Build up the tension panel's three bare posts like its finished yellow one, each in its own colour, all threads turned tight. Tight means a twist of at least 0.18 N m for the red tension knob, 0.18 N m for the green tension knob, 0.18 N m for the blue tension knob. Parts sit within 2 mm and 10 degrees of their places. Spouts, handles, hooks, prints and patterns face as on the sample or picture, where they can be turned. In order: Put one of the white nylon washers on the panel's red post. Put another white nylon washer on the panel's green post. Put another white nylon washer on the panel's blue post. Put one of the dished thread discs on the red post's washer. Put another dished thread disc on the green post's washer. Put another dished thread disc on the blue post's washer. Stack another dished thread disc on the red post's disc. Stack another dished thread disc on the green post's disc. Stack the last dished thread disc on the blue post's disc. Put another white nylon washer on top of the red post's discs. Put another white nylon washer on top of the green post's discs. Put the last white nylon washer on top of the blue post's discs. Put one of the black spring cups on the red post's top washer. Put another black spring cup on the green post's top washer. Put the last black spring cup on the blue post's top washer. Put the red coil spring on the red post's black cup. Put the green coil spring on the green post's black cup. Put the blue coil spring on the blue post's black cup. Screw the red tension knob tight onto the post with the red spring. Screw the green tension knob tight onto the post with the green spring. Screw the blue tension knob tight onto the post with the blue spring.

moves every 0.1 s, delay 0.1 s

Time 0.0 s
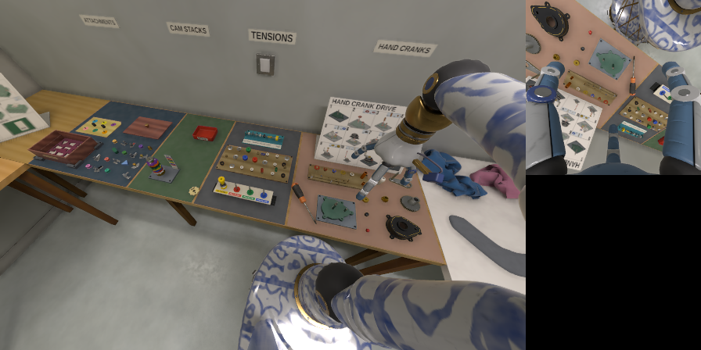C554 R574603317500600500402500521142t500418647i571541647m429541647e552534239

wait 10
R499500501500501500500t500506500i495497500m505497500
R497500502500502500500t500512500i490494500m510494500
R498500502500502500500t500511500i490494500m510494500
Rt500509499i491495499m509495499
Rt500506500i491495500m509495500
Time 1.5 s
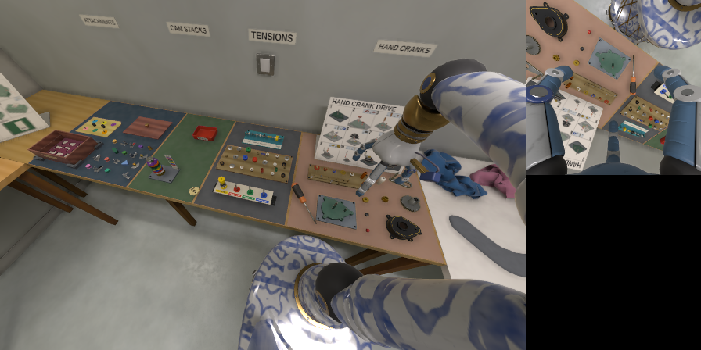C554 R574603317500600500403500523118t500432647i558533647m442533647e551534240

Rt500505500i490495500m510495500
Rt500506500i490494500m510494500
Rt500507500i490494500m510494500 B500502500
Rt500508500i490494500m510494500 B500508500
Rt500508500i490494499m510494499 B500516500
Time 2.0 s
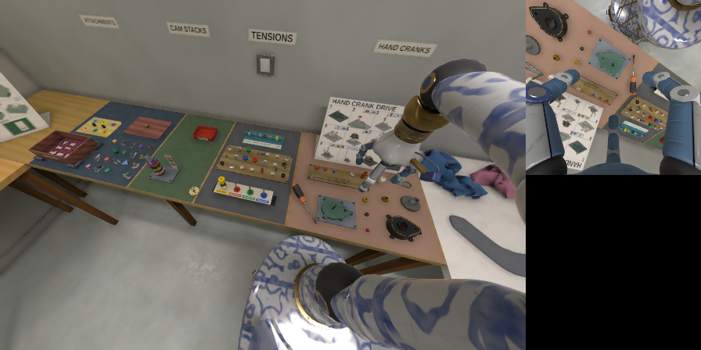C554 R573603317500600500403500523091t500441647i544526647m456526647e551534240

Rt500508500i490494495m510494495 B499525500
Rt500508500i490494491m510494491 B499533500
Rt500508500i489494487m511494487 B499539500
Rt500511496i490494491m510494491 B499544500
Rt500512492i491495495m509495495 B499547500
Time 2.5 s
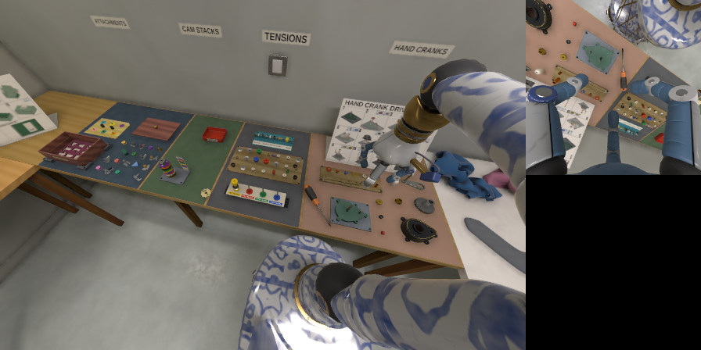C555 R574603317500600500403500523056t500455646i527516634m473516634e551534240

Rt500512488i491495498m509495498 B499550500
Rt500512490i490494499m510494499 B499551500
Rt500510494i495497500m505497500 B499548500
Rt500507497i496497500m504497500 B499546500
Rt500505499i498499500m502499500 B499542500
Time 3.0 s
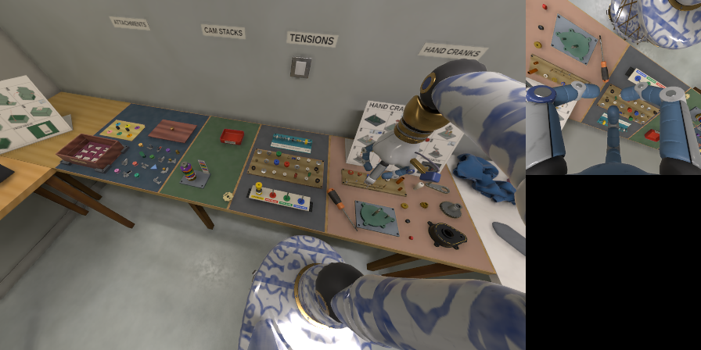C555 R574603317500600500403500523028t500473633i517510633m483510633e551534240

Rt500504500 B499536500
Rt500504500 B500529500
Rt500506500 B500522500
Rt500506500 B500513500
Rt500502499i496498498m504498498
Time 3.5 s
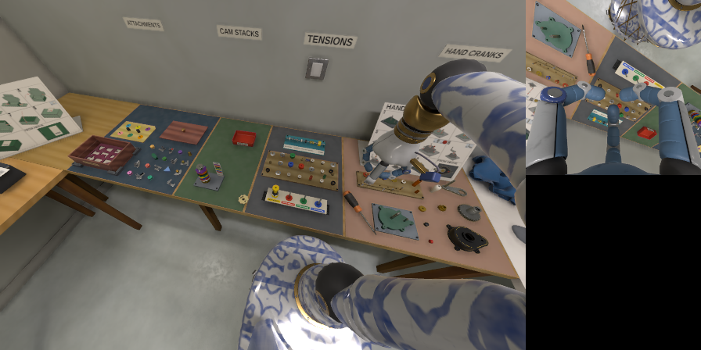C555 R574603317500600500403500523020t500481633i516509633m484509633e552534240

Rt500502500i499500500m501500500
hold
hold
Ri501500500m499500500
Ri501500500m499500500
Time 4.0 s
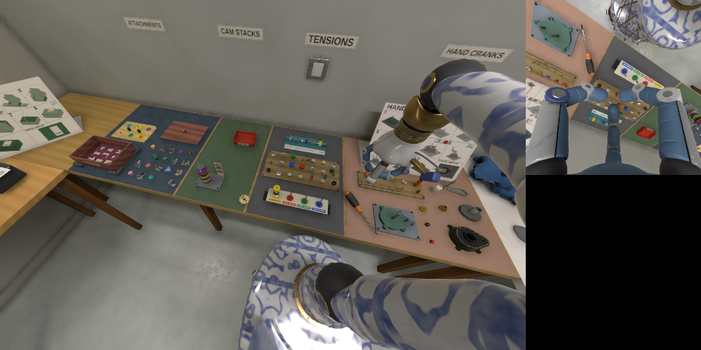C554 R574603317500600500403500523018t500483633i515509632m485509632e551534240

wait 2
R493500509
R485501519500501500500
R475503529500502500500
R470506536500502500500
R467510540
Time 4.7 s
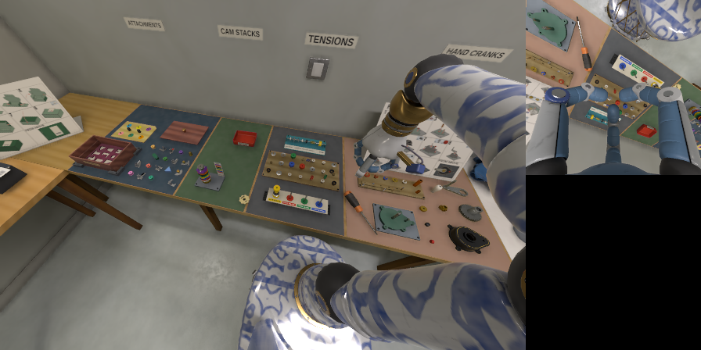C554 R564604329500600500403500525019t500483633i515509633m485509633e547533251

R466514540500501500500
R467519539501502500500
R468523538
R470528536501501500500
R472533534501502500500
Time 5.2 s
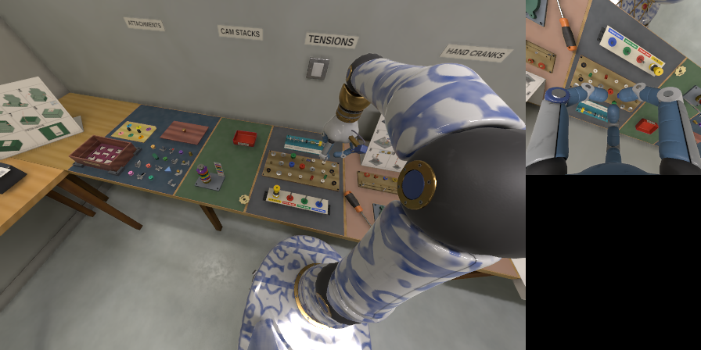C554 R549613347500600499404501527019t500483633i515509633m485509633e536535271

R475537531
R478540527501501501500
R481544523501502501500
R483547521e482517530
R485549518501501500500
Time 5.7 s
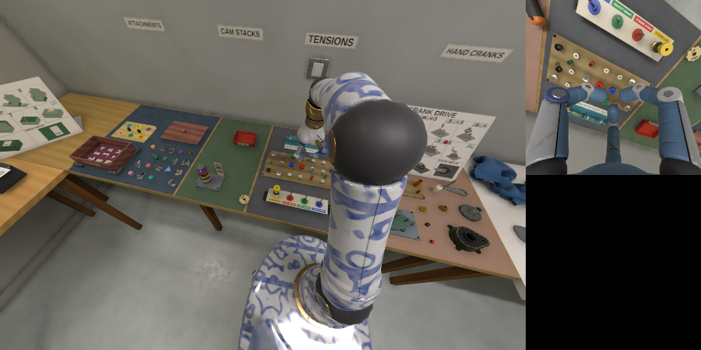C555 R536634362500600499405500530019t500483633i515509633m485509633e526543290

R487551515501501500500
R491550511501502500500
R493549509
R495541507501501500500
R498529504501502500500
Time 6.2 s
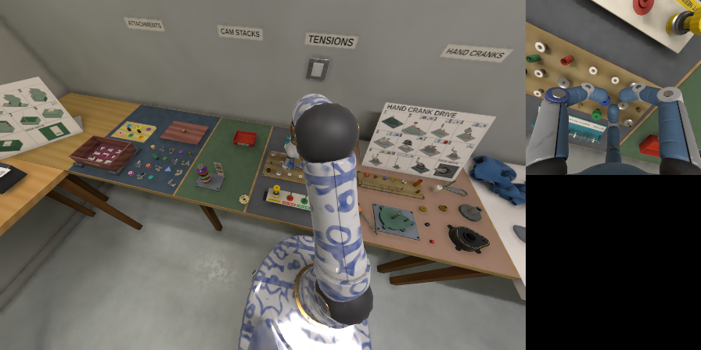C555 R530662370500600499405501532019t500483633i515509633m485509633e521554304

R499515501
hold
hold
hold
hold
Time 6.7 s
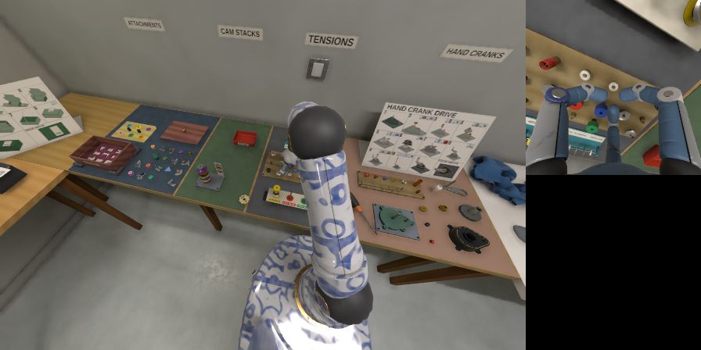C555 R530666370500600500406500533019t500483633i515509633m485509633e520555306

R500507501e497505504
R500515501500499501500e497508508
R500518501
R501516500
R500511500
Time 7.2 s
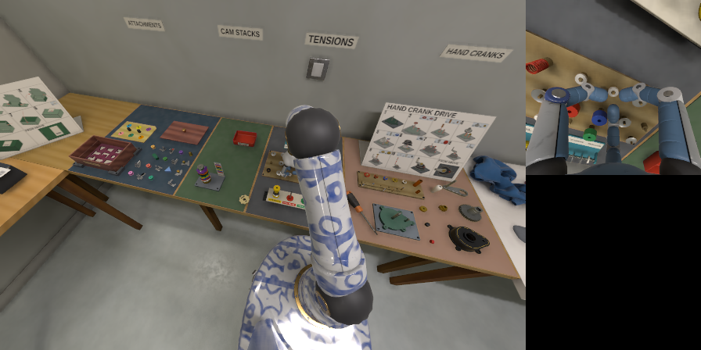C554 R530674371500600500405500532019t500483633i515509633m485509633e520559309

R500507500
R500503500
hold
hold
Rt500503500i498499500m502499500
Rt500505500i496498500m504498500
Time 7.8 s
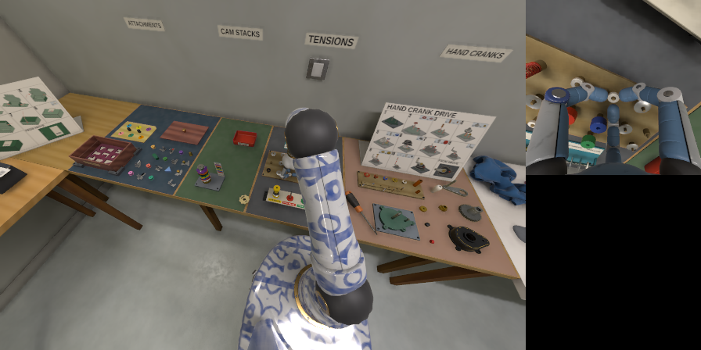C555 R530675371499600500405499532018t500483633i515509632m485509633e520560310

Rt500505500
Rt500505500i496497500m504497500
Rt500499500i500499500m502499500
Rt500501498i497498498m503498498
R500500500t500503497i495497496m505497496
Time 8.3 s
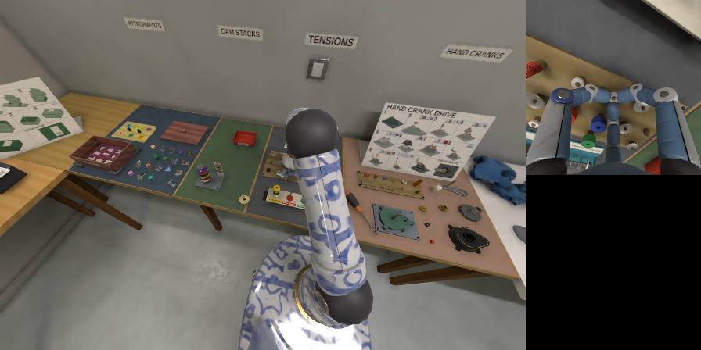C554 R530675371499600500405499532011t500487633i512506633m488507633e520560310

R500493500
R500485499500501500500
R500475497501505499500
R499468492502510499500
R498463481503512499500i494498496
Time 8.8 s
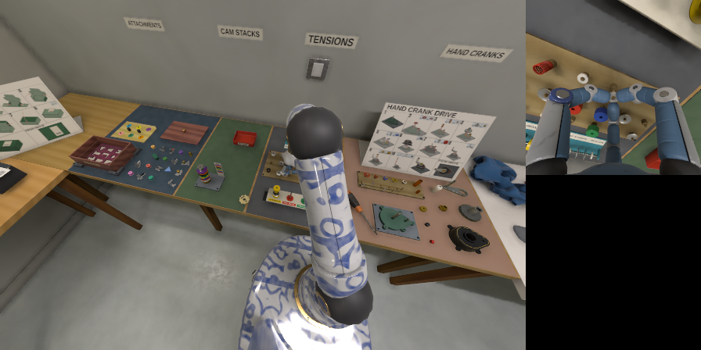C555 R530665369500600502408500539011t500487633i512506633m489507633e520554303

R498465469503512499500t500505497m505497496
R497472459503512499500i493497495m506496495
R496481454503512500500
R496490452502511500500i493496495
R496497454502511500500
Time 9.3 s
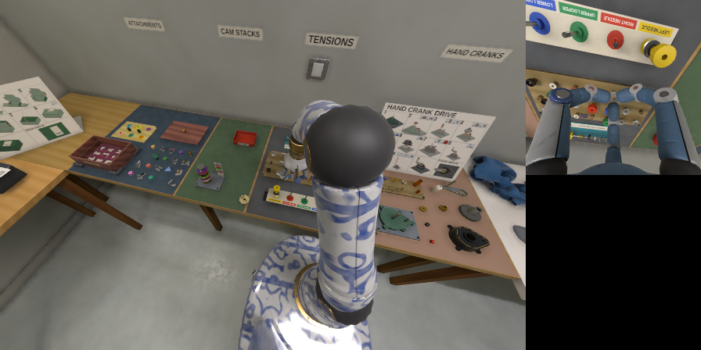C554 R528652348502600508419497558010t500487633i512506632m489507633e523539280

R497505464502512500500
R499509476502511501500
R500507488501507500500
R500502496500502500500
hold
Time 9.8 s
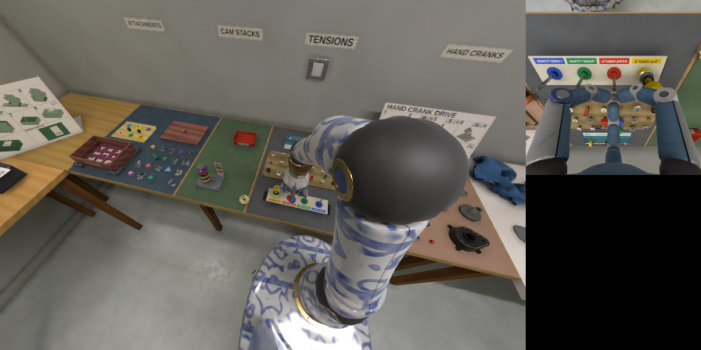C554 R527655337502599511428494569010t500487633i512506632m489507632e527536272

hold
R500500500501500500500
R499501500504500499500
R498503500506500498500
R498505500505500499500
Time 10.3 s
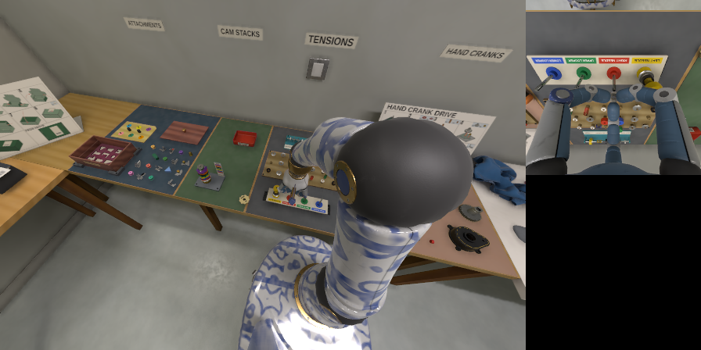C554 R527656337504599516428492569010t500487633i512506632m489507632e527536271

R500505500
R501505500
R500506500
R500506500
R500505500
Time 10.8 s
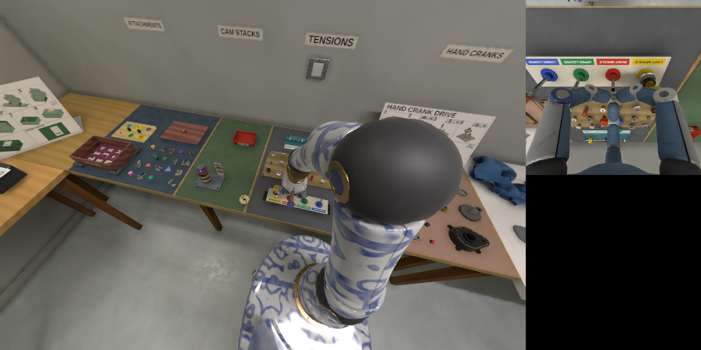C554 R527659337504598518428490569010t500487633i512506632m489507632e526536272

R500506500e493503503
R500505499
R500505499
R500505499
R500506500
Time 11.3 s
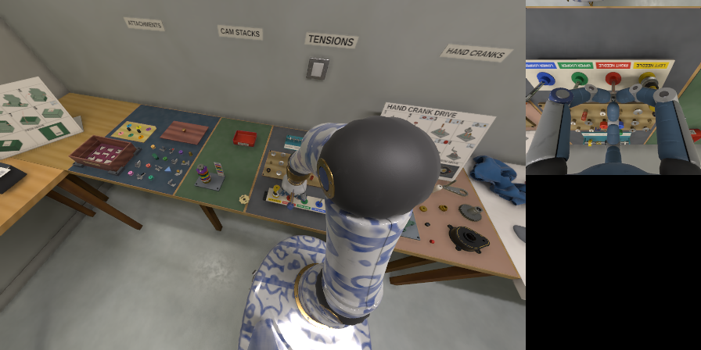C555 R527662337504598518428490569010t500487633i512506632m488507632e523537274

R500506500499500500500
R500506501498500500500
R500505501497500501500
R500505501497500501500
R500506501497500501500
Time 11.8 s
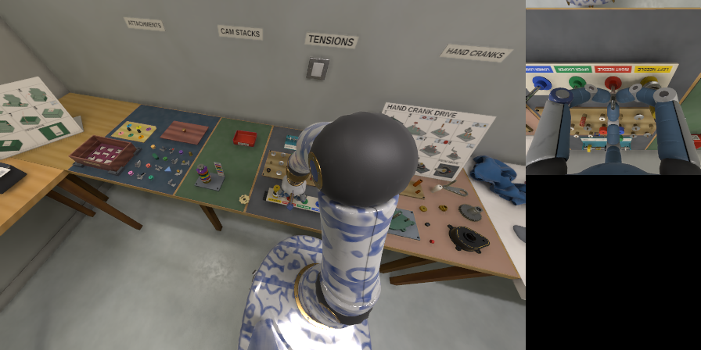C554 R527665337503599513428493569010t500487633i512506632m488507632e522539278

R500506501497500501500t500506496m506496496
R500505501497500501500
R500505500497500500500
R500506500497500500500
R500506500498500501500
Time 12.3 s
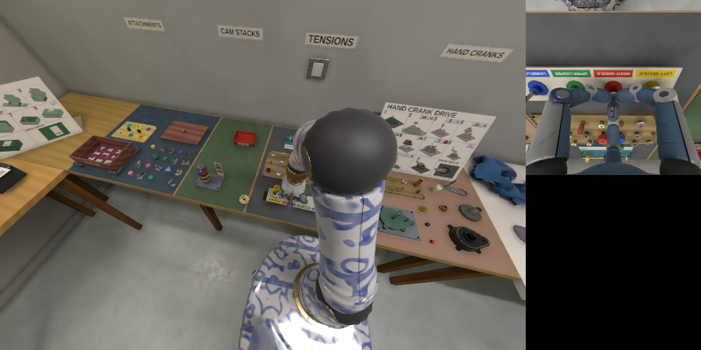C554 R527668337502600508428496570010t500487633i512506632m488507632e520541283

R501505501
R501503500499500500500
R500500500
hold
R500500500
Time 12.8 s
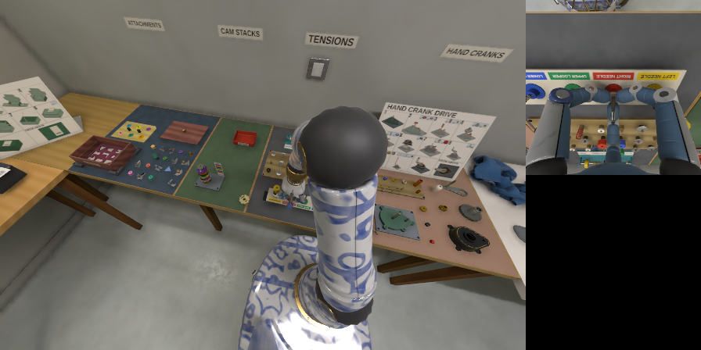C554 R527669337502600507428497570010t500487633i512506632m488507632e520542284

Rt500505497i495497497m504497497
Rt500502499i498499499m502499499
Rt500499500i501500500m499500500
Rt500498500i501501500m499501500
Rt500497500i502501500m498501500
Rt500496500i503502500m497502500
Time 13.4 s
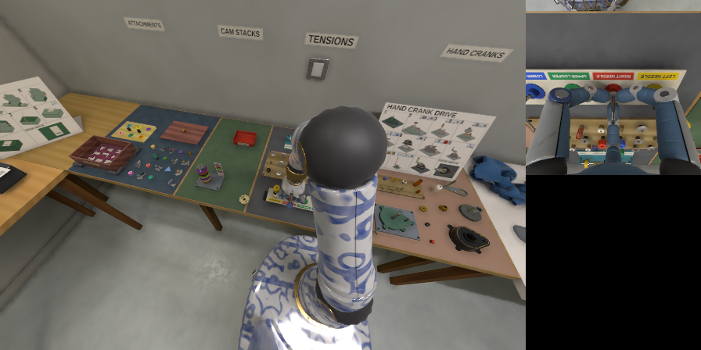C555 R527669337502600507428497570013t500485633i513507632m488507632e520542284

hold
Rt500499500
R500498500
R500492500
R500484500
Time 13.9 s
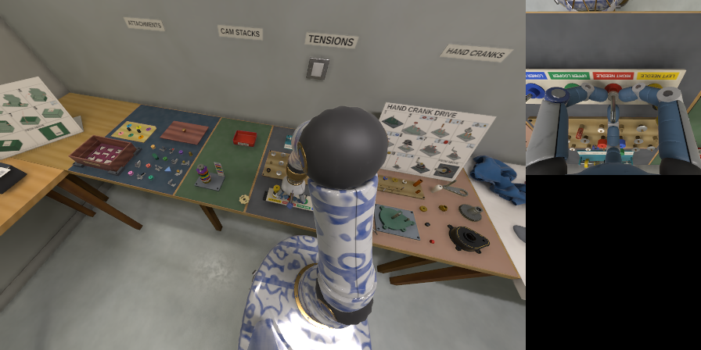C555 R527668337502600507428497569018t500483633i515508632m485508632e521541283

R500476500
R501472501500501500500
R504477507499509501500
R507485516499517501500
R514494528498521501500
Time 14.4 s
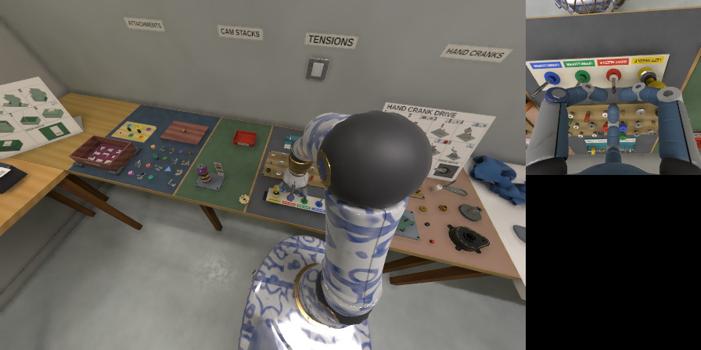C554 R528656340502600506437496578018t500483633i515508632m485509632e524538278

R518500536498521501500
R521506541499521501500
R522511540499521501500e488524540
R520517538499522501500
R517521533499521501500
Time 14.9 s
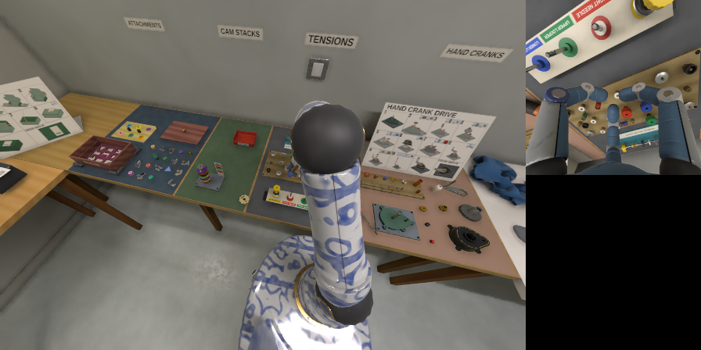C555 R540661362501600501476499597018t500483633i515508632m485509632e518550297

R512521523499521501500
R508517514500519501500
R503510506500512500500
hold
hold
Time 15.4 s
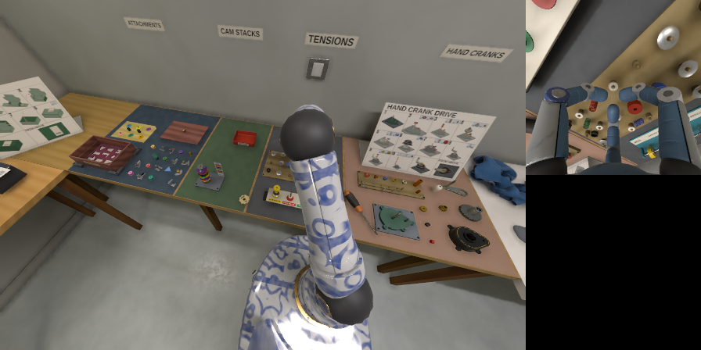C555 R542667367500600499498501600018t500483633i515508632m485509632e517558307

hold
hold
Re510496500
R500501500e521492499
Re526491499
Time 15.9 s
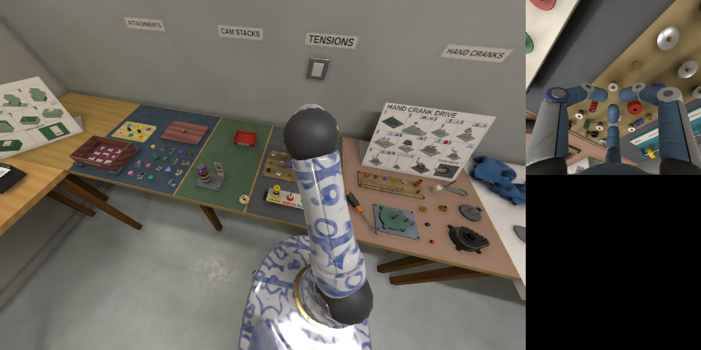C555 R542668367500600500498500600018t500483633i515508632m485509632e521556306

Re526492499
Re526493499
R500500499500500501500e525495499
Re520497499
R500499500
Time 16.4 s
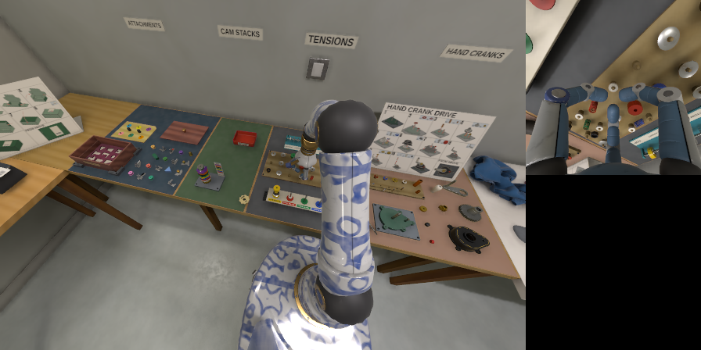C555 R542667367500600500498500600018t500483633i515508632m485509632e534553306

hold
hold
hold
R500507499
R500514499
R500516500
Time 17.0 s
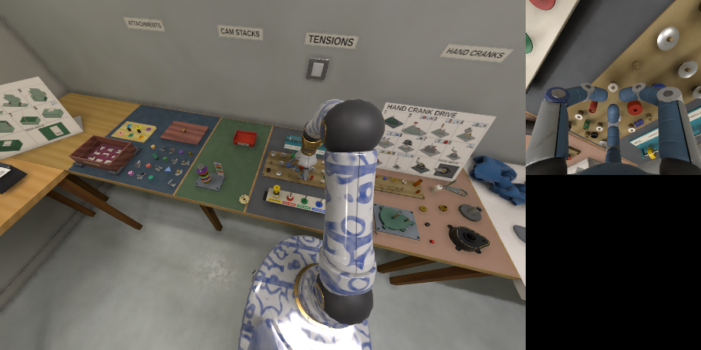C554 R542669367500600500498500600018t500483633i515508632m485509632e534554307

R500513500501500500500
R500510500
R500506500
R500503500
hold
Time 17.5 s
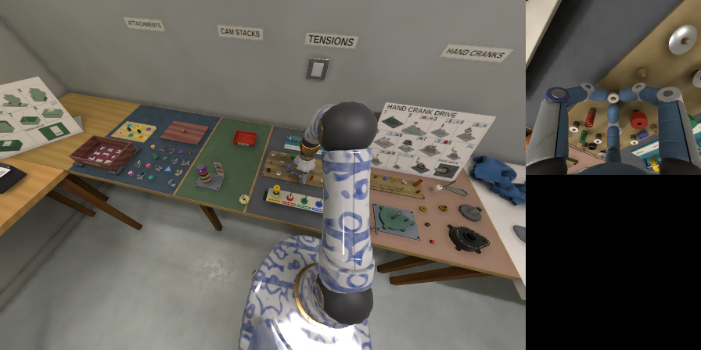C555 R542675367500600500498500600018t500483633i515508632m485509632e535556309

hold
hold
Rt500506500i496498500m504498500
hold
Rt500505500i496498500m504498500
Rt500500499i499500500m501500500
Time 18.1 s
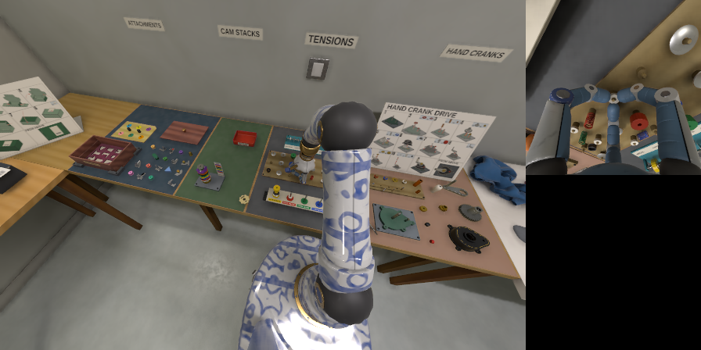C554 R542675367500600500498500600012t500487633i513507633m488507633e535556309

Rt500502498i497498498m503498498
Rt500503497i495497496m505497496
R500496500
R500489500
R500480498500496500500t500504498i495497497m505497497
R500472494502487499500i494497496m506497496
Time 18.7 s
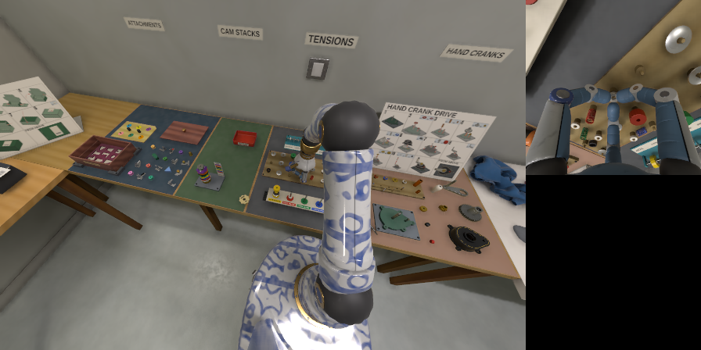C555 R542670367500600501496499600011t500487632i512507632m488507632e535554307

R500468485503481499500t500505498i493496496m507496496
R500466473502479499500
R499471462502479499500
R499479455502479498500
R499488452502479498500
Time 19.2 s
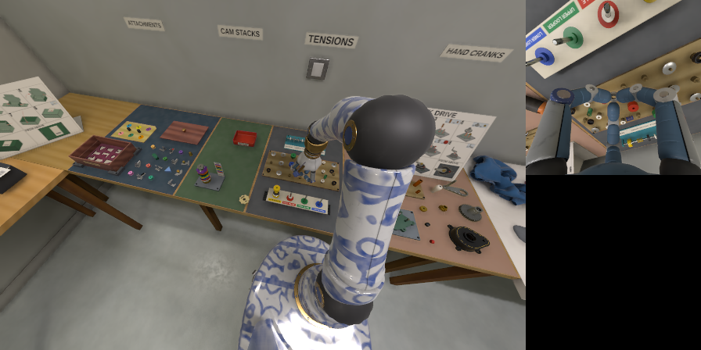C554 R542655352501600507460494591010t500488633i512507633m488507633e538540286

R499496453501479498500
R499502459501479498500
R499508470502479497500
R500508483501484498500
R500505493500491499500
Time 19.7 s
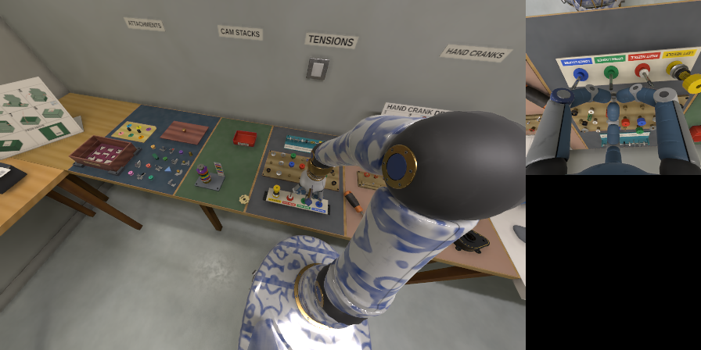C554 R542657334502599511430494571010t500488633i512507633m488507633e540535272

R500501499
hold
hold
R501501500
R501502501
R501503501
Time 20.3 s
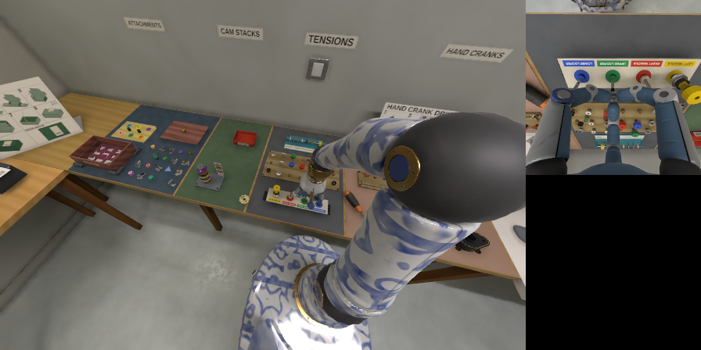C554 R542657333502599511428494569010t500488633i512507633m488507633e540535272

R501504500
R501505499
R500505500t500506497i493495495m506496496
R500506501t500503498i497497498m501500500
R500500501t500503499i498497500m499500501
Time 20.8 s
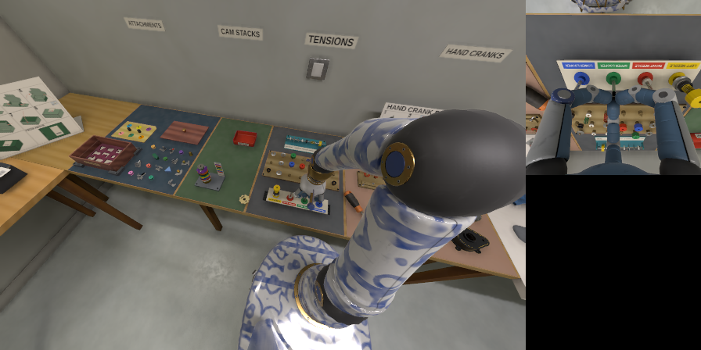C554 R542659333502599511428494569004t500489632i510506630m494503629e540535274

hold
hold
hold
Ri498499500m501500500
hold
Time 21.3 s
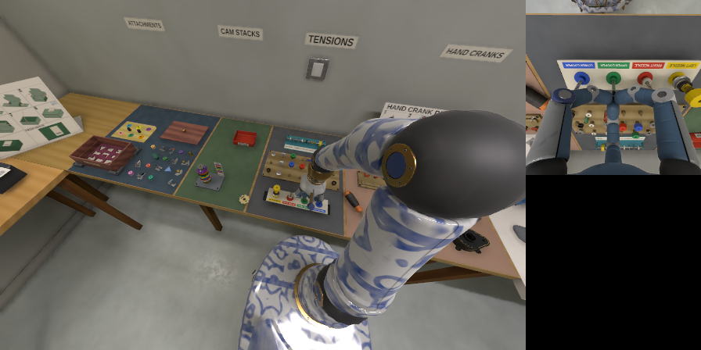C554 R542658333502599511428494569003t500490632i510505631m493504630e540535273

hold
R500502501501501499500m501499499
R500502501503501499500
R500502500503500499500
R500502500503500499500
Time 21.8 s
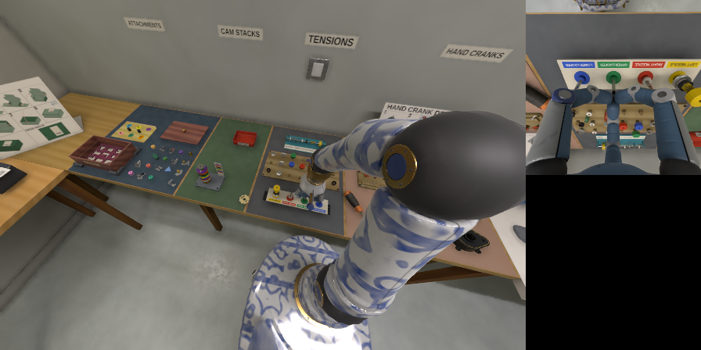C554 R542658333504599514428493569003t500490632i510505632m493504630e539535272

hold
R500502500502500500500
Ri498500499m502499498
hold
hold
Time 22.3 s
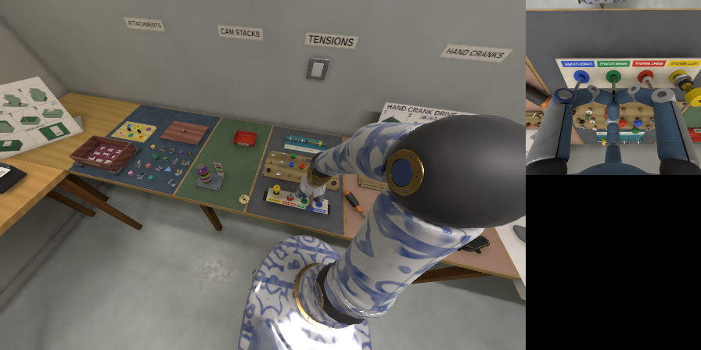C554 R542658333504598517428491569003t500490632i510506632m493504629e539535271

R500502500
R499502499
hold
R499502499
R500501499t500502499i497498498m501499501
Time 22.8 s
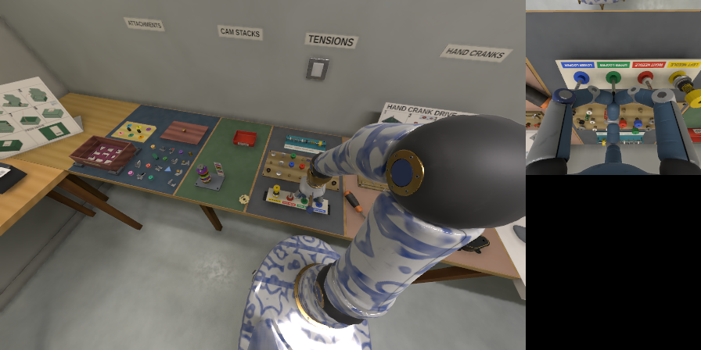C554 R542659333504598517428491569001t500491631i509505631m494504628e539535271

Rt500503499i496497498m502499501
Rt500503498i495497497m502499500
Rt500504497m503498499
Rt500502498i497498498m502499500
R500499501t500499500i500500501m499501502
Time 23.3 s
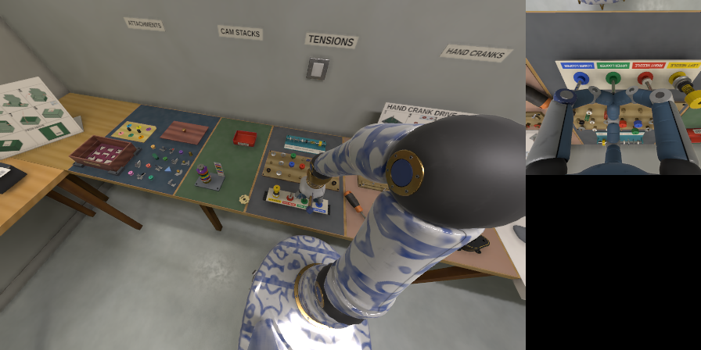C554 R542659333504598517428491569000t500492631i507504631m494504629e539535270

R500497501499500500500t500495501i504503501m495503503
R501493502497500500500t500491501i508505501m491505503
R501488503494500501500i507504501
R501485505492500502500
R501484507492500502500
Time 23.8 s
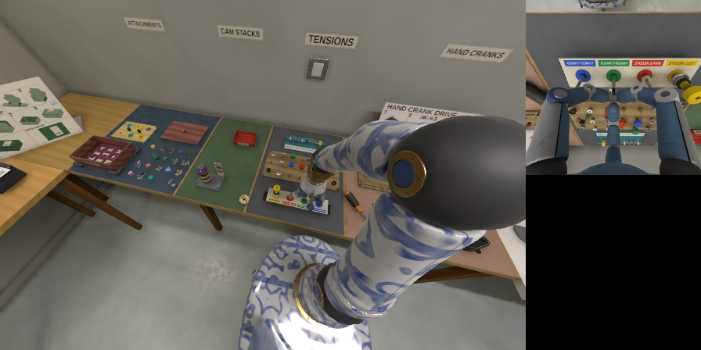C554 R542655333503599511428495569017t500483632i514508632m486508632e540535270

R502486510493500502500
R503489511494500501500
R502494507496500501500
hold
hold
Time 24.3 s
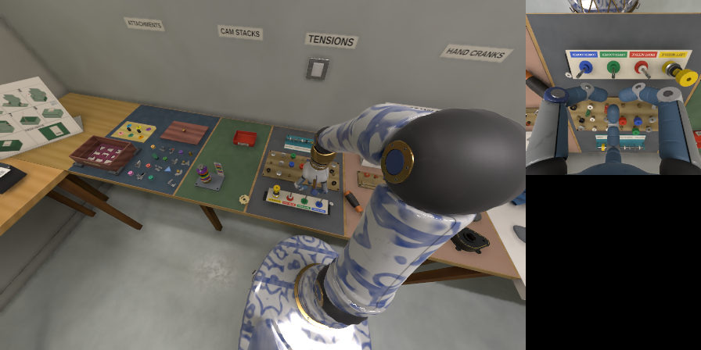C555 R543649337500600501428500570019t500482632i515508632m485509632e540536274

hold
R510500499500508500500
R522500498500517500500
R535502496500521500500
R544506495500521500500
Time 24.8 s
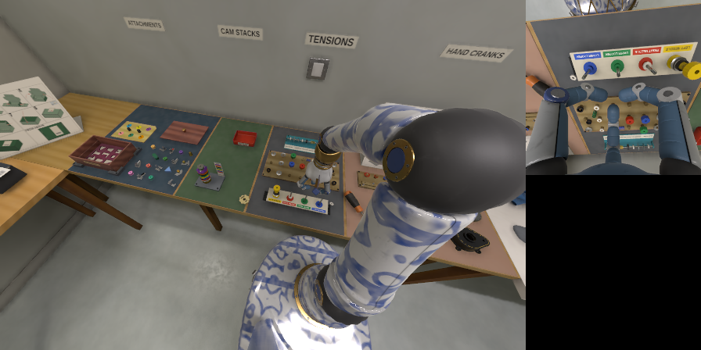C554 R549649337500600501440500580019t500482632i515508632m485509632e542536274

R546514495501521500500
R544522495500521500500
R536531496500521499500
R527537497500522499500
R515534498501521499500
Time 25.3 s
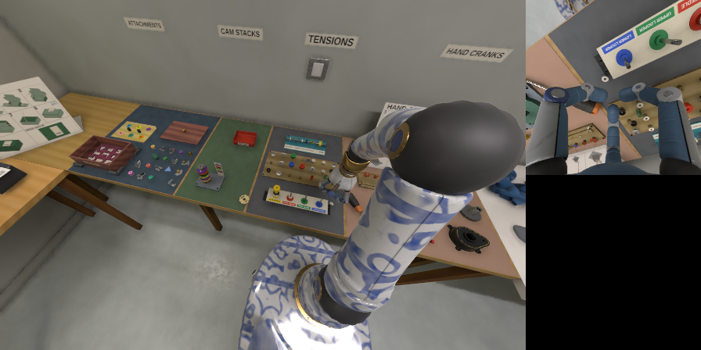C554 R571661334500600501475499597019t500482632i515508632m485509632e548540285

R508525499501519499500
R503513499501512499500
R501504499500505500500
hold
R500500500
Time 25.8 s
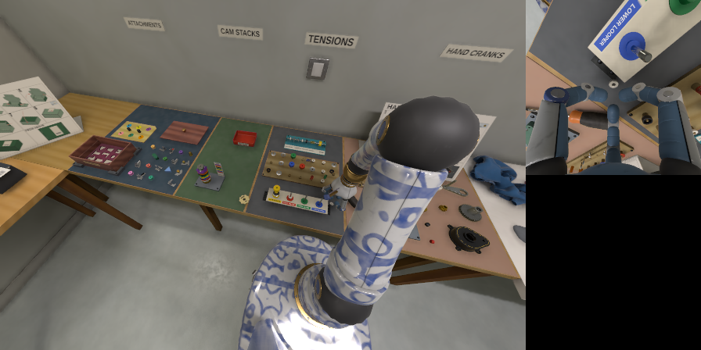C554 R574670334500600501498499600019t500482632i515508632m485509632e549543291

R499501500500500500500
R499505501500503500500
R500509501500506500500
R500512501
R500514500500502500500
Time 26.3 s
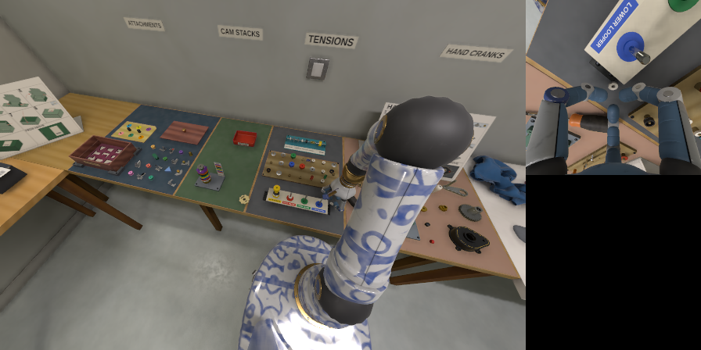C555 R574673334500600501504499600019t500482632i515508632m485509632e549544294

R500513500
R500511500
R499508499
R499506499
R500503500
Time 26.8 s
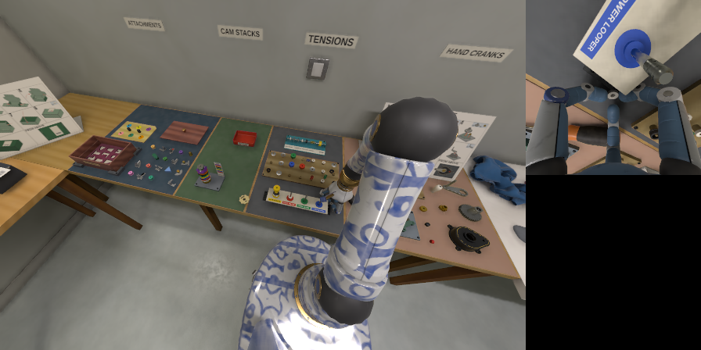C555 R573679334500600501504499600019t500482632i515508632m485509632e551547298

hold
hold
hold
R501500500
R502500501t500503499i497498498m503498498
R503500501t500502500i498499500m502499500
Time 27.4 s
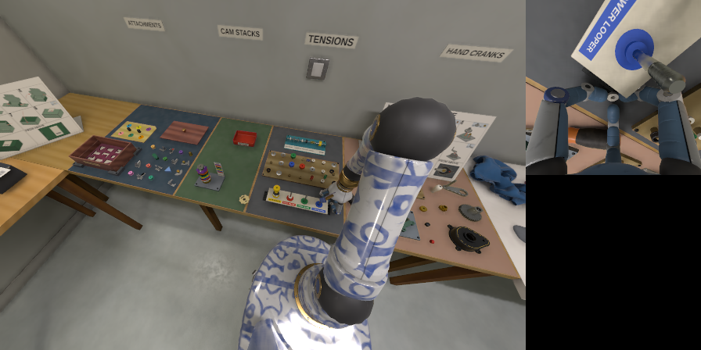C554 R574679334500600501504499600016t500484632i514508632m486508631e551547298

R502500501t500501500i499500500
Rt500502499i497498499m503498499
R501500500t500500501i500500501m500500501
Rt500502500i497499499m502499499
Rt500501501i500500501m500500501
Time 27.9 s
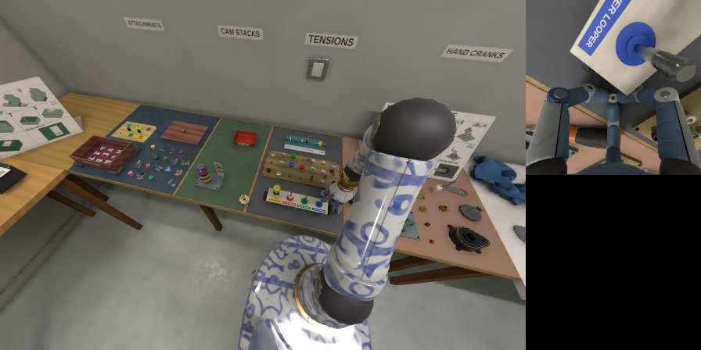C554 R575679334500600501504499600012t500485632i512507632m488507632e552548298

Rt500501499i498499499m502499499
Rt500504501i497498501m503498501
R500501500m504498501
Rt500501499i499499499m501499499
Rt500502497i496497496m504498496
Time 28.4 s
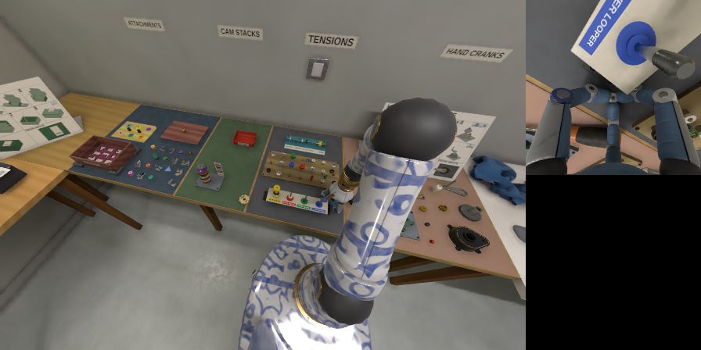C554 R575679334500600501504499600010t500487633i511507633m488507634e552548298

hold
Ri496498497
Ri495498497m505498497
hold
Rt500504498i494497496m506497496
R500499500
R500494500t500505497i493496495m507497495
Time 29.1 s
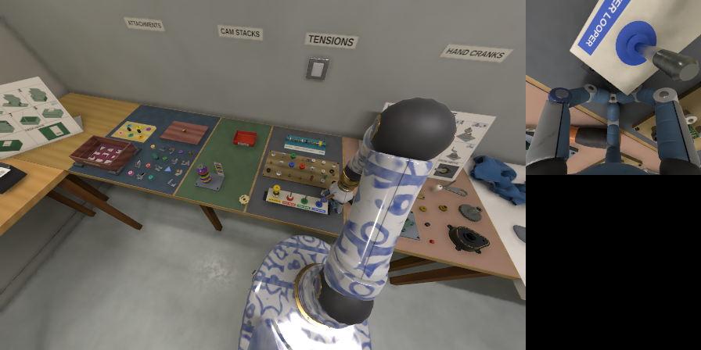C555 R575679334500600501504499600011t500486632i511507632m488507632e552548298

R500488500
R500480500
R499474500500498500500
R494468500501490499500
R489465500502482498500
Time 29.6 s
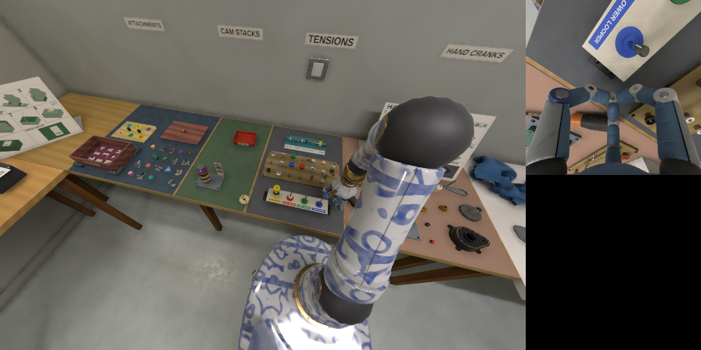C555 R574668334501600502499498600011t500486632i511507632m488507632e548542289

R478466499502478498500
R468471498502477498500
R460478499502477498500
R456486498502478499500
R455494499502478499500
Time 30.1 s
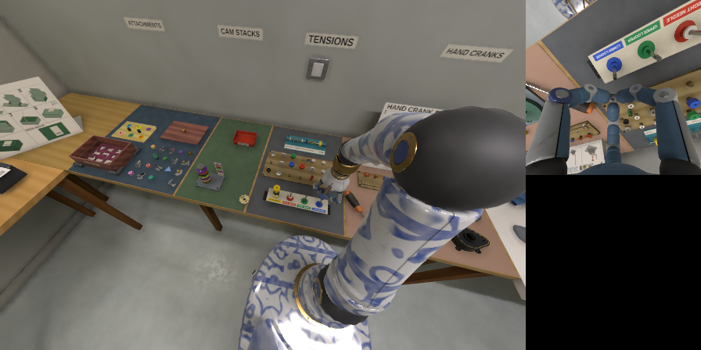C555 R554654334503600508455495589011t500486632i511507632m488507632e542535273

R458500498502477498500
R469506498502477498500
R481509499502479499500
R491507500501487500500
hold
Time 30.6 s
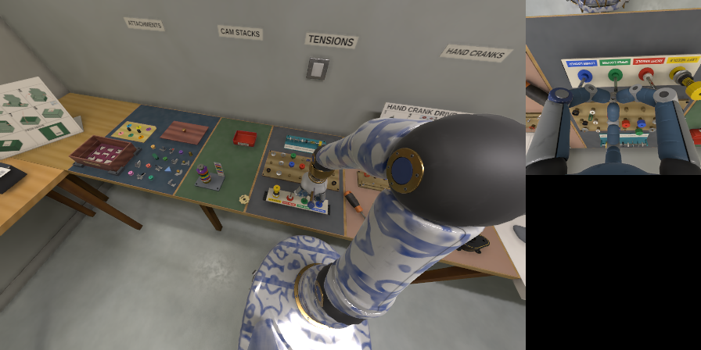C555 R542657333503599512428494569011t500486632i511507632m488507632e540535271

R500500500
hold
R500500500
R500502500
R499503500
R499504500
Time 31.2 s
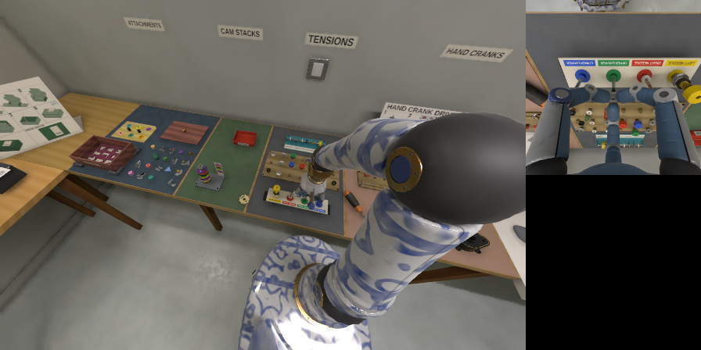C554 R542657333503599512428494569011t500486632i511507632m488507632e540535272

R500505499
R500506499
R500505499
R500505499
R500506499
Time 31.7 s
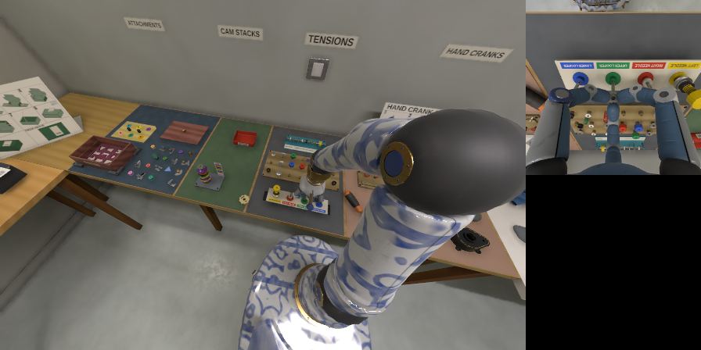C555 R542660333503599512428494569011t500487632i511507632m488507632e539536274

R500506499
R500505499
R500505499499500500500
R500505500498500500500
R500506500498500501500
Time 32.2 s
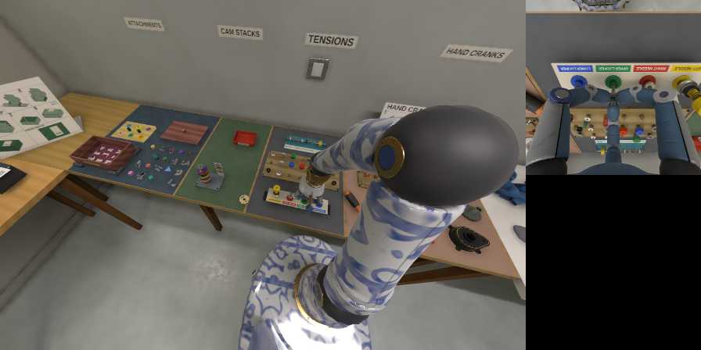C554 R542663333503599511428494569011t500487632i511507632m488507632e539537277

R500505500498500501500
R500505500497500501500
R500505501497500501500
R500505501497500501500i493497495
R500505500497500500500
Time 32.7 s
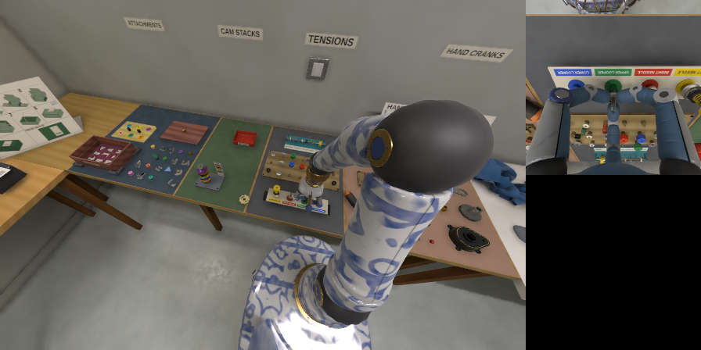C555 R542666333501600506428496570011t500487632i511507632m488507632e540538282

R500506500497500500500
R500505501498500501500
R501505500498500501500
R501505500
hold
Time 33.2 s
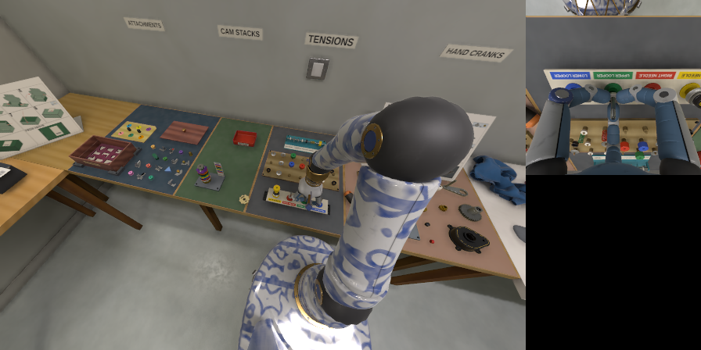C554 R542669333500600501428499570011t500487632i511507632m488507632e540540286

hold
hold
R500500500t500502499i496498498m504498498
Rt500499500i499500500m501500500
Ri501501500m499501500
Rt500498500i502501500m498501500
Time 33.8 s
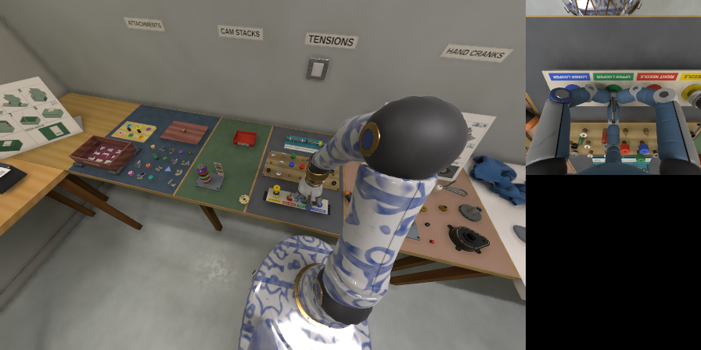C554 R542669333500600501428499570011t500486632i511507632m488507632e540540286

Rt500497500i503502500m497501500
Ri503501500
Rt500498500
Rm499501500
R500496500
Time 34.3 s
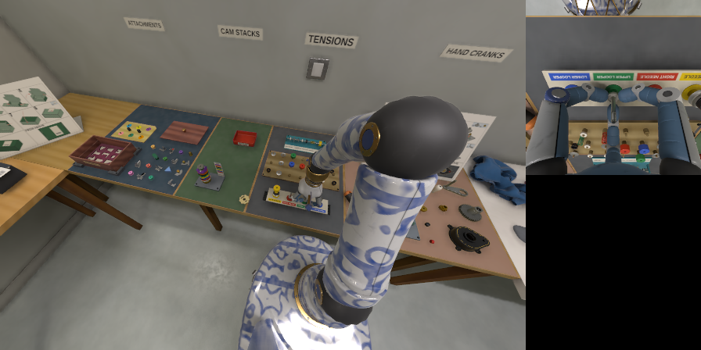C554 R542669333500600501428499570018t500483632i514508632m485508632e540540286

R500488500
R500479500
R500473500
R503474504499495500500
R509481510499485500500
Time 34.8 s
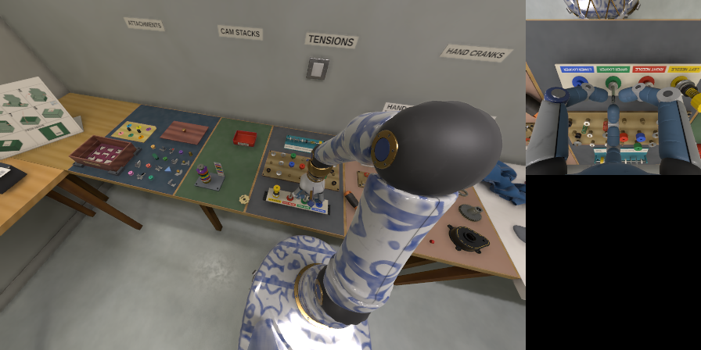C554 R542659334500600501426499568018t500483632i515508632m485509632e541537278

R518490519500478500500
R527497528500475500500
R532503535500475500500e509512529
R534508537500475499500e512515533
R532513535500475499500e516518534
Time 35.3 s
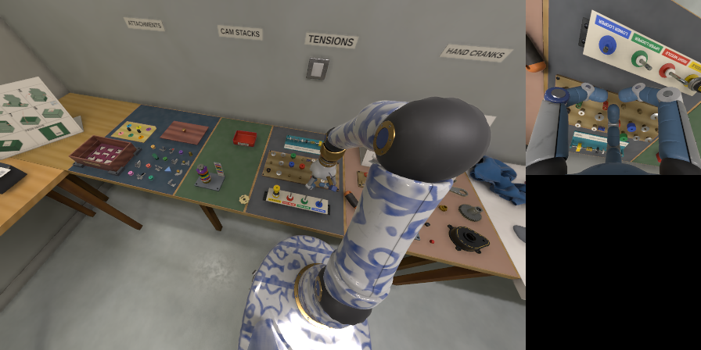C555 R556657349500600500404500530018t500483632i515508632m485509632e546541289

R530519533500476500500
R525522527500476500500
R517521518501476500500
R509515509501480500500
R503507503501490499500
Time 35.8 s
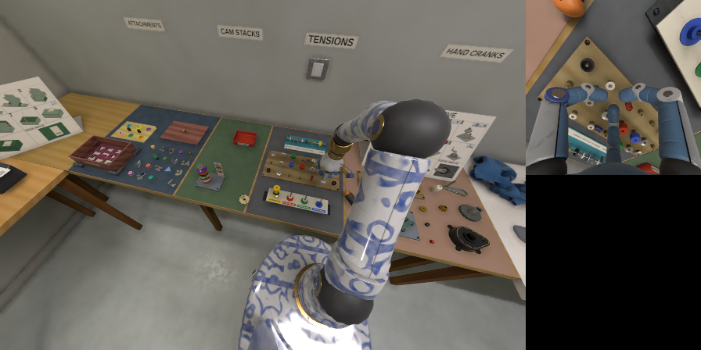C555 R568667361499600499401499487018t500483632i515508632m485509632e555551302

hold
hold
hold
R500507500
R500513500501500500500
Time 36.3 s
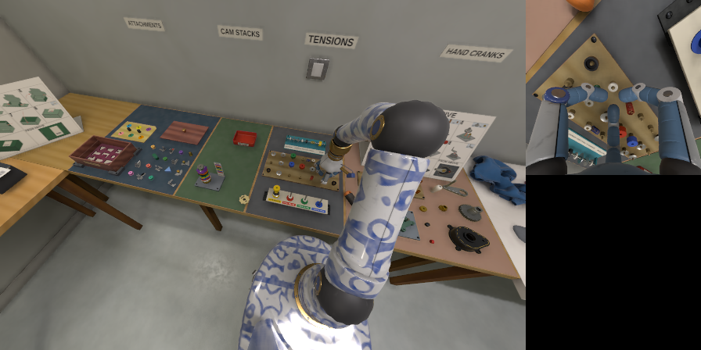C554 R568668361500600500401500486018t500483632i515508632m485509632e555551303

R501515500
R501513499
R500510500
R500506500
R500502500
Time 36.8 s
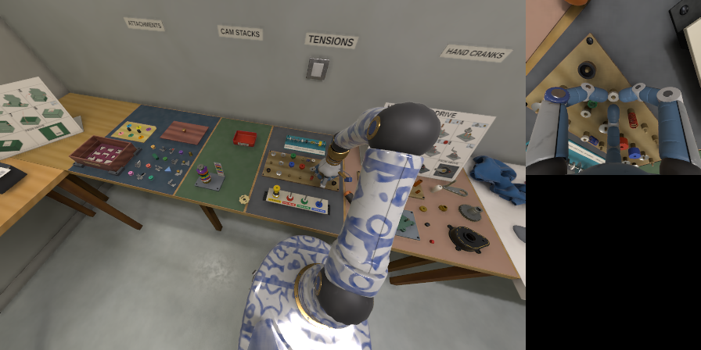C555 R568675361500600501401500485018t500483632i515508632m485509632e556554305

hold
R500500500
hold
Rt500503500i498499500m502499500
Rt500505500i496498500m504497500
hold
Rt500504500i496498500m504497500
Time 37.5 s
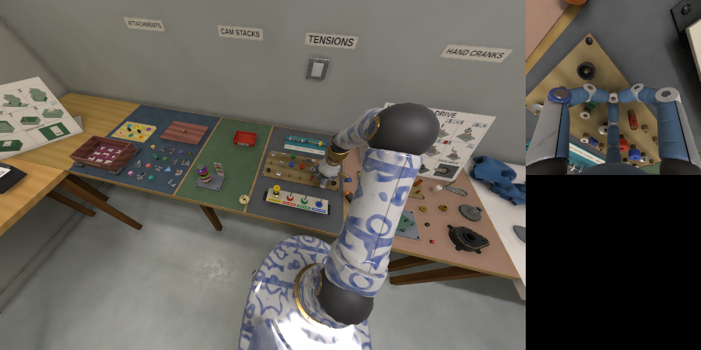C555 R568675361500600501401500485011t500487632i512507632m488507633e556554305

Rt500499500i499499500m501500500
Rt500501498i497498497m503498497
R500500500t500502498i496497497m504498497
R500493500t500504498i496498497m505497497
R500485499500502500500i495497497m505497497
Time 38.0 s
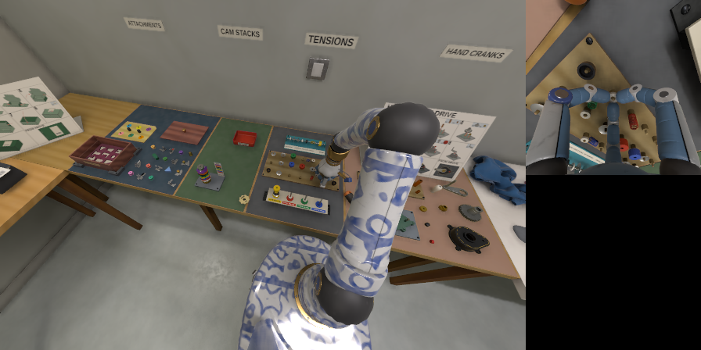C555 R568674361500600501401500485011t500486632i511506632m488507632e556553305

R499475496501510500500t500505497m506497496
R497469492502519500500i494497496
R493467481503524500500t500505497i494496496m506496496
R490468470503525500500i493496495m507496495
R487474461503525501500
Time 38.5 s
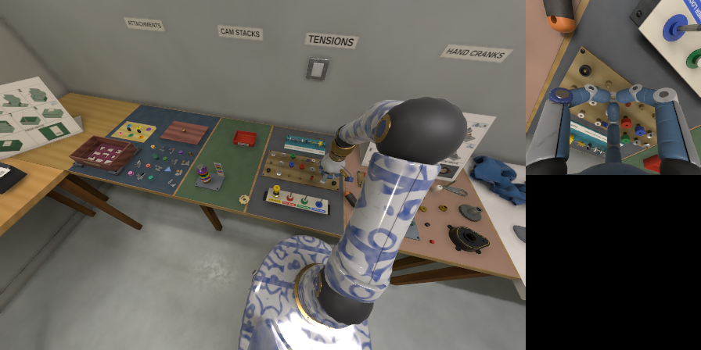C555 R565659353501600505402500518011t500486632i511507632m488507632e550543291

R485483456503525501500t500506496
R485492455503524501500
R486499458502524502500
R489506467502525502500
R493509479502523502500
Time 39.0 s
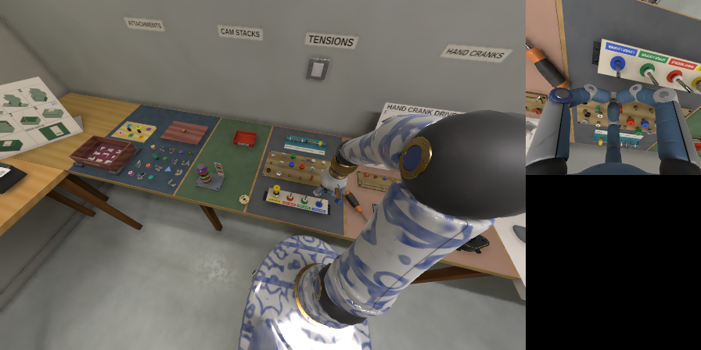C554 R558655332503599511420495560010t500487632i511507632m488507632e544535271

R496507490501514501500
R499502497500505501500
hold
R500500500500500500500
hold
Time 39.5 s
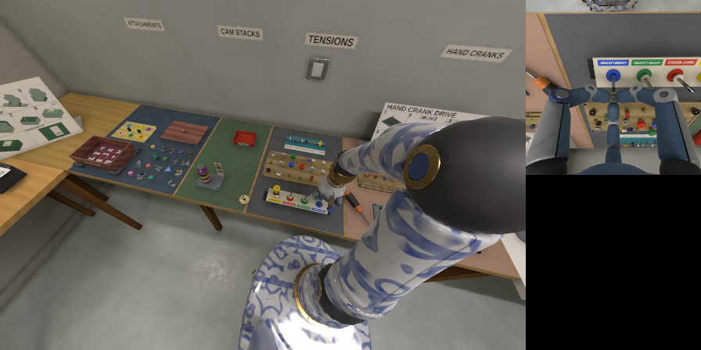C555 R557657330503599512428494570010t500487632i511507632m488507632e543534269

R500500500
hold
R500502500
R500503500
R500504500500499500500
R500505500
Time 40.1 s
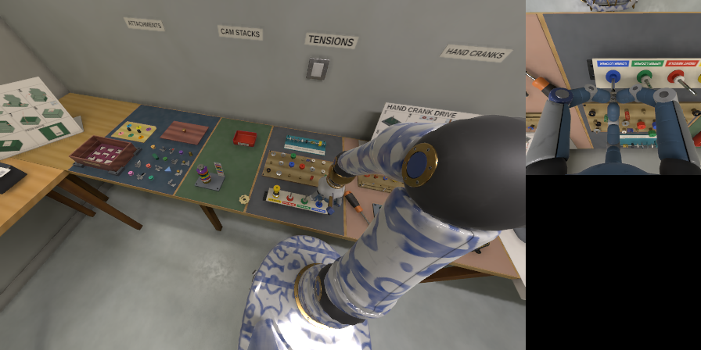C554 R557658330503599512428494569010t500487632i511507632m488507632e543535270

R500505500
R500505499
R500505499
R499506499
R499506499
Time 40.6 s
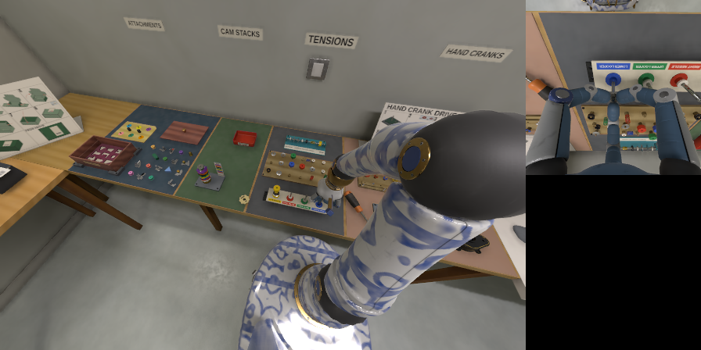C555 R557661329503599512428494569011t500487632i511507632m488507632e544535273

R500505499
R500505500499500500500
R500505500498500500500
R500505500497500501500
R500505501497500501500
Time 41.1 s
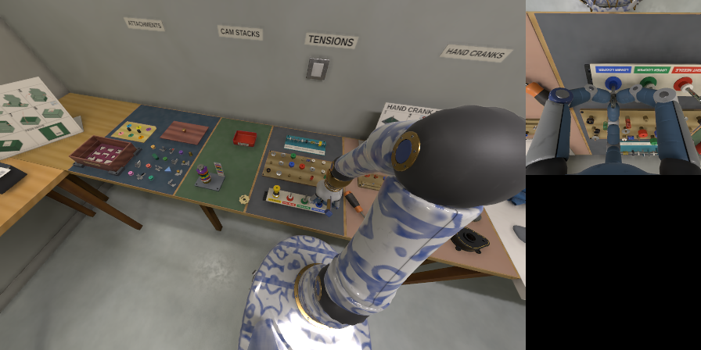C554 R557664330502600509428495569011t500487632i511507632m488507632e544536277

R500506501497500501500i494495496m507495495
R500505501498500500500
R500505500498500500500
R500505500497500501500
R500505500497500501500
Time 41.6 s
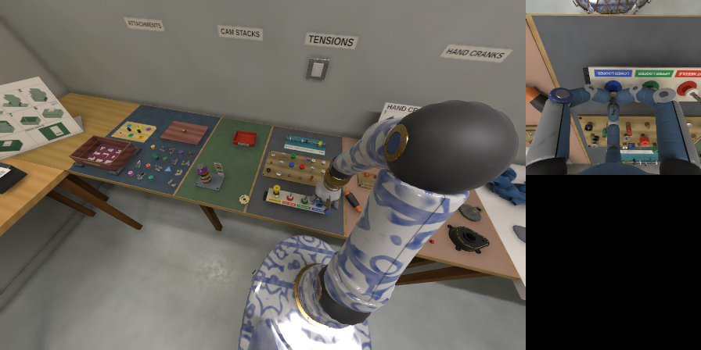C554 R557667330501600504428498569010t500487632i511507632m488507632e545538281

R500505500498500501500
R500505500498500500500
R500505500498500500500
hold
R500501500
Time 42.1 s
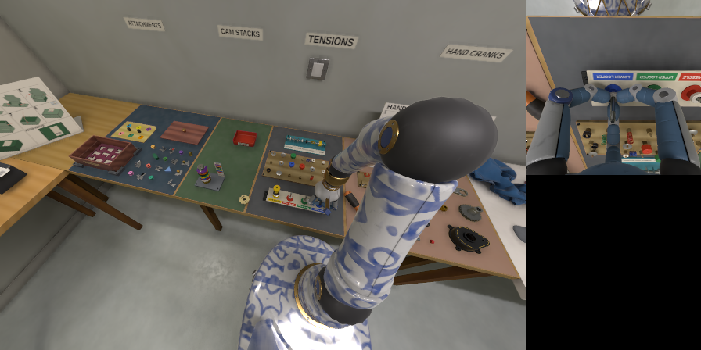C554 R557669330500600501428500569010t500487632i511507632m488507632e546540285

hold
hold
Rt500503498i497498498m503497498
Rt500501500i499500500m501500500
Rt500499500i501501500m499501500
Rt500498500i502501500m498501500
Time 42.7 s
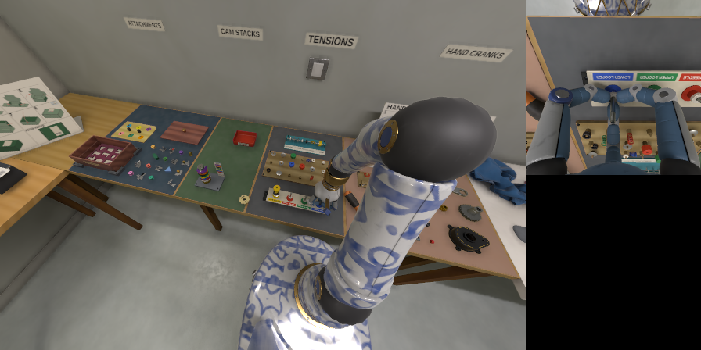C554 R557669330500600501428500569011t500486633i511507632m488507633e546540285

Rt500497500i503501500m497501500
Rt500493500i507503500m494503500
Rt500492500i507504500m493504500
hold
Ri503502500
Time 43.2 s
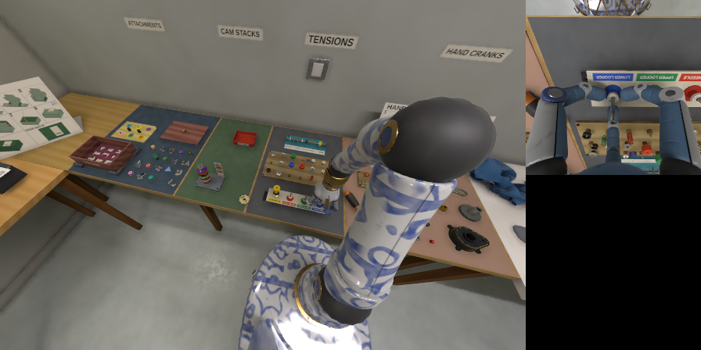C554 R557669330500600501428500569027t500478633i519511632m481511633e546540285

hold
hold
hold
R500495500
R500488500
R500480500
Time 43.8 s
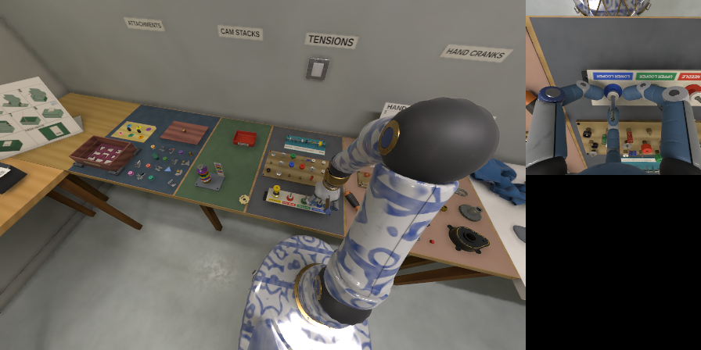C555 R557667330500600501428500569030t500477633i520511632m480512633e545539283

R500474500
R497474504500497500500
R491482510500491500500
R483490519499486500500
R475495528499484500500
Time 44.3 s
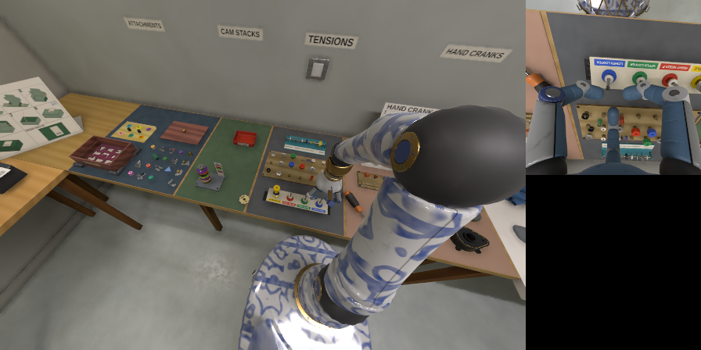C554 R553656334501600501420500560030t500477633i520511632m480512633e544536277

R469499534500484500500
R467501537500484501500
R466503538500484501500
R466505537500484500500
R467508536501484500500e487516529
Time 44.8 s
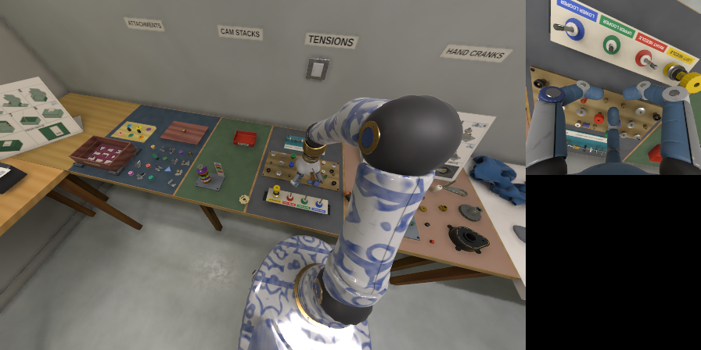C555 R536657353501600499406501534030t500477633i520511632m480512633e540543291

R467510536501484501500
R468513535501484501500
R470516534501484500500
R475517528501484500500
R483516519501485501500
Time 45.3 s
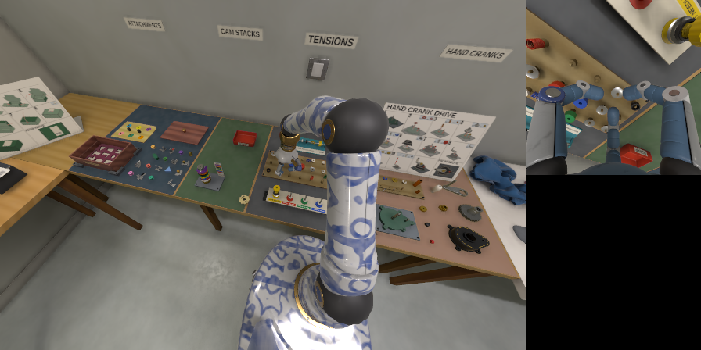C555 R519665372500600500400500502030t500477633i520511632m480512633e534554307

R491512511501488501500
R496506504
R499501501500498500500
hold
hold
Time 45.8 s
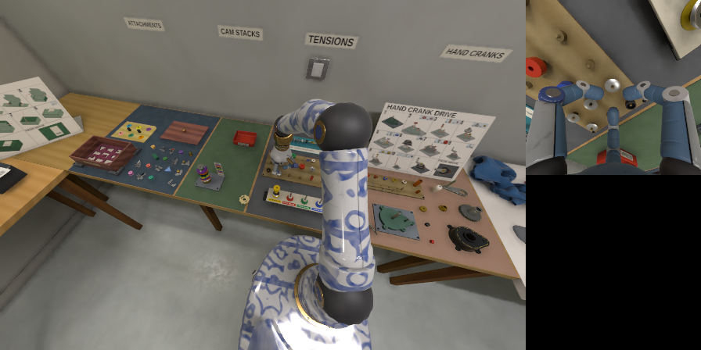C555 R517667374500600500400500494030t500477633i520511632m480512633e534557310

R501508500501500500500
R501516500
R501518500
R501516500
R501511499
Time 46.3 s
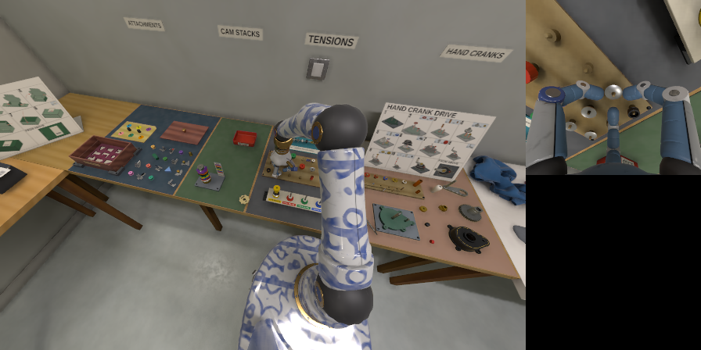C555 R517674374500600500400500494030t500477633i520511632m480512633e533560313

R500507500
R500503499
hold
R500500500
hold
Rt500504500i498499500m503499500
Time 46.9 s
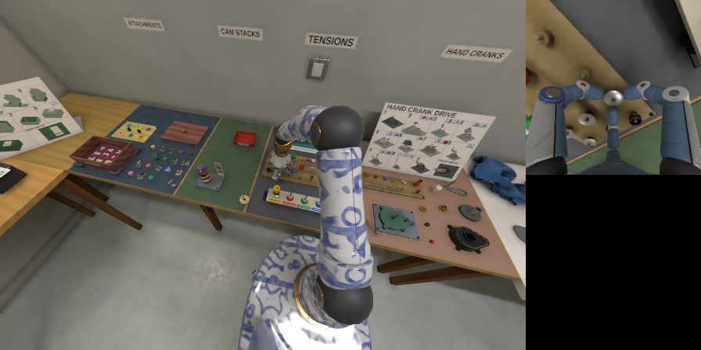C555 R517676374500600500400500494030t500477633i520511632m480512633e533561314

Rt500506500i496498500m504498500
Rm504497500
Rt500504500i496498500m504497500
Rt500499500i499500500m501499500
Rt500501499i497498498m503498498
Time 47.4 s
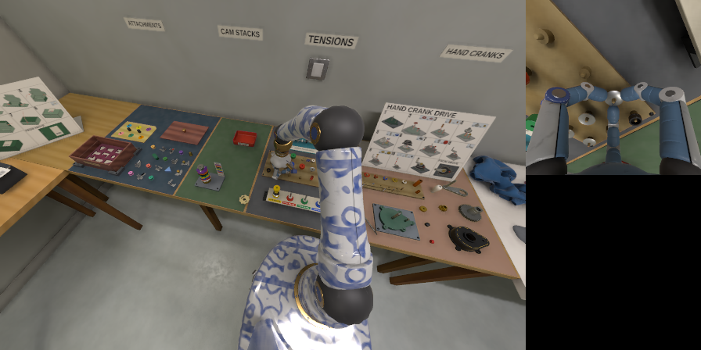C554 R517676374500600501400500494021t500482633i517510633m483509633e533561314

R500499500t500502498i496497497m505498497
R500493500t500502498m504498497
R501485499500502500500t500503498i496498498m504498498
R501474495502509499500
R503465490504518499500
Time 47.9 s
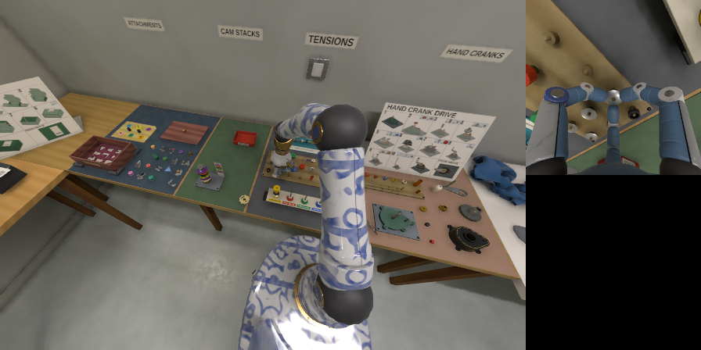C555 R518670373500600502400501500020t500482632i516509632m485509632e533557310

R505461478504522499500
R509464466504522500500
R511473456504522500500
R513482450504522500500
R513492448504522501500
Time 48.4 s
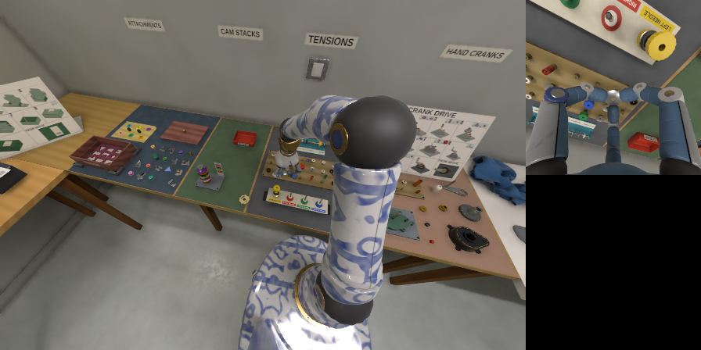C554 R522654355503599510408499539020t500482632i516509632m485509632e533541287

R513501449504522502500
R510510461503522502500
R506514475503521502500
R503510489502513502500
R501503496
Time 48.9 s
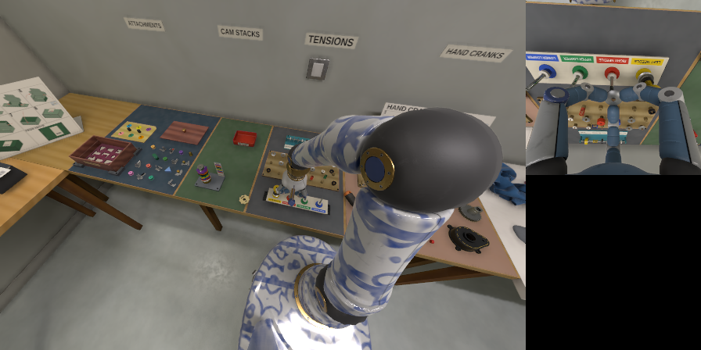C555 R527658337503599516428491569020t500482632i516509632m485509632e535536274

hold
hold
hold
R501502500500500499500
R501504501
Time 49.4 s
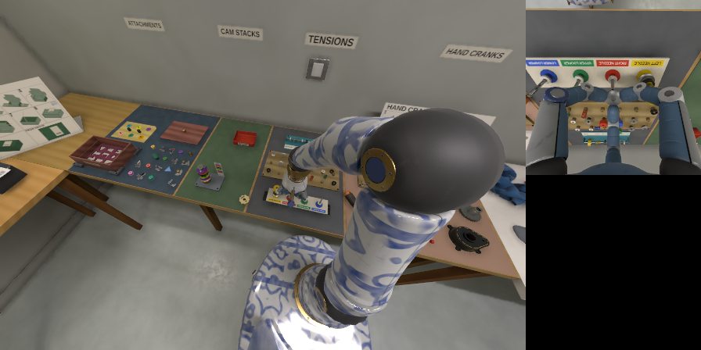C554 R527658337504599516428492569020t500482632i516509632m485509632e534536275

R501505501
R500505500m503497498
R500505499
R500505499
R500505499
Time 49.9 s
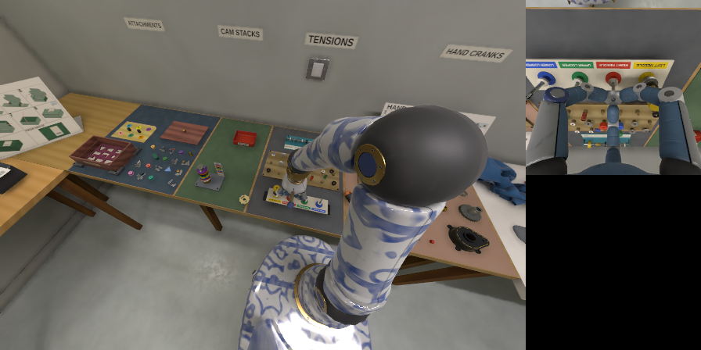C555 R527661337504599516428492569020t500482632i516509632m484509632e534537277

R500505499
R500505499
R500506499499501500500
R500506500498501500500
R500506500497500501500
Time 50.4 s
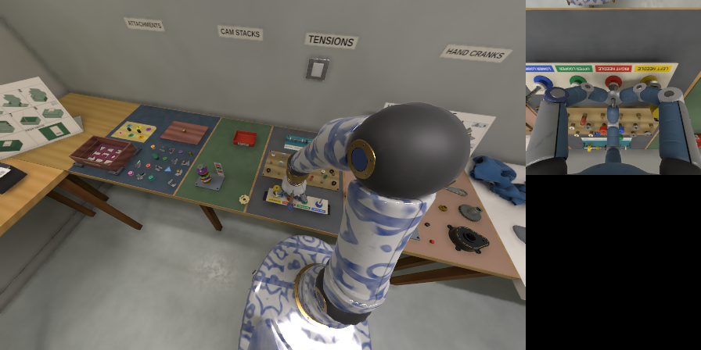C555 R527664337504599514428493569020t500482632i515509632m484509632e533538280

R500505500496500501500
R500505501496500501500
R500505501495500501500
R501505500495500501500
R501505500495500501500
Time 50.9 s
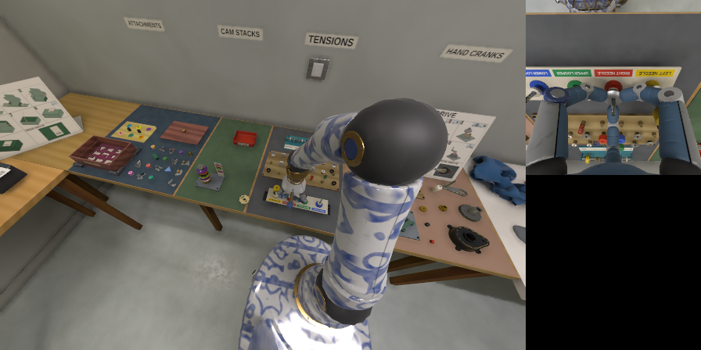C555 R527667337502600506428497570020t500482632i515509632m484509632e533540285

R500505500496500501500
R500506500496500501500
R500506500497500501500
hold
hold
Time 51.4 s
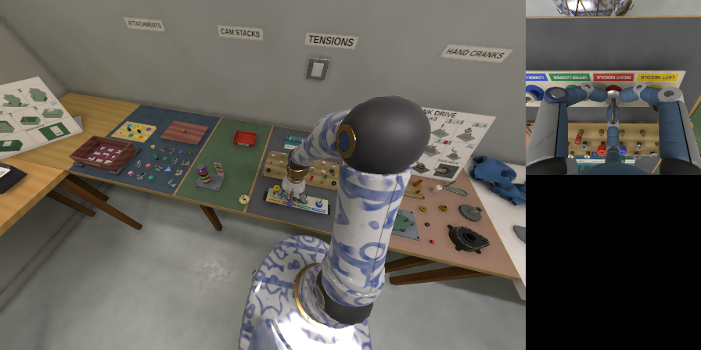C555 R527670337501600500428500570020t500482632i515509632m484509632e534542289

hold
Rt500501499i498498499m502498499
Rt500499500i500499500m501500500
Ri501501500m499501500
Rt500498500i502501500m498501500
Rt500497500i502502500m497501500
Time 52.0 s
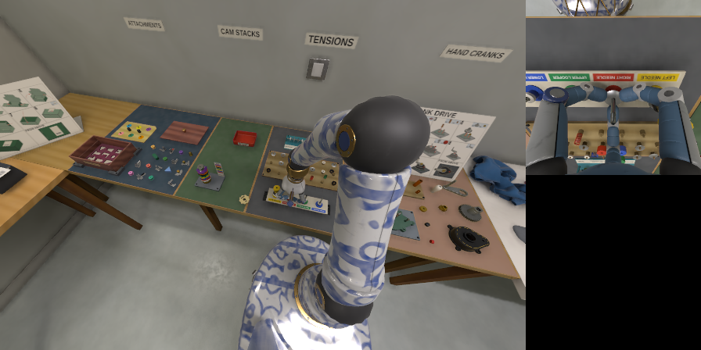C555 R527670337501600500428500570021t500481632i516509632m484509632e534542289

Rt500496500i503502500m496502500
Ri503502500
hold
hold
Rm500501500
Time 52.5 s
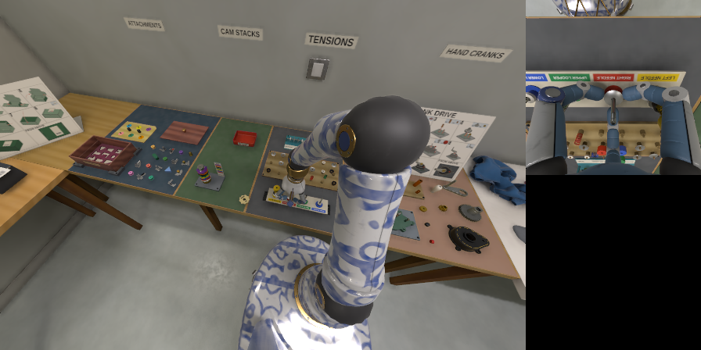C555 R527670337501600500428500570030t500477632i520512632m480511632e534542289

R500495500
R500488500
R500479500
R500472501
R499473506
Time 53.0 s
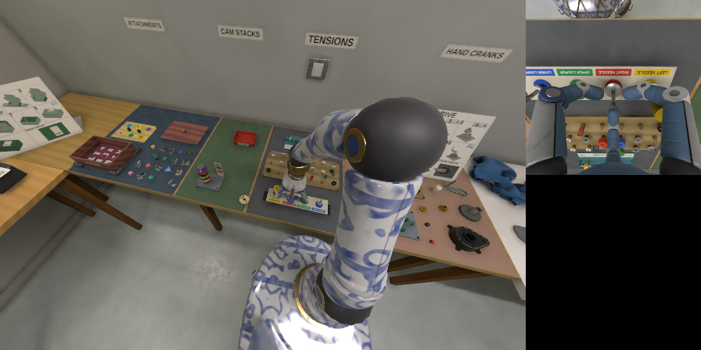C555 R527662337501600501428500570030t500477632i520512632m480512632e535539283

R497479517
R493486532499501500500
R490492545
R488497553500501500500
R487500556e489523538
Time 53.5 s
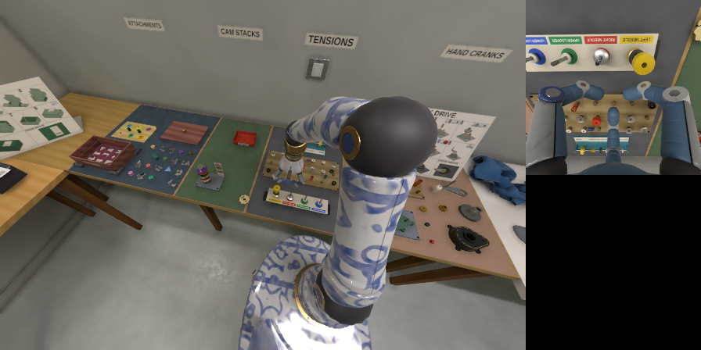C554 R523654355501600499429501571030t500477632i520512632m480512632e533543292

R487503555e488526538
R487506556501501500500
R487509556
R488512555501501501500
R488515554
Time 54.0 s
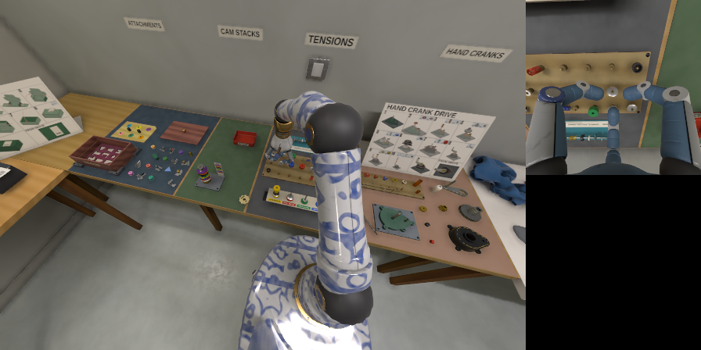C555 R516657385501600499430501572030t500477632i520512632m480512632e528561313

R488519552502501500500
R490521543502501500500
R493521531
R496515518
R498508508
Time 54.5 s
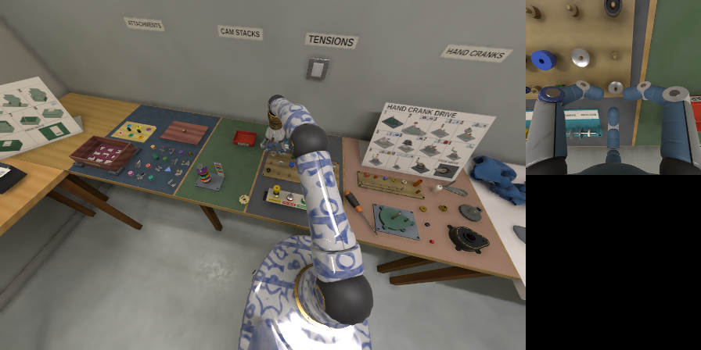C555 R512667404500600499431501573030t500477632i520512632m480512632e526584327

hold
hold
R500507501
R500515501501501501500
R501518500
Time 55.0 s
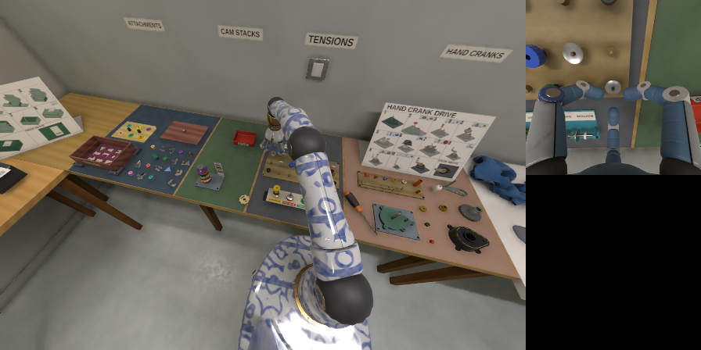C555 R512671405500600500431500573030t500477632i520512632m480512632e526586328

R501516500500500500500
R500511500
R500507500
hold
R500501500
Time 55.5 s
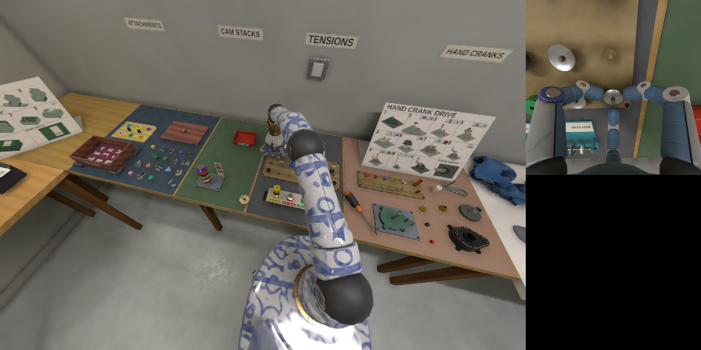C554 R512676405500600500431500573030t500477632i520512632m480512632e526588329

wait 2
Rt500503500i498498500m502499500
Rt500505500i496497500m504498500
hold
Rt500503500i496498500m504497500
Rt500498500i501500500m504497500
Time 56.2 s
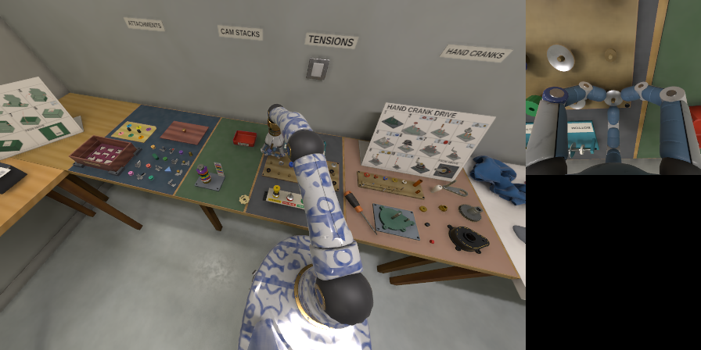C554 R512676405500600500431500573023t500481632i517510633m483510632e526588329

Rt500498500i499500500m500499500
Rt500501499i497498498m502499498
Rt500503498i495497497m503498497
R500499500t500503499
R500493500i497498498
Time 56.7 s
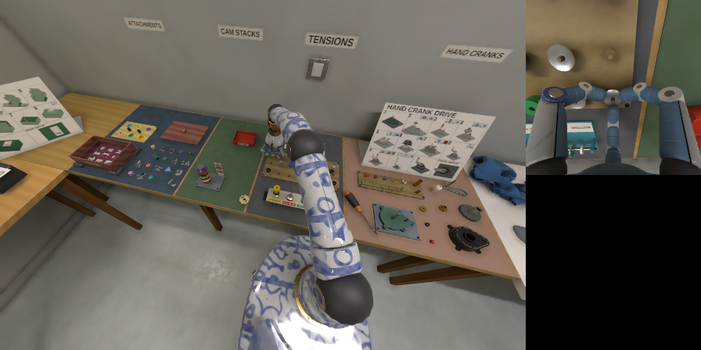C554 R512676405500600500431500573020t500480632i516509632m485508632e526588329

R501485499t500503499i496498498m504498498
R502475495501500500500
R504468490502500499500m503499498
R509467478503500499500
R514469467502500499500
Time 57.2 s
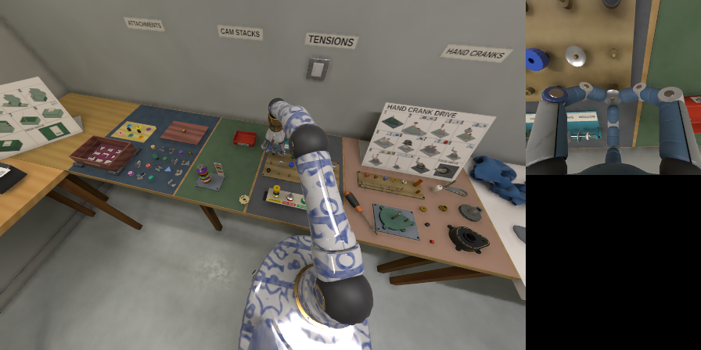C555 R514663401501600503431498573020t500481632i515509632m485508632e527575323

R517473459502500499500m503498498
R518480457502500499500
R519484455
R520487454501499499500
R520491453501499499500
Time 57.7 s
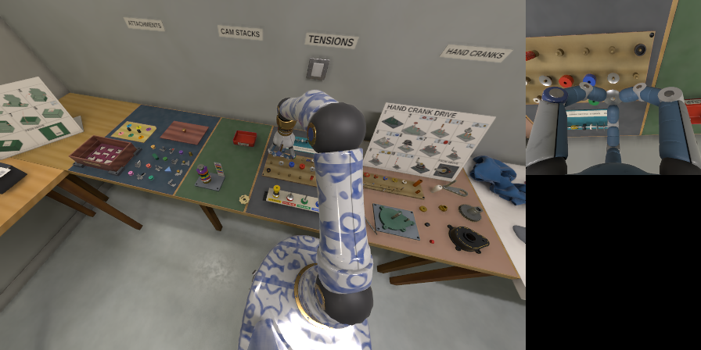C554 R522654380502600508431496572020t500481632i515509632m485508632e532551303

R521494452501499499500
R521496453501500499500
R520498453501500499500
R520500453501499499500
R520503453501499499500
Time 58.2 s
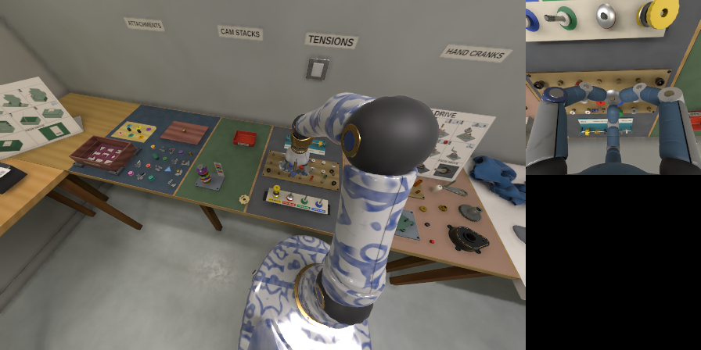C555 R534652353503599512430493571020t500481632i515509632m485508632e537538282

R519506455501499499500
R517510458501499499500
R513512468502499500500
R508513481501499500500
R504509491
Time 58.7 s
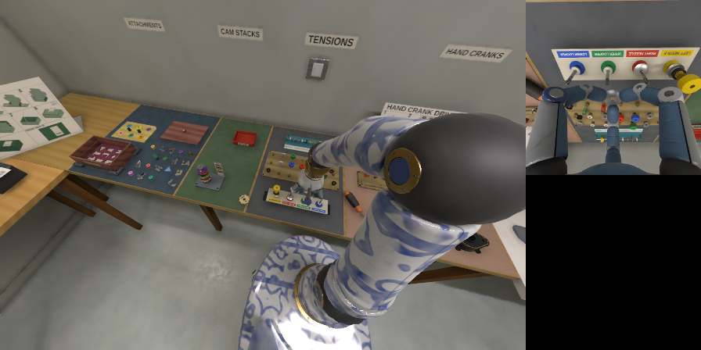C554 R541656335503599516429491569020t500481632i515509632m485508632e540535270

R501503498500500499500t500503498
R500500500i497499499
hold
hold
R501501501
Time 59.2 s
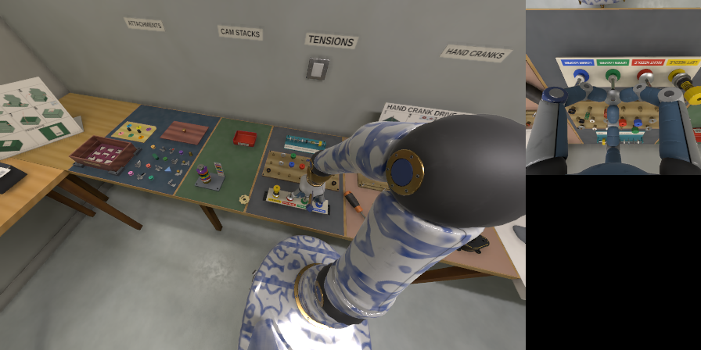C555 R542658333504599516428492569020t500481632i515510632m485508632e539535271

R501503501500499500500
R500505501
R500506500
R500505500
R500505500
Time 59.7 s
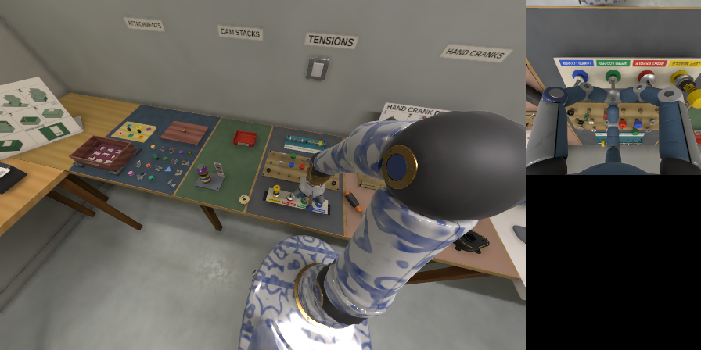C554 R542660334504599516428492569020t500481632i515510632m485508632e539535273

R500505499
R500506499
R500506499
R500505499
R500505500498500501500
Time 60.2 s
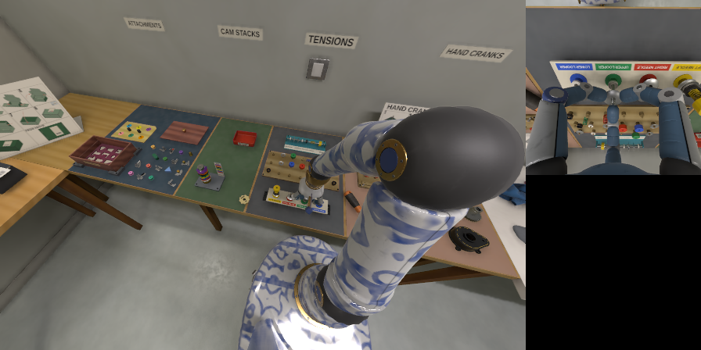C555 R542663334504599516428492569020t500481632i515510632m484508632e539536276

R500505500497500501500i497497499m503499499
R500506501496500501500
R500506501496500501500i497497498
R500505501495500502500
R500505500495500502500m503499498
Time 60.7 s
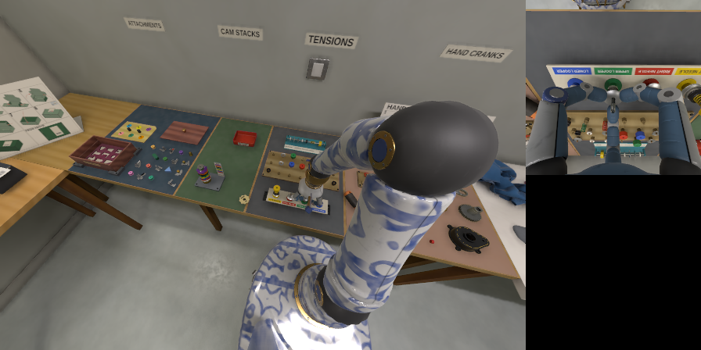C555 R542666334502599510428495569020t500481632i515510632m485508632e540538281

R500505500495500501500
R500506500495500501500e497505511
R500506501496500501500
R501505500
R501503500499500500500
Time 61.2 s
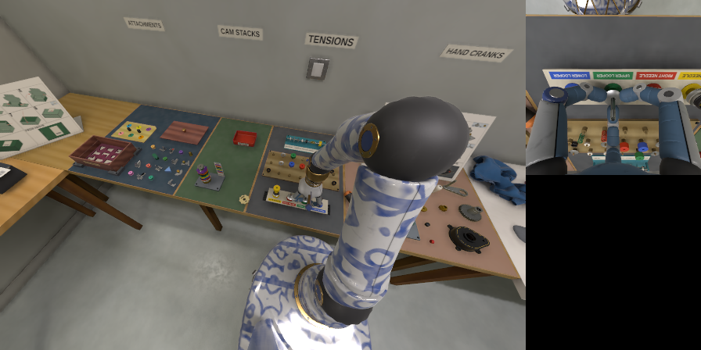C555 R542669334500600501428499569020t500481632i515510632m485508632e540540286

hold
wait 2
Rt500501499i499499499m502500499
Rt500499500i499500500m501500500
Ri501501500m499501500
Rt500498500i502501500m498501500
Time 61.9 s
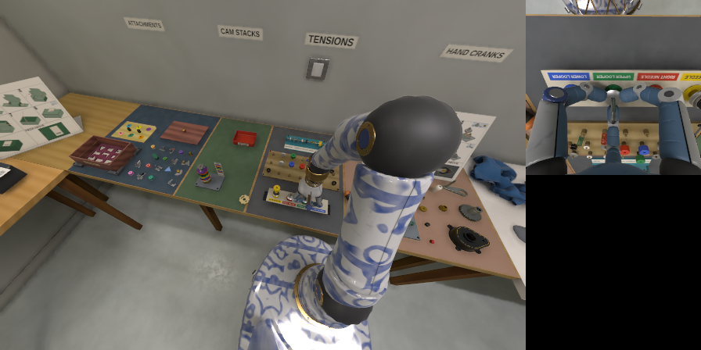C555 R542670334500600501428499569021t500480632i515510632m485509632e540540287

Rt500497500i503501500m497501500
Rt500497500i504502500m496502500
hold
Rm498502500
R500495500t500499501
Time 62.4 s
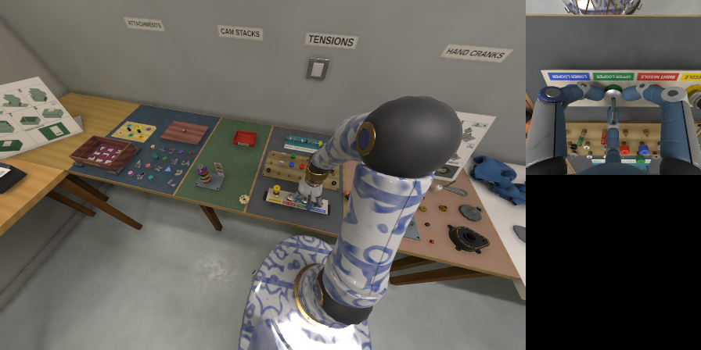C554 R542670334500600501428499569029t500477632i519512632m481511632e540540287

R500487500i501500500
R500479500
R500473500
R504474505
R511481513
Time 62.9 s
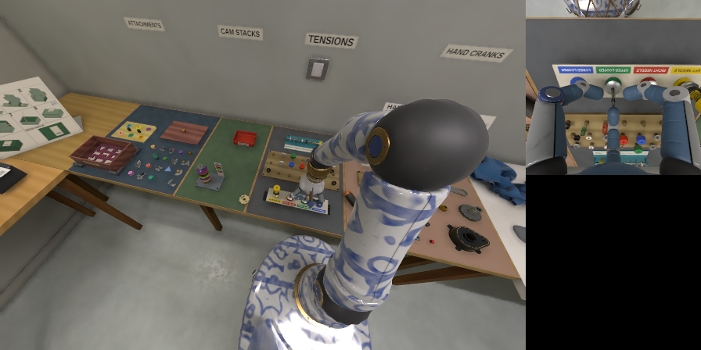C555 R542660334500600501428499569030t500476633i520512632m480512632e540537278

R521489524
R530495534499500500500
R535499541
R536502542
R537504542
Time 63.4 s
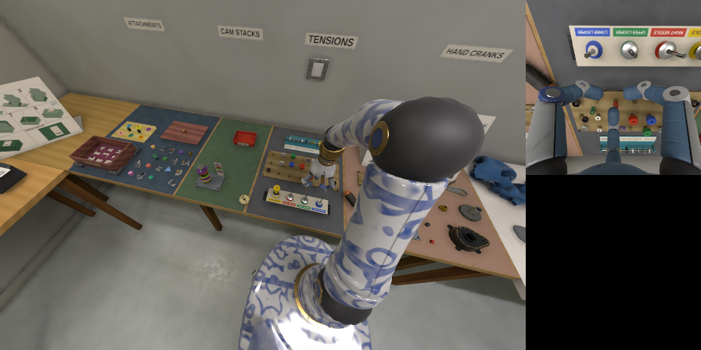C555 R558656352500600500428500569031t500476633i520512632m480512632e545542291

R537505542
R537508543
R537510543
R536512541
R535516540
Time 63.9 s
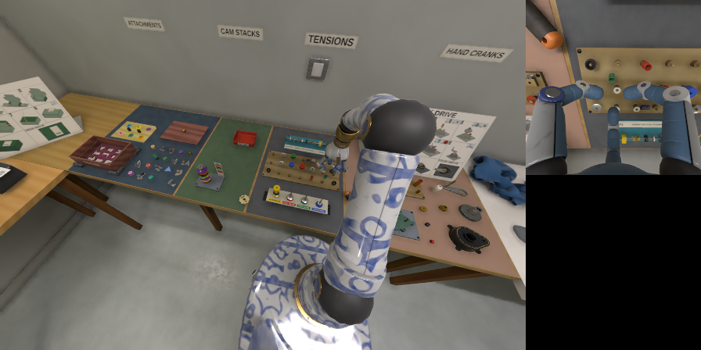C554 R576659372500600499428500569031t500476633i520512632m480512632e555557309

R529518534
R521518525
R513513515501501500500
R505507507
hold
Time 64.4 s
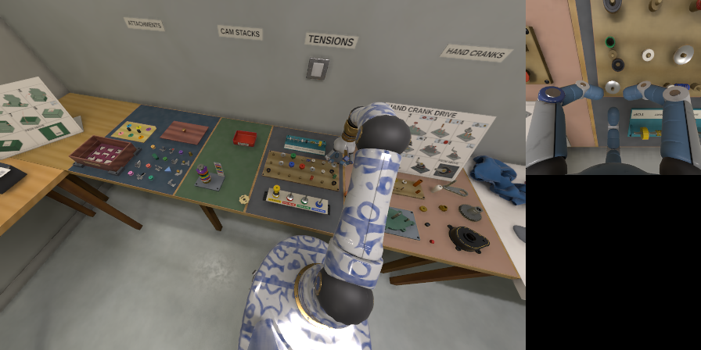C555 R588667385499600499429500570031t500476633i520512632m480512632e561570318

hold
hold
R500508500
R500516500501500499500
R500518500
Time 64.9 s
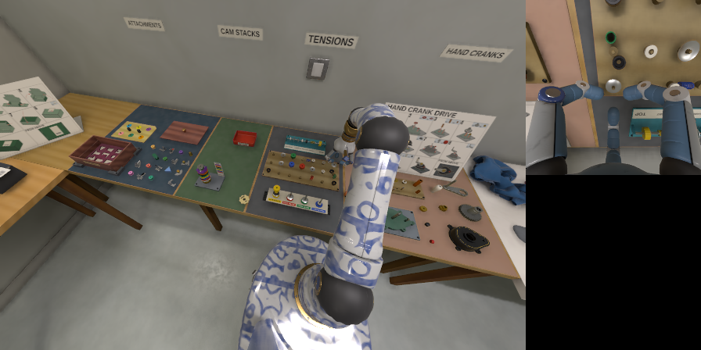C554 R588670386500600500429500570031t500476633i520512632m480512632e561571319

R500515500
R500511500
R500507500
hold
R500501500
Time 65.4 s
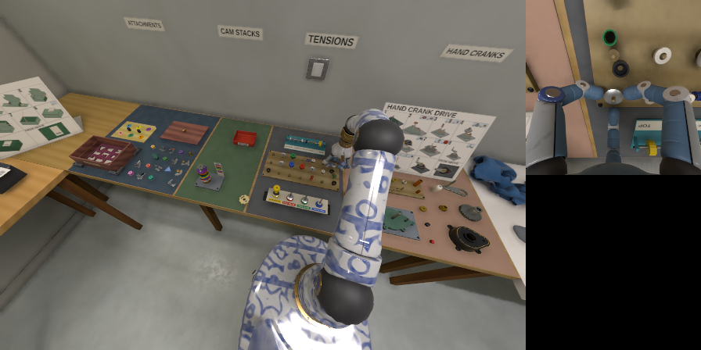C555 R588676386500600501429500570031t500476633i520512632m480512632e562573320

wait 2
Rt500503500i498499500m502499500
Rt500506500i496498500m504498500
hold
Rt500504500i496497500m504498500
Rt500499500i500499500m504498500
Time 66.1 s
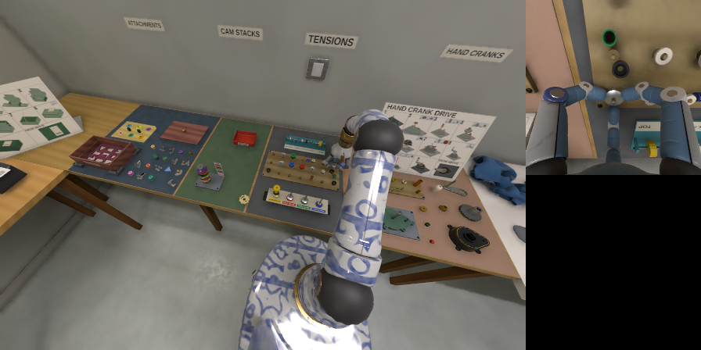C554 R588676386500600501429500570023t500481633i517510633m483510632e562573320

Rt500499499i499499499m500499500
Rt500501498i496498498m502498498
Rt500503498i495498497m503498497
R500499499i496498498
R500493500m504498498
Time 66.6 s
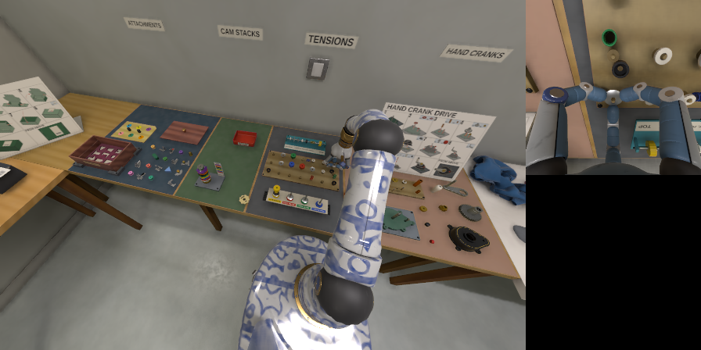C555 R588676386500600501429500570020t500481632i516509632m484508632e562573320

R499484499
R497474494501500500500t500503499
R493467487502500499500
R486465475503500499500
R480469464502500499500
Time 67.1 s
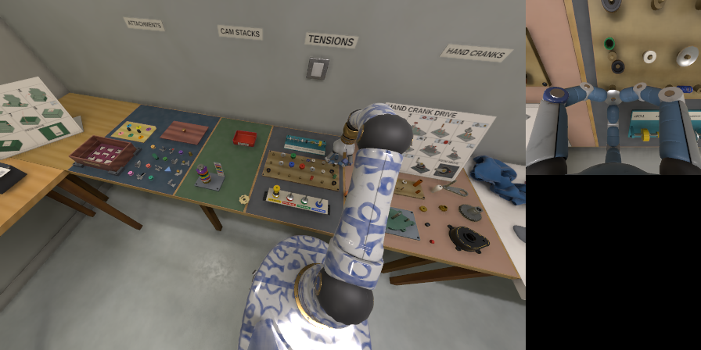C555 R585663380502600504429498570020t500482632i516509632m485508632e558561312

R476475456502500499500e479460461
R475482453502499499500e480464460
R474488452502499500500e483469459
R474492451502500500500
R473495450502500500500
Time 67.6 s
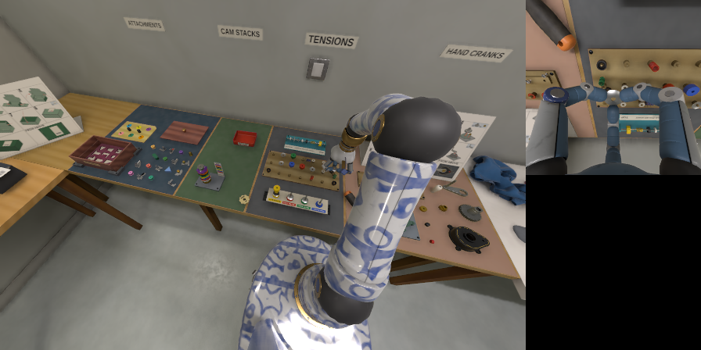C555 R571654356503599510428496569020t500482632i516509632m485508632e549542289

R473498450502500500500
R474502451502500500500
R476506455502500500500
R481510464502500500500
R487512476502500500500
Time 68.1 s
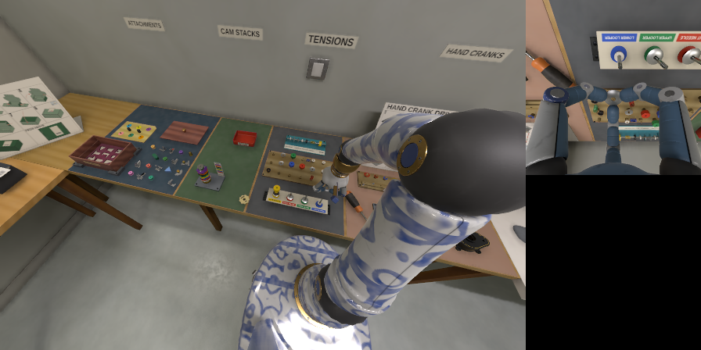C554 R559655334504599515428493569020t500482632i516509632m485508632e543534270

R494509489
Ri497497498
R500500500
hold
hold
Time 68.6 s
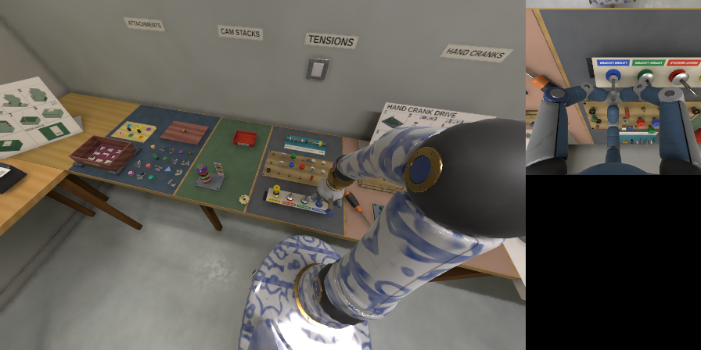C554 R557658330504599516428492569020t500482632i516509632m485508632e543534269

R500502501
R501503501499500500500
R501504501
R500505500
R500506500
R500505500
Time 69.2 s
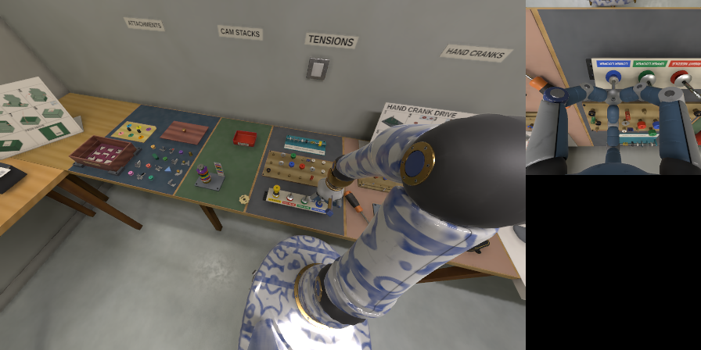C554 R557660330504599515428492569020t500482632i516509632m485508632e543535271

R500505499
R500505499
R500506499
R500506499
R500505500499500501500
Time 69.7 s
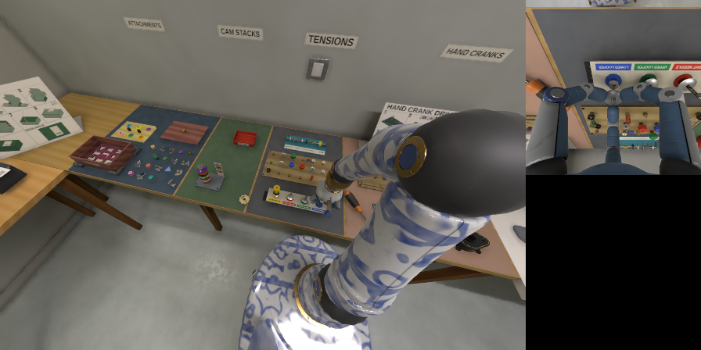C555 R557663330504599515428492569020t500482632i516509632m485508632e544536274

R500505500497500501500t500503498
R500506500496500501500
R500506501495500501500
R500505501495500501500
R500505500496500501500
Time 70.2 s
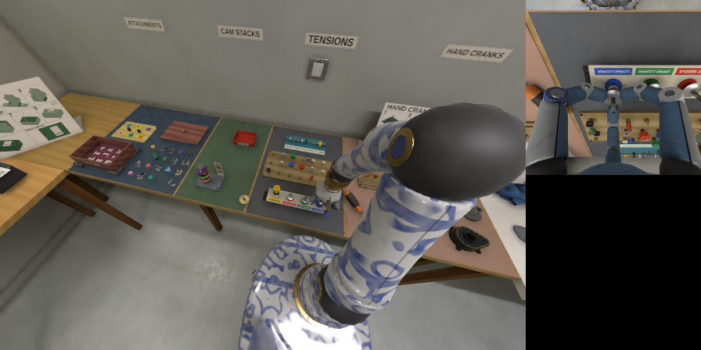C554 R557666330502600509428496569020t500482632i516509632m485509632e545538280

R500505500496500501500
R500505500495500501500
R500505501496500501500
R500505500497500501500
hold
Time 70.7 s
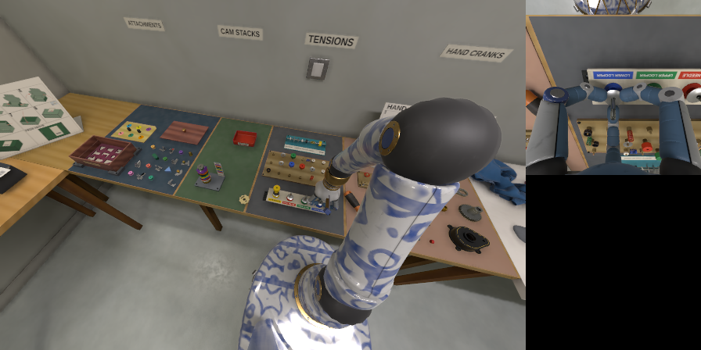C555 R557669330500600501428499570020t500482632i516509632m485508632e546540285

R500501500
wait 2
Rt500501499i498498499m502499499
Rt500501500i499500500m500499500
Rt500499500i501501500m499501500
Rt500498500i502501500m498501500
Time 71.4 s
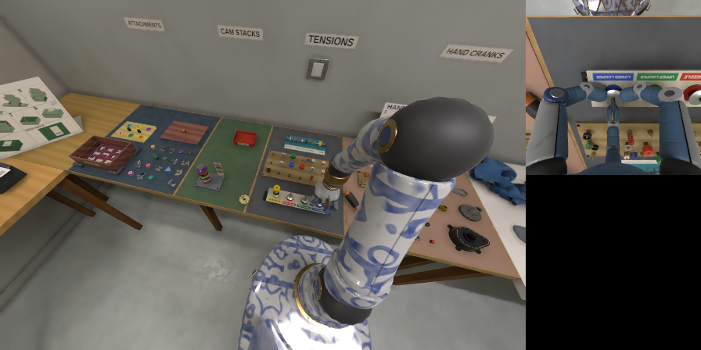C554 R557670330500600500428500570021t500481632i516510632m484509632e546540286

Rt500497500i503501500m497502500
Rt500496500i503502500m496502500
Rm497502500
hold
hold
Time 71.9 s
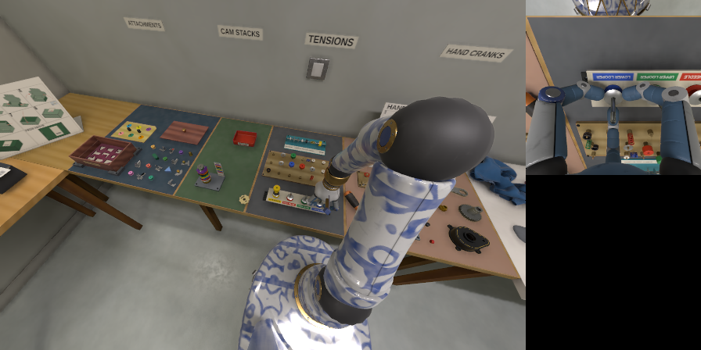C554 R557670330500600500428500570029t500477632i519512632m480511632e546540286

Ri501500500
R500495500
R500488500
R500479500
R500473500
R497475505500501500500
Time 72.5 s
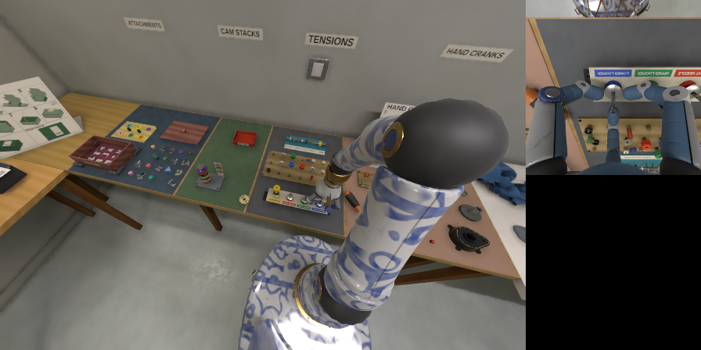C555 R557663330500600500428500570030t500477632i520512632m480511632e545537278

R491482515500503500500
R484490527499505500500
R477495538499506500500
R472499545500506500500
R470502547501506500500
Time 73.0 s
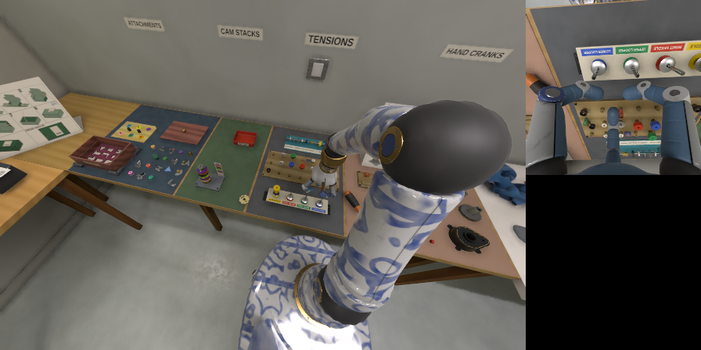C554 R549656343500600499434501575030t500477632i520512632m480511632e542540285

R470504547501506500500
R471505547501506500500
R471507547500505501500
R471510547501505501500
R472513545501506500500
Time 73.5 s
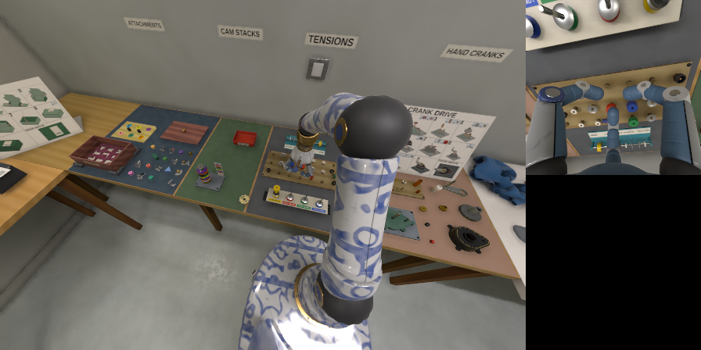C554 R533658368500600499442501582030t500477632i520512632m480511632e535551304

R472516543501506500500
R476518538501506500500
R483518528501506500500
R491513516502505500500
R497507507
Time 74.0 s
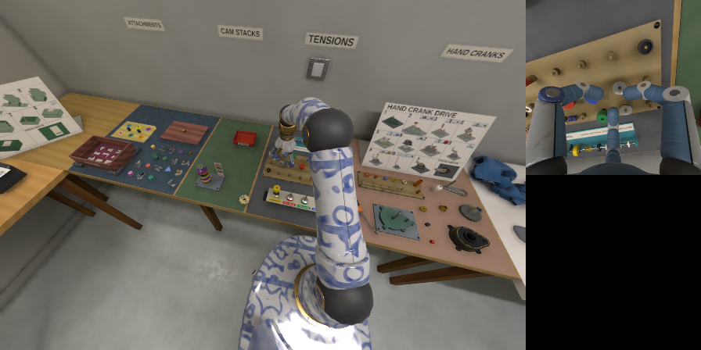C555 R521667387501600499451502587030t500477632i520512632m480511632e529566317

hold
hold
hold
R500506500
R500513499501500501500
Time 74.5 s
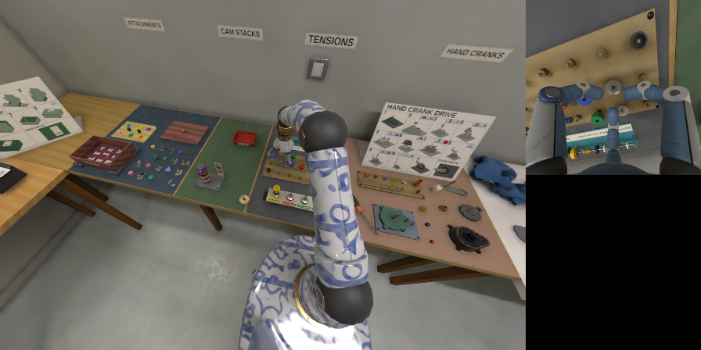C555 R521668388501600500453500588030t500477632i520512632m480511632e529566318

R500515499
R501513499
R500509500
R500506500
R500503500
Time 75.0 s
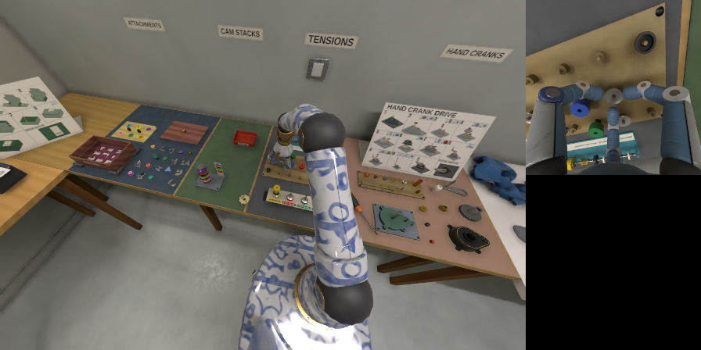C555 R521675388500600501453499588030t500477632i520512632m480511632e529568319

hold
hold
hold
Rt500505500i496498500m504498500
hold
hold
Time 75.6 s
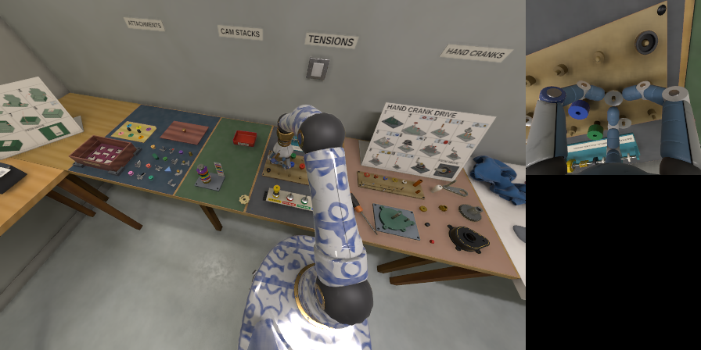C555 R521675388500600501453499588023t500481632i517510632m483510632e529569319

Rt500503500i496498500m504498500
Rt500503500i496498500m504498500
Rt500499499i499499499m501499499
Rt500501498i496498497m504498497
hold
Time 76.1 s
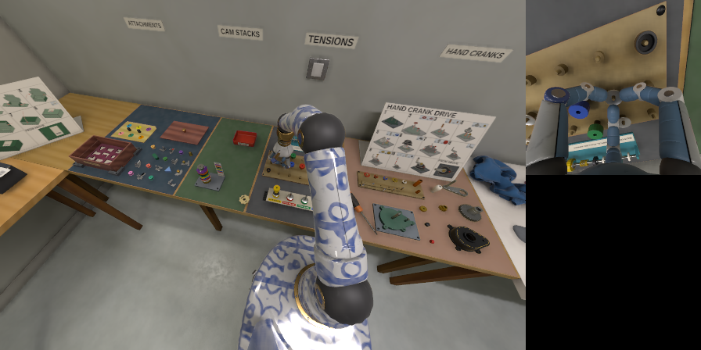C555 R521675388500600501453499588020t500481632i516509632m485509632e529569319

R500496500t500503499i496498498m504498498
R500489500
R501479497501498499500t500504499i495497498m505497498
R501469492502496499500t500504498i494497497m506497497e497479482
R502465480503494498500t500505497i494496496m507496496e498470473
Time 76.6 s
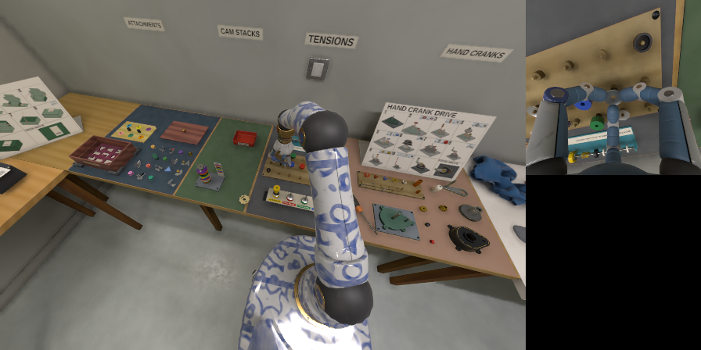C555 R521664385501600503449498586020t500482632i516509632m485508633e528563315

R504465467503494498500e502462464
R505471456503494498500
R506478449502493498500
R506486447502493498500
R507491445502493499500
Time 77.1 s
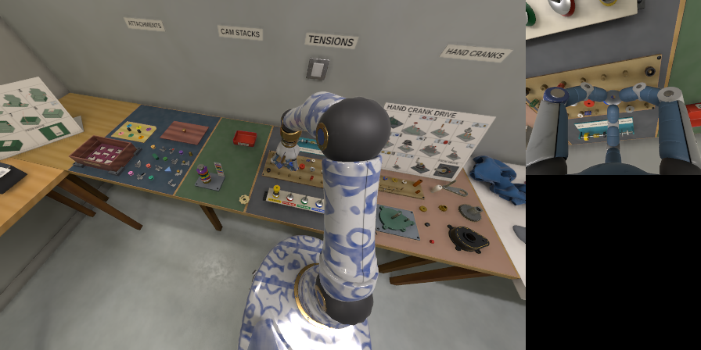C555 R524653361503599510439494579020t500482632i516509632m485508632e531544293

R507497444502493499500
R507502445502493498500
R505508453502492498500
R504512467502492499500
R502511482501494500500
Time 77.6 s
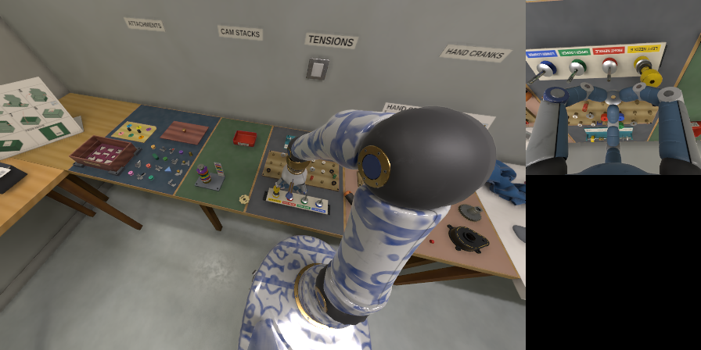C554 R527656339504599516429492570020t500482632i516509632m485508632e535536274

R501506493
hold
hold
hold
hold
R500502501500501499500
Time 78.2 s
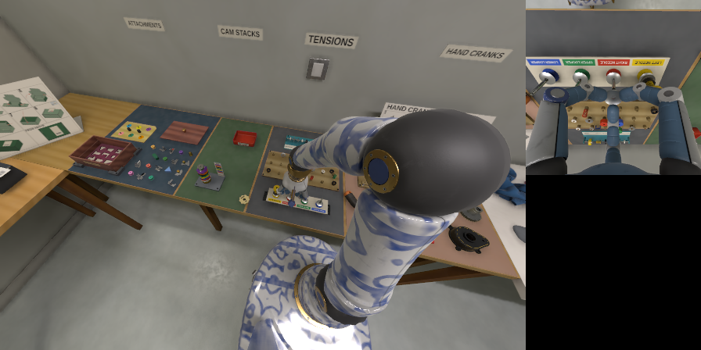C554 R527657337503599516428492569020t500482632i516509632m485508632e535536274

R500504501
R499505501
R500505500
R500505499
R500505499
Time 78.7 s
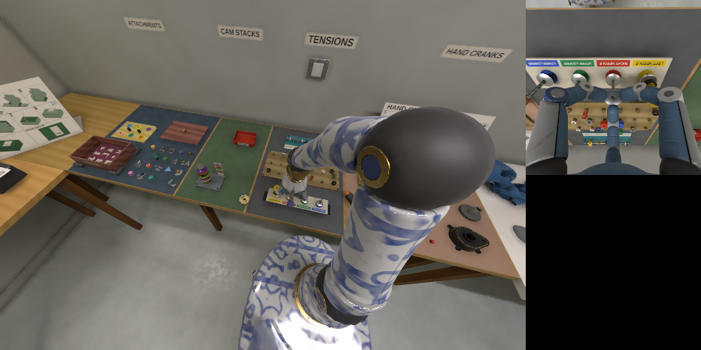C554 R527660337504599515428492569020t500482632i516509632m485508632e534536276

R500505499
R500505500
R500505500
R500505500
R500505500498500501500
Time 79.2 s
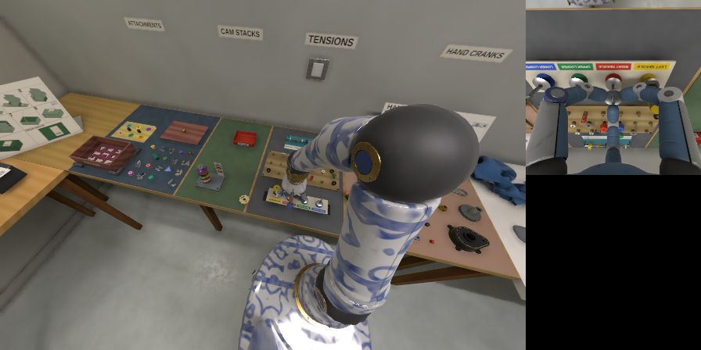C554 R527663337504599515428492569020t500482632i516509632m485508632e533537278

R500505501496500501500
R500505501495500501500
R500505501496500501500
R501505500496500502500
R500504501495500502500
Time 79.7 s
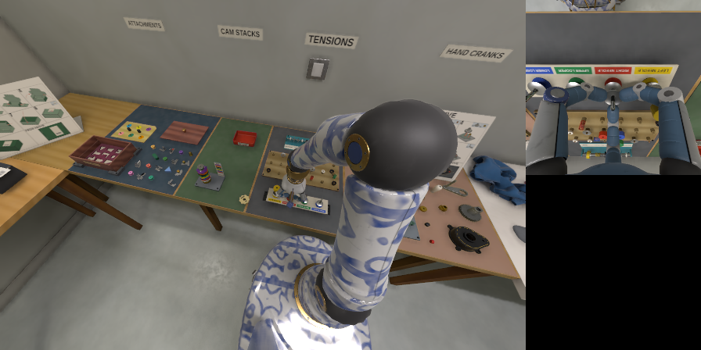C554 R527665337502600508428496570020t500482632i516509632m485508632e534539283

R500504501495500501500
R500505500496500501500
R500505500497500501500
R501504500
R500502500499500500500
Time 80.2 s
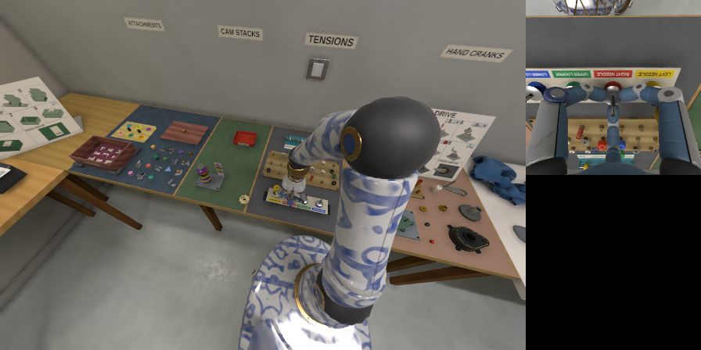C554 R527668337500600501428499570020t500482632i516509632m485508632e534541288

R500500500
hold
hold
Rt500502499i497497498m503498498
Rt500501500i499500500m501500500
Rt500499500i501501500m499501500
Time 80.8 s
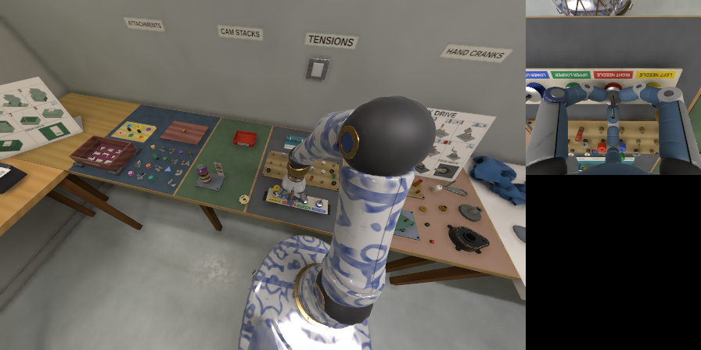C554 R527668337500600501428500570020t500481632i516509632m485508632e534541288

Rt500498500i502501500m498501500
Rt500497500i503501500m497501500
Rt500496500i504502500m496502500
Rm497502500
hold
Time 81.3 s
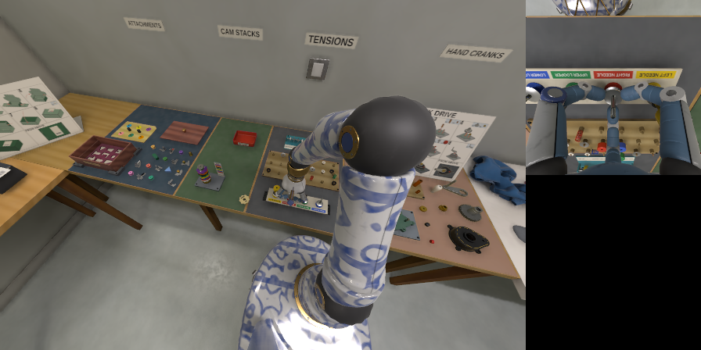C555 R527668337500600501428500570027t500478633i519510632m481510633e534541288

Rm499501500
hold
R500496500
R500490500
R500482500
R500476500
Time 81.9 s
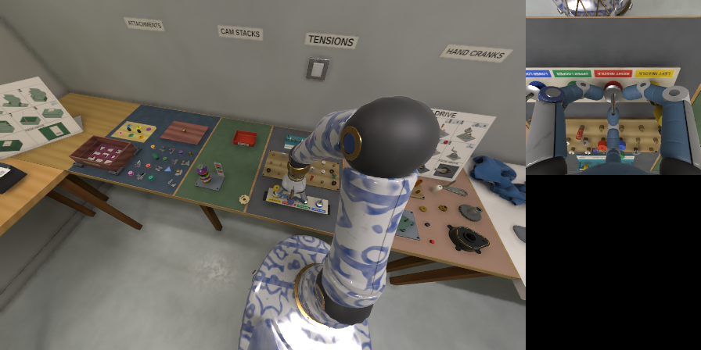C555 R527664337500600501428500570030t500477632i520511633m480511633e535540285

R500477506
R500484515499501500500
R499491529499502500500
R498495542500502500500
R498498550500502500500
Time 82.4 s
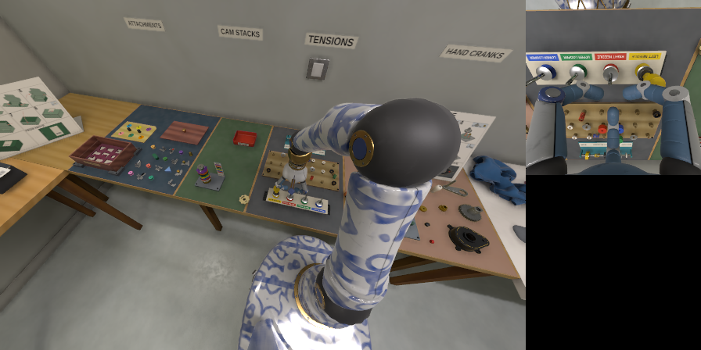C554 R526656349500600500430500571030t500477632i520511633m480511633e535541288

R498501553
R498504554501502500500
R498506554e493527536
R498508554501501500500
R497510553501501500500
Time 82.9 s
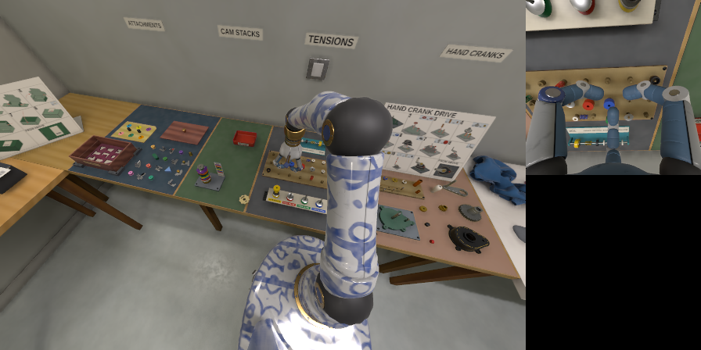C555 R525658377500600499432501573030t500477632i520511633m480511633e532555308

R498513551501502500500
R498516549501502500500
R498518542
R499518530501501500500
R500513518
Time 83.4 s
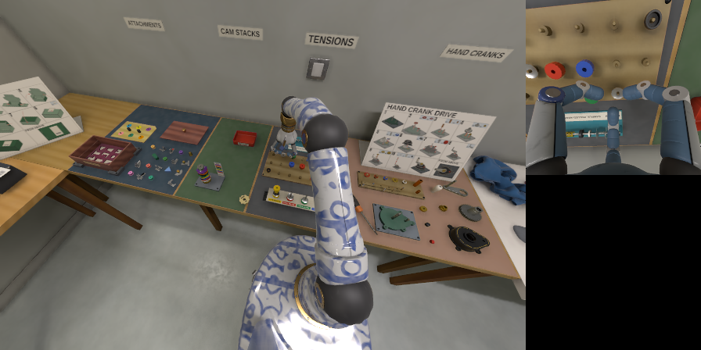C555 R525665399501600499434501575030t500477632i520511633m480511633e531576324

R500506507501501500500
hold
hold
R500500500
R500504500501500501500
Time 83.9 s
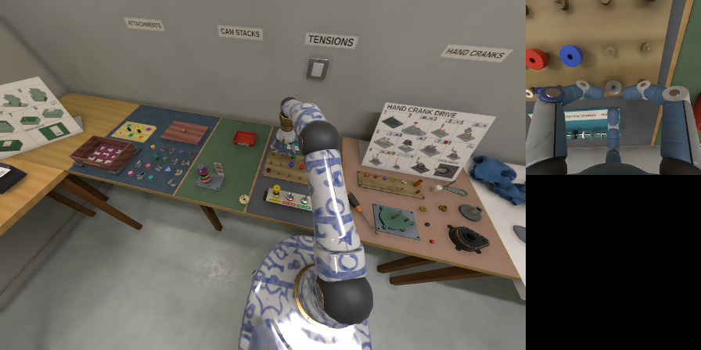C555 R525667402501600500435501576030t500477632i520511633m480511633e531578326

R500511500
R500515500
R499515500
R500511500501500500500
R500507500
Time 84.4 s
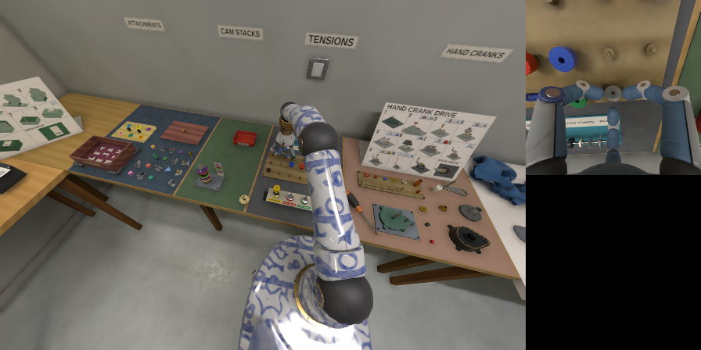C555 R524673402500600500435500576030t500477632i520511633m480511633e531581327

R500504500
R500502500
hold
hold
Rt500503500i497499500m503499500
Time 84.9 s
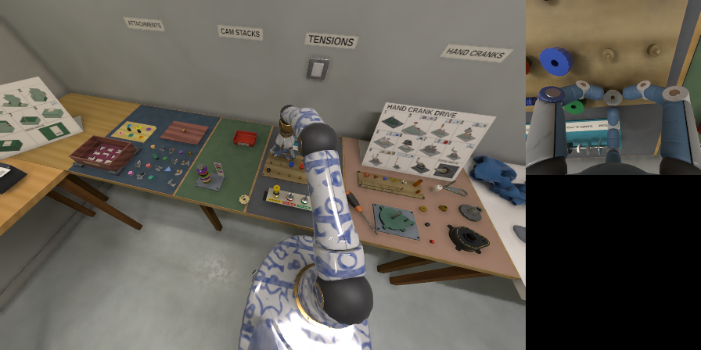C555 R524675402500600501435499576029t500477632i520511632m480511633e531581327

Rt500505500i496498500m505498500
Rt500505500i496498500
Rt500504500i496498500m504497500
Rt500498500i499500500m504497500
Rt500500499i498499498m502498498
Rt500502498i495497497m504498497
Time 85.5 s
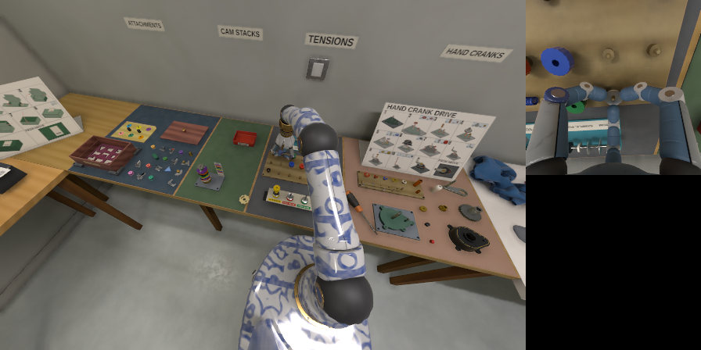C554 R524675402500600501435499576021t500480633i517510633m485509633e531581327

Ri496497497
R500499500t500504498i496497498
R500493500
R500485499
R502475493501500500500i495496497m504498497
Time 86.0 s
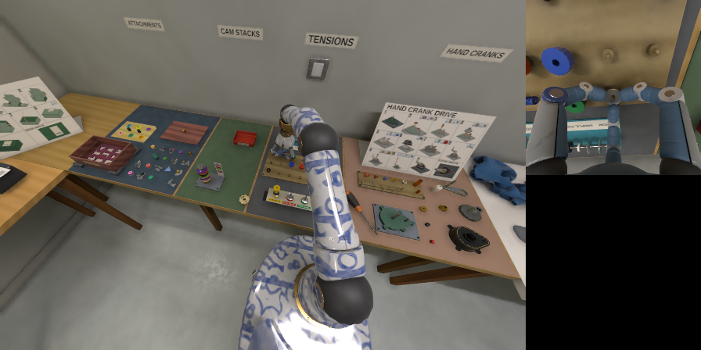C555 R524673402500600501435499576020t500481632i516509632m486509632e532579326

R504469486502499499500
R507468474502499499500t500504498m504497497
R509472464502499499500i494496496
R512476456502499499500t500505498i494495496
R513481451502499498500t500503498i496496497m503498498
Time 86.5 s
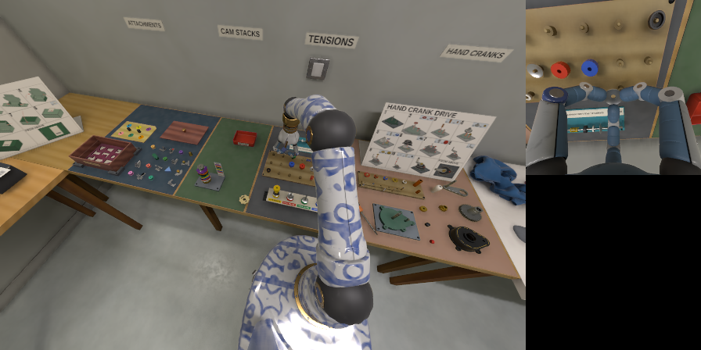C555 R528658389501600505433497575020t500481632i516509632m486508632e533558311

R513487450502499498500
R513490450502499499500t500503498
R513493449501498499500m502498499
R513496449501498499500
R513498449502498499500
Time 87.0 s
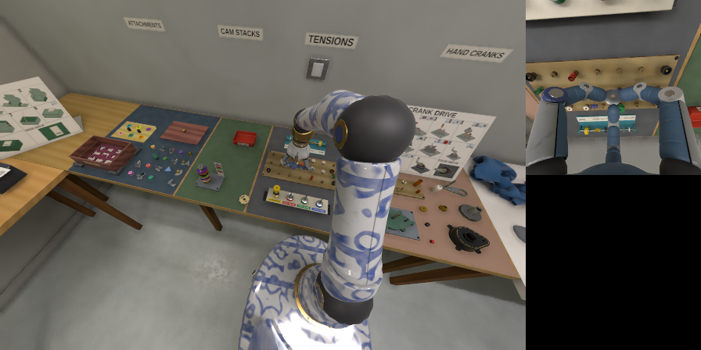C555 R535653360503599511431494572020t500481632i516509632m486508632e537541289

R513500449
R513504450501498499500
R512507454501498499500
R509510466502498500500
R506511477
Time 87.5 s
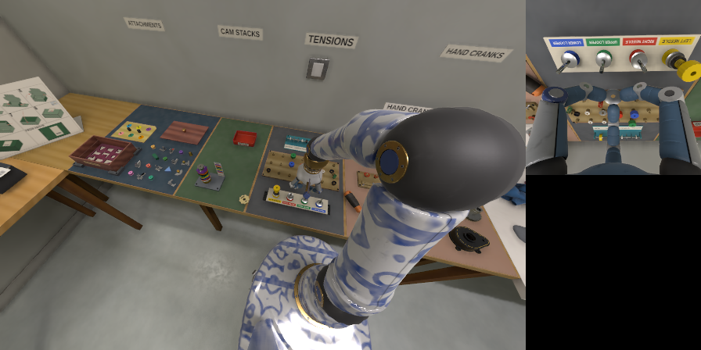C554 R541655337504599516429491570020t500481632i516509632m486508632e539535271

R503508488500499499500
hold
R500500500500500500500
hold
hold
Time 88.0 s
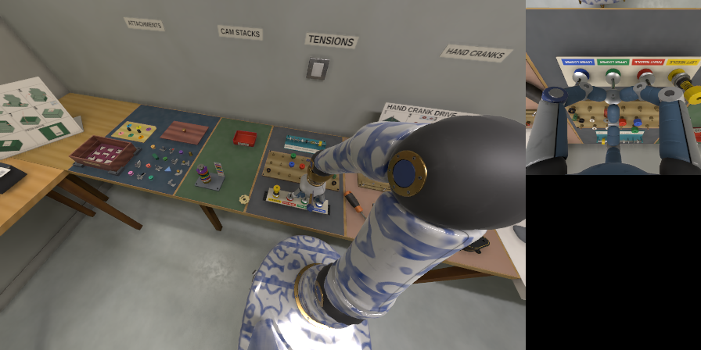C555 R542657334504599516428491569020t500481632i516509632m486508632e540534270

hold
R500501501
R500502501
R500503501
R500504500
R500505500
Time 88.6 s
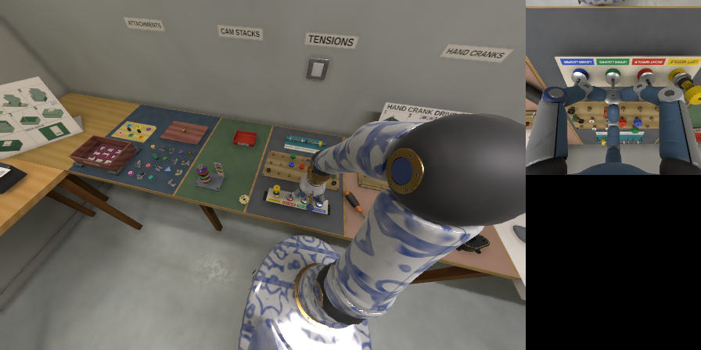C554 R542659334504599516428491569020t500481632i516509632m486508632e540535272

R500505499
R500505499
R500505499
R500505500
R500505500499500500500t500505498i495495497m502497498
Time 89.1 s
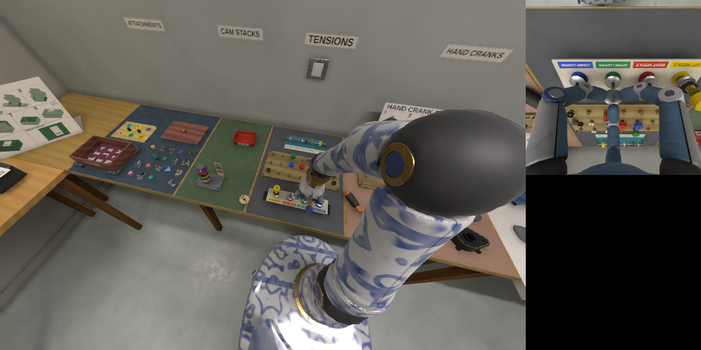C555 R542662334504599516428491569020t500481632i516509632m486508632e539536274

R500505500498500501500
R500505500497500501500t500505497i494494496m504496497
R500505501496500501500
R500505501495500501500
R500505501495500501500
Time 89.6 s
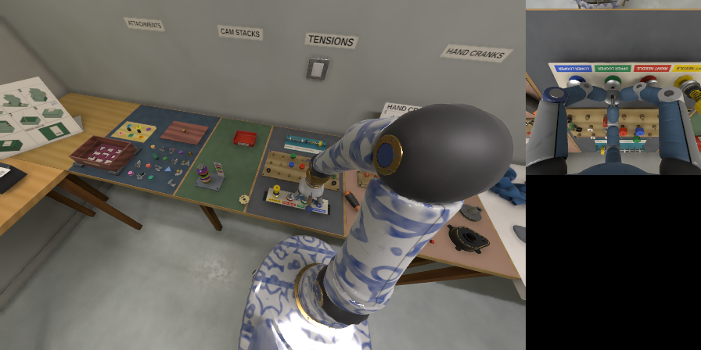C554 R542664334502599511428494569020t500480633i516509632m486508632e540537279

R500505501496500501500
R501505501496500501500
R501505500496500501500
R500505500496500501500
R500504500497500501500
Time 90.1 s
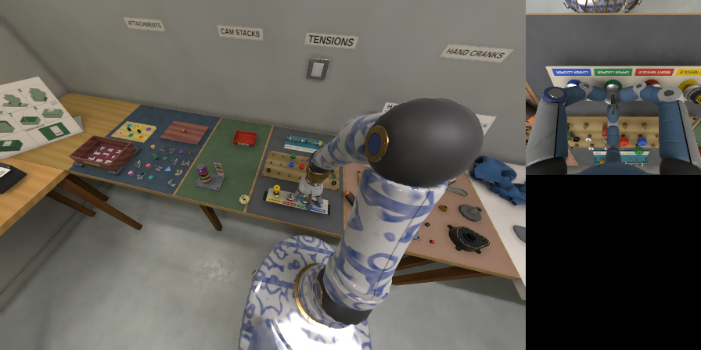C555 R542667334501600503428498570020t500480632i516508632m486508632e541539285

R500503500
hold
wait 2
Rt500503499i497497498m502499499
Rt500501500i499500500m501500500
Rt500499500i501500500m499500500
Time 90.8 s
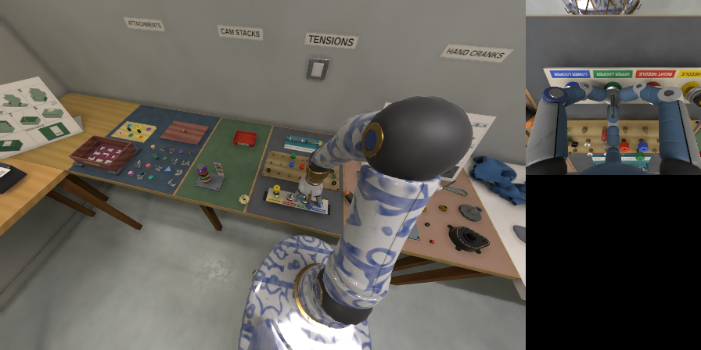C554 R542668334500600501428499570020t500480633i516509632m486508632e541540286

Rt500498500i502501500m498501500
Rt500497500i503501500m497501500
Rt500496500i504502500m495503500
Rt500498500i503502500
hold
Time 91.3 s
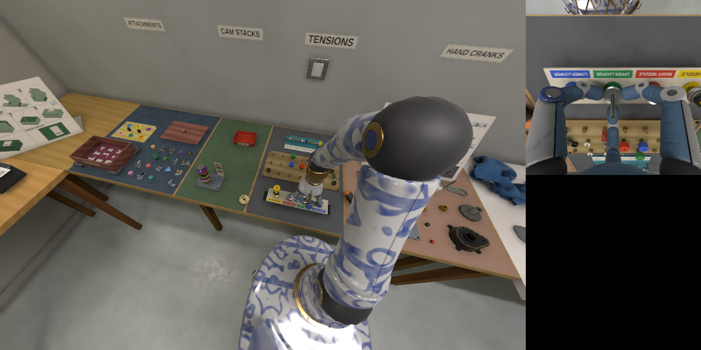C554 R542668334500600501428499570029t500476633i520511633m481510632e541540286

hold
Ri500501500m499501500
R500496500
R500489500
R500482500
R500477500
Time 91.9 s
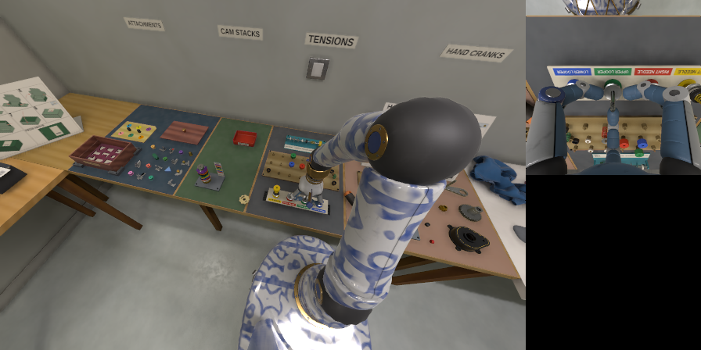C554 R542664334500600501428499570031t500476633i520512633m480511632e541538282

R502477504499499500500
R505483512499497500500
R509490524500495500500
R513495535500495500500e500509523
R516500543500495500500
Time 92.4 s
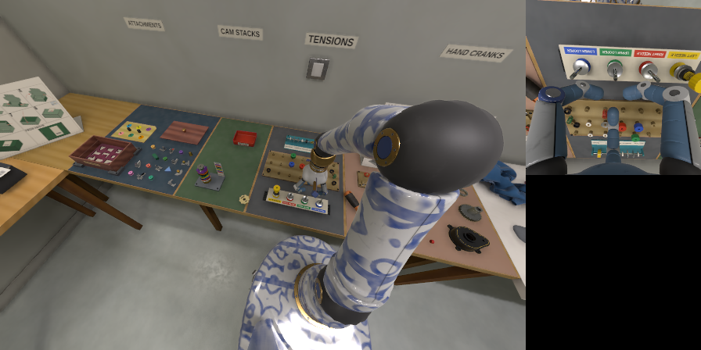C554 R546656343500600500424499565031t500476633i520512633m480511632e541539283

R517504546500495500500
R518507546500496500500
R517509546501495500500
R516513545501495499500
R515518541501495499500
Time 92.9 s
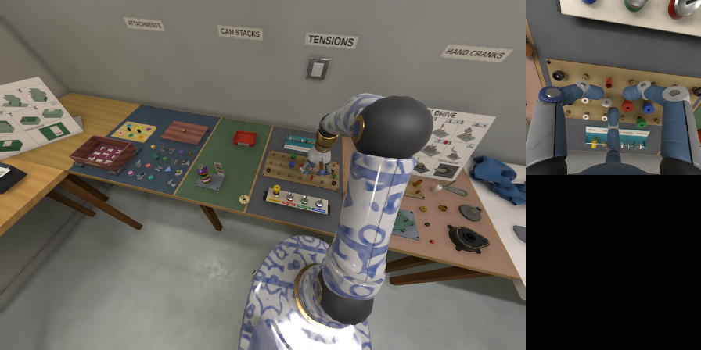C554 R555660369500600499418500558031t500476633i520512633m480511632e545550302

R513520534501495500500
R509519524501495500500
R505513513
R501506505
R500501501501499500500
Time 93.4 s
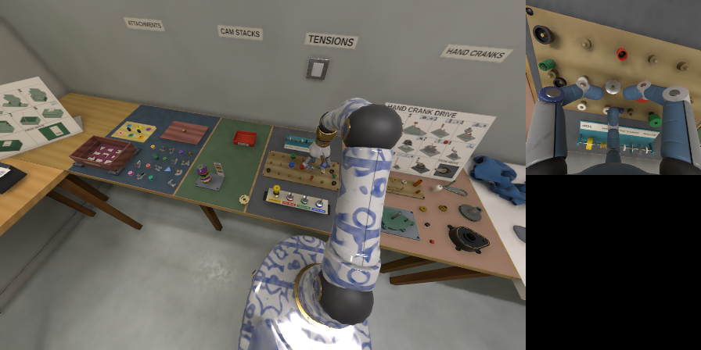C555 R559667378500600500415500553031t500476633i520512633m480511632e548559312

hold
R500500499500500500500
R500504499
R501511499501500500500
R501515500
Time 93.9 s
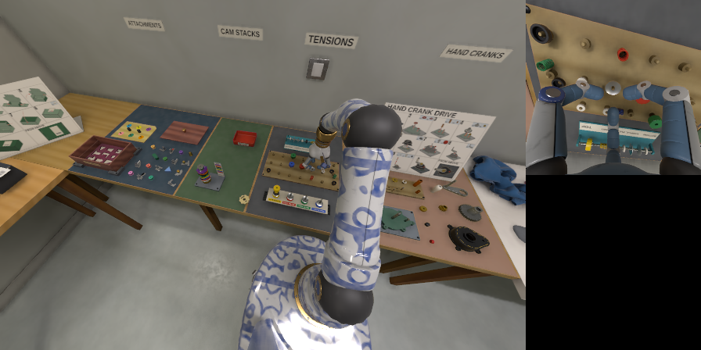C555 R559670378500600501415500552031t500476633i520512633m480511632e548560313

R500515500
R500512500
R500508500
R500504500
hold
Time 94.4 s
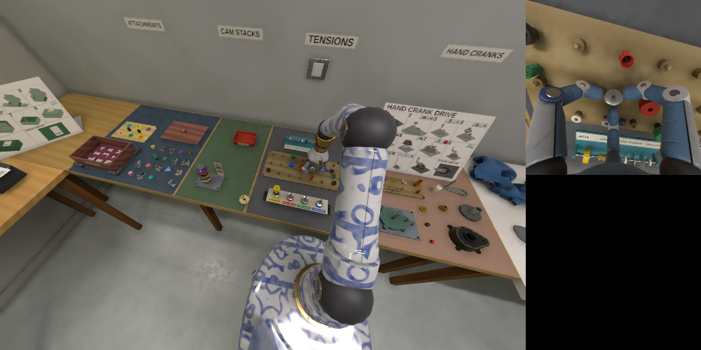C555 R559675378500600501415500552031t500476633i520512633m480511632e549562315

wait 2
Rt500505500i496498500m504498500
hold
Rt500505500i496498500m504498500
Rt500504500i496497500m504498500
Ri496497500m504498500
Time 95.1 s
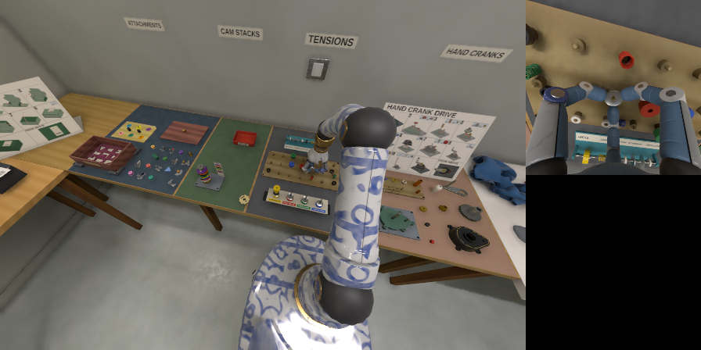C555 R559675378500600501415499552022t500482633i517510633m483510633e549562315

Rt500500499i498499499m502499499
Rt500501497i495497496m504497496
hold
R500497500t500504498i495497497m505497497
R500490500m506497498
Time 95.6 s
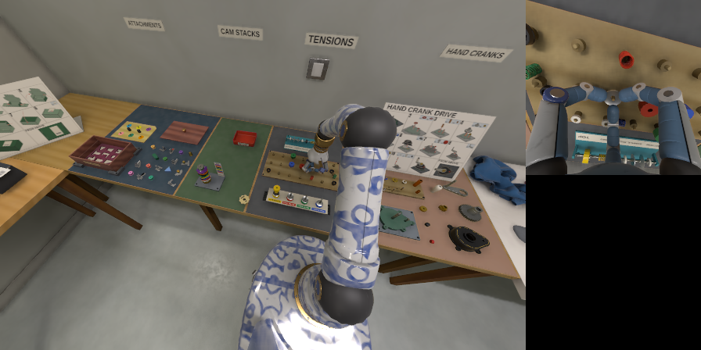C555 R559675378500600501415500552020t500481632i515509632m484508632e549562315

R500480497501501500500t500506498i494497497m506497497
R500470492502503500500i493496496m507496496
R500465482503504499500
R499465469503505499500
R498470458503505499500
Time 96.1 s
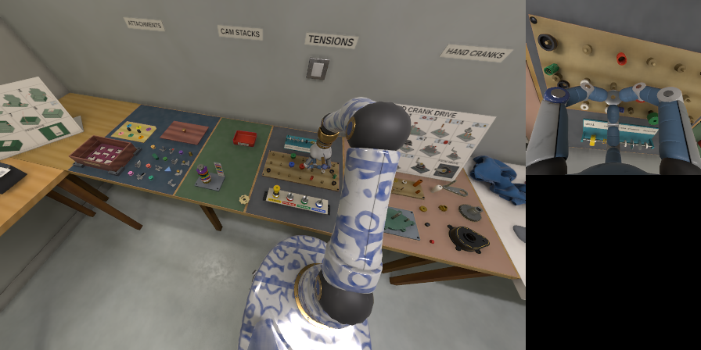C555 R559662373501600505417498556019t500482633i515509633m485509633e547550302

R499478452503505500500
R499485449503505500500
R498491446502505500500
R498497446502505500500
R498502447502505500500
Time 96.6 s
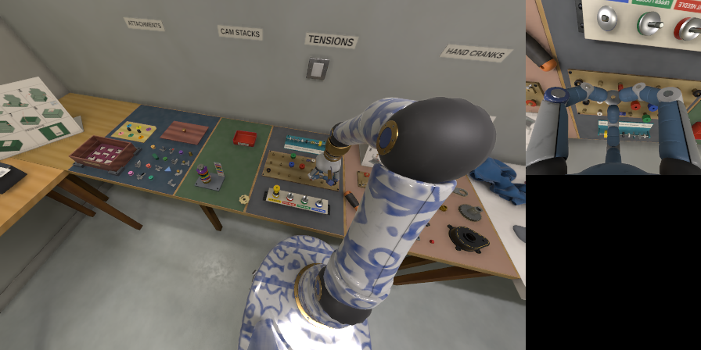C554 R558653347502599511423495563019t500482633i515509632m485509633e544537278

R499507455502505500500
R499512469503505500500
R500512483502504500500
R500506493
hold
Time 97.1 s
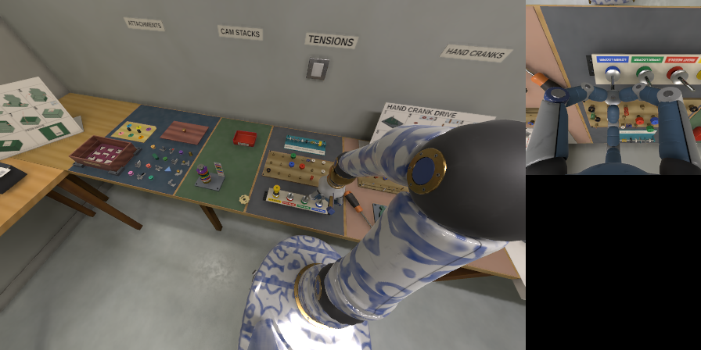C554 R557657330503599516428491569019t500482633i515509632m485509633e543534268

Rm507495495
hold
R500501500
R499503501500500499500
R499504501
R500504500
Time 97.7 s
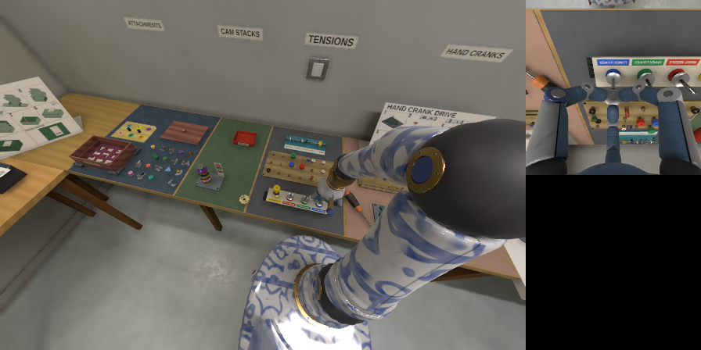C554 R557658330504599516428492569019t500482633i515509632m484508632e543534269

R500505499
R500506500
R500505499
R500504499
R500505499
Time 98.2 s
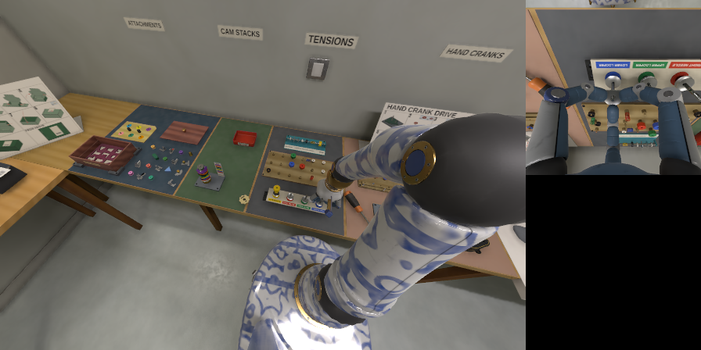C555 R557661330504599516428492569019t500482633i515509633m484508632e544535271

R500505500
R500505500499500500500
R500505500497500501500
R500505501496500501500
R500505501496500501500
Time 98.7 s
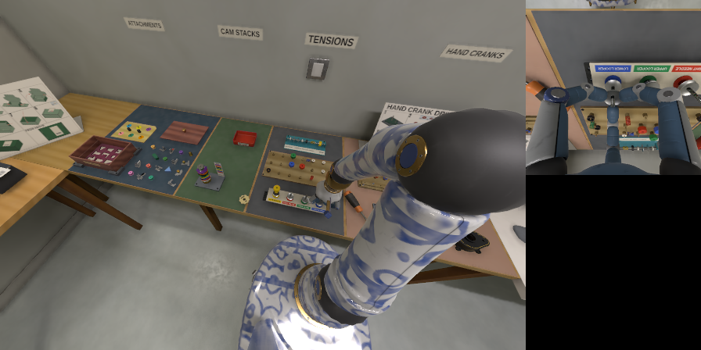C554 R557664330503599513428493569019t500482633i515509633m484508632e544536276

R500505501496500501500i494494496
R500505501495500501500
R500505501495500501500
R500505500495500501500
R500505500496500501500
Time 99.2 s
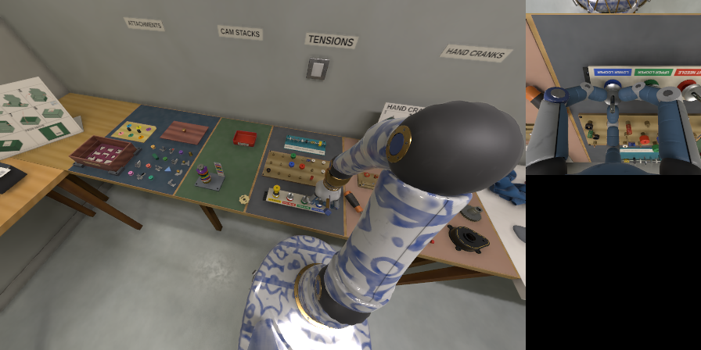C554 R557666330502600505428498570019t500482633i516507633m484508632e545538282

R500505501497500501500
R500503500498500501500
R500501500i492497495
hold
hold
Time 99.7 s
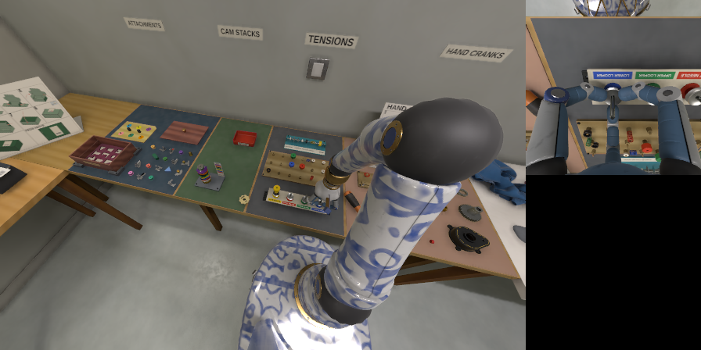C554 R557668330500600500428500570019t500482633i515508633m484508632e546539284

hold
hold
hold
Rt500504498i495496497m505496497
Rt500501499i498499499m502499499
Rt500499500i501500500m500501500
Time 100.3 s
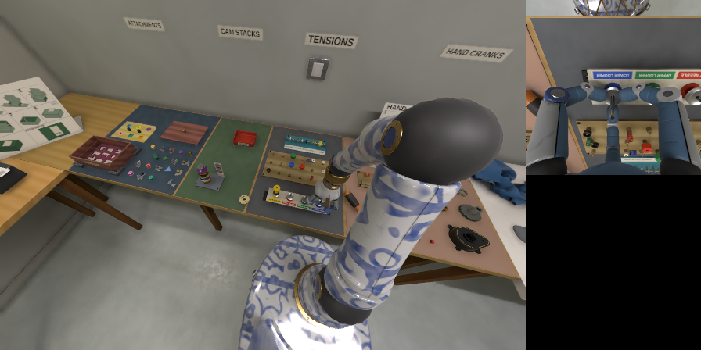C554 R557668330500600500428500570019t500482633i515509633m484508633e546539284

Rt500498500i501501500m499501500
Rt500498500i502501500m498501500
Rt500497500i504502500m497502500
Rt500496500i504503500m496503500
Rt500497500i503502500
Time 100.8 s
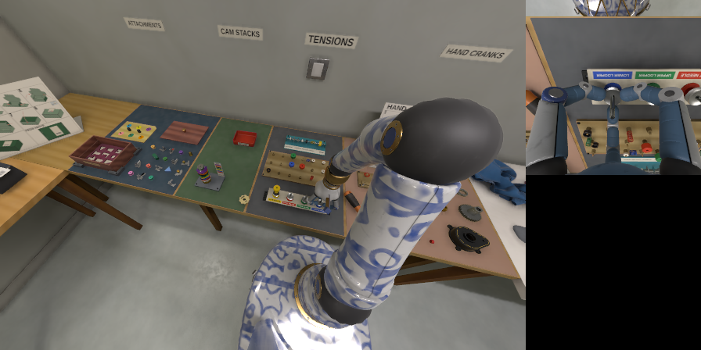C554 R557668330500600500428500570027t500478633i518511633m482510633e546539284

hold
hold
R500499500
R500493500
R500486500
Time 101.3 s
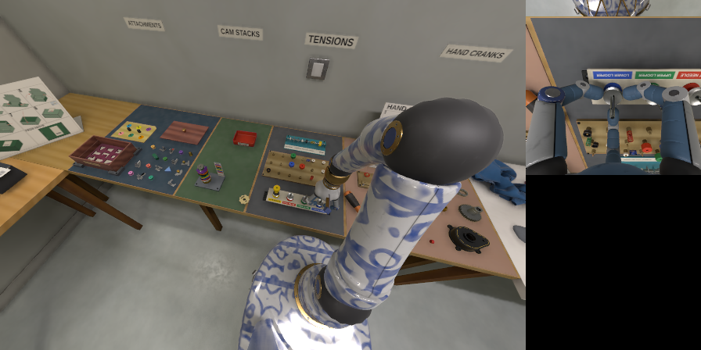C555 R557666330500600500428500570031t500476633i520512633m480512633e546539283

R500479500
R501476501
R503479508500502500500
R506486518500505500500
R510493531499506500500
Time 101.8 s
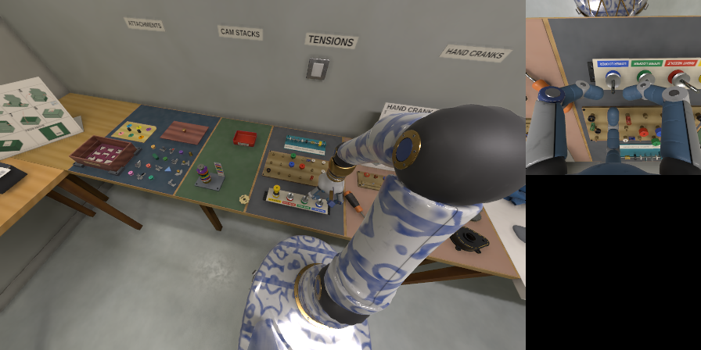C554 R558657333500600501431500572031t500476633i520512633m480512633e545537278

R513498541499506500500
R514502545500506500500e503516535
R515505547501506500500
R515508547501506500500
R515511547501506500500
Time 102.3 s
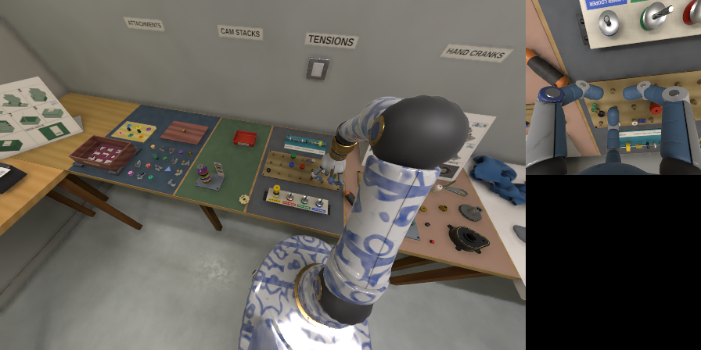C554 R566658357500600499439500579031t500476633i520512633m480512633e548546296

R514515544501506499500
R512519539501506499500
R509519529501506500500
R506517519501505500500
R503510509
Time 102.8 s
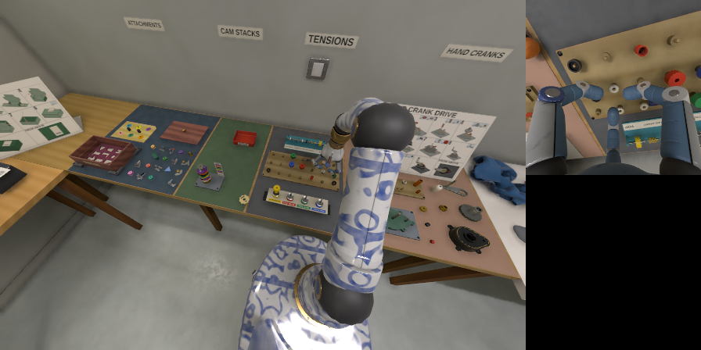C555 R571667375500600499448501585031t500476633i520512633m480512633e551558311

R501503503501501499500
hold
R500500499
R500501499t500504500i497498500m503499500
R500507499t500506500i495497500m505498500
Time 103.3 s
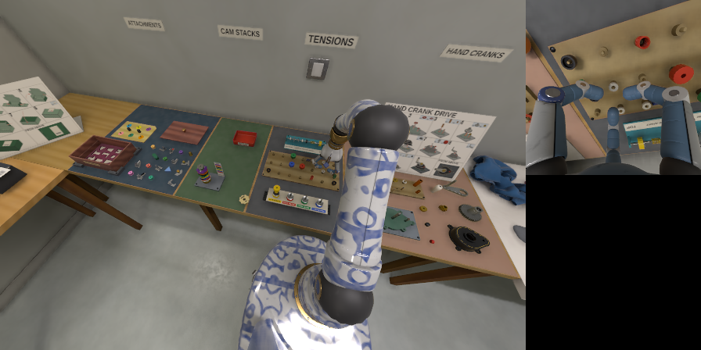C555 R571668375501600500449500586028t500478633i519511633m481511633e551559312

R500513499501501500500m504497500
R500515499t500501499i498499499m502499499
R500512499t500503498i496497497m504497497
R500509500t500500499i499499499m501499499
R500506500t500501499i497498498m503498498
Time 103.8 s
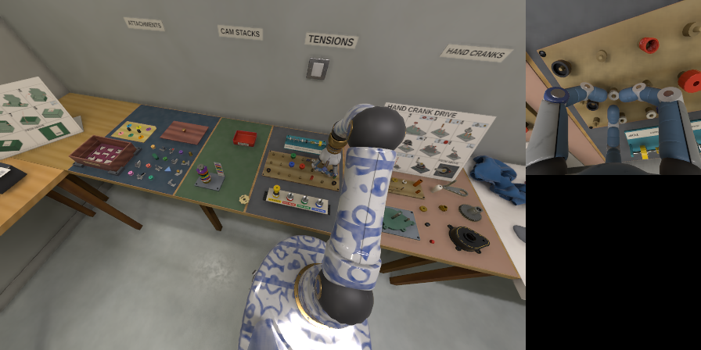C555 R571674375501600501449500586017t500483631i514508631m485508631e552561314

Rt500503499i495497498m505497498
Rt500500501i500500501m500500501
R500500500i503502502m498501502
hold
hold
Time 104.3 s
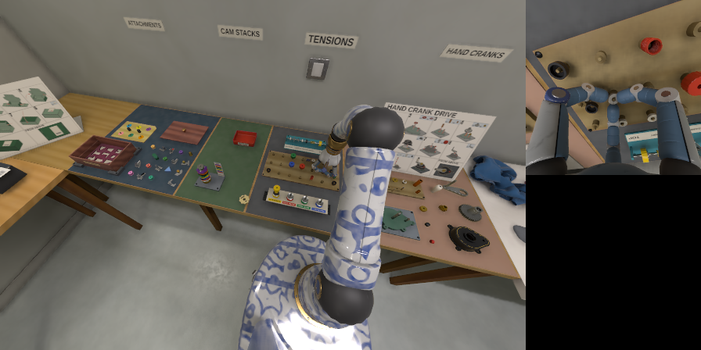C554 R571675375501600501449500586017t500483632i514508632m486508632e552562314

Ri502501501m499501501
Rt500502501i499500501m501500501
Rt500505500i496498500m504498500
Rt500505500
Rt500505500i496497500m504497500
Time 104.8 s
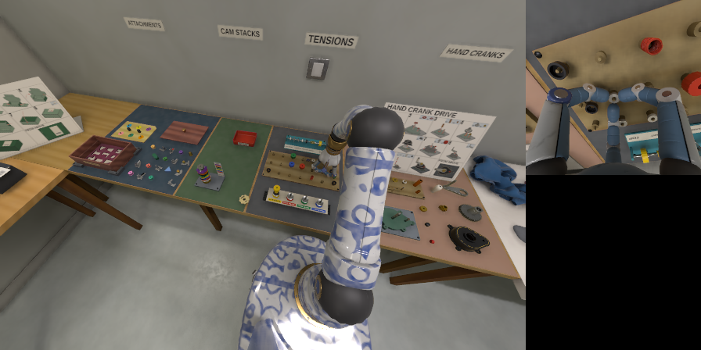C555 R571675375501600501449500586012t500487633i513507633m488507633e552562314

Rt500500499i499499500m501500500
Rt500501498i497498497m503498497
R500500500t500502497i496498496m504498496
R500495500i496498497m504498497
R499487500
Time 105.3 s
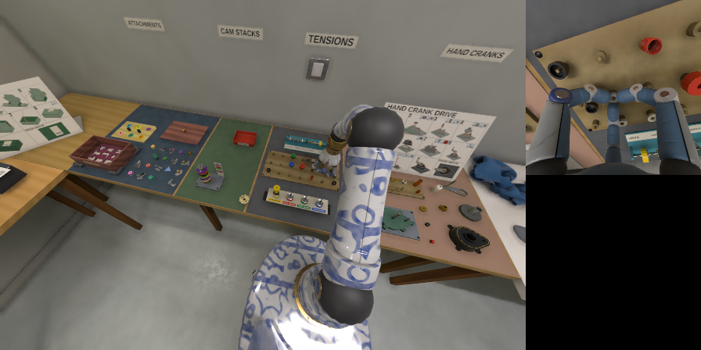C555 R571674375501600501449500586011t500487632i512507632m488507632e552561314

R496478497501498500500t500504498i495497497m505497497
R492471493501496499500i494497496m506497496
R482469485501495499500
R473472477501495499500
R467477471502495499500
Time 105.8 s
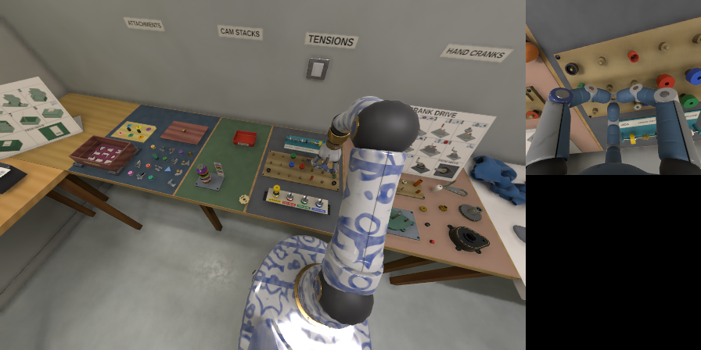C555 R563659367502600504443498582011t500487632i512507632m488507632e547551303

R463483468502495499500
R462488468501495499500t500505497i494496496m506496496
R463492468501495499500
R462494467501495500500
R461497466501495500500
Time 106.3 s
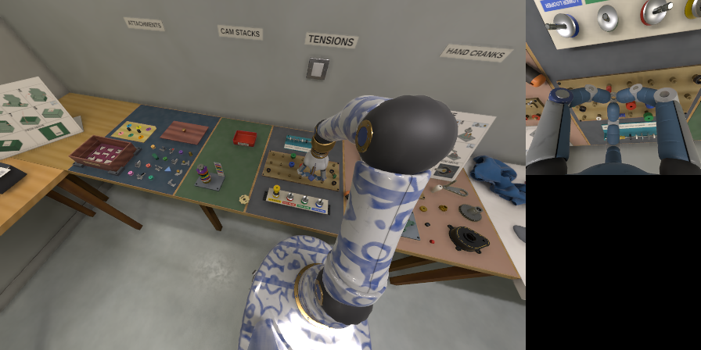C555 R544654352504600508436496577011t500487632i512507632m488507632e539540285

R463500468501495500500
R464503470502495500500
R472506476502495500500
R480508482501495500500
R489506491500496501500
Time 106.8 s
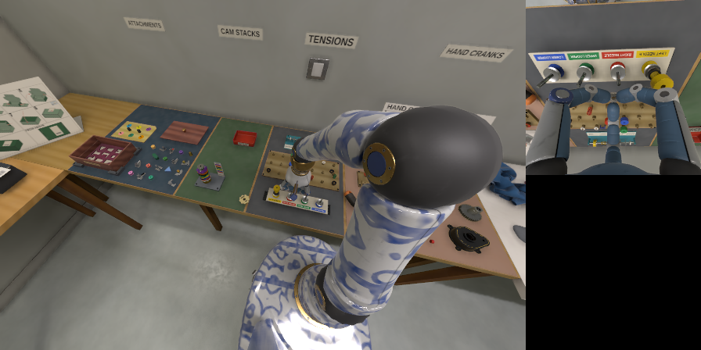C554 R527657337504599511429494570011t500487632i512507632m488507632e535536275

R496502497500498501500
hold
hold
R500500500
R501502500
R501504500
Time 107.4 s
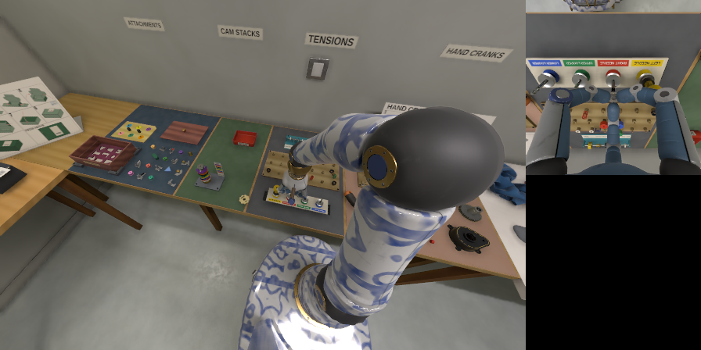C554 R527657337503599512428494569011t500487632i512507632m488507632e535536275

R500505500
R500505500
R500505499
R500505499
R500505499
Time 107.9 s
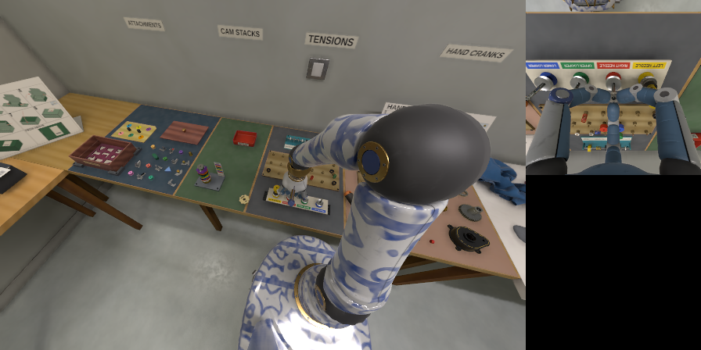C555 R527660337503599512428494569011t500487632i512507632m488507632e535537277

R500505499
R500505499
R500506500
R500506500498500500500
R500505500496500501500
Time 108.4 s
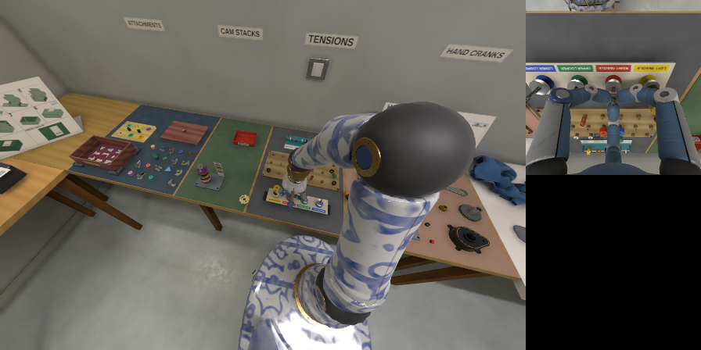C555 R527663337503600510428495569011t500487632i512507632m488507632e534538280

R500505501496500501500
R500505501496500501500
R500505501496500501500
R501505501496500501500t500505496i495496497
R501505500497500501500
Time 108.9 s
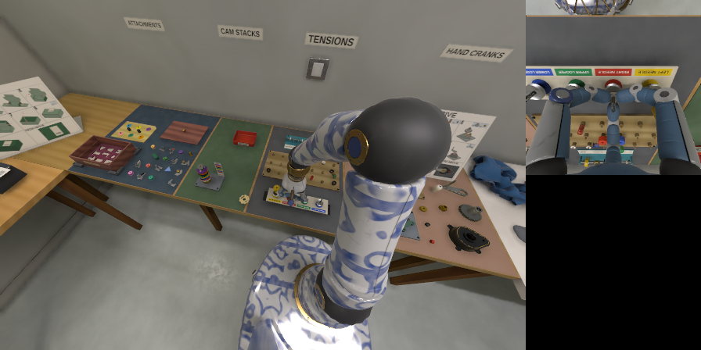C554 R527666337501600503428499570011t500487632i512507632m488507632e535540286

R500504500498500501500
hold
hold
R500500500
hold
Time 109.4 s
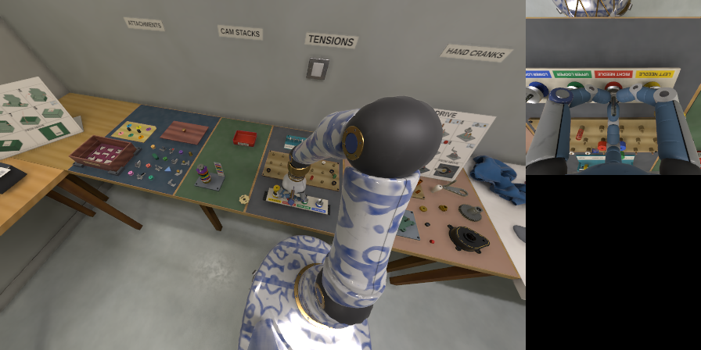C555 R527667337500600501428499570011t500487632i512506633m488507632e535541287

Rt500503498i496498497m504497497
Rt500501500i499500500m501499500
Rt500499500i501500500m499500500
Rt500498500i502501500m498501500
Rt500497500i503501500
Rt500497500i503502500m497502500
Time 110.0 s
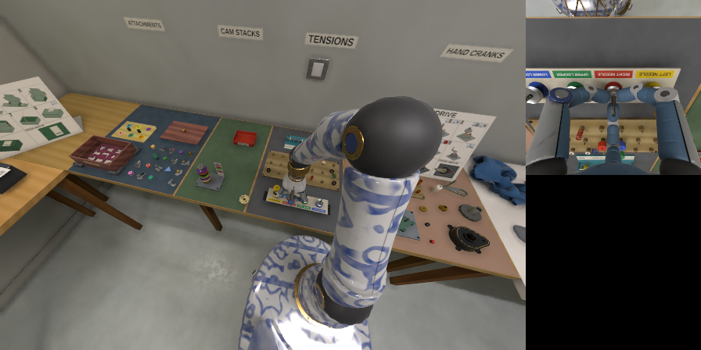C554 R527667337500600501428499570014t500485632i514507633m487507632e535541287

Rt500497501i501502500
hold
R500497500
R500492500
R500485500
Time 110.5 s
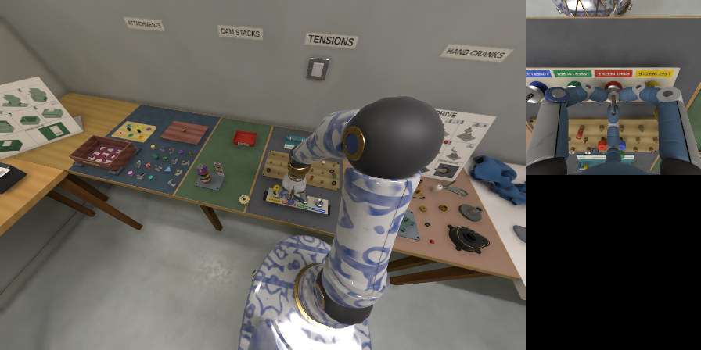C555 R527665337500600501428499570019t500483633i515509633m485509632e535540286

R500480500
R502478503500498500500
R508483511500494500500
R514489523499490500500
R521495535499488500500e503508521
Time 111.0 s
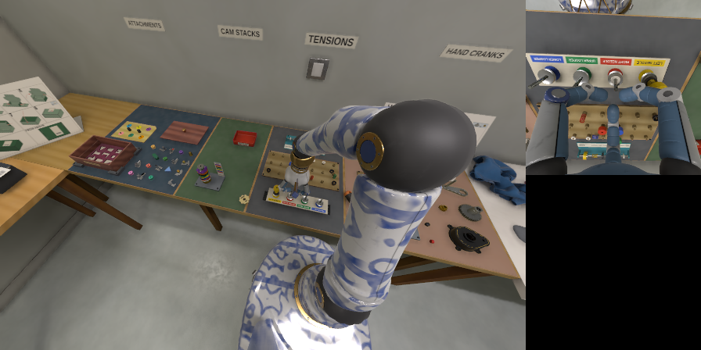C554 R531656344500600500421500562019t500483633i515509633m485509632e537539283

R526498542500488500500
R529501544500488500500
R530503545500488499500
R529505545501489499500
R528507545501489500500
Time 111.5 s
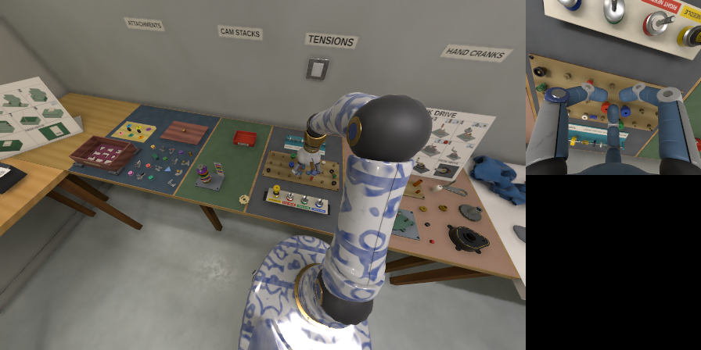C555 R545657365500600500411500545019t500483633i515509633m485509632e542548299

R529510545501488500500
R528512545501488500500
R526515543501488500500
R524517538501488500500
R518518527501489500500
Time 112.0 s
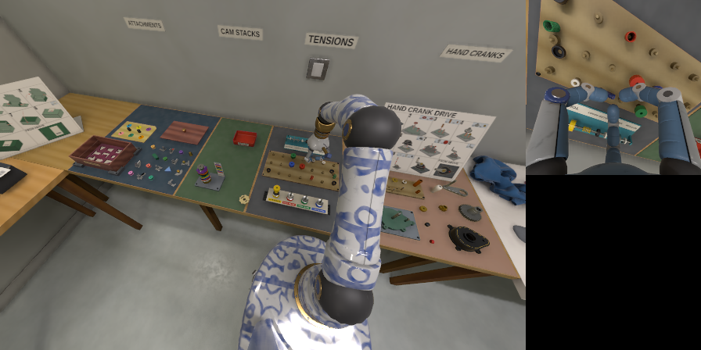C555 R560663388499600499403500525019t500483633i515509633m485509632e551565316

R510514516501491499500
R504507508501495499500
R501502503501498500500
hold
hold
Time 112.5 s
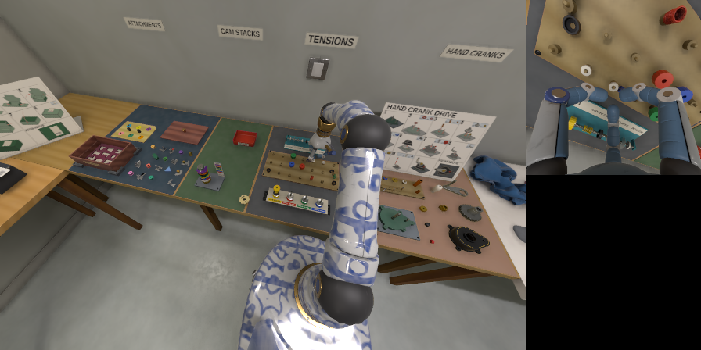C554 R562667392500600500401500516019t500483633i515509633m485509632e553570320

hold
R500507499
R500513499501500500500
R500515500
R500513500
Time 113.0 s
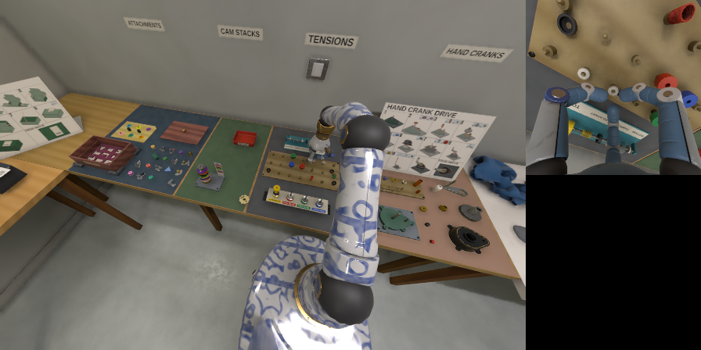C555 R562671392500600501401500516019t500483633i515509633m485509632e554571321

R500510499
R500506499
R500502500
hold
R500500500
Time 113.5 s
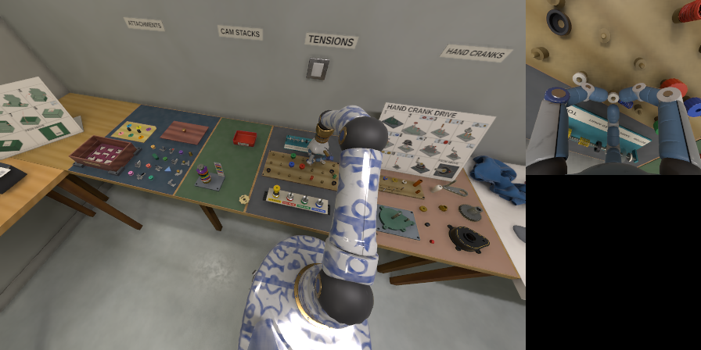C555 R562675392500600501401500516019t500483633i515509633m485509632e554572322

hold
Rt500503500i497498500m502499500
Rt500506500i496497500m504498500
Ri496497500m504498500
Rt500505500i495497500m504498500
Rt500500499i498499499m501499499
Rt500502497i496498496m504498497
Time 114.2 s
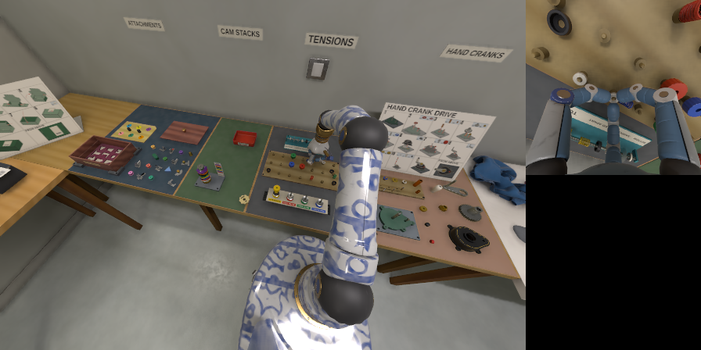C554 R562674392500600501401500516011t500487633i512507634m488507633e554572322

R500500500t500503497i495497495m505497496
R500493500
R499485499500501500500
R497476493501505499500t500505497i494496496m506497496
R495470486502509499500m507496495
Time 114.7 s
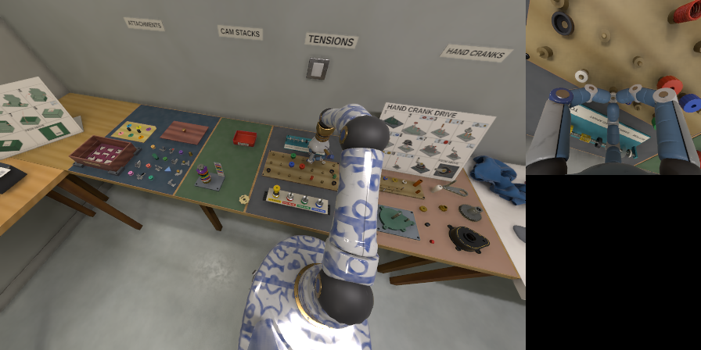C555 R562670392500600501402500517011t500487632i511507632m488507632e553568319

R491469473502512499500
R487473461502512500500
R485479454502512500500
R484484452501512500500
R483489450501512500500
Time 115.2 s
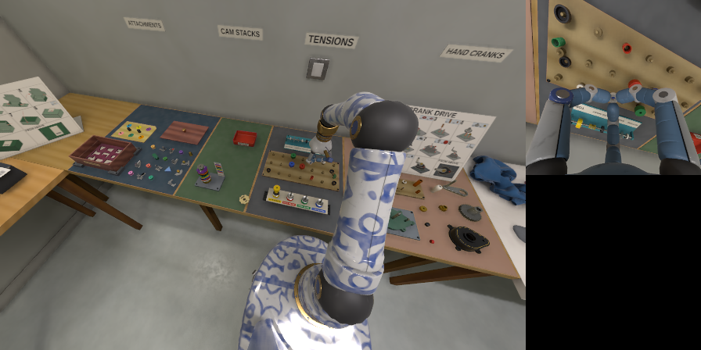C555 R555656371502600506408499540011t500487632i511507632m488507632e547549301

R483492450501512500500
R482495449501511501500
R483497449501511501500
R483500450502512501500
R484503453502512501500
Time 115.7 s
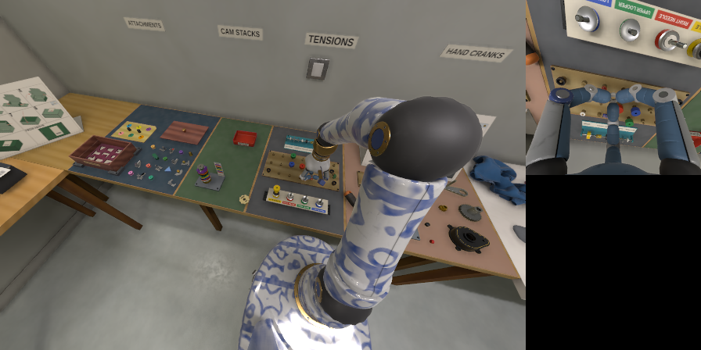C554 R547654348503600509418497556011t500487632i511507632m488507632e541537279

R488507463501511501500
R492509476501510502500
R495506488500507501500
hold
R500500500
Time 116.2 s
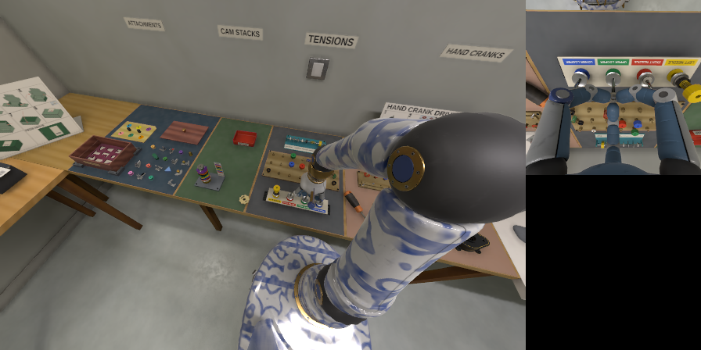C554 R542657333503599512428494570010t500487632i511507632m488507632e540535272

hold
hold
R500502500
R501503500
R501504500
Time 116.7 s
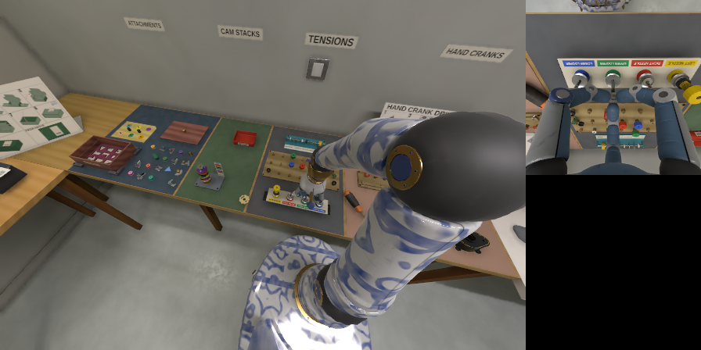C555 R542658334503599511428494569010t500487632i511507632m488507632e540535272

R500505500
R500506499
R500507499
R500506500
R500505499
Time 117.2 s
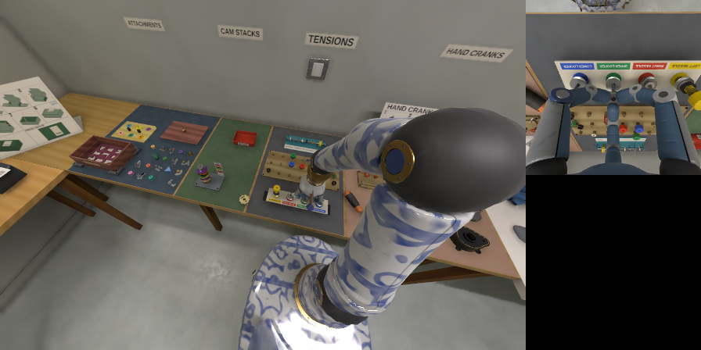C554 R542661333503599511428494569010t500487632i511506632m488507632e540536275

R500505499
R500505500
R500505500499499501500
R500505501497499501500
R501505501496500501500
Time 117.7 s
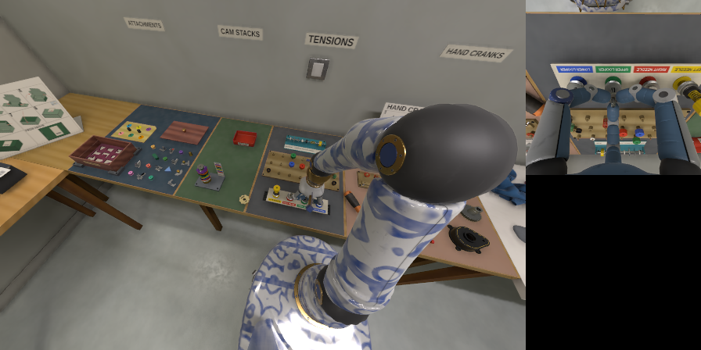C554 R542663333502600509428495569010t500487632i511507633m488507632e540537278

R500505501496500501500
R500505501496500501500
R501506501496500501500
R501506501497500501500
R500505500497500501500
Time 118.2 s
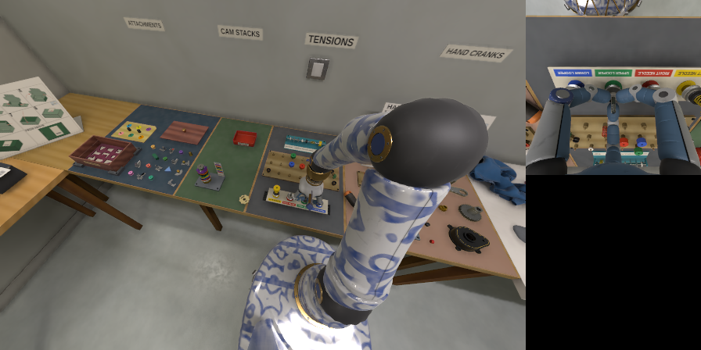C554 R542666333500600502428498569010t500487632i511506633m488507632e541539284

R500503500
hold
hold
Rt500504498i496496497m506497496
Rt500501499i499499499m502499499
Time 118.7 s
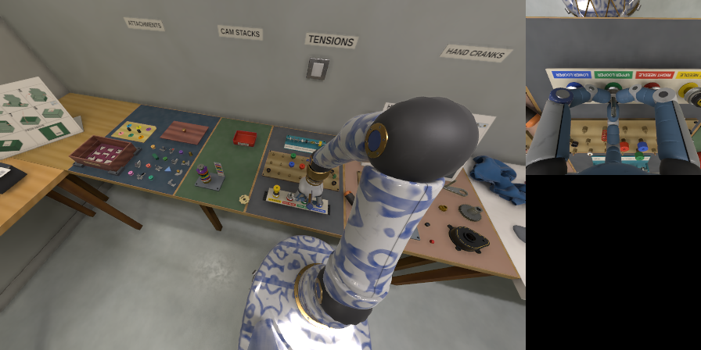C554 R542667333499600501428499569010t500487633i511506633m488507632e541539285

Rt500499500i501500500m499500500
Rt500498500i501501500m499501500
Rt500497500i502502500m498501500
Rt500497500i503502500m497502500
hold
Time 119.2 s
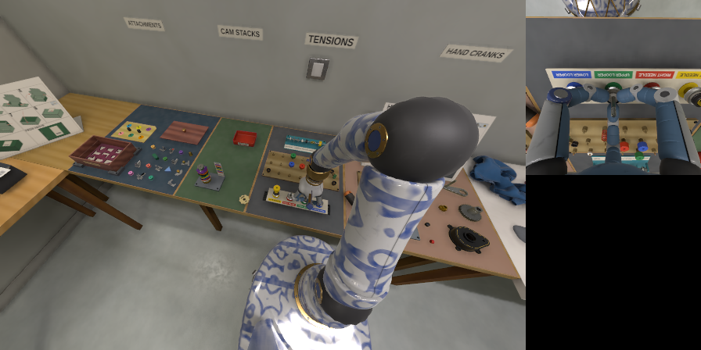C554 R542667333500600501428499569016t500484633i514508633m486508632e541539285

Ri502501500m499501500
R500499500t500499500
R500493500
R500487500
R500480500
R501477502500501500500
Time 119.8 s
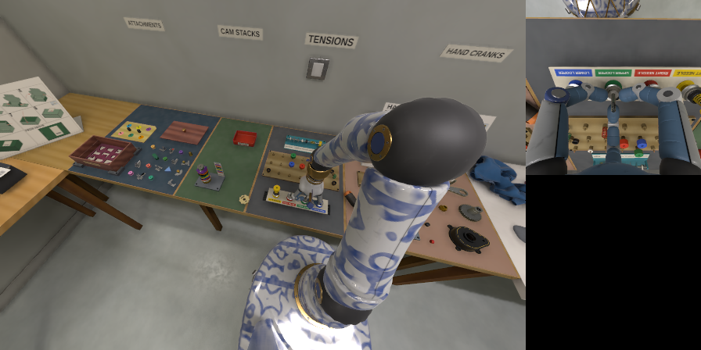C554 R542664333500600501428499569019t500483633i515509633m485509632e541538281

R506481509500502500500
R511488518500504500500
R518493531500505500500e501507519
R524497540500505500500
R527500546500505499500
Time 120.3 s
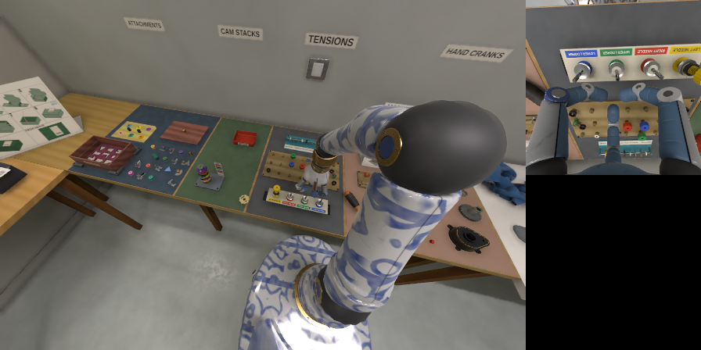C554 R548656343499600501432499573019t500482633i515509633m485509632e542540285

R527502546500505499500
R527504546500505500500
R527507545500505500500
R527509546501505500500
R526511545501505499500
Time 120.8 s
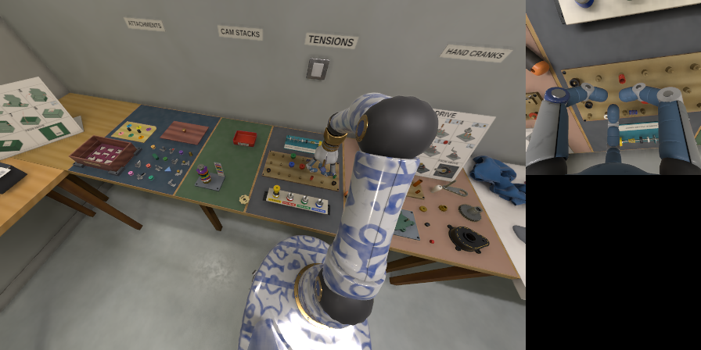C555 R562658367500600499439500579019t500482633i515509633m485509632e548552304

R525514544501506499500
R524517541501506500500
R518517531501505500500
R513516520501504500500
R506510510501503499500
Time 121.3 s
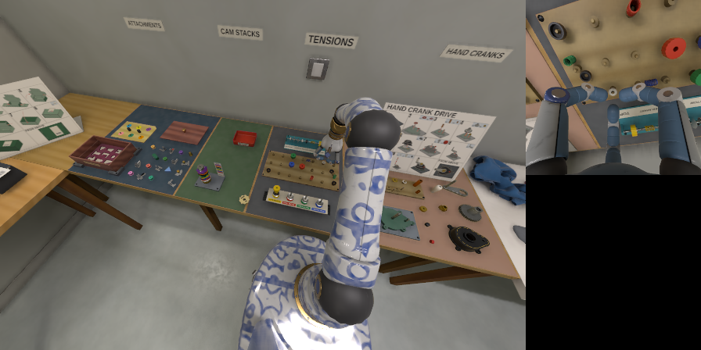C555 R574665387499600499447501585019t500482633i515509633m485509632e554568319

hold
hold
hold
R499507500501500501500
R499514500
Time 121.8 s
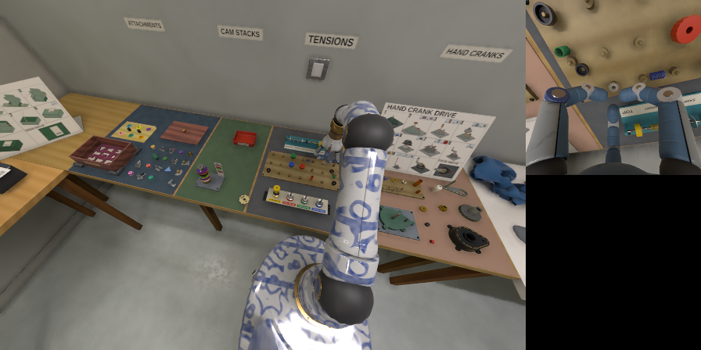C555 R575667389500600500449500586019t500482633i515509633m485509632e554569320

R500516500501500500500
R500514500
R500510500
R500506500
hold
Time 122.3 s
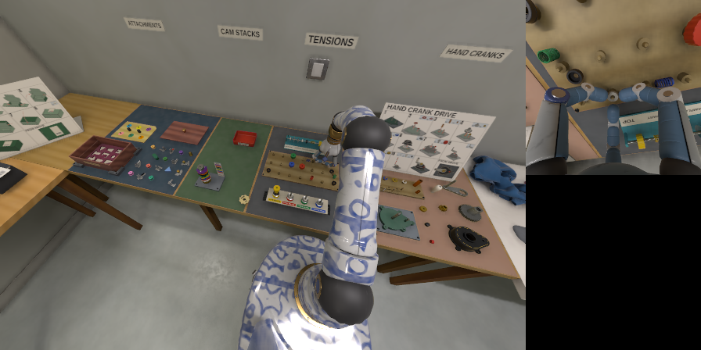C555 R575675389500600501449499586019t500482633i515509633m485509632e555572321

R500500500
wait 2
Rt500505500i496497500m504498500
hold
Rt500505500i496498500m504498500
Rt500499500i495498500m504498500
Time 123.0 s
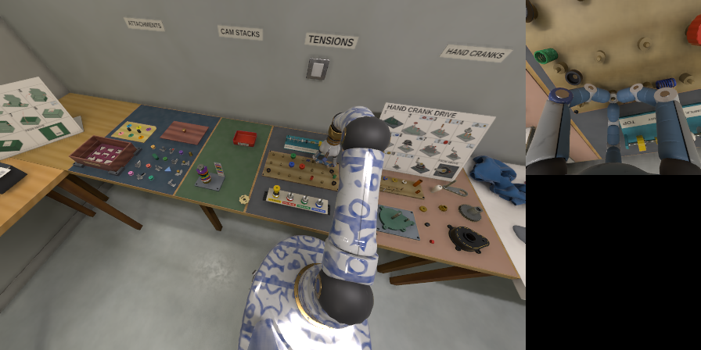C554 R575675389500600501449499586011t500487633i512507633m488507633e555572321

Rt500500499i498499499m501499499
Rt500503498i496498497m504498497
R500498500
R500490500t500504498i496498497m505498497
R499480497500499500500i495497496m505497496
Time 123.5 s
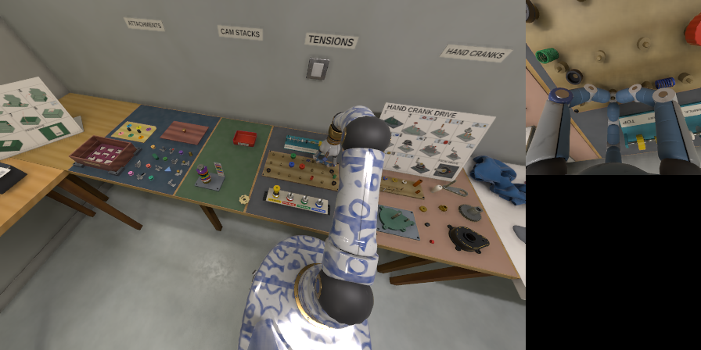C555 R575672389500600501449499586010t500486633i511506633m488507633e554571321

R498472490501497500500t500504497i494497496m506496496
R494469479502495499500t500505496i493496495m506496495
R490470466502495499500
R487476457502495500500
R486482452501495500500
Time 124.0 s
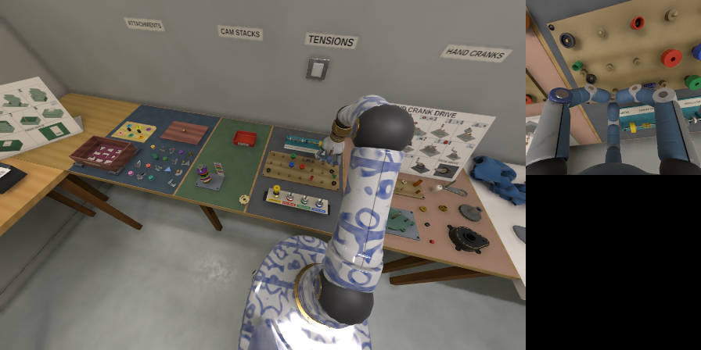C555 R571659376501600505442496582010t500486632i511506633m488507632e551554306

R485487450501495499500
R485490449501495499500
R485493448501495499500
R485496448501495500500
R484499449501495500500
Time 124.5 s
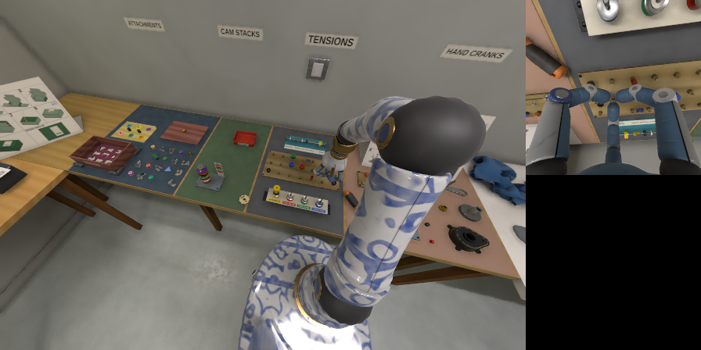C554 R563654349502600509435494576010t500486632i511506633m488507632e547539284

R485502450501495499500
R487505457501495499500
R491508468501495499500
R495508482500496500500
R498504492
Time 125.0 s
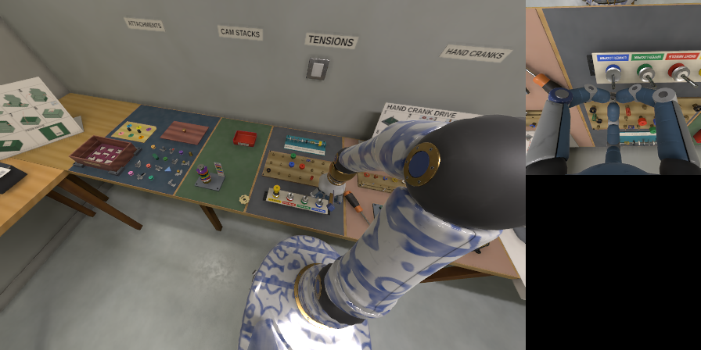C554 R557657330502599512428493569010t500486632i511506633m488507632e544534270

hold
hold
hold
R500501501
R500502501500499499500
R499503501
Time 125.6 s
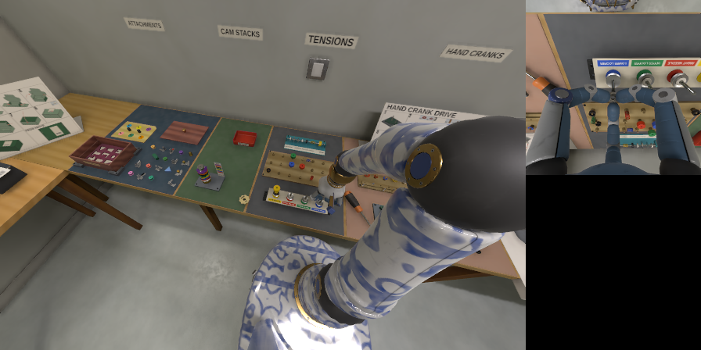C554 R557658330502599512428494569010t500486632i511506633m488507632e544535270

R499504500
R500505500
R500506500
R500506499
R500506499t500504498i496498497m504497497
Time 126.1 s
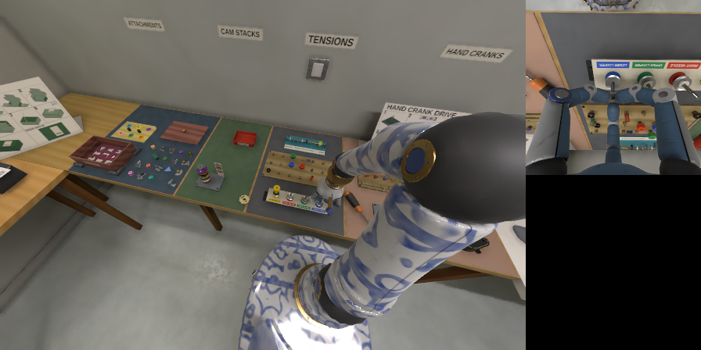C555 R557660330503599512428494569011t500486632i511506632m488507632e544535272

R500505500
R500505500
R500505500499500500500i496497497
R500505500497500501500
R500505501496500501500
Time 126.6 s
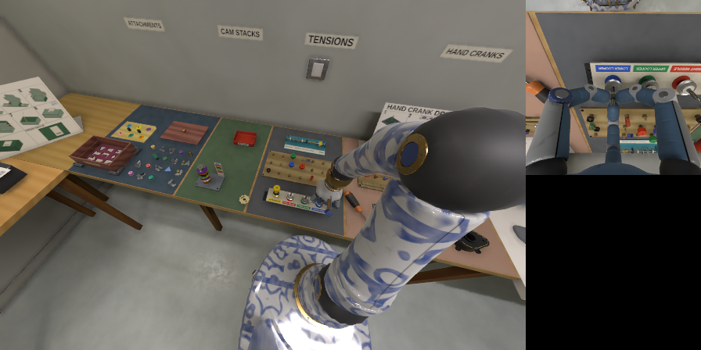C554 R557663330503599511428495569011t500486632i511506632m488507632e545536276

R501505501496500501500i495497497m505497497
R500505501496500501500
R500505501496500501500
R500506501496500501500i496497497m504497497
R500505501497500501500
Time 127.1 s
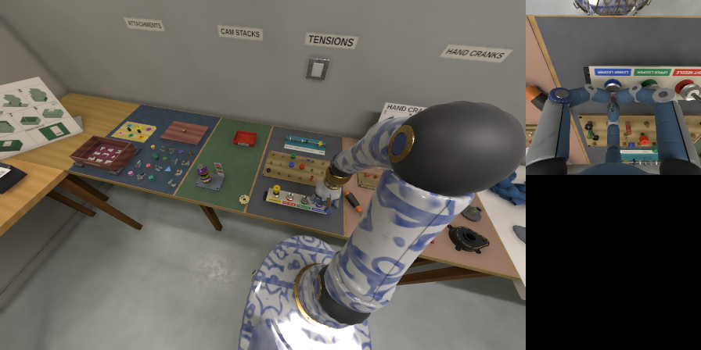C554 R557666330501600503428499569010t500486632i511506633m488507632e546538282

R500504500
hold
hold
hold
Rt500502498i497498498m502498498
Rt500500499i499500500m501500500
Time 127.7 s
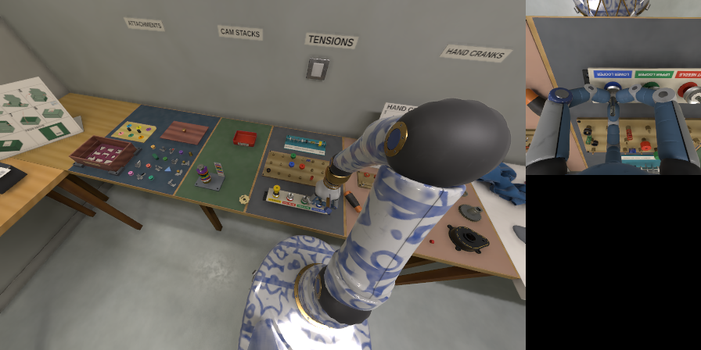C554 R557667330500600501428499569011t500486632i511506633m488507632e547539283

Rt500499500i501501500m499501500
Rt500498500i502501500m498501500
Rt500497501i503502500m497501500
Rt500495500i505503500m495502500
Rt500496500
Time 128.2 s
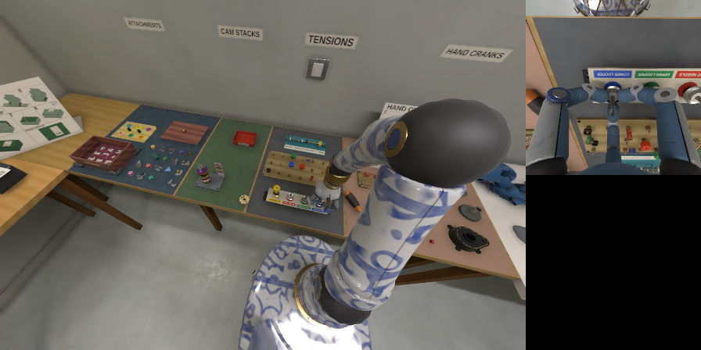C554 R557667330500600501428499569017t500483633i514508633m485508632e546539283

hold
Rm499501500
hold
R500497500
R500491500
R500484500
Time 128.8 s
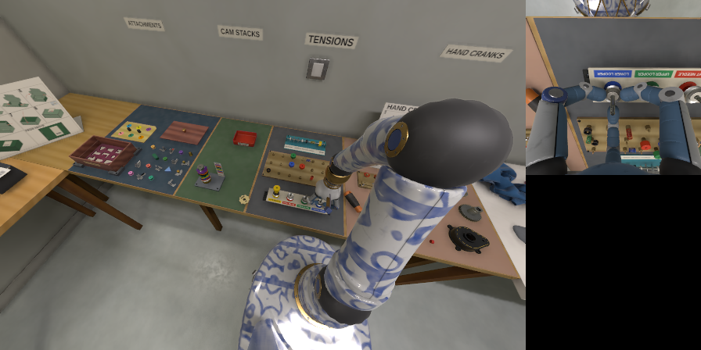C555 R557666330500600501428499569023t500480632i517510633m483510632e546538281

R500479500
R497478504499501500500
R490481510499503500500
R480487518500504500500
R471492526500505500500
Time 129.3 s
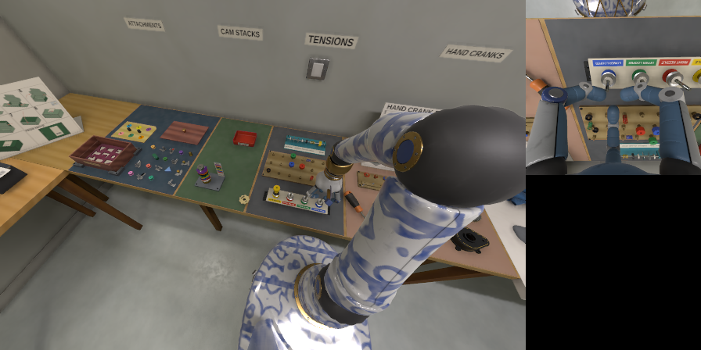C554 R552656334500600501430500572023t500480632i517510633m483510632e544536276

R465496531500505500500
R463499534500505500500e486509523
R462501534500504501500
R462503534500504501500
R463505533501504500500
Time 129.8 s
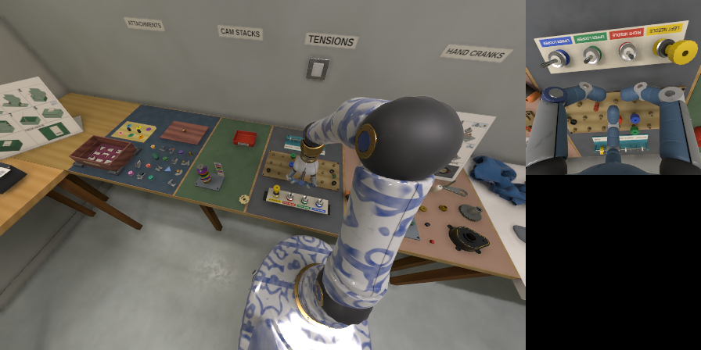C554 R533655351500600499437501577023t500480632i517510633m483510632e537541289

R463507533501504500500
R463509533501505501500
R464511533500505501500
R465514532501504500500
R467517529501504500500
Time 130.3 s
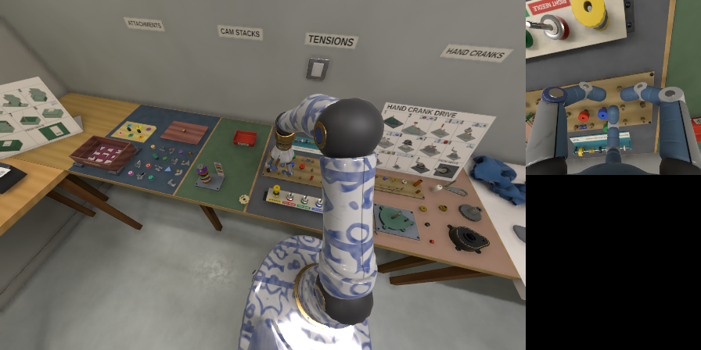C555 R514660369501600499443501582023t500480632i517510633m483510632e528552304

R473518524501504501500
R482518517501504501500
R490513510501504500500
R496506504
hold
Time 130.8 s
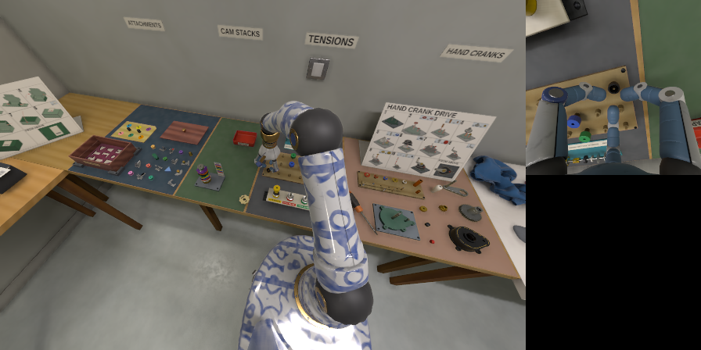C554 R505667377501600500449500586023t500480632i517510633m483510632e522561312

hold
R501505500
R501511500501500501500
R501513500
R501511500
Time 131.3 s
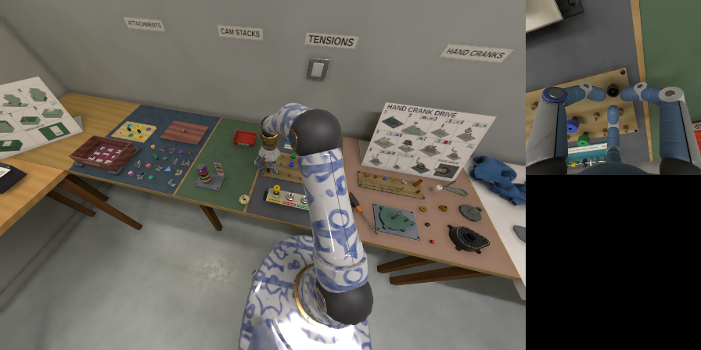C555 R505671377500600501449499586023t500480632i517510633m483510632e522562313

R500508500
R500505500
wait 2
R500500500
hold
Rt500503500i497498500m502499500
Rt500505500i496497500m504498500
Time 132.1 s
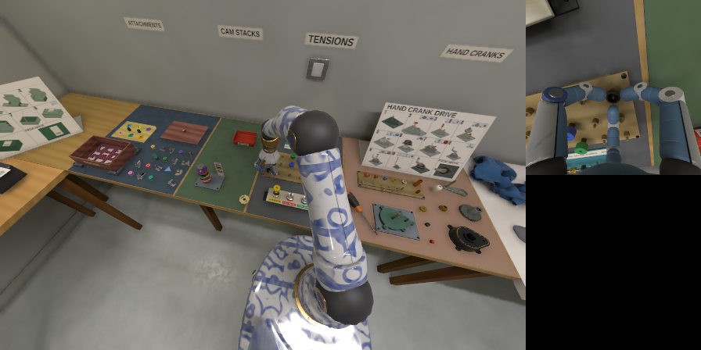C555 R505674377500600501449499586023t500480632i517510633m483510632e522563314

Ri496497500
Rt500504500i495497500m504498500
Rt500499500i499500500m504498500
Rt500500499i498499498m501499499
R501501500t500503498i496498497m504497497
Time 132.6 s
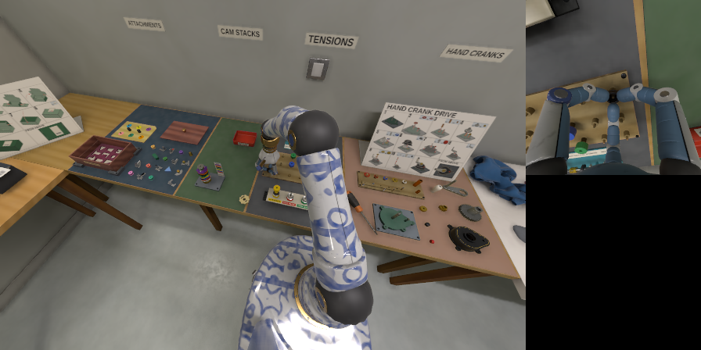C554 R505673377500600501449499586014t500484633i513507633m487508633e522563314

Ri495497497
R500499500t500504498i495497497m505498497
R500493500i494497496m505497496
R501485499m505498497
R503476495501498499500
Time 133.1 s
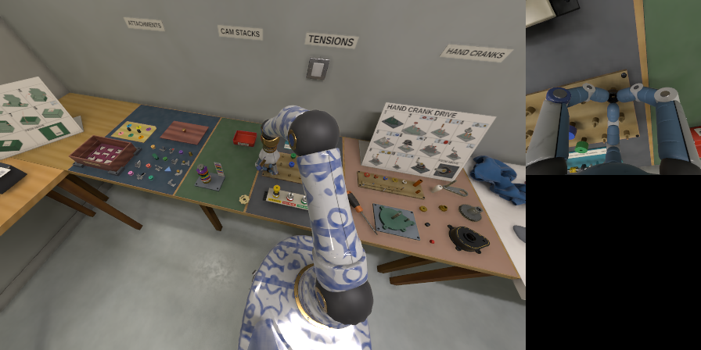C555 R505672377500600501449499586014t500484633i513507633m487507632e523561312

R505470490502495499500
R511468480503494499500
R517471470503494499500
R521477462503494499500
R523483458502495498500t500504497m506497496
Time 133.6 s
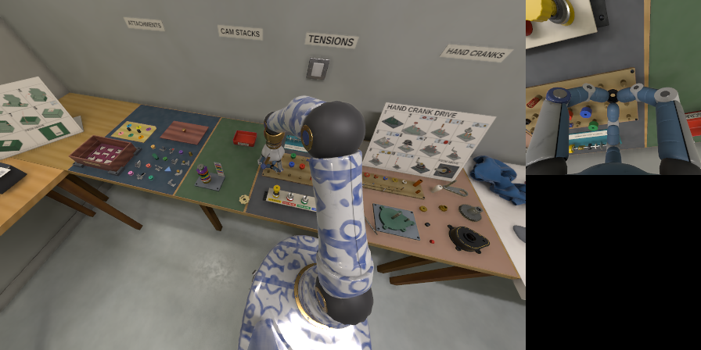C555 R511657367501600506441496581014t500484633i513507633m487507633e528547297

R524489458502495498500t500505497i493496495
R525493457502494499500i492496495m507497496
R524498457501494499500
R522503460501494498500
R517507469502494498500m507497495
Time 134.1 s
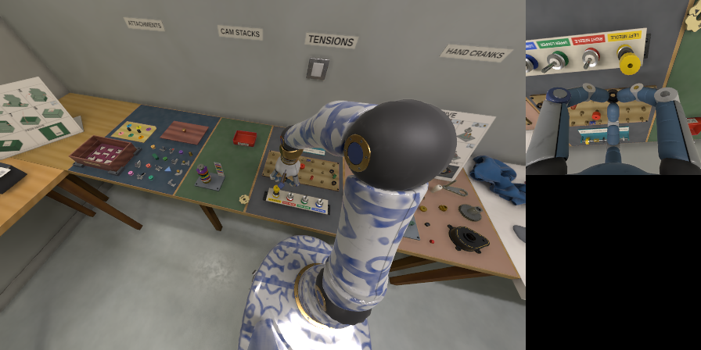C554 R523653345502599511433493574014t500484632i513507633m487507633e535537277

R511508480502494499500t500504497i493496496m506497496
R505506490i494497496m505498496
Rt500503498m505498497
hold
Ri495497496
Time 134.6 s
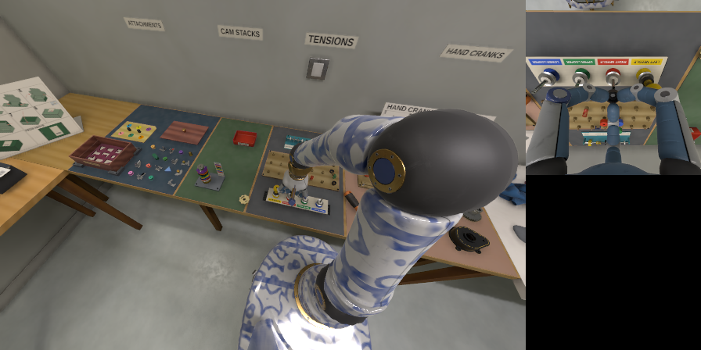C555 R527656337503599514428492569014t500484632i513507633m487508632e536536274

hold
R500501500500500499500
R500503500
R500504500
R500505500
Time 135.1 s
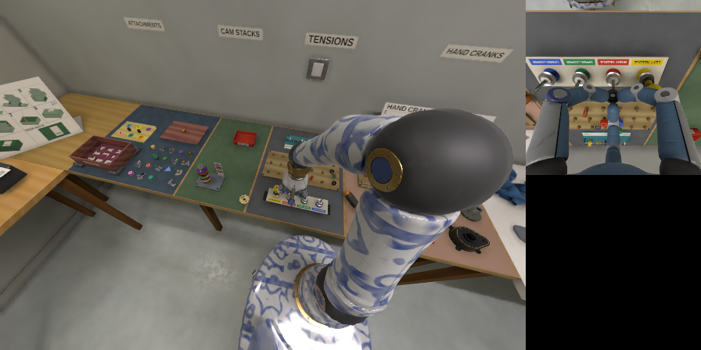C555 R527657337504599514428493569014t500484632i513507633m487508632e536536275

R500506499
R500506499
R500505499
R500505499
R500506500499500500500
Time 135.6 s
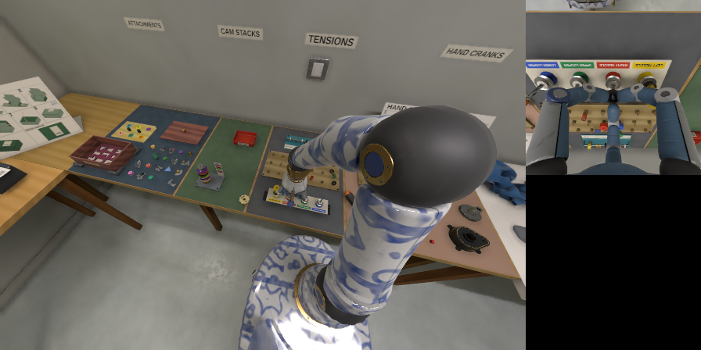C555 R527660337503599514428493569014t500484632i513507633m487508632e535537277

R500506500498500500500t500504497i494496496m506497496
R501505501497500500500i494497497m505498497
R501505501495500501500t500503498i495497497
R500506501494500502500
R500506501494500502500
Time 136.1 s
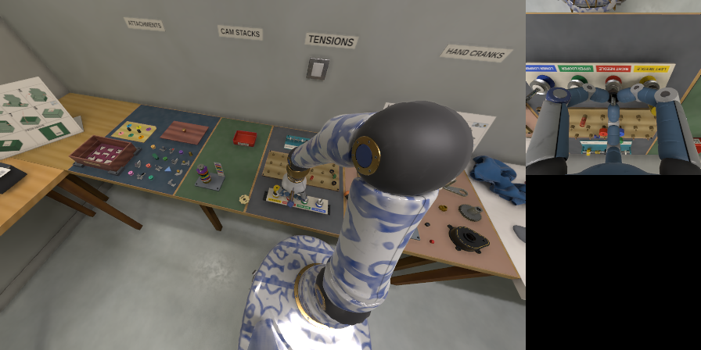C554 R527663337503600508428497569014t500484632i513507633m487508633e535538282

R500505501495500501500
R501504501496500501500
R501503500
hold
hold
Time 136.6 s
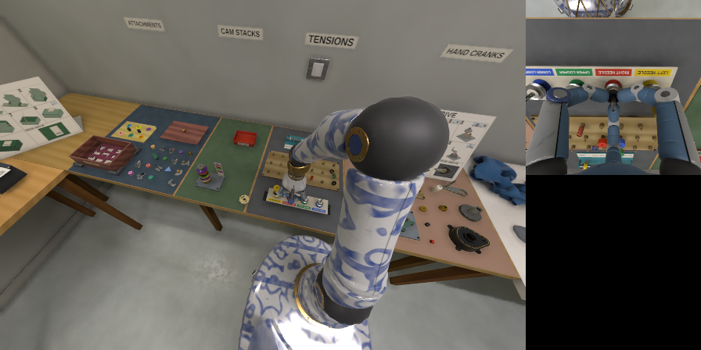C555 R527665337501600501428500569014t500484632i513507633m487508633e536540286

Rm504498497
Rt500501499i498499499m501499499
Rt500499500i501500500m499500500
Rt500498500i501501500m499501500
Rt500497500i502501500m498501500
Rt500497500i504502500m497502500
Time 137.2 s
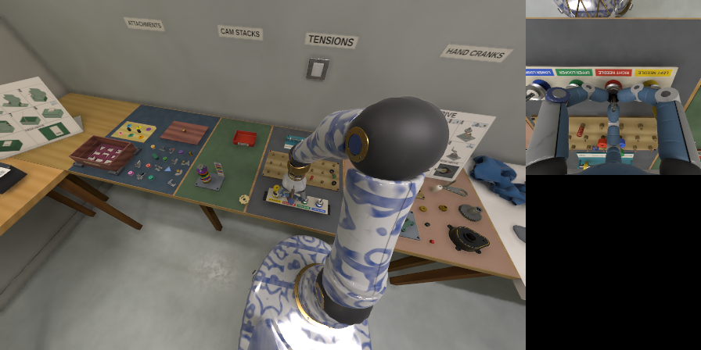C555 R527665337501600501428500569017t500483632i514508633m486509632e535540286

hold
Rm498501500
R500499500
R500495500
R500490500t500500501
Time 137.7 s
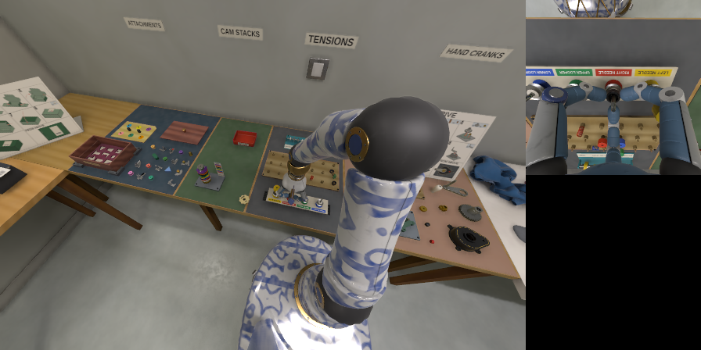C555 R527664337501600501428500569023t500481632i517510633m483510633e536540285

R500485500
R501482501499501500500
R508482503499506500500
R517484507500512500500
R530489512500515500500
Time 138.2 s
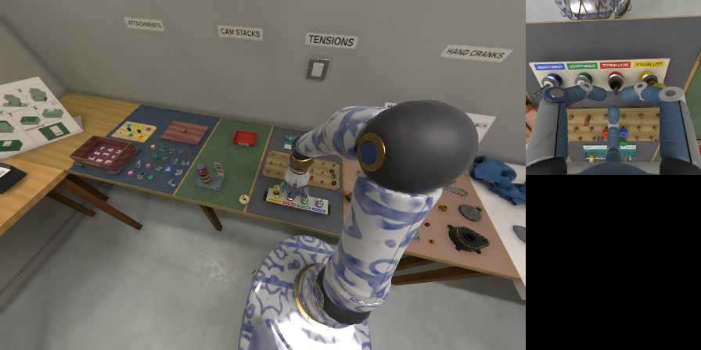C554 R530656339501600500434500575023t500481633i517510633m483510633e537538280

R540493516500515500500
R545498518500515500500
R546501518500516500500
R546505517500515499500
R545507517500515499500e508510521
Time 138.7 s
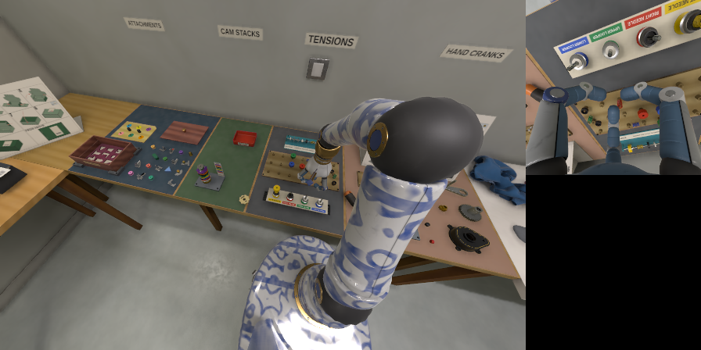C555 R553655347500600500458500591023t500481633i517510633m483510633e543540287

R544510517500515499500
R544513518501515500500
R541517516501515500500
R537520514500515499500
R527520510500515499500
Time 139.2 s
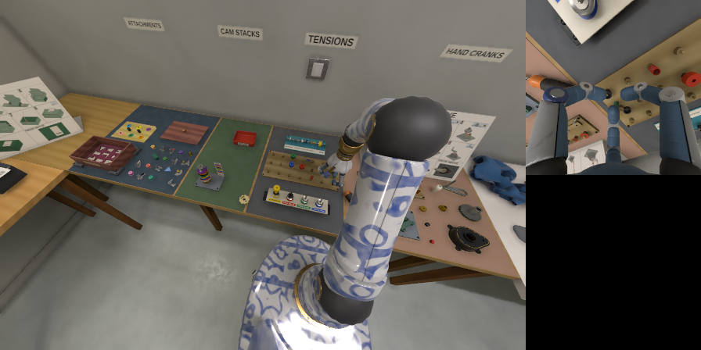C554 R576663356500600499485501599023t500481633i517510633m483510633e550549300

R517517506501514499500
R508510503501509500500
hold
hold
hold
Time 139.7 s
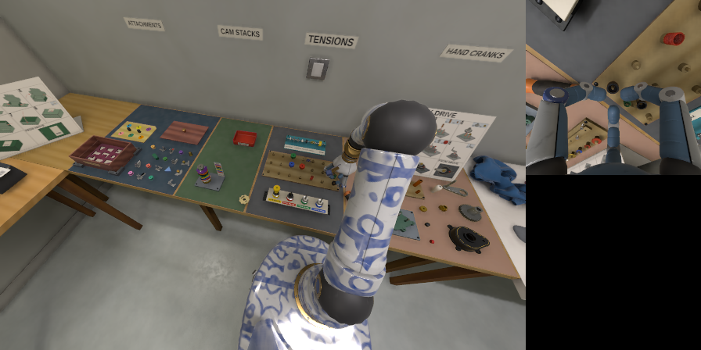C555 R580668358500600500498500600023t500481633i517510633m483510633e552552304

hold
R500506499
R500511499501500499500
R501513499
R500511499
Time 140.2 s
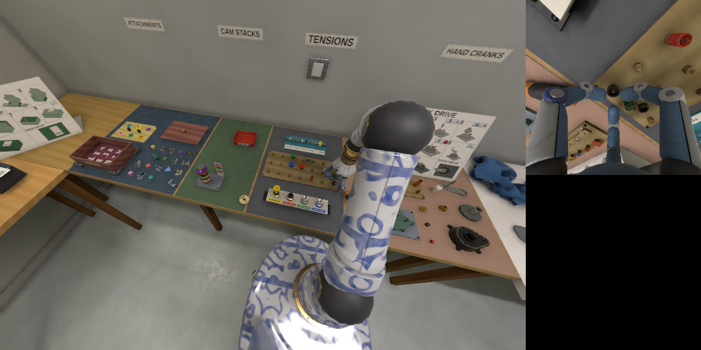C555 R580671358501600501498499600023t500481633i517510633m483510633e553553305

R500508500
R500505500
R500502500
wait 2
Rt500505500i495498500m504497500
R500500500
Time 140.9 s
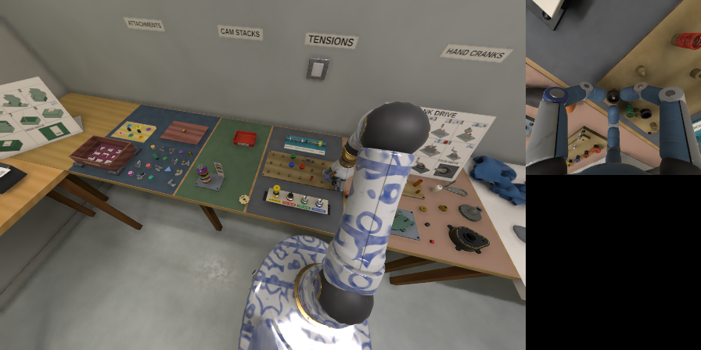C555 R580674358501600501498499600021t500482633i516509633m484510633e553554306

Rt500505500i495498500m504497500
Rt500504500i495497500m504497500
Rt500501498i498498498m502499498
Rt500502497i495497496m505497496
R500497500t500503497
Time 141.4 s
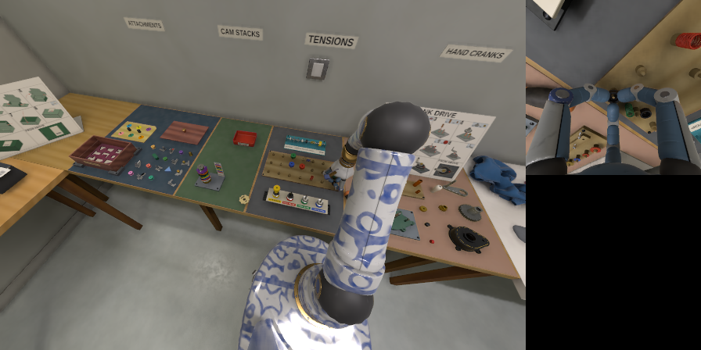C554 R580674358501600501498499600014t500485633i513507633m486507633e553554306

R500489500i495497496m506497496
R498480499500496500500t500505497i494497496m507497496
R494473496501489499500i494496495m507496495
R486469491502484498500i493496495
R475469484502483498500
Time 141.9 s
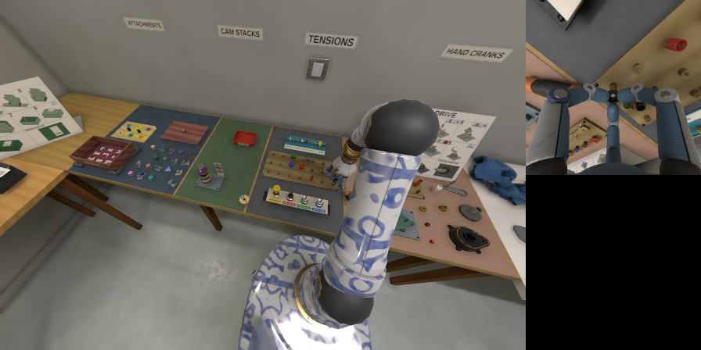C555 R579664357502600502488498599014t500485633i513507633m486507633e550548298

R467474479502483499500
R462480475502482499500
R460487474502482498500
R458492473501482498500
R459496474501482498500
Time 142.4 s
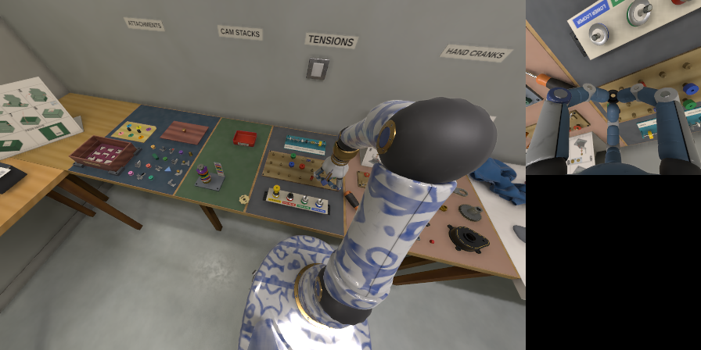C555 R560654345504600508457495590014t500485633i513507633m486507633e543537279

R461500475502483499500
R466504478502483499500
R476508484502483499500
R487508491501486499500
R495504496
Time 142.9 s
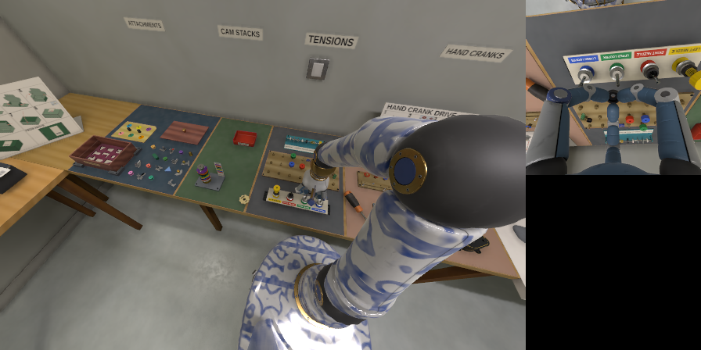C554 R543656334504599513430493571014t500485633i513507633m486507633e540534270

hold
hold
hold
R500501500
R499503500500500501500
R499504499
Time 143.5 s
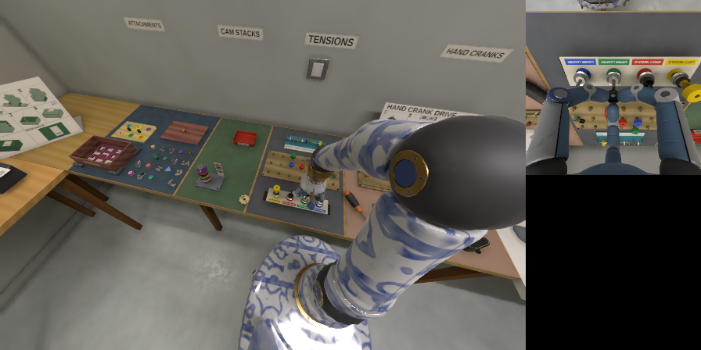C554 R542656333504599513428493569014t500485633i513507633m486507633e540535271

R500505499
R500505500
R500505500
R500505499
R500505499
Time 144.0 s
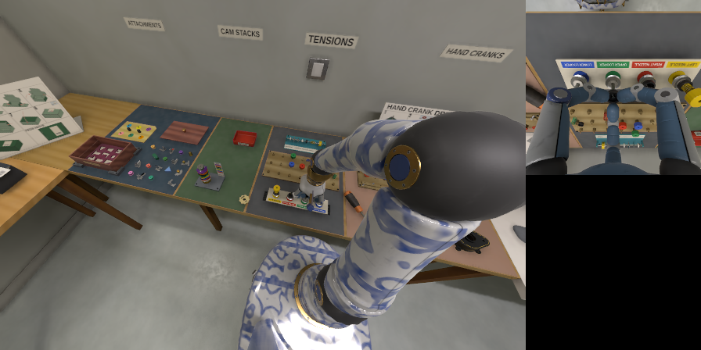C555 R542659333503599513428493569014t500485633i513507633m486507633e540535273

R500506500
R500506500499500500500
R500505500498500501500
R500505501496500502500
R500505501494500502500
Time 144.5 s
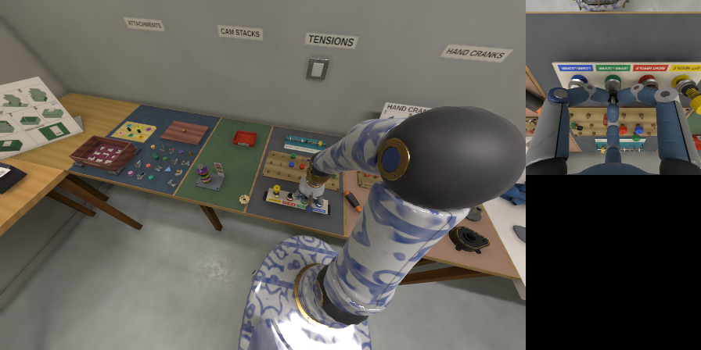C555 R542662333502599511428494569014t500485633i513507633m486507633e540536277

R500506501494500501500
R500506501494500501500
R500506501495500501500
R500504501497500501500
hold
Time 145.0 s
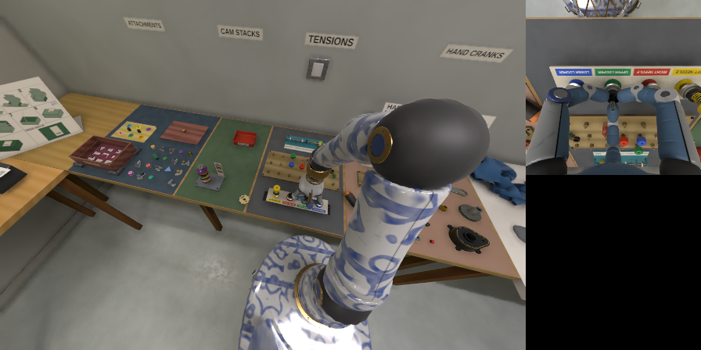C555 R542665333500600501428499570014t500485633i513507633m486507633e541539283

hold
Rt500504498i495497497m506496496
Rt500501499i498499499m502499499
Rt500499500i501500500m499500500
Rt500498500i501501500m499501500
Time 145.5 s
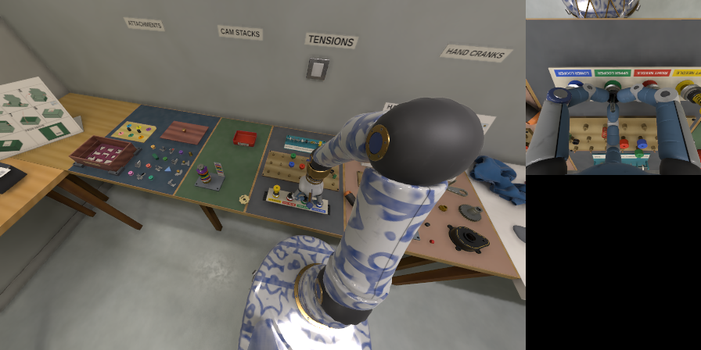C554 R542665333500600500428499570014t500484633i513507633m486507633e541539283

Rt500497500i502501500m498501500
Rt500497500i504502500m497502500
hold
hold
R500499500i501501500
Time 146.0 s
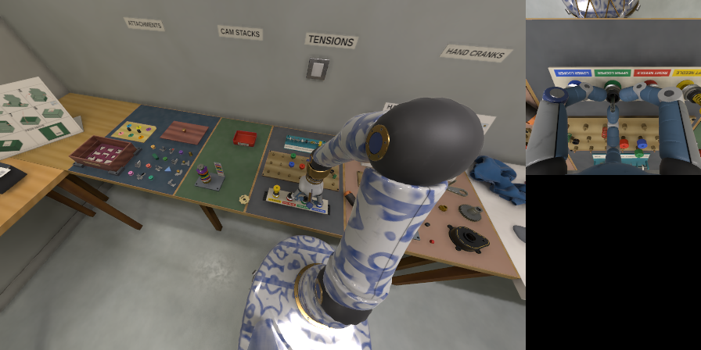C554 R542665333500600500428499570022t500481633i517509633m483509633e541539283

R500495500
R500490500
R500484500
R501482501
R507484506500496500500
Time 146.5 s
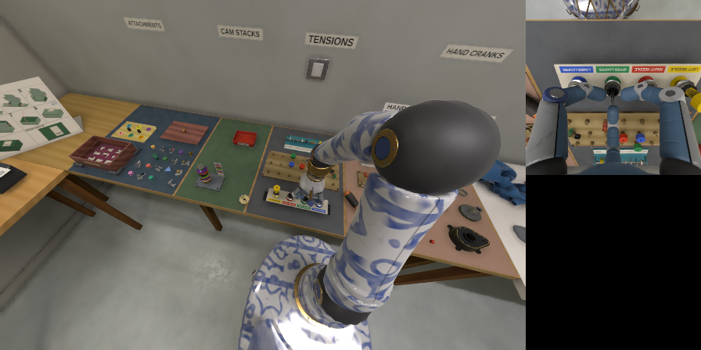C554 R542659334500600501428499570023t500481633i517510633m483509633e541537279

R514489513500493500500
R522493524500492500500
R529496532499492500500
R534500535500492500500
R535503536500491499500
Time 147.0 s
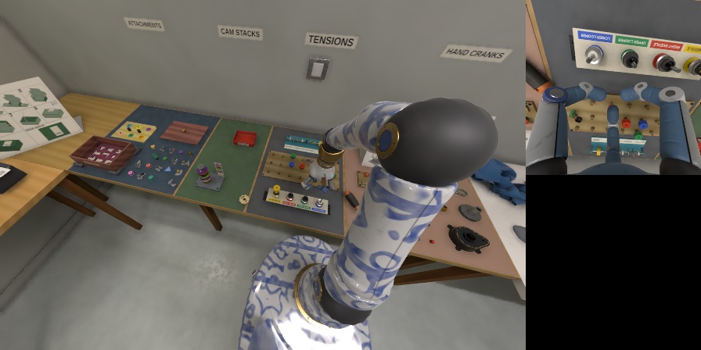C555 R556656348499600500418499558023t500481633i517510633m483509633e545540286

R534504536500491499500
R535506537501492499500e513519530
R535509536501492500500
R533511535501491500500
R532515534501492500500
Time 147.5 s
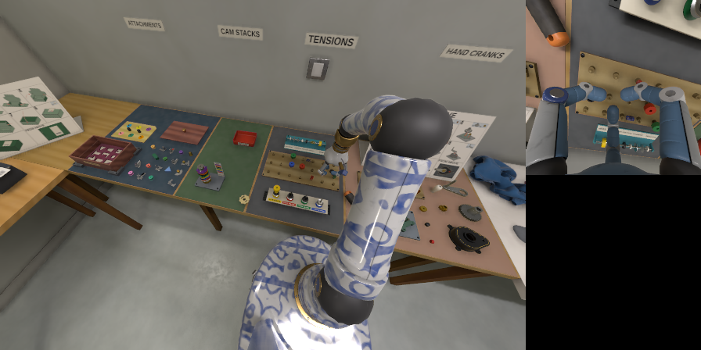C555 R573659366499600499411500545023t500481633i517510633m483509633e554551302

R529517531501492499500
R522518523501492499500
R514515515501492499500
R506509507501495500500
hold
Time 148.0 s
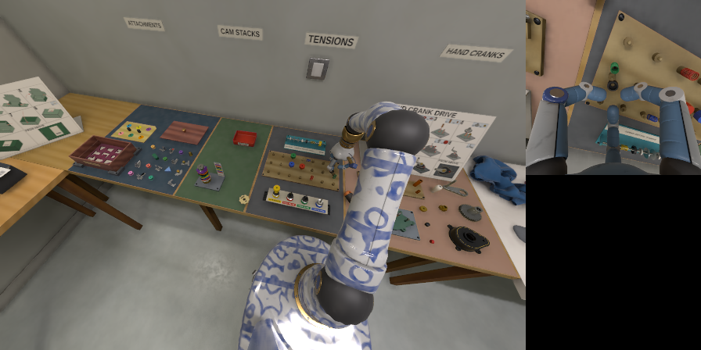C555 R583667376500600500406500533023t500481633i517510633m483509633e561562312

R500500500
hold
R500501501
R499507501
R498515500501500500500
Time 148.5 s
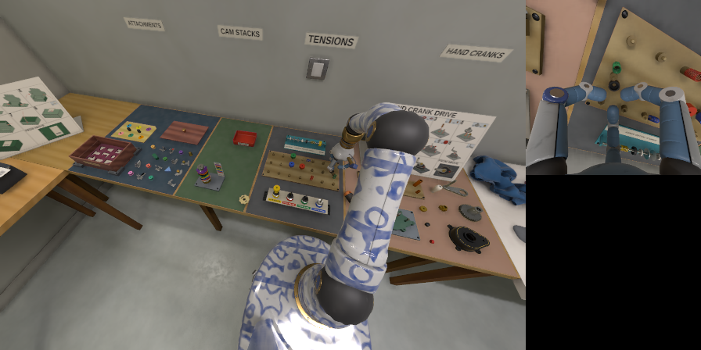C554 R583669377500600500406500533023t500481633i517510633m483509633e562562312

R499518500
R500516500
R500511500
R499507500
hold
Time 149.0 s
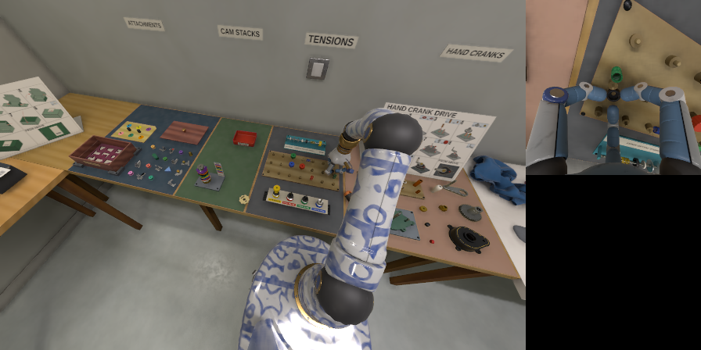C555 R583676377500600501406499533023t500481633i517510633m483509633e562565314

R500501499
hold
hold
Rt500503500i498499500m503499500
Rt500505500i496497500m505498500
Rt500505500
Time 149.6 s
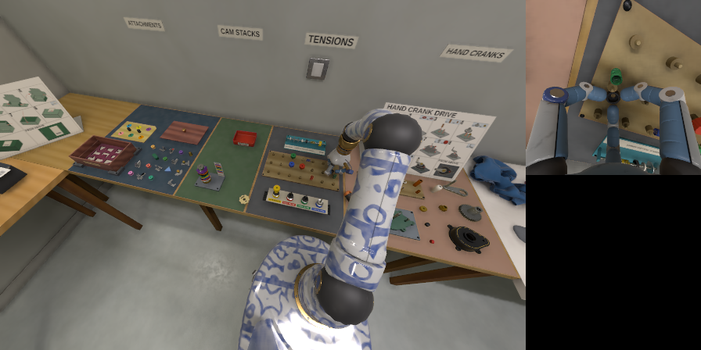C555 R583676377500600501406499533020t500482633i516509633m484509633e562565314

Rt500504500i496497500m504497500
Rt500500499i499500499m501499499
Rt500501498i496498497m504498497
R500500500t500502497i495498496m505497496
R500493500t500503498
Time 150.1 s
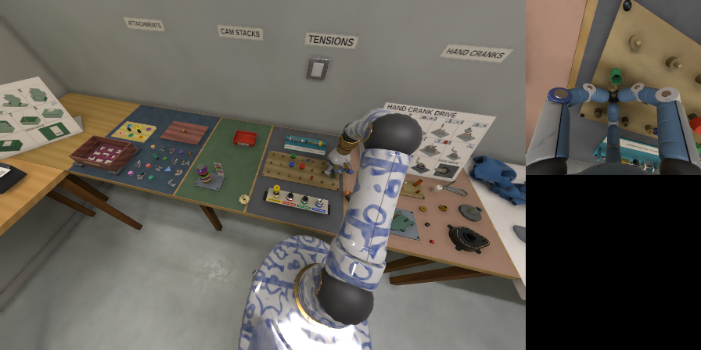C555 R583676377500600501406499533015t500485632i514507632m487508633e562565314

R499484499t500504498i494498497
R497473495501504499500i493497496m506496496
R494466488502508499500t500505497m507496495
R487465475503510499500
R481467464503510500500
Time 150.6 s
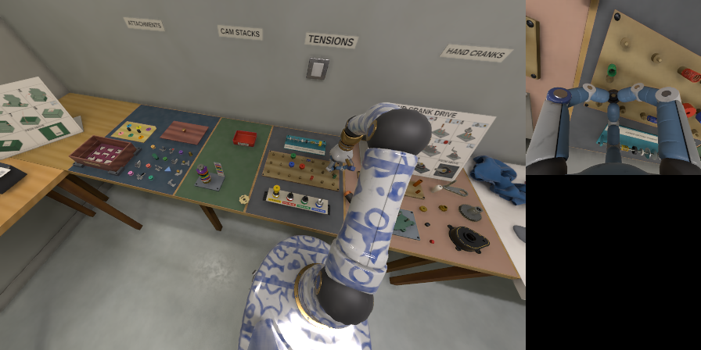C555 R580662371501600504409499542014t500485632i514507632m487508632e558554305

R476474456502510500500
R474482453502510500500
R474488451502509500500
R473492450502509500500
R474497450502510501500
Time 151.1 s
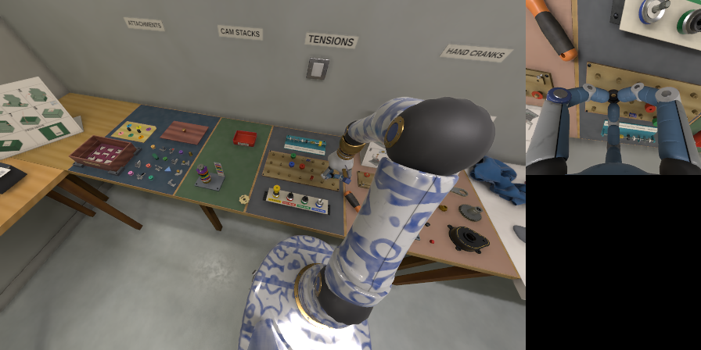C554 R566653347503599510418497557014t500485632i514507633m487508632e548538281

R475502452502510501500
R480506462502510501500
R486509475502509501500
R493507487
hold
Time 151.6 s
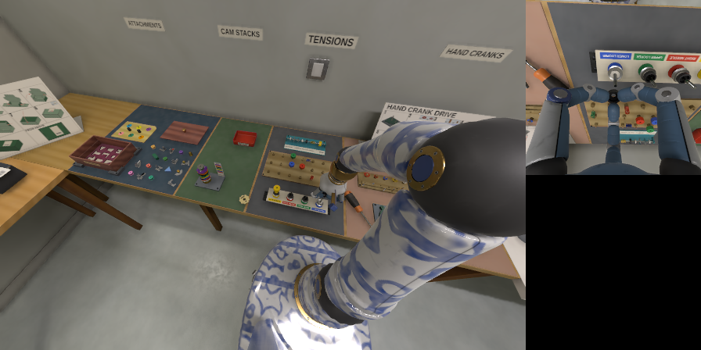C555 R557656330504599514428493569014t500485632i514507633m487508632e544534268

Ri492497495m506495495
hold
hold
R500501500500501500500
R500503500500501501500
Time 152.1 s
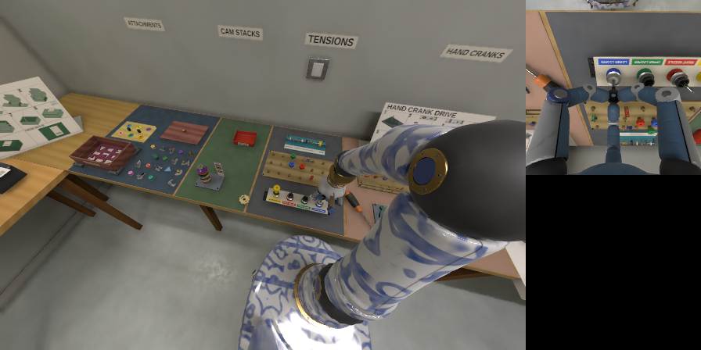C554 R557656330503599513428493569014t500485632i514507632m487508632e544534268

R500505500
R500505500
R500505499
R500506499
R500506499
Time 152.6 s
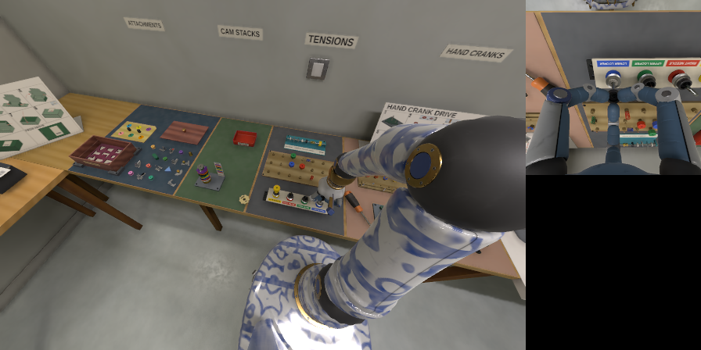C554 R557659329503599513428493569014t500485632i514507632m487508632e544535271

R499505500
R500505500499500500500
R500506500498500500500
R500506500497500501500
R500505501495500501500
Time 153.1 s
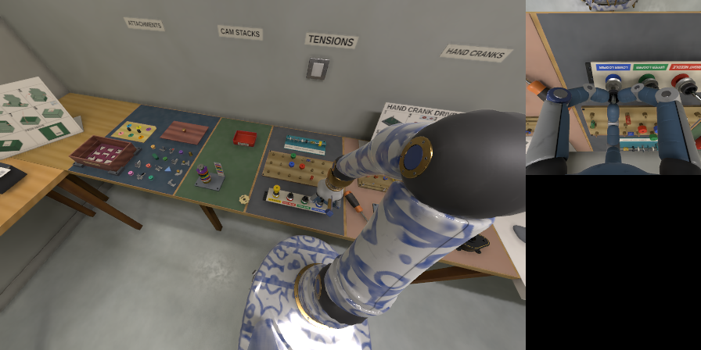C555 R557662329502599511428494569014t500485632i513508632m487507632e545536274

R500505501494500501500
R500505501494500501500
R501505501495500501500
R501505501496500501500
R500503500
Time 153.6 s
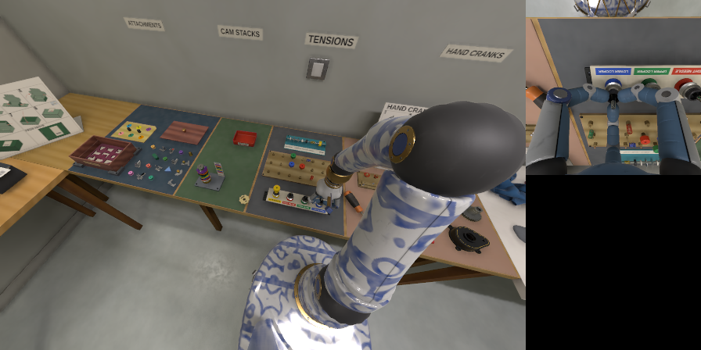C555 R557665330500600501428499570014t500485632i513508632m487507632e546538281

R500501500
hold
hold
Rt500502499i497498498m503498498
Rt500499500i499500500m501500500
Ri501501500m499501500
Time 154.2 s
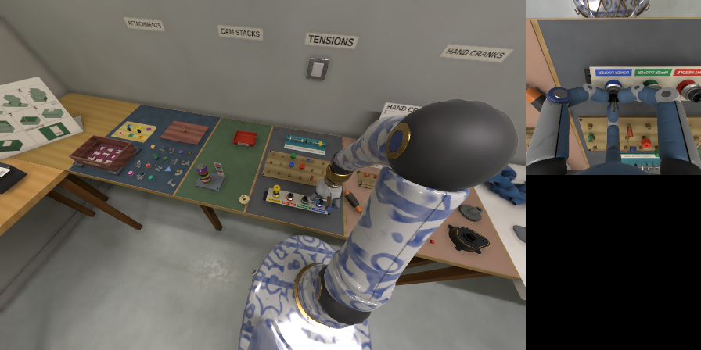C554 R557665330500600500428500570015t500484632i513508632m487507632e546538282

Rt500498500i502501500m498501500
Rt500497500i503502500m496502500
Rt500497500i503501500
Ri502501500
hold
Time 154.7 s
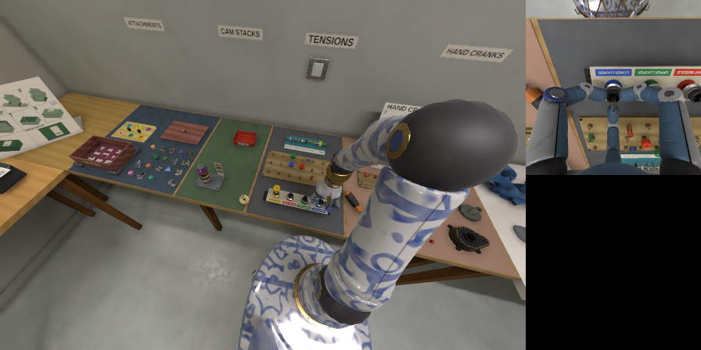C554 R557665330500600500428500570022t500481632i517510632m483509632e546538282

R500497500
R500492500
R500487500
R500483500
R500479503
R500476508
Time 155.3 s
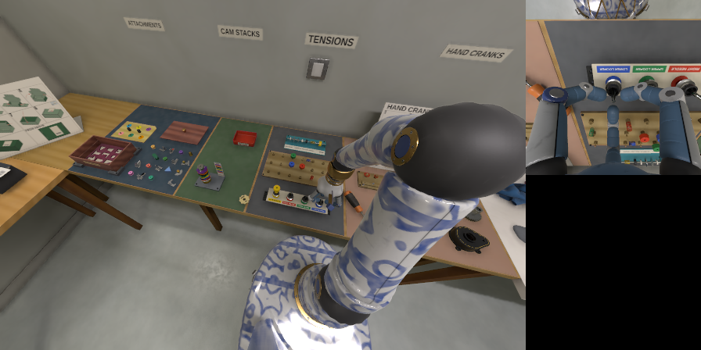C555 R557659330500600501428500570022t500481632i517510632m483509632e545536276

R499474511
R499473513
R500479510
R500490505
R500498501
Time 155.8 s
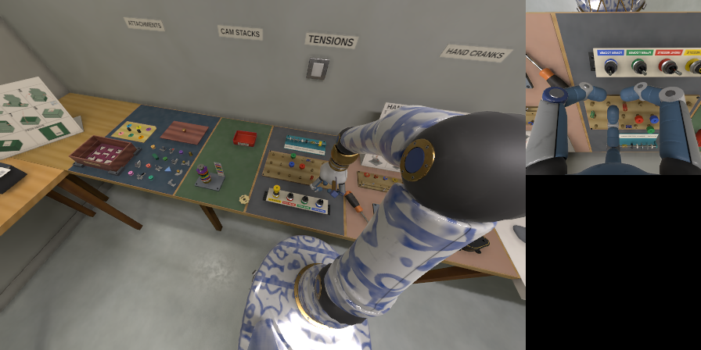C554 R557647335500600501428500570022t500481632i517510632m483509632e544535272

hold
hold
Rt500497502i502501502m498502502
Rt500484511i514508511m487508511
Rt500467516i533519517m467519517
Rt500452513i546527512m454527512
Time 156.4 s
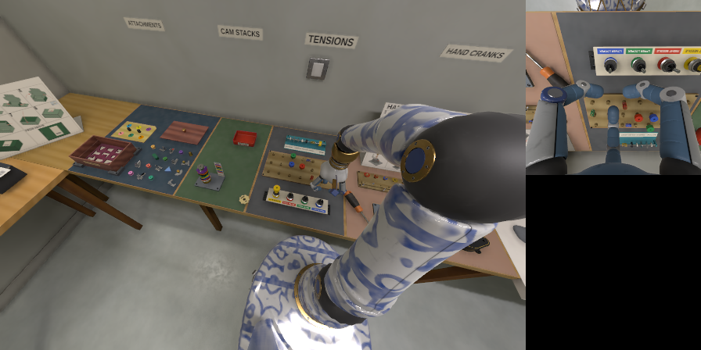C554 R557647335500600500428500570054t500465643i530518644m470517644e544535272

Rt500456504i541523503m459524503
Rt500470498
Rt500486497
hold
hold
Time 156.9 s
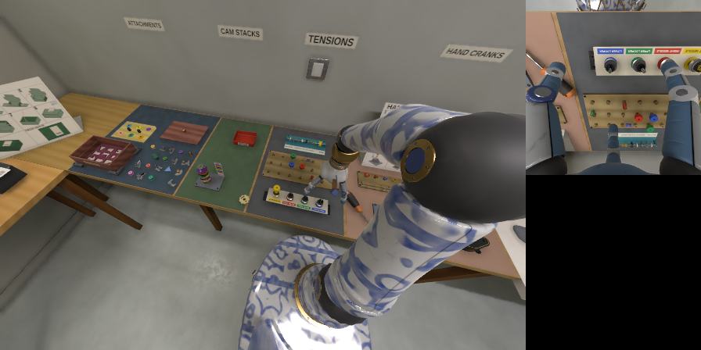C554 R557647335500600500428500570142t500419647i571541647m429541647e544535272

R500500501t500508500i495498500m505497500
R500500503t500513500i490495500m510494500
R500500505i491495499
R500499505t500508499i492495499m508495499
R500499506t500505499i492495499m508495499
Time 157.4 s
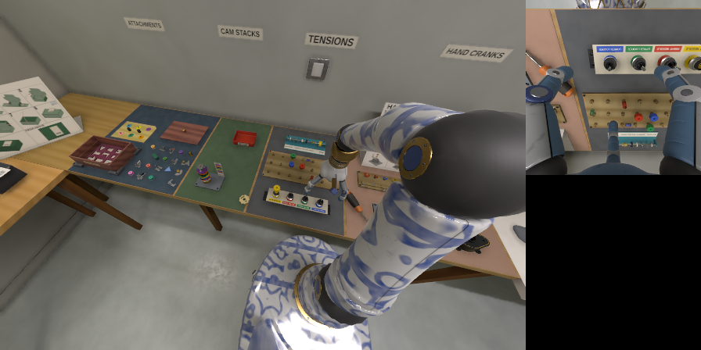C555 R557647337500600500428500570122t500432647i560535647m440535647e544535273

R499500506t500505500i490494500m509495500
R499500507t500505500i490494500m510495500
R500500508t500507500i490494500m510494500
R500500509t500507500i490494500m510494500
R499500510t500508500i490494500m510494500
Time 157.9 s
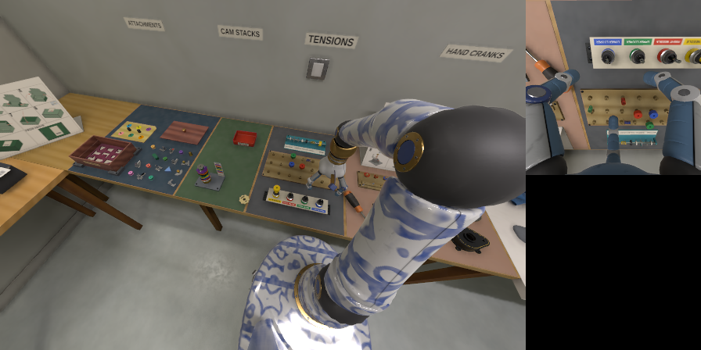C554 R557647341500600500428500570093t500441646i545526647m454526647e545536276

R499500511t500508500i490494500m510494500
R499501511t500508500i490494500m510494500
R500501512t500508500i489494500m511494500
R500501512t500510500i489494500m511494500
R499501513t500512500i489494500m511494500
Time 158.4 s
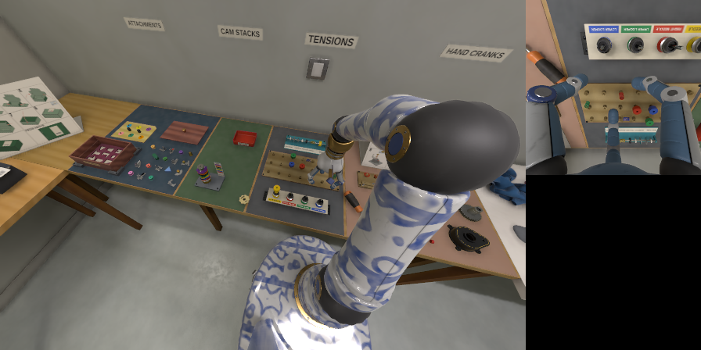C555 R556647347500600500428500570061t500454647i530517647m470518647e545538281

R499503512t500512500i489494500m511494500
R499503512t500512500i490494500m510494500
R500503512500500500500t500512500i495497500m505497500
R500504512t500512500i496498500m504497500
R499505512t500506500i498499499m502499499
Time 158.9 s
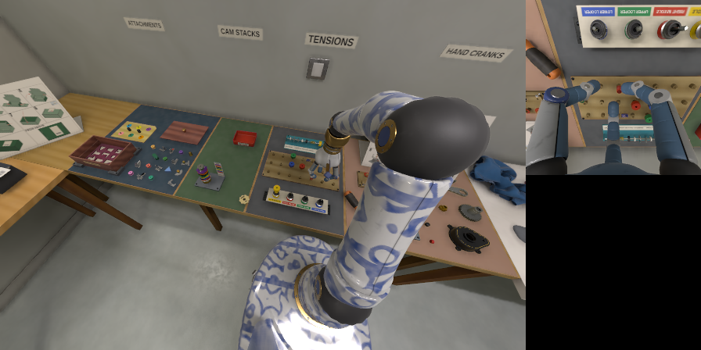C554 R556649353500600500428500570030t500473647i518511647m481511647e546541287

R499506511t500502498i493496497m507496497
R500506510t500502500i499500500m501499500e497506511
R500507509t500501500i499500500m501500500
R499508509t500504500i497498499m503498499
R500509509t500508498i492495496m509495496
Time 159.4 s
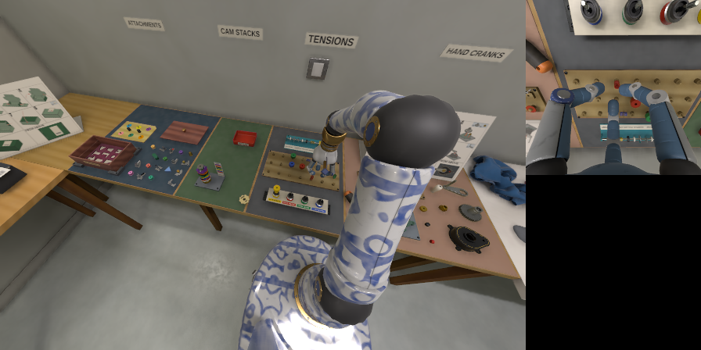C554 R556653359500600500428500570022t500478646i515509646m485509646e545544293

R500509508t500503501i502501501m498501501
R500510507t500500501
R499510506
R499509505
R500508504
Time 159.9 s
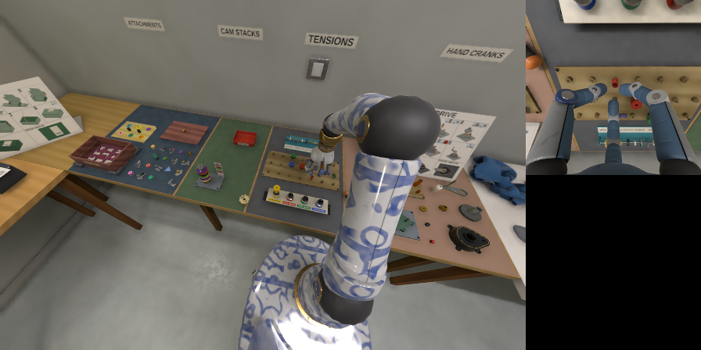C555 R555658362500600500428500570022t500480647i516510647m484510647e545547298

R500508503
R500508503
R500507502
R500506501
R500505501
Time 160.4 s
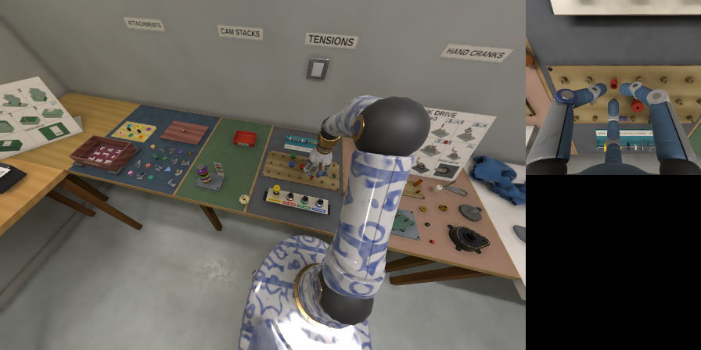C555 R555662364500600500428500570022t500480647i516510647m483510647e546549301

R500505501
R500504501
R500503500
hold
hold
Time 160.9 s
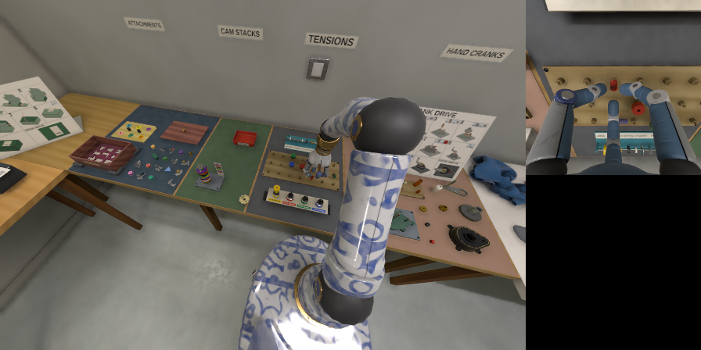C555 R555664364500600500428500570022t500480647i516510647m483510647e546550302

hold
R500505500
R500510500
R500511500
R500509500
R500506500
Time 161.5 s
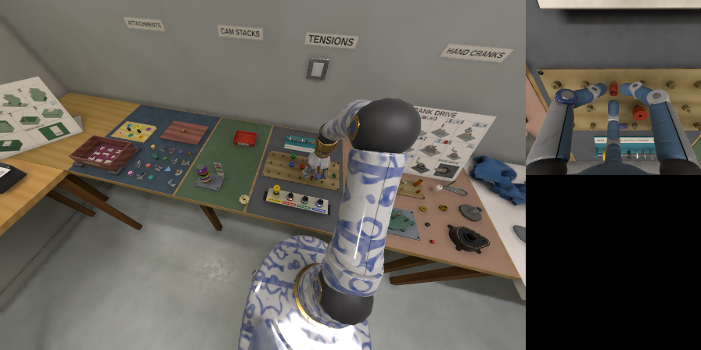C554 R555668364500600500428500570022t500480647i516510647m483510647e546552304

R500504500
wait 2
R500500500
hold
Rt500503500i498498500m503498500
Rt500505500i496497500m505497500
Rt500505500i495497500
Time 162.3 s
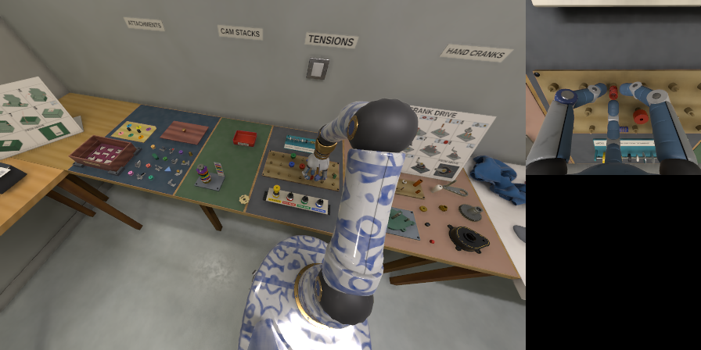C555 R555669364500600500428500570020t500482647i516509647m484509647e546552305

Rt500505500i495498500m505497500
Rt500505500i495498500m505497500
Rt500503500i497499500m503498500
Rt500503498i495497497m505497497
Rt500506496i491494494m509495494
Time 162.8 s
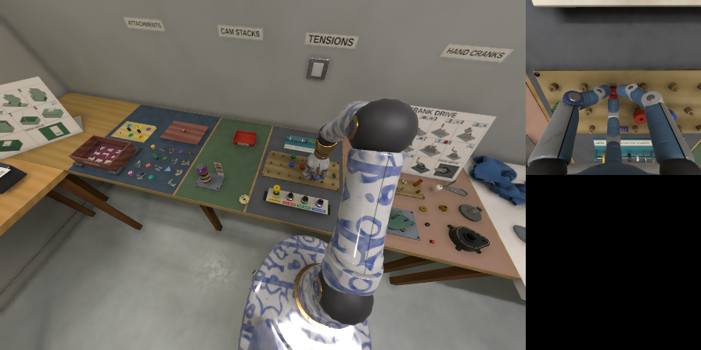C554 R555669364500600500428500570010t500487647i512507648m489507648e546552305

R500499500
R500493500
R499484499i493495496
R496474496
R491467492
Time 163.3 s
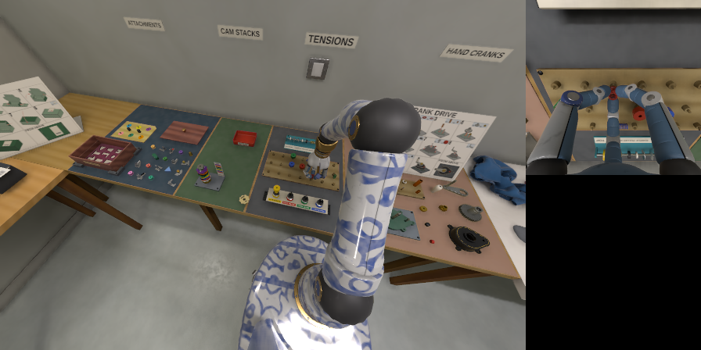C555 R555665364500600500428500570009t500487646i511506646m489506647e546549301

R481466482
R472469473
R466477467
R463486465
R462494465
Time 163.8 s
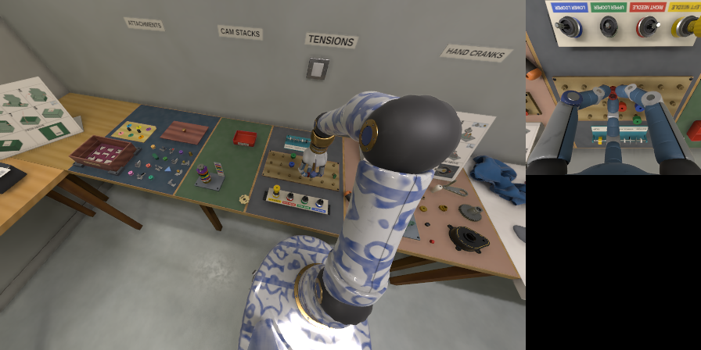C554 R540649350500600501428500570009t500487646i511506646m490506646e540539284

R463499465
R471505472
R480509481
R491508491
R497503497
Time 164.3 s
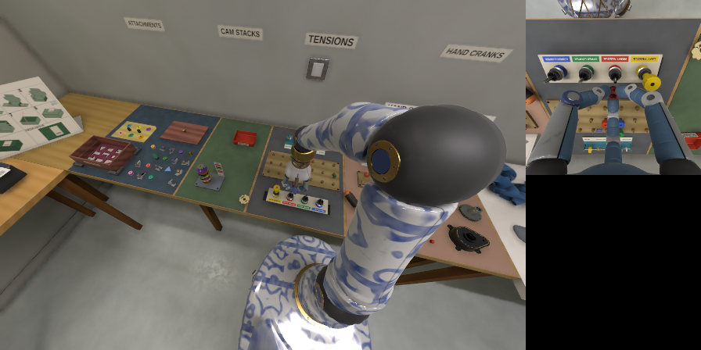C555 R527652337500600501428500570009t500487646i511506646m490506646e537536276

hold
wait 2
R501501500
R501502500501499500500
R500503500
R500504500
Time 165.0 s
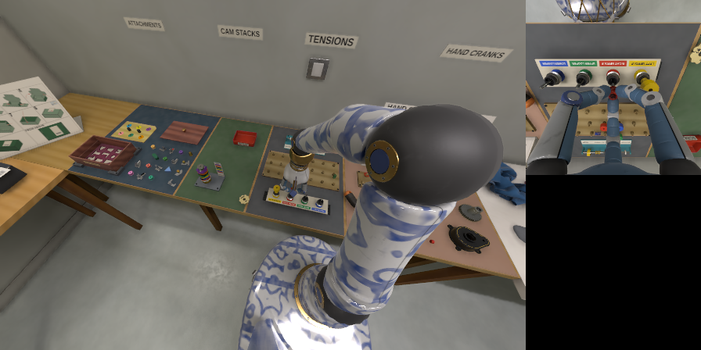C554 R527652337500600501428499569009t500487646i511506646m490506646e537536277

R500505500
R500506500i493494496m508497496
R500505500
R500505500
R500505500
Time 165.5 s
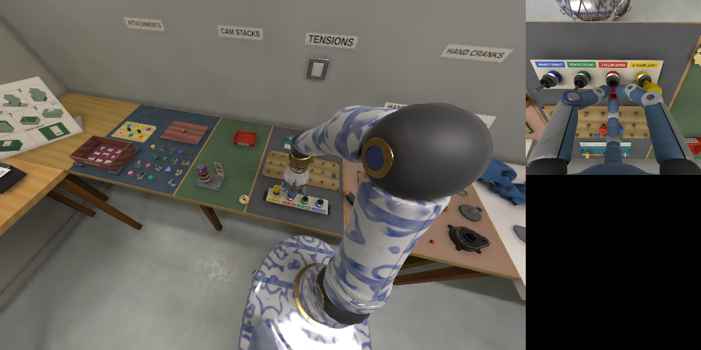C555 R527655337500600501428499569009t500487646i511506647m490506646e537537279

R500505500
R500505500
R500506500
R500506500
R500505499
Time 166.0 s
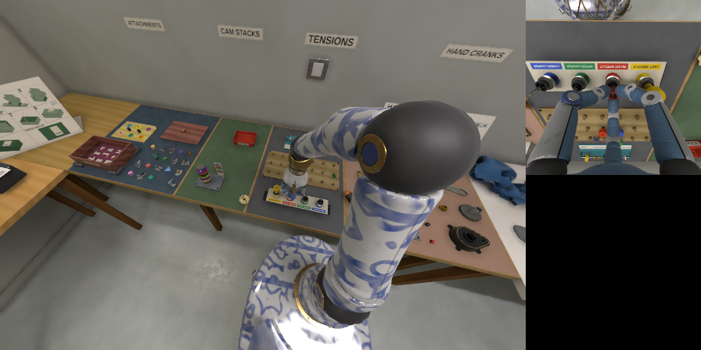C554 R527658337500600501428499569009t500487646i511506647m490506646e536538281

R500505499
R500505500
hold
hold
hold
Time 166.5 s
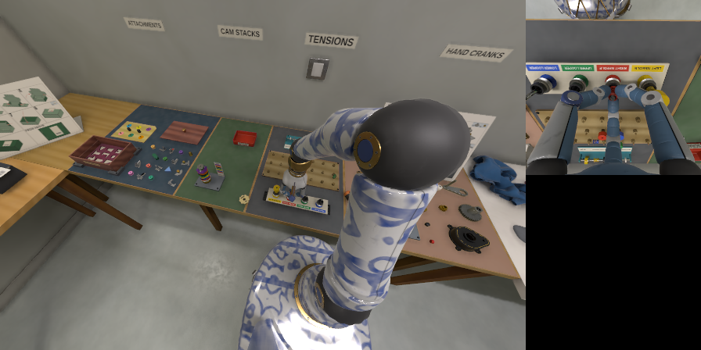C554 R527660337500600501428499569009t500487646i511505646m490506647e536538282

hold
hold
Ri493496496m508495495
hold
hold
R500503499t500505498i494497497m507496497
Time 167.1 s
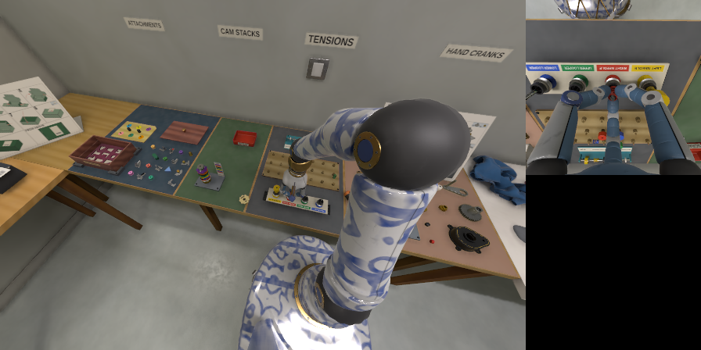C554 R527660337500600501428499569008t500487646i511505646m489506646e536538282

R500504499t500502499i497499499m503499499
R501503500t500499500i501500500m500501500
R501502502t500499500m499501500
R501501503t500498500i502501500
hold
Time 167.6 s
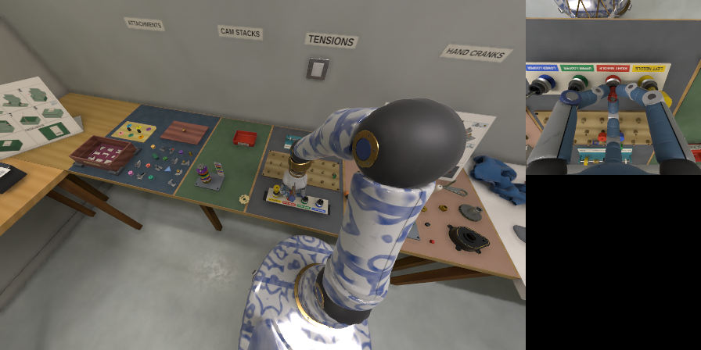C555 R527661338500600501428499569012t500485646i512506646m488507647e536539283

R500500499
R499500497m499500500
R499500497i501501500m498501500
hold
hold
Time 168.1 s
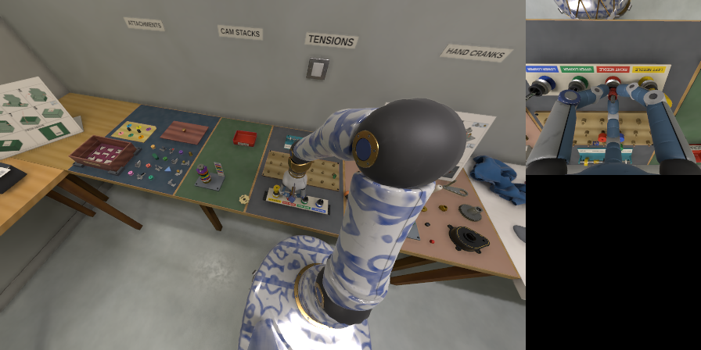C554 R527661337500600501428499569015t500484646i514507646m487507647e536539283

Ri500501501
Rt500497500i503502501m497502500
Rt500496500i503503500
Ri503502500
hold
R500499500
R500495500
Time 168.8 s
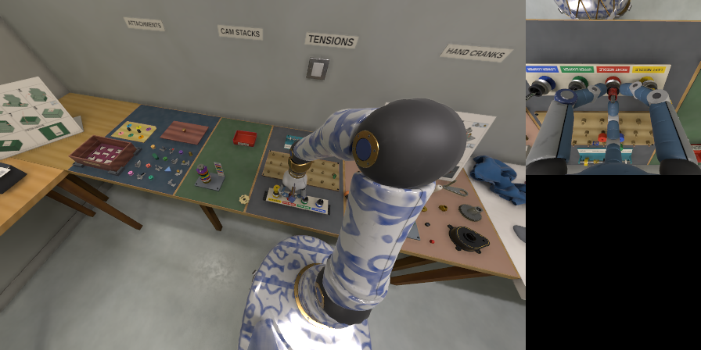C554 R527661337500600501428499569023t500480646i517510647m483509647e536539283

R500490500
R500486500
R502484501500502500500
R509485505500507500500
R519488510499513500500
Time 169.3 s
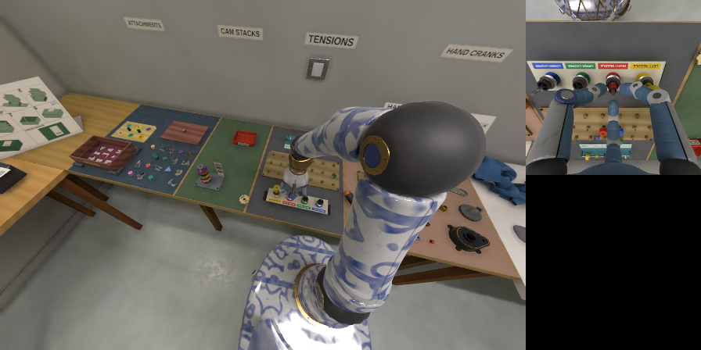C554 R528654338500600501431499572023t500480646i517510647m483509647e537537278

R532493517499517500500
R541497522500517500500
R545500525500517499500
R547502526500517499500
R547505525500517499500
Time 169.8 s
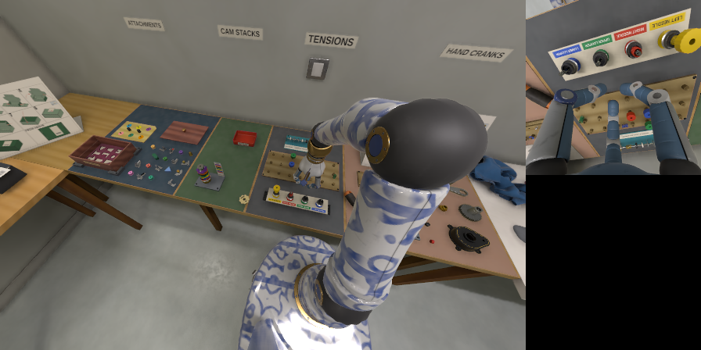C554 R547652348500600500454500589023t500480646i517510647m483510647e542540286

R547506525500517500500
R547508525501517500500
R546511524501517499500
R545515523500517499500
R540517522500516499500
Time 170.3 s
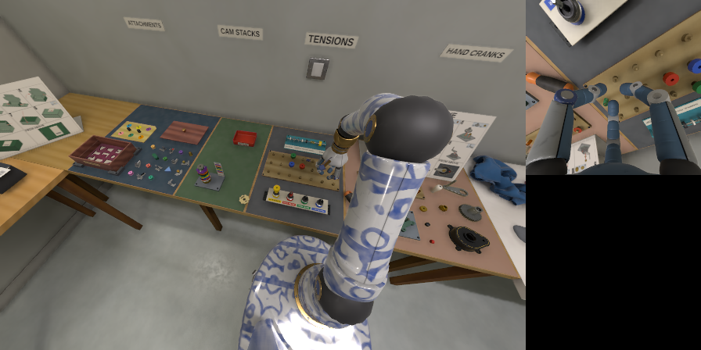C554 R571657361500600500483500599023t500480646i517510647m483510647e550549300

R532518517501517499500
R520516511501516500500
R510509505501510500500
hold
R499500500
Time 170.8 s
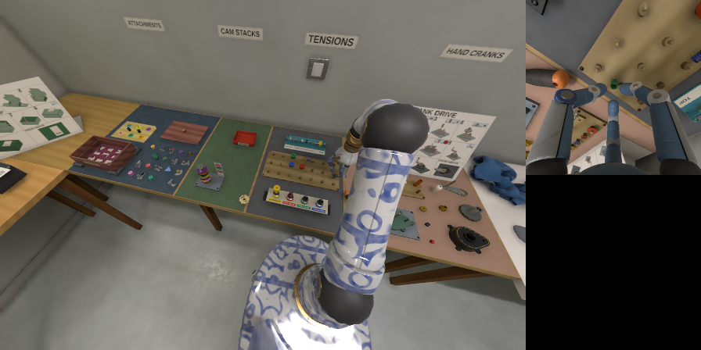C555 R584664367500600499508501600023t500480646i517510647m483510647e554556307

R499500500
hold
hold
R499499500
hold
hold
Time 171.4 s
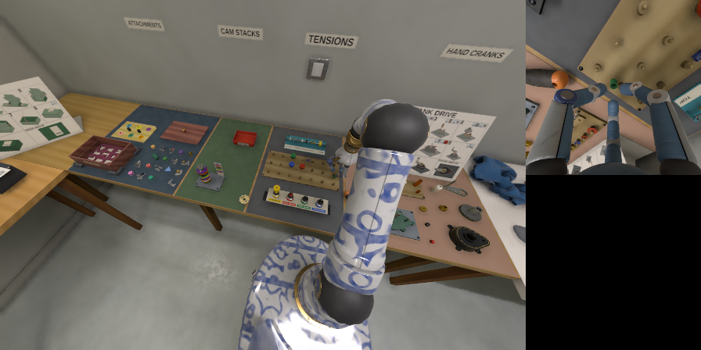C555 R583664367500600500507500600023t500480646i517510647m483510647e554555307

hold
R501507500
R501514500
R500516500e499507507
R500514500e498506507
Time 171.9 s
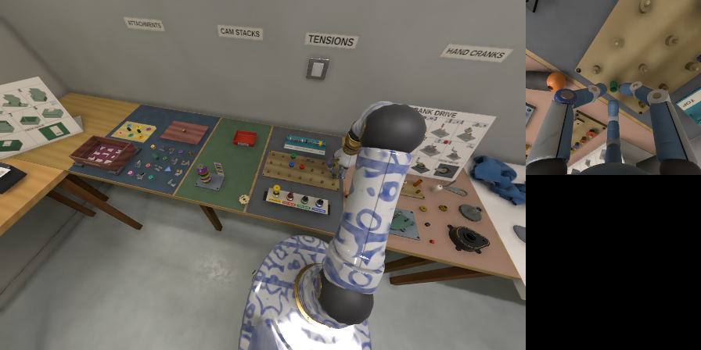C555 R584668367500600500507500600023t500480646i517510647m483510647e554557309

R500510500
R501506499
R500503499
hold
R500500500
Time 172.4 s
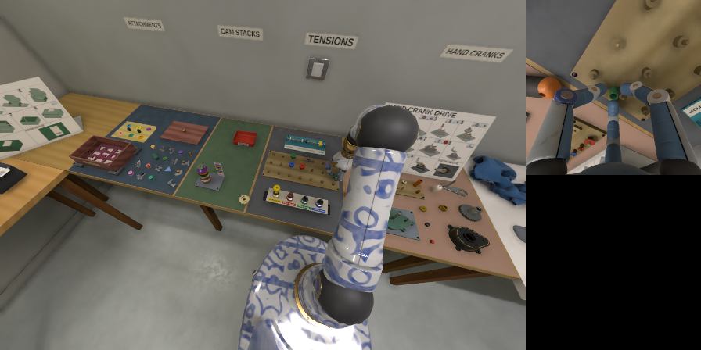C555 R584672367500600500507500600023t500480646i517510647m483510647e554559311

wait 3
Rt500504500i496498500m505497500
hold
Rt500504500i495497500m505497500
Rt500504500i495497500m505497500
Rt500504500i495497500m505497500
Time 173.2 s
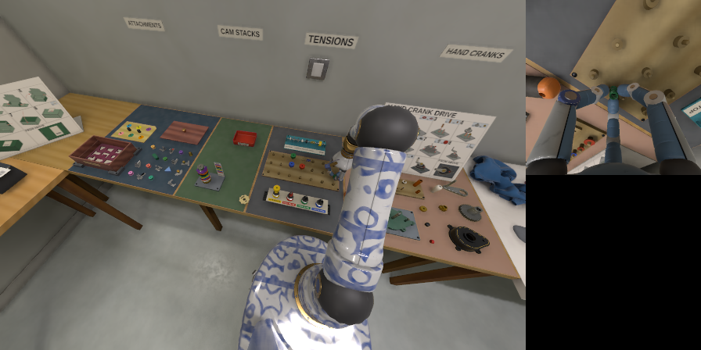C555 R584672367500600500507500600011t500485647i512507647m489506647e554559311

Rt500504500i495497499m505497499
Rt500502499i496498498m504498498
Rt500505497i492495495m508496495
R500496500t500506496i491495494m509495494
R500489500
R498479498500496500500
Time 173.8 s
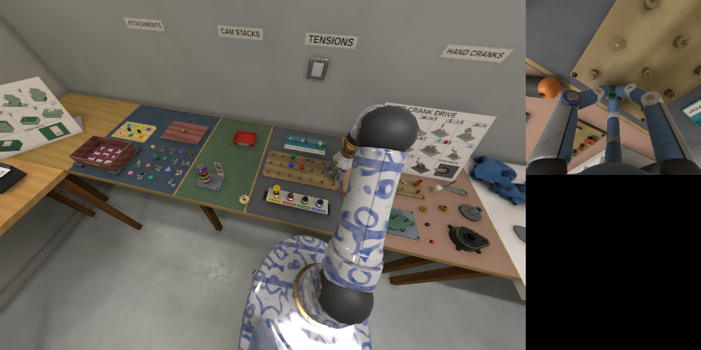C555 R584670367500600500507500600008t500486646i511506646m490505647e554558310

R493469494500488500500i492496496
R484464487500482500500
R473465478500480500500
R464471471500480500500
R459478467500480500500
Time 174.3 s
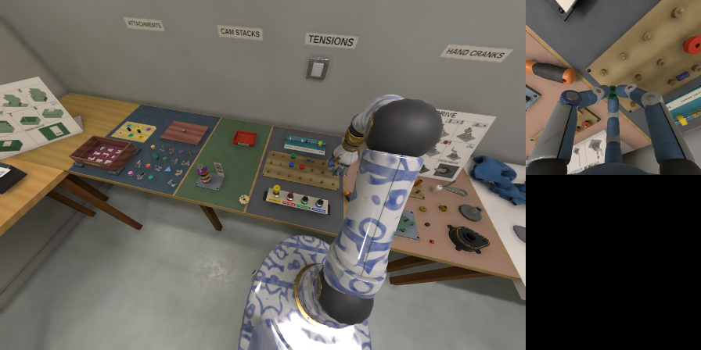C555 R575655360500600501482499598008t500486646i511506646m490505646e549545295

R456485464499480500500
R456491464499481500500
R456495464499481501500
R457499464499480501500
R463504469499480500500
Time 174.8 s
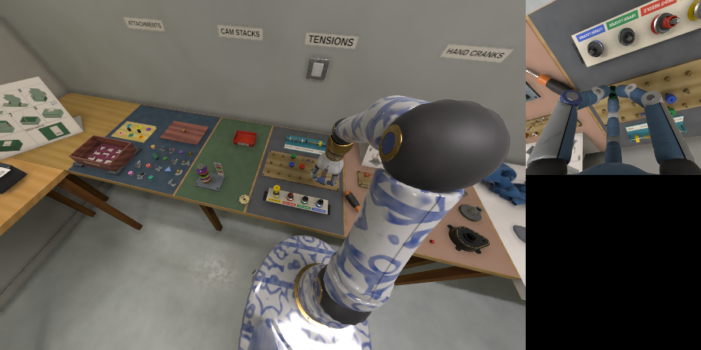C554 R552649342501600501448499586008t500486646i511506646m490505646e542536276

R472508477499480500500
R483508486499485501500
R493504494499493501500
hold
hold
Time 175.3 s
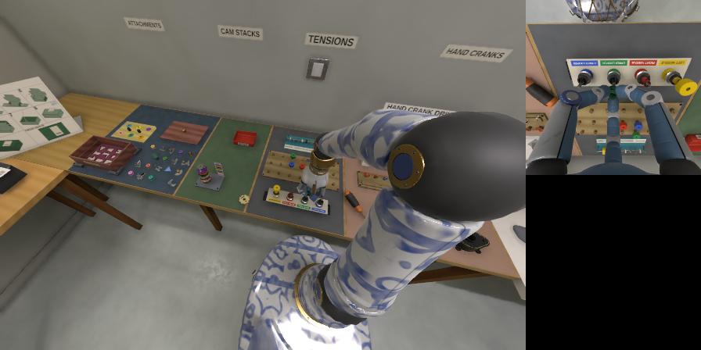C554 R542651333501600501428500570008t500486646i511506646m490505646e541535272

R500500500500500500500
R500501500
R500502501501500501500
R500503502
R500504501
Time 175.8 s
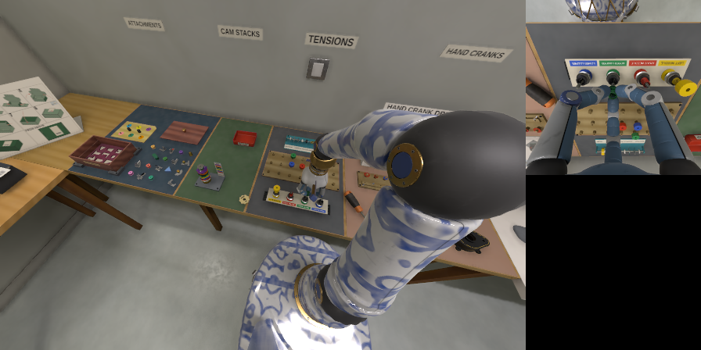C554 R542652333500600501428499570008t500486646i511506646m490505646e541535273

R500505501
R500506500
R500506500
R500505500
R500505500
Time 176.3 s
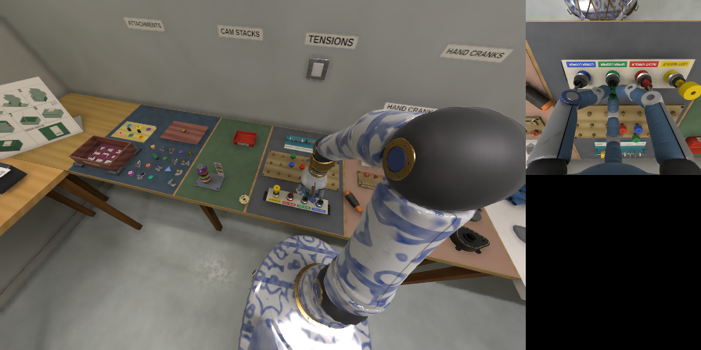C555 R542655334500600501428499570008t500486646i511506646m490505646e541536275

R500505500
R500505500
R500505500
R500506500m507495496
R500506500
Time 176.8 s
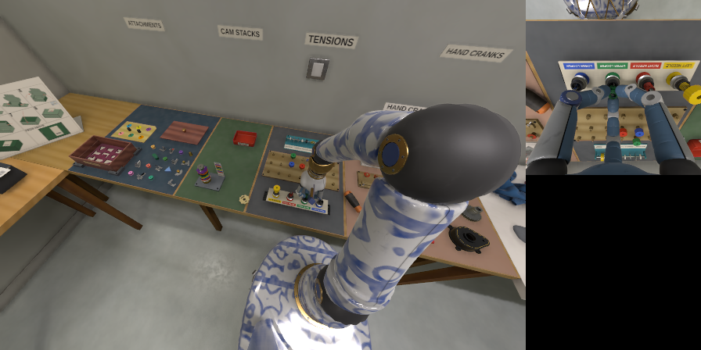C554 R542659334500600501428499570008t500486646i511506646m490505647e541537278

R500505500
R500505500
R500504500
hold
hold
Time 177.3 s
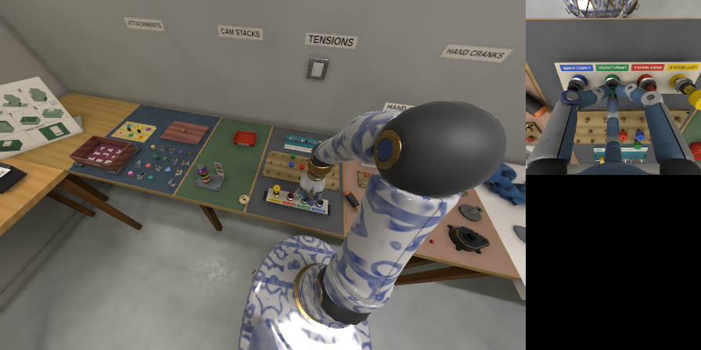C554 R542661334500600501428499570008t500486646i511506646m490505647e541537279

hold
Rt500503499i496498498m504498498
Rt500501500i499500500m501500500
Rt500499500i501500500m499500500
Rt500498500i501501500m499501500
Rt500498499i502501499m498501499
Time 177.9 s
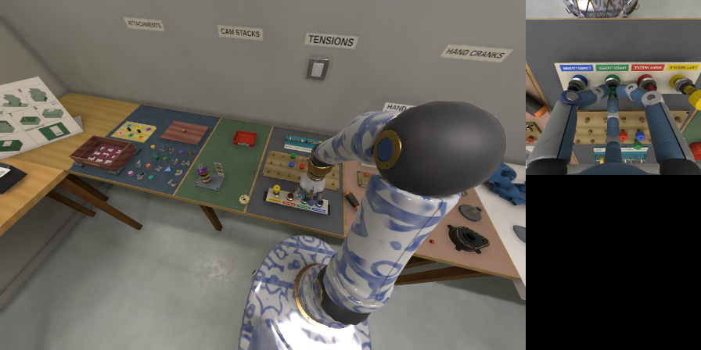C555 R542661334500600501428499570012t500485646i512507647m489506647e541537279

Rt500497500i503501500m498501500
Rt500496500i505503500m495503500
Rt500498500m495503500
Rt500499500
Ri501501500
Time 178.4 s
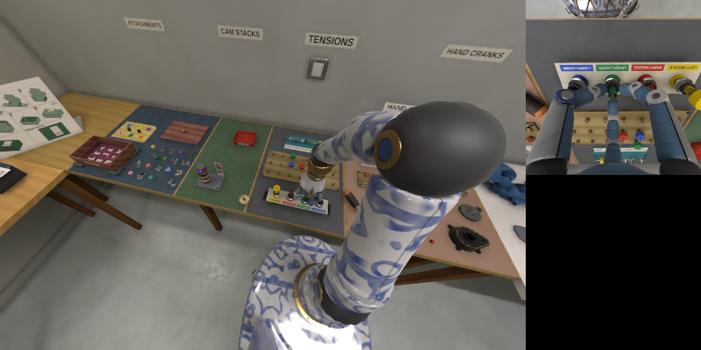C554 R542661334500600501428499570022t500481646i517510647m483509647e541537279

R500494500
R500484500
R502480502499507501500
R504485506497521504500
R506491513495531506500
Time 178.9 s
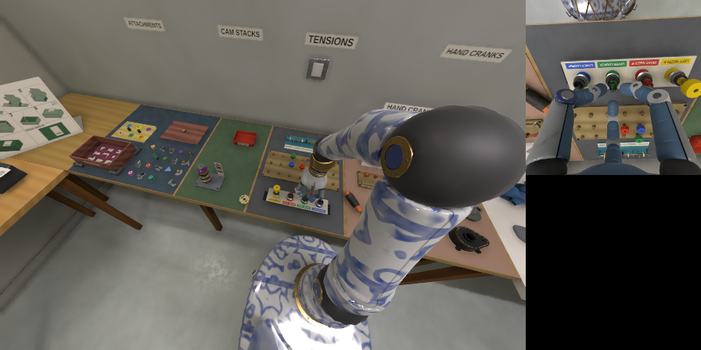C554 R543654335497600500439498579023t500481646i517510647m483509647e541536276

R508495519495534507500
R511497525495535507500
R513499528494535507500
R513500530493533507500
R513501530494532507500
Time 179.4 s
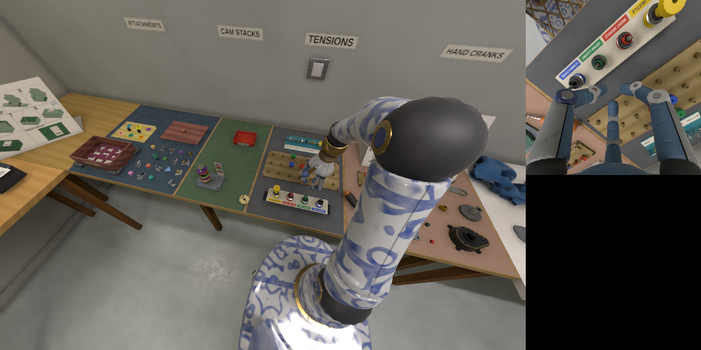C555 R548652348482598495497505600023t500481646i517510647m483509647e545541288

R514502531494533508500
R514503530493532508500
R514504531492532508500
R513505530492532509500
R514506530492531509500
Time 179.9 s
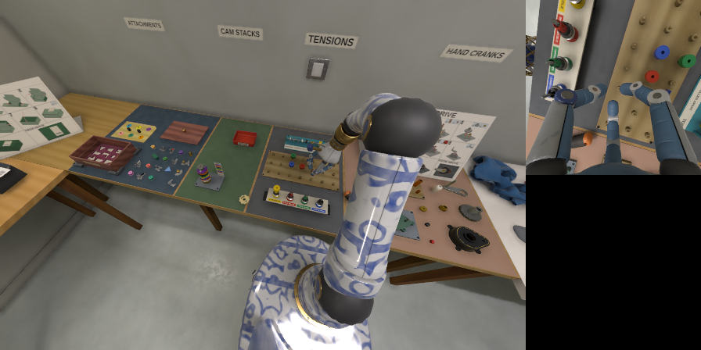C555 R554654364465594496552523582023t500481646i517510647m483509647e551551303

R514506530492530509500
R513508529491530510500
R513509528491530510500e513526522
R514510528491529511500
R512512528491528511500
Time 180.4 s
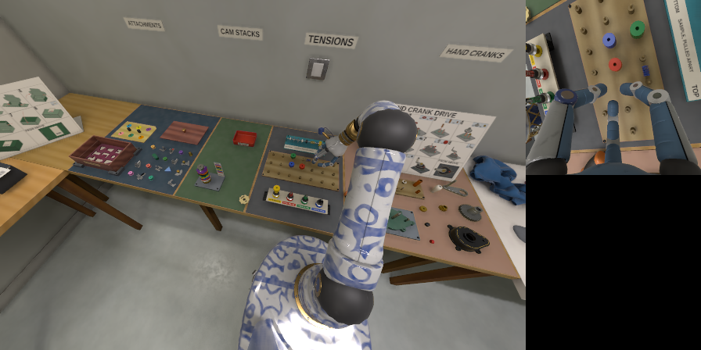C555 R561658380448585504580546538023t500481646i517510647m483509647e559565315

R511514525490527512500
R510514521490527513500
R508513516490526513500
R505511510490525514500
R503509505492519511500
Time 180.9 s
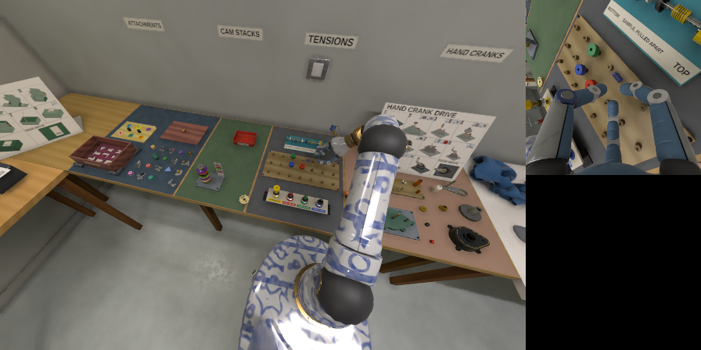C555 R565664391434573517572568488023t500481646i517510647m483509647e568578321

R501504501496509505500
hold
hold
R500500500
R495501502
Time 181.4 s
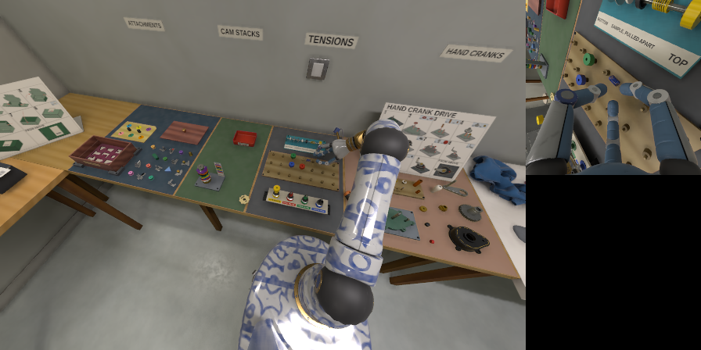C555 R566665391432571520568571480023t500481646i517510647m483509647e569579321

R485502504501499500500
R479504505
R480508505
R485512504
R493513502
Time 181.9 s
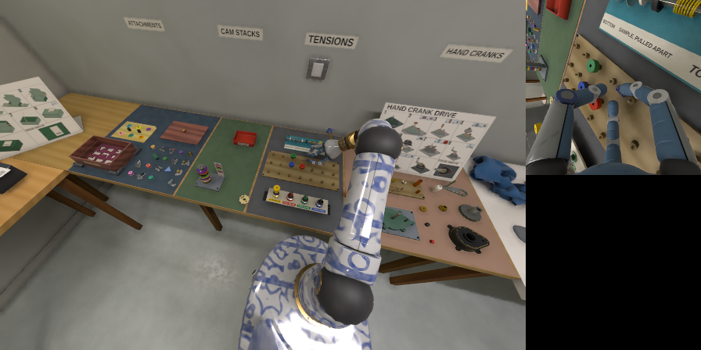C555 R557669394432571519568571482023t500481646i517510647m483509647e566580323

R498511500
R499508500
R500505500
hold
hold
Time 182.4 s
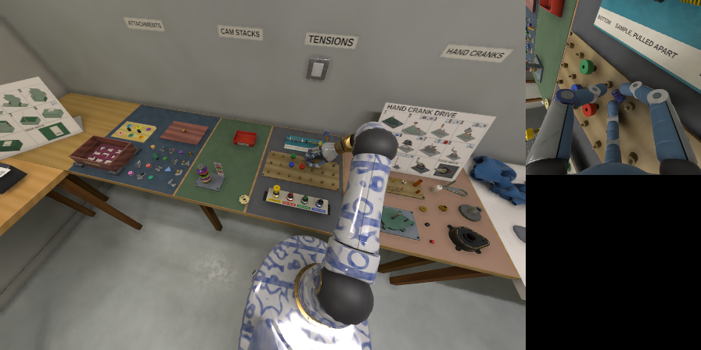C554 R556673394432571520568571482022t500481646i517509646m483509646e566582324

R500500500
Rm500501500
Rt500504500i496499500m504499500
R500501500
Rt500504500i496498500m504498500
Rt500501500i499500500m501500500
Rt500503499i495498498m505498498
hold
Rt500503499i494497498m506498498
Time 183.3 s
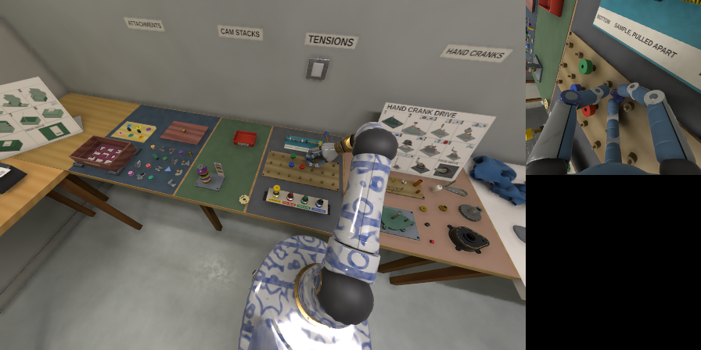C555 R556673394432571520568571481012t500487646i513507646m487507646e566582324

Rt500502499i495498498m505498498
hold
hold
hold
hold
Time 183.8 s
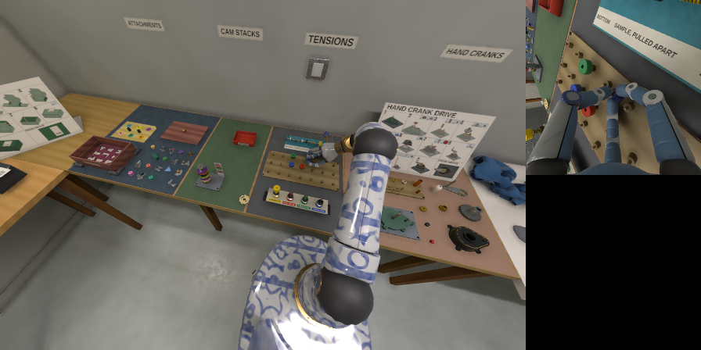C555 R556673394432571520568571482010t500489645i513506646m487506646e566582324

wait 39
R500500500
R500501500
hold
R500499500
R500495500
R500490500
R500483500
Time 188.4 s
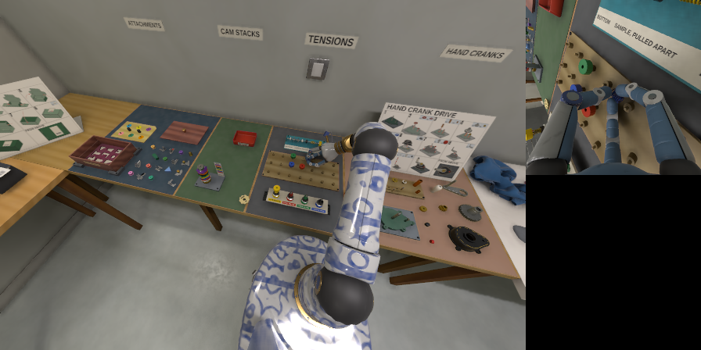C555 R556671394432571520568571482010t500489645i513506646m487506646e566581323

R500480499505494499500
R500481497514482496500
R500482494520474493500
R500481489522472493500
R501481483522471494500e499484490
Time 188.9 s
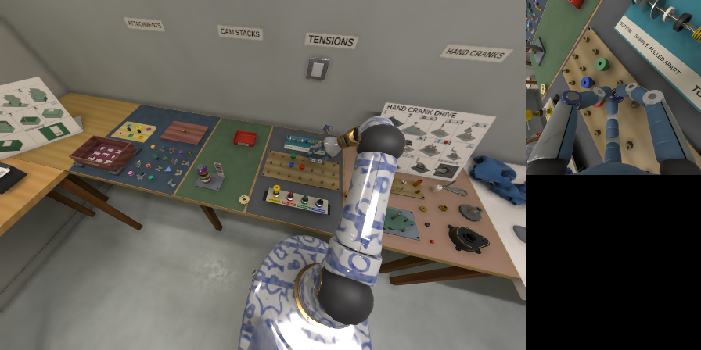C555 R557661391432572516574564522010t500489645i513506646m487506646e566574319

R501482478522470494500
R501486475521470495500
R501488474521470496500
R502490473521470496500
R501491472522469496500
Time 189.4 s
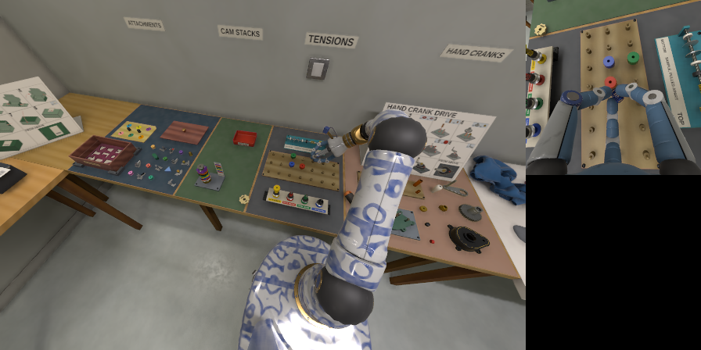C555 R557654379433573510554540574010t500489645i513506646m487506646e567564312

R501493472521470497500
R502494472521469498500
R501494472521469499500
R501495472521469499500
R501496471522469499500
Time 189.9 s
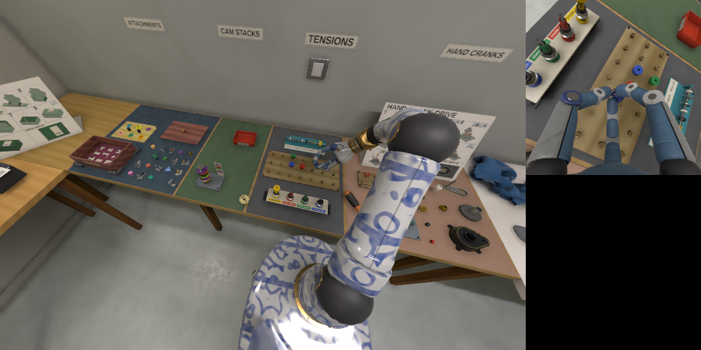C555 R558651364433574502505502600010t500489645i513506646m487506646e569557303

R501497472522469500500
R501498472521469501500
R502499472521469502500
R502499472521470502500
R501500471521470502500
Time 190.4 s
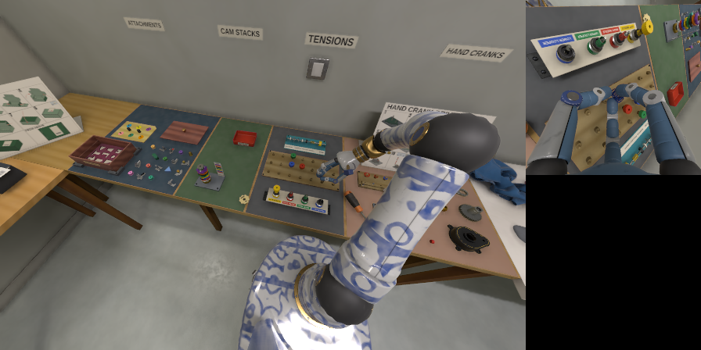C555 R558650349434575495453463580010t500489645i513506646m487506646e572552295

R501501472520470503500
R501502473520470504500
R502502475521469505500
R501503479521470505500
R501505484521470505500e505500497
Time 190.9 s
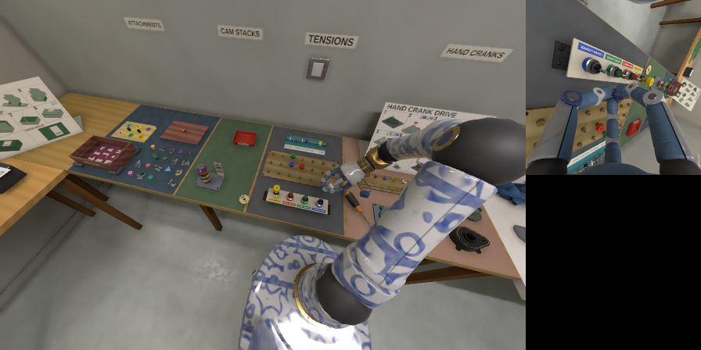C554 R559651333434574486425436518010t500489645i513506646m487506646e576550288

R500505490521470506500
R500504495516477505500
R500502498508489503500
hold
hold
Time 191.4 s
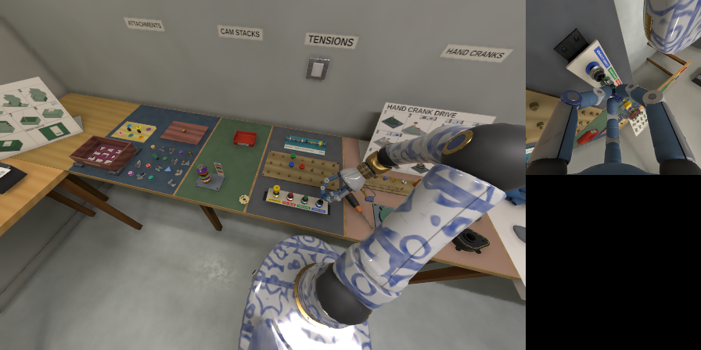C554 R559653330434573482430432479010t500489645i513506646m487506646e578551288

hold
Rt500498500i497499499m504499499
hold
Rt500498500
Rt500498500i496500498
Rt500498500
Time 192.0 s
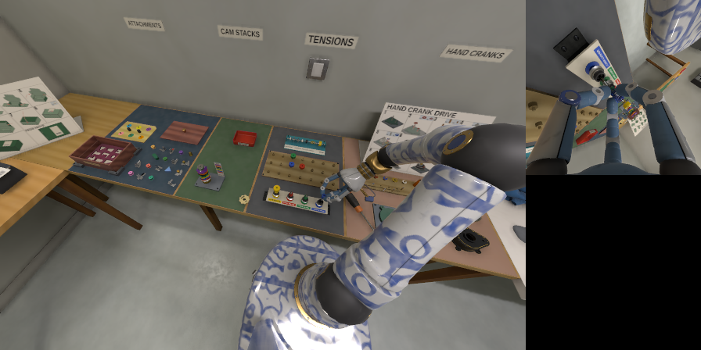C555 R559653330434573482430432479011t500486645i513505646m487505646e578551288

Rt500498500
hold
hold
hold
R501501500500500501500
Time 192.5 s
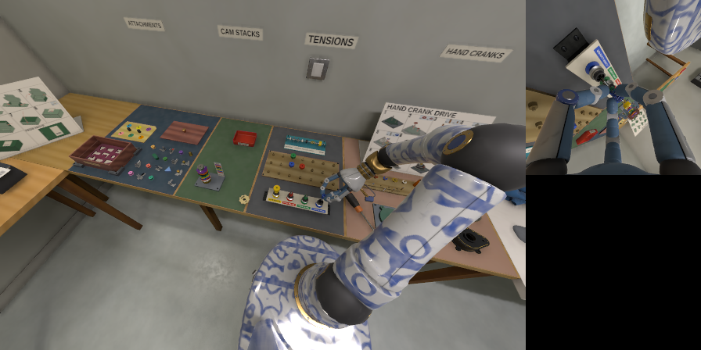C555 R559653330434573482430432479013t500484645i513505645m487505646e578551288

R502504500499500504500
R503506500498500506500
R502506500499500505500
R501505500
R500505500
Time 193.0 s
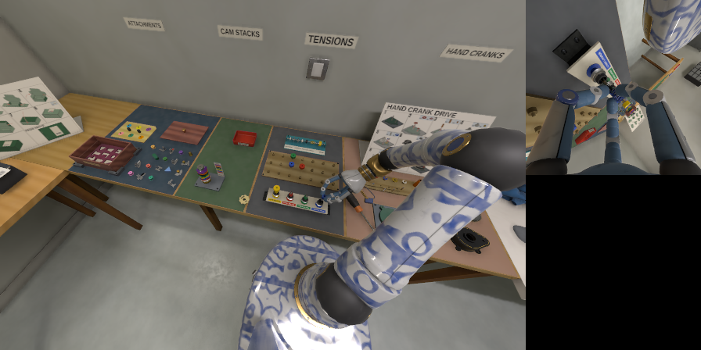C554 R560656330429568481435427480013t500484645i513505645m487505646e582555290

R500505500
R500505500
R500505500
R500505500
R500505500
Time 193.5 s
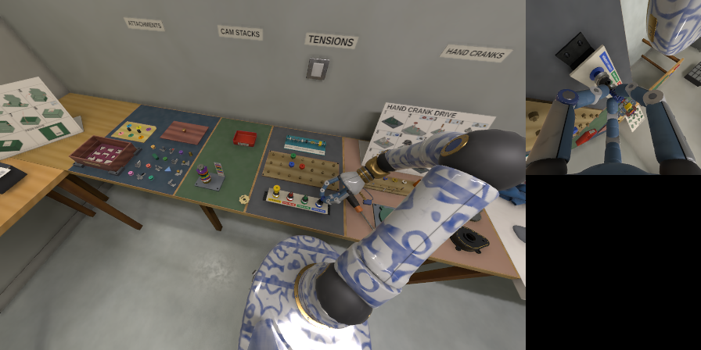C555 R560658330429568481435427480013t500484645i513505645m487505646e583556292

R500505500
R500505500
R500505500
R500505500
R500506500
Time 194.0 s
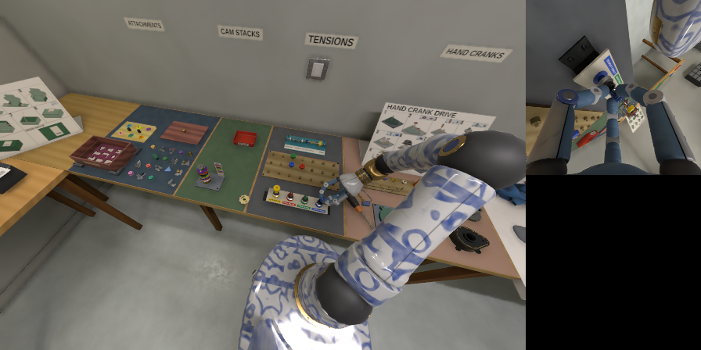C555 R560662330429568481435427480013t500484645i513505645m487505646e584558293

R500505500
R500503500
hold
Rt500497501
hold
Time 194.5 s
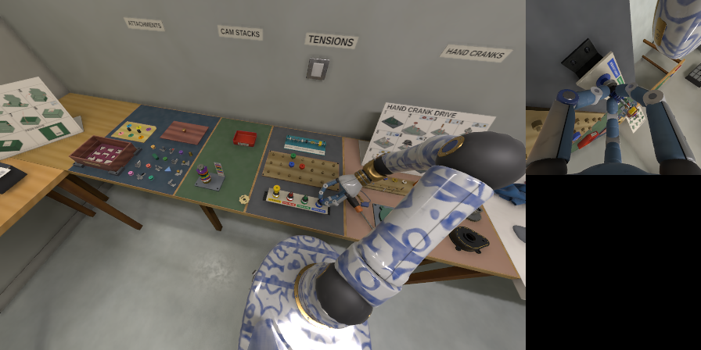C554 R560663330429568481435427480012t500485644i513505645m487505646e585559293

Rt500497500
hold
Ri497500499m503499499
Rt500500501i499500500m501500500
R500499500i501500500m500501500
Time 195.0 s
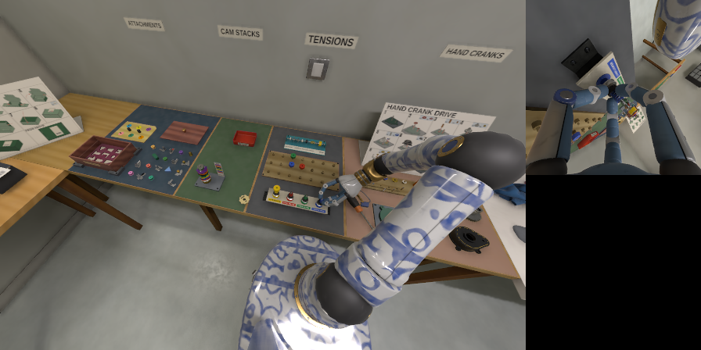C555 R560663330429568481435427480014t500483644i513505646m486505647e585559293

R500497500t500501500i501501500m499501500
R500495500t500499500i502501500m498501500
R500481499t500497500i502502500m498501500
R500464499499500499500t500496500i503502500m497502500
R499467499493504491500t500496501i505504501m494504500
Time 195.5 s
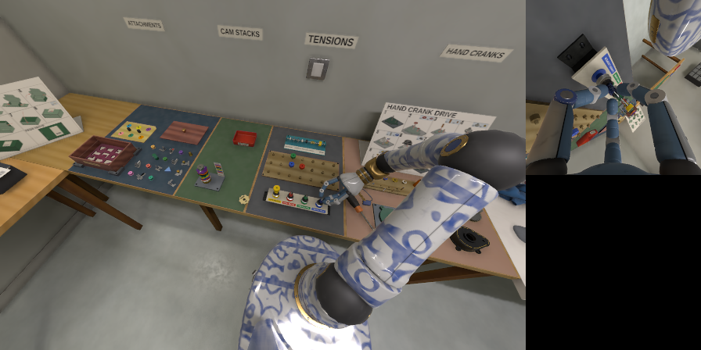C555 R560655330430569481434427481019t500481644i516507646m484507647e581554290

R497484500486510481500i504504501m495504500
R496496501484515476500t500497502
R495498500486518474500i502502500m499502500
R495499499489519474500
R495499499493519475500i501501500
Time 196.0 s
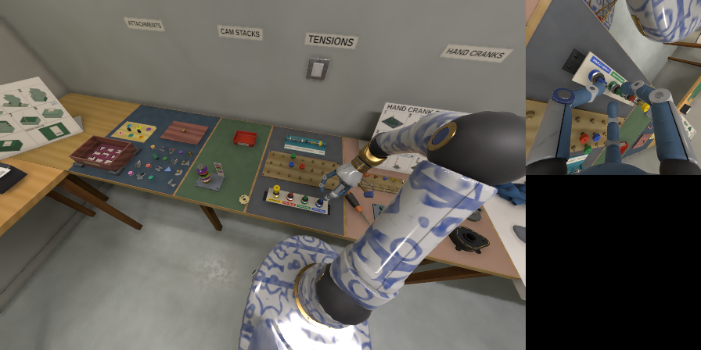C554 R559651330456587478410460517029t500477646i520511646m480511647e564544286

R496500499496520476500
R496500498499521477500
R496500498503522479500
R497501499506522481500
R498501499508522484500
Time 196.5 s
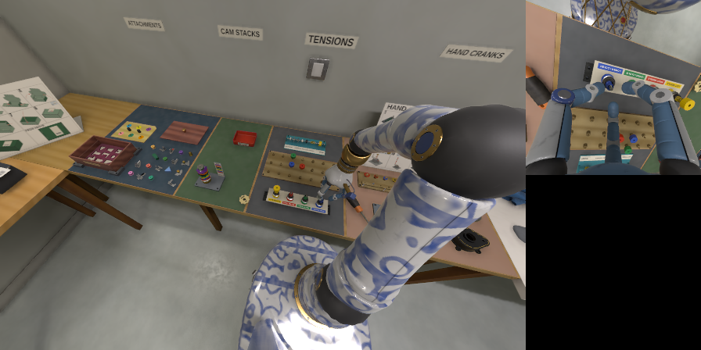C554 R558652330490599492417496556030t500477647i520511646m480511647e550537277

R498501499510521486500
R499501498508515491500
R499500499
hold
hold
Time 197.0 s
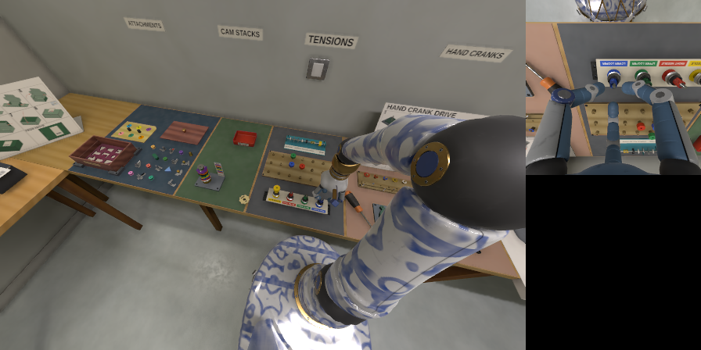C555 R557652329500600501428499570030t500477647i520511646m480511647e546535270

hold
hold
R501500500
R501501500
R501501500
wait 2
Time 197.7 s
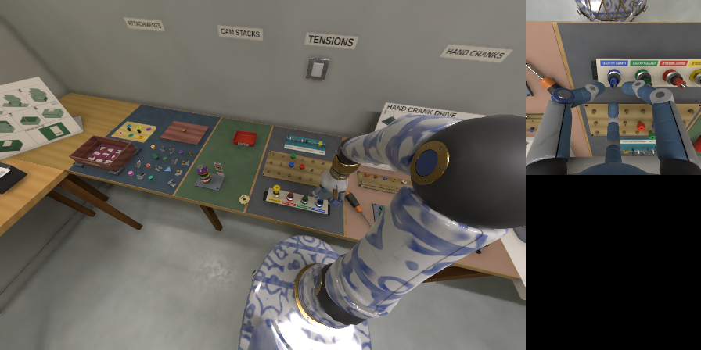C554 R558652329500600501428499569030t500477647i520511646m480511647e546535271

R498500510t500498500i501501500m499501500
R495500523500499499500t500497500i502502500m498502500
R492500538
R489500547500499500500
R488501551
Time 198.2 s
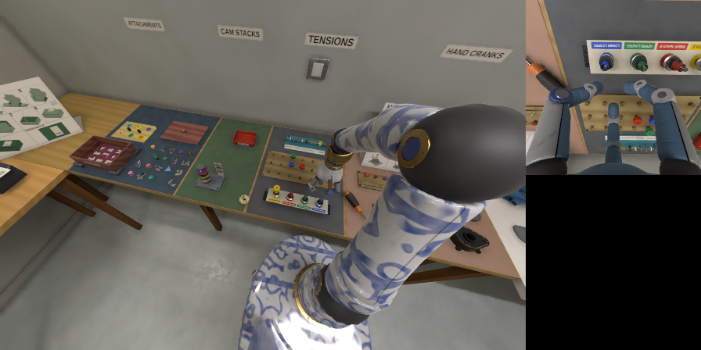C554 R555652344501600500427500568035t500474647i522513646m478513647e547538281

R488502553500499500500
R488505552
R488509552501499500500
R489515549501499500500
R490521545
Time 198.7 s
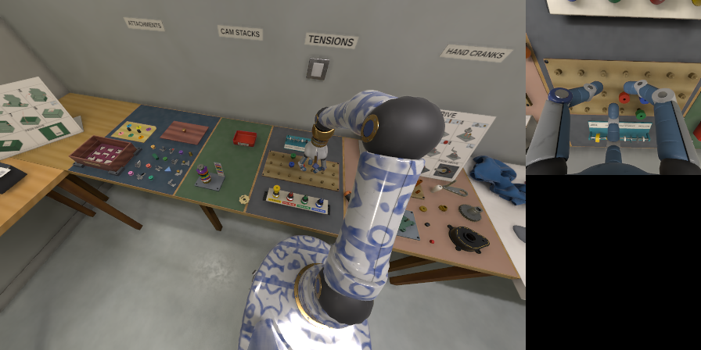C554 R548657374501600499426501567035t500474647i522513647m478513647e548551303

R492523533501499500500
R495520520
R498511509
hold
hold
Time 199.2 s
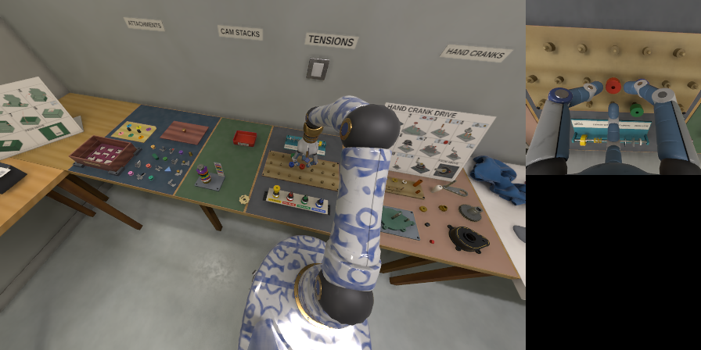C555 R546664381501600500425500567035t500474647i522513647m478513647e547559312

hold
R500507500
R501513499
R501514500501500500500
R500511500
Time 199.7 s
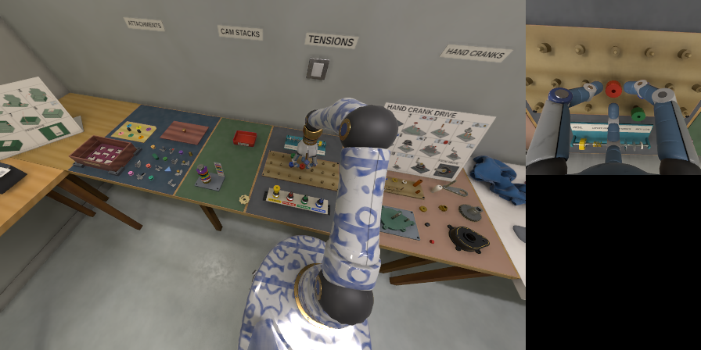C555 R546668381501600501426500567035t500474647i522513647m478513647e548561314

R500508500
R500506500
hold
hold
hold
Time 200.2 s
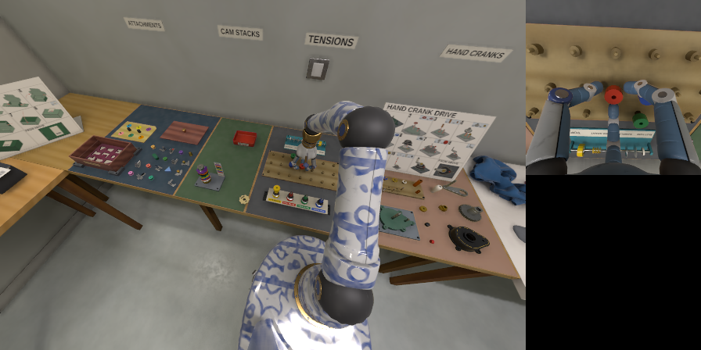C555 R546671381501600501426500567035t500474647i522513647m478513647e548562315

hold
Rt500503500i498499500m503498500
Rt500505500i496497500m505497500
Rt500505500
Rt500505500i496497500m505497500
Rt500505500i496498500m505497500
Rt500502499i497499499m503498498
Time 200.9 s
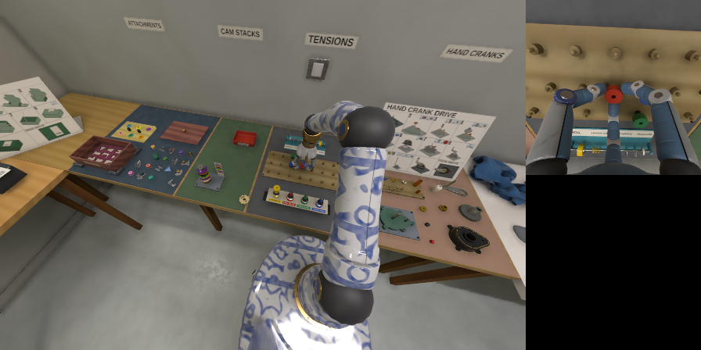C555 R546671381501600501426500567025t500480647i519511647m483510648e548562315

Rt500506497i491495496m509494495
Rt500511494i485491491m515491491
R500499500t500513494i484490491m517491491
R500492499
R500484499
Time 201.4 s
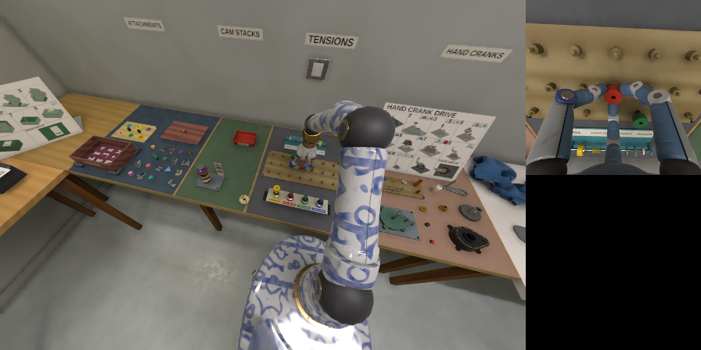C555 R546670381501600501426500567022t500481646i517510646m484509646e548561314

R498476495
R495470488
R489469476499501500500
R485472465
R482478459
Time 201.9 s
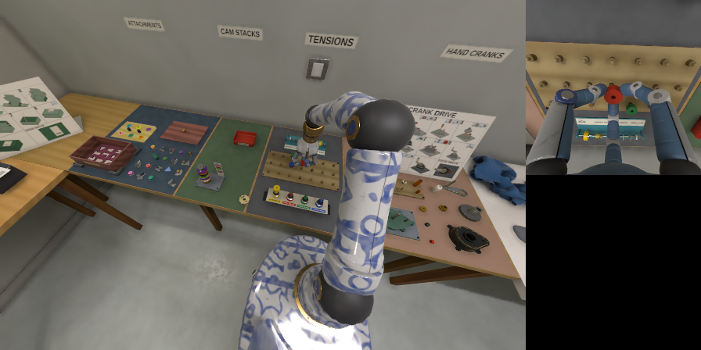C555 R541654370501600501426500567022t500481646i517510646m484509646e545550303

R481483455500501501500
R480490453
R479495453499501500500
R479499454
R481502457498501500500
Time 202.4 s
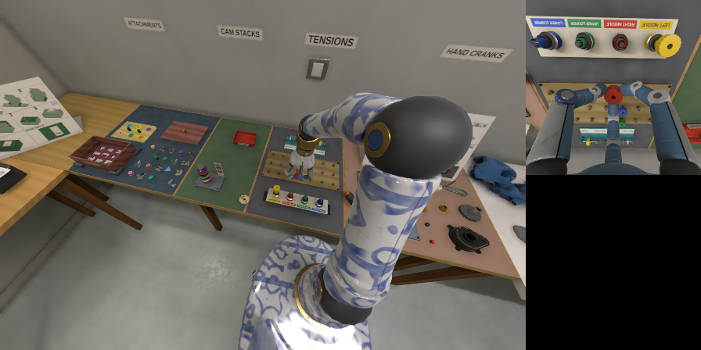C554 R531651346501600502427499569022t500481646i517510646m484509646e541539283

R486506466
R490509477499501500500
R495506489
R499502497
hold
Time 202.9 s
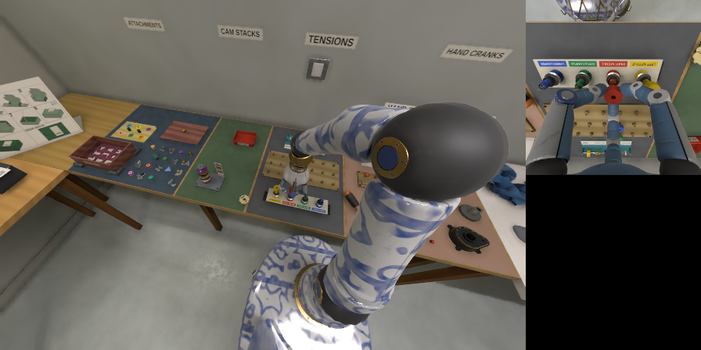C554 R527654337501600501428500570022t500481646i517510646m484509646e539537278

R500500500
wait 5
R500500500
R500502500500500501500
R500503501
R500504501
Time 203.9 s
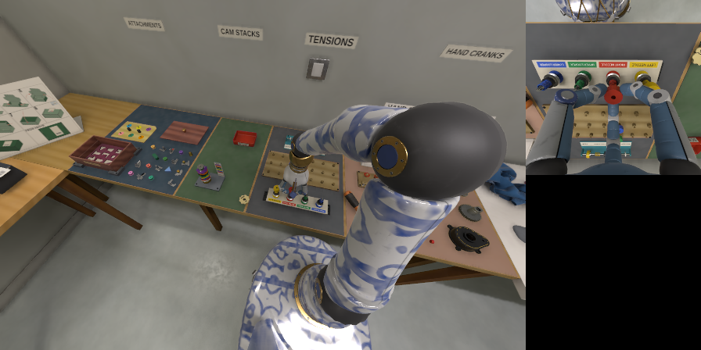C554 R527654337500600500428499570022t500481646i517510646m484509646e539537279

R500504500i486490492m517493491
R500504499
R500504500
hold
hold
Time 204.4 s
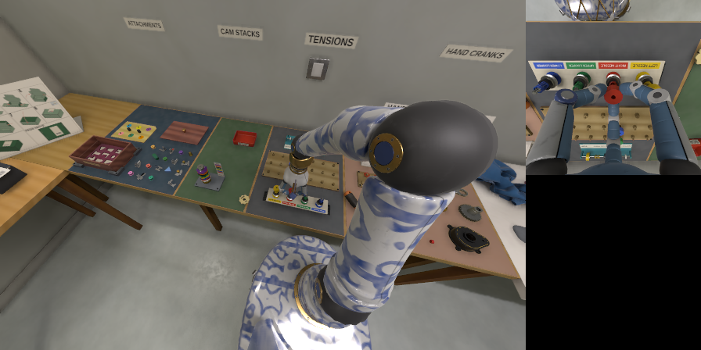C555 R527656337500600500428499570022t500481646i517508646m484510646e539537280

hold
R500500500500504500500i485492492m515492492
R499500500500510500500t500511495i486493493m514492493
R499500500500526500500
R500500500500542500500m514493493
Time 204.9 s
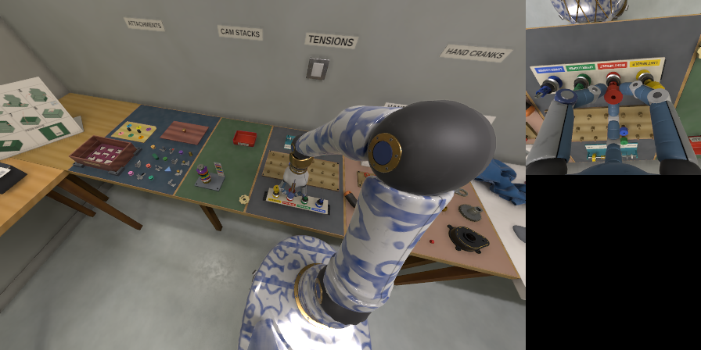C554 R527656337500600500442500582022t500481646i517509646m484510646e539537280

R500500500500551500500t500510495
R500500500500553500500i487494494m513493493
R499500500500552500500
R499500500500553500500
R500500500500552500500
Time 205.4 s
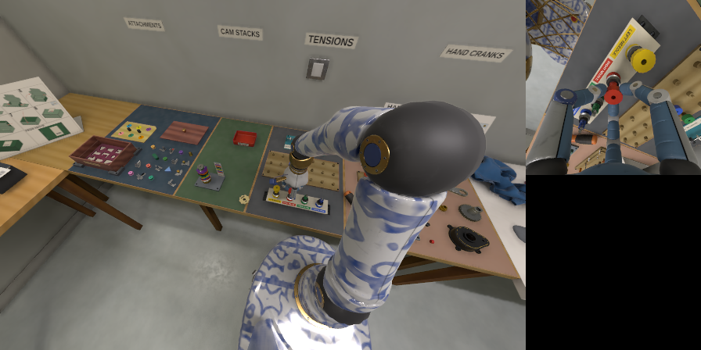C554 R527656337500600500542500591022t500481646i517509646m484510646e536537279

R500500500500553500500
R500500500500552500500
R500500501500552500500
R500500501500553500500
R500500500500553500500
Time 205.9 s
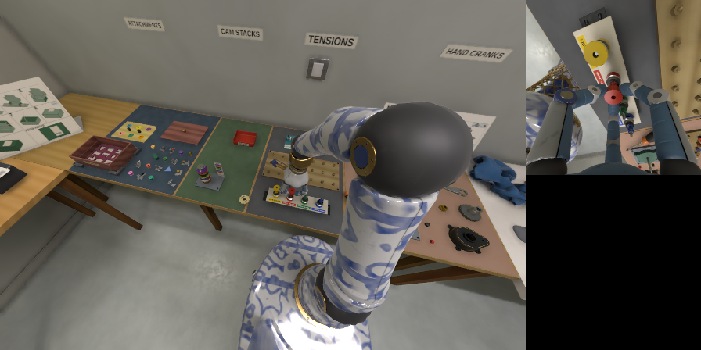C554 R527656337500600500596500527022t500481646i517509646m484510646e533537279

R500500500500553500500
R500500500500553500500
R500500501500552500500
R501500501500551500500
R501500500500552499500
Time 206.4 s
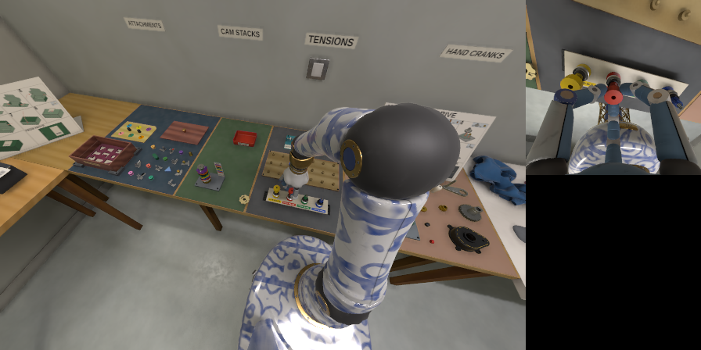C554 R527656337499600500570501429022t500481646i517509646m483510646e531538279

R500500500500549499500
R500500500500531500500
R501500500500511500500
R501500500500502500500
hold
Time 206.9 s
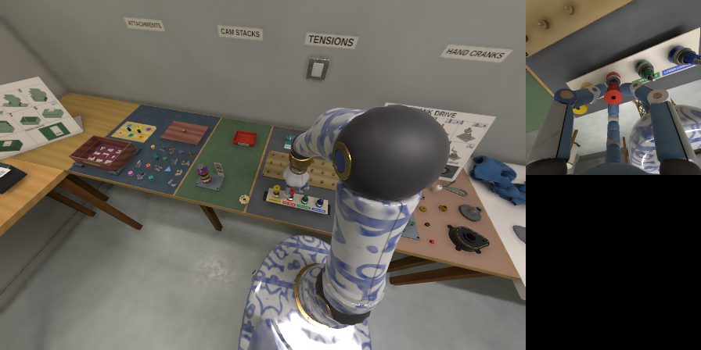C554 R527656337500600500539500408022t500481646i517509646m483510646e529538279

Rt500507497i491496495m510494495
Rt500502499i497498499m504498499
R500500500500498500500t500499500i501500500m500501500
R500500500500496500500t500499500i501501500m499501500
R500500500500491500500t500498500i502501500m499501500
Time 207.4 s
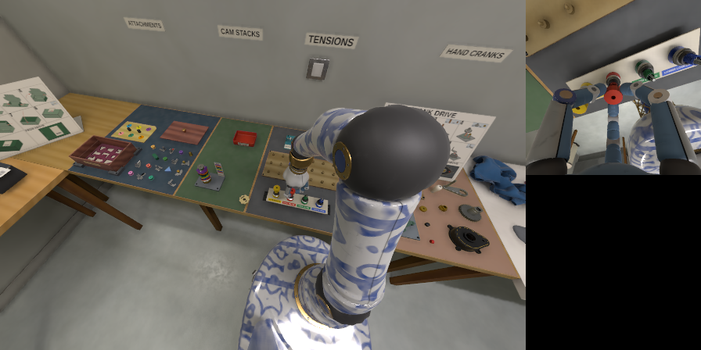C554 R527656337500600500542500409025t500479646i518510646m482510647e529538279

R500500500500473500500t500498500i502501500m498501500
R500500500500455500500t500498500
R501500500500446500500i502501500m498502500
R500499500500445500500t500498500
R500499500500445500500m498501500
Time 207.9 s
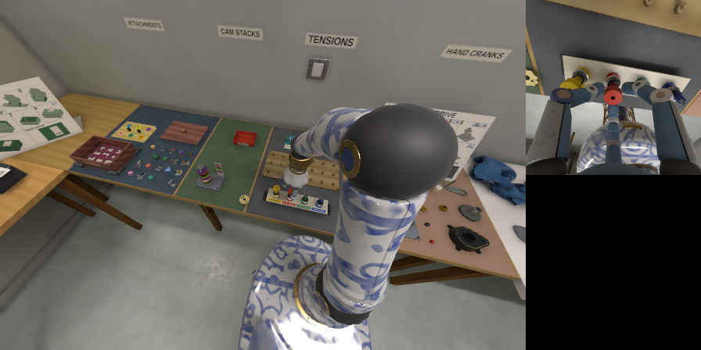C555 R527656337500600500596500473031t500476646i521511646m479512647e531538279

R500500500500445501500i501501501
R500500500500445501500t500499501m499500500
R500500500500445500500
R500500500500445500500
R500500500500445500500
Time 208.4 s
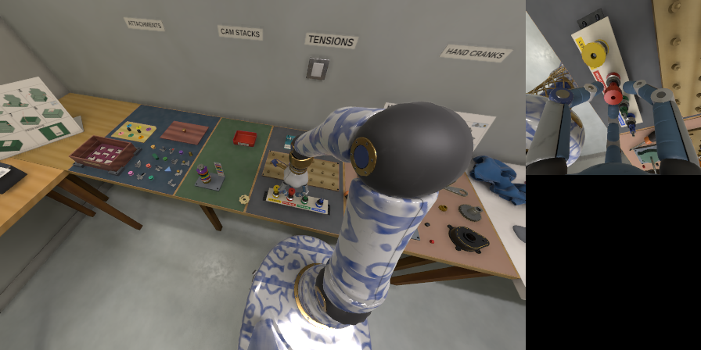C554 R527656337500600500574500567034t500475647i522512647m478512647e535537279

R500499500500445500500
R500499500500445500500
R500500500500445500500
R500500500500446500500
R500500500500444500500
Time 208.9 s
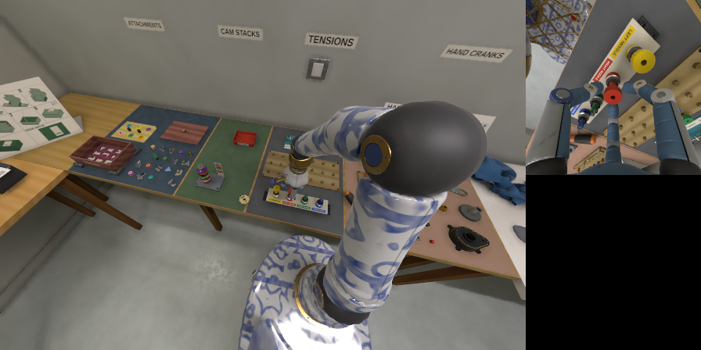C555 R527656337500600501483499599034t500475647i522512647m478512647e538537280

R500500500500445500500
R500500500500445500500
R500499500500445500500
R500499500500445500500
R500500500500445500500
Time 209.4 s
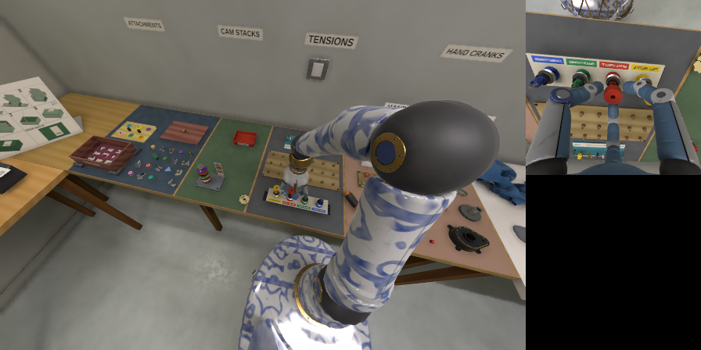C554 R527656337500600501411500546034t500475647i522512647m478512647e541537280

R500500500500445500500
R500500500500445500500
R500499500500445500500
R500499500500445500500
R500500500500445500500e503500500
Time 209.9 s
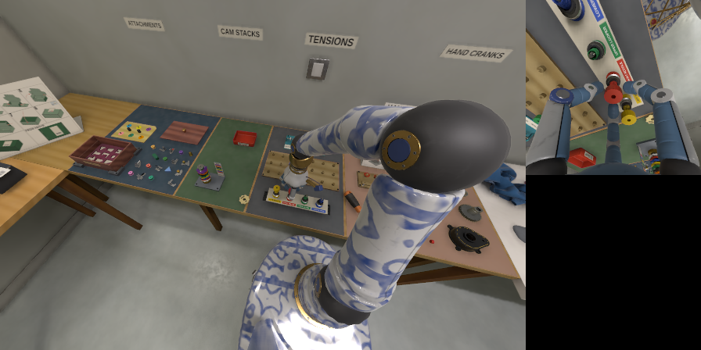C555 R527656337500600500414500449034t500475647i522512647m478512647e544538281

R500500500501445500500
R499500500501445501500
R500500499500445500500
R500500500500444500500
R500499500500449500500
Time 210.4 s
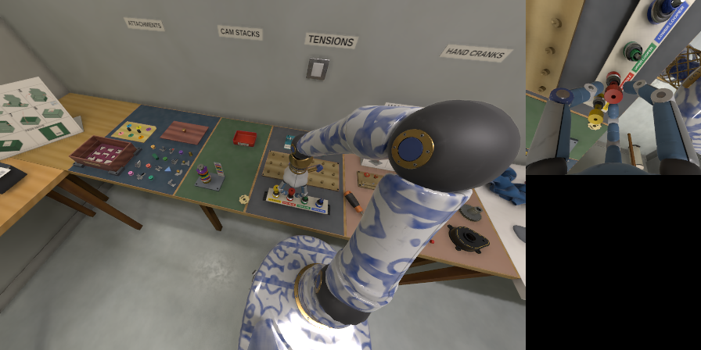C555 R527656337500600500507500400034t500475647i522512647m478512647e547538281

R500499500500468500500
hold
R500500500500498501500
hold
hold
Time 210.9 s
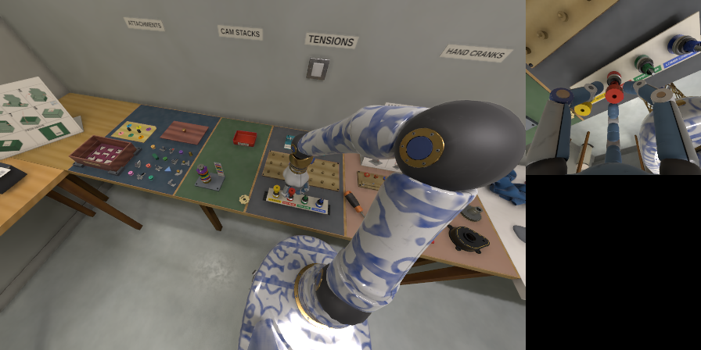C554 R527656337499600500527500404034t500475647i522512647m478512647e549539282

R500500500500501500500t500504500i497498500m503499500e503500500
R501500499500502500500t500506500i495497500m505498500e505501500
R501500499500504500500t500506500i495497500m505497500e504501500
R500500500500509500500t500506500i494497500m505497500e502500500
R500500500500526500500t500501499i499499499m505497500
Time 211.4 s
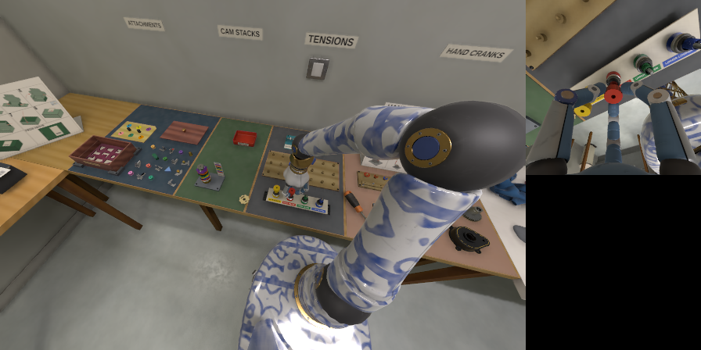C555 R527656337499600500515500401024t500480648i518510648m483510647e550539282

R500500500500544500500t500504498i494497497m504497498
R500500500499554499500t500508496i489495494m509494495
R500500500499556499500t500513494i484493492m512491492
R500500500500555500500m512491492
R500499500500555500500m512491493
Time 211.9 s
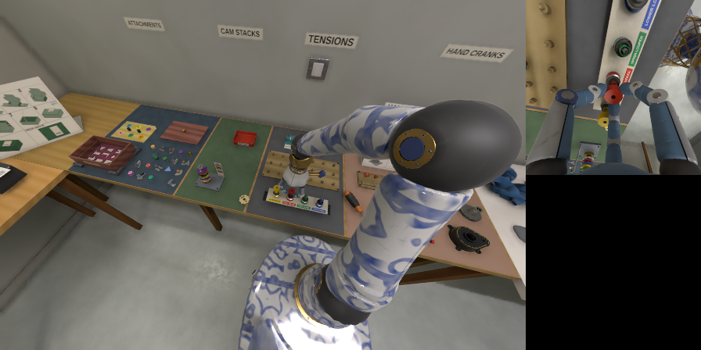C555 R527656337500600501427500432022t500481646i517509646m484510646e546538281

R500499500500555500500
R500499500500555500500
R500499500500555500500
R500500500499555500500
R500499500499556500500
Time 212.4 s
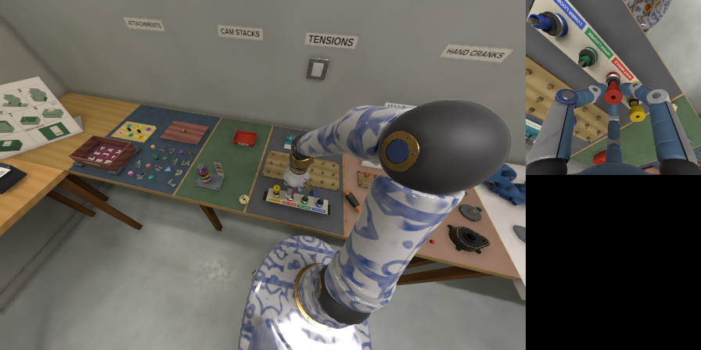C555 R527656337500600501401500516022t500481646i517509646m484510646e542538280

R500499500500555500500
R500500500500555500500
R500499500500555500500
R500499500500555500500
R500500500500555500500
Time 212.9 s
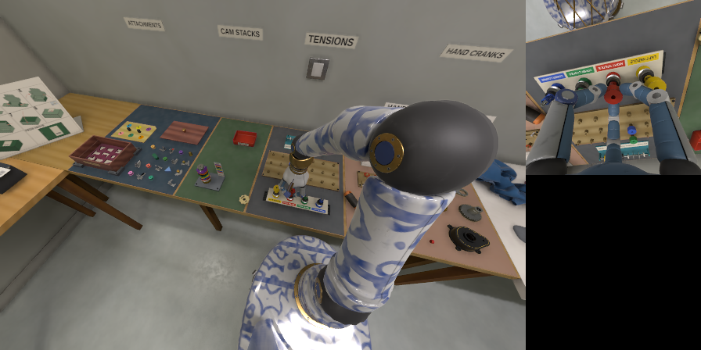C555 R527656337500600501462499592022t500481646i517509646m484510646e539537280

R500500500500555500500
R500499500500555500500
R500499500500555500500
R500500500500555500500
R500500500500555500500
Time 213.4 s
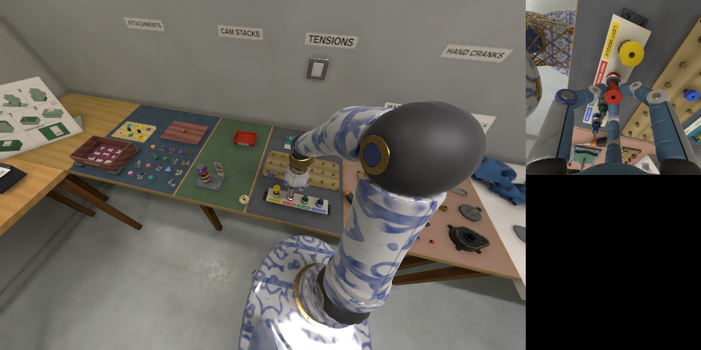C554 R527656337500600501558500581022t500481646i517509646m484510646e536537279

R500499500500555500500t500511495m512490493
R500499500500555500500
R500500500500554500500
R500500500500555500500
R500499500500555500500
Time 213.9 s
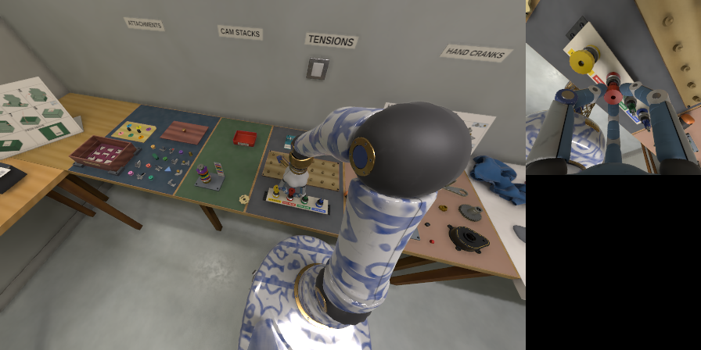C554 R527656337500600500600500494021t500481646i516509646m484509646e533538279

R500499500500555500500
R500500500500555500500
R500500500500556500500
R500499500500551500500
R500499500500532499500
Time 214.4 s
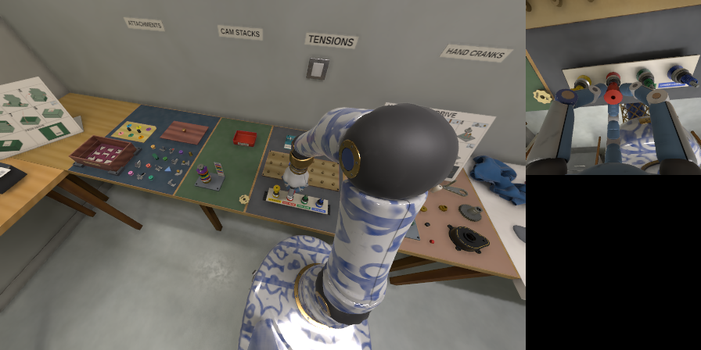C555 R527656337499600500543500410022t500481646i516509646m484510646e530538279

hold
R500499501500502500500t500510496i489493495m510491494
Rt500508497i491495496m508493495
hold
R500500500t500506498i492495497m507494496
Rt500502499i497498499m503498499
R500499500500498500500t500499500i501500500m499500500
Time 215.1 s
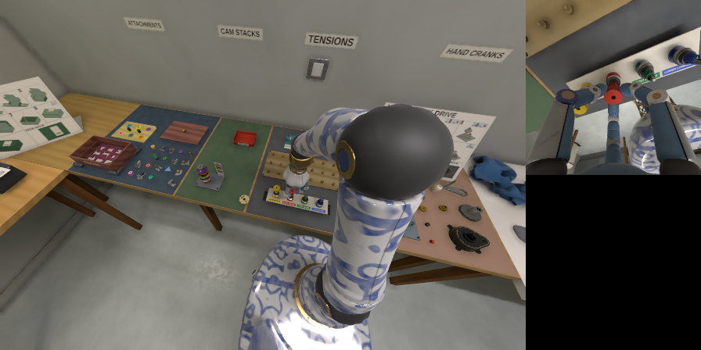C554 R527656337500600500539500408023t500481647i517510647m483510646e530538279

R500500500500496500500t500499500m499500500
R500500500500491500500t500498500i502501500m499501500
R500500500500474500500t500498500m498501500
R500500500500456500500t500496500i503502500m497502500
R500500500500447500500
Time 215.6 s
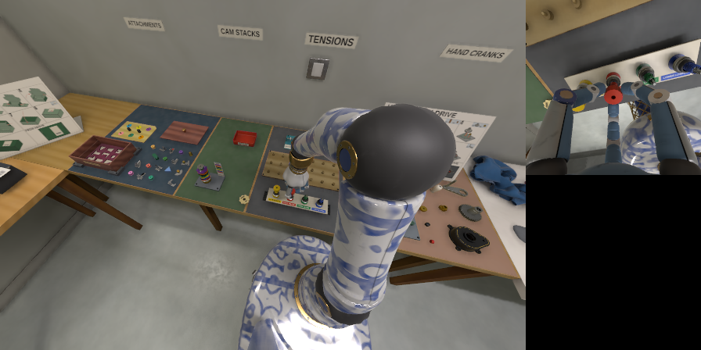C554 R527656337500600500571500429029t500477647i519511647m480512647e531538279

R500500500500445500500
R500500500500445500500
R500500500500445500500
R500499500500445501500
R500499500500445501500
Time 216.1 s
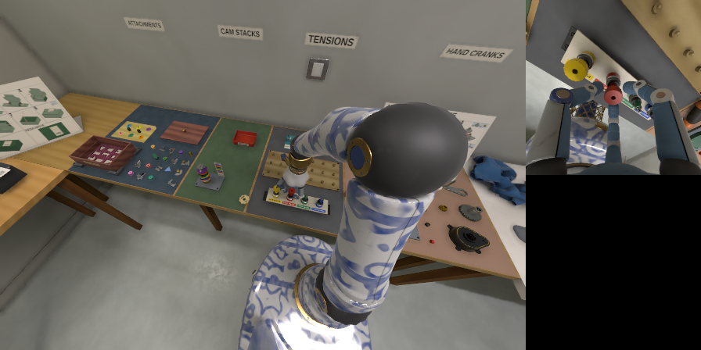C555 R527656337500600500597500522033t500475647i521512647m479513647e534537279

R500500500500445500500
R500500500500445500500
R500500500500444500500
R500500500500446500500
R500500499500445500500
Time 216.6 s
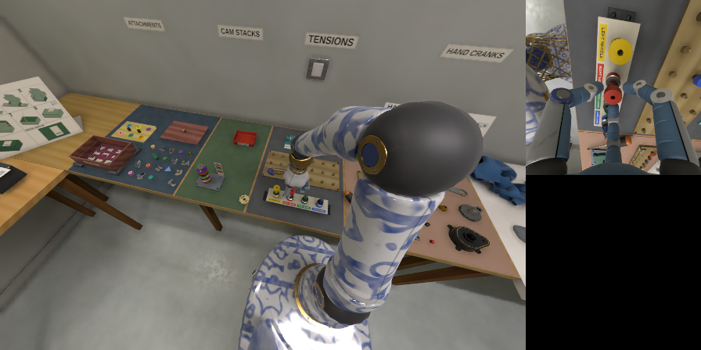C554 R527656337500600501542500591033t500475647i521512647m479513647e537537280

R500500500500444500500
R500500500500445500500
R500500500500445500500
R500500500500446500500
R500499500500445500500
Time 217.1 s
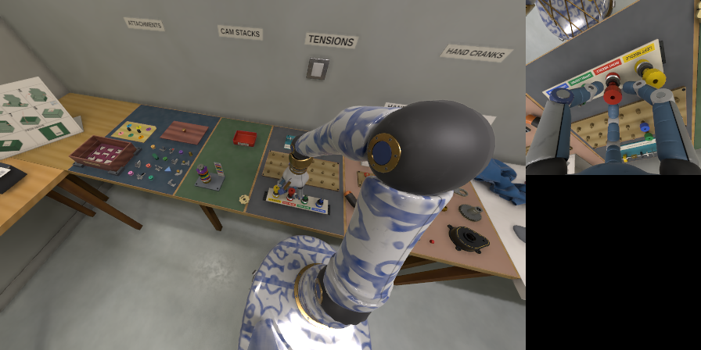C555 R527656337500600501445499584033t500475647i521512647m479513647e540538280

R500499500500444500500
R500500500500445500500
R500500500500445500500
R500500500500445500500
R500500500500444500500
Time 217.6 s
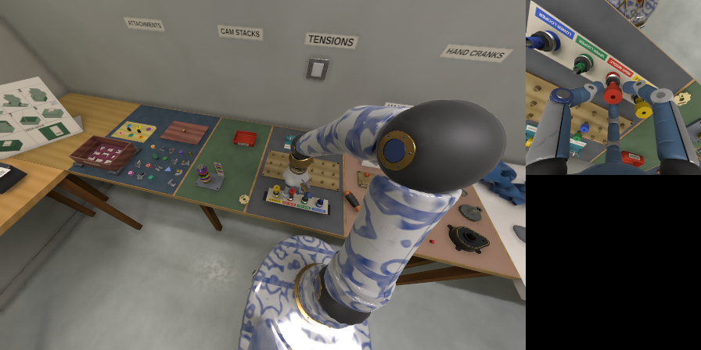C555 R527656337500600500400500498033t500475647i521512647m479513647e543538281

R500500500500445500500
R500500500501445501500
R500499500501445501500
R500499500500445500500
R499500500500445500500
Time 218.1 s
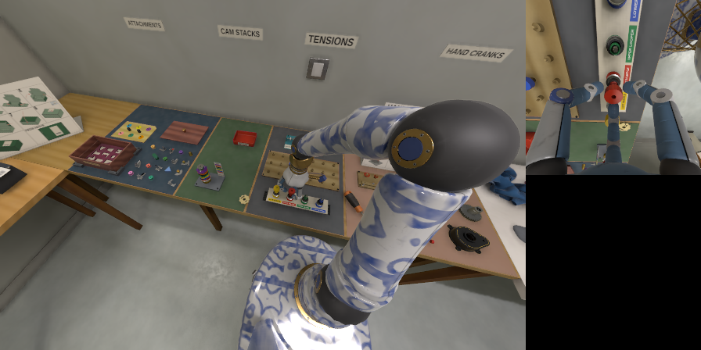C554 R527656337500600500458500409033t500475647i521512647m479513647e548538282

R500500500501444500500e506501501
R500500499501448500500
R500500499500467500500
R500500500
hold
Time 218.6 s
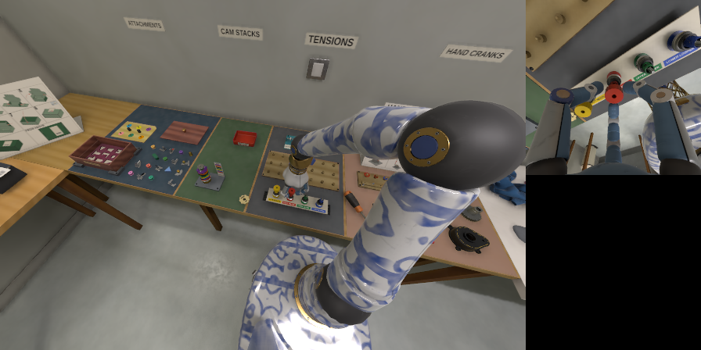C555 R527657337500600500526500404033t500475647i521512647m479513647e551539282

hold
Rt500504500i497498500m503498500e504501500
R501499500500501500500t500506500i495497500m504497500
R501499500500504500500t500506500i495497500m504497500e505501500
R500499500500509500500t500506500i494497500m505497500e503500500
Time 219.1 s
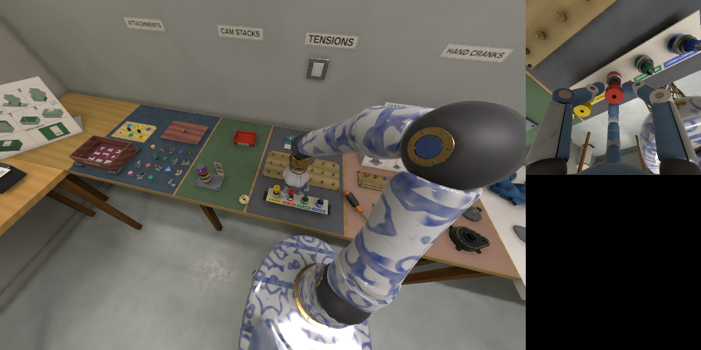C555 R527656337500600500525500403026t500479647i519511647m481511647e552539282

R500500500500526500500t500501500i499499499m505497500
R500500500500544500500t500504498i494497497m503498498
R500501500500554500500t500508496i489494494m508495495
R501501500500556500500t500512495i483492492m512492493
R500500500499555500500t500512495i483491492m513492493
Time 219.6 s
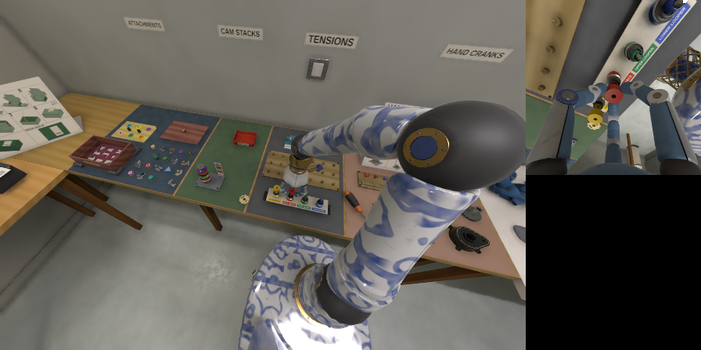C555 R527656337500600501459500409023t500481647i518510647m484510646e548538281

R500500500499554500500
R500500500500556500500i485491492
R500500499500556500500t500512495
R500500500499555500500
R500500500499555500500
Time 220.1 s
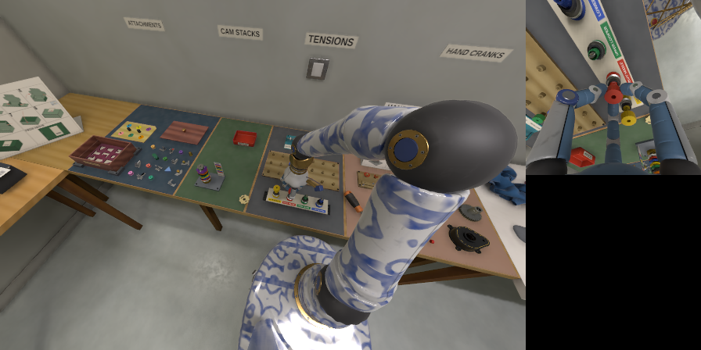C554 R527656337500600501401500486022t500481647i517510647m483509646e544538281

R500500500500556500500
R500500500500555500500
R500500500500554500500
R500500500499555500500
R499500500500556500500
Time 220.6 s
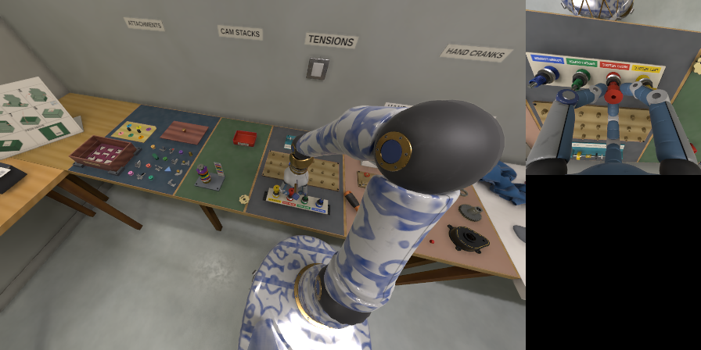C554 R527656337500600500444500583022t500481647i517510647m484509646e540538280

R499500500500555500500
R500500500500554500500
R500500500500555500500
R500500500500556500500
R500500500500556500500
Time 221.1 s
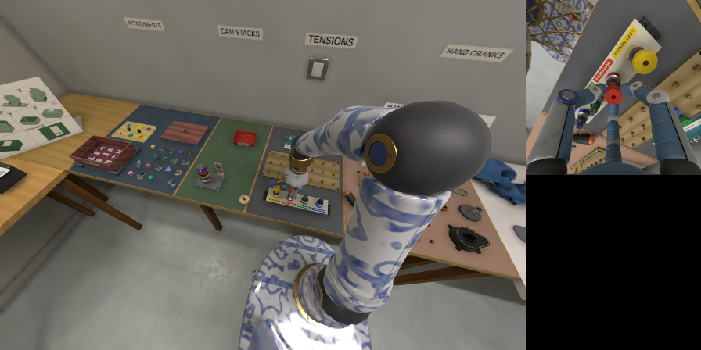C554 R527656337500600500541500591022t500481647i517510647m483509646e537537280

R500500500500555500500
R500500500500555500500
R500500501500555500500
R500500501500555500500
R500500500500555500500
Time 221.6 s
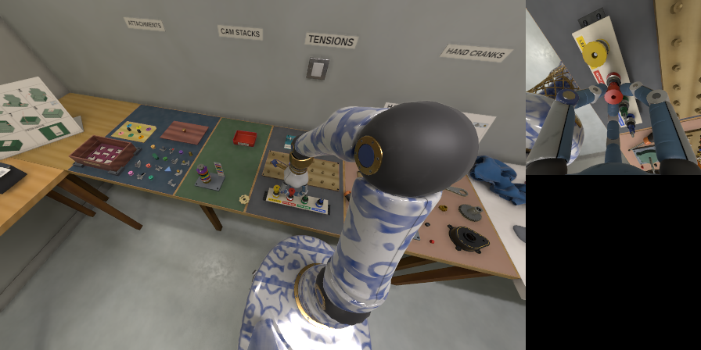C554 R527656337500600500597500523022t500481647i517510647m483509646e534537280

R501500500500554500500
R501500500500554500500
R501500500500555499500t500512494i486491493m514493493
R501500500500555499500
R501500500500551500500
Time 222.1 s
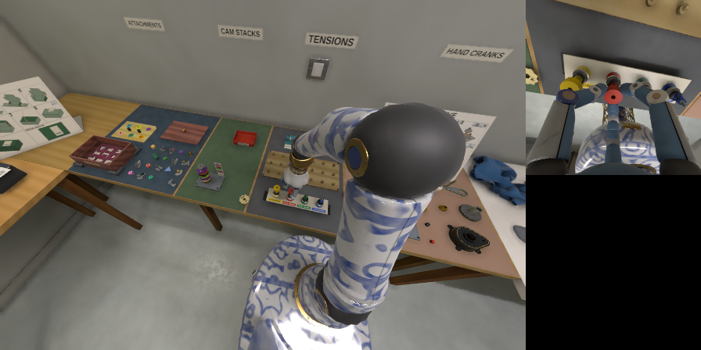C554 R527657337500600500572500430022t500481647i516510647m483509646e531538279

R501500500500533500500
hold
hold
hold
Rt500506498i493495497m507496497
R501500500500498500500t500501500i499500500m501500500
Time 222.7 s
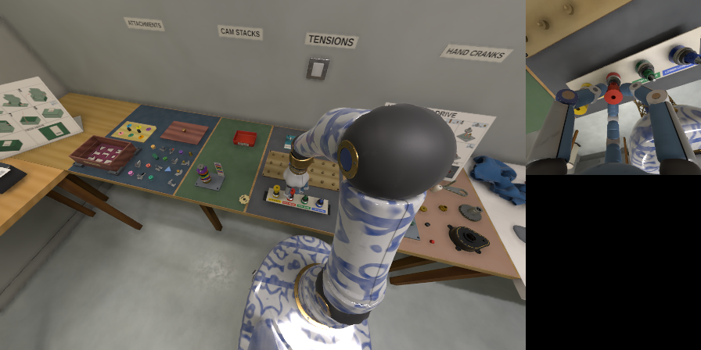C554 R527657337500600500539500408022t500481647i517510647m483509646e530538279

R501500500500495500500t500499500i501500500m499500500
R501500500500490500500t500499500i502501500m499501500
R500500500500473500500t500498499m499501499
R500500500500455500500t500497500i503501500m498502500
R500500500500447500500t500496500i504502500m497503500
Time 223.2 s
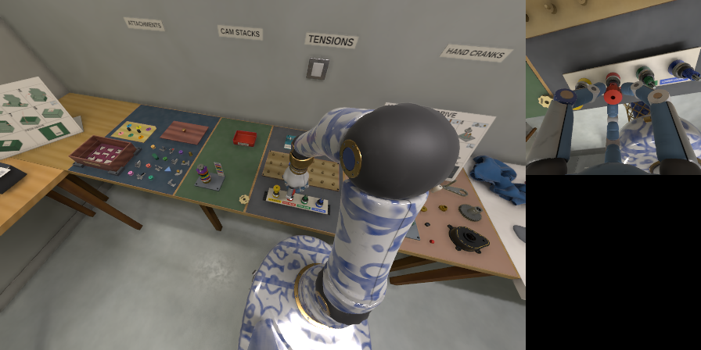C555 R527657337500600500571500430028t500478647i519511647m480510646e532538279

R500500500500446500500t500497500
R500500500500445500500m499501500
R500500500500444500500
R500500500500445500500
R500499500500445500500
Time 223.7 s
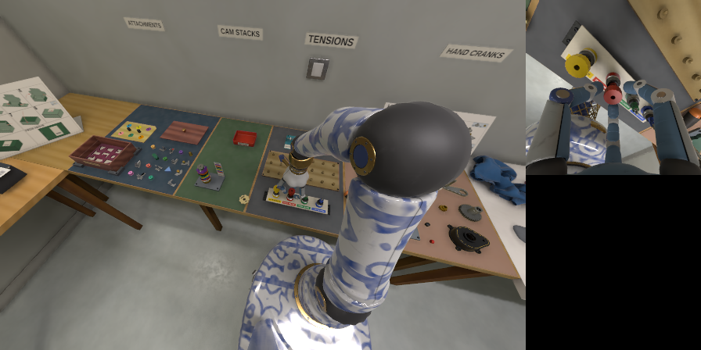C555 R527657337500600500597500523034t500475647i522513647m478512647e535538280

R500499500500445501500i500500499
R500500500500445501500
R500500500500445500500
R500500500500445500500
R500500500500445500500
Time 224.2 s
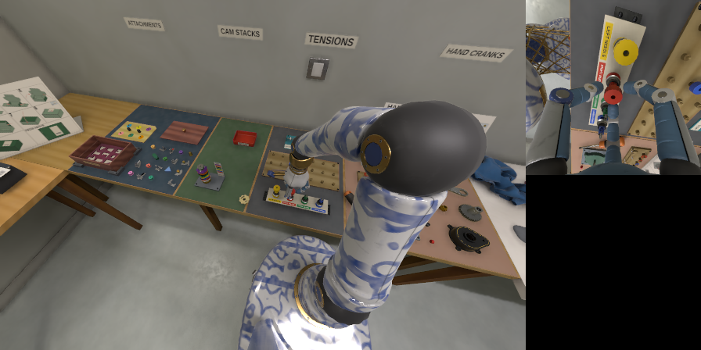C554 R527656337500600501532500595034t500475647i522513646m478512647e538537280

R500500500500445500500
R500500500500445500500
R500500500500445500500
R500500500500446500500
R500499500500445500500
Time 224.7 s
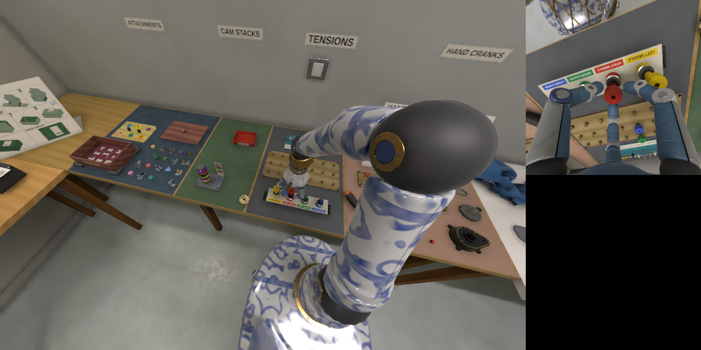C555 R527657337500600500437500578034t500475647i522513646m478512647e541538280

R500499500500444500500
R500500500500445500500
R499500500500445500500
R500500500500446500500
R500500499500445501500
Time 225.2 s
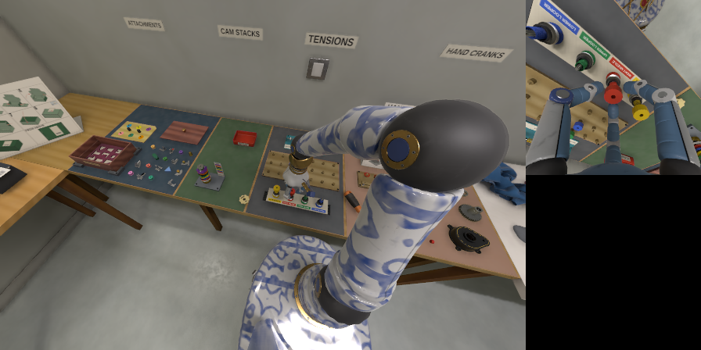C554 R527657337500600500403500478034t500475647i522513646m478512647e544538281

R500500500501444501500
R500500500501445500500
R500500500501445500500
R500499500500446500500
R500499500500446500500
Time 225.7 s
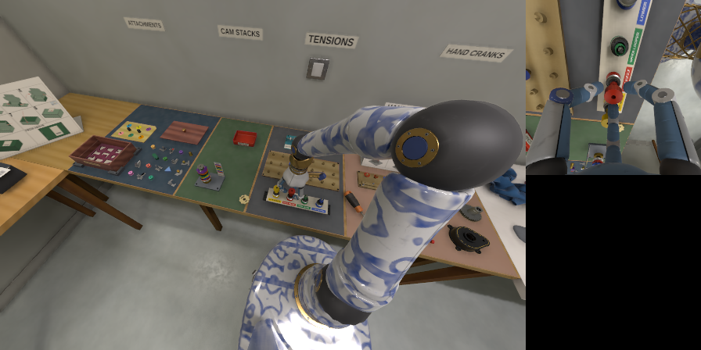C554 R527656337500600500468500405034t500475647i522513646m478512647e549539282

R500500500501445500500
R500500500501448500500
R500500500500468500500
R500500500
hold
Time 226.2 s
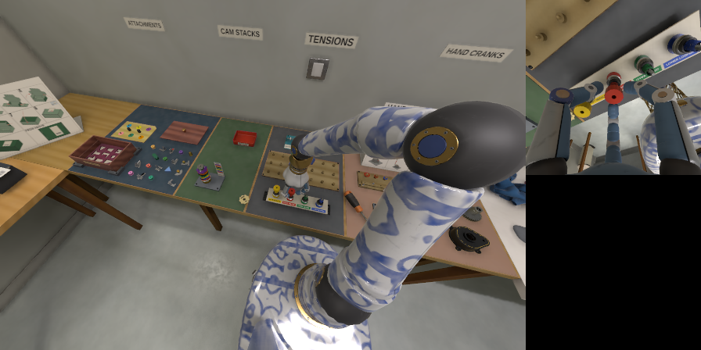C555 R527657337500600500526500404034t500475647i522513646m478512647e553540283

hold
Rt500505500i496498500m505498500
R500499500500501500500
R500499500500504500500t500505500i496498500m505497500
R501500500500510500500t500505500i496498500m505497500
R501500500500527500500t500501500i499499500m501499500
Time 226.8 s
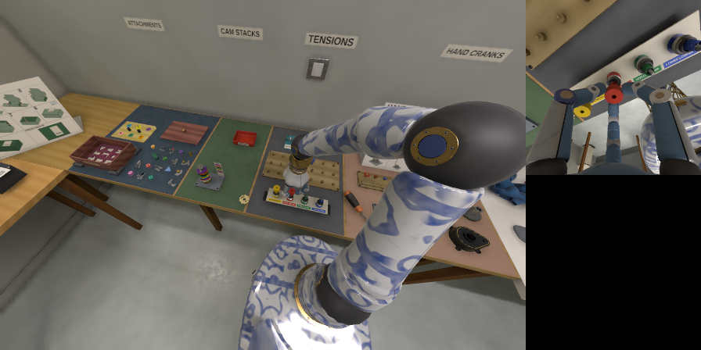C554 R527656337500600500522500402026t500480647i519511647m482511647e552539283

R500500499500544500500t500505497i495497497m507496496
R500500499500553500500t500509495i490494494m512492493
R500500500500554500500t500512494i487494493m514491492
R500499500499555500500t500511495i488495494m512491493
R500499500499555500500i488495495
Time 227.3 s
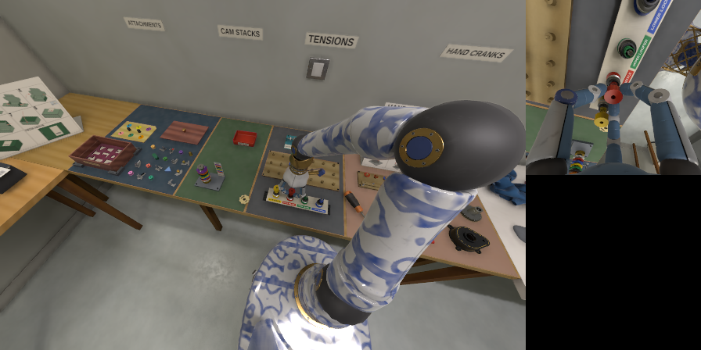C555 R527657337500600501442500419022t500481646i517509645m484510646e547538281

R500499500500555500500
R500499500500555500500
R500499500499554500500
R500499500499555500500
R500499499500555500500
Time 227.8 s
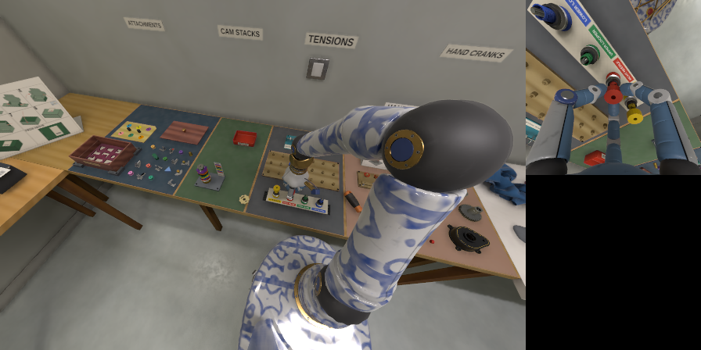C555 R527657337500600500401500517022t500481646i517509646m484510646e543538281

R500499499500554500500
R500500500499555500500
R500500500499556500500
R500499500500556500500
R500499500500555500500
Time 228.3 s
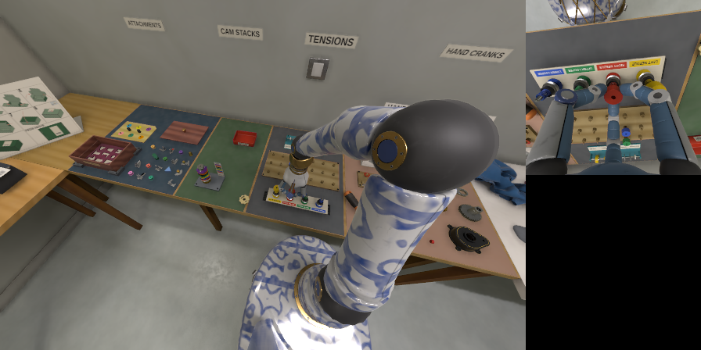C555 R527657337500600500452500588022t500481646i517510646m484510646e540538280

R500500500500555500500
R500500500500555500500
R500499500500555500500
R500499500500555500500m512490493
R500500500500555500500
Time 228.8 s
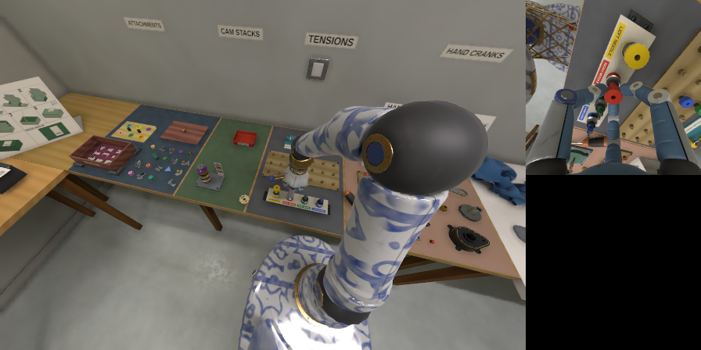C555 R527657337500600501558500581022t500481646i517510646m484510646e537537280

R500500500500555500500
R501499500500555500500
R501499500500555500500
R500500500500556500500
R500500500500555500500
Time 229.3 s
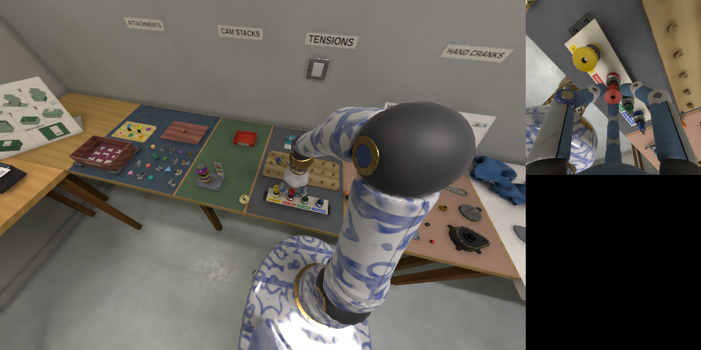C555 R527657337500600501600500503022t500481646i516509646m484509646e534537279

R501499500500555500500
R501499500500555500500
R501500500500554500500
R501500500500551500500
R500499500500533500500
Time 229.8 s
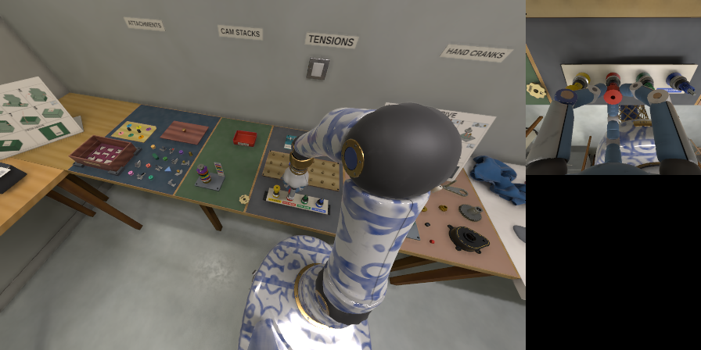C554 R527657337499600501556501417022t500481646i516509646m483509646e531538279

Ri491494495
hold
hold
Rt500506498i495497498m507496497
R501500501500499500500t500499500i499500500m500500501
R501500501500496500500i501501500m499500500
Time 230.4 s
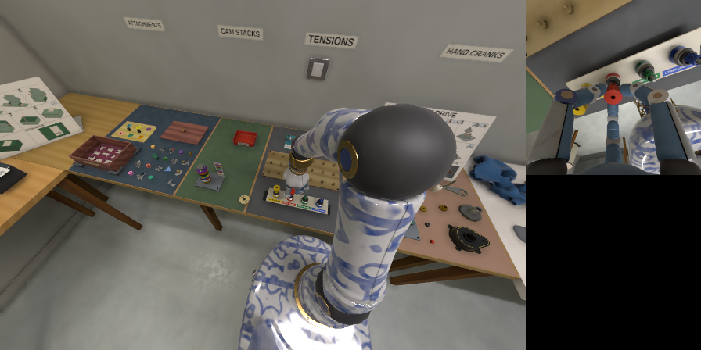C554 R527657337499600501540501408023t500480646i516510646m482509647e530538279

R501500500500491500500t500498500m499500500
R500500500500473500500t500498500i502501500m499501499
R500500500500456500500t500497500i503501500m499501499
R500500500500447500500m498502499
R500500500500445500500m499501500
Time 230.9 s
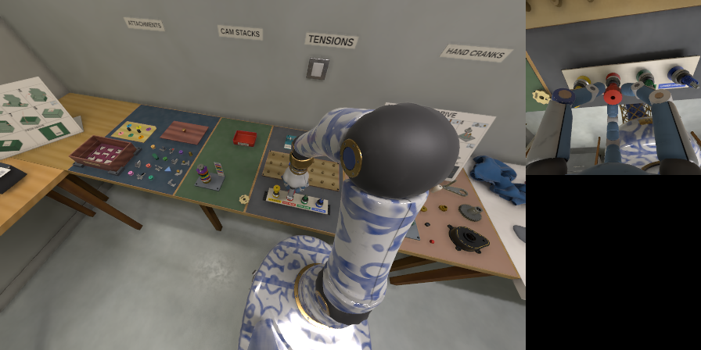C555 R527657337499600500578501437029t500477647i519511646m480510646e532538279

R500499500500445500500m498502500
R500499500500445500500t500499500i502501500
R500500500500446500500
R500500500500445500500
R500500500500445500500i501500501
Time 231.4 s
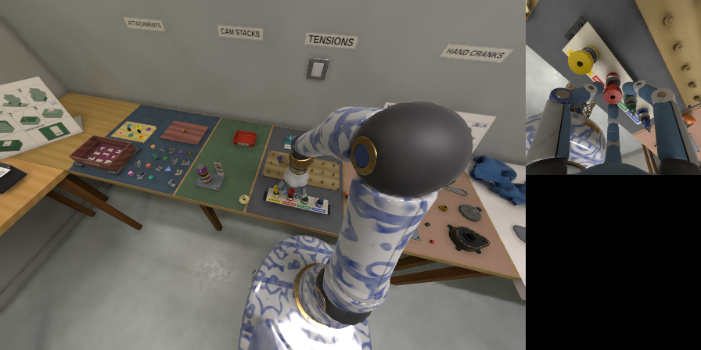C554 R527657337500600500595500532033t500475647i521512646m478512646e535538280

R500500500500444500500
R500500500500445500500
R500500500500446500500
R500500500500446501500
R500500500500445501500
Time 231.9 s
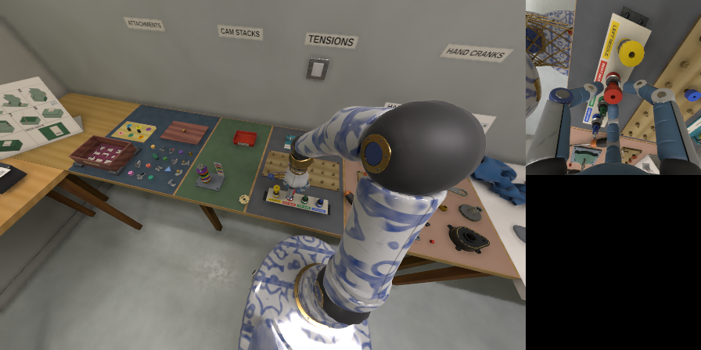C554 R527657337500600501523499597034t500475647i522512647m478512646e538538280

R500500500500445500500
R500499500500445500500
R500499500500444500500
R500500500500445500500
R500500499500446500500
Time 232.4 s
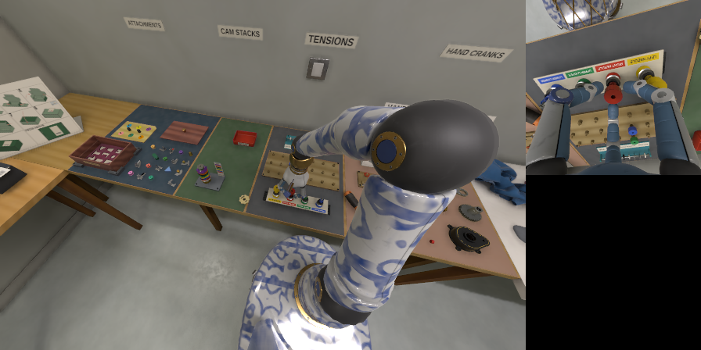C554 R527657337500600500423500563034t500475647i522512647m478512646e541538281

R500500500501445500500
R500500500501445500500
R500500500500445500500
R500500500500446500500
R500500500500445500500
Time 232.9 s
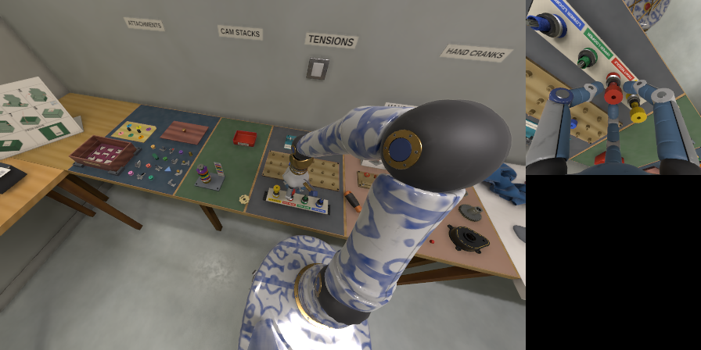C554 R527657337500600500403500477034t500475647i522512647m478512646e545538281

R500499499500445500500
R500499500501446500500
R500500500501445500500
R500500500500445500500
R500500500500446500500
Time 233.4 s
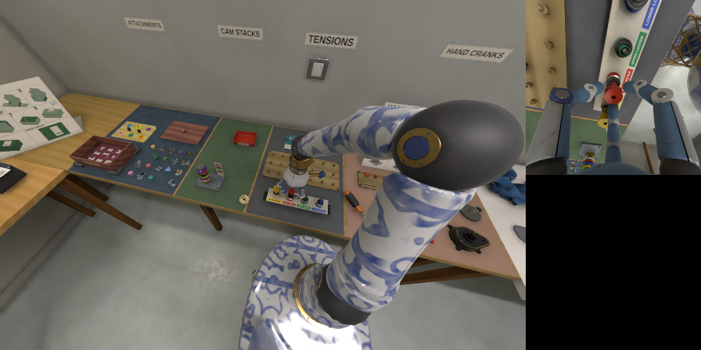C554 R527657337500600500468500405034t500475647i522512647m478512646e550539282

R500500500501449501500e516503503
R500499500500468501500
R500499500500488500500
hold
hold
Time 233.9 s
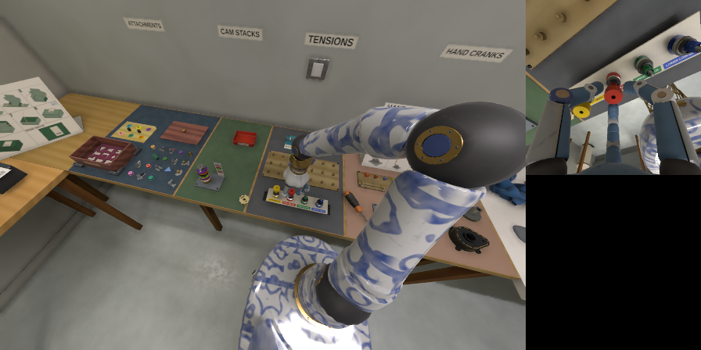C555 R527657337500600500527500404034t500475647i522512647m478512646e554540283

Rt500503500i497499500m502499500
R500500500500502500500t500505500i495497500m504498500
R500500500500504500500t500505500
R500500500500509500500t500505500i495497500m504498500
R500500499500527500500t500503500i499500499m504498500
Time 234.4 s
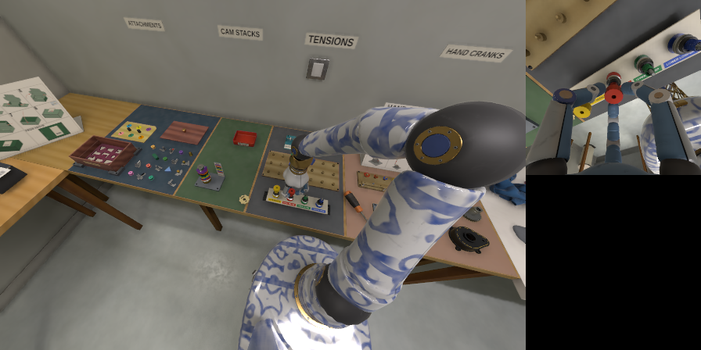C554 R527657337500600500522501402026t500480647i519510647m481511646e554540283

R500500499500544500500t500501500i498499499m500500501
R500500500499554500500t500506497i491496496m505497497
R501501500499555500500t500511495i484492493m511493494
R500501500500555500500t500515493i481490490m516490491
R500500499500554500500
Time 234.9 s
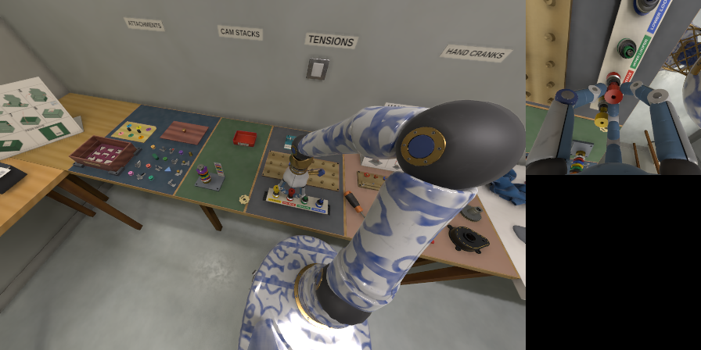C555 R527657337500600500442500419023t500481646i517510647m483510646e548539282

R500500500499555500500
R500500500499555500500m515492492
R500500500500556500500
R500500500500555500500
R500500500499555500500
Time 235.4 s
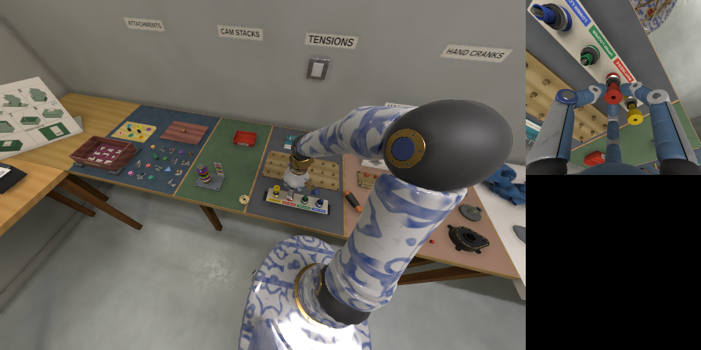C554 R527657337500600501401499517022t500481646i516510646m483509646e544538281

R500500500499554500500
R500500500500555500500
R500500500500555500500
R500500500500555500500i484489491m516492492
R500500500500555500500
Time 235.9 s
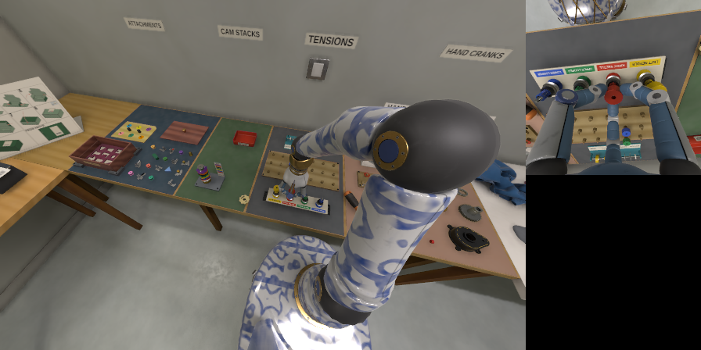C554 R527657337500600500453499588022t500481646i516510646m483509646e540538281

R500500500500555500500
R500500500500556500500
R500500500500556500500
R501500500500555500500
R501500500500555500500
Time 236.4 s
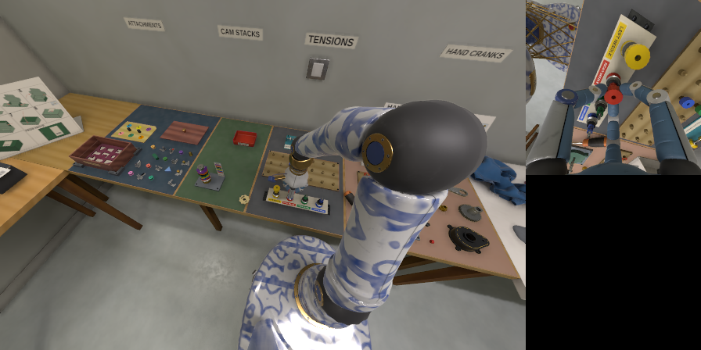C554 R527657337500600501558500581022t500481646i517509646m484510646e537538280

R501500500500555500500
R500500500500555500500
R500500500500555500500
R501500500500555500500
R501500500500555500500t500510496i486496494m508492495
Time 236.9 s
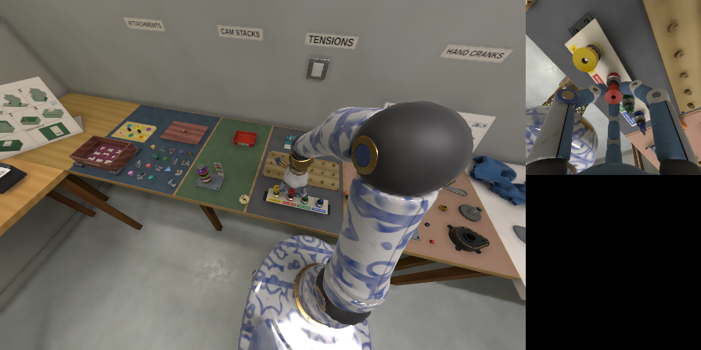C554 R527657337500600500600500504022t500481646i519506646m486512646e534538280

R501500501500555500500i484499494m506489495
R501500501500555500500t500512495i481500493m506486494
R501500500500556500500t500514494i480499492m508484493
R501500500500552500500t500514493i480500492m509483492
R500500499500533500500i481501492m509481491
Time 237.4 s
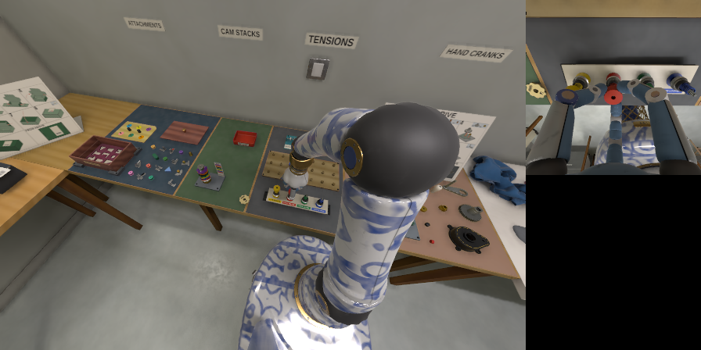C555 R527657337499600501549501413021t500481646i516502645m487515645e531538279

R499500499500512499500i482505493m507478491
R500500500500500500500i481506493m506476491
hold
Rt501514493i481507493
hold
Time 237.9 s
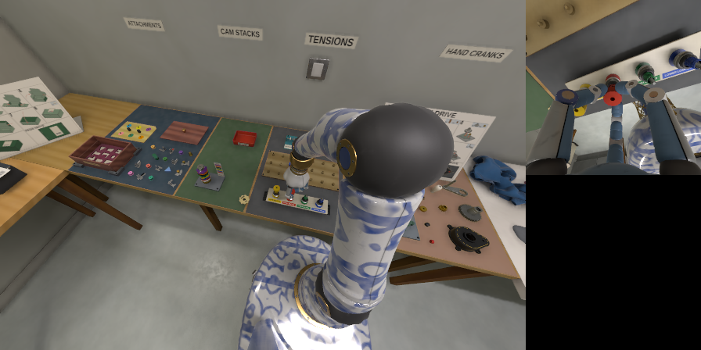C555 R527657337499600501542501409020t500482646i516503645m486515645e530538279

R499500499500500500500
Rt501512494i484503494m510481492
Rt500506498i492502498m505493498
Rt500499500i499500500m499500500
Ri501501500
R500500499t500498500m497500500
Rt500498500i501503500m497500500
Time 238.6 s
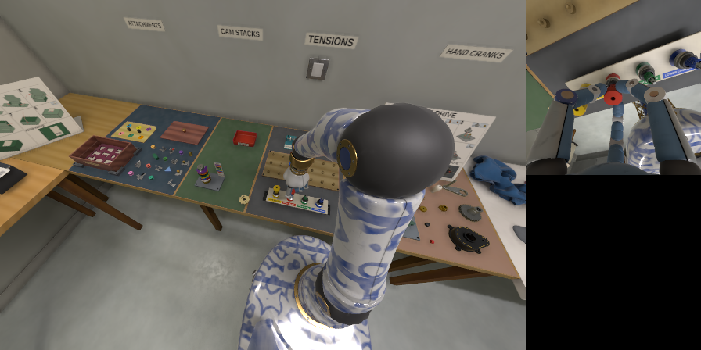C555 R527657337499600501542501409025t500479647i519502646m486517646e530538279

Rt500496500i502503500m496501500
Rt500496500i505507500m494499501
Ri504509500m495497501
Rt500498500i502507501
Rm498498500
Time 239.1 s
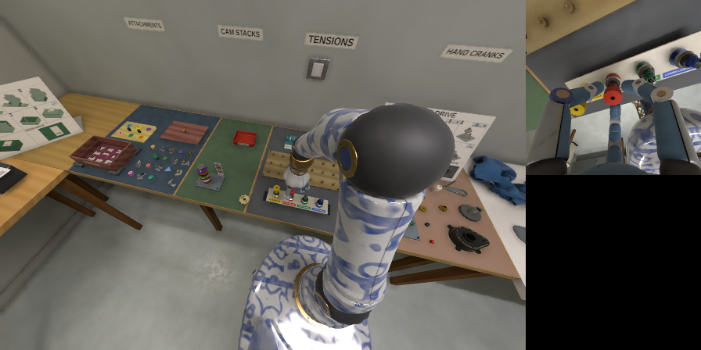C554 R527657337499600501542501409035t500475647i523512646m479514646e530538279

R500496500
R500491500m499499500
R500489503500489500500
R501490506500474500500
R502491511500466500500
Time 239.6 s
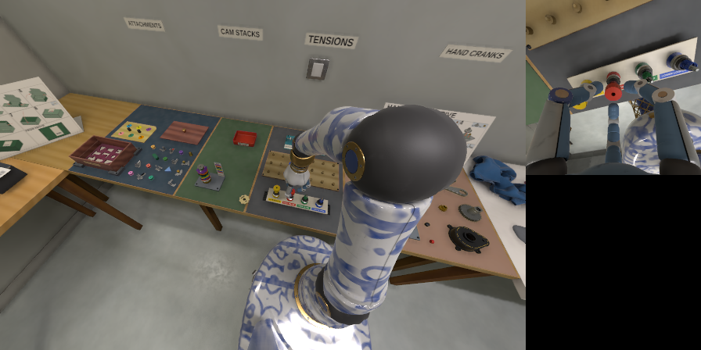C554 R527654338499600501557501418036t500474647i523513647m478513646e532537278

R502492515500464500500
R503495520500464500500
R504496525500464500500
R504497527500463500500
R504499527501463500500
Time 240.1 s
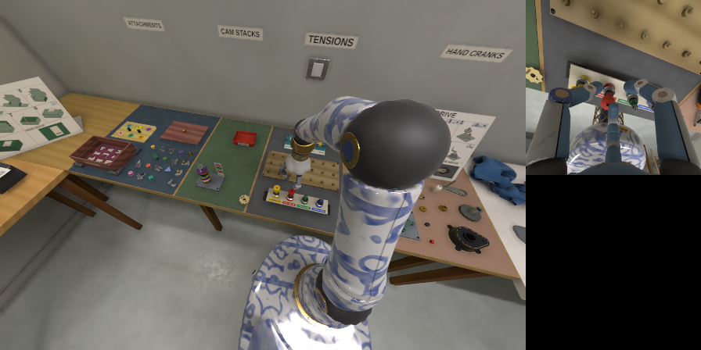C555 R529651350499600500596501471036t500474647i523513647m478513646e533540285

R504500527501464500500
R505501528501463500500
R505502528500463500500
R504502528500464500500
R504503527501464500500
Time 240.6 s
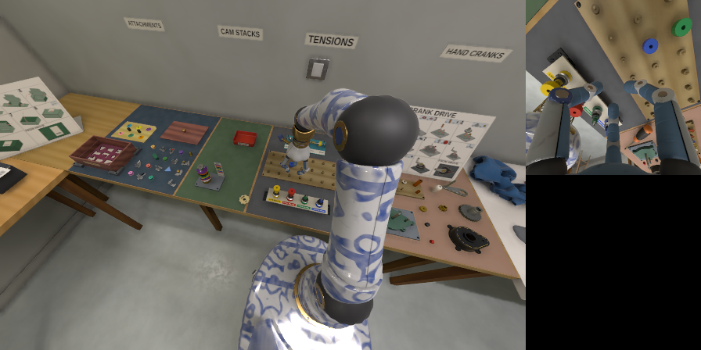C555 R531651364500600500593501538036t500474647i523513647m478513646e535546296

R504504527501464500500
R504504527501463500500
R504505528500463500500
R505506526500464500500
R504507526501464500500
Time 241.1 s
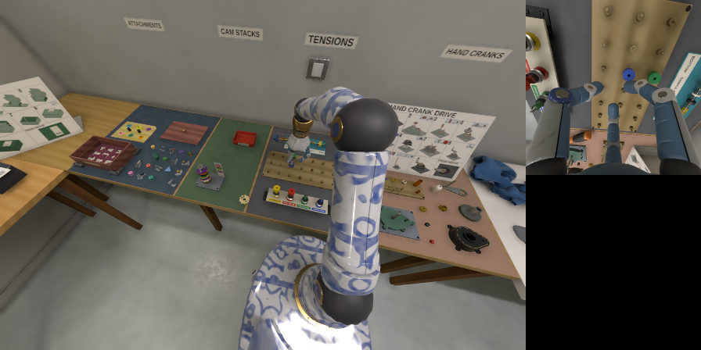C555 R534654380500600499543500590036t500474647i523513647m478513646e540554307

R504508526501464501500
R504509526500463500500
R504511526500463500500
R503512523501464500500
R503512519501464500500
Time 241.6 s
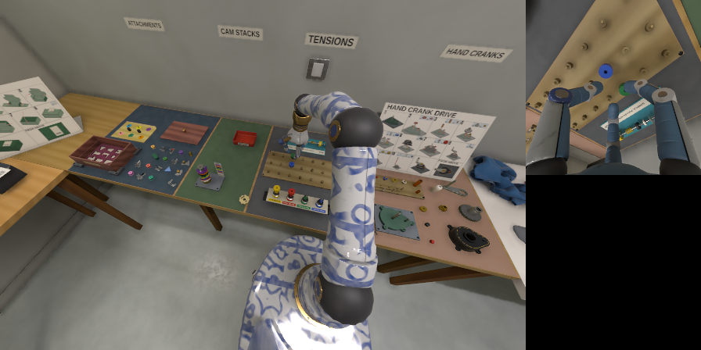C555 R536659392500600499484501599036t500474647i523513647m478513646e545566318

R502511515501464500500
R502510511500464500500
R501509507500464500500
R501506504500474500500
hold
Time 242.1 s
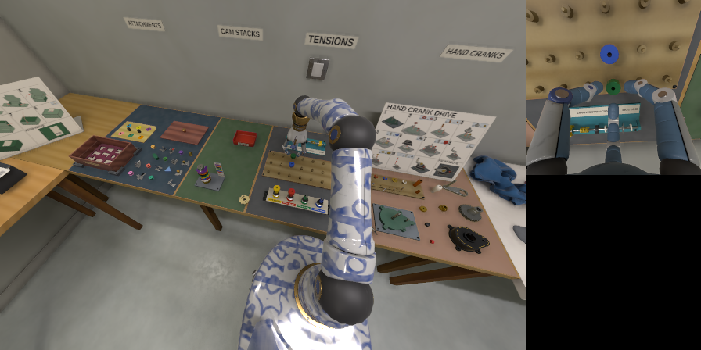C555 R537664398501600499428501570036t500474647i523513647m478513646e548573323

hold
R500506501501499501500
R501513502
R501515501
R501513500
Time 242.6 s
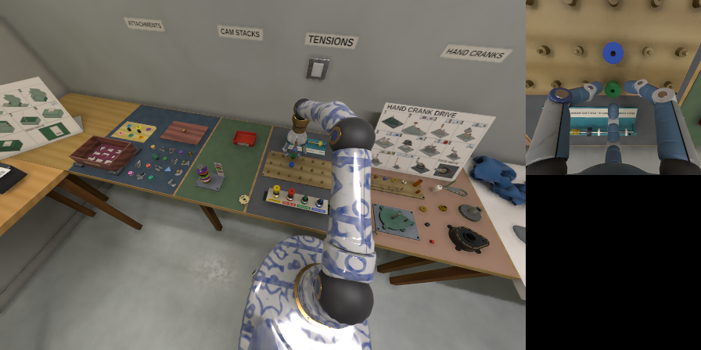C555 R537668399500600500428500569036t500474647i523513647m478513646e549575324

R500509500
R500506500
hold
hold
hold
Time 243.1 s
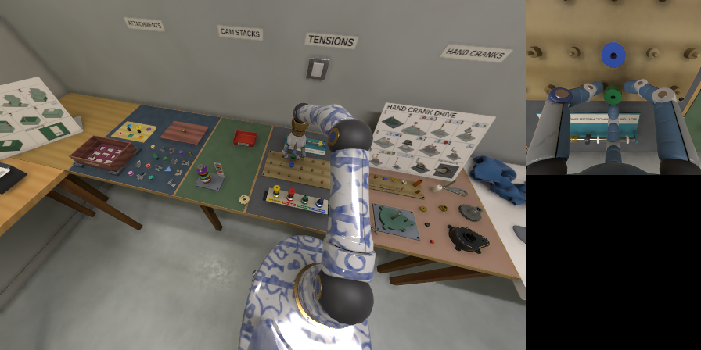C555 R537671399500600500428500569036t500474647i523513647m478513646e549577325

hold
hold
R501499500
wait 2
R500500500
hold
Rt500503500i497499500m502499500
Rt500505500i495498500m504498500
Rt500505500i495498500
Rt500505500i495497500m504498500
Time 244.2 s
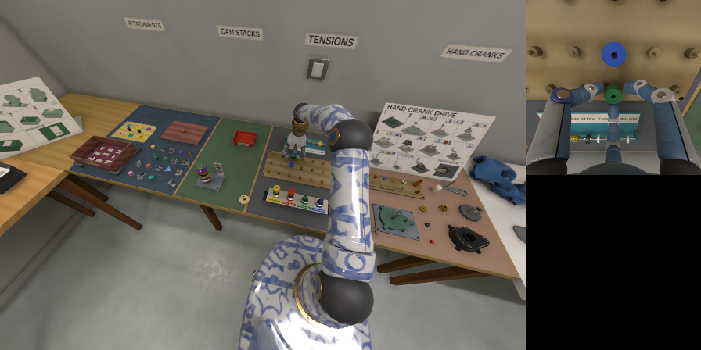C555 R537671399500600500428500569029t500478647i520512647m480512646e549577325

Rt500505500i495497500m504498500
Rt500501500i499499500m504497500
Rt500504498i493496497m505497498
Rt500509495i487492493m511493494
R500499500t500512494i485491491m514492492
R500493500t500509496i488493494m511494494
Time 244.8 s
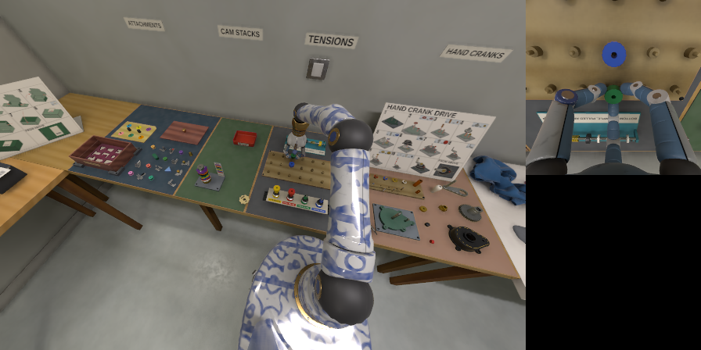C555 R537671399500600500428500569023t500481646i517510647m483510646e549577325

R500484499
R501475492
R502470483i490493494
R503469469
R503473456t500509496i489492494m512495494
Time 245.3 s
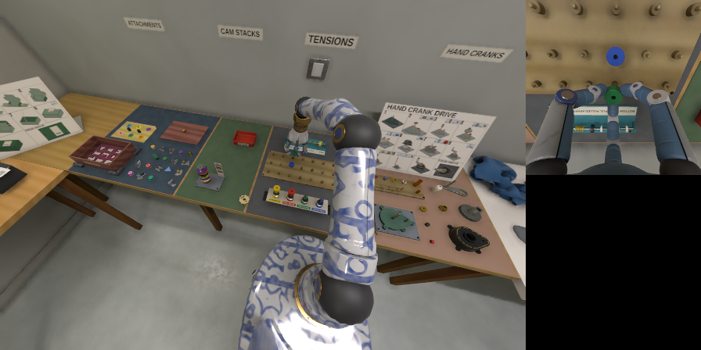C555 R538660394500600501428499569022t500481646i516510646m483509646e550565317

R503479449t500510495i487491493m514494493
R503485447t500512495i486490492m515493492
R504490445i485490492m516492492
R505492444
R504495445m515492492
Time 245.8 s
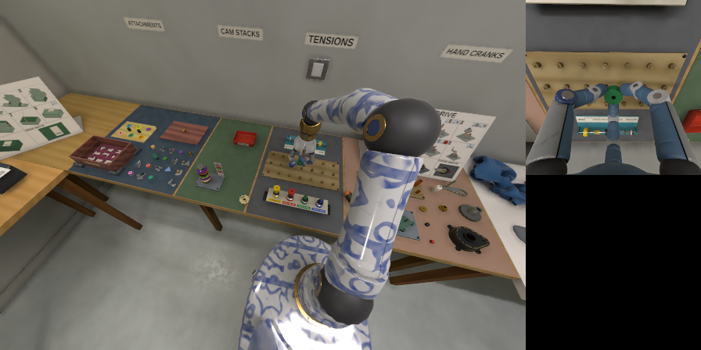C554 R540651367500600502428499569022t500481646i517510646m483510646e551545295

R504498444499501500500
R504500446
R504503449
R503506459
R502508472
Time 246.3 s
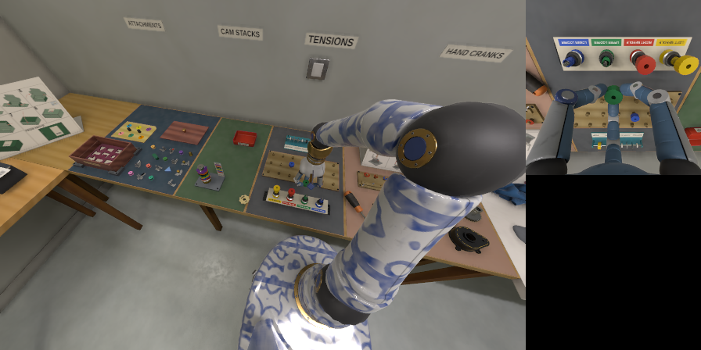C554 R542652337500600502428499570022t500481646i516510646m483510646e547536275

R500506486t500510495i487491493m513494493
Rt500508496i490492495m511495495
R500500500
hold
Rm510495495
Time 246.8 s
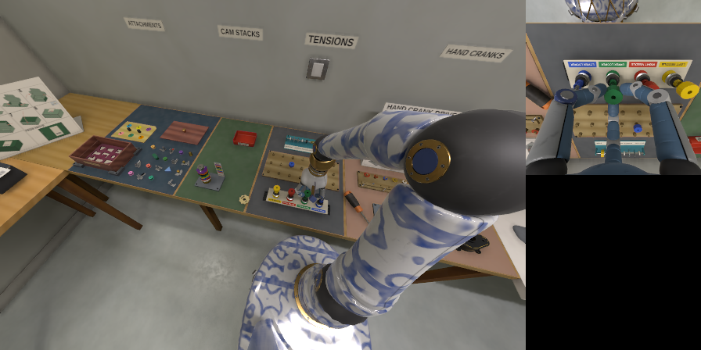C555 R542654333500600501428500570022t500481646i517509646m483510646e546536274

R501502500
R501503501499500500500
R501504501
R500504500
R500505499
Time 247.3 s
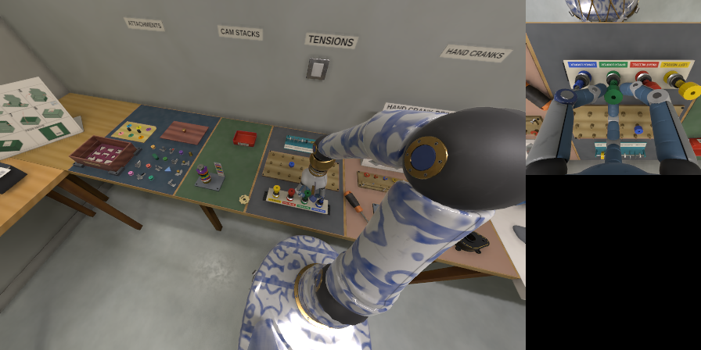C555 R542655333500600500428500570023t500481646i517509646m483510646e547536275

R500504500
hold
R500500500t500509496i488493494m511494495
Rm510495496
hold
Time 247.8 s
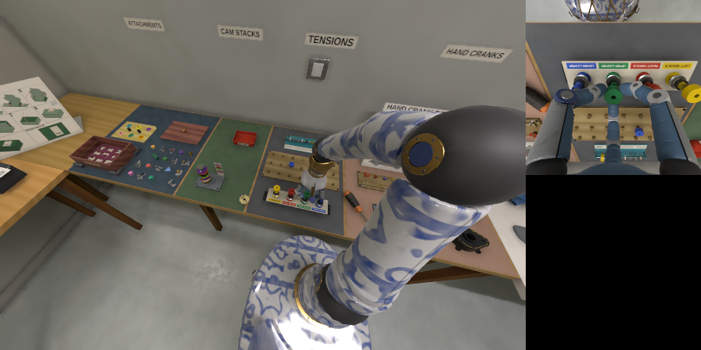C554 R542656333500600500428500570023t500481646i517510646m483510646e547537276

Rt500509497i489493495
R500501500500503500500t500508497i490494495m510495495
R500501500500510500500
R500500500500527500500m510494495
R500500500500544500500t500509496i488493494m511493495
R500501500500553500500t500510495i486493493m512492494
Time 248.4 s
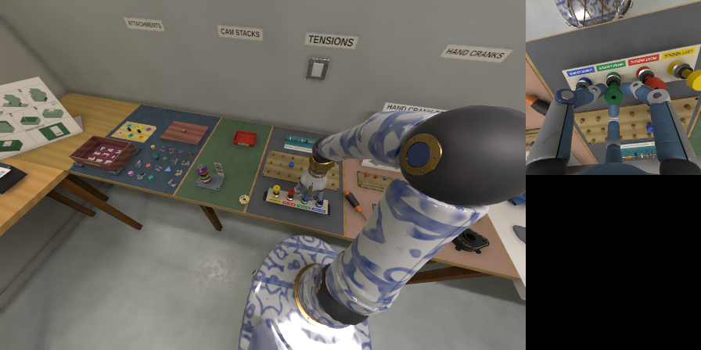C554 R542656333500600500467500595023t500481646i517509646m483510646e546536276

R500501500500555499500t500511495
R500501500500555499500
R500500500500555500500
R501500500500555500500
R501501500500555500500
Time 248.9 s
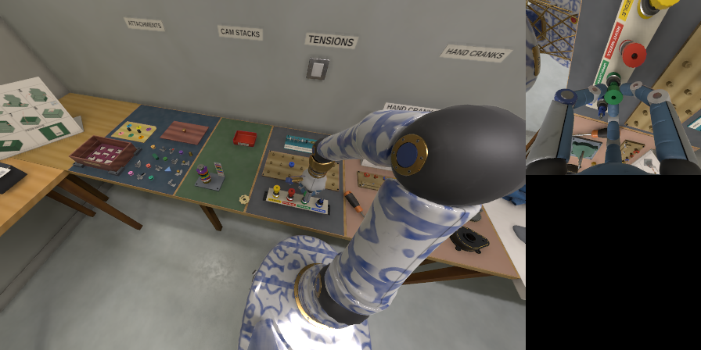C554 R542656333500600500563500578022t500481646i517510646m483510646e544536276

R501501500500554499500
R501500500500554499500
R501501500500555500500
R501501500500555500500
R501500500500554499500
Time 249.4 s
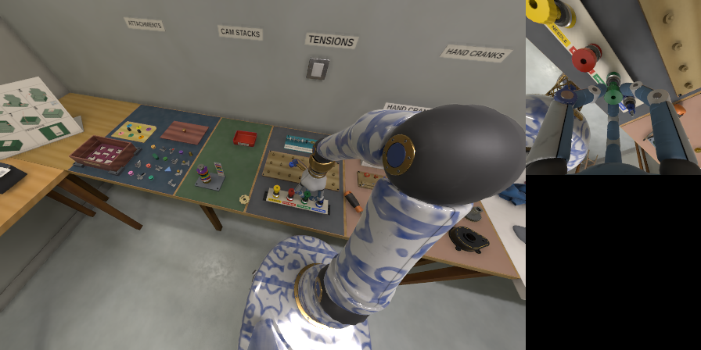C554 R542656333500600500600500499022t500481646i517509646m483509646e541536277

R501501500500554499500
R501501500500554500500
R501500500500555500500
R501501500500555499500
R501501500500551499500
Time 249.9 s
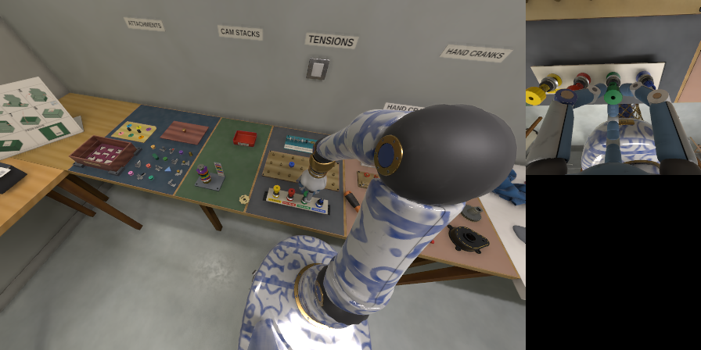C554 R542656333500600500554500416022t500481646i516510646m483509646e539536277

R501500500500532499500
R501501500500512500500i488492494
hold
hold
R500500500500500500500
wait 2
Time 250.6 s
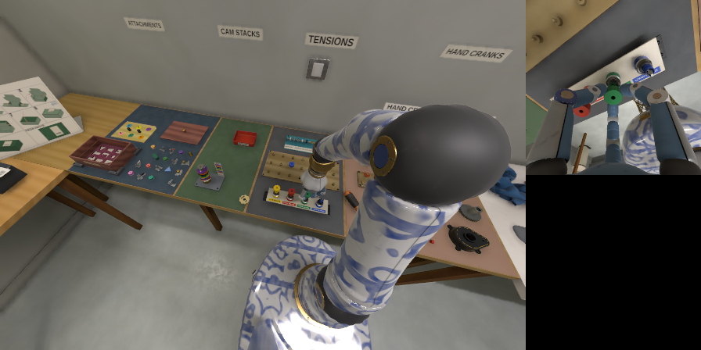C554 R542656333500600500527500404022t500481646i516510646m483509646e538536277

Ri489492494m514494493
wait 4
Rt500510496i489492495m513494494
R501500500500499500500t500505498i495496497m506497497
R501501500500498500500t500499500i499500500m500500501
R501501500500496500500i501500500m499501500
R501500500500491500500t500498500i502501500m499501500
R500500500500473500500t500498500i503501500m499501499
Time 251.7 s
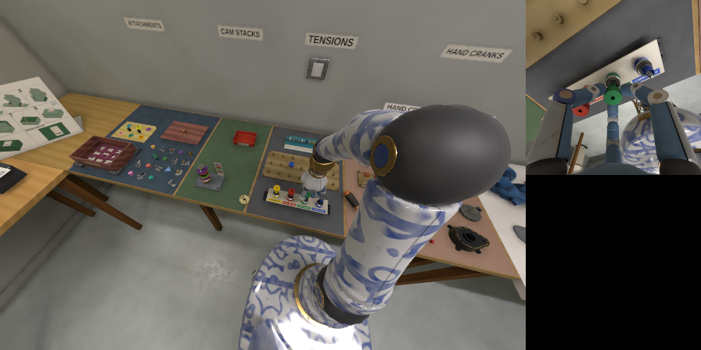C555 R542657333500600500538500408027t500478646i518511646m480510646e539536277

R500500500500455500500t500498500m499501500
R500500500500447500500i502501500m499501500
R500500500500446500500t500499500i502501500m499501500
R500500500500445500500t500499500i502501500m499501500
R500500500500444500500t500498500m499501500
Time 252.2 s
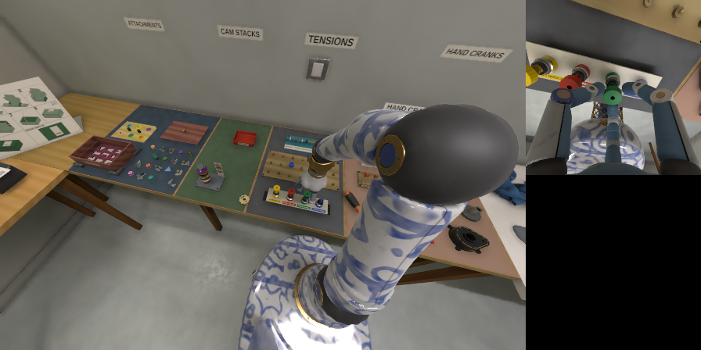C554 R542657333500600500596500471031t500476646i520512646m479511646e540536277

R500499500500445501500
R500499500500445501500
R500500500500445500500
R500500500500446500500
R500500500500445500500
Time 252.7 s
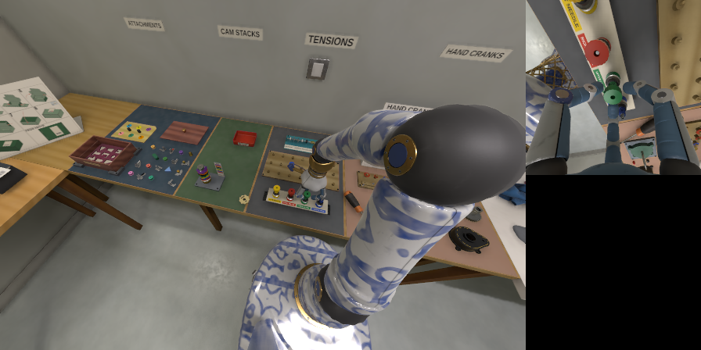C555 R542657333500600500576500565033t500475646i521512646m479512646e543536276

R500500500500444500500
R500500500499444500500
R500499500499446501500
R500499500500445501500
R500500500500445500500
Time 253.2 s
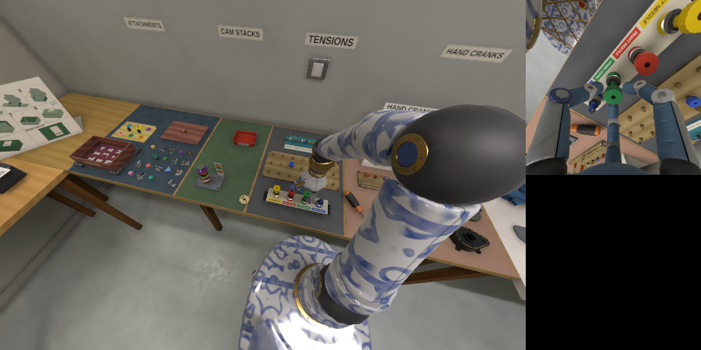C555 R542656333500600500485500599033t500475646i521512646m479512646e545536276

R500500500500445500500
R500500500500446501500
R500500500500445501500
R500500500500444500500
R500499500500445500500
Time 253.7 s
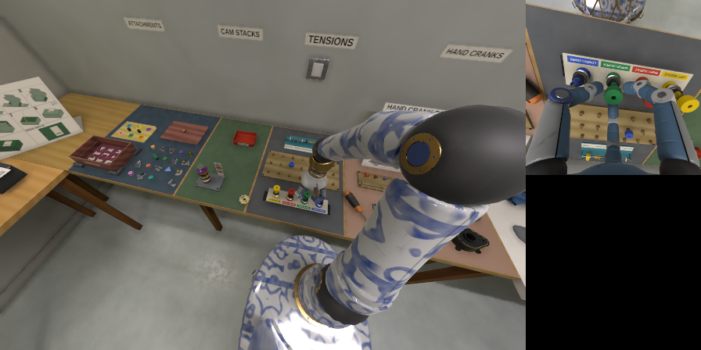C555 R542657333500600500408500539033t500475646i521512646m479512646e547537277

R500499500500445500500
R500500500501445500500
R500500500500445501500
R500499500500446501500
R500499500500445500500
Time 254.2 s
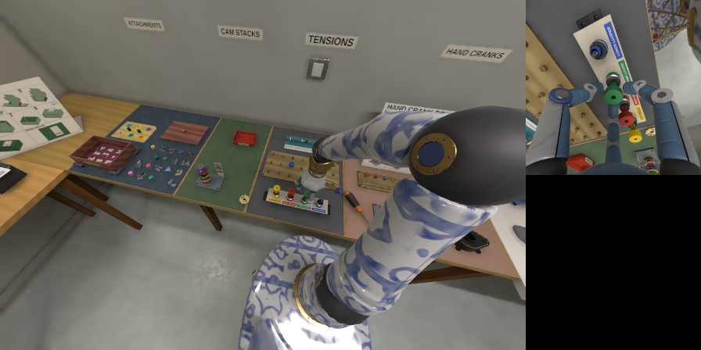C555 R542656334500600500424500435033t500475646i521512646m479512646e550537276

R500500499501444500500
R500500499500445501500
R500500500500446501500
R500500501501449500500
R500499500501468500500
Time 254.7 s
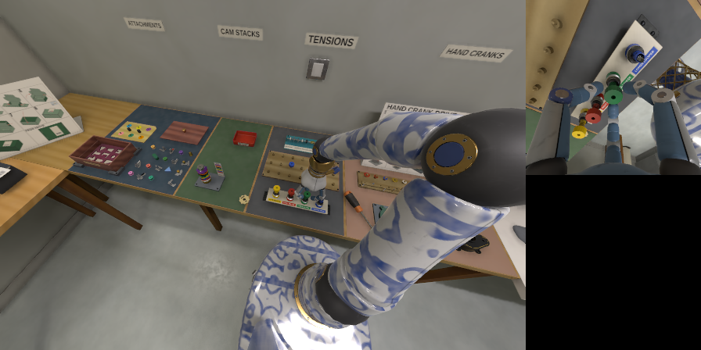C555 R542656334500600500509500400033t500475646i521512646m479512646e555537276

R500499500500487500500
R500500500
hold
hold
hold
R500500500500501500500t500504500i496498500m504498500e504501500
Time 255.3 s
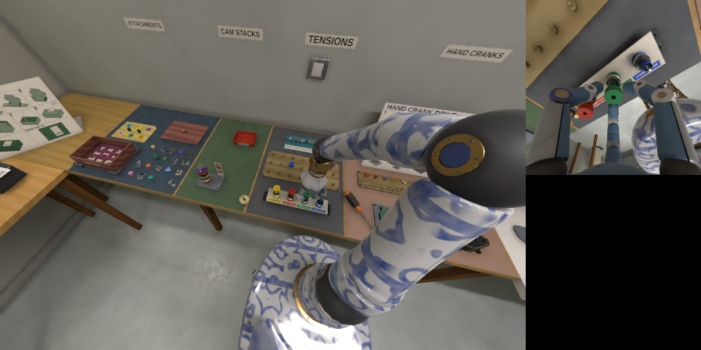C555 R542656333500600500514500401033t500475646i521512646m479512646e555538276

R500499500500502500500e506501500
R500499500500504500500t500504500i496498500e504501500
R500500500500509500500t500504500i496497500m504498500e502500500
R500500500500526500500t500504500i500499500m499500500
R500500500500544500500t500501500i497499499m502499499
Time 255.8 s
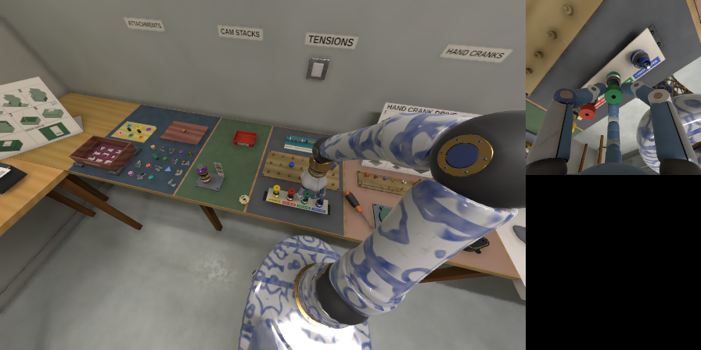C555 R542656333500600500486500401025t500480647i518510647m482511647e556538276

R500500500500553500500t500505497i492497496m508495496
R500500499499556500500t500508495i486494493m513492493
R500500500499555500500t500510495i485494492m513492493
R500500500500555499500i486494494
R500499500500555499500m512493494
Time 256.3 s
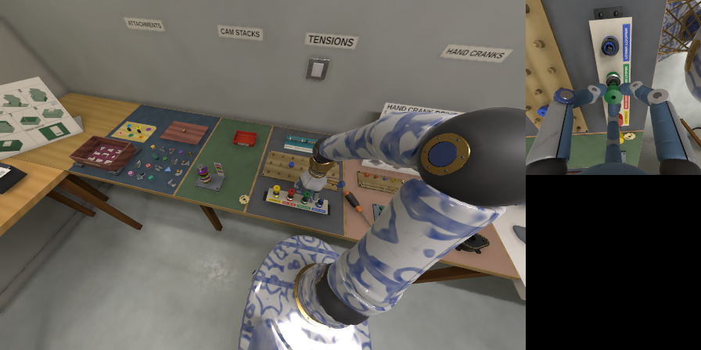C554 R542656333500600500409500459022t500481645i517509646m483509646e551537276

R500499500500555500500
R501500500500556500500
R500500500499555500500
R500499500499555500500
R500500500500555499500
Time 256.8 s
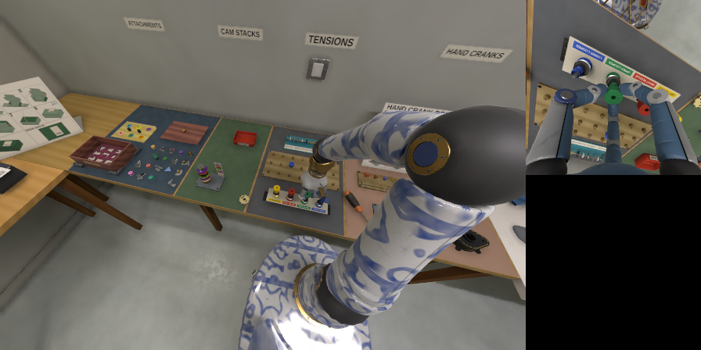C555 R542656333500600500417500556022t500481646i517509646m483509646e548537276

R500500500500555499500
R500500500500555500500
R501500500500555500500i486495493
R501500500500554500500
R500500500500554500500
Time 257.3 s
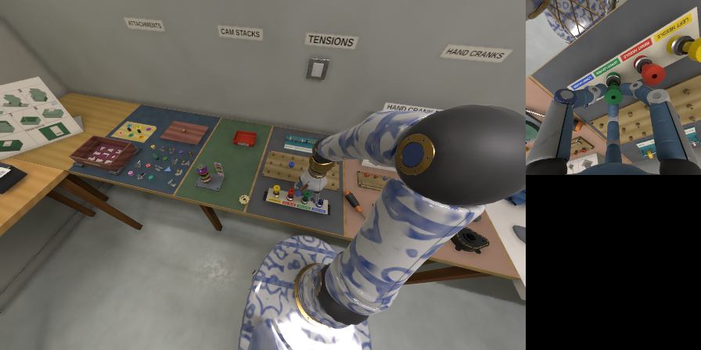C554 R542657333500600500503500600022t500481646i517509646m483509646e545536276

R501500500500555499500
R501500500499556499500
R501500500500555500500
R501500500500554500500
R501500500500555500500
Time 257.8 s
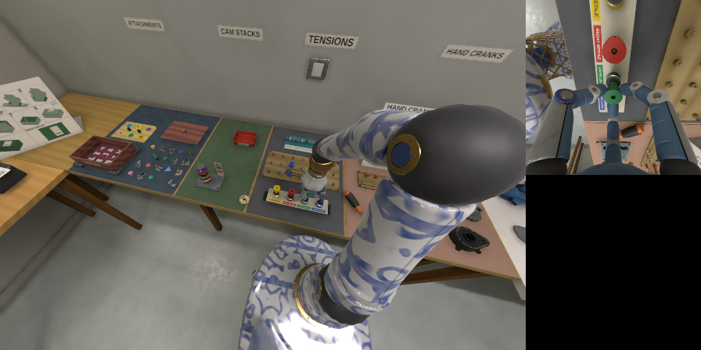C554 R542657333500600500581500558022t500481646i517509646m483509646e543536277

R501500500500555500500
R501500500500555499500
R501500500500555499500
R501500500500556500500
R501500500500556500500
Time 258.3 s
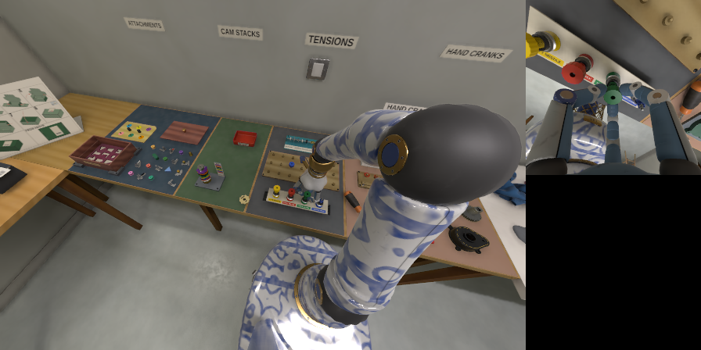C554 R542657333500600500588500453022t500481646i516509646m483509646e540536277

R501500500500555499500
R501500500500555499500i487496494m513495494
R501500500500552499500
R501500500500533500500
hold
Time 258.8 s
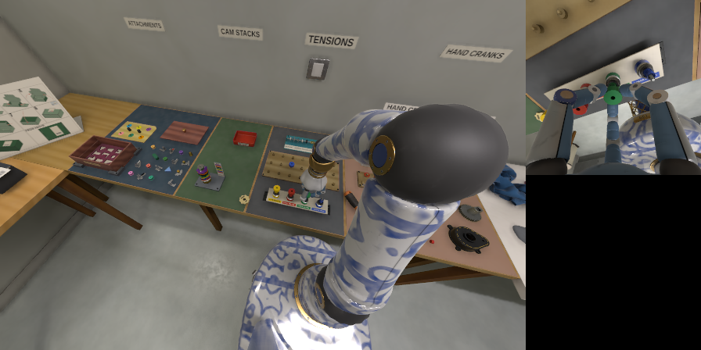C555 R542657333500600500529500404022t500481646i515510646m482509646e538536277

R501500499500502500500
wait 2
Rt500507498i491495496m511496496
R500500500500498500500t500502499i497498499m504499499
R500500500500495500500t500499500i500501500m499500500
R501500500500490500500t500499500i501501500m499501500
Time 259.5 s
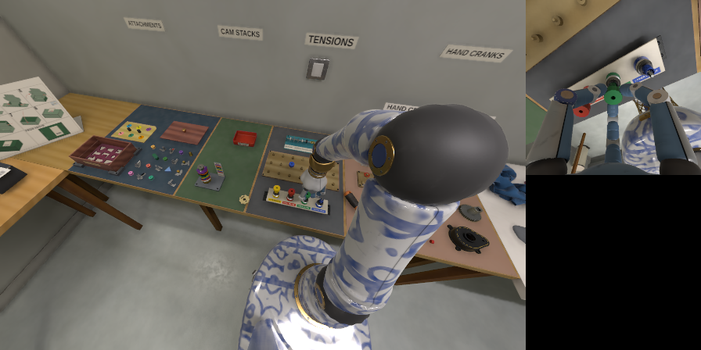C554 R542657334500600500530500405024t500480646i516510646m481509646e538536277

R501500500500473500500t500498500i501501500m499501500
R500500500500456500500t500498500i502501500m499502500
R499500499500447500500
R500500499500445500500m499501499
R500500500500444500500t500499500i502501500m499501500
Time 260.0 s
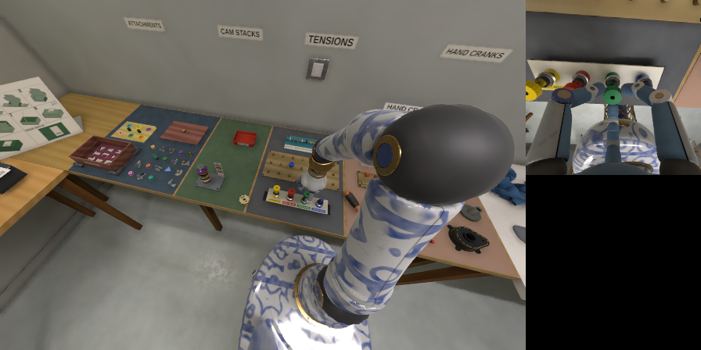C554 R542657333500600500592500461029t500477646i518512646m479511646e540536277

R500500500500445501500t500499500i502501500
R500499500500445501500t500499500i502500500
R500499500500445500500t500499500i502500500
R500500500500445500500t500499500
R500500500500446500500m499501500
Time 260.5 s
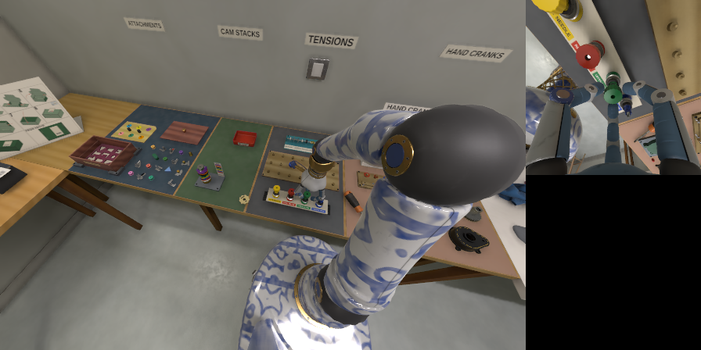C554 R542657333500600500587500548032t500476646i521512646m479512646e542536276

R500500500500445500500
R500500500500445500500
R500500500499445501500
R500500500499444501500
R500500500500444500500
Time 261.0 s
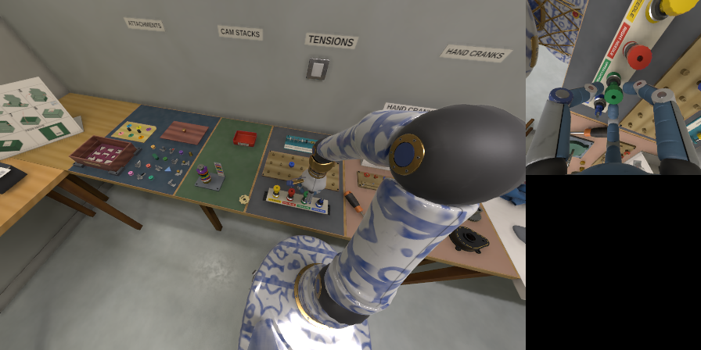C555 R542657333500600500505500600033t500476646i521512646m478512646e544536277

R500500500500445500500
R500499500500445500500
R500499500500445501500
R500500500500445501500
R500500500500445500500e509501500
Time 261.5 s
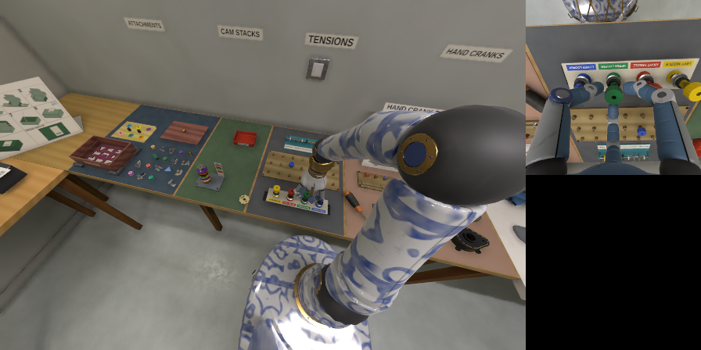C554 R542657333500600500412500548033t500476646i521512646m478513646e547537277

R500500500500445500500
R500499500500446500500
R500500500500446501500
R500500500500444501500
R500500500501445501500
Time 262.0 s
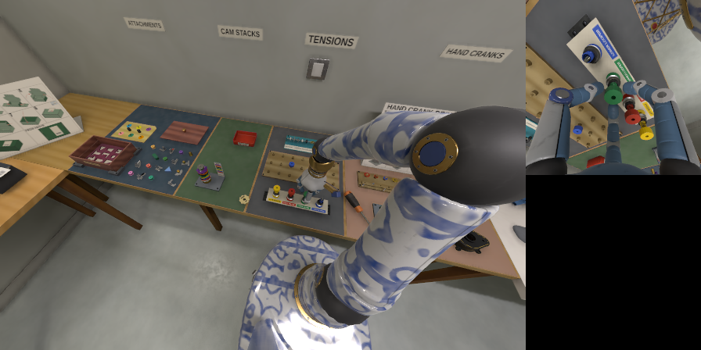C555 R542657333500600499408500460033t500476646i521512646m478513646e551537277

R500500500501446500500
R500500500500445500500
R500499500500444500500
R500499500500444501500
R500500500501449501500
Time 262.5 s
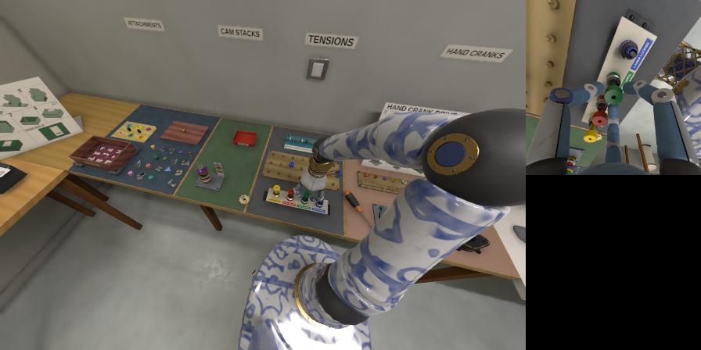C554 R542656333500600499486499401033t500476646i521512646m478513646e555538277

R500500500501468500500
R500500500500488500500
hold
R500500500
Rt500502500i499499500m502499500
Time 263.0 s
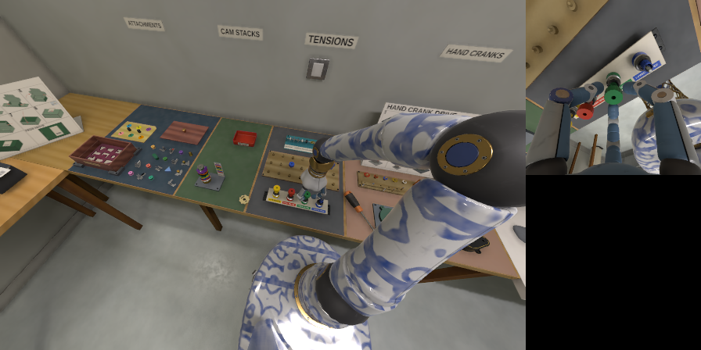C555 R542657333500600500514500401033t500476646i521512646m478513646e557538277

Rt500504500i497498500m504498500e504501500
R500499501500502500500
R500499501500504500500t500504500i497498500m504498500e505501500
R500499500500509500500t500504500i497498500m504498500e503500500
R501500499500527500500t500504500i501500500
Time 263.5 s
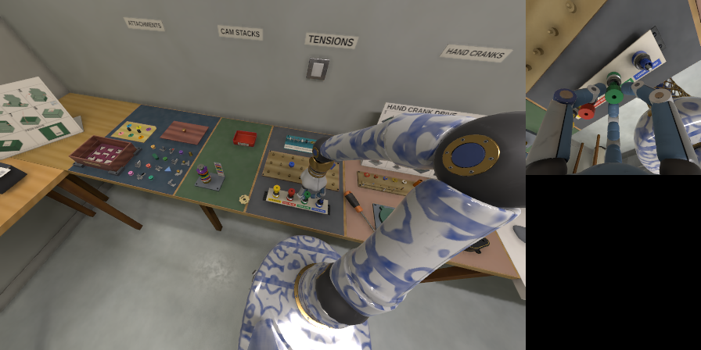C554 R542656334500600500507500400025t500480646i519510647m482511647e559538277

R500500499500545500500t500502499i497499498m503498498
R500500500500553499500t500506497i491496496m508494495
R501500500499555499500t500510495i487493494m512492493
R501500500499555500500t500510495i487493494
R500500500500556500500
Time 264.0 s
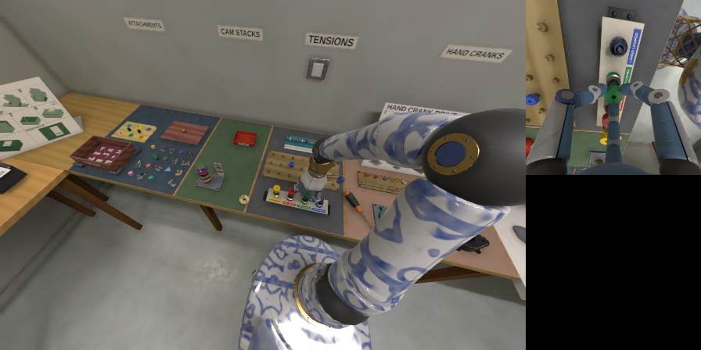C555 R542657333500600500425500434022t500481646i517510646m484510646e553537277

R500500500500555499500m511492494
R500499500500555499500
R500499500500555500500i489493495
R500500500500556500500
R500500500500555500500
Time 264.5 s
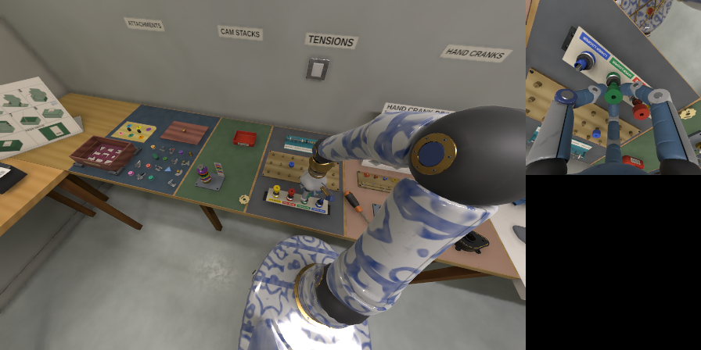C554 R542657333500600500404500529022t500481646i517509646m484510645e549537277

R500500500500555500500
R500500500500555500500
R500500500499555500500
R500500500499555500500
R500500500500555499500
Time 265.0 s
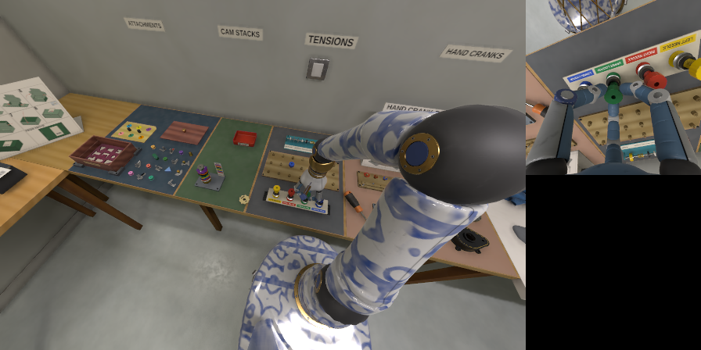C555 R542657333500600500474500597022t500481646i517509646m484510645e546537277

R500500500500554499500
R500500500500555500500
R500500500500556500500m510492495
R500500500500556499500
R500500500500554499500
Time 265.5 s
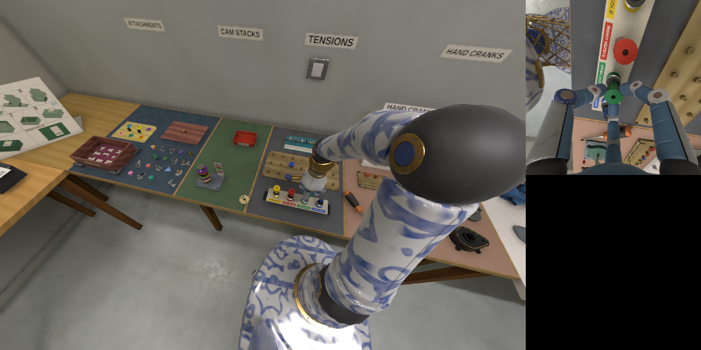C554 R542657333500600500568500574022t500481646i517509646m484509646e543536277

R500500500500555500500
R501500500500555500500
R501500500500556500500
R500500500500555499500
R500500500500555499500
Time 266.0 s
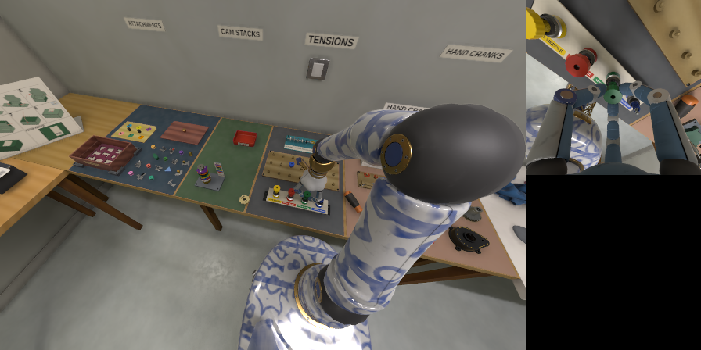C554 R542657333500600500596500472022t500480646i517509646m484509646e541536277

R500500501500556499500
R501500501500555500500
R501500500500555500500
R501500500500551499500
R501500501500533499500
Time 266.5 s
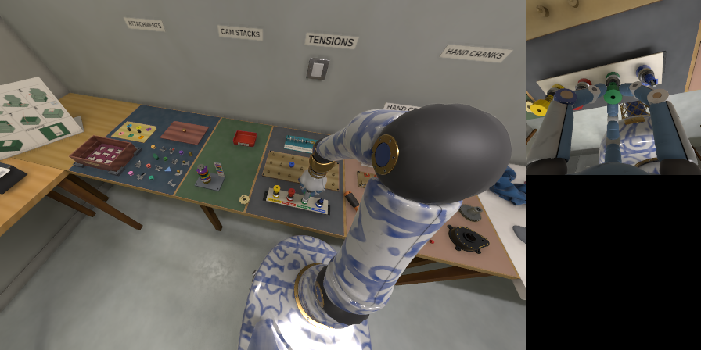C554 R542657333500600500538500408022t500480646i516509645m483509646e539536277

Rt500511495i491493495
hold
hold
R500500500500500500500
hold
hold
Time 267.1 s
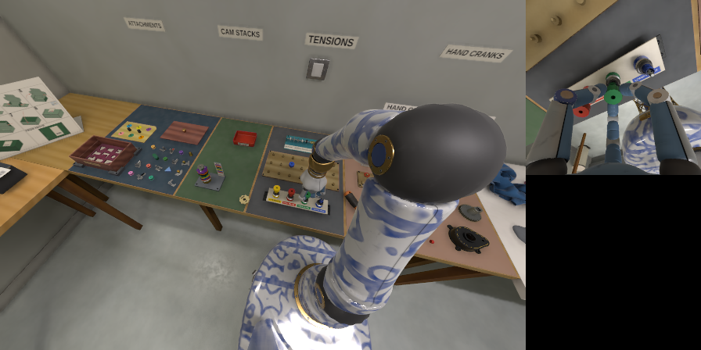C554 R542657333500600499527499404022t500481646i517509645m483509646e538536277

hold
R501500500500499500500t500507497i495495497m507495496
R501500500500498500500t500501500i499499500m501499500
R501500501501496500500t500499500i501500500m499500500
R501500501501491500500t500499500i501501500m499501500
R501500500500473500500t500498500i502501500m499501500
R500500500499455500500t500497500i502501500m499501500
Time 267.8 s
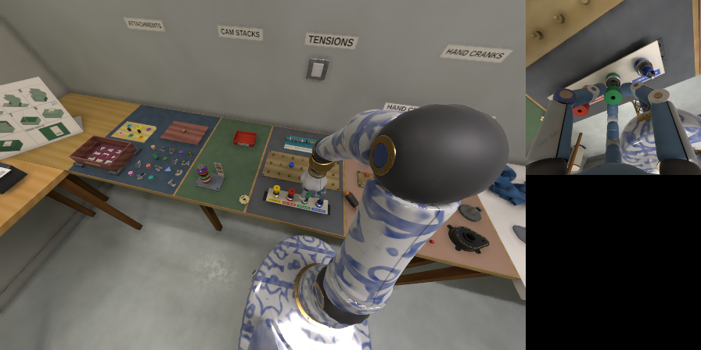C554 R542657334500600500546500411026t500479646i518510646m480510647e539536277

R500500500500447500500
R500500500500445501500t500499500
R500500499500445501500i502501500m499502500
R500500500500445500500t500499500
R500500500500445500500
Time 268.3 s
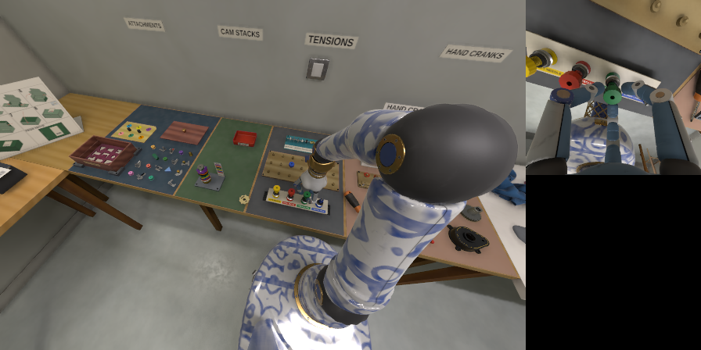C555 R542657333500600500598500480030t500476646i520511646m480511647e541536277

R500500500500445500500i501501501m499501500
R500500500500445501500
R500500500500444501500
R500500500500445500500
R500500500500445500500
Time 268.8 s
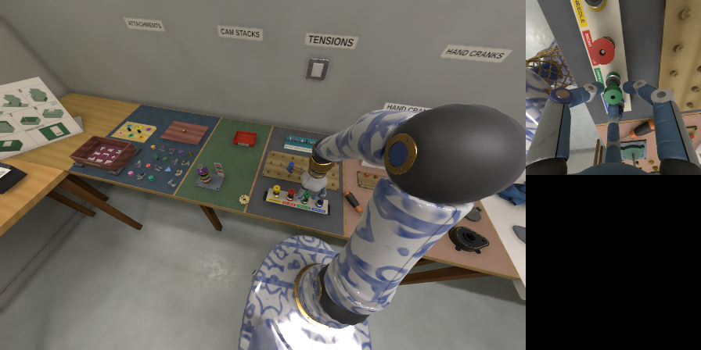C555 R542657333500600500561500579033t500476646i522512647m478512647e543536277

R500499500500445500500
R500499500500446500500
R500500500499446500500
R500500500499445500500
R500500500500445501500
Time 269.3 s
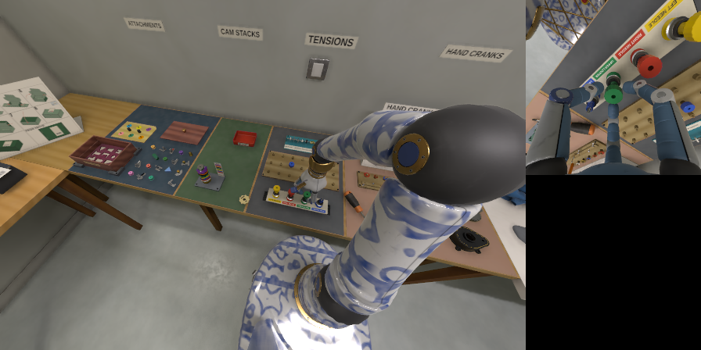C555 R542657333501600500466501594033t500476646i522512647m478512647e545537277

R500500500500444501500
R500500500500444500500
R500499500500446500500
R500499500500446501500
R500500500500445501500
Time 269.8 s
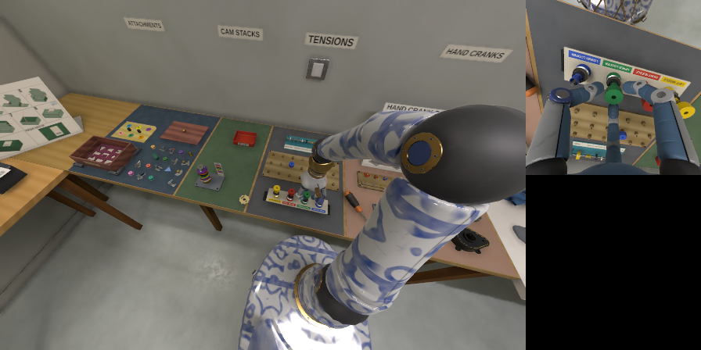C554 R542657333500600500405500530033t500476646i522512647m478512647e548537277

R500500500500445500500
R499500500501445500500
R500500500501446501500
R500500500500446501500
R500500500500445500500
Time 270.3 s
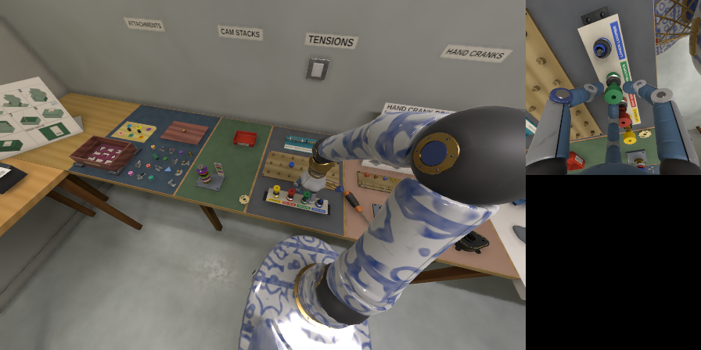C554 R542657333500600500424500435033t500476646i522512647m478513647e552537277

R500499500500445500500
R500499499500445500500
R500500500501449501500
R500500500501467501500e510502500
hold
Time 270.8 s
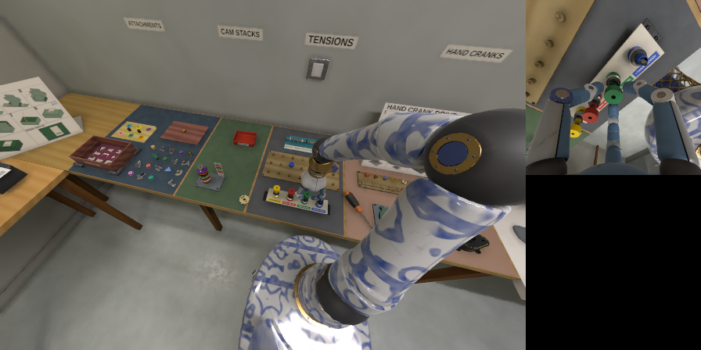C554 R542657334500600500510500400033t500476646i522512647m478513647e557538277

hold
hold
Rt500502500i497498500m502499500
R500500500500502500500t500504500i495497500m504497500e504501500
R500500500500504500500i495497500e505502500
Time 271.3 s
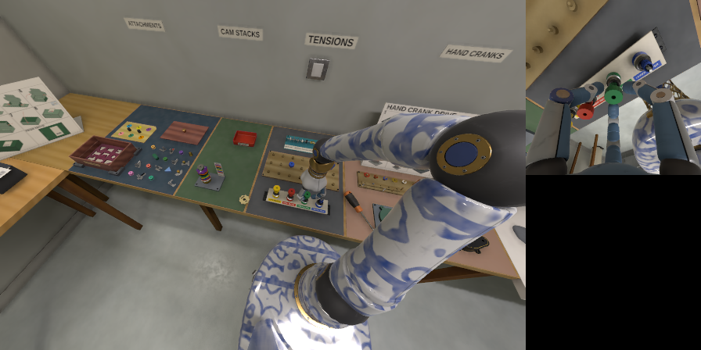C554 R542657333500600500512500401027t500478646i519510647m481511647e558538277

R500500500500509500500t500504501i495497500m504497500e503501500
R500500500500526500500t500504501i499500500m502499500
R500500500499545500500t500501499i496498498m503498498
R500500500499553500500t500505497i490496495m508495496
R500500500500554499500t500509495i485493492m513492493
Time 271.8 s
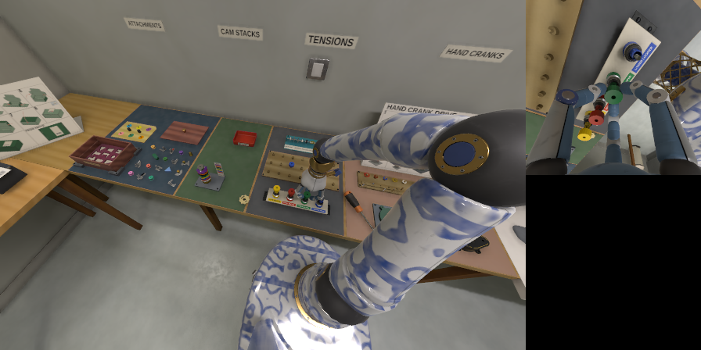C555 R542657333500600500449500414024t500480646i517509647m483511646e555538277

R500500500500556499500t500510495i484493492m514491493
R500500500500556500500
R500499500499554500500m513491493
R500499500499555499500
R500500500500555499500i485494493
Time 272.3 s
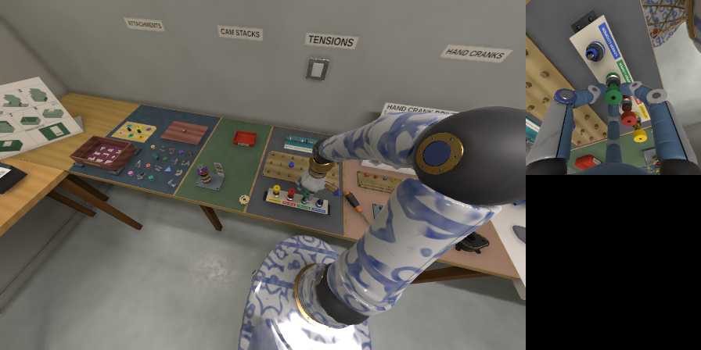C555 R542657333500600500400500498022t500481646i517508646m483510646e550537277

R500500500500555500500
R500500500500556500500
R501500500500555500500
R501500500500554500500
R501500500499554500500
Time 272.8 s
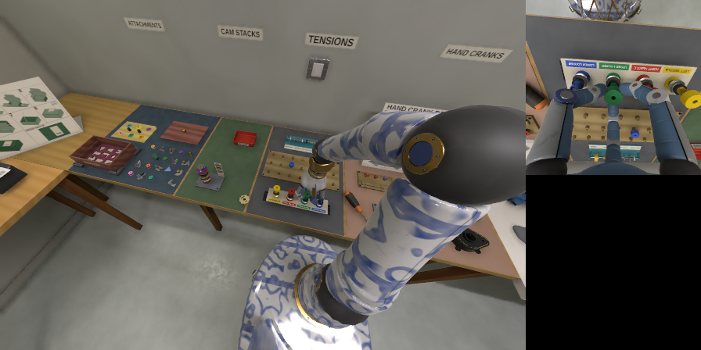C554 R542657333500600500438500578022t500481646i517509646m483510646e547537277

R501500500499555499500
R501500500500556499500
R501500500500554500500
R501500500500554500500
R501500500500556500500
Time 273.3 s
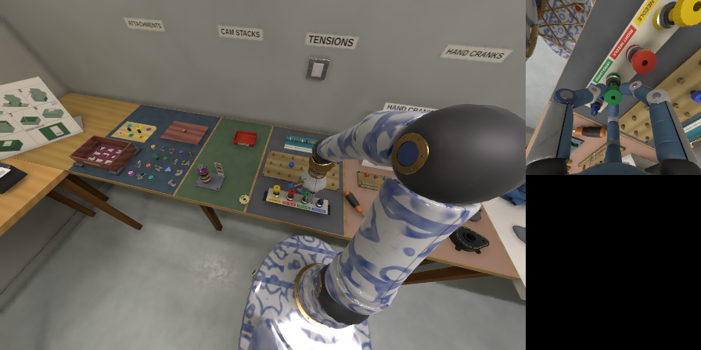C555 R542657333500600500533500594022t500480646i517508646m483509646e544536277

R501500500500556500500
R501500500499555500500i484495493m512492494
R501500500499555499500
R501500499500555499500
R501500499500555499500
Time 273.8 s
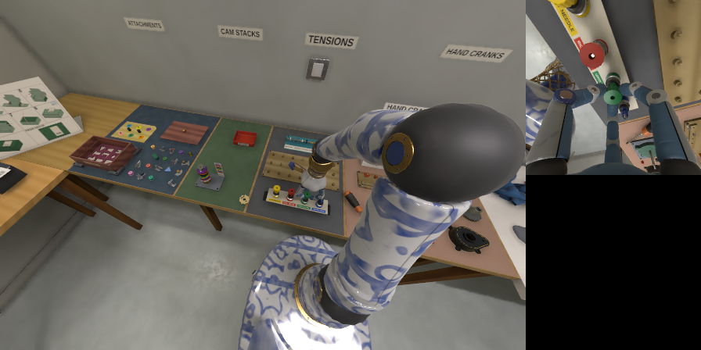C555 R542657334500600500598500521022t500480646i516509646m482508646e542536277

R501500499500555500500
R500500499500556500500
R500500499500555500500i487494494m514494494
R500500499500555499500
R500500500500555499500
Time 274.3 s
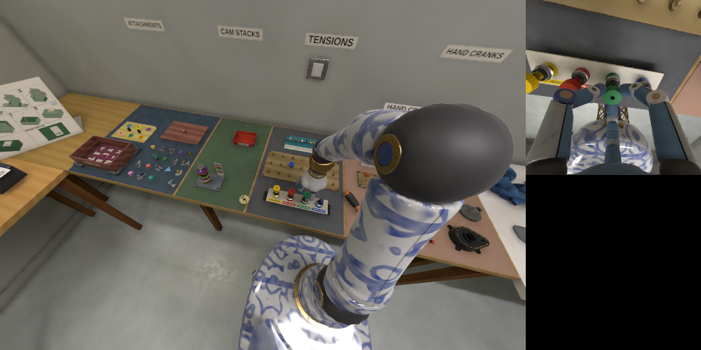C555 R542657333500600500562500422022t500480646i516509646m482509646e539536277

R500500500500551500500
R501500500500533500500
hold
R500500500t500508497i489494495m512495495
R500500500500500500500t500510496i488494494m514494493
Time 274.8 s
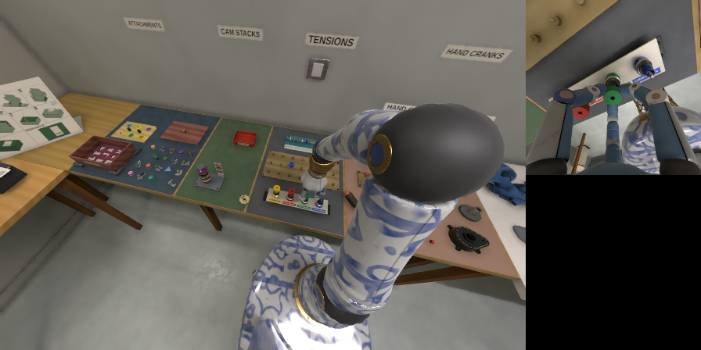C554 R542657333500600500527500404022t500480646i516509646m482509646e538537277

Rt500507498i491495496m510496496
Rt500505498i493497497m508497497
Rt500502499i498499499m503499499
R500500500500498500500t500499500i501500500m499500500
R500500500500496500500t500499500i501500500m499500500
R500500500500491500500t500498500i501501500m499501500
R500500500500474500500t500498500i502501500m498501500
R500500500500456500500t500497500m498502500
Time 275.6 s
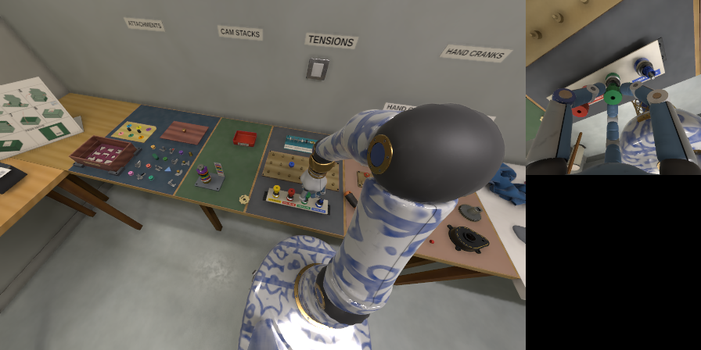C554 R542657333500600500545500411027t500477646i518510647m480510647e538537277

R500500500500447500500t500499500i504502500
R501500500500445500500t500499500
R500500500500444501500
R500500500500444501500t500499500m500501500
R500500500500445501500
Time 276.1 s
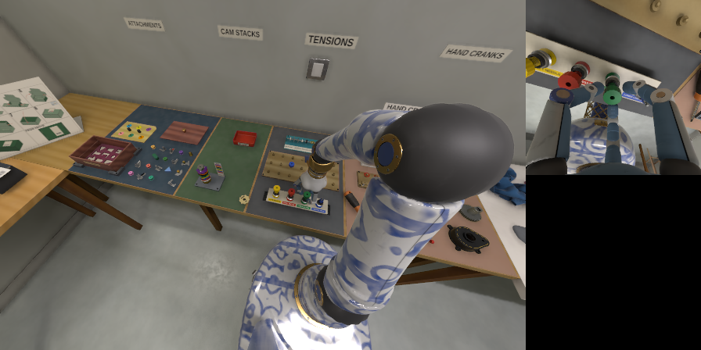C554 R542657333500600500598500480033t500476646i522512647m478512647e541536277

R500500500500445500500
R500499500500445500500
R500499500500445500500
R500500500500445501500
R500500500500445501500
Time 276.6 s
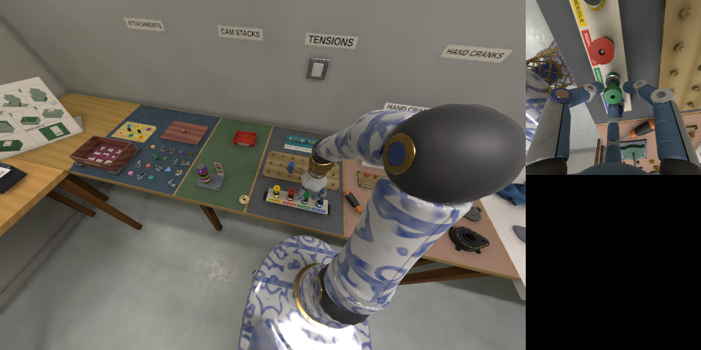C554 R542657333500600500562500579033t500475646i522512647m479512647e543536277

R500500500500444500500
R500500500500444500500
R500500500500445500500
R501500500500445500500
R500500499500445500500
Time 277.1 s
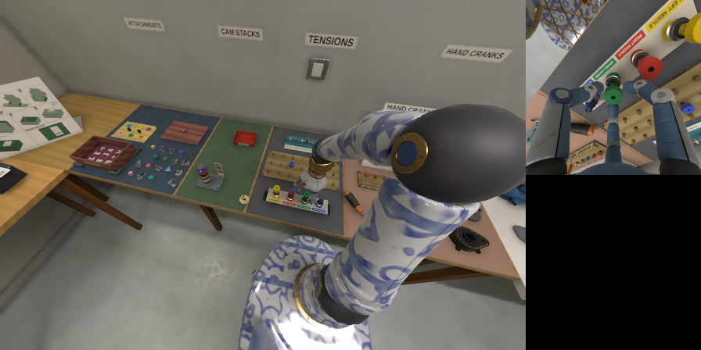C554 R542657333500600500465500594034t500475646i522512647m479512647e545537277

R500500500500446500500
R500499500500446500500e509501501
R500499500500445500500
R500500500500445500500
R500500500500445501500
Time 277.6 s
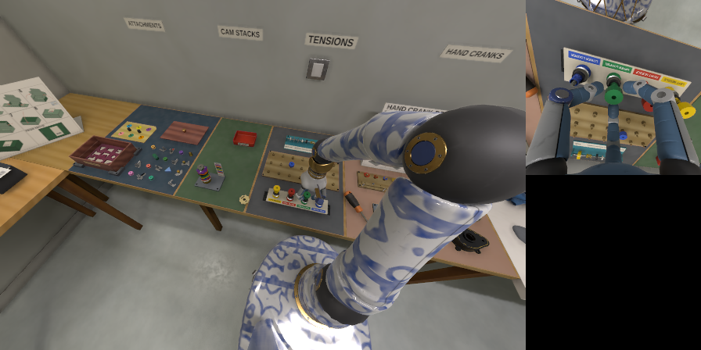C554 R542657333500600500405500530034t500475646i522512647m479512647e549537277

R500500500500445501500
R500500500500445500500
R500500500500445500500
R500499500500445500500
R500499500501446500500
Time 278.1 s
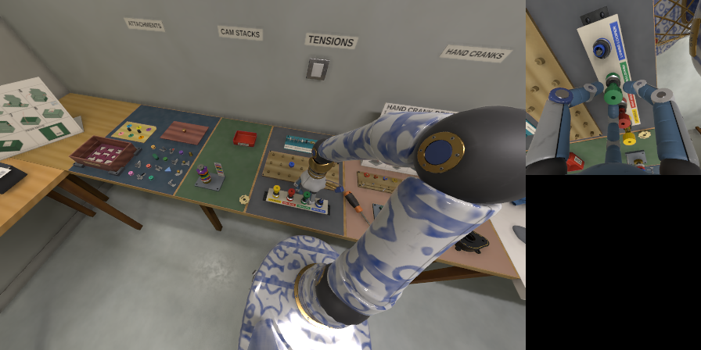C555 R542657333500600500425500434034t500475646i522512647m479512647e553538277

R500500500501446501500
R500500500500444501500
R500500500500448500500
R500500500500468500500
hold
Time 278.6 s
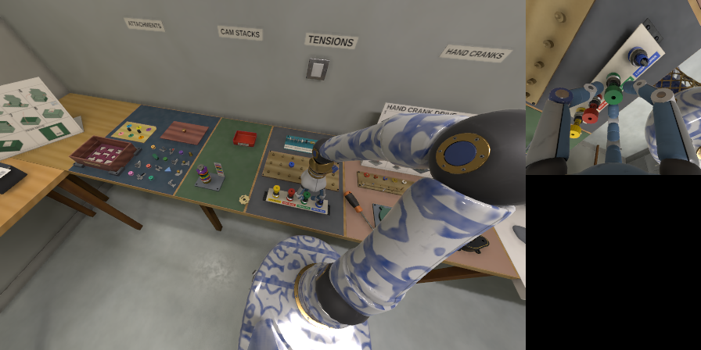C555 R542657333500600500510500401034t500475646i522512647m479512647e558539277

hold
hold
R500499500t500504501i495497500m505497500e504501499
R500499500500501500500e506501498
R500499500500504500500t500505500i495497500m505497500e505501499
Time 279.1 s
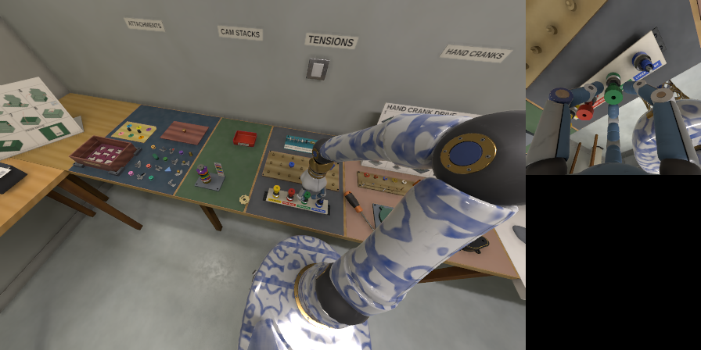C554 R542657333500600500513500401027t500478647i519511647m481511647e560539277

R500499500500510500500t500506500i495497500e502500500
R500500500500527500500t500502499i498499499m502499499
R500500500500544500500t500506498i491496496m508495496
R500500500500553500500t500510495i485493492m515490492
R500500500500555499500t500514493i481491489m518488489
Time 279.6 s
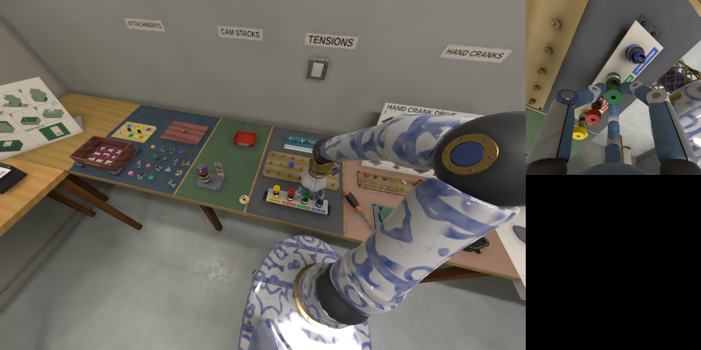C555 R542657333500600500467500406023t500481647i518509647m483511647e557538277

R500500500499556499500m517488490
R500500500499555500500
R500499500500555500500
R500499500500555499500i481492490
R500500500500555499500
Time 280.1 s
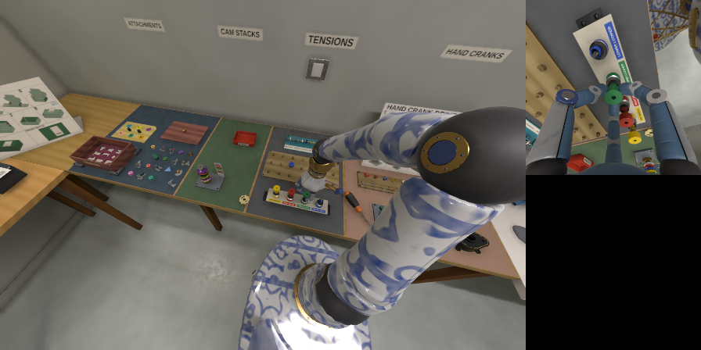C554 R542657333500600500401500489021t500481646i517508646m484510646e551537277

R500500500500555500500
R500499500500555500500
R500499500500555500500
R501500500500555500500
R501500500499556500500
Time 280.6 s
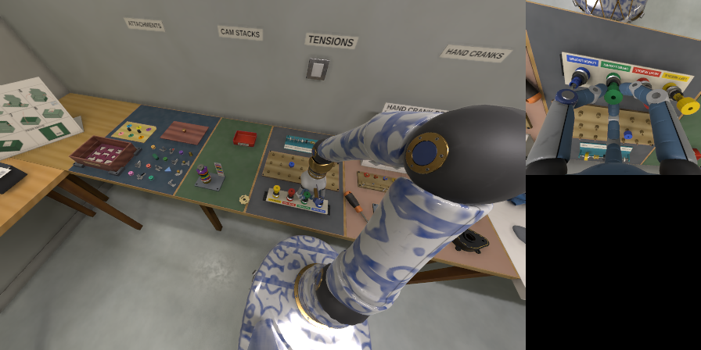C554 R542657333500600500438500578021t500481646i517509646m484510646e548537277

R501500500499555500500
R500500500500555500500i481493490
R500499500500555499500
R501500500500556499500
R501500500500555500500
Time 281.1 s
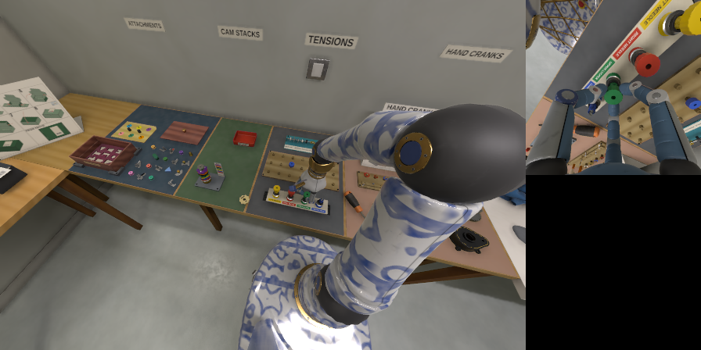C555 R542657333500600500534500594021t500481646i517509646m484510646e545537277

R501499500500555500500
R501500500500555500500
R501500500500555500500
R501500500500555499500
R501500500500555499500
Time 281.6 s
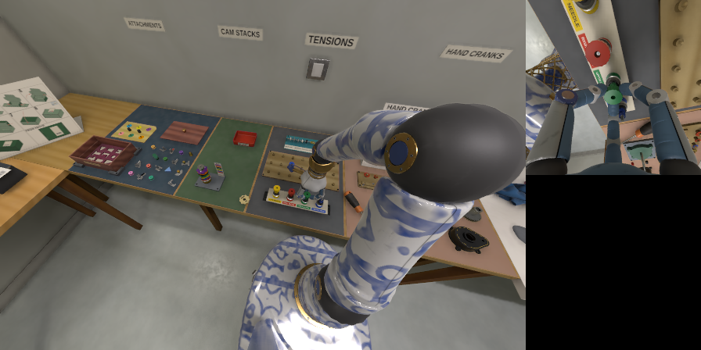C554 R542658333500600500598500521021t500481646i516508646m484509646e542537277

R501500500500554500500
R501500500500555500500i480496491m515487491
R501500500500555499500
R501500500500553499500i479498491m513485491
R501500500500541500500
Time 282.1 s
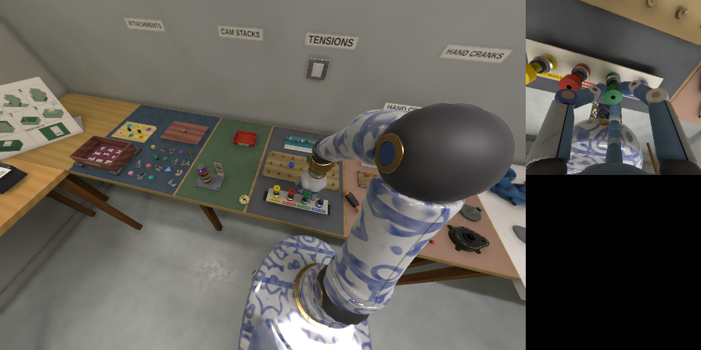C554 R542658333500600500571500430021t500481646i518506646m486512646e540537277

R501500500500527500500i478499490m512483491
R500500499500520499500i479502491m511480490
R500500500500500500500i479504491m510479490
Ri478506492m510477490
hold
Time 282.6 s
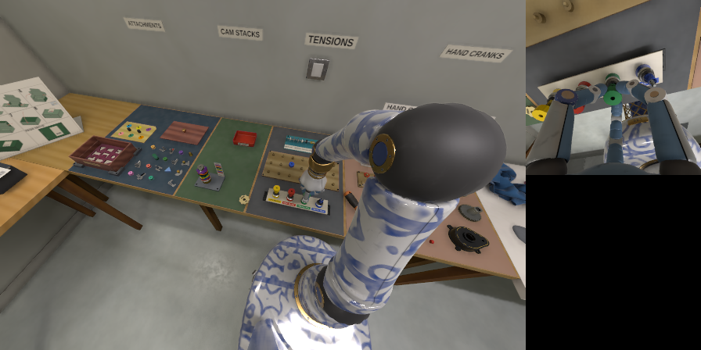C555 R542658334500600500555500417021t500481646i516504645m486514646e539537278

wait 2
Rt501513494i481503492m512479490
Rt500506497i492499497m507492496
Rt500499500i500500501m500500501
Ri501501500m499500500
Rt500499500m498500500
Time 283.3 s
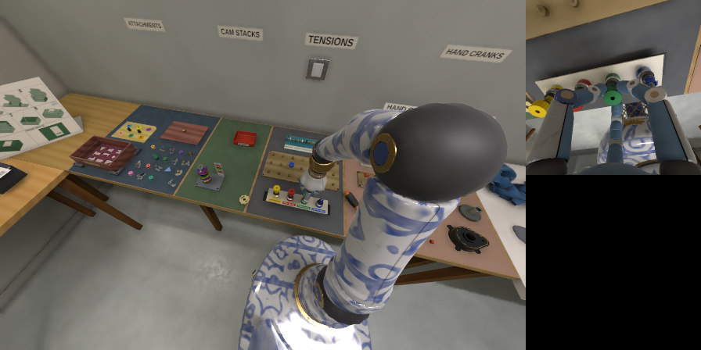C554 R542658334500600500555500417025t500479646i519504646m485516647e539537278

Rt500498500i501503500m497500500
Rt500497500i502503500m496500500
Rt500495500i504507500m494500500
Ri504507500m495499500
Rt500498500i502505500m496498500
hold
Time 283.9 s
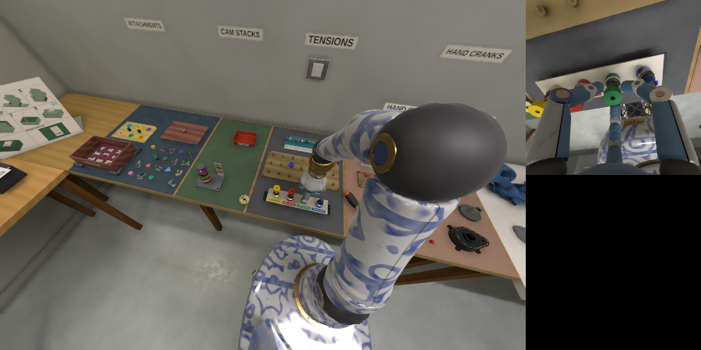C555 R542658334500600500555500416035t500474646i522511646m479515647e539537278

R500496500i500501500
R500492500
R500491501500491500500
R499492504500477500500
R499494508500468500500
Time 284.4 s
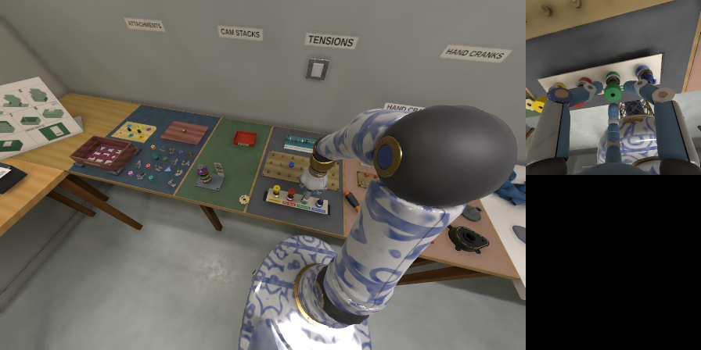C554 R542655334500600500563500422036t500474647i523512646m478513647e539536276

R498495512500465500500
R497496516500465500500
R497497519500465501500
R497499521500465501500
R496500522500465500500
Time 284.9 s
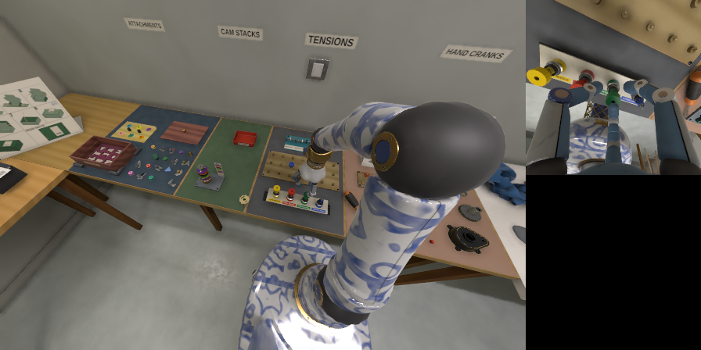C555 R541652342500600499597500475036t500474647i523512646m478513647e540538281

R495500524501465500500
R496501524501466501500
R497502523500466501500
R496502524500465500500
R496503524501465500500
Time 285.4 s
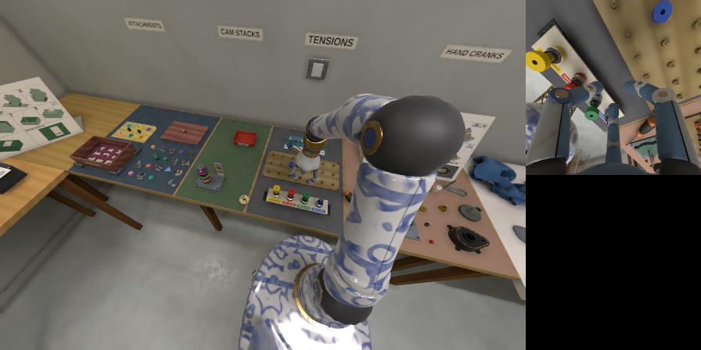C555 R539653356500600499590501544036t500474647i523512646m478513647e542542291

R496503523501465500500
R496504523501465500500
R496505524500465500500
R496506524500466501500
R496506523500466501500
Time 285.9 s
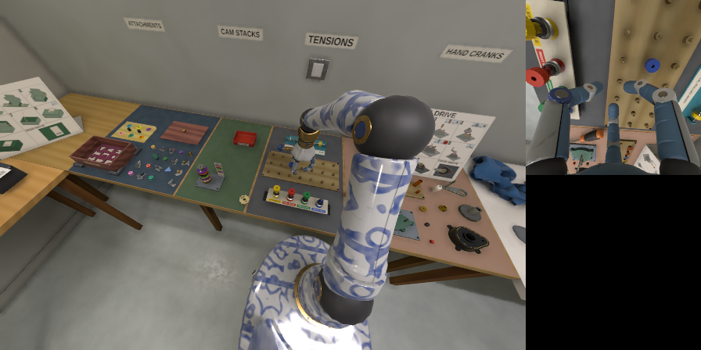C555 R536655368500600499546501589036t500474647i523512646m478513647e545549301

R496507522501465500500
R496508521501465500500
R496509520501465501500
R497510519500465501500
R498510515500466500500
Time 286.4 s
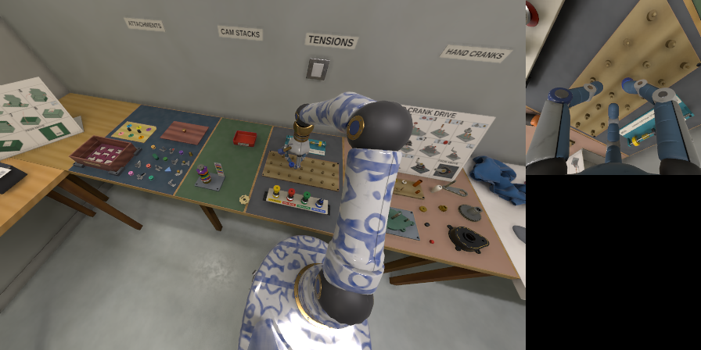C555 R535659379500600500489500599036t500474647i523512646m478513647e549558311

R498510512501466500500
R498508509501465500500
R498507506501465500500
R499505503500475500500
R500502501500488500500
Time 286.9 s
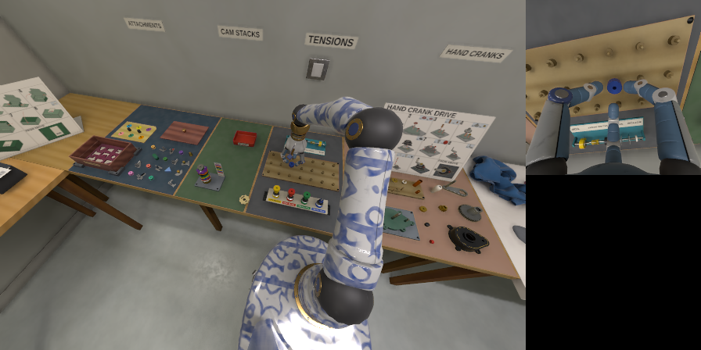C555 R534664384500600500433500574036t500474647i523512646m478513647e553563315

hold
hold
R500501500
R500507500
R501512501501500500500
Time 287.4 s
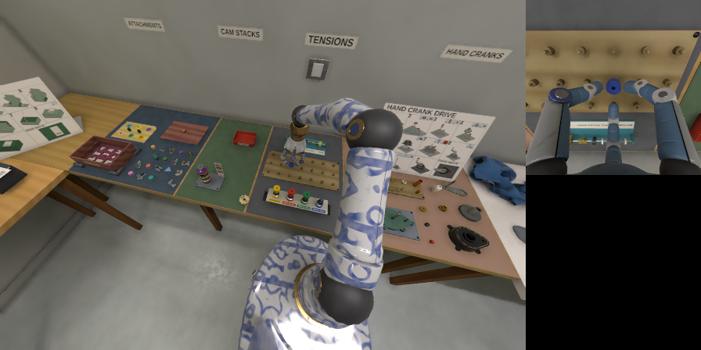C554 R534666384500600500429500570036t500474647i523512646m478513647e553564316

R501514501
R500512500
R499509500
R499505500
R500502500
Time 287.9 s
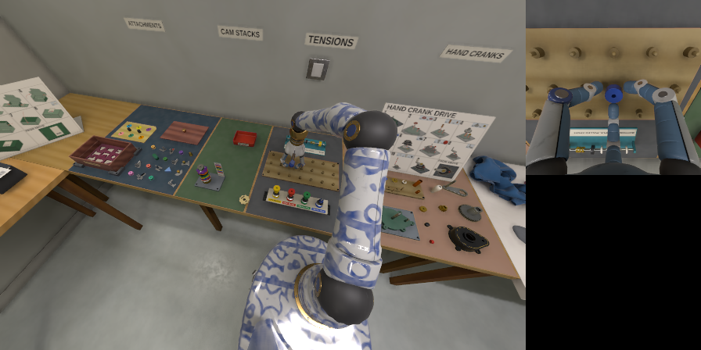C555 R534671385500600501429500570036t500474647i523512646m478513647e553566318

hold
hold
R500500500t500505500i496498500m505497500
hold
Rt500505500
Rt500505500i496498500m505497499
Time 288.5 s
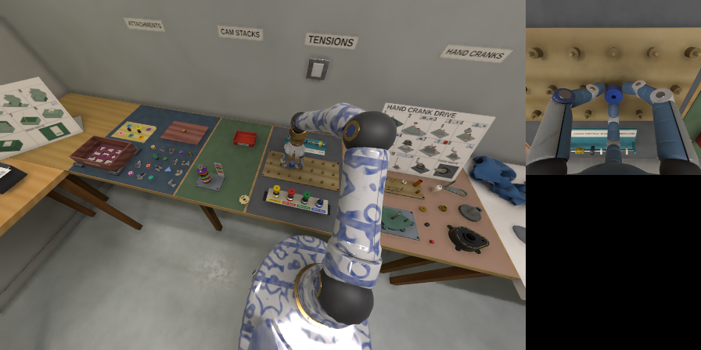C555 R534671385500600501429500570026t500480647i519511646m482511647e553566318

Rt500505500i496498500m505497499
Rt500502499i498499499m503498498
Rt500506497i492495496m509494496
Rt500511494i486492492m515491492
R500496500t500513494i484491491m516490491
R500489500m516491491
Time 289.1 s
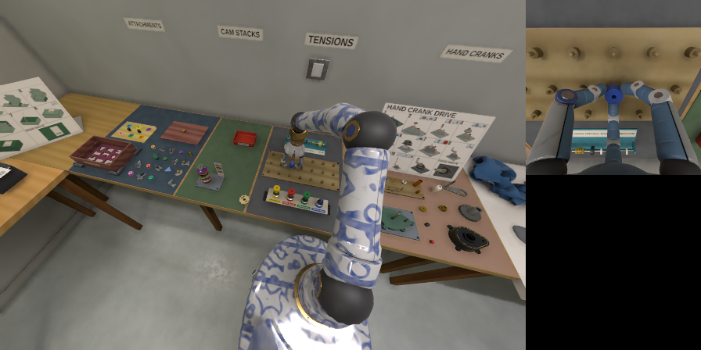C555 R534671385500600501429500570022t500482646i518510646m483509646e553566317

R501480497
R504472491e507484485
R508470481m516492492e509477477
R514472469
R517477460
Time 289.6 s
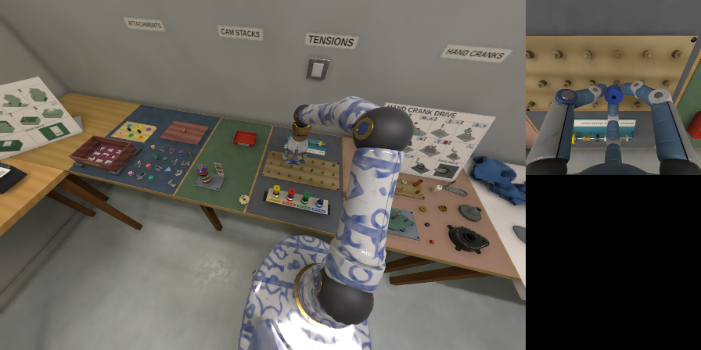C555 R537658377501600501428499570022t500482646i518510646m484509646e555556307

R519482456
R519487454
R520490452
R520494452
R520496452
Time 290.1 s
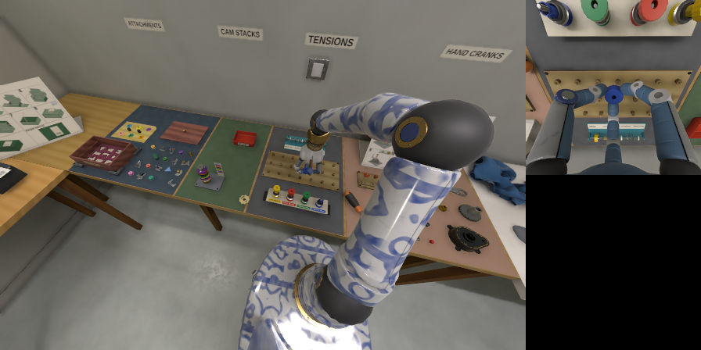C555 R546651355501600502428499570022t500482646i518510646m484509646e556542286

R520499453m517493492
R520502454
R517505460
R512508471
R507507483
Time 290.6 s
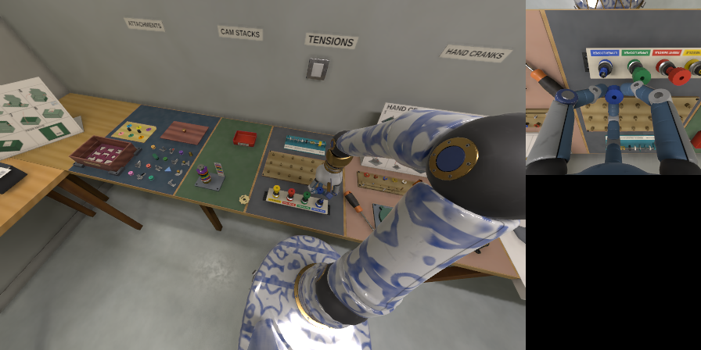C554 R556652332501600501428499570022t500482646i518510646m484510646e552535271

hold
hold
R500500500
hold
R501501501
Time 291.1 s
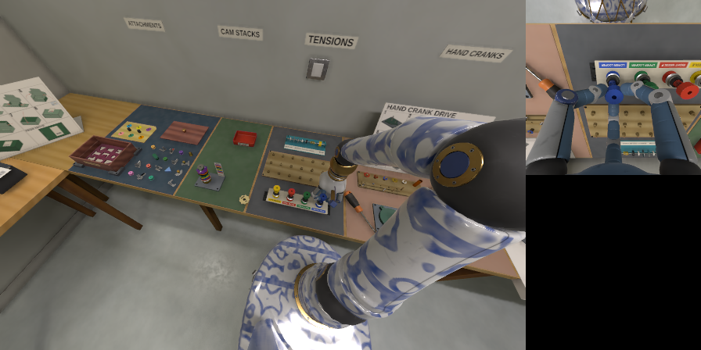C555 R557654329501600501428500570022t500482646i518510646m484510646e551535270

R502502502
R502504502499500501500
R501504501
R500504500500500500500
R500505499
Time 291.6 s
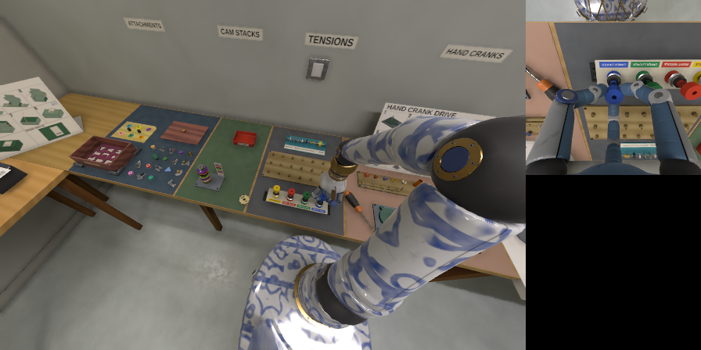C554 R558656330500600500428500570022t500482646i518510646m484510646e553536272

R500504500
hold
hold
R500501500500503500500t500511495i485492493
R500501500500510500500t500510495i486493493m515493492
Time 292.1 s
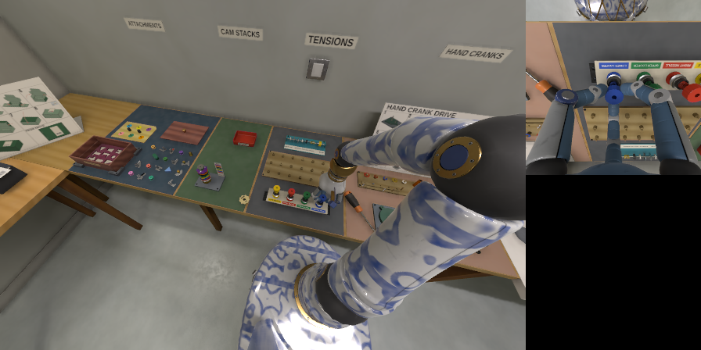C554 R558657330500600500430500571022t500482646i518510646m484510646e554536273

R500501500500526500500
R500501500500542500500i486493494m514493493
R500501500500550500500i486494494
R500501500500552500500t500509496m512492494
R500501500500552500500i485495494
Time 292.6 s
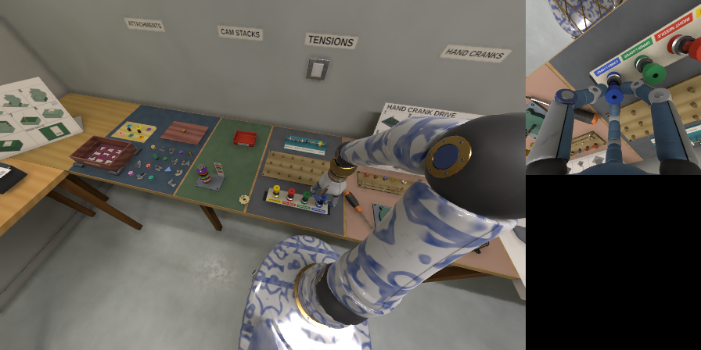C554 R558657330500600500503500600022t500481646i519509646m485511646e551536273

R500501501500552500500
R500501501500552500500
R500501501500552500500
R500501501500551500500
R500501501500552500500
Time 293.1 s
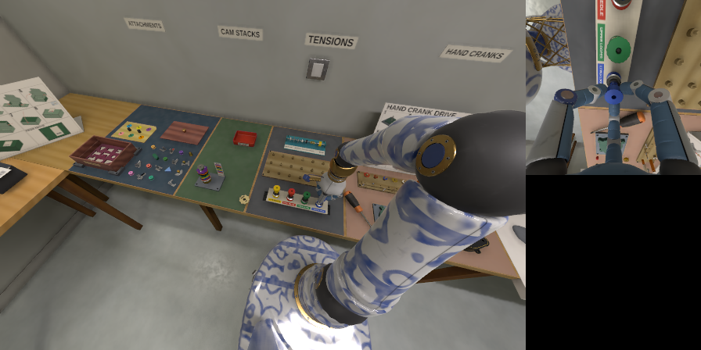C554 R557657330500600500576500565022t500481646i518509646m485510646e549536274

R500501501500552500500i485497494m511491494
R501501501500552500500
R501501501500552500500
R501501501500552499500
R501501501500552499500
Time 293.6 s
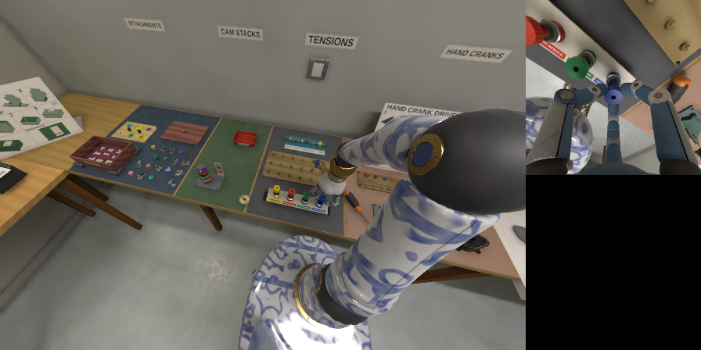C554 R557657330500600500597500476022t500481646i517510646m484509646e547536274

R501501501500552500500
R501501500500552500500e501500501
R501501500500551500500i488495495m513494494
R501501500500552500500
R501501500500549500500
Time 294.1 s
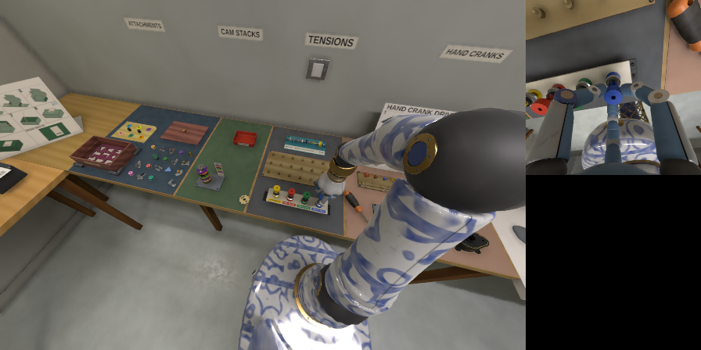C554 R557657330500600500538500408022t500481646i517510646m483509646e546536274

R501501500500531499500
R501501500500512499500
hold
Ri488494494m514494493
R500500500
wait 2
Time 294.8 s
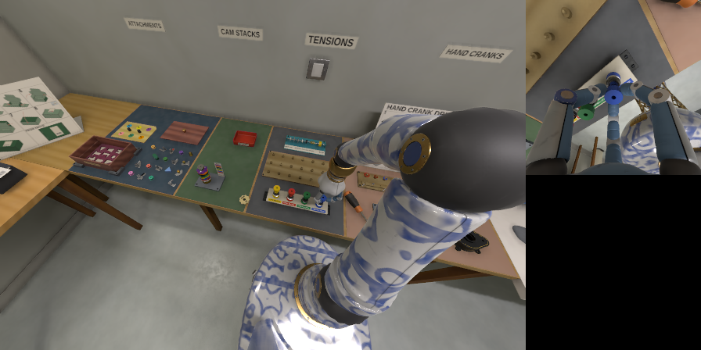C554 R557657330500600500511500401023t500481646i518510646m484510646e545536274

hold
R500500500
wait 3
Ri488494494m512494494
R501501500t500505498i494497497m506497497
R502501500500499500500t500499500i500500501m500500501
R502501500500496500500i501501500m499500500
R501501500500491500500t500498500i502501500m499501500
R500501500500473500500t500498500i502501500m499501499
R500500500500455500500t500498500i502501500m499501499
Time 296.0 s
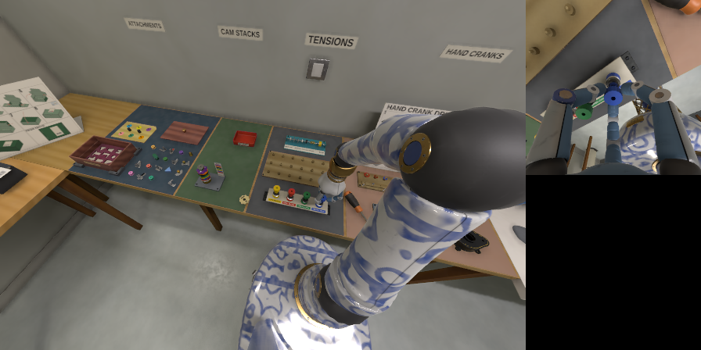C555 R557657330500600500531500405027t500478646i519511646m481511647e546536275

R501500500500448500500
R500500500500446501500t500498500i501501500m498501500
R500500500500445501500
R500499500500445500500i501501501
R500499500500444500500
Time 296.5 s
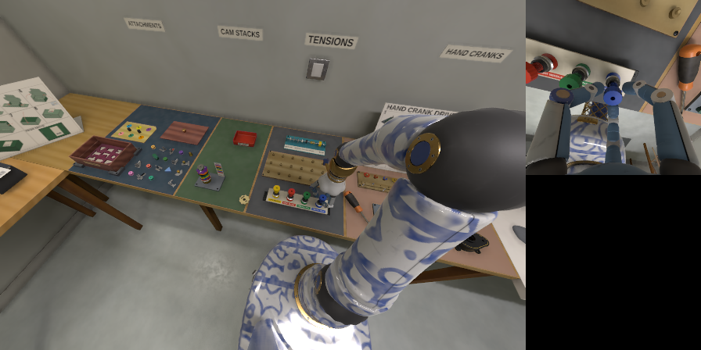C554 R557657330500600500596500473032t500476646i521512646m479512646e548536274

R500500500500445500500t500499500
R500500500500445500500
R500500500500445500500
R500500500500445501500
R500500500500444501500
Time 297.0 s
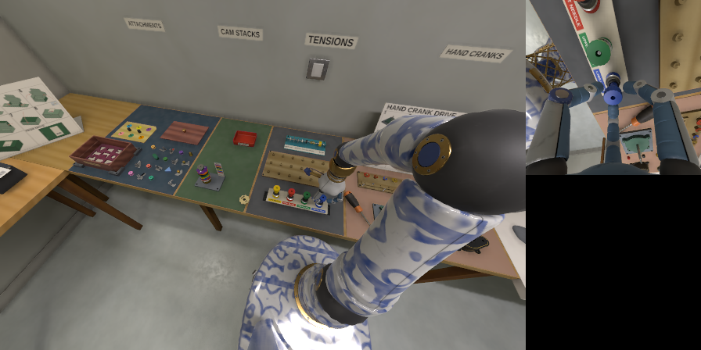C554 R557657330500600500574500568033t500475646i522512647m479512646e549536274

R500499500500445500500
R500499500500445500500
R500500500500445500500
R500500500500445500500
R500500500500445500500
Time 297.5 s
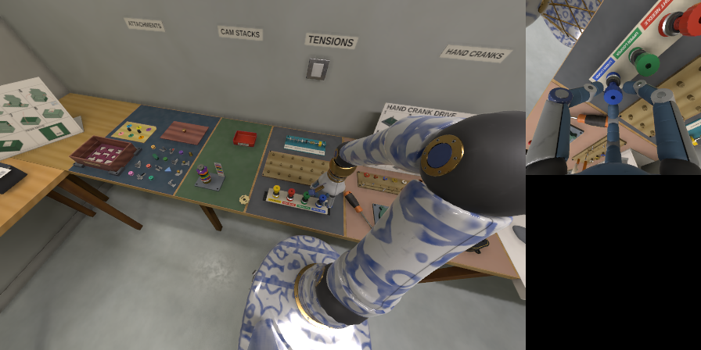C555 R557657330500600500481500598033t500475646i522512647m479512646e551536273

R500500500500445500500
R500500500500445500500
R500499500500445500500e509501498
R500499500500445501500
R500500500500445501500
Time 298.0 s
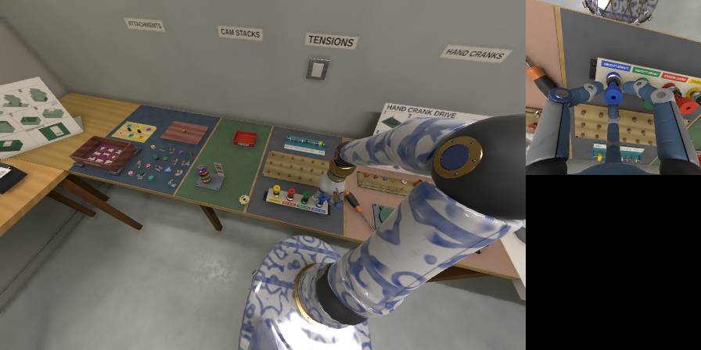C554 R557657330500600500407500536033t500475646i522512647m479512646e555537273

R499500500501445500500
R499500500501444500500
R500499500501444500500
R501499500500445500500
R500500500500445500500
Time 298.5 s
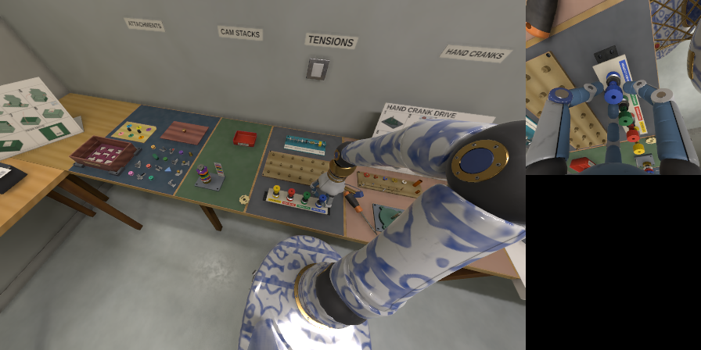C555 R557657330500600500420500440033t500475646i522512647m479512646e559537272

R500500500500445500500
R500500500501446500500
R500499500501449500500e521505496
R500499500500468500500
hold
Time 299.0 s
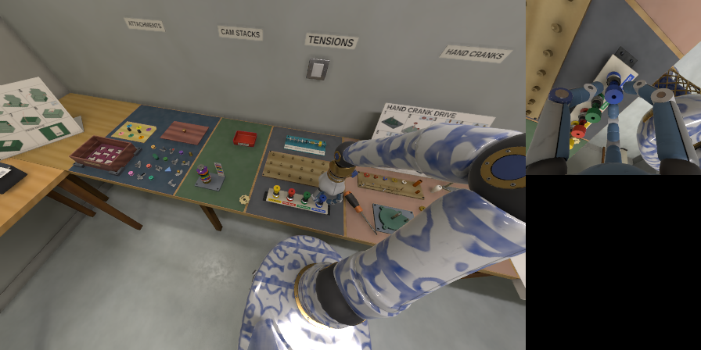C554 R557657330500600500497500400033t500475646i522512647m479512646e567539271

R499500500500498500500
hold
Rt500502501i497498500m501499501
R500500499500501500500t500504501i495497500m503498501
R500500499500502500500t500504500m504498500e505502498
R500500500500504500500t500506500i495497500m505497500e507503498
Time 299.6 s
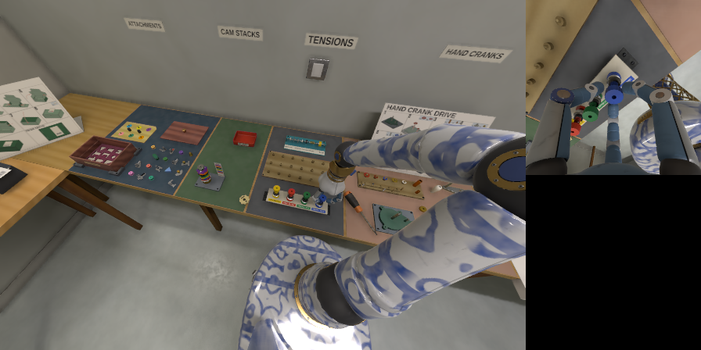C555 R557657329500600500497500400028t500478647i519511647m480511647e568539270

R500500500500509501500t500506500i499500500m505497500e504501499
R499500500500526500500t500501500i497499499m501499500
R500500500500545500500t500504498i491496496m506496497
R500500500499553500500t500508495i486493493m511493493
R500500500499554500500t500511494i483492491m514492492
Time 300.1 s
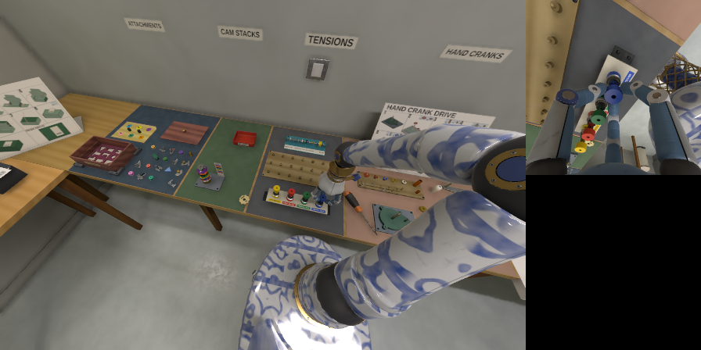C554 R557657329500600500442500418022t500480647i517509647m484509647e564538271

R500500500500555500500m513493493
R500499500500555500500
R500499500499555500500i485493492
R500500500499555500500i485493493
R500499500500555500500
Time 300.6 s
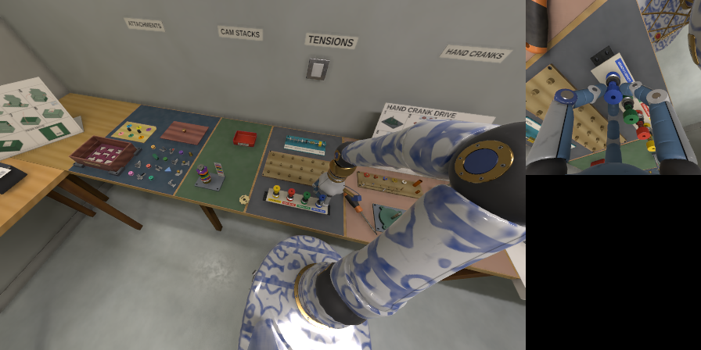C555 R557657330500600500400500495022t500481646i517509647m484509646e557537272

R500499499500556500500
R500500499499555500500
R500500500499555500500
R500499500499554500500
R500500499500554499500
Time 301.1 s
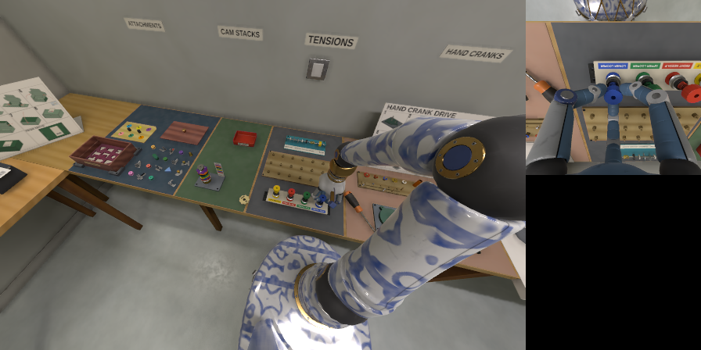C555 R557657330500600500443500582022t500481646i517509647m484509646e553536273

R500500500500556499500
R500500500500556500500
R500500500500556500500
R500500500500555500500
R500500500500555500500
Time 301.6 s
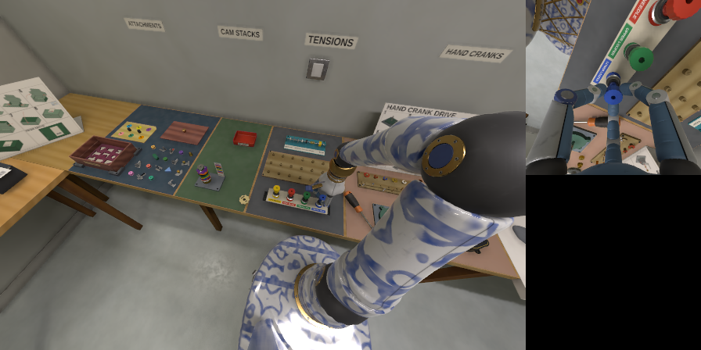C554 R557657330500600500549499587022t500481646i517509647m484509646e550536274

R500500500500555500500
R500500500500555500500
R500500500500555500500
R500500500500555500500
R500500500500555500500t500510496m513492493e500500500
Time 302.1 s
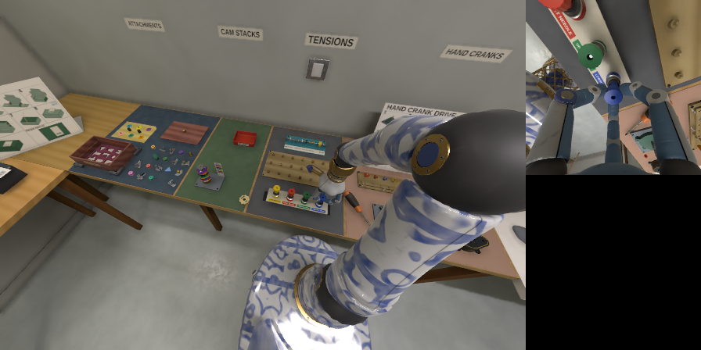C554 R557657330500600500599500515022t500481646i517509647m484509646e548536274

R500500500500555500500
R500500500500555500500
R500500500500556500500
R500500500500555500500
R500500500500555500500
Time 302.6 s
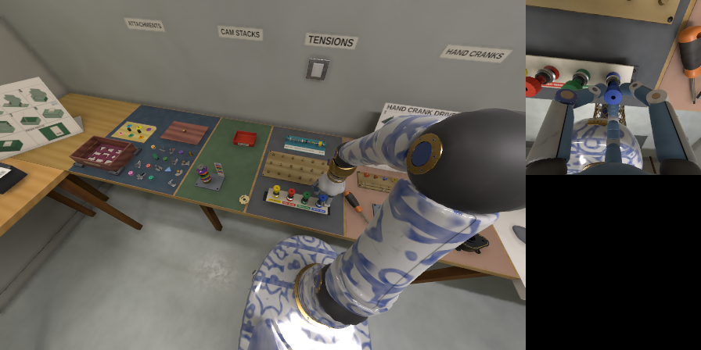C554 R557657330500600500565500424022t500481646i516509647m484509646e547536274

R500500500500551500500
R501500500500532500500
R501500500500512500500
Rt500508497i487494494m511493494
Rt500510496i486493493m513493493
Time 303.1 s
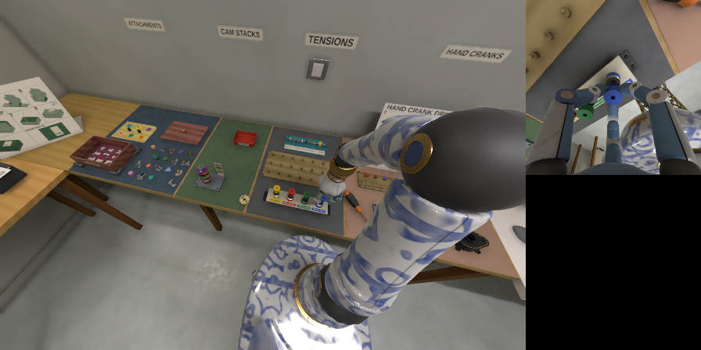C554 R557657329500600500511500401022t500481646i516509647m484509646e546536275

Rt500508497i489494495m510494495
Rt500503499i496498499m504498499
R500500500500499500500t500499500i501500500m500501500
R500500500500496500500t500499500i501501500m499501500
R500500500500490500500t500498500i502501500m499501500
R500500500500473500500t500498500i502501500m498501500
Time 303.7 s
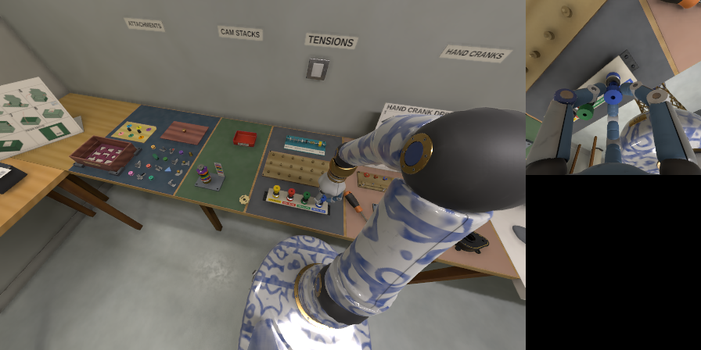C554 R557657329500600500518500402026t500478647i518510647m481510647e546536274

R500500500500456500500t500496500i503501500m497502500
R500500500500447500500
R500500500500445500500t500499500i503502500
R500500500500445500500m499501500
R500500500500445500500
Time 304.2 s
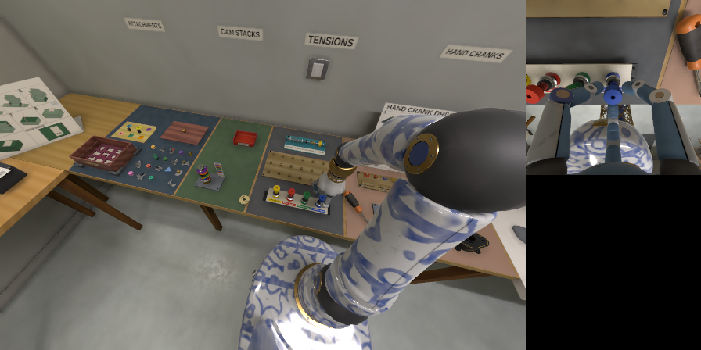C554 R557657329500600500584500446033t500475647i521512647m479512647e547536274

R500500500500445500500
R500500500500446500500t500499500
R500500500500445501500
R500499500500444501500
R500499500500445500500
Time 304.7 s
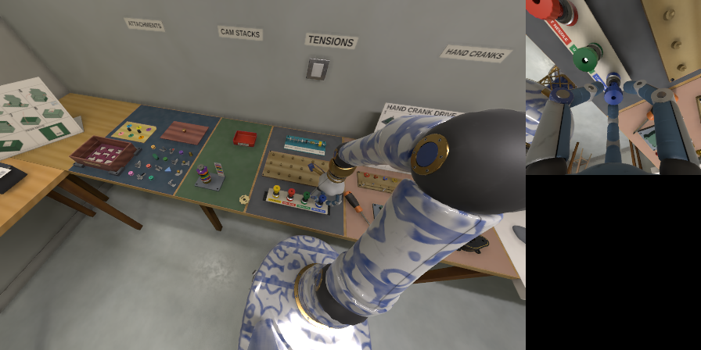C555 R557657329500600500586500551034t500475647i522513647m478512647e549536274

R500500500500444500500e507501498
R500500500500445500500
R501500500500446500500
R500500500500445500500
R500500500500444501500
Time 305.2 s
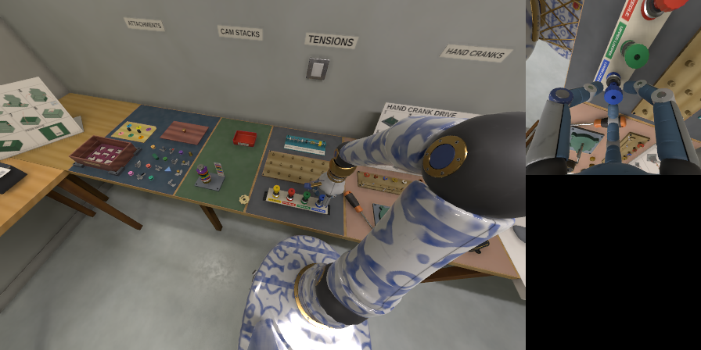C554 R557657329500600500512500599034t500475647i522513647m478512647e552536273

R500500500500445501500
R500500500500445500500
R500499500500445500500
R500499500501445500500
R500500500501445500500
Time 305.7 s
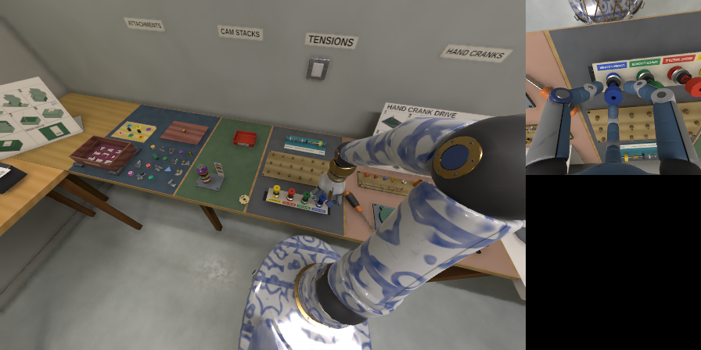C555 R557657329500600500422500562034t500475647i522513647m478512647e555536272

R500500500500445500500e511501499
R500500500500445500500
R500500500501446500500
R500500500501445500500
R500499500500445500500
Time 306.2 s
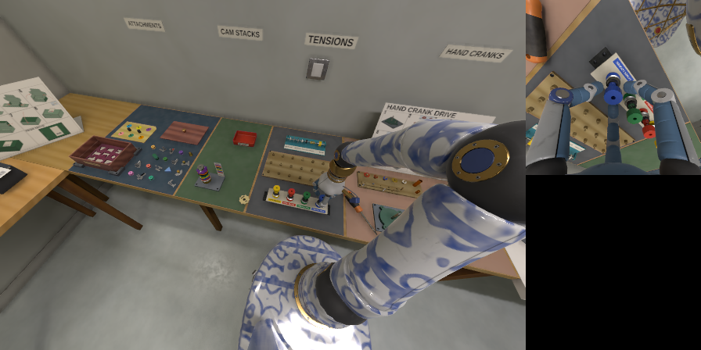C554 R557657330500600500410500457034t500475647i522513647m478512647e560537272

R500499500500446500500
R500500500500446500500
R500500500501446500500
R500500500501449500500e522506497
R500500500500467500500
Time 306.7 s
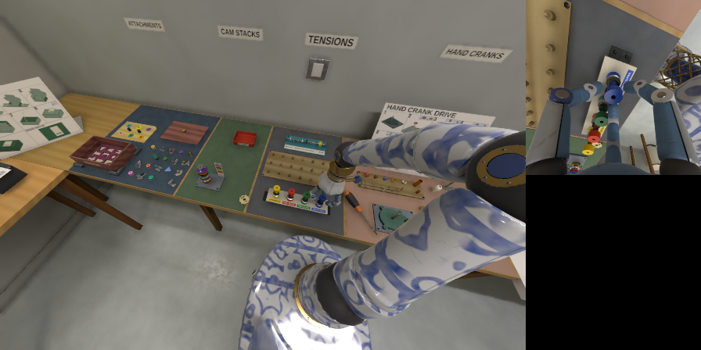C555 R557657330500600500478500402034t500475647i522513647m478512647e568539271

hold
hold
hold
R500499499t500503500i496498500m503499500
R500499500500502500500t500505500i494497500m505498500e504501497
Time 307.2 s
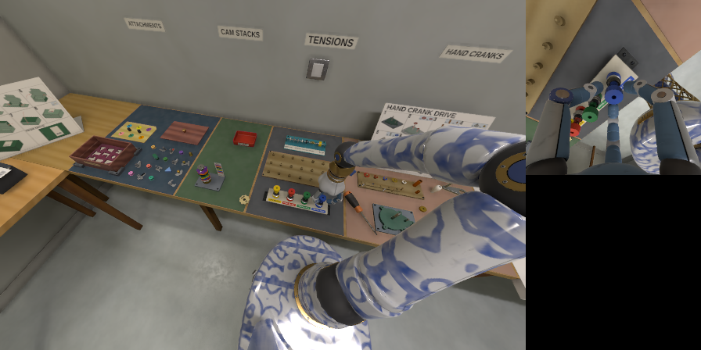C554 R557657330500600500497500400034t500475647i522513647m478512647e570540271

R500499500500504500500t500505500m505497500e506502498
R501499500500509500500t500505500i494497499m505497500e503501499
R500500500500526500500t500505500i499499499m503498500
R499500500500545500500t500503499i495497498m504497498
R500500500500554500500t500507497i489494495m509494495
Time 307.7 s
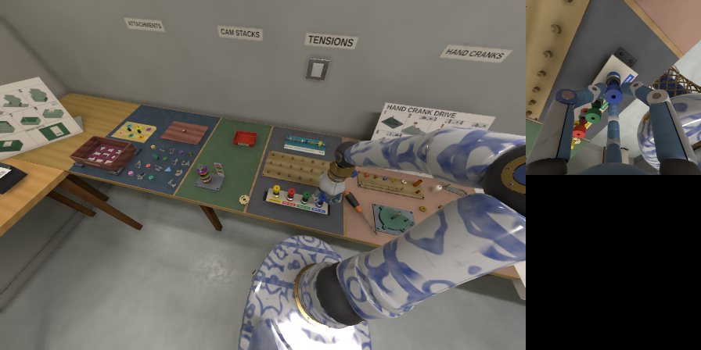C554 R557657330500600500470500405024t500480648i518510647m483510648e568539270

R500500499500555500500t500511494i483491492m514491492
R500500500499555500500
R500500500499556500500
R500500500500556500500
R500500500500555500500
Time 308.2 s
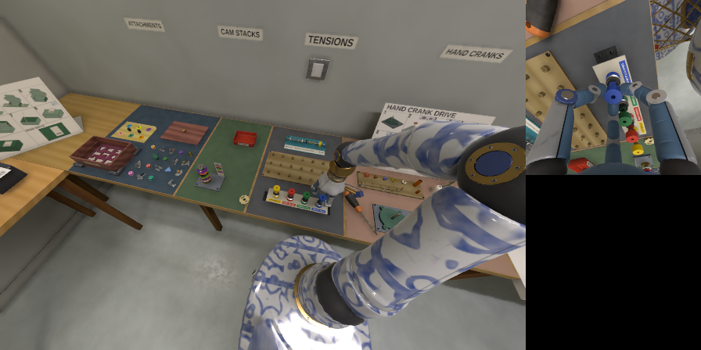C555 R557657329500600500403500475022t500481646i517509647m484509647e559537272

R500500500499555500500
R500500500499555500500
R500500500500555500500
R500500499500554500500
R500500499500554500500
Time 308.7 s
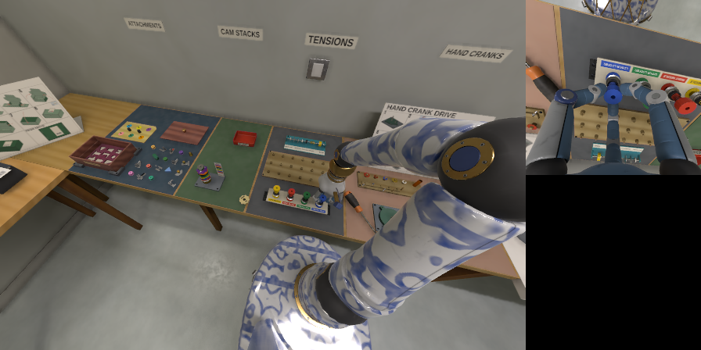C554 R557657330500600500428500569022t500480646i516509647m483509647e555536273

R500500500499555500500
R500500500499555500500
R500500499500555500500
R500500499500555500500
R500500499499555500500
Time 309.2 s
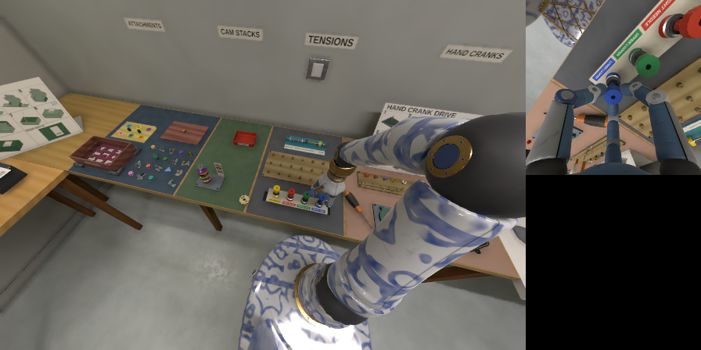C555 R557657329500600501520499598022t500481646i516510647m483509647e551536273

R500500500499556500500
R500500500500555500500
R500500499500554500500
R500500499500554500500
R500500500500555500500
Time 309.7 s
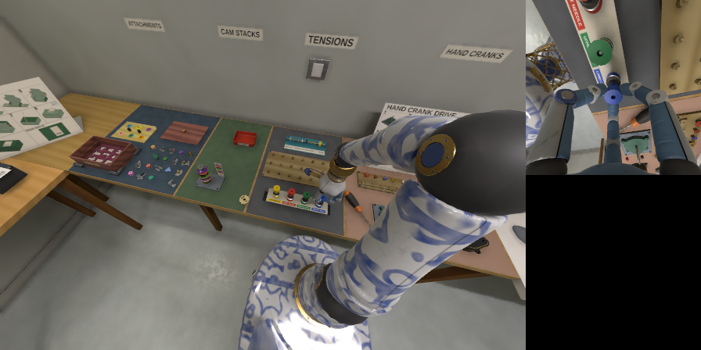C555 R557657329500600500597500526022t500481646i516510647m484509646e549536274

R500500500500556500500
R500500500499555500500e500500501
R500500500499555500500
R500500500500555499500
R500500500500554499500
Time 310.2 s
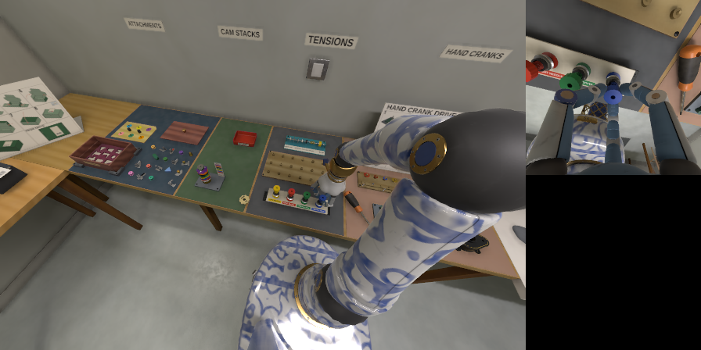C555 R557657330500600500579500438022t500481646i516510647m483509646e548536274

R500500500500555500500
R500500500500552500500
R500500500500533500500
R500500500500512500500
hold
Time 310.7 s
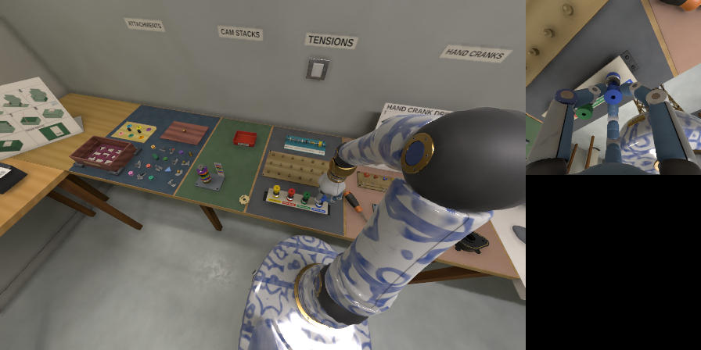C554 R557657330500600500511500401022t500481646i516510647m483509646e546536275

hold
R501500500500499500500t500508497i489494495m511495495
R501500500500498500500t500503499i496498498m504498498
R500500500500496500500t500499500i501500500m499500500
R500500500500491500500t500499500i501500500m499501500
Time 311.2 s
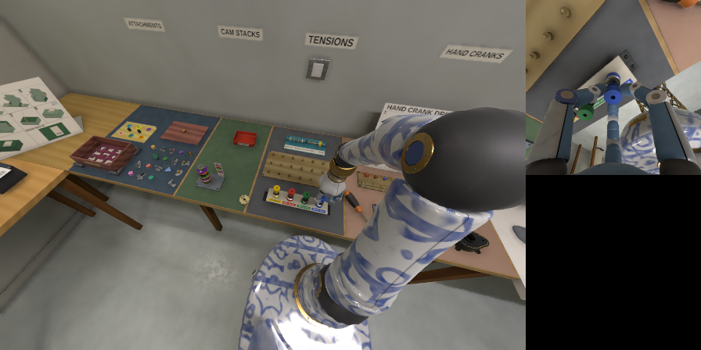C554 R557657330500600500513500401023t500480647i516510647m482509647e546536275

R500500500500474500500t500498500i502501500m499501500
R500500500500456500500t500498500i502501500m499501500
R500500500500447500500t500496500i504502500m497502500
R500500500500445500500i503501500
R500500500500445500500t500499500i503501500m498502500
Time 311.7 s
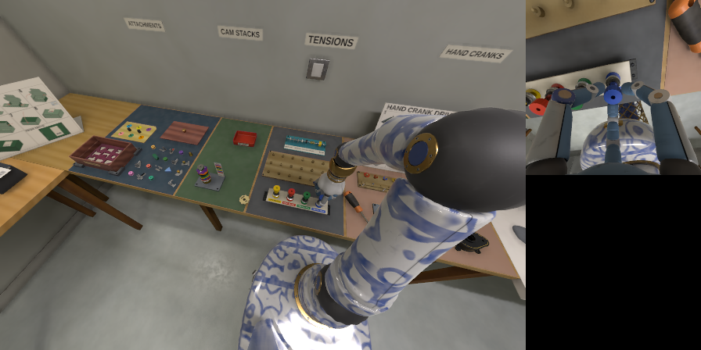C554 R557657330500600500578500438032t500475647i520512647m479511647e547536274

R500500500500445501500
R500500500500444501500
R500500500500445500500
R500500500501446500500t500499500i500500499
R500500500500445501500
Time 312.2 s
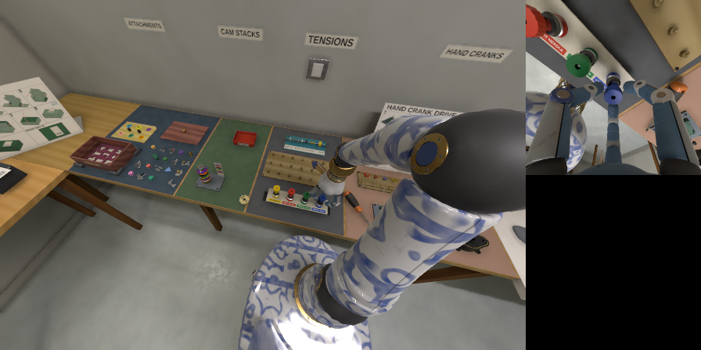C554 R557657330500600500597500523034t500476647i522513647m478512647e549536274

R500499500500445500500e508501498
R500500500500444500500
R501500499500445500500
R500500500500445500500
R500500500500445500500
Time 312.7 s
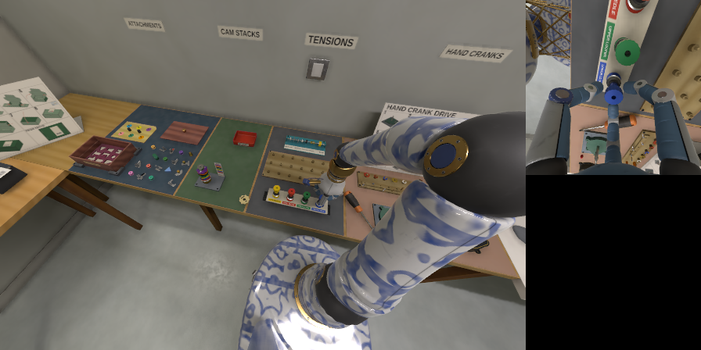C555 R557657329501600500532500595034t500475647i522513646m478512647e552536273

R500500500500445501500
R500500500500445501500
R500499500500445500500
R499499500500444500500
R499500500500444500500
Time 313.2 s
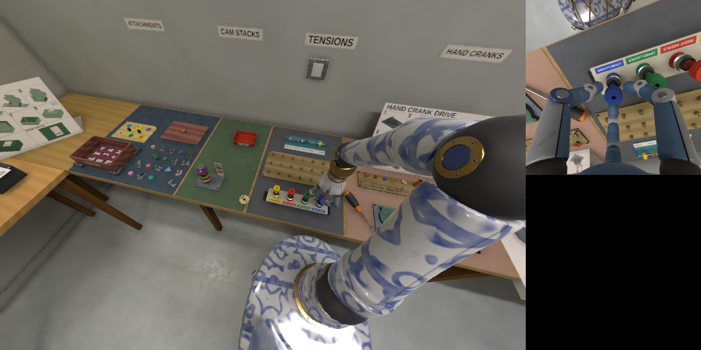C555 R557657329500600500437500577034t500475647i522513646m478512647e555537273

R500500500501444500500
R500500500501445500500
R500500500500445500500
R500500500500444500500
R500499500501445500500e514503497
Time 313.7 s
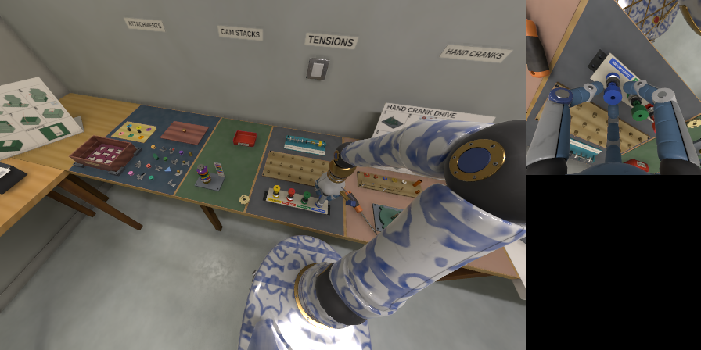C555 R557657329500600500403500477034t500475647i522513646m478512647e559537272

R500499500501445500500
R500500500500446500500
R500500500500445500500
R500500500500444500500
R500500500501449500500
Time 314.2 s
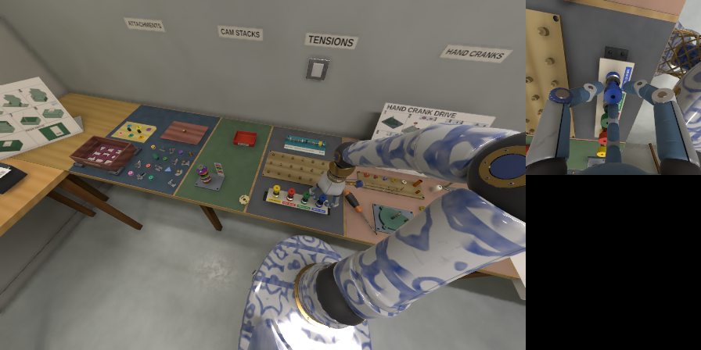C555 R557657329500600500459500409034t500475647i522513646m478512647e568540271

R500500500501468500500e517506497
R500499500500488500500
hold
hold
hold
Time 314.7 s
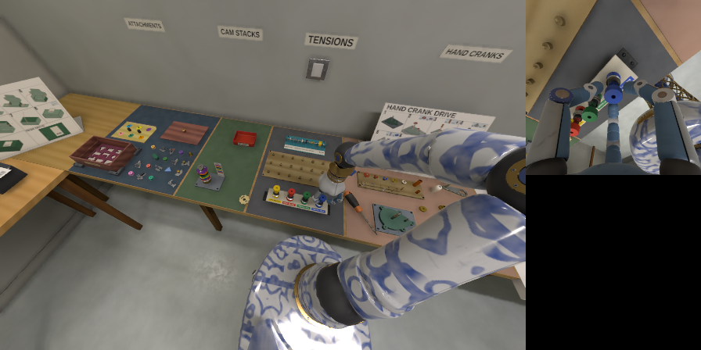C554 R557657329500600500497500400034t500475647i522513646m478512647e573541270

R500500500
Rt500505500i496498500m505497500
R500500500500501500500
R500500500500503500500t500505500i496498500m505497500
R500500500500505500500t500505500i496498500m505497500
R501500500500517500500t500502499i498499499m503498498
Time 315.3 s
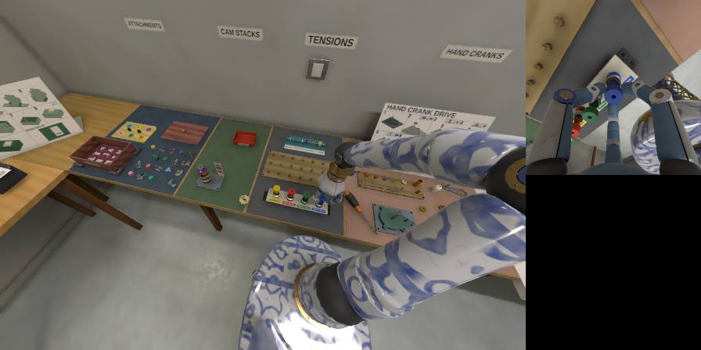C554 R557657330500600500494500400026t500479647i519511647m482510647e572541270

R501500500500536500500t500506497i493496496m508496495
R500500500500550500500t500509495i489494494m513492493
R500500500500554500500t500510495i488494494m513491493
R500499500499555500500t500510496m513490493
R500499500499556500500m512490493
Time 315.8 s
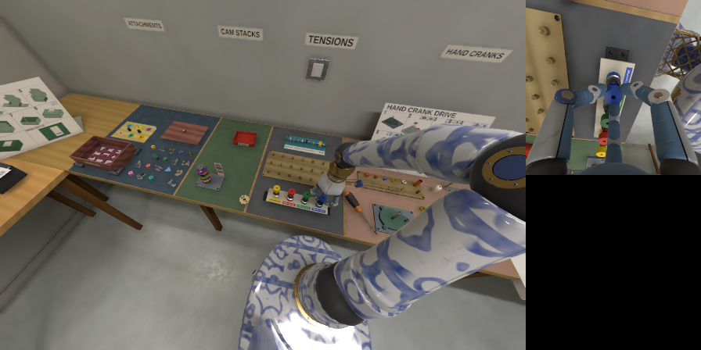C555 R557657330500600500421500439022t500481646i517509645m485510646e564538271

R500500500500555500500
R501499499500554500500
R501499499500555500500
R500500500499555500500
R500500500499555500500
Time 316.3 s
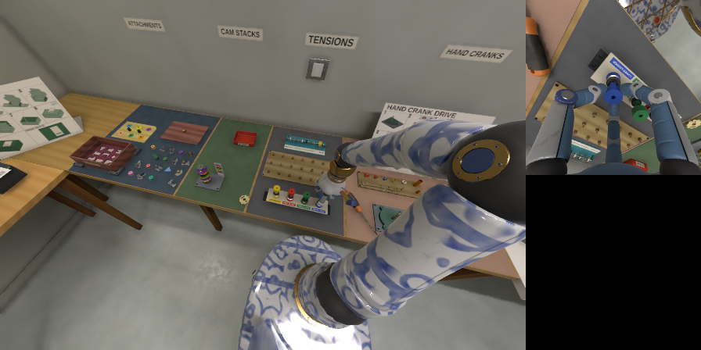C555 R557657330500600500406500535022t500481646i517509645m484510646e557537273

R500500499499555500500
R500500499500555500500
R500500499500555500500i488495495m512489493
R500500499500554500500
R500500500499555500500
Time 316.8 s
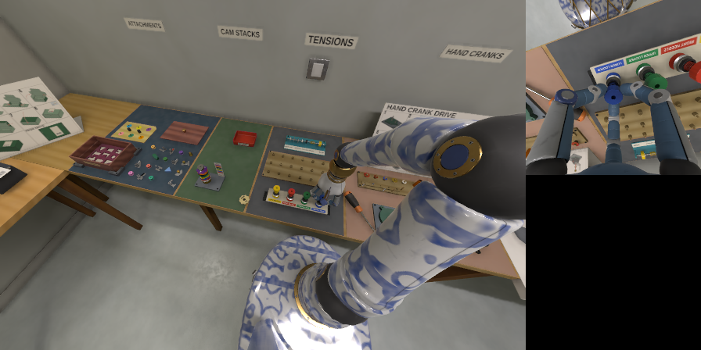C555 R557657329500600500480500598022t500481646i517510646m484510646e553536273

R500500500499556500500
R500500500500556500500
R500500499500555500500
R500500500500555500500e499500500
R500500500500555500500
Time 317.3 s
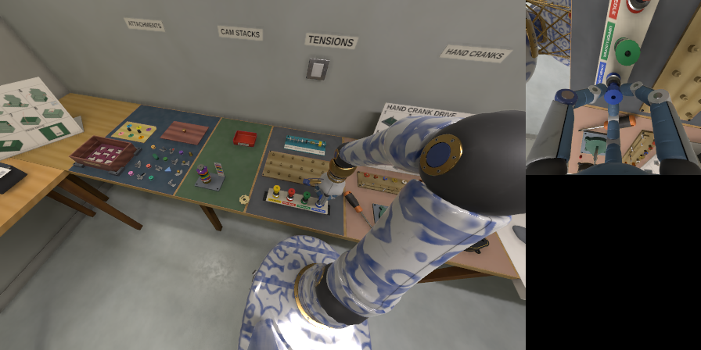C555 R557657329500600500566500575022t500481646i517510646m484510646e551536274

R500500500500554500500
R500500500500555500500
R500500500500556500500
R500500500500555499500
R500500500500555499500
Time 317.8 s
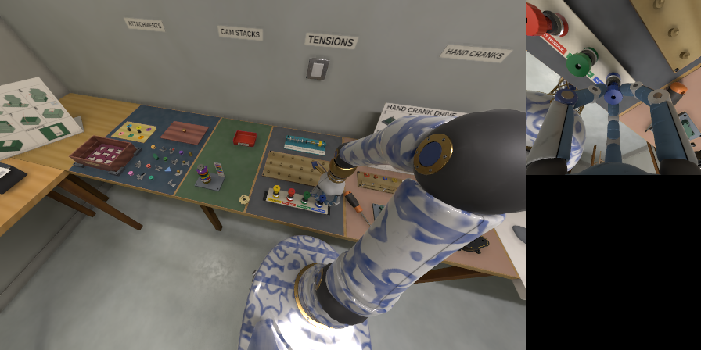C554 R557657330500600500599500485022t500481646i517510646m484509646e549536274

R501500500500555500500t500510495m511489493
R501500500500555500500
R501500500500556500500
R500500500500556500500
R500500500500543500500
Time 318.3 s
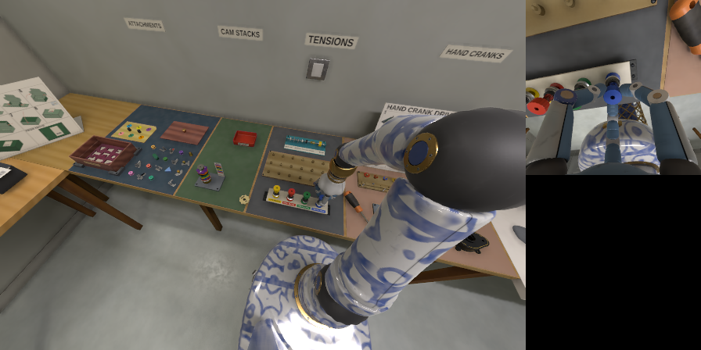C554 R557657329500600500539500408022t500480646i516509645m483508646e546536275

R500500500500522500500
hold
hold
Rt500508497i493496497m510493495
R501500500500498500500t500503499i497499499m503497499
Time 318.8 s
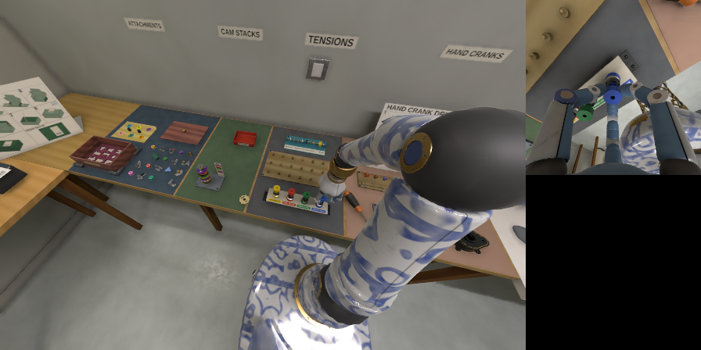C554 R557657329500600501511501401022t500480646i516510646m483508646e546536275

R501500500500496500500t500499500i501500500m499500500
R500500500500491500500t500499500i501501500m499500500
R500500500500473500500t500498500i502501500m499501500
R500500500500455500500t500498500i502501500m499501500
R500500500500447500500t500498500i503501500m498502500
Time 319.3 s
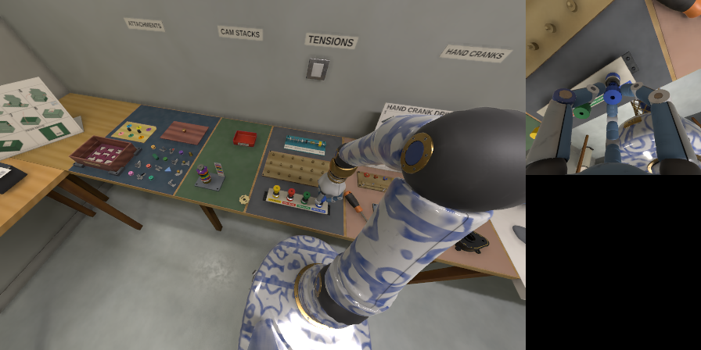C555 R557657329500600500548500412027t500477647i518511646m480509647e547536275

R500500500500446500500
R500500500500444500500t500499500m498502500
R500500500500444500500t500499500i502501501m499502500e507500499
R500500500500446500500
R500500500500445500500
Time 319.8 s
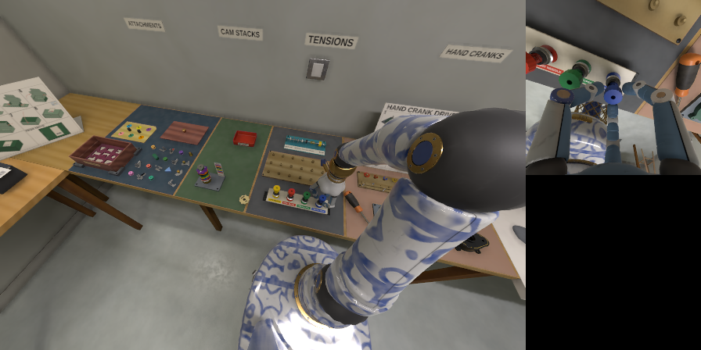C555 R557658329500600500599500484032t500475647i520512646m478512647e549536274

R500500500500446501500i501500500
R500500500500445501500
R500500500500445500500
R500500500500444500500
R500499500500445500500
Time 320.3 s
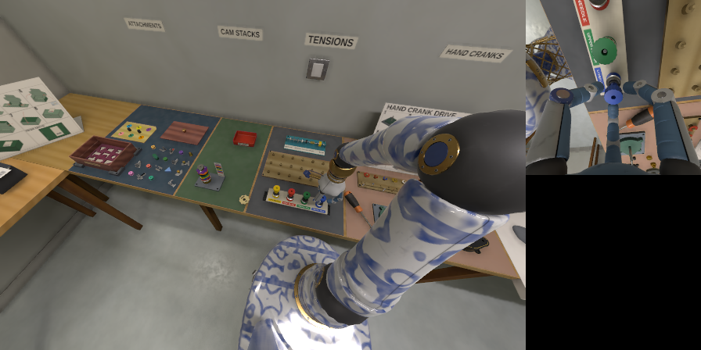C554 R557658329501600500566500575033t500475647i521513647m478512647e551536274

R500499500500445501500
R500500500500444501500
R500500500500444500500
R500500500501445500500
R500500500501445500500e509501498
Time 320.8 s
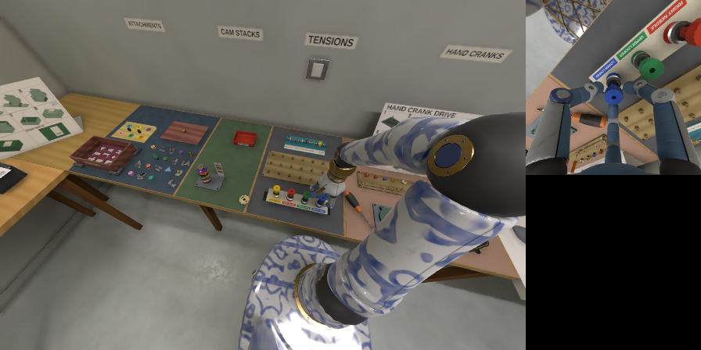C555 R557658329500600500471500596033t500475647i522512647m478512647e554536273

R500500500500445500500
R500499500500445500500
R499499500500445500500
R500500500500445500500
R500500500500445500500
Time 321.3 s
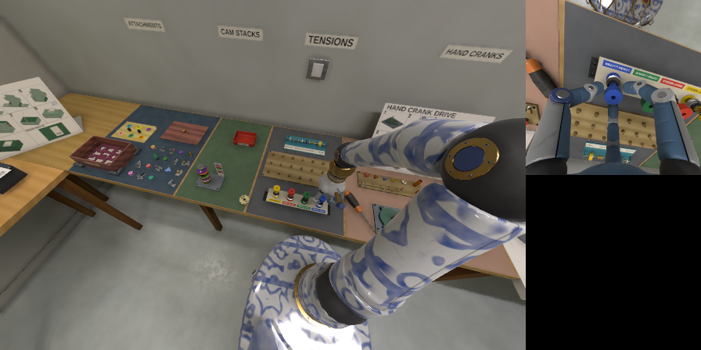C554 R557658329500600500404500527033t500475647i522512647m478512647e558537273

R500500500501445500500
R500500500501445500500
R500500500500446500500
R500499500500445500500e518505497
R500499500500444500500
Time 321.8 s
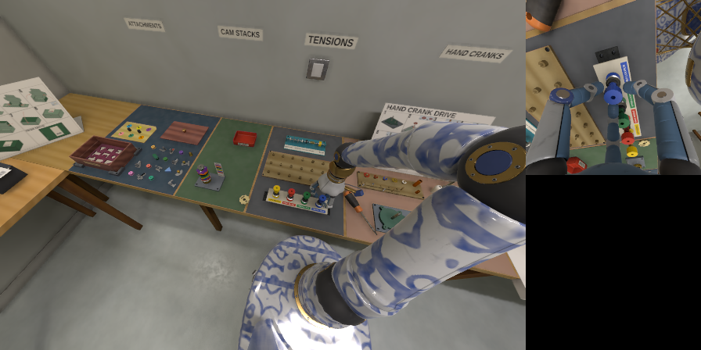C555 R557658329500600500426500433033t500475647i522512647m478512647e565539271

R500500500501445500500
R500500500501449500500
R500500500500468501500
R500500500500488501500
R500500500500498500500
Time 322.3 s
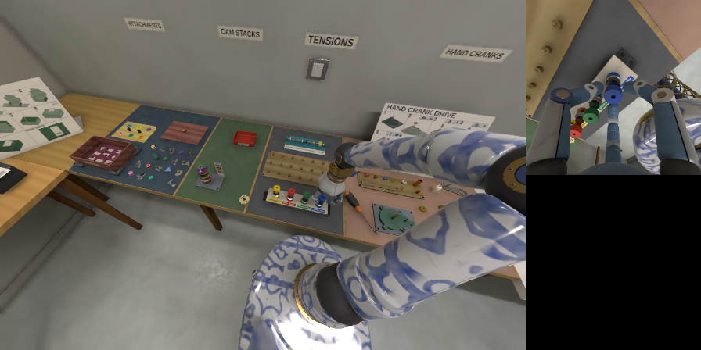C555 R557658330500600500497500400033t500475647i522512647m478512647e573541270

hold
Rt500503500i498499500m503498500
R500500500500501500500t500505500i496498500m505497500
R500499500500502500500t500505500m505497500
R500499500500504500500t500505500i496497500m505497500
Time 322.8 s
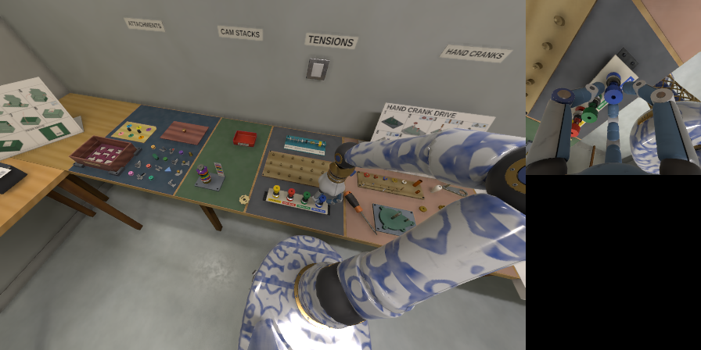C554 R557657329500600500497500400027t500479647i519511647m481510647e573541270

R500500500500509500500t500501500i496497500m506497500
R500500500500527500500t500502499i498499499m503499498
R501500500499545500500t500507497i492496496m509495495
R501500500499553500500t500513494i486493492m514491491
R501500500500555500500t500515493i483491490m518489489
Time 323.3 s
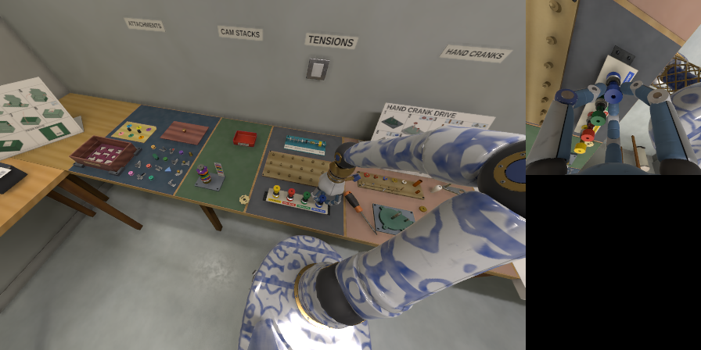C555 R557657329500600500443500418022t500481647i517509646m484510647e567539271

R500500499500555500500i483492491
R500499499499555500500t500513494m517489490
R500499500499555500500i484492492
R500499500499554500500m517489490
R500500499499555500500
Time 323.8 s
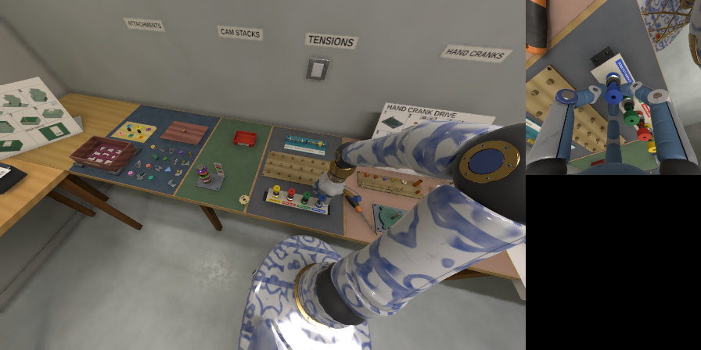C555 R557658330500600500400500495021t500481646i517510646m484509647e559537272

R500500499499556500500
R500499499500555499500
R500500500500555500500
R500500500500555500500
R501500500499555500500
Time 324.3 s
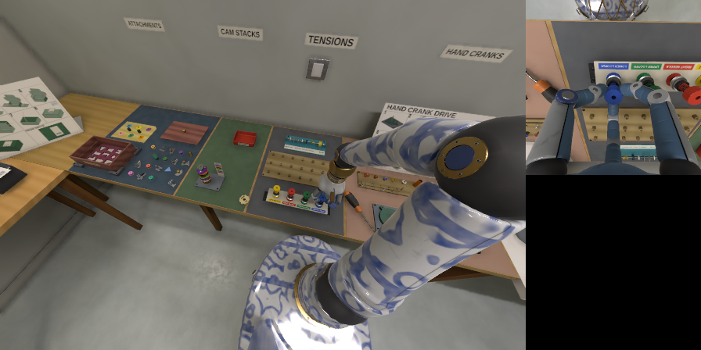C554 R557658330500600501443499582021t500481646i517510646m484509646e554536273

R500500500499555500500
R500500500500556500500
R500500499500555500500
R500500500500556500500i481495491m514485491
R500500500500556500500e499500500
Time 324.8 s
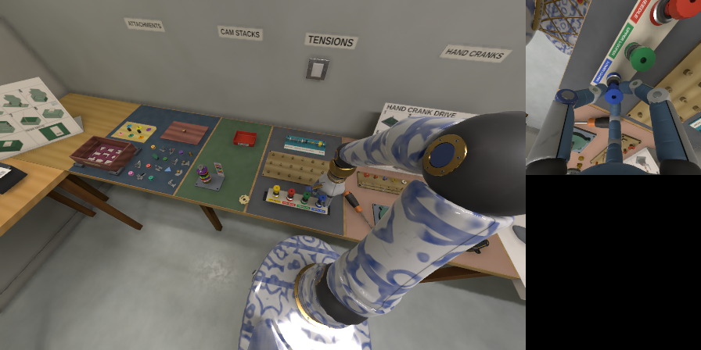C555 R557658329500600500549500587022t500482646i520505646m487514646e551536274

R500500500500555500500i479500491m511480491
R500500500500555500500i478502492m509479491
R500500501500553500500i477505492m508478491
R501500499500541500500t500514494i479507493m507475490
R501500499500496500500t501514493i480510493
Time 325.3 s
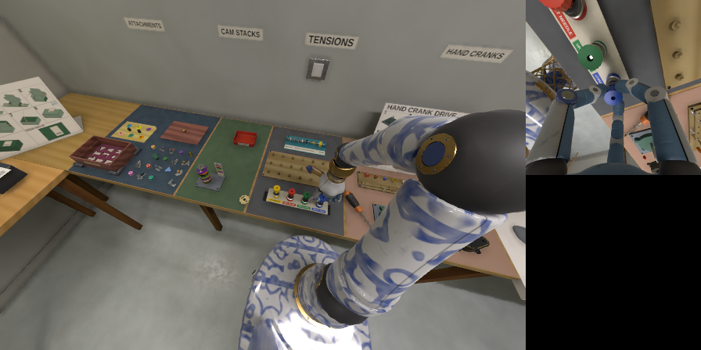C555 R557658330500600501599500514020t500481646i516504645m491517645e550536274

Rt501514493i483507494
R500500497
hold
Rt501515493i489498495
Rt500513494i495494497m511482491
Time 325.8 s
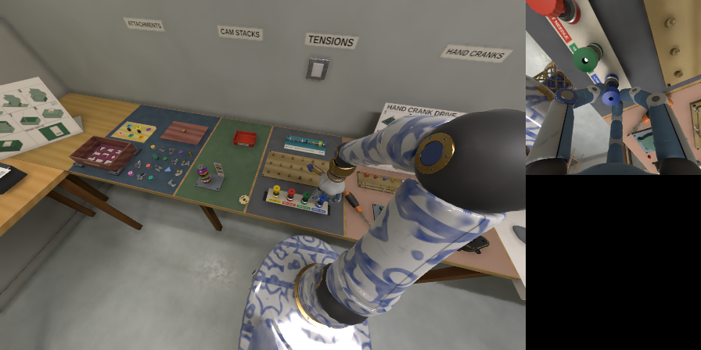C555 R557658330500600501595500530021t500479647i508514644m488515646e550536274

Rt500506498i498497499m503491497
R499499497t500499500i501500500m499500500
R499498497t500499500i501501500m498500500
Rt500498500i501501500m498500500
R500498498t500498500i501501500m497500500
R500498499t500496500i503501499m495501500
R500494499t500491499i512503500m488502500
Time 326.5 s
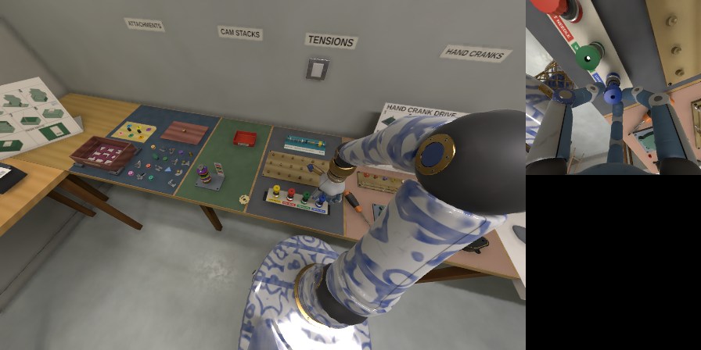C555 R557657330500600500595500530029t500476647i512517645m485517646e550536274

R500490500t500487500i520506501m484503501
R500483500t500485500i521505502m483504501
R500476500t500490500i514503501
R500469500i507500501
R500463501
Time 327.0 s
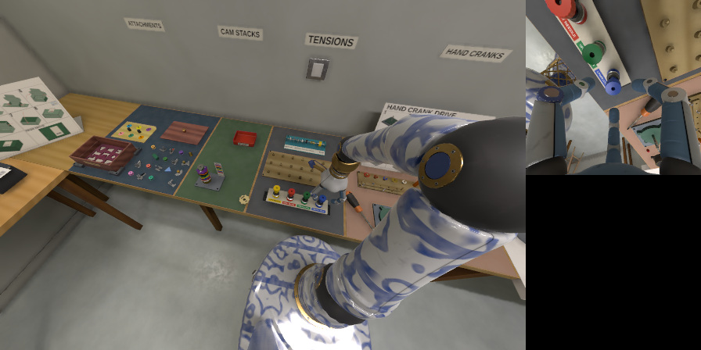C555 R557648329500600501595500531064t500459647i534521646m466520647e546534266

R500462501
R501463501
R501467501
R500473501
R500484500
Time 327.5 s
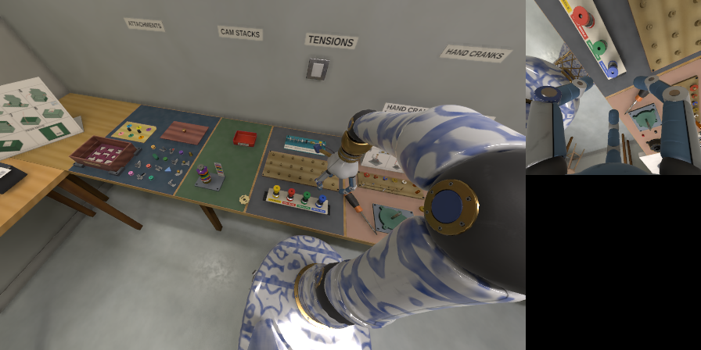C554 R557628330500600501595500531066t500459647i536521647m465521647e541533257

R500493500
hold
hold
hold
hold
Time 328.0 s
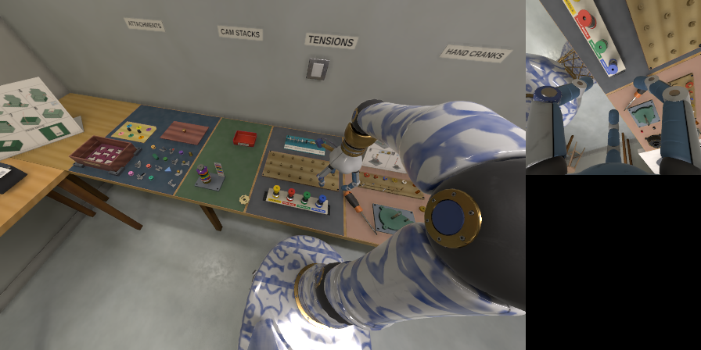C554 R557626330500600500595500531066t500459647i536521647m465521647e541533257

R500503500500486500500t500505500i496498500m504497500
R500507500500471500500t500510500i491495500m509494500
R500510499500465500500t500512500i489494500m511493500
R500512499500465500500i493496500m506496500
R500514499500466500500t500505499i494496498m506496498
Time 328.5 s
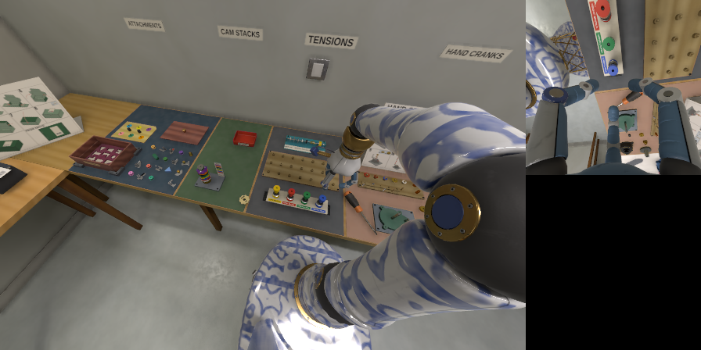C554 R557630329500600500572500570043t500470647i526515647m475515647e541533258

R500517499500465500500t500502500i498499500m503498500
R500520498500465500500t500502499i497498499m504498499
R500521498500465500500t500507498i491495497m509495497
R500521498500465500500t500501500i499500500m501499500
R500521498500465500500t500504499i495497498m505497498
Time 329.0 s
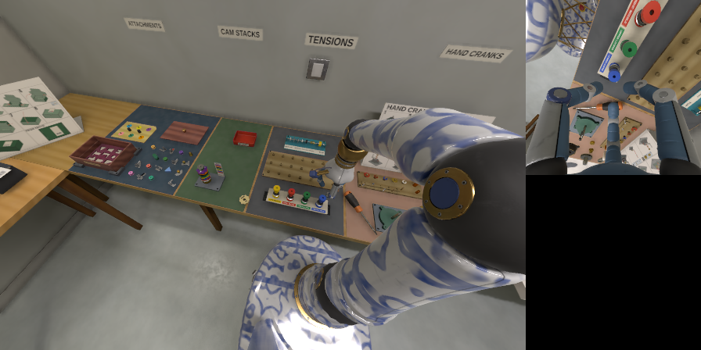C554 R557641329500600500515500599029t500476645i519511645m482511645e544533263

R500520498500465500500t500498502i503502502m496502502
R500518499500465500500t500498501
R500515499500466500500t500498501
R500512500500465500500
R500509500500466500500m499501500
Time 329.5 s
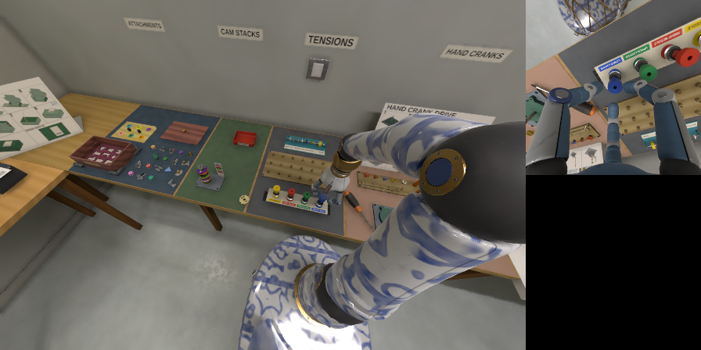C554 R557650328500600499447501585035t500474647i522513647m478512647e547534268

R500507499500468500500
R500503499500480500500
R499501500
R499500500500499500500
R500500500
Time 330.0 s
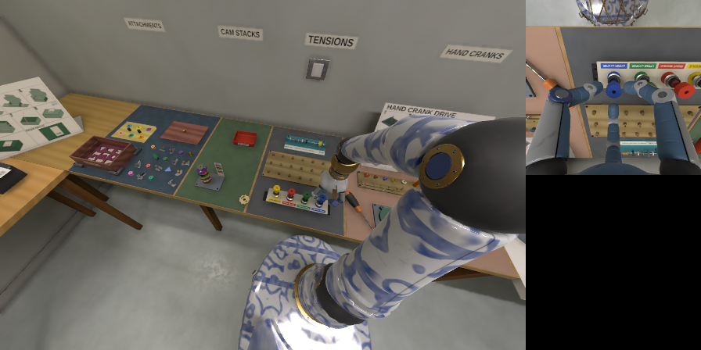C555 R557652328501600499428501569035t500474647i522513647m478513647e548535269

hold
R501500501
R501505503
R501510504
R500511503
R500509501
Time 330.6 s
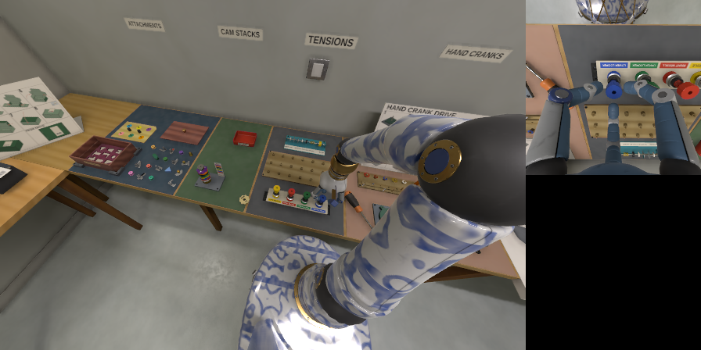C555 R557655329501600499428501569035t500474647i522513647m478513647e549536273

R500507500
R500504500
hold
hold
hold
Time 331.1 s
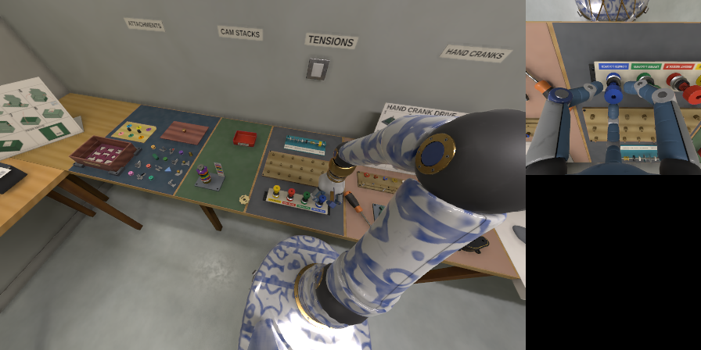C555 R557657330501600499428501569035t500474647i522513647m478513647e550536274

Rt500503500i498498500m502498500
Rt500505500i496497500m504497500
Rt500505500m504497500
Rt500505500i496498500m505498500
Rt500505500i496498500m505498500
Rt500501500i499500500m501499500
Rt500505497i493496496m507496496
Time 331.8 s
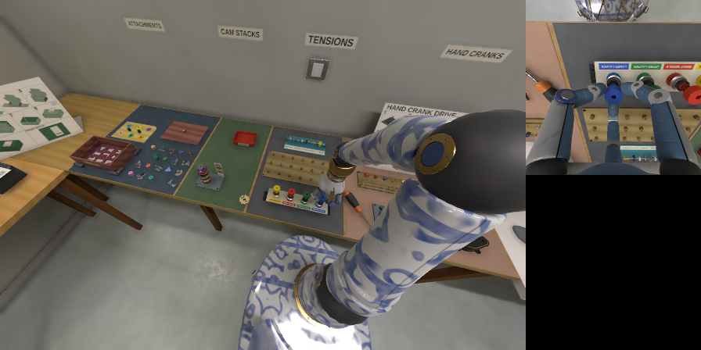C554 R557657330501600499428501569025t500480647i518510647m482510647e550536274

Rt500510494i486492492m514492492
Rt500514493i482490490m517490490
R500500500t500513494i483491491
R500500500500501500500
R500499500500508500500
R500499500500515500500
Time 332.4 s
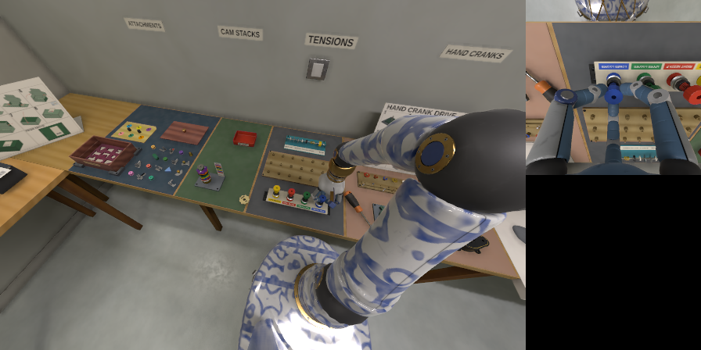C555 R557657330501600499431501573022t500481646i518509646m484510646e550536274

R500500500500518500500
R500500500500519500500
R500499500500519500500i482494492m514489492
R500499500500519500500i481495491m513488492
R500499500500519500500i480496491m512486492
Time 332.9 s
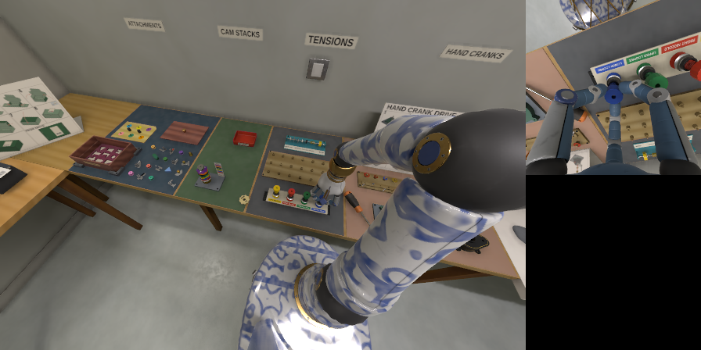C555 R557657330500600499459501591022t500481646i519506646m486512646e549536275

R500499500500518500500
R500499500501514499500i480499491m510484492
R500499500501510499500i479501491m509482492
R500500500500498500500
Ri478503492m508480492
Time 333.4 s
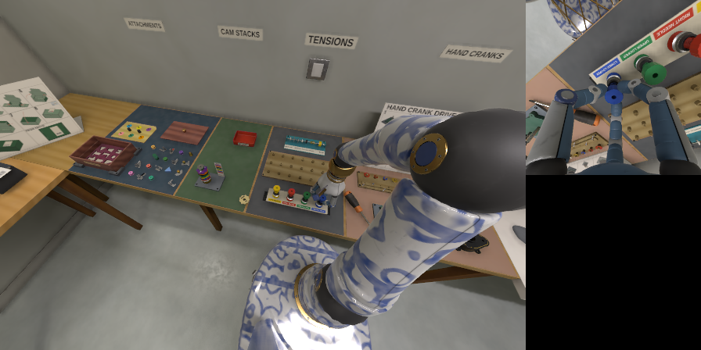C554 R557657330501600500476500597021t500481646i519505645m487513646e549536275

hold
Ri478503491m508479491
hold
Rt500509496i485501494m506485494
R500499500t500503499i496500499m502496499
Rt500499500i501500500m500501500
R500498500t500499500i501500500m499501500
Rt500498500i501501500m499501500
R500498500t500498500i501502500m498501500
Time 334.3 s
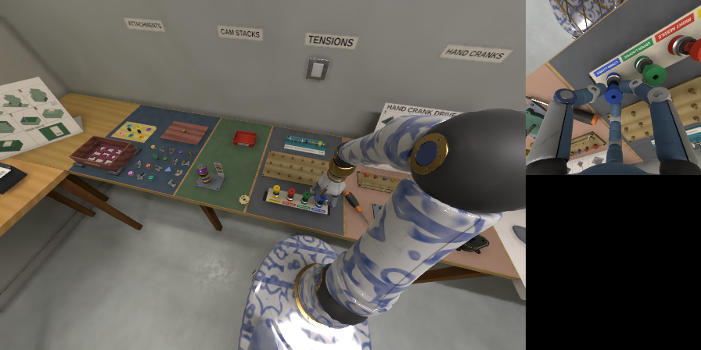C555 R557657330501600500474500597026t500479646i520506646m485514646e549536274

R500497500t500494500i505505500m494502500
R500493500t500488500i509508500m488504500
R500488500t500484500i513510500m484506500
R500481500t500486500i511509500m486505500
R500474500
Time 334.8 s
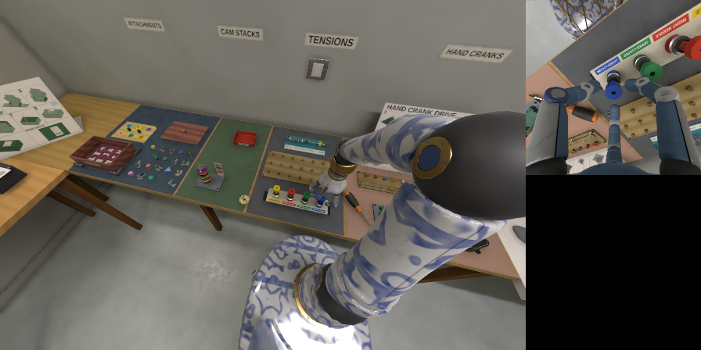C554 R557653329501600500474500597053t500464646i531515646m472518646e547535270

R501467500i503504500m495501500
R501462501
R500462501
R500464500
R500469500
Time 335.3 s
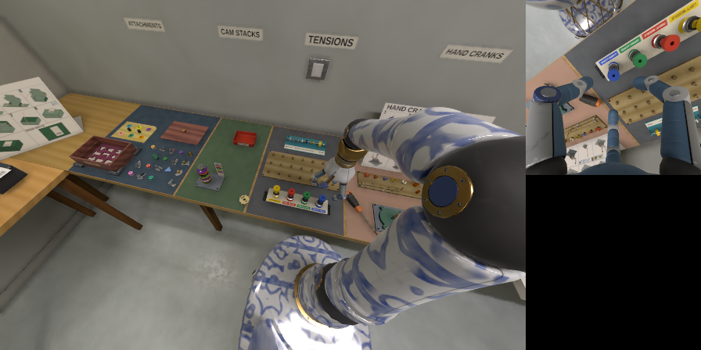C555 R557634330501600500474500597065t500459646i535520646m465520646e542533259

R500476500
R501487501
hold
hold
R500500500
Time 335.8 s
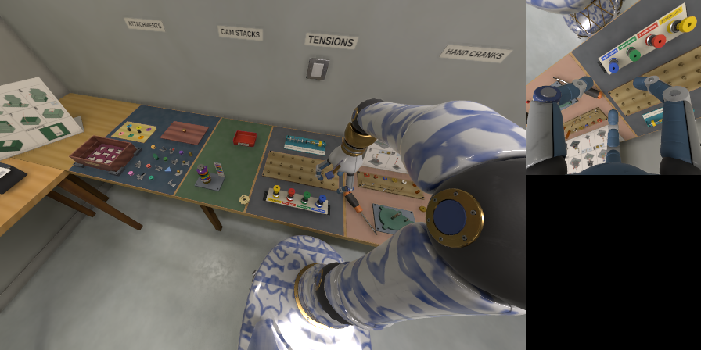C555 R558626330501600500474500597065t500459646i535520646m465520646e541533257

hold
hold
hold
hold
hold
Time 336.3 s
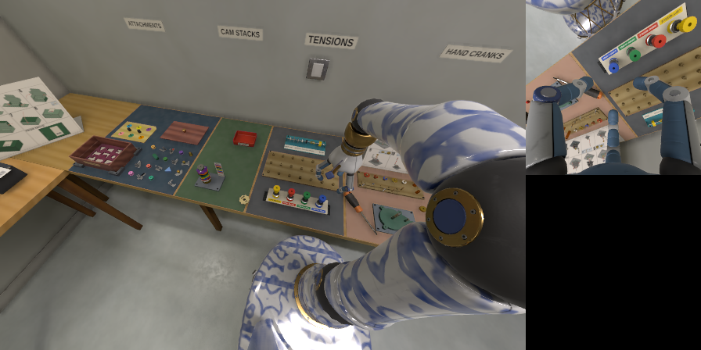C554 R558626330501600500474501597065t500459646i535520646m465520646e541533257

hold
hold
hold
hold
hold
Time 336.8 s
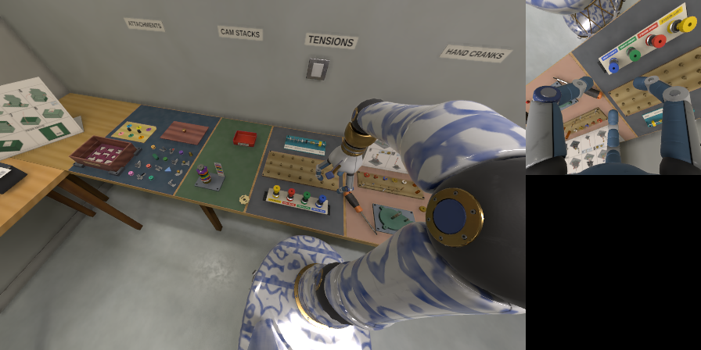C554 R558626330501600500474501597065t500459646i535520646m465520646e541533257

done
